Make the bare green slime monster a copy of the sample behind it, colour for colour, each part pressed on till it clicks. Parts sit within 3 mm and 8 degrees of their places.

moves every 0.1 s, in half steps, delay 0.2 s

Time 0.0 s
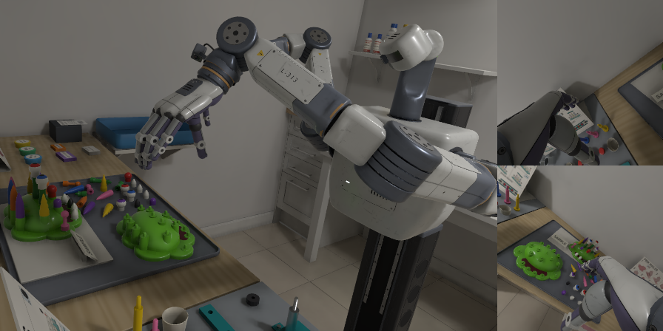C519 R466569539500600500421500439096t515488623i521606624m504606625r487607622l472604602e557504589 L474553413500600500579500561096t515512623i521394624m504394625r487393622l472396602e561538390

hold
Rm500498500
Ri498500500m500481499r500489501l500498501
Ri496500500m500456485r500458494l502476507
Ri495500500m502444462r502436467l506446496
Rm502458456r503448447l507438468
Ri498500500m502481468r502475456l504461454
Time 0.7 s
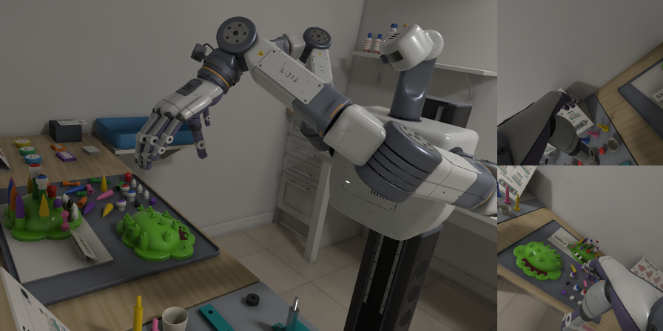C519 R466569539500600500421500439086t515488623i518605624m504573618r487578620l473590608e557504589 L474553413500600500579500561096t515512623i521394624m504394625r487393622l472396602e561538390

Rl501488464
Rm500499494l500500483
Rm500500495r500501495l501501494
B500497503
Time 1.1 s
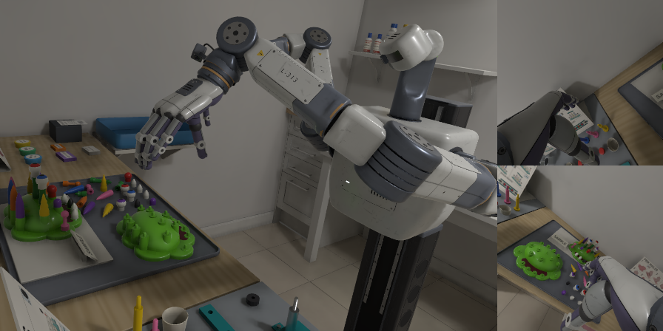C519 R466569539500600500421500439071t515488623i516605624m506543579r490539571l478539564e557504589 L474553413500600500579500561096t515512623i521394624m504394625r487393622l472396602e561538390

Rr500500498 B500490510
Rr500500499 B500479520
B500468531
B499459540
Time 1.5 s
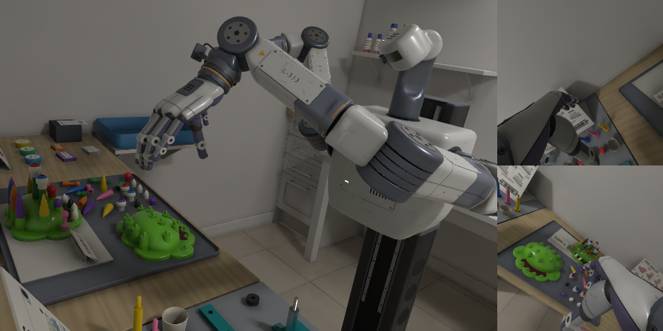C519 R464568538500600500422500438072t515488623i516605624m506544574r490540567l479539560e554504590 L474553412500600500578500563096t515512623i521394624m504394625r487393622l472396602e561538391

B497451547
B495444554
B492439559
B489437561
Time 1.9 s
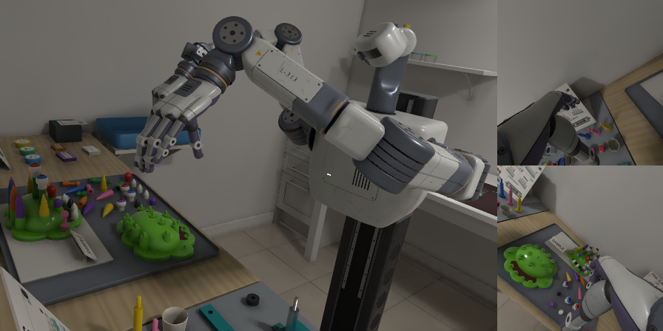C519 R447569534500600500431500428072t515488623i516605624m506544574r490540567l479539560e533504596 L473553410500600500569500572096t515512623i521394624m504394625r487393622l472396602e562538399

B486436563
B482437563
B480440561
B480446556
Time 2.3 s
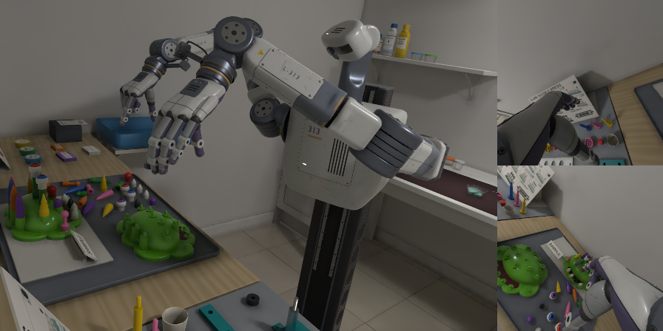C519 R427569528500600500445500416072t515488623i516605624m506544574r490540567l479539560e500504605 L476554412500600500554500584096t515512623i521394624m504394625r487393622l472396602e565538416

B479452551
B480460544
B483468535
B487477526
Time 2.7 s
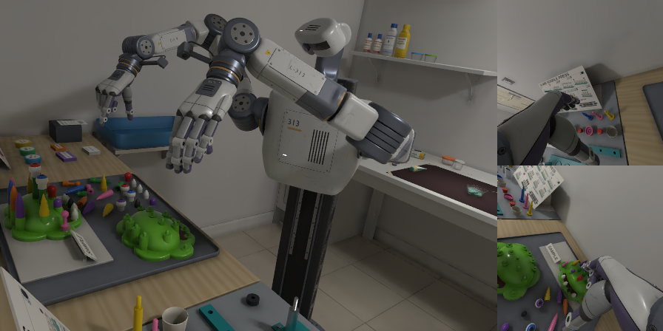C519 R414569523500600500460500408072t515488623i516605624m506544574r490540567l479539560e471504610 L482553416500600500540500592096t515512623i521394624m504394625r487393622l472396602e569538436

B492486516
B497495507
hold
hold
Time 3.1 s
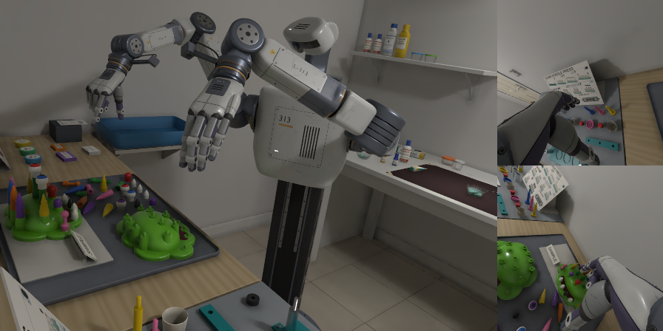C519 R410569521500600500467500406072t515488623i516605624m506544574r490540567l479539560e459504612 L485553419500600500533500594096t515512623i521394624m504394625r487393622l472396602e571538447

hold
hold
hold
hold
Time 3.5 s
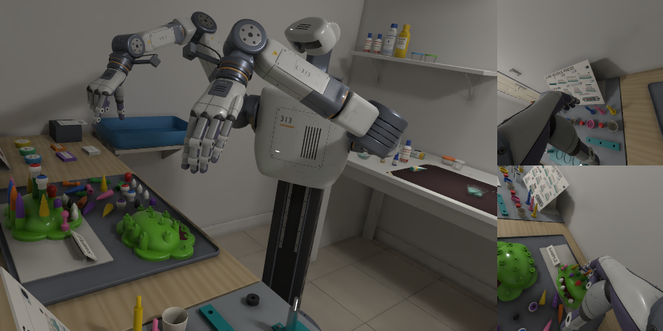C519 R411569520500600500467500406072t515488623i516605624m506544574r490540567l479539560e459504612 L486553419500600500533500594096t515512623i521394624m504394625r487393622l472396602e571538447

hold
hold
hold
hold
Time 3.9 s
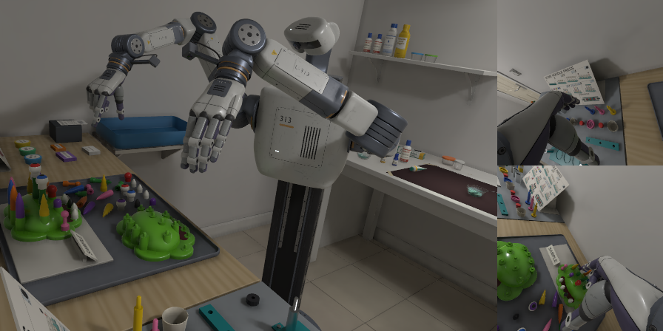C519 R411569520500600500467500406072t515488623i516605624m506544574r490540567l479539560e459504612 L486553419500600500533500594096t515512623i521394624m504394625r487393622l472396602e571538447

hold
hold
R503506512500496500500 L504500500
R504514529500492500500 L510500502
R504532542500482500500 L519500507
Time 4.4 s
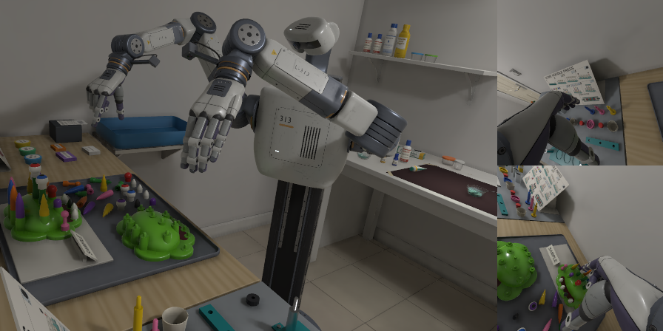C519 R411569520500600500467500406072t515488623i516605624m506544574r490540567l479539560e459504612 L486553419500600500533500594096t515512623i521394624m504394625r487393622l472396602e571538447

R507548550500470500500 L527498508
R507558554500464500500 L538500509e540494486
R506562554500464500500t500505501i499495501 L544500510e555482486
R508562553500464500500t500512501i499489501 L554500512e563472488
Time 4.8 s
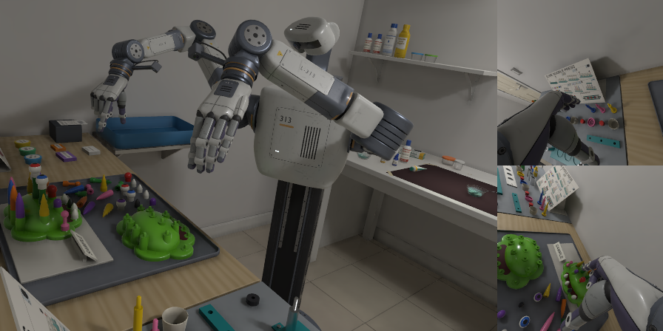C519 R412575528500600500479500402072t515488623i516605624m506544574r490540567l479539560e458512619 L490553420500600500533500594096t515512623i521394624m504394625r487393622l472396602e575538446

R508562553502464501500t500512501i500487501 L561500516e563480488
R507562554502464501500t500513500i500487500 L567500516e566492487
R507562554502462501500t500512500i500487500 L571500518
R508562553500462500500t500513500i500487500 L577498519
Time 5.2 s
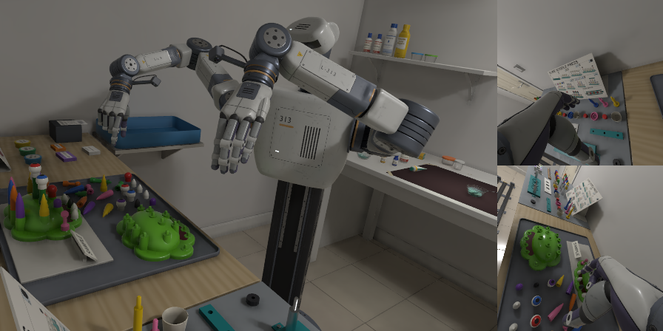C519 R413588539500600499505499400056t515498624i515595625m506544574r490540567l479539560e457526627 L500554423500600500533500594096t515512623i521394624m504394625r487393622l472396602e587534443

R507562554500462500500t500513500i500487500 L583498522e580494496
R507564554500464500500t500512500i500488500 L587500521e590484503
R507562554502464501500t500510500i500488500 L589500522e588490506
R507562554502462501500t500509500i500495500 L591500523e587500508
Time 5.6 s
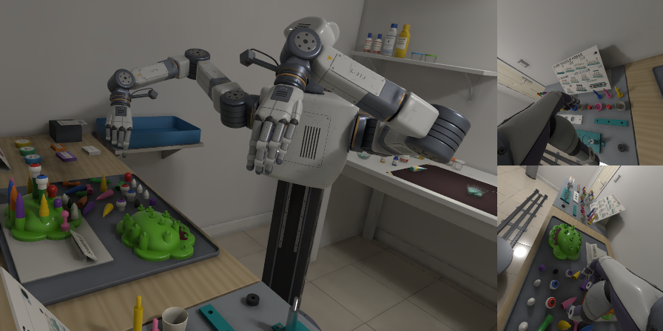C519 R415601550500600499532499405033t515513624i515579625m506544574r490540567l479539560e457535631 L516553427500600500533500594096t515512623i521394624m504394625r487393622l472396602e602535441

R506562552502462501500t500507500i500495500 L592500521e593490518
R507562550503464499500t500504499i500493499r500500499 L594500522e597490524
R507560550501466498500t502521493i504475492m500500498r500500497l500500498 L593500524e590502525
R505552540500472500500t500508498i501492498m500500499r500500499l500500499 L594500525
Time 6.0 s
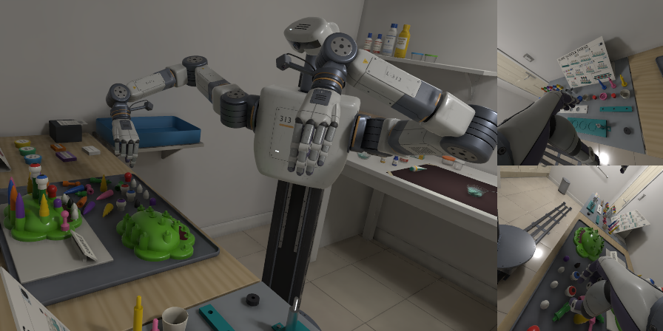C519 R416615562500600499556500417017t515524624i515569625m506543574r490540567l479539560e456541632 L535554432500600500533501594096t515512623i521394624m504394625r487393622l472396602e622533443

R503542526500480500500t502522493i503482493m500500498r500501498l500500498 L594498522
R501524512502490501500t499489504i497515505m500500502r500501501l500500501 L592498521
R500508504502496501500 L590500520
Rm500500502 L587502521
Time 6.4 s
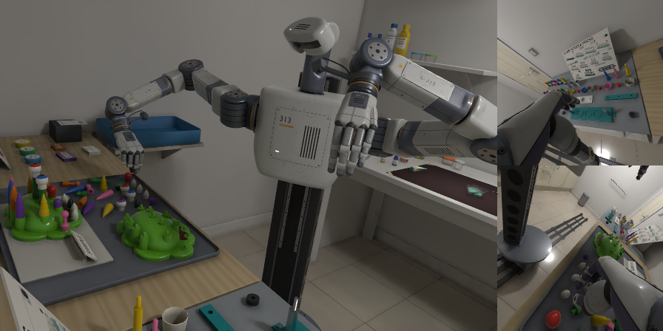C519 R417626570500600499571499430000t516538621i518553621m506543573r490540565l479540558e454545631 L555553437500600500533500594096t515512623i521394624m504394625r487393622l472396602e641535449

Rr500500501 L585500522
L579500520
L576500518
L569500517
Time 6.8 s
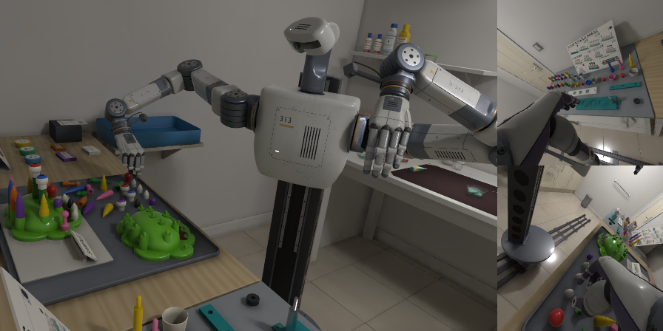C519 R417627571500600500573500431013t515527625i515566626m506543575r490541566l478540559e453545631 L573553442500600500533500594096t515512623i521394624m504394625r487393622l472396602e657540458

L563500517
L556500513
L548500512
L540500510
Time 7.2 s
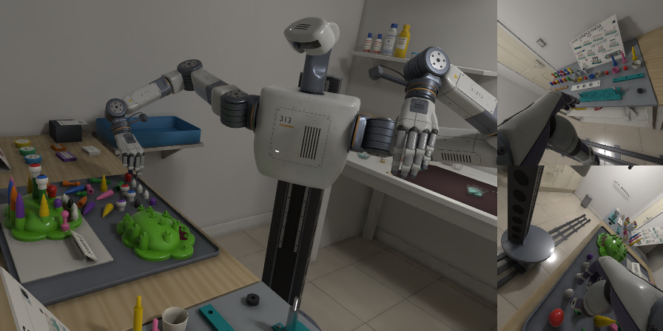C519 R417627571500600500573500431014t515526625i515567626m506543575r490540566l478540559e453545631 L588554445500600500533500594096t515512623i521394624m504394625r487393622l472396602e669545469

L531500508
L522498504
L514500502
hold
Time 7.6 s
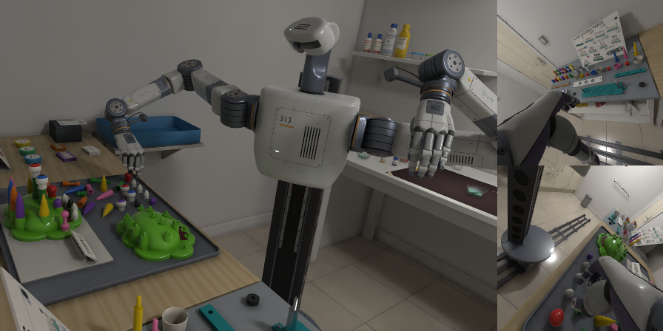C519 R417627571500600500573500431014t515526625i515567626m506543575r490540566l478540559e453545631 L596553448500600500533500594096t515512623i521394624m504394625r487393622l472396602e676548477

L502500501
hold
hold
hold
R501520498e497512501
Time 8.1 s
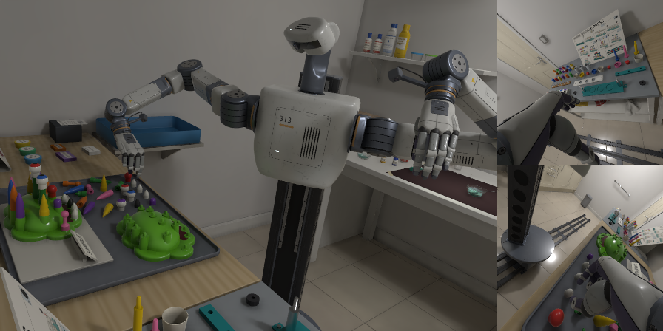C519 R417627571500600500573500431014t515526625i515567626m506543575r490540566l478540559e453545631 L598553448500600500533500594096t515512623i521394624m504394625r487393622l472396602e677549479

R503538499
R500538500
R499526502
R500514500
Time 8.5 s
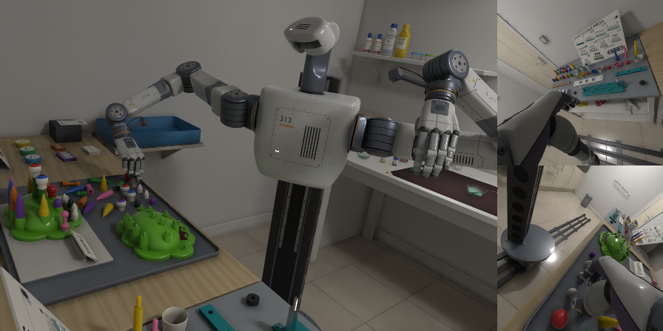C519 R418632570500600500572500431014t515526625i515567626m506543575r490540566l478540559e452547631 L598553448500600500533500594096t515512623i521394624m504394625r487393622l472396602e677549479

hold
hold
Rt500507500i501493500
hold
Ri501493500
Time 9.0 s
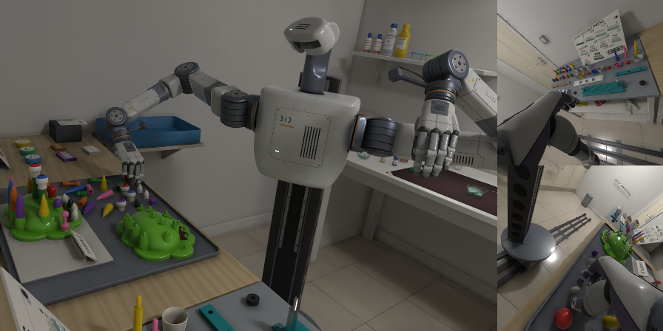C519 R418634571500600500573500431014t515526625i515567626m506543575r490540566l478540559e451548630 L598553448500600500533500594096t515512623i521394624m504394625r487393622l472396602e677549479

Rt500506500i500493500
Rt500504499i500495499
Rt501508497i501491496m500500498r500500498l501500499
R500502500t501513495i502487494m500500497r500500497l501500497
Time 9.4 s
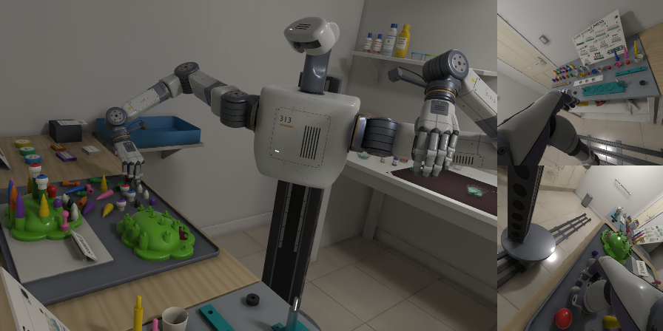C519 R418634571500600500573500431005t515532625i516560627m506543575r490540566l478540559e451548630 L598553448500600500533500594096t515512623i521394624m504394625r487393622l472396602e677549479

Rt501514495i502487495m500500497
Rt501514496m500500497r500500497
Rm500500497r500500497l500500498
Rm500500497l500500498
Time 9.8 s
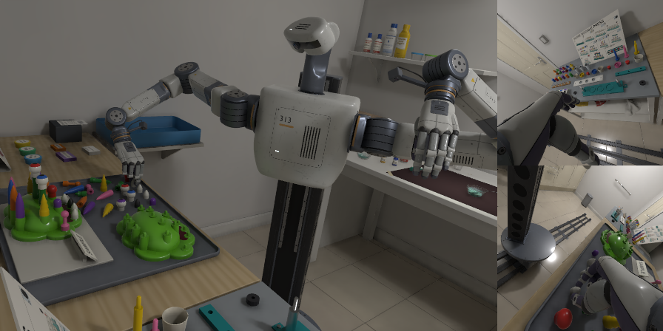C519 R418634571500600500573500431003t515533624i516559625m506544572r490540564l479540557e451548630 L598553448500600500533500594096t515512623i521394624m504394625r487393622l472396602e677549479

Rm500500497r500500497l500500498
Rm500500497l501501498
Rm500500497r500501497l501501498
R501490498
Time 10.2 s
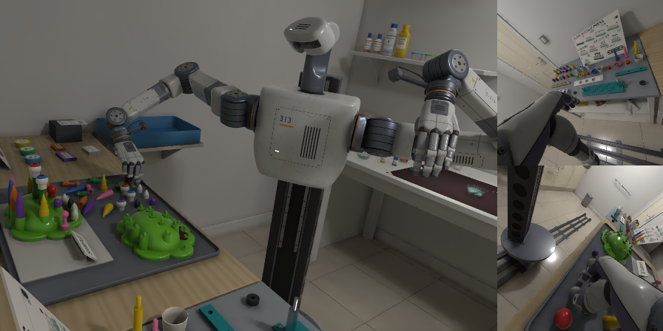C519 R418634571500600500573500431003t515533624i516559625m506544568r490540560l479540555e451548630 L598553448500600500533500594096t515512623i521394624m504394625r487393622l472396602e677549479

R502474496500498500500m500500497r500501498l500500498
R510456487500494500500
R521442470500490500500e511486505
R535442450500488500500m500501498r499501499l500501499
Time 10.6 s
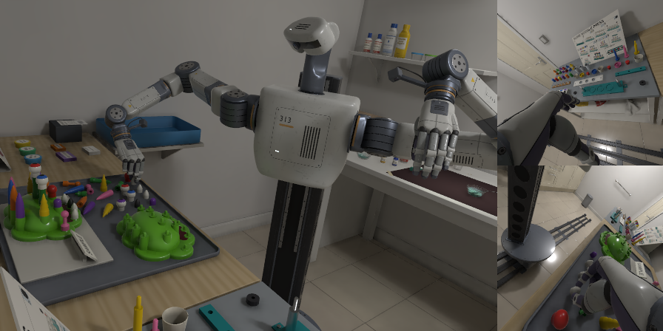C519 R418631570500600500573500432004t515533624i516559625m506544565r490541558l479541552e452547630 L598553448500600500533500594096t515512623i521394624m504394625r487393622l472396602e677549479

R548456432500486500500
R556474420500484500500
R558488415498484499500r500501499e464504474
R561498414499484497500e454512467
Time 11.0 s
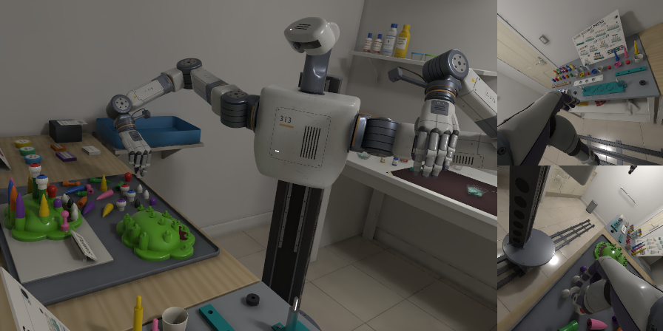C519 R426620559500600500579501439004t515533624i516559625m506545563r490542557l478541551e452543630 L599553448500600500533500594096t515512623i521394624m504394625r487393622l472396602e677549479

R561504414498484499500e449514463
R560510416500484500500e444516456
R560512416500484500500
R561512414498484499500
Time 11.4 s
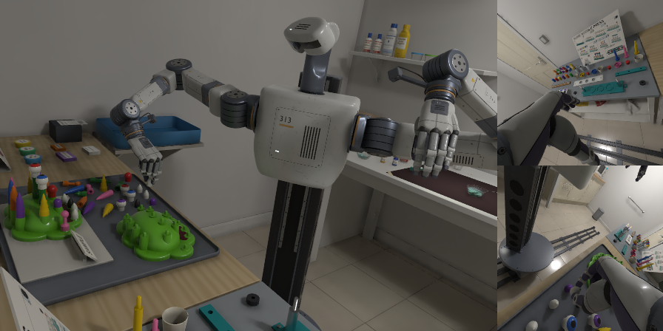C519 R439620541500600500586500449004t515533624i516559625m506545563r490542556l478542551e443545623 L598553448500600500533500594096t515512623i521394624m504394625r487393622l472396602e677549479

R558512415498484499500
R557514416498484499500
R555514422500486500500
R546516436500488500500
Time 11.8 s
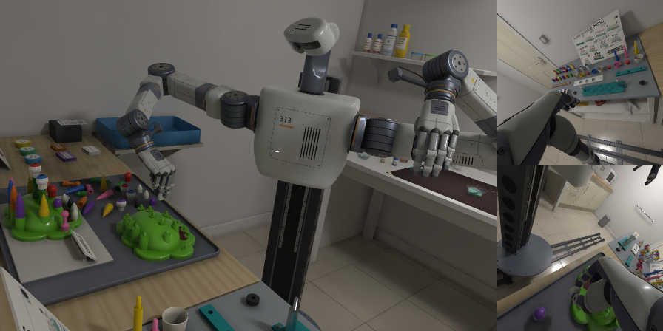C519 R451623523500600500591500459004t515533624i516559625m506545563r490542556l478542551e430549609 L598553448500600500533500594096t515512623i521394624m504394625r487393622l472396602e677549479

R533518454498492499500
R519514474498496499500
hold
R501502498
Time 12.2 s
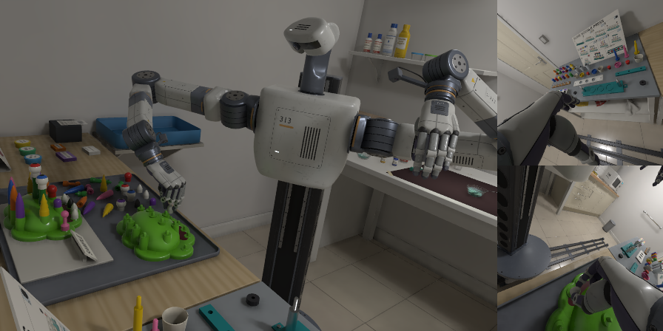C519 R460626511500600500594500466004t515533624i516559625m506545563r490542556l478542551e420556594 L598553448500600500533500594096t515512623i521394624m504394625r487393622l472396602e677549479

R500500500
hold
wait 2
R499504502499500502500
R499508502498500504500
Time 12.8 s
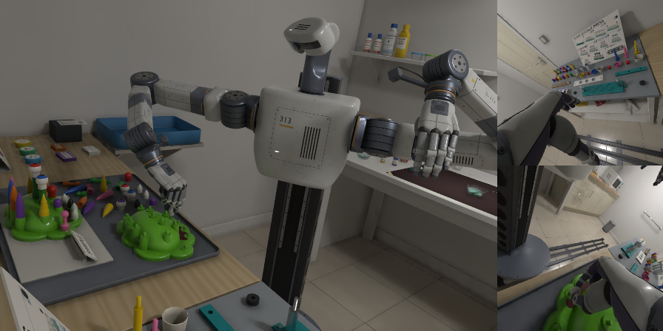C519 R460627511500600500594500466004t515533624i516559625m506545563r490542556l478542551e420556592 L598553448500600500533500594096t515512623i521394624m504394625r487393622l472396602e677549479

R500512500
R500512500
R500512500
R500510500
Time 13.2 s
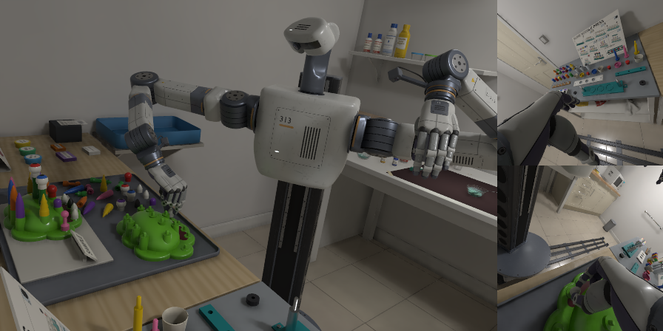C519 R460628511498600499594501466004t515533624i516559625m506545563r490542556l478542551e420556592 L598553448500600500533500594096t515512623i521394624m504394625r487393622l472396602e677549479

R500510500
R500510500
hold
R500500500
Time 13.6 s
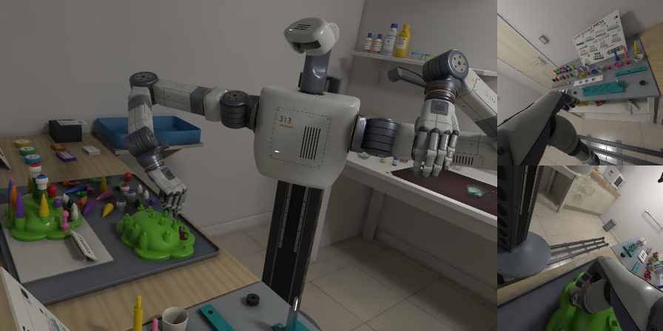C519 R460630511499600499594501466004t515533624i516559625m506545563r490542556l478542551e419557591 L598553448500600500533500594096t515512623i521394624m504394625r487393622l472396602e677549479

hold
hold
hold
hold
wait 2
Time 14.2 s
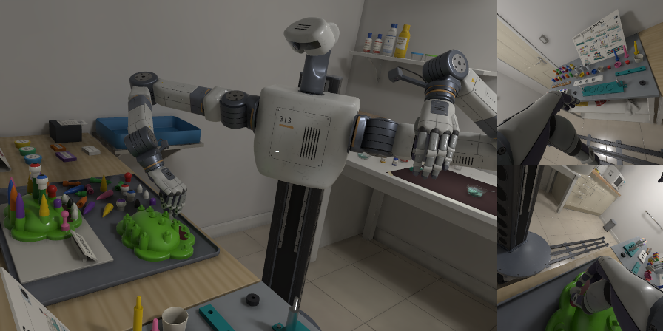C519 R460630511499600499594501466004t515533624i516559625m506545563r490542556l478542551e419557591 L598553448500600500533500594096t515512623i521394624m504394625r487393622l472396602e677549479

R501502498t502522491i504479491m500500501r500500501l500500501
R500506500t504533485i506468484
R497512501t504536483i506467482
R497518501t505535483i505467482r500501499
R496522503m500500499l500500499
R495528502i506466481
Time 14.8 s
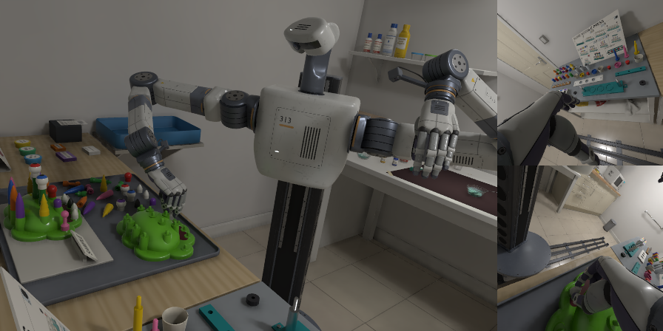C519 R460631511499600499594501466003t514534624i517558625m506545564r490542557l478542552e419557591 L599553448500600500533500594096t515512623i521394624m504394625r487393622l472396602e677549479

R495530502
R495530502
hold
hold
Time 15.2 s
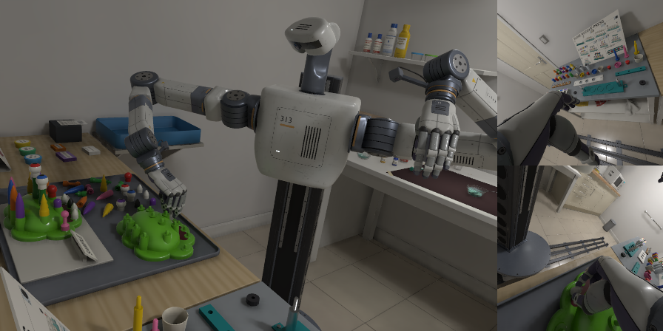C519 R460631511498600498594501466003t513534624i516558625m506545563r490543556l478542551e419557591 L599553449500600500533500594096t515512623i521394624m504394625r487393622l472396602e677549479

R497512501
R501498498t504527489i504474488
R501498498t501509497i501491497
Rt500499500i500501500
R500498500t500497500i499503500
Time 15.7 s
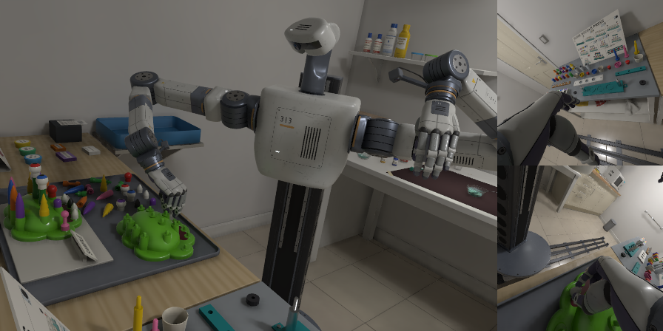C519 R460631511498600499594501466003t514534624i517558625m506545563r490543556l478542551e419557591 L599554448500600500533500594096t515512623i521394624m504394625r487393622l472396602e677549479

Rt500496500i500505500
Rt501496500i499506500m500499505r500498503l501498504
Rm500499504r500499503l500499503
Rm500499508r500498506l501498506
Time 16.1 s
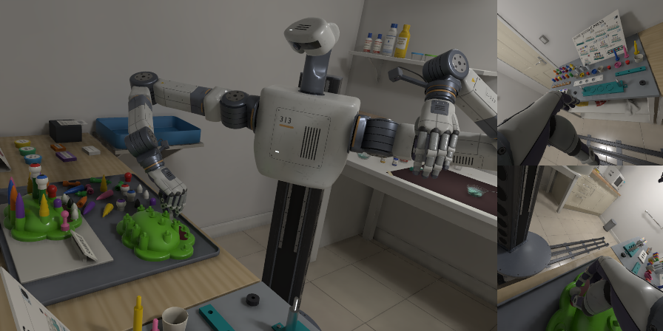C519 R460630511499600499594501466008t513530624i516561625m506545563r490543556l478542551e419557591 L599553448500600500533500594096t515512623i521394624m504394625r487393622l472396602e677549479

R500498500t501500500m500500505l500500503
R498482504l500500503
R492464512m500500502r500500502l500500502
R477454534m500500502r500500502
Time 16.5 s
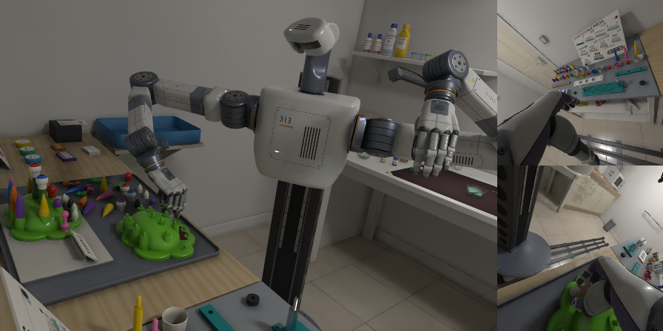C519 R460630511499600499594501466012t514527624i516566625m506544570r490541562l478539556e419557591 L598553448500600500533500594096t515512623i521394624m504394625r487393622l472396602e677549479

R462458557t500499500i499501500m500500502r500500502
R448474577501500498500m500500502r500500502l501500501
R441494587m500500502l501500501e552470573
R438508588e551476566
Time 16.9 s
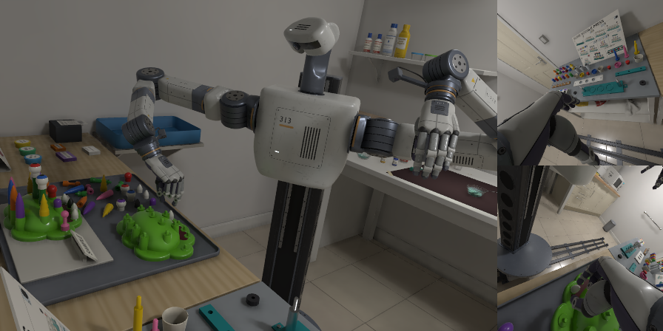C519 R456622517498600499594501466012t515528624i515566626m507544572r490541564l478539558e424552600 L598553448500600500533500594096t515512623i521394624m504394625r487393622l472396602e677549479

R438514588r500499501e548480554
R442516585503500499500e540480541
R444518580e535486534
R458518560
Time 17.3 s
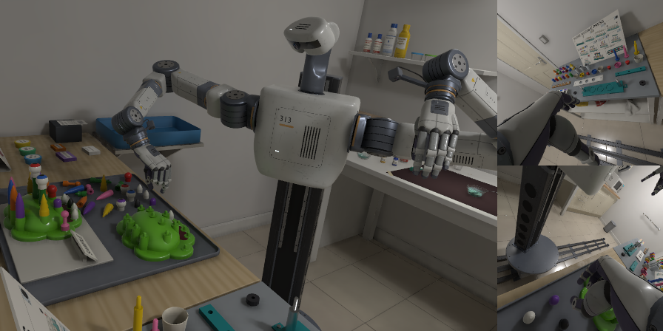C519 R443622535500600499594500466014t515527624i515567626m507543574r490541566l479539559e434546615 L598553448500600500533500594096t515512623i521394624m504394625r487393622l472396602e677549479

R471520542
R485514522
hold
hold
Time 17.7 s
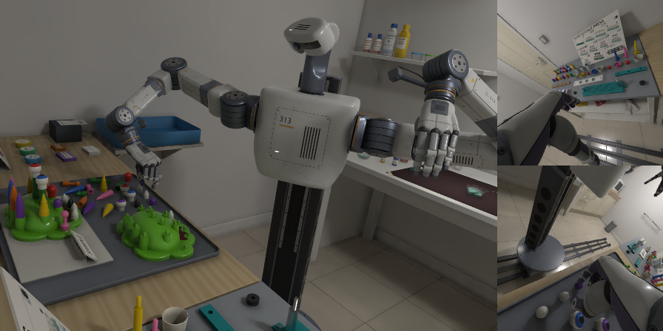C519 R434626549500600500594500466014t515527624i515567626m507544574r490540566l479539559e440544620 L598553448500600500533500594096t515512623i521394624m504394625r487393622l472396602e677549479

hold
hold
R498520499
R498538499
R500540500
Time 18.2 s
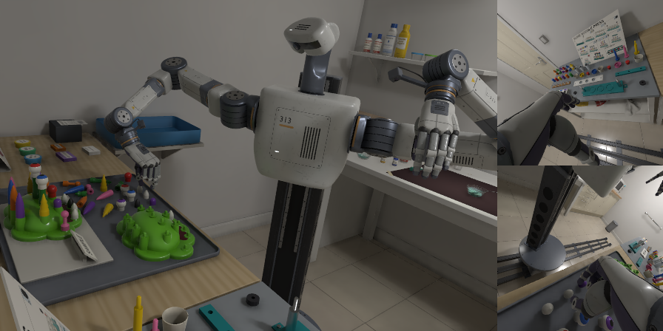C519 R433627550500600500594500466014t515527624i515567626m507544574r490540566l479539559e440544620 L598553448500600500533500594096t515512623i521394624m504394625r487393622l472396602e677549479

R500528500
R500514500
hold
hold
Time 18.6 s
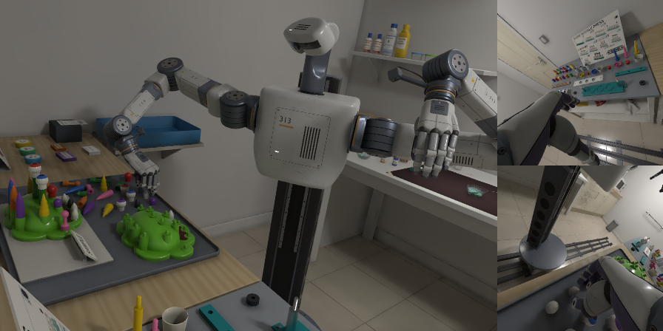C519 R433634549500600500594500466014t515527624i515567626m507544574r490540566l479539559e437545617 L598553448500600500533500594096t515512623i521394624m504394625r487393622l472396602e677549479

Rt500504500i500494500
hold
Ri501494500
Rt500503501i501494500
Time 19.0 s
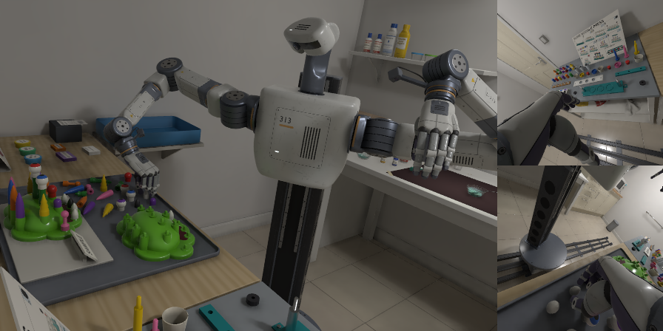C519 R433634549500600500594500466011t515529624i515565626m507544574r490540566l479539559e437545617 L598553448500600500533500594096t515512623i521394624m504394625r487393622l472396602e677549479

Rt500503501i501494500
Rt500501500i500496500
Rt501504498i501495498
Rt501509497i501490496m500500497r500500497l500500498
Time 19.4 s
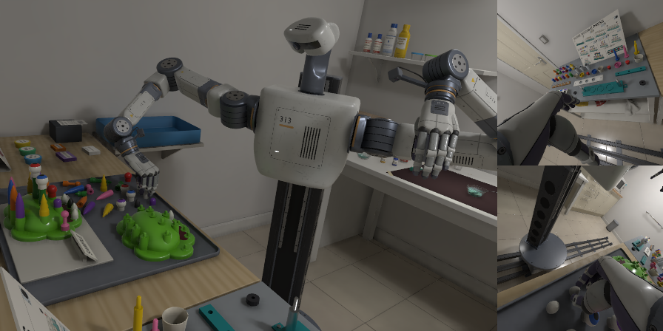C519 R433634549500600500594500466006t515531625i516560626m507544574r490540566l479539559e437545617 L598553448500600500533500594096t515512623i521394624m504394625r487393622l472396602e677549479

Rt501514496i502488495
Rt501513496m500500497r500500497l501500497
Rt501514496i502488496m500500497r500500497
Rm500500497r500500497l501501498
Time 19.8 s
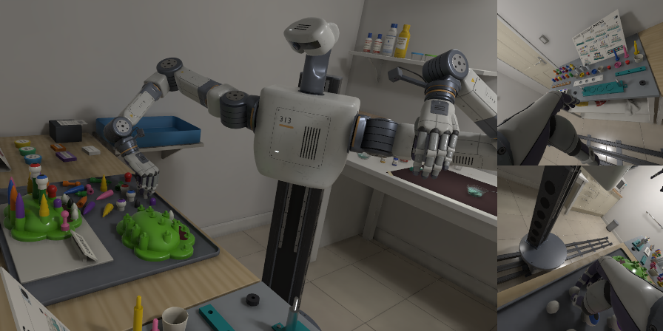C519 R433634549500600500594500466004t515532624i516558625m507544572r490540564l479539557e437545617 L598553448500600500533500594096t515512623i521394624m504394625r487393622l472396602e677549479

Rm500500497r500500497l500500498
hold
R504492497m500500497r500500497l500500498
R509476491
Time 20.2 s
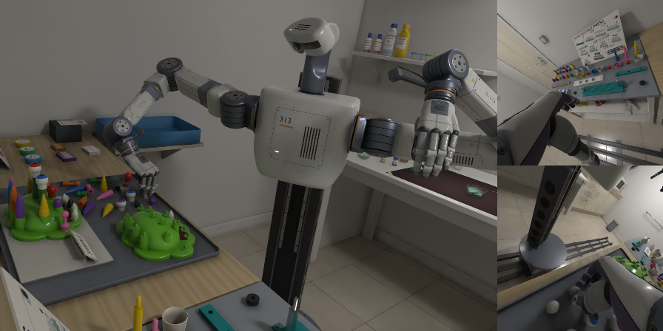C519 R433634549500600500594500466004t515532624i516558625m507544568r490540560l479540555e437545617 L598553448500600500533500594096t515512623i521394624m504394625r487393622l472396602e677549479

R518464475
R533460454m500500497r500501498l500501498e494506495
R548462436e482514482
R557468423e470516470
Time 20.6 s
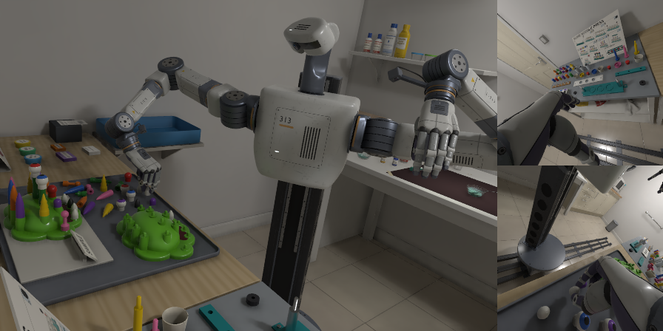C519 R436629546500600500594500466004t515532624i516558625m507544566r491540558l479540553e438544618 L598553448500600500533500594096t515512623i521394624m504394625r487393622l472396602e677549479

R561474418m500501498r499502499l500501499e461518455
R564478415e457524446
R564482415e454530443
R562484416
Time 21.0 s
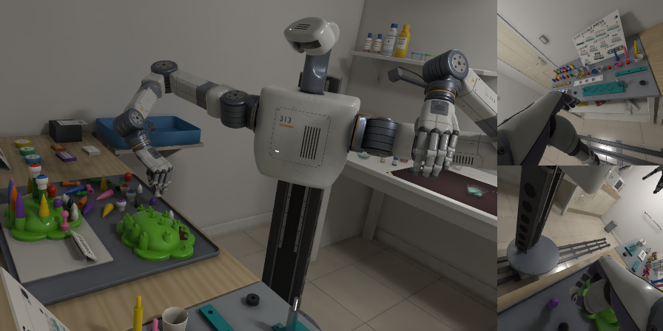C519 R448623530500600501594501467004t515532624i516558625m507545563r490541556l478541551e432547612 L598553448500600500533500594096t515512623i521394624m504394625r487393622l472396602e677549479

R562488416
R564492415
R562502416
R557516423
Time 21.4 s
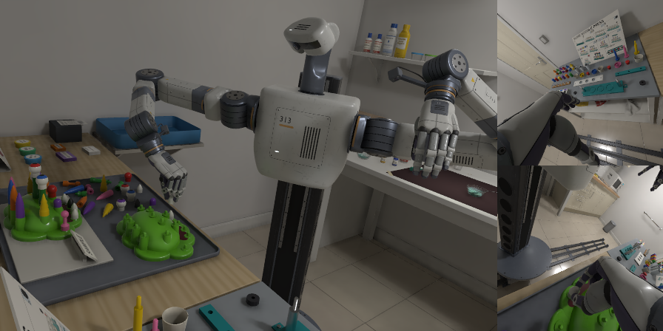C519 R461620513500600500594501467004t515532624i516558625m507545562r490542556l478542551e422554597 L598553448500600500533500594096t515512623i521394624m504394625r487393622l472396602e677549479

R543530441498500499500
R527538466
R511532485
hold
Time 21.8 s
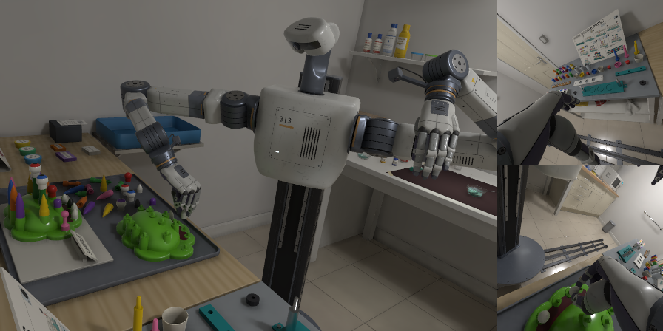C519 R472624499500600500594500467004t515532624i516558625m507545562r490542556l478542551e415562578 L598553448500600500533500594096t515512623i521394624m504394625r487393622l472396602e677549479

hold
hold
hold
hold
R500502500
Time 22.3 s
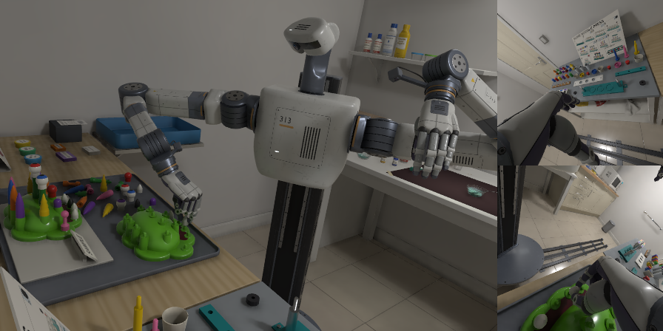C519 R473627498500600500594500467004t515532624i516558625m507545562r490542556l478542551e415564575 L598553448500600500533500594096t515512623i521394624m504394625r487393622l472396602e677549479

R499504497
R499508497
R498510499
R500510500
R500510500
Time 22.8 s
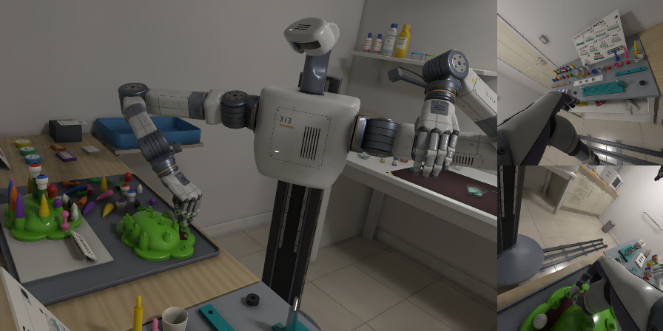C519 R473627497500600500594500467004t515532624i516558625m507545562r490542556l478542551e415564575 L598553448500600500533500594096t515512623i521394624m504394625r487393622l472396602e677549479

R500510500
R500510500
R500508500
hold
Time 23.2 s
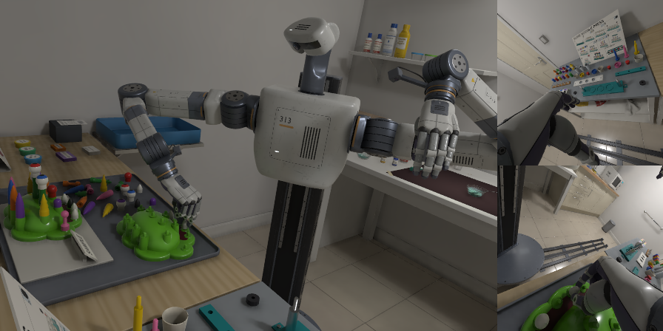C519 R473630497500600500594500467004t515532624i516558625m507545562r490542556l478542551e415565574 L598553448500600500533500594096t515512623i521394624m504394625r487393622l472396602e677549479

R500502500
hold
hold
Rt503522492i504479491m500500501l500500501
Rt505533485i507469484r500501501
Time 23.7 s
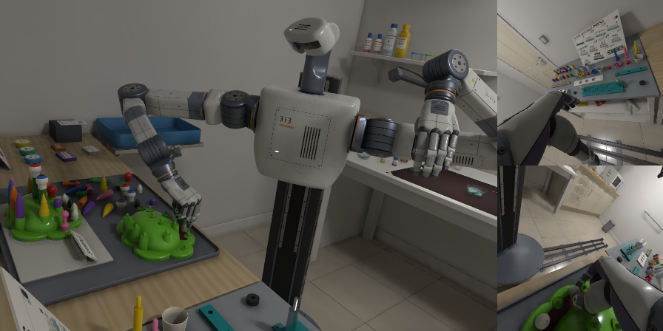C519 R473630497500600500594500467004t515532624i516558625m507545562r490542556l478542551e415565574 L598553448500600500533500594096t515512623i521394624m504394625r487393622l472396602e677549479

R498508499t505535483i507467482r500501500
R497514501l501500500
R496518503i507466482
R496522503
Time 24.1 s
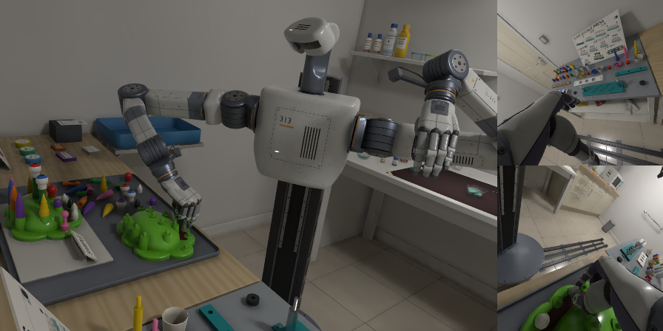C519 R472631497500600499594500467003t515534624i516558625m507545563r490543557l478542552e415565574 L599553448500600500533500594096t515512623i521394624m504394625r487393622l472396602e677549479

R496528503i507466481l500500499
R496532505
hold
hold
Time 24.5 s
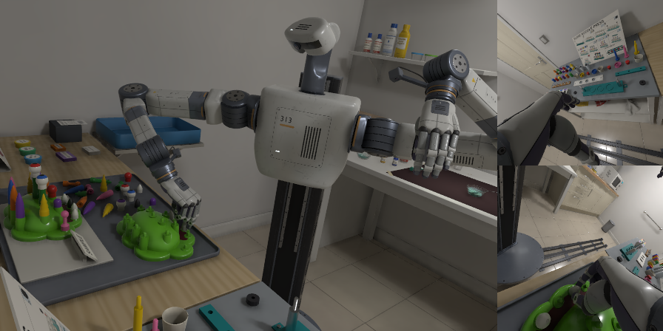C519 R472631497500600499594500466003t515534623i516558625m507545563r490543556l478542551e415565574 L599553449500600500533500594096t515512623i521394624m504394625r487393622l472396602e677549479

hold
R497514501
R500498500t503526489i505473487
R501496498t501509498i502490497
Rt500499500i500501500
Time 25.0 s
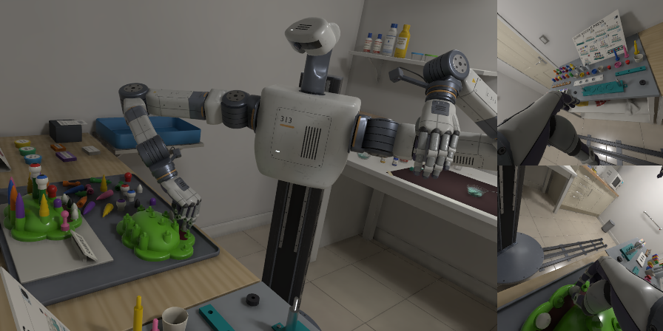C519 R472631497500600499594500466003t515534623i516558625m507545563r490543556l478542551e415565574 L599554448500600500533500594096t515512623i521394624m504394625r487393622l472396602e677549479

Rt499497500i499503500
Rt500496499i499505499
Rt500495500i499507500m500499505r500499502l501498504
Rm500500504r500498506l500499503
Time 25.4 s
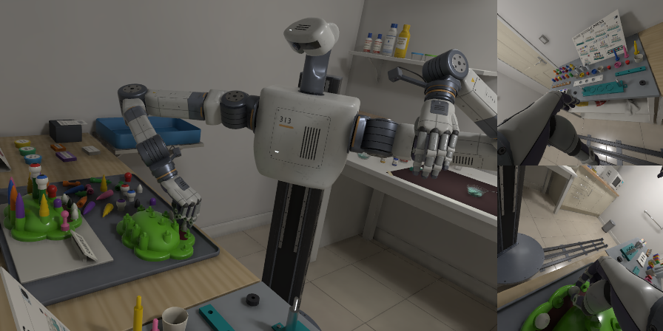C519 R472631497500600500594500467006t515531624i516560626m507545563r490543556l478542551e415565574 L598553448500600500533500594096t515512623i521394624m504394625r487393622l472396602e677549478

Rt500499501i499503500m499500505r500499504l501498506
R500498500m499500502
R498482504i500499500m500498505r500500502l500500503
R494462508m500498504l500500502
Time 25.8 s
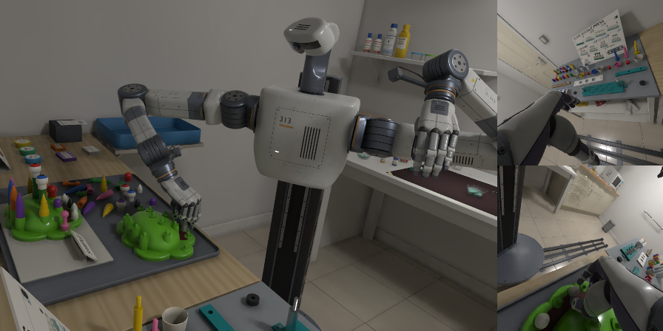C519 R472631497500600500594500467014t514527624i515567626m507545567r490541561l478540554e415565574 L598553448500600500533500594096t515512623i521394624m504394625r487393622l472396602e677549479

R482446525m500499504r500500502l500500502
R465442545r500500502l501499502
R450452567m500501502r500500502
R442472581t500499500i500501500r500500502
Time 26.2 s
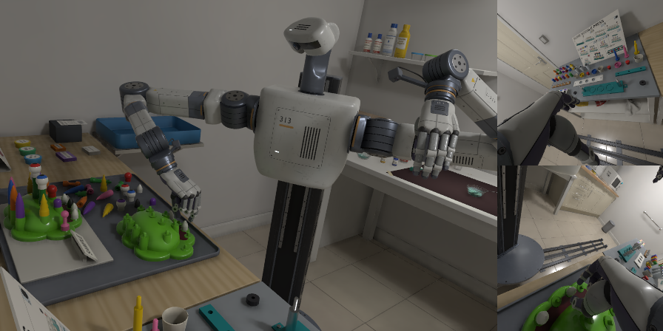C519 R471624499500600500594500467012t515528624i515566626m506543572r490541563l478540558e415562578 L598553448500600500533500594096t515512623i521394624m504394625r487393622l472396602e677549479

R437488587e547460602
R437500587r500499501e551468593
R435508586r500499501
R434514588
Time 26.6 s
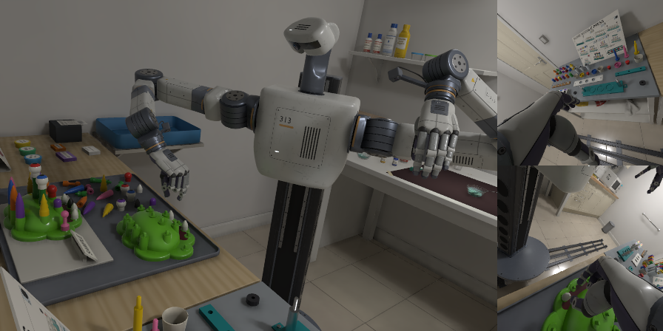C519 R459617515500600499594500467013t515527624i515567626m506543574r490541565l479539559e423553598 L598553448500600500533500594096t515512623i521394624m504394625r487393622l472396602e677549479

R437518587
R437518587e547480551
R435518586e542486542
R436518585e537490535
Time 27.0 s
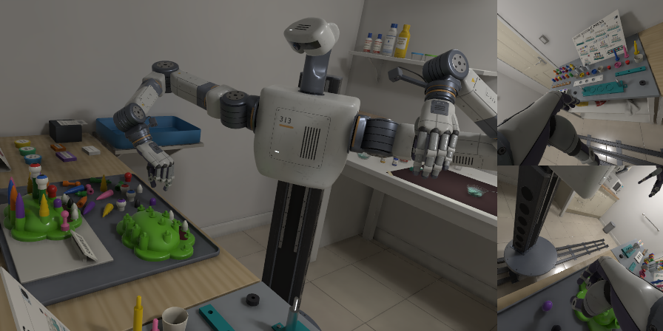C519 R446619533500600499594500466014t515527624i515567626m506543574r490540566l479539559e434546614 L598553448500600500533500594096t515512623i521394624m504394625r487393622l472396602e677549479

R438520584e528492524
R444520575e522494519
R457520557
R470520539
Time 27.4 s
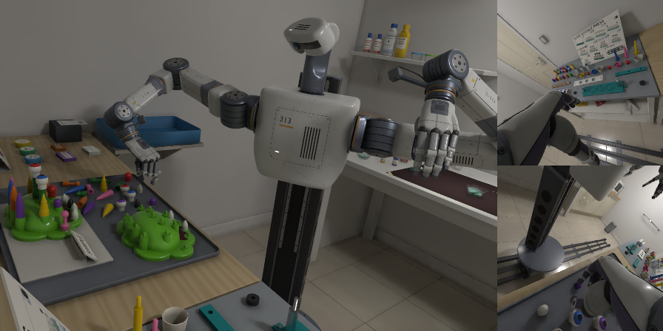C519 R432623551500600499594499466014t515527624i515567626m506543574r490540566l479539559e442544622 L598553448500600500533500594096t515512623i521394624m504394625r487393622l472396602e677549479

R486514520
hold
hold
hold
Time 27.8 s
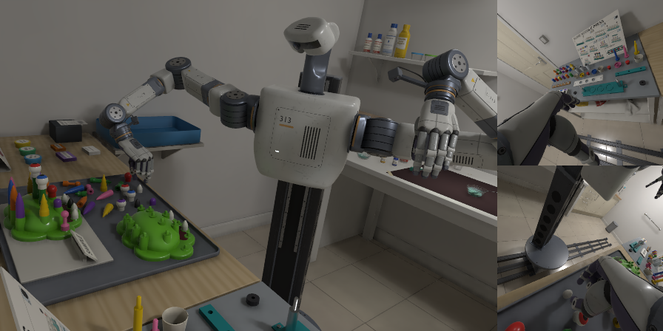C519 R426627560500600499594499467014t515527624i515567626m506543574r490540566l479539559e443544623 L598553448500600500533500594096t515512623i521394624m504394625r487393622l472396602e677549479

hold
R500520500
R500538500
R500538500
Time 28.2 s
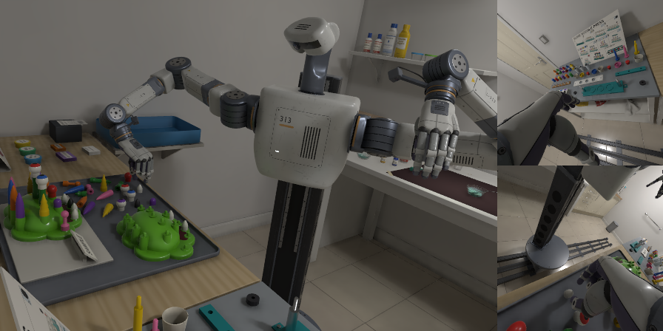C519 R426627560500600500594500467014t515527624i515567626m506543574r490540566l479539559e443544623 L598553448500600500533500594096t515512623i521394624m504394625r487393622l472396602e677549479

R500528500
R500516500
hold
hold
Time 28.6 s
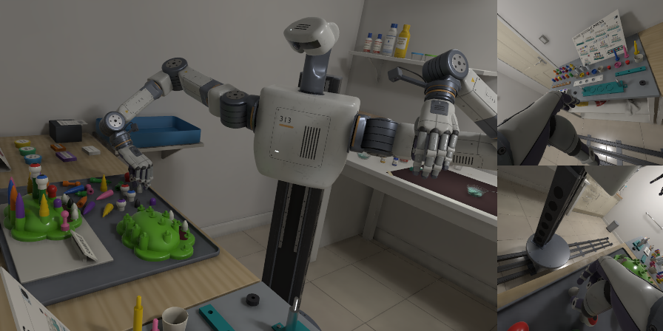C519 R426634560500600500594500467014t515527624i515567626m506543574r490540566l479539559e441545621 L598553448500600500533500594096t515512623i521394624m504394625r487393622l472396602e677549479

Rt500505500i500494500
hold
Rt500505500i500494500
Rt501504500i501494500
Rt501504500i501494500
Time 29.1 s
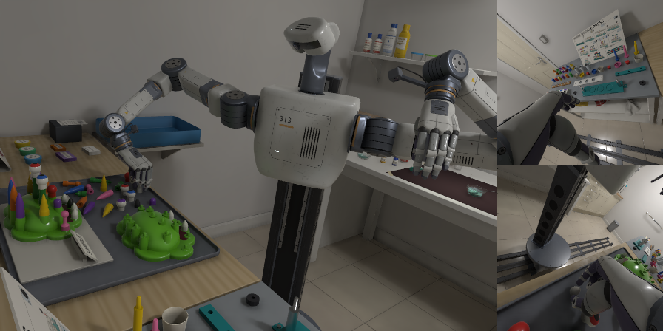C519 R426634560500600500594500467008t515530624i515563626m506543574r490540566l479539559e441545621 L598553448500600500533500594096t515512623i521394624m504394625r487393622l472396602e677549479

Rt501503499i501496499
Rt500507498i501492497m500500498r500500498l500501499
Rt501512496i502488495m500500497r500500497l501500497
Rt501513496i502488495
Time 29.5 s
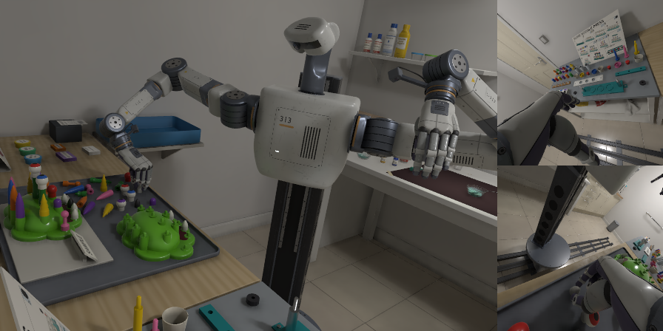C519 R426634560500600500594500467005t515532625i516560626m506544574r490540566l479539559e441545621 L598553448500600500533500594096t515512623i521394624m504394625r487393622l472396602e677549479

Rt501514496i502487496m500500497r500500497l501500497
Rm500500497r500500497
Rm500500497l500500498
Rm500500497r500500497l500500498
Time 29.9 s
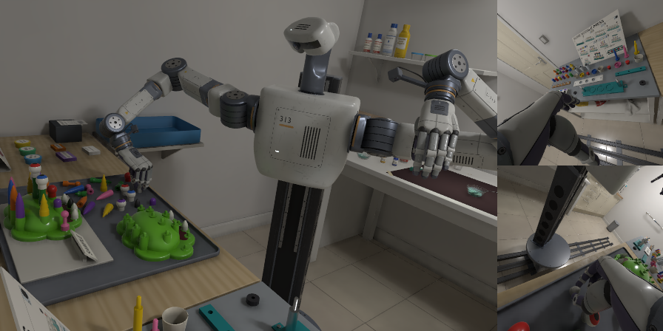C519 R426634560500600500594500467004t515533624i516559625m507544571r490540563l479539556e441545621 L598553448500600500533500594096t515512623i521394624m504394625r487393622l472396602e677549479

hold
R502492496m500500497r500501497l500501498
R507476490e506500505
R519464474t502513496m500500497l500501498e506500505
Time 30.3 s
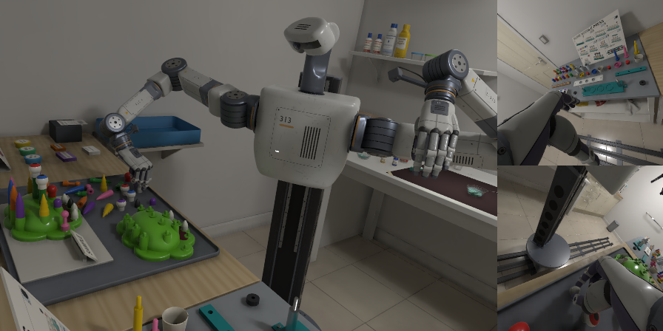C519 R426634560500600500594500467004t515533624i516559626m507544567r490540559l479539554e441545621 L598553448500600500533500594096t515512623i521394624m504394625r487393622l472396602e677549479

R533462454e497500496
R547466434m500501498r499501499l500501499e486502487
R555472422e478506481
R558478415e468510469
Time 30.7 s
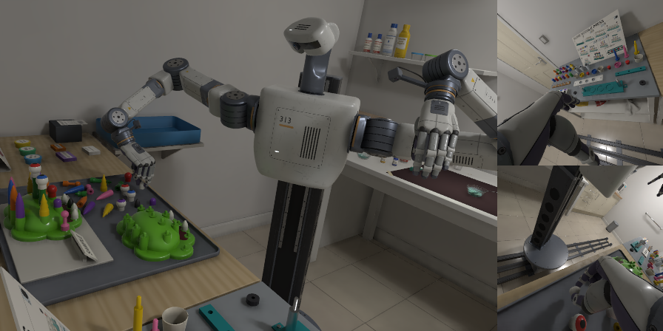C519 R429628555500600500594500467004t515533624i516559626m507544564r490541557l479540552e441544621 L598553448500600500533500594096t515512623i521394624m504394625r487393622l472396602e677549479

R561484414m500500499r500501499l500501499e461516461
R561486414e456520453
R560486416e455522445
R561488414e452526442
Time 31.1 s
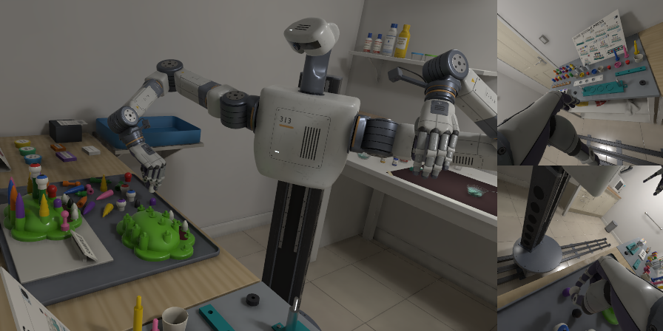C519 R442623538500600500594500467004t515533624i516559626m507545563r490542557l478541551e435546615 L598553448500600500533500594096t515512623i521394624m504394625r487393622l472396602e677549479

R560486416e453532431
R561486414
R563490415
R561492414
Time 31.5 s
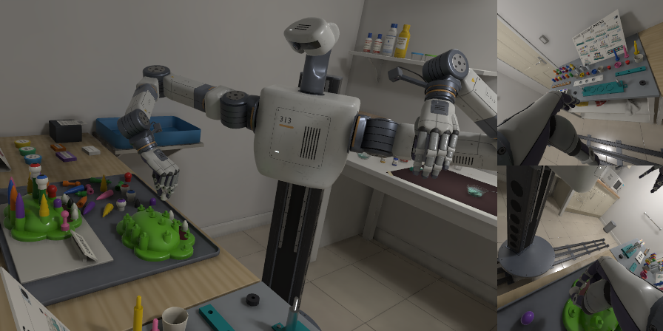C519 R454620520500600500594500467004t515533624i516559626m507545563r490542556l478542551e425552603 L598553448500600500533500594096t515512623i521394624m504394625r487393622l472396602e677549479

R561498414
R556508418
R554520424
R541532442e489524420
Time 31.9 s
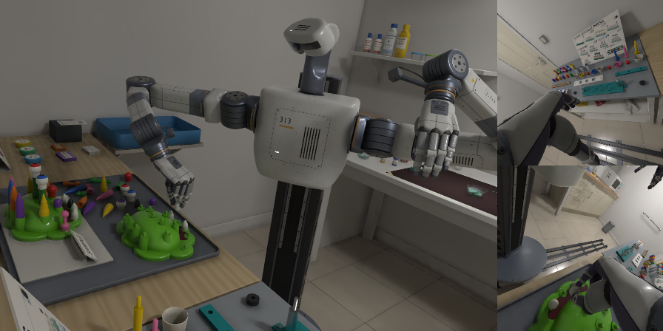C519 R467619502500600500594500467004t515533624i516559626m507545563r490542556l478542551e416560583 L598553448500600500533500594096t515512623i521394624m504394625r487393622l472396602e677549478

R524538467e497514450
R510532487e500508476
R504518497e501508494
hold
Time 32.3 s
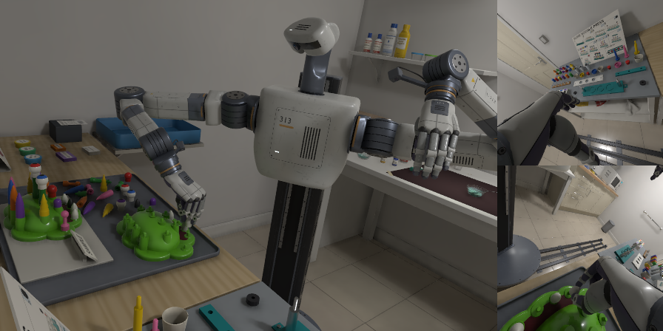C519 R476624490500600500594500467004t515533624i516559626m507545563r490542556l478542551e414566566 L598553448500600500533500594096t515512623i521394624m504394625r487393622l472396602e677549479

hold
hold
hold
hold
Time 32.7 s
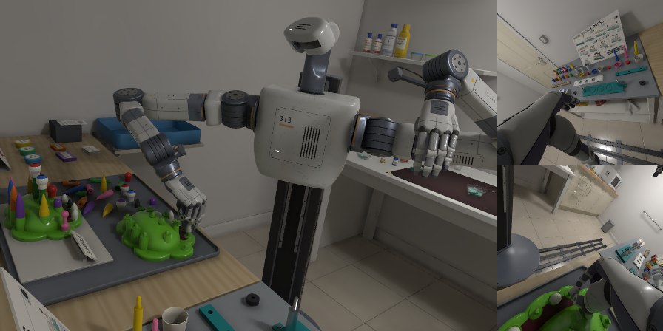C519 R477627489500600500594500467004t515533624i516559626m507545563r490542556l478542551e414567565 L598553448500600500533500594096t515512623i521394624m504394625r487393622l472396602e677549479

R498504499
R496508498
R498512499
R500512500
R500510500
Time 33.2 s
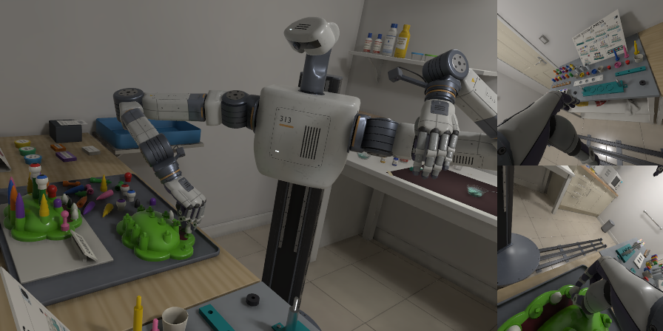C519 R476628489500600500594500467004t515533624i516559626m507545563r490542556l478542551e414567565 L598553448500600500533500594096t515512623i521394624m504394625r487393622l472396602e677549479

R500510500
R500512500
hold
R501504498
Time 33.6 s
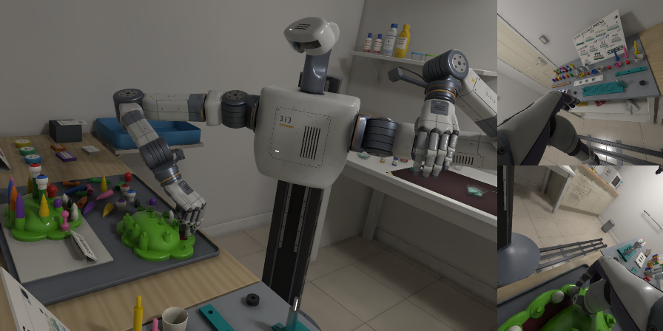C519 R476630489500600500594500467004t515533624i516559626m507545563r490542556l478542551e414568565 L598553448500600500533500594096t515512623i521394624m504394625r487393622l472396602e677549479

R500500500
hold
hold
hold
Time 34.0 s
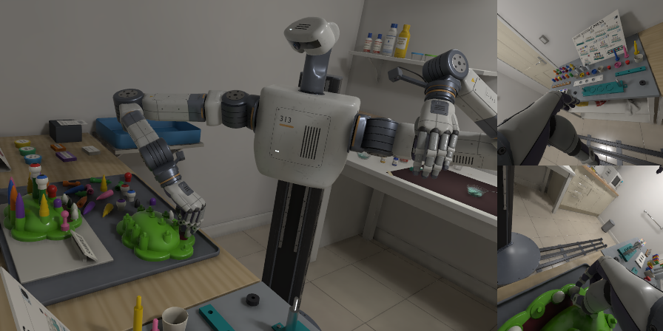C519 R476630489500600500594500467004t515533624i516558626m507545563r490542556l478542551e414568565 L598553448500600500533500594096t515512623i521394624m504394625r487393622l472396602e677549479

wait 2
Rt503517495i503484494m500500501l500500501
R499502497t504528488i505474487r500500501l501499501
R498508499t505535483i507467481
R497512501i506467481r500501500
R496518503t505536483i507467482m500500499
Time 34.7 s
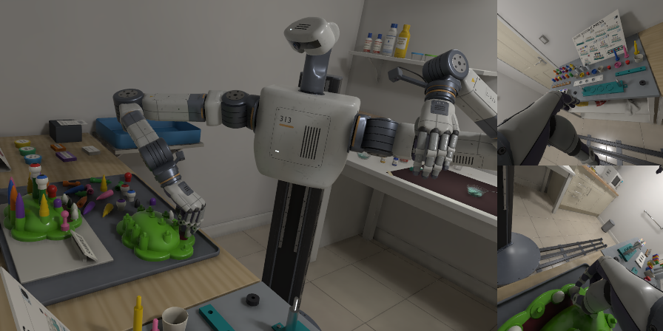C519 R476630489500600500594500467004t516533624i516558626m507545563r490542556l478542551e414568565 L598553448500600500533500594096t515512623i521394624m504394625r487393622l472396602e677549479

R496524503t505535483l500501499
R496528503t504535483i507466481
R494532504
R494532504
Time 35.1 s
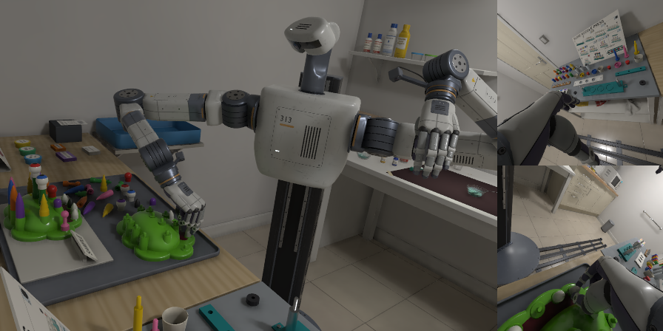C519 R476631489500600499594500467003t515534624i516558625m507545563r490543556l478541551e414568565 L599553448500600500533500594096t515512623i521394624m504394625r487393622l472396602e677549479

hold
R495532502
hold
hold
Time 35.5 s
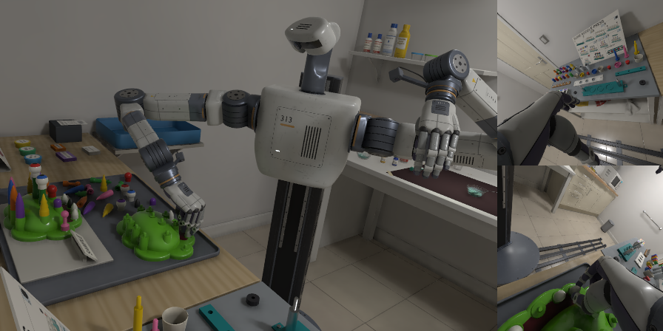C519 R476631489500600499594500466003t515534624i516558625m507545563r490543556l478542551e414568565 L599553449500600500533500594096t515512623i521394624m504394625r487393622l472396602e677549479

R497514501
R498498499t503527489i505473487
R499498497t501509497i502490497
Rt500499500i500501500
R500498500t499497500i499503500
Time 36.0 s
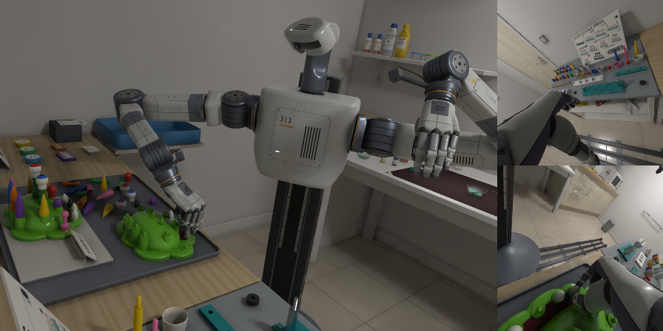C519 R476631489500600500594500467003t516534624i516558625m507545563r490543556l478542551e414568565 L598554448500600500533500594096t515512623i521394624m504394625r487393622l472396602e677549479

Rt500495500i499505500
Rt500495500i499506500m500499505r500498503l500498504
Ri499505500m500499504r500499503l500499503
Rt500499500m499499508r500498507l501498506
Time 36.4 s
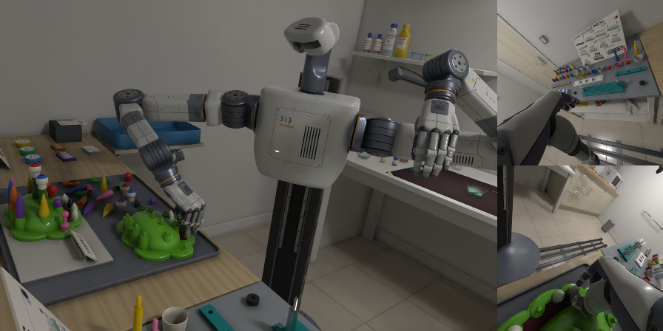C519 R476630489500600500594500467009t515530624i516563626m507545563r490543556l478542551e414568565 L598553448500600500533500594096t515512623i521394624m504394625r487393622l472396602e677549479

R500498500r500500504l500500503
R499482502r500500504l500500503
R495464506501498498500i500499500m500500502r500500502l500500502
R481448517500496500500m500500502r500500502
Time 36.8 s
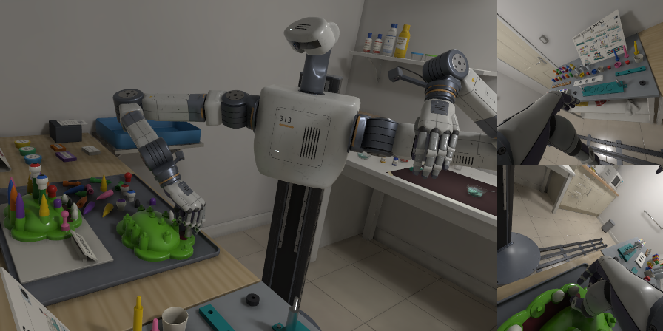C519 R476630489500600500594500467013t515527624i515567626m506543571r490541563l478540556e414568565 L598553448500600500533500594096t515512623i521394624m504394625r487393622l472396602e677549479

R467442533500492500500t499499501i500500499m500500502
R447452550500490500500t500499500m500500502r500499501l501500501
R434472564500492500500m500501502r500499501
R425492569502492501500l500499501
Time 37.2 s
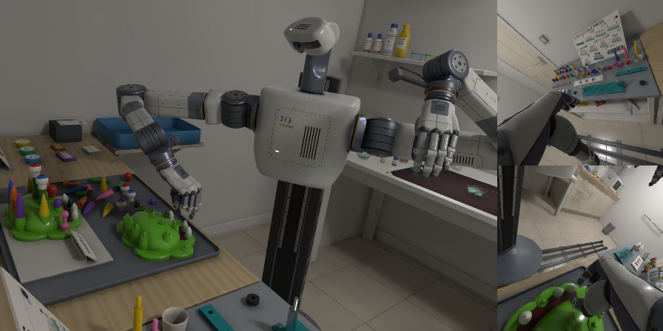C519 R471619494500600499596500470013t515527625i515567625m506543573r490541565l478540558e414564570 L598553448500600500533500594096t515512623i521394624m504394625r487393622l472396602e677549479

R424504572503490499500i500500501r500500501l500499501
R425514570503490499500
R425520570500492500500
R427522570500490500500
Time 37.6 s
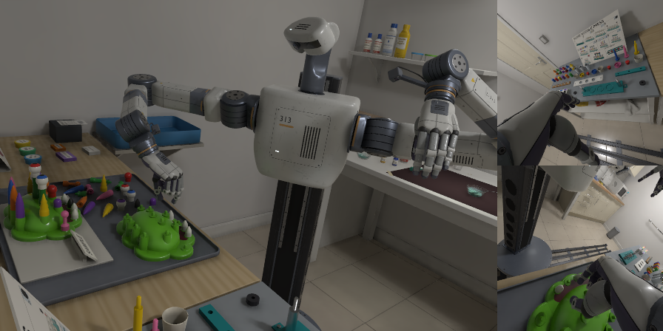C519 R455618508501600500597499477014t515527624i515568625m506544574r490540566l478539559e418557587 L598553448500600500533500594096t515512623i521394624m504394625r487393622l472396602e677549479

R427522570502490501500e522488546
R431522567502492501500e520490536
R436522560502492501500
R452522546502494501500
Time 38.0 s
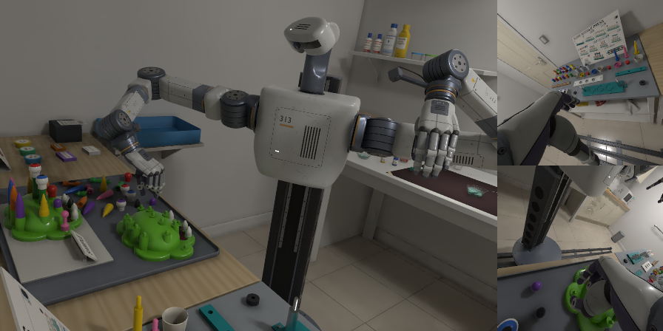C519 R440622523501600500599499483014t515527624i515567626m506544574r490541566l478539560e423552599 L598553448500600500533500594096t515512623i521394624m504394625r487393622l472396602e677549479

R466522530499496502500
R484514515
R496506505502498501500
R500500500
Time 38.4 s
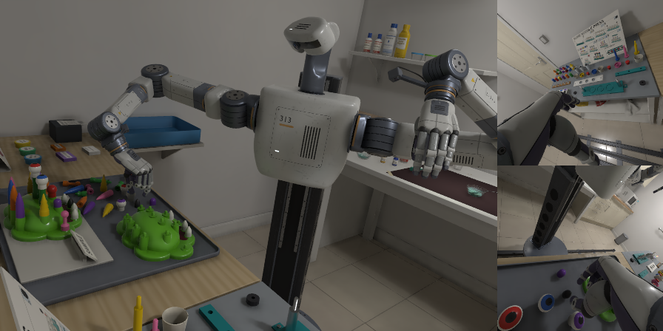C519 R431626531500600500599500486014t515527624i515567626m506544574r490541566l478539560e426550603 L598553448500600500533500594096t515512623i521394624m504394625r487393622l472396602e677549479

hold
hold
hold
R501520498
R501538498
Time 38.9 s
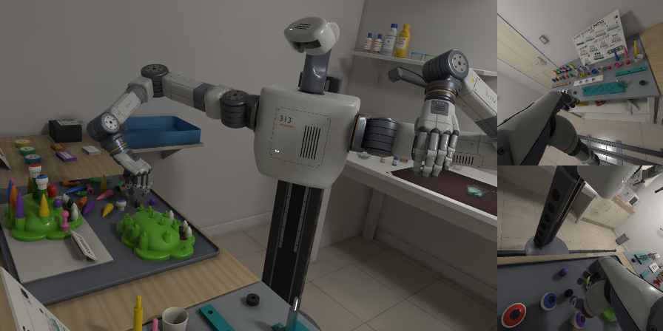C519 R430627532500600501599500487014t515527624i515567626m506544574r490541566l478539560e426550603 L598553448500600500533500594096t515512623i521394624m504394625r487393622l472396602e677549479

R500540500
R500528500
R500514500
hold
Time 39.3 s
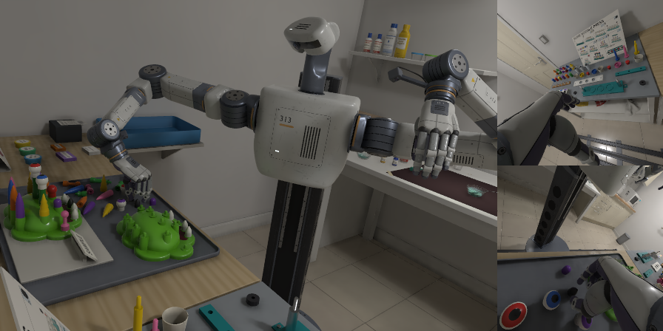C519 R431632531500600501599500487014t515527624i515567626m506544574r490541566l478539560e424551601 L598553448500600500533500594096t515512623i521394624m504394625r487393622l472396602e677549479

hold
Rt500504500i501493499
hold
Ri500494500
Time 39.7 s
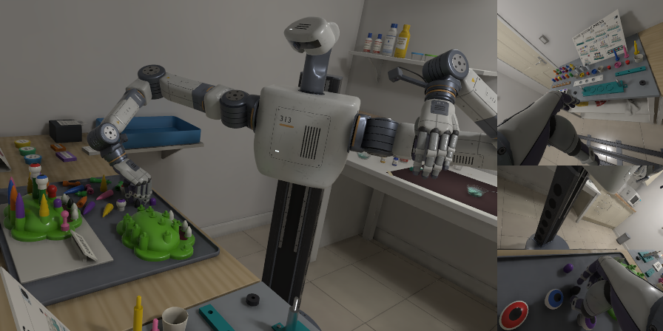C519 R431634531500600501599500487014t515527624i515567626m506544574r490541566l478539560e424551600 L598553448500600500533500594096t515512623i521394624m504394625r487393622l472396602e677549479

Rt500503500i500496500
Rt500503500i500496500
hold
Ri500496499
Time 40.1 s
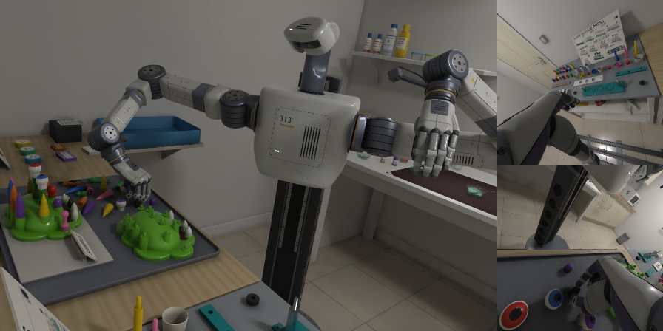C519 R431634531500600501599500487006t515531624i516560626m506544574r490541566l478539560e424551600 L598553448500600500533500594096t515512623i521394624m504394625r487393622l472396602e677549479

Rt500507498i501492497m500500498r500500498l500500498
Rt501512496i502488495m500500497r500500497l501500497
Rm500500497
Rt501513496i502488496m500500497r500500497l501501497
Rm500500497r500500497
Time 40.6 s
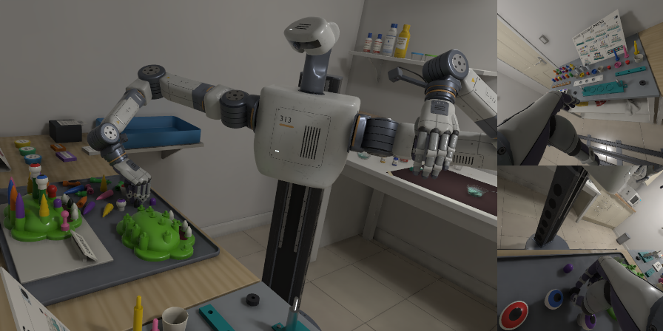C519 R431634531500600501599500487004t515532624i516558625m506544573r490540564l478539558e424551601 L598553448500600500533500594096t515512623i521394624m504394625r487393622l472396602e677549479

Rm500500497l501501498
Rm500500497r500500497l500500498
hold
Ri502489496m500500497r500501497l500500498
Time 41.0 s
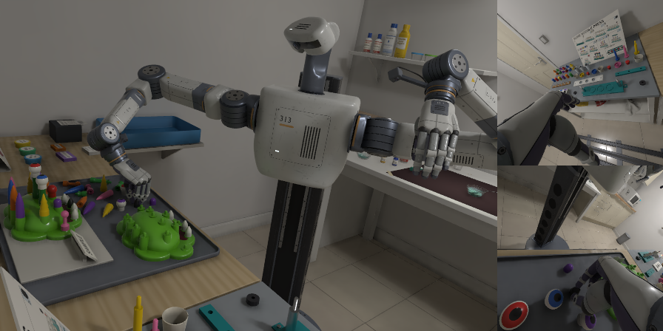C519 R431634531500600501599500487004t515532624i516558625m506544569r490540561l479540555e424551601 L598553448500600500533500594096t515512623i521394624m504394625r487393622l472396602e677549479

R504492497
R511474492
R527460480m500500497r499501498l500501499
R548452463
R569454448
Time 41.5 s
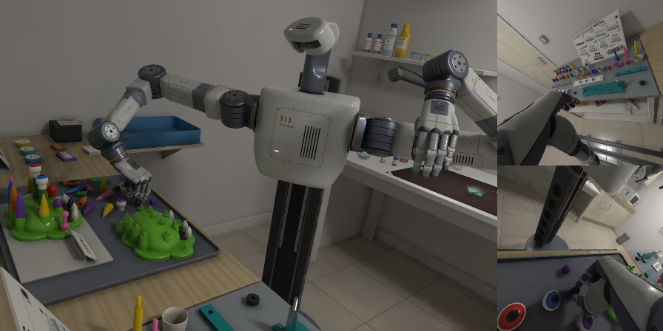C519 R431632531500600501599500487004t515532624i516558625m506544566r490541558l479540553e424551601 L598553448500600500533500594096t515512623i521394624m504394625r487393622l472396602e677549479

R579462440t502513496m500501499r500501499l500501499
R585470436
R588476436
R585490436
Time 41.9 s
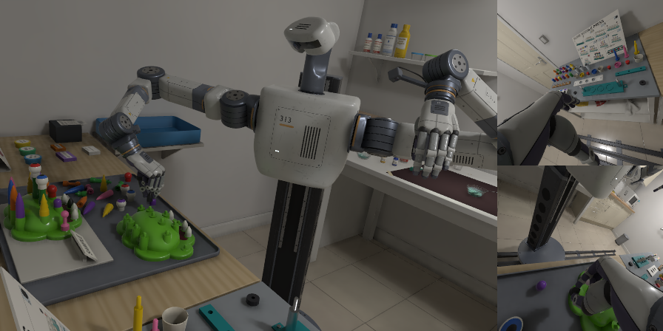C519 R444623521500600501599500487004t515532624i516558625m507545563r490542556l478541552e422552598 L598553448500600500533500594096t515512623i521394624m504394625r487393622l472396602e677549479

R581508441
R563526455
R538538471
R515534487
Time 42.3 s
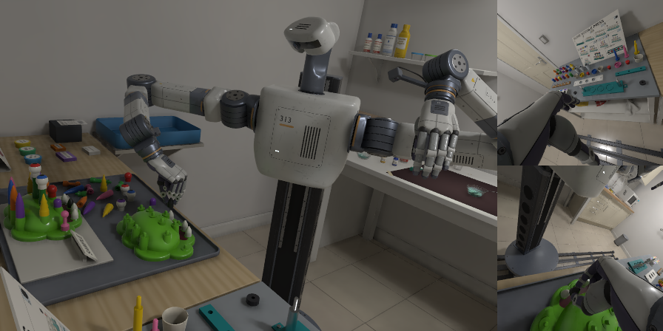C519 R462620509500600501599500487005t515532624i516558625m507545563r490543556l478542551e417559584 L598553448500600500533500594096t515512623i521394624m504394625r487393622l472396602e677549479

R504518497
hold
hold
hold
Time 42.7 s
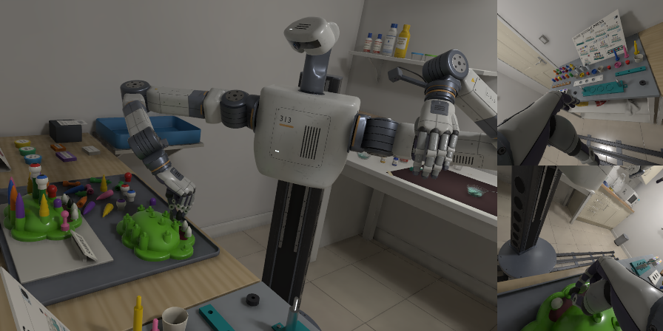C519 R467627505500600501599500487005t515532624i516558625m507545563r490543556l478542551e415562578 L598553448500600500533500594096t515512623i521394624m504394625r487393622l472396602e677549479

hold
R500502500
R501504498501500498500
R499508497502500496500
R499510497
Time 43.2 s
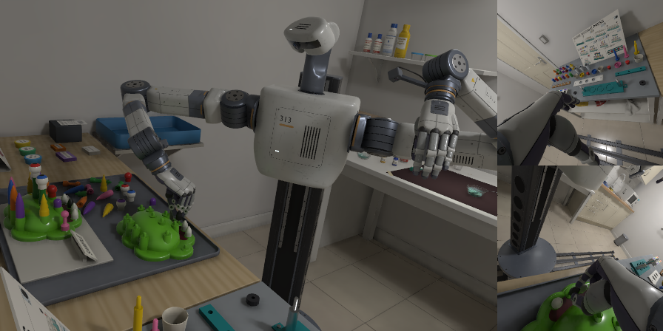C519 R467627505500600501599500487005t515532624i516558625m507545563r490543556l478542551e416562578 L598553448500600500533500594096t515512623i521394624m504394625r487393622l472396602e677549479

R500512500
R500512500
R500510500
R500510500
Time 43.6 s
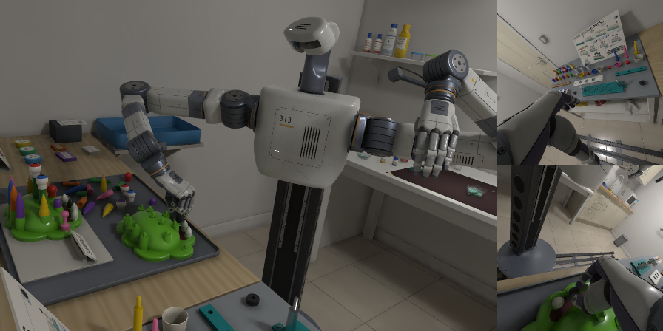C519 R467629504502600502599498487005t516532624i516558625m507545563r490543556l478542551e415563578 L598553448500600500533500594096t515512623i521394624m504394625r487393622l472396602e677549479

R500508500
R500506500
hold
R500500500
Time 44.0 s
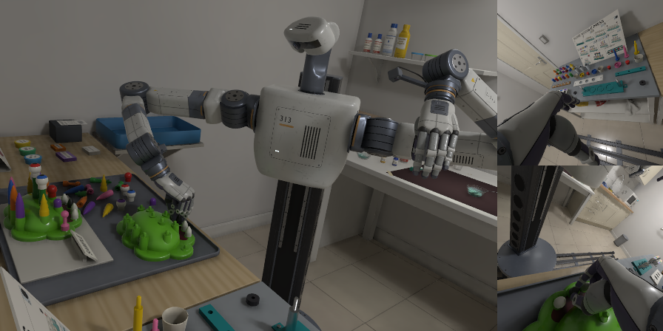C519 R467630505502600501599499487005t516532624i516558625m507545563r490543556l478542551e415563577 L598553448500600500533500594096t515512623i521394624m504394625r487393622l472396602e677549479

hold
hold
hold
hold
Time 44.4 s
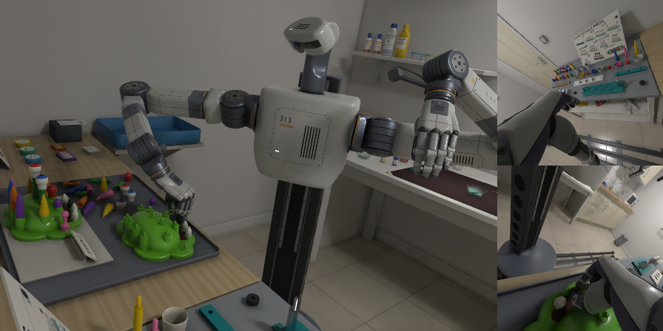C519 R467630505502600501599499487004t516532624i516558625m507545563r490543556l478542551e415563577 L598553448500600500533500594096t515512623i521394624m504394625r487393622l472396602e677549479

hold
Rt501516495i502486495
Rt503527489i505475489m500499501r500500501l500500501
R498506499t504534484i506469483
R498512499t504534484i507468483
R497516501t504534484r500501499l501500499
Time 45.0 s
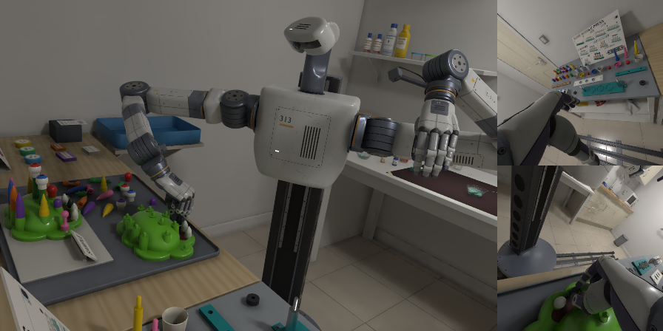C519 R467630505502600501599499487004t516532624i516557625m507545563r490543556l478542551e415563577 L598553448500600500533500594096t515512623i521394624m504394625r487393622l472396602e677549479

R496522500m500501499
R496528500i507468482
R495530502
R495530502
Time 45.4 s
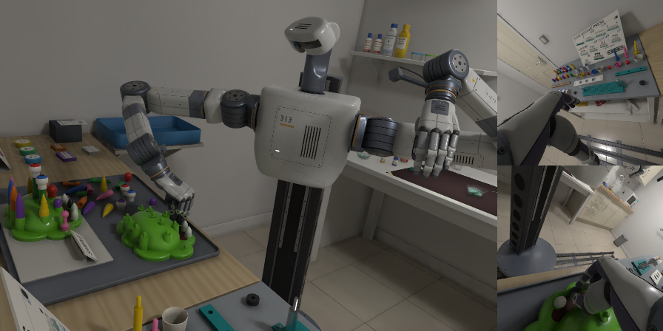C519 R467631505502600501599498487003t516533624i516557625m507545563r490543556l478542551e415563577 L599553448500600500533500594096t515512623i521394624m504394625r487393622l472396602e677549479

hold
hold
R498512499
R499498497t502526490i505474488
R501496498t501509497i502491497
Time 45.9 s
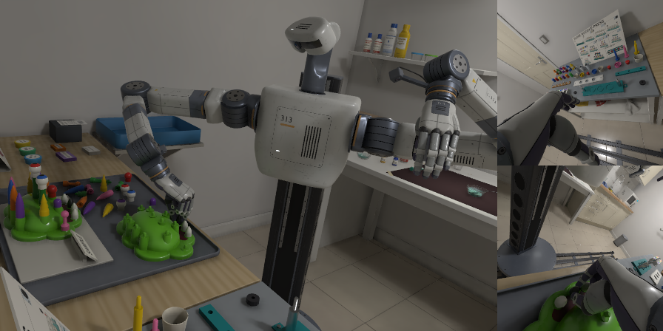C519 R467631505502600501599498487003t516533623i516557625m507545563r490543556l478542551e415563577 L599553449500600500533500594096t515512623i521394624m504394625r487393622l472396602e677549479

Rt500499500i500501500
Rt500497500i499503500
Rt500496500i499505500
Rt499496500i499507500m500498503r500498503l500498504
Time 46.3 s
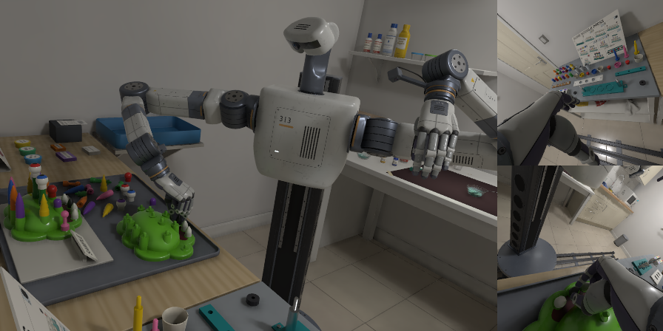C519 R467630505502600502599498487005t516532624i516558625m507545563r490543556l478542551e415564577 L598553448500600500533500594096t515512623i521394624m504394625r487393622l472396602e677549479

Rm500499504l500499503
Rt499499500m500499508r500498507l501498506
R499498502i500501500m500500504r500500504l500499504
R496484503500502500500r500499503l500500503
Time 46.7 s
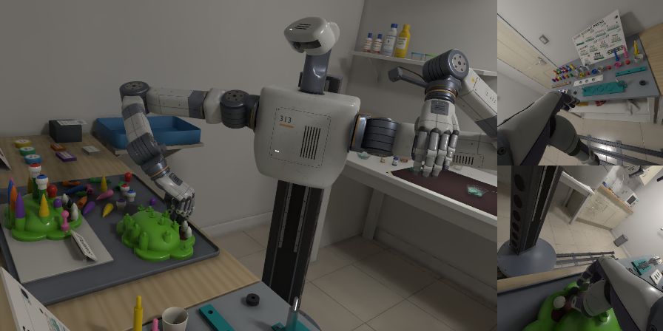C519 R467630504502600501599499487012t516527624i515565625m507544565r490542558l478540553e415563577 L598553448500600500533500594096t515512623i521394624m504394625r487393622l472396602e677549479

R492466507500506500500m500500502r500500502l500500502
R480456528499514502500r500500502
R465456550499520502500t500498501i500502500r500500502
R450472569498524499500m499500502r500500502l500500501
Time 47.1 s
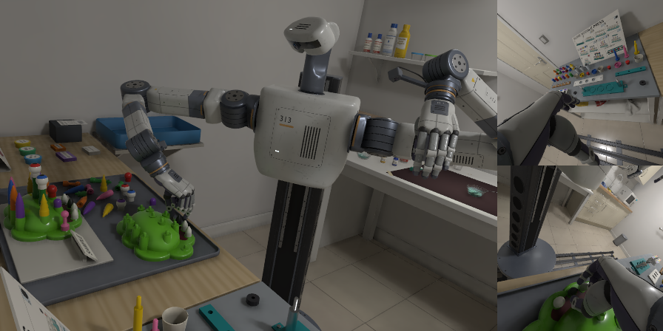C519 R466627505502600501599499485013t515527624i515566625m507544569r490541563l478540557e416562579 L598553448500600500533500594096t515512623i521394624m504394625r487393622l472396602e677549479

R440490580498526499500t500498500m499500502
R438506584499526502500m500500502e559444594
R439514582501526503500m500500502l501500501e561454586
R443518579502526501500
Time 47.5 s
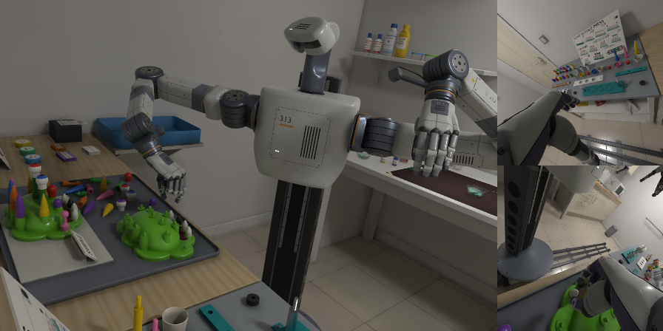C519 R457621518502600500595499469015t515526625i515568625m506543572r490541565l478539559e423550599 L598553448500600500533500594096t515512623i521394624m504394625r487393622l472396602e677549479

R448518573500524500500
R458520555499518502500
R472520535501512503500
R487514518
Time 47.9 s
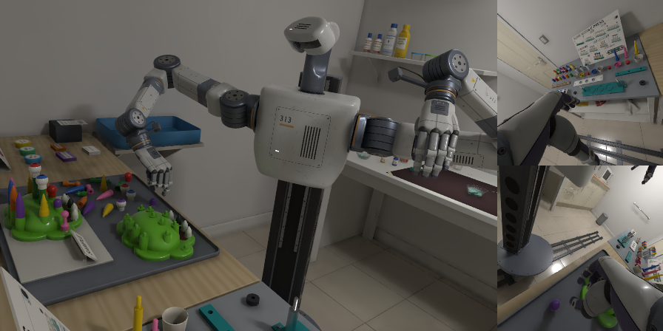C519 R445624534501600500588499452016t515525624i515569625m506543574r490541566l479539560e435541614 L598553448500600500533500594096t515512623i521394624m504394625r487393622l472396602e677549479

hold
R500500500500500500500
hold
hold
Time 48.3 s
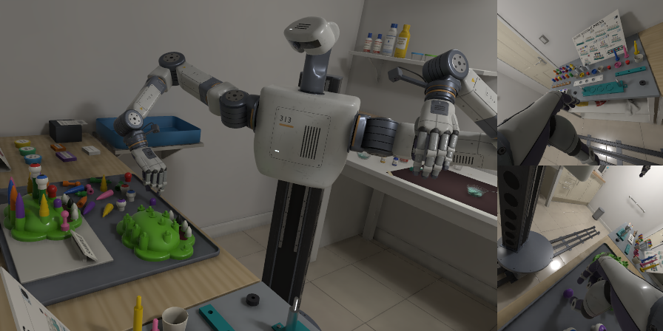C519 R441627539500600500585500448016t515525624i515569625m506543574r490541566l479539560e438540617 L598553448500600500533500594096t515512623i521394624m504394625r487393622l472396602e677549479

hold
R500520500
R500538500
R500540500
R500528500
R500514500
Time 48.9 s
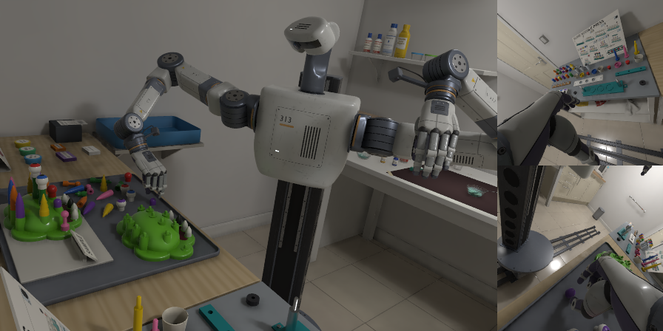C519 R441630539500600500585500448016t515525624i515569625m506543574r490541566l479539560e437540616 L599553448500600500533500594096t515512623i521394624m504394625r487393622l472396602e677549479

hold
hold
Rt500504500i500495500
hold
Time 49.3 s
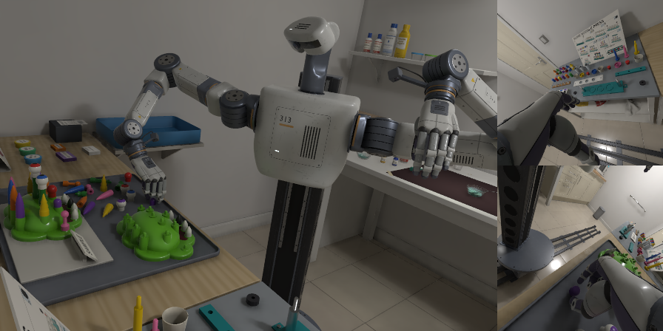C519 R441634539500600500585500448016t515525624i515569625m506543574r490541566l479539560e435541614 L598553448500600500533500594096t515512623i521394624m504394625r487393622l472396602e677549479

Rt500504500i500495500
Rt500504500i500495500
Ri500495500
Rt500503500i501494500
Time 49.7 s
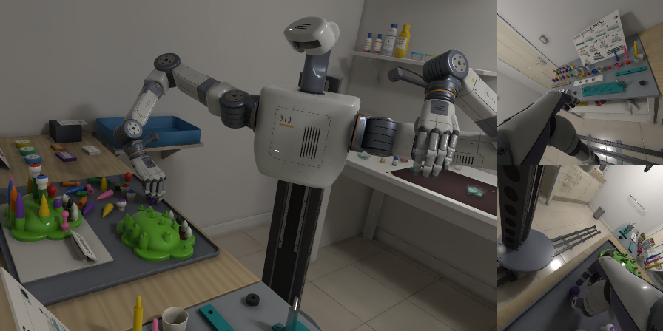C519 R441634539500600500585500448009t515529624i515564626m506543574r490541566l479539560e435541614 L598553448500600500533500594096t515512623i521394624m504394625r487393622l472396602e677549479

Rt500501500
Rt500504499i501495498l500500499
Rt501509497i501491496m500500497r500500497l500500497
Rt501513496i501488495
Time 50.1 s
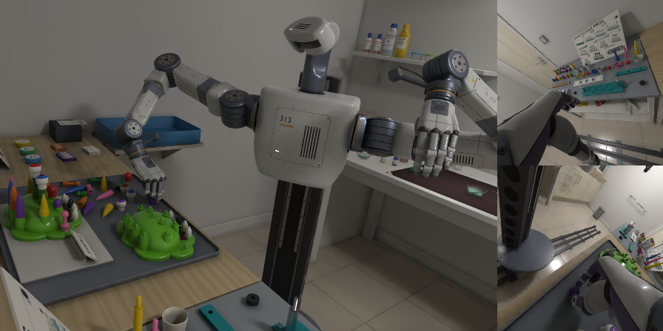C519 R441634539500600500585500448006t515530624i516560626m506543574r490541566l479539560e435541614 L598553448500600500533500594096t515512623i521394624m504394625r487393622l472396602e677549479

Rm500500497r500500497
Rm500500497r500500497l501500498
Rm500500497l501501498
Rm500500497r500500497l501501498
Rm500500497r500500497l500500498
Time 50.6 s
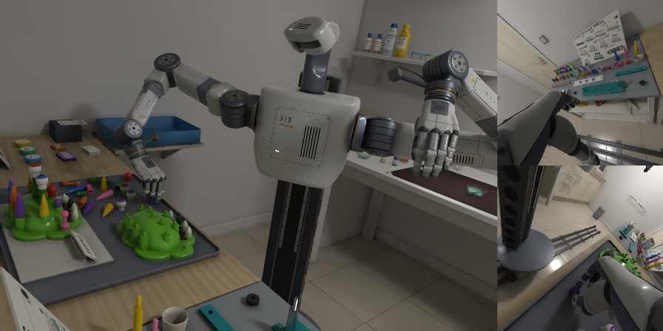C519 R441634539500600500585500448004t515532624i516558625m506544571r490541562l479539556e435541614 L598553448500600500533500594096t515512623i521394624m504394625r487393622l472396602e677549479

hold
R503492493m500500497r500501497l500500498
R509478480e499506502
R520464458m500500497l500501498
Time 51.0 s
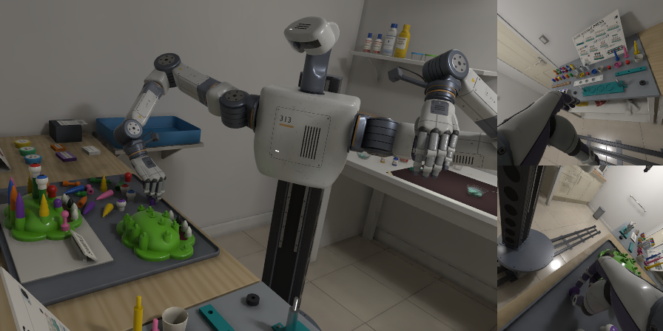C519 R441634539500600500585500448004t515532624i516558625m506544567r491541559l479540554e435541614 L598553448500600500533500594096t515512623i521394624m504394625r487393622l472396602e677549479

R530456432
R540456415m500501498r499501499l500501499
R545456406
R547454401
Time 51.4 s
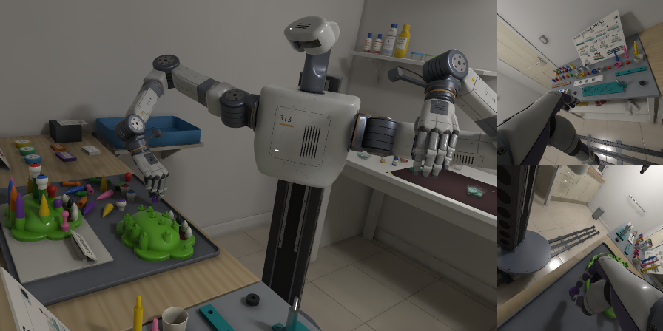C519 R445627531500600500585500448004t515532624i516558625m506544564r491541557l479541552e433543612 L598553448500600500533500594096t515512623i521394624m504394625r487393622l472396602e677549479

R544454402
R546456402
R548458399
R546468398
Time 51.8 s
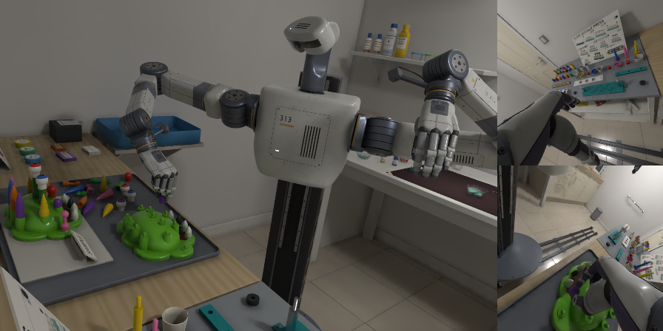C519 R454618511500600500585500448005t515532624i516558625m506545563r490542556l478541551e423549599 L598553448500600500533500594096t515512623i521394624m504394625r487393622l472396602e677549479

R544484402
R538504420
R524526449
R511530477
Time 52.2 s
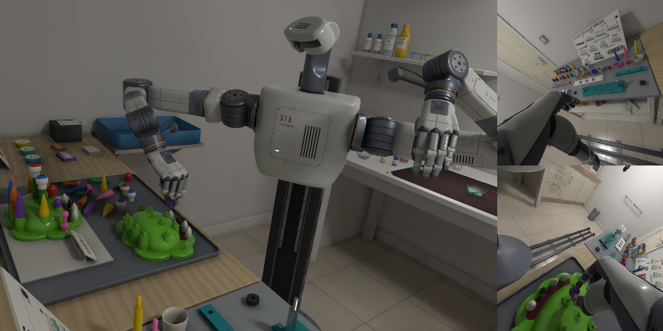C519 R464612491500600500585500448005t515532624i516558625m506545563r490542556l478541551e415561577 L598553448500600500533500594096t515512623i521394624m504394625r487393622l472396602e677549479

R503518493
hold
hold
hold
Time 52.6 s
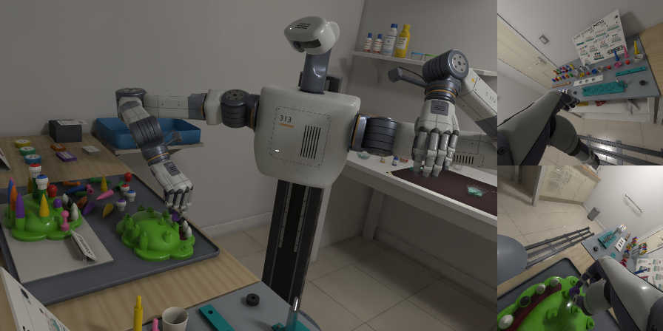C519 R468616483500600500585500448005t515532624i516558625m506545563r490542556l478541551e414566568 L598553448500600500533500594096t515512623i521394624m504394625r487393622l472396602e677549479

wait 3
R500504500499500497500
R498508499497500496500
R498510499
R500510500
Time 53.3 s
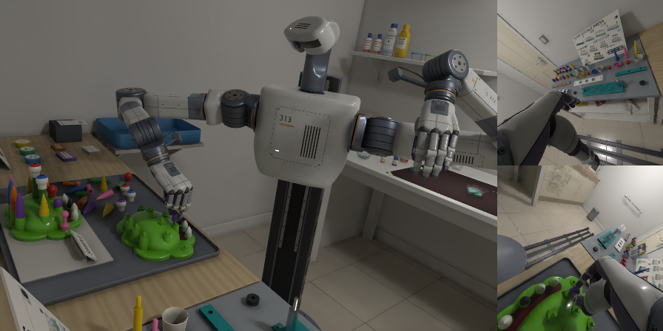C519 R468617483501600499585499448005t515532624i516558625m506545563r490542556l478541551e414566569 L598553448500600500533500594096t515512623i521394624m504394625r487393622l472396602e677549479

R500512500
R500512500
R501512498
R500500500t501511497i501493498r500501499
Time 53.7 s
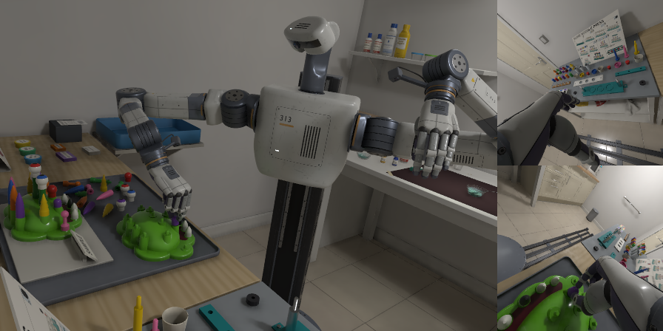C519 R467619483501600498585498448002t515534623i516556624m506545563r490542556l478541551e414567569 L598553448500600500533500594096t515512623i521394624m504394625r487393622l472396602e677549479

hold
hold
Rt501509497
hold
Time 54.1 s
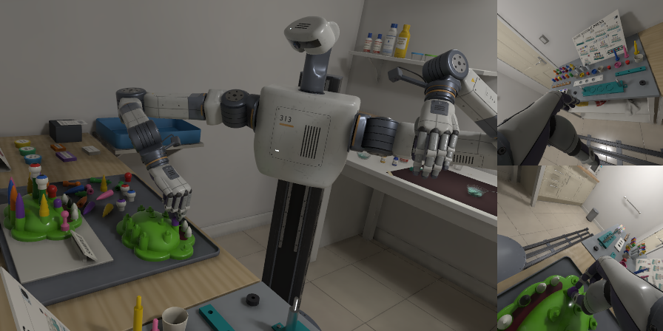C519 R467619483501600498585498448001t515535623i516557625m506545563r490543556l478541551e414567570 L598553448500600500533500594096t515512623i521394624m504394625r487393622l472396602e677549479

hold
R501494498
R501488498
R501490498t502507498i501494498r500500501
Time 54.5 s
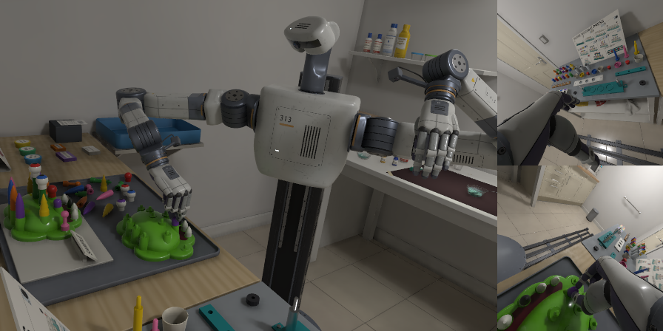C519 R467619483501600499585498448001t515535623i516557625m506545563r490543556l478541551e414567570 L598553448500600500533500594096t515512623i521394624m504394625r487393622l472396602e677549479

R500496500t500500501m500500501l500500501
R500498500t500501500i501497499m500500502r500499502
Rt499498502i500502502m500499511r500497510l501498508
Rt499499502i499502502
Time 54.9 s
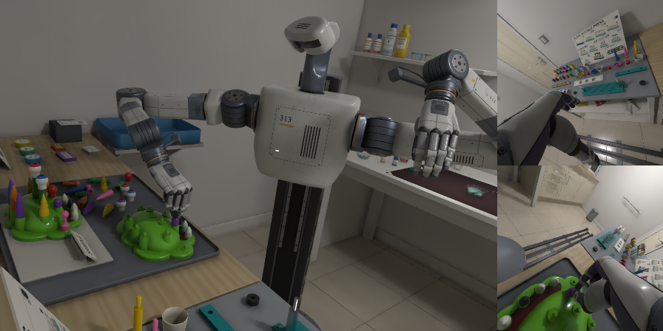C519 R467617483501600499585498448000t516539622i517552623m506545563r490543557l478541552e414566569 L598553448500600500533500594096t515512623i521394624m504394625r487393622l472396602e677549479

Rt499500502i499501502r500499507
Rt500503501i500498501
Rt500505500i501496500m500500501
Rt500504499i501496499
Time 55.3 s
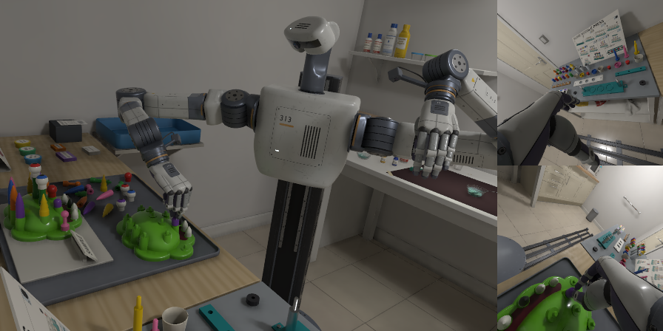C519 R467617483501600499585498448000t515538624i516554626m506544574r490540566l479539559e414566569 L598553448500600500533500594096t515512623i521394624m504394625r487393622l472396602e677549479

Rt500510497i501490497m500500498r500500498l500500499
Rt500506498i500494498m500500497r500500497l500500497
Ri501494498m500500497
Rt501511496i502490496m500500497r500500497
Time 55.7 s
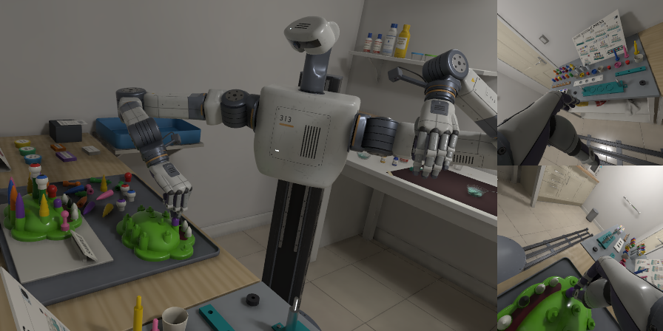C519 R467617483501600499585498448000t515541624i517552626m506544573r490540565l479539559e414566569 L598553448500600500533500594096t515512623i521394624m504394625r487393622l472396602e677549479

Rt502514495i503486495m500500497l500500498
Rt501510496i501490496m500500498
Rt501498499i499502499m500500502r500500502l500500501
Rt500488500i498514501m500500505l500500504
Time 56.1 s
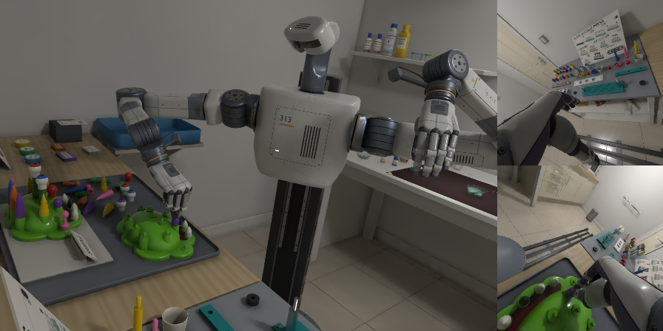C519 R467617483501600498585498448000t515542624i519551626m506544569r490540562l479540556e414566569 L598553448500600500533500594096t515512623i521394624m504394625r487393622l472396602e677549479

Rt501488500i498521502
Ri498514499r500500502l500500502
Rr500500502l500500501
Rt500498500
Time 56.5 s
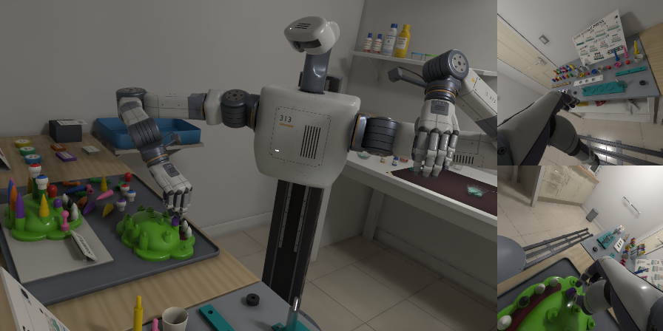C519 R467617483501600499585498448009t515530624i516564627m506544574r490540564l478539559e414566569 L598553448500600500533500594096t515512623i521394624m504394625r487393622l472396602e677549479

Ri500501500
R499508502499500497500
R497518505498500495500t500503500i500499500
R496518505498500495500t500505500i500496500
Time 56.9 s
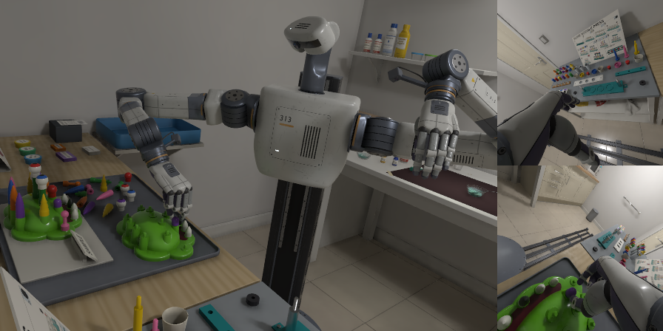C519 R468617483502600498585498448013t515527624i515566625m507544574r490540566l478539560e414566569 L598553448500600500533500594096t515512623i521394624m504394625r487393622l472396602e677549479

Rt500505500
Rt500505500i500496500
Rt500504500i501496500
Rt500499500i501496500
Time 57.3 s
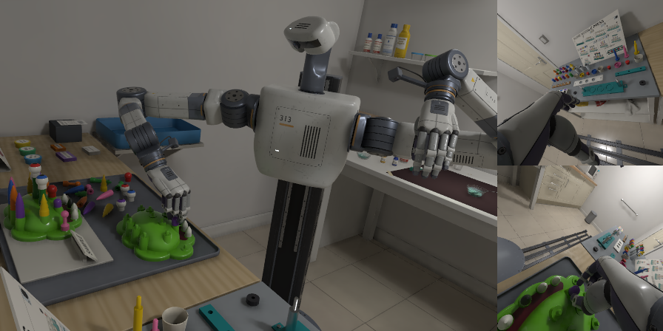C519 R467620484504600497585495448007t515531624i515563625m507544574r490540566l478539560e415566571 L598553448500600500533500594096t515512623i521394624m504394625r487393622l472396602e677549479

Rt500502499i500499500
Rt501515495i502488496m500500498r500500499l501500499
Rt503527489i504477490m500500497r500500497l501500497
Rt504532486i506471486m500500497
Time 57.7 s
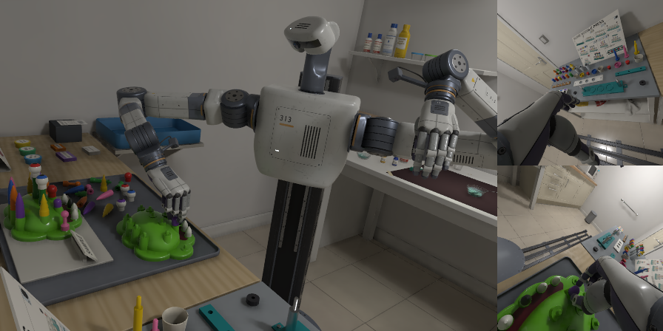C519 R467619484504600497585495448006t515532624i516561626m506544574r490540566l478539560e415566571 L598553448500600500533500594096t515512623i521394624m504394625r487393622l472396602e677549479

Ri504472486m500500497r500500497
R501506503i502472485m500500497r500500497l500500498
R499512502t507530486i505473486m500500497l501500498
R499518502m500500497r500500497l501501498
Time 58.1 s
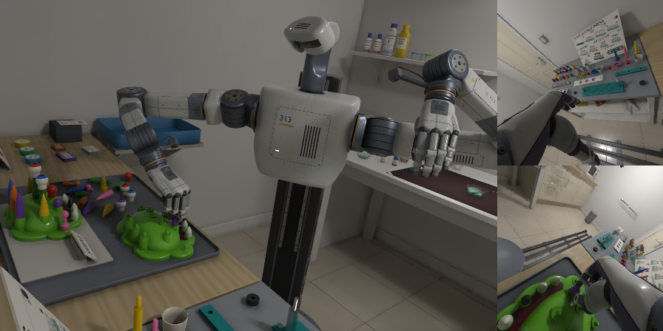C519 R467619484504600497585495448001t513535624i516559625m507544570r490540562l479539557e415566571 L598553448500600500533500594096t515512623i521394624m504394625r487393622l472396602e677549479

R496524503m500500497r500500497l500501498
R496528503
R496532503t506530486i505472486m500500497r500501498l500500498
R496534503
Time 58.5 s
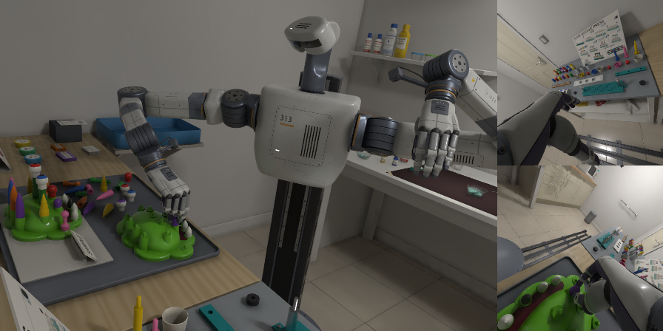C519 R467620484504600496585494448001t513536623i516559625m507544566r490540559l479540554e415566571 L599553449500600500533500594096t515512623i521394624m504394625r487393622l472396602e677549479

R496534503t506529487m500500497r500501498l500501498
hold
hold
R497514501m500501500r499502499
R500498500t505523491i504478491r499501500
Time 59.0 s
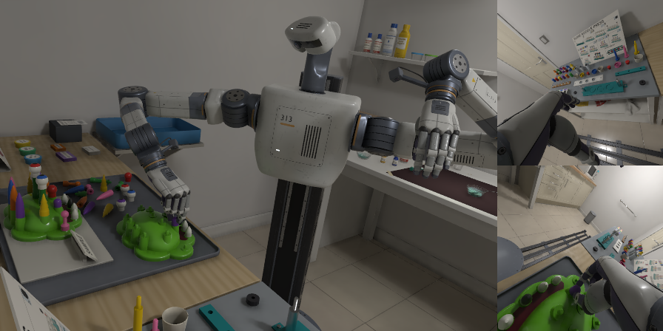C519 R467620484504600496585494447001t512536623i516560624m507544563r491541557l478541552e415566572 L599553449500600500533500594096t515512623i521394624m504394625r487393622l472396602e677549479

R501496498t501508498i501492498m499500500r500500501
R500498500t500499500i500501500m500499500r501499500
Rt500497500i500504500
Rt500495500i500505500
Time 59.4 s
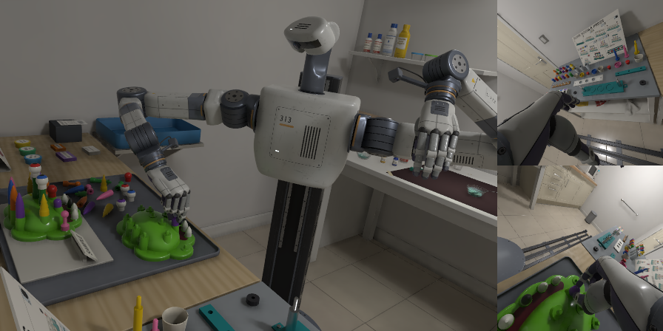C519 R467620484504600498585495448002t512535623i516559625m507545563r490542556l478541551e415566571 L598554448500600500533500594096t515512623i521394624m504394625r487393622l472396602e677549479

Rt502492500i500507500m500501504r500499504l501498502
Ri499504501m500499506r499499504l500498505
Rt502496501m500500506r499499507l500499504
R499496502l500499503
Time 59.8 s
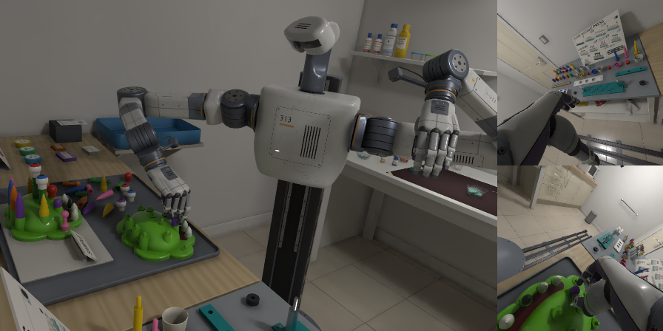C519 R467620484504600497585495448010t512530624i516565625m507544564r491541557l479541552e415566571 L598553448500600500533500594096t515512623i521394624m504394625r487393622l472396602e677549479

R494480504501502498500m500500502r500500504l500500502
R482464509504506497500t501500500m499500502r500500502
R457460526509514495500r500500502l500500502
R431468543512520493500m500500502
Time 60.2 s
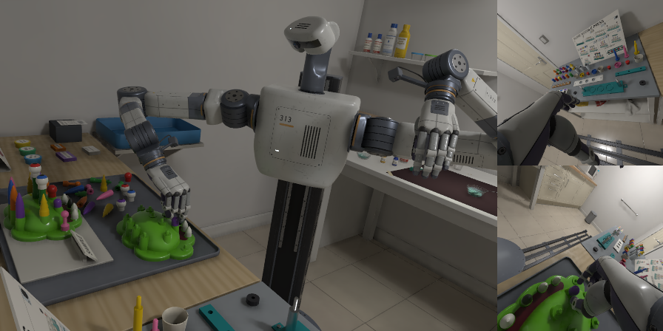C519 R466618484505600498585495447015t514526624i515567626m507544569r490540564l478539556e415566572 L598553448500600500533500594096t515512623i521394624m504394625r487393622l472396602e677549479

R413482554513524491500m500500502l501500502
R406498559516526490500t500501500i500498499m500500503
R402510562516528490500i500499500
R402516562514526489500m500500502
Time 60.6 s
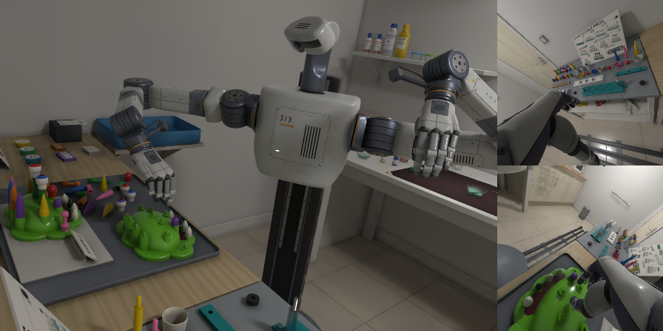C519 R454611492510599504577495436014t515526624i515567626m506543571r490540566l478539558e417558583 L598553448500600500533500594096t515512623i521394624m504394625r487393622l472396602e677549479

R403518560512526488500
R403522560513526486500
R400522561513526486500e510492520
R400522561513526486500
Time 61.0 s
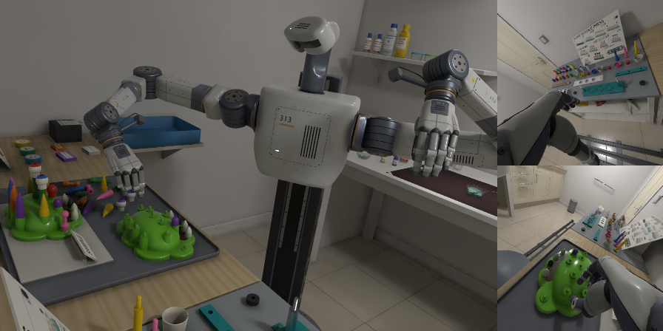C519 R434614505520597511563496422013t515527624i515567626m506543574r490540566l479539559e421551594 L598553448500600500533500594096t515512623i521394624m504394625r487393622l472396602e677549479

R402522562511526485500
R401524564511526485500
R402522562509524486500
R405522561510524485500
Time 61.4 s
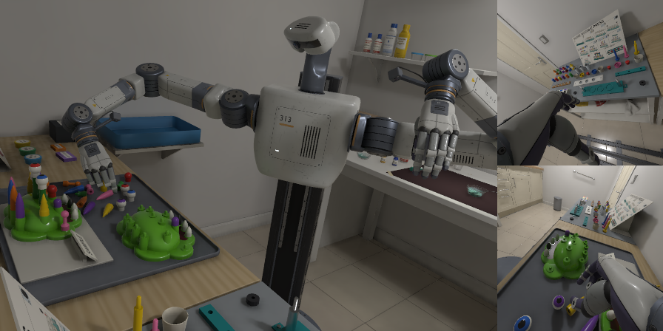C519 R414618518533593515546498411013t515527624i515567626m506543574r490540566l479539559e422549597 L598553448500600500533500594096t515512623i521394624m504394625r487393622l472396602e677549479

R407522560508524484500
R414524555507522486500
R433524543505518489500
R454524531503512493500
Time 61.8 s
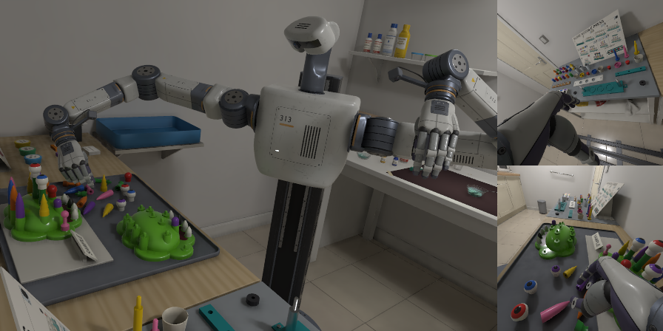C519 R394622531546588513529499404013t515527624i515567626m506543574r490540566l479539559e420552593 L598553448500600500533500594096t515512623i521394624m504394625r487393622l472396602e677549479

R478514514
R494506504502502501500
R500500500
hold
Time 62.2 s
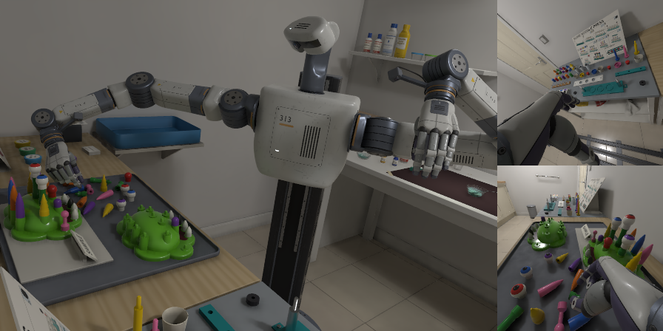C519 R384627537552585510520499402013t515527624i515567626m506543574r490540566l479539559e418558587 L598553448500600500533500594096t515512623i521394624m504394625r487393622l472396602e677549479

hold
hold
R500524500500504500500
R499546502500508500500
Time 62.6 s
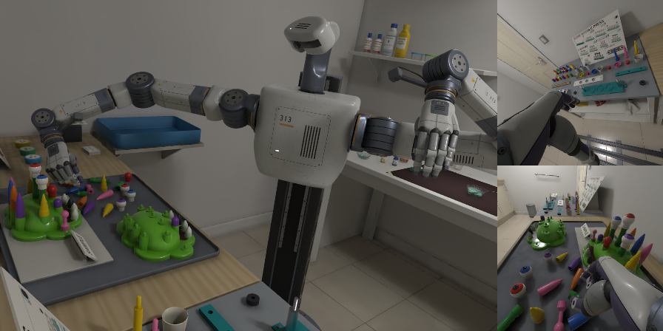C519 R383627537552585511520500402013t515527624i515567626m506543574r490540566l479539559e418557588 L598553448500600500533500594096t515512623i521394624m504394625r487393622l472396602e677549479

R499548502
R499534502
R500518500
R500506500
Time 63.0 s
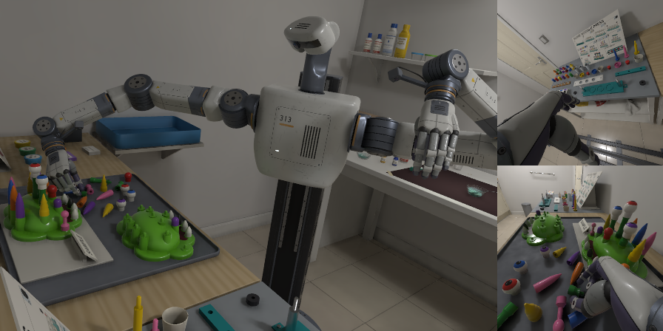C519 R383634538552585509516500401013t515527624i515567626m506543574r490540566l479539559e417559586 L598553448500600500533500594096t515512623i521394624m504394625r487393622l472396602e677549479

hold
Rt500504500i500493500
hold
Rt500504500i501493499
Rt500504500i501493499
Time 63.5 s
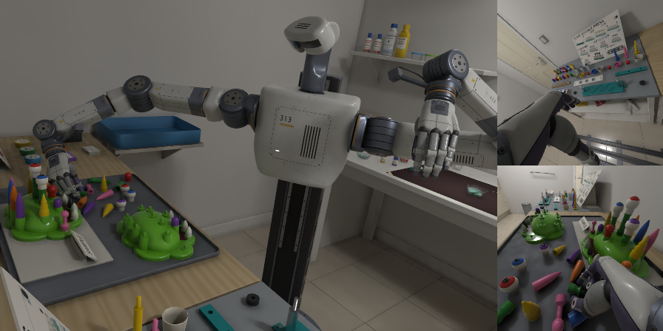C519 R383636538552585509516500401012t515528624i515566626m506543574r490540566l479539559e417560585 L598553448500600500533500594096t515512623i521394624m504394625r487393622l472396602e677549479

Rt500499500i500498500
Rt501504499i501495499m500500499
Rt501509497i501491497m500500497r500500497l500500498
Rt501510497
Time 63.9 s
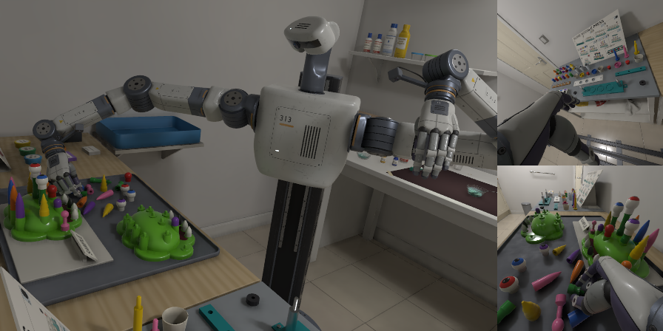C519 R383636538552585509516500401006t515530625i516559626m506543574r490540566l479539559e417560585 L598553448500600500533500594096t515512623i521394624m504394625r487393622l472396602e677549479

Rt501511497i502490497m500500497r500500497l501500497
Rm500500497r500500497
Rm500500497r500500497l501501498
Ri501489496m500500497r500500497l500500498
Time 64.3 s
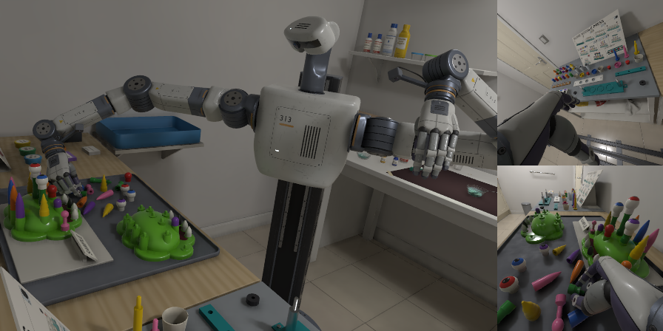C519 R383636538552585509516500401004t515531624i516558626m506543571r490540563l479539557e417560585 L598553448500600500533500594096t515512623i521394624m504394625r487393622l472396602e677549479

Rm500500497r500500497l500500498
Rm500500497l500500498
R503492499499498502500
R506476496499496506500t501512497m500500497r500501498l500501498
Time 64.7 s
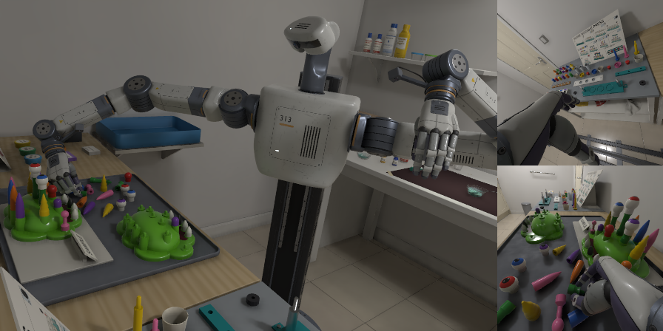C519 R383636538552585509516500401004t515531624i516558625m506544568r490539560l479540554e417560585 L598553448500600500533500594096t515512623i521394624m504394625r487393622l472396602e677549479

R515462492498490513500
R527456484494482522500i502489496m500501498
R536460480492476527500m500501498r499501499l500501499e522462548
R541464475491474529500
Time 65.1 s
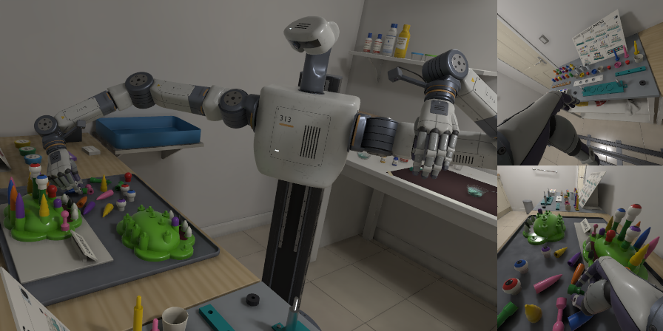C519 R385632537548587510520500402004t515531624i516558625m507544564r491540557l479541552e418557588 L598553448500600500533500594096t515512623i521394624m504394625r487393622l472396602e677549479

R543470474491476529500t502513496i502488496r500502499
R545474475489476528500
R548478474486474529500r500502499
R550482473484474528500
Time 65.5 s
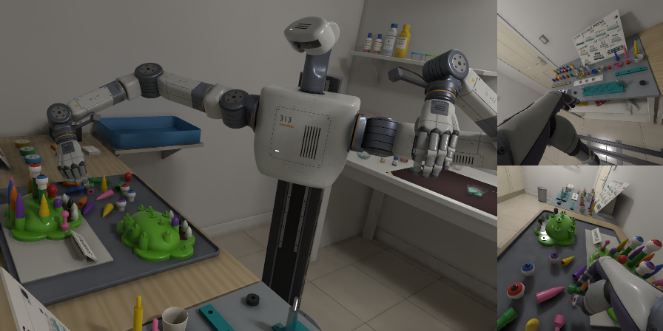C519 R392624532527596511537500407005t515532624i516558625m507545563r490541556l478542551e423549598 L598553448500600500533500594096t515512623i521394624m504394625r487393622l472396602e677549479

R550484473484476525500
R548486474484476525500
R548488474482476525500e518492524
R550490475482474525500e518496524
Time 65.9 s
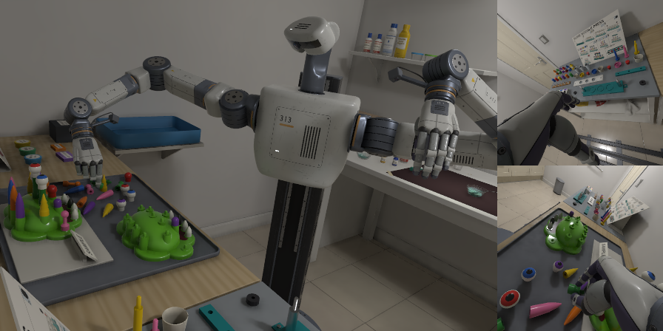C519 R402621526506600504553500415005t515532624i516558626m507545562r490543556l478542551e427543604 L598553448500600500533500594096t515512623i521394624m504394625r487393622l472396602e677549479

R551490476480474524500
R550490475479476521500
R550492475477476520500
R548494474477474520500
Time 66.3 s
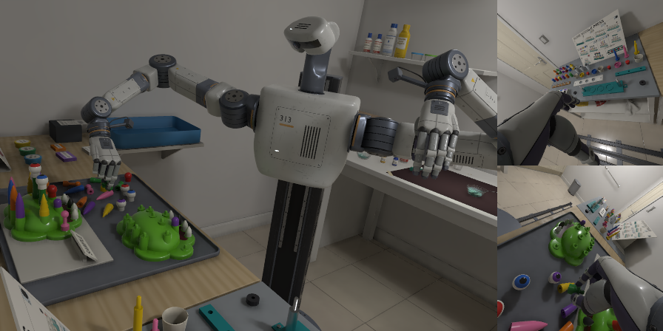C519 R411618521488599490568501427005t515532624i516558626m507545562r490543556l478542551e431542609 L598553448500600500533500594096t515512623i521394624m504394625r487393622l472396602e677549479

R548494474475474519500
R547494476474474518500
R547492476473474516500
R547492476473474516500e508522515
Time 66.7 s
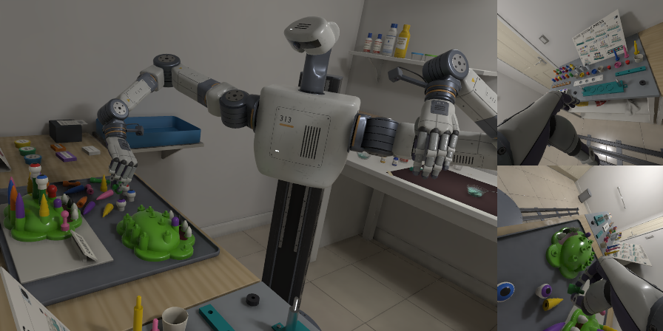C519 R421616515477593471580500440005t515532624i516558626m507545562r490543556l478542551e434541612 L598553448500600500533500594096t515512623i521394624m504394625r487393622l472396602e677549479

R548494474473474514500e506528516
R548496474472474513500
R545496475472476513500
R545496475471476510500
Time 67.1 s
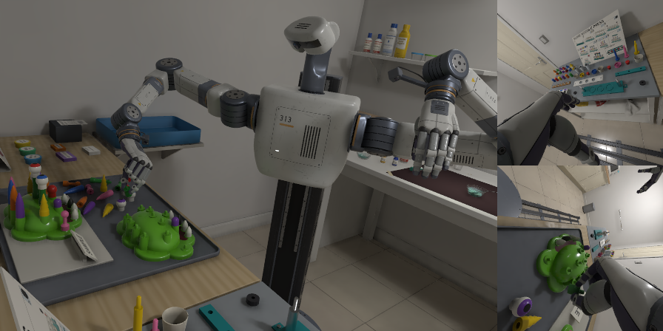C519 R431614509475582449590500456005t515532624i516558626m507545562r490543556l478542551e435545616 L598553448500600500533500594096t515512623i521394624m504394625r487393622l472396602e677549479

R545496475471474510500
R543496474470474508500
R540500477472476507500
R534508480476480504500
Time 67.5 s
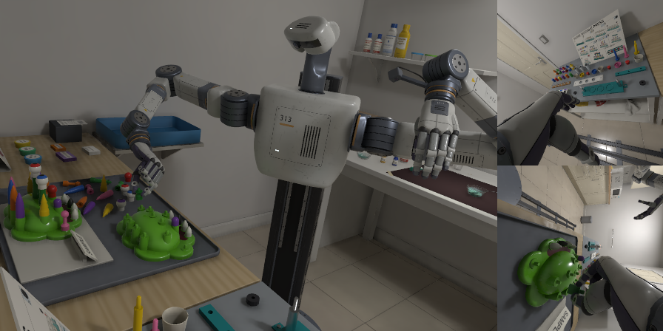C519 R440613503479567429596500472005t515532624i516558626m507545562r490543556l478542551e436552617 L598553448500600500533500594096t515512623i521394624m504394625r487393622l472396602e677549479

R525510485484486501500
R511506492493494501500
hold
hold
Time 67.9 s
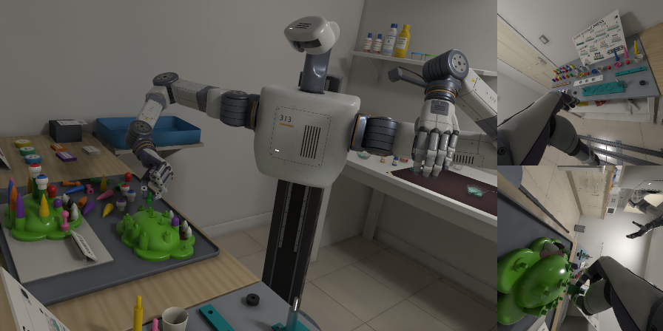C519 R448613498489553416599500486005t515532624i516558626m507545562r490543556l478542551e434558616 L598553448500600500533500594096t515512623i521394624m504394625r487393622l472396602e677549479

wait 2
R500500500501500498500
R500504500501500494500
R500508500501500494500
R500510500500500496500
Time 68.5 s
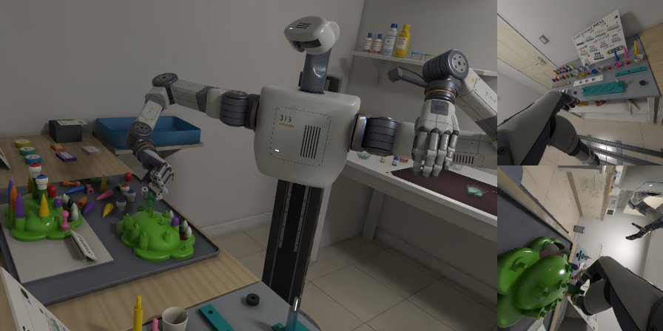C519 R448614498489553416599500487005t515532624i516558626m507545562r490543556l478542551e434558615 L598553448500600500533500594096t515512623i521394624m504394625r487393622l472396602e677549479

R502510501
R502512501
R500512500
R498510499
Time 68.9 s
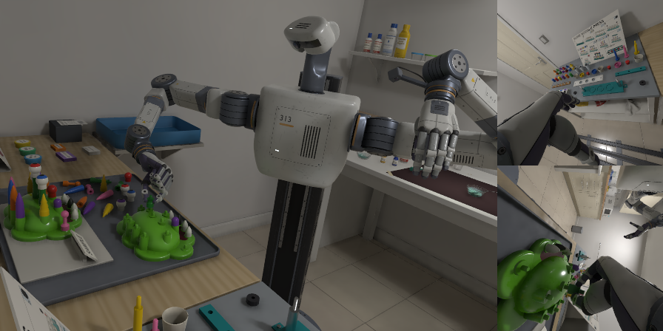C519 R448615498491553416599496487005t515532624i516558626m507545562r490543556l478542551e433559615 L598553448500600500533500594096t515512623i521394624m504394625r487393622l472396602e677549479

R500508500
R500506500
hold
R500502500
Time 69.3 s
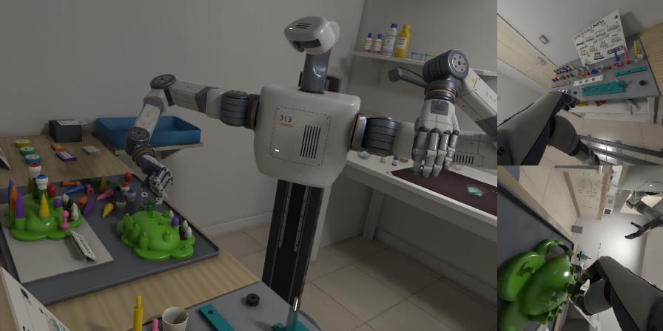C519 R448618498491553416599496487004t515532624i516558626m507545562r490543556l478542551e433560614 L598553448500600500533500594096t515512623i521394624m504394625r487393622l472396602e677549479

hold
Rt503510497i502489496
Rt501504499i500495499
Rt500499500i500501500
Rt500497500i500503500
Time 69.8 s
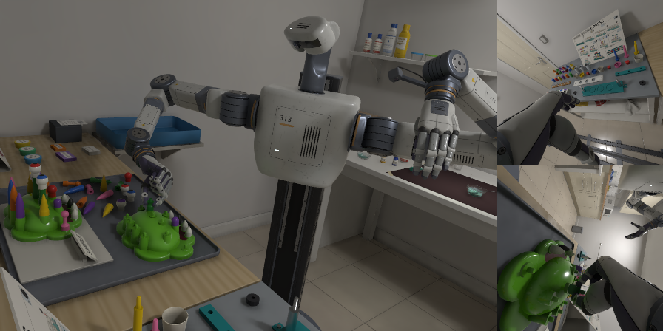C519 R448618498491553416599496487005t515532624i516558626m507545562r490543556l478542551e433560614 L598553448500600500533500594096t515512623i521394624m504394625r487393622l472396602e677549479

Rt500496500i500505500
Rt500495500i499507499m500499504r500499504l500499501
Rt500497500l501498505
Rt500500501i499503500m500499508r500498507l500499504
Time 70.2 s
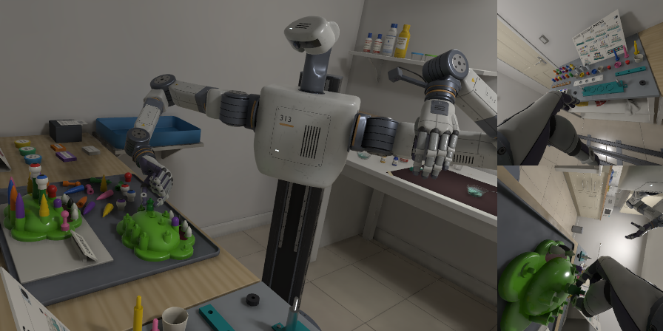C519 R448618498491554416599496487010t515528624i516562626m507545562r490543556l478542551e433560614 L598553448500600500533500594096t515512623i521394624m504394625r487393622l472396602e677549479

Rm500500505l500499503
R501498498507502499500t500502500r500500503l500500502e497498496
R501496498517504497500m500500502r500500502
R500494496527506495500m500500502r500500502l500500502
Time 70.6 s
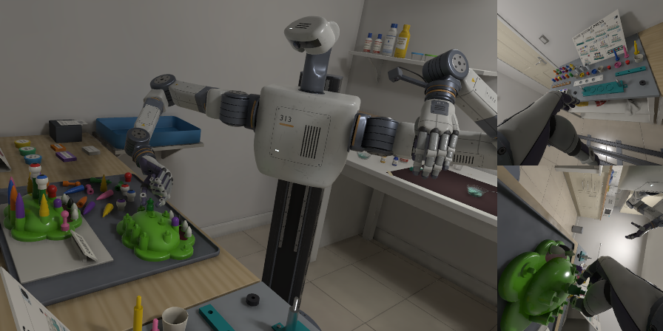C519 R448618498491554416599496487013t515527625i515567626m507543570r490541563l478540555e433560614 L598553448500600500533500594096t515512623i521394624m504394625r487393622l472396602e677549479

R500496496533508496500
R501496494536508495500m499500502r500500502l500500502
R500494496535508492500m499500502r500499501
R500494496536508490500m500500502l501500501
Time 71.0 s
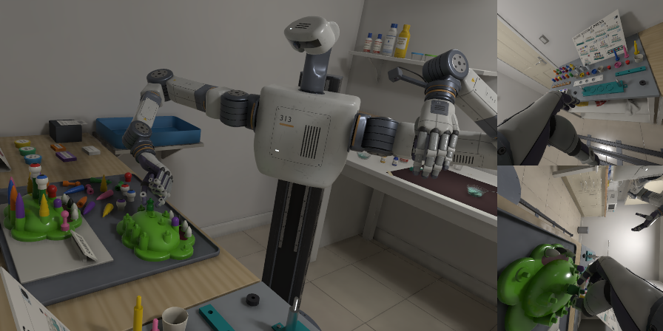C519 R448618497489570429598497482012t515528624i515567626m507543572r490541565l478540558e430555610 L598553448500600500533500594096t515512623i521394624m504394625r487393622l472396602e677549479

R498494495536510490500
R499496493536510490500l501499501
R499496493534510489500
R499496493535510488500
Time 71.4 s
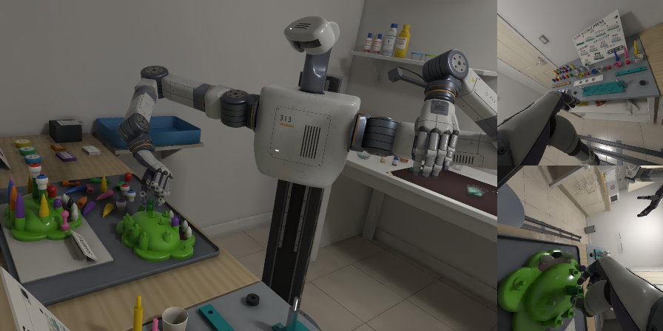C519 R448617497490586449597496475012t515528624i515567626m507543574r490540566l479540559e425552603 L598553448500600500533500594096t515512623i521394624m504394625r487393622l472396602e677549479

R496498494535510488500
R498498495535508488500
R498498495535508486500i500498500
R499498493534508485500
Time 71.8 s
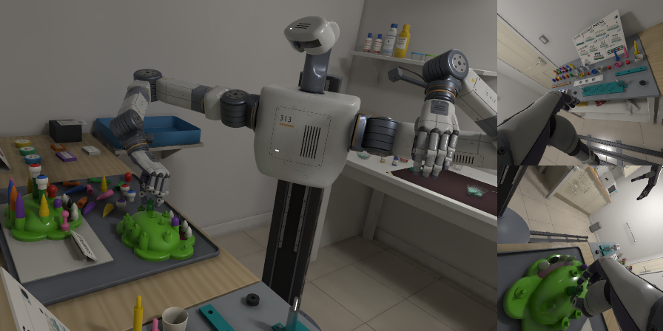C519 R448617497495596473594496467012t515528624i515567626m507543574r490540566l479539560e421554595 L598553448500600500533500594096t515512623i521394624m504394625r487393622l472396602e677549479

R497498492531508486500
R498498495522506491500
hold
hold
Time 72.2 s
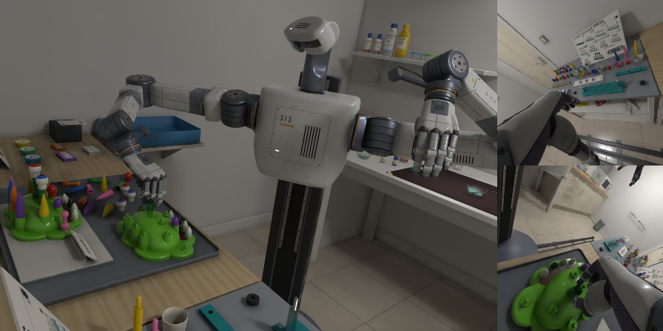C519 R448616496504600496592495461011t515528624i515565626m507543574r490540566l479539560e417558585 L598553448500600500533500594096t515512623i521394624m504394625r487393622l472396602e677549479

Rt500503500i500495500
Rt500504500i500494500
Rt500504500i501494500
Rt500502500i501493500
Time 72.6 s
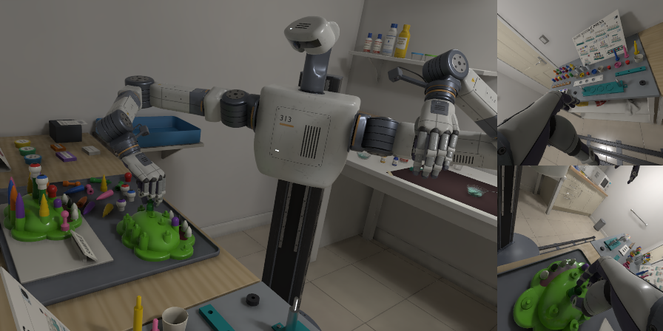C519 R448616496504600498592495460009t515529624i515563626m507543574r490540566l479539560e417559584 L598553448500600500533500594096t515512623i521394624m504394625r487393622l472396602e677549479

Rt501511497i502488496l500500499
Rt503525491i505476489m500500497r500500497l500500498
Rt505537482i507466480l501500497
R499504502m500500497r500500497
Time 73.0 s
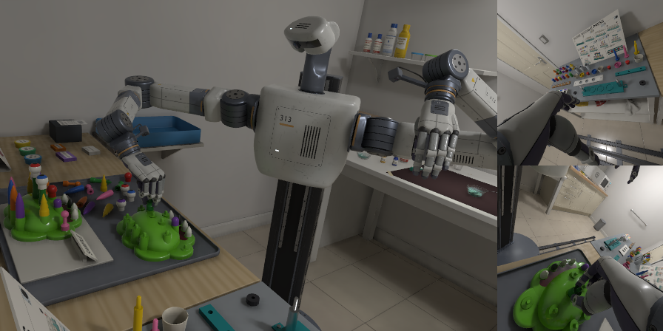C519 R448616496504600498592495460005t515531624i516558626m507543574r490540566l479539559e417558584 L598553448500600500533500594096t515512623i521394624m504394625r487393622l472396602e677549479

R497510501t505536482i507467481m500500497r500500497l501501497
R497512501t505535483i507466481m500500497r500500497
R497514501i507465480m500500497r500500497l500500498
R498518504m500500497r500500497l500500498
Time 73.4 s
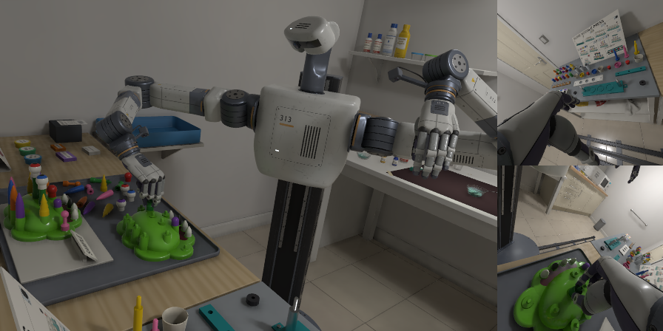C519 R448617496504600498592495460002t515534623i516558625m507544570r490540562l479539556e417558584 L598553448500600500533500594096t515512623i521394624m504394625r487393622l472396602e677549479

R496522503
R495528502m500500497r500501498l500501498
R495530502503500499500
R495532502m500500497r499501498l500501498
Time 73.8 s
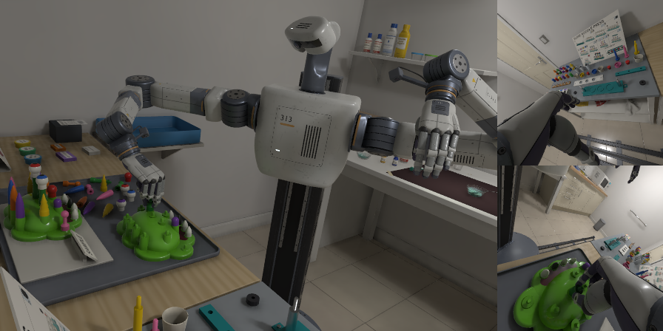C519 R448618496505600497592495460002t514534623i516558625m507544566r491540559l479540553e417558584 L599553448500600500533500594096t515512623i521394624m504394625r487393622l472396602e677549479

hold
hold
R497512501m500501499r500502499l500501499
R500498500t504526489i505472486r500501500
R500496500t501509497i501490496
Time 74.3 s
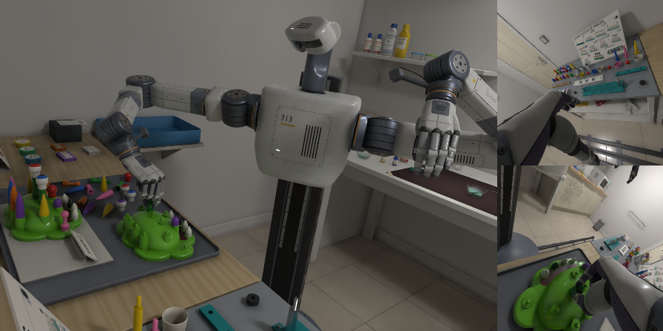C519 R448618496505600497591494460002t514534623i516558625m507544563r490540557l479541551e417558584 L599553449500600500533500594096t515512623i521394624m504394625r487393622l472396602e677549479

R500496500t500499500i500501500m500499501r500499501l500499501
Rt500497500i500503500r500499500
Rt500496500i500504500
Rt501494500i499507499m500499505r500499502l500500502
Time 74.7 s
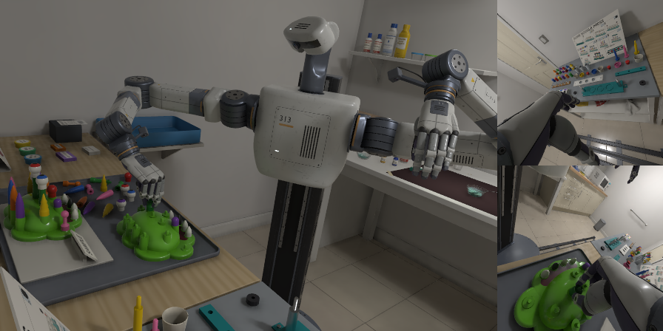C519 R448617497505600498592495460004t514533623i516559626m507545563r490541557l478541551e417559584 L598553448500600500533500594096t515512623i521394624m504394625r487393622l472396602e677549479

Rt501494501m500500504r500499506l501499505
Rt501498501i499504500m499500508
R500496500l500500502
R499480502r500500502l500500502
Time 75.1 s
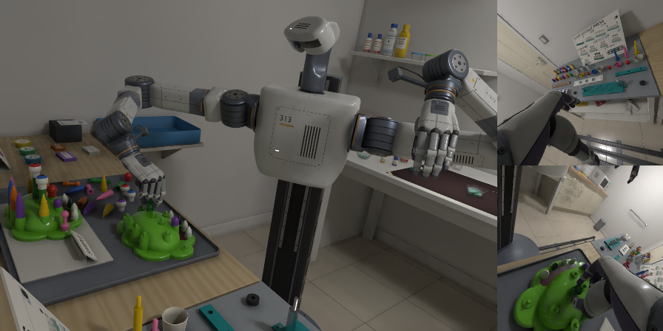C519 R448617496505600498592495460013t514527624i515566625m507543567r490540559l478540553e417559584 L598553448500600500533500594096t515512623i521394624m504394625r487393622l472396602e677549479

R494462504503502499500i500499500m500500502r500500502
R479442512505504498500m500500502r500500502
R459434525508506497500m500501502r500500502l500500502
R436448541511506496500
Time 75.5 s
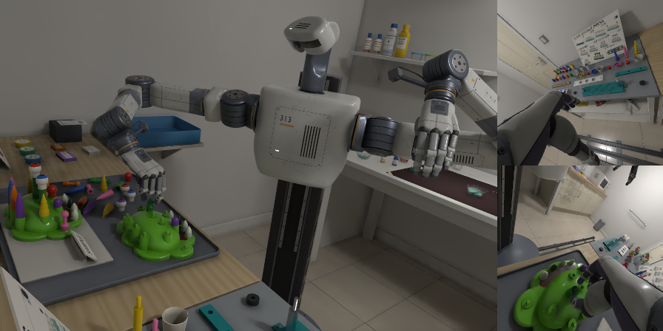C519 R447613497505600499591495460014t515527624i515568626m506543572r490539563l478540557e417558584 L598553448500600500533500594096t515512623i521394624m504394625r487393622l472396602e677549479

R421472551512506497500t500499500r500501501
R409494557512508497500r500501501l501499501
R408512558512508497500e506498520
R408526558513506495500
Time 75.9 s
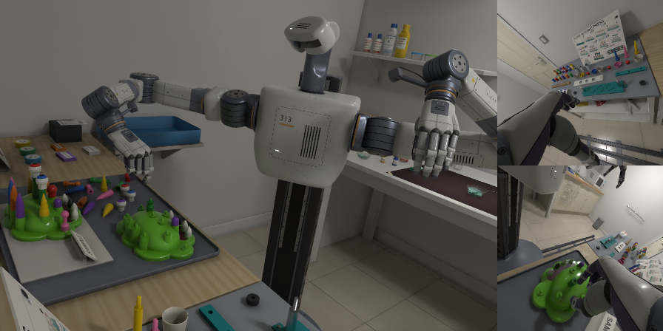C519 R435602504507600505589496456014t515527624i515567625m506544574r490540565l478540559e419555590 L599553448500600500533500594096t515512623i521394624m504394625r487393622l472396602e677549479

R411532557511506496500
R412538556511506496500
R412538556512506497500
R413540554512506497500
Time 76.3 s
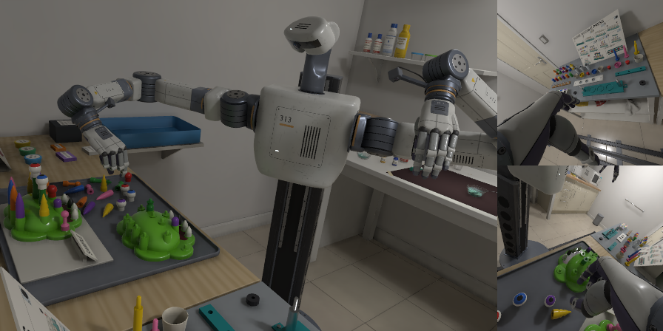C519 R416606517511599513587497451015t515526625i515567625m506544574r490540566l479539560e420555593 L598553448500600500533500594096t515512623i521394624m504394625r487393622l472396602e677549479

R412542556512506497500
R413540554511506496500
R414540555511506496500
R418540552511506496500
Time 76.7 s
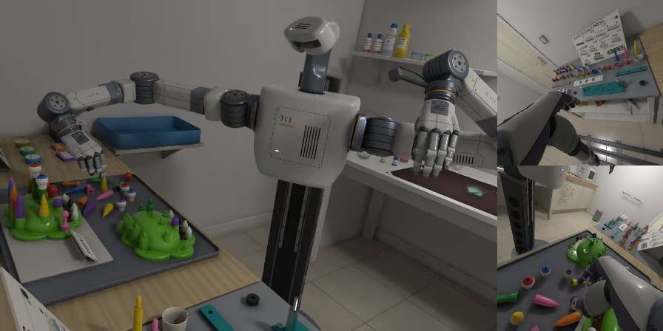C519 R398614529515597520584498446015t515526625i515567625m506544574r490540566l479539560e419556590 L598553448500600500533500594096t515512623i521394624m504394625r487393622l472396602e677549479

R424540548511504496500
R441536536510504498500
R461530521507502499500
R480518510
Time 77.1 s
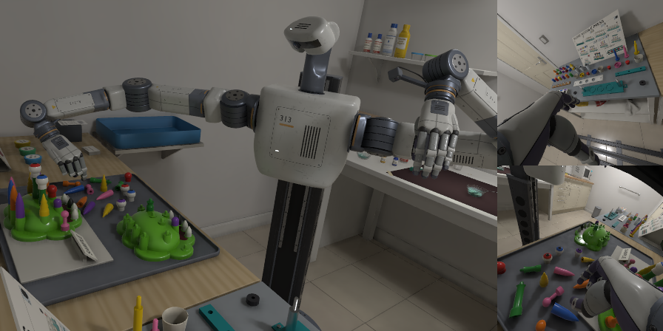C519 R381622540520595526582499442015t515526625i515567625m506544574r490540566l479539560e416562579 L598553448500600500533500594096t515512623i521394624m504394625r487393622l472396602e677549479

R494508504
hold
hold
hold
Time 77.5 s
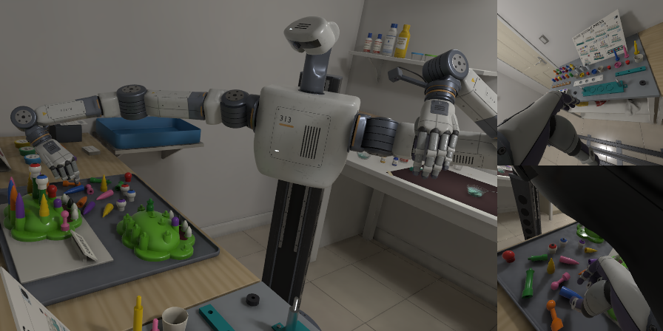C519 R376626543521594528581500441015t515526625i515567625m506544574r490540566l479539560e415565572 L598553448500600500533500594096t515512623i521394624m504394625r487393622l472396602e677549479

R501524498
R500546500
R502548501
R500534500
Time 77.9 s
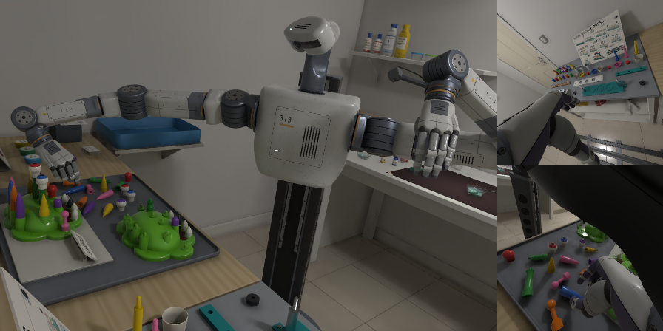C519 R376628543520594528581500442015t515526625i515567625m506544574r490540566l479539560e415566572 L598553448500600500533500594096t515512623i521394624m504394625r487393622l472396602e677549479

R500518500e500500491
hold
hold
R500500500t500506500i500495500
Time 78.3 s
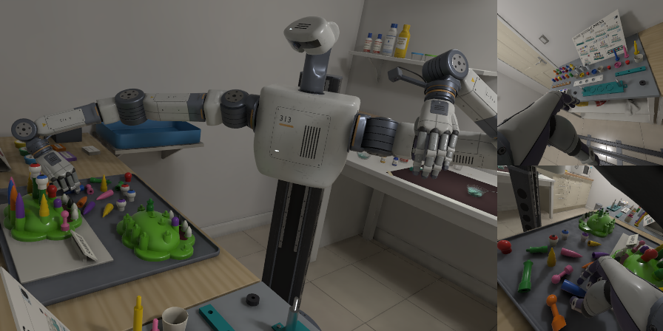C519 R376636543521594529581500442015t515526625i515567625m506544574r490540566l479539560e415569569 L598553448500600500533500594096t515512623i521394624m504394625r487393622l472396602e677549479

hold
Ri500494500
Rt500505500i500494500
Rt500505500i501494500
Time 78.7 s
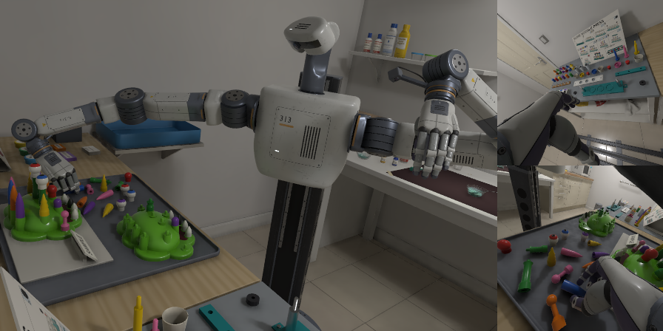C519 R376636543520594528581500442010t515529625i515564626m506544574r490540566l479539560e414568569 L598553448500600500533500594096t515512623i521394624m504394625r487393622l472396602e677549479

Rt501504499i501496499
Rt501508497i501492497m500500498r500500498l500501498
Rt501513495i502487495m500500497r500500497l501500497
hold
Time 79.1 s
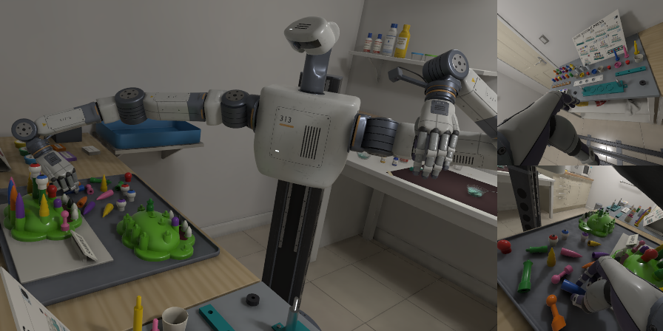C519 R376636543520594528581500442006t515532625i516561626m506544574r490540566l479539560e414568569 L598553448500600500533500594096t515512623i521394624m504394625r487393622l472396602e677549479

Rt501514496i502487496m500500497r500500497l501500497
Rm500500497r500500497
Rm500500497l500500498
Rm500500497r500500497l500500498
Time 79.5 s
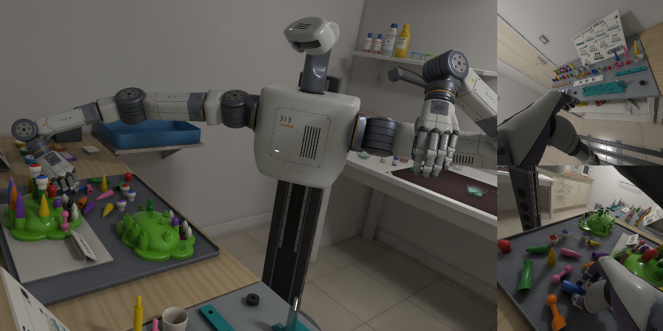C519 R376636543520594528581500442005t515532624i516560625m506544571r490540563l479539557e414568569 L598553448500600500533500594096t515512623i521394624m504394625r487393622l472396602e677549479

hold
R504492497497498501500m500500497r500501497l500501498
R508476493496496505500
R518466486489492508500m500500497l500501498
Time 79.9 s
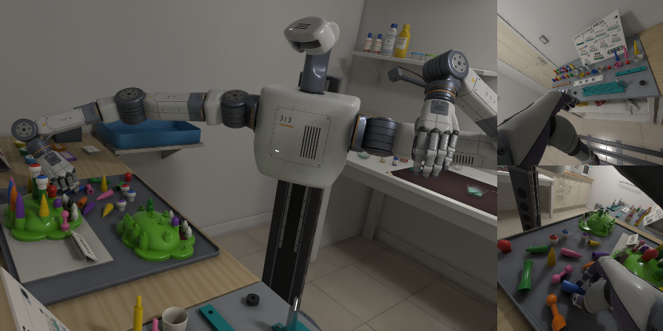C519 R376636543520594528581500442005t515533624i515560626m506544568r491540559l479539554e414568569 L598553448500600500533500594096t515512623i521394624m504394625r487393622l472396602e677549479

R528464478481486513500m500500497r499501498
R538466471473480514500
R543470465471478515500
R546478464472478513500m500501499r500502499l500501499
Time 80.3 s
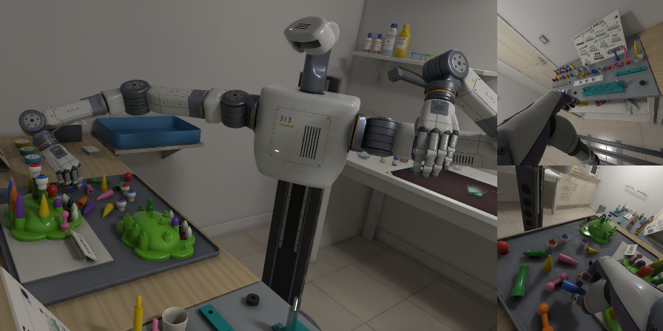C519 R380629539511597520586501448005t515533624i515560626m506545564r490541557l479540552e416562578 L598553448500600500533500594096t515512623i521394624m504394625r487393622l472396602e677549479

R546482464472478513500
R544484463470478512500
R543486465469478510500
R543488465469478510500
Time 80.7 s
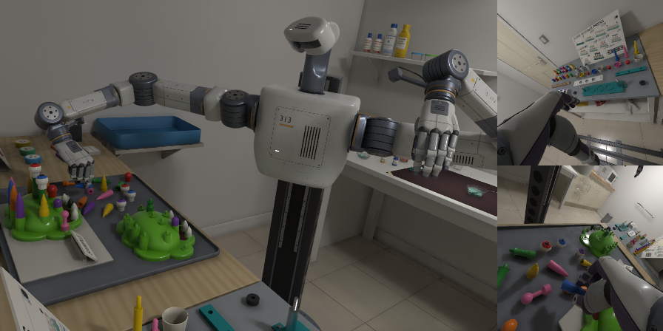C519 R389625531500600501593501463005t515533624i515560626m506545563r490543556l478541551e419556590 L598553448500600500533500594096t515512623i521394624m504394625r487393622l472396602e677549479

R543490465470478508500
R544490463468478507500
R544488463467478504500
R541488464467478504500
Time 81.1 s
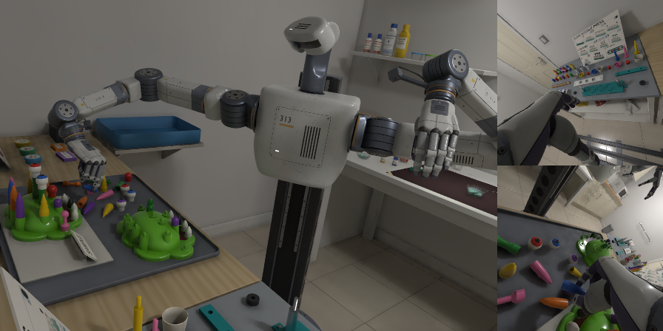C519 R398622523495597478598500478005t515533624i515560626m506545563r490543556l478541551e422553596 L598553448500600500533500594096t515512623i521394624m504394625r487393622l472396602e677549479

R541490464468476502500
R541492464468478502500
R542492462469478501500
R539490463467478500500
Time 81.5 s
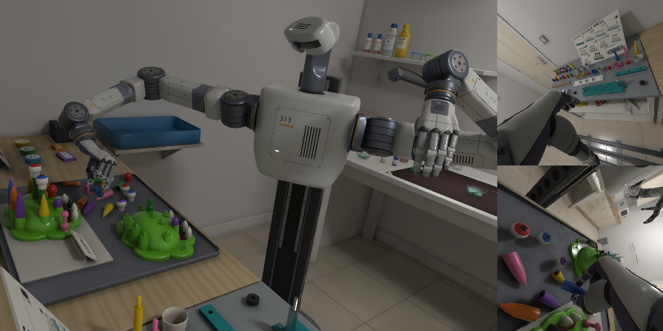C519 R407620514498589455600500495005t515533624i515560626m506545563r490543556l478541551e423552599 L598553448500600500533500594096t515512623i521394624m504394625r487393622l472396602e677549479

R540490462468476498500
R539492463469478496500
R539492463469478494500
R539492463468478494500
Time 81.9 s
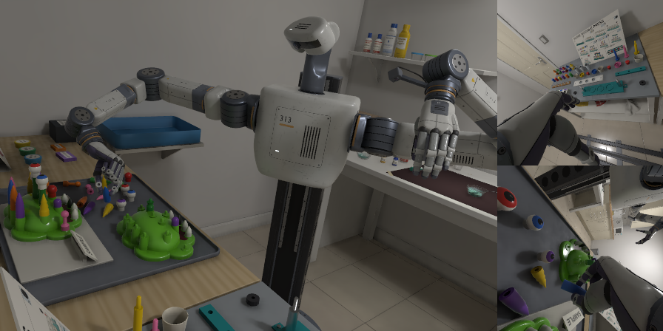C519 R416617506507577436599500511005t515533624i515560626m506545563r490543556l478541551e423553599 L598553448500600500533500594096t515512623i521394624m504394625r487393622l472396602e677549479

R539492461468478494500
R539492461469478492500
R539492461469478490500
R539494459469478490500
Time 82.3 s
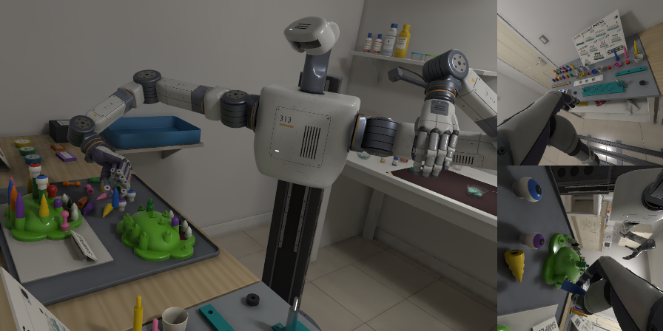C519 R425615497521560423596500526005t515533624i515560626m506545563r490543556l478541551e421555595 L598553448500600500533500594096t515512623i521394624m504394625r487393622l472396602e677549479

R539496459470478488500
R536500462472480489500
R531506468478482490500
R521508479486488493500
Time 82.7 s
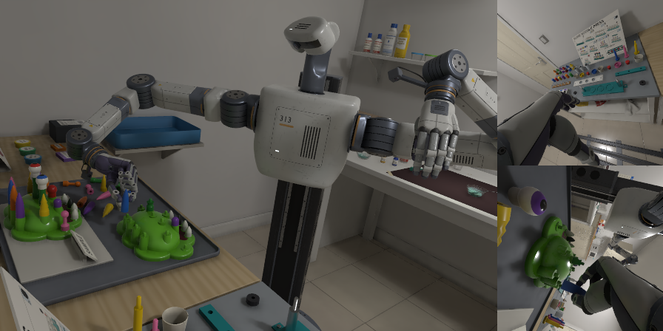C519 R434613489538540417591500542005t515533624i515560626m506545563r490543556l478541551e418558588 L598553448500600500533500594096t515512623i521394624m504394625r487393622l472396602e677549479

hold
hold
hold
hold
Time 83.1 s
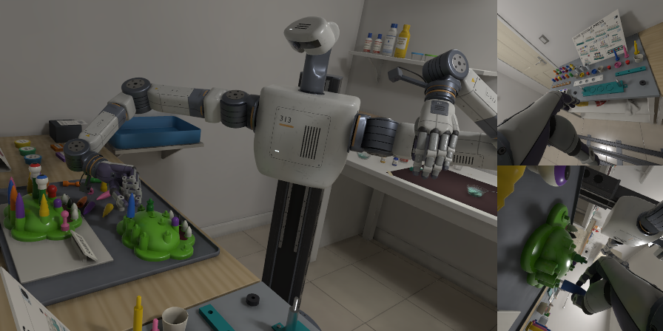C519 R438614485546531416588500548005t515533624i515560626m506545563r490543556l478541551e416561581 L598553448500600500533500594096t515512623i521394624m504394625r487393622l472396602e677549479

hold
R500502500503500499500
R502504501504500497500
R502506501504500497500
R500510500
R500512500
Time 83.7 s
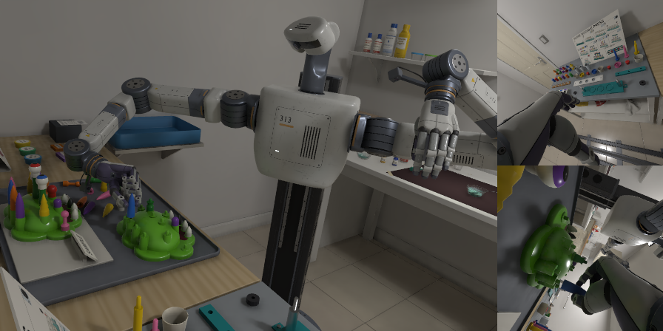C519 R438614485546531417588499548005t515533624i515560626m506545563r490543556l478541551e416561581 L598553448500600500533500594096t515512623i521394624m504394625r487393622l472396602e677549479

R500512500
R500510500
R500510500
R500510500t503513496
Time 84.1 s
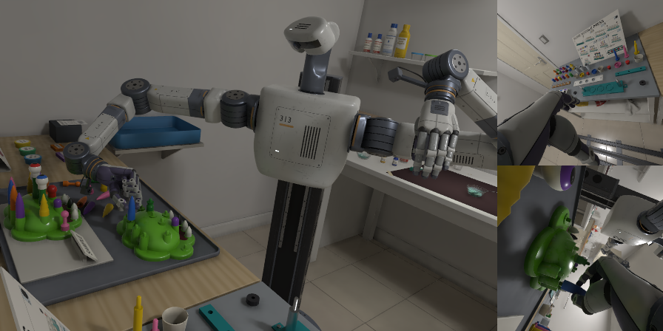C519 R438616485546532417588498548005t515533624i515560626m506545563r490543556l478541551e416562580 L598553448500600500533500594096t515512623i521394624m504394625r487393622l472396602e677549479

hold
hold
Rt503511497i502488496
Rt501505499i501495499
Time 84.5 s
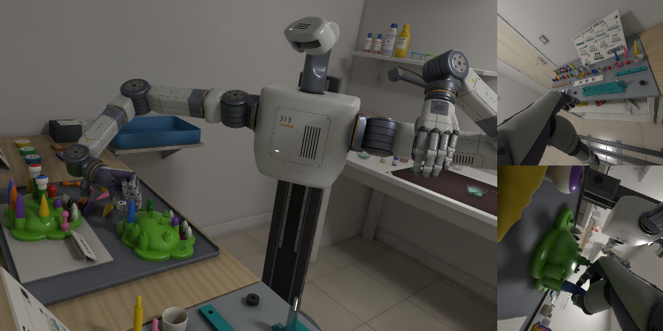C519 R438618485546532417588498548005t514533624i515560626m506545563r490543556l478541551e416562580 L598553448500600500533500594096t515512623i521394624m504394625r487393622l472396602e677549479

Rt500499500i500501500
Rt500497500i500503500
Rt500496500i499505500
Rt501495500i500506500m500498503r500498504l500499503
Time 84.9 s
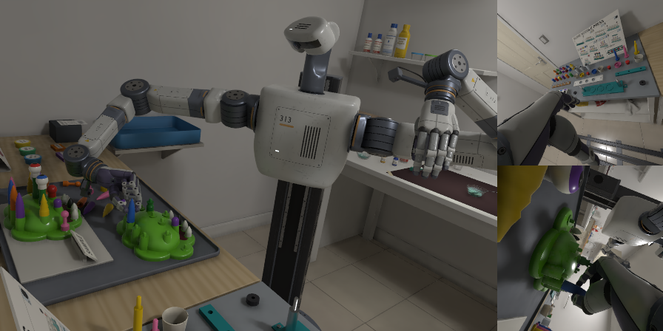C519 R438618485546532417588498548007t514532624i516561626m506545563r490543556l478541551e416562580 L598553448500600500533500594096t515512623i521394624m504394625r487393622l472396602e677549479

Rt501497500i500504500m500499504
Rm500499507r500498507l501498506
Rl500499503
R501496498507502503500m500500502
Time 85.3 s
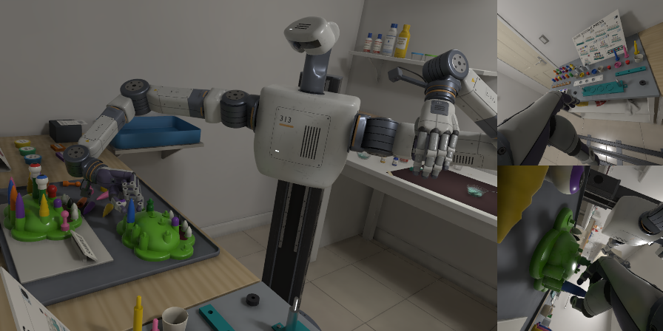C519 R438618485546532417588498548014t515527624i515567626m507544565r490541559l478541553e416562580 L598553448500600500533500594096t515512623i521394624m504394625r487393622l472396602e677549479

R501492498516504508500t500501500i500499500m500500502r500500502l500500502
R501488498523504513500m500500502r500500502
R503486499528504516500r500500502
R504486497531506515500m500500502r500500502l501500502
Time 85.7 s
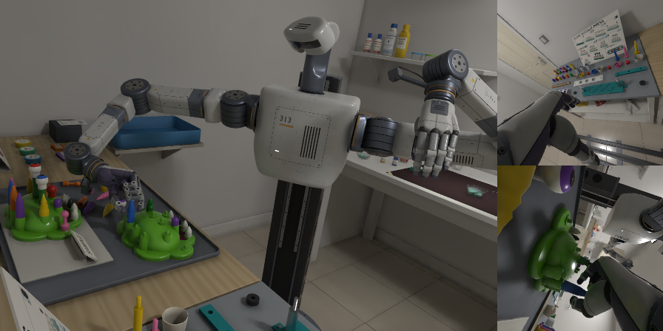C519 R438617485544537418589498546014t515527624i515567626m507544570r490541563l478539556e416562580 L598553448500600500533500594096t515512623i521394624m504394625r487393622l472396602e677549479

R502486496533508514500t500501500i500499500m500500502
R502488496533508514500m500500502
R502486496533506514500i500498499m500500502
R504488497533506514500
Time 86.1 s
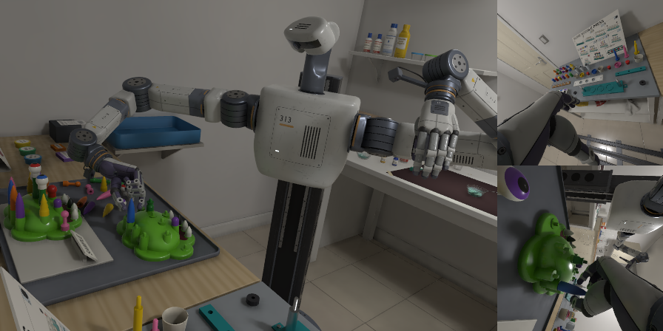C519 R438615485536558427591498542013t515528624i516567626m507544572r490541566l479539559e416560582 L598553448500600500533500594096t515512623i521394624m504394625r487393622l472396602e677549479

R503488495533508514500t500501500
R503492495534508512500t500505499i500495499r500500499
R503494495533506509500t500501500i499500500r500499500e492498465
R503498495533506509500t501508498i501493498m500500499r500500499
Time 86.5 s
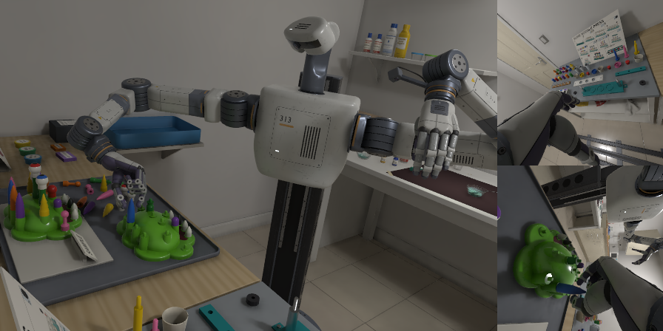C519 R438614485525577442593498537011t515528624i516565625m507544574r490541566l479539559e415560579 L598553448500600500533500594096t515512623i521394624m504394625r487393622l472396602e677549479

R503498495535506510500t500498501i500502501m499500500r500500501
R503498495535508510500
R503496493535508510500i499504501m500500501e493496455
R503498493533508509500e495492454
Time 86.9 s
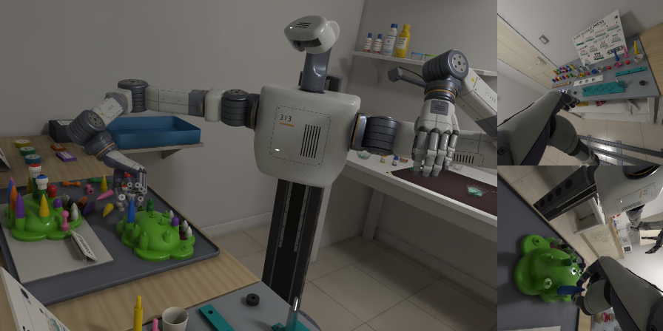C519 R438613484517591461595496532004t516533624i516561624m507544574r490540566l479539559e414560571 L598553448500600500533500594096t515512623i521394624m504394625r487393622l472396602e677548479

R503498493534506507500t500501500i499500500
R501500494534506507500i500499500r500500499
R501500494534506507500
R502500496524506505500
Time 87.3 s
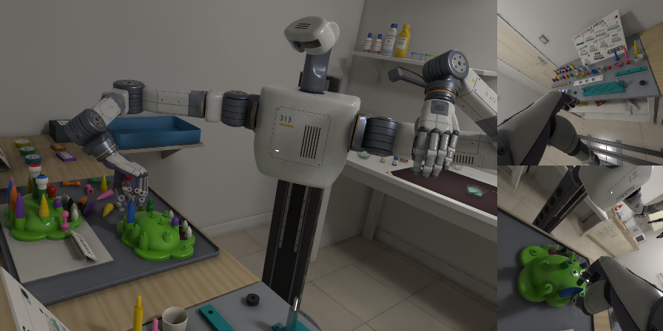C519 R438613484509598484597496526010t515529625i515564625m507544575r490540567l479539559e413560561 L598553448500600500533500594096t515512623i521394624m504394625r487393622l472396602e677549479

R501500498
hold
R500500500500500500500t500505499i500497500
Rt499506499i500496500
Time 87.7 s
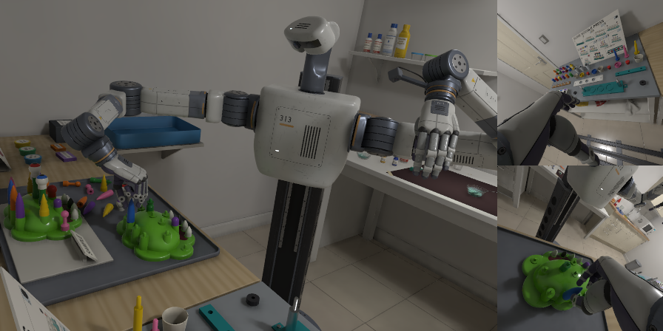C519 R438613484505600501598495521008t515531625i515564625m507544575r490540566l479539559e414559554 L598553448500600500533500594096t515512623i521394624m504394625r487393622l472396602e677549479

Rt500506500i501496500
R500500500t500501500i500497500
Rt502509497i502489497m500500499r500500499
Rt503522490i504477490m500500497r500500497l500500498
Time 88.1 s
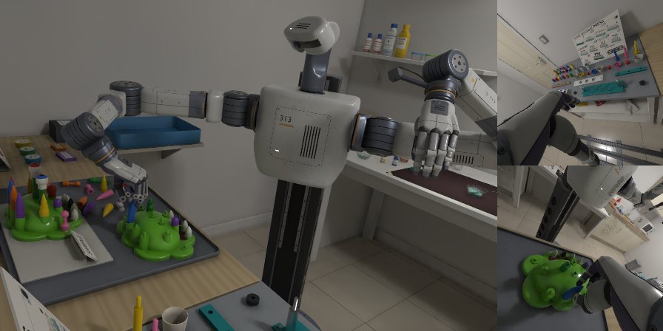C519 R438613484505600501598495521003t515534624i515561626m507544575r490540566l479539559e414559554 L598553448500600500533500594096t515512623i521394624m504394625r487393622l472396602e677549479

Rt505534482i507467482
R500504500t504533483m500500497r500500497l501500497
R497510501t505533483m500500497r500500497
R497514501t505530486i506471485m500500497l501501498
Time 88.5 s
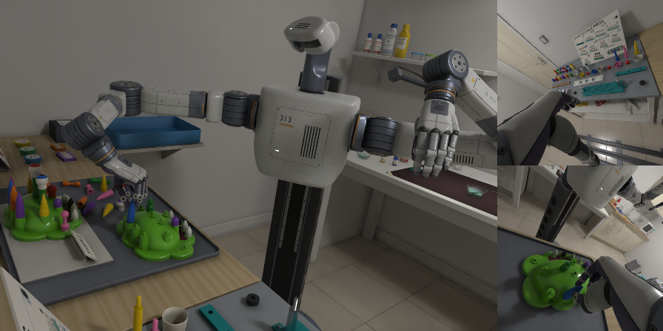C519 R438613484505600501598495521000t515536623i517558625m507544572r490540564l479539558e414559554 L598553448500600500533500594096t515512623i521394624m504394625r487393622l472396602e677549479

R497518501t506532484i507468483m500500497r500500497l500500498
R496522500m500500497l500500498
R494528499m500500497r500500497l500500498
R493532501t505532484m500500497l500501498
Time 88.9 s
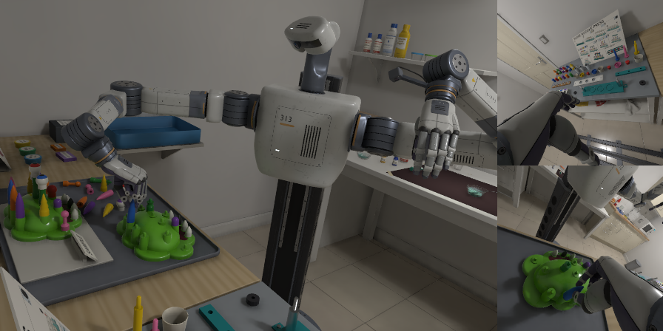C519 R438614484505600501598495521000t515537623i516558625m507544569r490540561l479540555e414560554 L599553448500600500533500594096t515512623i521394624m504394625r487393622l472396602e677549479

R496534500
R496536500m500500497r499501498l500501498
hold
hold
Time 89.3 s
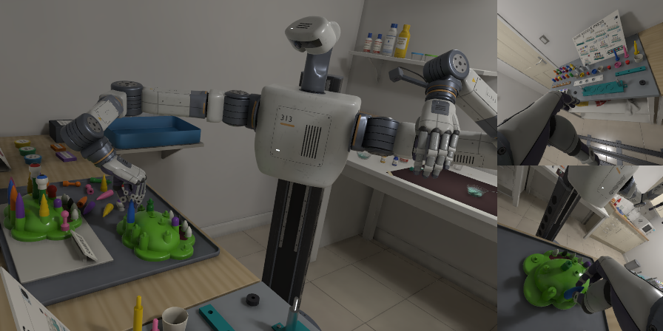C519 R438614484505600500598495521000t514536623i516558625m507544565r491540558l479540553e414560554 L599553449500600500533500594096t515512623i521394624m504394625r487393622l472396602e677549479

R498516499m500501499r500502499l500501499
R500498500t504526489i505475488r500501500
R500496500t501509497i501491497
Rt500499500i500501500m500499501r500499500l500499501
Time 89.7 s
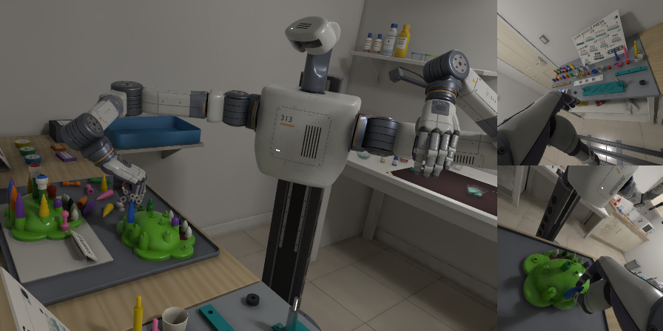C519 R438614484505600500598495521000t514536623i516558625m507545563r490542556l478542551e414560554 L599553449500600500533500594096t515512623i521394624m504394625r487393622l472396602e677549479

Rt500497500i500503500r500499500
Rt500496500i500504500
hold
Rt500497500r500500501
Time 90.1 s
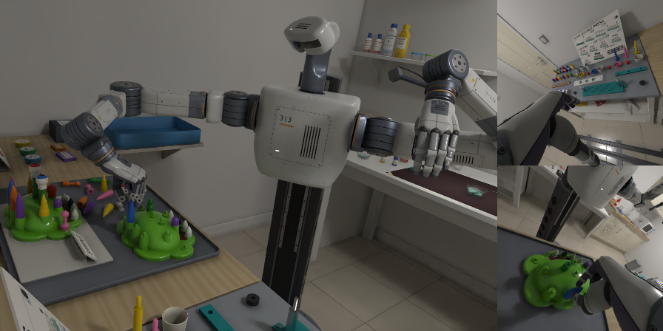C519 R438613484505600501598495521004t514533624i516561625m507544564r490541556l478541552e414560554 L599553448500600500533500594096t515512623i521394624m504394625r487393622l472396602e677549479

Rm500500505r500498503l501500502
R499498502t501498500i500501500m500500504r500499506l501498505
R498486510498500499500m499500508r500500504
R491474524494500499500i499501500r500500503l500500503
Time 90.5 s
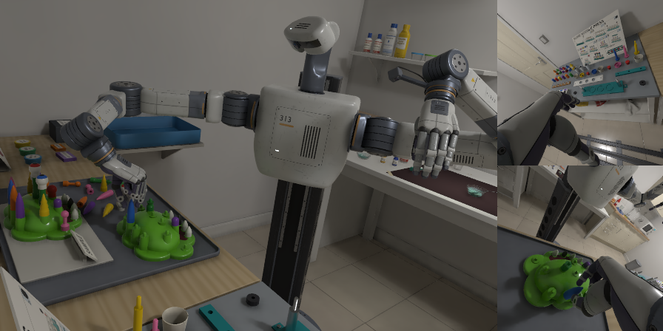C519 R438613484505600501598495521008t514530624i516563625m507544566r490540558l478541553e414560554 L598553448500600500533500594096t515512623i521394624m504394625r487393622l472396602e677549479

R481478555486504498500m499500505r500500502l500500503
R470490583477506498500m500500502r500500502l500500502
R463506602472506498500t500499501m500500502r500500502
R462516608470506497500t500498501i500501500r500500502l501500501
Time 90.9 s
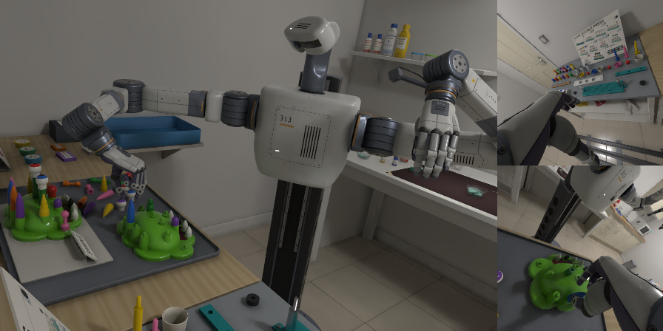C519 R435609491506600494598495520010t515529624i515565625m506543573r490540563l478539558e413559562 L598553448500600500533500594096t515512623i521394624m504394625r487393622l472396602e677549479

R462522608471508495500
R463524606470508497500t500499500i500501500r500501502e552496629
R463526606470508497500l500500501e561498619
R463526606470508497500e566500604
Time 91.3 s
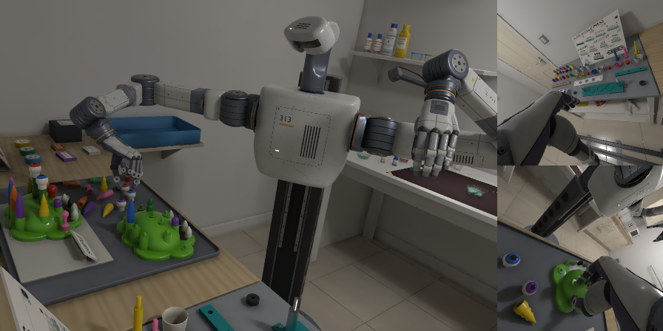C519 R427612513507596473599497516012t515528625i515566625m506543574r490540565l479539559e419558591 L598553448500600500533500594096t515512623i521394624m504394625r487393622l472396602e677549479

R460526607471508500500e568500594
R461528605471506500500e564504579
R464528605470506499500e565512564
R464528605471508500500e558514554
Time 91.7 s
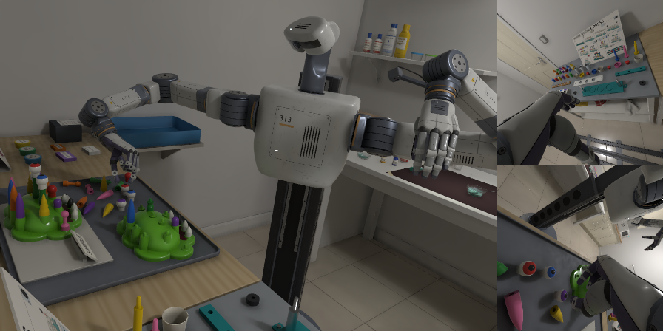C519 R419618534506588452599498510012t515527624i515566625m506543574r490540566l479539560e433557614 L598553448500600500533500594096t515512623i521394624m504394625r487393622l472396602e677549479

R464526600473508501500e549522541
R467526593475506501500
R476528570479506501500
R484526548487504500500
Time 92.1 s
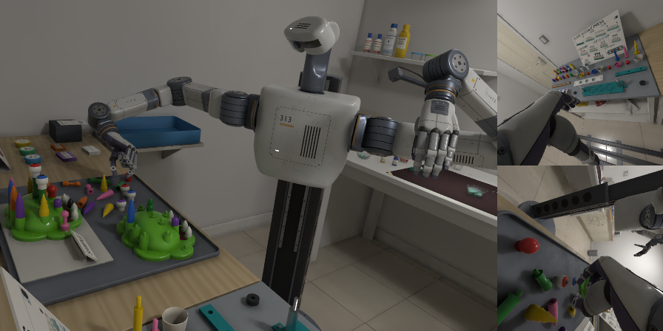C519 R411623555504575434600499505012t515527624i515566625m506543574r490541566l479539560e445561626 L598553448500600500533500594096t515512623i521394624m504394625r487393622l472396602e677549479

R492516523
hold
R498500499500500500500
hold
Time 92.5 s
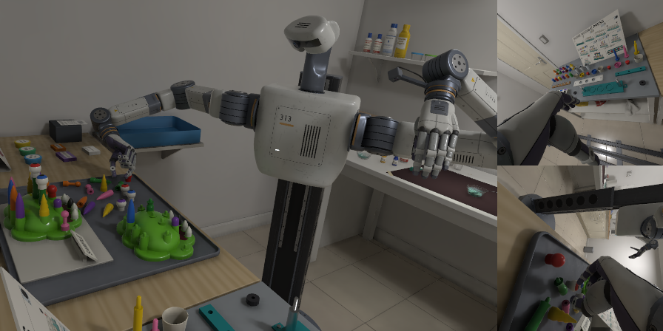C519 R408627563502569428600500503012t515527624i515566625m506543574r490541566l479539560e449564629 L598553448500600500533500594096t515512623i521394624m504394625r487393622l472396602e677548479

R500500500
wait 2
R500524500500498500500
R500546500
R498548499500498500500
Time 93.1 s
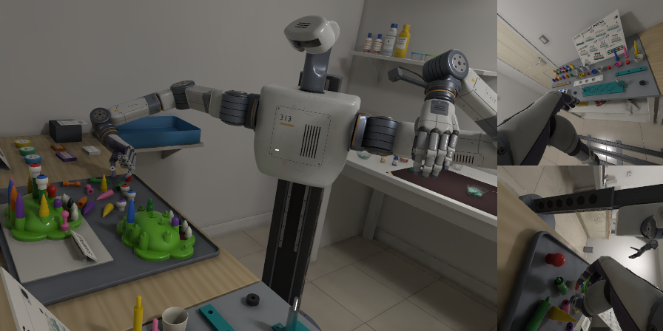C519 R408627563502569428600500503012t515527624i515566625m506543574r490541566l479539560e449564629 L598553448500600500533500594096t515512623i521394624m504394625r487393622l472396602e677548479

R498534499
R500518500e499514497
Re502508501
hold
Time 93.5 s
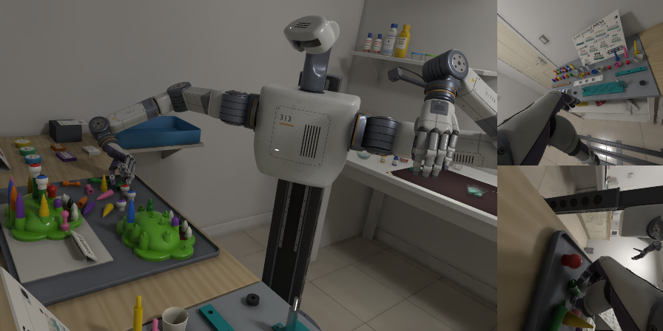C519 R408635563503569428600500504012t515527624i515566625m506543574r490541566l479539560e446566626 L598553448500600500533500594096t515512623i521394624m504394625r487393622l472396602e677548479

Rt500505500i500496500
hold
Rt500505500i500496500
Rt500505500i500495500
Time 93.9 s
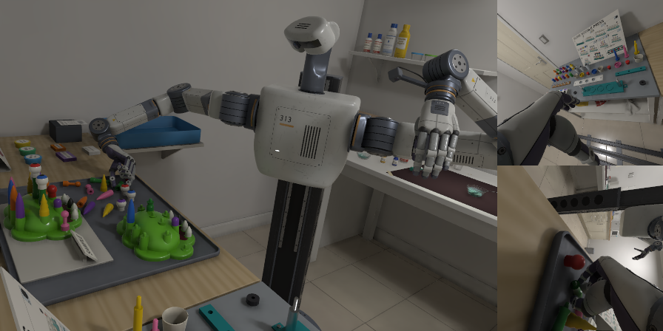C519 R408636563503569428600500504011t515528624i515566625m506543574r490541566l479539560e446567627 L598553448500600500533500594096t515512623i521394624m504394625r487393622l472396602e677549479

Rt500504500
Rt500505500i501495500
Rt501504499i501496499r500500499l500500499
Rt501509497i502491497m500500497r500500497l500500497
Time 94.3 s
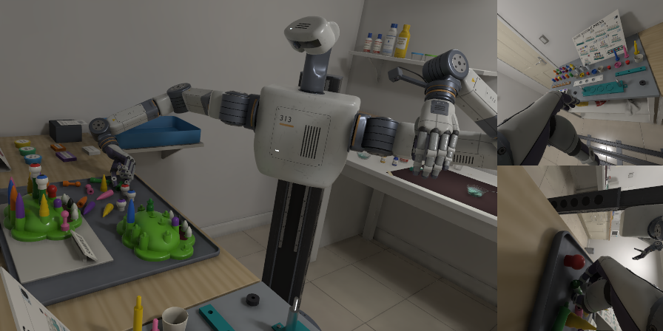C519 R408636563503569428600500504004t515534625i515561626m506543574r490541566l479539560e446567627 L598553448500600500533500594096t515512623i521394624m504394625r487393622l472396602e677549479

Rt501513495i502487495
Rm500500497r500500497l501500497
Rt501514496i501487496m500500497r500500497l501501497
Ri502487496m500500497r500500497
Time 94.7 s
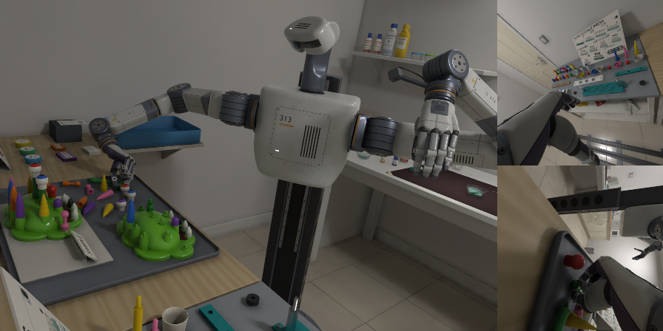C519 R408636563503569428600500504002t515535624i516559625m506543572r490540564l479539557e446567627 L598553448500600500533500594096t515512623i521394624m504394625r487393622l472396602e677549479

Rm500500497r500500497l500500498
Rm500500497r500500497l500500498
R501490498502500501500
R502470496506502501500m500500497r500501497l500501498
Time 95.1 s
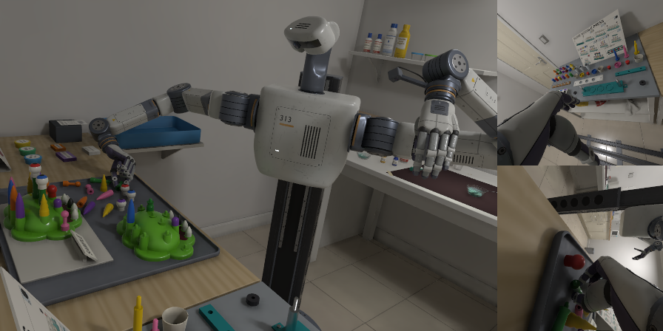C519 R408636563503569428600500504002t515535625i516559626m506544568r490540560l479540554e446567627 L598553448500600500533500594096t515512623i521394624m504394625r487393622l472396602e677549479

R508448488515506501500
R516428476527510499500m500500497l500501498e512456512
R523424460534514498500r499501499l500501499e507452508
R530428446537514497500e496452498 Le503498504
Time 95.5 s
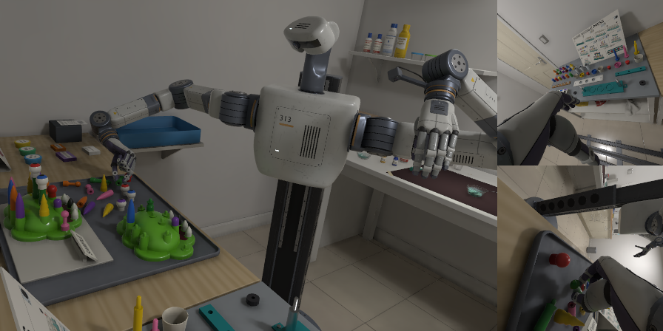C519 R409629562501575433600500502002t515535625i516559626m506544565r490541557l479541552e447563628 L598553448500600500533500594096t515512623i521394624m504394625r487393622l472396602e677549479

R534440437537514497500t502513495m500501498r499501499e483456485
R540452430535514497500e476468480
R544458426536514495500
R544466421536514495500
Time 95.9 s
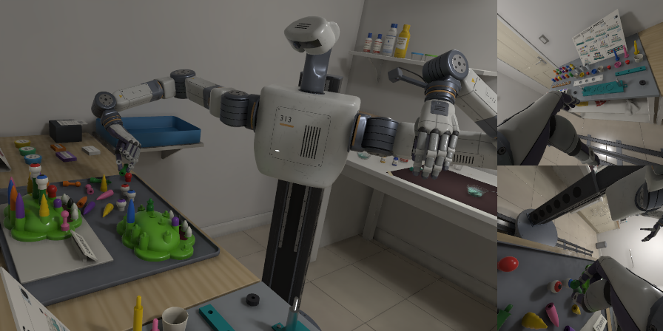C519 R415615551496590456600500492002t515535624i516559626m506544563r490542556l478542551e447554627 L598554448500600500533500594096t515512623i521394624m504394625r487393622l472396602e677549479

R545474419537514493500
R545478419535514492500
R546482418536516490500
R546486418536516490500
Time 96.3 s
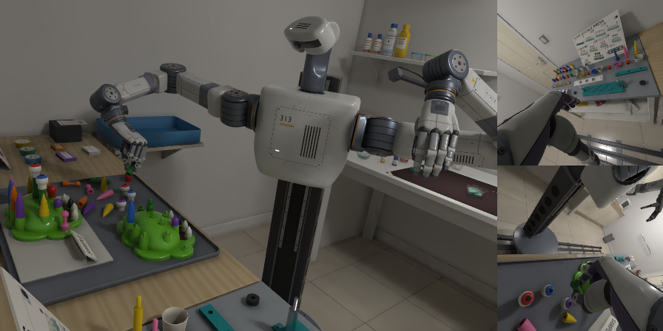C519 R425609536496598481598500482002t515535624i516559626m506545562r490542556l478542551e438548619 L598553448500600500533500594096t515512623i521394624m504394625r487393622l472396602e677549479

R546490418536514490500
R546490418534514489500
R546492418535514488500
R546492418535516488500
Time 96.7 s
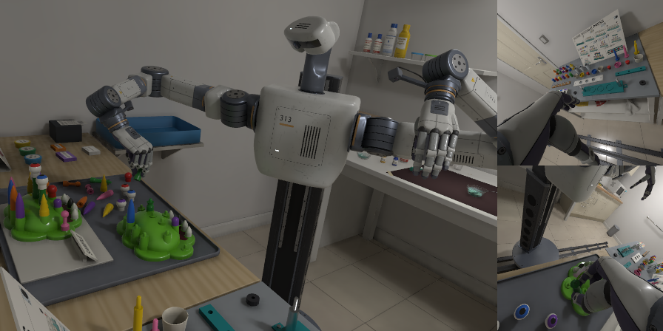C519 R434606520502600507596500472002t515535624i516559626m506545562r490542556l478542551e424551601 L598553448500600500533500594096t515512623i521394624m504394625r487393622l472396602e677549479

R545494419535516488500
R545496419534514485500
R543500419534514485500e484532389
R544506417534514485500
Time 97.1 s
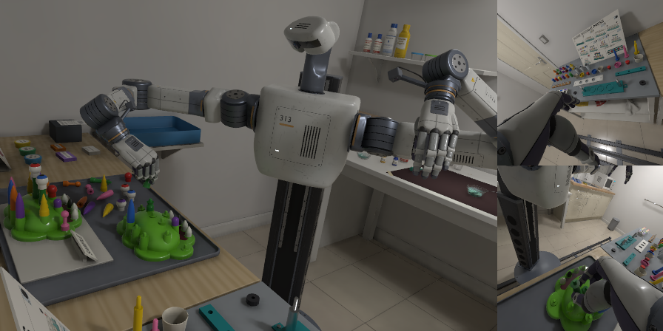C519 R444604504512594531593500462002t515535624i516559626m506545562r490542556l478542551e415560579 L598553448500600500533500594096t515512623i521394624m504394625r487393622l472396602e677549479

R542514420532514484500
R542526425533514482500
R533536440527512484500
R521544461521510488500
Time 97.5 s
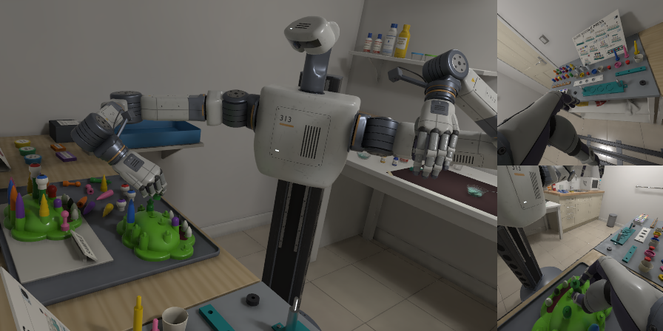C519 R454606488527582550588500453002t515535624i516559626m506545562r490542556l478542551e414567555 L598553448500600500533500594096t515512623i521394624m504394625r487393622l472396602e677548479

R509536482512508493500
R503518495
R500504500
hold
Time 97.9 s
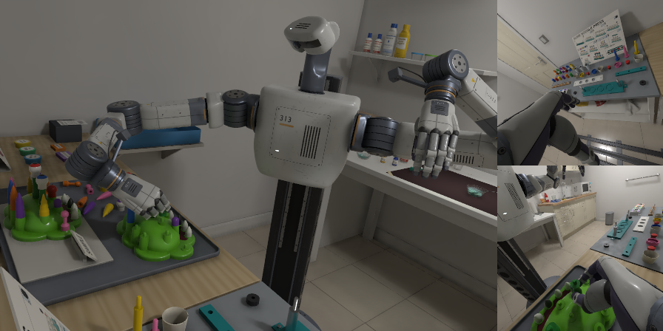C519 R458613481536572559585500448002t515535624i516559626m506545562r490542556l478542551e416573543 L598553448500600500533500594096t515512623i521394624m504394625r487393622l472396602e677548479

hold
hold
R500502500498500499500
R498504499492500498500
R498506499492500498500
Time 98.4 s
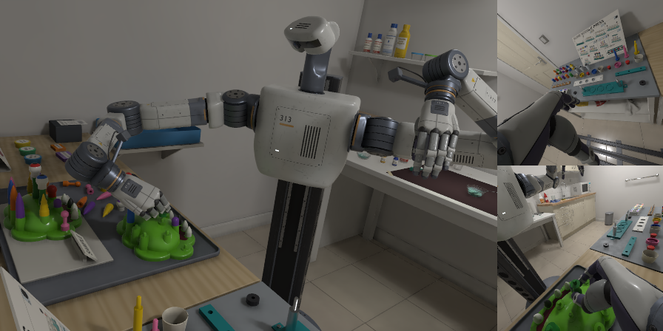C519 R458613481536572559585500448002t515535624i516559626m506545562r490542556l478542551e416573543 L598553448500600500533500594096t515512623i521394624m504394625r487393622l472396602e677549479

R499508502
R499510502
R500512500
R501512498
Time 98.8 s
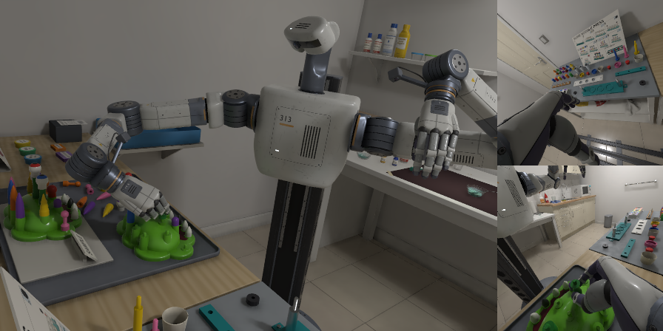C519 R458614481537574556585497448002t515535624i516559626m506545562r490542556l478542551e416573545 L598553448500600500533500594096t515512623i521394624m504394625r487393622l472396602e677549479

R500512500t503513496i502486495r500501500
R500510500
hold
hold
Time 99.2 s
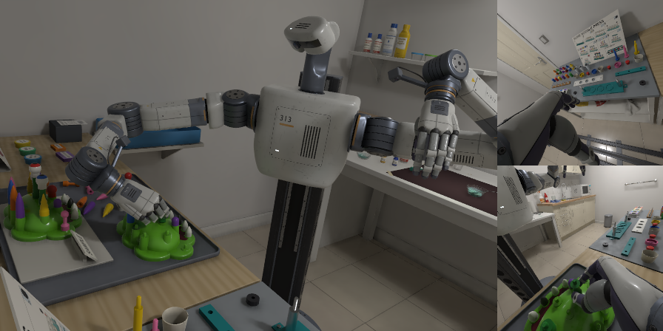C519 R458617481537574556585497448002t516535624i516559626m506545562r490542556l478542551e416574544 L598553448500600500533500594096t515512623i521394624m504394625r487393622l472396602e677549479

Rt500512497i501488496
Rt500505499i500495499
Rt500499500i500501500
Rt500498500i500503500
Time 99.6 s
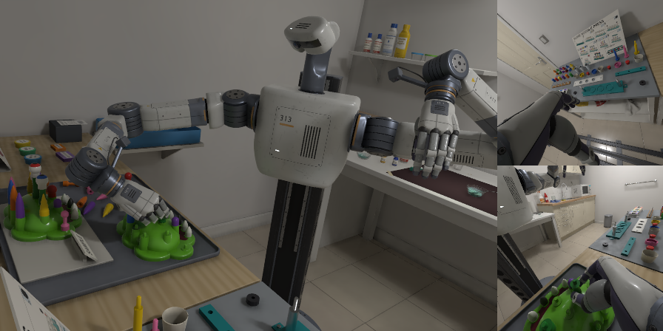C519 R458617481537574556585497448003t517534624i516559625m506545562r490543556l478542551e416574544 L598553448500600500533500594096t515512623i521394624m504394625r487393622l472396602e677549479

Rt500496500i500505500
Rt499493500i499507500m500500502r500498502l500499501
Rt499494500m500499507r500499504l500499503
Rt499497500i500503500m500499505l500499503
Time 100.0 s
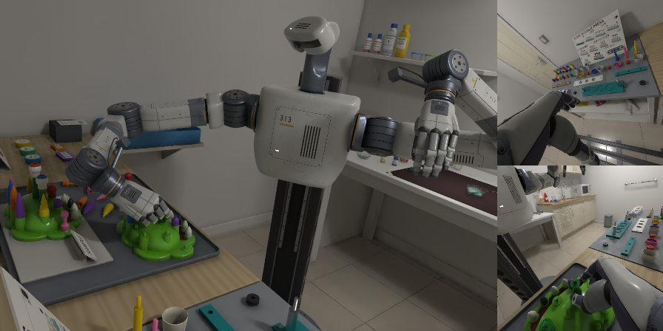C519 R458617481537574556585497448008t517531625i516563626m506545562r490543556l478542551e416574544 L598553448500600500533500594096t515512623i521394624m504394625r487393622l472396602e677549479

Rm500499507r500499507l501498506
Ri500499500m500500505r500499505l500500503
Rt499500500m500500505r500499505l500500503
R500492500494500504500l500500502
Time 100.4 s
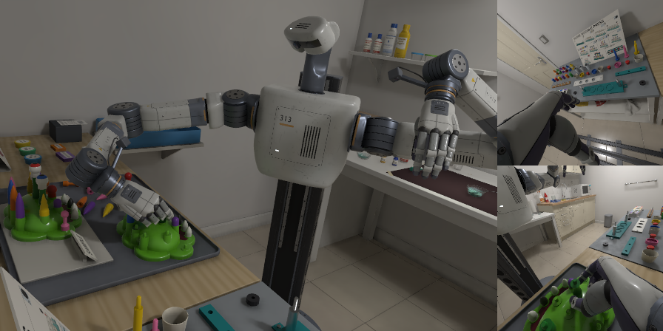C519 R458617481537574556585497448014t516527625i515568626m506543569r490541562l478539556e416574544 L598553448500600500533500594096t515512623i521394624m504394625r487393622l472396602e677549479

R501480503485500508500m500500502
R502472505478502514500l501499502
R502470505473502516500
R502470505470502517500
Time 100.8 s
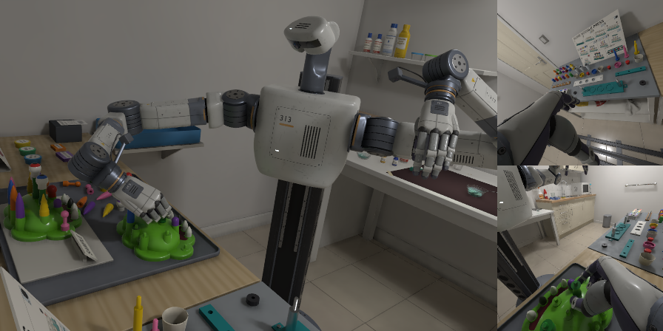C519 R458615481534579551585497448013t515527625i515567626m507543573r490540566l478539559e416573546 L598553448500600500533500594096t515512623i521394624m504394625r487393622l472396602e677549479

R504472506469502519500t500503500i500496500
R505478504469502519500t500505499i500495499
R504488506469500519500t500502500i500497500
R504496506470500517500t500505499i500494499
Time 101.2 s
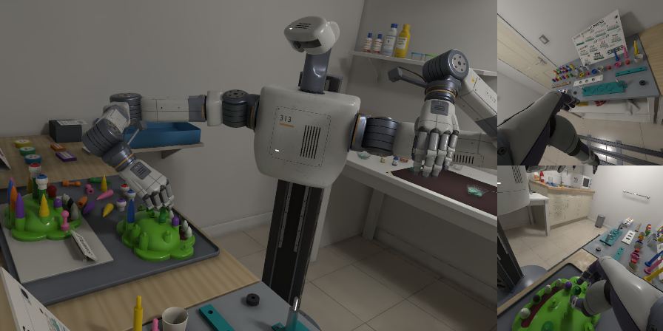C519 R459610481523592532585497447011t515528625i515565626m507543574r490540566l479539560e414568555 L598553448500600500533500594096t515512623i521394624m504394625r487393622l472396602e677549479

R504500506470500517500t500500501i500499500
R504500506467502518500t500503499i500496499
R504500506467502518500t500500501i500500501
R502500505477500511500t501506499i501495499
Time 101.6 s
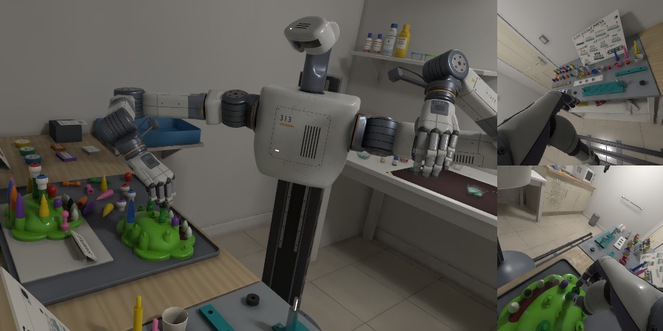C519 R459609482511599511585496448006t515531625i516561625m507543574r490540566l479539560e414565564 L598553448500600500533500594096t515512623i521394624m504394625r487393622l472396602e677549479

R501500503491500505500t500501500i500501500
Ri500501500
Rt500501500i500500501
R500500500500500500500t500504500i500497500
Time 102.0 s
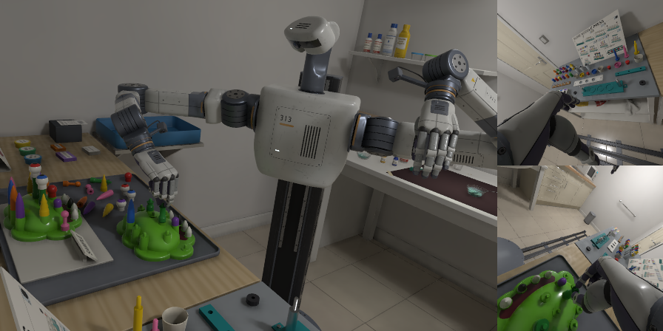C519 R459609482504600497585495448001t515534624i516558625m507543574r490540566l479539560e414563572 L598553448500600500533500594096t515512623i521394624m504394625r487393622l472396602e677549479

R500500500i501495500
Rt499504500i500495500
Rt500501500i500499500
Rt500508497i501492496m500500499r500500499l500500499
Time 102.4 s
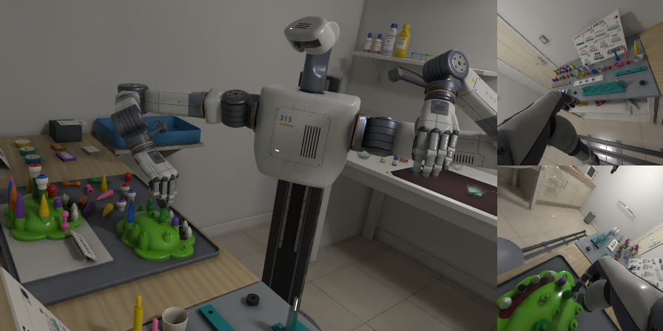C519 R459609482504600497585495448000t515536624i516557626m507543574r490540566l479539560e414563572 L598553448500600500533500594096t515512623i521394624m504394625r487393622l472396602e677549479

Rt502516494i503484493m500500497r500500497l501500497
Rt503521491i504480491
Rm500500497r500500497l501501497
R500504500m500500497r500500497l501500497
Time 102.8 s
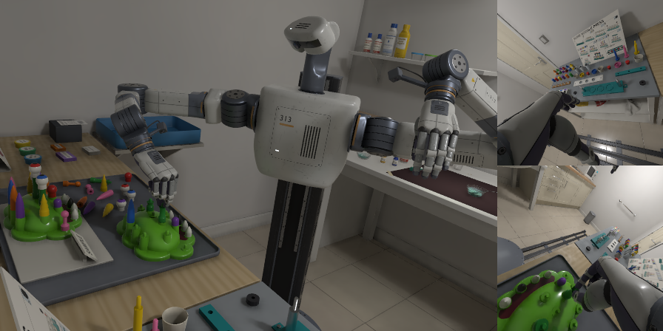C519 R459609482504600497585495448000t515538624i516556625m507544572r490540564l479539558e414563572 L598553448500600500533500594096t515512623i521394624m504394625r487393622l472396602e677549479

R499508502t502518493m500500497
R497514501t501513496i502486495m500500497r500500497l500500498
R496518503t502515494i503484493m500500497r500501497l500500498
R495522502t502517493i503481492m500500497l500500498
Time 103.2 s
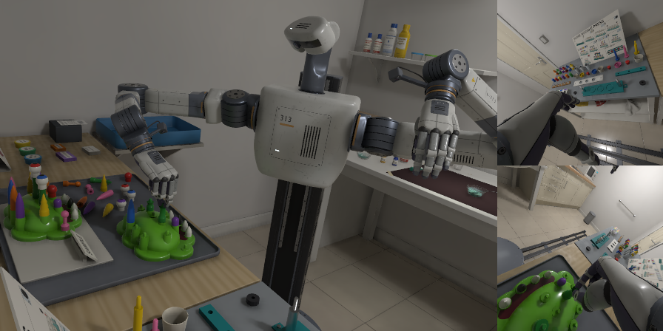C519 R459609482505600497585495448000t515539624i516556625m507544569r490540561l479539555e414563572 L599553448500600500533500594096t515512623i521394624m504394625r487393622l472396602e677548479

R496526500t502518492i504480491m500500497r500501497l500501498
R496530500m500500497
R495536502m500501498r500501498
Rm500501498l500501499
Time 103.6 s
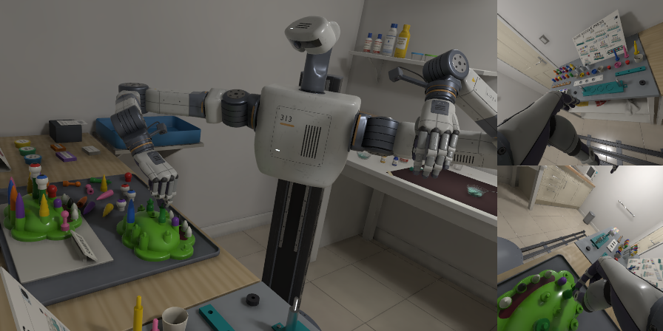C519 R459610482505600496585494448000t515539623i516556625m507544565r490541558l479540552e414563572 L599553449500600500533500594096t515512623i521394624m504394625r487393622l472396602e677548479

R495536502
Rr499501499l500501499
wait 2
R497516501
R500498500t502514495i503485494r500501500
R500494500t501505498i501495498r500501500
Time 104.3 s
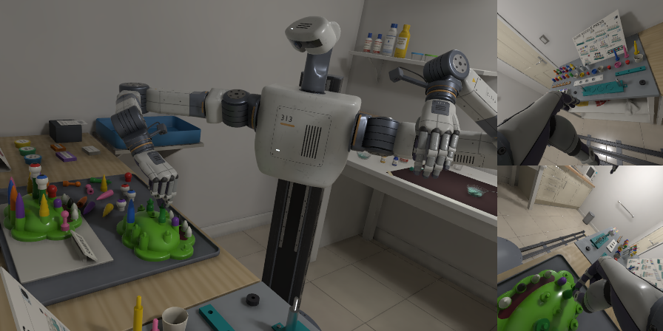C519 R459610482505600496585494448000t515539623i516556625m507545563r490542556l478542551e414563572 L599553449500600500533500594096t515512623i521394624m504394625r487393622l472396602e677549479

Rt500499500i500501500r500499500
Rt500497500i499503500r500499500
Rt500498500
hold
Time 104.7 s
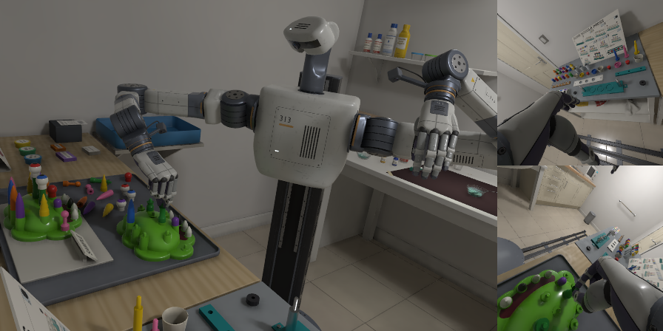C519 R459609482505600498585495448000t516538623i516557625m507545563r490543556l478542551e414563572 L598553448500600500533500594096t515512623i521394624m504394625r487393622l472396602e677549479

R498498499i500502500m500500502r500500502l500499501
R497482507t500498501m500499505r500500504l501497503
R491466518t500497501m500497506r500497504l501498505
R478462547i499501500m499499506r500499506
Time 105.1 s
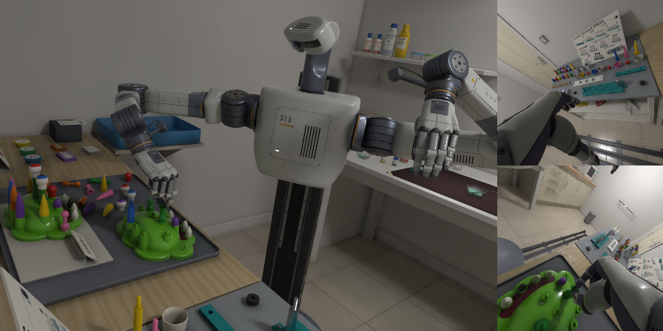C519 R459609482504600497585495448001t515536623i516559625m507545563r490542556l478541551e414563572 L598553448500600500533500594096t515512623i521394624m504394625r487393622l472396602e677548479

R465472574r500500504
R455490596502500501500t500499500m500501504r500500504l500501503
R452506601t500493500i500507500m500501503r500500502l500500503e538464602
R450518605501500503500t500489500i500510500m500500502r500500502
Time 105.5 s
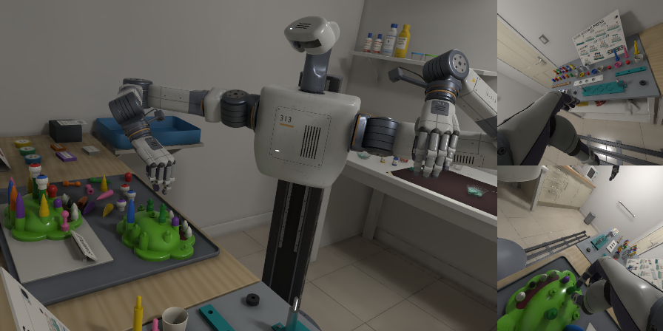C519 R454602491504600497585495448004t515533624i515561625m506543570r490540563l479539556e416558582 L598553448500600500533500594096t515512623i521394624m504394625r487393622l472396602e677549479

R452524601m500500502r500500502
R451528603l501500501
R451530603502500501500
R449530602504500502500e552480562
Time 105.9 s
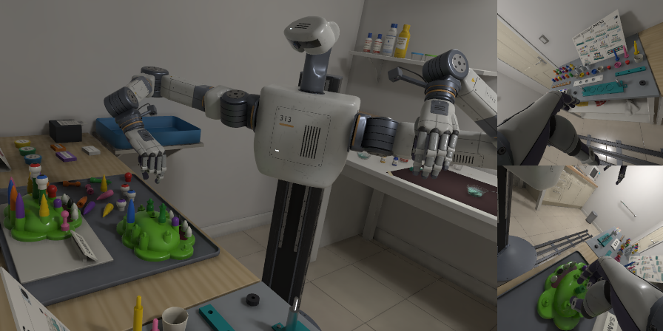C519 R444605512503600497585496447017t515524624i516570625m506544573r490540565l478539559e426550604 L598553448500600500533500594096t515512623i521394624m504394625r487393622l472396602e677549479

R450530600
R451528599
R450528600501500503500
R450528600e541492535
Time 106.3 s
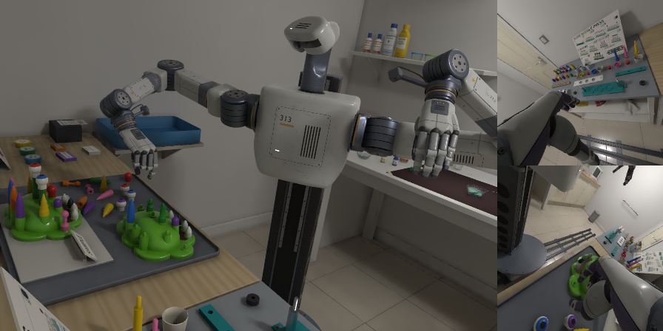C519 R433611534502600498585497447020t515522624i515571625m506543574r490540566l479539559e437545617 L598553448500600500533500594096t515512623i521394624m504394625r487393622l472396602e677548479

R452528601504498502500e532498526
R451530603504498502500e527500522
R450530600e523500517
R452530597501500503500e516502512
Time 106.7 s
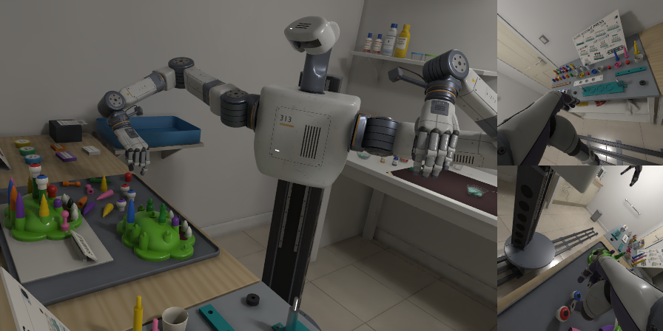C519 R423617555502600499585498448020t515522624i515571625m506543574r490540566l479539559e446543625 L599553448500600500533500594096t515512623i521394624m504394625r487393622l472396602e677549479

R456528588e508502506
R467526569e503506504
R478524547e499510502
R490516522502500501500
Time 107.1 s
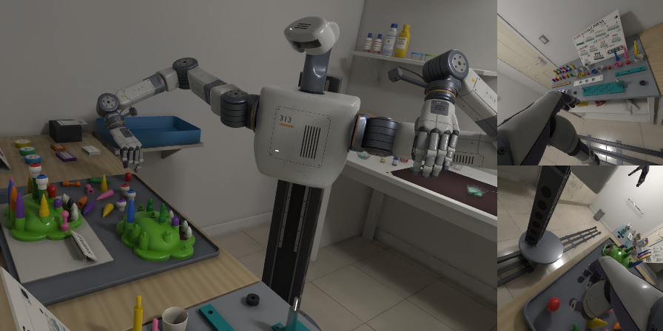C519 R413623575500600499585499448020t515522624i515571625m506543574r490540566l479539559e449544628 L598553448500600500533500594096t515512623i521394624m504394625r487393622l472396602e677549479

R497506507
hold
hold
hold
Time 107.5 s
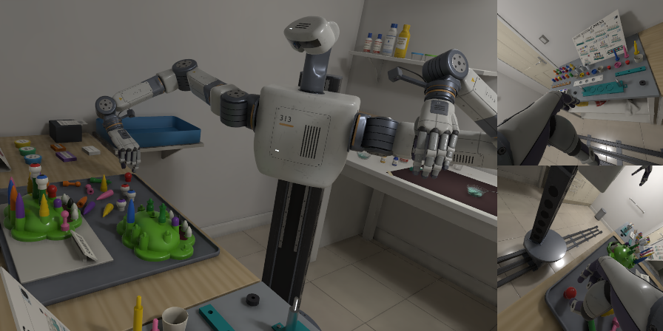C519 R410626581500600500585499448020t515522624i515571625m506543574r490540566l479539559e449545628 L598553448500600500533500594096t515512623i521394624m504394625r487393622l472396602e677548479

R498516499
R498528499
R498528499
R500520500
hold
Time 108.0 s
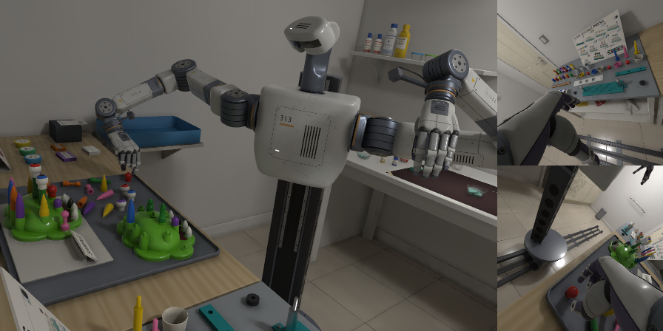C519 R410629581500600500585500448020t515522624i515571625m506543574r490540566l479539559e448546627 L598553448500600500533500594096t515512623i521394624m504394625r487393622l472396602e677549479

hold
R500500500
Rt500504500i500496500
hold
Ri500496500
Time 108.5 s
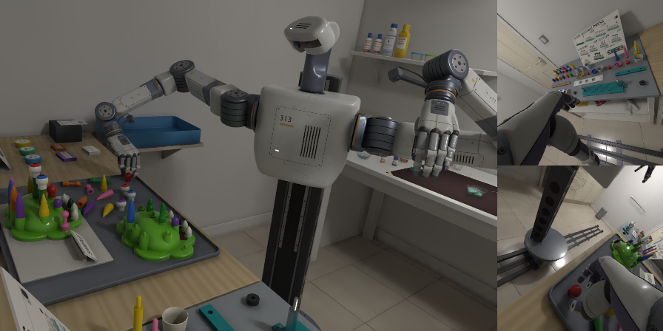C519 R410632581500600500585500448020t515522624i515571625m506543574r490540566l479539559e447546627 L598553448500600500533500594096t515512623i521394624m504394625r487393622l472396602e677549479

Rt500503500i500496500
Rt500503500i500496500
Ri500496500
Rt500503500i500495500
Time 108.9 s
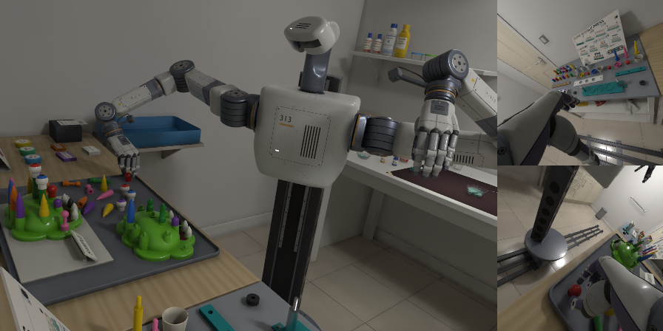C519 R410632581500600500585500448014t515526624i516567625m506543574r490540566l479539559e447546627 L598553448500600500533500594096t515512623i521394624m504394625r487393622l472396602e677549479

Rt500503500i500495500
Rt500502500i500497499
Rt500507498i501493497m500500498r500500498l500500499
R500502500t501512497i502489496m500500497r500500497l500500497
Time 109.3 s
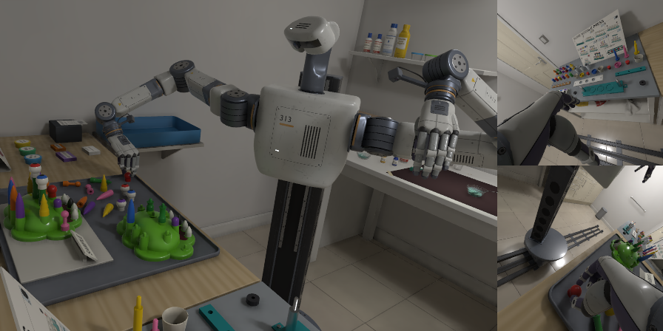C519 R410632581500600500585500448010t515528624i515563626m506543574r490540566l479539559e447546627 L598553448500600500533500594096t515512623i521394624m504394625r487393622l472396602e677548479

hold
Rt501512497i502489497m500500497r500500497
Ri501489497m500500497r500500497l501501498
Rm500500497l501501498
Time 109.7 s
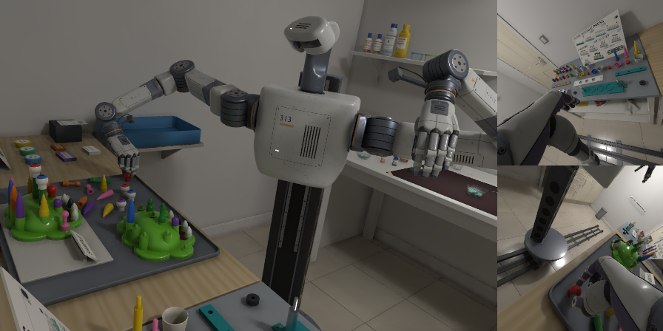C519 R410632581500600500585500448008t515529624i516561625m507544571r490540564l479539557e447546627 L598553448500600500533500594096t515512623i521394624m504394625r487393622l472396602e677548479

Rm500500497r500500497l501501498
Rm500500497l500500498
R501500498m500500497r500501497l500500498
R507490486
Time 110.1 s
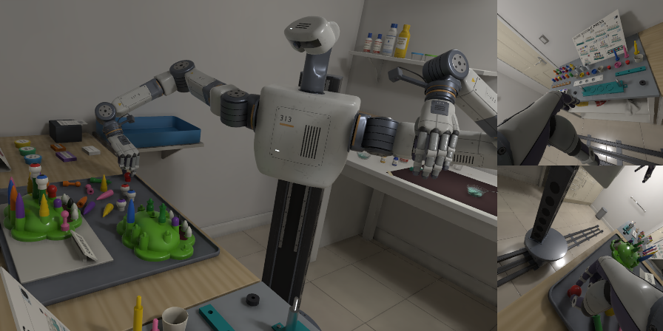C519 R410632581500600500585500448008t515529624i515561625m507544568r490540560l479540554e447546627 L598553448500600500533500594096t515512623i521394624m504394625r487393622l472396602e677549479

R516478470500498500500m500500497r500501498l500501498
R530472446500496500500t501514496i502488496r500501498
R543472423500496500500e497494496
R550476409500494500500m500501499r499501499l500501499e487498490
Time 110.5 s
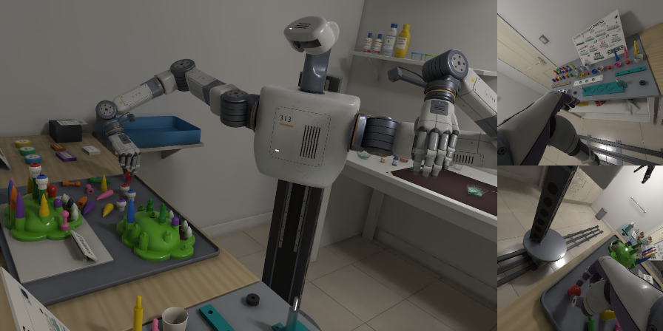C519 R412629577500600500586500449008t515529624i515561625m507544564r490541558l479541552e448545627 L598553448500600500533500594096t515512623i521394624m504394625r487393622l472396602e677549479

R554478404500494500500e481498484
R556478400500494500500e473502478
R556478400498494499500r500501499e465508470
R556478400498492499500e462512469
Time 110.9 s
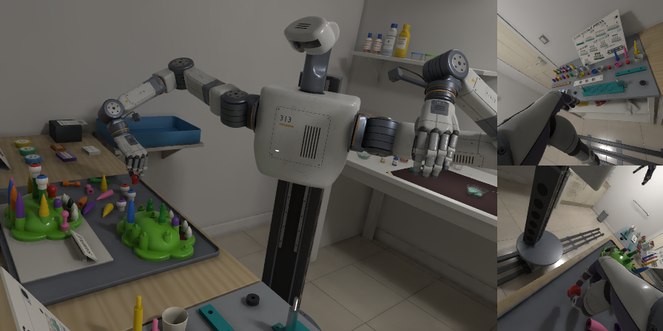C519 R423624558500600501588501452008t515530624i515561625m507545563r490542556l478542551e445544625 L598553448500600500533500594096t515512623i521394624m504394625r487393622l472396602e677549479

R555480402498492499500e455516459
R553480401498494499500e452518453
R553478401500494500500e447520444
R555478402500494500500e446524437
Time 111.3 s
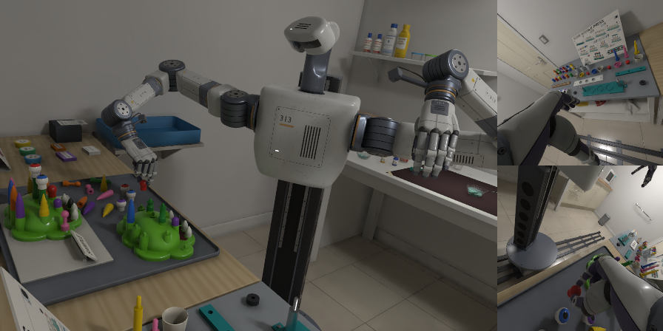C519 R435619538500600500590500457008t515530624i515561625m507545563r490543556l478542551e438546618 L598553448500600500533500594096t515512623i521394624m504394625r487393622l472396602e677549479

R555478402498494499500e447528426
R555480402498494499500
R555480402498492499500
R552480405498492499500
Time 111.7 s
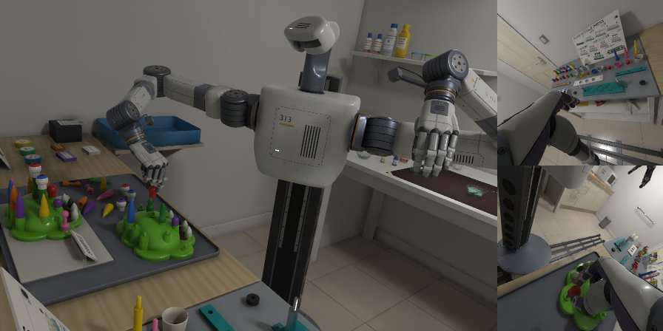C519 R446615517500600500592500461008t515530624i515561625m507545563r490543556l478542551e426551605 L598553448500600500533500594096t515512623i521394624m504394625r487393622l472396602e677548479

R547484414500494500500
R540492430500496500500
R528502451
R514504476
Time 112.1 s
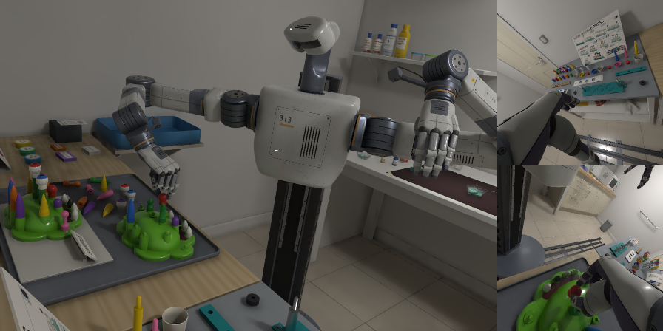C519 R457611498500600501594500466008t515530624i515561625m507545563r490543556l478542551e417558584 L598553448500600500533500594096t515512623i521394624m504394625r487393622l472396602e677549479

hold
R500500500498500499500
hold
hold
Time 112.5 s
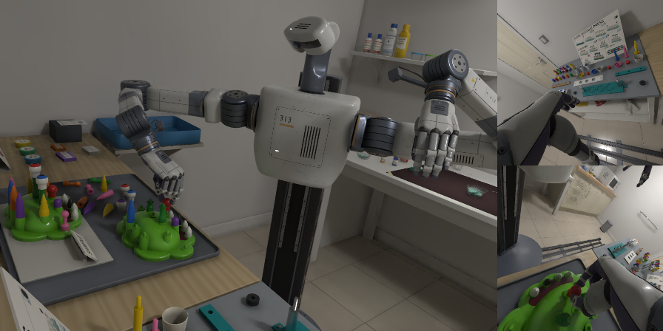C519 R460612493500600500594500466008t515530624i515561625m507545563r490543556l478542551e415561576 L598553448500600500533500594096t515512623i521394624m504394625r487393622l472396602e677549479

hold
R500502500498500499500
R500506500497500496500
R500510500
R499512502
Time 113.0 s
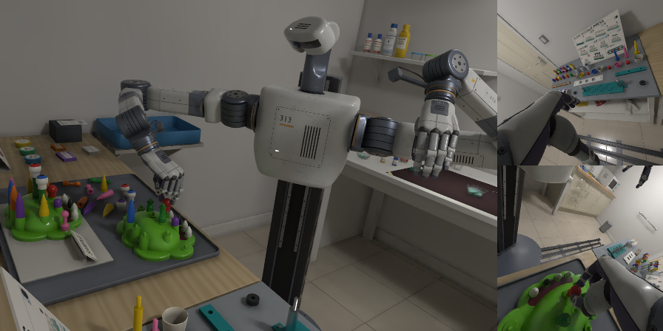C519 R460612493501600499594499466008t515530624i515561625m507545563r490543556l478542551e415561577 L598553448500600500533500594096t515512623i521394624m504394625r487393622l472396602e677549479

R500510500
R500510500
R500512500
R500514500
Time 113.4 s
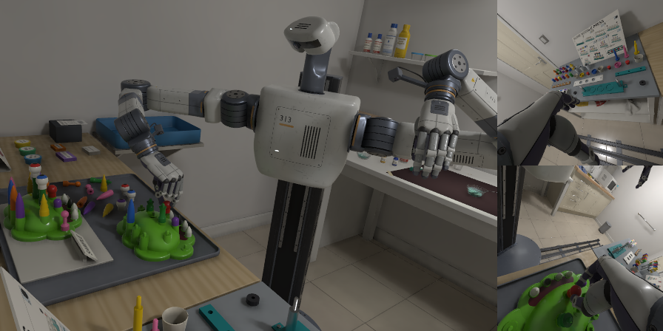C519 R460614493502600499594498466008t515530624i515561625m507545563r490543556l478542551e415561577 L598553448500600500533500594096t515512623i521394624m504394625r487393622l472396602e677549479

R500500500t501511497i502491497
hold
Rt501512497
hold
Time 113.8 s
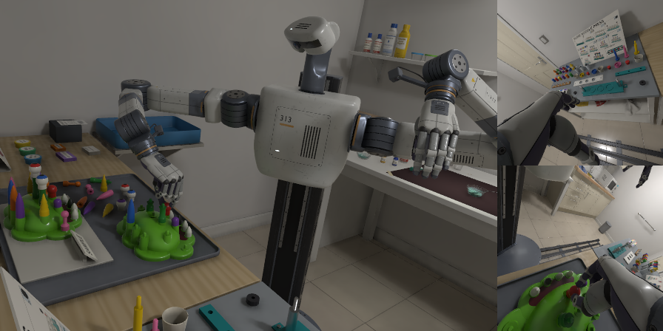C519 R460614494502600499594498466005t515532624i516559624m507545563r490543556l478542551e415561577 L599553448500600500533500594096t515512623i521394624m504394625r487393622l472396602e677549479

hold
hold
R501494498
R501488498
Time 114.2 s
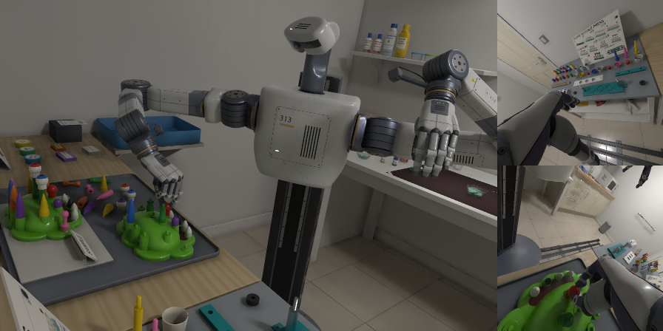C519 R460614494502600499594498466005t514532624i517559624m507545563r490543556l478542551e415561577 L598553448500600500533500594096t515512623i521394624m504394625r487393622l472396602e677549479

R500490500t502509497i500493498
Rt500499500i499500500m500500501r500500501l501499501
R500500500m500499503r500500502l501499502
Rt500499501i500500501r500499503l501499503
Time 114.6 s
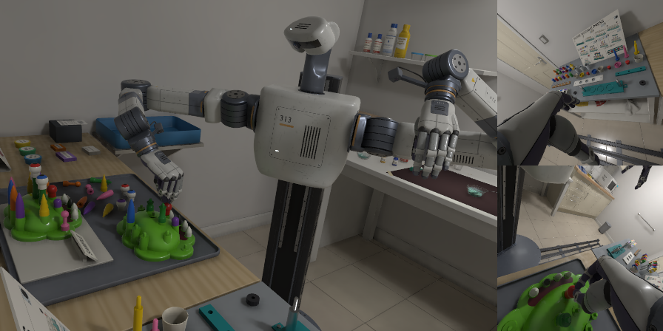C519 R460612493502600499594498466000t516540622i517553623m507545563r490543556l478542551e415561577 L598553448500600500533500594096t515512623i521394624m504394625r487393622l472396602e677549479

Rt499498503i499503503m499499511r500498509l500498508
Rt500499502
Rt500501501i500499501r500499506
Rt500504500i501495500
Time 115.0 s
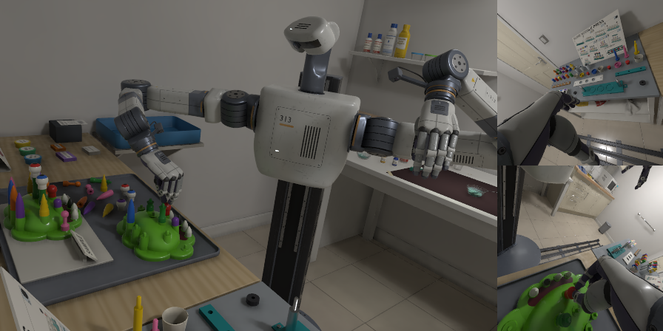C519 R460613493502600499594498466000t515537624i516556625m506543570r490541562l479540556e415561577 L598553448500600500533500594096t515512623i521394624m504394625r487393622l472396602e677549479

Rt500504500
Rt500504500
Rt500502499i500496499m500500499
Rt501506497i501492497m500500498r500500498l501500498
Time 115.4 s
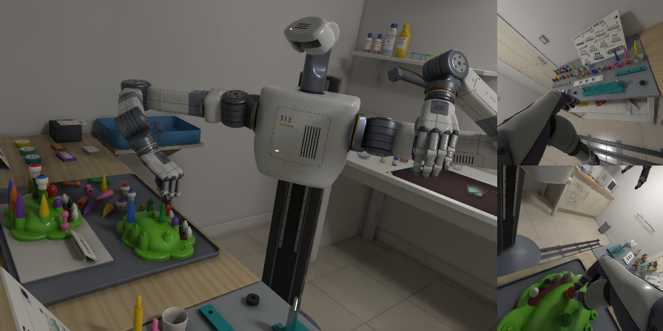C519 R460612493502600499594498466000t515539625i517553626m506543575r490540566l478539559e415561577 L598553448500600500533500594096t515512623i521394624m504394625r487393622l472396602e677549479

Ri501493497m500500497r500500497
Rm500500497l501500497
Rt501506498i501495498m500500497r500500497
Rt501507498i501493497m500500497l500500498
Rt501508498i501492497m500500497r500500497l500500498
Ri501493497
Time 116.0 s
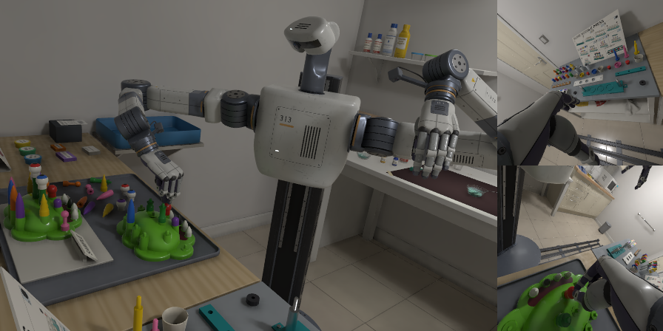C519 R460612493502600499594498466000t515540623i517551625m506544571r490540563l479539557e415561577 L598553448500600500533500594096t515512623i521394624m504394625r487393622l472396602e677549479

Rt500501499i500501499m500500501r500500501l501500500
Rt500490501i499512501m500499503r500501504l500500502
Rt500485501i498518501m500500505r500500504
Rt500485501m500500505r500501503
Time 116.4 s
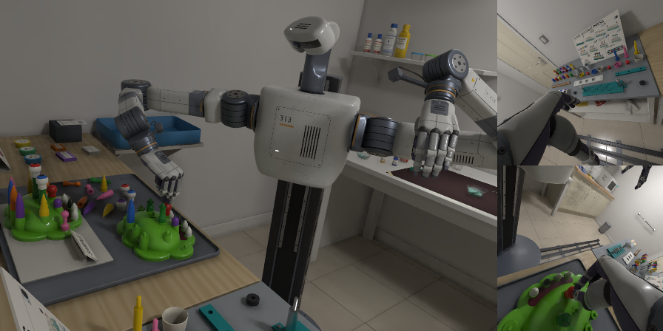C519 R460612493502600499594498466000t515540623i517552624m506544569r490540561l479539555e415561577 L598553448500600500533500594096t515512623i521394624m504394625r487393622l472396602e677549479

Rt500492500m500500502r500500502l500500502
Rm500500501r500500502
hold
Rl500500502
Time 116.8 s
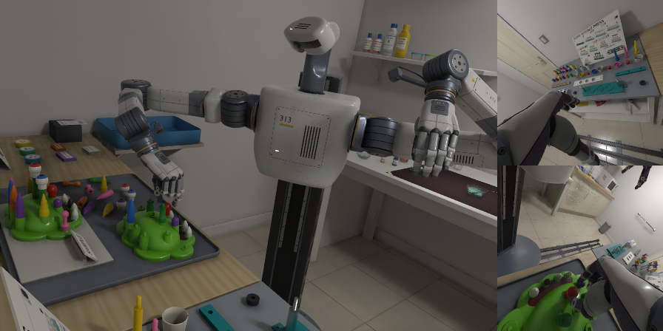C519 R460613493502600499594498466016t515525624i515569626m506543574r490540565l478539558e415561577 L598553448500600500533500594096t515512623i521394624m504394625r487393622l472396602e677549479

hold
R500502500
R497512501500500496500
R495520502499500493500t500505500i500494500
hold
Rt500505500i500494500
R500500500t500504500i501493500
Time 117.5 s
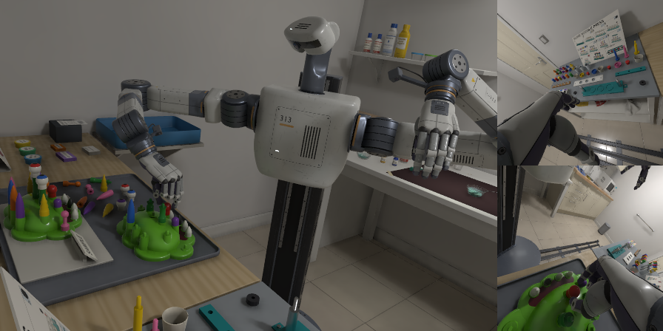C519 R459615494504600499594496466015t515525624i515568626m506543574r490540566l478539560e415561578 L598553448500600500533500594096t515512623i521394624m504394625r487393622l472396602e677549479

Rt500502500i501495499
Rt501514495i502484494m500500498r500500498l501500498
Rt503526490i505474488m500500497r500500497
Rt504532486i506470485m500500497l501500497
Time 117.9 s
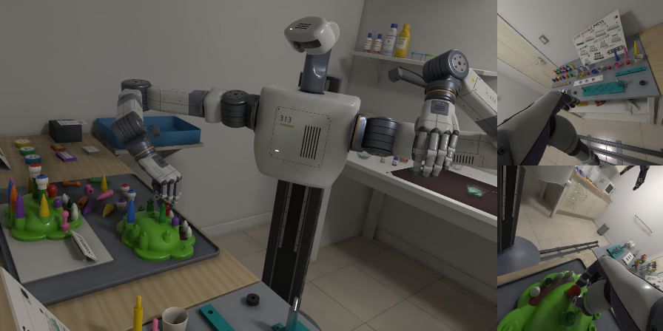C519 R459615494505600498594495466010t515529625i515563626m506543574r490540566l478539560e415561578 L599553448500600500533500594096t515512623i521394624m504394625r487393622l472396602e677549479

R500502500i506471486m500500497r500500497l501500497
R499508502t503531487i506470486m500500497r500500497
R497514501m500500497l500500498
R496520503m500500497r500500497l500500498
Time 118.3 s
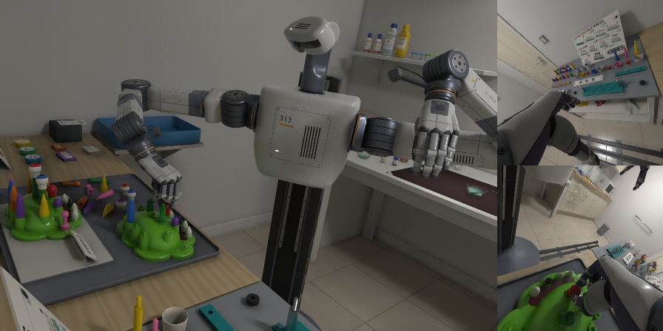C519 R459615494505600498594495466006t515531624i516561625m506544571r490540563l479539557e415561578 L598553448500600500533500594096t515512623i521394624m504394625r487393622l472396602e677549479

R496526503
R495532502i506469485m500500497r499500497l500501498
R495534502
R494534504m500500497r500501498l500501498
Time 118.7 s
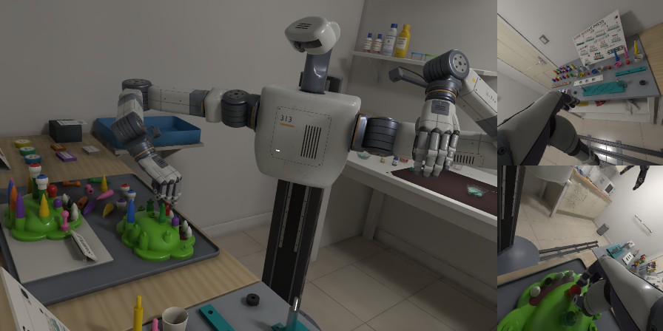C519 R459616494505600497594495466006t515532624i515561625m506544567r491540560l479539554e415561578 L599553448500600500533500594096t515512623i521394624m504394625r487393622l472396602e677549479

hold
R495534502
Rt504529488m500501498r499501499l500501499
hold
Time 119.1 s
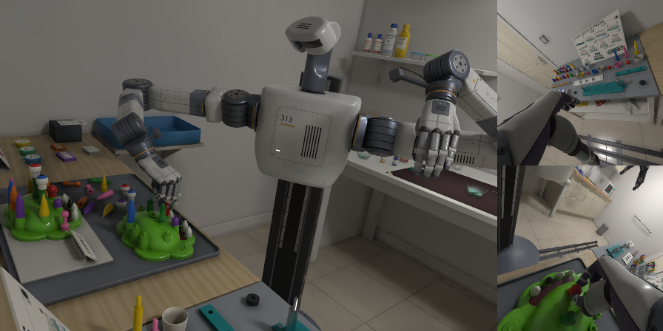C519 R459616494505600497594494466006t515532623i515562625m506544564r490541557l479541552e415561578 L599553449500600500533500594096t515512623i521394624m504394625r487393622l472396602e677549479

R497520501
R498502499t503526489i505471487r500501499
R500496500t501512497i502486496
Rt500499500i500501500r500499500
Rt500497500i499503500r500499501
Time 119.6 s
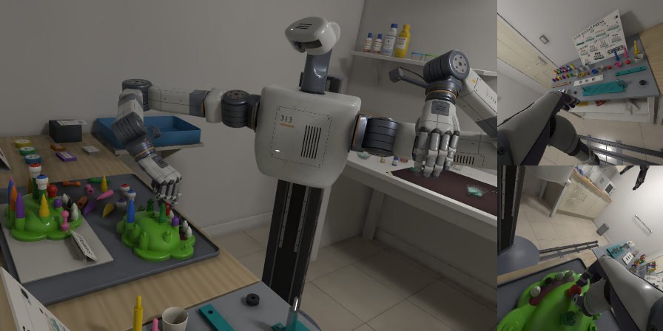C519 R459615494505600498594495466006t515532623i516562625m506545562r490542556l478542551e415561578 L599554448500600500533500594096t515512623i521394624m504394625r487393622l472396602e677549479

Rt500496500i500505500
Rt500493500i500507499m500499504r500500503l500499501
Rr500499503l501498505
Ri499503500m500500506r500501505l500499504
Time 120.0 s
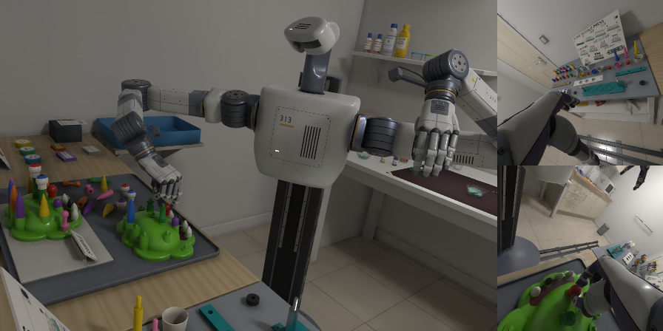C519 R459615494505600498594495466011t515529624i515565626m506545562r490541557l478542551e415561578 L599553448500600500533500594096t515512623i521394624m504394625r487393622l472396602e677549479

R500498500t500499501m500500506r500500505l500499503
R496486503m500500506r500500504l500500502
R491470509i500499500m500500502r500499503
R477466531m500500502r500500502l501500502
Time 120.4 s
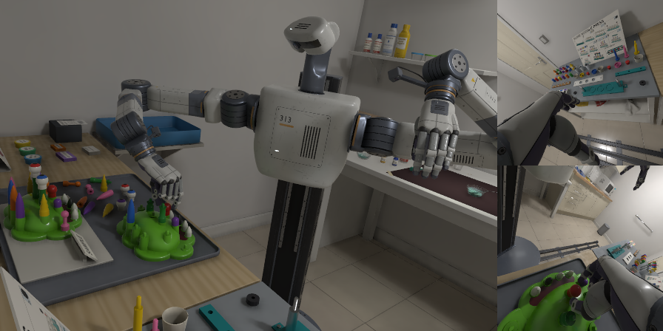C519 R459615494505600498594495466019t515523624i515571625m506544569r490541562l478540555e415561578 L598553448500600500533500594096t515512623i521394624m504394625r487393622l472396602e677549479

R458474560501500503500t500498500i500501500m500500502r500500502
R443492579t500497500i500503500l500500502
R437512587501500503500m500500502
R436526589
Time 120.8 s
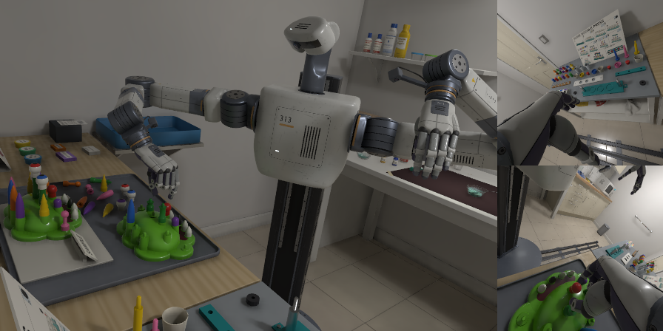C519 R454609500504600498594496466019t515524625i515571626m506544572r490541565l479540558e417557586 L598553448500600500533500594096t515512623i521394624m504394625r487393622l472396602e677549479

R437534587501500503500e538474569
R437538587503500504500e535482557
R437538587l501499501
R438538584
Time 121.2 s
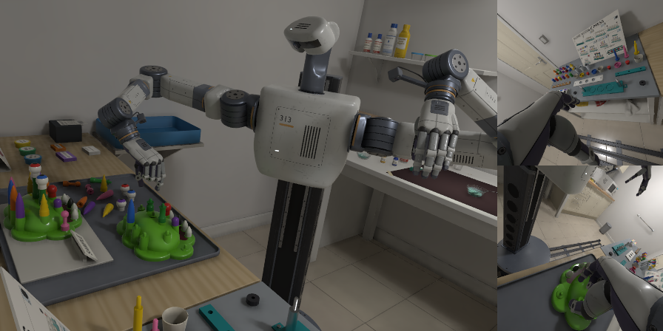C519 R441613518503600498594497466023t514521625i515573626m507544574r490540566l478540559e425550602 L598553448500600500533500594096t515512623i521394624m504394625r487393622l472396602e677549479

R441536578503498504500
R452534564
R465532545501500503500
R482522525
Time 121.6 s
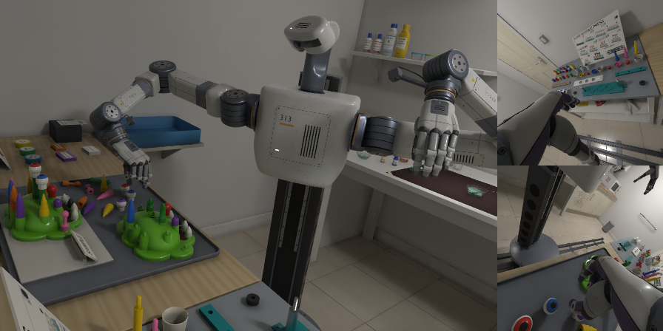C519 R428621536501600499594499467023t514521625i515573626m507544574r490540566l479539560e431547611 L598553448500600500533500594096t515512623i521394624m504394625r487393622l472396602e677548479

hold
hold
R501500498
hold
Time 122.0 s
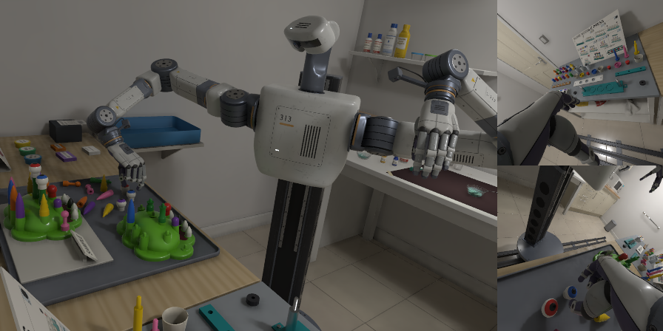C519 R423626542500600499594500467023t514521625i515573626m507544574r490540566l479539560e432546612 L598553448500600500533500594096t515512623i521394624m504394625r487393622l472396602e677548479

hold
R500516500
R500530500
R500532500
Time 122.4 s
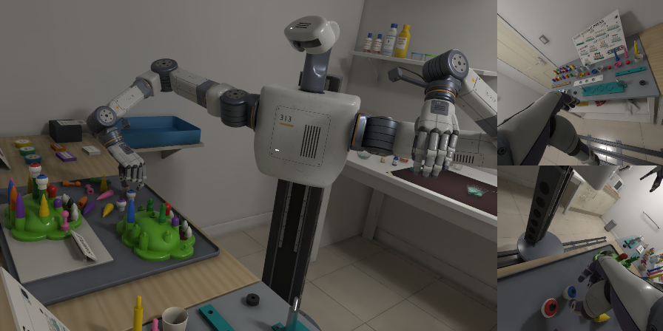C519 R423626542500600500594500467023t514521625i515573626m507544574r490540566l479539560e432546612 L598553448500600500533500594096t515512623i521394624m504394625r487393622l472396602e677548479

R500522500
R500512500
hold
R500500500
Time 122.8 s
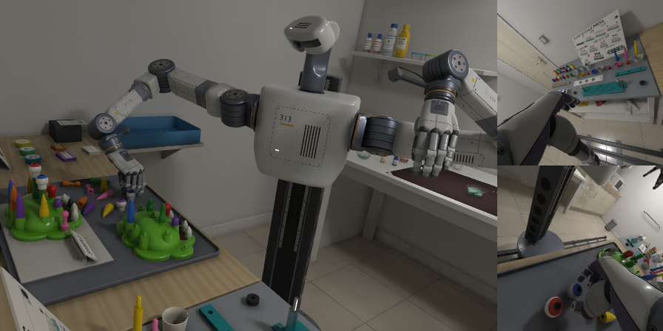C519 R423632542500600500594500467023t514521625i515573626m507544574r490540566l479539560e431546610 L598553448500600500533500594096t515512623i521394624m504394625r487393622l472396602e677548479

Rt500506500i500494500
hold
Ri500494500
Rt500505500i500494500
Rt500505500i500494500
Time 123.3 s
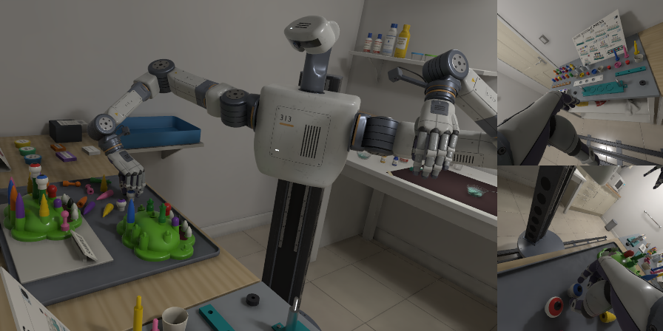C519 R423632542500600500594500467017t515525625i515570626m507544574r490540566l479539560e431546610 L598553448500600500533500594096t515512623i521394624m504394625r487393622l472396602e677548479

Rt500502499i500498499
Rt501506498i501494498m500500499r500500499l500500499
Rt501511497i502489497m500500497r500500497l500500497
Rt501514496i502487496l501500497
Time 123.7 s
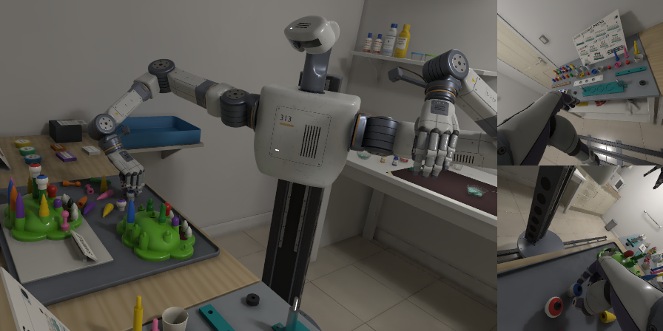C519 R423632542500600500594500467013t514527625i515566626m507544574r490540566l479539560e431546610 L598553448500600500533500594096t515512623i521394624m504394625r487393622l472396602e677548479

Rm500500497r500500497
Rm500500497r500500497l501501497
Ri502488497m500500497
Rm500500497r500500497
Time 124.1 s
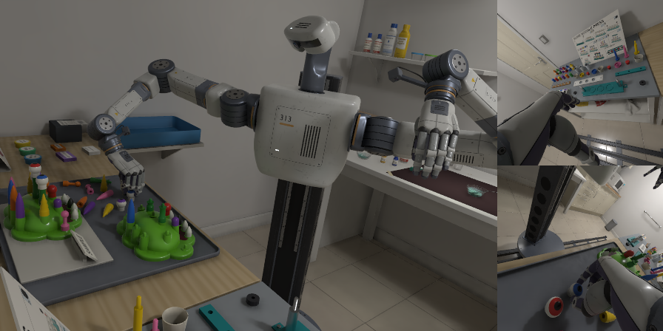C519 R423632542500600500594500467011t515528624i515565625m507544571r490540563l479539557e431546610 L598553448500600500533500594096t515512623i521394624m504394625r487393622l472396602e677548479

Ri502487497m500500497r500500497l500500498
R502490496
R507472490t502512497m500500497r500501497l500500498e506504507
R517454473
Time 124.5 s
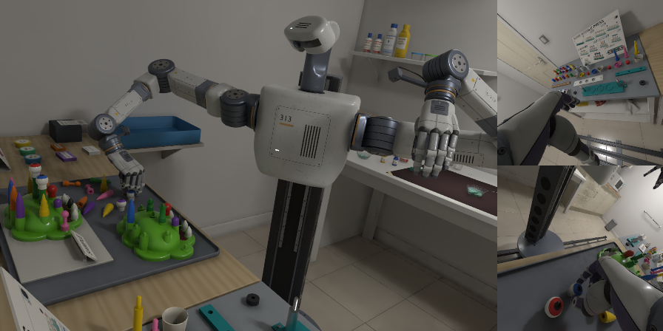C519 R423632542500600500594500467011t515529624i516565626m507544567r490540559l479540554e431546610 L598553448500600500533500594096t515512623i521394624m504394625r487393622l472396602e677548479

R531442448m500500497l500501499
R541440428
R549444415m500501498r499501499l500501499
R552450409
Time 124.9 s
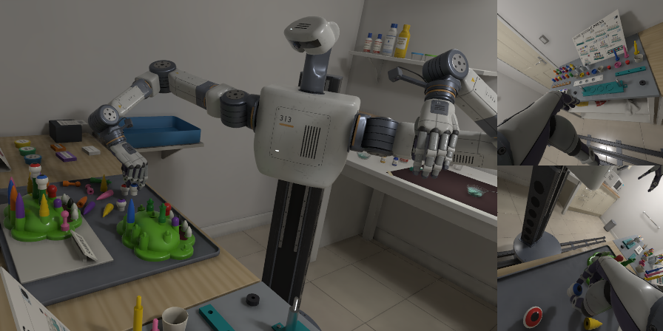C519 R428622534500600500594500467011t515528624i516565626m507544564r490541557l479540552e431547610 L598553448500600500533500594096t515512623i521394624m504394625r487393622l472396602e677549479

R555454407
R554456408r500502499l500501500
R554454408
R555454407
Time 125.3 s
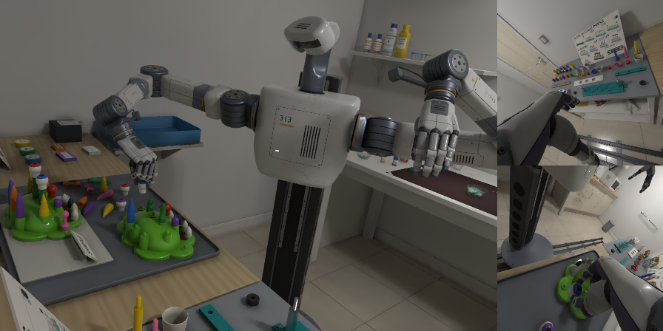C519 R439611516500600500594500467012t515528624i515565626m507545562r490542556l478541551e424551601 L598553448500600500533500594096t515512623i521394624m504394625r487393622l472396602e677549479

R553456406
R553460408
R551466411
R545482424e486518409
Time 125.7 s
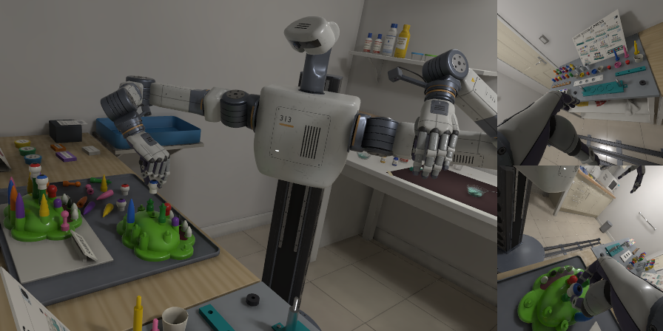C519 R450602496500600500594500467012t515528624i515565626m507545562r490543556l478542551e417558584 L598553448500600500533500594096t515512623i521394624m504394625r487393622l472396602e677549479

R532506447
R519516469
hold
hold
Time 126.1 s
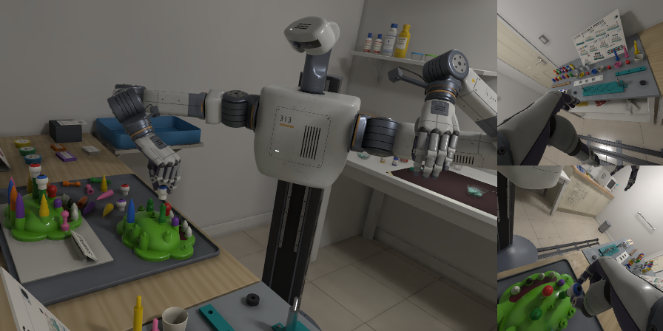C519 R459600482500600500594500467012t515528624i515565626m507545562r490543556l478542551e414562565 L599553448500600500533500594096t515512623i521394624m504394625r487393622l472396602e677549479

hold
hold
hold
R500502500
R498504499
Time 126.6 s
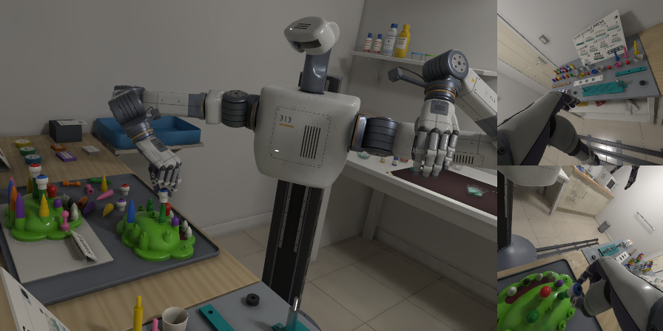C519 R459600482500600500594500467012t515528624i515565626m507545562r490543556l478542551e414563564 L598553448500600500533500594096t515512623i521394624m504394625r487393622l472396602e677549479

R498508499
R500510500
R500512500
R500512500
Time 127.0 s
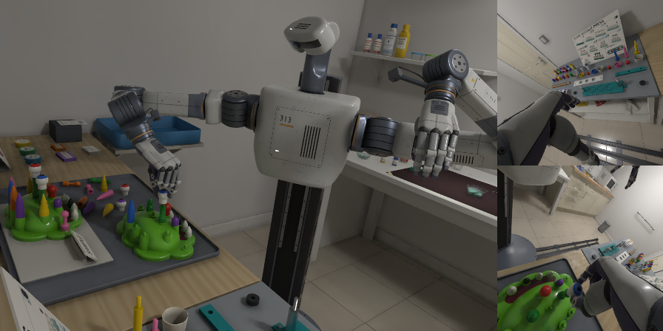C519 R459602481500600500594500466012t515528624i515565626m507545562r490543556l478542551e414563564 L598553448500600500533500594096t515512623i521394624m504394625r487393622l472396602e677549479

R500512500
R500510500
R500508500
hold
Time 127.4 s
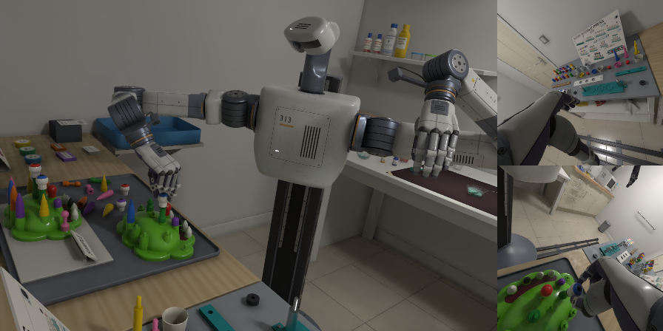C519 R459604481500600500594500466012t515528624i515565626m507545562r490543556l478542551e414563564 L598553448500600500533500594096t515512623i521394624m504394625r487393622l472396602e677549479

hold
R500500500
hold
hold
hold
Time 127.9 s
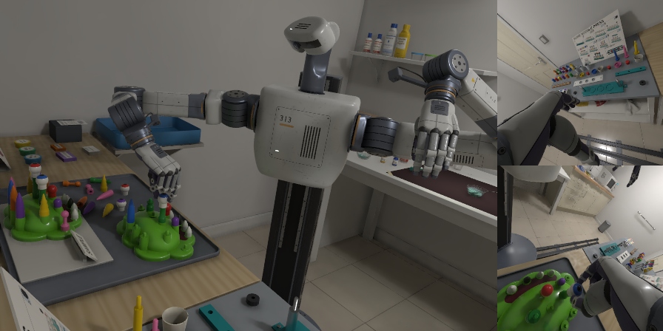C519 R459604481500600500594500466012t515528624i515565626m507545562r490543556l478542551e414564564 L598553448500600500533500594096t515512623i521394624m504394625r487393622l472396602e677549479

Rt501508498i501491497
Rt500502500i500498500
Rt500498500i500502500
Rt500497500i500504500
Rt500496500i500505500
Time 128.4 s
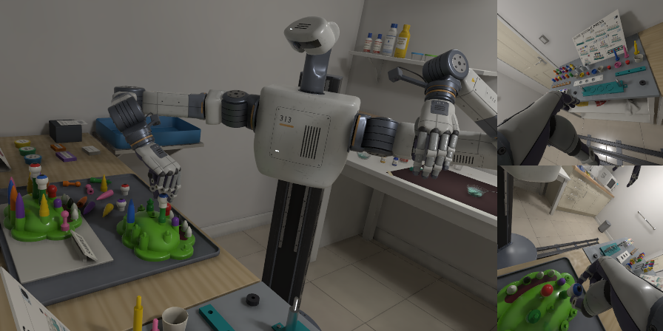C519 R459604481500600500594500467013t515527624i515566626m507545562r490543556l478542551e414564564 L598553448500600500533500594096t515512623i521394624m504394625r487393622l472396602e677549479

hold
Rm500499503r500498502l500499502
Rm500499506r500499503l501498503
R500500500499500497500m500500507r500498506l501498506
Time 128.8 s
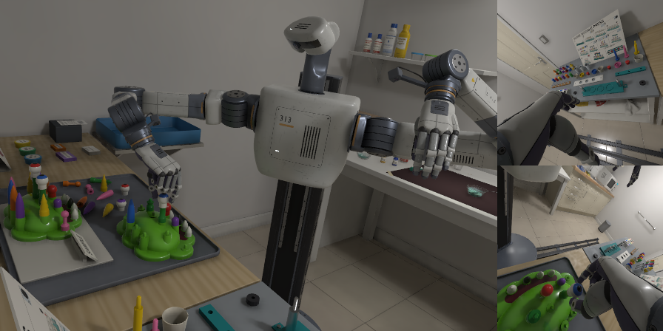C519 R459604481500600500594500467019t515523624i515571626m507545562r490543556l478542551e414564564 L598553448500600500533500594096t515512623i521394624m504394625r487393622l472396602e677549479

R499496502498500495500m500500506r500499504l500500504
R496494503497500492500m499500506r500497504l500500503
R497496501497500492500m499500502r500498503l500500502
R500500500m500500502r500499503
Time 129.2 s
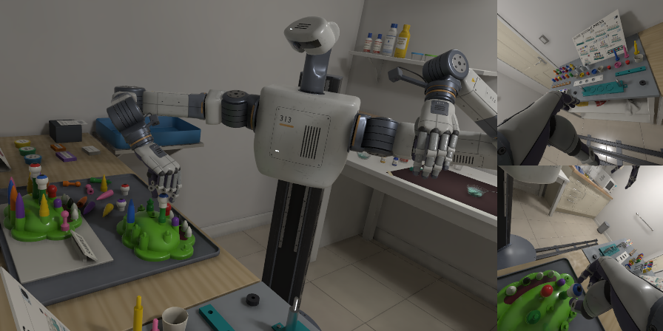C519 R459604482502600499594497467020t515523624i515571626m507544570r490541562l478540556e414564565 L598553448500600500533500594096t515512623i521394624m504394625r487393622l472396602e677549479

Rm500500502
Rt500505500i500494500r500501502l501499502
hold
Rt500505500i500493500
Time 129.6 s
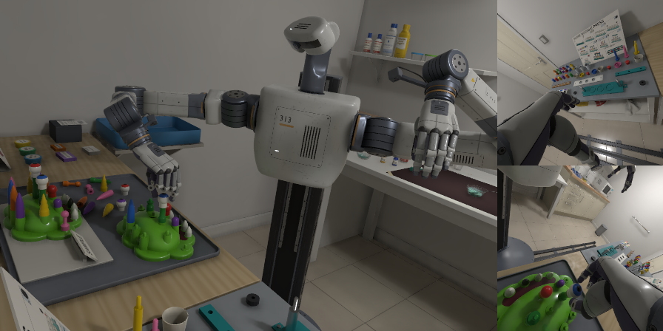C519 R459604482505600498594494467019t515523624i515571626m506544573r490539565l478540558e414563566 L598553448500600500533500594096t515512623i521394624m504394625r487393622l472396602e677549479

Rt500505500i500493500
Rt500501500i500496499
Rt501514496i502484495m500500498r500500498l500500498
Rt503527490i505474489m500500497r500500497l500500497
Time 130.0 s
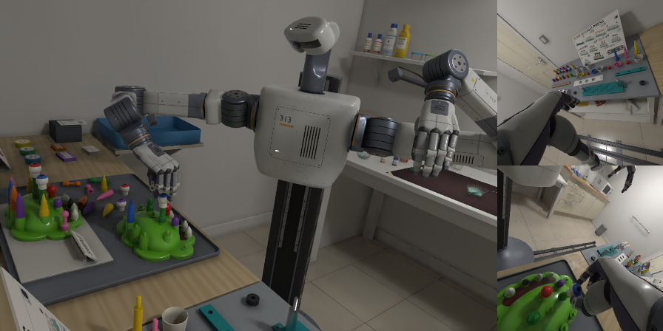C519 R459604482505600498594494467012t515528625i515565626m506544574r490540566l479539560e414563566 L598553448500600500533500594096t515512623i521394624m504394625r487393622l472396602e677549479

Rt504534485i506469485l501500497
R500502500t504532486i504469485m500500497r500500497l501501497
R499506502t508532487i500468484m500500497r500500497
R497512501t510532487m500500497l500500498
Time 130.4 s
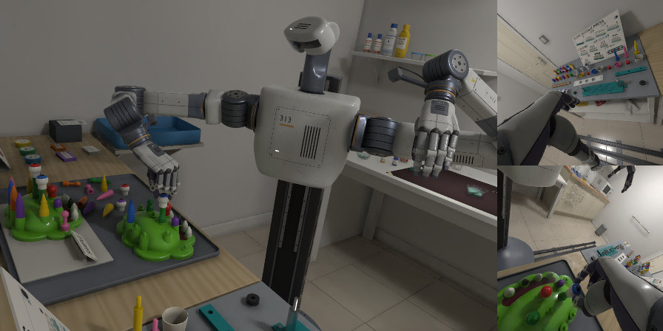C519 R459604482505600498594494467007t511531623i520563626m506544571r490540563l479539557e414563566 L598553448500600500533500594096t515512623i521394624m504394625r487393622l472396602e677549479

R496516500i506469485m500500497r500500497l500500498
R496522500m500500497l500500498
R496526500502500501500
R495530502t506532486i506468485m500500497r500501498l500501498
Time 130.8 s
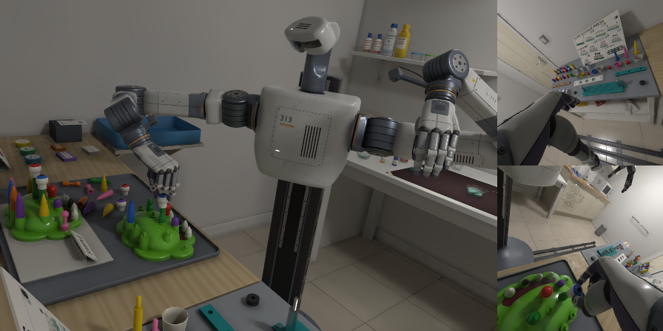C519 R459604482505600497594494467008t512530624i515562625m506544568r490540560l479540554e414563566 L599553448500600500533500594096t515512623i521394624m504394625r487393622l472396602e677549479

R493534501
R493538501
Rt506532487m500501498r499501499l500501499
hold
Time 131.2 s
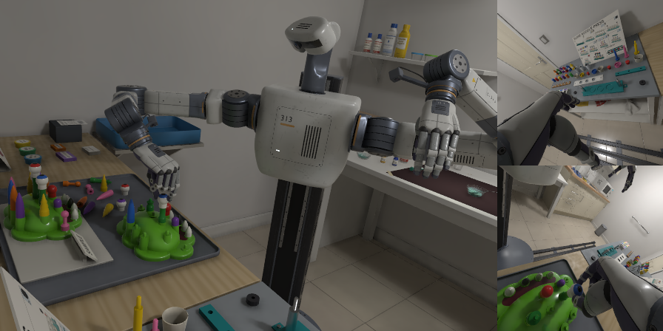C519 R459604482505600497594494467008t512530623i516563625m506544564r490541558l479541552e414564566 L599553449500600500533500594096t515512623i521394624m504394625r487393622l472396602e677549479

hold
R496516500r500501499
R500498500t505524492i504474490
R500496500t502508498i501491498
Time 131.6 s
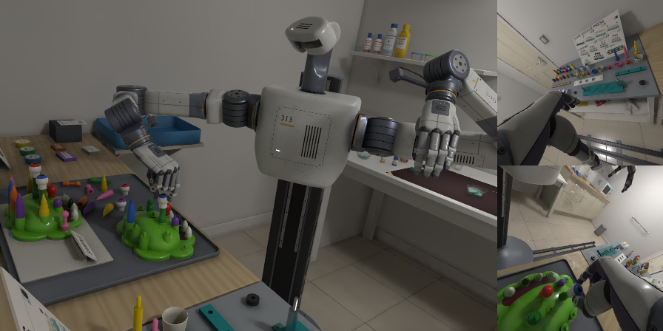C519 R459604482505600497594494467009t512530623i516563625m506545563r490541557l478541551e414564567 L599553449500600500533500594096t515512623i521394624m504394625r487393622l472396602e677549479

Rt500499500i501502500r500499501
Rt500497500i501504500
Rt500495500i500505500
Rt502493500i500507500m500499505r500499504l500499504
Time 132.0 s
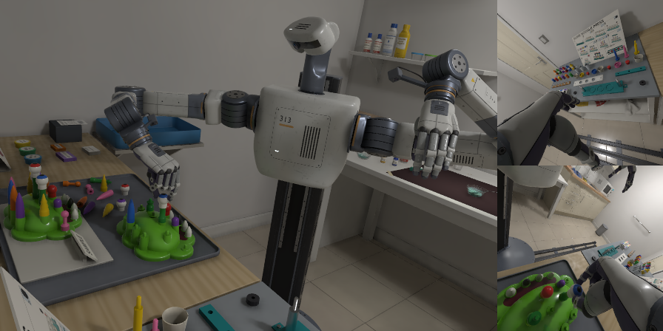C519 R459604482505600498594495467011t512529624i516565626m506545563r490541557l478541551e414564566 L598553448500600500533500594096t515512623i521394624m504394625r487393622l472396602e677549479

Ri499505500m500499506l500499503
Rt502497501m500500506l501497504
R500496500t502499501m500500506r500501504l501498503
R496480503497502501500m500500505r500500504l501499503
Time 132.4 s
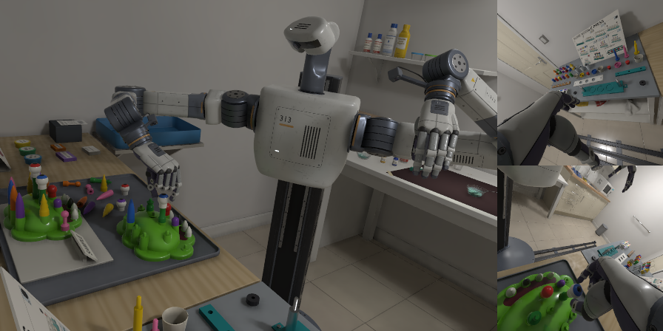C519 R459604482505600498594495467021t513522624i516572626m506544568r490540560l478540554e414564566 L598553448500600500533500594096t515512623i521394624m504394625r487393622l472396602e677549479

R489462508496506503500m500499504r500500504
R469454527492514503500m500500502l500500502
R448458549488520506500r500500502
R431474567485526508500
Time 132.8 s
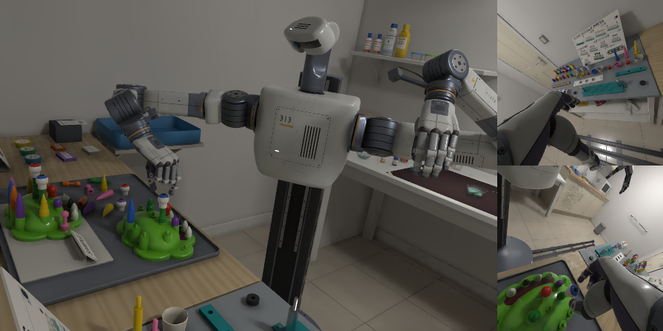C519 R457599483504600496593495464021t515521625i515572625m506543573r490540565l479539558e414562568 L598553448500600500533500594096t515512623i521394624m504394625r487393622l472396602e677549479

R421494573484526510500l500500501
R418512576486528511500
R418524574486528511500t500506500i500495500e559466610
R419530572487528514500e563472601
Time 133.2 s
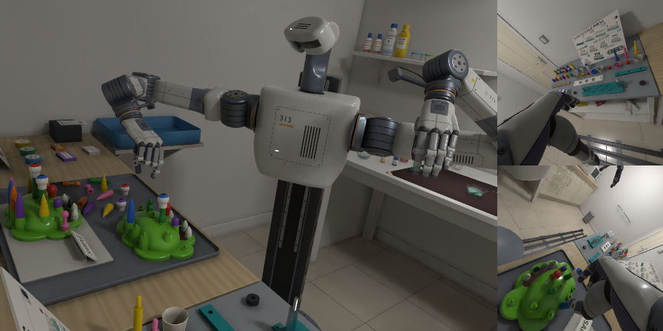C519 R442594496496599485585496448021t515521625i515572625m506544574r490540566l479539559e419555590 L598553448500600500533500594096t515512623i521394624m504394625r487393622l472396602e677549479

R420532571487526514500i500495500e562478585
R422536571489526515500t500505500i500494500e561482573
R422538571489528515500t501508498i501492498r500500499e559490563
R422538571489528515500t500503500i500497500r500500499e556496555
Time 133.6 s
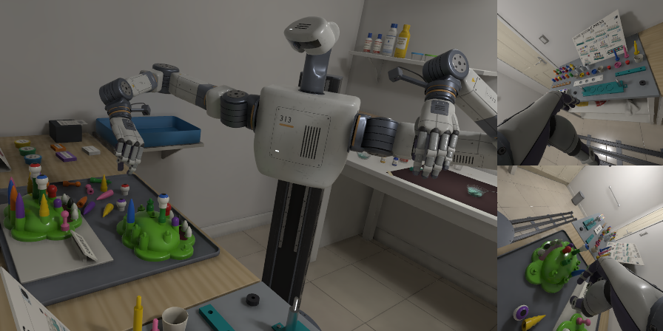C519 R425601511484596478574497433013t515527625i515567626m506544574r490540566l478539559e431549612 L598553448500600500533500594096t515512623i521394624m504394625r487393622l472396602e677549479

R422538571489528515500t501511497i501489497m500500499l500501499e551502546
R423538570490528515500t499497501i499502501m500500501r500500501l500501500e546506539
R421538569491528518500t500497501r500500501e540510532
R424538568493528519500e535516528
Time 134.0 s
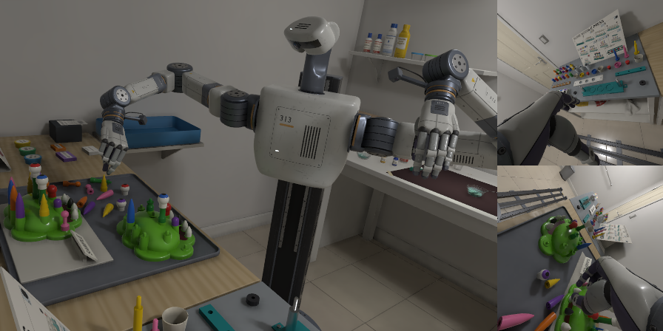C519 R408608526469592475559497419000t516535623i516558624m506544573r490540565l478539559e443548624 L598553448500600500533500594096t515512623i521394624m504394625r487393622l472396602e677549479

R424538568494528517500e529522523
R423538570494528517500
R423538570494528517500
R425538564496526518500
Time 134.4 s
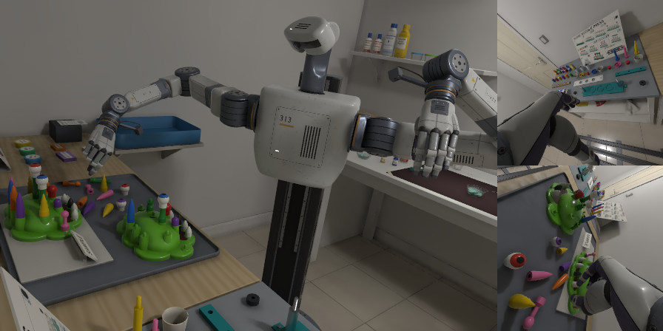C519 R391616540454586478542499409008t515530625i515563625m507544575r490540566l478540559e451551630 L598553448500600500533500594096t515512623i521394624m504394625r487393622l472396602e677549479

R432536559496524518500e511534510
R447534546498520514500e507532503
R466530530500514509500e504524502
R482518514500506504500e500510500
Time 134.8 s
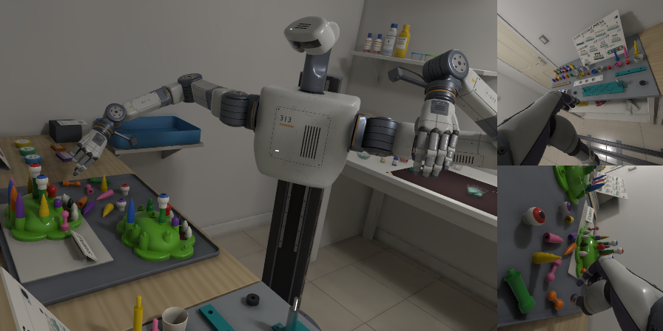C519 R375624553440578484525499403008t515530625i515563625m507544575r490540566l478540559e454557633 L598553448500600500533500594096t515512623i521394624m504394625r487393622l472396602e677549479

Re500502500
hold
hold
hold
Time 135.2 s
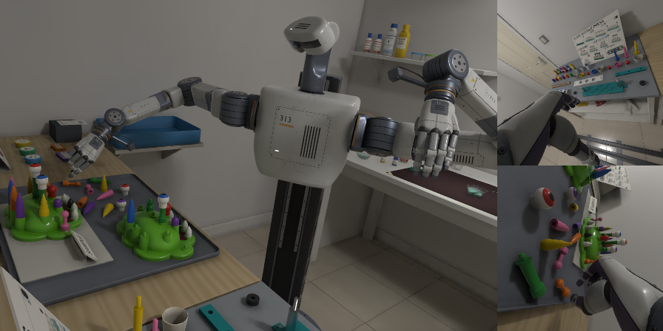C519 R372627556437577486521500402008t515530625i515563625m507544575r490540566l478540559e454561633 L598553448500600500533500594096t515512623i521394624m504394625r487393622l472396602e677549479

R500522500
R500544500500498500500
R500548500
R500536500
R500518500
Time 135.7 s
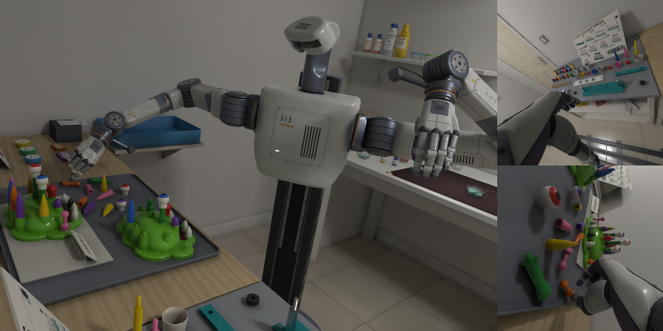C519 R372631556437577486521500402008t515530625i515563625m507544575r490540566l478540559e454563632 L599553448500600500533500594096t515512623i521394624m504394625r487393622l472396602e677549479

hold
hold
Rt500506500i501495500
hold
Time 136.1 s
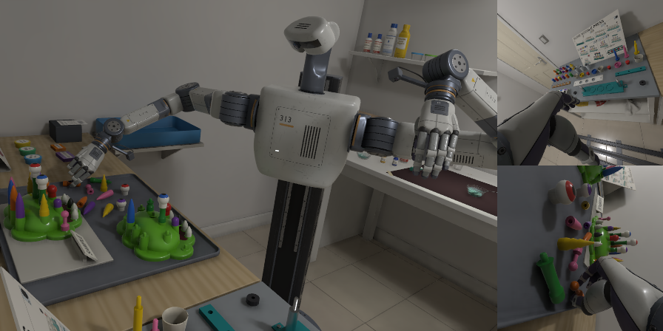C519 R372636556437577486522500402008t515530625i515563625m507544575r490540566l478540559e453566632 L598553448500600500533500594096t515512623i521394624m504394625r487393622l472396602e677549479

Rt500506500i501494500
Rt500506500i501494500
Rt500505500
Rt500504498i500496498m500500499r500500499
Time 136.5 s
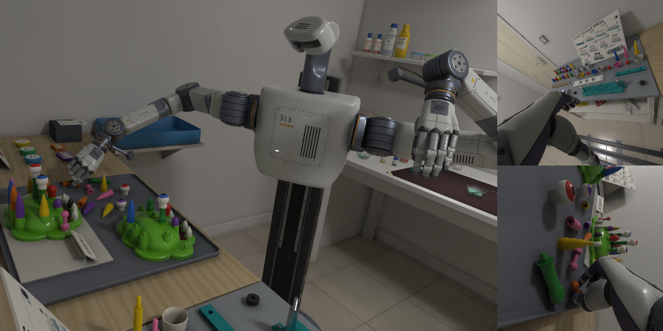C519 R372636556437577486522500402000t515536625i516558626m507544575r490540566l478540559e453566632 L598553448500600500533500594096t515512623i521394624m504394625r487393622l472396602e677549479

Rt501508496i501491496m500500497r500500497l501500498
Rt501513494i502487494
Rm500500497r500500497l501500497
Rt501513496i502489496m500500497r500500497
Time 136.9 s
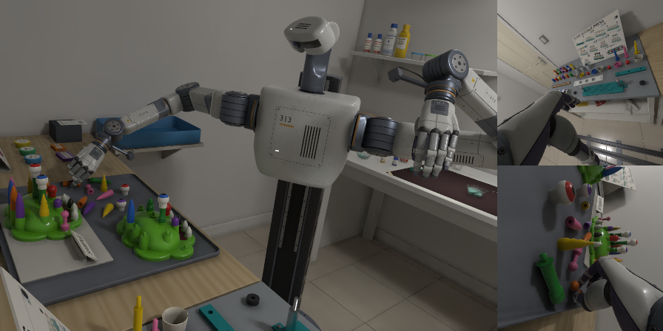C519 R372636556437577486522500402000t515537624i516556625m507544573r490540565l479540558e453566632 L598553448500600500533500594096t515512623i521394624m504394625r487393622l472396602e677549479

Rm500500497r500500497l500500498
Rm500500497r500500497l500500498
hold
Ri502488496m500500497r500500497l500501498
R503490499501500498500
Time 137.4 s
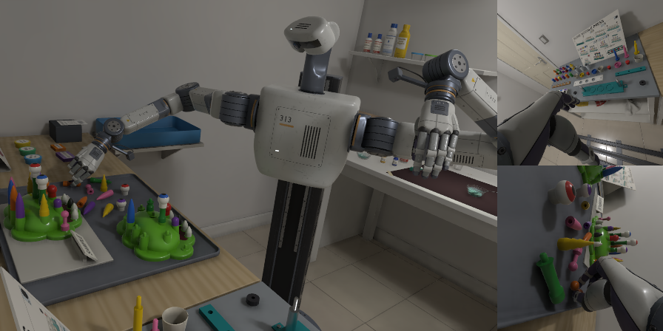C519 R372636556437577486522500402000t515538624i516556625m507544569r490540560l479540555e453566632 L598553448500600500533500594096t515512623i521394624m504394625r487393622l472396602e677549479

R506474496501502494500m500500497r500501497l500501498e497472501
R516458490503506484500e488446497
R529452481506512474500t502512496m500500497l500501498
R541456471506514468500m500501498r499501499
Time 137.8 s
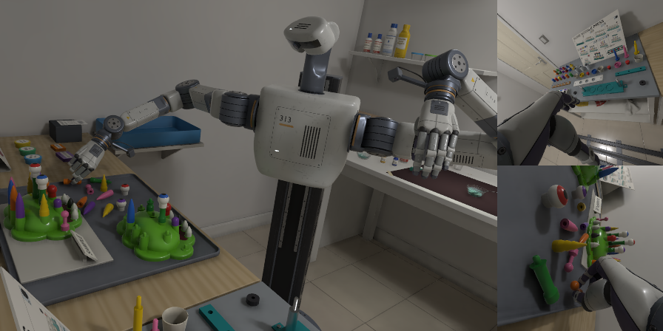C519 R373632555440579487521500402000t515538624i516556625m507544566r490540558l478541553e453563632 L598553448500600500533500594096t515512623i521394624m504394625r487393622l472396602e677549479

R549466468504516464500
R552474465503516461500
R554480466503516461500m500500499r500502499e482448474
R555484464502514463500e484462477
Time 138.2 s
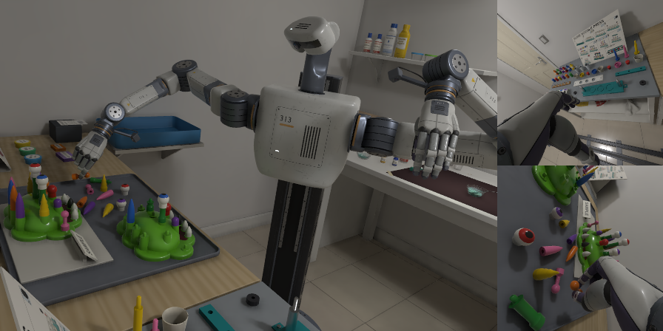C519 R382624550459591496510500401000t515538624i517556625m507545563r490541556l478542551e449546628 L598553448500600500533500594096t515512623i521394624m504394625r487393622l472396602e677549479

R555486464499514464500e487472481
R554490466500516462500e486478482
R556492467498516462500
R556494467497516463500
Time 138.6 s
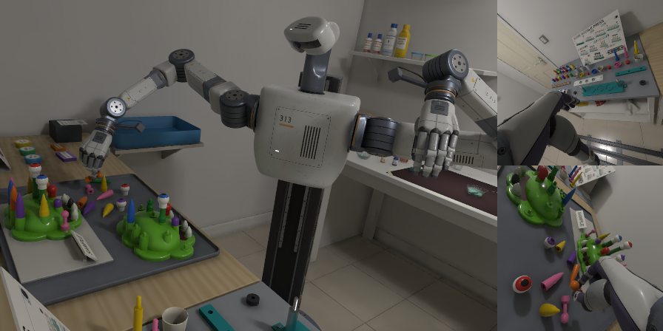C519 R395621543484599500500500400000t515538624i517556625m507545563r490543556l478542551e446536623 L598553448500600500533500594096t515512623i521394624m504394625r487393622l472396602e677549479

R556494467497516463500
R556496467496516463500
R556496467493514463500
R555498468493514463500e492514498
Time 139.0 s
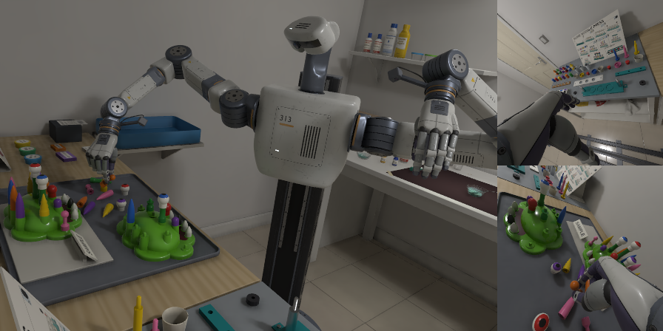C519 R408620536511599499488501401000t515538624i517556625m507545563r490543556l478542551e443533620 L598553448500600500533500594096t515512623i521394624m504394625r487393622l472396602e677548479

R555498468493516463500
R556496467490516464500
R556498467490516464500
R557500469488516464500
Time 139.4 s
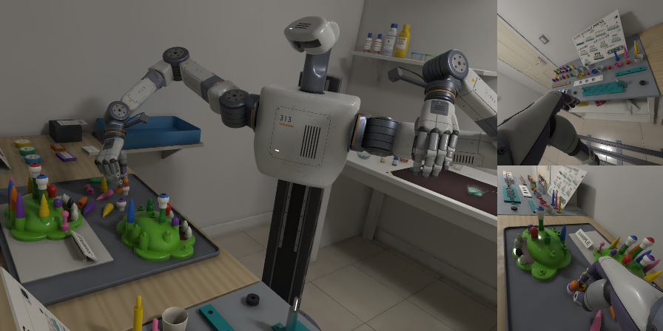C519 R420619529536593492477500403000t515538624i517556625m507545563r490543556l478542551e441535619 L598553448500600500533500594096t515512623i521394624m504394625r487393622l472396602e677549479

R557502469488516465500
R558506470488516465500e496534505
R557512469488514465500e496542509
R550520473486514469500
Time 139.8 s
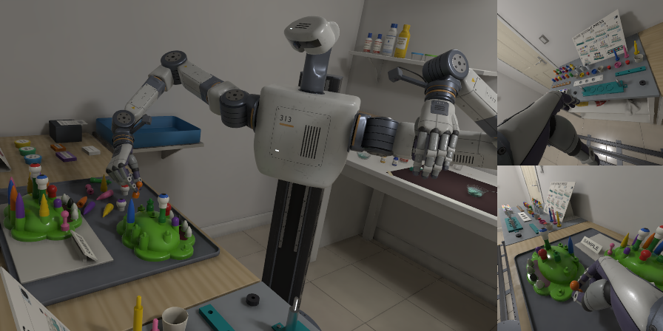C519 R433619522557580479466500406000t515538624i517556625m507545563r490543556l478542551e440539619 L598553448500600500533500594096t515512623i521394624m504394625r487393622l472396602e677549479

R535528481487512476500
R521526488492508483500
R509514495
hold
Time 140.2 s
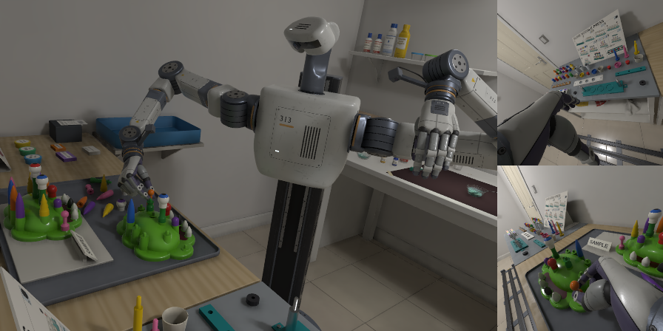C519 R443623516569564467458500409000t515538624i517556625m507545563r490543556l478542551e439548620 L598553448500600500533500594096t515512623i521394624m504394625r487393622l472396602e677549479

hold
hold
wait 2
R499504502
R499506502503500499500
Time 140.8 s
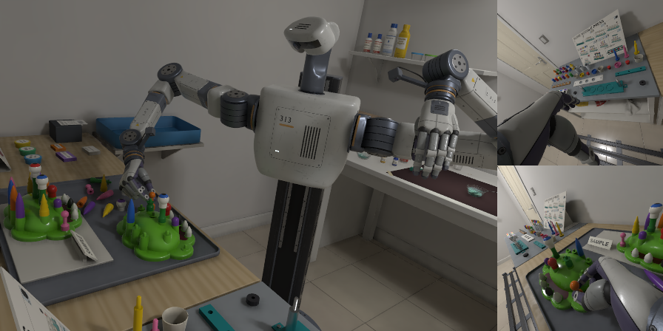C519 R444624516570563467457500410000t515538624i517556625m507545563r490543556l478542551e438550620 L598553448500600500533500594096t515512623i521394624m504394625r487393622l472396602e677549479

R499508502
R498512499
R498512499
R500510500
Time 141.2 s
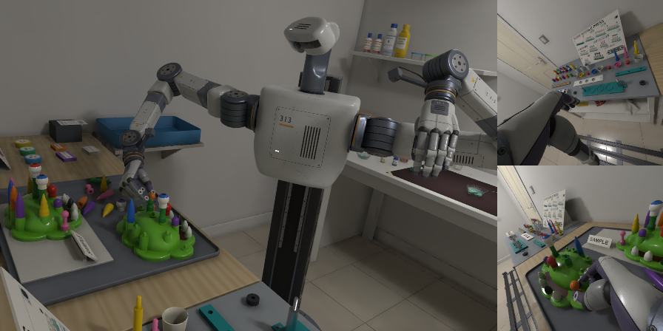C519 R444625516570563467457502410000t515538624i517556625m507545563r490543556l478542551e438550619 L598553448500600500533500594096t515512623i521394624m504394625r487393622l472396602e677549479

R500510500
R500512500
R500508500
R500504500
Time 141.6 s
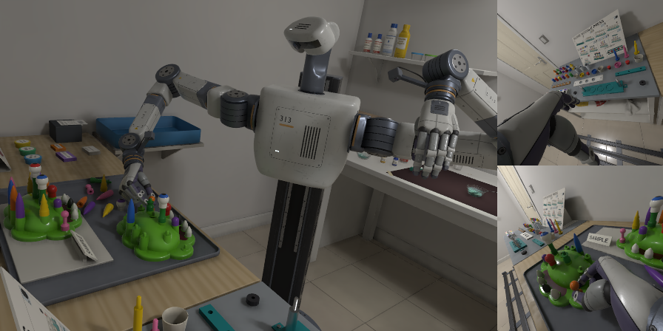C519 R443628516570563467457501410000t515538624i517556625m507545563r490543556l478542551e437551618 L598553448500600500533500594096t515512623i521394624m504394625r487393622l472396602e677549479

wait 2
Rt501506498i501494498
Rt499500500i500499500
Rt500498500i500502500
Rt500496500i500504500
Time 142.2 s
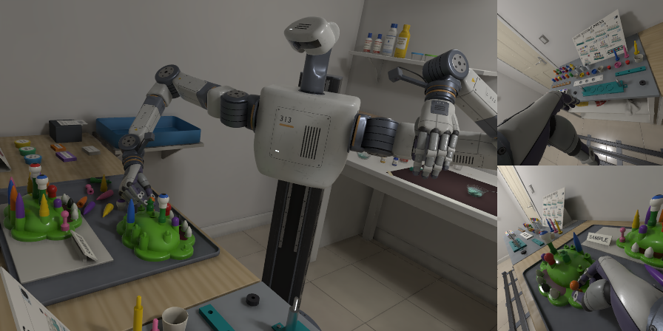C519 R443628516570563467457501410000t516537624i517556626m507545562r490543556l478542551e437552618 L598553448500600500533500594096t515512623i521394624m504394625r487393622l472396602e677549479

Rt500491500i499510500m500500502r500499502l500499501
Rt500491500i499510500m500497504r500497503l500499503
Ri499506500m500499507r500498506l500499503
Rt499498500m500500506r500499504l501498506
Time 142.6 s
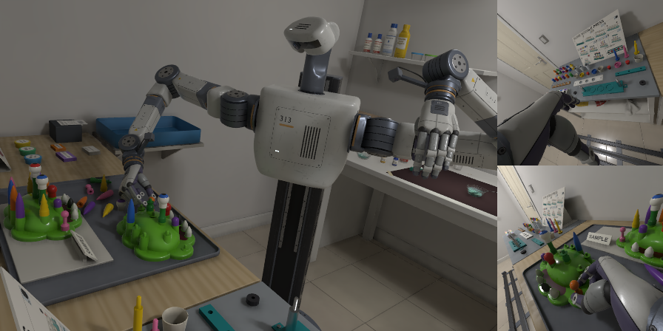C519 R443628516570563467457501410008t516531624i516563626m507545563r490542557l478541552e437552618 L598553448500600500533500594096t515512623i521394624m504394625r487393622l472396602e677549479

Rm500500506l500500503
Rm499500505r500500502l500501503
R501498498501496503500r500500502l500500502
R501492498503488508500l501500502
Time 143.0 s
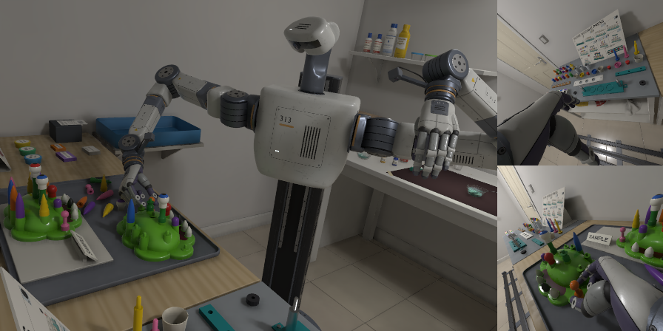C519 R443628516570563467457501410013t515527624i516567626m507543571r490541561l478540557e437552618 L598553448500600500533500594096t515512623i521394624m504394625r487393622l472396602e677549479

R502490496505482513500r500500502
R502488496507476519500r500500502l501500501
R503488495506472520500r500500502l500499501
R503488495505472522500m500500501r500500502
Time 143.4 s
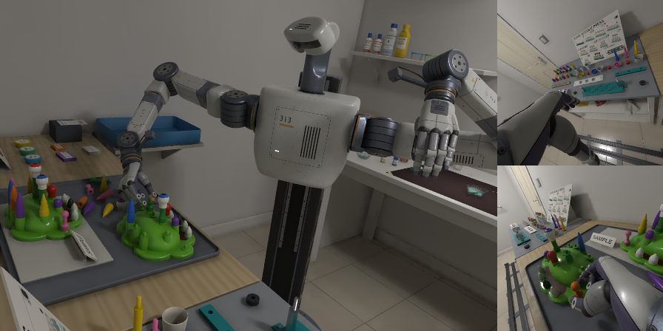C519 R444627516568569475465501406013t515527624i516567626m506543574r490541564l479540559e435549616 L598553448500600500533500594096t515512623i521394624m504394625r487393622l472396602e677549479

R502488496504472524500
R504488497502472523500e494492490
R504488497500472522500
R502488496500472522500
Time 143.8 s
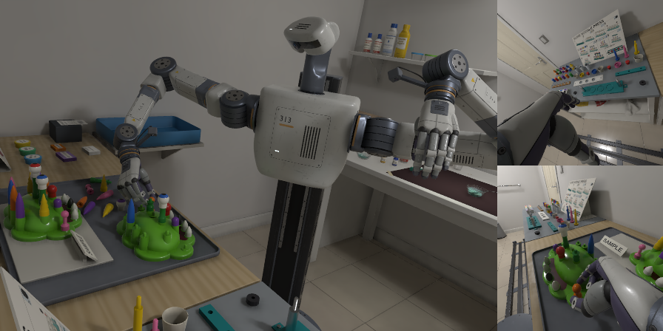C519 R444625516559580491485500401013t515527624i516567626m506543574r490540566l478539560e432545612 L598553448500600500533500594096t515512623i521394624m504394625r487393622l472396602e677549479

R504488497499472521500
R506490496498472523500
R505494498496472522500i499499500
R505496498494470522500
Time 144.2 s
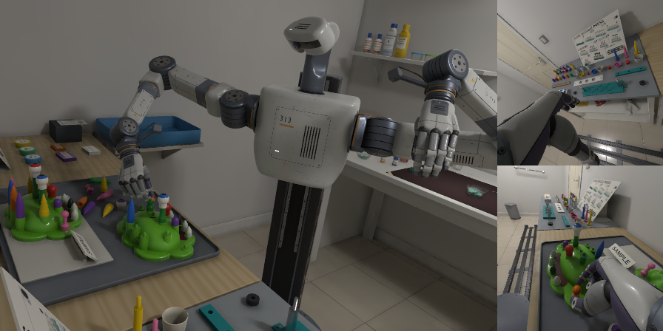C519 R444623516546589501505499400013t515527624i516567626m506543574r490540566l478539560e431544610 L598553448500600500533500594096t515512623i521394624m504394625r487393622l472396602e677549479

R504498497493470523500
R503500499492472523500
R504498500492472521500
R506498501491472520500e500508504
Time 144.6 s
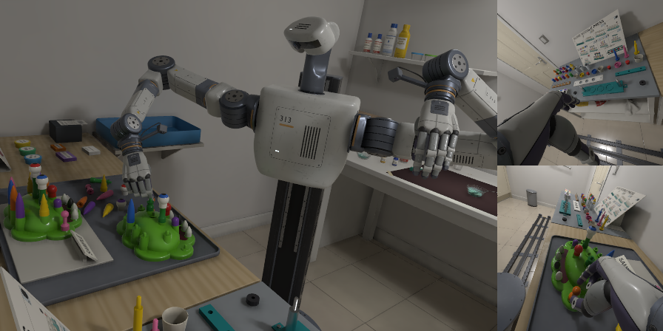C519 R444622515530595506527497404013t515527624i515567626m506543574r490540566l478539560e430543608 L598553448500600500533500594096t515512623i521394624m504394625r487393622l472396602e677549479

R504500500489472519500
R504500502488470521500
R504500502488470521500t500501500i500498500
R504498502487472518500
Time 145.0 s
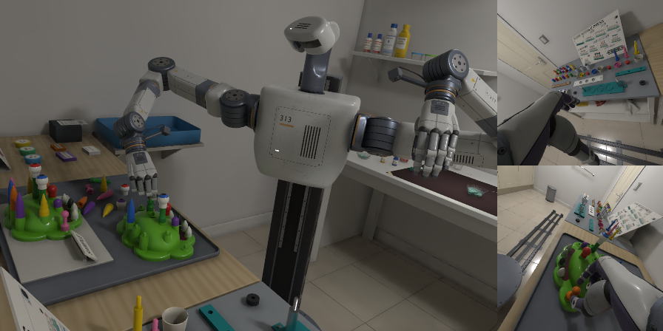C519 R444622515515599503546495411013t515527624i515567626m506543574r490540566l478539560e430544609 L598553448500600500533500594096t515512623i521394624m504394625r487393622l472396602e677549479

R504500502490478513500
R502500501495488506500
hold
hold
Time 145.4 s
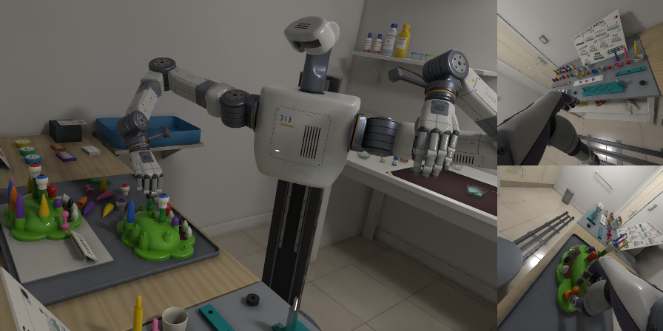C519 R445622516503600496562495422011t515528624i515565626m506543574r490540566l478539560e430545609 L598553448500600500533500594096t515512623i521394624m504394625r487393622l472396602e677549479

Rt500505500i500494500
hold
Ri501493500
Rt500501500i500497499
Rt502515495i503484494m500500498r500500498l501500499
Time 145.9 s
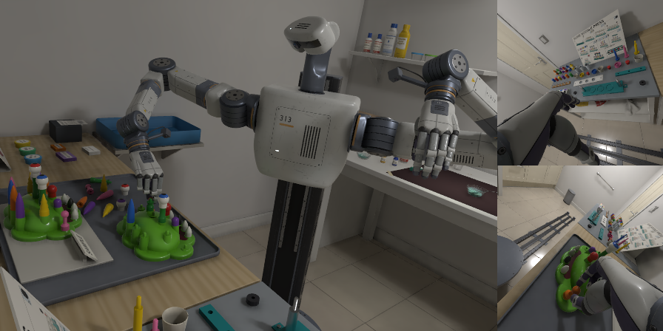C519 R445622516503600496562495422007t515531625i515562626m506543574r490540566l478539560e430545609 L598553448500600500533500594096t515512623i521394624m504394625r487393622l472396602e677549479

Rt503529488i505472487m500500497r500500497l501500497
Rt505537482i507466481
Ri507466481m500500497r500500497l501500497
R499504502i506465480m500500497r500500497l501500498
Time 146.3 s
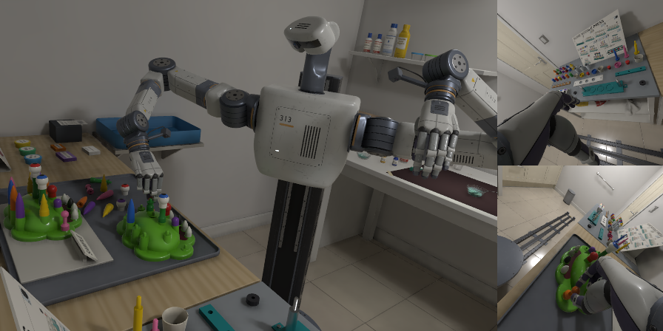C519 R445622516503600496562495422004t515532624i516559625m506543573r490540565l479539558e430545609 L598553448500600500533500594096t515512623i521394624m504394625r487393622l472396602e677549479

R499510502m500500497l501500498
R496516503m500500497r500500497l500500498
R496520503500500500500
R496526505i507465480m500500497r500501497l500500498
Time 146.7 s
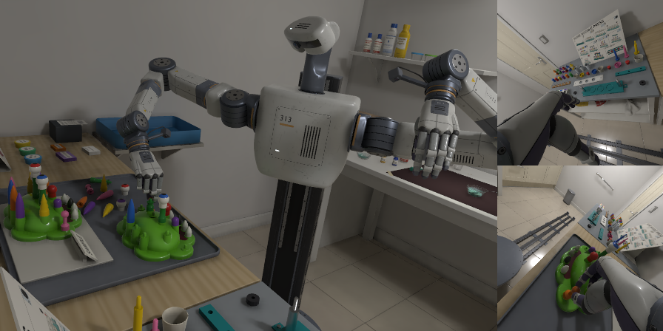C519 R445622516503600496562495422002t515534624i516559625m506544569r490540561l479539555e430545609 L599553448500600500533500594096t515512623i521394624m504394625r487393622l472396602e677549479

R496532505
R496532505m500500497r500501498l500501498
hold
Rm500501498r499501498
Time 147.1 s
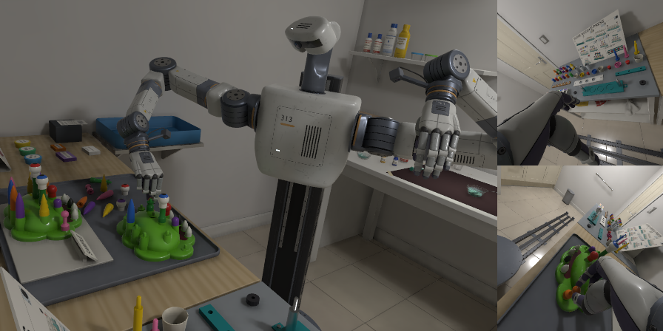C519 R445623516503600495562494422003t514534623i516559625m506544566r490541558l479539553e430545609 L599553448500600500533500594096t515512623i521394624m504394625r487393622l472396602e677548479

hold
Rm500501498r499501499l500501499
R496528503
R497514501
R500498500t504527489i505472487r500501500
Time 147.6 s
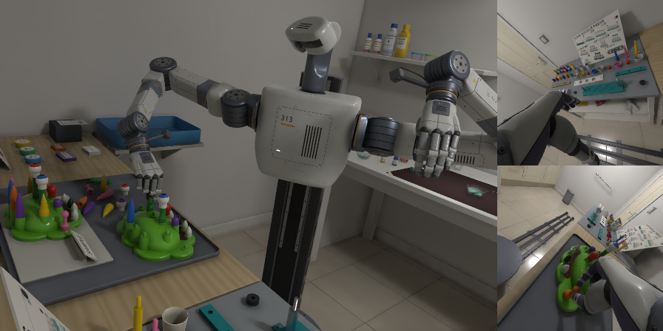C519 R445623516503600495562494422003t514534623i516559625m506545563r490542556l478541551e430545609 L599554448500600500533500594096t515512623i521394624m504394625r487393622l472396602e677549479

R500496500t501509497i501490497r500501500
Rt500499500i500501500m500500501r500499500
Rt500497500i499503500r500499500
Rt500495500i500505500
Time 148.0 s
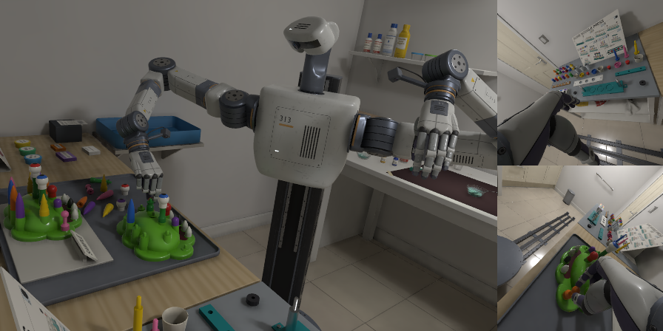C519 R445622516503600496562495422004t514533624i516559626m506545562r490543556l478541551e431544610 L598553448500600500533500594096t515512623i521394624m504394625r487393622l472396602e677549479

Rt501494500i500507499m500498503r500499504l500499504
Rt501496501m500499503l500499503
Ri499503500m500499508r500499508l501498506
R500496500l501500503
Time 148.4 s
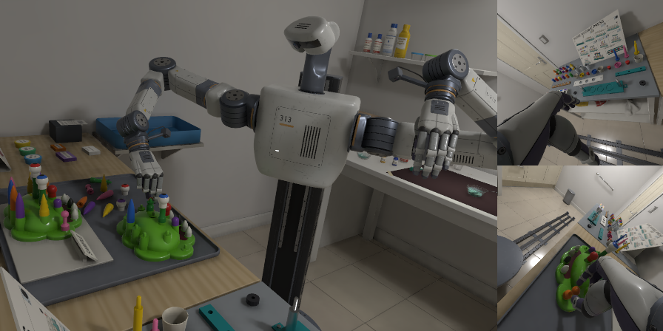C519 R445622516503600496562495422012t514527624i516565625m506544565r490541558l478540553e431544610 L598553448500600500533500594096t515512623i521394624m504394625r487393622l472396602e677549479

R496482503501498498500m500500504l500500503
R488468507504494495500i500499500m500500502r500500502l500500502e505508509
R465464519511488492500m500500502
R444470529515480487500t500499500i500501500r500500501
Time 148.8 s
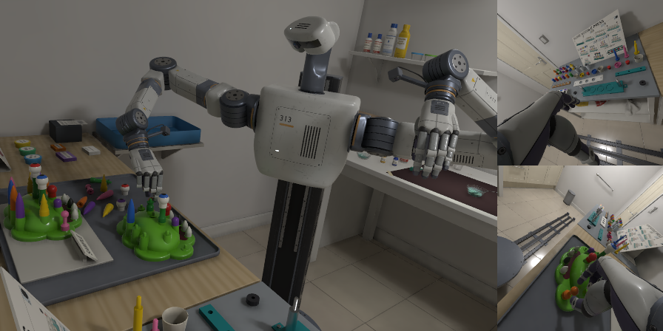C519 R444620516504600497563495423014t515526625i515568625m506543571r490540565l478540557e431544610 L598553448500600500533500594096t515512623i521394624m504394625r487393622l472396602e677549479

R431486538516476485500m500500502l501500501
R427504543518476484500
R423518545520476485500
R423524545521474488500m500501501l500500501
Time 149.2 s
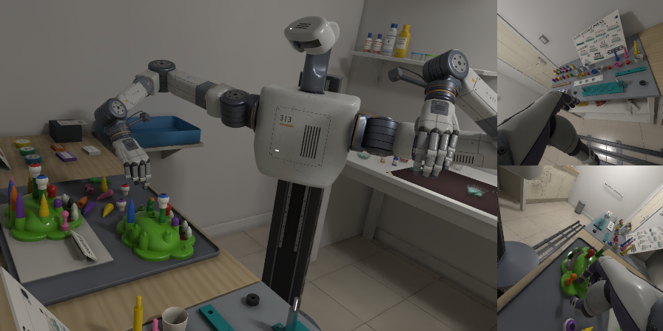C519 R433615523512599508573496432015t515526625i515569625m506543573r490540566l479539559e430546609 L598553448500600500533500594096t515512623i521394624m504394625r487393622l472396602e677549479

R424528544523474489500
R427530543523474489500
R429530542522474491500
R432530541521476492500
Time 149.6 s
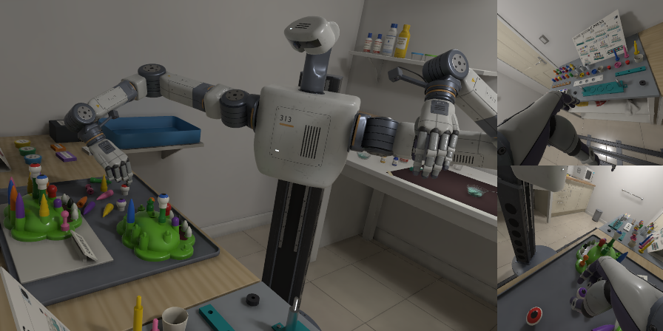C519 R417619533519595525584498445016t514526624i515569625m507544574r490540566l479539560e424550600 L598553448500600500533500594096t515512623i521394624m504394625r487393622l472396602e677549479

R447530532518480495500
R463530522514486498500
R481520511509492500500
R494508504
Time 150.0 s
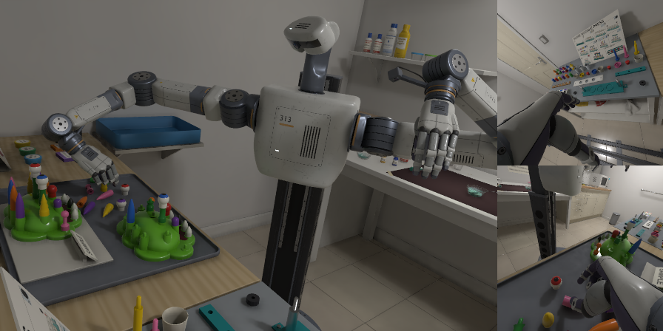C519 R405625541519590540591499458016t514526624i515569625m507544574r490540566l479539560e418556589 L598553448500600500533500594096t515512623i521394624m504394625r487393622l472396602e677549479

hold
hold
hold
hold
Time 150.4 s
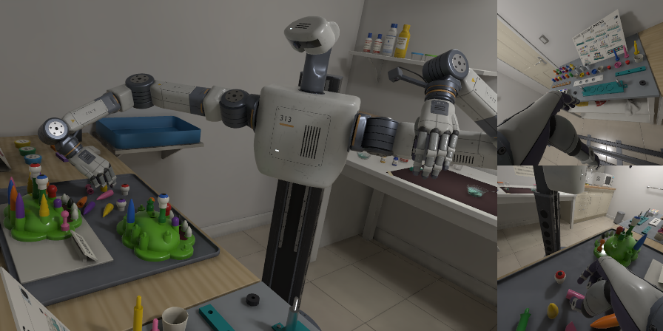C519 R403627542518589542592500460016t514526624i515569625m507544574r490540566l479539560e417558586 L598553448500600500533500594096t515512623i521394624m504394625r487393622l472396602e677549479

R500524500
R500546500
R500546500
R500534500
R500518500
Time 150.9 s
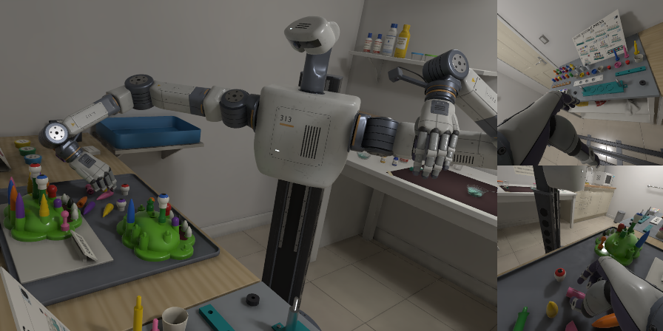C519 R403631542518589542592500460016t514526624i515569625m507544574r490540566l479539560e417559585 L599553448500600500533500594096t515512623i521394624m504394625r487393622l472396602e677549479

hold
hold
Rt500505500i500495500
hold
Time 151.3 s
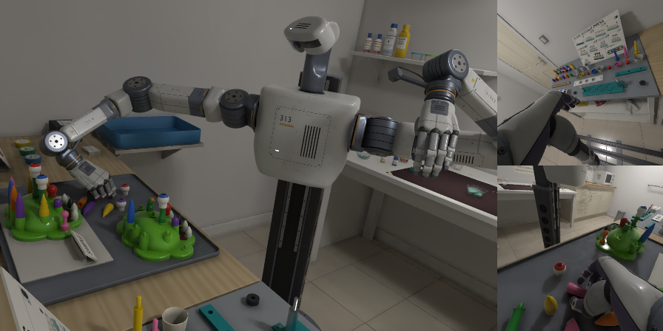C519 R403636542518589542592500460016t514526624i515569625m507544574r490540566l479539560e417561583 L598553448500600500533500594096t515512623i521394624m504394625r487393622l472396602e677549479

Rt500505500i500495500
Rt500505500i500494500
Rt500505500
Rt500501500i500498500
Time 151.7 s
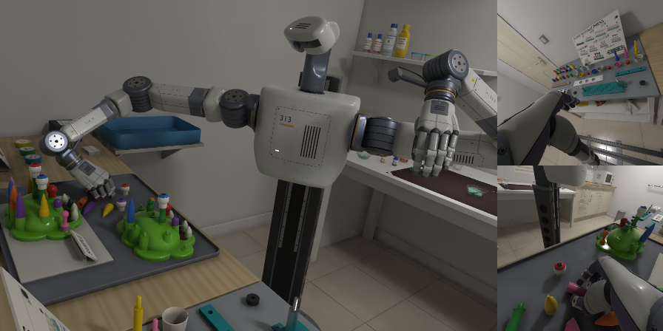C519 R403636542518589542592500460008t515530625i515564626m507544574r490540566l479539560e417561583 L598553448500600500533500594096t515512623i521394624m504394625r487393622l472396602e677549479

Rt501505498i501494498m500500499l500500499
Rt501510496i502490496m500500497r500500497l500500497
Rt501514495i502487495l501500497
Ri502488496m500500497r500500497
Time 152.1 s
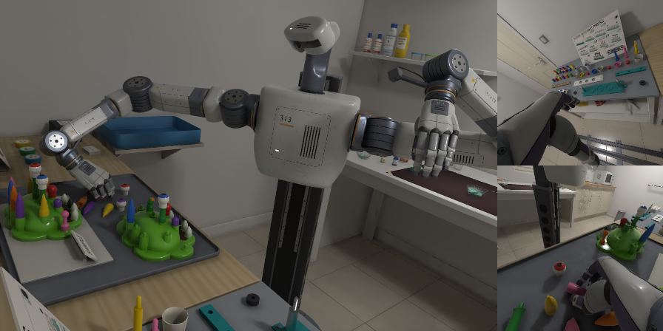C519 R403636542518589542592500460006t515531625i515562626m507544574r490540566l478539559e417560583 L598553448500600500533500594096t515512623i521394624m504394625r487393622l472396602e677549479

Rm500500497r500500497l501501498
Rt502513496m500500497l501501498
Rm500500497r500500497l500500498
Rm500500497r500500497l500500498
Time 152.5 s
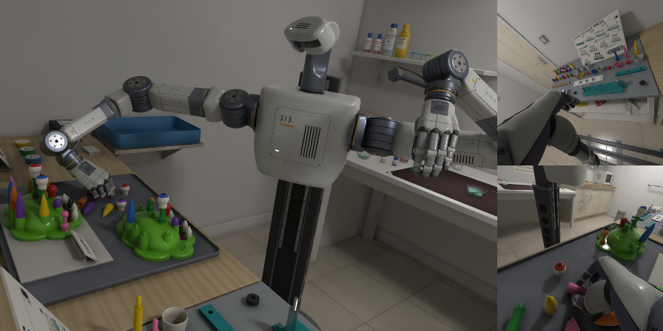C519 R403636542518589542592500460005t514532624i516561625m507544570r490540562l479540556e417561583 L598553448500600500533500594096t515512623i521394624m504394625r487393622l472396602e677549479

R501492498497498501500
R504476495494498504500m500500497r500501497l500501498
R509464491486496507500
R513458486476492509500m500500497l500501498
R518462480468490511500
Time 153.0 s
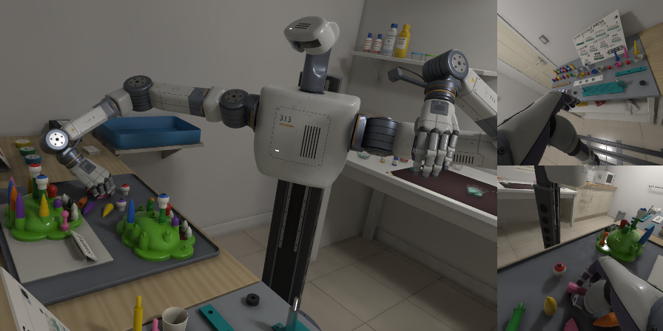C519 R403634541517590541592500461005t515532624i516561625m507544567r490540559l479540553e417559585 L598553448500600500533500594096t515512623i521394624m504394625r487393622l472396602e677549479

R522466473465488512500m500501498r500501499l500501499e517480543
R523472469464488512500
R524476467464490512500
R525480465464490512500r499502499
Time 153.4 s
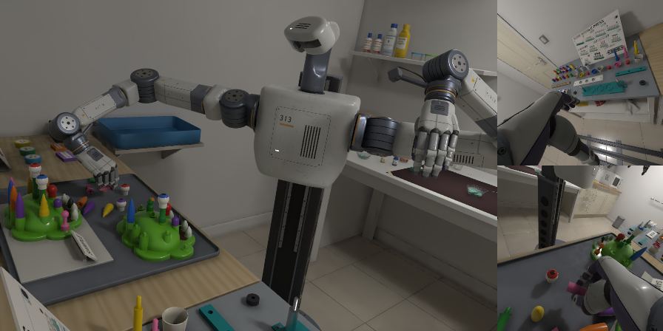C519 R406626537508597523595500468005t515532624i516561625m507544564r490541557l478541551e420554593 L598553448500600500533500594096t515512623i521394624m504394625r487393622l472396602e677549479

R526484464463488509500
R528486465463488509500
R528490465463490509500
R526492464463490507500
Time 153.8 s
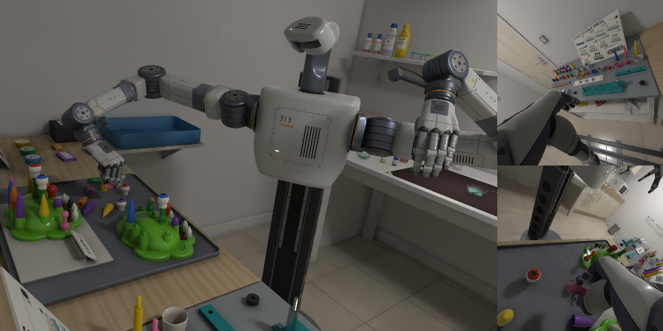C519 R411622529499600497597500475006t515532624i516561625m507545563r490543556l478542551e424551600 L598553448500600500533500594096t515512623i521394624m504394625r487393622l472396602e677549479

R525494465462488506500
R526494464462488506500
R526494464463490504500
R525496461463490504500
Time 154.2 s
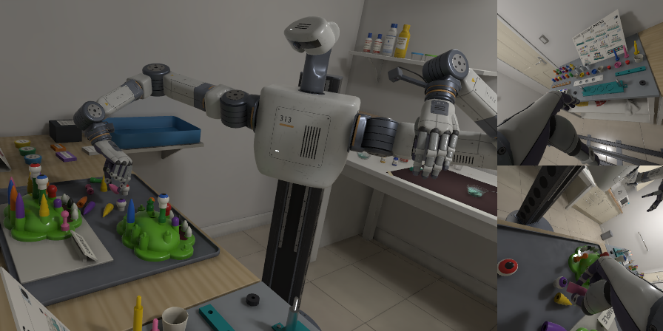C519 R417620520495595470599500483006t515532624i516561625m507545563r489543556l478542551e427550605 L598553448500600500533500594096t515512623i521394624m504394625r487393622l472396602e677549479

R524496463463488504500e505514509
R526498464463488504500e506518512
R526498464462490502500
R524498463462490502500
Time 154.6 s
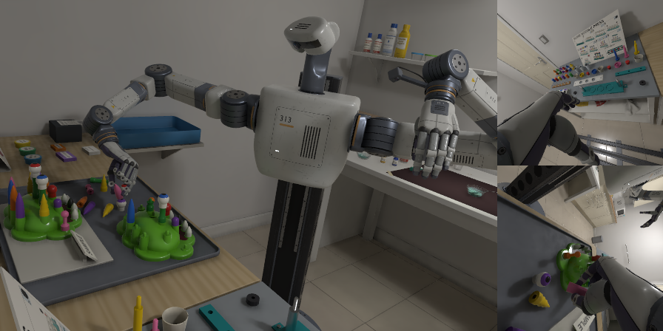C519 R422618511495584446600500491006t515532624i516561625m507545563r489543556l478542551e428551607 L598553448500600500533500594096t515512623i521394624m504394625r487393622l472396602e677549479

R522498462462488502500
R525500461462488500500
R525500461462488500500
R522504464467490500500
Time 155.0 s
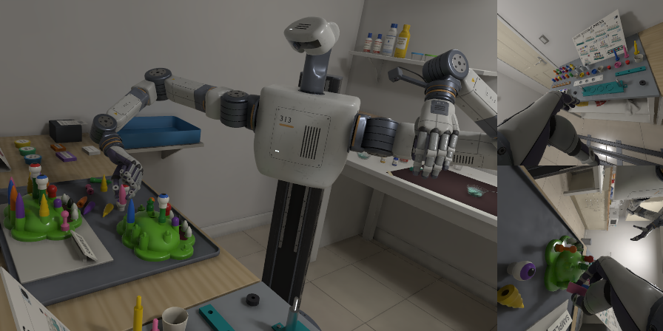C519 R428617503499566424600500499006t515532624i516561625m507545563r489543556l478542551e428554607 L598553448500600500533500594096t515512623i521394624m504394625r487393622l472396602e677549479

R517510468471492500500
R512510479480494500500
R506506492
hold
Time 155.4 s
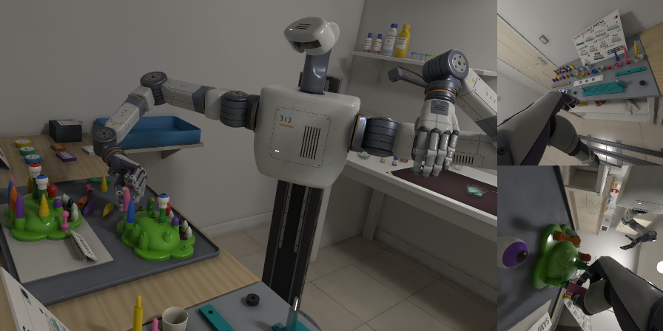C519 R433617495506546411600500506006t515532624i516561625m507545563r489543556l478542551e425558604 L598553448500600500533500594096t515512623i521394624m504394625r487393622l472396602e677549479

R500500500
Rt503512497
R500500500
hold
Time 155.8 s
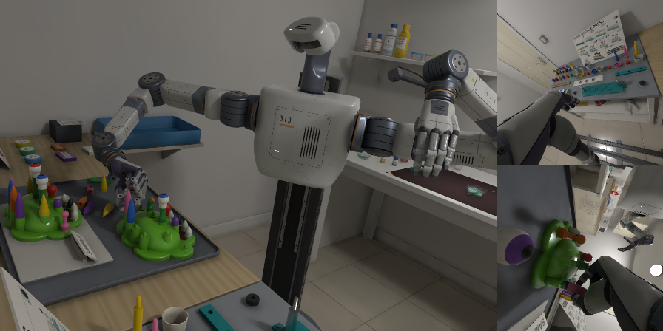C519 R434618493507542410600500508006t515532624i516561625m507545563r489543556l478542551e425558602 L598553448500600500533500594096t515512623i521394624m504394625r487393622l472396602e677549479

hold
hold
R500502500
R501504498502500501500
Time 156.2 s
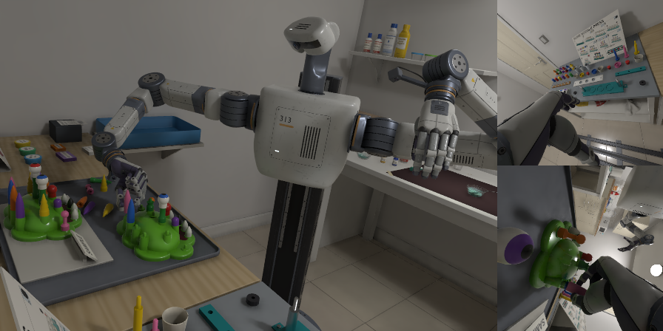C519 R434618493507542410600500508006t516532624i516561625m507545563r489543556l478542551e425558602 L598553448500600500533500594096t515512623i521394624m504394625r487393622l472396602e677549479

R501508498
R500510500t500512496
R500512500
R500510500
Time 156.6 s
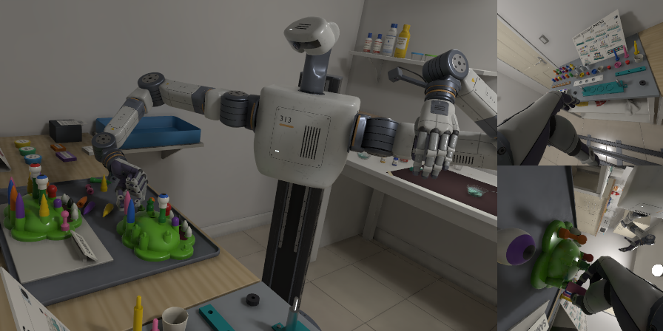C519 R434619493507543410600501508006t516532624i516561625m507545563r489543556l478542551e424558602 L598553448500600500533500594096t515512623i521394624m504394625r487393622l472396602e677549479

R500510500
R500510500
R500510500
hold
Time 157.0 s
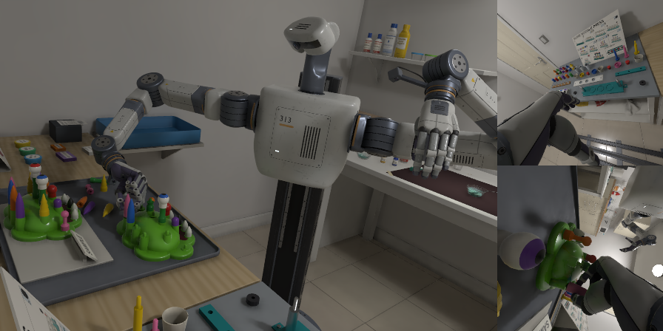C519 R434621493507543410600501508006t516532624i516561625m507545563r489543556l478542551e424558601 L598553448500600500533500594096t515512623i521394624m504394625r487393622l472396602e677549479

hold
hold
Rt502510497i502490497
Rt501504499i501496499
Rt500499500i500501500
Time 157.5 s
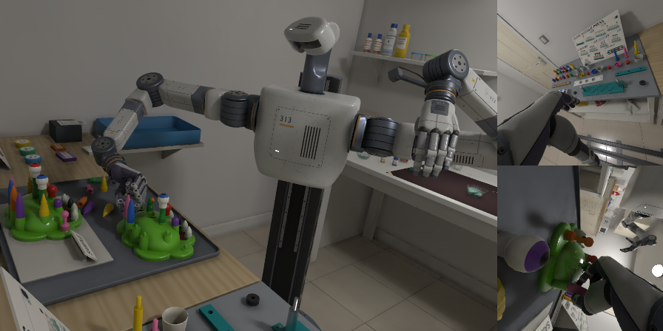C519 R434622493507543410600501508006t515532624i516561625m507545563r489543556l478542551e424558601 L598553448500600500533500594096t515512623i521394624m504394625r487393622l472396602e677549479

Rt500497500i499503500
Rt500496500i499504500
Ri500503500
Rm500500502r500499502l500499501
Rt500498500i500501500m500498504r500498504l501498503
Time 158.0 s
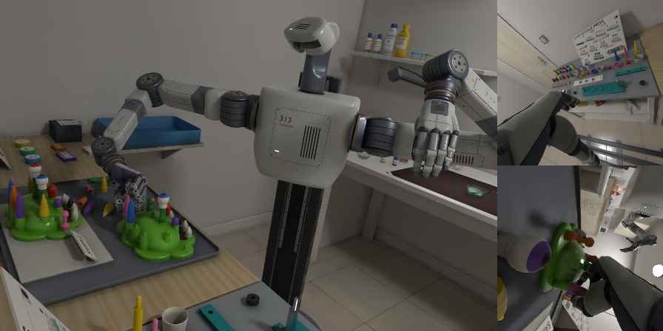C519 R434622493507543410600501508011t514529624i515565625m507545563r489543556l478542551e424558600 L598553448500600500533500594096t515512623i521394624m504394625r487393622l472396602e677549479

R500498500502500501500i500501500m500500506r501496505l501498506
R501492498508500502500t501499500r500499506l500499504
R501486498517500501500m499500504r500500504l500500502
R502480496524498500500r500501503l500500502
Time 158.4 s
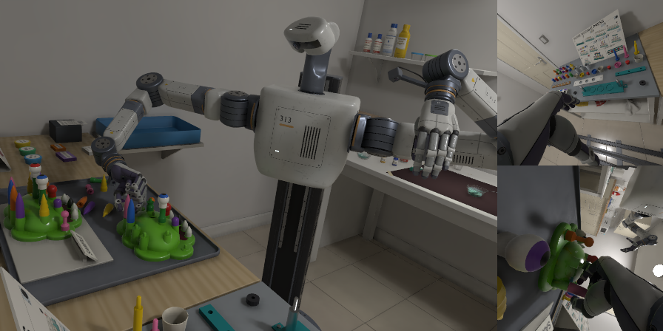C519 R434622493507544410600501508014t514527624i515567625m507544568r490540560l478540555e424558600 L598553448500600500533500594096t515512623i521394624m504394625r487393622l472396602e677549479

R502478496531498499500m500499505r500500503l501499503
R500478496536498499500t500504499i500495499m500500503
R500478496538498500500t500501500i500498500m500500503
R500478496535498501500t501507499i501492498m500500501
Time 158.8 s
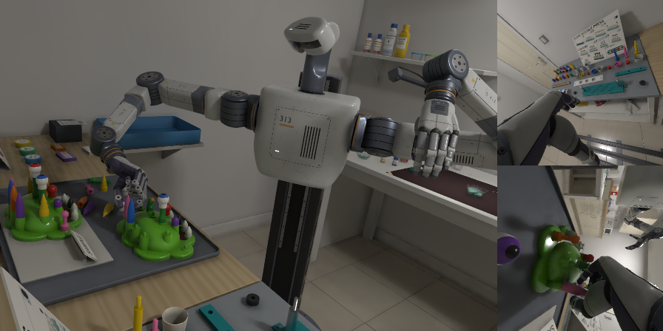C519 R434619493507560420600500509014t515527624i515567625m506543572r490541565l478539558e423557600 L598553448500600500533500594096t515512623i521394624m504394625r487393622l472396602e677549479

R500480496535500501500t500499501i500500501m500500501
R498486495537500502500t500506499i500493498m500500499
R499492493537500502500t499498501i499503501m500500501
R501496494536500499500
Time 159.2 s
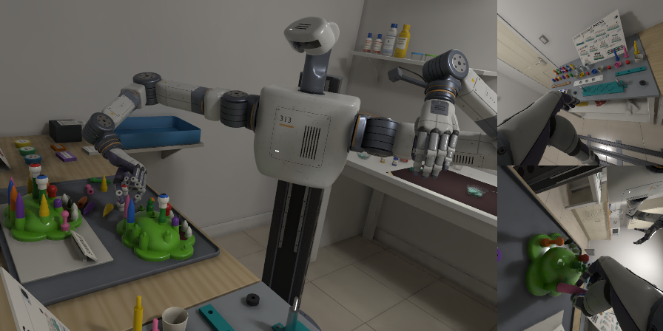C519 R434615493507578438600499510008t516530624i516562625m506544574r490541566l479539559e421557595 L598553448500600500533500594096t515512623i521394624m504394625r487393622l472396602e677549479

R501496494536500499500m500500501
R501498494535500501500
R502498492535500501500t500501500i500499500
R502498492536500499500t500501500i500499500
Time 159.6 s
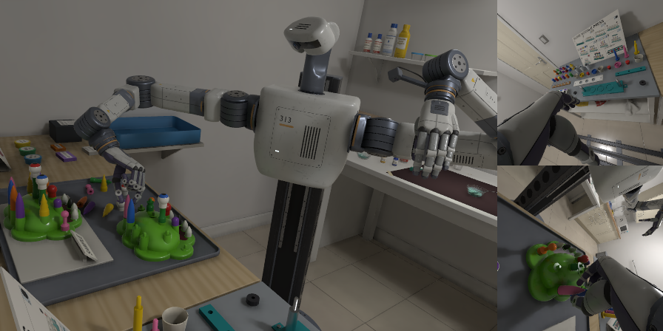C519 R434615492507592461600497509009t515529624i515564625m506544575r490541566l479539559e417558586 L598553448500600500533500594096t515512623i521394624m504394625r487393622l472396602e677549479

R501498494535500501500
R500500496524500500500e490498460
R501500498511500501500
hold
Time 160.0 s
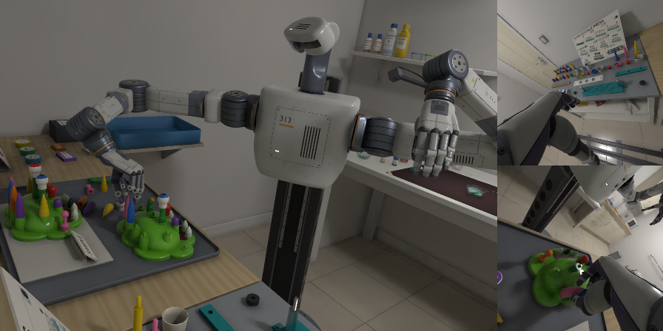C519 R434615492506599484600495508008t515530624i515563625m506544575r490541566l479539559e415561574 L598553448500600500533500594096t515512623i521394624m504394625r487393622l472396602e677549479

Rt500504500i500497500
Rt500505500i500495500
R498500499t500505500
Rt500505500i501495500
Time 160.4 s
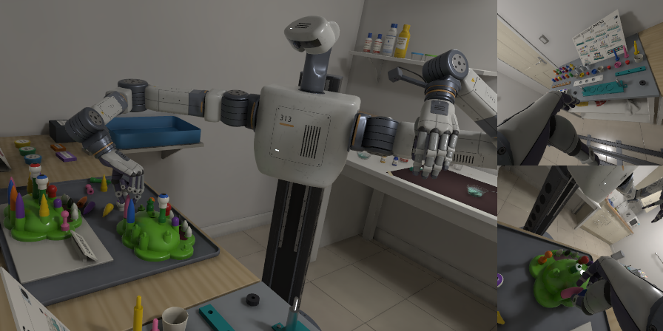C519 R434615492506599487600495508006t515532624i515562625m506544575r490541566l479539559e414560572 L598553448500600500533500594096t515512623i521394624m504394625r487393622l472396602e677548479

Rt501511496i502489496m500500499
Rt503524490i505477490m500500497r500500497l500501498
Rt505535482i507467481l501500497
R500504500m500500497r500500497l501501497
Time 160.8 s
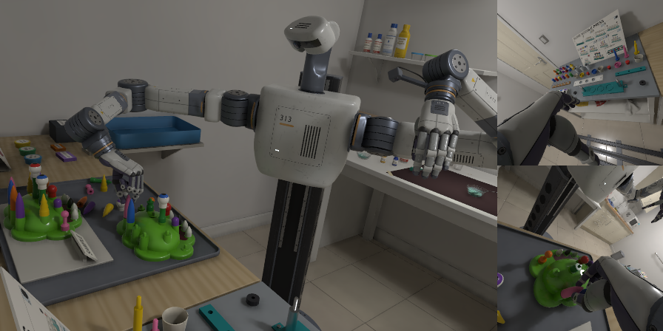C519 R434615492506599487600495508002t515534625i516559626m506544574r490541566l479539559e414560572 L598553448500600500533500594096t515512623i521394624m504394625r487393622l472396602e677548479

R500510500t505535483i507467482m500500497r500500497l501501498
R497514501m500500497l501500498
R497518501m500500497r500500497l500500498
R496522500
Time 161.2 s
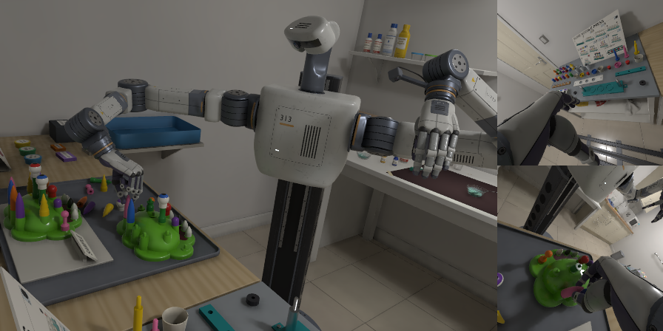C519 R434615492506599486600495508000t515536624i516558625m507544570r490541562l479540556e414560572 L599553448500600500533500594096t515512623i521394624m504394625r487393622l472396602e677548479

R495528502m500500497r500501497l500500498
R495532502
R495534502m500500497r500501497l500501498
hold
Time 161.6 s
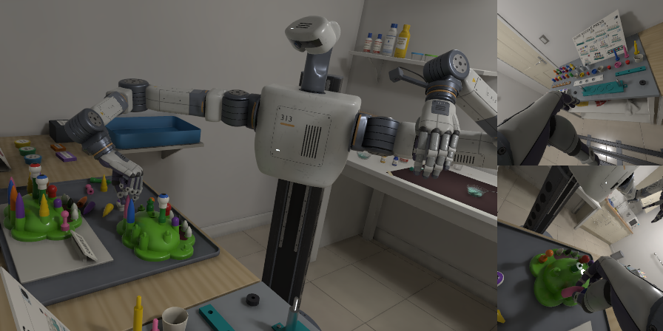C519 R434615492506599485600495508000t514536624i516558625m507544567r490541559l479540553e414560572 L599553448500600500533500594096t515512623i521394624m504394625r487393622l472396602e677548479

Rm500500497r500501498
hold
R495534502t506534483m500501498r499501499l500501499
hold
R496528500
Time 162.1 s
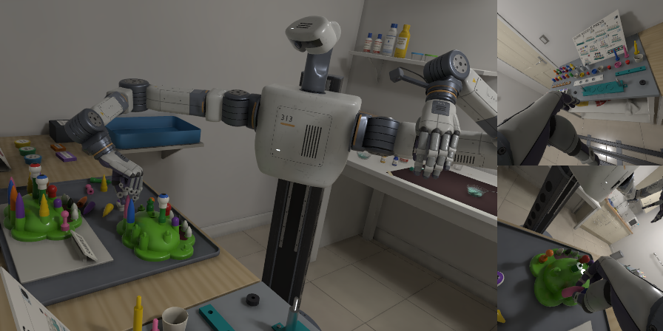C519 R434615492506599485600495508000t514536624i516558625m507544563r490542556l478541552e414560572 L599553449500600500533500594096t515512623i521394624m504394625r487393622l472396602e677548479

R498510499
R500498500t503522492i504479491
R500496500t500504499i500496499
R500498500t500498500i500502500
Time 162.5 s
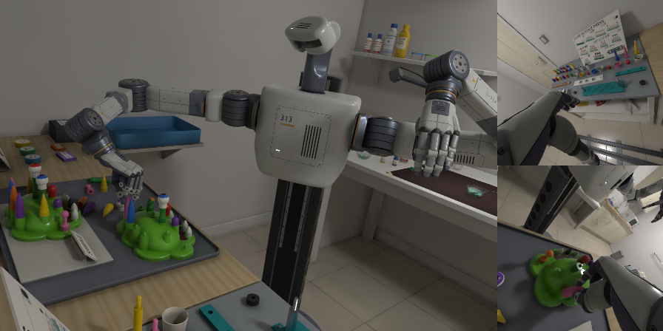C519 R434615492506599486600495508001t514536624i516558625m507545563r490542556l478542551e414560572 L599553448500600500533500594096t515512623i521394624m504394625r487393622l472396602e677549479

Rt500497500i500504500
Rt500493500i500506500m500500502r500499502l500499501
Rt500493500i499506500r501497503
Rt501496500i499503500m500499507r500499506l501498505
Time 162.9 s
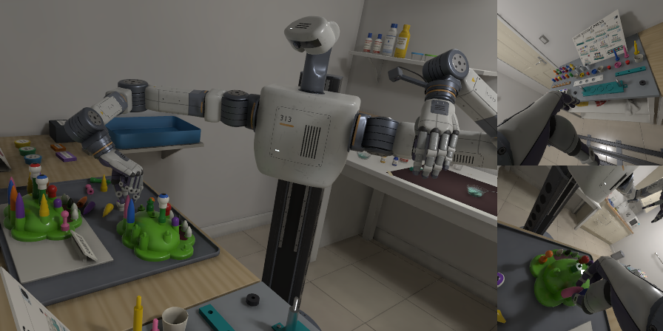C519 R434615492506599487600495508005t514533624i516561625m507545563r490542556l478542551e414560572 L599553448500600500533500594096t515512623i521394624m504394625r487393622l472396602e677548479

Rm500497506r500499504l501499503
R499494502498498499500m499499507r500500503l501499506
R498476504m499500505r500500502
R490458513494496499500r500500502l500499504
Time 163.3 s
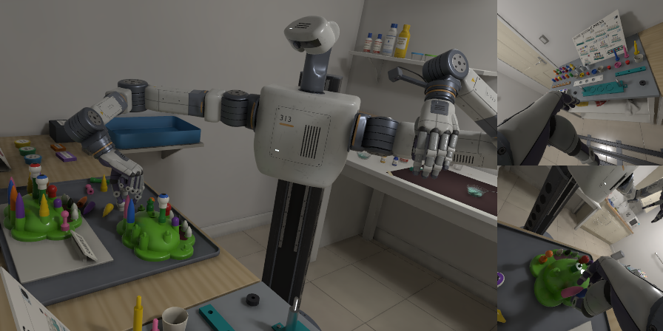C519 R434615492506599486600495508012t514528624i515566625m507543569r490540561l478540555e414560572 L598553448500600500533500594096t515512623i521394624m504394625r487393622l472396602e677548479

R473448534488492501500r500500502l500500502
R457454559482488500500m500500501r500500502
R442474576481484498500m500500501r500500502
R433496586481484498500t501502500i501497500r500500502
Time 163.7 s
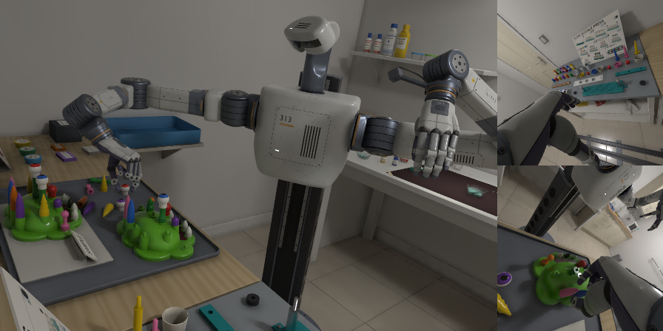C519 R430606497507598481599496513012t515528624i515566625m506543573r490540564l478539559e415559576 L598553448500600500533500594096t515512623i521394624m504394625r487393622l472396602e677548479

R430514586481484498500t501513497i502487497m500501499r500500499l501500499e521496563
R432524587481484498500t501504499i501496499m500501501r500500501l501500500e523500559
R433530586479484497500t501515495i502486495m500500498r500500499l501500498e517502548
R434532584479484497500t500495502i499506502m500500501r500500501l500500501
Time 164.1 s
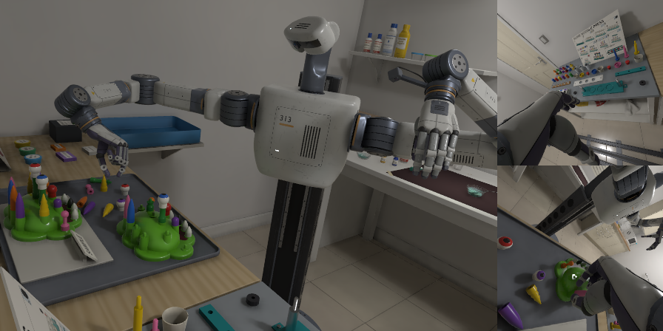C519 R416606514512594468597497525002t515534623i516559624m506544573r490540565l479539559e419557591 L598553448500600500533500594096t515512623i521394624m504394625r487393622l472396602e677549479

R433536586479484497500r500500501
R433538586482484496500t499491503
R432538583482484496500
R435542580483484494500
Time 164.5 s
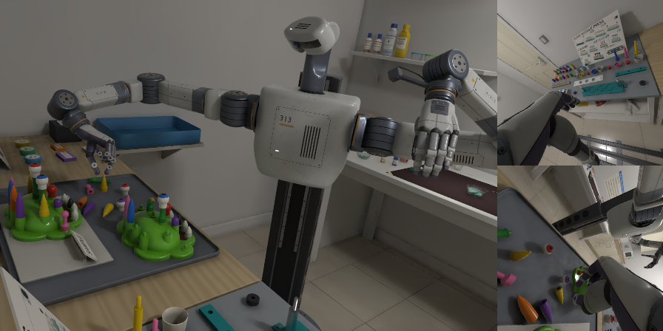C519 R402612531519587455593498536005t515533624i516562625m506544574r490540566l479539560e423557599 L598553448500600500533500594096t515512623i521394624m504394625r487393622l472396602e677549479

R440546576483486494500
R449548562485488495500
R465548541488490497500
R482538520494492499500
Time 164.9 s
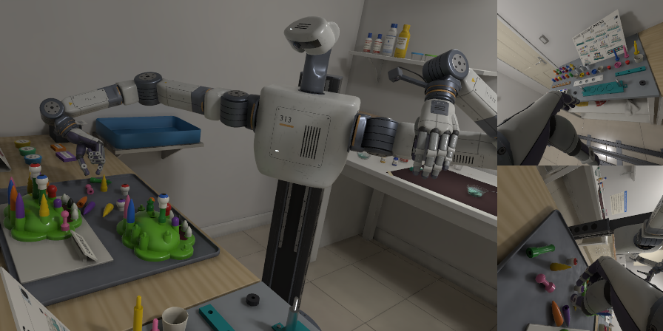C519 R390620547528580447589499545008t515531624i516563626m506544574r490540566l479539560e422557597 L598553448500600500533500594096t515512623i521394624m504394625r487393622l472396602e677549479

R492522507
hold
R501500498
hold
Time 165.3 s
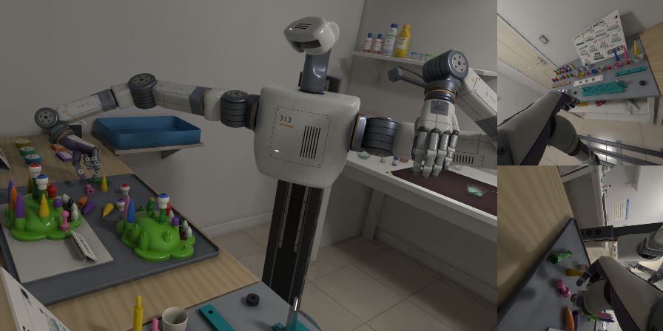C519 R386627551531577444587500549008t515531624i516563626m506544574r490540566l479539560e419559591 L598553448500600500533500594096t515512623i521394624m504394625r487393622l472396602e677549479

hold
R501524498500498500500
R501546498500496500500
R500548500
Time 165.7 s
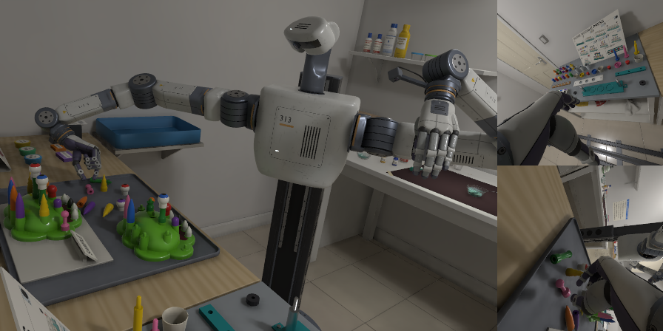C519 R386627551531577445587500549008t515531624i516563626m506544574r490540566l479539560e419559591 L598553448500600500533500594096t515512623i521394624m504394625r487393622l472396602e677549479

R500534500
R499516502
R502506501
hold
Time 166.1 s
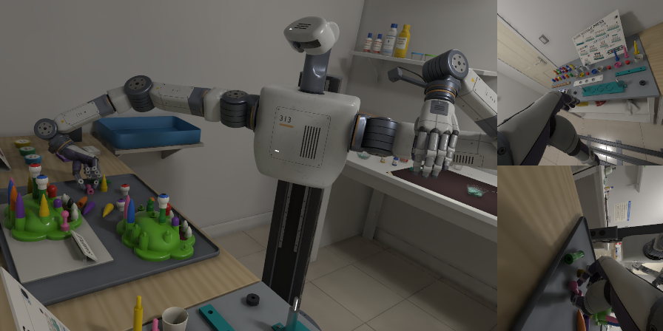C519 R386635551532577445586500551008t515531624i516563626m506544574r490540566l479539560e418560586 L598553448500600500533500594096t515512623i521394624m504394625r487393622l472396602e677549479

R500500500t500506500i500494500
hold
Rt500506500i500494500
Rt500505500i501494500
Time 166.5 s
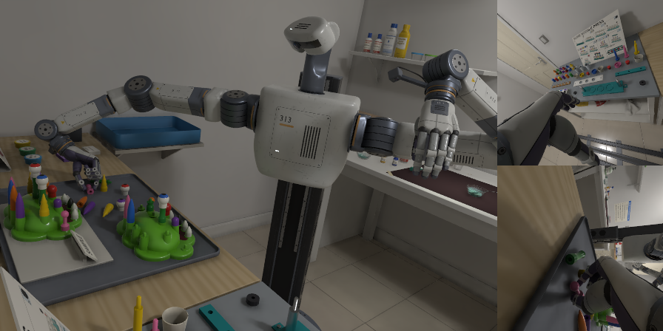C519 R386636551532577445586500551004t515533625i516561626m506544574r490540566l479539560e417561586 L598553448500600500533500594096t515512623i521394624m504394625r487393622l472396602e677549479

Rt500501499i500497499
Rt500506498i501493497m500500499r500500499l500500499
Rt501511496i502489495m500500497r500500497l500500497
Rt502514495i502488495l501500497
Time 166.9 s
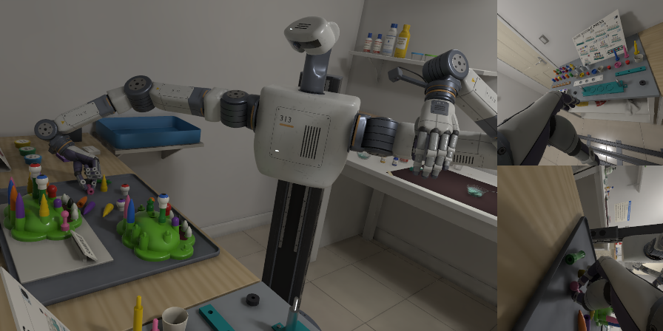C519 R386636551532577445586500551000t515536625i516557626m506544574r490540566l479539560e417561586 L598553448500600500533500594096t515512623i521394624m504394625r487393622l472396602e677549479

Rm500500497r500500497
Rm500500497r500500497l501501497
Ri502488496m500500497
Rm500500497r500500497
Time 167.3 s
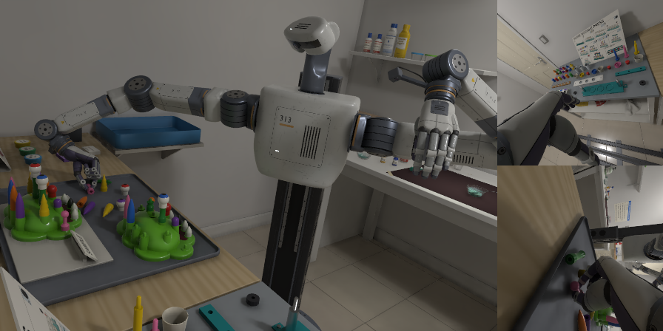C519 R386636551532577445586500551000t515537624i516556625m506544571r490540563l479539557e418561586 L598553448500600500533500594096t515512623i521394624m504394625r487393622l472396602e677549479

Rm500500497r500500497l500500498
hold
R500488500500502500500i502487495m500500497r500501497l500500498
R501470498504504502500
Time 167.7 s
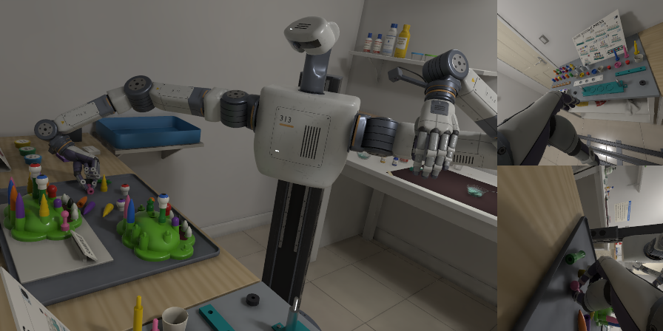C519 R386636551532577445586500551000t515537624i516556626m506544567r490540559l479540554e417561586 L598553448500600500533500594096t515512623i521394624m504394625r487393622l472396602e677549479

R504444495509510504500
R511422490516518508500m500501497r500501499l500501499e525484565
R527416480522522510500e532486568
R545426461524526509500e530492558
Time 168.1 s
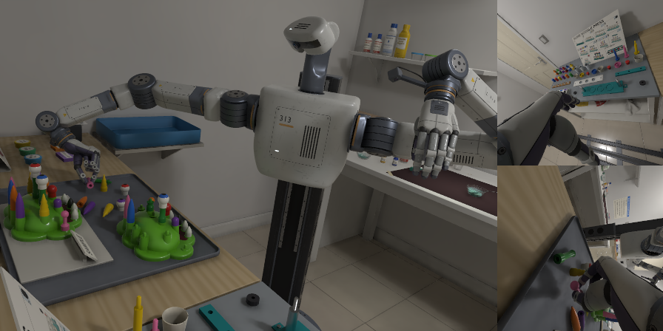C519 R386628550527580447589500546000t515537624i516556625m506544565r490541557l479540552e419559591 L598553448500600500533500594096t515512623i521394624m504394625r487393622l472396602e677549479

R561438445527528508500t502512496r499501499l500501499
R569450438527528508500
R573458435526526506500
R574464433527526504500
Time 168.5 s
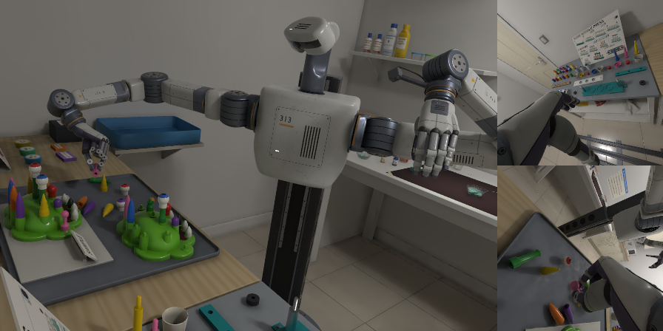C519 R396613542512591459596500529000t515537624i516556625m506545562r490542556l478542551e425556603 L598553448500600500533500594096t515512623i521394624m504394625r487393622l472396602e677549479

R575468431528528502500
R575470430529528500500
R575468430527528499500
R575468431527526499500
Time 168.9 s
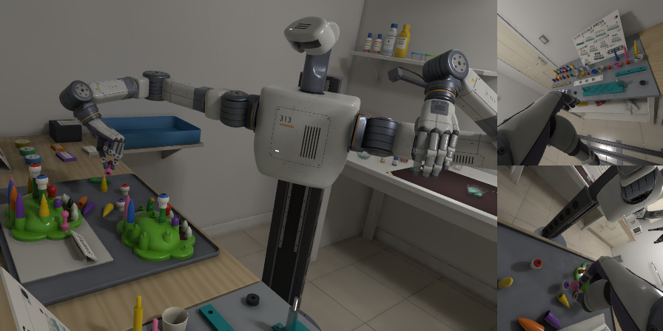C519 R411606529502597477599501510000t515537624i516556625m506545562r490542556l478542551e426555604 L598553448500600500533500594096t515512623i521394624m504394625r487393622l472396602e677549479

R574470433528526498500
R572470432529528496500
R570470431527528495500
R570470431528528493500
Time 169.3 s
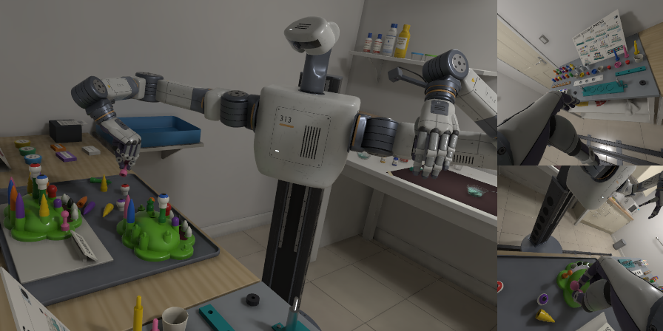C519 R427600516499600497600501492000t515537624i516556625m506545562r490542556l478542551e421555595 L598553448500600500533500594096t515512623i521394624m504394625r487393622l472396602e677549479

R573470430526528492500
R573472430527528490500e480504420 Le500502500
R572474432527528490500
R570476431527528490500
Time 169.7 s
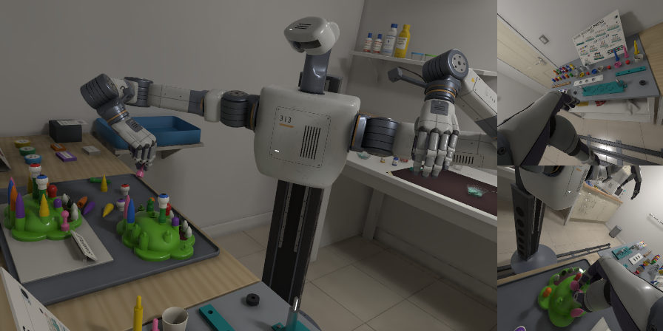C519 R442593502504599516596500472000t515537624i516556625m506545562r490542556l478542551e416558580 L598553448500600500533500594096t515512623i521394624m504394625r487393622l472396602e677549479

R570484431526526488500
R573488430524526487500
R572498432523528484500
R569510433523528484500
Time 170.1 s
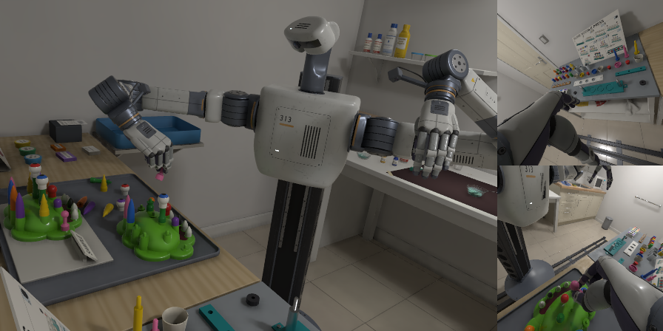C519 R457589489516593533589500454000t515537624i516556625m506545562r490542556l478542551e413559562 L598553448500600500533500594096t515512623i521394624m504394625r487393622l472396602e677549479

R562532439523528484500
R553556450521526483500
R534580465520526481500
R514596484518528480500
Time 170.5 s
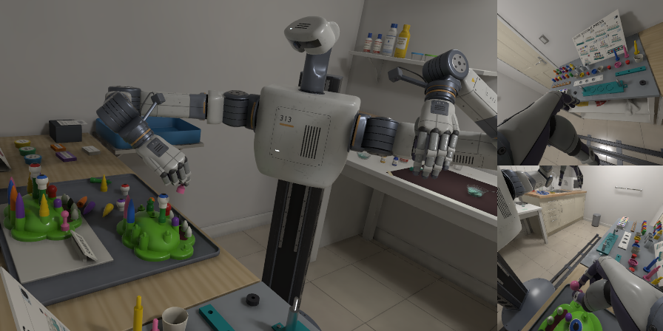C519 R472592476533584543578501438000t515537624i516556625m506545562r490542556l478542551e414561547 L599553448500600500533500594096t515512623i521394624m504394625r487393622l472396602e677549479

R500602496518528480500
R495602502517526479500e501532516
R495590502513522482500
R496570500510518487500
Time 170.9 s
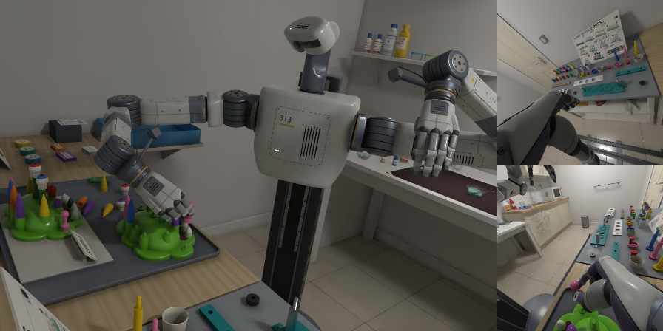C519 R476611472553571546565500424000t515537624i516556625m506545562r490542556l478542551e415569546 L598553448500600500533500594096t515512623i521394624m504394625r487393622l472396602e677549479

R497544501506512492500
R499520502
hold
hold
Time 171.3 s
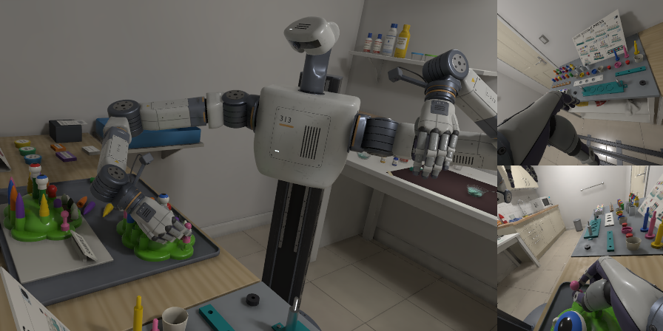C519 R476624473564563544557500418000t515537624i516556625m506545562r490542556l478542551e416574547 L598553448500600500533500594096t515512623i521394624m504394625r487393622l472396602e677549479

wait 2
R498502499
R498504499
R500508500499500502500
R500510500
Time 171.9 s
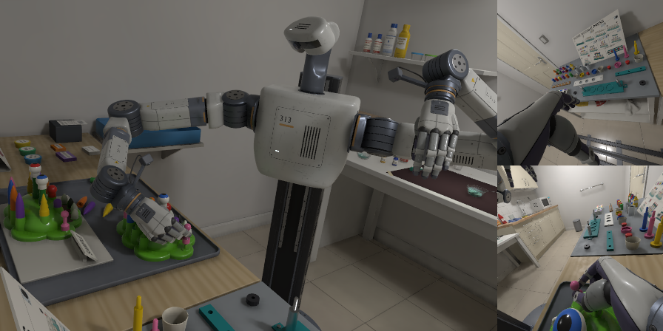C519 R475624473564563544557500418000t515537624i516556625m506545562r490542556l478542551e416574548 L598553448500600500533500594096t515512623i521394624m504394625r487393622l472396602e677549479

R499512502
R499512502
R500510500
R500510500
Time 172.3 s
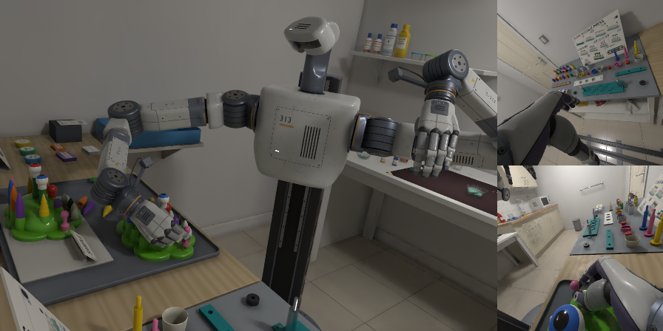C519 R475626473564564544556500417000t515537624i516556625m506545562r490542556l478542551e416575547 L598553448500600500533500594096t515512623i521394624m504394625r487393622l472396602e677549479

R500510500
hold
hold
Rt502511497i502489496r500501500
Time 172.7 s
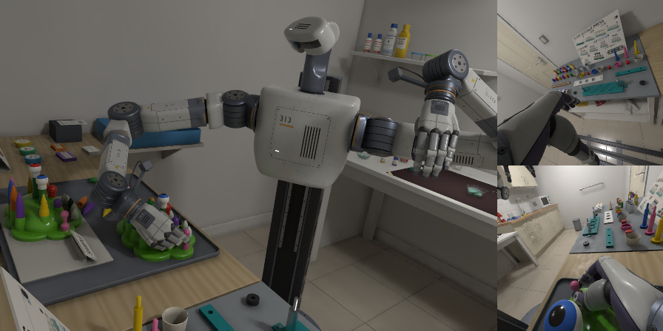C519 R475628473564564544557500418000t515537624i516556625m506545562r490542556l478542551e416576547 L598553448500600500533500594096t515512623i521394624m504394625r487393622l472396602e677549479

Rt501505499i501495499
Rt500499500i500501500r500499500
Rt500497500i500502500r500499500
Rt500496500i499504500
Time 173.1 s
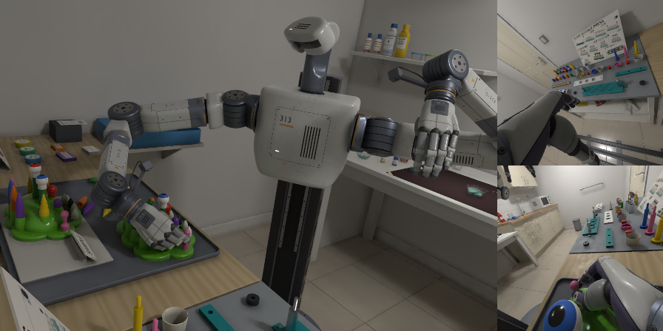C519 R475628473564564544557500418000t516537624i516556626m506545562r490543556l478542551e416576547 L598553448500600500533500594096t515512623i521394624m504394625r487393622l472396602e677549479

Rt500491500i499510500m500500502r500499502l500499501
Rm500498507r500499506l501498505
Rm500499505r500499505l500498504
Rt500498500i500502500m500499507l501498504
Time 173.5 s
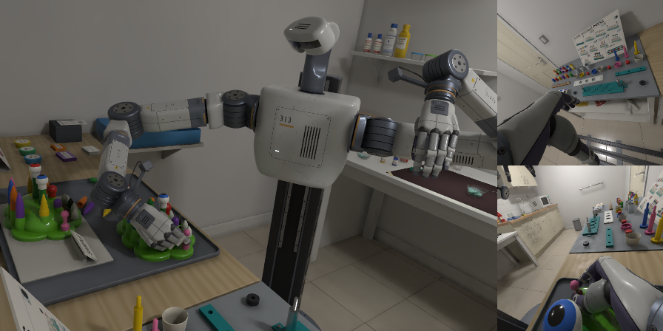C519 R475628473564564544557500418009t515530624i515563626m506545563r490541557l478541551e416576547 L598553448500600500533500594096t515512623i521394624m504394625r487393622l472396602e677549479

Rm500500505r500501504l501498503
Rm500500505l501499503
R500496500496498505500
R503490499490494511500m500500502r500500502l500500501
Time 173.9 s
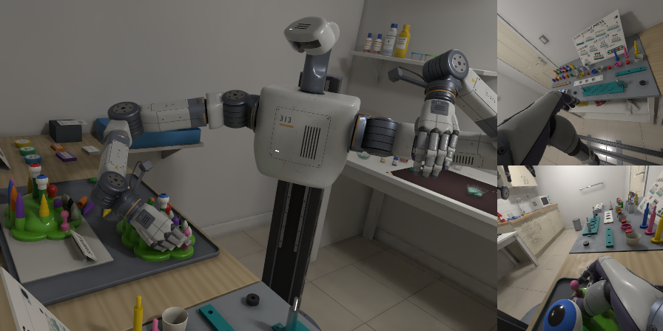C519 R475628473564564544557500418014t515527624i515567626m506543572r490541563l479538557e416576547 L598553448500600500533500594096t515512623i521394624m504394625r487393622l472396602e677549479

R504484500485490517500l500500501
R506482501483488521500r500499501
R504482502480486524500r500499501l500501501
R504484502480486524500
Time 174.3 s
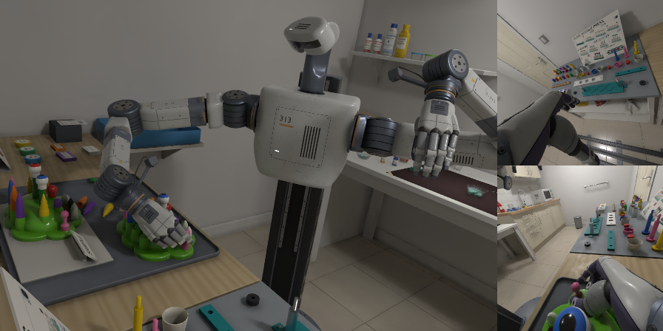C519 R476626473555572542561499421014t515527624i515567626m507543574r490541565l479538559e416574547 L598553448500600500533500594096t515512623i521394624m504394625r487393622l472396602e677549479

R505484503478486523500
R505484503476486522500t500501500i500499500
R505486503475486521500
R505492504476486522500
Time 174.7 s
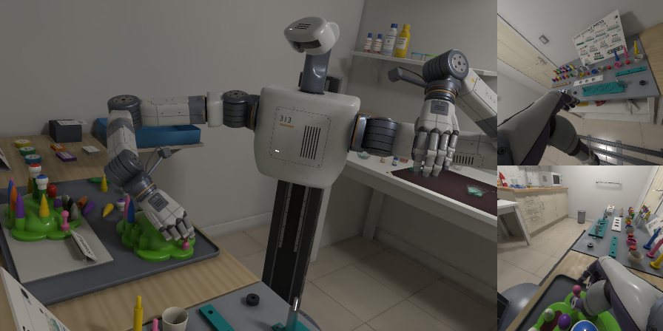C519 R476624473538586534568498427014t515527624i515567626m507543574r490540566l478539559e415570548 L598553448500600500533500594096t515512623i521394624m504394625r487393622l472396602e677549479

R505496504475486521500
R505498504475484519500
R505498504474484518500
R505498504474486518500t500501500i500499500
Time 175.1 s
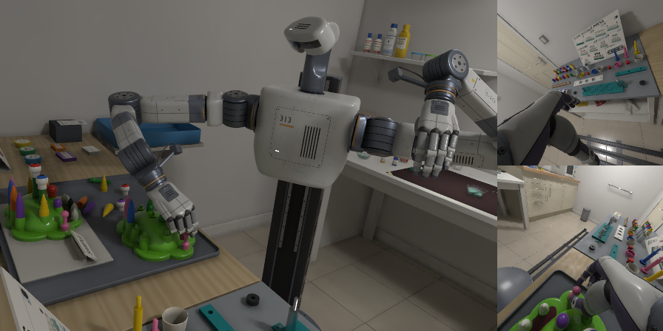C519 R476622473522595520576497435013t515528624i516567626m507543574r490540566l478539559e414568551 L598553448500600500533500594096t515512623i521394624m504394625r487393622l472396602e677549479

R505500504474486517500
R504500506473486516500
R503500504480490510500
R501500503491494505500
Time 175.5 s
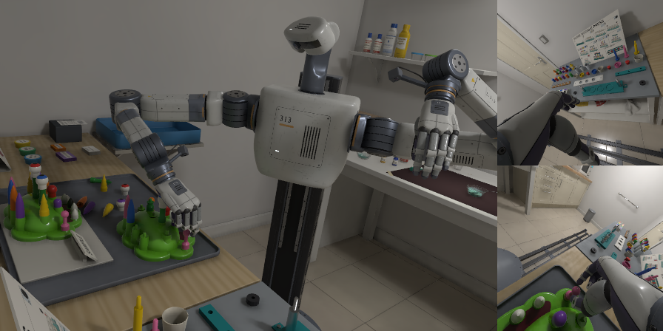C519 R476622473508600504583495444011t516528624i516566626m507543574r490540566l478539559e414567554 L598553448500600500533500594096t515512623i521394624m504394625r487393622l472396602e677549479

R500500500
Rt500502500i500496500
Rt499504500i500494500
Rt499504500i500493500
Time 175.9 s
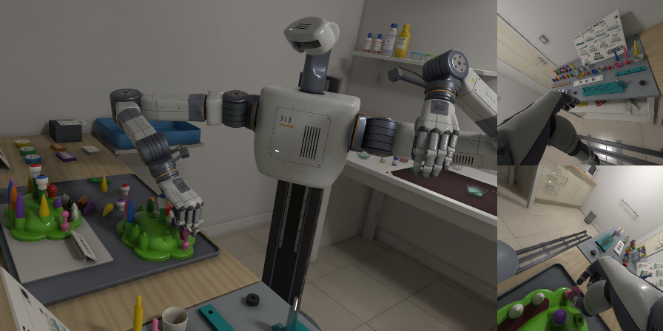C519 R476622473504600497585495448011t516528624i516566626m507543574r490540566l478539559e414566556 L598553448500600500533500594096t515512623i521394624m504394625r487393622l472396602e677549479

Rt499504500i500493500
Rt501503499i501495498
Rt502517494i503482493m500500498r500500498l501500498
Rt504531487i506471485m500500497r500500497
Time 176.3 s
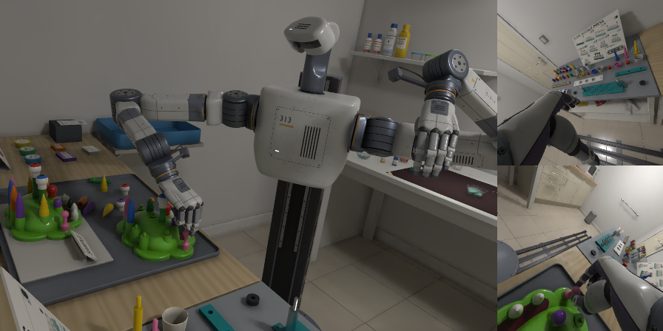C519 R477622473504600497585495448006t515531625i515560627m507543574r490540566l478539559e414566556 L598553448500600500533500594096t515512623i521394624m504394625r487393622l472396602e677549479

Rt505537482i507466481l501500497
Ri507467481m500500497r500500497
R499504502i507466481m500500497r500500497l501500498
R497510501m500500497r500500497l500500498
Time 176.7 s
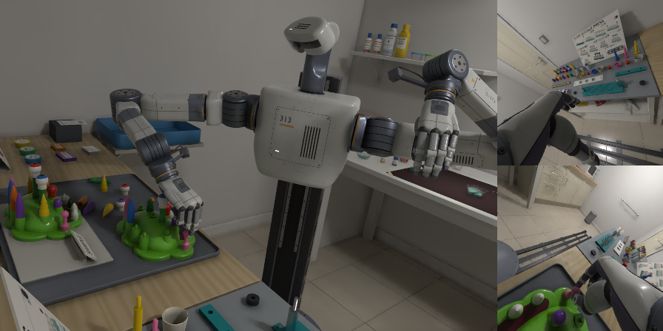C519 R477622473504600497585495448002t515533624i516558625m507544571r490540563l479539557e414566556 L598553448500600500533500594096t515512623i521394624m504394625r487393622l472396602e677549479

R497514501m500500497r500500497l500500498
R496518503
R496524503m500500497r500501497l500501498
R496526503
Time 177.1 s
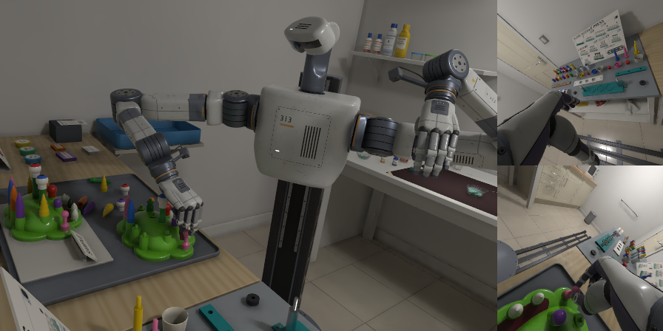C519 R476622473504600496585494448002t515534624i516558625m507544568r490540560l479539554e414566556 L599553448500600500533500594096t515512623i521394624m504394625r487393622l472396602e677549479

R496532505i507465480m500500497l500501498
R494536504
R494538504m500501498r500501499l500501499
hold
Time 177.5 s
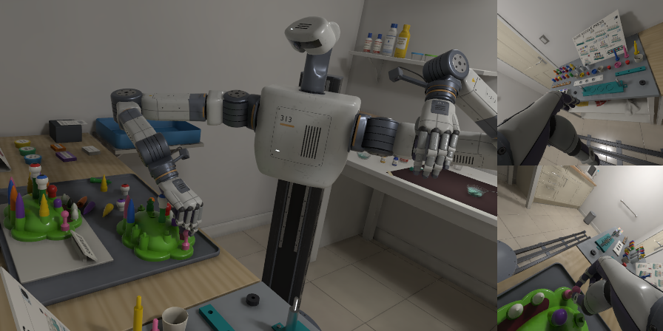C519 R476623473505600495585494448002t515534623i516559625m507544565r490541558l479541552e414567557 L599553449500600500533500594096t515512623i521394624m504394625r487393622l472396602e677549479

hold
R496516503m500500499r499501499l500501499
R500498500t503527489i505472487
R501496498t501509498i501490497r500501500l500499500
Rt500499500i500501500m500500501r501499501l500499501
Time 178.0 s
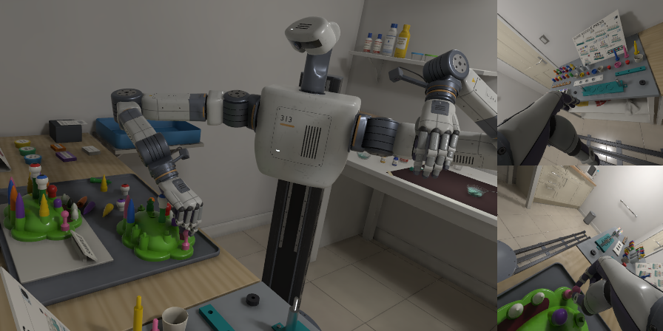C519 R476623473504600496585494448003t515534623i516559625m507545563r490542557l478542551e414567557 L599553449500600500533500594096t515512623i521394624m504394625r487393622l472396602e677549479

Rt500497500i500504500
Rt500496499i500505499
Rt500494500i499507500m500498503r500499502l501498502
Rt500496500i499505500m500498505r499499506l501498503
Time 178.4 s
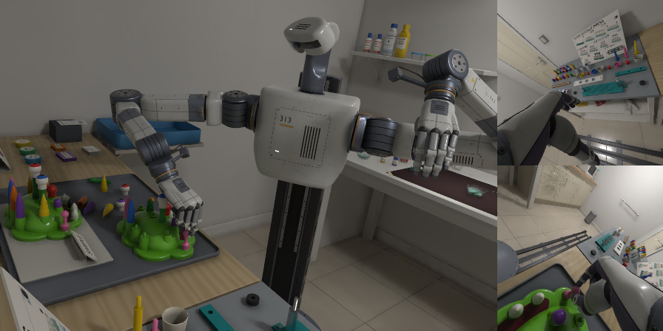C519 R476622473504600497585495448006t515532624i516561626m507545564r491541557l478541552e414567556 L598553448500600500533500594096t515512623i521394624m504394625r487393622l472396602e677549479

Rt500498501m500498505l501499505
R499496502m499500507l500500504
R499482502497496501500r500500502l500500503
R498462504495492502500r500500502
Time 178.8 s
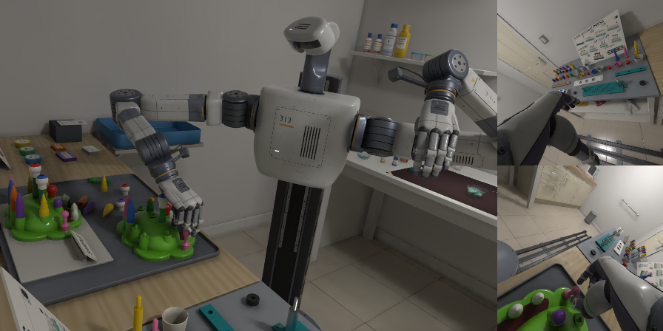C519 R476622473504600497585495448013t515527624i515567625m507543568r490540562l479539555e414566556 L598553448500600500533500594096t515512623i521394624m504394625r487393622l472396602e677549479

R495440506489482504500m500501502r500500502l500500502
R489428515486474507500r500500502
R483424523485468508500
R476428533485466508500
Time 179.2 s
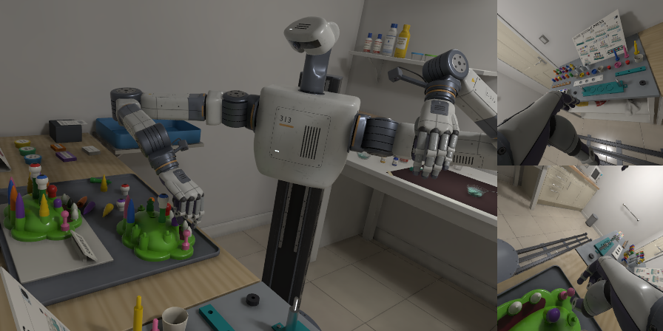C519 R476615474503600493589494454013t515527624i515567625m506543573r490540565l478539558e414565558 L598553448500600500533500594096t515512623i521394624m504394625r487393622l472396602e677549479

R467438542484466510500
R458450551486466511500
R453462557489466515500
R449474562490466515500
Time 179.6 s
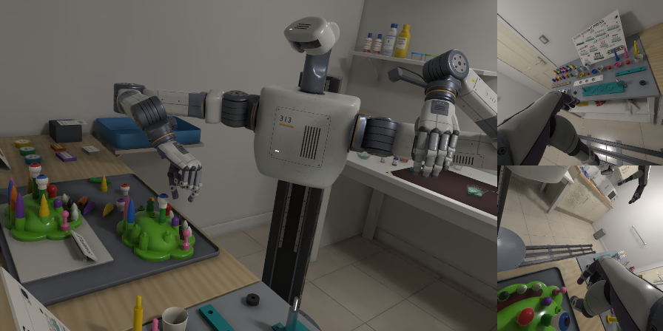C519 R471600480500598482597496477013t515527624i515567625m506543574r490540566l478539559e414561565 L598553448500600500533500594096t515512623i521394624m504394625r487393622l472396602e677549479

R445486565492468516500
R442494566493468519500
R445502565495468520500t501505499i501495499r500500499l501500500
R446508563498466519500t501500500i500499500r500500501
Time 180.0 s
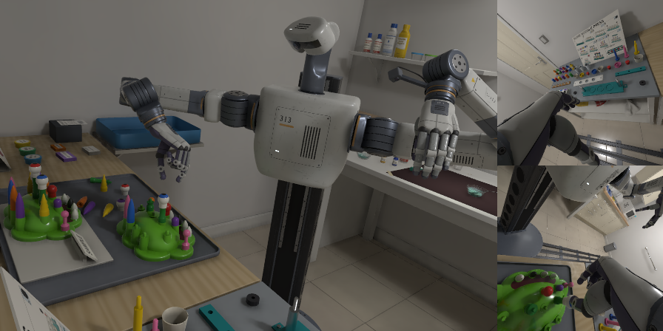C519 R460594492495596473600505500013t515527624i515567625m506543574r490540566l478539559e415558578 L598553448500600500533500594096t515512623i521394624m504394625r487393622l472396602e677549479

R446514563501468521500
R447516561503468521500r500500501
R448520564505468522500t500499500
R447522561508468521500e515500538
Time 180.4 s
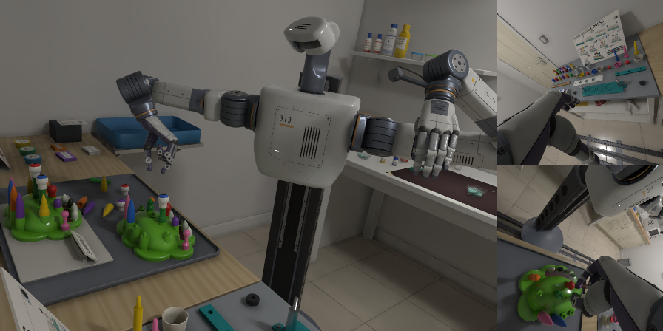C519 R448595505489594468595519523011t515528624i515566625m506543574r490540566l479539559e419556589 L598553448500600500533500594096t515512623i521394624m504394625r487393622l472396602e677549479

R447524561510468520500e513504533
R448524559513470519500
R448524559515470520500
R448526559516470518500
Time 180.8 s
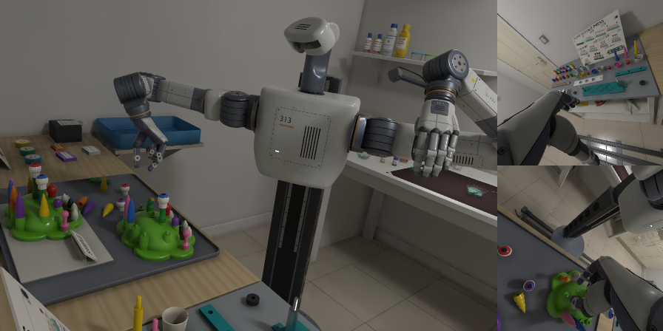C519 R437599518482593469583531546013t515527624i515566625m506544574r490540567l479539559e422556598 L598553448500600500533500594096t515512623i521394624m504394625r487393622l472396602e677549479

R448526559516470517500
R447526561519470516500
R448526559520470514500
R448526559523470513500
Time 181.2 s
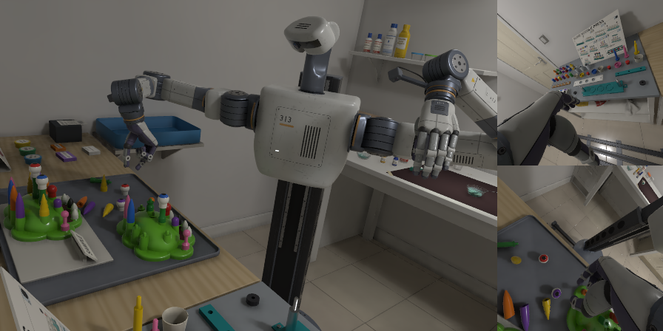C519 R425604531476593474567535566013t515527624i515566625m506544574r490540567l479539559e426555604 L598553448500600500533500594096t515512623i521394624m504394625r487393622l472396602e677549479

R448526559523470513500e513474515
R448526557522470510500e514460513
R448526559522470510500e514452509
R446526558523470508500e511460505
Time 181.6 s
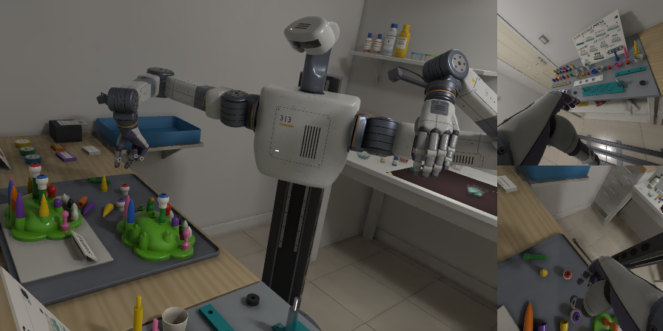C519 R414610544472594482547530583013t515527624i515566625m506544574r490540567l479539559e429551608 L598553448500600500533500594096t515512623i521394624m504394625r487393622l472396602e677549479

R447526557523470507500
R448530557522470504500
R452534555522470504500
R455540549521470503500
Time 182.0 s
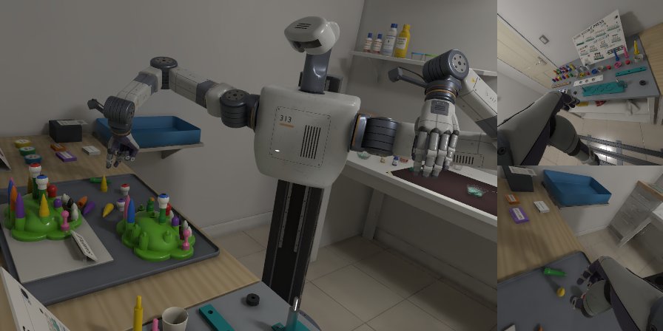C519 R403615556470595491526517595013t515527624i515566625m506544574r490540567l479539559e431543609 L598553448500600500533500594096t515512623i521394624m504394625r487393622l472396602e677549479

R467542537517474501500
R480540524513482502500
R491526509506490501500
hold
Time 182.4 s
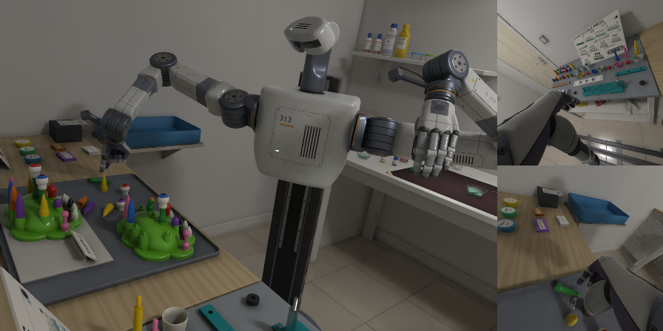C519 R393623567470595499505503600013t515527624i515566625m506544574r490540567l479539559e431540609 L598553448500600500533500594096t515512623i521394624m504394625r487393622l472396602e677549479

R500500500
hold
hold
hold
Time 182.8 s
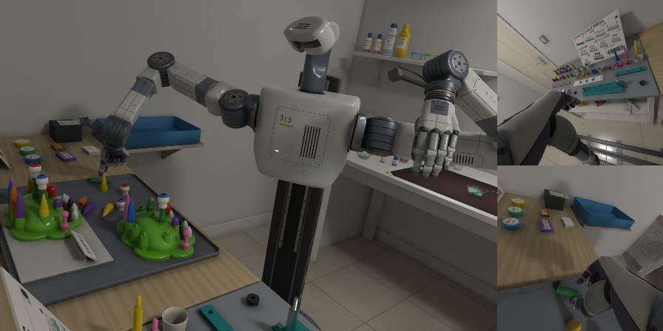C519 R392627568469595500501500600013t515527624i515566625m506544574r490540567l479539559e430540608 L598553448500600500533500594096t515512623i521394624m504394625r487393622l472396602e677549479

R500524500500502500500
R500544500
R500546500502502501500
R500534500
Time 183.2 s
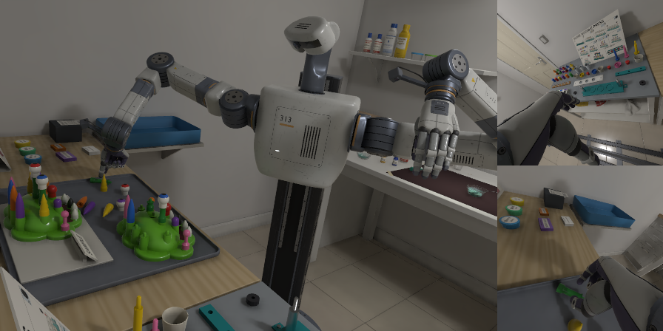C519 R392630568469595500502500600013t515527624i515566625m506544574r490540567l479539559e430541607 L599553448500600500533500594096t515512623i521394624m504394625r487393622l472396602e677549479

R500518500
hold
hold
Rt500504500i500496500
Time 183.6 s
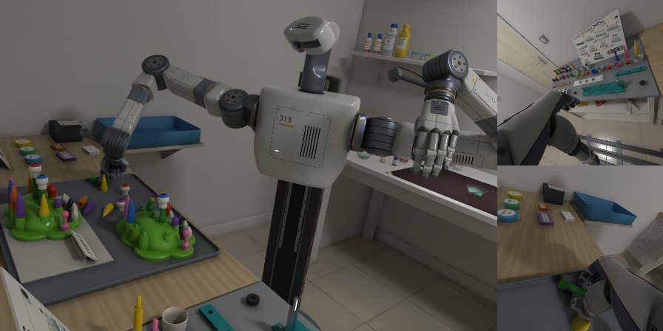C519 R392636568469595501502500600013t515527624i515566625m506544574r490540567l479539559e427543604 L598553448500600500533500594096t515512623i521394624m504394625r487393622l472396602e677549479

hold
Rt500504500i500495500
Rt499503500i500495500
Rt499503500i500495500
Rt500503500i501495500
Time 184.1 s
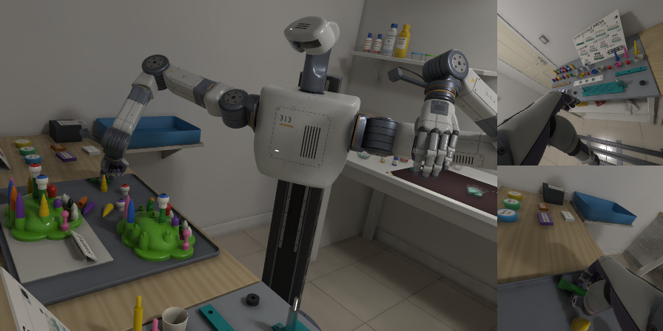C519 R392636568469595501502500600007t516531624i515563625m506544574r490540567l479539559e427543604 L598553448500600500533500594096t515512623i521394624m504394625r487393622l472396602e677549479

Rt500501500i500498499
Rt501506498i501494497m500500499r500500498l500500499
Rt501511497i502489496m500500497r500500497l500500497
Rt501513496i502488496
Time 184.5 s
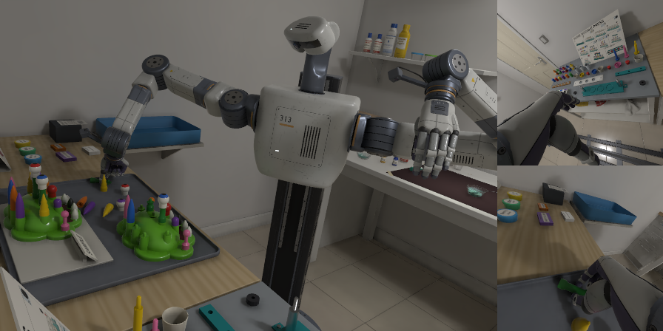C519 R392635568469595501502500600004t515532624i516559626m506544574r490540567l479539559e427543604 L598553448500600500533500594096t515512623i521394624m504394625r487393622l472396602e677549479

Rm500500497r500500497
Rm500500497r500500497l501501498
Rt502512496m500500497l501501498
Rm500500497r500500497l501501498
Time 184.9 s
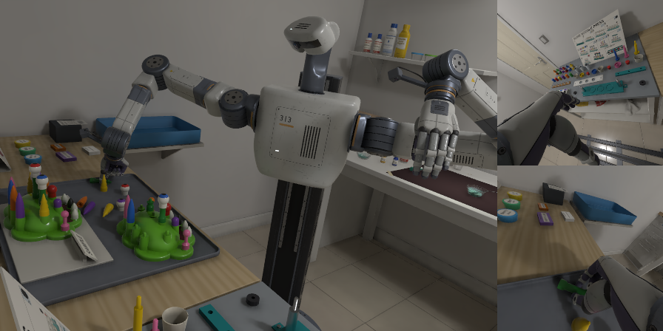C519 R392636568469595501502500600003t515533624i516558625m506544571r490540563l479539556e427543604 L598553448500600500533500594096t515512623i521394624m504394625r487393622l472396602e677549479

Rm500500497r500500497l500500498
hold
R500490500499502497500m500500497r500501497l500500498
R501470498499504493500
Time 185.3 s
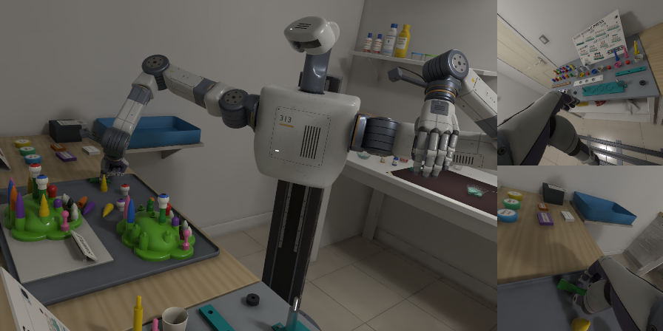C519 R392636568469595501502500600003t515533624i516558625m506544567r490540560l479540554e427543604 L598553448500600500533500594096t515512623i521394624m504394625r487393622l472396602e677549479

R504448491500508487500e510500516
R509432480498512477500m500501498r500501499l500501499
R517426468497516470500
R524430458496518467500e491504487
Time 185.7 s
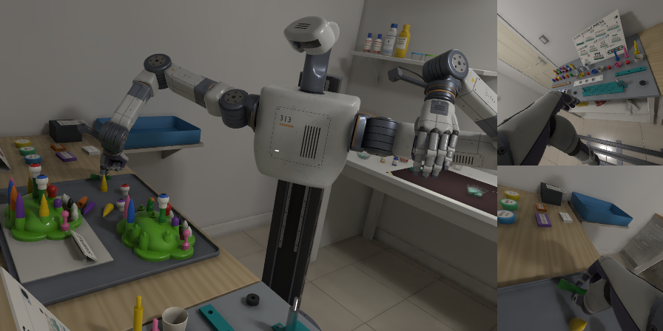C519 R393630567474596502505500600003t515533624i516558625m506544565r490541557l479540552e428542606 L598553448500600500533500594096t515512623i521394624m504394625r487393622l472396602e677549479

R530438450494518466500m500500499r499501499e485498475
R535446444494518466500e480498466
R540454439492518465500e478502463
R541462437492518465500e479498461
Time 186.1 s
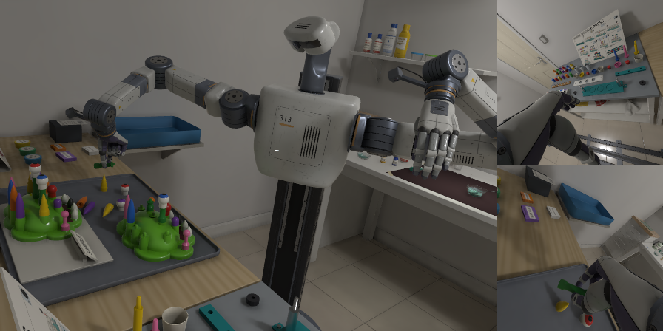C519 R398615559496600500518501598003t515533624i516558625m507545563r490542557l478541551e427543604 L598553448500600500533500594096t515512623i521394624m504394625r487393622l472396602e677549479

R541468437491518467500e481490460
R544472435489518466500e483490461
R547472434487518467500e485496466
R547476434487518467500e485510471
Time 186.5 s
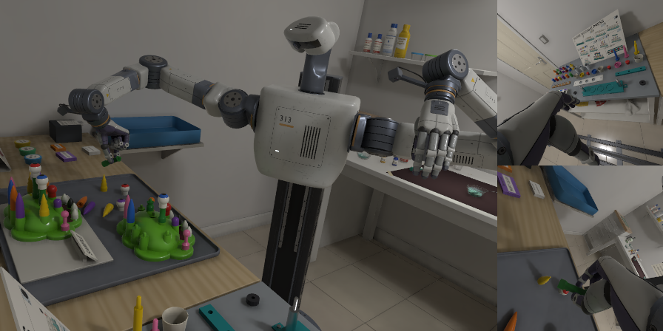C519 R408607546520598494530500595003t515533624i516558625m507545563r490542556l478541551e423542596 L598553448500600500533500594096t515512623i521394624m504394625r487393622l472396602e677549479

R546482436486518469500e485524475
R547484434483518470500e487532481
R547484434483518470500
R547486434483518470500
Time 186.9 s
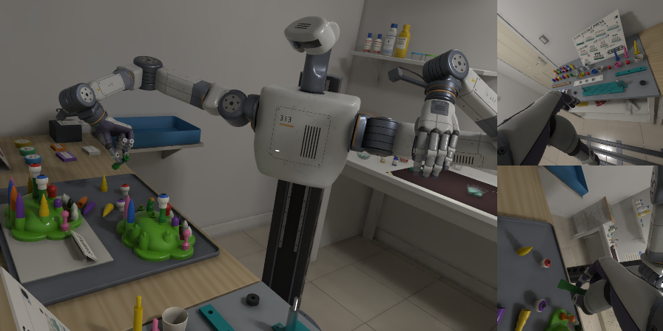C519 R419601532540590482542500591003t515533624i516558625m507545563r490542556l478541551e420544590 L598553448500600500533500594096t515512623i521394624m504394625r487393622l472396602e677549479

R550488433481520469500
R550490433481520471500
R549494435480518473500
R550498433477518474500
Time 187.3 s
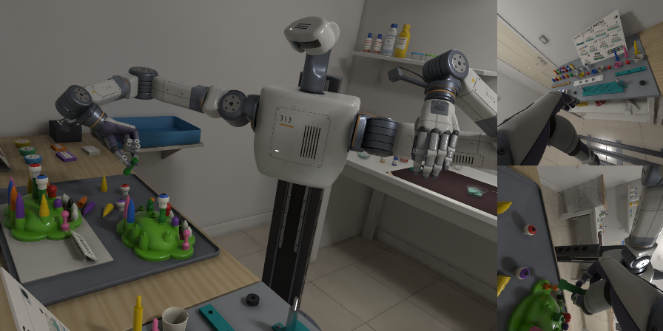C519 R429598517555576465554500584003t515533624i516558625m507545563r490542556l478541551e418552586 L598553448500600500533500594096t515512623i521394624m504394625r487393622l472396602e677549479

R551504434477518474500
R552512432475520473500
R550526437474520475500
R544542444475518477500
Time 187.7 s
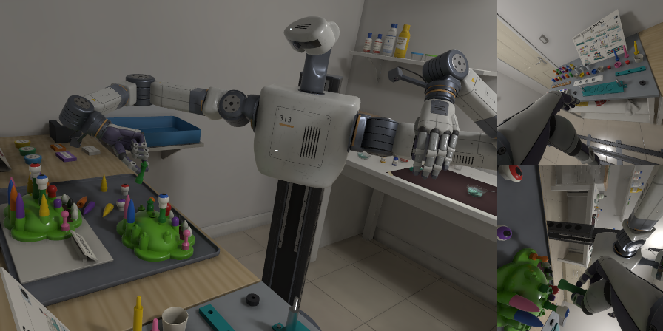C519 R440596503562558448564500576003t515533624i516558625m507545563r490542556l478541551e417558584 L598553448500600500533500594096t515512623i521394624m504394625r487393622l472396602e677549479

R534550456478516481500
R521554475483512485500
R509542491489508490500
R503522499494504495500
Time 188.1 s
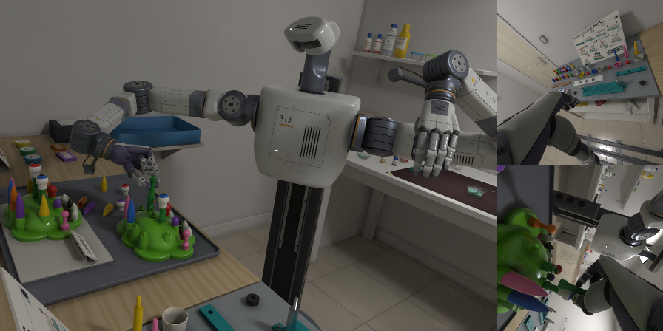C519 R450603490563537432574500568003t515533624i516558625m507545563r490542556l478541551e416564582 L598553448500600500533500594096t515512623i521394624m504394625r487393622l472396602e677549479

hold
hold
hold
R500500500
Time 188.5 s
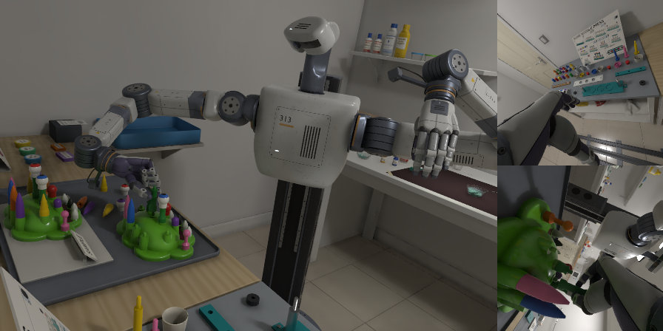C519 R451608489562530427576500565003t515533624i516558625m507545563r490542556l478541551e417565582 L598553448500600500533500594096t515512623i521394624m504394625r487393622l472396602e677549479

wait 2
R500500500502500501500
R502504501504500500500
R502508501505500498500
R502510501
R500510500
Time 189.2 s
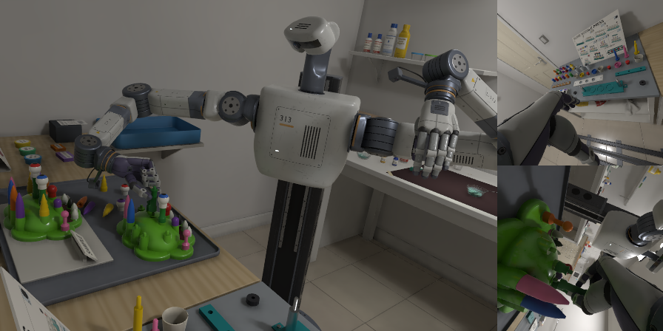C519 R451608489562532428576499565003t515533624i516558625m507545563r490542556l478541551e417566582 L598553448500600500533500594096t515512623i521394624m504394625r487393622l472396602e677549479

R500512500
R500512500
R500512500
R500508500
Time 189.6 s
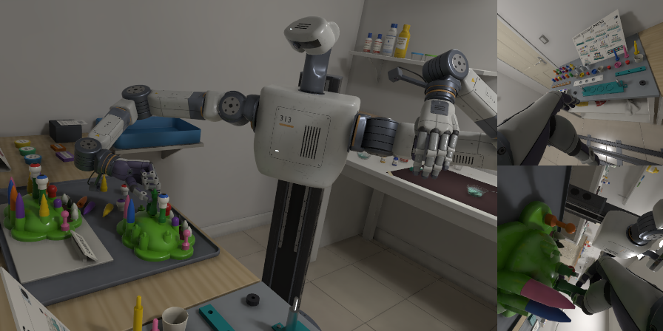C519 R451610489562532428576498565003t515533624i516558625m507545563r490542556l478541551e417567581 L598553448500600500533500594096t515512623i521394624m504394625r487393622l472396602e677549479

R500506500
hold
hold
R500500500
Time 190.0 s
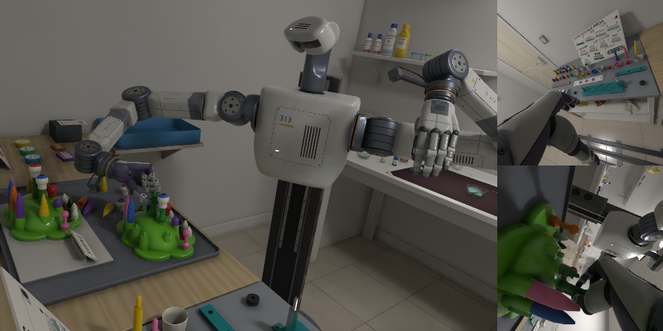C519 R451612489562532428576498565003t514533624i516558625m507545563r490542556l478541551e417568581 L599553448500600500533500594096t515512623i521394624m504394625r487393622l472396602e677549479

hold
hold
hold
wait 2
Rt502507498i501494498
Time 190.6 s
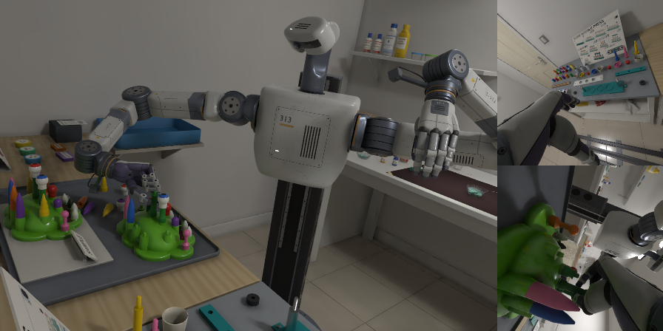C519 R451612489562532428576498565003t515533624i516558625m507545563r490542556l478541551e417568581 L598553448500600500533500594096t515512623i521394624m504394625r487393622l472396602e677549479

Rt500501500i500499500
Rt500498500i500502500
Rt500496500i500504500
Rt500494500i499507500m500500502r500499502l500499502
Rm500499505r500500504
Rt500497500m500497506r500499503l500498505
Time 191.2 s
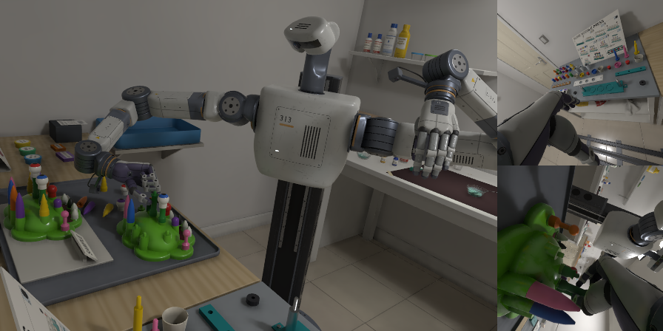C519 R451612489562532428576498565007t514531624i516560625m507545563r490542556l478541551e417568581 L598553448500600500533500594096t515512623i521394624m504394625r487393622l472396602e677549479

Rm500499507r500499506
R500496500504500502500
R500490500510504507500m500501504r500500504l501500502
R501484498516506514500r500500502l501500502
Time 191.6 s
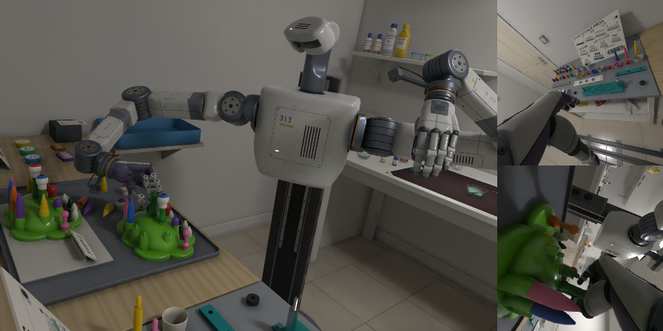C519 R451612489562532428576498565013t514527624i515567625m507542569r490541561l478539556e417568581 L598553448500600500533500594096t515512623i521394624m504394625r487393622l472396602e677549479

R503482499522508519500m500500502r500500502
R503480499527510522500m499500502l500500502
R504482497530512521500
R504482497531512519500
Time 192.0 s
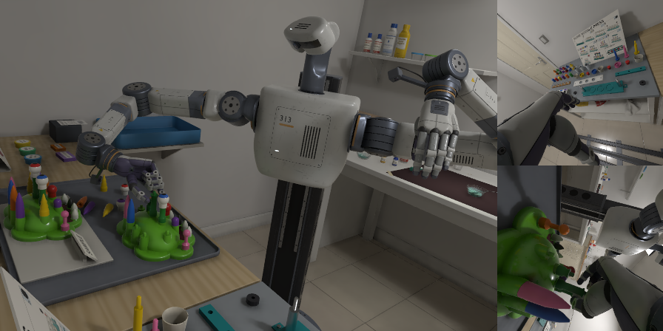C519 R451610489556545430579498562014t514527624i515567625m507543573r490540565l479539558e416564582 L598553448500600500533500594096t515512623i521394624m504394625r487393622l472396602e677549479

R504482497529510518500
R504482497529510518500t501501500i501497499
R504482495532510517500t501507499i501492498m500500499r500500499l501500499
R504486495533510515500t500504500i500495500m500500501r500500501l501500500
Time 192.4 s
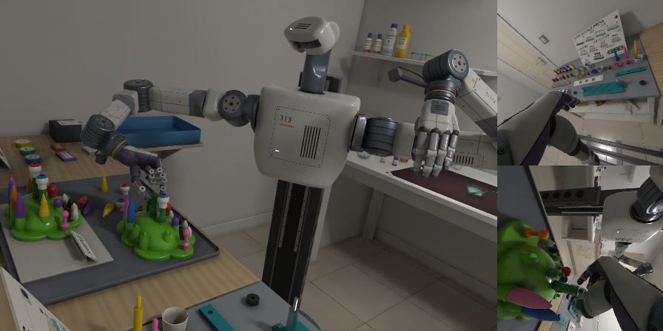C519 R451607489542566438584498555014t514526624i515567625m506543574r490540566l478539559e416562582 L598553448500600500533500594096t515512623i521394624m504394625r487393622l472396602e677549479

R503490495533512515500i500498501
R503494495533512515500t500499501i500502501r500500501
R503498495533512515500t501505499i501495498m500501499r500500499
R503498495533510514500t500502500i499499500m500501500r500500499
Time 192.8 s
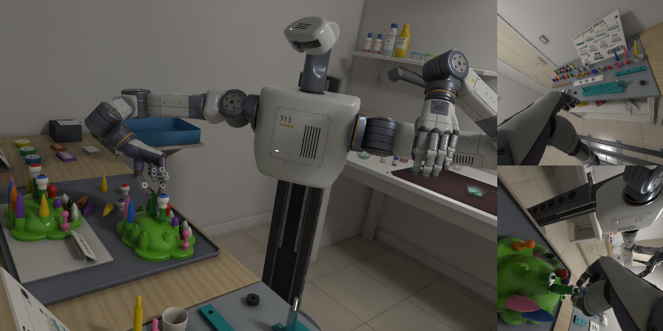C519 R452605489529583453588497547007t515531624i515562625m506543574r490540566l479539559e416568577 L598553448500600500533500594096t515512623i521394624m504394625r487393622l472396602e677549479

R503498495533510514500t500505499i500494499m500500499
R503498493534510512500t501511496i502488496m500500497r500500497l500500498
R503498493532512511500t500499501i500502501m500500501r500500501l500500501
R503500493532512511500t500503499i500497499m501500500r500501500l500500499
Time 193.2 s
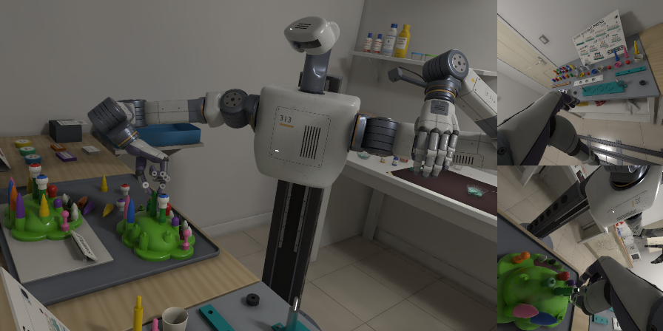C519 R452604488516595472592496540003t515533624i516560625m506544574r490540566l479539559e415575567 L598553448500600500533500594096t515512623i521394624m504394625r487393622l472396602e677549479

R503500495535512510500t501510497i501490496m500500498r500501498l500500498
R503500495530510507500t502517494i503483493r500500497l501500497
R502500496515504505500t501513496i502487495m500500497r500500497
R500500500t501511497i502488496m500500497r500500497l501501498
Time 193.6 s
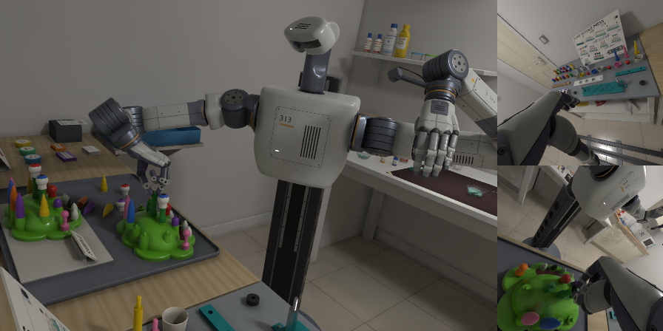C519 R452604488507600495595495530000t515537623i516556624m507544573r490541565l479539558e416579556 L598553448500600500533500594096t515512623i521394624m504394625r487393622l472396602e677549479

Rt501508498i502491497m500500497l501501498
Rt502513495i503485494m500500497r500500497l500500498
Rt502515494i503484493m500500497r500500497l500500498
R500504500t502517493i502482492m500500497l500500498
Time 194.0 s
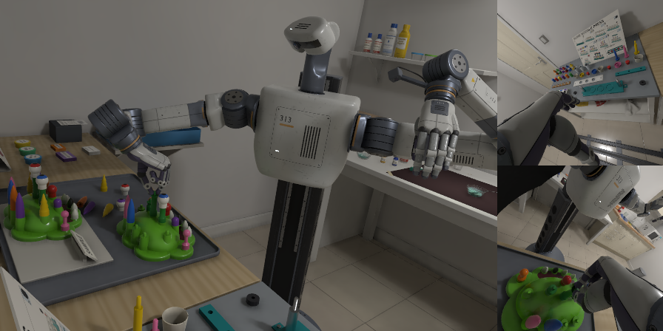C519 R452604488505600502596495528000t515538623i516556624m506544569r490541561l479540555e416580553 L598553448500600500533500594096t515512623i521394624m504394625r487393622l472396602e677549479

R498510499t502516494m500500497r500501497l500501498
R498514499
R496520498t503516494m500501498l500501499
R496528500
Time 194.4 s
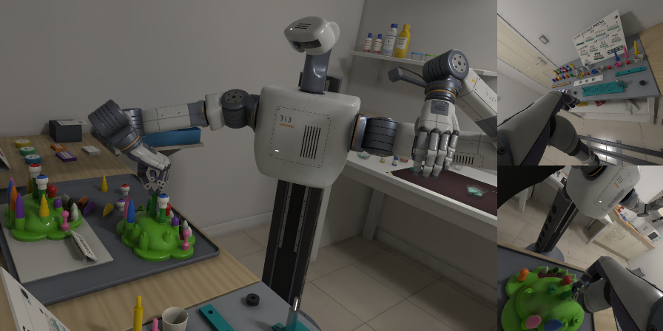C519 R452604488505600501596495528000t515538623i516556624m506544565r490541558l479540552e416580553 L599553448500600500533500594096t515512623i521394624m504394625r487393622l472396602e677549479

R496532500r499501499l500501499
R494534499
R494536499
hold
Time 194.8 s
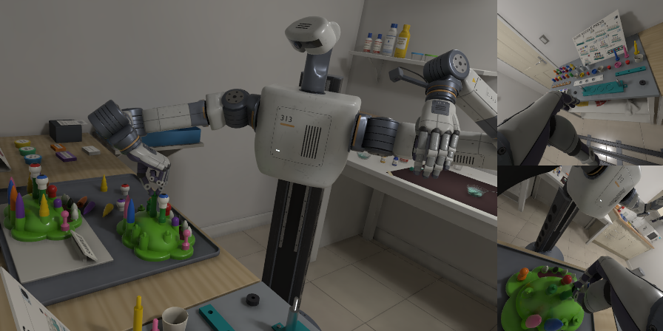C519 R452605488505600500596495528000t515538623i516556624m506545563r490542557l478541551e416580553 L599553449500600500533500594096t515512623i521394624m504394625r487393622l472396602e677549479

hold
R496516498
R498500499t502512496i503486495r500501500
R500496500t501504499i501495499r500501500
Rt500499500i500501500r500499500
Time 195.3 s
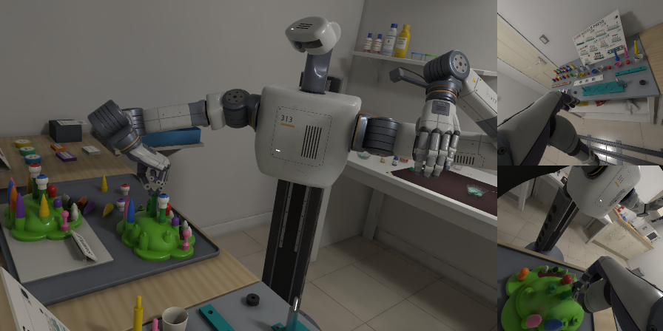C519 R452605488505600501596495528000t515539623i516556624m506545563r490542556l478542551e416580553 L599554449500600500533500594096t515512623i521394624m504394625r487393622l472396602e677549479

Rt500498500r500499500
Ri499501499
hold
R497498501
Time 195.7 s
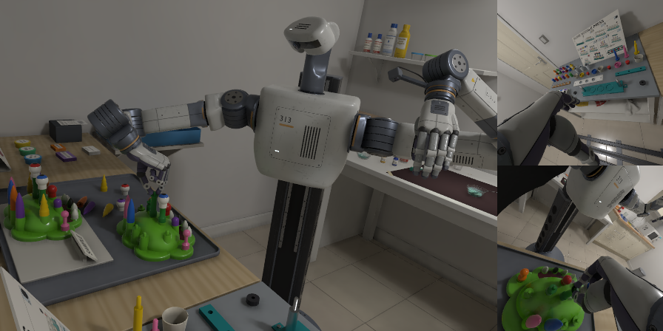C519 R452604488505600501596495528000t515536623i517557625m506545563r490542556l478542551e416580553 L598553448500600500533500594096t515512623i521394624m504394625r487393622l472396602e677549479

R491484509500502500500
R483474523500506500500
R464480547500512500500t500499500m500500502r500500501l500499501
R445496569499518502500t500498501i500502501m500501504r500498503
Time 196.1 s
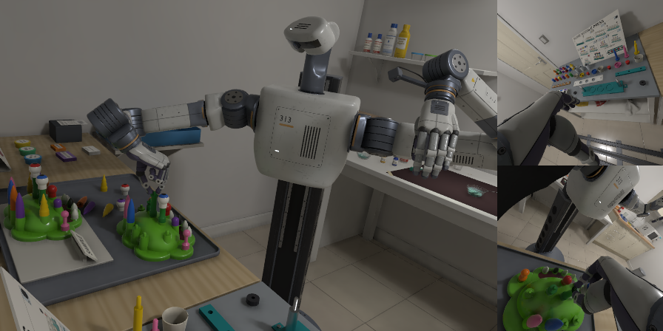C519 R451603488505600501596495528000t515536623i516558624m506545563r490542556l478542551e416579553 L598553448500600500533500594096t515512623i521394624m504394625r487393622l472396602e677549479

R434510584499522502500t500497501m500499506r500499506l501498505
R432520587499522502500t500494501i499506501m500499503l501499504
R433524586499522502500m500498505r500500503
R430526586501524503500r500500502l501498503
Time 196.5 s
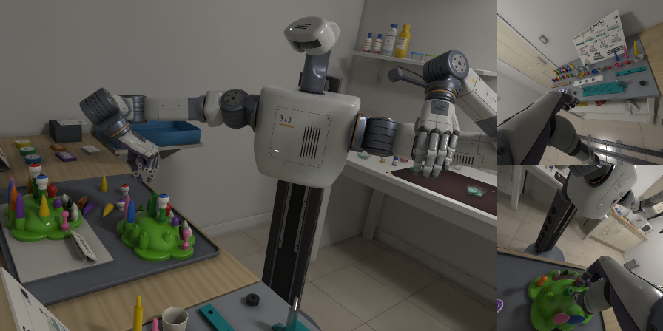C519 R441601501504600500599496516003t515535624i516560625m507545567r490540559l478540553e415569572 L598553448500600500533500594096t515512623i521394624m504394625r487393622l472396602e677549479

R430528586501524503500t500498500m500500505r500500502l501499503
R430528586501524503500m500500502r500500502
R430530586499524502500m500500502r500500502e534438545
R430530586499522502500r500500502l500500501
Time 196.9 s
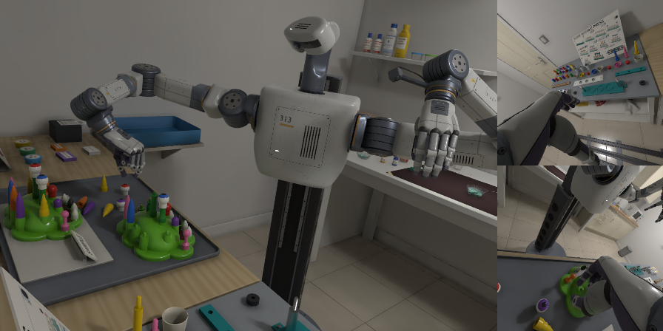C519 R426607519503600500600497500009t515530624i515564625m507543572r490540563l479538557e420546591 L599553448500600500533500594096t515512623i521394624m504394625r487393622l472396602e677549479

R430528586501522503500l500500501
R430528586501522503500
R435528582501522503500
R440528576501520503500
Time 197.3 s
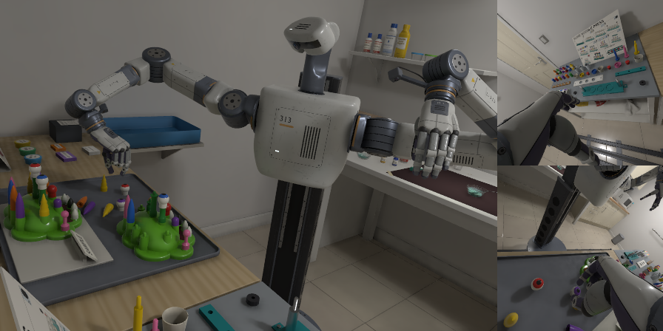C519 R411613537502600499599498483010t515529624i515565625m507543574r490540566l479539559e427535599 L598553448500600500533500594096t515512623i521394624m504394625r487393622l472396602e677549479

R454528560502516501500
R470526539502510501500
R484516519502506501500
hold
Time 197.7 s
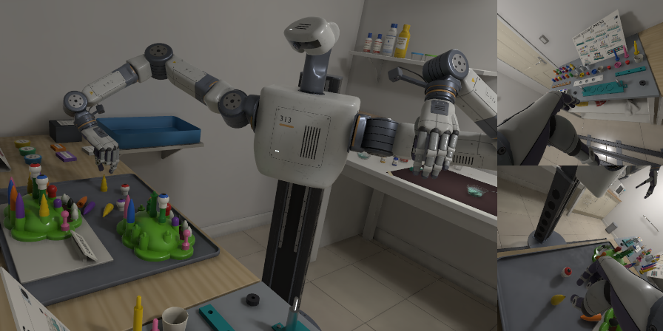C519 R399619552501600499595499469010t515529624i515565625m507543574r490540566l479539559e429533602 L598553448500600500533500594096t515512623i521394624m504394625r487393622l472396602e677549479

R500500500
hold
hold
R500520500
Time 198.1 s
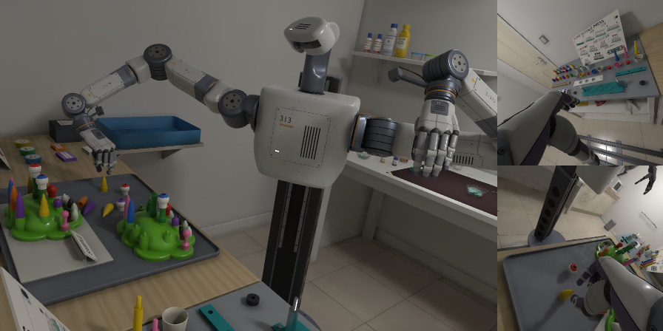C519 R397621555500600500594500466010t515529624i515565625m507543574r490540566l479539559e428534601 L598553448500600500533500594096t515512623i521394624m504394625r487393622l472396602e677549479

R500538500
R500538500
R501526498
R500514500
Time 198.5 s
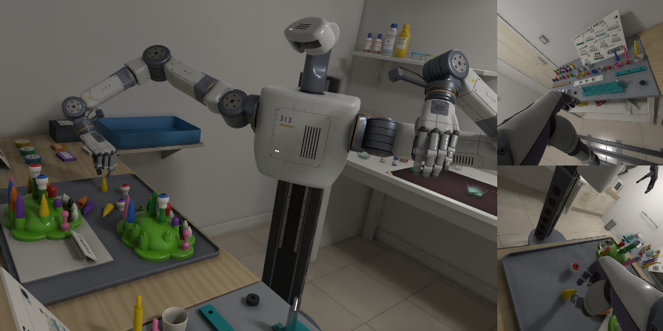C519 R397624555500600500594500466010t515529624i515565625m507543574r490540566l479539559e427535600 L599553448500600500533500594096t515512623i521394624m504394625r487393622l472396602e677549479

hold
hold
Rt500504500i500495500
hold
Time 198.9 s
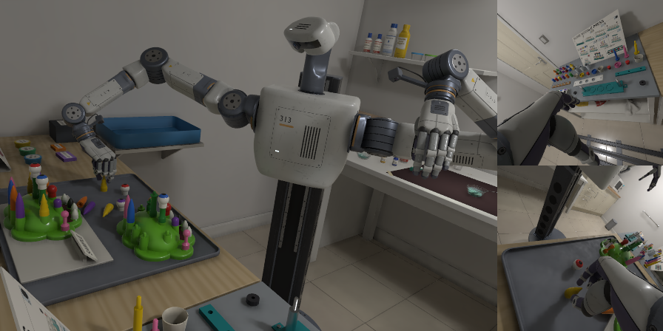C519 R397628555500600500594500467010t515529624i515565625m507543574r490540566l479539559e426537600 L598553448500600500533500594096t515512623i521394624m504394625r487393622l472396602e677549479

Ri501494500
Rt500503500i501494500
Rt500503500i501494500
Rt500501500i500497499
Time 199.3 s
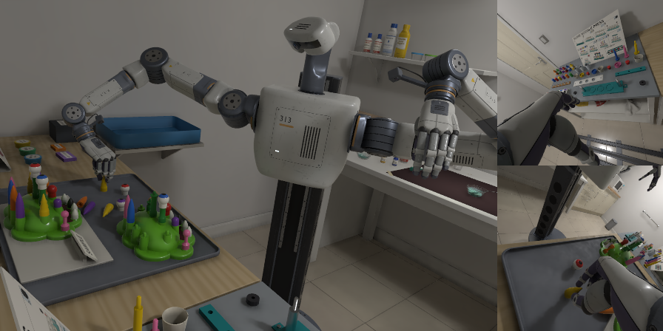C519 R397628555500600500594500467004t515533624i516560626m507543574r490540566l479539559e426537600 L598553448500600500533500594096t515512623i521394624m504394625r487393622l472396602e677549479

Rt501506498i501494497m500500499r500500499l500501499
Rt502512496i502490495m500500497r500500497l501500497
Rt502513496i502489496
Ri502489496m500500497r500500497l501501497
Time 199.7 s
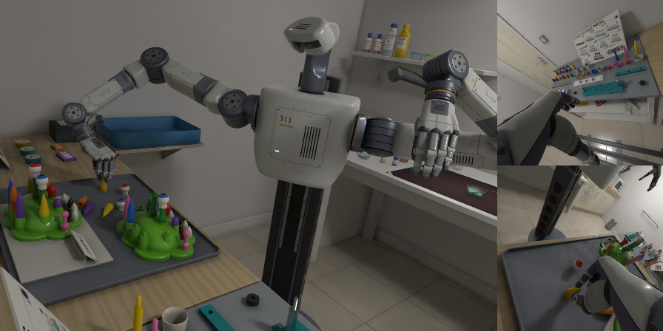C519 R397628555500600500594500467002t515533624i516557625m507543574r490541565l479539559e426537600 L598553448500600500533500594096t515512623i521394624m504394625r487393622l472396602e677549479

Rm500500497r500500497l501500497
Rm500500497
Rm500500497r500500497l500500498
hold
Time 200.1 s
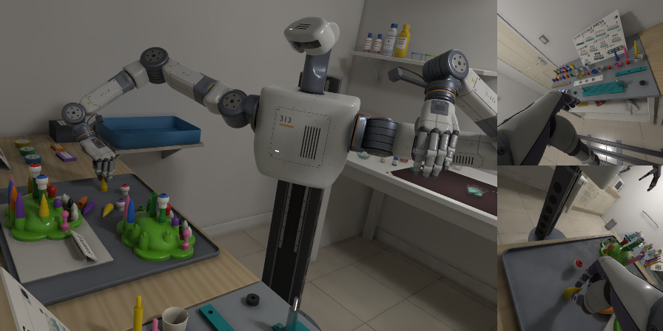C519 R397628555500600500594500467001t515534624i517557625m507543570r490540561l479539555e426537600 L598553448500600500533500594096t515512623i521394624m504394625r487393622l472396602e677549479

R504492497m500500497r500501497l500501498
R509476491
R520464476m500500497r500501498
R536458457m500501497r500501498l500501499e512486512
R551462440e508492511
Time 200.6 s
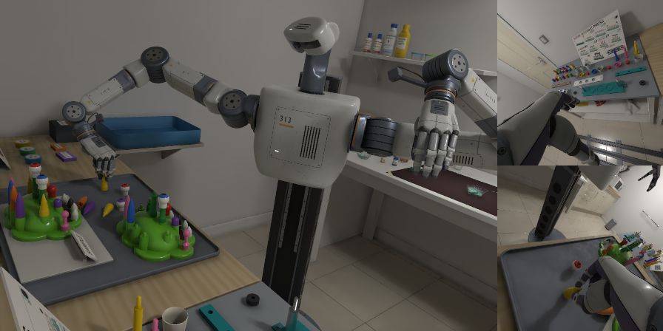C519 R398626554500600500594500466001t515534624i517557625m507544566r490541558l479540552e427536600 L598553448500600500533500594096t515512623i521394624m504394625r487393622l472396602e677549479

R558468428
R563474424m500501499r499501499l500501499
R567478419
R569482420
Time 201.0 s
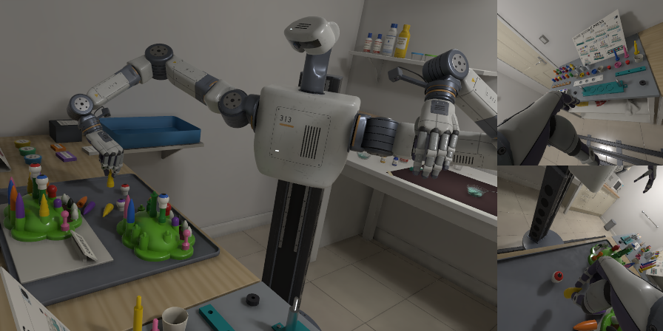C519 R407618543500600500594500467002t515534624i517557625m507545563r490542556l479541551e429533602 L598553448500600500533500594096t515512623i521394624m504394625r487393622l472396602e677549479

R568482422
R566482421
R567482419
R563484424
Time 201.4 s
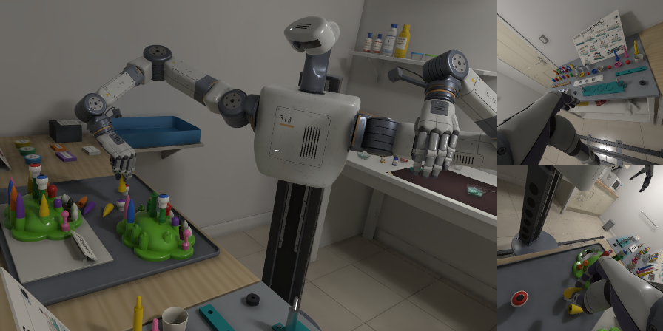C519 R421614527500600500594500467002t515534624i517557625m507545562r490542556l478542550e426535599 L598553448500600500533500594096t515512623i521394624m504394625r487393622l472396602e677549479

R561484427
R551490440
R539500454
R523506471
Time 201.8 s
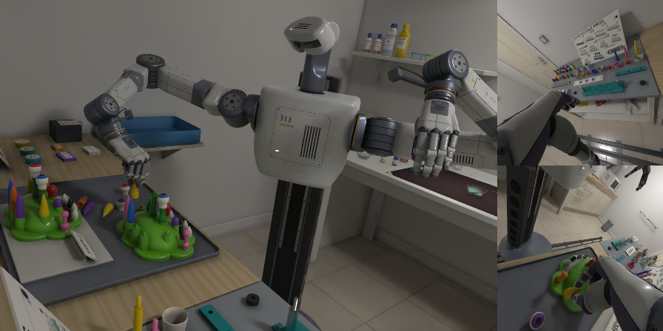C519 R435610511500600500594500467002t515534624i517557625m507545562r490542556l478542550e421543593 L598553448500600500533500594096t515512623i521394624m504394625r487393622l472396602e677549479

hold
hold
hold
hold
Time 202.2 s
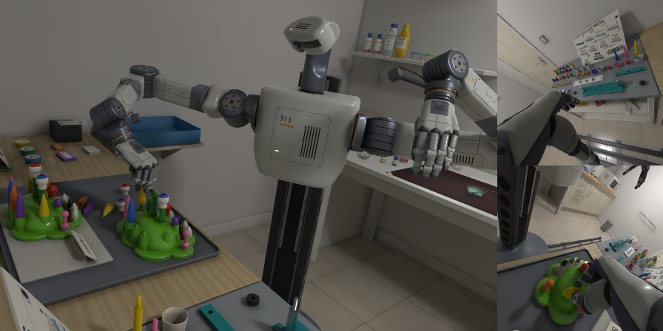C519 R440611504500600500594500467002t515534624i517557625m507545562r490542556l478542550e419550588 L598553448500600500533500594096t515512623i521394624m504394625r487393622l472396602e677549479

R500500500t503512496r500501500
hold
hold
hold
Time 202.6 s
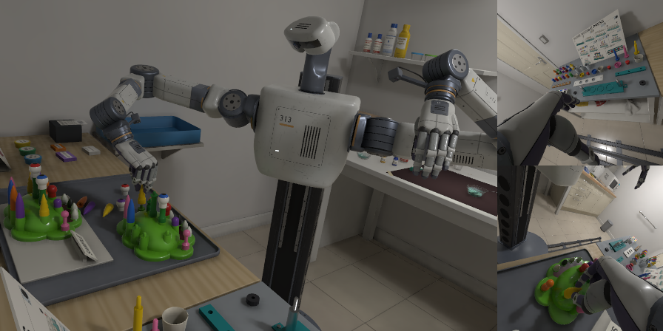C519 R440611504500600500594500466002t515534624i517557625m507545562r490543556l478542550e419550588 L598553448500600500533500594096t515512623i521394624m504394625r487393622l472396602e677549479

R501504498501500503500
R499508497
R499512497
R500512500
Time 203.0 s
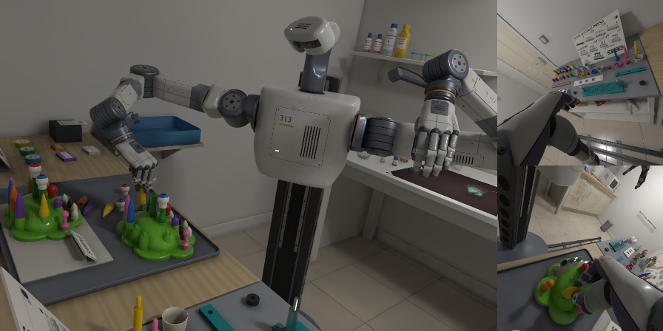C519 R440611504499600500594501466002t516534624i517557625m507545562r490543556l478542550e419550588 L598553448500600500533500594096t515512623i521394624m504394625r487393622l472396602e677549479

R502510501
R500510500
R500512500
R500510500
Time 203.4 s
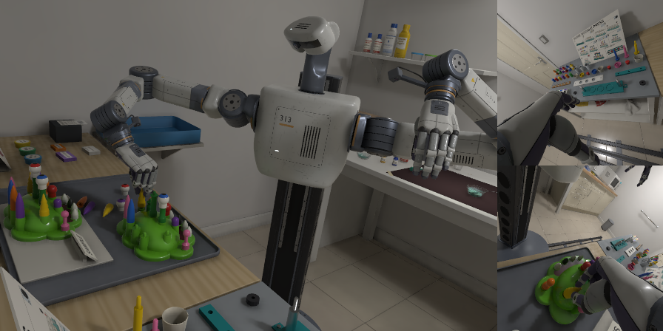C519 R440613504499600500594501466002t516534624i517557625m507545562r490543556l478542550e418551588 L598553448500600500533500594096t515512623i521394624m504394625r487393622l472396602e677549479

R500506500
hold
hold
hold
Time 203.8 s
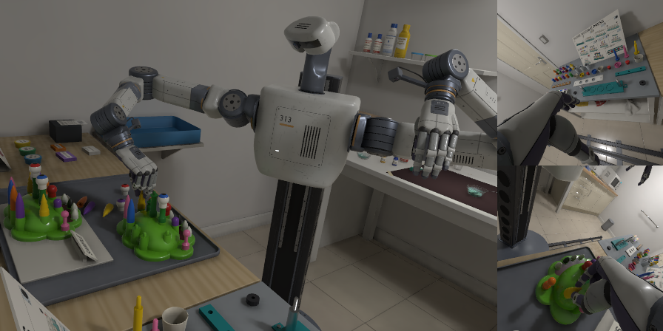C519 R440615504499600500594501467002t516534624i517557625m507545562r490543556l478542550e418551588 L598553448500600500533500594096t515512623i521394624m504394625r487393622l472396602e677549479

Rt502520493i503481493m500499501r500500501l500500501
R499510502t504529486i505472486
R497514501t504530486i505471485
R496520503t504530486i504471485r500500499
R495524502m500501499
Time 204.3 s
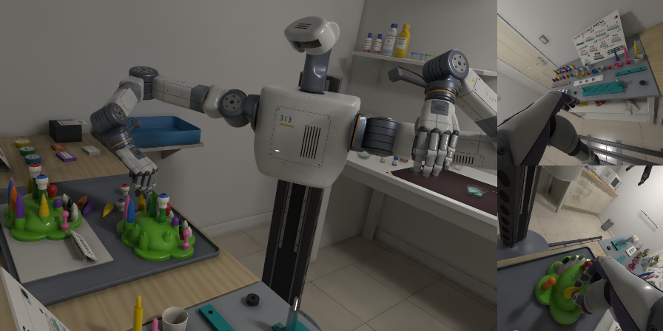C519 R440615504499600500594501466001t516535624i518557625m507545563r490543557l478542551e418551588 L599553448500600500533500594096t515512623i521394624m504394625r487393622l472396602e677549479

R495530502t503529487i506470484
R495534502
hold
R493532501
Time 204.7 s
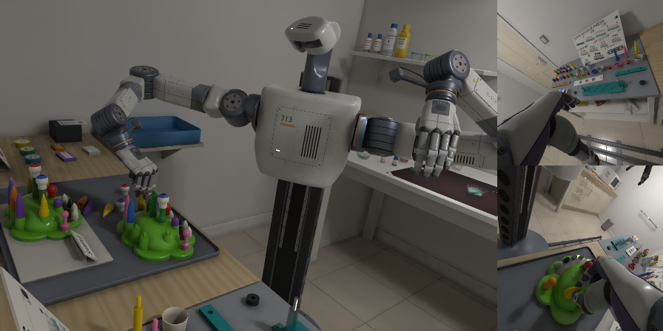C519 R440615504499600499594501466001t515535623i516557625m507545563r490543556l478542551e418551588 L599553448500600500533500594096t515512623i521394624m504394625r487393622l472396602e677549479

hold
hold
R496514500
R498500499t503523491i504477489
R498498499t501508498i501492498
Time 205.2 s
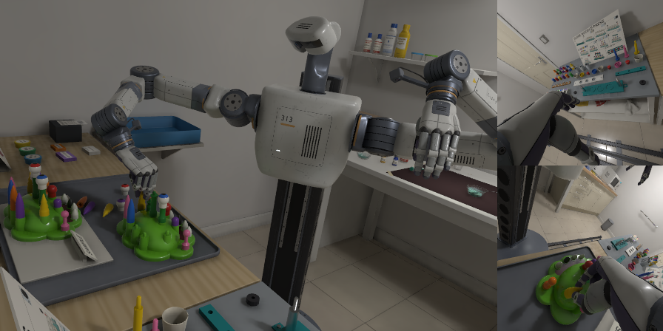C519 R440615504499600499594501466001t515535623i516557625m507545562r490543556l478542551e418551588 L599553449500600500533500594096t515512623i521394624m504394625r487393622l472396602e677549479

Rt500499500i500501500
Rt499497500i499503500
Rt500496499i500504499
Rt500497500
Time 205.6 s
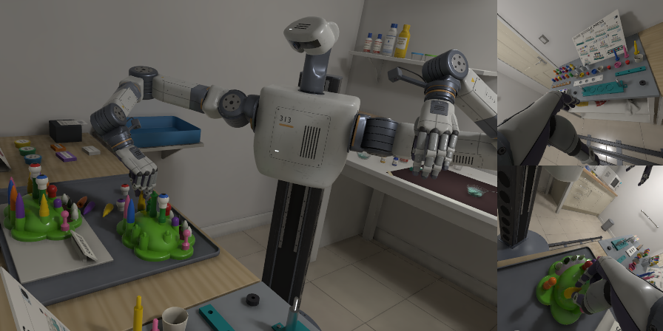C519 R440615504499600500594501467003t515534624i516558626m507545562r490543556l478542551e418551588 L598553448500600500533500594096t515512623i521394624m504394625r487393622l472396602e677549479

Rt500499500i500502500
Ri499502501m500500502r500500503l500500502
R502496501t500500501m500497505r500500504l501498505
R500482500499498502500i499501500m499499506r500499503l500499503
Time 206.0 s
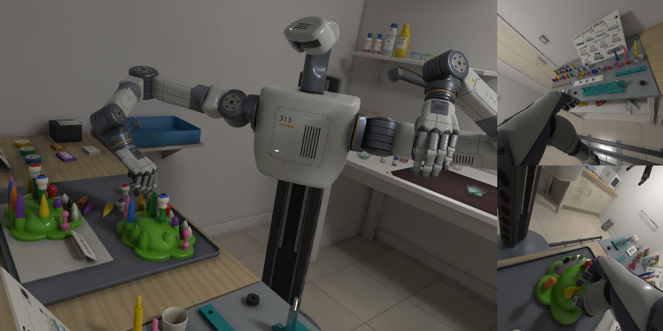C519 R440615504499600500594501466008t515530624i516561625m507545562r490543556l478542551e418551588 L598553448500600500533500594096t515512623i521394624m504394625r487393622l472396602e677549479

R496464503497494501500m499499508r500498506l501498505
R490452513493488501500r500499504
R481452522490484502500t500494500i500505500m500500505e512472521
R467480537488478503500t500490500i500510500r500500502l500500502e518466533
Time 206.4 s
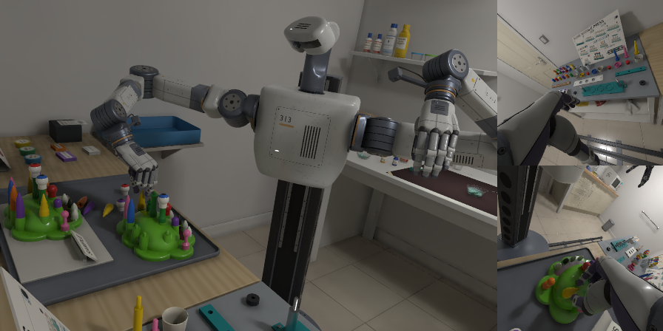C519 R440611504498600499595501468008t515530624i515563625m506544569r490542561l478540555e419550588 L598553448500600500533500594096t515512623i521394624m504394625r487393622l472396602e677549479

R454516551486476502500m500500502
R447548557486474502500
R445566556484472501500r500499501
R451570552485472499500
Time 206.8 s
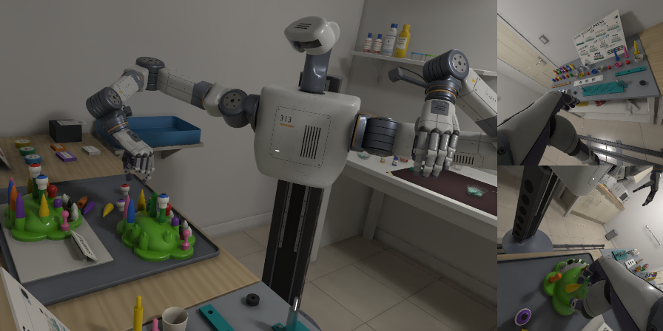C519 R433607511497599490598501482020t515522625i515572625m506543574r490541565l478539559e422543594 L599553448500600500533500594096t515512623i521394624m504394625r487393622l472396602e677549479

R456566546487474500500r500499501l501500500
R469556534488478501500
R481542522493486501500
R490522511497494501500
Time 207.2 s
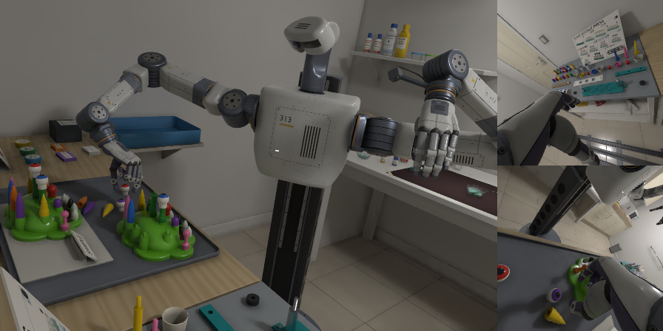C519 R423620521500598479600500501023t515520624i515573625m506543574r490540566l478539559e423541596 L598553448500600500533500594096t515512623i521394624m504394625r487393622l472396602e677549479

R496508503500498500500
hold
hold
hold
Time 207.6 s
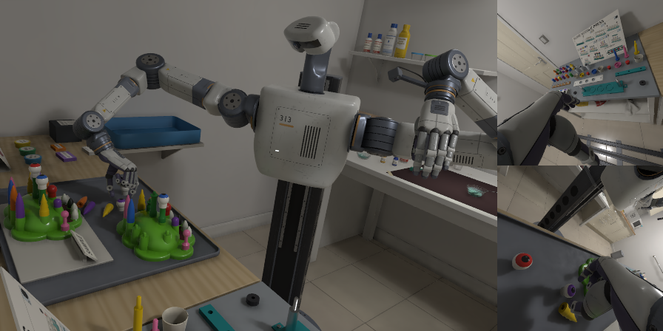C519 R420626524502597476600500508023t515520624i515573625m506543574r490540566l479539559e423542595 L598553448500600500533500594096t515512623i521394624m504394625r487393622l472396602e677549479

R500514500
R500530500
R500532500
R500522500
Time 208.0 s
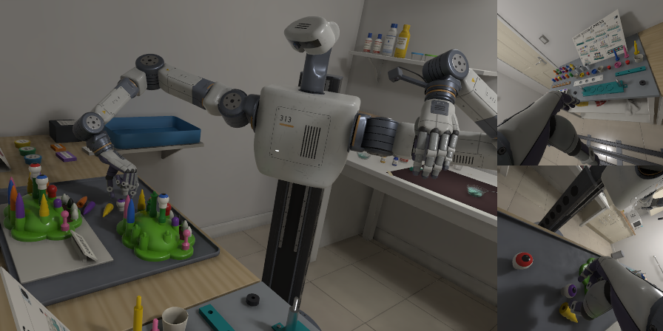C519 R420628524502597476600500508023t515520624i515573625m506543574r490540566l479539559e423542595 L599553448500600500533500594096t515512623i521394624m504394625r487393622l472396602e677549479

R500512500
hold
hold
Rt500505500i499495500
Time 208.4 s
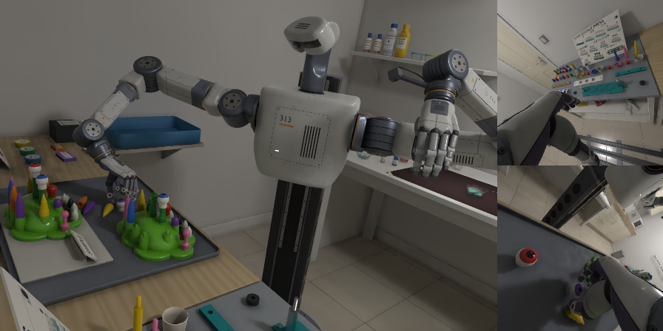C519 R420632524502597476600500508023t515520624i515573625m506543574r490540566l479539559e422544594 L598553448500600500533500594096t515512623i521394624m504394625r487393622l472396602e677549479

hold
Rt500505500i500495500
Rt500505500i500494500
Rt500504500i500494500
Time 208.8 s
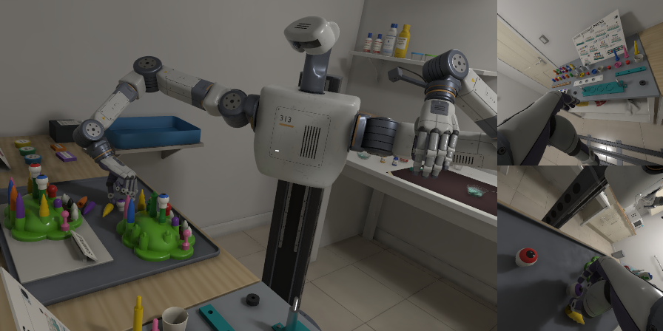C519 R420632524502597476600500508017t515524624i515570626m506543574r490540566l479539559e422544594 L598553448500600500533500594096t515512623i521394624m504394625r487393622l472396602e677549479

Rt500505500i500494500
Rt501504499i501495499
Rt501509497i502491497m500500497r500500497l500500498
Rt501513496i502487496
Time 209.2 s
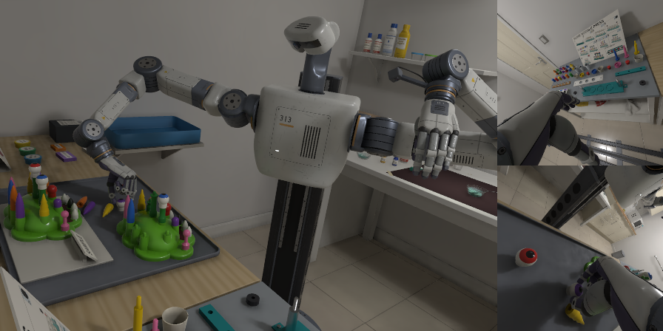C519 R420632524502597476600500508013t515527625i515566626m506543574r490540566l479539559e422544594 L598553448500600500533500594096t515512623i521394624m504394625r487393622l472396602e677549479

Rm500500497r500500497l501500497
Rt501514497m500500497r500500497
Rm500500497r500500497l501501498
Rm500500497r500500497l500500498
hold
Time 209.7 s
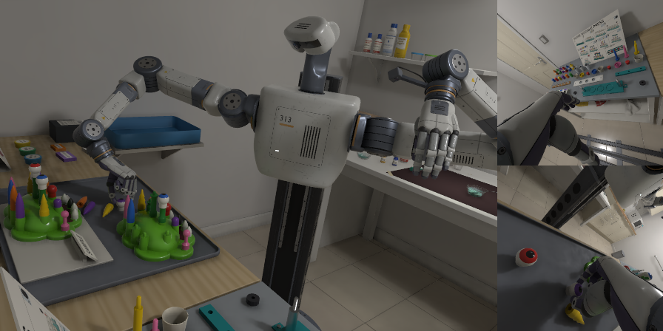C519 R420632524502597476600500508012t515527624i515565625m506543570r490540563l479539556e422544594 L598553448500600500533500594096t515512623i521394624m504394625r487393622l472396602e677549479

R503490499m500500497r500501497l500500498
R504472495
R514450484
R526434473i502487496m500500497r500501498l500501498
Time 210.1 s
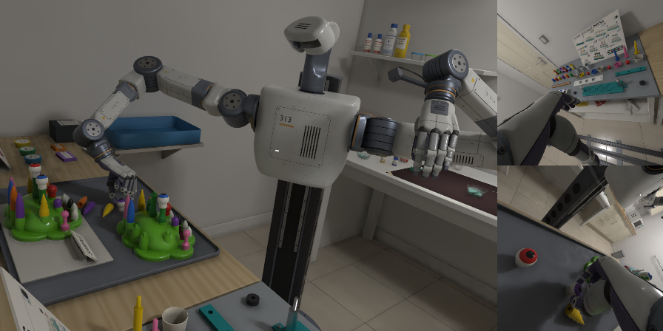C519 R421631524502597476600500508012t515528624i515565625m506544567r490540560l479540554e422544594 L598553448500600500533500594096t515512623i521394624m504394625r487393622l472396602e677549479

R538426463500494500500
R546422455500486500500
R551424449498478499500m500501499r499501499l500501499
R553426445499472497500
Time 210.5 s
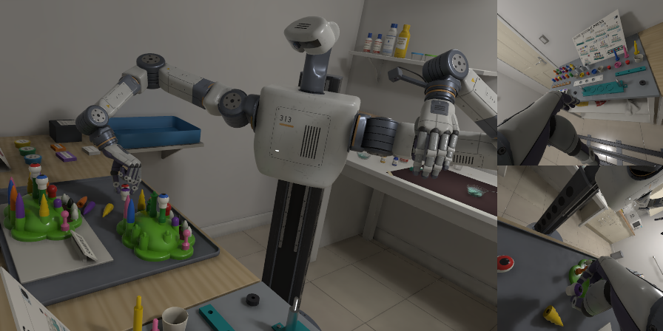C519 R425619519502597476600500509012t515528624i515565625m506544564r490541557l478541552e423542595 L598553448500600500533500594096t515512623i521394624m504394625r487393622l472396602e677549479

R555428440500470500500
R559436435500470500500
R558462439500472500500
R548498450501476498500e484574417
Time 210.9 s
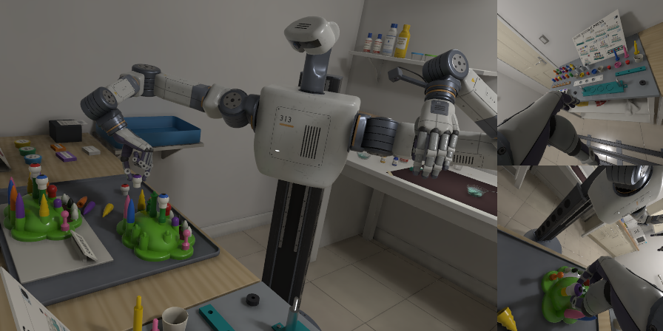C519 R437603508506597476596500527012t515528624i515565625m506544563r490542556l478542551e418552588 L598553448500600500533500594096t515512623i521394624m504394625r487393622l472396602e677549479

R534526465501480498500e493550439
R517540484500486500500
R506538496500490500500
R502520501
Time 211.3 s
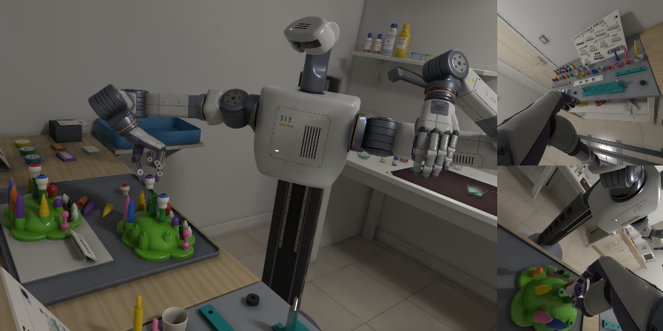C519 R447600497511597478590500544012t515528624i515565625m506544563r490542556l478542551e415568572 L598553448500600500533500594096t515512623i521394624m504394625r487393622l472396602e677549479

hold
hold
hold
hold
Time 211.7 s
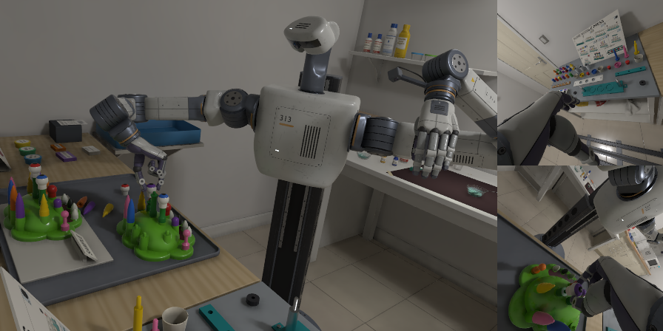C519 R448605497512597479588500548012t515528624i515565625m506544563r490542556l478542551e415570570 L598553448500600500533500594096t515512623i521394624m504394625r487393622l472396602e677549479

R500502500499500502500
R501504498498500504500
R501508498
R501510498499500502500
R500512500
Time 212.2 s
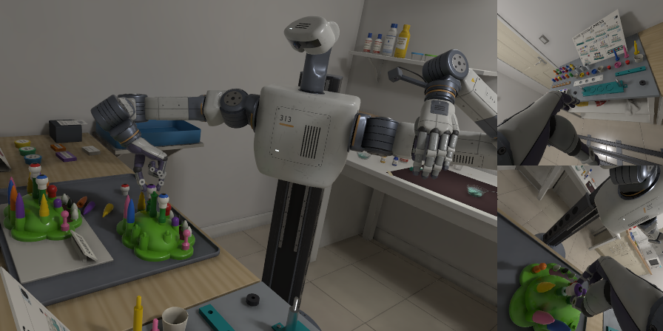C519 R448606497510597478588502548012t515528624i515565625m506544563r490542556l478542551e415570571 L598553448500600500533500594096t515512623i521394624m504394625r487393622l472396602e677549479

R500510500
R500510500
R500510500
R500510500
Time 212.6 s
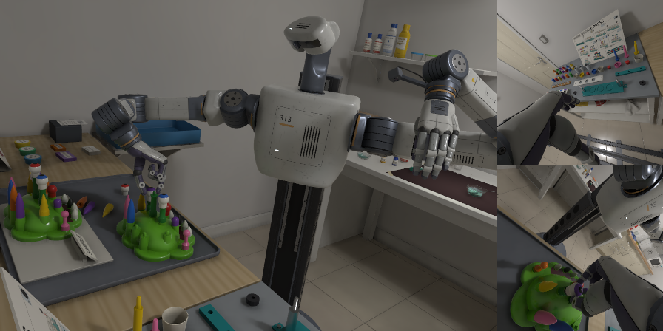C519 R448608497510597478588502548012t515528624i515565625m506544563r490542556l478542551e415570571 L598553448500600500533500594096t515512623i521394624m504394625r487393622l472396602e677549479

hold
hold
hold
R500500500
hold
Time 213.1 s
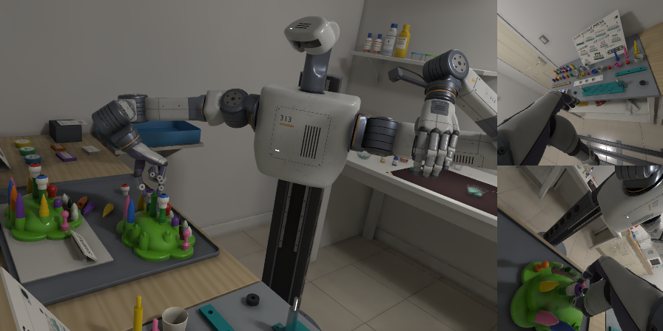C519 R448609497510597478588502548012t515528624i515565625m506544563r490542556l478542551e415571571 L598553448500600500533500594096t515512623i521394624m504394625r487393622l472396602e677549479

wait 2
Rt501509498i501492498r500501500
Rt500502500i500498500r500501500
Rt500498500i500502500r500499500
Rt500496500i500503500r500499500
Rt500496500i500504500
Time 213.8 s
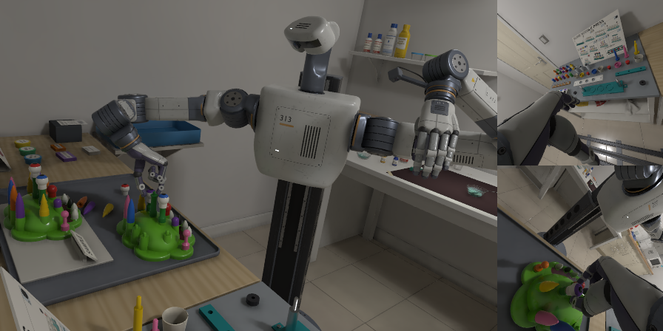C519 R448609497510597478588502548014t515527625i515566625m506544563r490543556l478542551e415571571 L598553448500600500533500594096t515512623i521394624m504394625r487393622l472396602e677549479

hold
Rt500498500m500499504r500499502l500499501
Ri500501500m500499506r500499506l501498505
Rm500500506l500499504
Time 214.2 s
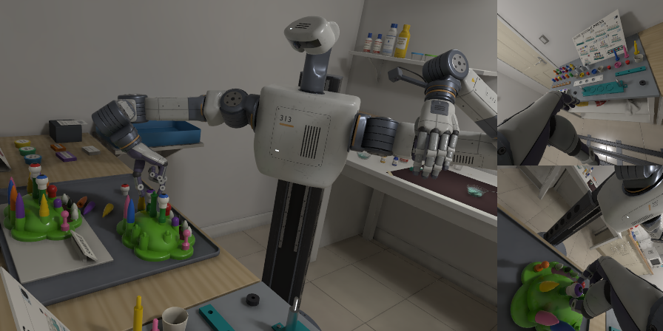C519 R448609497510597478588502548019t514523625i515570625m506544563r490542556l478542551e415571571 L598553448500600500533500594096t515512623i521394624m504394625r487393622l472396602e677549479

Ri500501500m500500506l500499503
R498500499504500500500m500500505r500500502l500500502
R499496497516500499500m500499504r500500502
R498494495523498498500m500500502r500500502l501500502
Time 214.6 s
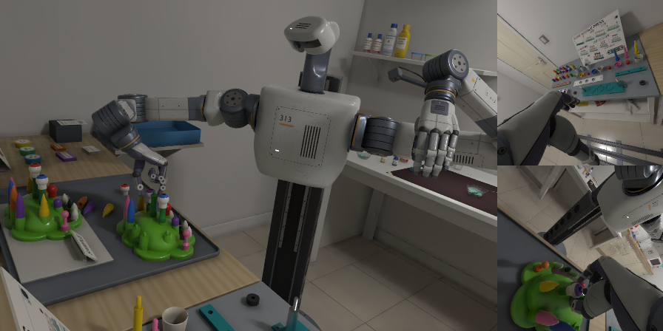C519 R448609497510597478588502548020t514522625i515571625m506543570r490541562l478540555e415571571 L598553448500600500533500594096t515512623i521394624m504394625r487393622l472396602e677549479

R497496496517498497500m500500502r500500502
Rr500500502l500500502
Rr500500502l500500502
R502498501t500506500i500494500l500499502
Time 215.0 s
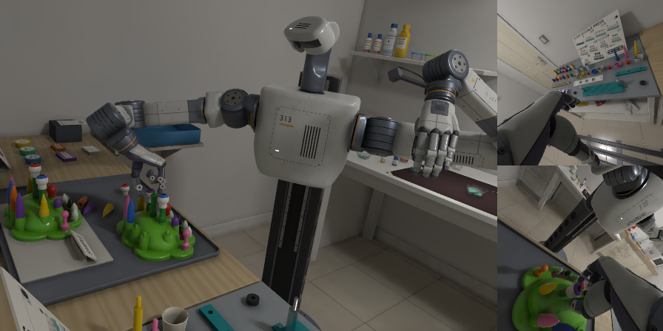C519 R448609496512599490587495548020t514522625i515571626m507543574r490541564l479540558e415575565 L598553448500600500533500594096t515512623i521394624m504394625r487393622l472396602e677549479

hold
Rt500506500i500494500
Rt500506500i500494500
Rt500502499i500497499
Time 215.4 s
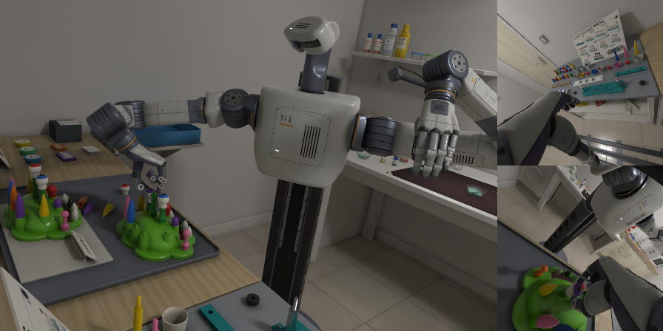C519 R448608497511599490587495548013t515527625i515567626m507543574r490540566l478539560e415575564 L598553448500600500533500594096t515512623i521394624m504394625r487393622l472396602e677549479

Rt501514496i502486496m500501498r500500498l501501498
Rt503524491i504476491m500500497r500500497
Rt504531488i506471488m500500497l501501497
R500502500i505471487m500500497r500500497
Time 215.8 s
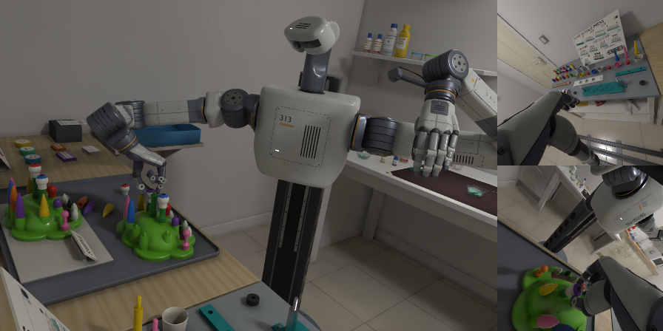C519 R448608497511599490587495548010t515529624i515564625m507544573r490541565l479539559e415575564 L598553448500600500533500594096t515512623i521394624m504394625r487393622l472396602e677549479

R497508501t504531487i506470486m500500497r500500497l501500498
R497514501t504532486i506469485m500500497l500500498
R496520500t504533486m500500497r500500497l500500498
R496526500m500500497l500500498
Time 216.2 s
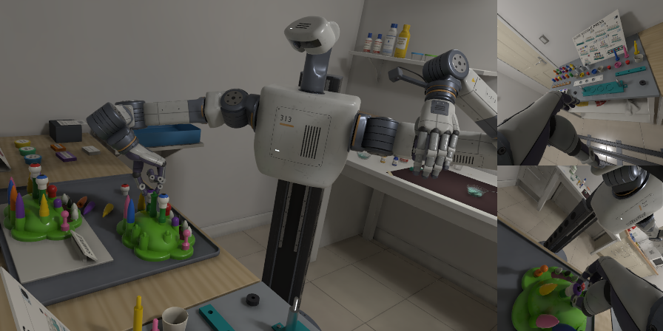C519 R448608497512599489587495549008t514530624i516563625m507544569r490541562l479540556e415575564 L599553448500600500533500594096t515512623i521394624m504394625r487393622l472396602e677549479

R496530500i506468485m500500497r500501497l500501498
R494534499m500500497r500501497l500501498
hold
Rm500501498r500501498l500501498
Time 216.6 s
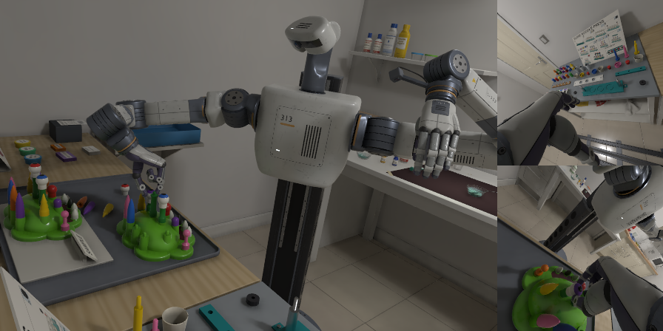C519 R448609497512599489587495548008t513531624i515564625m507544566r490541559l479540553e415575565 L599553448500600500533500594096t515512623i521394624m504394625r487393622l472396602e677549479

hold
R496532498
Rm500501499r499501499
R496520498
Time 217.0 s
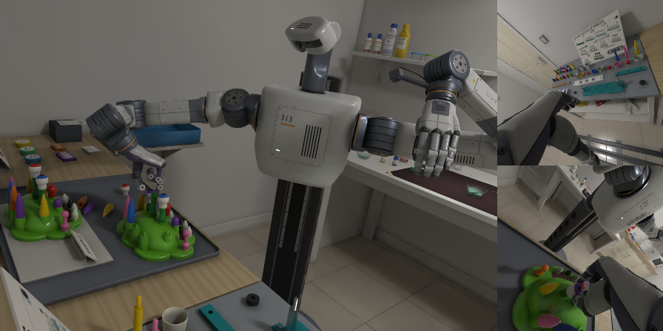C519 R447609497512599489587495548009t512531624i515564625m507545563r490542556l478542551e415575565 L599553449500600500533500594096t515512623i521394624m504394625r487393622l472396602e677549479

R498502499t506529488i506470487
R498498499t502514496i502486496
R498498499t500499500i500501500m500499501r501500500
Rt499497500i500503500
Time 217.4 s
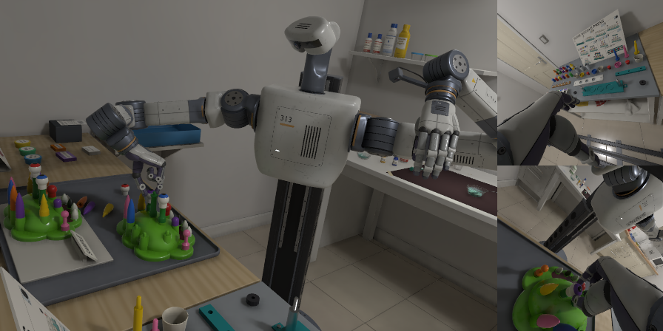C519 R447609497512599490587495549009t512531624i515564625m507545563r489543556l478542551e415575565 L599554448500600500533500594096t515512623i521394624m504394625r487393622l472396602e677549479

R500500500t500495500i500504500
Rt501492500i500507500m500499504r500499502l500499501
Rt502493500m500500506r500498506l501498505
Rt502496500i500503500m499499507r499499505l500499504
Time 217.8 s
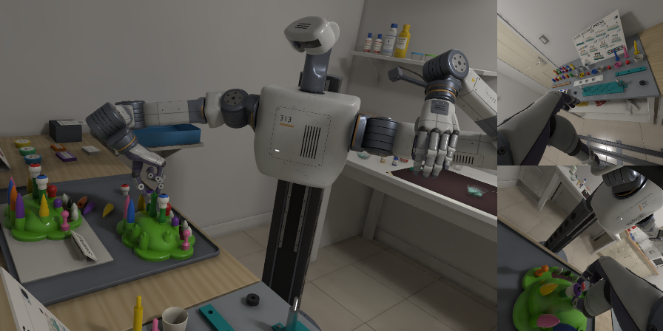C519 R447608497512599490587495548014t512527624i515568625m507544564r491542556l478542551e415575564 L598553448500600500533500594096t515512623i521394624m504394625r487393622l472396602e677549479

Rt502499500m499500506r500499503l500499503
R496492503500498500500i500499500m500500505r500500502l501498503
R491482505500492500500m500500502r500500502l501498503
R486482507498482499500m500500502r500500502
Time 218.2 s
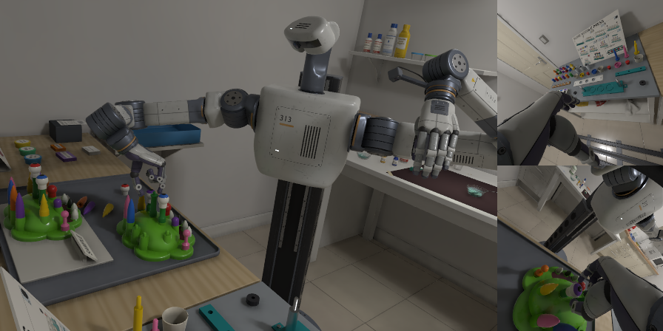C519 R447608497512599490587495549021t514522624i515573625m506543572r490541561l478540555e415575564 L598553448500600500533500594096t515512623i521394624m504394625r487393622l472396602e677549479

R483490508496472498500r500500502
R480496508496464498500r500500502l500501501e498494486
R480500510496462498500r500500502e495476487
R480504510496462498500r500500502l500501501e493456492
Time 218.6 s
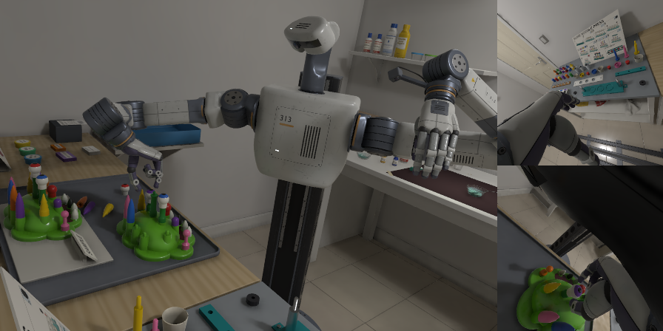C519 R444605498514599490579495561021t514522624i515572625m506543574r490540564l479538558e415575563 L598553448500600500533500594096t515512623i521394624m504394625r487393622l472396602e677549479

R480506510496462498500e493448492
R480506510497462496500e494446495
R480506510499462497500e495448491
R480508510499462497500e498448490 Le501498503
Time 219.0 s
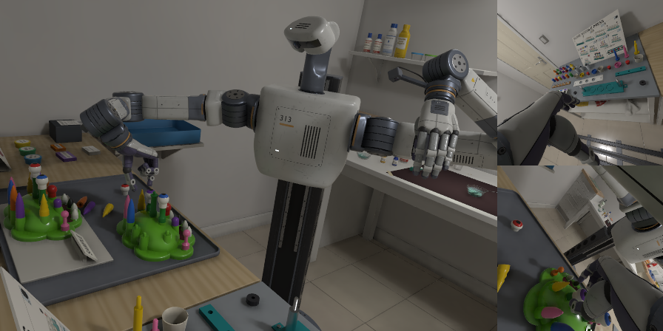C519 R440606500518598492559496581021t514522624i515572625m506543574r490540566l479539559e414567561 L598553448500600500533500594096t515512623i521394624m504394625r487393622l472396602e677549479

R480510510497462496500t501501501i500498500e499452488 Le503500504
R480510510497462496500t501504501i500496500e502460492
R480508510499462497500i500496500e502462492
R480510510499462497500t500506499i500494499e502464490
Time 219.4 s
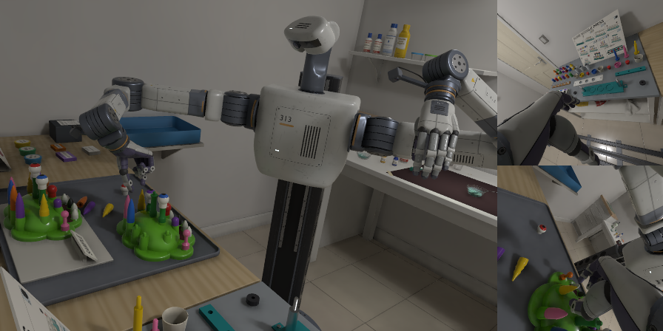C519 R436608502523597495535496594020t515522624i515571625m506543574r490540566l479539559e413557559 L598553448500600500533500594096t515512623i521394624m504394625r487393622l472396602e677549479

R480510508499462497500t500501500i500499500e502472490
R482510509500462496500e502478490
R482510509500462496500t500499500e503476488
R480510508500462496500e503480495
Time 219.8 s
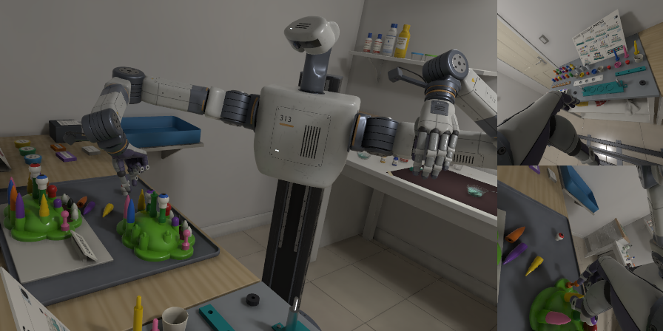C519 R432609505525597501508497600014t515527624i515567625m506543574r490540566l479539559e414550557 L598553448500600500533500594096t515512623i521394624m504394625r487393622l472396602e677548479

R481510507499462497500e502488496
R483512508500462496500e501492498
R483512508500462496500e501492498
R482512509502464496500e501494498
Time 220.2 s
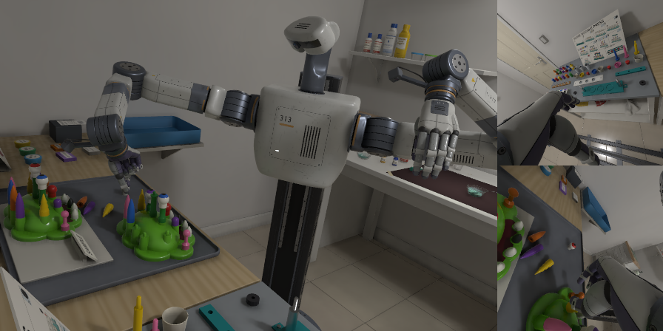C519 R428611507527596508480497598015t515526624i515568625m506543574r490540566l479539559e414546555 L598553448500600500533500594096t515512623i521394624m504394625r487393622l472396602e677549479

R483510508502464496500
R483510508502462496500
R483512508502462496500
R483512508502462496500
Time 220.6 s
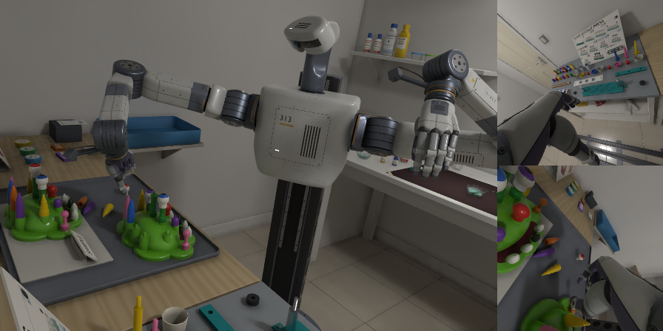C519 R424614508527595516455498589015t515526624i515568625m506543574r490540566l479539559e414545555 L598553448500600500533500594096t515512623i521394624m504394625r487393622l472396602e677548479

R483512508502462496500
R482512509502462496500
R483514508502462496500
R485514508502462496500
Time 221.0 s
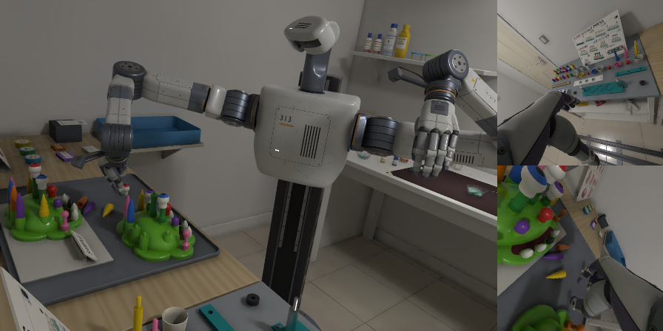C519 R421616510524594525432498573015t515526624i515568625m506543574r490540566l479539559e414546556 L598553448500600500533500594096t515512623i521394624m504394625r487393622l472396602e677548479

R486514507502462496500
R486514507503462499500e499500515
R486514507503462499500
R488516507504462497500
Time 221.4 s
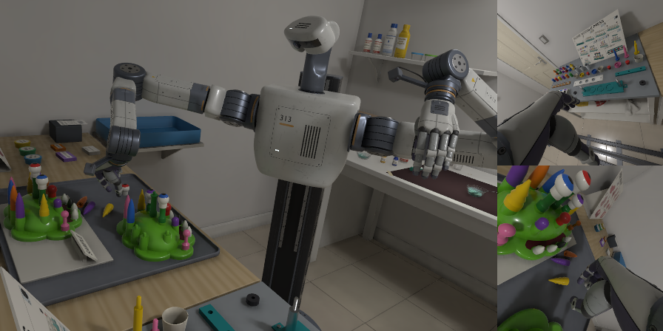C519 R417619512519593532415499552015t515526624i515568625m506543574r490540566l479539559e414548559 L598553448500600500533500594096t515512623i521394624m504394625r487393622l472396602e677548479

R488518507504464497500e499520526
R488518506503464499500e499526526
R491518505503462499500e500526529
R493520506503466499500e500518522
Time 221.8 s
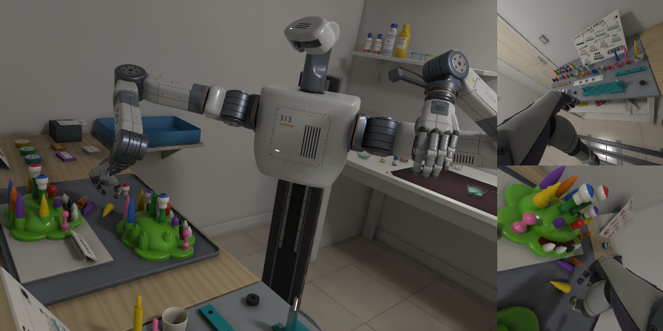C519 R414622514511591539404500527015t515526624i515568625m506543574r490540566l479539559e414549563 L598554448500600500533500594096t515512623i521394624m504394625r487393622l472396602e677549479

R496520505503474499500e500516518
R497514501502484501500e499510511
R500508500500492500500
R500502500500498500500
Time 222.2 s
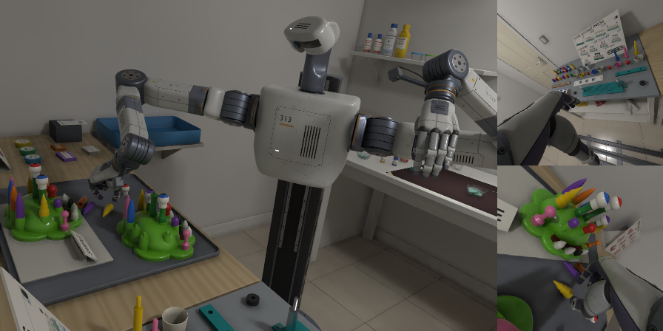C519 R413626515502590542400500505015t515526624i515568625m506543574r490540566l479539559e414553568 L598553448500600500533500594096t515512623i521394624m504394625r487393622l472396602e677548479

hold
hold
R500524500
R497546501
R497548501
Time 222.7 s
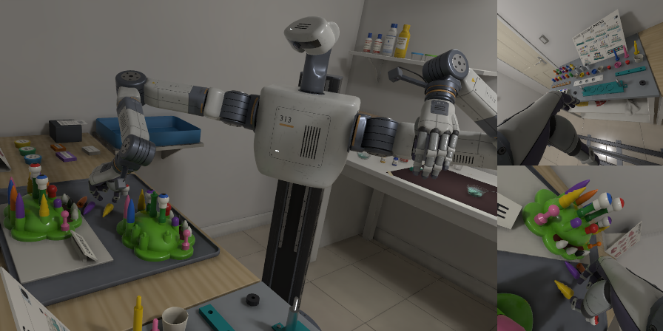C519 R412627515501590543400500504015t515526624i515568625m506543574r490540566l479539559e414554568 L598553448500600500533500594096t515512623i521394624m504394625r487393622l472396602e677549479

R500534500e498510490
R502518501e498508499
Re500506500
hold
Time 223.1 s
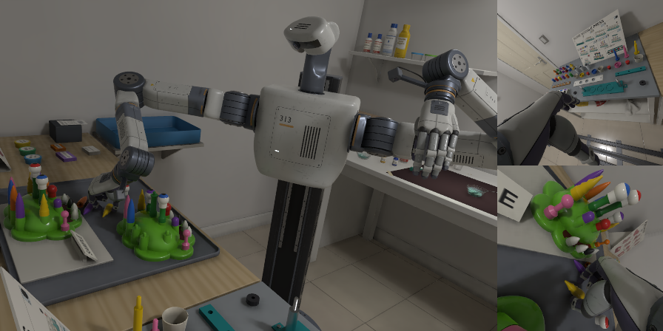C519 R412635515501590543400500503015t515526624i515568625m506543574r490540566l479539559e414556565 L598553448500600500533500594096t515512623i521394624m504394625r487393622l472396602e677549479

Rt500505500i500495500
hold
Ri500495500
R500500500t500504500i501494500
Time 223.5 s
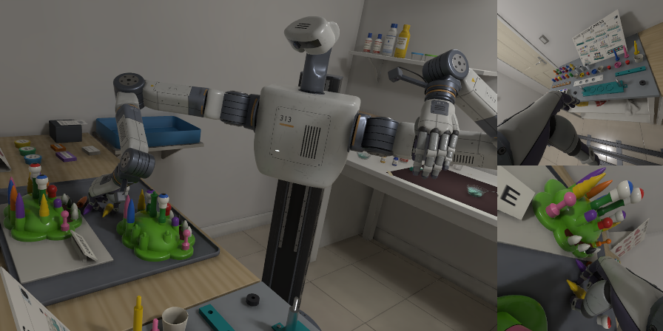C519 R412636515501590543400500504014t515527624i515568626m506543574r490540566l479539559e414556565 L598553448500600500533500594096t515512623i521394624m504394625r487393622l472396602e677549479

Ri501494500
Rt500504500i501493499
Rt500501500i500495499
Rt500506498i501492497m500500499r500500499l500500499
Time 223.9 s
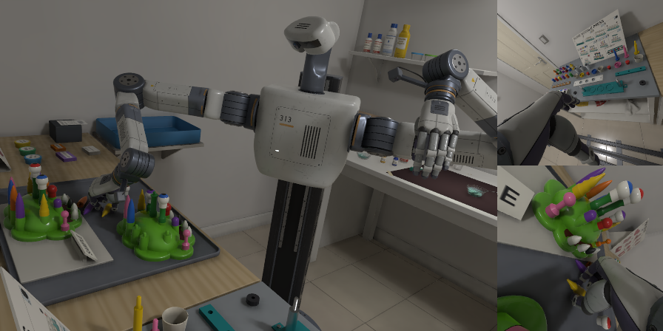C519 R412636515501590543400500504007t515532624i515563626m506543574r490540566l479539559e414556565 L598553448500600500533500594096t515512623i521394624m504394625r487393622l472396602e677549479

Rt501511496i502488496m500500497r500500497l501500497
Rt501512496
Rt501507498i501494498m500500497r500500497
Rt500505499i500495499m500500497r500500497l500500498
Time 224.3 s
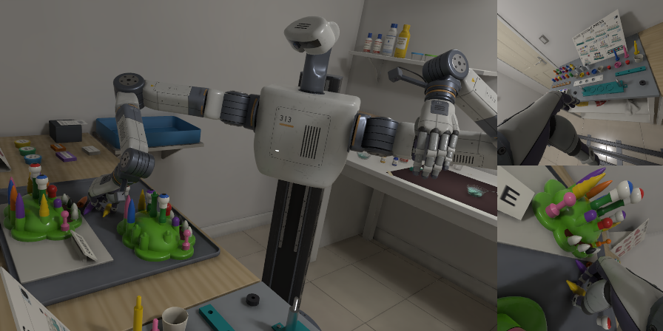C519 R412636515501590543400500504005t515532624i516560625m506543573r490540565l479539558e414556565 L598553448500600500533500594096t515512623i521394624m504394625r487393622l472396602e677549479

Rm500500497l500500498
Rm500500497r500500497
Rm500500497r499501498l500501498
hold
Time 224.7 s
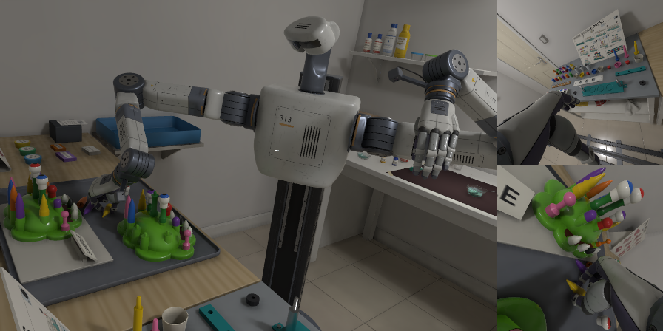C519 R412636515501590543400500504005t515532624i515561626m506544569r491540561l479539555e414556565 L598553448500600500533500594096t515512623i521394624m504394625r487393622l472396602e677549479

R501492498498504499500
R502478496496510500500
R505468494493518501500
R510468494488526501500
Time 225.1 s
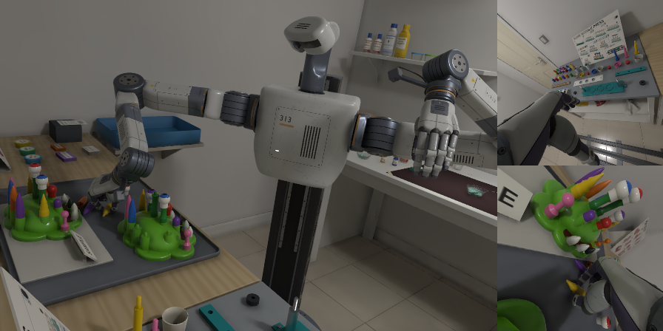C519 R412635515502591542400500506006t515532624i515561626m506544567r490541559l478540553e414556565 L598553448500600500533500594096t515512623i521394624m504394625r487393622l472396602e677549479

R512470493486534502500
R513470491485536504500
R512470488487538505500
R515472487486536507500
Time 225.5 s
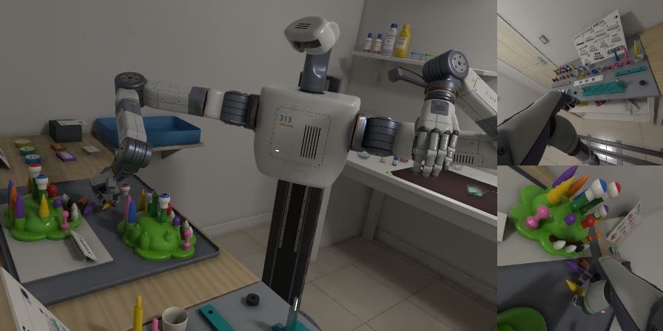C519 R415628513508594532403500525006t515532624i515561626m506544567r490541559l478540553e414555566 L598553448500600500533500594096t515512623i521394624m504394625r487393622l472396602e677549479

R518474486486536507500
R518474486486536507500
R517474488488538507500
R518476486487538509500
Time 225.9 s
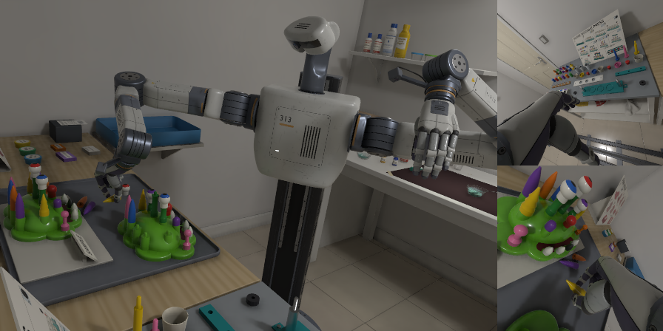C519 R418623510511597520413500550006t515532624i515561626m506544567r490541559l478540553e414554565 L598553448500600500533500594096t515512623i521394624m504394625r487393622l472396602e677549479

R519476487489536510500
R520476485490536511500e500486476
R520476485490538513500e502476472
R521478483490538513500e503474470
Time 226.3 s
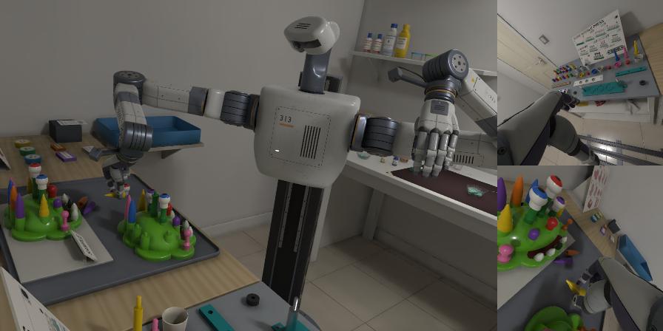C519 R422617507508599508429500571006t515532624i515561626m506544567r490541559l478540553e414553562 L598553448500600500533500594096t515512623i521394624m504394625r487393622l472396602e677549479

R523478484491536514500e503478470
R521478483493536514500e503478470
R521478483493536514500e504480469
R521478483494536513500t502506498e506478469
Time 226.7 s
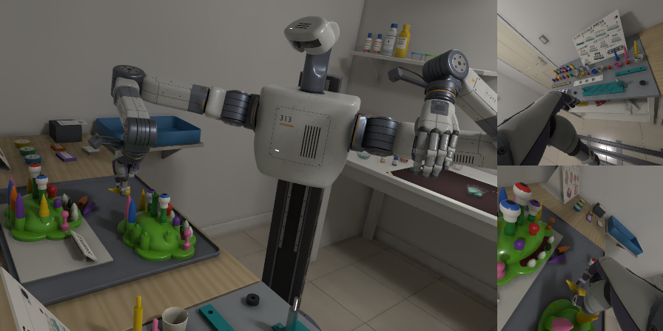C519 R426613503499600500451499587006t515532624i515561626m506544567r490541559l478540553e414549556 L598553448500600500533500594096t515512623i521394624m504394625r487393622l472396602e677548479

R523478484496538514500e506478468
R522478482495538515500e507480466
R522478482497536516500e509482462
R522478482498536514500e511480463
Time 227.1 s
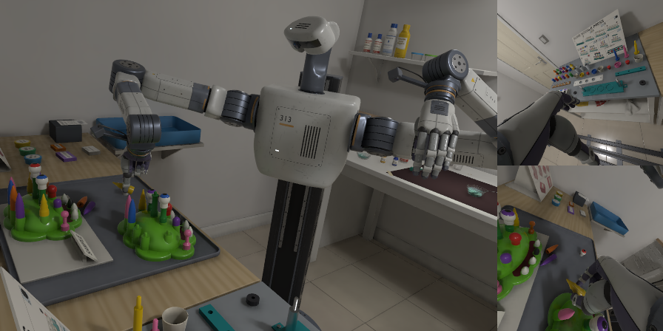C519 R430608500488599498476499597005t516532624i515561626m506544567r490541559l478540553e415544550 L598553448500600500533500594096t515512623i521394624m504394625r487393622l472396602e677549479

R522478482499538515500t499506499e511482463
R523478480499536515500e514478462
R523478480501536516500
R522478482503536517500
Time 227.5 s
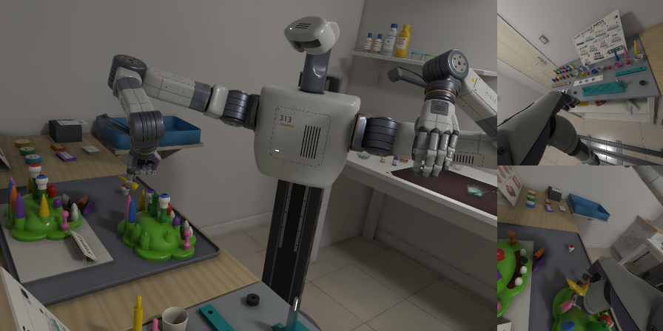C519 R434603496476597501502500600005t516532624i515561626m506544567r490541559l478540553e417540542 L598553448500600500533500594096t515512623i521394624m504394625r487393622l472396602e677548479

R520478481504536515500
R521480479504538515500
R521480479504538515500e517482464
R521480479507536514500e520480463
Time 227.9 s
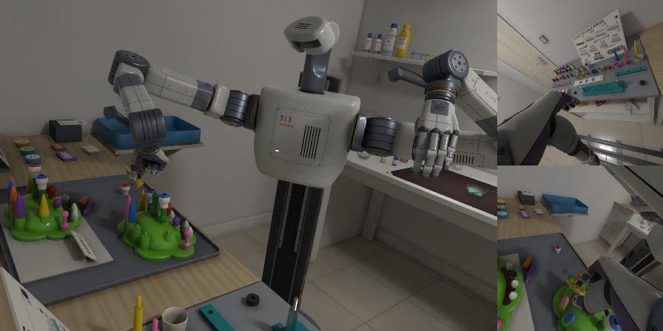C519 R439598492466594510528500596005t515532624i515561626m506544567r490541559l478540553e420536534 L598553448500600500533500594096t515512623i521394624m504394625r487393622l472396602e677549479

R517484484506528512500e516486470
R509492491e509494486
hold
hold
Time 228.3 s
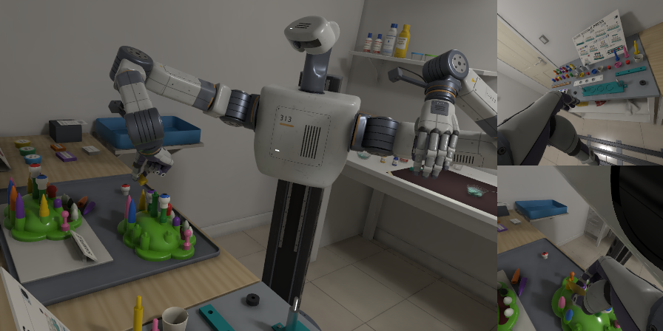C519 R442595489461590522549500587005t515532624i515561626m506544567r490541559l478540553e424533527 L599553448500600500533500594096t515512623i521394624m504394625r487393622l472396602e677548479

R499502502500500500500
R501500498500504500500
R509494491505516504500
R518486482508528511500
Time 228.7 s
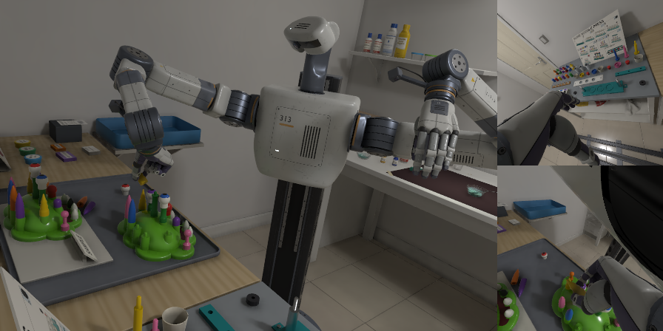C519 R442595489461590522550500587005t515532624i515561626m506544567r490541559l478540553e424533527 L598553448500600500533500594096t515512623i521394624m504394625r487393622l472396602e677549479

R522484477509534513500e522488464
R523484475509536513500e523484465
R523486475510538511500e523488466
R523488475513538510500e522494468
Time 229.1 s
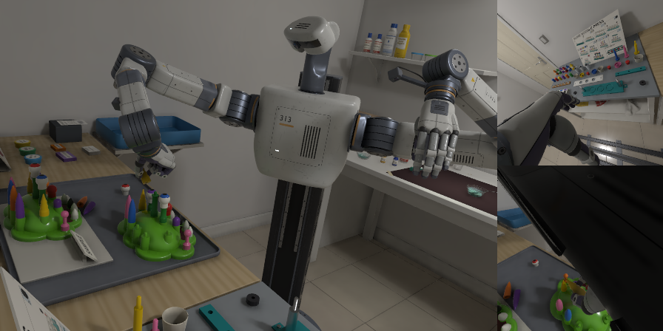C519 R446592486461585534566500575005t515532624i515561626m506544567r490541559l478540553e427532522 L598553448500600500533500594096t515512623i521394624m504394625r487393622l472396602e677548479

R523490475514536509500e522498468
R521492475514536509500
R523496475514536509500
R523500475514536507500
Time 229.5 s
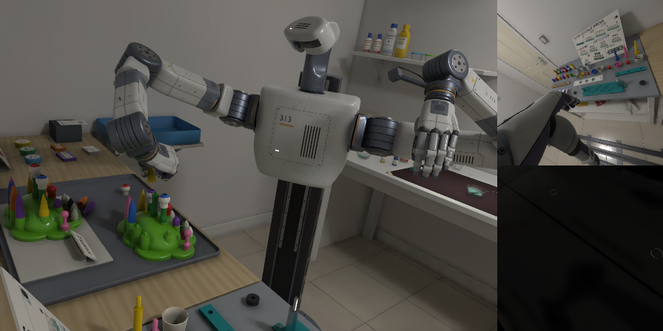C519 R451589481466579552584500555005t515532624i515561626m506544567r490541559l478540553e432530515 L598553448500600500533500594096t515512623i521394624m504394625r487393622l472396602e677549479

R521506475515536505500
R521512475515536505500
R517520477515538505500
R516524481514536502500
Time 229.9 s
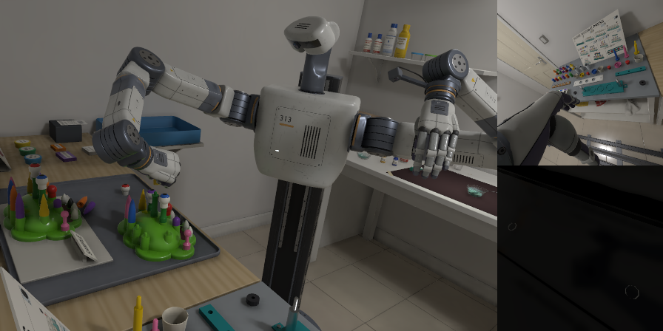C519 R456589477478571567595499531005t515532624i515561626m506544567r490541559l478540553e435532510 L598553448500600500533500594096t515512623i521394624m504394625r487393622l472396602e677549479

R512528484514536502500e489542495
R509530486515536501500e486544502
R505534489516538499500e480550508
R504536491516538499500e481546511
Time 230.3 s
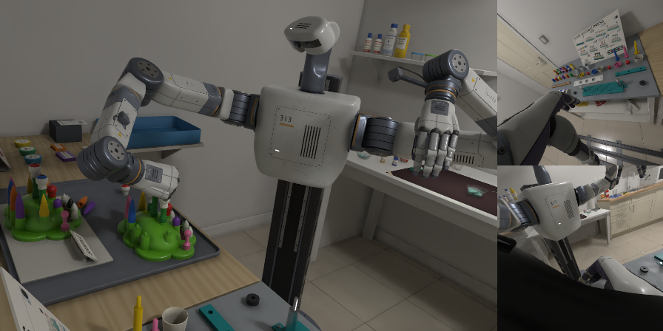C519 R460594473496562578600500505005t515532624i515561626m506544567r490541559l478540553e435538507 L599553448500600500533500594096t515512623i521394624m504394625r487393622l472396602e677548479

R501536494516536499500e482540514
R500534496517536497500
R500536496515538496500e479540521
R499538497513538495500e476542526
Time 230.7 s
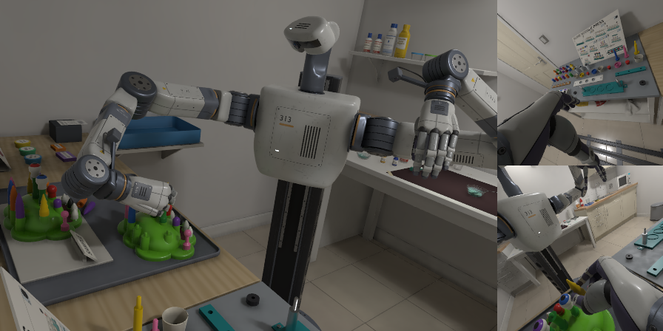C519 R462601471518552583598500478005t515532624i515561626m506544567r490541559l478540553e431548508 L598553448500600500533500594096t515512623i521394624m504394625r487393622l472396602e677549479

R496538498514538493500e477540531
R496536500515536492500
R496536500513536491500
R497536501512536493500
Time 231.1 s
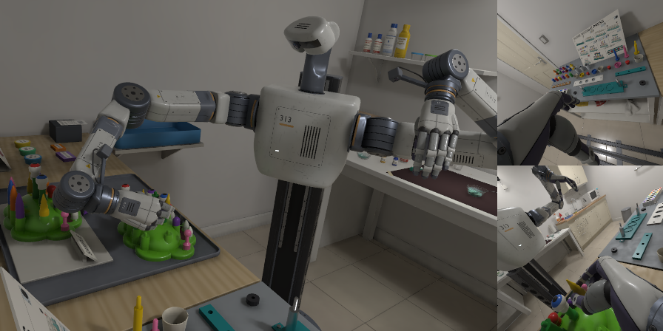C519 R462608470543542580588500453005t515532624i515561626m506544567r490541559l478540553e427556514 L598553448500600500533500594096t515512623i521394624m504394625r487393622l472396602e677549479

R497532501510530494500
R497528501507524494500
R499518502504514495500
hold
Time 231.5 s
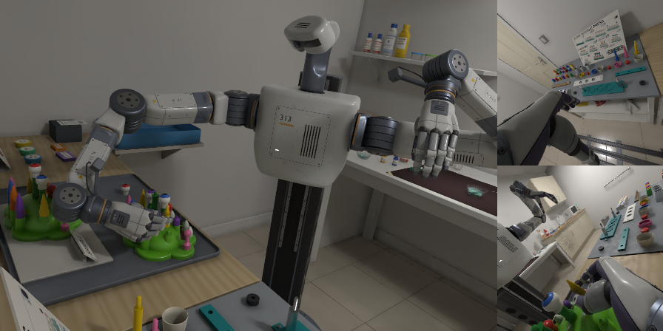C519 R462615470562533571575500434005t515532624i515561626m506544567r490541559l478540553e424562520 L598553448500600500533500594096t515512623i521394624m504394625r487393622l472396602e677548479

hold
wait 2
R500500500499500502500
R504502502498500504500
R506502505499500506500
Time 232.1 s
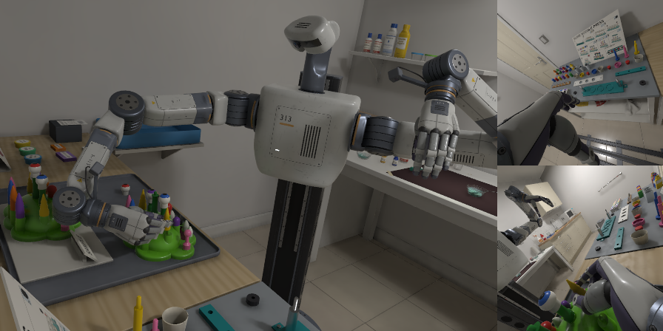C519 R462616470566531569572500431005t515532624i515561626m506544567r490541559l478540553e423563522 L598553448500600500533500594096t515512623i521394624m504394625r487393622l472396602e677548479

R508504506499500506500
R505508504
R502510501
R500512500
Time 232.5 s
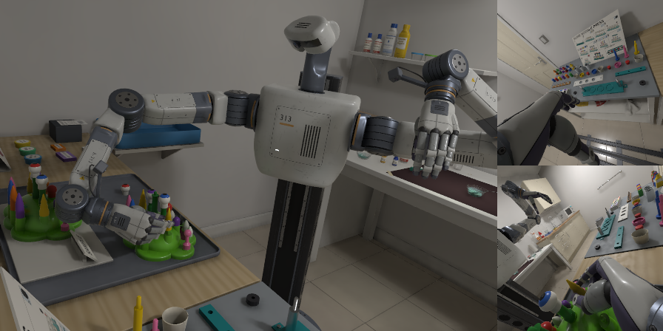C519 R463617471565534569572502431005t515532624i515561626m506544567r490541559l478540553e422562523 L598553448500600500533500594096t515512623i521394624m504394625r487393622l472396602e677548479

R500512500
R500512500
R500510500
R500506500
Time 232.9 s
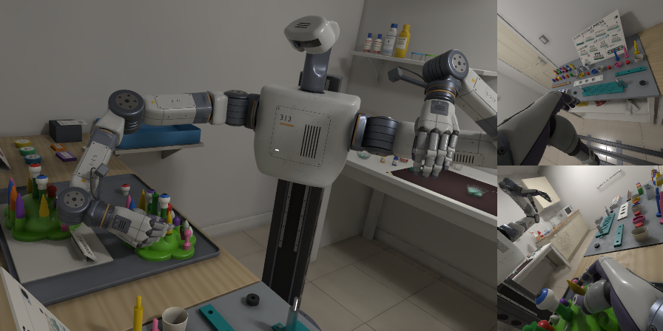C519 R464619471564534569572502431005t515532624i515561626m506544567r490541559l478540553e422563522 L598553448500600500533500594096t515512623i521394624m504394625r487393622l472396602e677548479

hold
Rt501507498i501494498m500500499r500501499
Rt501509497i501492497m500501498l500501499
Rt501510497i502491497r500501498
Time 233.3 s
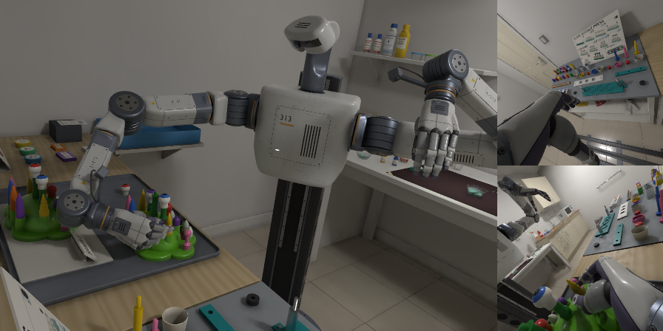C519 R464620471565534568572502431005t515532624i515561626m506544567r490541559l478540553e423564522 L598553448500600500533500594096t515512623i521394624m504394625r487393622l472396602e677548479

Rt500505499i501495499m500500499r500500499
Rt499500500i500499500m500499501r500499501l500499501
Rt499497500i499502500l500499501
Rt500496500i499504500r500500501
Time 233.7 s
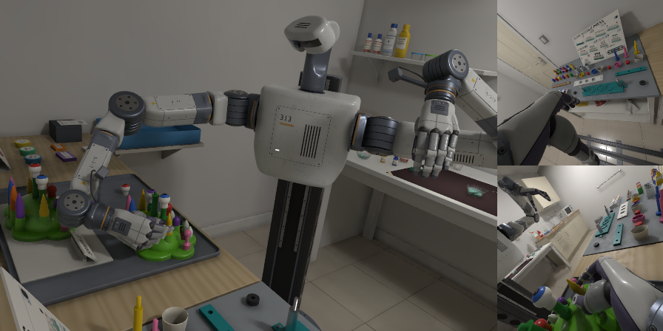C519 R464620471564534568572502431005t516532624i516561626m507544565r490542558l478541552e423564522 L598553448500600500533500594096t515512623i521394624m504394625r487393622l472396602e677548479

Rt500494500i499506500m500500502r500500502l501500501
Rt500497500m500500502r500499504l500500502
Rm500500502r500499504l500500503
Ri500500499m500500502r500500505l500500503
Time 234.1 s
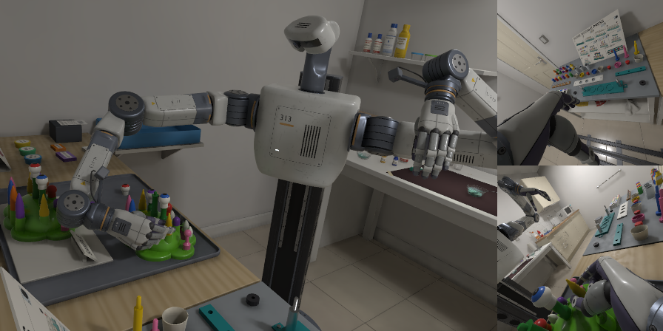C519 R464621471564534569572502431012t515527624i515566626m507544567r490541560l478540554e423564522 L598553448500600500533500594096t515512623i521394624m504394625r487393622l472396602e677548479

R500498500496498503500m500500502r500500502
R502492501489494508500i500499500m500500502r500500502l500500502
R503486499482490514500m500500502r500500501e492486516
R503482499478488518500m500500502e491480520
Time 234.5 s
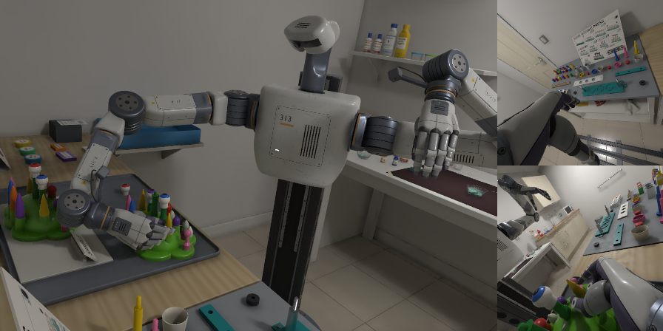C519 R464620471563536569573502432013t515527624i515567625m507544569r490540565l478540557e423564522 L598553448500600500533500594096t515512623i521394624m504394625r487393622l472396602e677548479

R502484501475488521500t500503500i501496499m500500504l501499501e490470515
R504484502470486521500t501510498i502489497m500500502r500500499l501499500
R505486503471484519500t500502499i501496499m499500503r500500501l501499501
R504484502471484519500t500509498i501491498m500500499r500500499l501500499
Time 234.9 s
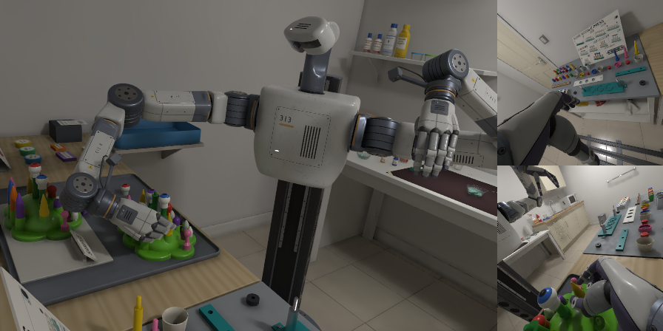C519 R464618471551555566578501438011t515528624i515565625m507543572r490540566l478540559e421559525 L598553448500600500533500594096t515512623i521394624m504394625r487393622l472396602e677549479

R504484502469484519500t499499501i499502501m500500501r500500501l500500501
R504486502468486516500t500506499i500496499m500500498r500500498l500500499
R505488504468486516500t501512496i501489496m500500497r500500497l500500497
R505492504468484516500i502488496l501500497
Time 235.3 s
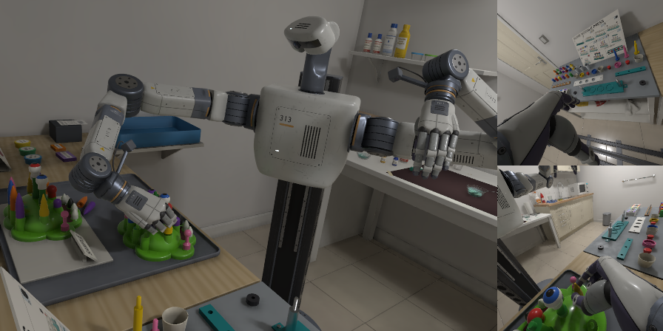C519 R464616471536575556585499447004t515533624i516560624m507543573r490540566l479539559e419553529 L598553448500600500533500594096t515512623i521394624m504394625r487393622l472396602e677549479

R505494504469484514500t501510497i502490497m500500497r500500497
R503496504470484512500t500507498i501492498m500500497r500500497l501501498
R503496504468484511500t501506499i501494499m500500497l500501498
R504498506466484511500t500503499i500497499m500500497r500500497l500500498
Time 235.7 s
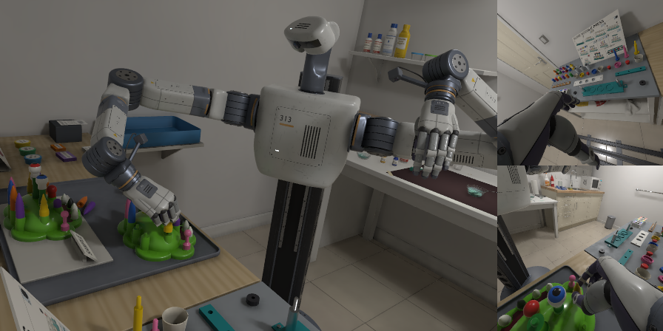C519 R464615472522589541590498457001t515535623i516559624m507543570r490540562l479539556e418549535 L598553448500600500533500594096t515512623i521394624m504394625r487393622l472396602e677549479

R504498506466486511500t500502500i500498499m500500497r500501497l500500498
R502498505464486510500t500501500i500500499m500501498r500501498l500501499
R502498505465484508500t500501500r500501500l500501500
R501500507465484508500t500501500i500500501m500500501r500499501l500500501
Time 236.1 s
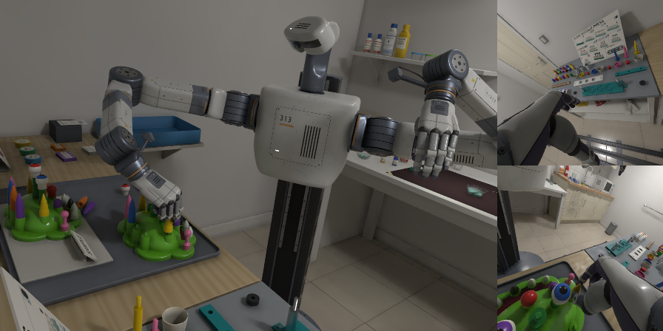C519 R465614472511597520595496469003t515534624i516559624m507544566r490541559l479540553e416548541 L598553448500600500533500594096t515512623i521394624m504394625r487393622l472396602e677549479

R502500505472486507500t500499500i499503501m500499509r500499508l500498507
R501500503486492502500t500507499i500495499m500499507r500500506l501498505
Rt501513496i502487496m500500502r500501501l501500501
Rt501512497i502489497m500500497r500500497
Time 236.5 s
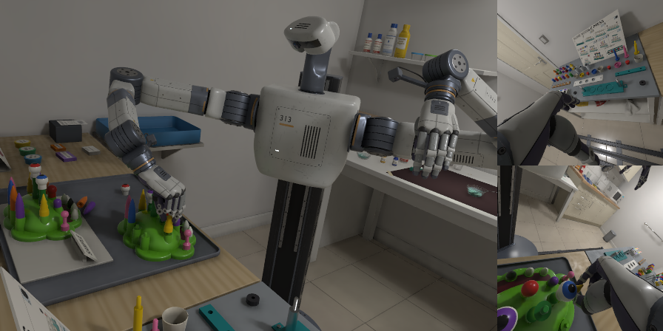C519 R465614472505600499598495480004t515533624i515562625m507543570r490540563l478539557e414550549 L598553448500600500533500594096t515512623i521394624m504394625r487393622l472396602e677549479

Rt502517494i503484494r500500497
Rt503527488i505475488m500500497r500500497l500500498
R499502502t504528487i505473487m500500497l500500498
R497506501t503529486i505472486m500500497r500500497l500500498
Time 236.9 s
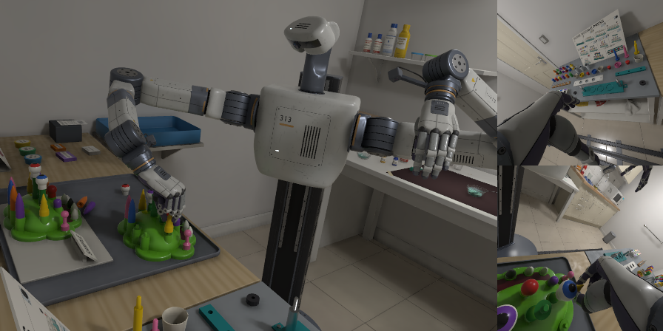C519 R465614472505600499598494480000t515536624i516560625m507543569r491540561l479540556e414550550 L598553448500600500533500594096t515512623i521394624m504394625r487393622l472396602e677549479

R497512501t504528487m500500497r499501497l500501498
R497514501m500500497l500501498
R499512502m500501498l500501498
R499512502t503522491i503478490m500501498r500501498l500501498
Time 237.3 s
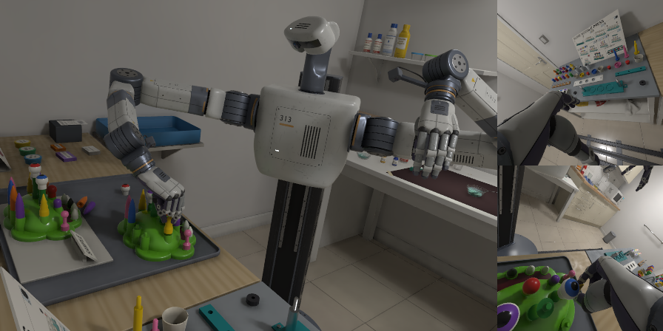C519 R464616473505600499598494480000t515537623i517559625m507543565r490541558l479540553e414550550 L598553448500600500533500594096t515512623i521394624m504394625r487393622l472396602e677549479

R497516501t504522491
R496520503t505525489i504475488m500501499r500501499
R496522503t506528487i505472487r500501499
Rt505528487
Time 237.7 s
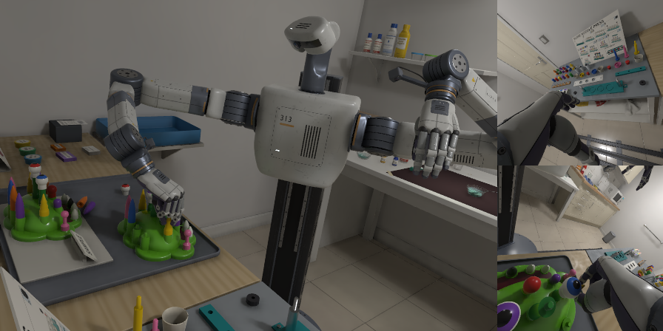C519 R464617472506600498598494480000t514537623i516559624m507544563r490542556l478542551e414551550 L599553448500600500533500594096t515512623i521394624m504394625r487393622l472396602e677548479

hold
hold
R497510501
R498500499t504521491i503478490e501490498
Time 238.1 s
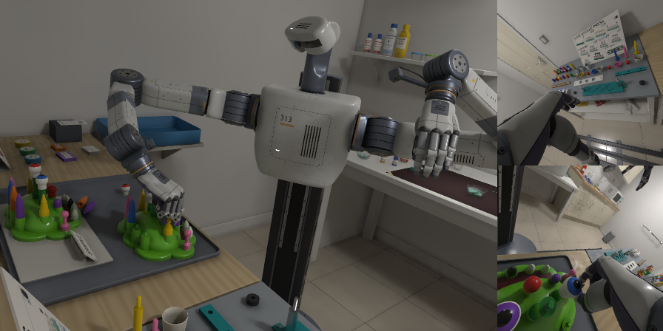C519 R464617472506600498598494480000t514538623i517560625m507545563r490543555l478542551e414551550 L599553448500600500533500594096t515512623i521394624m504394625r487393622l472396602e677549479

R500500500t501507498i500492498
Rt500499500i500501500
Rt500497500i501503500
Rt500496500i501505500
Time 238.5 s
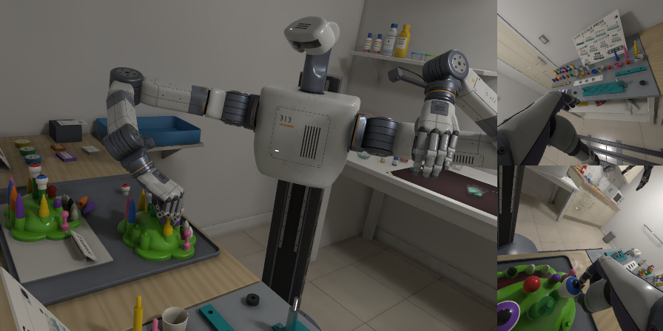C519 R464617472506600499598494480001t513537623i516560625m507545563r490543555l478542551e414550549 L598553448500600500533500594096t515512623i521394624m504394625r487393622l472396602e677549479

Rt501489500i500509500m500499505r500500503l500499504
Rt502489501m500499506r500499504l500499503
Rt502493501i499504500m499500506r500498507l501498506
R500498500t501497501m499500506r500499504l500499503
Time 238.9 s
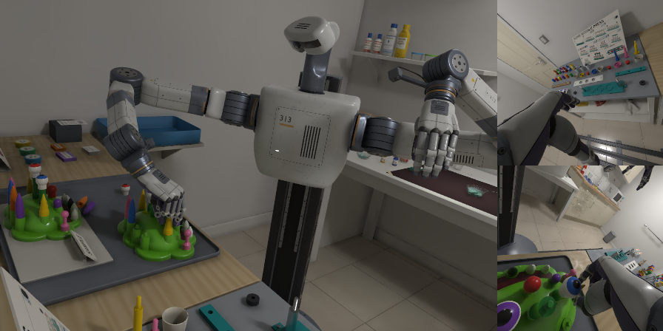C519 R464617472505600499598494480011t514530623i517567625m507544565r490542557l478541552e414550549 L598553448500600500533500594096t515512623i521394624m504394625r487393622l472396602e677549479

Ri499499500m499500505r500500504l500500503
Rm500500502r500500502l500500502
Rm500500502r500500502
Rr500500502
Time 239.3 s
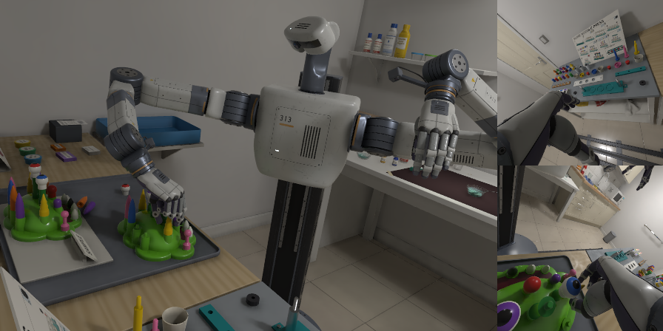C519 R464617472505600499598494480018t515524625i516570625m506544572r490541563l478540557e414550549 L598553448500600500533500594096t515512623i521394624m504394625r487393622l472396602e677549479

Rr500500502l501500501
Rm500500501
Rr500499501
Rm500500501l500499501
hold
Rt500505500i500496500
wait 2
Rt500504499i500498499
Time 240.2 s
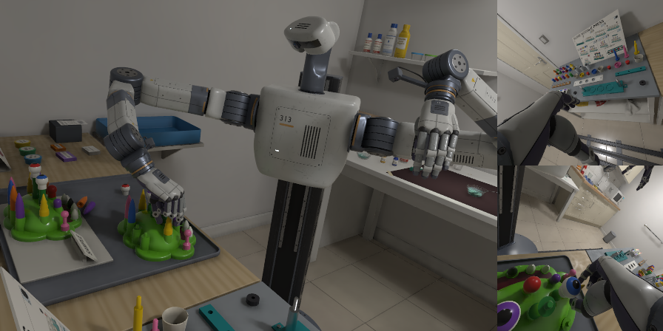C519 R464617472505600499598494480014t515526625i515568625m506544574r490540566l478539560e414550549 L598553448500600500533500594096t515512623i521394624m504394625r487393622l472396602e677549479

Rt501513496i501488497m500500498r500500498l500501498
Rt500505498i500496499m500500499r499500500l501500500
Rt501513496i502487497m500500498r500501498l501501498
Rt502520492i503481492m500500497r500500497l501500497
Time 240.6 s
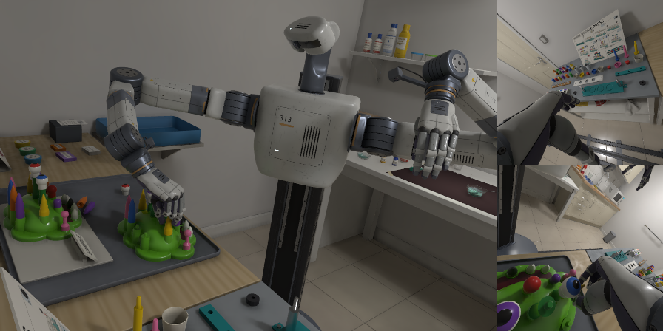C519 R464617472505600499598494480002t516535623i516561624m506544573r490540565l478539559e414550549 L598553448500600500533500594096t515512623i521394624m504394625r487393622l472396602e677549479

R500496500t502518493i503482493l501500497
R503488499t501515495i502485495m500500497r500500497l500500498
R503486499t502522491i504478490m500500497r500500497l500500498
R502490501t503524490i505476489m500500497l500500498
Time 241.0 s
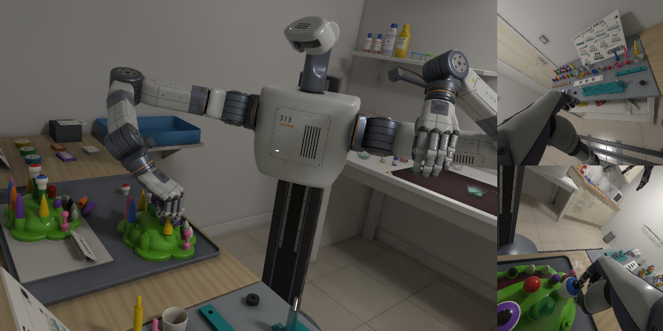C519 R464616472505600499598494480000t516537622i516559624m506544570r490540562l479539556e414550549 L598553448500600500533500594096t515512623i521394624m504394625r487393622l472396602e677549479

R500500500t503526489i504474488m500500497r500500497l500501498
R498508499m500500497r500501497l500501498
R497512501
R497514501t504526488i504473487m500500497l500501498
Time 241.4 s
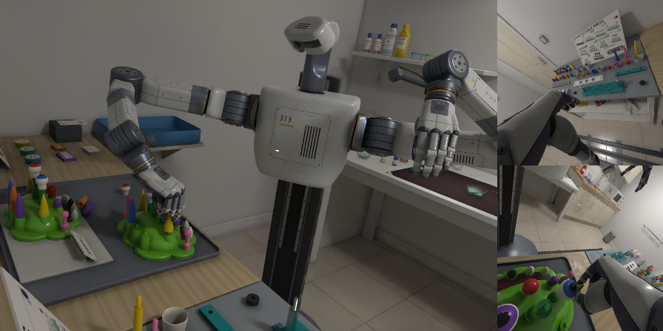C519 R464615472505600499598494480000t515537623i516559624m506544567r490540559l479540554e414549550 L598553448500600500533500594096t515512623i521394624m504394625r487393622l472396602e677549479

R499512502m500501498r500501499
R499512502
R496516503
R496520503m500501499r499501499l500501499
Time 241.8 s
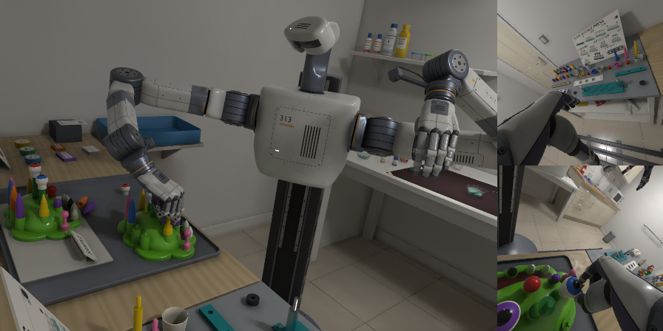C519 R464617472506600498598494480000t515538623i517559624m506544564r490541557l478541551e414550549 L598553448500600500533500594096t515512623i521394624m504394625r487393622l472396602e677549479

R496522503
hold
hold
R497510501
R500500500t503520492i503480491r500501500
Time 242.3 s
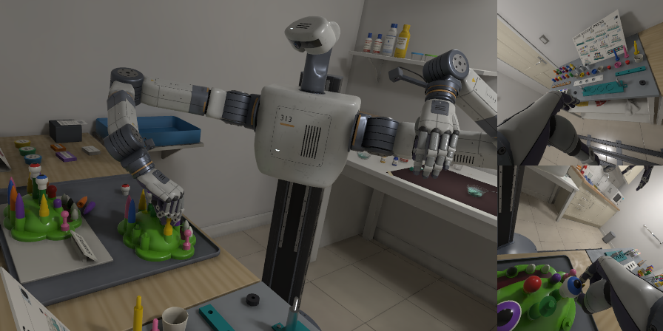C519 R464617472506600498598494480000t514538622i516560624m506546563r490542556l478542551e414550550 L599553449500600500533500594096t515512623i521394624m504394625r487393622l472396602e677548479

R500500500t501507498i501493498r500501500
R500500500t500499500i500501500r500499500
Rt500497500i500503500r500499500
Rt500495500i500504500
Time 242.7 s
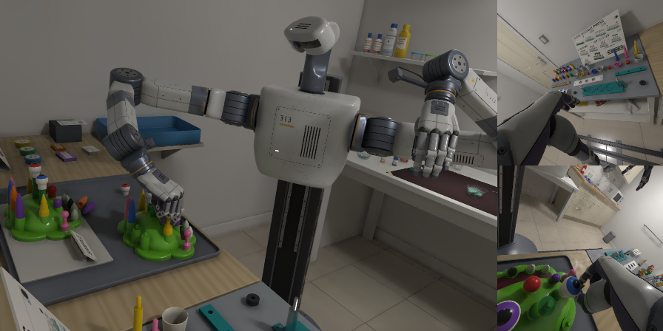C519 R464617472506600499598494480000t514537623i516560624m506546562r490543556l478542551e414550549 L598553448500600500533500594096t515512623i521394624m504394625r487393622l472396602e677549479

Rt501489501i500509501m500499505r500499504l501498503
Rt501490501m500498507l500499503
Ri500504501m500499508r500499507l501498506
Ri499500500m500499507r500499505l500499503
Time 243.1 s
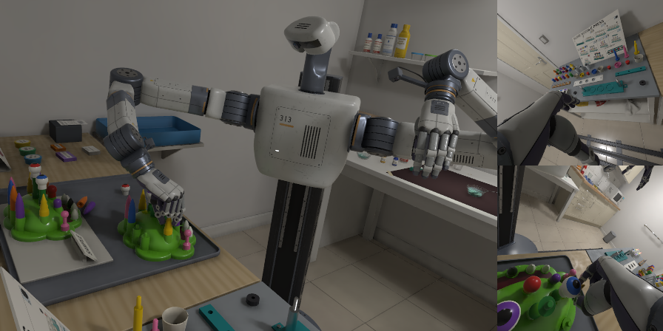C519 R464617472505600499598494480009t514532623i516565625m506545563r490542557l478542551e414550549 L598553448500600500533500594096t515512623i521394624m504394625r487393622l472396602e677549479

Rr500500504l501498504
Rm500500502r500500502l501499503
Rm500500501r500500502
hold
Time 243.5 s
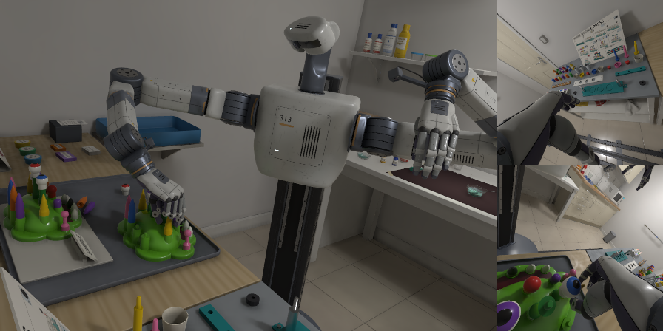C519 R464617472505600499598494480017t515525624i515570625m506543573r490540564l478539556e414550549 L598553448500600500533500594096t515512623i521394624m504394625r487393622l472396602e677549479

Rm500500501r500500501l500500501
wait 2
Rt500504501i500495500
hold
Ri500496500
Rt501507498i501492498
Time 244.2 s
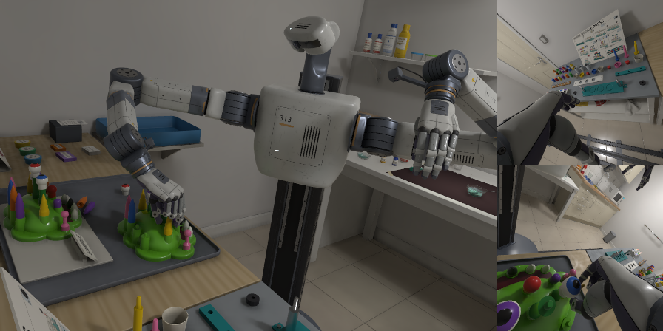C519 R464617472505600499598494480016t515525624i515569625m507543574r490540566l479539559e414550549 L598553448500600500533500594096t515512623i521394624m504394625r487393622l472396602e677549479

R500496500t500501500i500499500
R502486501i500501500
R504484500t499502501i500498501
R503490499t500505500
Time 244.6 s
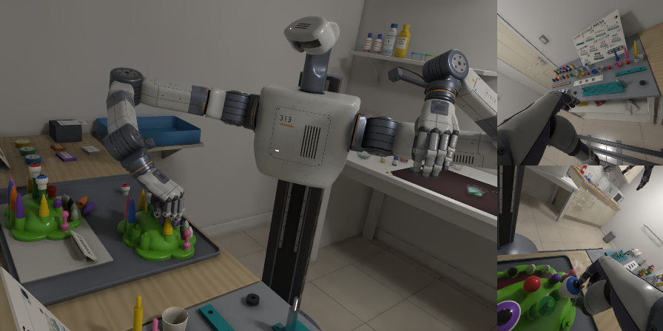C519 R464617472505600499598494480006t516531624i516561625m507543574r490540566l479539559e414550549 L598553448500600500533500594096t515512623i521394624m504394625r487393622l472396602e677549479

Rt500506500
Rt500506500i500494500
Rt500503500i500498500
Rt501511496i502488496m500500499r500500499l500501499
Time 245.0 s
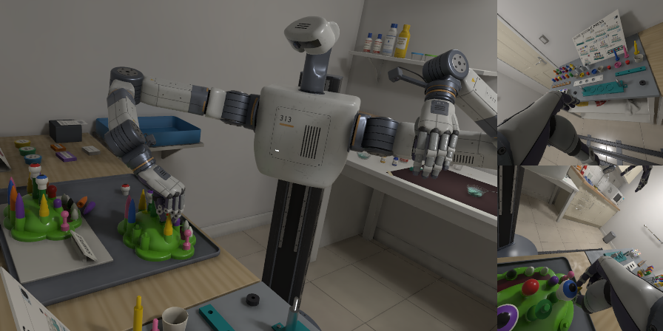C519 R465614472505600499598494480003t515533625i516560626m507543574r490540566l479539559e414549550 L598553448500600500533500594096t515512623i521394624m504394625r487393622l472396602e677549479

Rt502523490i504477489m500500497r500500497l500500498
Rt504532484i506469483l501500497
R500504500t504531485i504471484m500500497r500500497l501501497
R499508502t509530486i500471485m500500497r500500497
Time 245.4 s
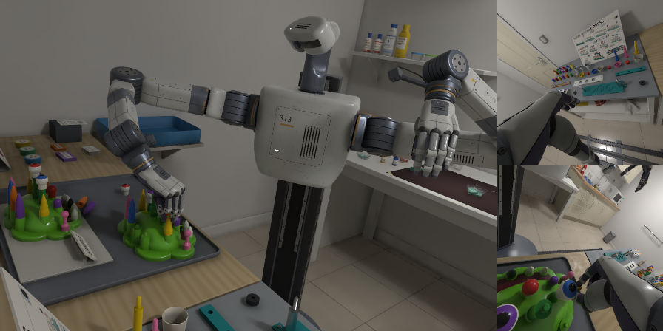C519 R465614472505600499598494480000t515536624i518558626m507543573r490540565l479539558e414549550 L598553448500600500533500594096t515512623i521394624m504394625r487393622l472396602e677549479

R497512501t514530486i503472485m500500497l501501498
R496516500i504473486m500500497r500500497l500500498
R494522499
R494526499t517531485m500500497r500501497l500500498
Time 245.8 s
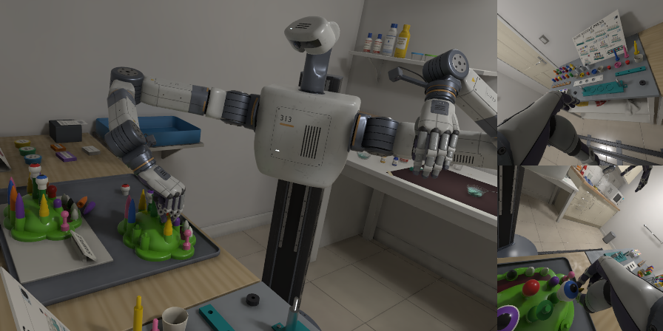C519 R465615473506600499598494480000t507537623i517555624m507543569r490540561l479540555e414550550 L599553448500600500533500594096t515512623i521394624m504394625r487393622l472396602e677548479

R494530499t511530486i504472485m500500497r500501497l500501498
R493534501
R492536498m500501498r500501498l500501499
hold
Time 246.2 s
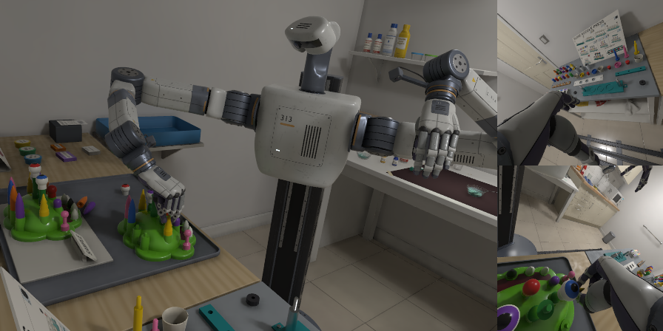C519 R465615473506600498598494480000t507537623i518555625m507543566r490541558l479540553e414550550 L599553449500600500533500594096t515512623i521394624m504394625r487393622l472396602e677548479

R490534498
Rm500501499r499501499l500501499
hold
R492532498
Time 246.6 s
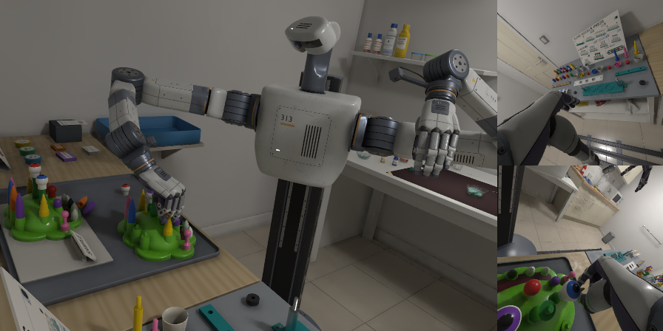C519 R465615473506600497598494480000t506538622i518555624m507544564r490542556l478541552e414550550 L599553449500600500533500594096t515512623i521394624m504394625r487393622l472396602e677549479

R495516497
R498500499t509522492i502479490
R498498499t503508498i500492497
Rt500499500i500501500
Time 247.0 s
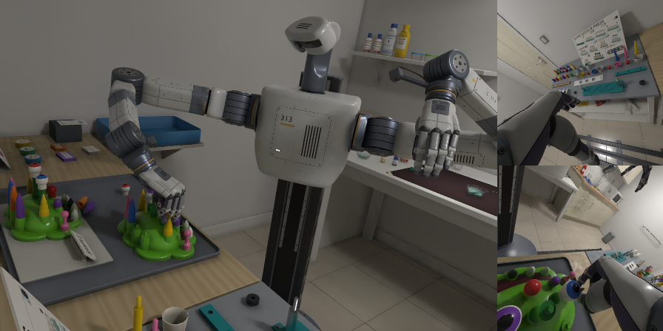C519 R465615473506600498598494480000t506538622i518555624m507545563r490542556l478542551e414550550 L599553449500600500533500594096t515512623i521394624m504394625r487393622l472396602e677549479

Rt500497500i500503500
Rt500495500i500505500
Rt505493501i498506500m500499505r500500503l501498503
R501500498t507495501i497507500m500499506r500499503l501497504
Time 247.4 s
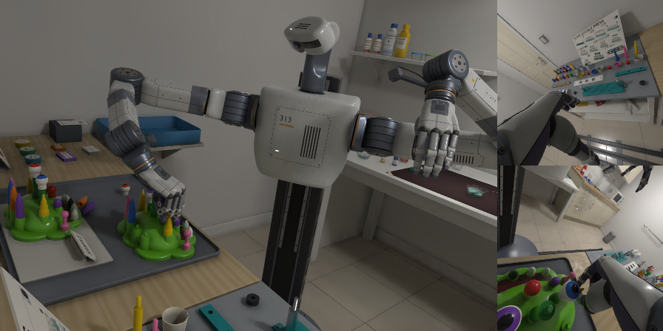C519 R465615473505600499598494480001t505536623i518558625m507545563r490542556l478542551e414550550 L599553448500600500533500594096t515512623i521394624m504394625r487393622l472396602e677549479

Rt507497501i498503500m500500506r500498507l500499504
R502496501t505500501m500501504r500499504l500499502
R500480500497500501500m500500502l500500502
R499456502495498502500m500500502r500500502
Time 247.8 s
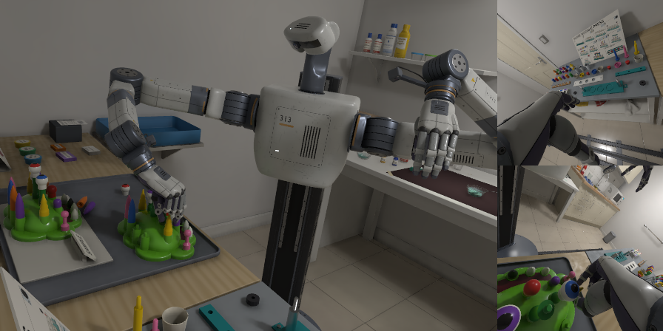C519 R465615473505600499598494480010t512530624i516565625m507544568r490541560l478540554e414550550 L598553448500600500533500594096t515512623i521394624m504394625r487393622l472396602e677548479

R498430504488496503500t501500500m499500502l501500502
R493416510482494505500r500500502e500484538
R468430529480494506500m500500502r500500502l501500502e500498562
R441458550480492506500t500496500i499503501r500500502l500500502e500516589
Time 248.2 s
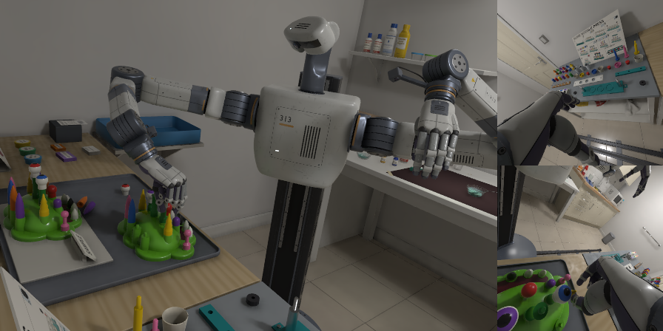C519 R464606473504600494598495482009t514530625i516564625m507545571r490541563l478540557e414548553 L598553448500600500533500594096t515512623i521394624m504394625r487393622l472396602e677549479

R421492564478492505500
R414516570476492504500m500499501
R411532571476492504500i500501500
R411538571476492504500
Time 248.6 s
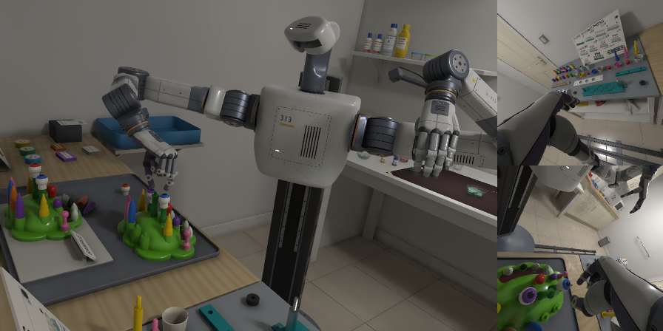C519 R454596481501598479599496488013t514527624i515567626m507544573r490541565l478540559e414551570 L599553448500600500533500594096t515512623i521394624m504394625r487393622l472396602e677549479

R414542570478492505500m500500501
R414542570478492505500
R412544569476492504500t501500500e534536565
R412544569477492502500e533538556
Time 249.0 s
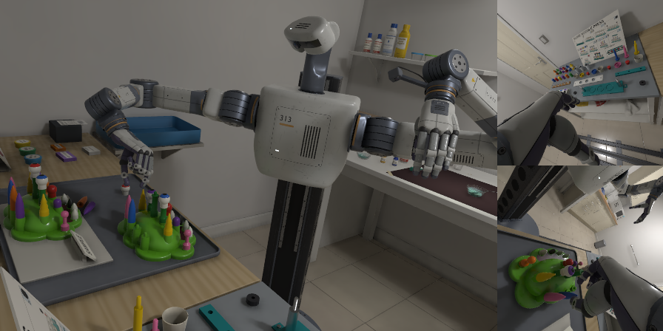C519 R435603495500592462600497494014t514526624i515567626m507544574r490541566l478540559e420561591 L598553448500600500533500594096t515512623i521394624m504394625r487393622l472396602e677549479

R412544569477492502500e529532542
R415542568476492504500e523524531
R415544568474492503500e517518521
R413544567475492501500e507512508
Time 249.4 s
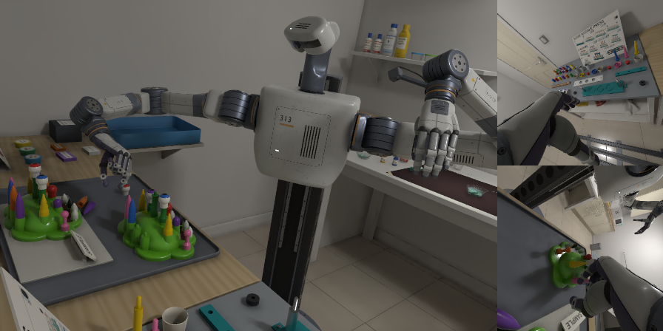C519 R417612509502584446600498500014t515526624i515567626m507544575r490541566l478540559e426569604 L598553448500600500533500594096t515512623i521394624m504394625r487393622l472396602e677548479

R416542564478492500500e498510495
R423540559479494501500e493504488
R441538545483496503500e488502483
R462532529488496501500e489500481
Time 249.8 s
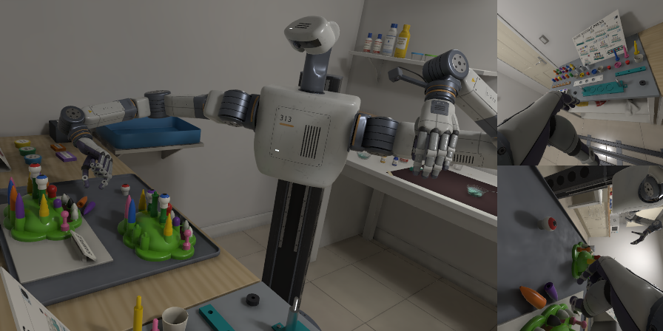C519 R399621523505573432600499506014t515526624i515567626m507544575r490541566l478540559e428572606 L598553448500600500533500594096t515512623i521394624m504394625r487393622l472396602e677548479

R483518512495498502500
R495506502
hold
R500500500
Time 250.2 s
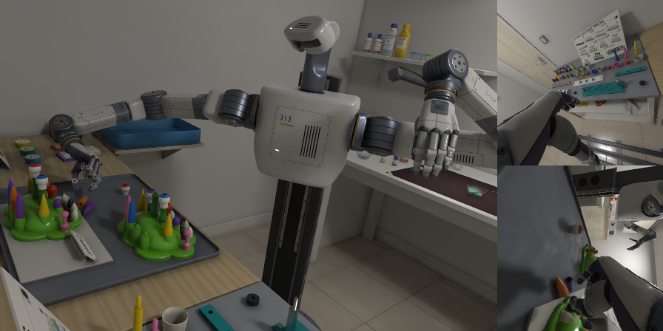C519 R390627529507566425600500509014t515526624i515567626m507544575r490541566l478540559e427572603 L598553448500600500533500594096t515512623i521394624m504394625r487393622l472396602e677548479

hold
hold
R501524498e491486491
R502546496500498500500e483480479
R501548498e482482476
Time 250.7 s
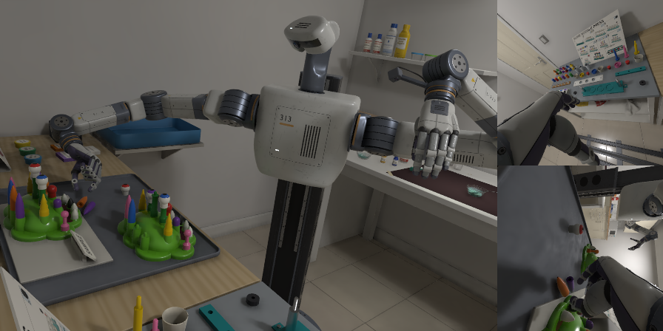C519 R390627529506566425600500508014t515526624i515567626m507544575r490541566l478540559e427572603 L598553448500600500533500594096t515512623i521394624m504394625r487393622l472396602e677548479

R500534500e488486483
R501520503
hold
hold
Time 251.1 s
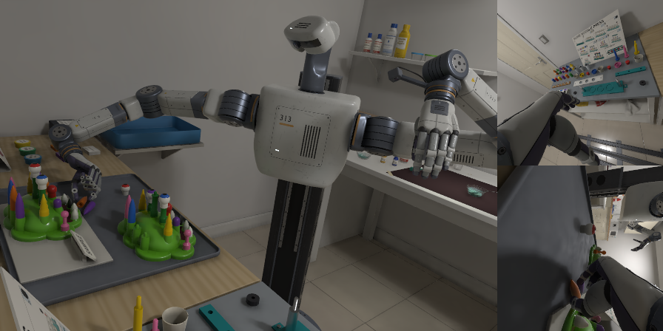C519 R390635529507566426600500509014t515526624i515567626m507544575r490541566l478540559e424568599 L598553448500600500533500594096t515512623i521394624m504394625r487393622l472396602e677548479

Rt500505500i500494500
hold
Rt500505500i501494500
Rt500504500i501493500
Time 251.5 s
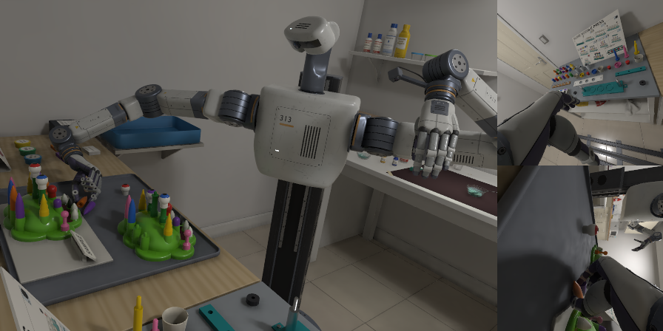C519 R390636529507566426600500509011t515528624i515565626m507544575r490541566l478540559e424568599 L598553448500600500533500594096t515512623i521394624m504394625r487393622l472396602e677548479

Rt499505500i500497500
Rt500504499i500494498m500500499
Rt501509497i501490496m500500497r500500498l501500498
Rt502513496i503486495r500500497
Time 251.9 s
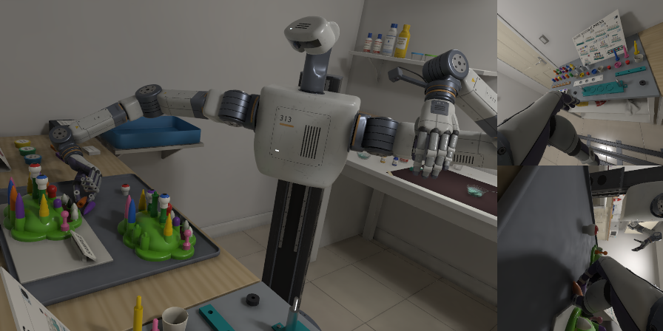C519 R390636529507566426600500509006t515531625i515561627m507544575r490541566l478540559e424568599 L598553448500600500533500594096t515512623i521394624m504394625r487393622l472396602e677548479

Rt502513496i502488496m500500497l501501497
Rt501514496i502487496m500500497r500500497
Rm500500497r500500497l501500498
Rt502514496m500500497l500500498
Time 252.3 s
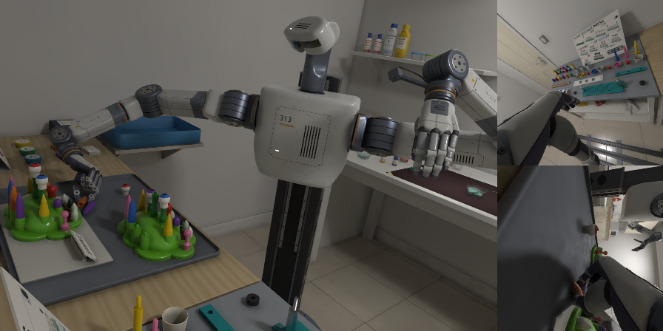C519 R390636529507566426600500509005t515532624i516560626m507544571r490541563l479540556e424568599 L598553448500600500533500594096t515512623i521394624m504394625r487393622l472396602e677549479

Rm500500497r500500497l500500498
hold
R504490495503500499500m500500497r500501497l500501498
R512476488507502499500e506492512
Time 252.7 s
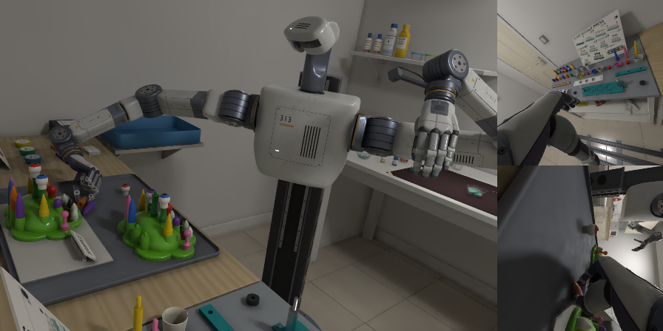C519 R390636529507566426600500509005t515532624i516560626m507544568r490541560l479540554e424568599 L598553448500600500533500594096t515512623i521394624m504394625r487393622l472396602e677549479

R523460475515506501500m500500497r500501498l500501498e508488520
R535450463526512501500e511492523
R543446456534514503500
R545448451535514501500m500501498r500501499
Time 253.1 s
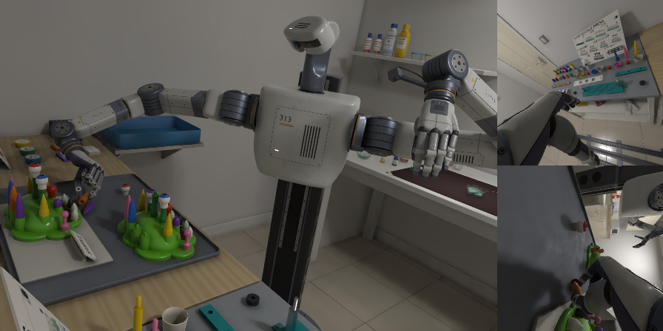C519 R394631526505572431600500506005t515532624i516560626m507544565r490542557l478541552e425567601 L598553448500600500533500594096t515512623i521394624m504394625r487393622l472396602e677548479

R546452449537514497500
R547450447537516496500
R547450447537516496500
R546452449537516496500
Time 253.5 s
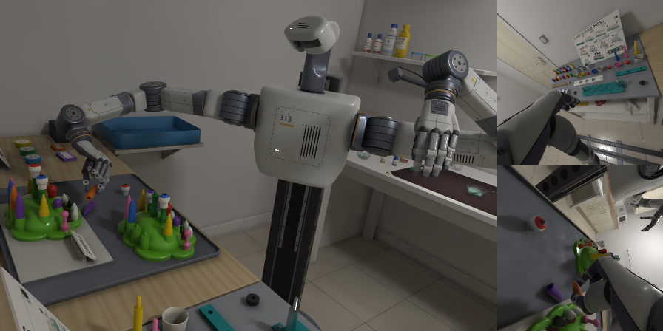C519 R403621516498588452600500496006t515532624i516560626m507545562r490542556l478542551e425564602 L598553448500600500533500594096t515512623i521394624m504394625r487393622l472396602e677548479

R546452449538514494500
R547452447537514493500
R545452446537516493500
R545454446537516491500
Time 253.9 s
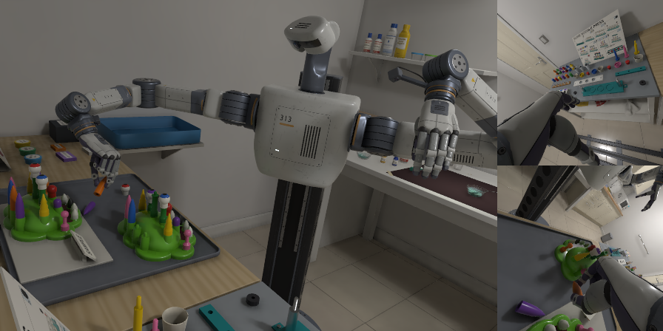C519 R413611507497597478599500485006t515532624i516560626m507545562r490542556l478542551e420560593 L598553448500600500533500594096t515512623i521394624m504394625r487393622l472396602e677548479

R545456446537516491500
R547460447536516490500
R548462445536516488500
R549468443535514488500e493472412
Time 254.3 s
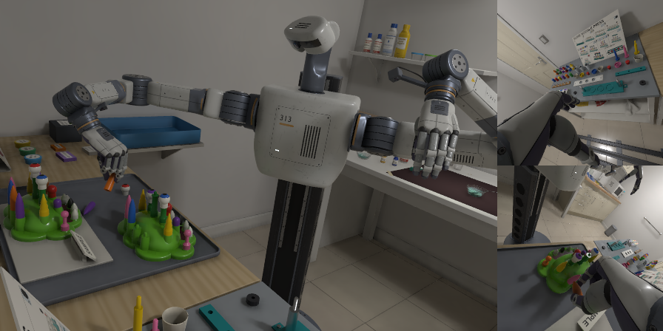C519 R423601497501600505597500474006t515532624i516560626m507545562r490542556l478542551e415556578 L598553448500600500533500594096t515512623i521394624m504394625r487393622l472396602e677548479

R550476442535514488500e498468411
R551486440535516486500e503478410
R549508443534516485500
R545532446535516483500
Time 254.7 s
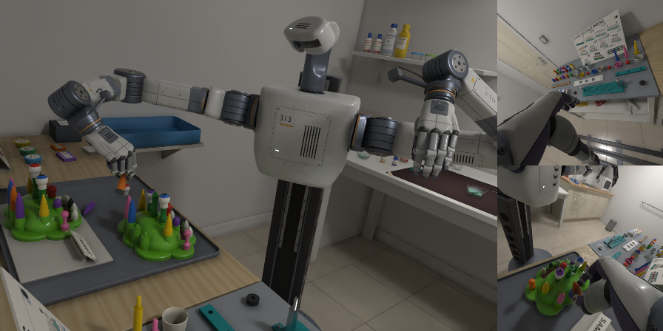C519 R433595486511595529593500464006t515532624i516560626m507545562r490542556l478542551e414550559 L598553448500600500533500594096t515512623i521394624m504394625r487393622l472396602e677548479

R533554458535516483500
R521570470533514482500
R510572483527512484500
R504566491522512486500
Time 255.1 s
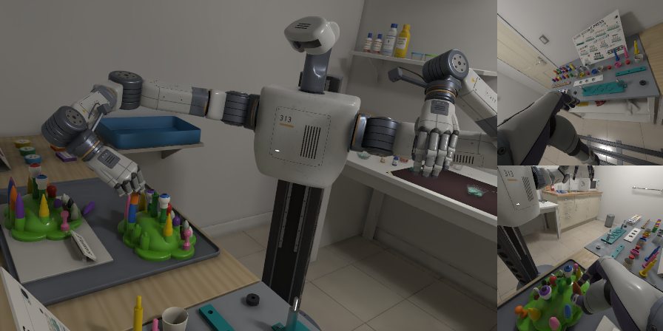C519 R442602477526583550589500454006t515532624i516560626m507545562r490542556l478542551e416551542 L598553448500600500533500594096t515512623i521394624m504394625r487393622l472396602e677548479

R502544496515508492500
R500522500
hold
hold
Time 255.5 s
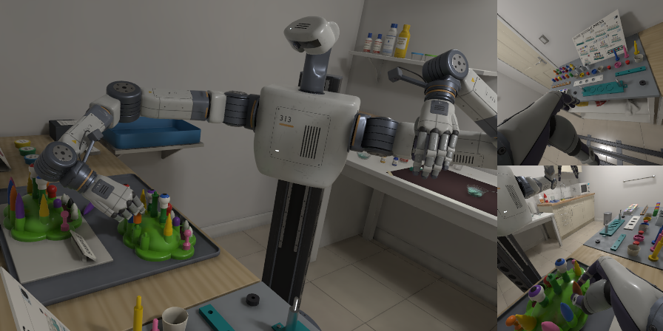C519 R444613475536572559585500448006t515532624i516560626m507545562r490542556l478542551e418558533 L598553448500600500533500594096t515512623i521394624m504394625r487393622l472396602e677549479

hold
hold
hold
R502502501499500502500
R501506503
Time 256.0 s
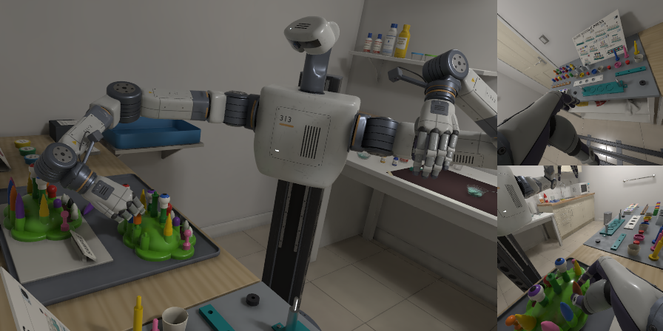C519 R444613475536572559585500448006t515532624i516560626m507545562r490542556l478542551e418558533 L598553448500600500533500594096t515512623i521394624m504394625r487393622l472396602e677549479

R499508502499500502500
R500512500
R500512500
R500512500
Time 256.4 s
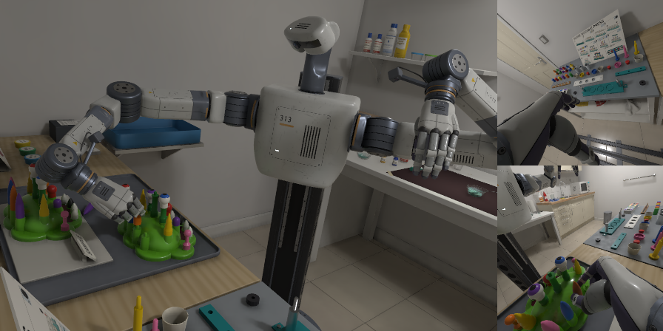C519 R444614475535573559585501448006t515532624i516560626m507545562r490542556l478542551e418558533 L598553448500600500533500594096t515512623i521394624m504394625r487393622l472396602e677549479

R500510500
R500510500
R500508500
hold
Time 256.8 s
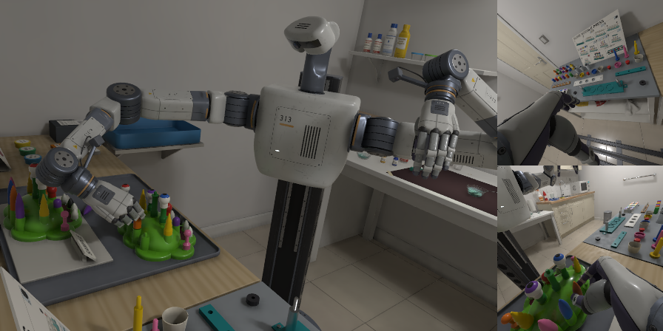C519 R444617475535573559585501448006t515532624i516560626m507545562r490542556l478542551e418559533 L598553448500600500533500594096t515512623i521394624m504394625r487393622l472396602e677549479

hold
R500500500
hold
hold
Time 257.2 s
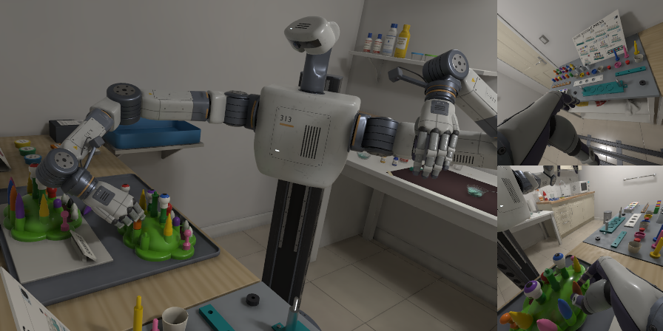C519 R444617475535573559585501448006t516532625i516560626m507545562r490542556l478542551e418560533 L599553448500600500533500594096t515512623i521394624m504394625r487393622l472396602e677549479

hold
Rt501511497i502490497
Rt500504499i500496499
Rt500499500i500501500
Rt500497500i499503500
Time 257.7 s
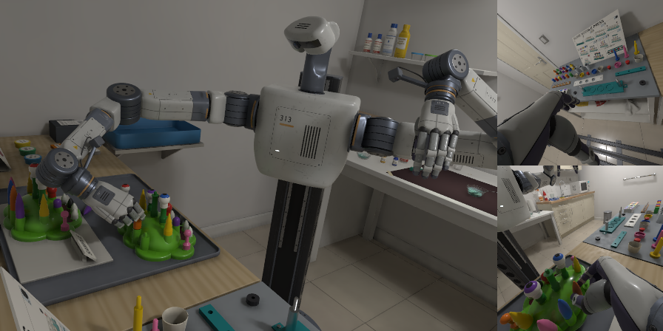C519 R444617475535573559585501448006t516532625i516560626m507545562r490542556l478542551e418559533 L598553448500600500533500594096t515512623i521394624m504394625r487393622l472396602e677549479

Rt500495500i499505500
Rt500494500i500507500m500500502r500499504l500499503
Rt500497500i500505500m500498507
Rt499500500i500502500m500499505r500497505l501497504
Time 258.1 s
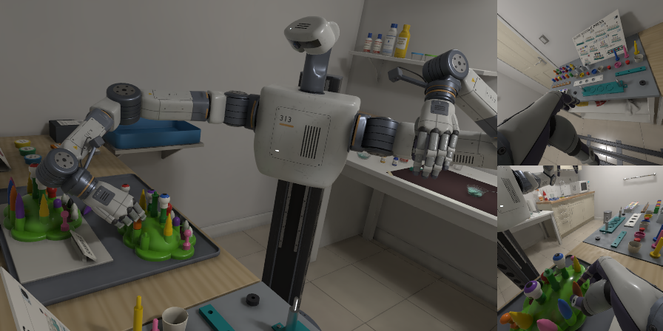C519 R444617475535573559585501448012t516528625i515564626m507545562r490542556l478542551e418559533 L598553448500600500533500594096t515512623i521394624m504394625r487393622l472396602e677549479

Rm500498505r500499505l501499504
R499496502492500503500m499498504l501499504
R501492503483498508500t500501500i500499500r500501503l500500503
R502486505473496514500m500500502r500500502
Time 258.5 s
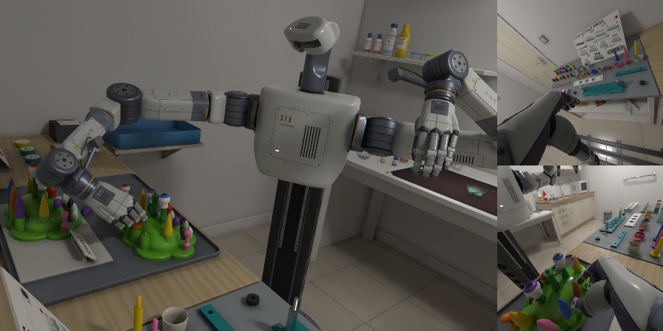C519 R444617475535573559585501448014t515526625i515567626m507543569r490540563l479539556e418559533 L598553448500600500533500594096t515512623i521394624m504394625r487393622l472396602e677549479

R502484505468494516500t500502500i500498500m500501502r500500502l500500501
R502482505465494517500t500501500
R503484504466494515500i500497499m500501503
R504490506466494515500t500501500m500501502
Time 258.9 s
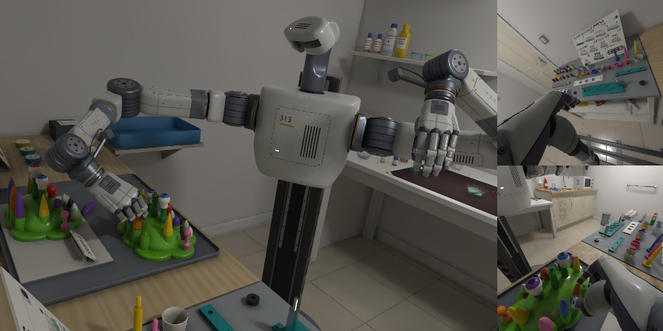C519 R444615476526586544587499451012t515528625i515567626m506542572r490540566l478539559e416557540 L598553448500600500533500594096t515512623i521394624m504394625r487393622l472396602e677549479

R504494506466494515500
R504496506466494515500
R502498505465494512500i500501500
R501500507465494512500t500507498i500495499m500500499r500500499
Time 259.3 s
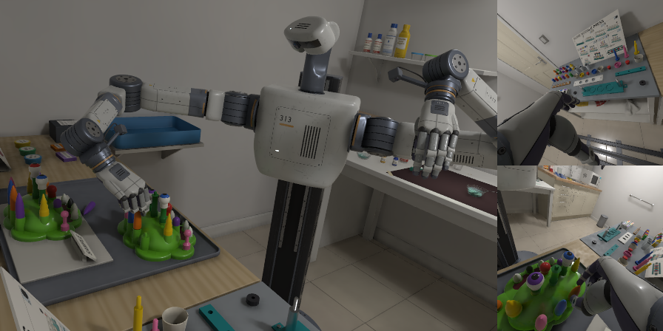C519 R444613476514596522589497455010t515529625i515564625m506543574r490540566l478539559e414555551 L598553448500600500533500594096t515512623i521394624m504394625r487393622l472396602e677549479

R501500507467494513500t500502500i500499501m500501500r499500500l500500501
R502500505479496508500t501509498i501493498m500500499r500500499l501500500
Rt500498501i500502501m500500501r500500501
hold
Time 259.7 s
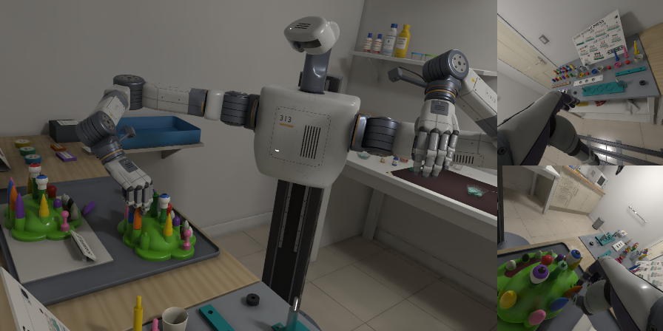C519 R444613476505600499592495460006t515532624i515562625m507544574r490540566l478539559e413556562 L598553448500600500533500594096t515512623i521394624m504394625r487393622l472396602e677549479

R501500498500500500500t500501500i500499500
R500500500t501518494i502483494m500500498r500500498l500500499
Rt503531487i505470486m500500497r500500497l500500497
Rt500504499i501497499m499500500r499500500l500500501
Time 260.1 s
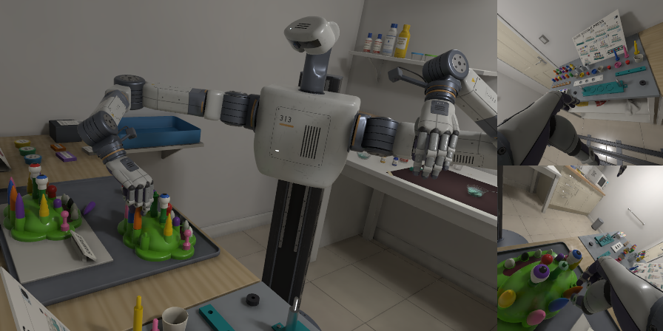C519 R444613476505600498592495460005t515533624i516561625m507543574r490540566l479539559e413556564 L598553448500600500533500594096t515512623i521394624m504394625r487393622l472396602e677549479

Rt502515495i503485495m500500499r500500499l500500499
Rt502519493i502481493m500500497r500500497l500501498
Rt502514495i502486495r500500497l501500497
R499504502t502515495i502486495m500500497r500500497l501501498
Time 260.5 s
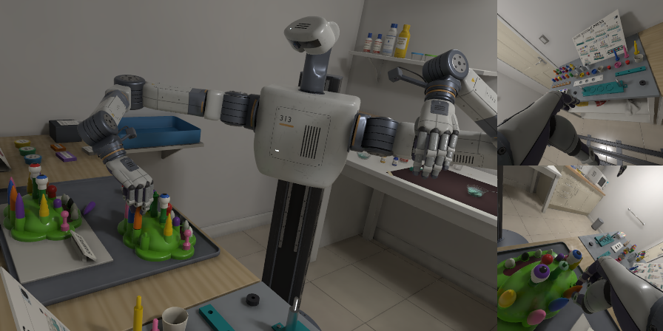C519 R444613476505600498592495460001t515535624i517559625m506543572r490540565l479539558e413556564 L598553448500600500533500594096t515512623i521394624m504394625r487393622l472396602e677549479

R497510501m500500497r500500497l501501498
R497514501m500500497l500500498
R496518503t502519493i503483493m500500497r500500497l500500498
R496524503t503522491i504479491m500500497r500501497l500500498
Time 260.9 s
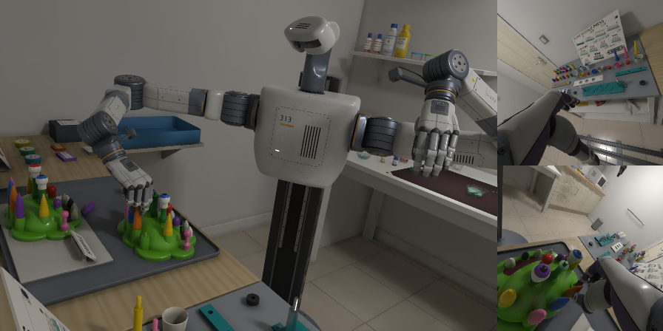C519 R444614476505600497592494460001t515535624i516559625m506544568r490540560l479540555e413556564 L599553448500600500533500594096t515512623i521394624m504394625r487393622l472396602e677548479

R495528502t504525489i505476489m500500497l500501498
R495532502t504528487i505472486
R496536505t504531485i505469484m500501498r500501499l500501499
Rt505532484i507468483l500501499
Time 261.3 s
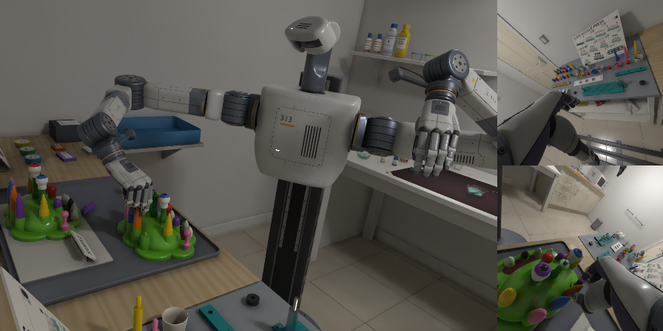C519 R444614476505600496592494460000t515536623i516559625m507544564r490541557l479541552e413556564 L599553448500600500533500594096t515512623i521394624m504394625r487393622l472396602e677548479

Rr499501499
Rr499501499
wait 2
R496516503
R498500499t503524490i505475489
R498498499t501508497i501491497
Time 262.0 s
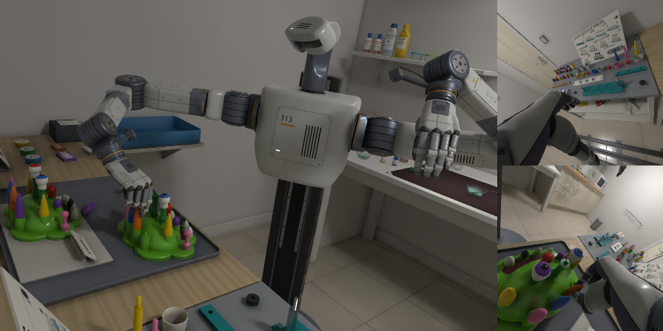C519 R444614476505600496592494460000t515537623i516560625m507545563r490542556l478542551e413557564 L599553449500600500533500594096t515512623i521394624m504394625r487393622l472396602e677549479

Rt500499500i500501500
Rt500497500i500503500
R500500500t500496500i500504500
hold
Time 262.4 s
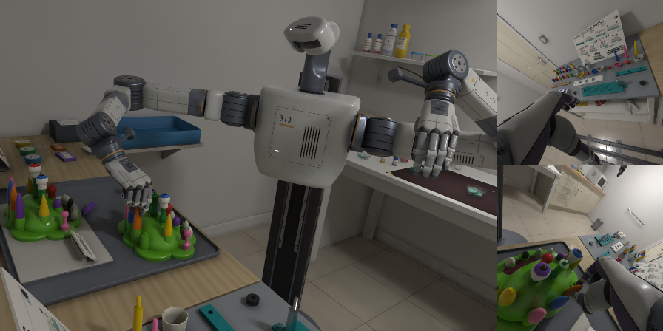C519 R444614476505600498592494460002t515536623i515561625m507545563r490542556l478542551e413557564 L598553448500600500533500594096t515512623i521394624m504394625r487393622l472396602e677549479

hold
Rt500496500m500499505r500498503l500500502
R500498500t500496501m500500506r500498506l501498505
R499482502t500496501i499501500m500499508r500498506l500498503
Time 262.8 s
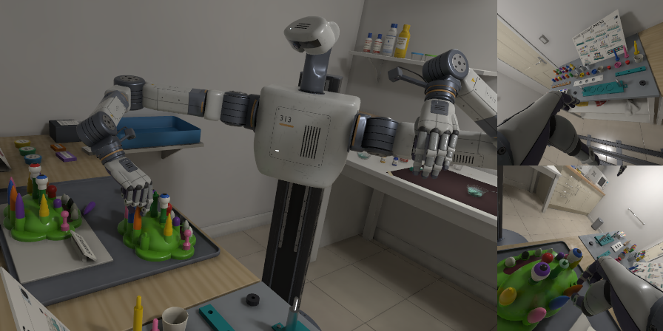C519 R444614476505600498592495460007t515532623i515565625m507545563r490542556l478542551e413556564 L598553448500600500533500594096t515512623i521394624m504394625r487393622l472396602e677549479

R499462506499498502500r500500503l501498505
R494444522496492503500m500500505r500500502l500499504
R485436541494488504500m500500502r500500502l501499504
R476448568494486504500m499500502
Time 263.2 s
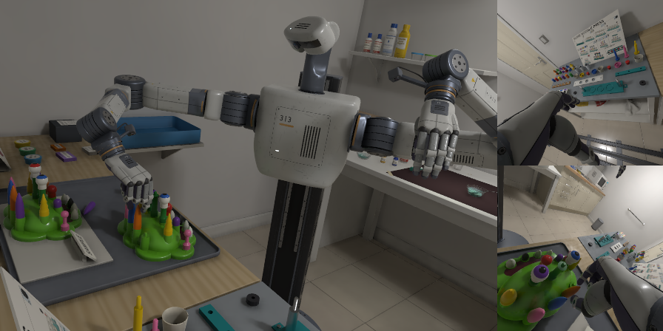C519 R443610477504600497592495461012t515528624i515566625m507543571r490540562l478540555e414556565 L598553448500600500533500594096t515512623i521394624m504394625r487393622l472396602e677549479

R469472589494484504500t500493500i500506500r500500502
R465498598494484504500i500507500r500500502
R464516600494484504500m500500501
R465528598494484504500
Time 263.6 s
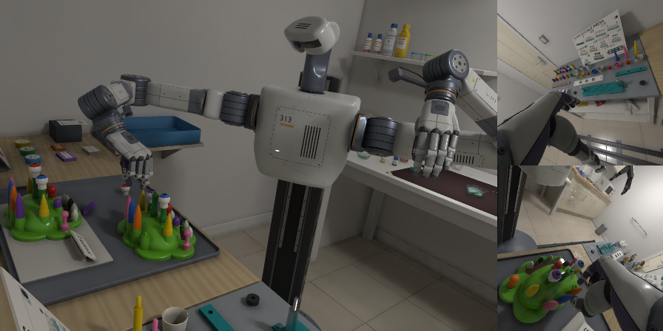C519 R439600489502600493595496470013t515527624i515567625m506543573r490540564l479539559e415556577 L598553448500600500533500594096t515512623i521394624m504394625r487393622l472396602e677549479

R465534596494482504500e536524579
R466538595494484504500e536528573
R466542595492484503500
R466542595495484502500
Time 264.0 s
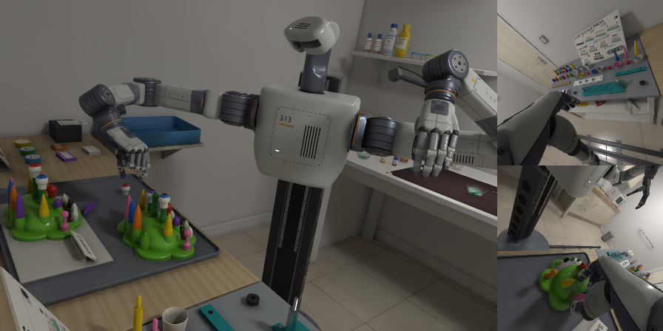C519 R431604510500599488598497482022t515521624i515573625m506543574r490540566l479539559e421560595 L598553448500600500533500594096t515512623i521394624m504394625r487393622l472396602e677549479

R466542595495484502500
R466544595494484504500
R467542593492484503500e541516548
R467542588493484501500
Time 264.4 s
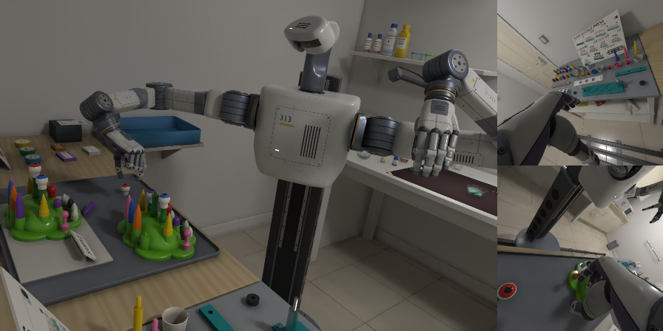C519 R424613529501598482600498493022t515521624i515573625m506543574r490540566l479539559e430564609 L598553448500600500533500594096t515512623i521394624m504394625r487393622l472396602e677548479

R469540578495486502500
R478538560496490503500
R485530541497492501500
R492518521
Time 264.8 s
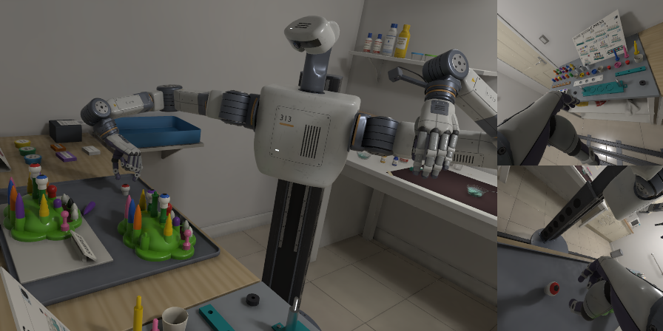C519 R417622547502597477600499504022t515521624i515573625m506543574r490540566l479539559e437567618 L598553448500600500533500594096t515512623i521394624m504394625r487393622l472396602e677548479

hold
hold
hold
hold
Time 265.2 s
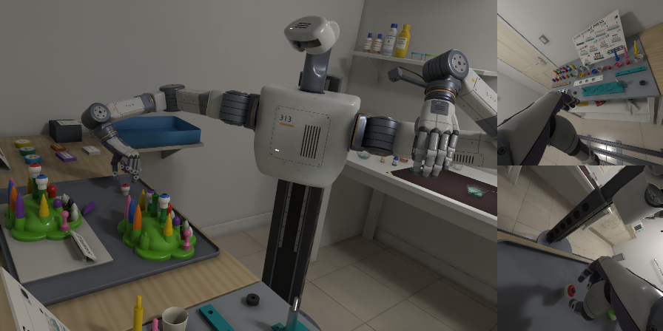C519 R415626553502597476600500508022t515521624i515573625m506543574r490540566l479539559e439567620 L598553448500600500533500594096t515512623i521394624m504394625r487393622l472396602e677548479

R500516500e502510501
R500530500e497508496
R500530500
R500522500
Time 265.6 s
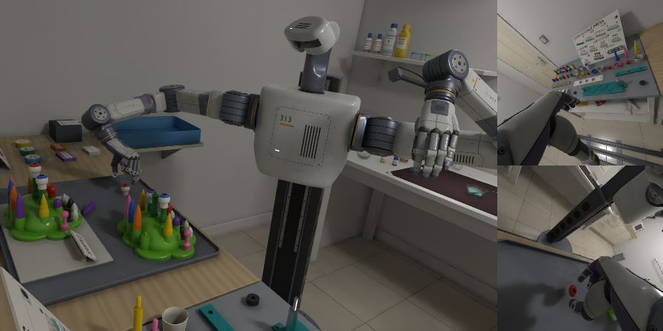C519 R415628553502597476600500508022t515521624i515573625m506543574r490540566l479539559e439567620 L599553448500600500533500594096t515512623i521394624m504394625r487393622l472396602e677548479

R500512500
hold
hold
Rt500505500i500496500
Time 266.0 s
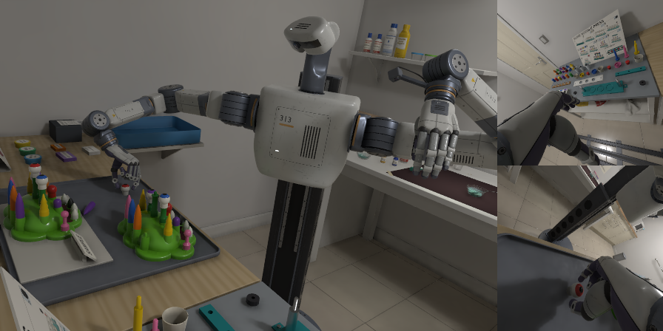C519 R415632553502597476600500508022t515521624i515573625m506543574r490540566l479539559e438568619 L598553448500600500533500594096t515512623i521394624m504394625r487393622l472396602e677549479

hold
Ri500496500
Rt500504500i500496500
Rt500503500i500496500
Rt500503500i500496500
Rt501500500i500499500
Rt501505499i501495499m500500499r500500499
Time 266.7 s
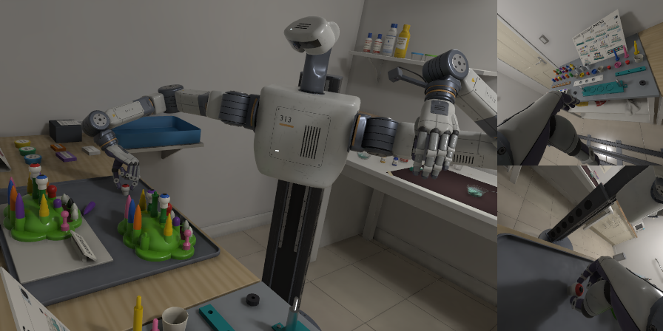C519 R415632553502597476600500508014t515527624i515568625m506543574r490540566l479539559e438568619 L598553448500600500533500594096t515512623i521394624m504394625r487393622l472396602e677549479

Rt501510497i501490497m500500497r500500497l500500498
Rt501512497i502488497l501500497
Ri501489497m500500497r500500497
Rt500512497i501488497m500500497r500500497l501501497
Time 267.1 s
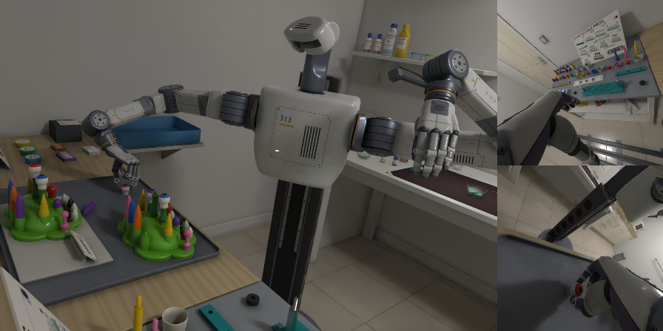C519 R415632553502597476600500508012t515528624i516567625m506543573r490540565l479539559e438568620 L598553448500600500533500594096t515512623i521394624m504394625r487393622l472396602e677549479

Rm500500497
Rm500500497r500500497l500500498
Rt501512497m500500497r500501497l500500498
R501498498
R503484493m500500497r500501498l500501498
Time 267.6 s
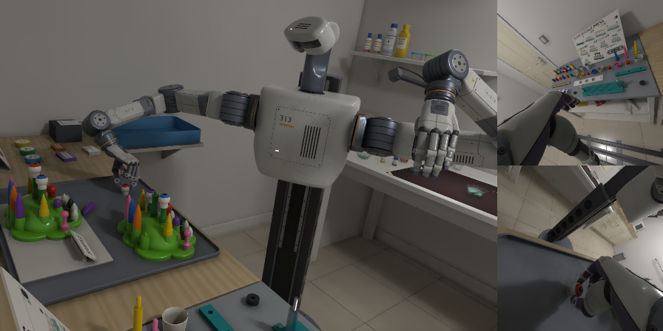C519 R415632553502597476600500508011t515529624i515566625m506543568r490540560l479540555e438568620 L598553448500600500533500594096t515512623i521394624m504394625r487393622l472396602e677549479

R508464484500496500500
R519448465500492500500
R530442446500488500500m500501498r500501499l500501499e481500480
R541442428500486500500
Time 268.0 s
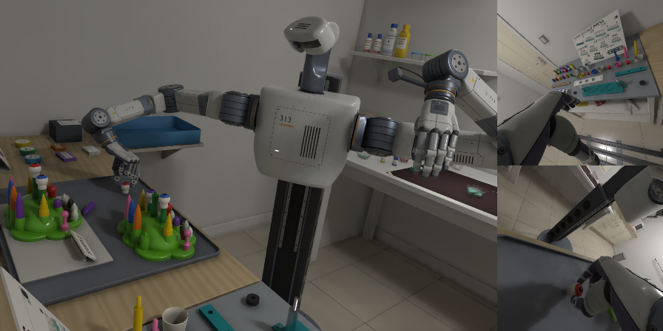C519 R416629551502597476600500509011t515529624i515566625m506543565r490541558l478540552e438567619 L598553448500600500533500594096t515512623i521394624m504394625r487393622l472396602e677549479

R545446419500484500500
R547450416500484500500m500501499r500501499l500501499
R548452412500484500500
R548452412498484499500
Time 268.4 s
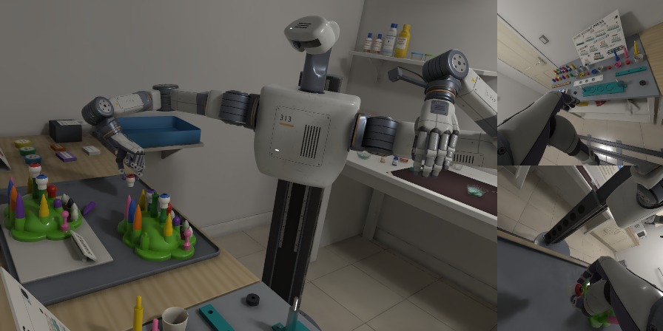C519 R424617538504597476598500518011t515529624i515566625m506544563r490542557l478541552e432566613 L598553448500600500533500594096t515512623i521394624m504394625r487393622l472396602e677548479

R548454412499484497500
R548454412499484497500
R548454412500486500500
R548454412500486500500
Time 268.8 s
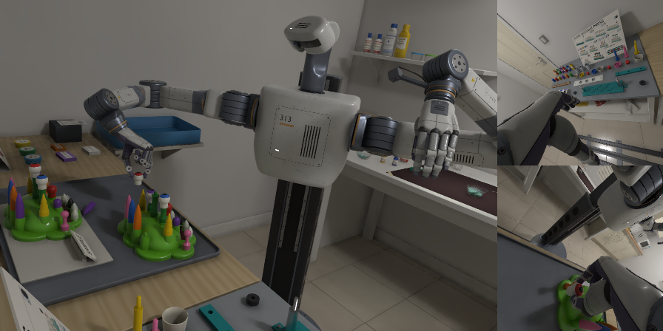C519 R434607520507597477595500530012t515529624i515566625m506545562r490542556l478542551e423561599 L598553448500600500533500594096t515512623i521394624m504394625r487393622l472396602e677548479

R547456414498484499500
R547462414498484499500
R544472421498488499500
R535494439500490500500e493476430
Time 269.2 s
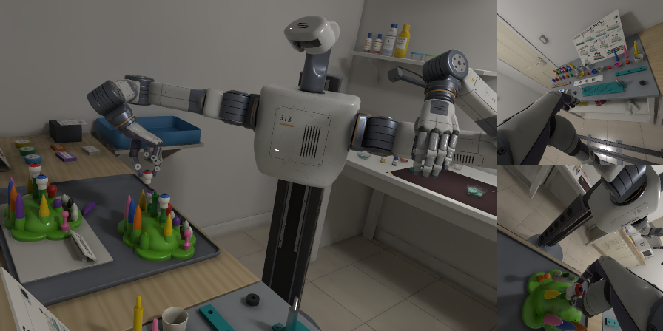C519 R444597502510597478591500540012t515529624i515566625m506545562r490542556l478542551e415556579 L598553448500600500533500594096t515512623i521394624m504394625r487393622l472396602e677548479

R521512461500492500500
R509514482
hold
hold
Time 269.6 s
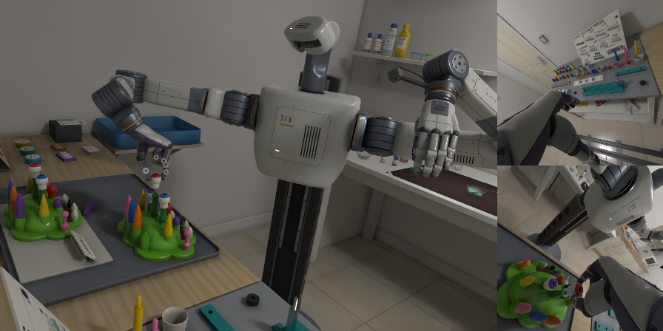C519 R452595489511597479588500547012t515529624i515566625m506545562r490542556l478542551e414551563 L599553448500600500533500594096t515512623i521394624m504394625r487393622l472396602e677548479

hold
hold
hold
R500502500
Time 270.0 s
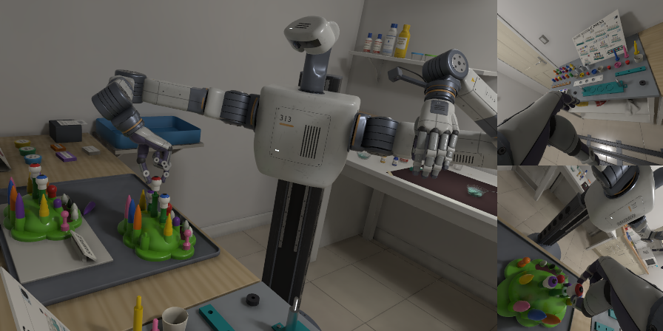C519 R452596488512597479588500548012t515529624i515566625m506545562r490542556l478542551e414551562 L598553448500600500533500594096t515512623i521394624m504394625r487393622l472396602e677548479

R499506502502500501500
R499510502
R500510500
R500510500
R500512500
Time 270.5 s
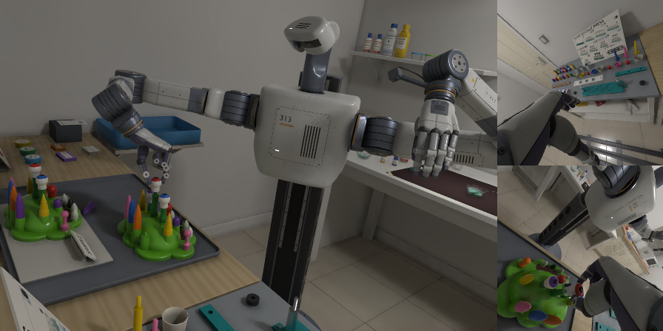C519 R452597489511597480588500548012t515529624i515566625m506545562r490542556l478542551e414552562 L598553448500600500533500594096t515512623i521394624m504394625r487393622l472396602e677548479

R500512500
R500510500
R500506500
hold
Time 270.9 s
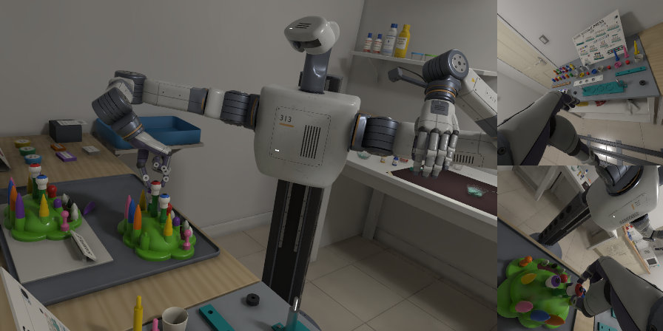C519 R452599489511597479588500548012t515529624i515566625m506545562r490542556l478542551e414552562 L598553448500600500533500594096t515512623i521394624m504394625r487393622l472396602e677548479

hold
Rt500507498i501493498
Rt500501500i500499500
Rt500498500i500502500
Rt500496500i500504500
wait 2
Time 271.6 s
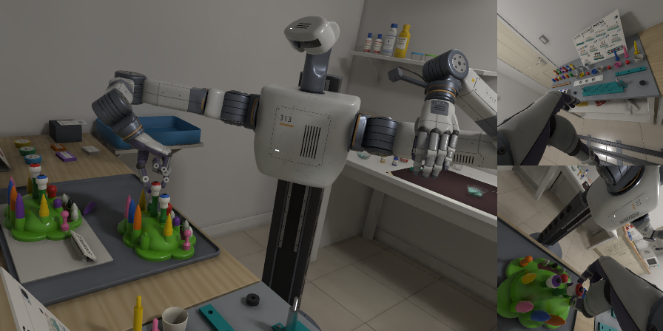C519 R452600489511597479588500548014t514527624i515568625m506545562r490542556l478542551e414552562 L598553448500600500533500594096t515512623i521394624m504394625r487393622l472396602e677548479

Rt500498500m500499503r500499502l500499502
Rm500498507r500499504l500499503
R500500500504500502500t501498500m500499508l501498506
R501498498514500504500i500501500m500499507r500499506l501499504
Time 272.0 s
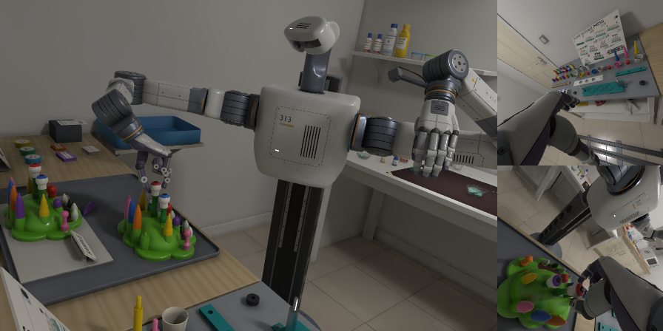C519 R452600489511597480588500548019t514524624i515570625m506544564r490542557l478541552e414552562 L598553448500600500533500594096t515512623i521394624m504394625r487393622l472396602e677548479

R501494494524500505500t501500500m500500505l500500502
R502492492531500508500m500500502r500499505l500500502
R503494493531498510500i500499500m500500502r500500502
R502498496517498506500r500500502
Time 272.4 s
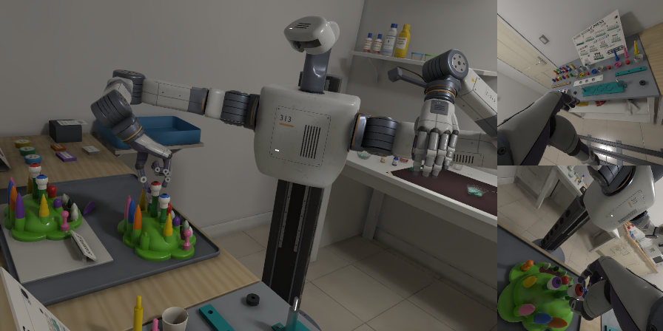C519 R452599488508599491588497548020t515523624i515571625m506543572r490540563l478540556e414551558 L598553448500600500533500594096t515512623i521394624m504394625r487393622l472396602e677548479

Rl500500501
R499500502m500501501
Rt500504500i500496500l501499502
hold
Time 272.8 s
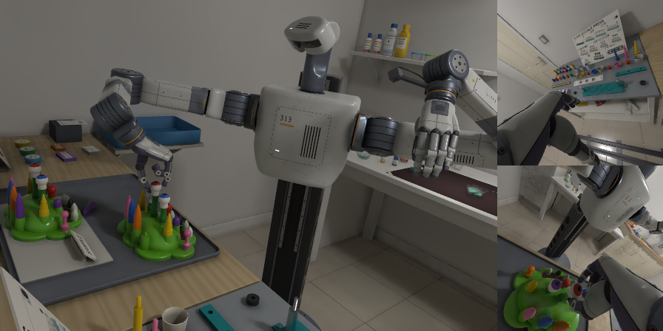C519 R452599488505600502588495548019t515523624i515571625m506543574r490540566l478540558e414550550 L598553448500600500533500594096t515512623i521394624m504394625r487393622l472396602e677548479

Ri500496500
Rt500503500i500496500
Rt500503500i500496500
Ri500496500
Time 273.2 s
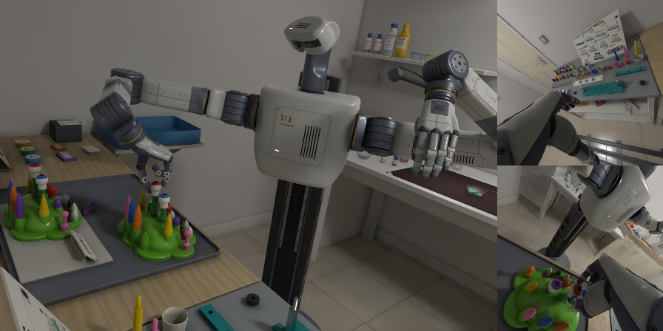C519 R452599488505600502588495548014t515527624i515567625m507544574r490540566l479539560e414550550 L598553448500600500533500594096t515512623i521394624m504394625r487393622l472396602e677548479

Rt500507498i501492498m500500499l500500499
Rt502520494i504480493m500500497r500500497l500500498
Rt503531487i506470486l500500497
Rt503531487i505470486m500500497l501500497
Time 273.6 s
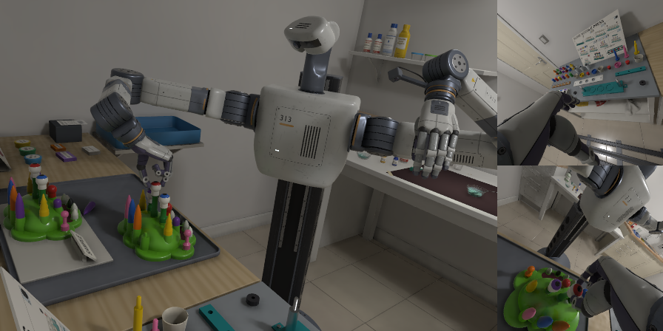C519 R452599488505600502588495548011t515528624i515565625m507544574r490540566l479539559e414550550 L598553448500600500533500594096t515512623i521394624m504394625r487393622l472396602e677548479

R500504500t503531487i505470486m500500497r500500497
R498510499m500500497l501501498
R497516501m500500497r500500497l500500498
R496522500m500500497r499500497l500500498
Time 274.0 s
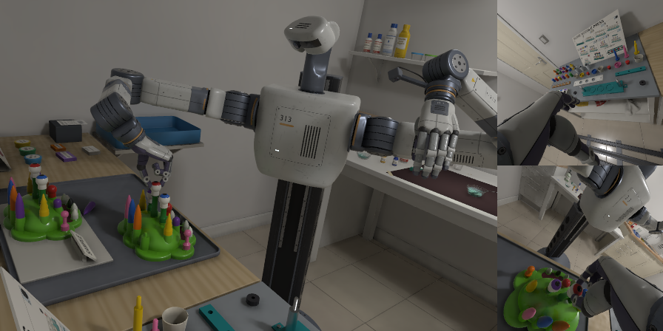C519 R452599488505600502588495548008t515530623i516563625m507544570r491540562l479539556e414550550 L598553448500600500533500594096t515512623i521394624m504394625r487393622l472396602e677548479

R494526499m500500497l500500498
R494532499m500500497r500501497l500501498
R494534499
R494534499m500501497r500501498l500501498
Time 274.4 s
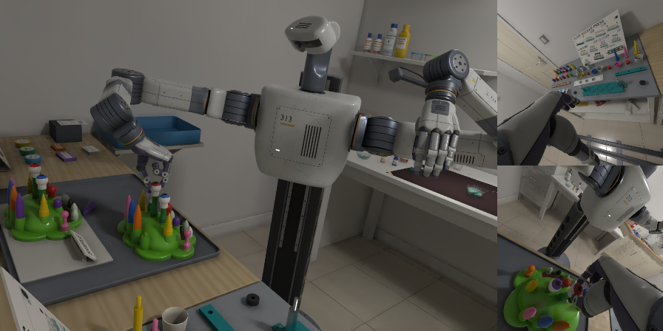C519 R452599488505600501588495548008t515531623i515564625m507544566r490540559l479539554e414550550 L599553449500600500533500594096t515512623i521394624m504394625r487393622l472396602e677548479

hold
hold
R496514500r500502499l500501499
R498498499t503523492i505476491r500501500
R498498499t501508498i501492498
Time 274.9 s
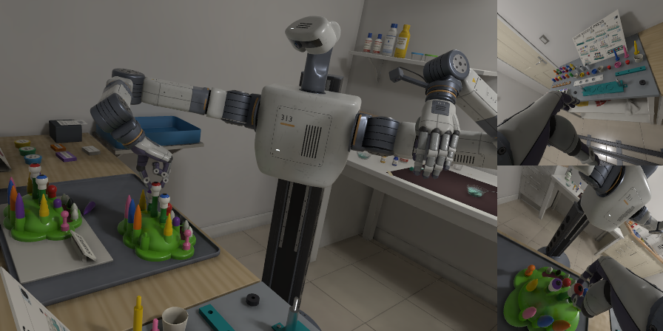C519 R452600488505600501588495548009t515531623i515565625m507545563r490541557l478541551e414550550 L599553449500600500533500594096t515512623i521394624m504394625r487393622l472396602e677548479

Rt500499500i499501500r500499501l500499501
Rt499496500i497503500r500499500
R499500502t500495500i499504500
Rt500492500i499507500m500499505r500498503l501498502
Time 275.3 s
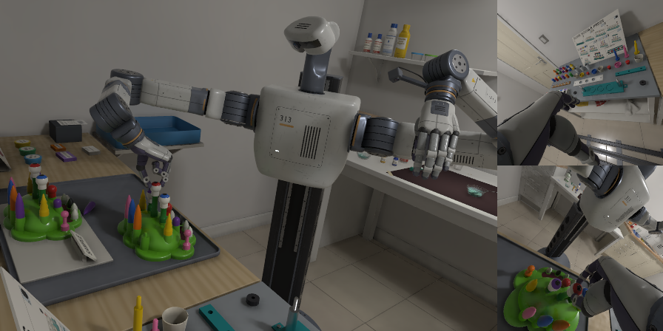C519 R452599488505600502588495548010t515530623i516566625m507545563r490542557l478541551e414550550 L598553448500600500533500594096t515512623i521394624m504394625r487393622l472396602e677549479

Rt500493501i499504500m500499506r500499506l501499505
Ri500502500m499500507
R500498500m499500506r500500503l500500503
R494488504500496500500m500500505r500500502l500500502
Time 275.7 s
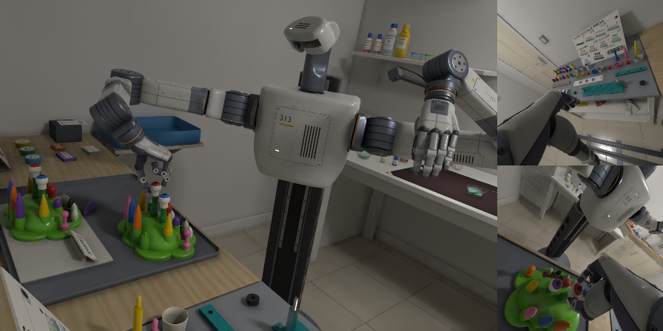C519 R452599488505600502588495548020t515523624i515572625m507544567r491540560l479539554e414550550 L598553448500600500533500594096t515512623i521394624m504394625r487393622l472396602e677548479

R488480507498488499500r500500502l500500502
R479484512496478498500m500500502
R473494516494468495500r500500502l500500502
R469502519494464495500e500496504
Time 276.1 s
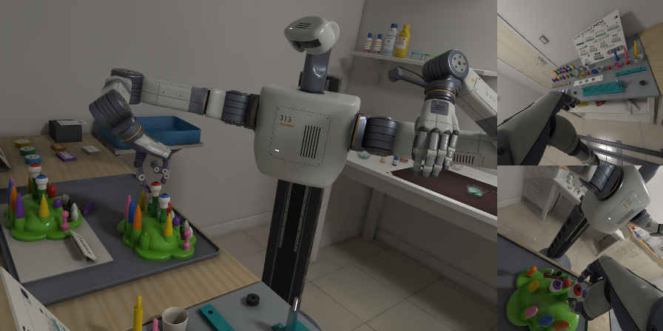C519 R450597489505600502586495551022t515521624i515572625m506544573r491540564l478539557e414550551 L598553448500600500533500594096t515512623i521394624m504394625r487393622l472396602e677548479

R469506519494462495500
R470508517494462495500
R470512517494460495500
R470512517494460495500
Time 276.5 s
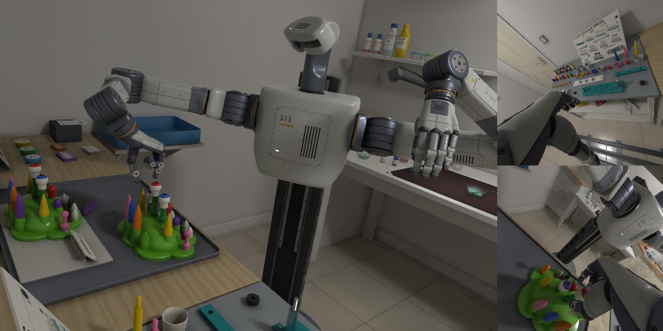C519 R445596492509600498571495571022t515521624i515572625m506544574r491540565l478539559e414549551 L598553448500600500533500594096t515512623i521394624m504394625r487393622l472396602e677549479

R470514517494462493500
R470514517496462494500e502482501
R472514518496462494500t500504500i500496500e504468502
R473512516496462494500t501509499i501492499e504466500
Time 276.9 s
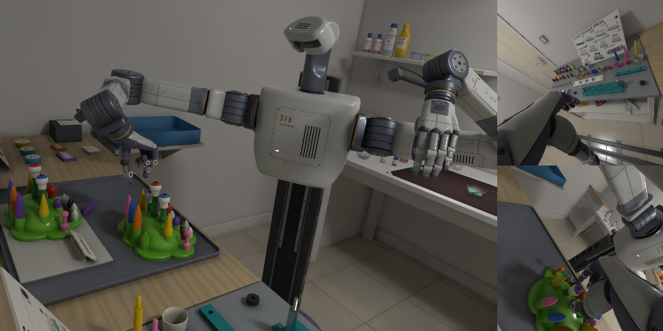C519 R438599496514599497548496588022t515521624i515572625m506544574r491540565l478539559e414551552 L598553448500600500533500594096t515512623i521394624m504394625r487393622l472396602e677549479

R473516516497462492500t500504500i500497500e504472500
R471516515497462492500t501511498i501490498m500500499r500501499l501500499e504472500
R471516515497462492500t500498501i499502501m500500501r500500501l501500500e504480497
R472514513499462493500e503484499
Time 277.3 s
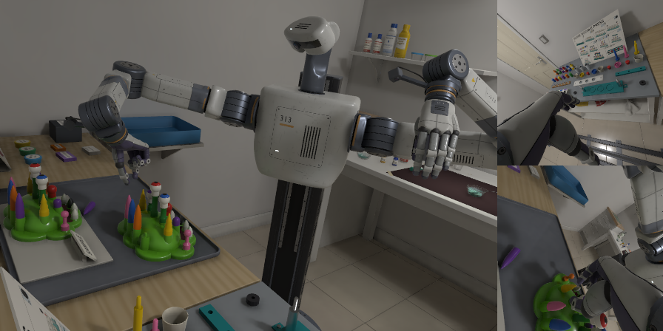C519 R433602499520598499522496597013t515527624i516567625m506544574r491540565l478539559e415544553 L599553448500600500533500594096t515512623i521394624m504394625r487393622l472396602e677549479

R473516514500462491500i499505501m500500501l500500501e503488499
R471516515500460491500e503490499
R471516515500462491500t500499500e501494503
R472514513502462492500e500496504
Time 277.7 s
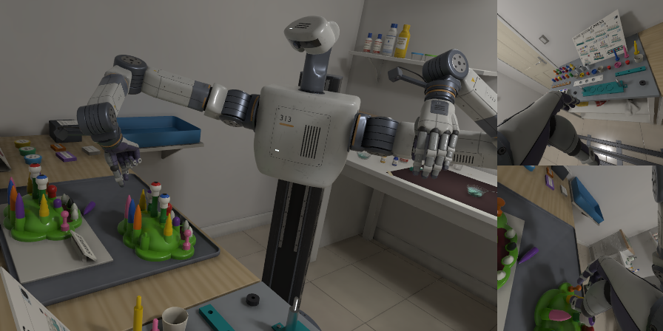C519 R427605502526597504495497600015t515526625i515568626m506544574r491540566l479539559e415541552 L598553448500600500533500594096t515512623i521394624m504394625r487393622l472396602e677548479

R473516514502462492500e500500500
R473516514502462492500e499502506
R473516514503462493500
R473514514503462493500
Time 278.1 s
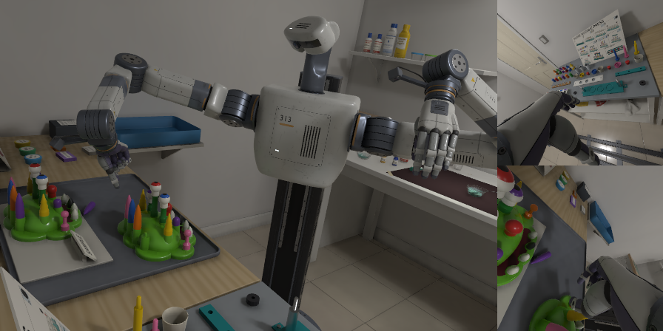C519 R421608506530595513467498594016t515525625i515568625m506544574r491540566l479539560e416540553 L598553448500600500533500594096t515512623i521394624m504394625r487393622l472396602e677549479

R473516514503462493500
R473516514503462493500
R473516514505462494500
R473516514505462494500
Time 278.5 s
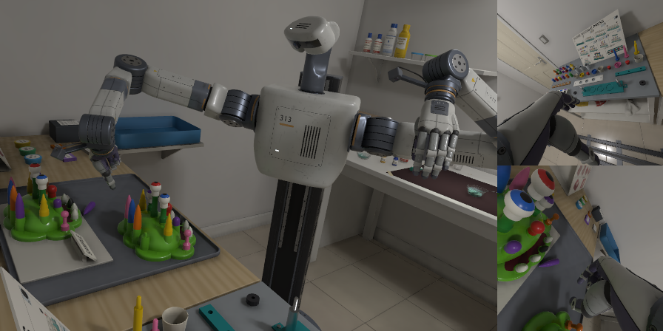C519 R415611509530592523443498582016t515525625i515568625m506544574r491540566l479539560e415541555 L598553448500600500533500594096t515512623i521394624m504394625r487393622l472396602e677548479

R474518512505462494500
R474518512506462496500e497516516
R476518513506462496500e497520516
R476518513507462494500e496526522
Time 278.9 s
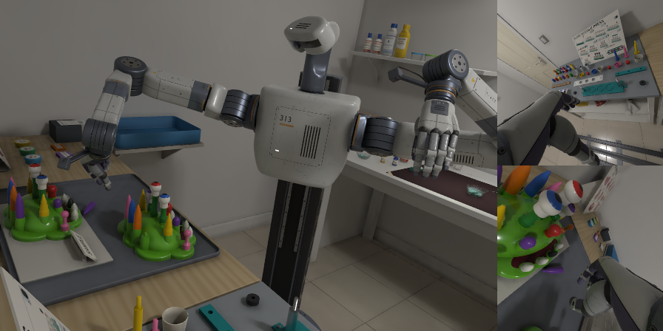C519 R410614512527590535422499563016t515525625i515568625m506544574r491540566l479539560e415543557 L598553448500600500533500594096t515512623i521394624m504394625r487393622l472396602e677548479

R477520511507462494500e497524521
R479522512508462497500e497528525
R479524512507462499500
R481526511508462497500
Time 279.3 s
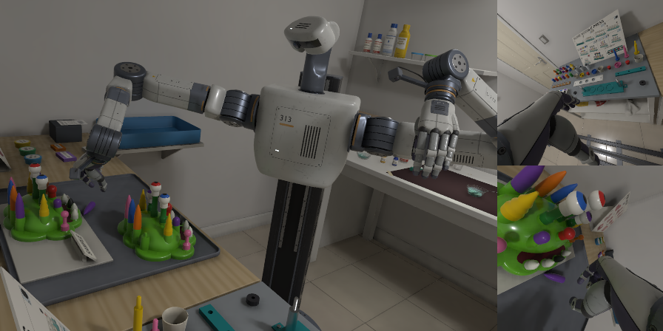C519 R404618515519587546408500539016t515525625i515568625m506544574r491540566l479539560e414548561 L598553448500600500533500594096t515512623i521394624m504394625r487393622l472396602e677548479

R484526510508464497500e500520520
R489526508505468498500e500522518
R493526506504476500500e499520515
R497516501502486501500e500512504
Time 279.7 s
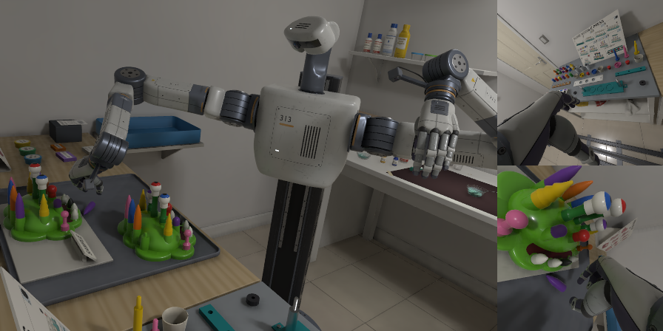C519 R400623518507583555401500513016t515525625i515568625m506544574r491540566l479539560e414552565 L598553448500600500533500594096t515512623i521394624m504394625r487393622l472396602e677549479

Re499508506
hold
R499500502
hold
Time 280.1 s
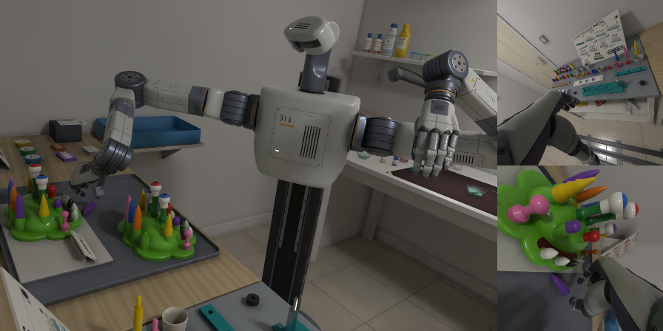C519 R399627518501582557400500501016t515525625i515568625m506544574r491540566l479539560e414555567 L598553448500600500533500594096t515512623i521394624m504394625r487393622l472396602e677548479

hold
hold
R501490498496500500500t500501500i500499500
R501482498491500500500i499500500
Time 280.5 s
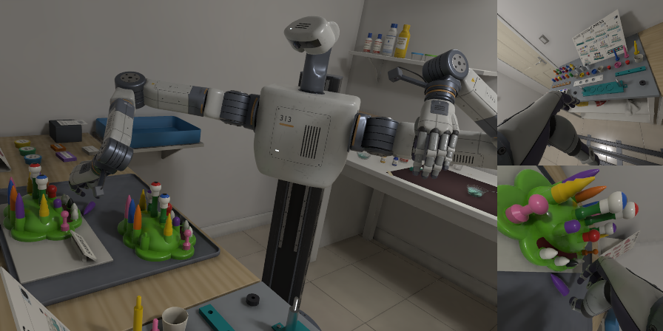C519 R398627518501582557400500502016t515525625i515568625m506544574r491540566l479539560e414555567 L598553448500600500533500594096t515512623i521394624m504394625r487393622l472396602e677548479

R501484498482500500500i499500500
R500494500471500500500i500501500
R500502500464498501500
R499506502464498501500t500499500
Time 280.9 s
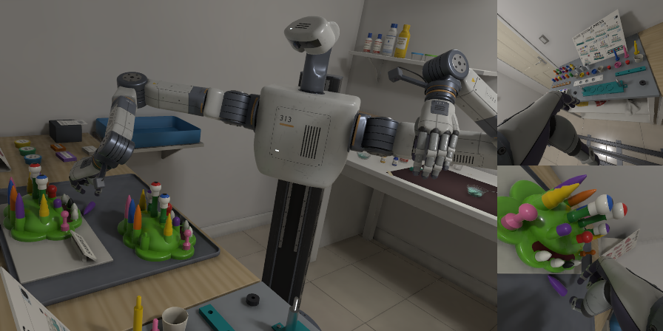C519 R399624518501587549400500502015t515526625i515568625m506544574r491540566l479539560e414556571 L598553448500600500533500594096t515512623i521394624m504394625r487393622l472396602e677548479

R499508502469500501500
R499508502476500500500
R501506503487500500500
hold
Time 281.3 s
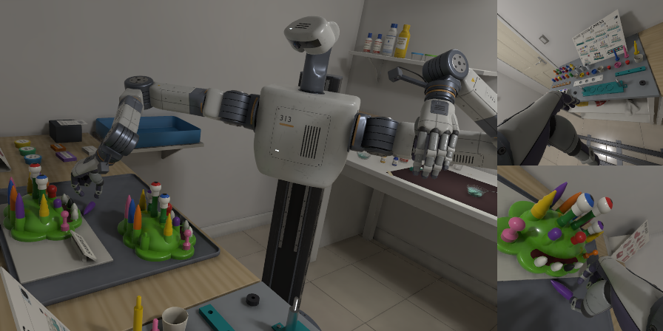C519 R398626517500596527400500501016t515525625i515569626m506544574r491540566l479539560e417559584 L598553448500600500533500594096t515512623i521394624m504394625r487393622l472396602e677549479

hold
hold
hold
R500524500
R500548500
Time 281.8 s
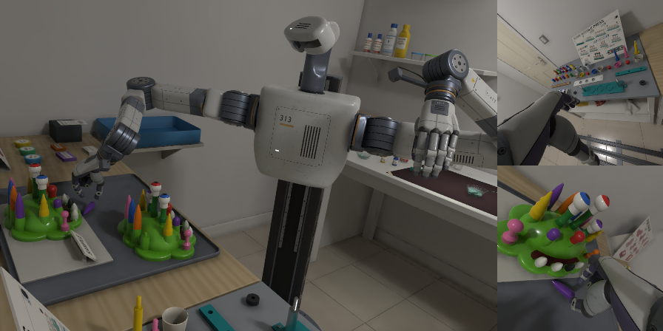C519 R399626517500597523400500501016t515525625i515569626m506544574r491540566l479539560e418560587 L598553448500600500533500594096t515512623i521394624m504394625r487393622l472396602e677549479

R500550500
R501534498
R500518500
hold
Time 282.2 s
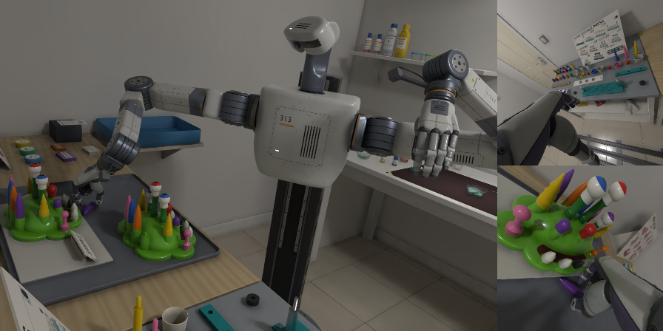C519 R399634517500597524400500501016t515525625i515569626m506544574r491540566l479539560e417560585 L598553448500600500533500594096t515512623i521394624m504394625r487393622l472396602e677548479

hold
Rt500506500i500495500
hold
Rt500507500i500494500
Rt500506500i500494500
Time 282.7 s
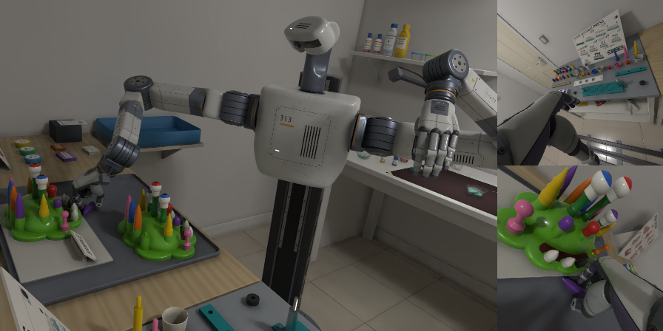C519 R399636517500597523400500501016t515525625i515568626m506544574r491540566l479539560e417560584 L598553448500600500533500594096t515512623i521394624m504394625r487393622l472396602e677548479

Rt500506500i500494500
Rt500507499i501493499
Rt501505498i501495498r499500499
Rt502510497i502490497m500500497r500500498l500500498
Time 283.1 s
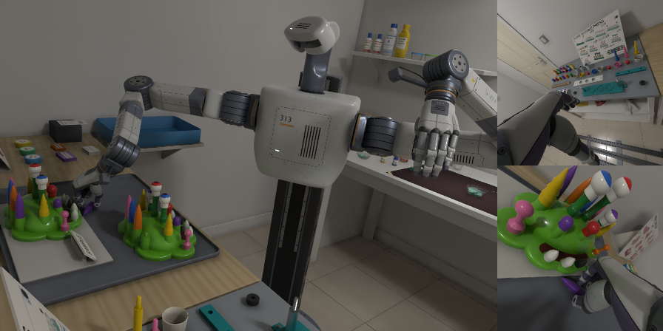C519 R399636517500597523400500501007t515531625i515563626m506544574r491540566l479539560e417560584 L599553448500600500533500594096t515512623i521394624m504394625r487393622l472396602e677548479

Rt502514495i503486495r500500497
Rm500500497r500500497l501500497
Rt501514496i502485495m500500497r500500497
Rm500500497r500500497l501501497
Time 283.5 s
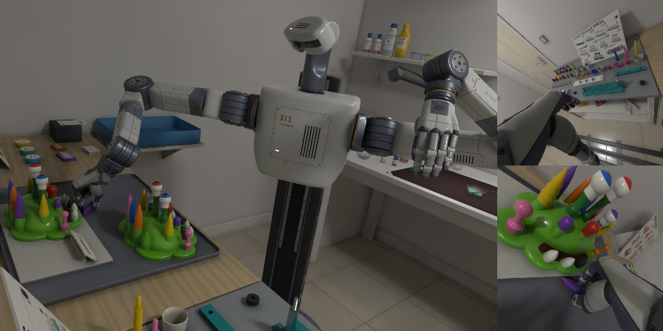C519 R398636517500597523400500501005t515532625i516562626m506544572r490540565l479539558e417560584 L598553448500600500533500594096t515512623i521394624m504394625r487393622l472396602e677549479

Rm500500497r500500497
Rt501510497i501490497m500500497r500500497l500500498
Rt501511497i501488497m500500497r500500497l500500498
Rt501507498i501492498m500500497l500500498
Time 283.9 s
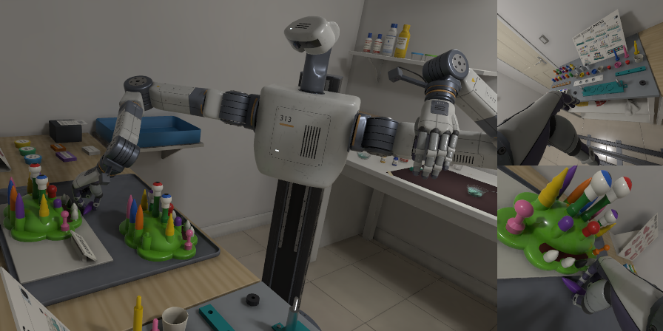C519 R399636517500597523400500501005t515533625i515561626m506544569r490540561l479540555e417560584 L598553448500600500533500594096t515512623i521394624m504394625r487393622l472396602e677549479

Ri501493498m500500497r500501499l500501498
Rt501508498i501491497
Rt501507498i501493498m500501500r499502500l500501500
Rm500500501
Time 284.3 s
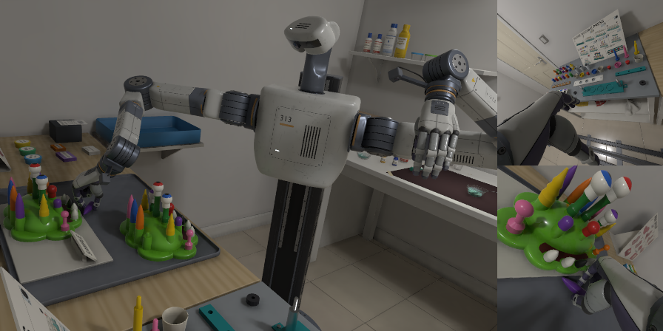C519 R399636517500597523400500501006t515532625i515561626m507544565r491540558l479540553e417560584 L598553448500600500533500594096t515512623i521394624m504394625r487393622l472396602e677548479

R500494504498498499500t501509498i501492498
R500486509498494499500t501508498i501493498r500501500
R500482513494484499500
R500486513487474498500
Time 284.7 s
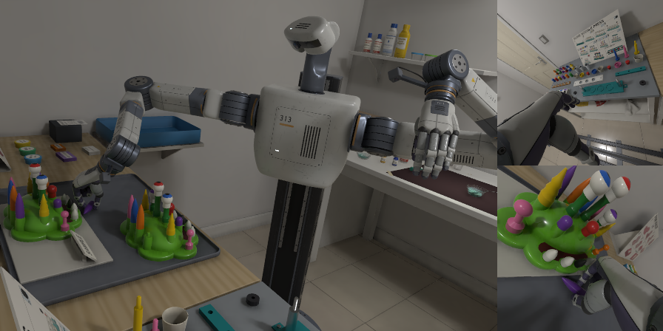C519 R399635518500597523400500500006t515532625i515562626m507544565r490541558l478541553e417560585 L598553448500600500533500594096t515512623i521394624m504394625r487393622l472396602e677549479

R502492514485466499500
R503494512484464501500
R503494512484464501500
R500494513486464502500
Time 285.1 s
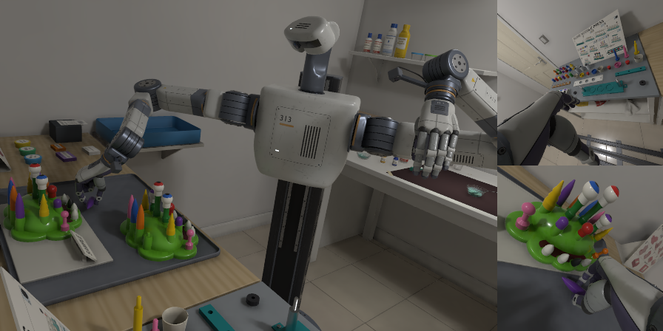C519 R399633520497599515402500480006t515532625i515562626m507544565r490542558l478541553e422563597 L598553448500600500533500594096t515512623i521394624m504394625r487393622l472396602e677549479

R500496513488464503500i501491498
R502496514487464505500t500507498i501492498
R502496514488464506500
R502496514490464506500
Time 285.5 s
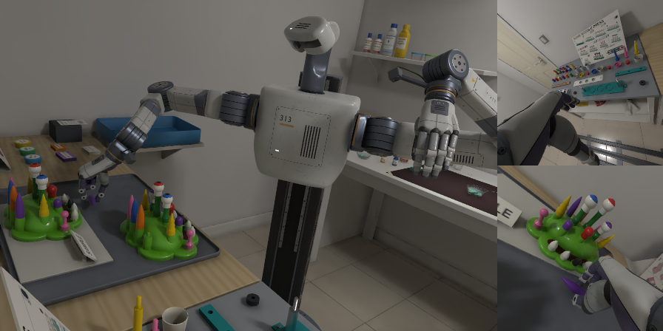C519 R399632522493600504410496456006t515532625i515562626m507544565r490542558l478541553e431565611 L598553448500600500533500594096t515512623i521394624m504394625r487393622l472396602e677549479

R502496514492462507500e542496542
R500496513492462507500
R501496512495464506500
R503498512498464508500t501508498
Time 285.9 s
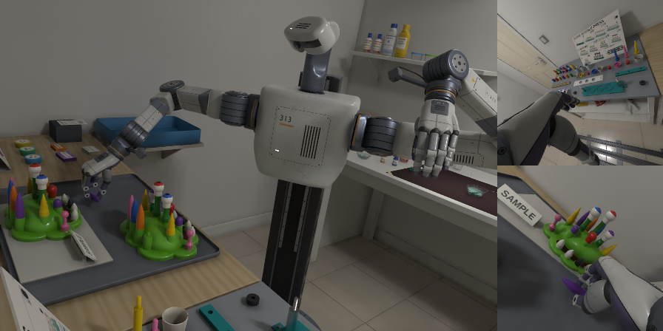C519 R399631525488599495426488434006t515532625i515562626m507544565r490542558l478541553e440564621 L598553448500600500533500594096t515512623i521394624m504394625r487393622l472396602e677548479

R503498512500462509500t501507499
R500498513502462510500
R501498512505462509500t501507498
R502498510506464510500e484416477
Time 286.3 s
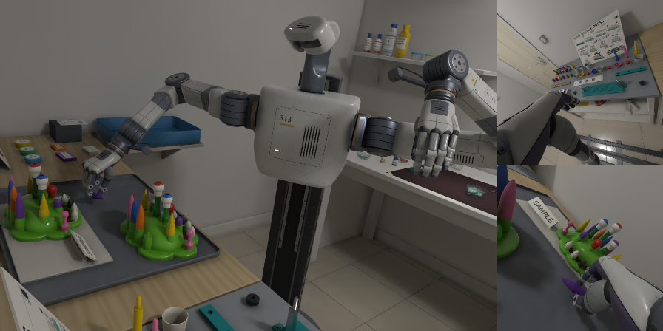C519 R399630527485598490447484417006t515532625i515561626m507544565r490542558l478541553e444558625 L598553448500600500533500594096t515512623i521394624m504394625r487393622l472396602e677548479

R502498510507466508500
R500500509508470506500
R500500509508474506500
R501500507508474506500
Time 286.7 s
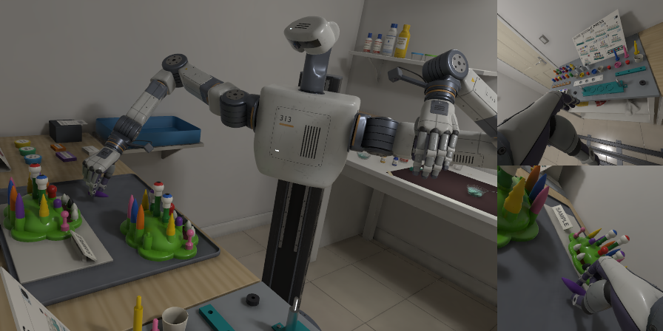C519 R399629530481598490470485406006t515532625i515561626m507544565r490542558l478541553e441541621 L598553448500600500533500594096t515512623i521394624m504394625r487393622l472396602e677549479

R501500507509474504500e475418422
R502502510512470503500
R504504511514468504500e482444425
R503504512514468504500e486460436
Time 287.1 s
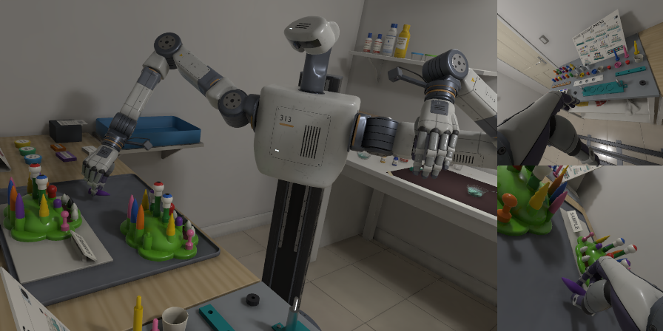C519 R399629531478597492490490401006t515532624i515561626m507544565r490542558l478541553e436524607 L598553448500600500533500594096t515512623i521394624m504394625r487393622l472396602e677548479

R504506511512472503500
R500506509508482502500
R500504504504492500500
hold
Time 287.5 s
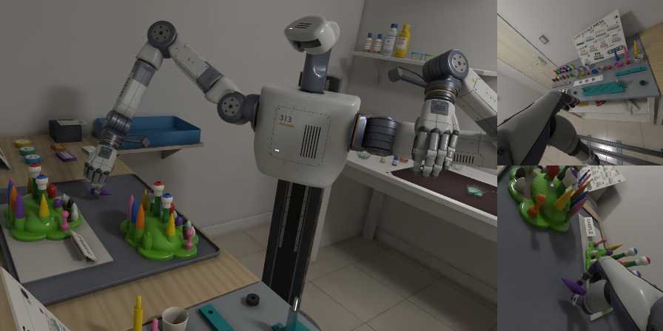C519 R400630533477597496511499401006t515532624i515561626m507544565r490542558l478541553e433515593 L598553448500600500533500594096t515512623i521394624m504394625r487393622l472396602e677548479

hold
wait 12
R500502500
R500506500
R500510500
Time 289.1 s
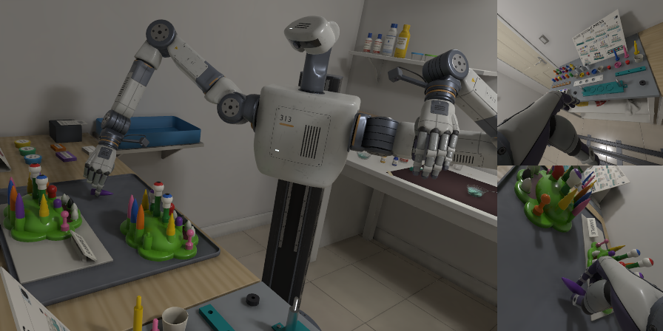C519 R400630534477597497513500401006t515532624i515561626m507544565r490542558l478541553e433514591 L598553448500600500533500594096t515512623i521394624m504394625r487393622l472396602e677548479

R500512500
R500512500500502500500
R498512499
R500512500499502502500
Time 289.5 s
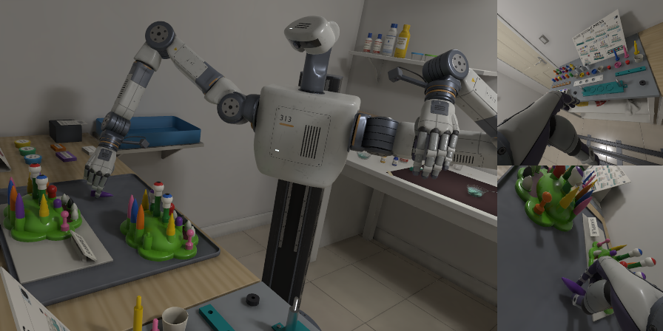C519 R400632534477597497513500401006t515532624i515561626m507544565r490542558l478541553e432515591 L598553448500600500533500594096t515512623i521394624m504394625r487393622l472396602e677548479

R500512500
R501512498
R500510500
R500506500
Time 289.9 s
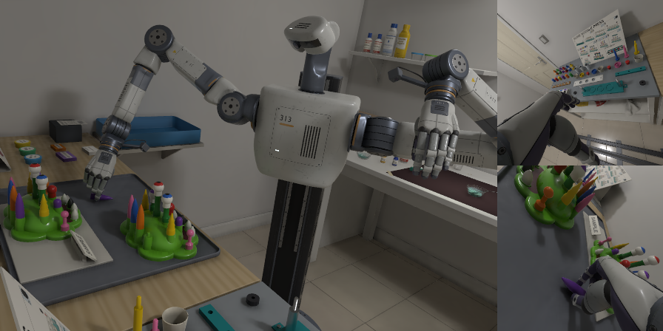C519 R400635533476597497512500401006t515532624i515561626m507544565r490542558l478541553e431518594 L598553448500600500533500594096t515512623i521394624m504394625r487393622l472396602e677548479

hold
hold
hold
R498502499t501505499i501494498
Rt500502500i500498500
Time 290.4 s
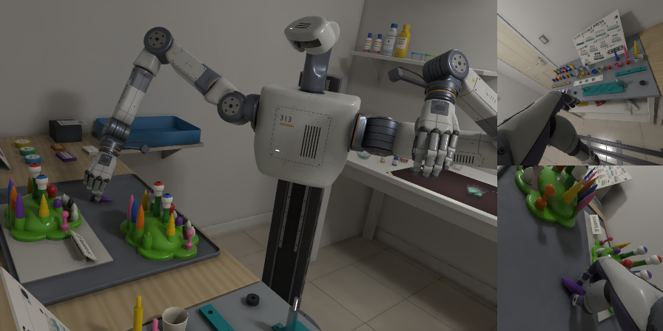C519 R400636533476597497511500401006t515532625i515561626m507544565r490542558l478541553e430520594 L598553448500600500533500594096t515512623i521394624m504394625r487393622l472396602e677548479

Rt500499500i500501500
Rt500497500i500504500
Rt500495500i499506500
Rt500495500i499507500m500500502r500500502l500499502
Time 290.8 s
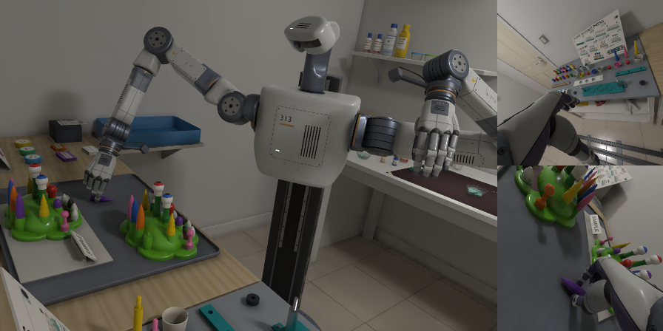C519 R400636533476597497512500401008t515530625i515562626m507544565r490542558l478541553e430520594 L599553448500600500533500594096t515512623i521394624m504394625r487393622l472396602e677548479

Rt500495500m500501504l500498503
Rt501496499m500500504r500497504l500499502
R500496500i500502499m500501504r500498504l500500502
R500472500500504496500t501499500m500500502l500500502
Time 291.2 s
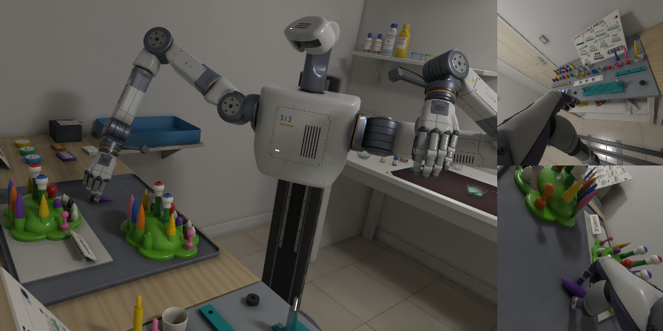C519 R400636533476597497512500401015t514526625i515568626m507544568r490542560l478540555e430520594 L598553448500600500533500594096t515512623i521394624m504394625r487393622l472396602e677548479

R498446499495510491500t500502501i500499500m500500502r500500502
R497434501491522482500m499500502r500500502l500500502
R497438501486534473500i500498500r500500502l501500502
R495448502480548462500t500501500i500498500m500500502
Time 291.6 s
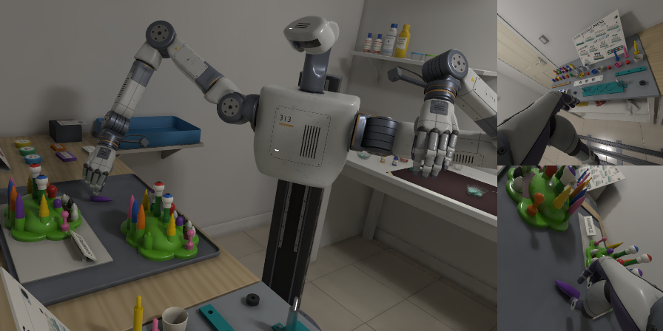C519 R399629533480598496506497400017t515525625i515569625m507544571r490540564l478540557e432514592 L598553448500600500533500594096t515512623i521394624m504394625r487393622l472396602e677548479

R492460503474556452500
R492474507470562446500l500499501
R494486508469564443500m500499501
R497496507469566443500
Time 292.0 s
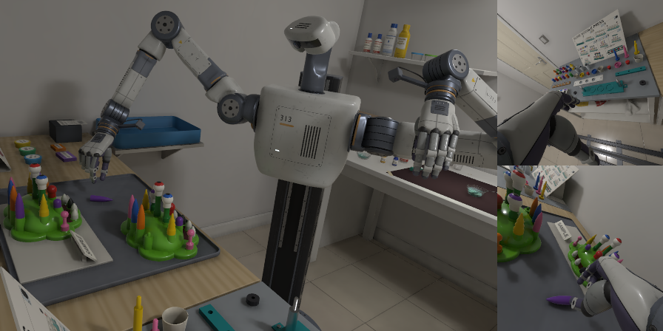C519 R399619533506598483469486406014t515526625i515567625m507544573r490540566l479540559e437506588 L598553448500600500533500594096t515512623i521394624m504394625r487393622l472396602e677548479

R497502507467564443500
R498506508467564443500
R498506508467562443500t500499500i500501500
R501506507466562442500
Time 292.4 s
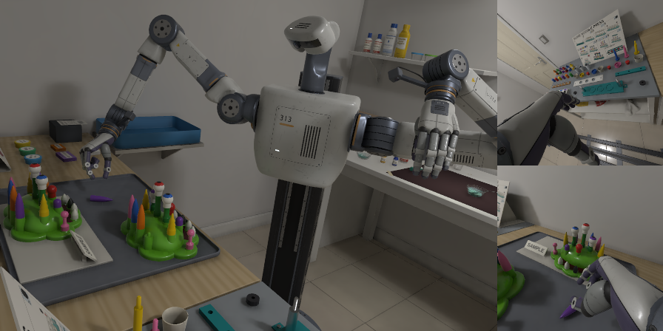C519 R400617534530583453425490434014t515526625i515567625m507543574r490540566l478539560e435509590 L598553448500600500533500594096t515512623i521394624m504394625r487393622l472396602e677548479

R502508505463560443500
R504508506463560443500
R506508507463558443500
R506508505461558442500
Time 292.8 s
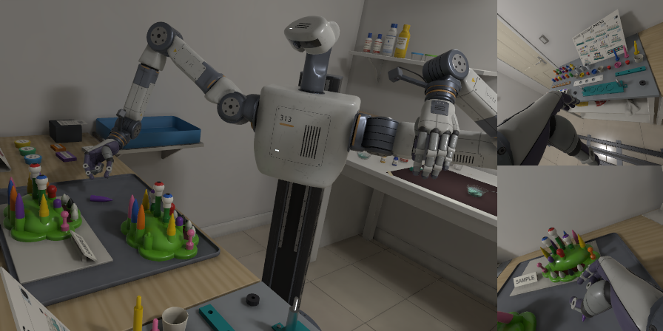C519 R400617534531553421405516473015t515526625i515568625m507543574r490540566l478539560e433514594 L598553448500600500533500594096t515512623i521394624m504394625r487393622l472396602e677548479

R508508502461558442500
R508508502459558443500
R509506500457556442500
R511506501456554444500
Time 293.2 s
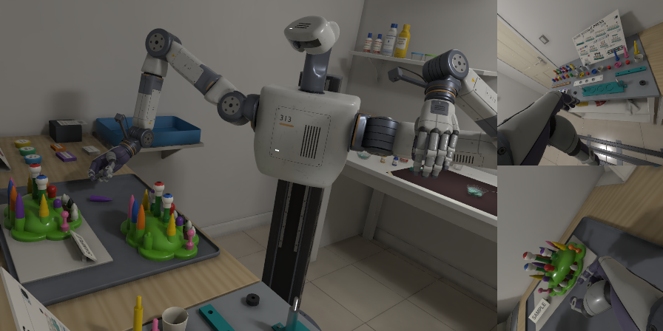C519 R400618534509519402415552503015t515526625i515568625m507543574r490540566l478539560e432520597 L598553448500600500533500594096t515512623i521394624m504394625r487393622l472396602e677548479

R512506499456554444500
R510506498454554443500
R509504495452552442500
R510502494451550444500
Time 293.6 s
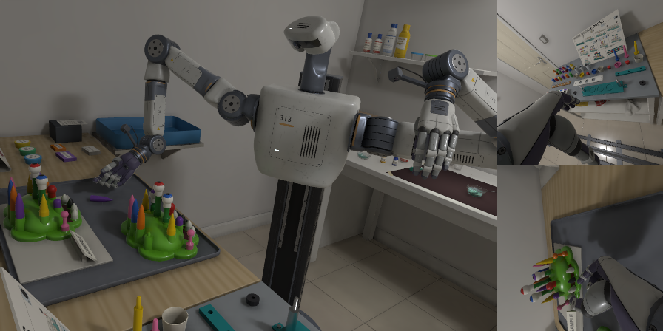C519 R401618534471492405446584509015t515526625i515568625m507543574r490540566l478539560e431525600 L598553448500600500533500594096t515512623i521394624m504394625r487393622l472396602e677548479

R510502494449550445500
R510500494445548443500
R508500493445544443500
R507498494445542443500
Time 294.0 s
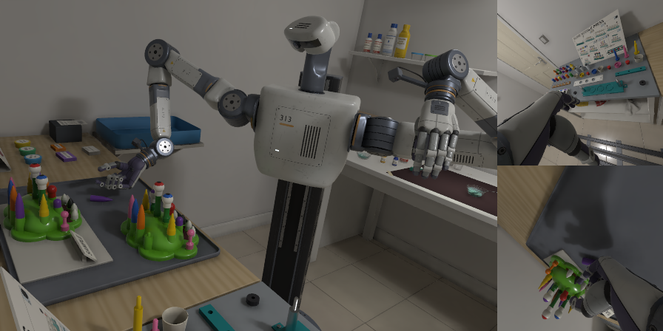C519 R401618534433481428485598488015t515526625i515568625m507543574r490540566l478539560e431529602 L598553448500600500533500594096t515512623i521394624m504394625r487393622l472396602e677548479

R505496494444540440500e521504530
R505496494442538439500
R504498495440536440500
R502504496441536441500
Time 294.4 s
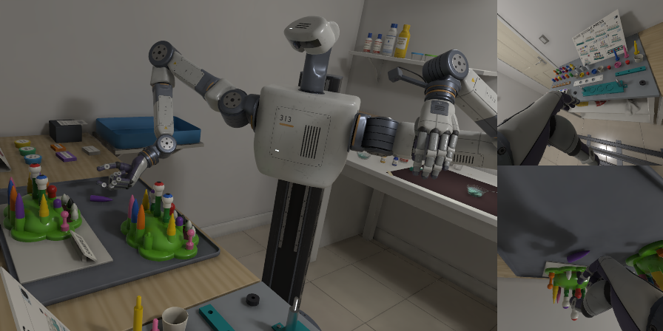C519 R402618534409493458516585450015t515526625i515568625m507543574r490540566l478539560e433531607 L598553448500600500533500594096t515512623i521394624m504394625r487393622l472396602e677548479

R500506496442538439500
R500510496443538438500
R499512497444536440500
R498516499451532446500
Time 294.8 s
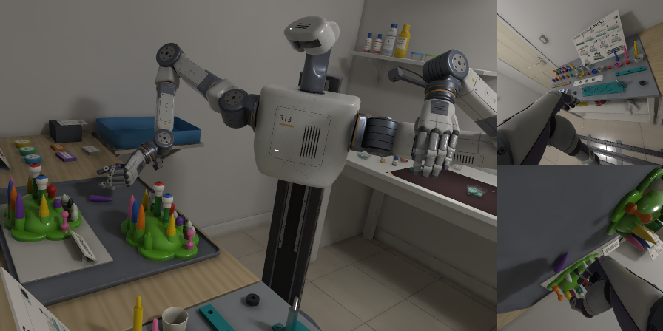C519 R402620534404522481527546416015t515526625i515568625m507543574r490540566l478539560e438532614 L598553448500600500533500594096t515512623i521394624m504394625r487393622l472396602e677549479

R498518499460526454500e522534533
R498520499470520466500
R500522500480512477500
R500516500490506489500
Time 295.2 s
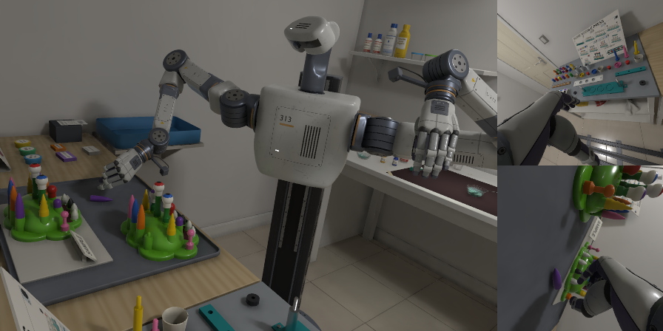C519 R402624534415551489517507402015t515526625i515568625m507543574r490540566l478539560e443538621 L598553448500600500533500594096t515512623i521394624m504394625r487393622l472396602e677548479

hold
hold
hold
hold
R498524499
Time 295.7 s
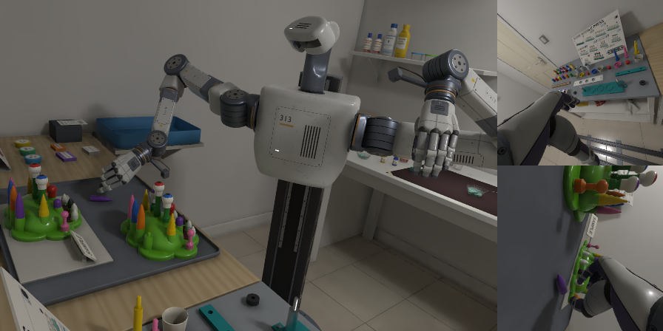C519 R402627534419557489513500401015t515526625i515568625m507543574r490540566l478539560e444542623 L598553448500600500533500594096t515512623i521394624m504394625r487393622l472396602e677548479

R496546498
R496548498500498500500
R498534499
R502518501
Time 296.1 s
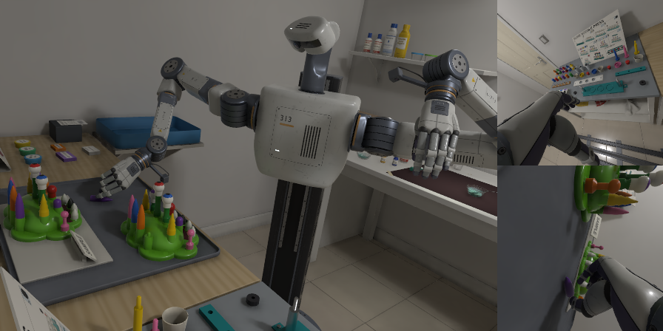C519 R402633534418557489513500401015t515526625i515568625m507543574r490540566l478539560e441545622 L598553448500600500533500594096t515512623i521394624m504394625r487393622l472396602e677548479

hold
hold
Rt500506500i500495500
hold
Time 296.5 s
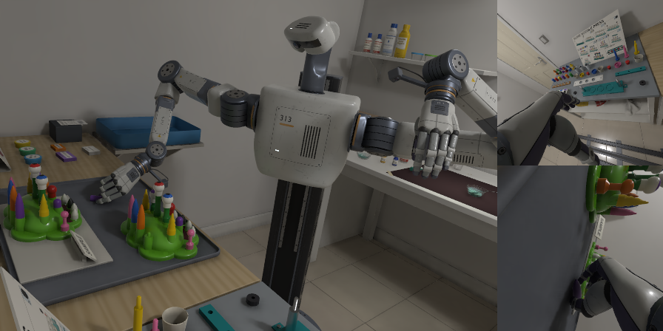C519 R402636534418557488514500401015t515526625i515568625m507543574r490540566l478539560e439548620 L598553448500600500533500594096t515512623i521394624m504394625r487393622l472396602e677548479

Rt500506500i500495500
Rt500506500i501494500
Rt500506500i501494500
Rt500504499i500496499
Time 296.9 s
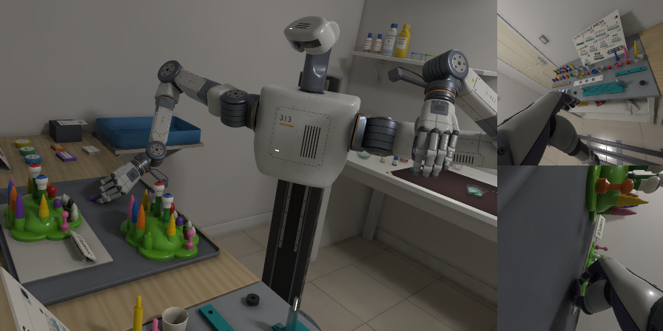C519 R402636534419557488514500401007t515531625i515563626m507543574r490540566l478539560e439548620 L598553448500600500533500594096t515512623i521394624m504394625r487393622l472396602e677548479

Rt501508497i501492497m500500498r500501498l501501498
Rt501513495i502487495m500500497r500500497
Rm500500497l501501497
Rt501514496i502487496m500500497r500500497
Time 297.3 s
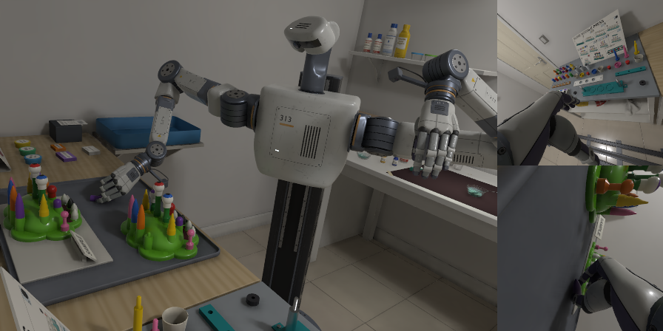C519 R402636534419557488514500401005t515532625i515562626m507543573r490540565l479539559e439548620 L598553448500600500533500594096t515512623i521394624m504394625r487393622l472396602e677548479

Rm500500497r500500497l500500498
Rm500500497r500500497l500500498
Rm500500497r500500497l500500498
hold
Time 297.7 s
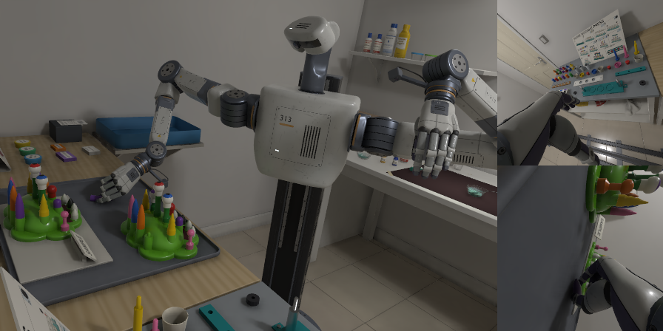C519 R402636534419557488514500401004t515533624i515561625m507543569r490540561l479540556e439548620 L598553448500600500533500594096t515512623i521394624m504394625r487393622l472396602e677548479

R502492496499500497500m500500497r500501497l500501498
R507478490496498494500
R515468483493492488500m500500497l500501498
R521462475488488479500
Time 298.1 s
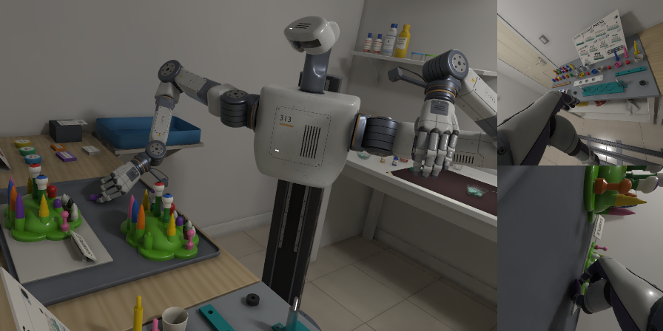C519 R402635533419558488514499401005t515533624i515561626m507544566r490540558l478540553e439547620 L598553448500600500533500594096t515512623i521394624m504394625r487393622l472396602e677548479

R523462469485484471500m500501498r499501499l500501498
R525464465484482468500
R525466465486480469500
R525466465485478471500r500502499
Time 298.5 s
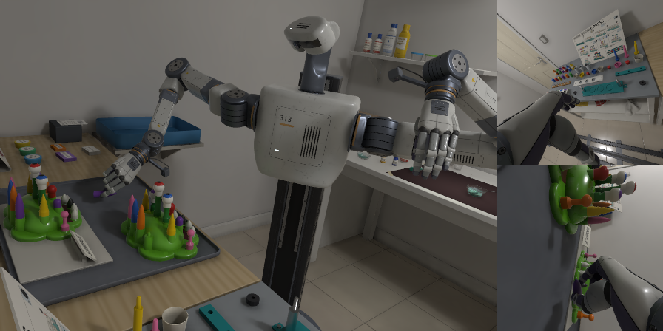C519 R407628527431569476522488403005t515533624i515561626m507544563r490541557l478541551e444545624 L598553448500600500533500594096t515512623i521394624m504394625r487393622l472396602e677548479

R525466465485476471500
R525468465487476472500
R526468464489474473500
R525470461490472473500
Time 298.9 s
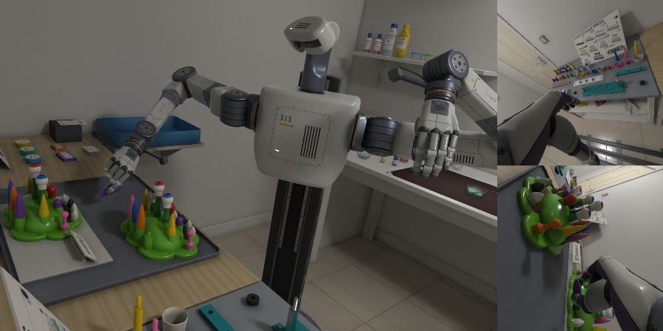C519 R413621519452578459533473410005t515533624i515561626m507545563r490543556l478542551e450552630 L598553448500600500533500594096t515512623i521394624m504394625r487393622l472396602e677548479

R525468461492470474500
R524468463495468473500
R524470463498468477500
R526468459501466479500
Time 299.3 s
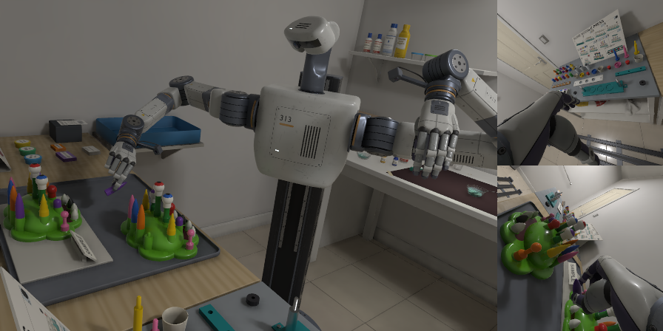C519 R420615511477582447544460419005t515533624i515561626m507545563r490543556l478542551e447560628 L598553448500600500533500594096t515512623i521394624m504394625r487393622l472396602e677548479

R526470459507466481500
R526470459510466485500
R527470457513466486500e445494439
R528470456517466488500e444494431
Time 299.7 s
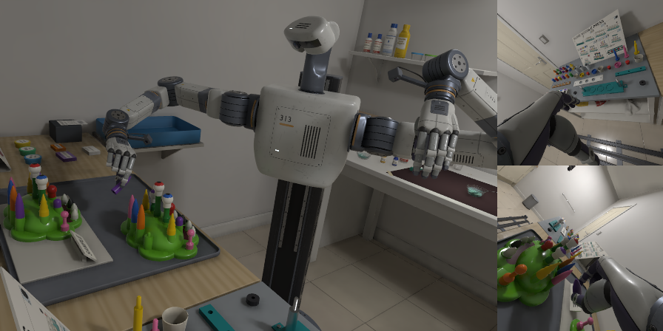C519 R426609503503585447556455430005t515533624i515561626m507545563r490543556l478542551e438561619 L598553448500600500533500594096t515512623i521394624m504394625r487393622l472396602e677548479

R529470454522468491500e446494423
R530472455525470494500
R531474453527472495500
R532476451529472496500
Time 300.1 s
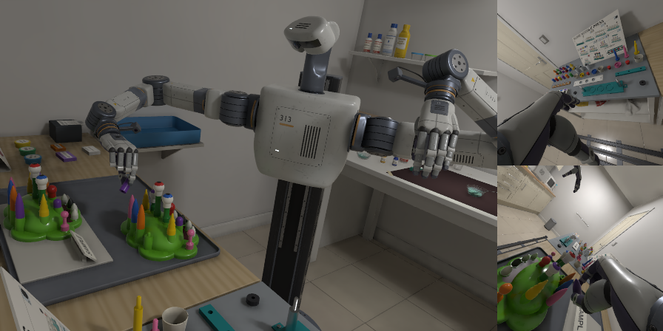C519 R433603495520590462568459439005t515533624i515561626m507545563r490543556l478542551e426559605 L598553448500600500533500594096t515512623i521394624m504394625r487393622l472396602e677548479

R533480449530474497500
R533484449529476498500
R535490450531478499500
R537496451533478500500
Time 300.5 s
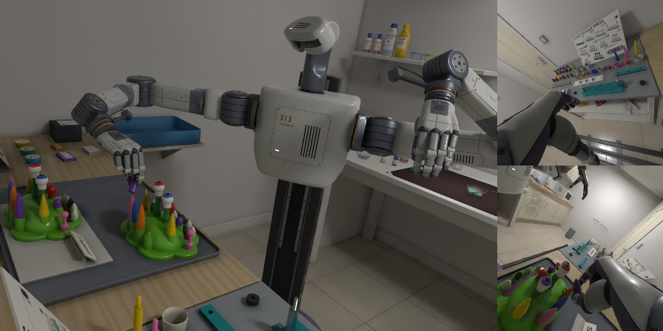C519 R440598486528595486578469446005t515533624i515561626m507545563r490543556l478542551e417558585 L598553448500600500533500594096t515512623i521394624m504394625r487393622l472396602e677548479

R536508448533480500500
R532520451533482500500
R529534458535482501500
R524544467535482501500t502514496
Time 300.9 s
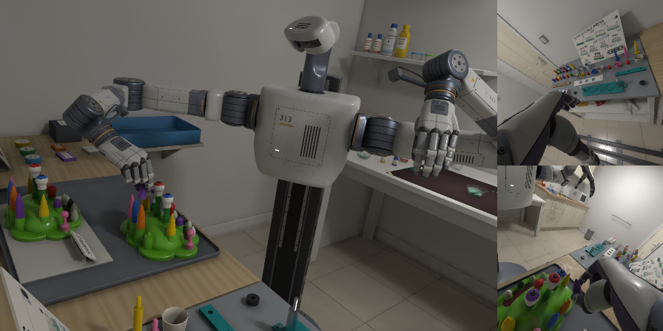C519 R447598476528595513586481453005t515533624i515561626m507545563r490543556l478542551e413557562 L598553448500600500533500594096t515512623i521394624m504394625r487393622l472396602e677548479

R519552474535484501500
R512558479537484502500
R507556486533486500500
R504550491526488501500
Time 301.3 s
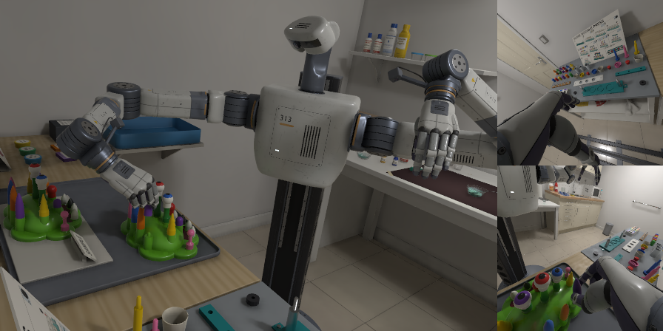C519 R452607471524588540592493460005t515533625i515562626m507545563r490543556l478542551e416559541 L598553448500600500533500594096t515512623i521394624m504394625r487393622l472396602e677548479

R502536496517492501500
R502518501
R499504502502500501500
R500498500
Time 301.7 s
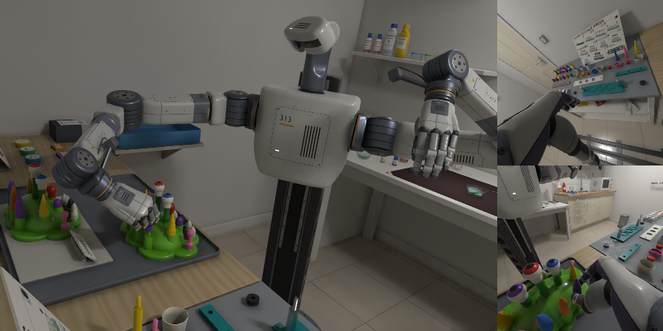C519 R452616470520580556594500467005t515533625i515562626m507545563r490543556l478542551e420563527 L598553448500600500533500594096t515512623i521394624m504394625r487393622l472396602e677548479

hold
hold
R500500500
hold
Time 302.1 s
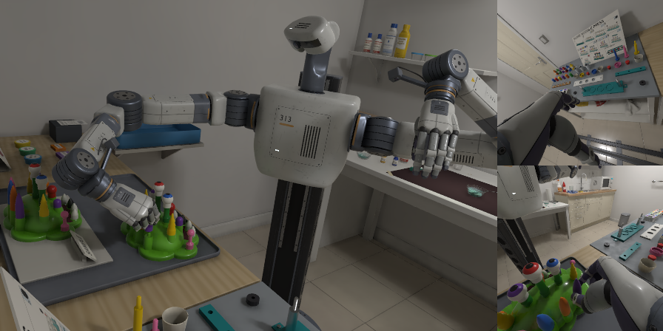C519 R452616470520580556594500466005t515533625i515562626m507545563r490543556l478542551e420563527 L598553448500600500533500594096t515512623i521394624m504394625r487393622l472396602e677548479

hold
R500502500501500498500
R500504500
R500508500501500498500
R500510500
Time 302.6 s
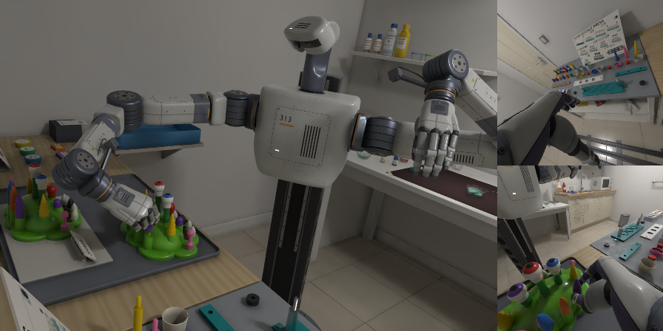C519 R452617470520580556594500466005t515533625i515562626m507545563r490543556l478542551e420563527 L598553448500600500533500594096t515512623i521394624m504394625r487393622l472396602e677548479

R500512500
R500512500e502498492
R500512500
R500510500
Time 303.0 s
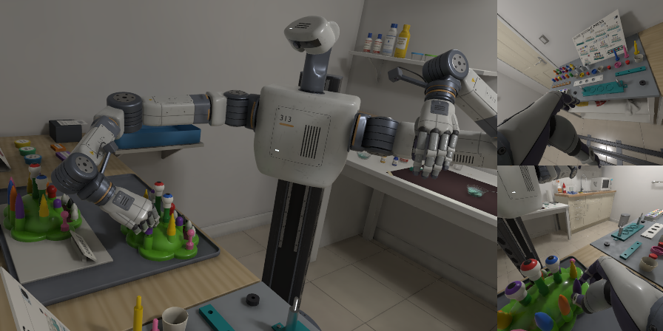C519 R452619470521580557594499466005t515533625i515562626m507545563r490543556l478542551e421564526 L598553448500600500533500594096t515512623i521394624m504394625r487393622l472396602e677548479

R500510500
hold
hold
hold
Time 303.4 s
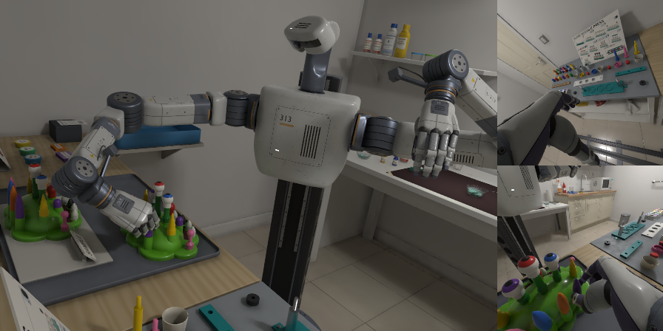C519 R452620470521580557594499467005t516533625i515562626m507545563r490543556l478542551e421564525 L598553448500600500533500594096t515512623i521394624m504394625r487393622l472396602e677548479

Rt501509497i502491497
Rt500502500i500498500
Rt500498500i500502500
Rt500497500i499504500
Rt500493500i500506500m500500501r500499501l500500501
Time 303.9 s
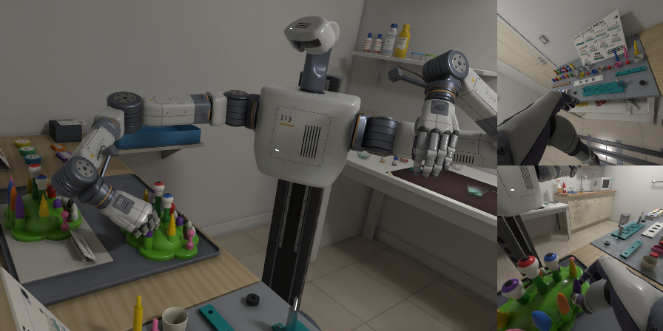C519 R452620470521580557594499467006t516533625i516562626m507545563r490543556l478542551e421564525 L598553448500600500533500594096t515512623i521394624m504394625r487393622l472396602e677548479

Rt499494500m500500504r500498504l500498504
Rt499496500i500502500m500499504r500499503l501497504
Rm500498508r500498506l500499504
R500498500497500501500m499499507r500499504l501500502
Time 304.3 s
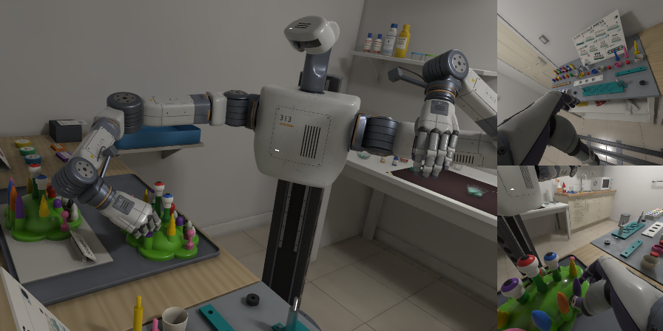C519 R452621470521580557594499467014t516527625i515568626m507544564r490542557l478541552e421564525 L598553448500600500533500594096t515512623i521394624m504394625r487393622l472396602e677548479

R500488500489498504500t500501500r500500504l500500502
R501478503480496506500i500499500r500501503
R502474505470494508500m500501502r500500502l500500502
R503476508463494509500t500503499i500497499r500499502l501500503
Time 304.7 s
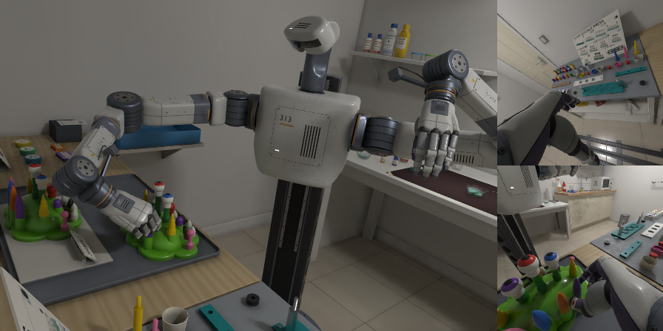C519 R452620470520582554594499467015t515526625i515568626m506543572r490541563l478540556e420563527 L598553448500600500533500594096t515512623i521394624m504394625r487393622l472396602e677548479

R503480508463494509500t500502500i500498500l501500502
R502486505463494509500t500503499i500497499l501500502
R502492505462492506500t500511497i501489497m500500499r500500499l500500499
R502496505462492506500t500501500i500498500m500499500r500500501l500500501
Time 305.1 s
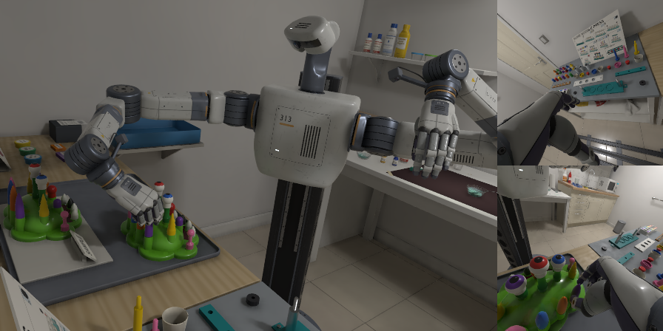C519 R453616470512593534596498471012t516528624i515566625m506544574r490540565l479539559e417560537 L598553448500600500533500594096t515512623i521394624m504394625r487393622l472396602e677548479

R503498508462492506500t500511497i501490497m500500498r500500499l500500499
R503500508466494506500t502520492i503480492m500500497r500500497l500500498
R500500504480496504500t503529488i505472487m500500497r500500497l501500497
Rt502522491i504478491m500500497r500500497
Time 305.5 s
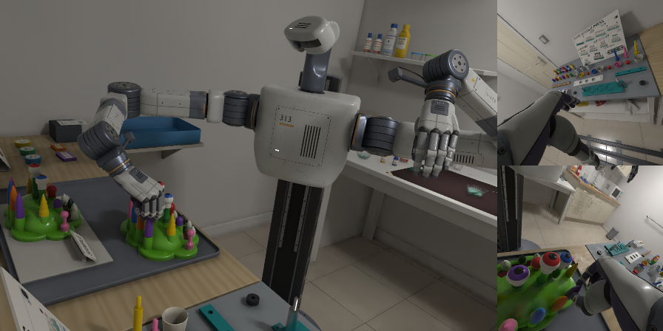C519 R453615470506600507597495478004t516533623i516561624m506543574r490540566l479539559e414559548 L598553448500600500533500594096t515512623i521394624m504394625r487393622l472396602e677548479

Rt502518493i503482493m500500497r500500497l501501498
Rt503523490i504478490m500500497l500500498
Rt504528486i505473485m500500497r500500497l500500498
R500502500t504529486i506472485m500500497r500501497l500500498
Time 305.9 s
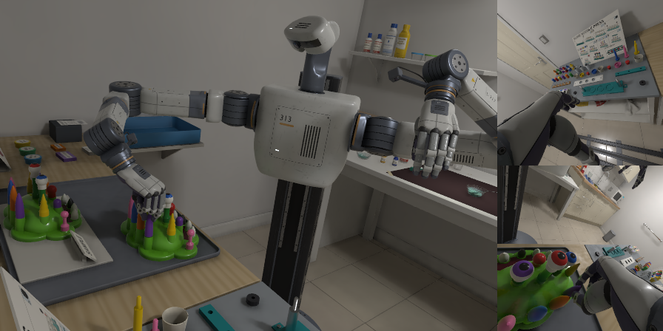C519 R453615470505600499598495480000t516536623i517558624m506544569r490540562l479540556e414559552 L598553448500600500533500594096t515512623i521394624m504394625r487393622l472396602e677548479

R500508500t504531485i506470484m500500497l500501498
R497512501m500500497r500501498l500501498
R496518503r500501498l500501498
R496522503m500501498
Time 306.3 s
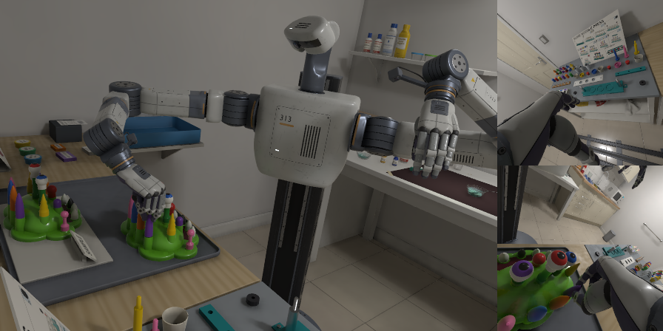C519 R453615470505600499598495480000t516536623i516558624m506544566r490541558l479540553e414560551 L598553448500600500533500594096t515512623i521394624m504394625r487393622l472396602e677548479

R495526502
R495530502m500501499r499501499l500501499
R494536504
R494538504
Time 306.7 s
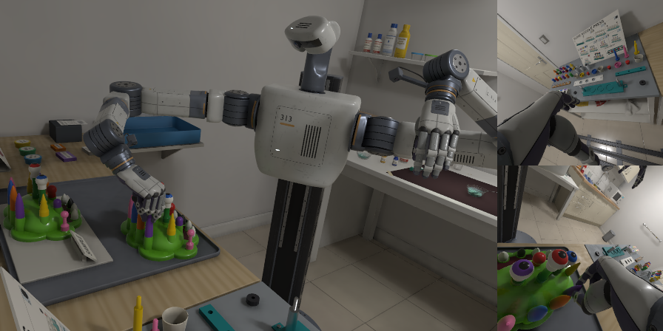C519 R453615470505600498598495480000t515537623i516558624m507544563r490541557l478541551e414560552 L599553448500600500533500594096t515512623i521394624m504394625r487393622l472396602e677548479

R494538504
R494538504
hold
hold
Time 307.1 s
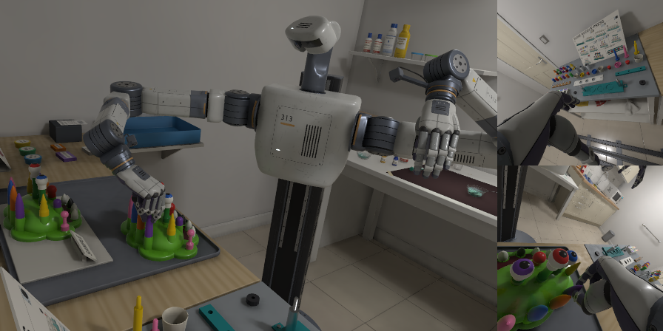C519 R453615470505600497598494480000t515537622i516559624m507545563r490542556l478542551e414560552 L599553449500600500533500594096t515512623i521394624m504394625r487393622l472396602e677548479

R496518503
R498500499t503523490i504476489r500501500
R498498499t501508497i501491497
Rt500499500i500501500r500499500
Rt499497500i499503500r500499500
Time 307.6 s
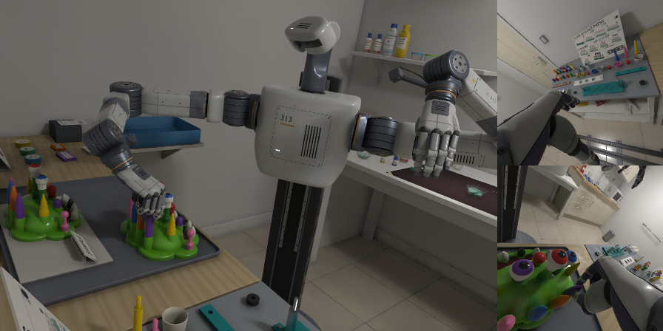C519 R453615470505600499598495480000t515537622i516559624m507545563r490542556l478542551e414560551 L599554448500600500533500594096t515512623i521394624m504394625r487393622l472396602e677549479

hold
Rt500499500
R500496500
R499480502500502500500i500499500
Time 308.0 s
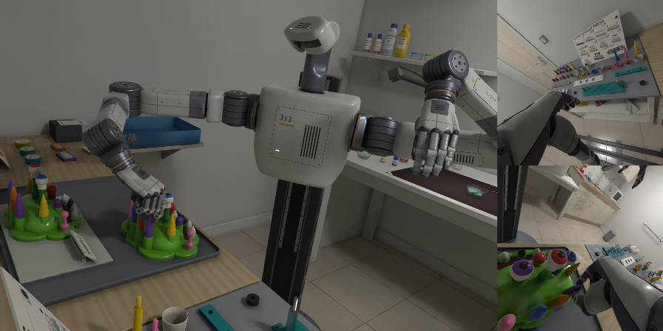C519 R452615470505600499598495480004t515534623i516562624m507545563r490542556l478542551e414560551 L599553448500600500533500594096t515512623i521394624m504394625r487393622l472396602e677548479

R499458506498504499500
R499434517498510499500t500498500m500500502r500500501l500499501
R498420532500514500500t500496501i500501500r500499504l501497503
R494418555500518500500i499502500m500499507l500499504
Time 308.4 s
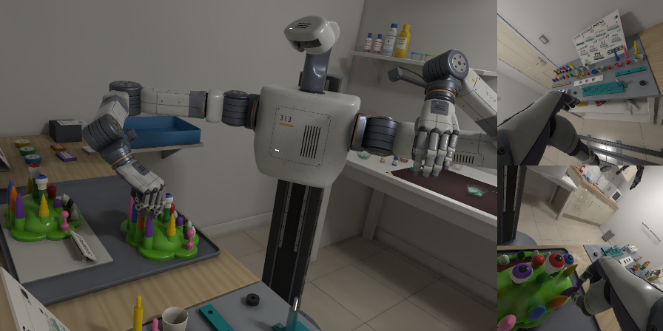C519 R452611471505600498598495479004t515534623i516562624m507545563r490542556l478542551e414559553 L598553448500600500533500594096t515512623i521394624m504394625r487393622l472396602e677548479

R491424575501520498500t500490502i499509501m500499504r500499507l501498504
R488440590501520498500t500484501i499516501m500499507l501499505
R488454600502518501500m500500505r500500504l501499504
R487468607502518501500t500490500i500509500m500500505r500500502
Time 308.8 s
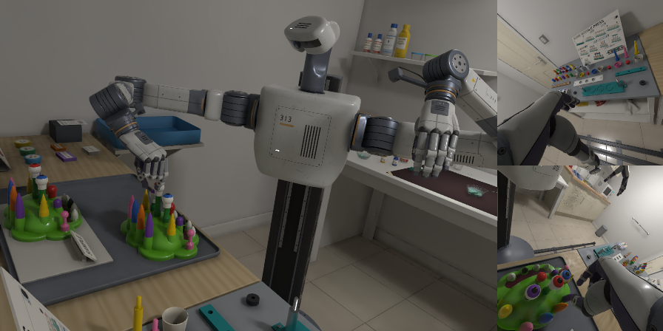C519 R451594481505600497594495467010t515529624i515565625m507544568r490540560l478540554e414556567 L598553448500600500533500594096t515512623i521394624m504394625r487393622l472396602e677548479

R488476609501520498500t500496500r500500502l500500502e541518619
R488482609501520498500e550528614
R486486609500518500500e558530607
R486488609502518501500e566530604
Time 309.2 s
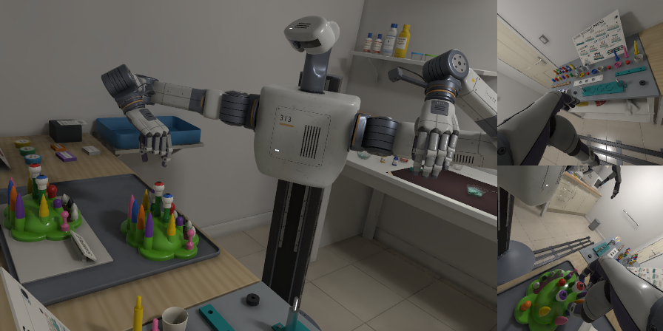C519 R448587503504600497589495454031t515515624i515579625m507543574r490540565l479539559e419558591 L598553448500600500533500594096t515512623i521394624m504394625r487393622l472396602e677549479

R486490609503520499500e574532597
R488492605503518499500e576536587
R490492595500516500500e575530571
R491500575500512500500e562524551
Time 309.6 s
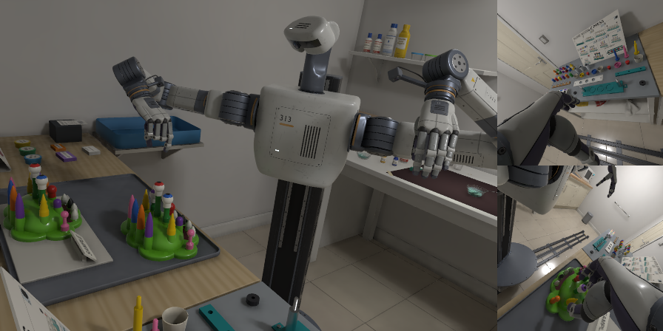C519 R445584526504600496581495442032t515514624i515579625m507544574r490540566l479539559e433565614 L598553448500600500533500594096t515512623i521394624m504394625r487393622l472396602e677548479

R493506552503508499500
R496508527503504499500
hold
hold
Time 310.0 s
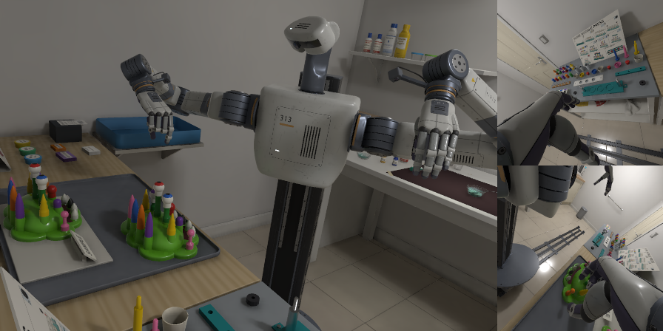C519 R443584542504600496575494434032t515514624i515579625m507544574r490540566l479539559e446570626 L599553448500600500533500594096t515512623i521394624m504394625r487393622l472396602e677549479

hold
hold
hold
hold
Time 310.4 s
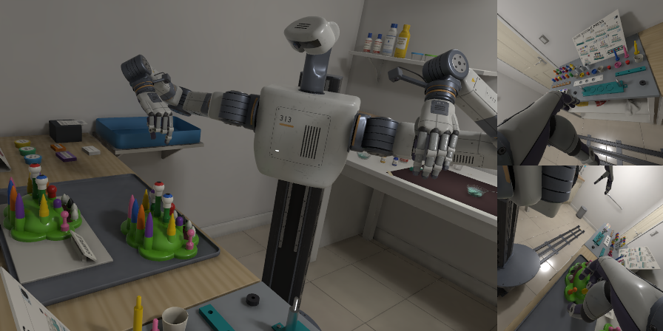C519 R443584543504600496575495434032t515514624i515579625m507544574r490540566l479539559e447570627 L598553448500600500533500594096t515512623i521394624m504394625r487393622l472396602e677549479

hold
hold
hold
hold
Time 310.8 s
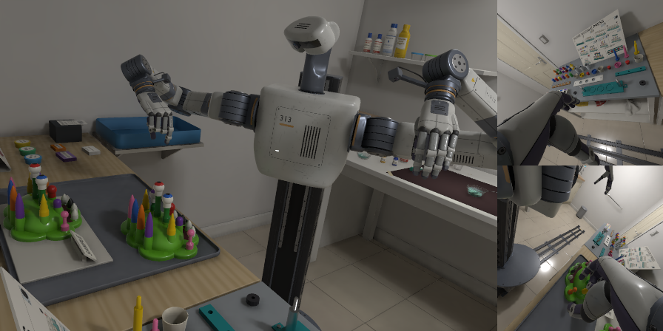C519 R443584543504600496575495434032t515514624i515579625m507544574r490540566l479539559e447570627 L598553448500600500533500594096t515512623i521394624m504394625r487393622l472396602e677549479

hold
hold
hold
hold
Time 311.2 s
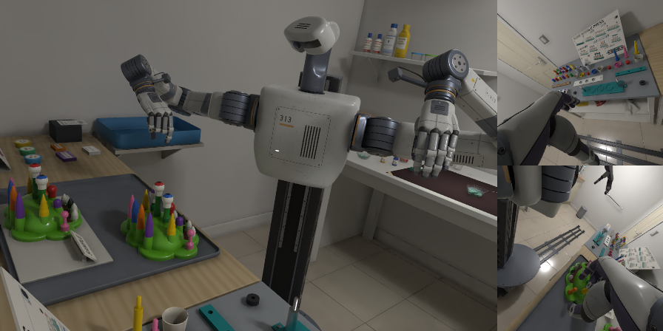C519 R443584543504600496575495434032t515514624i515579625m507544574r490540566l479539559e447570627 L598553448500600500533500594096t515512623i521394624m504394625r487393622l472396602e677549479

done
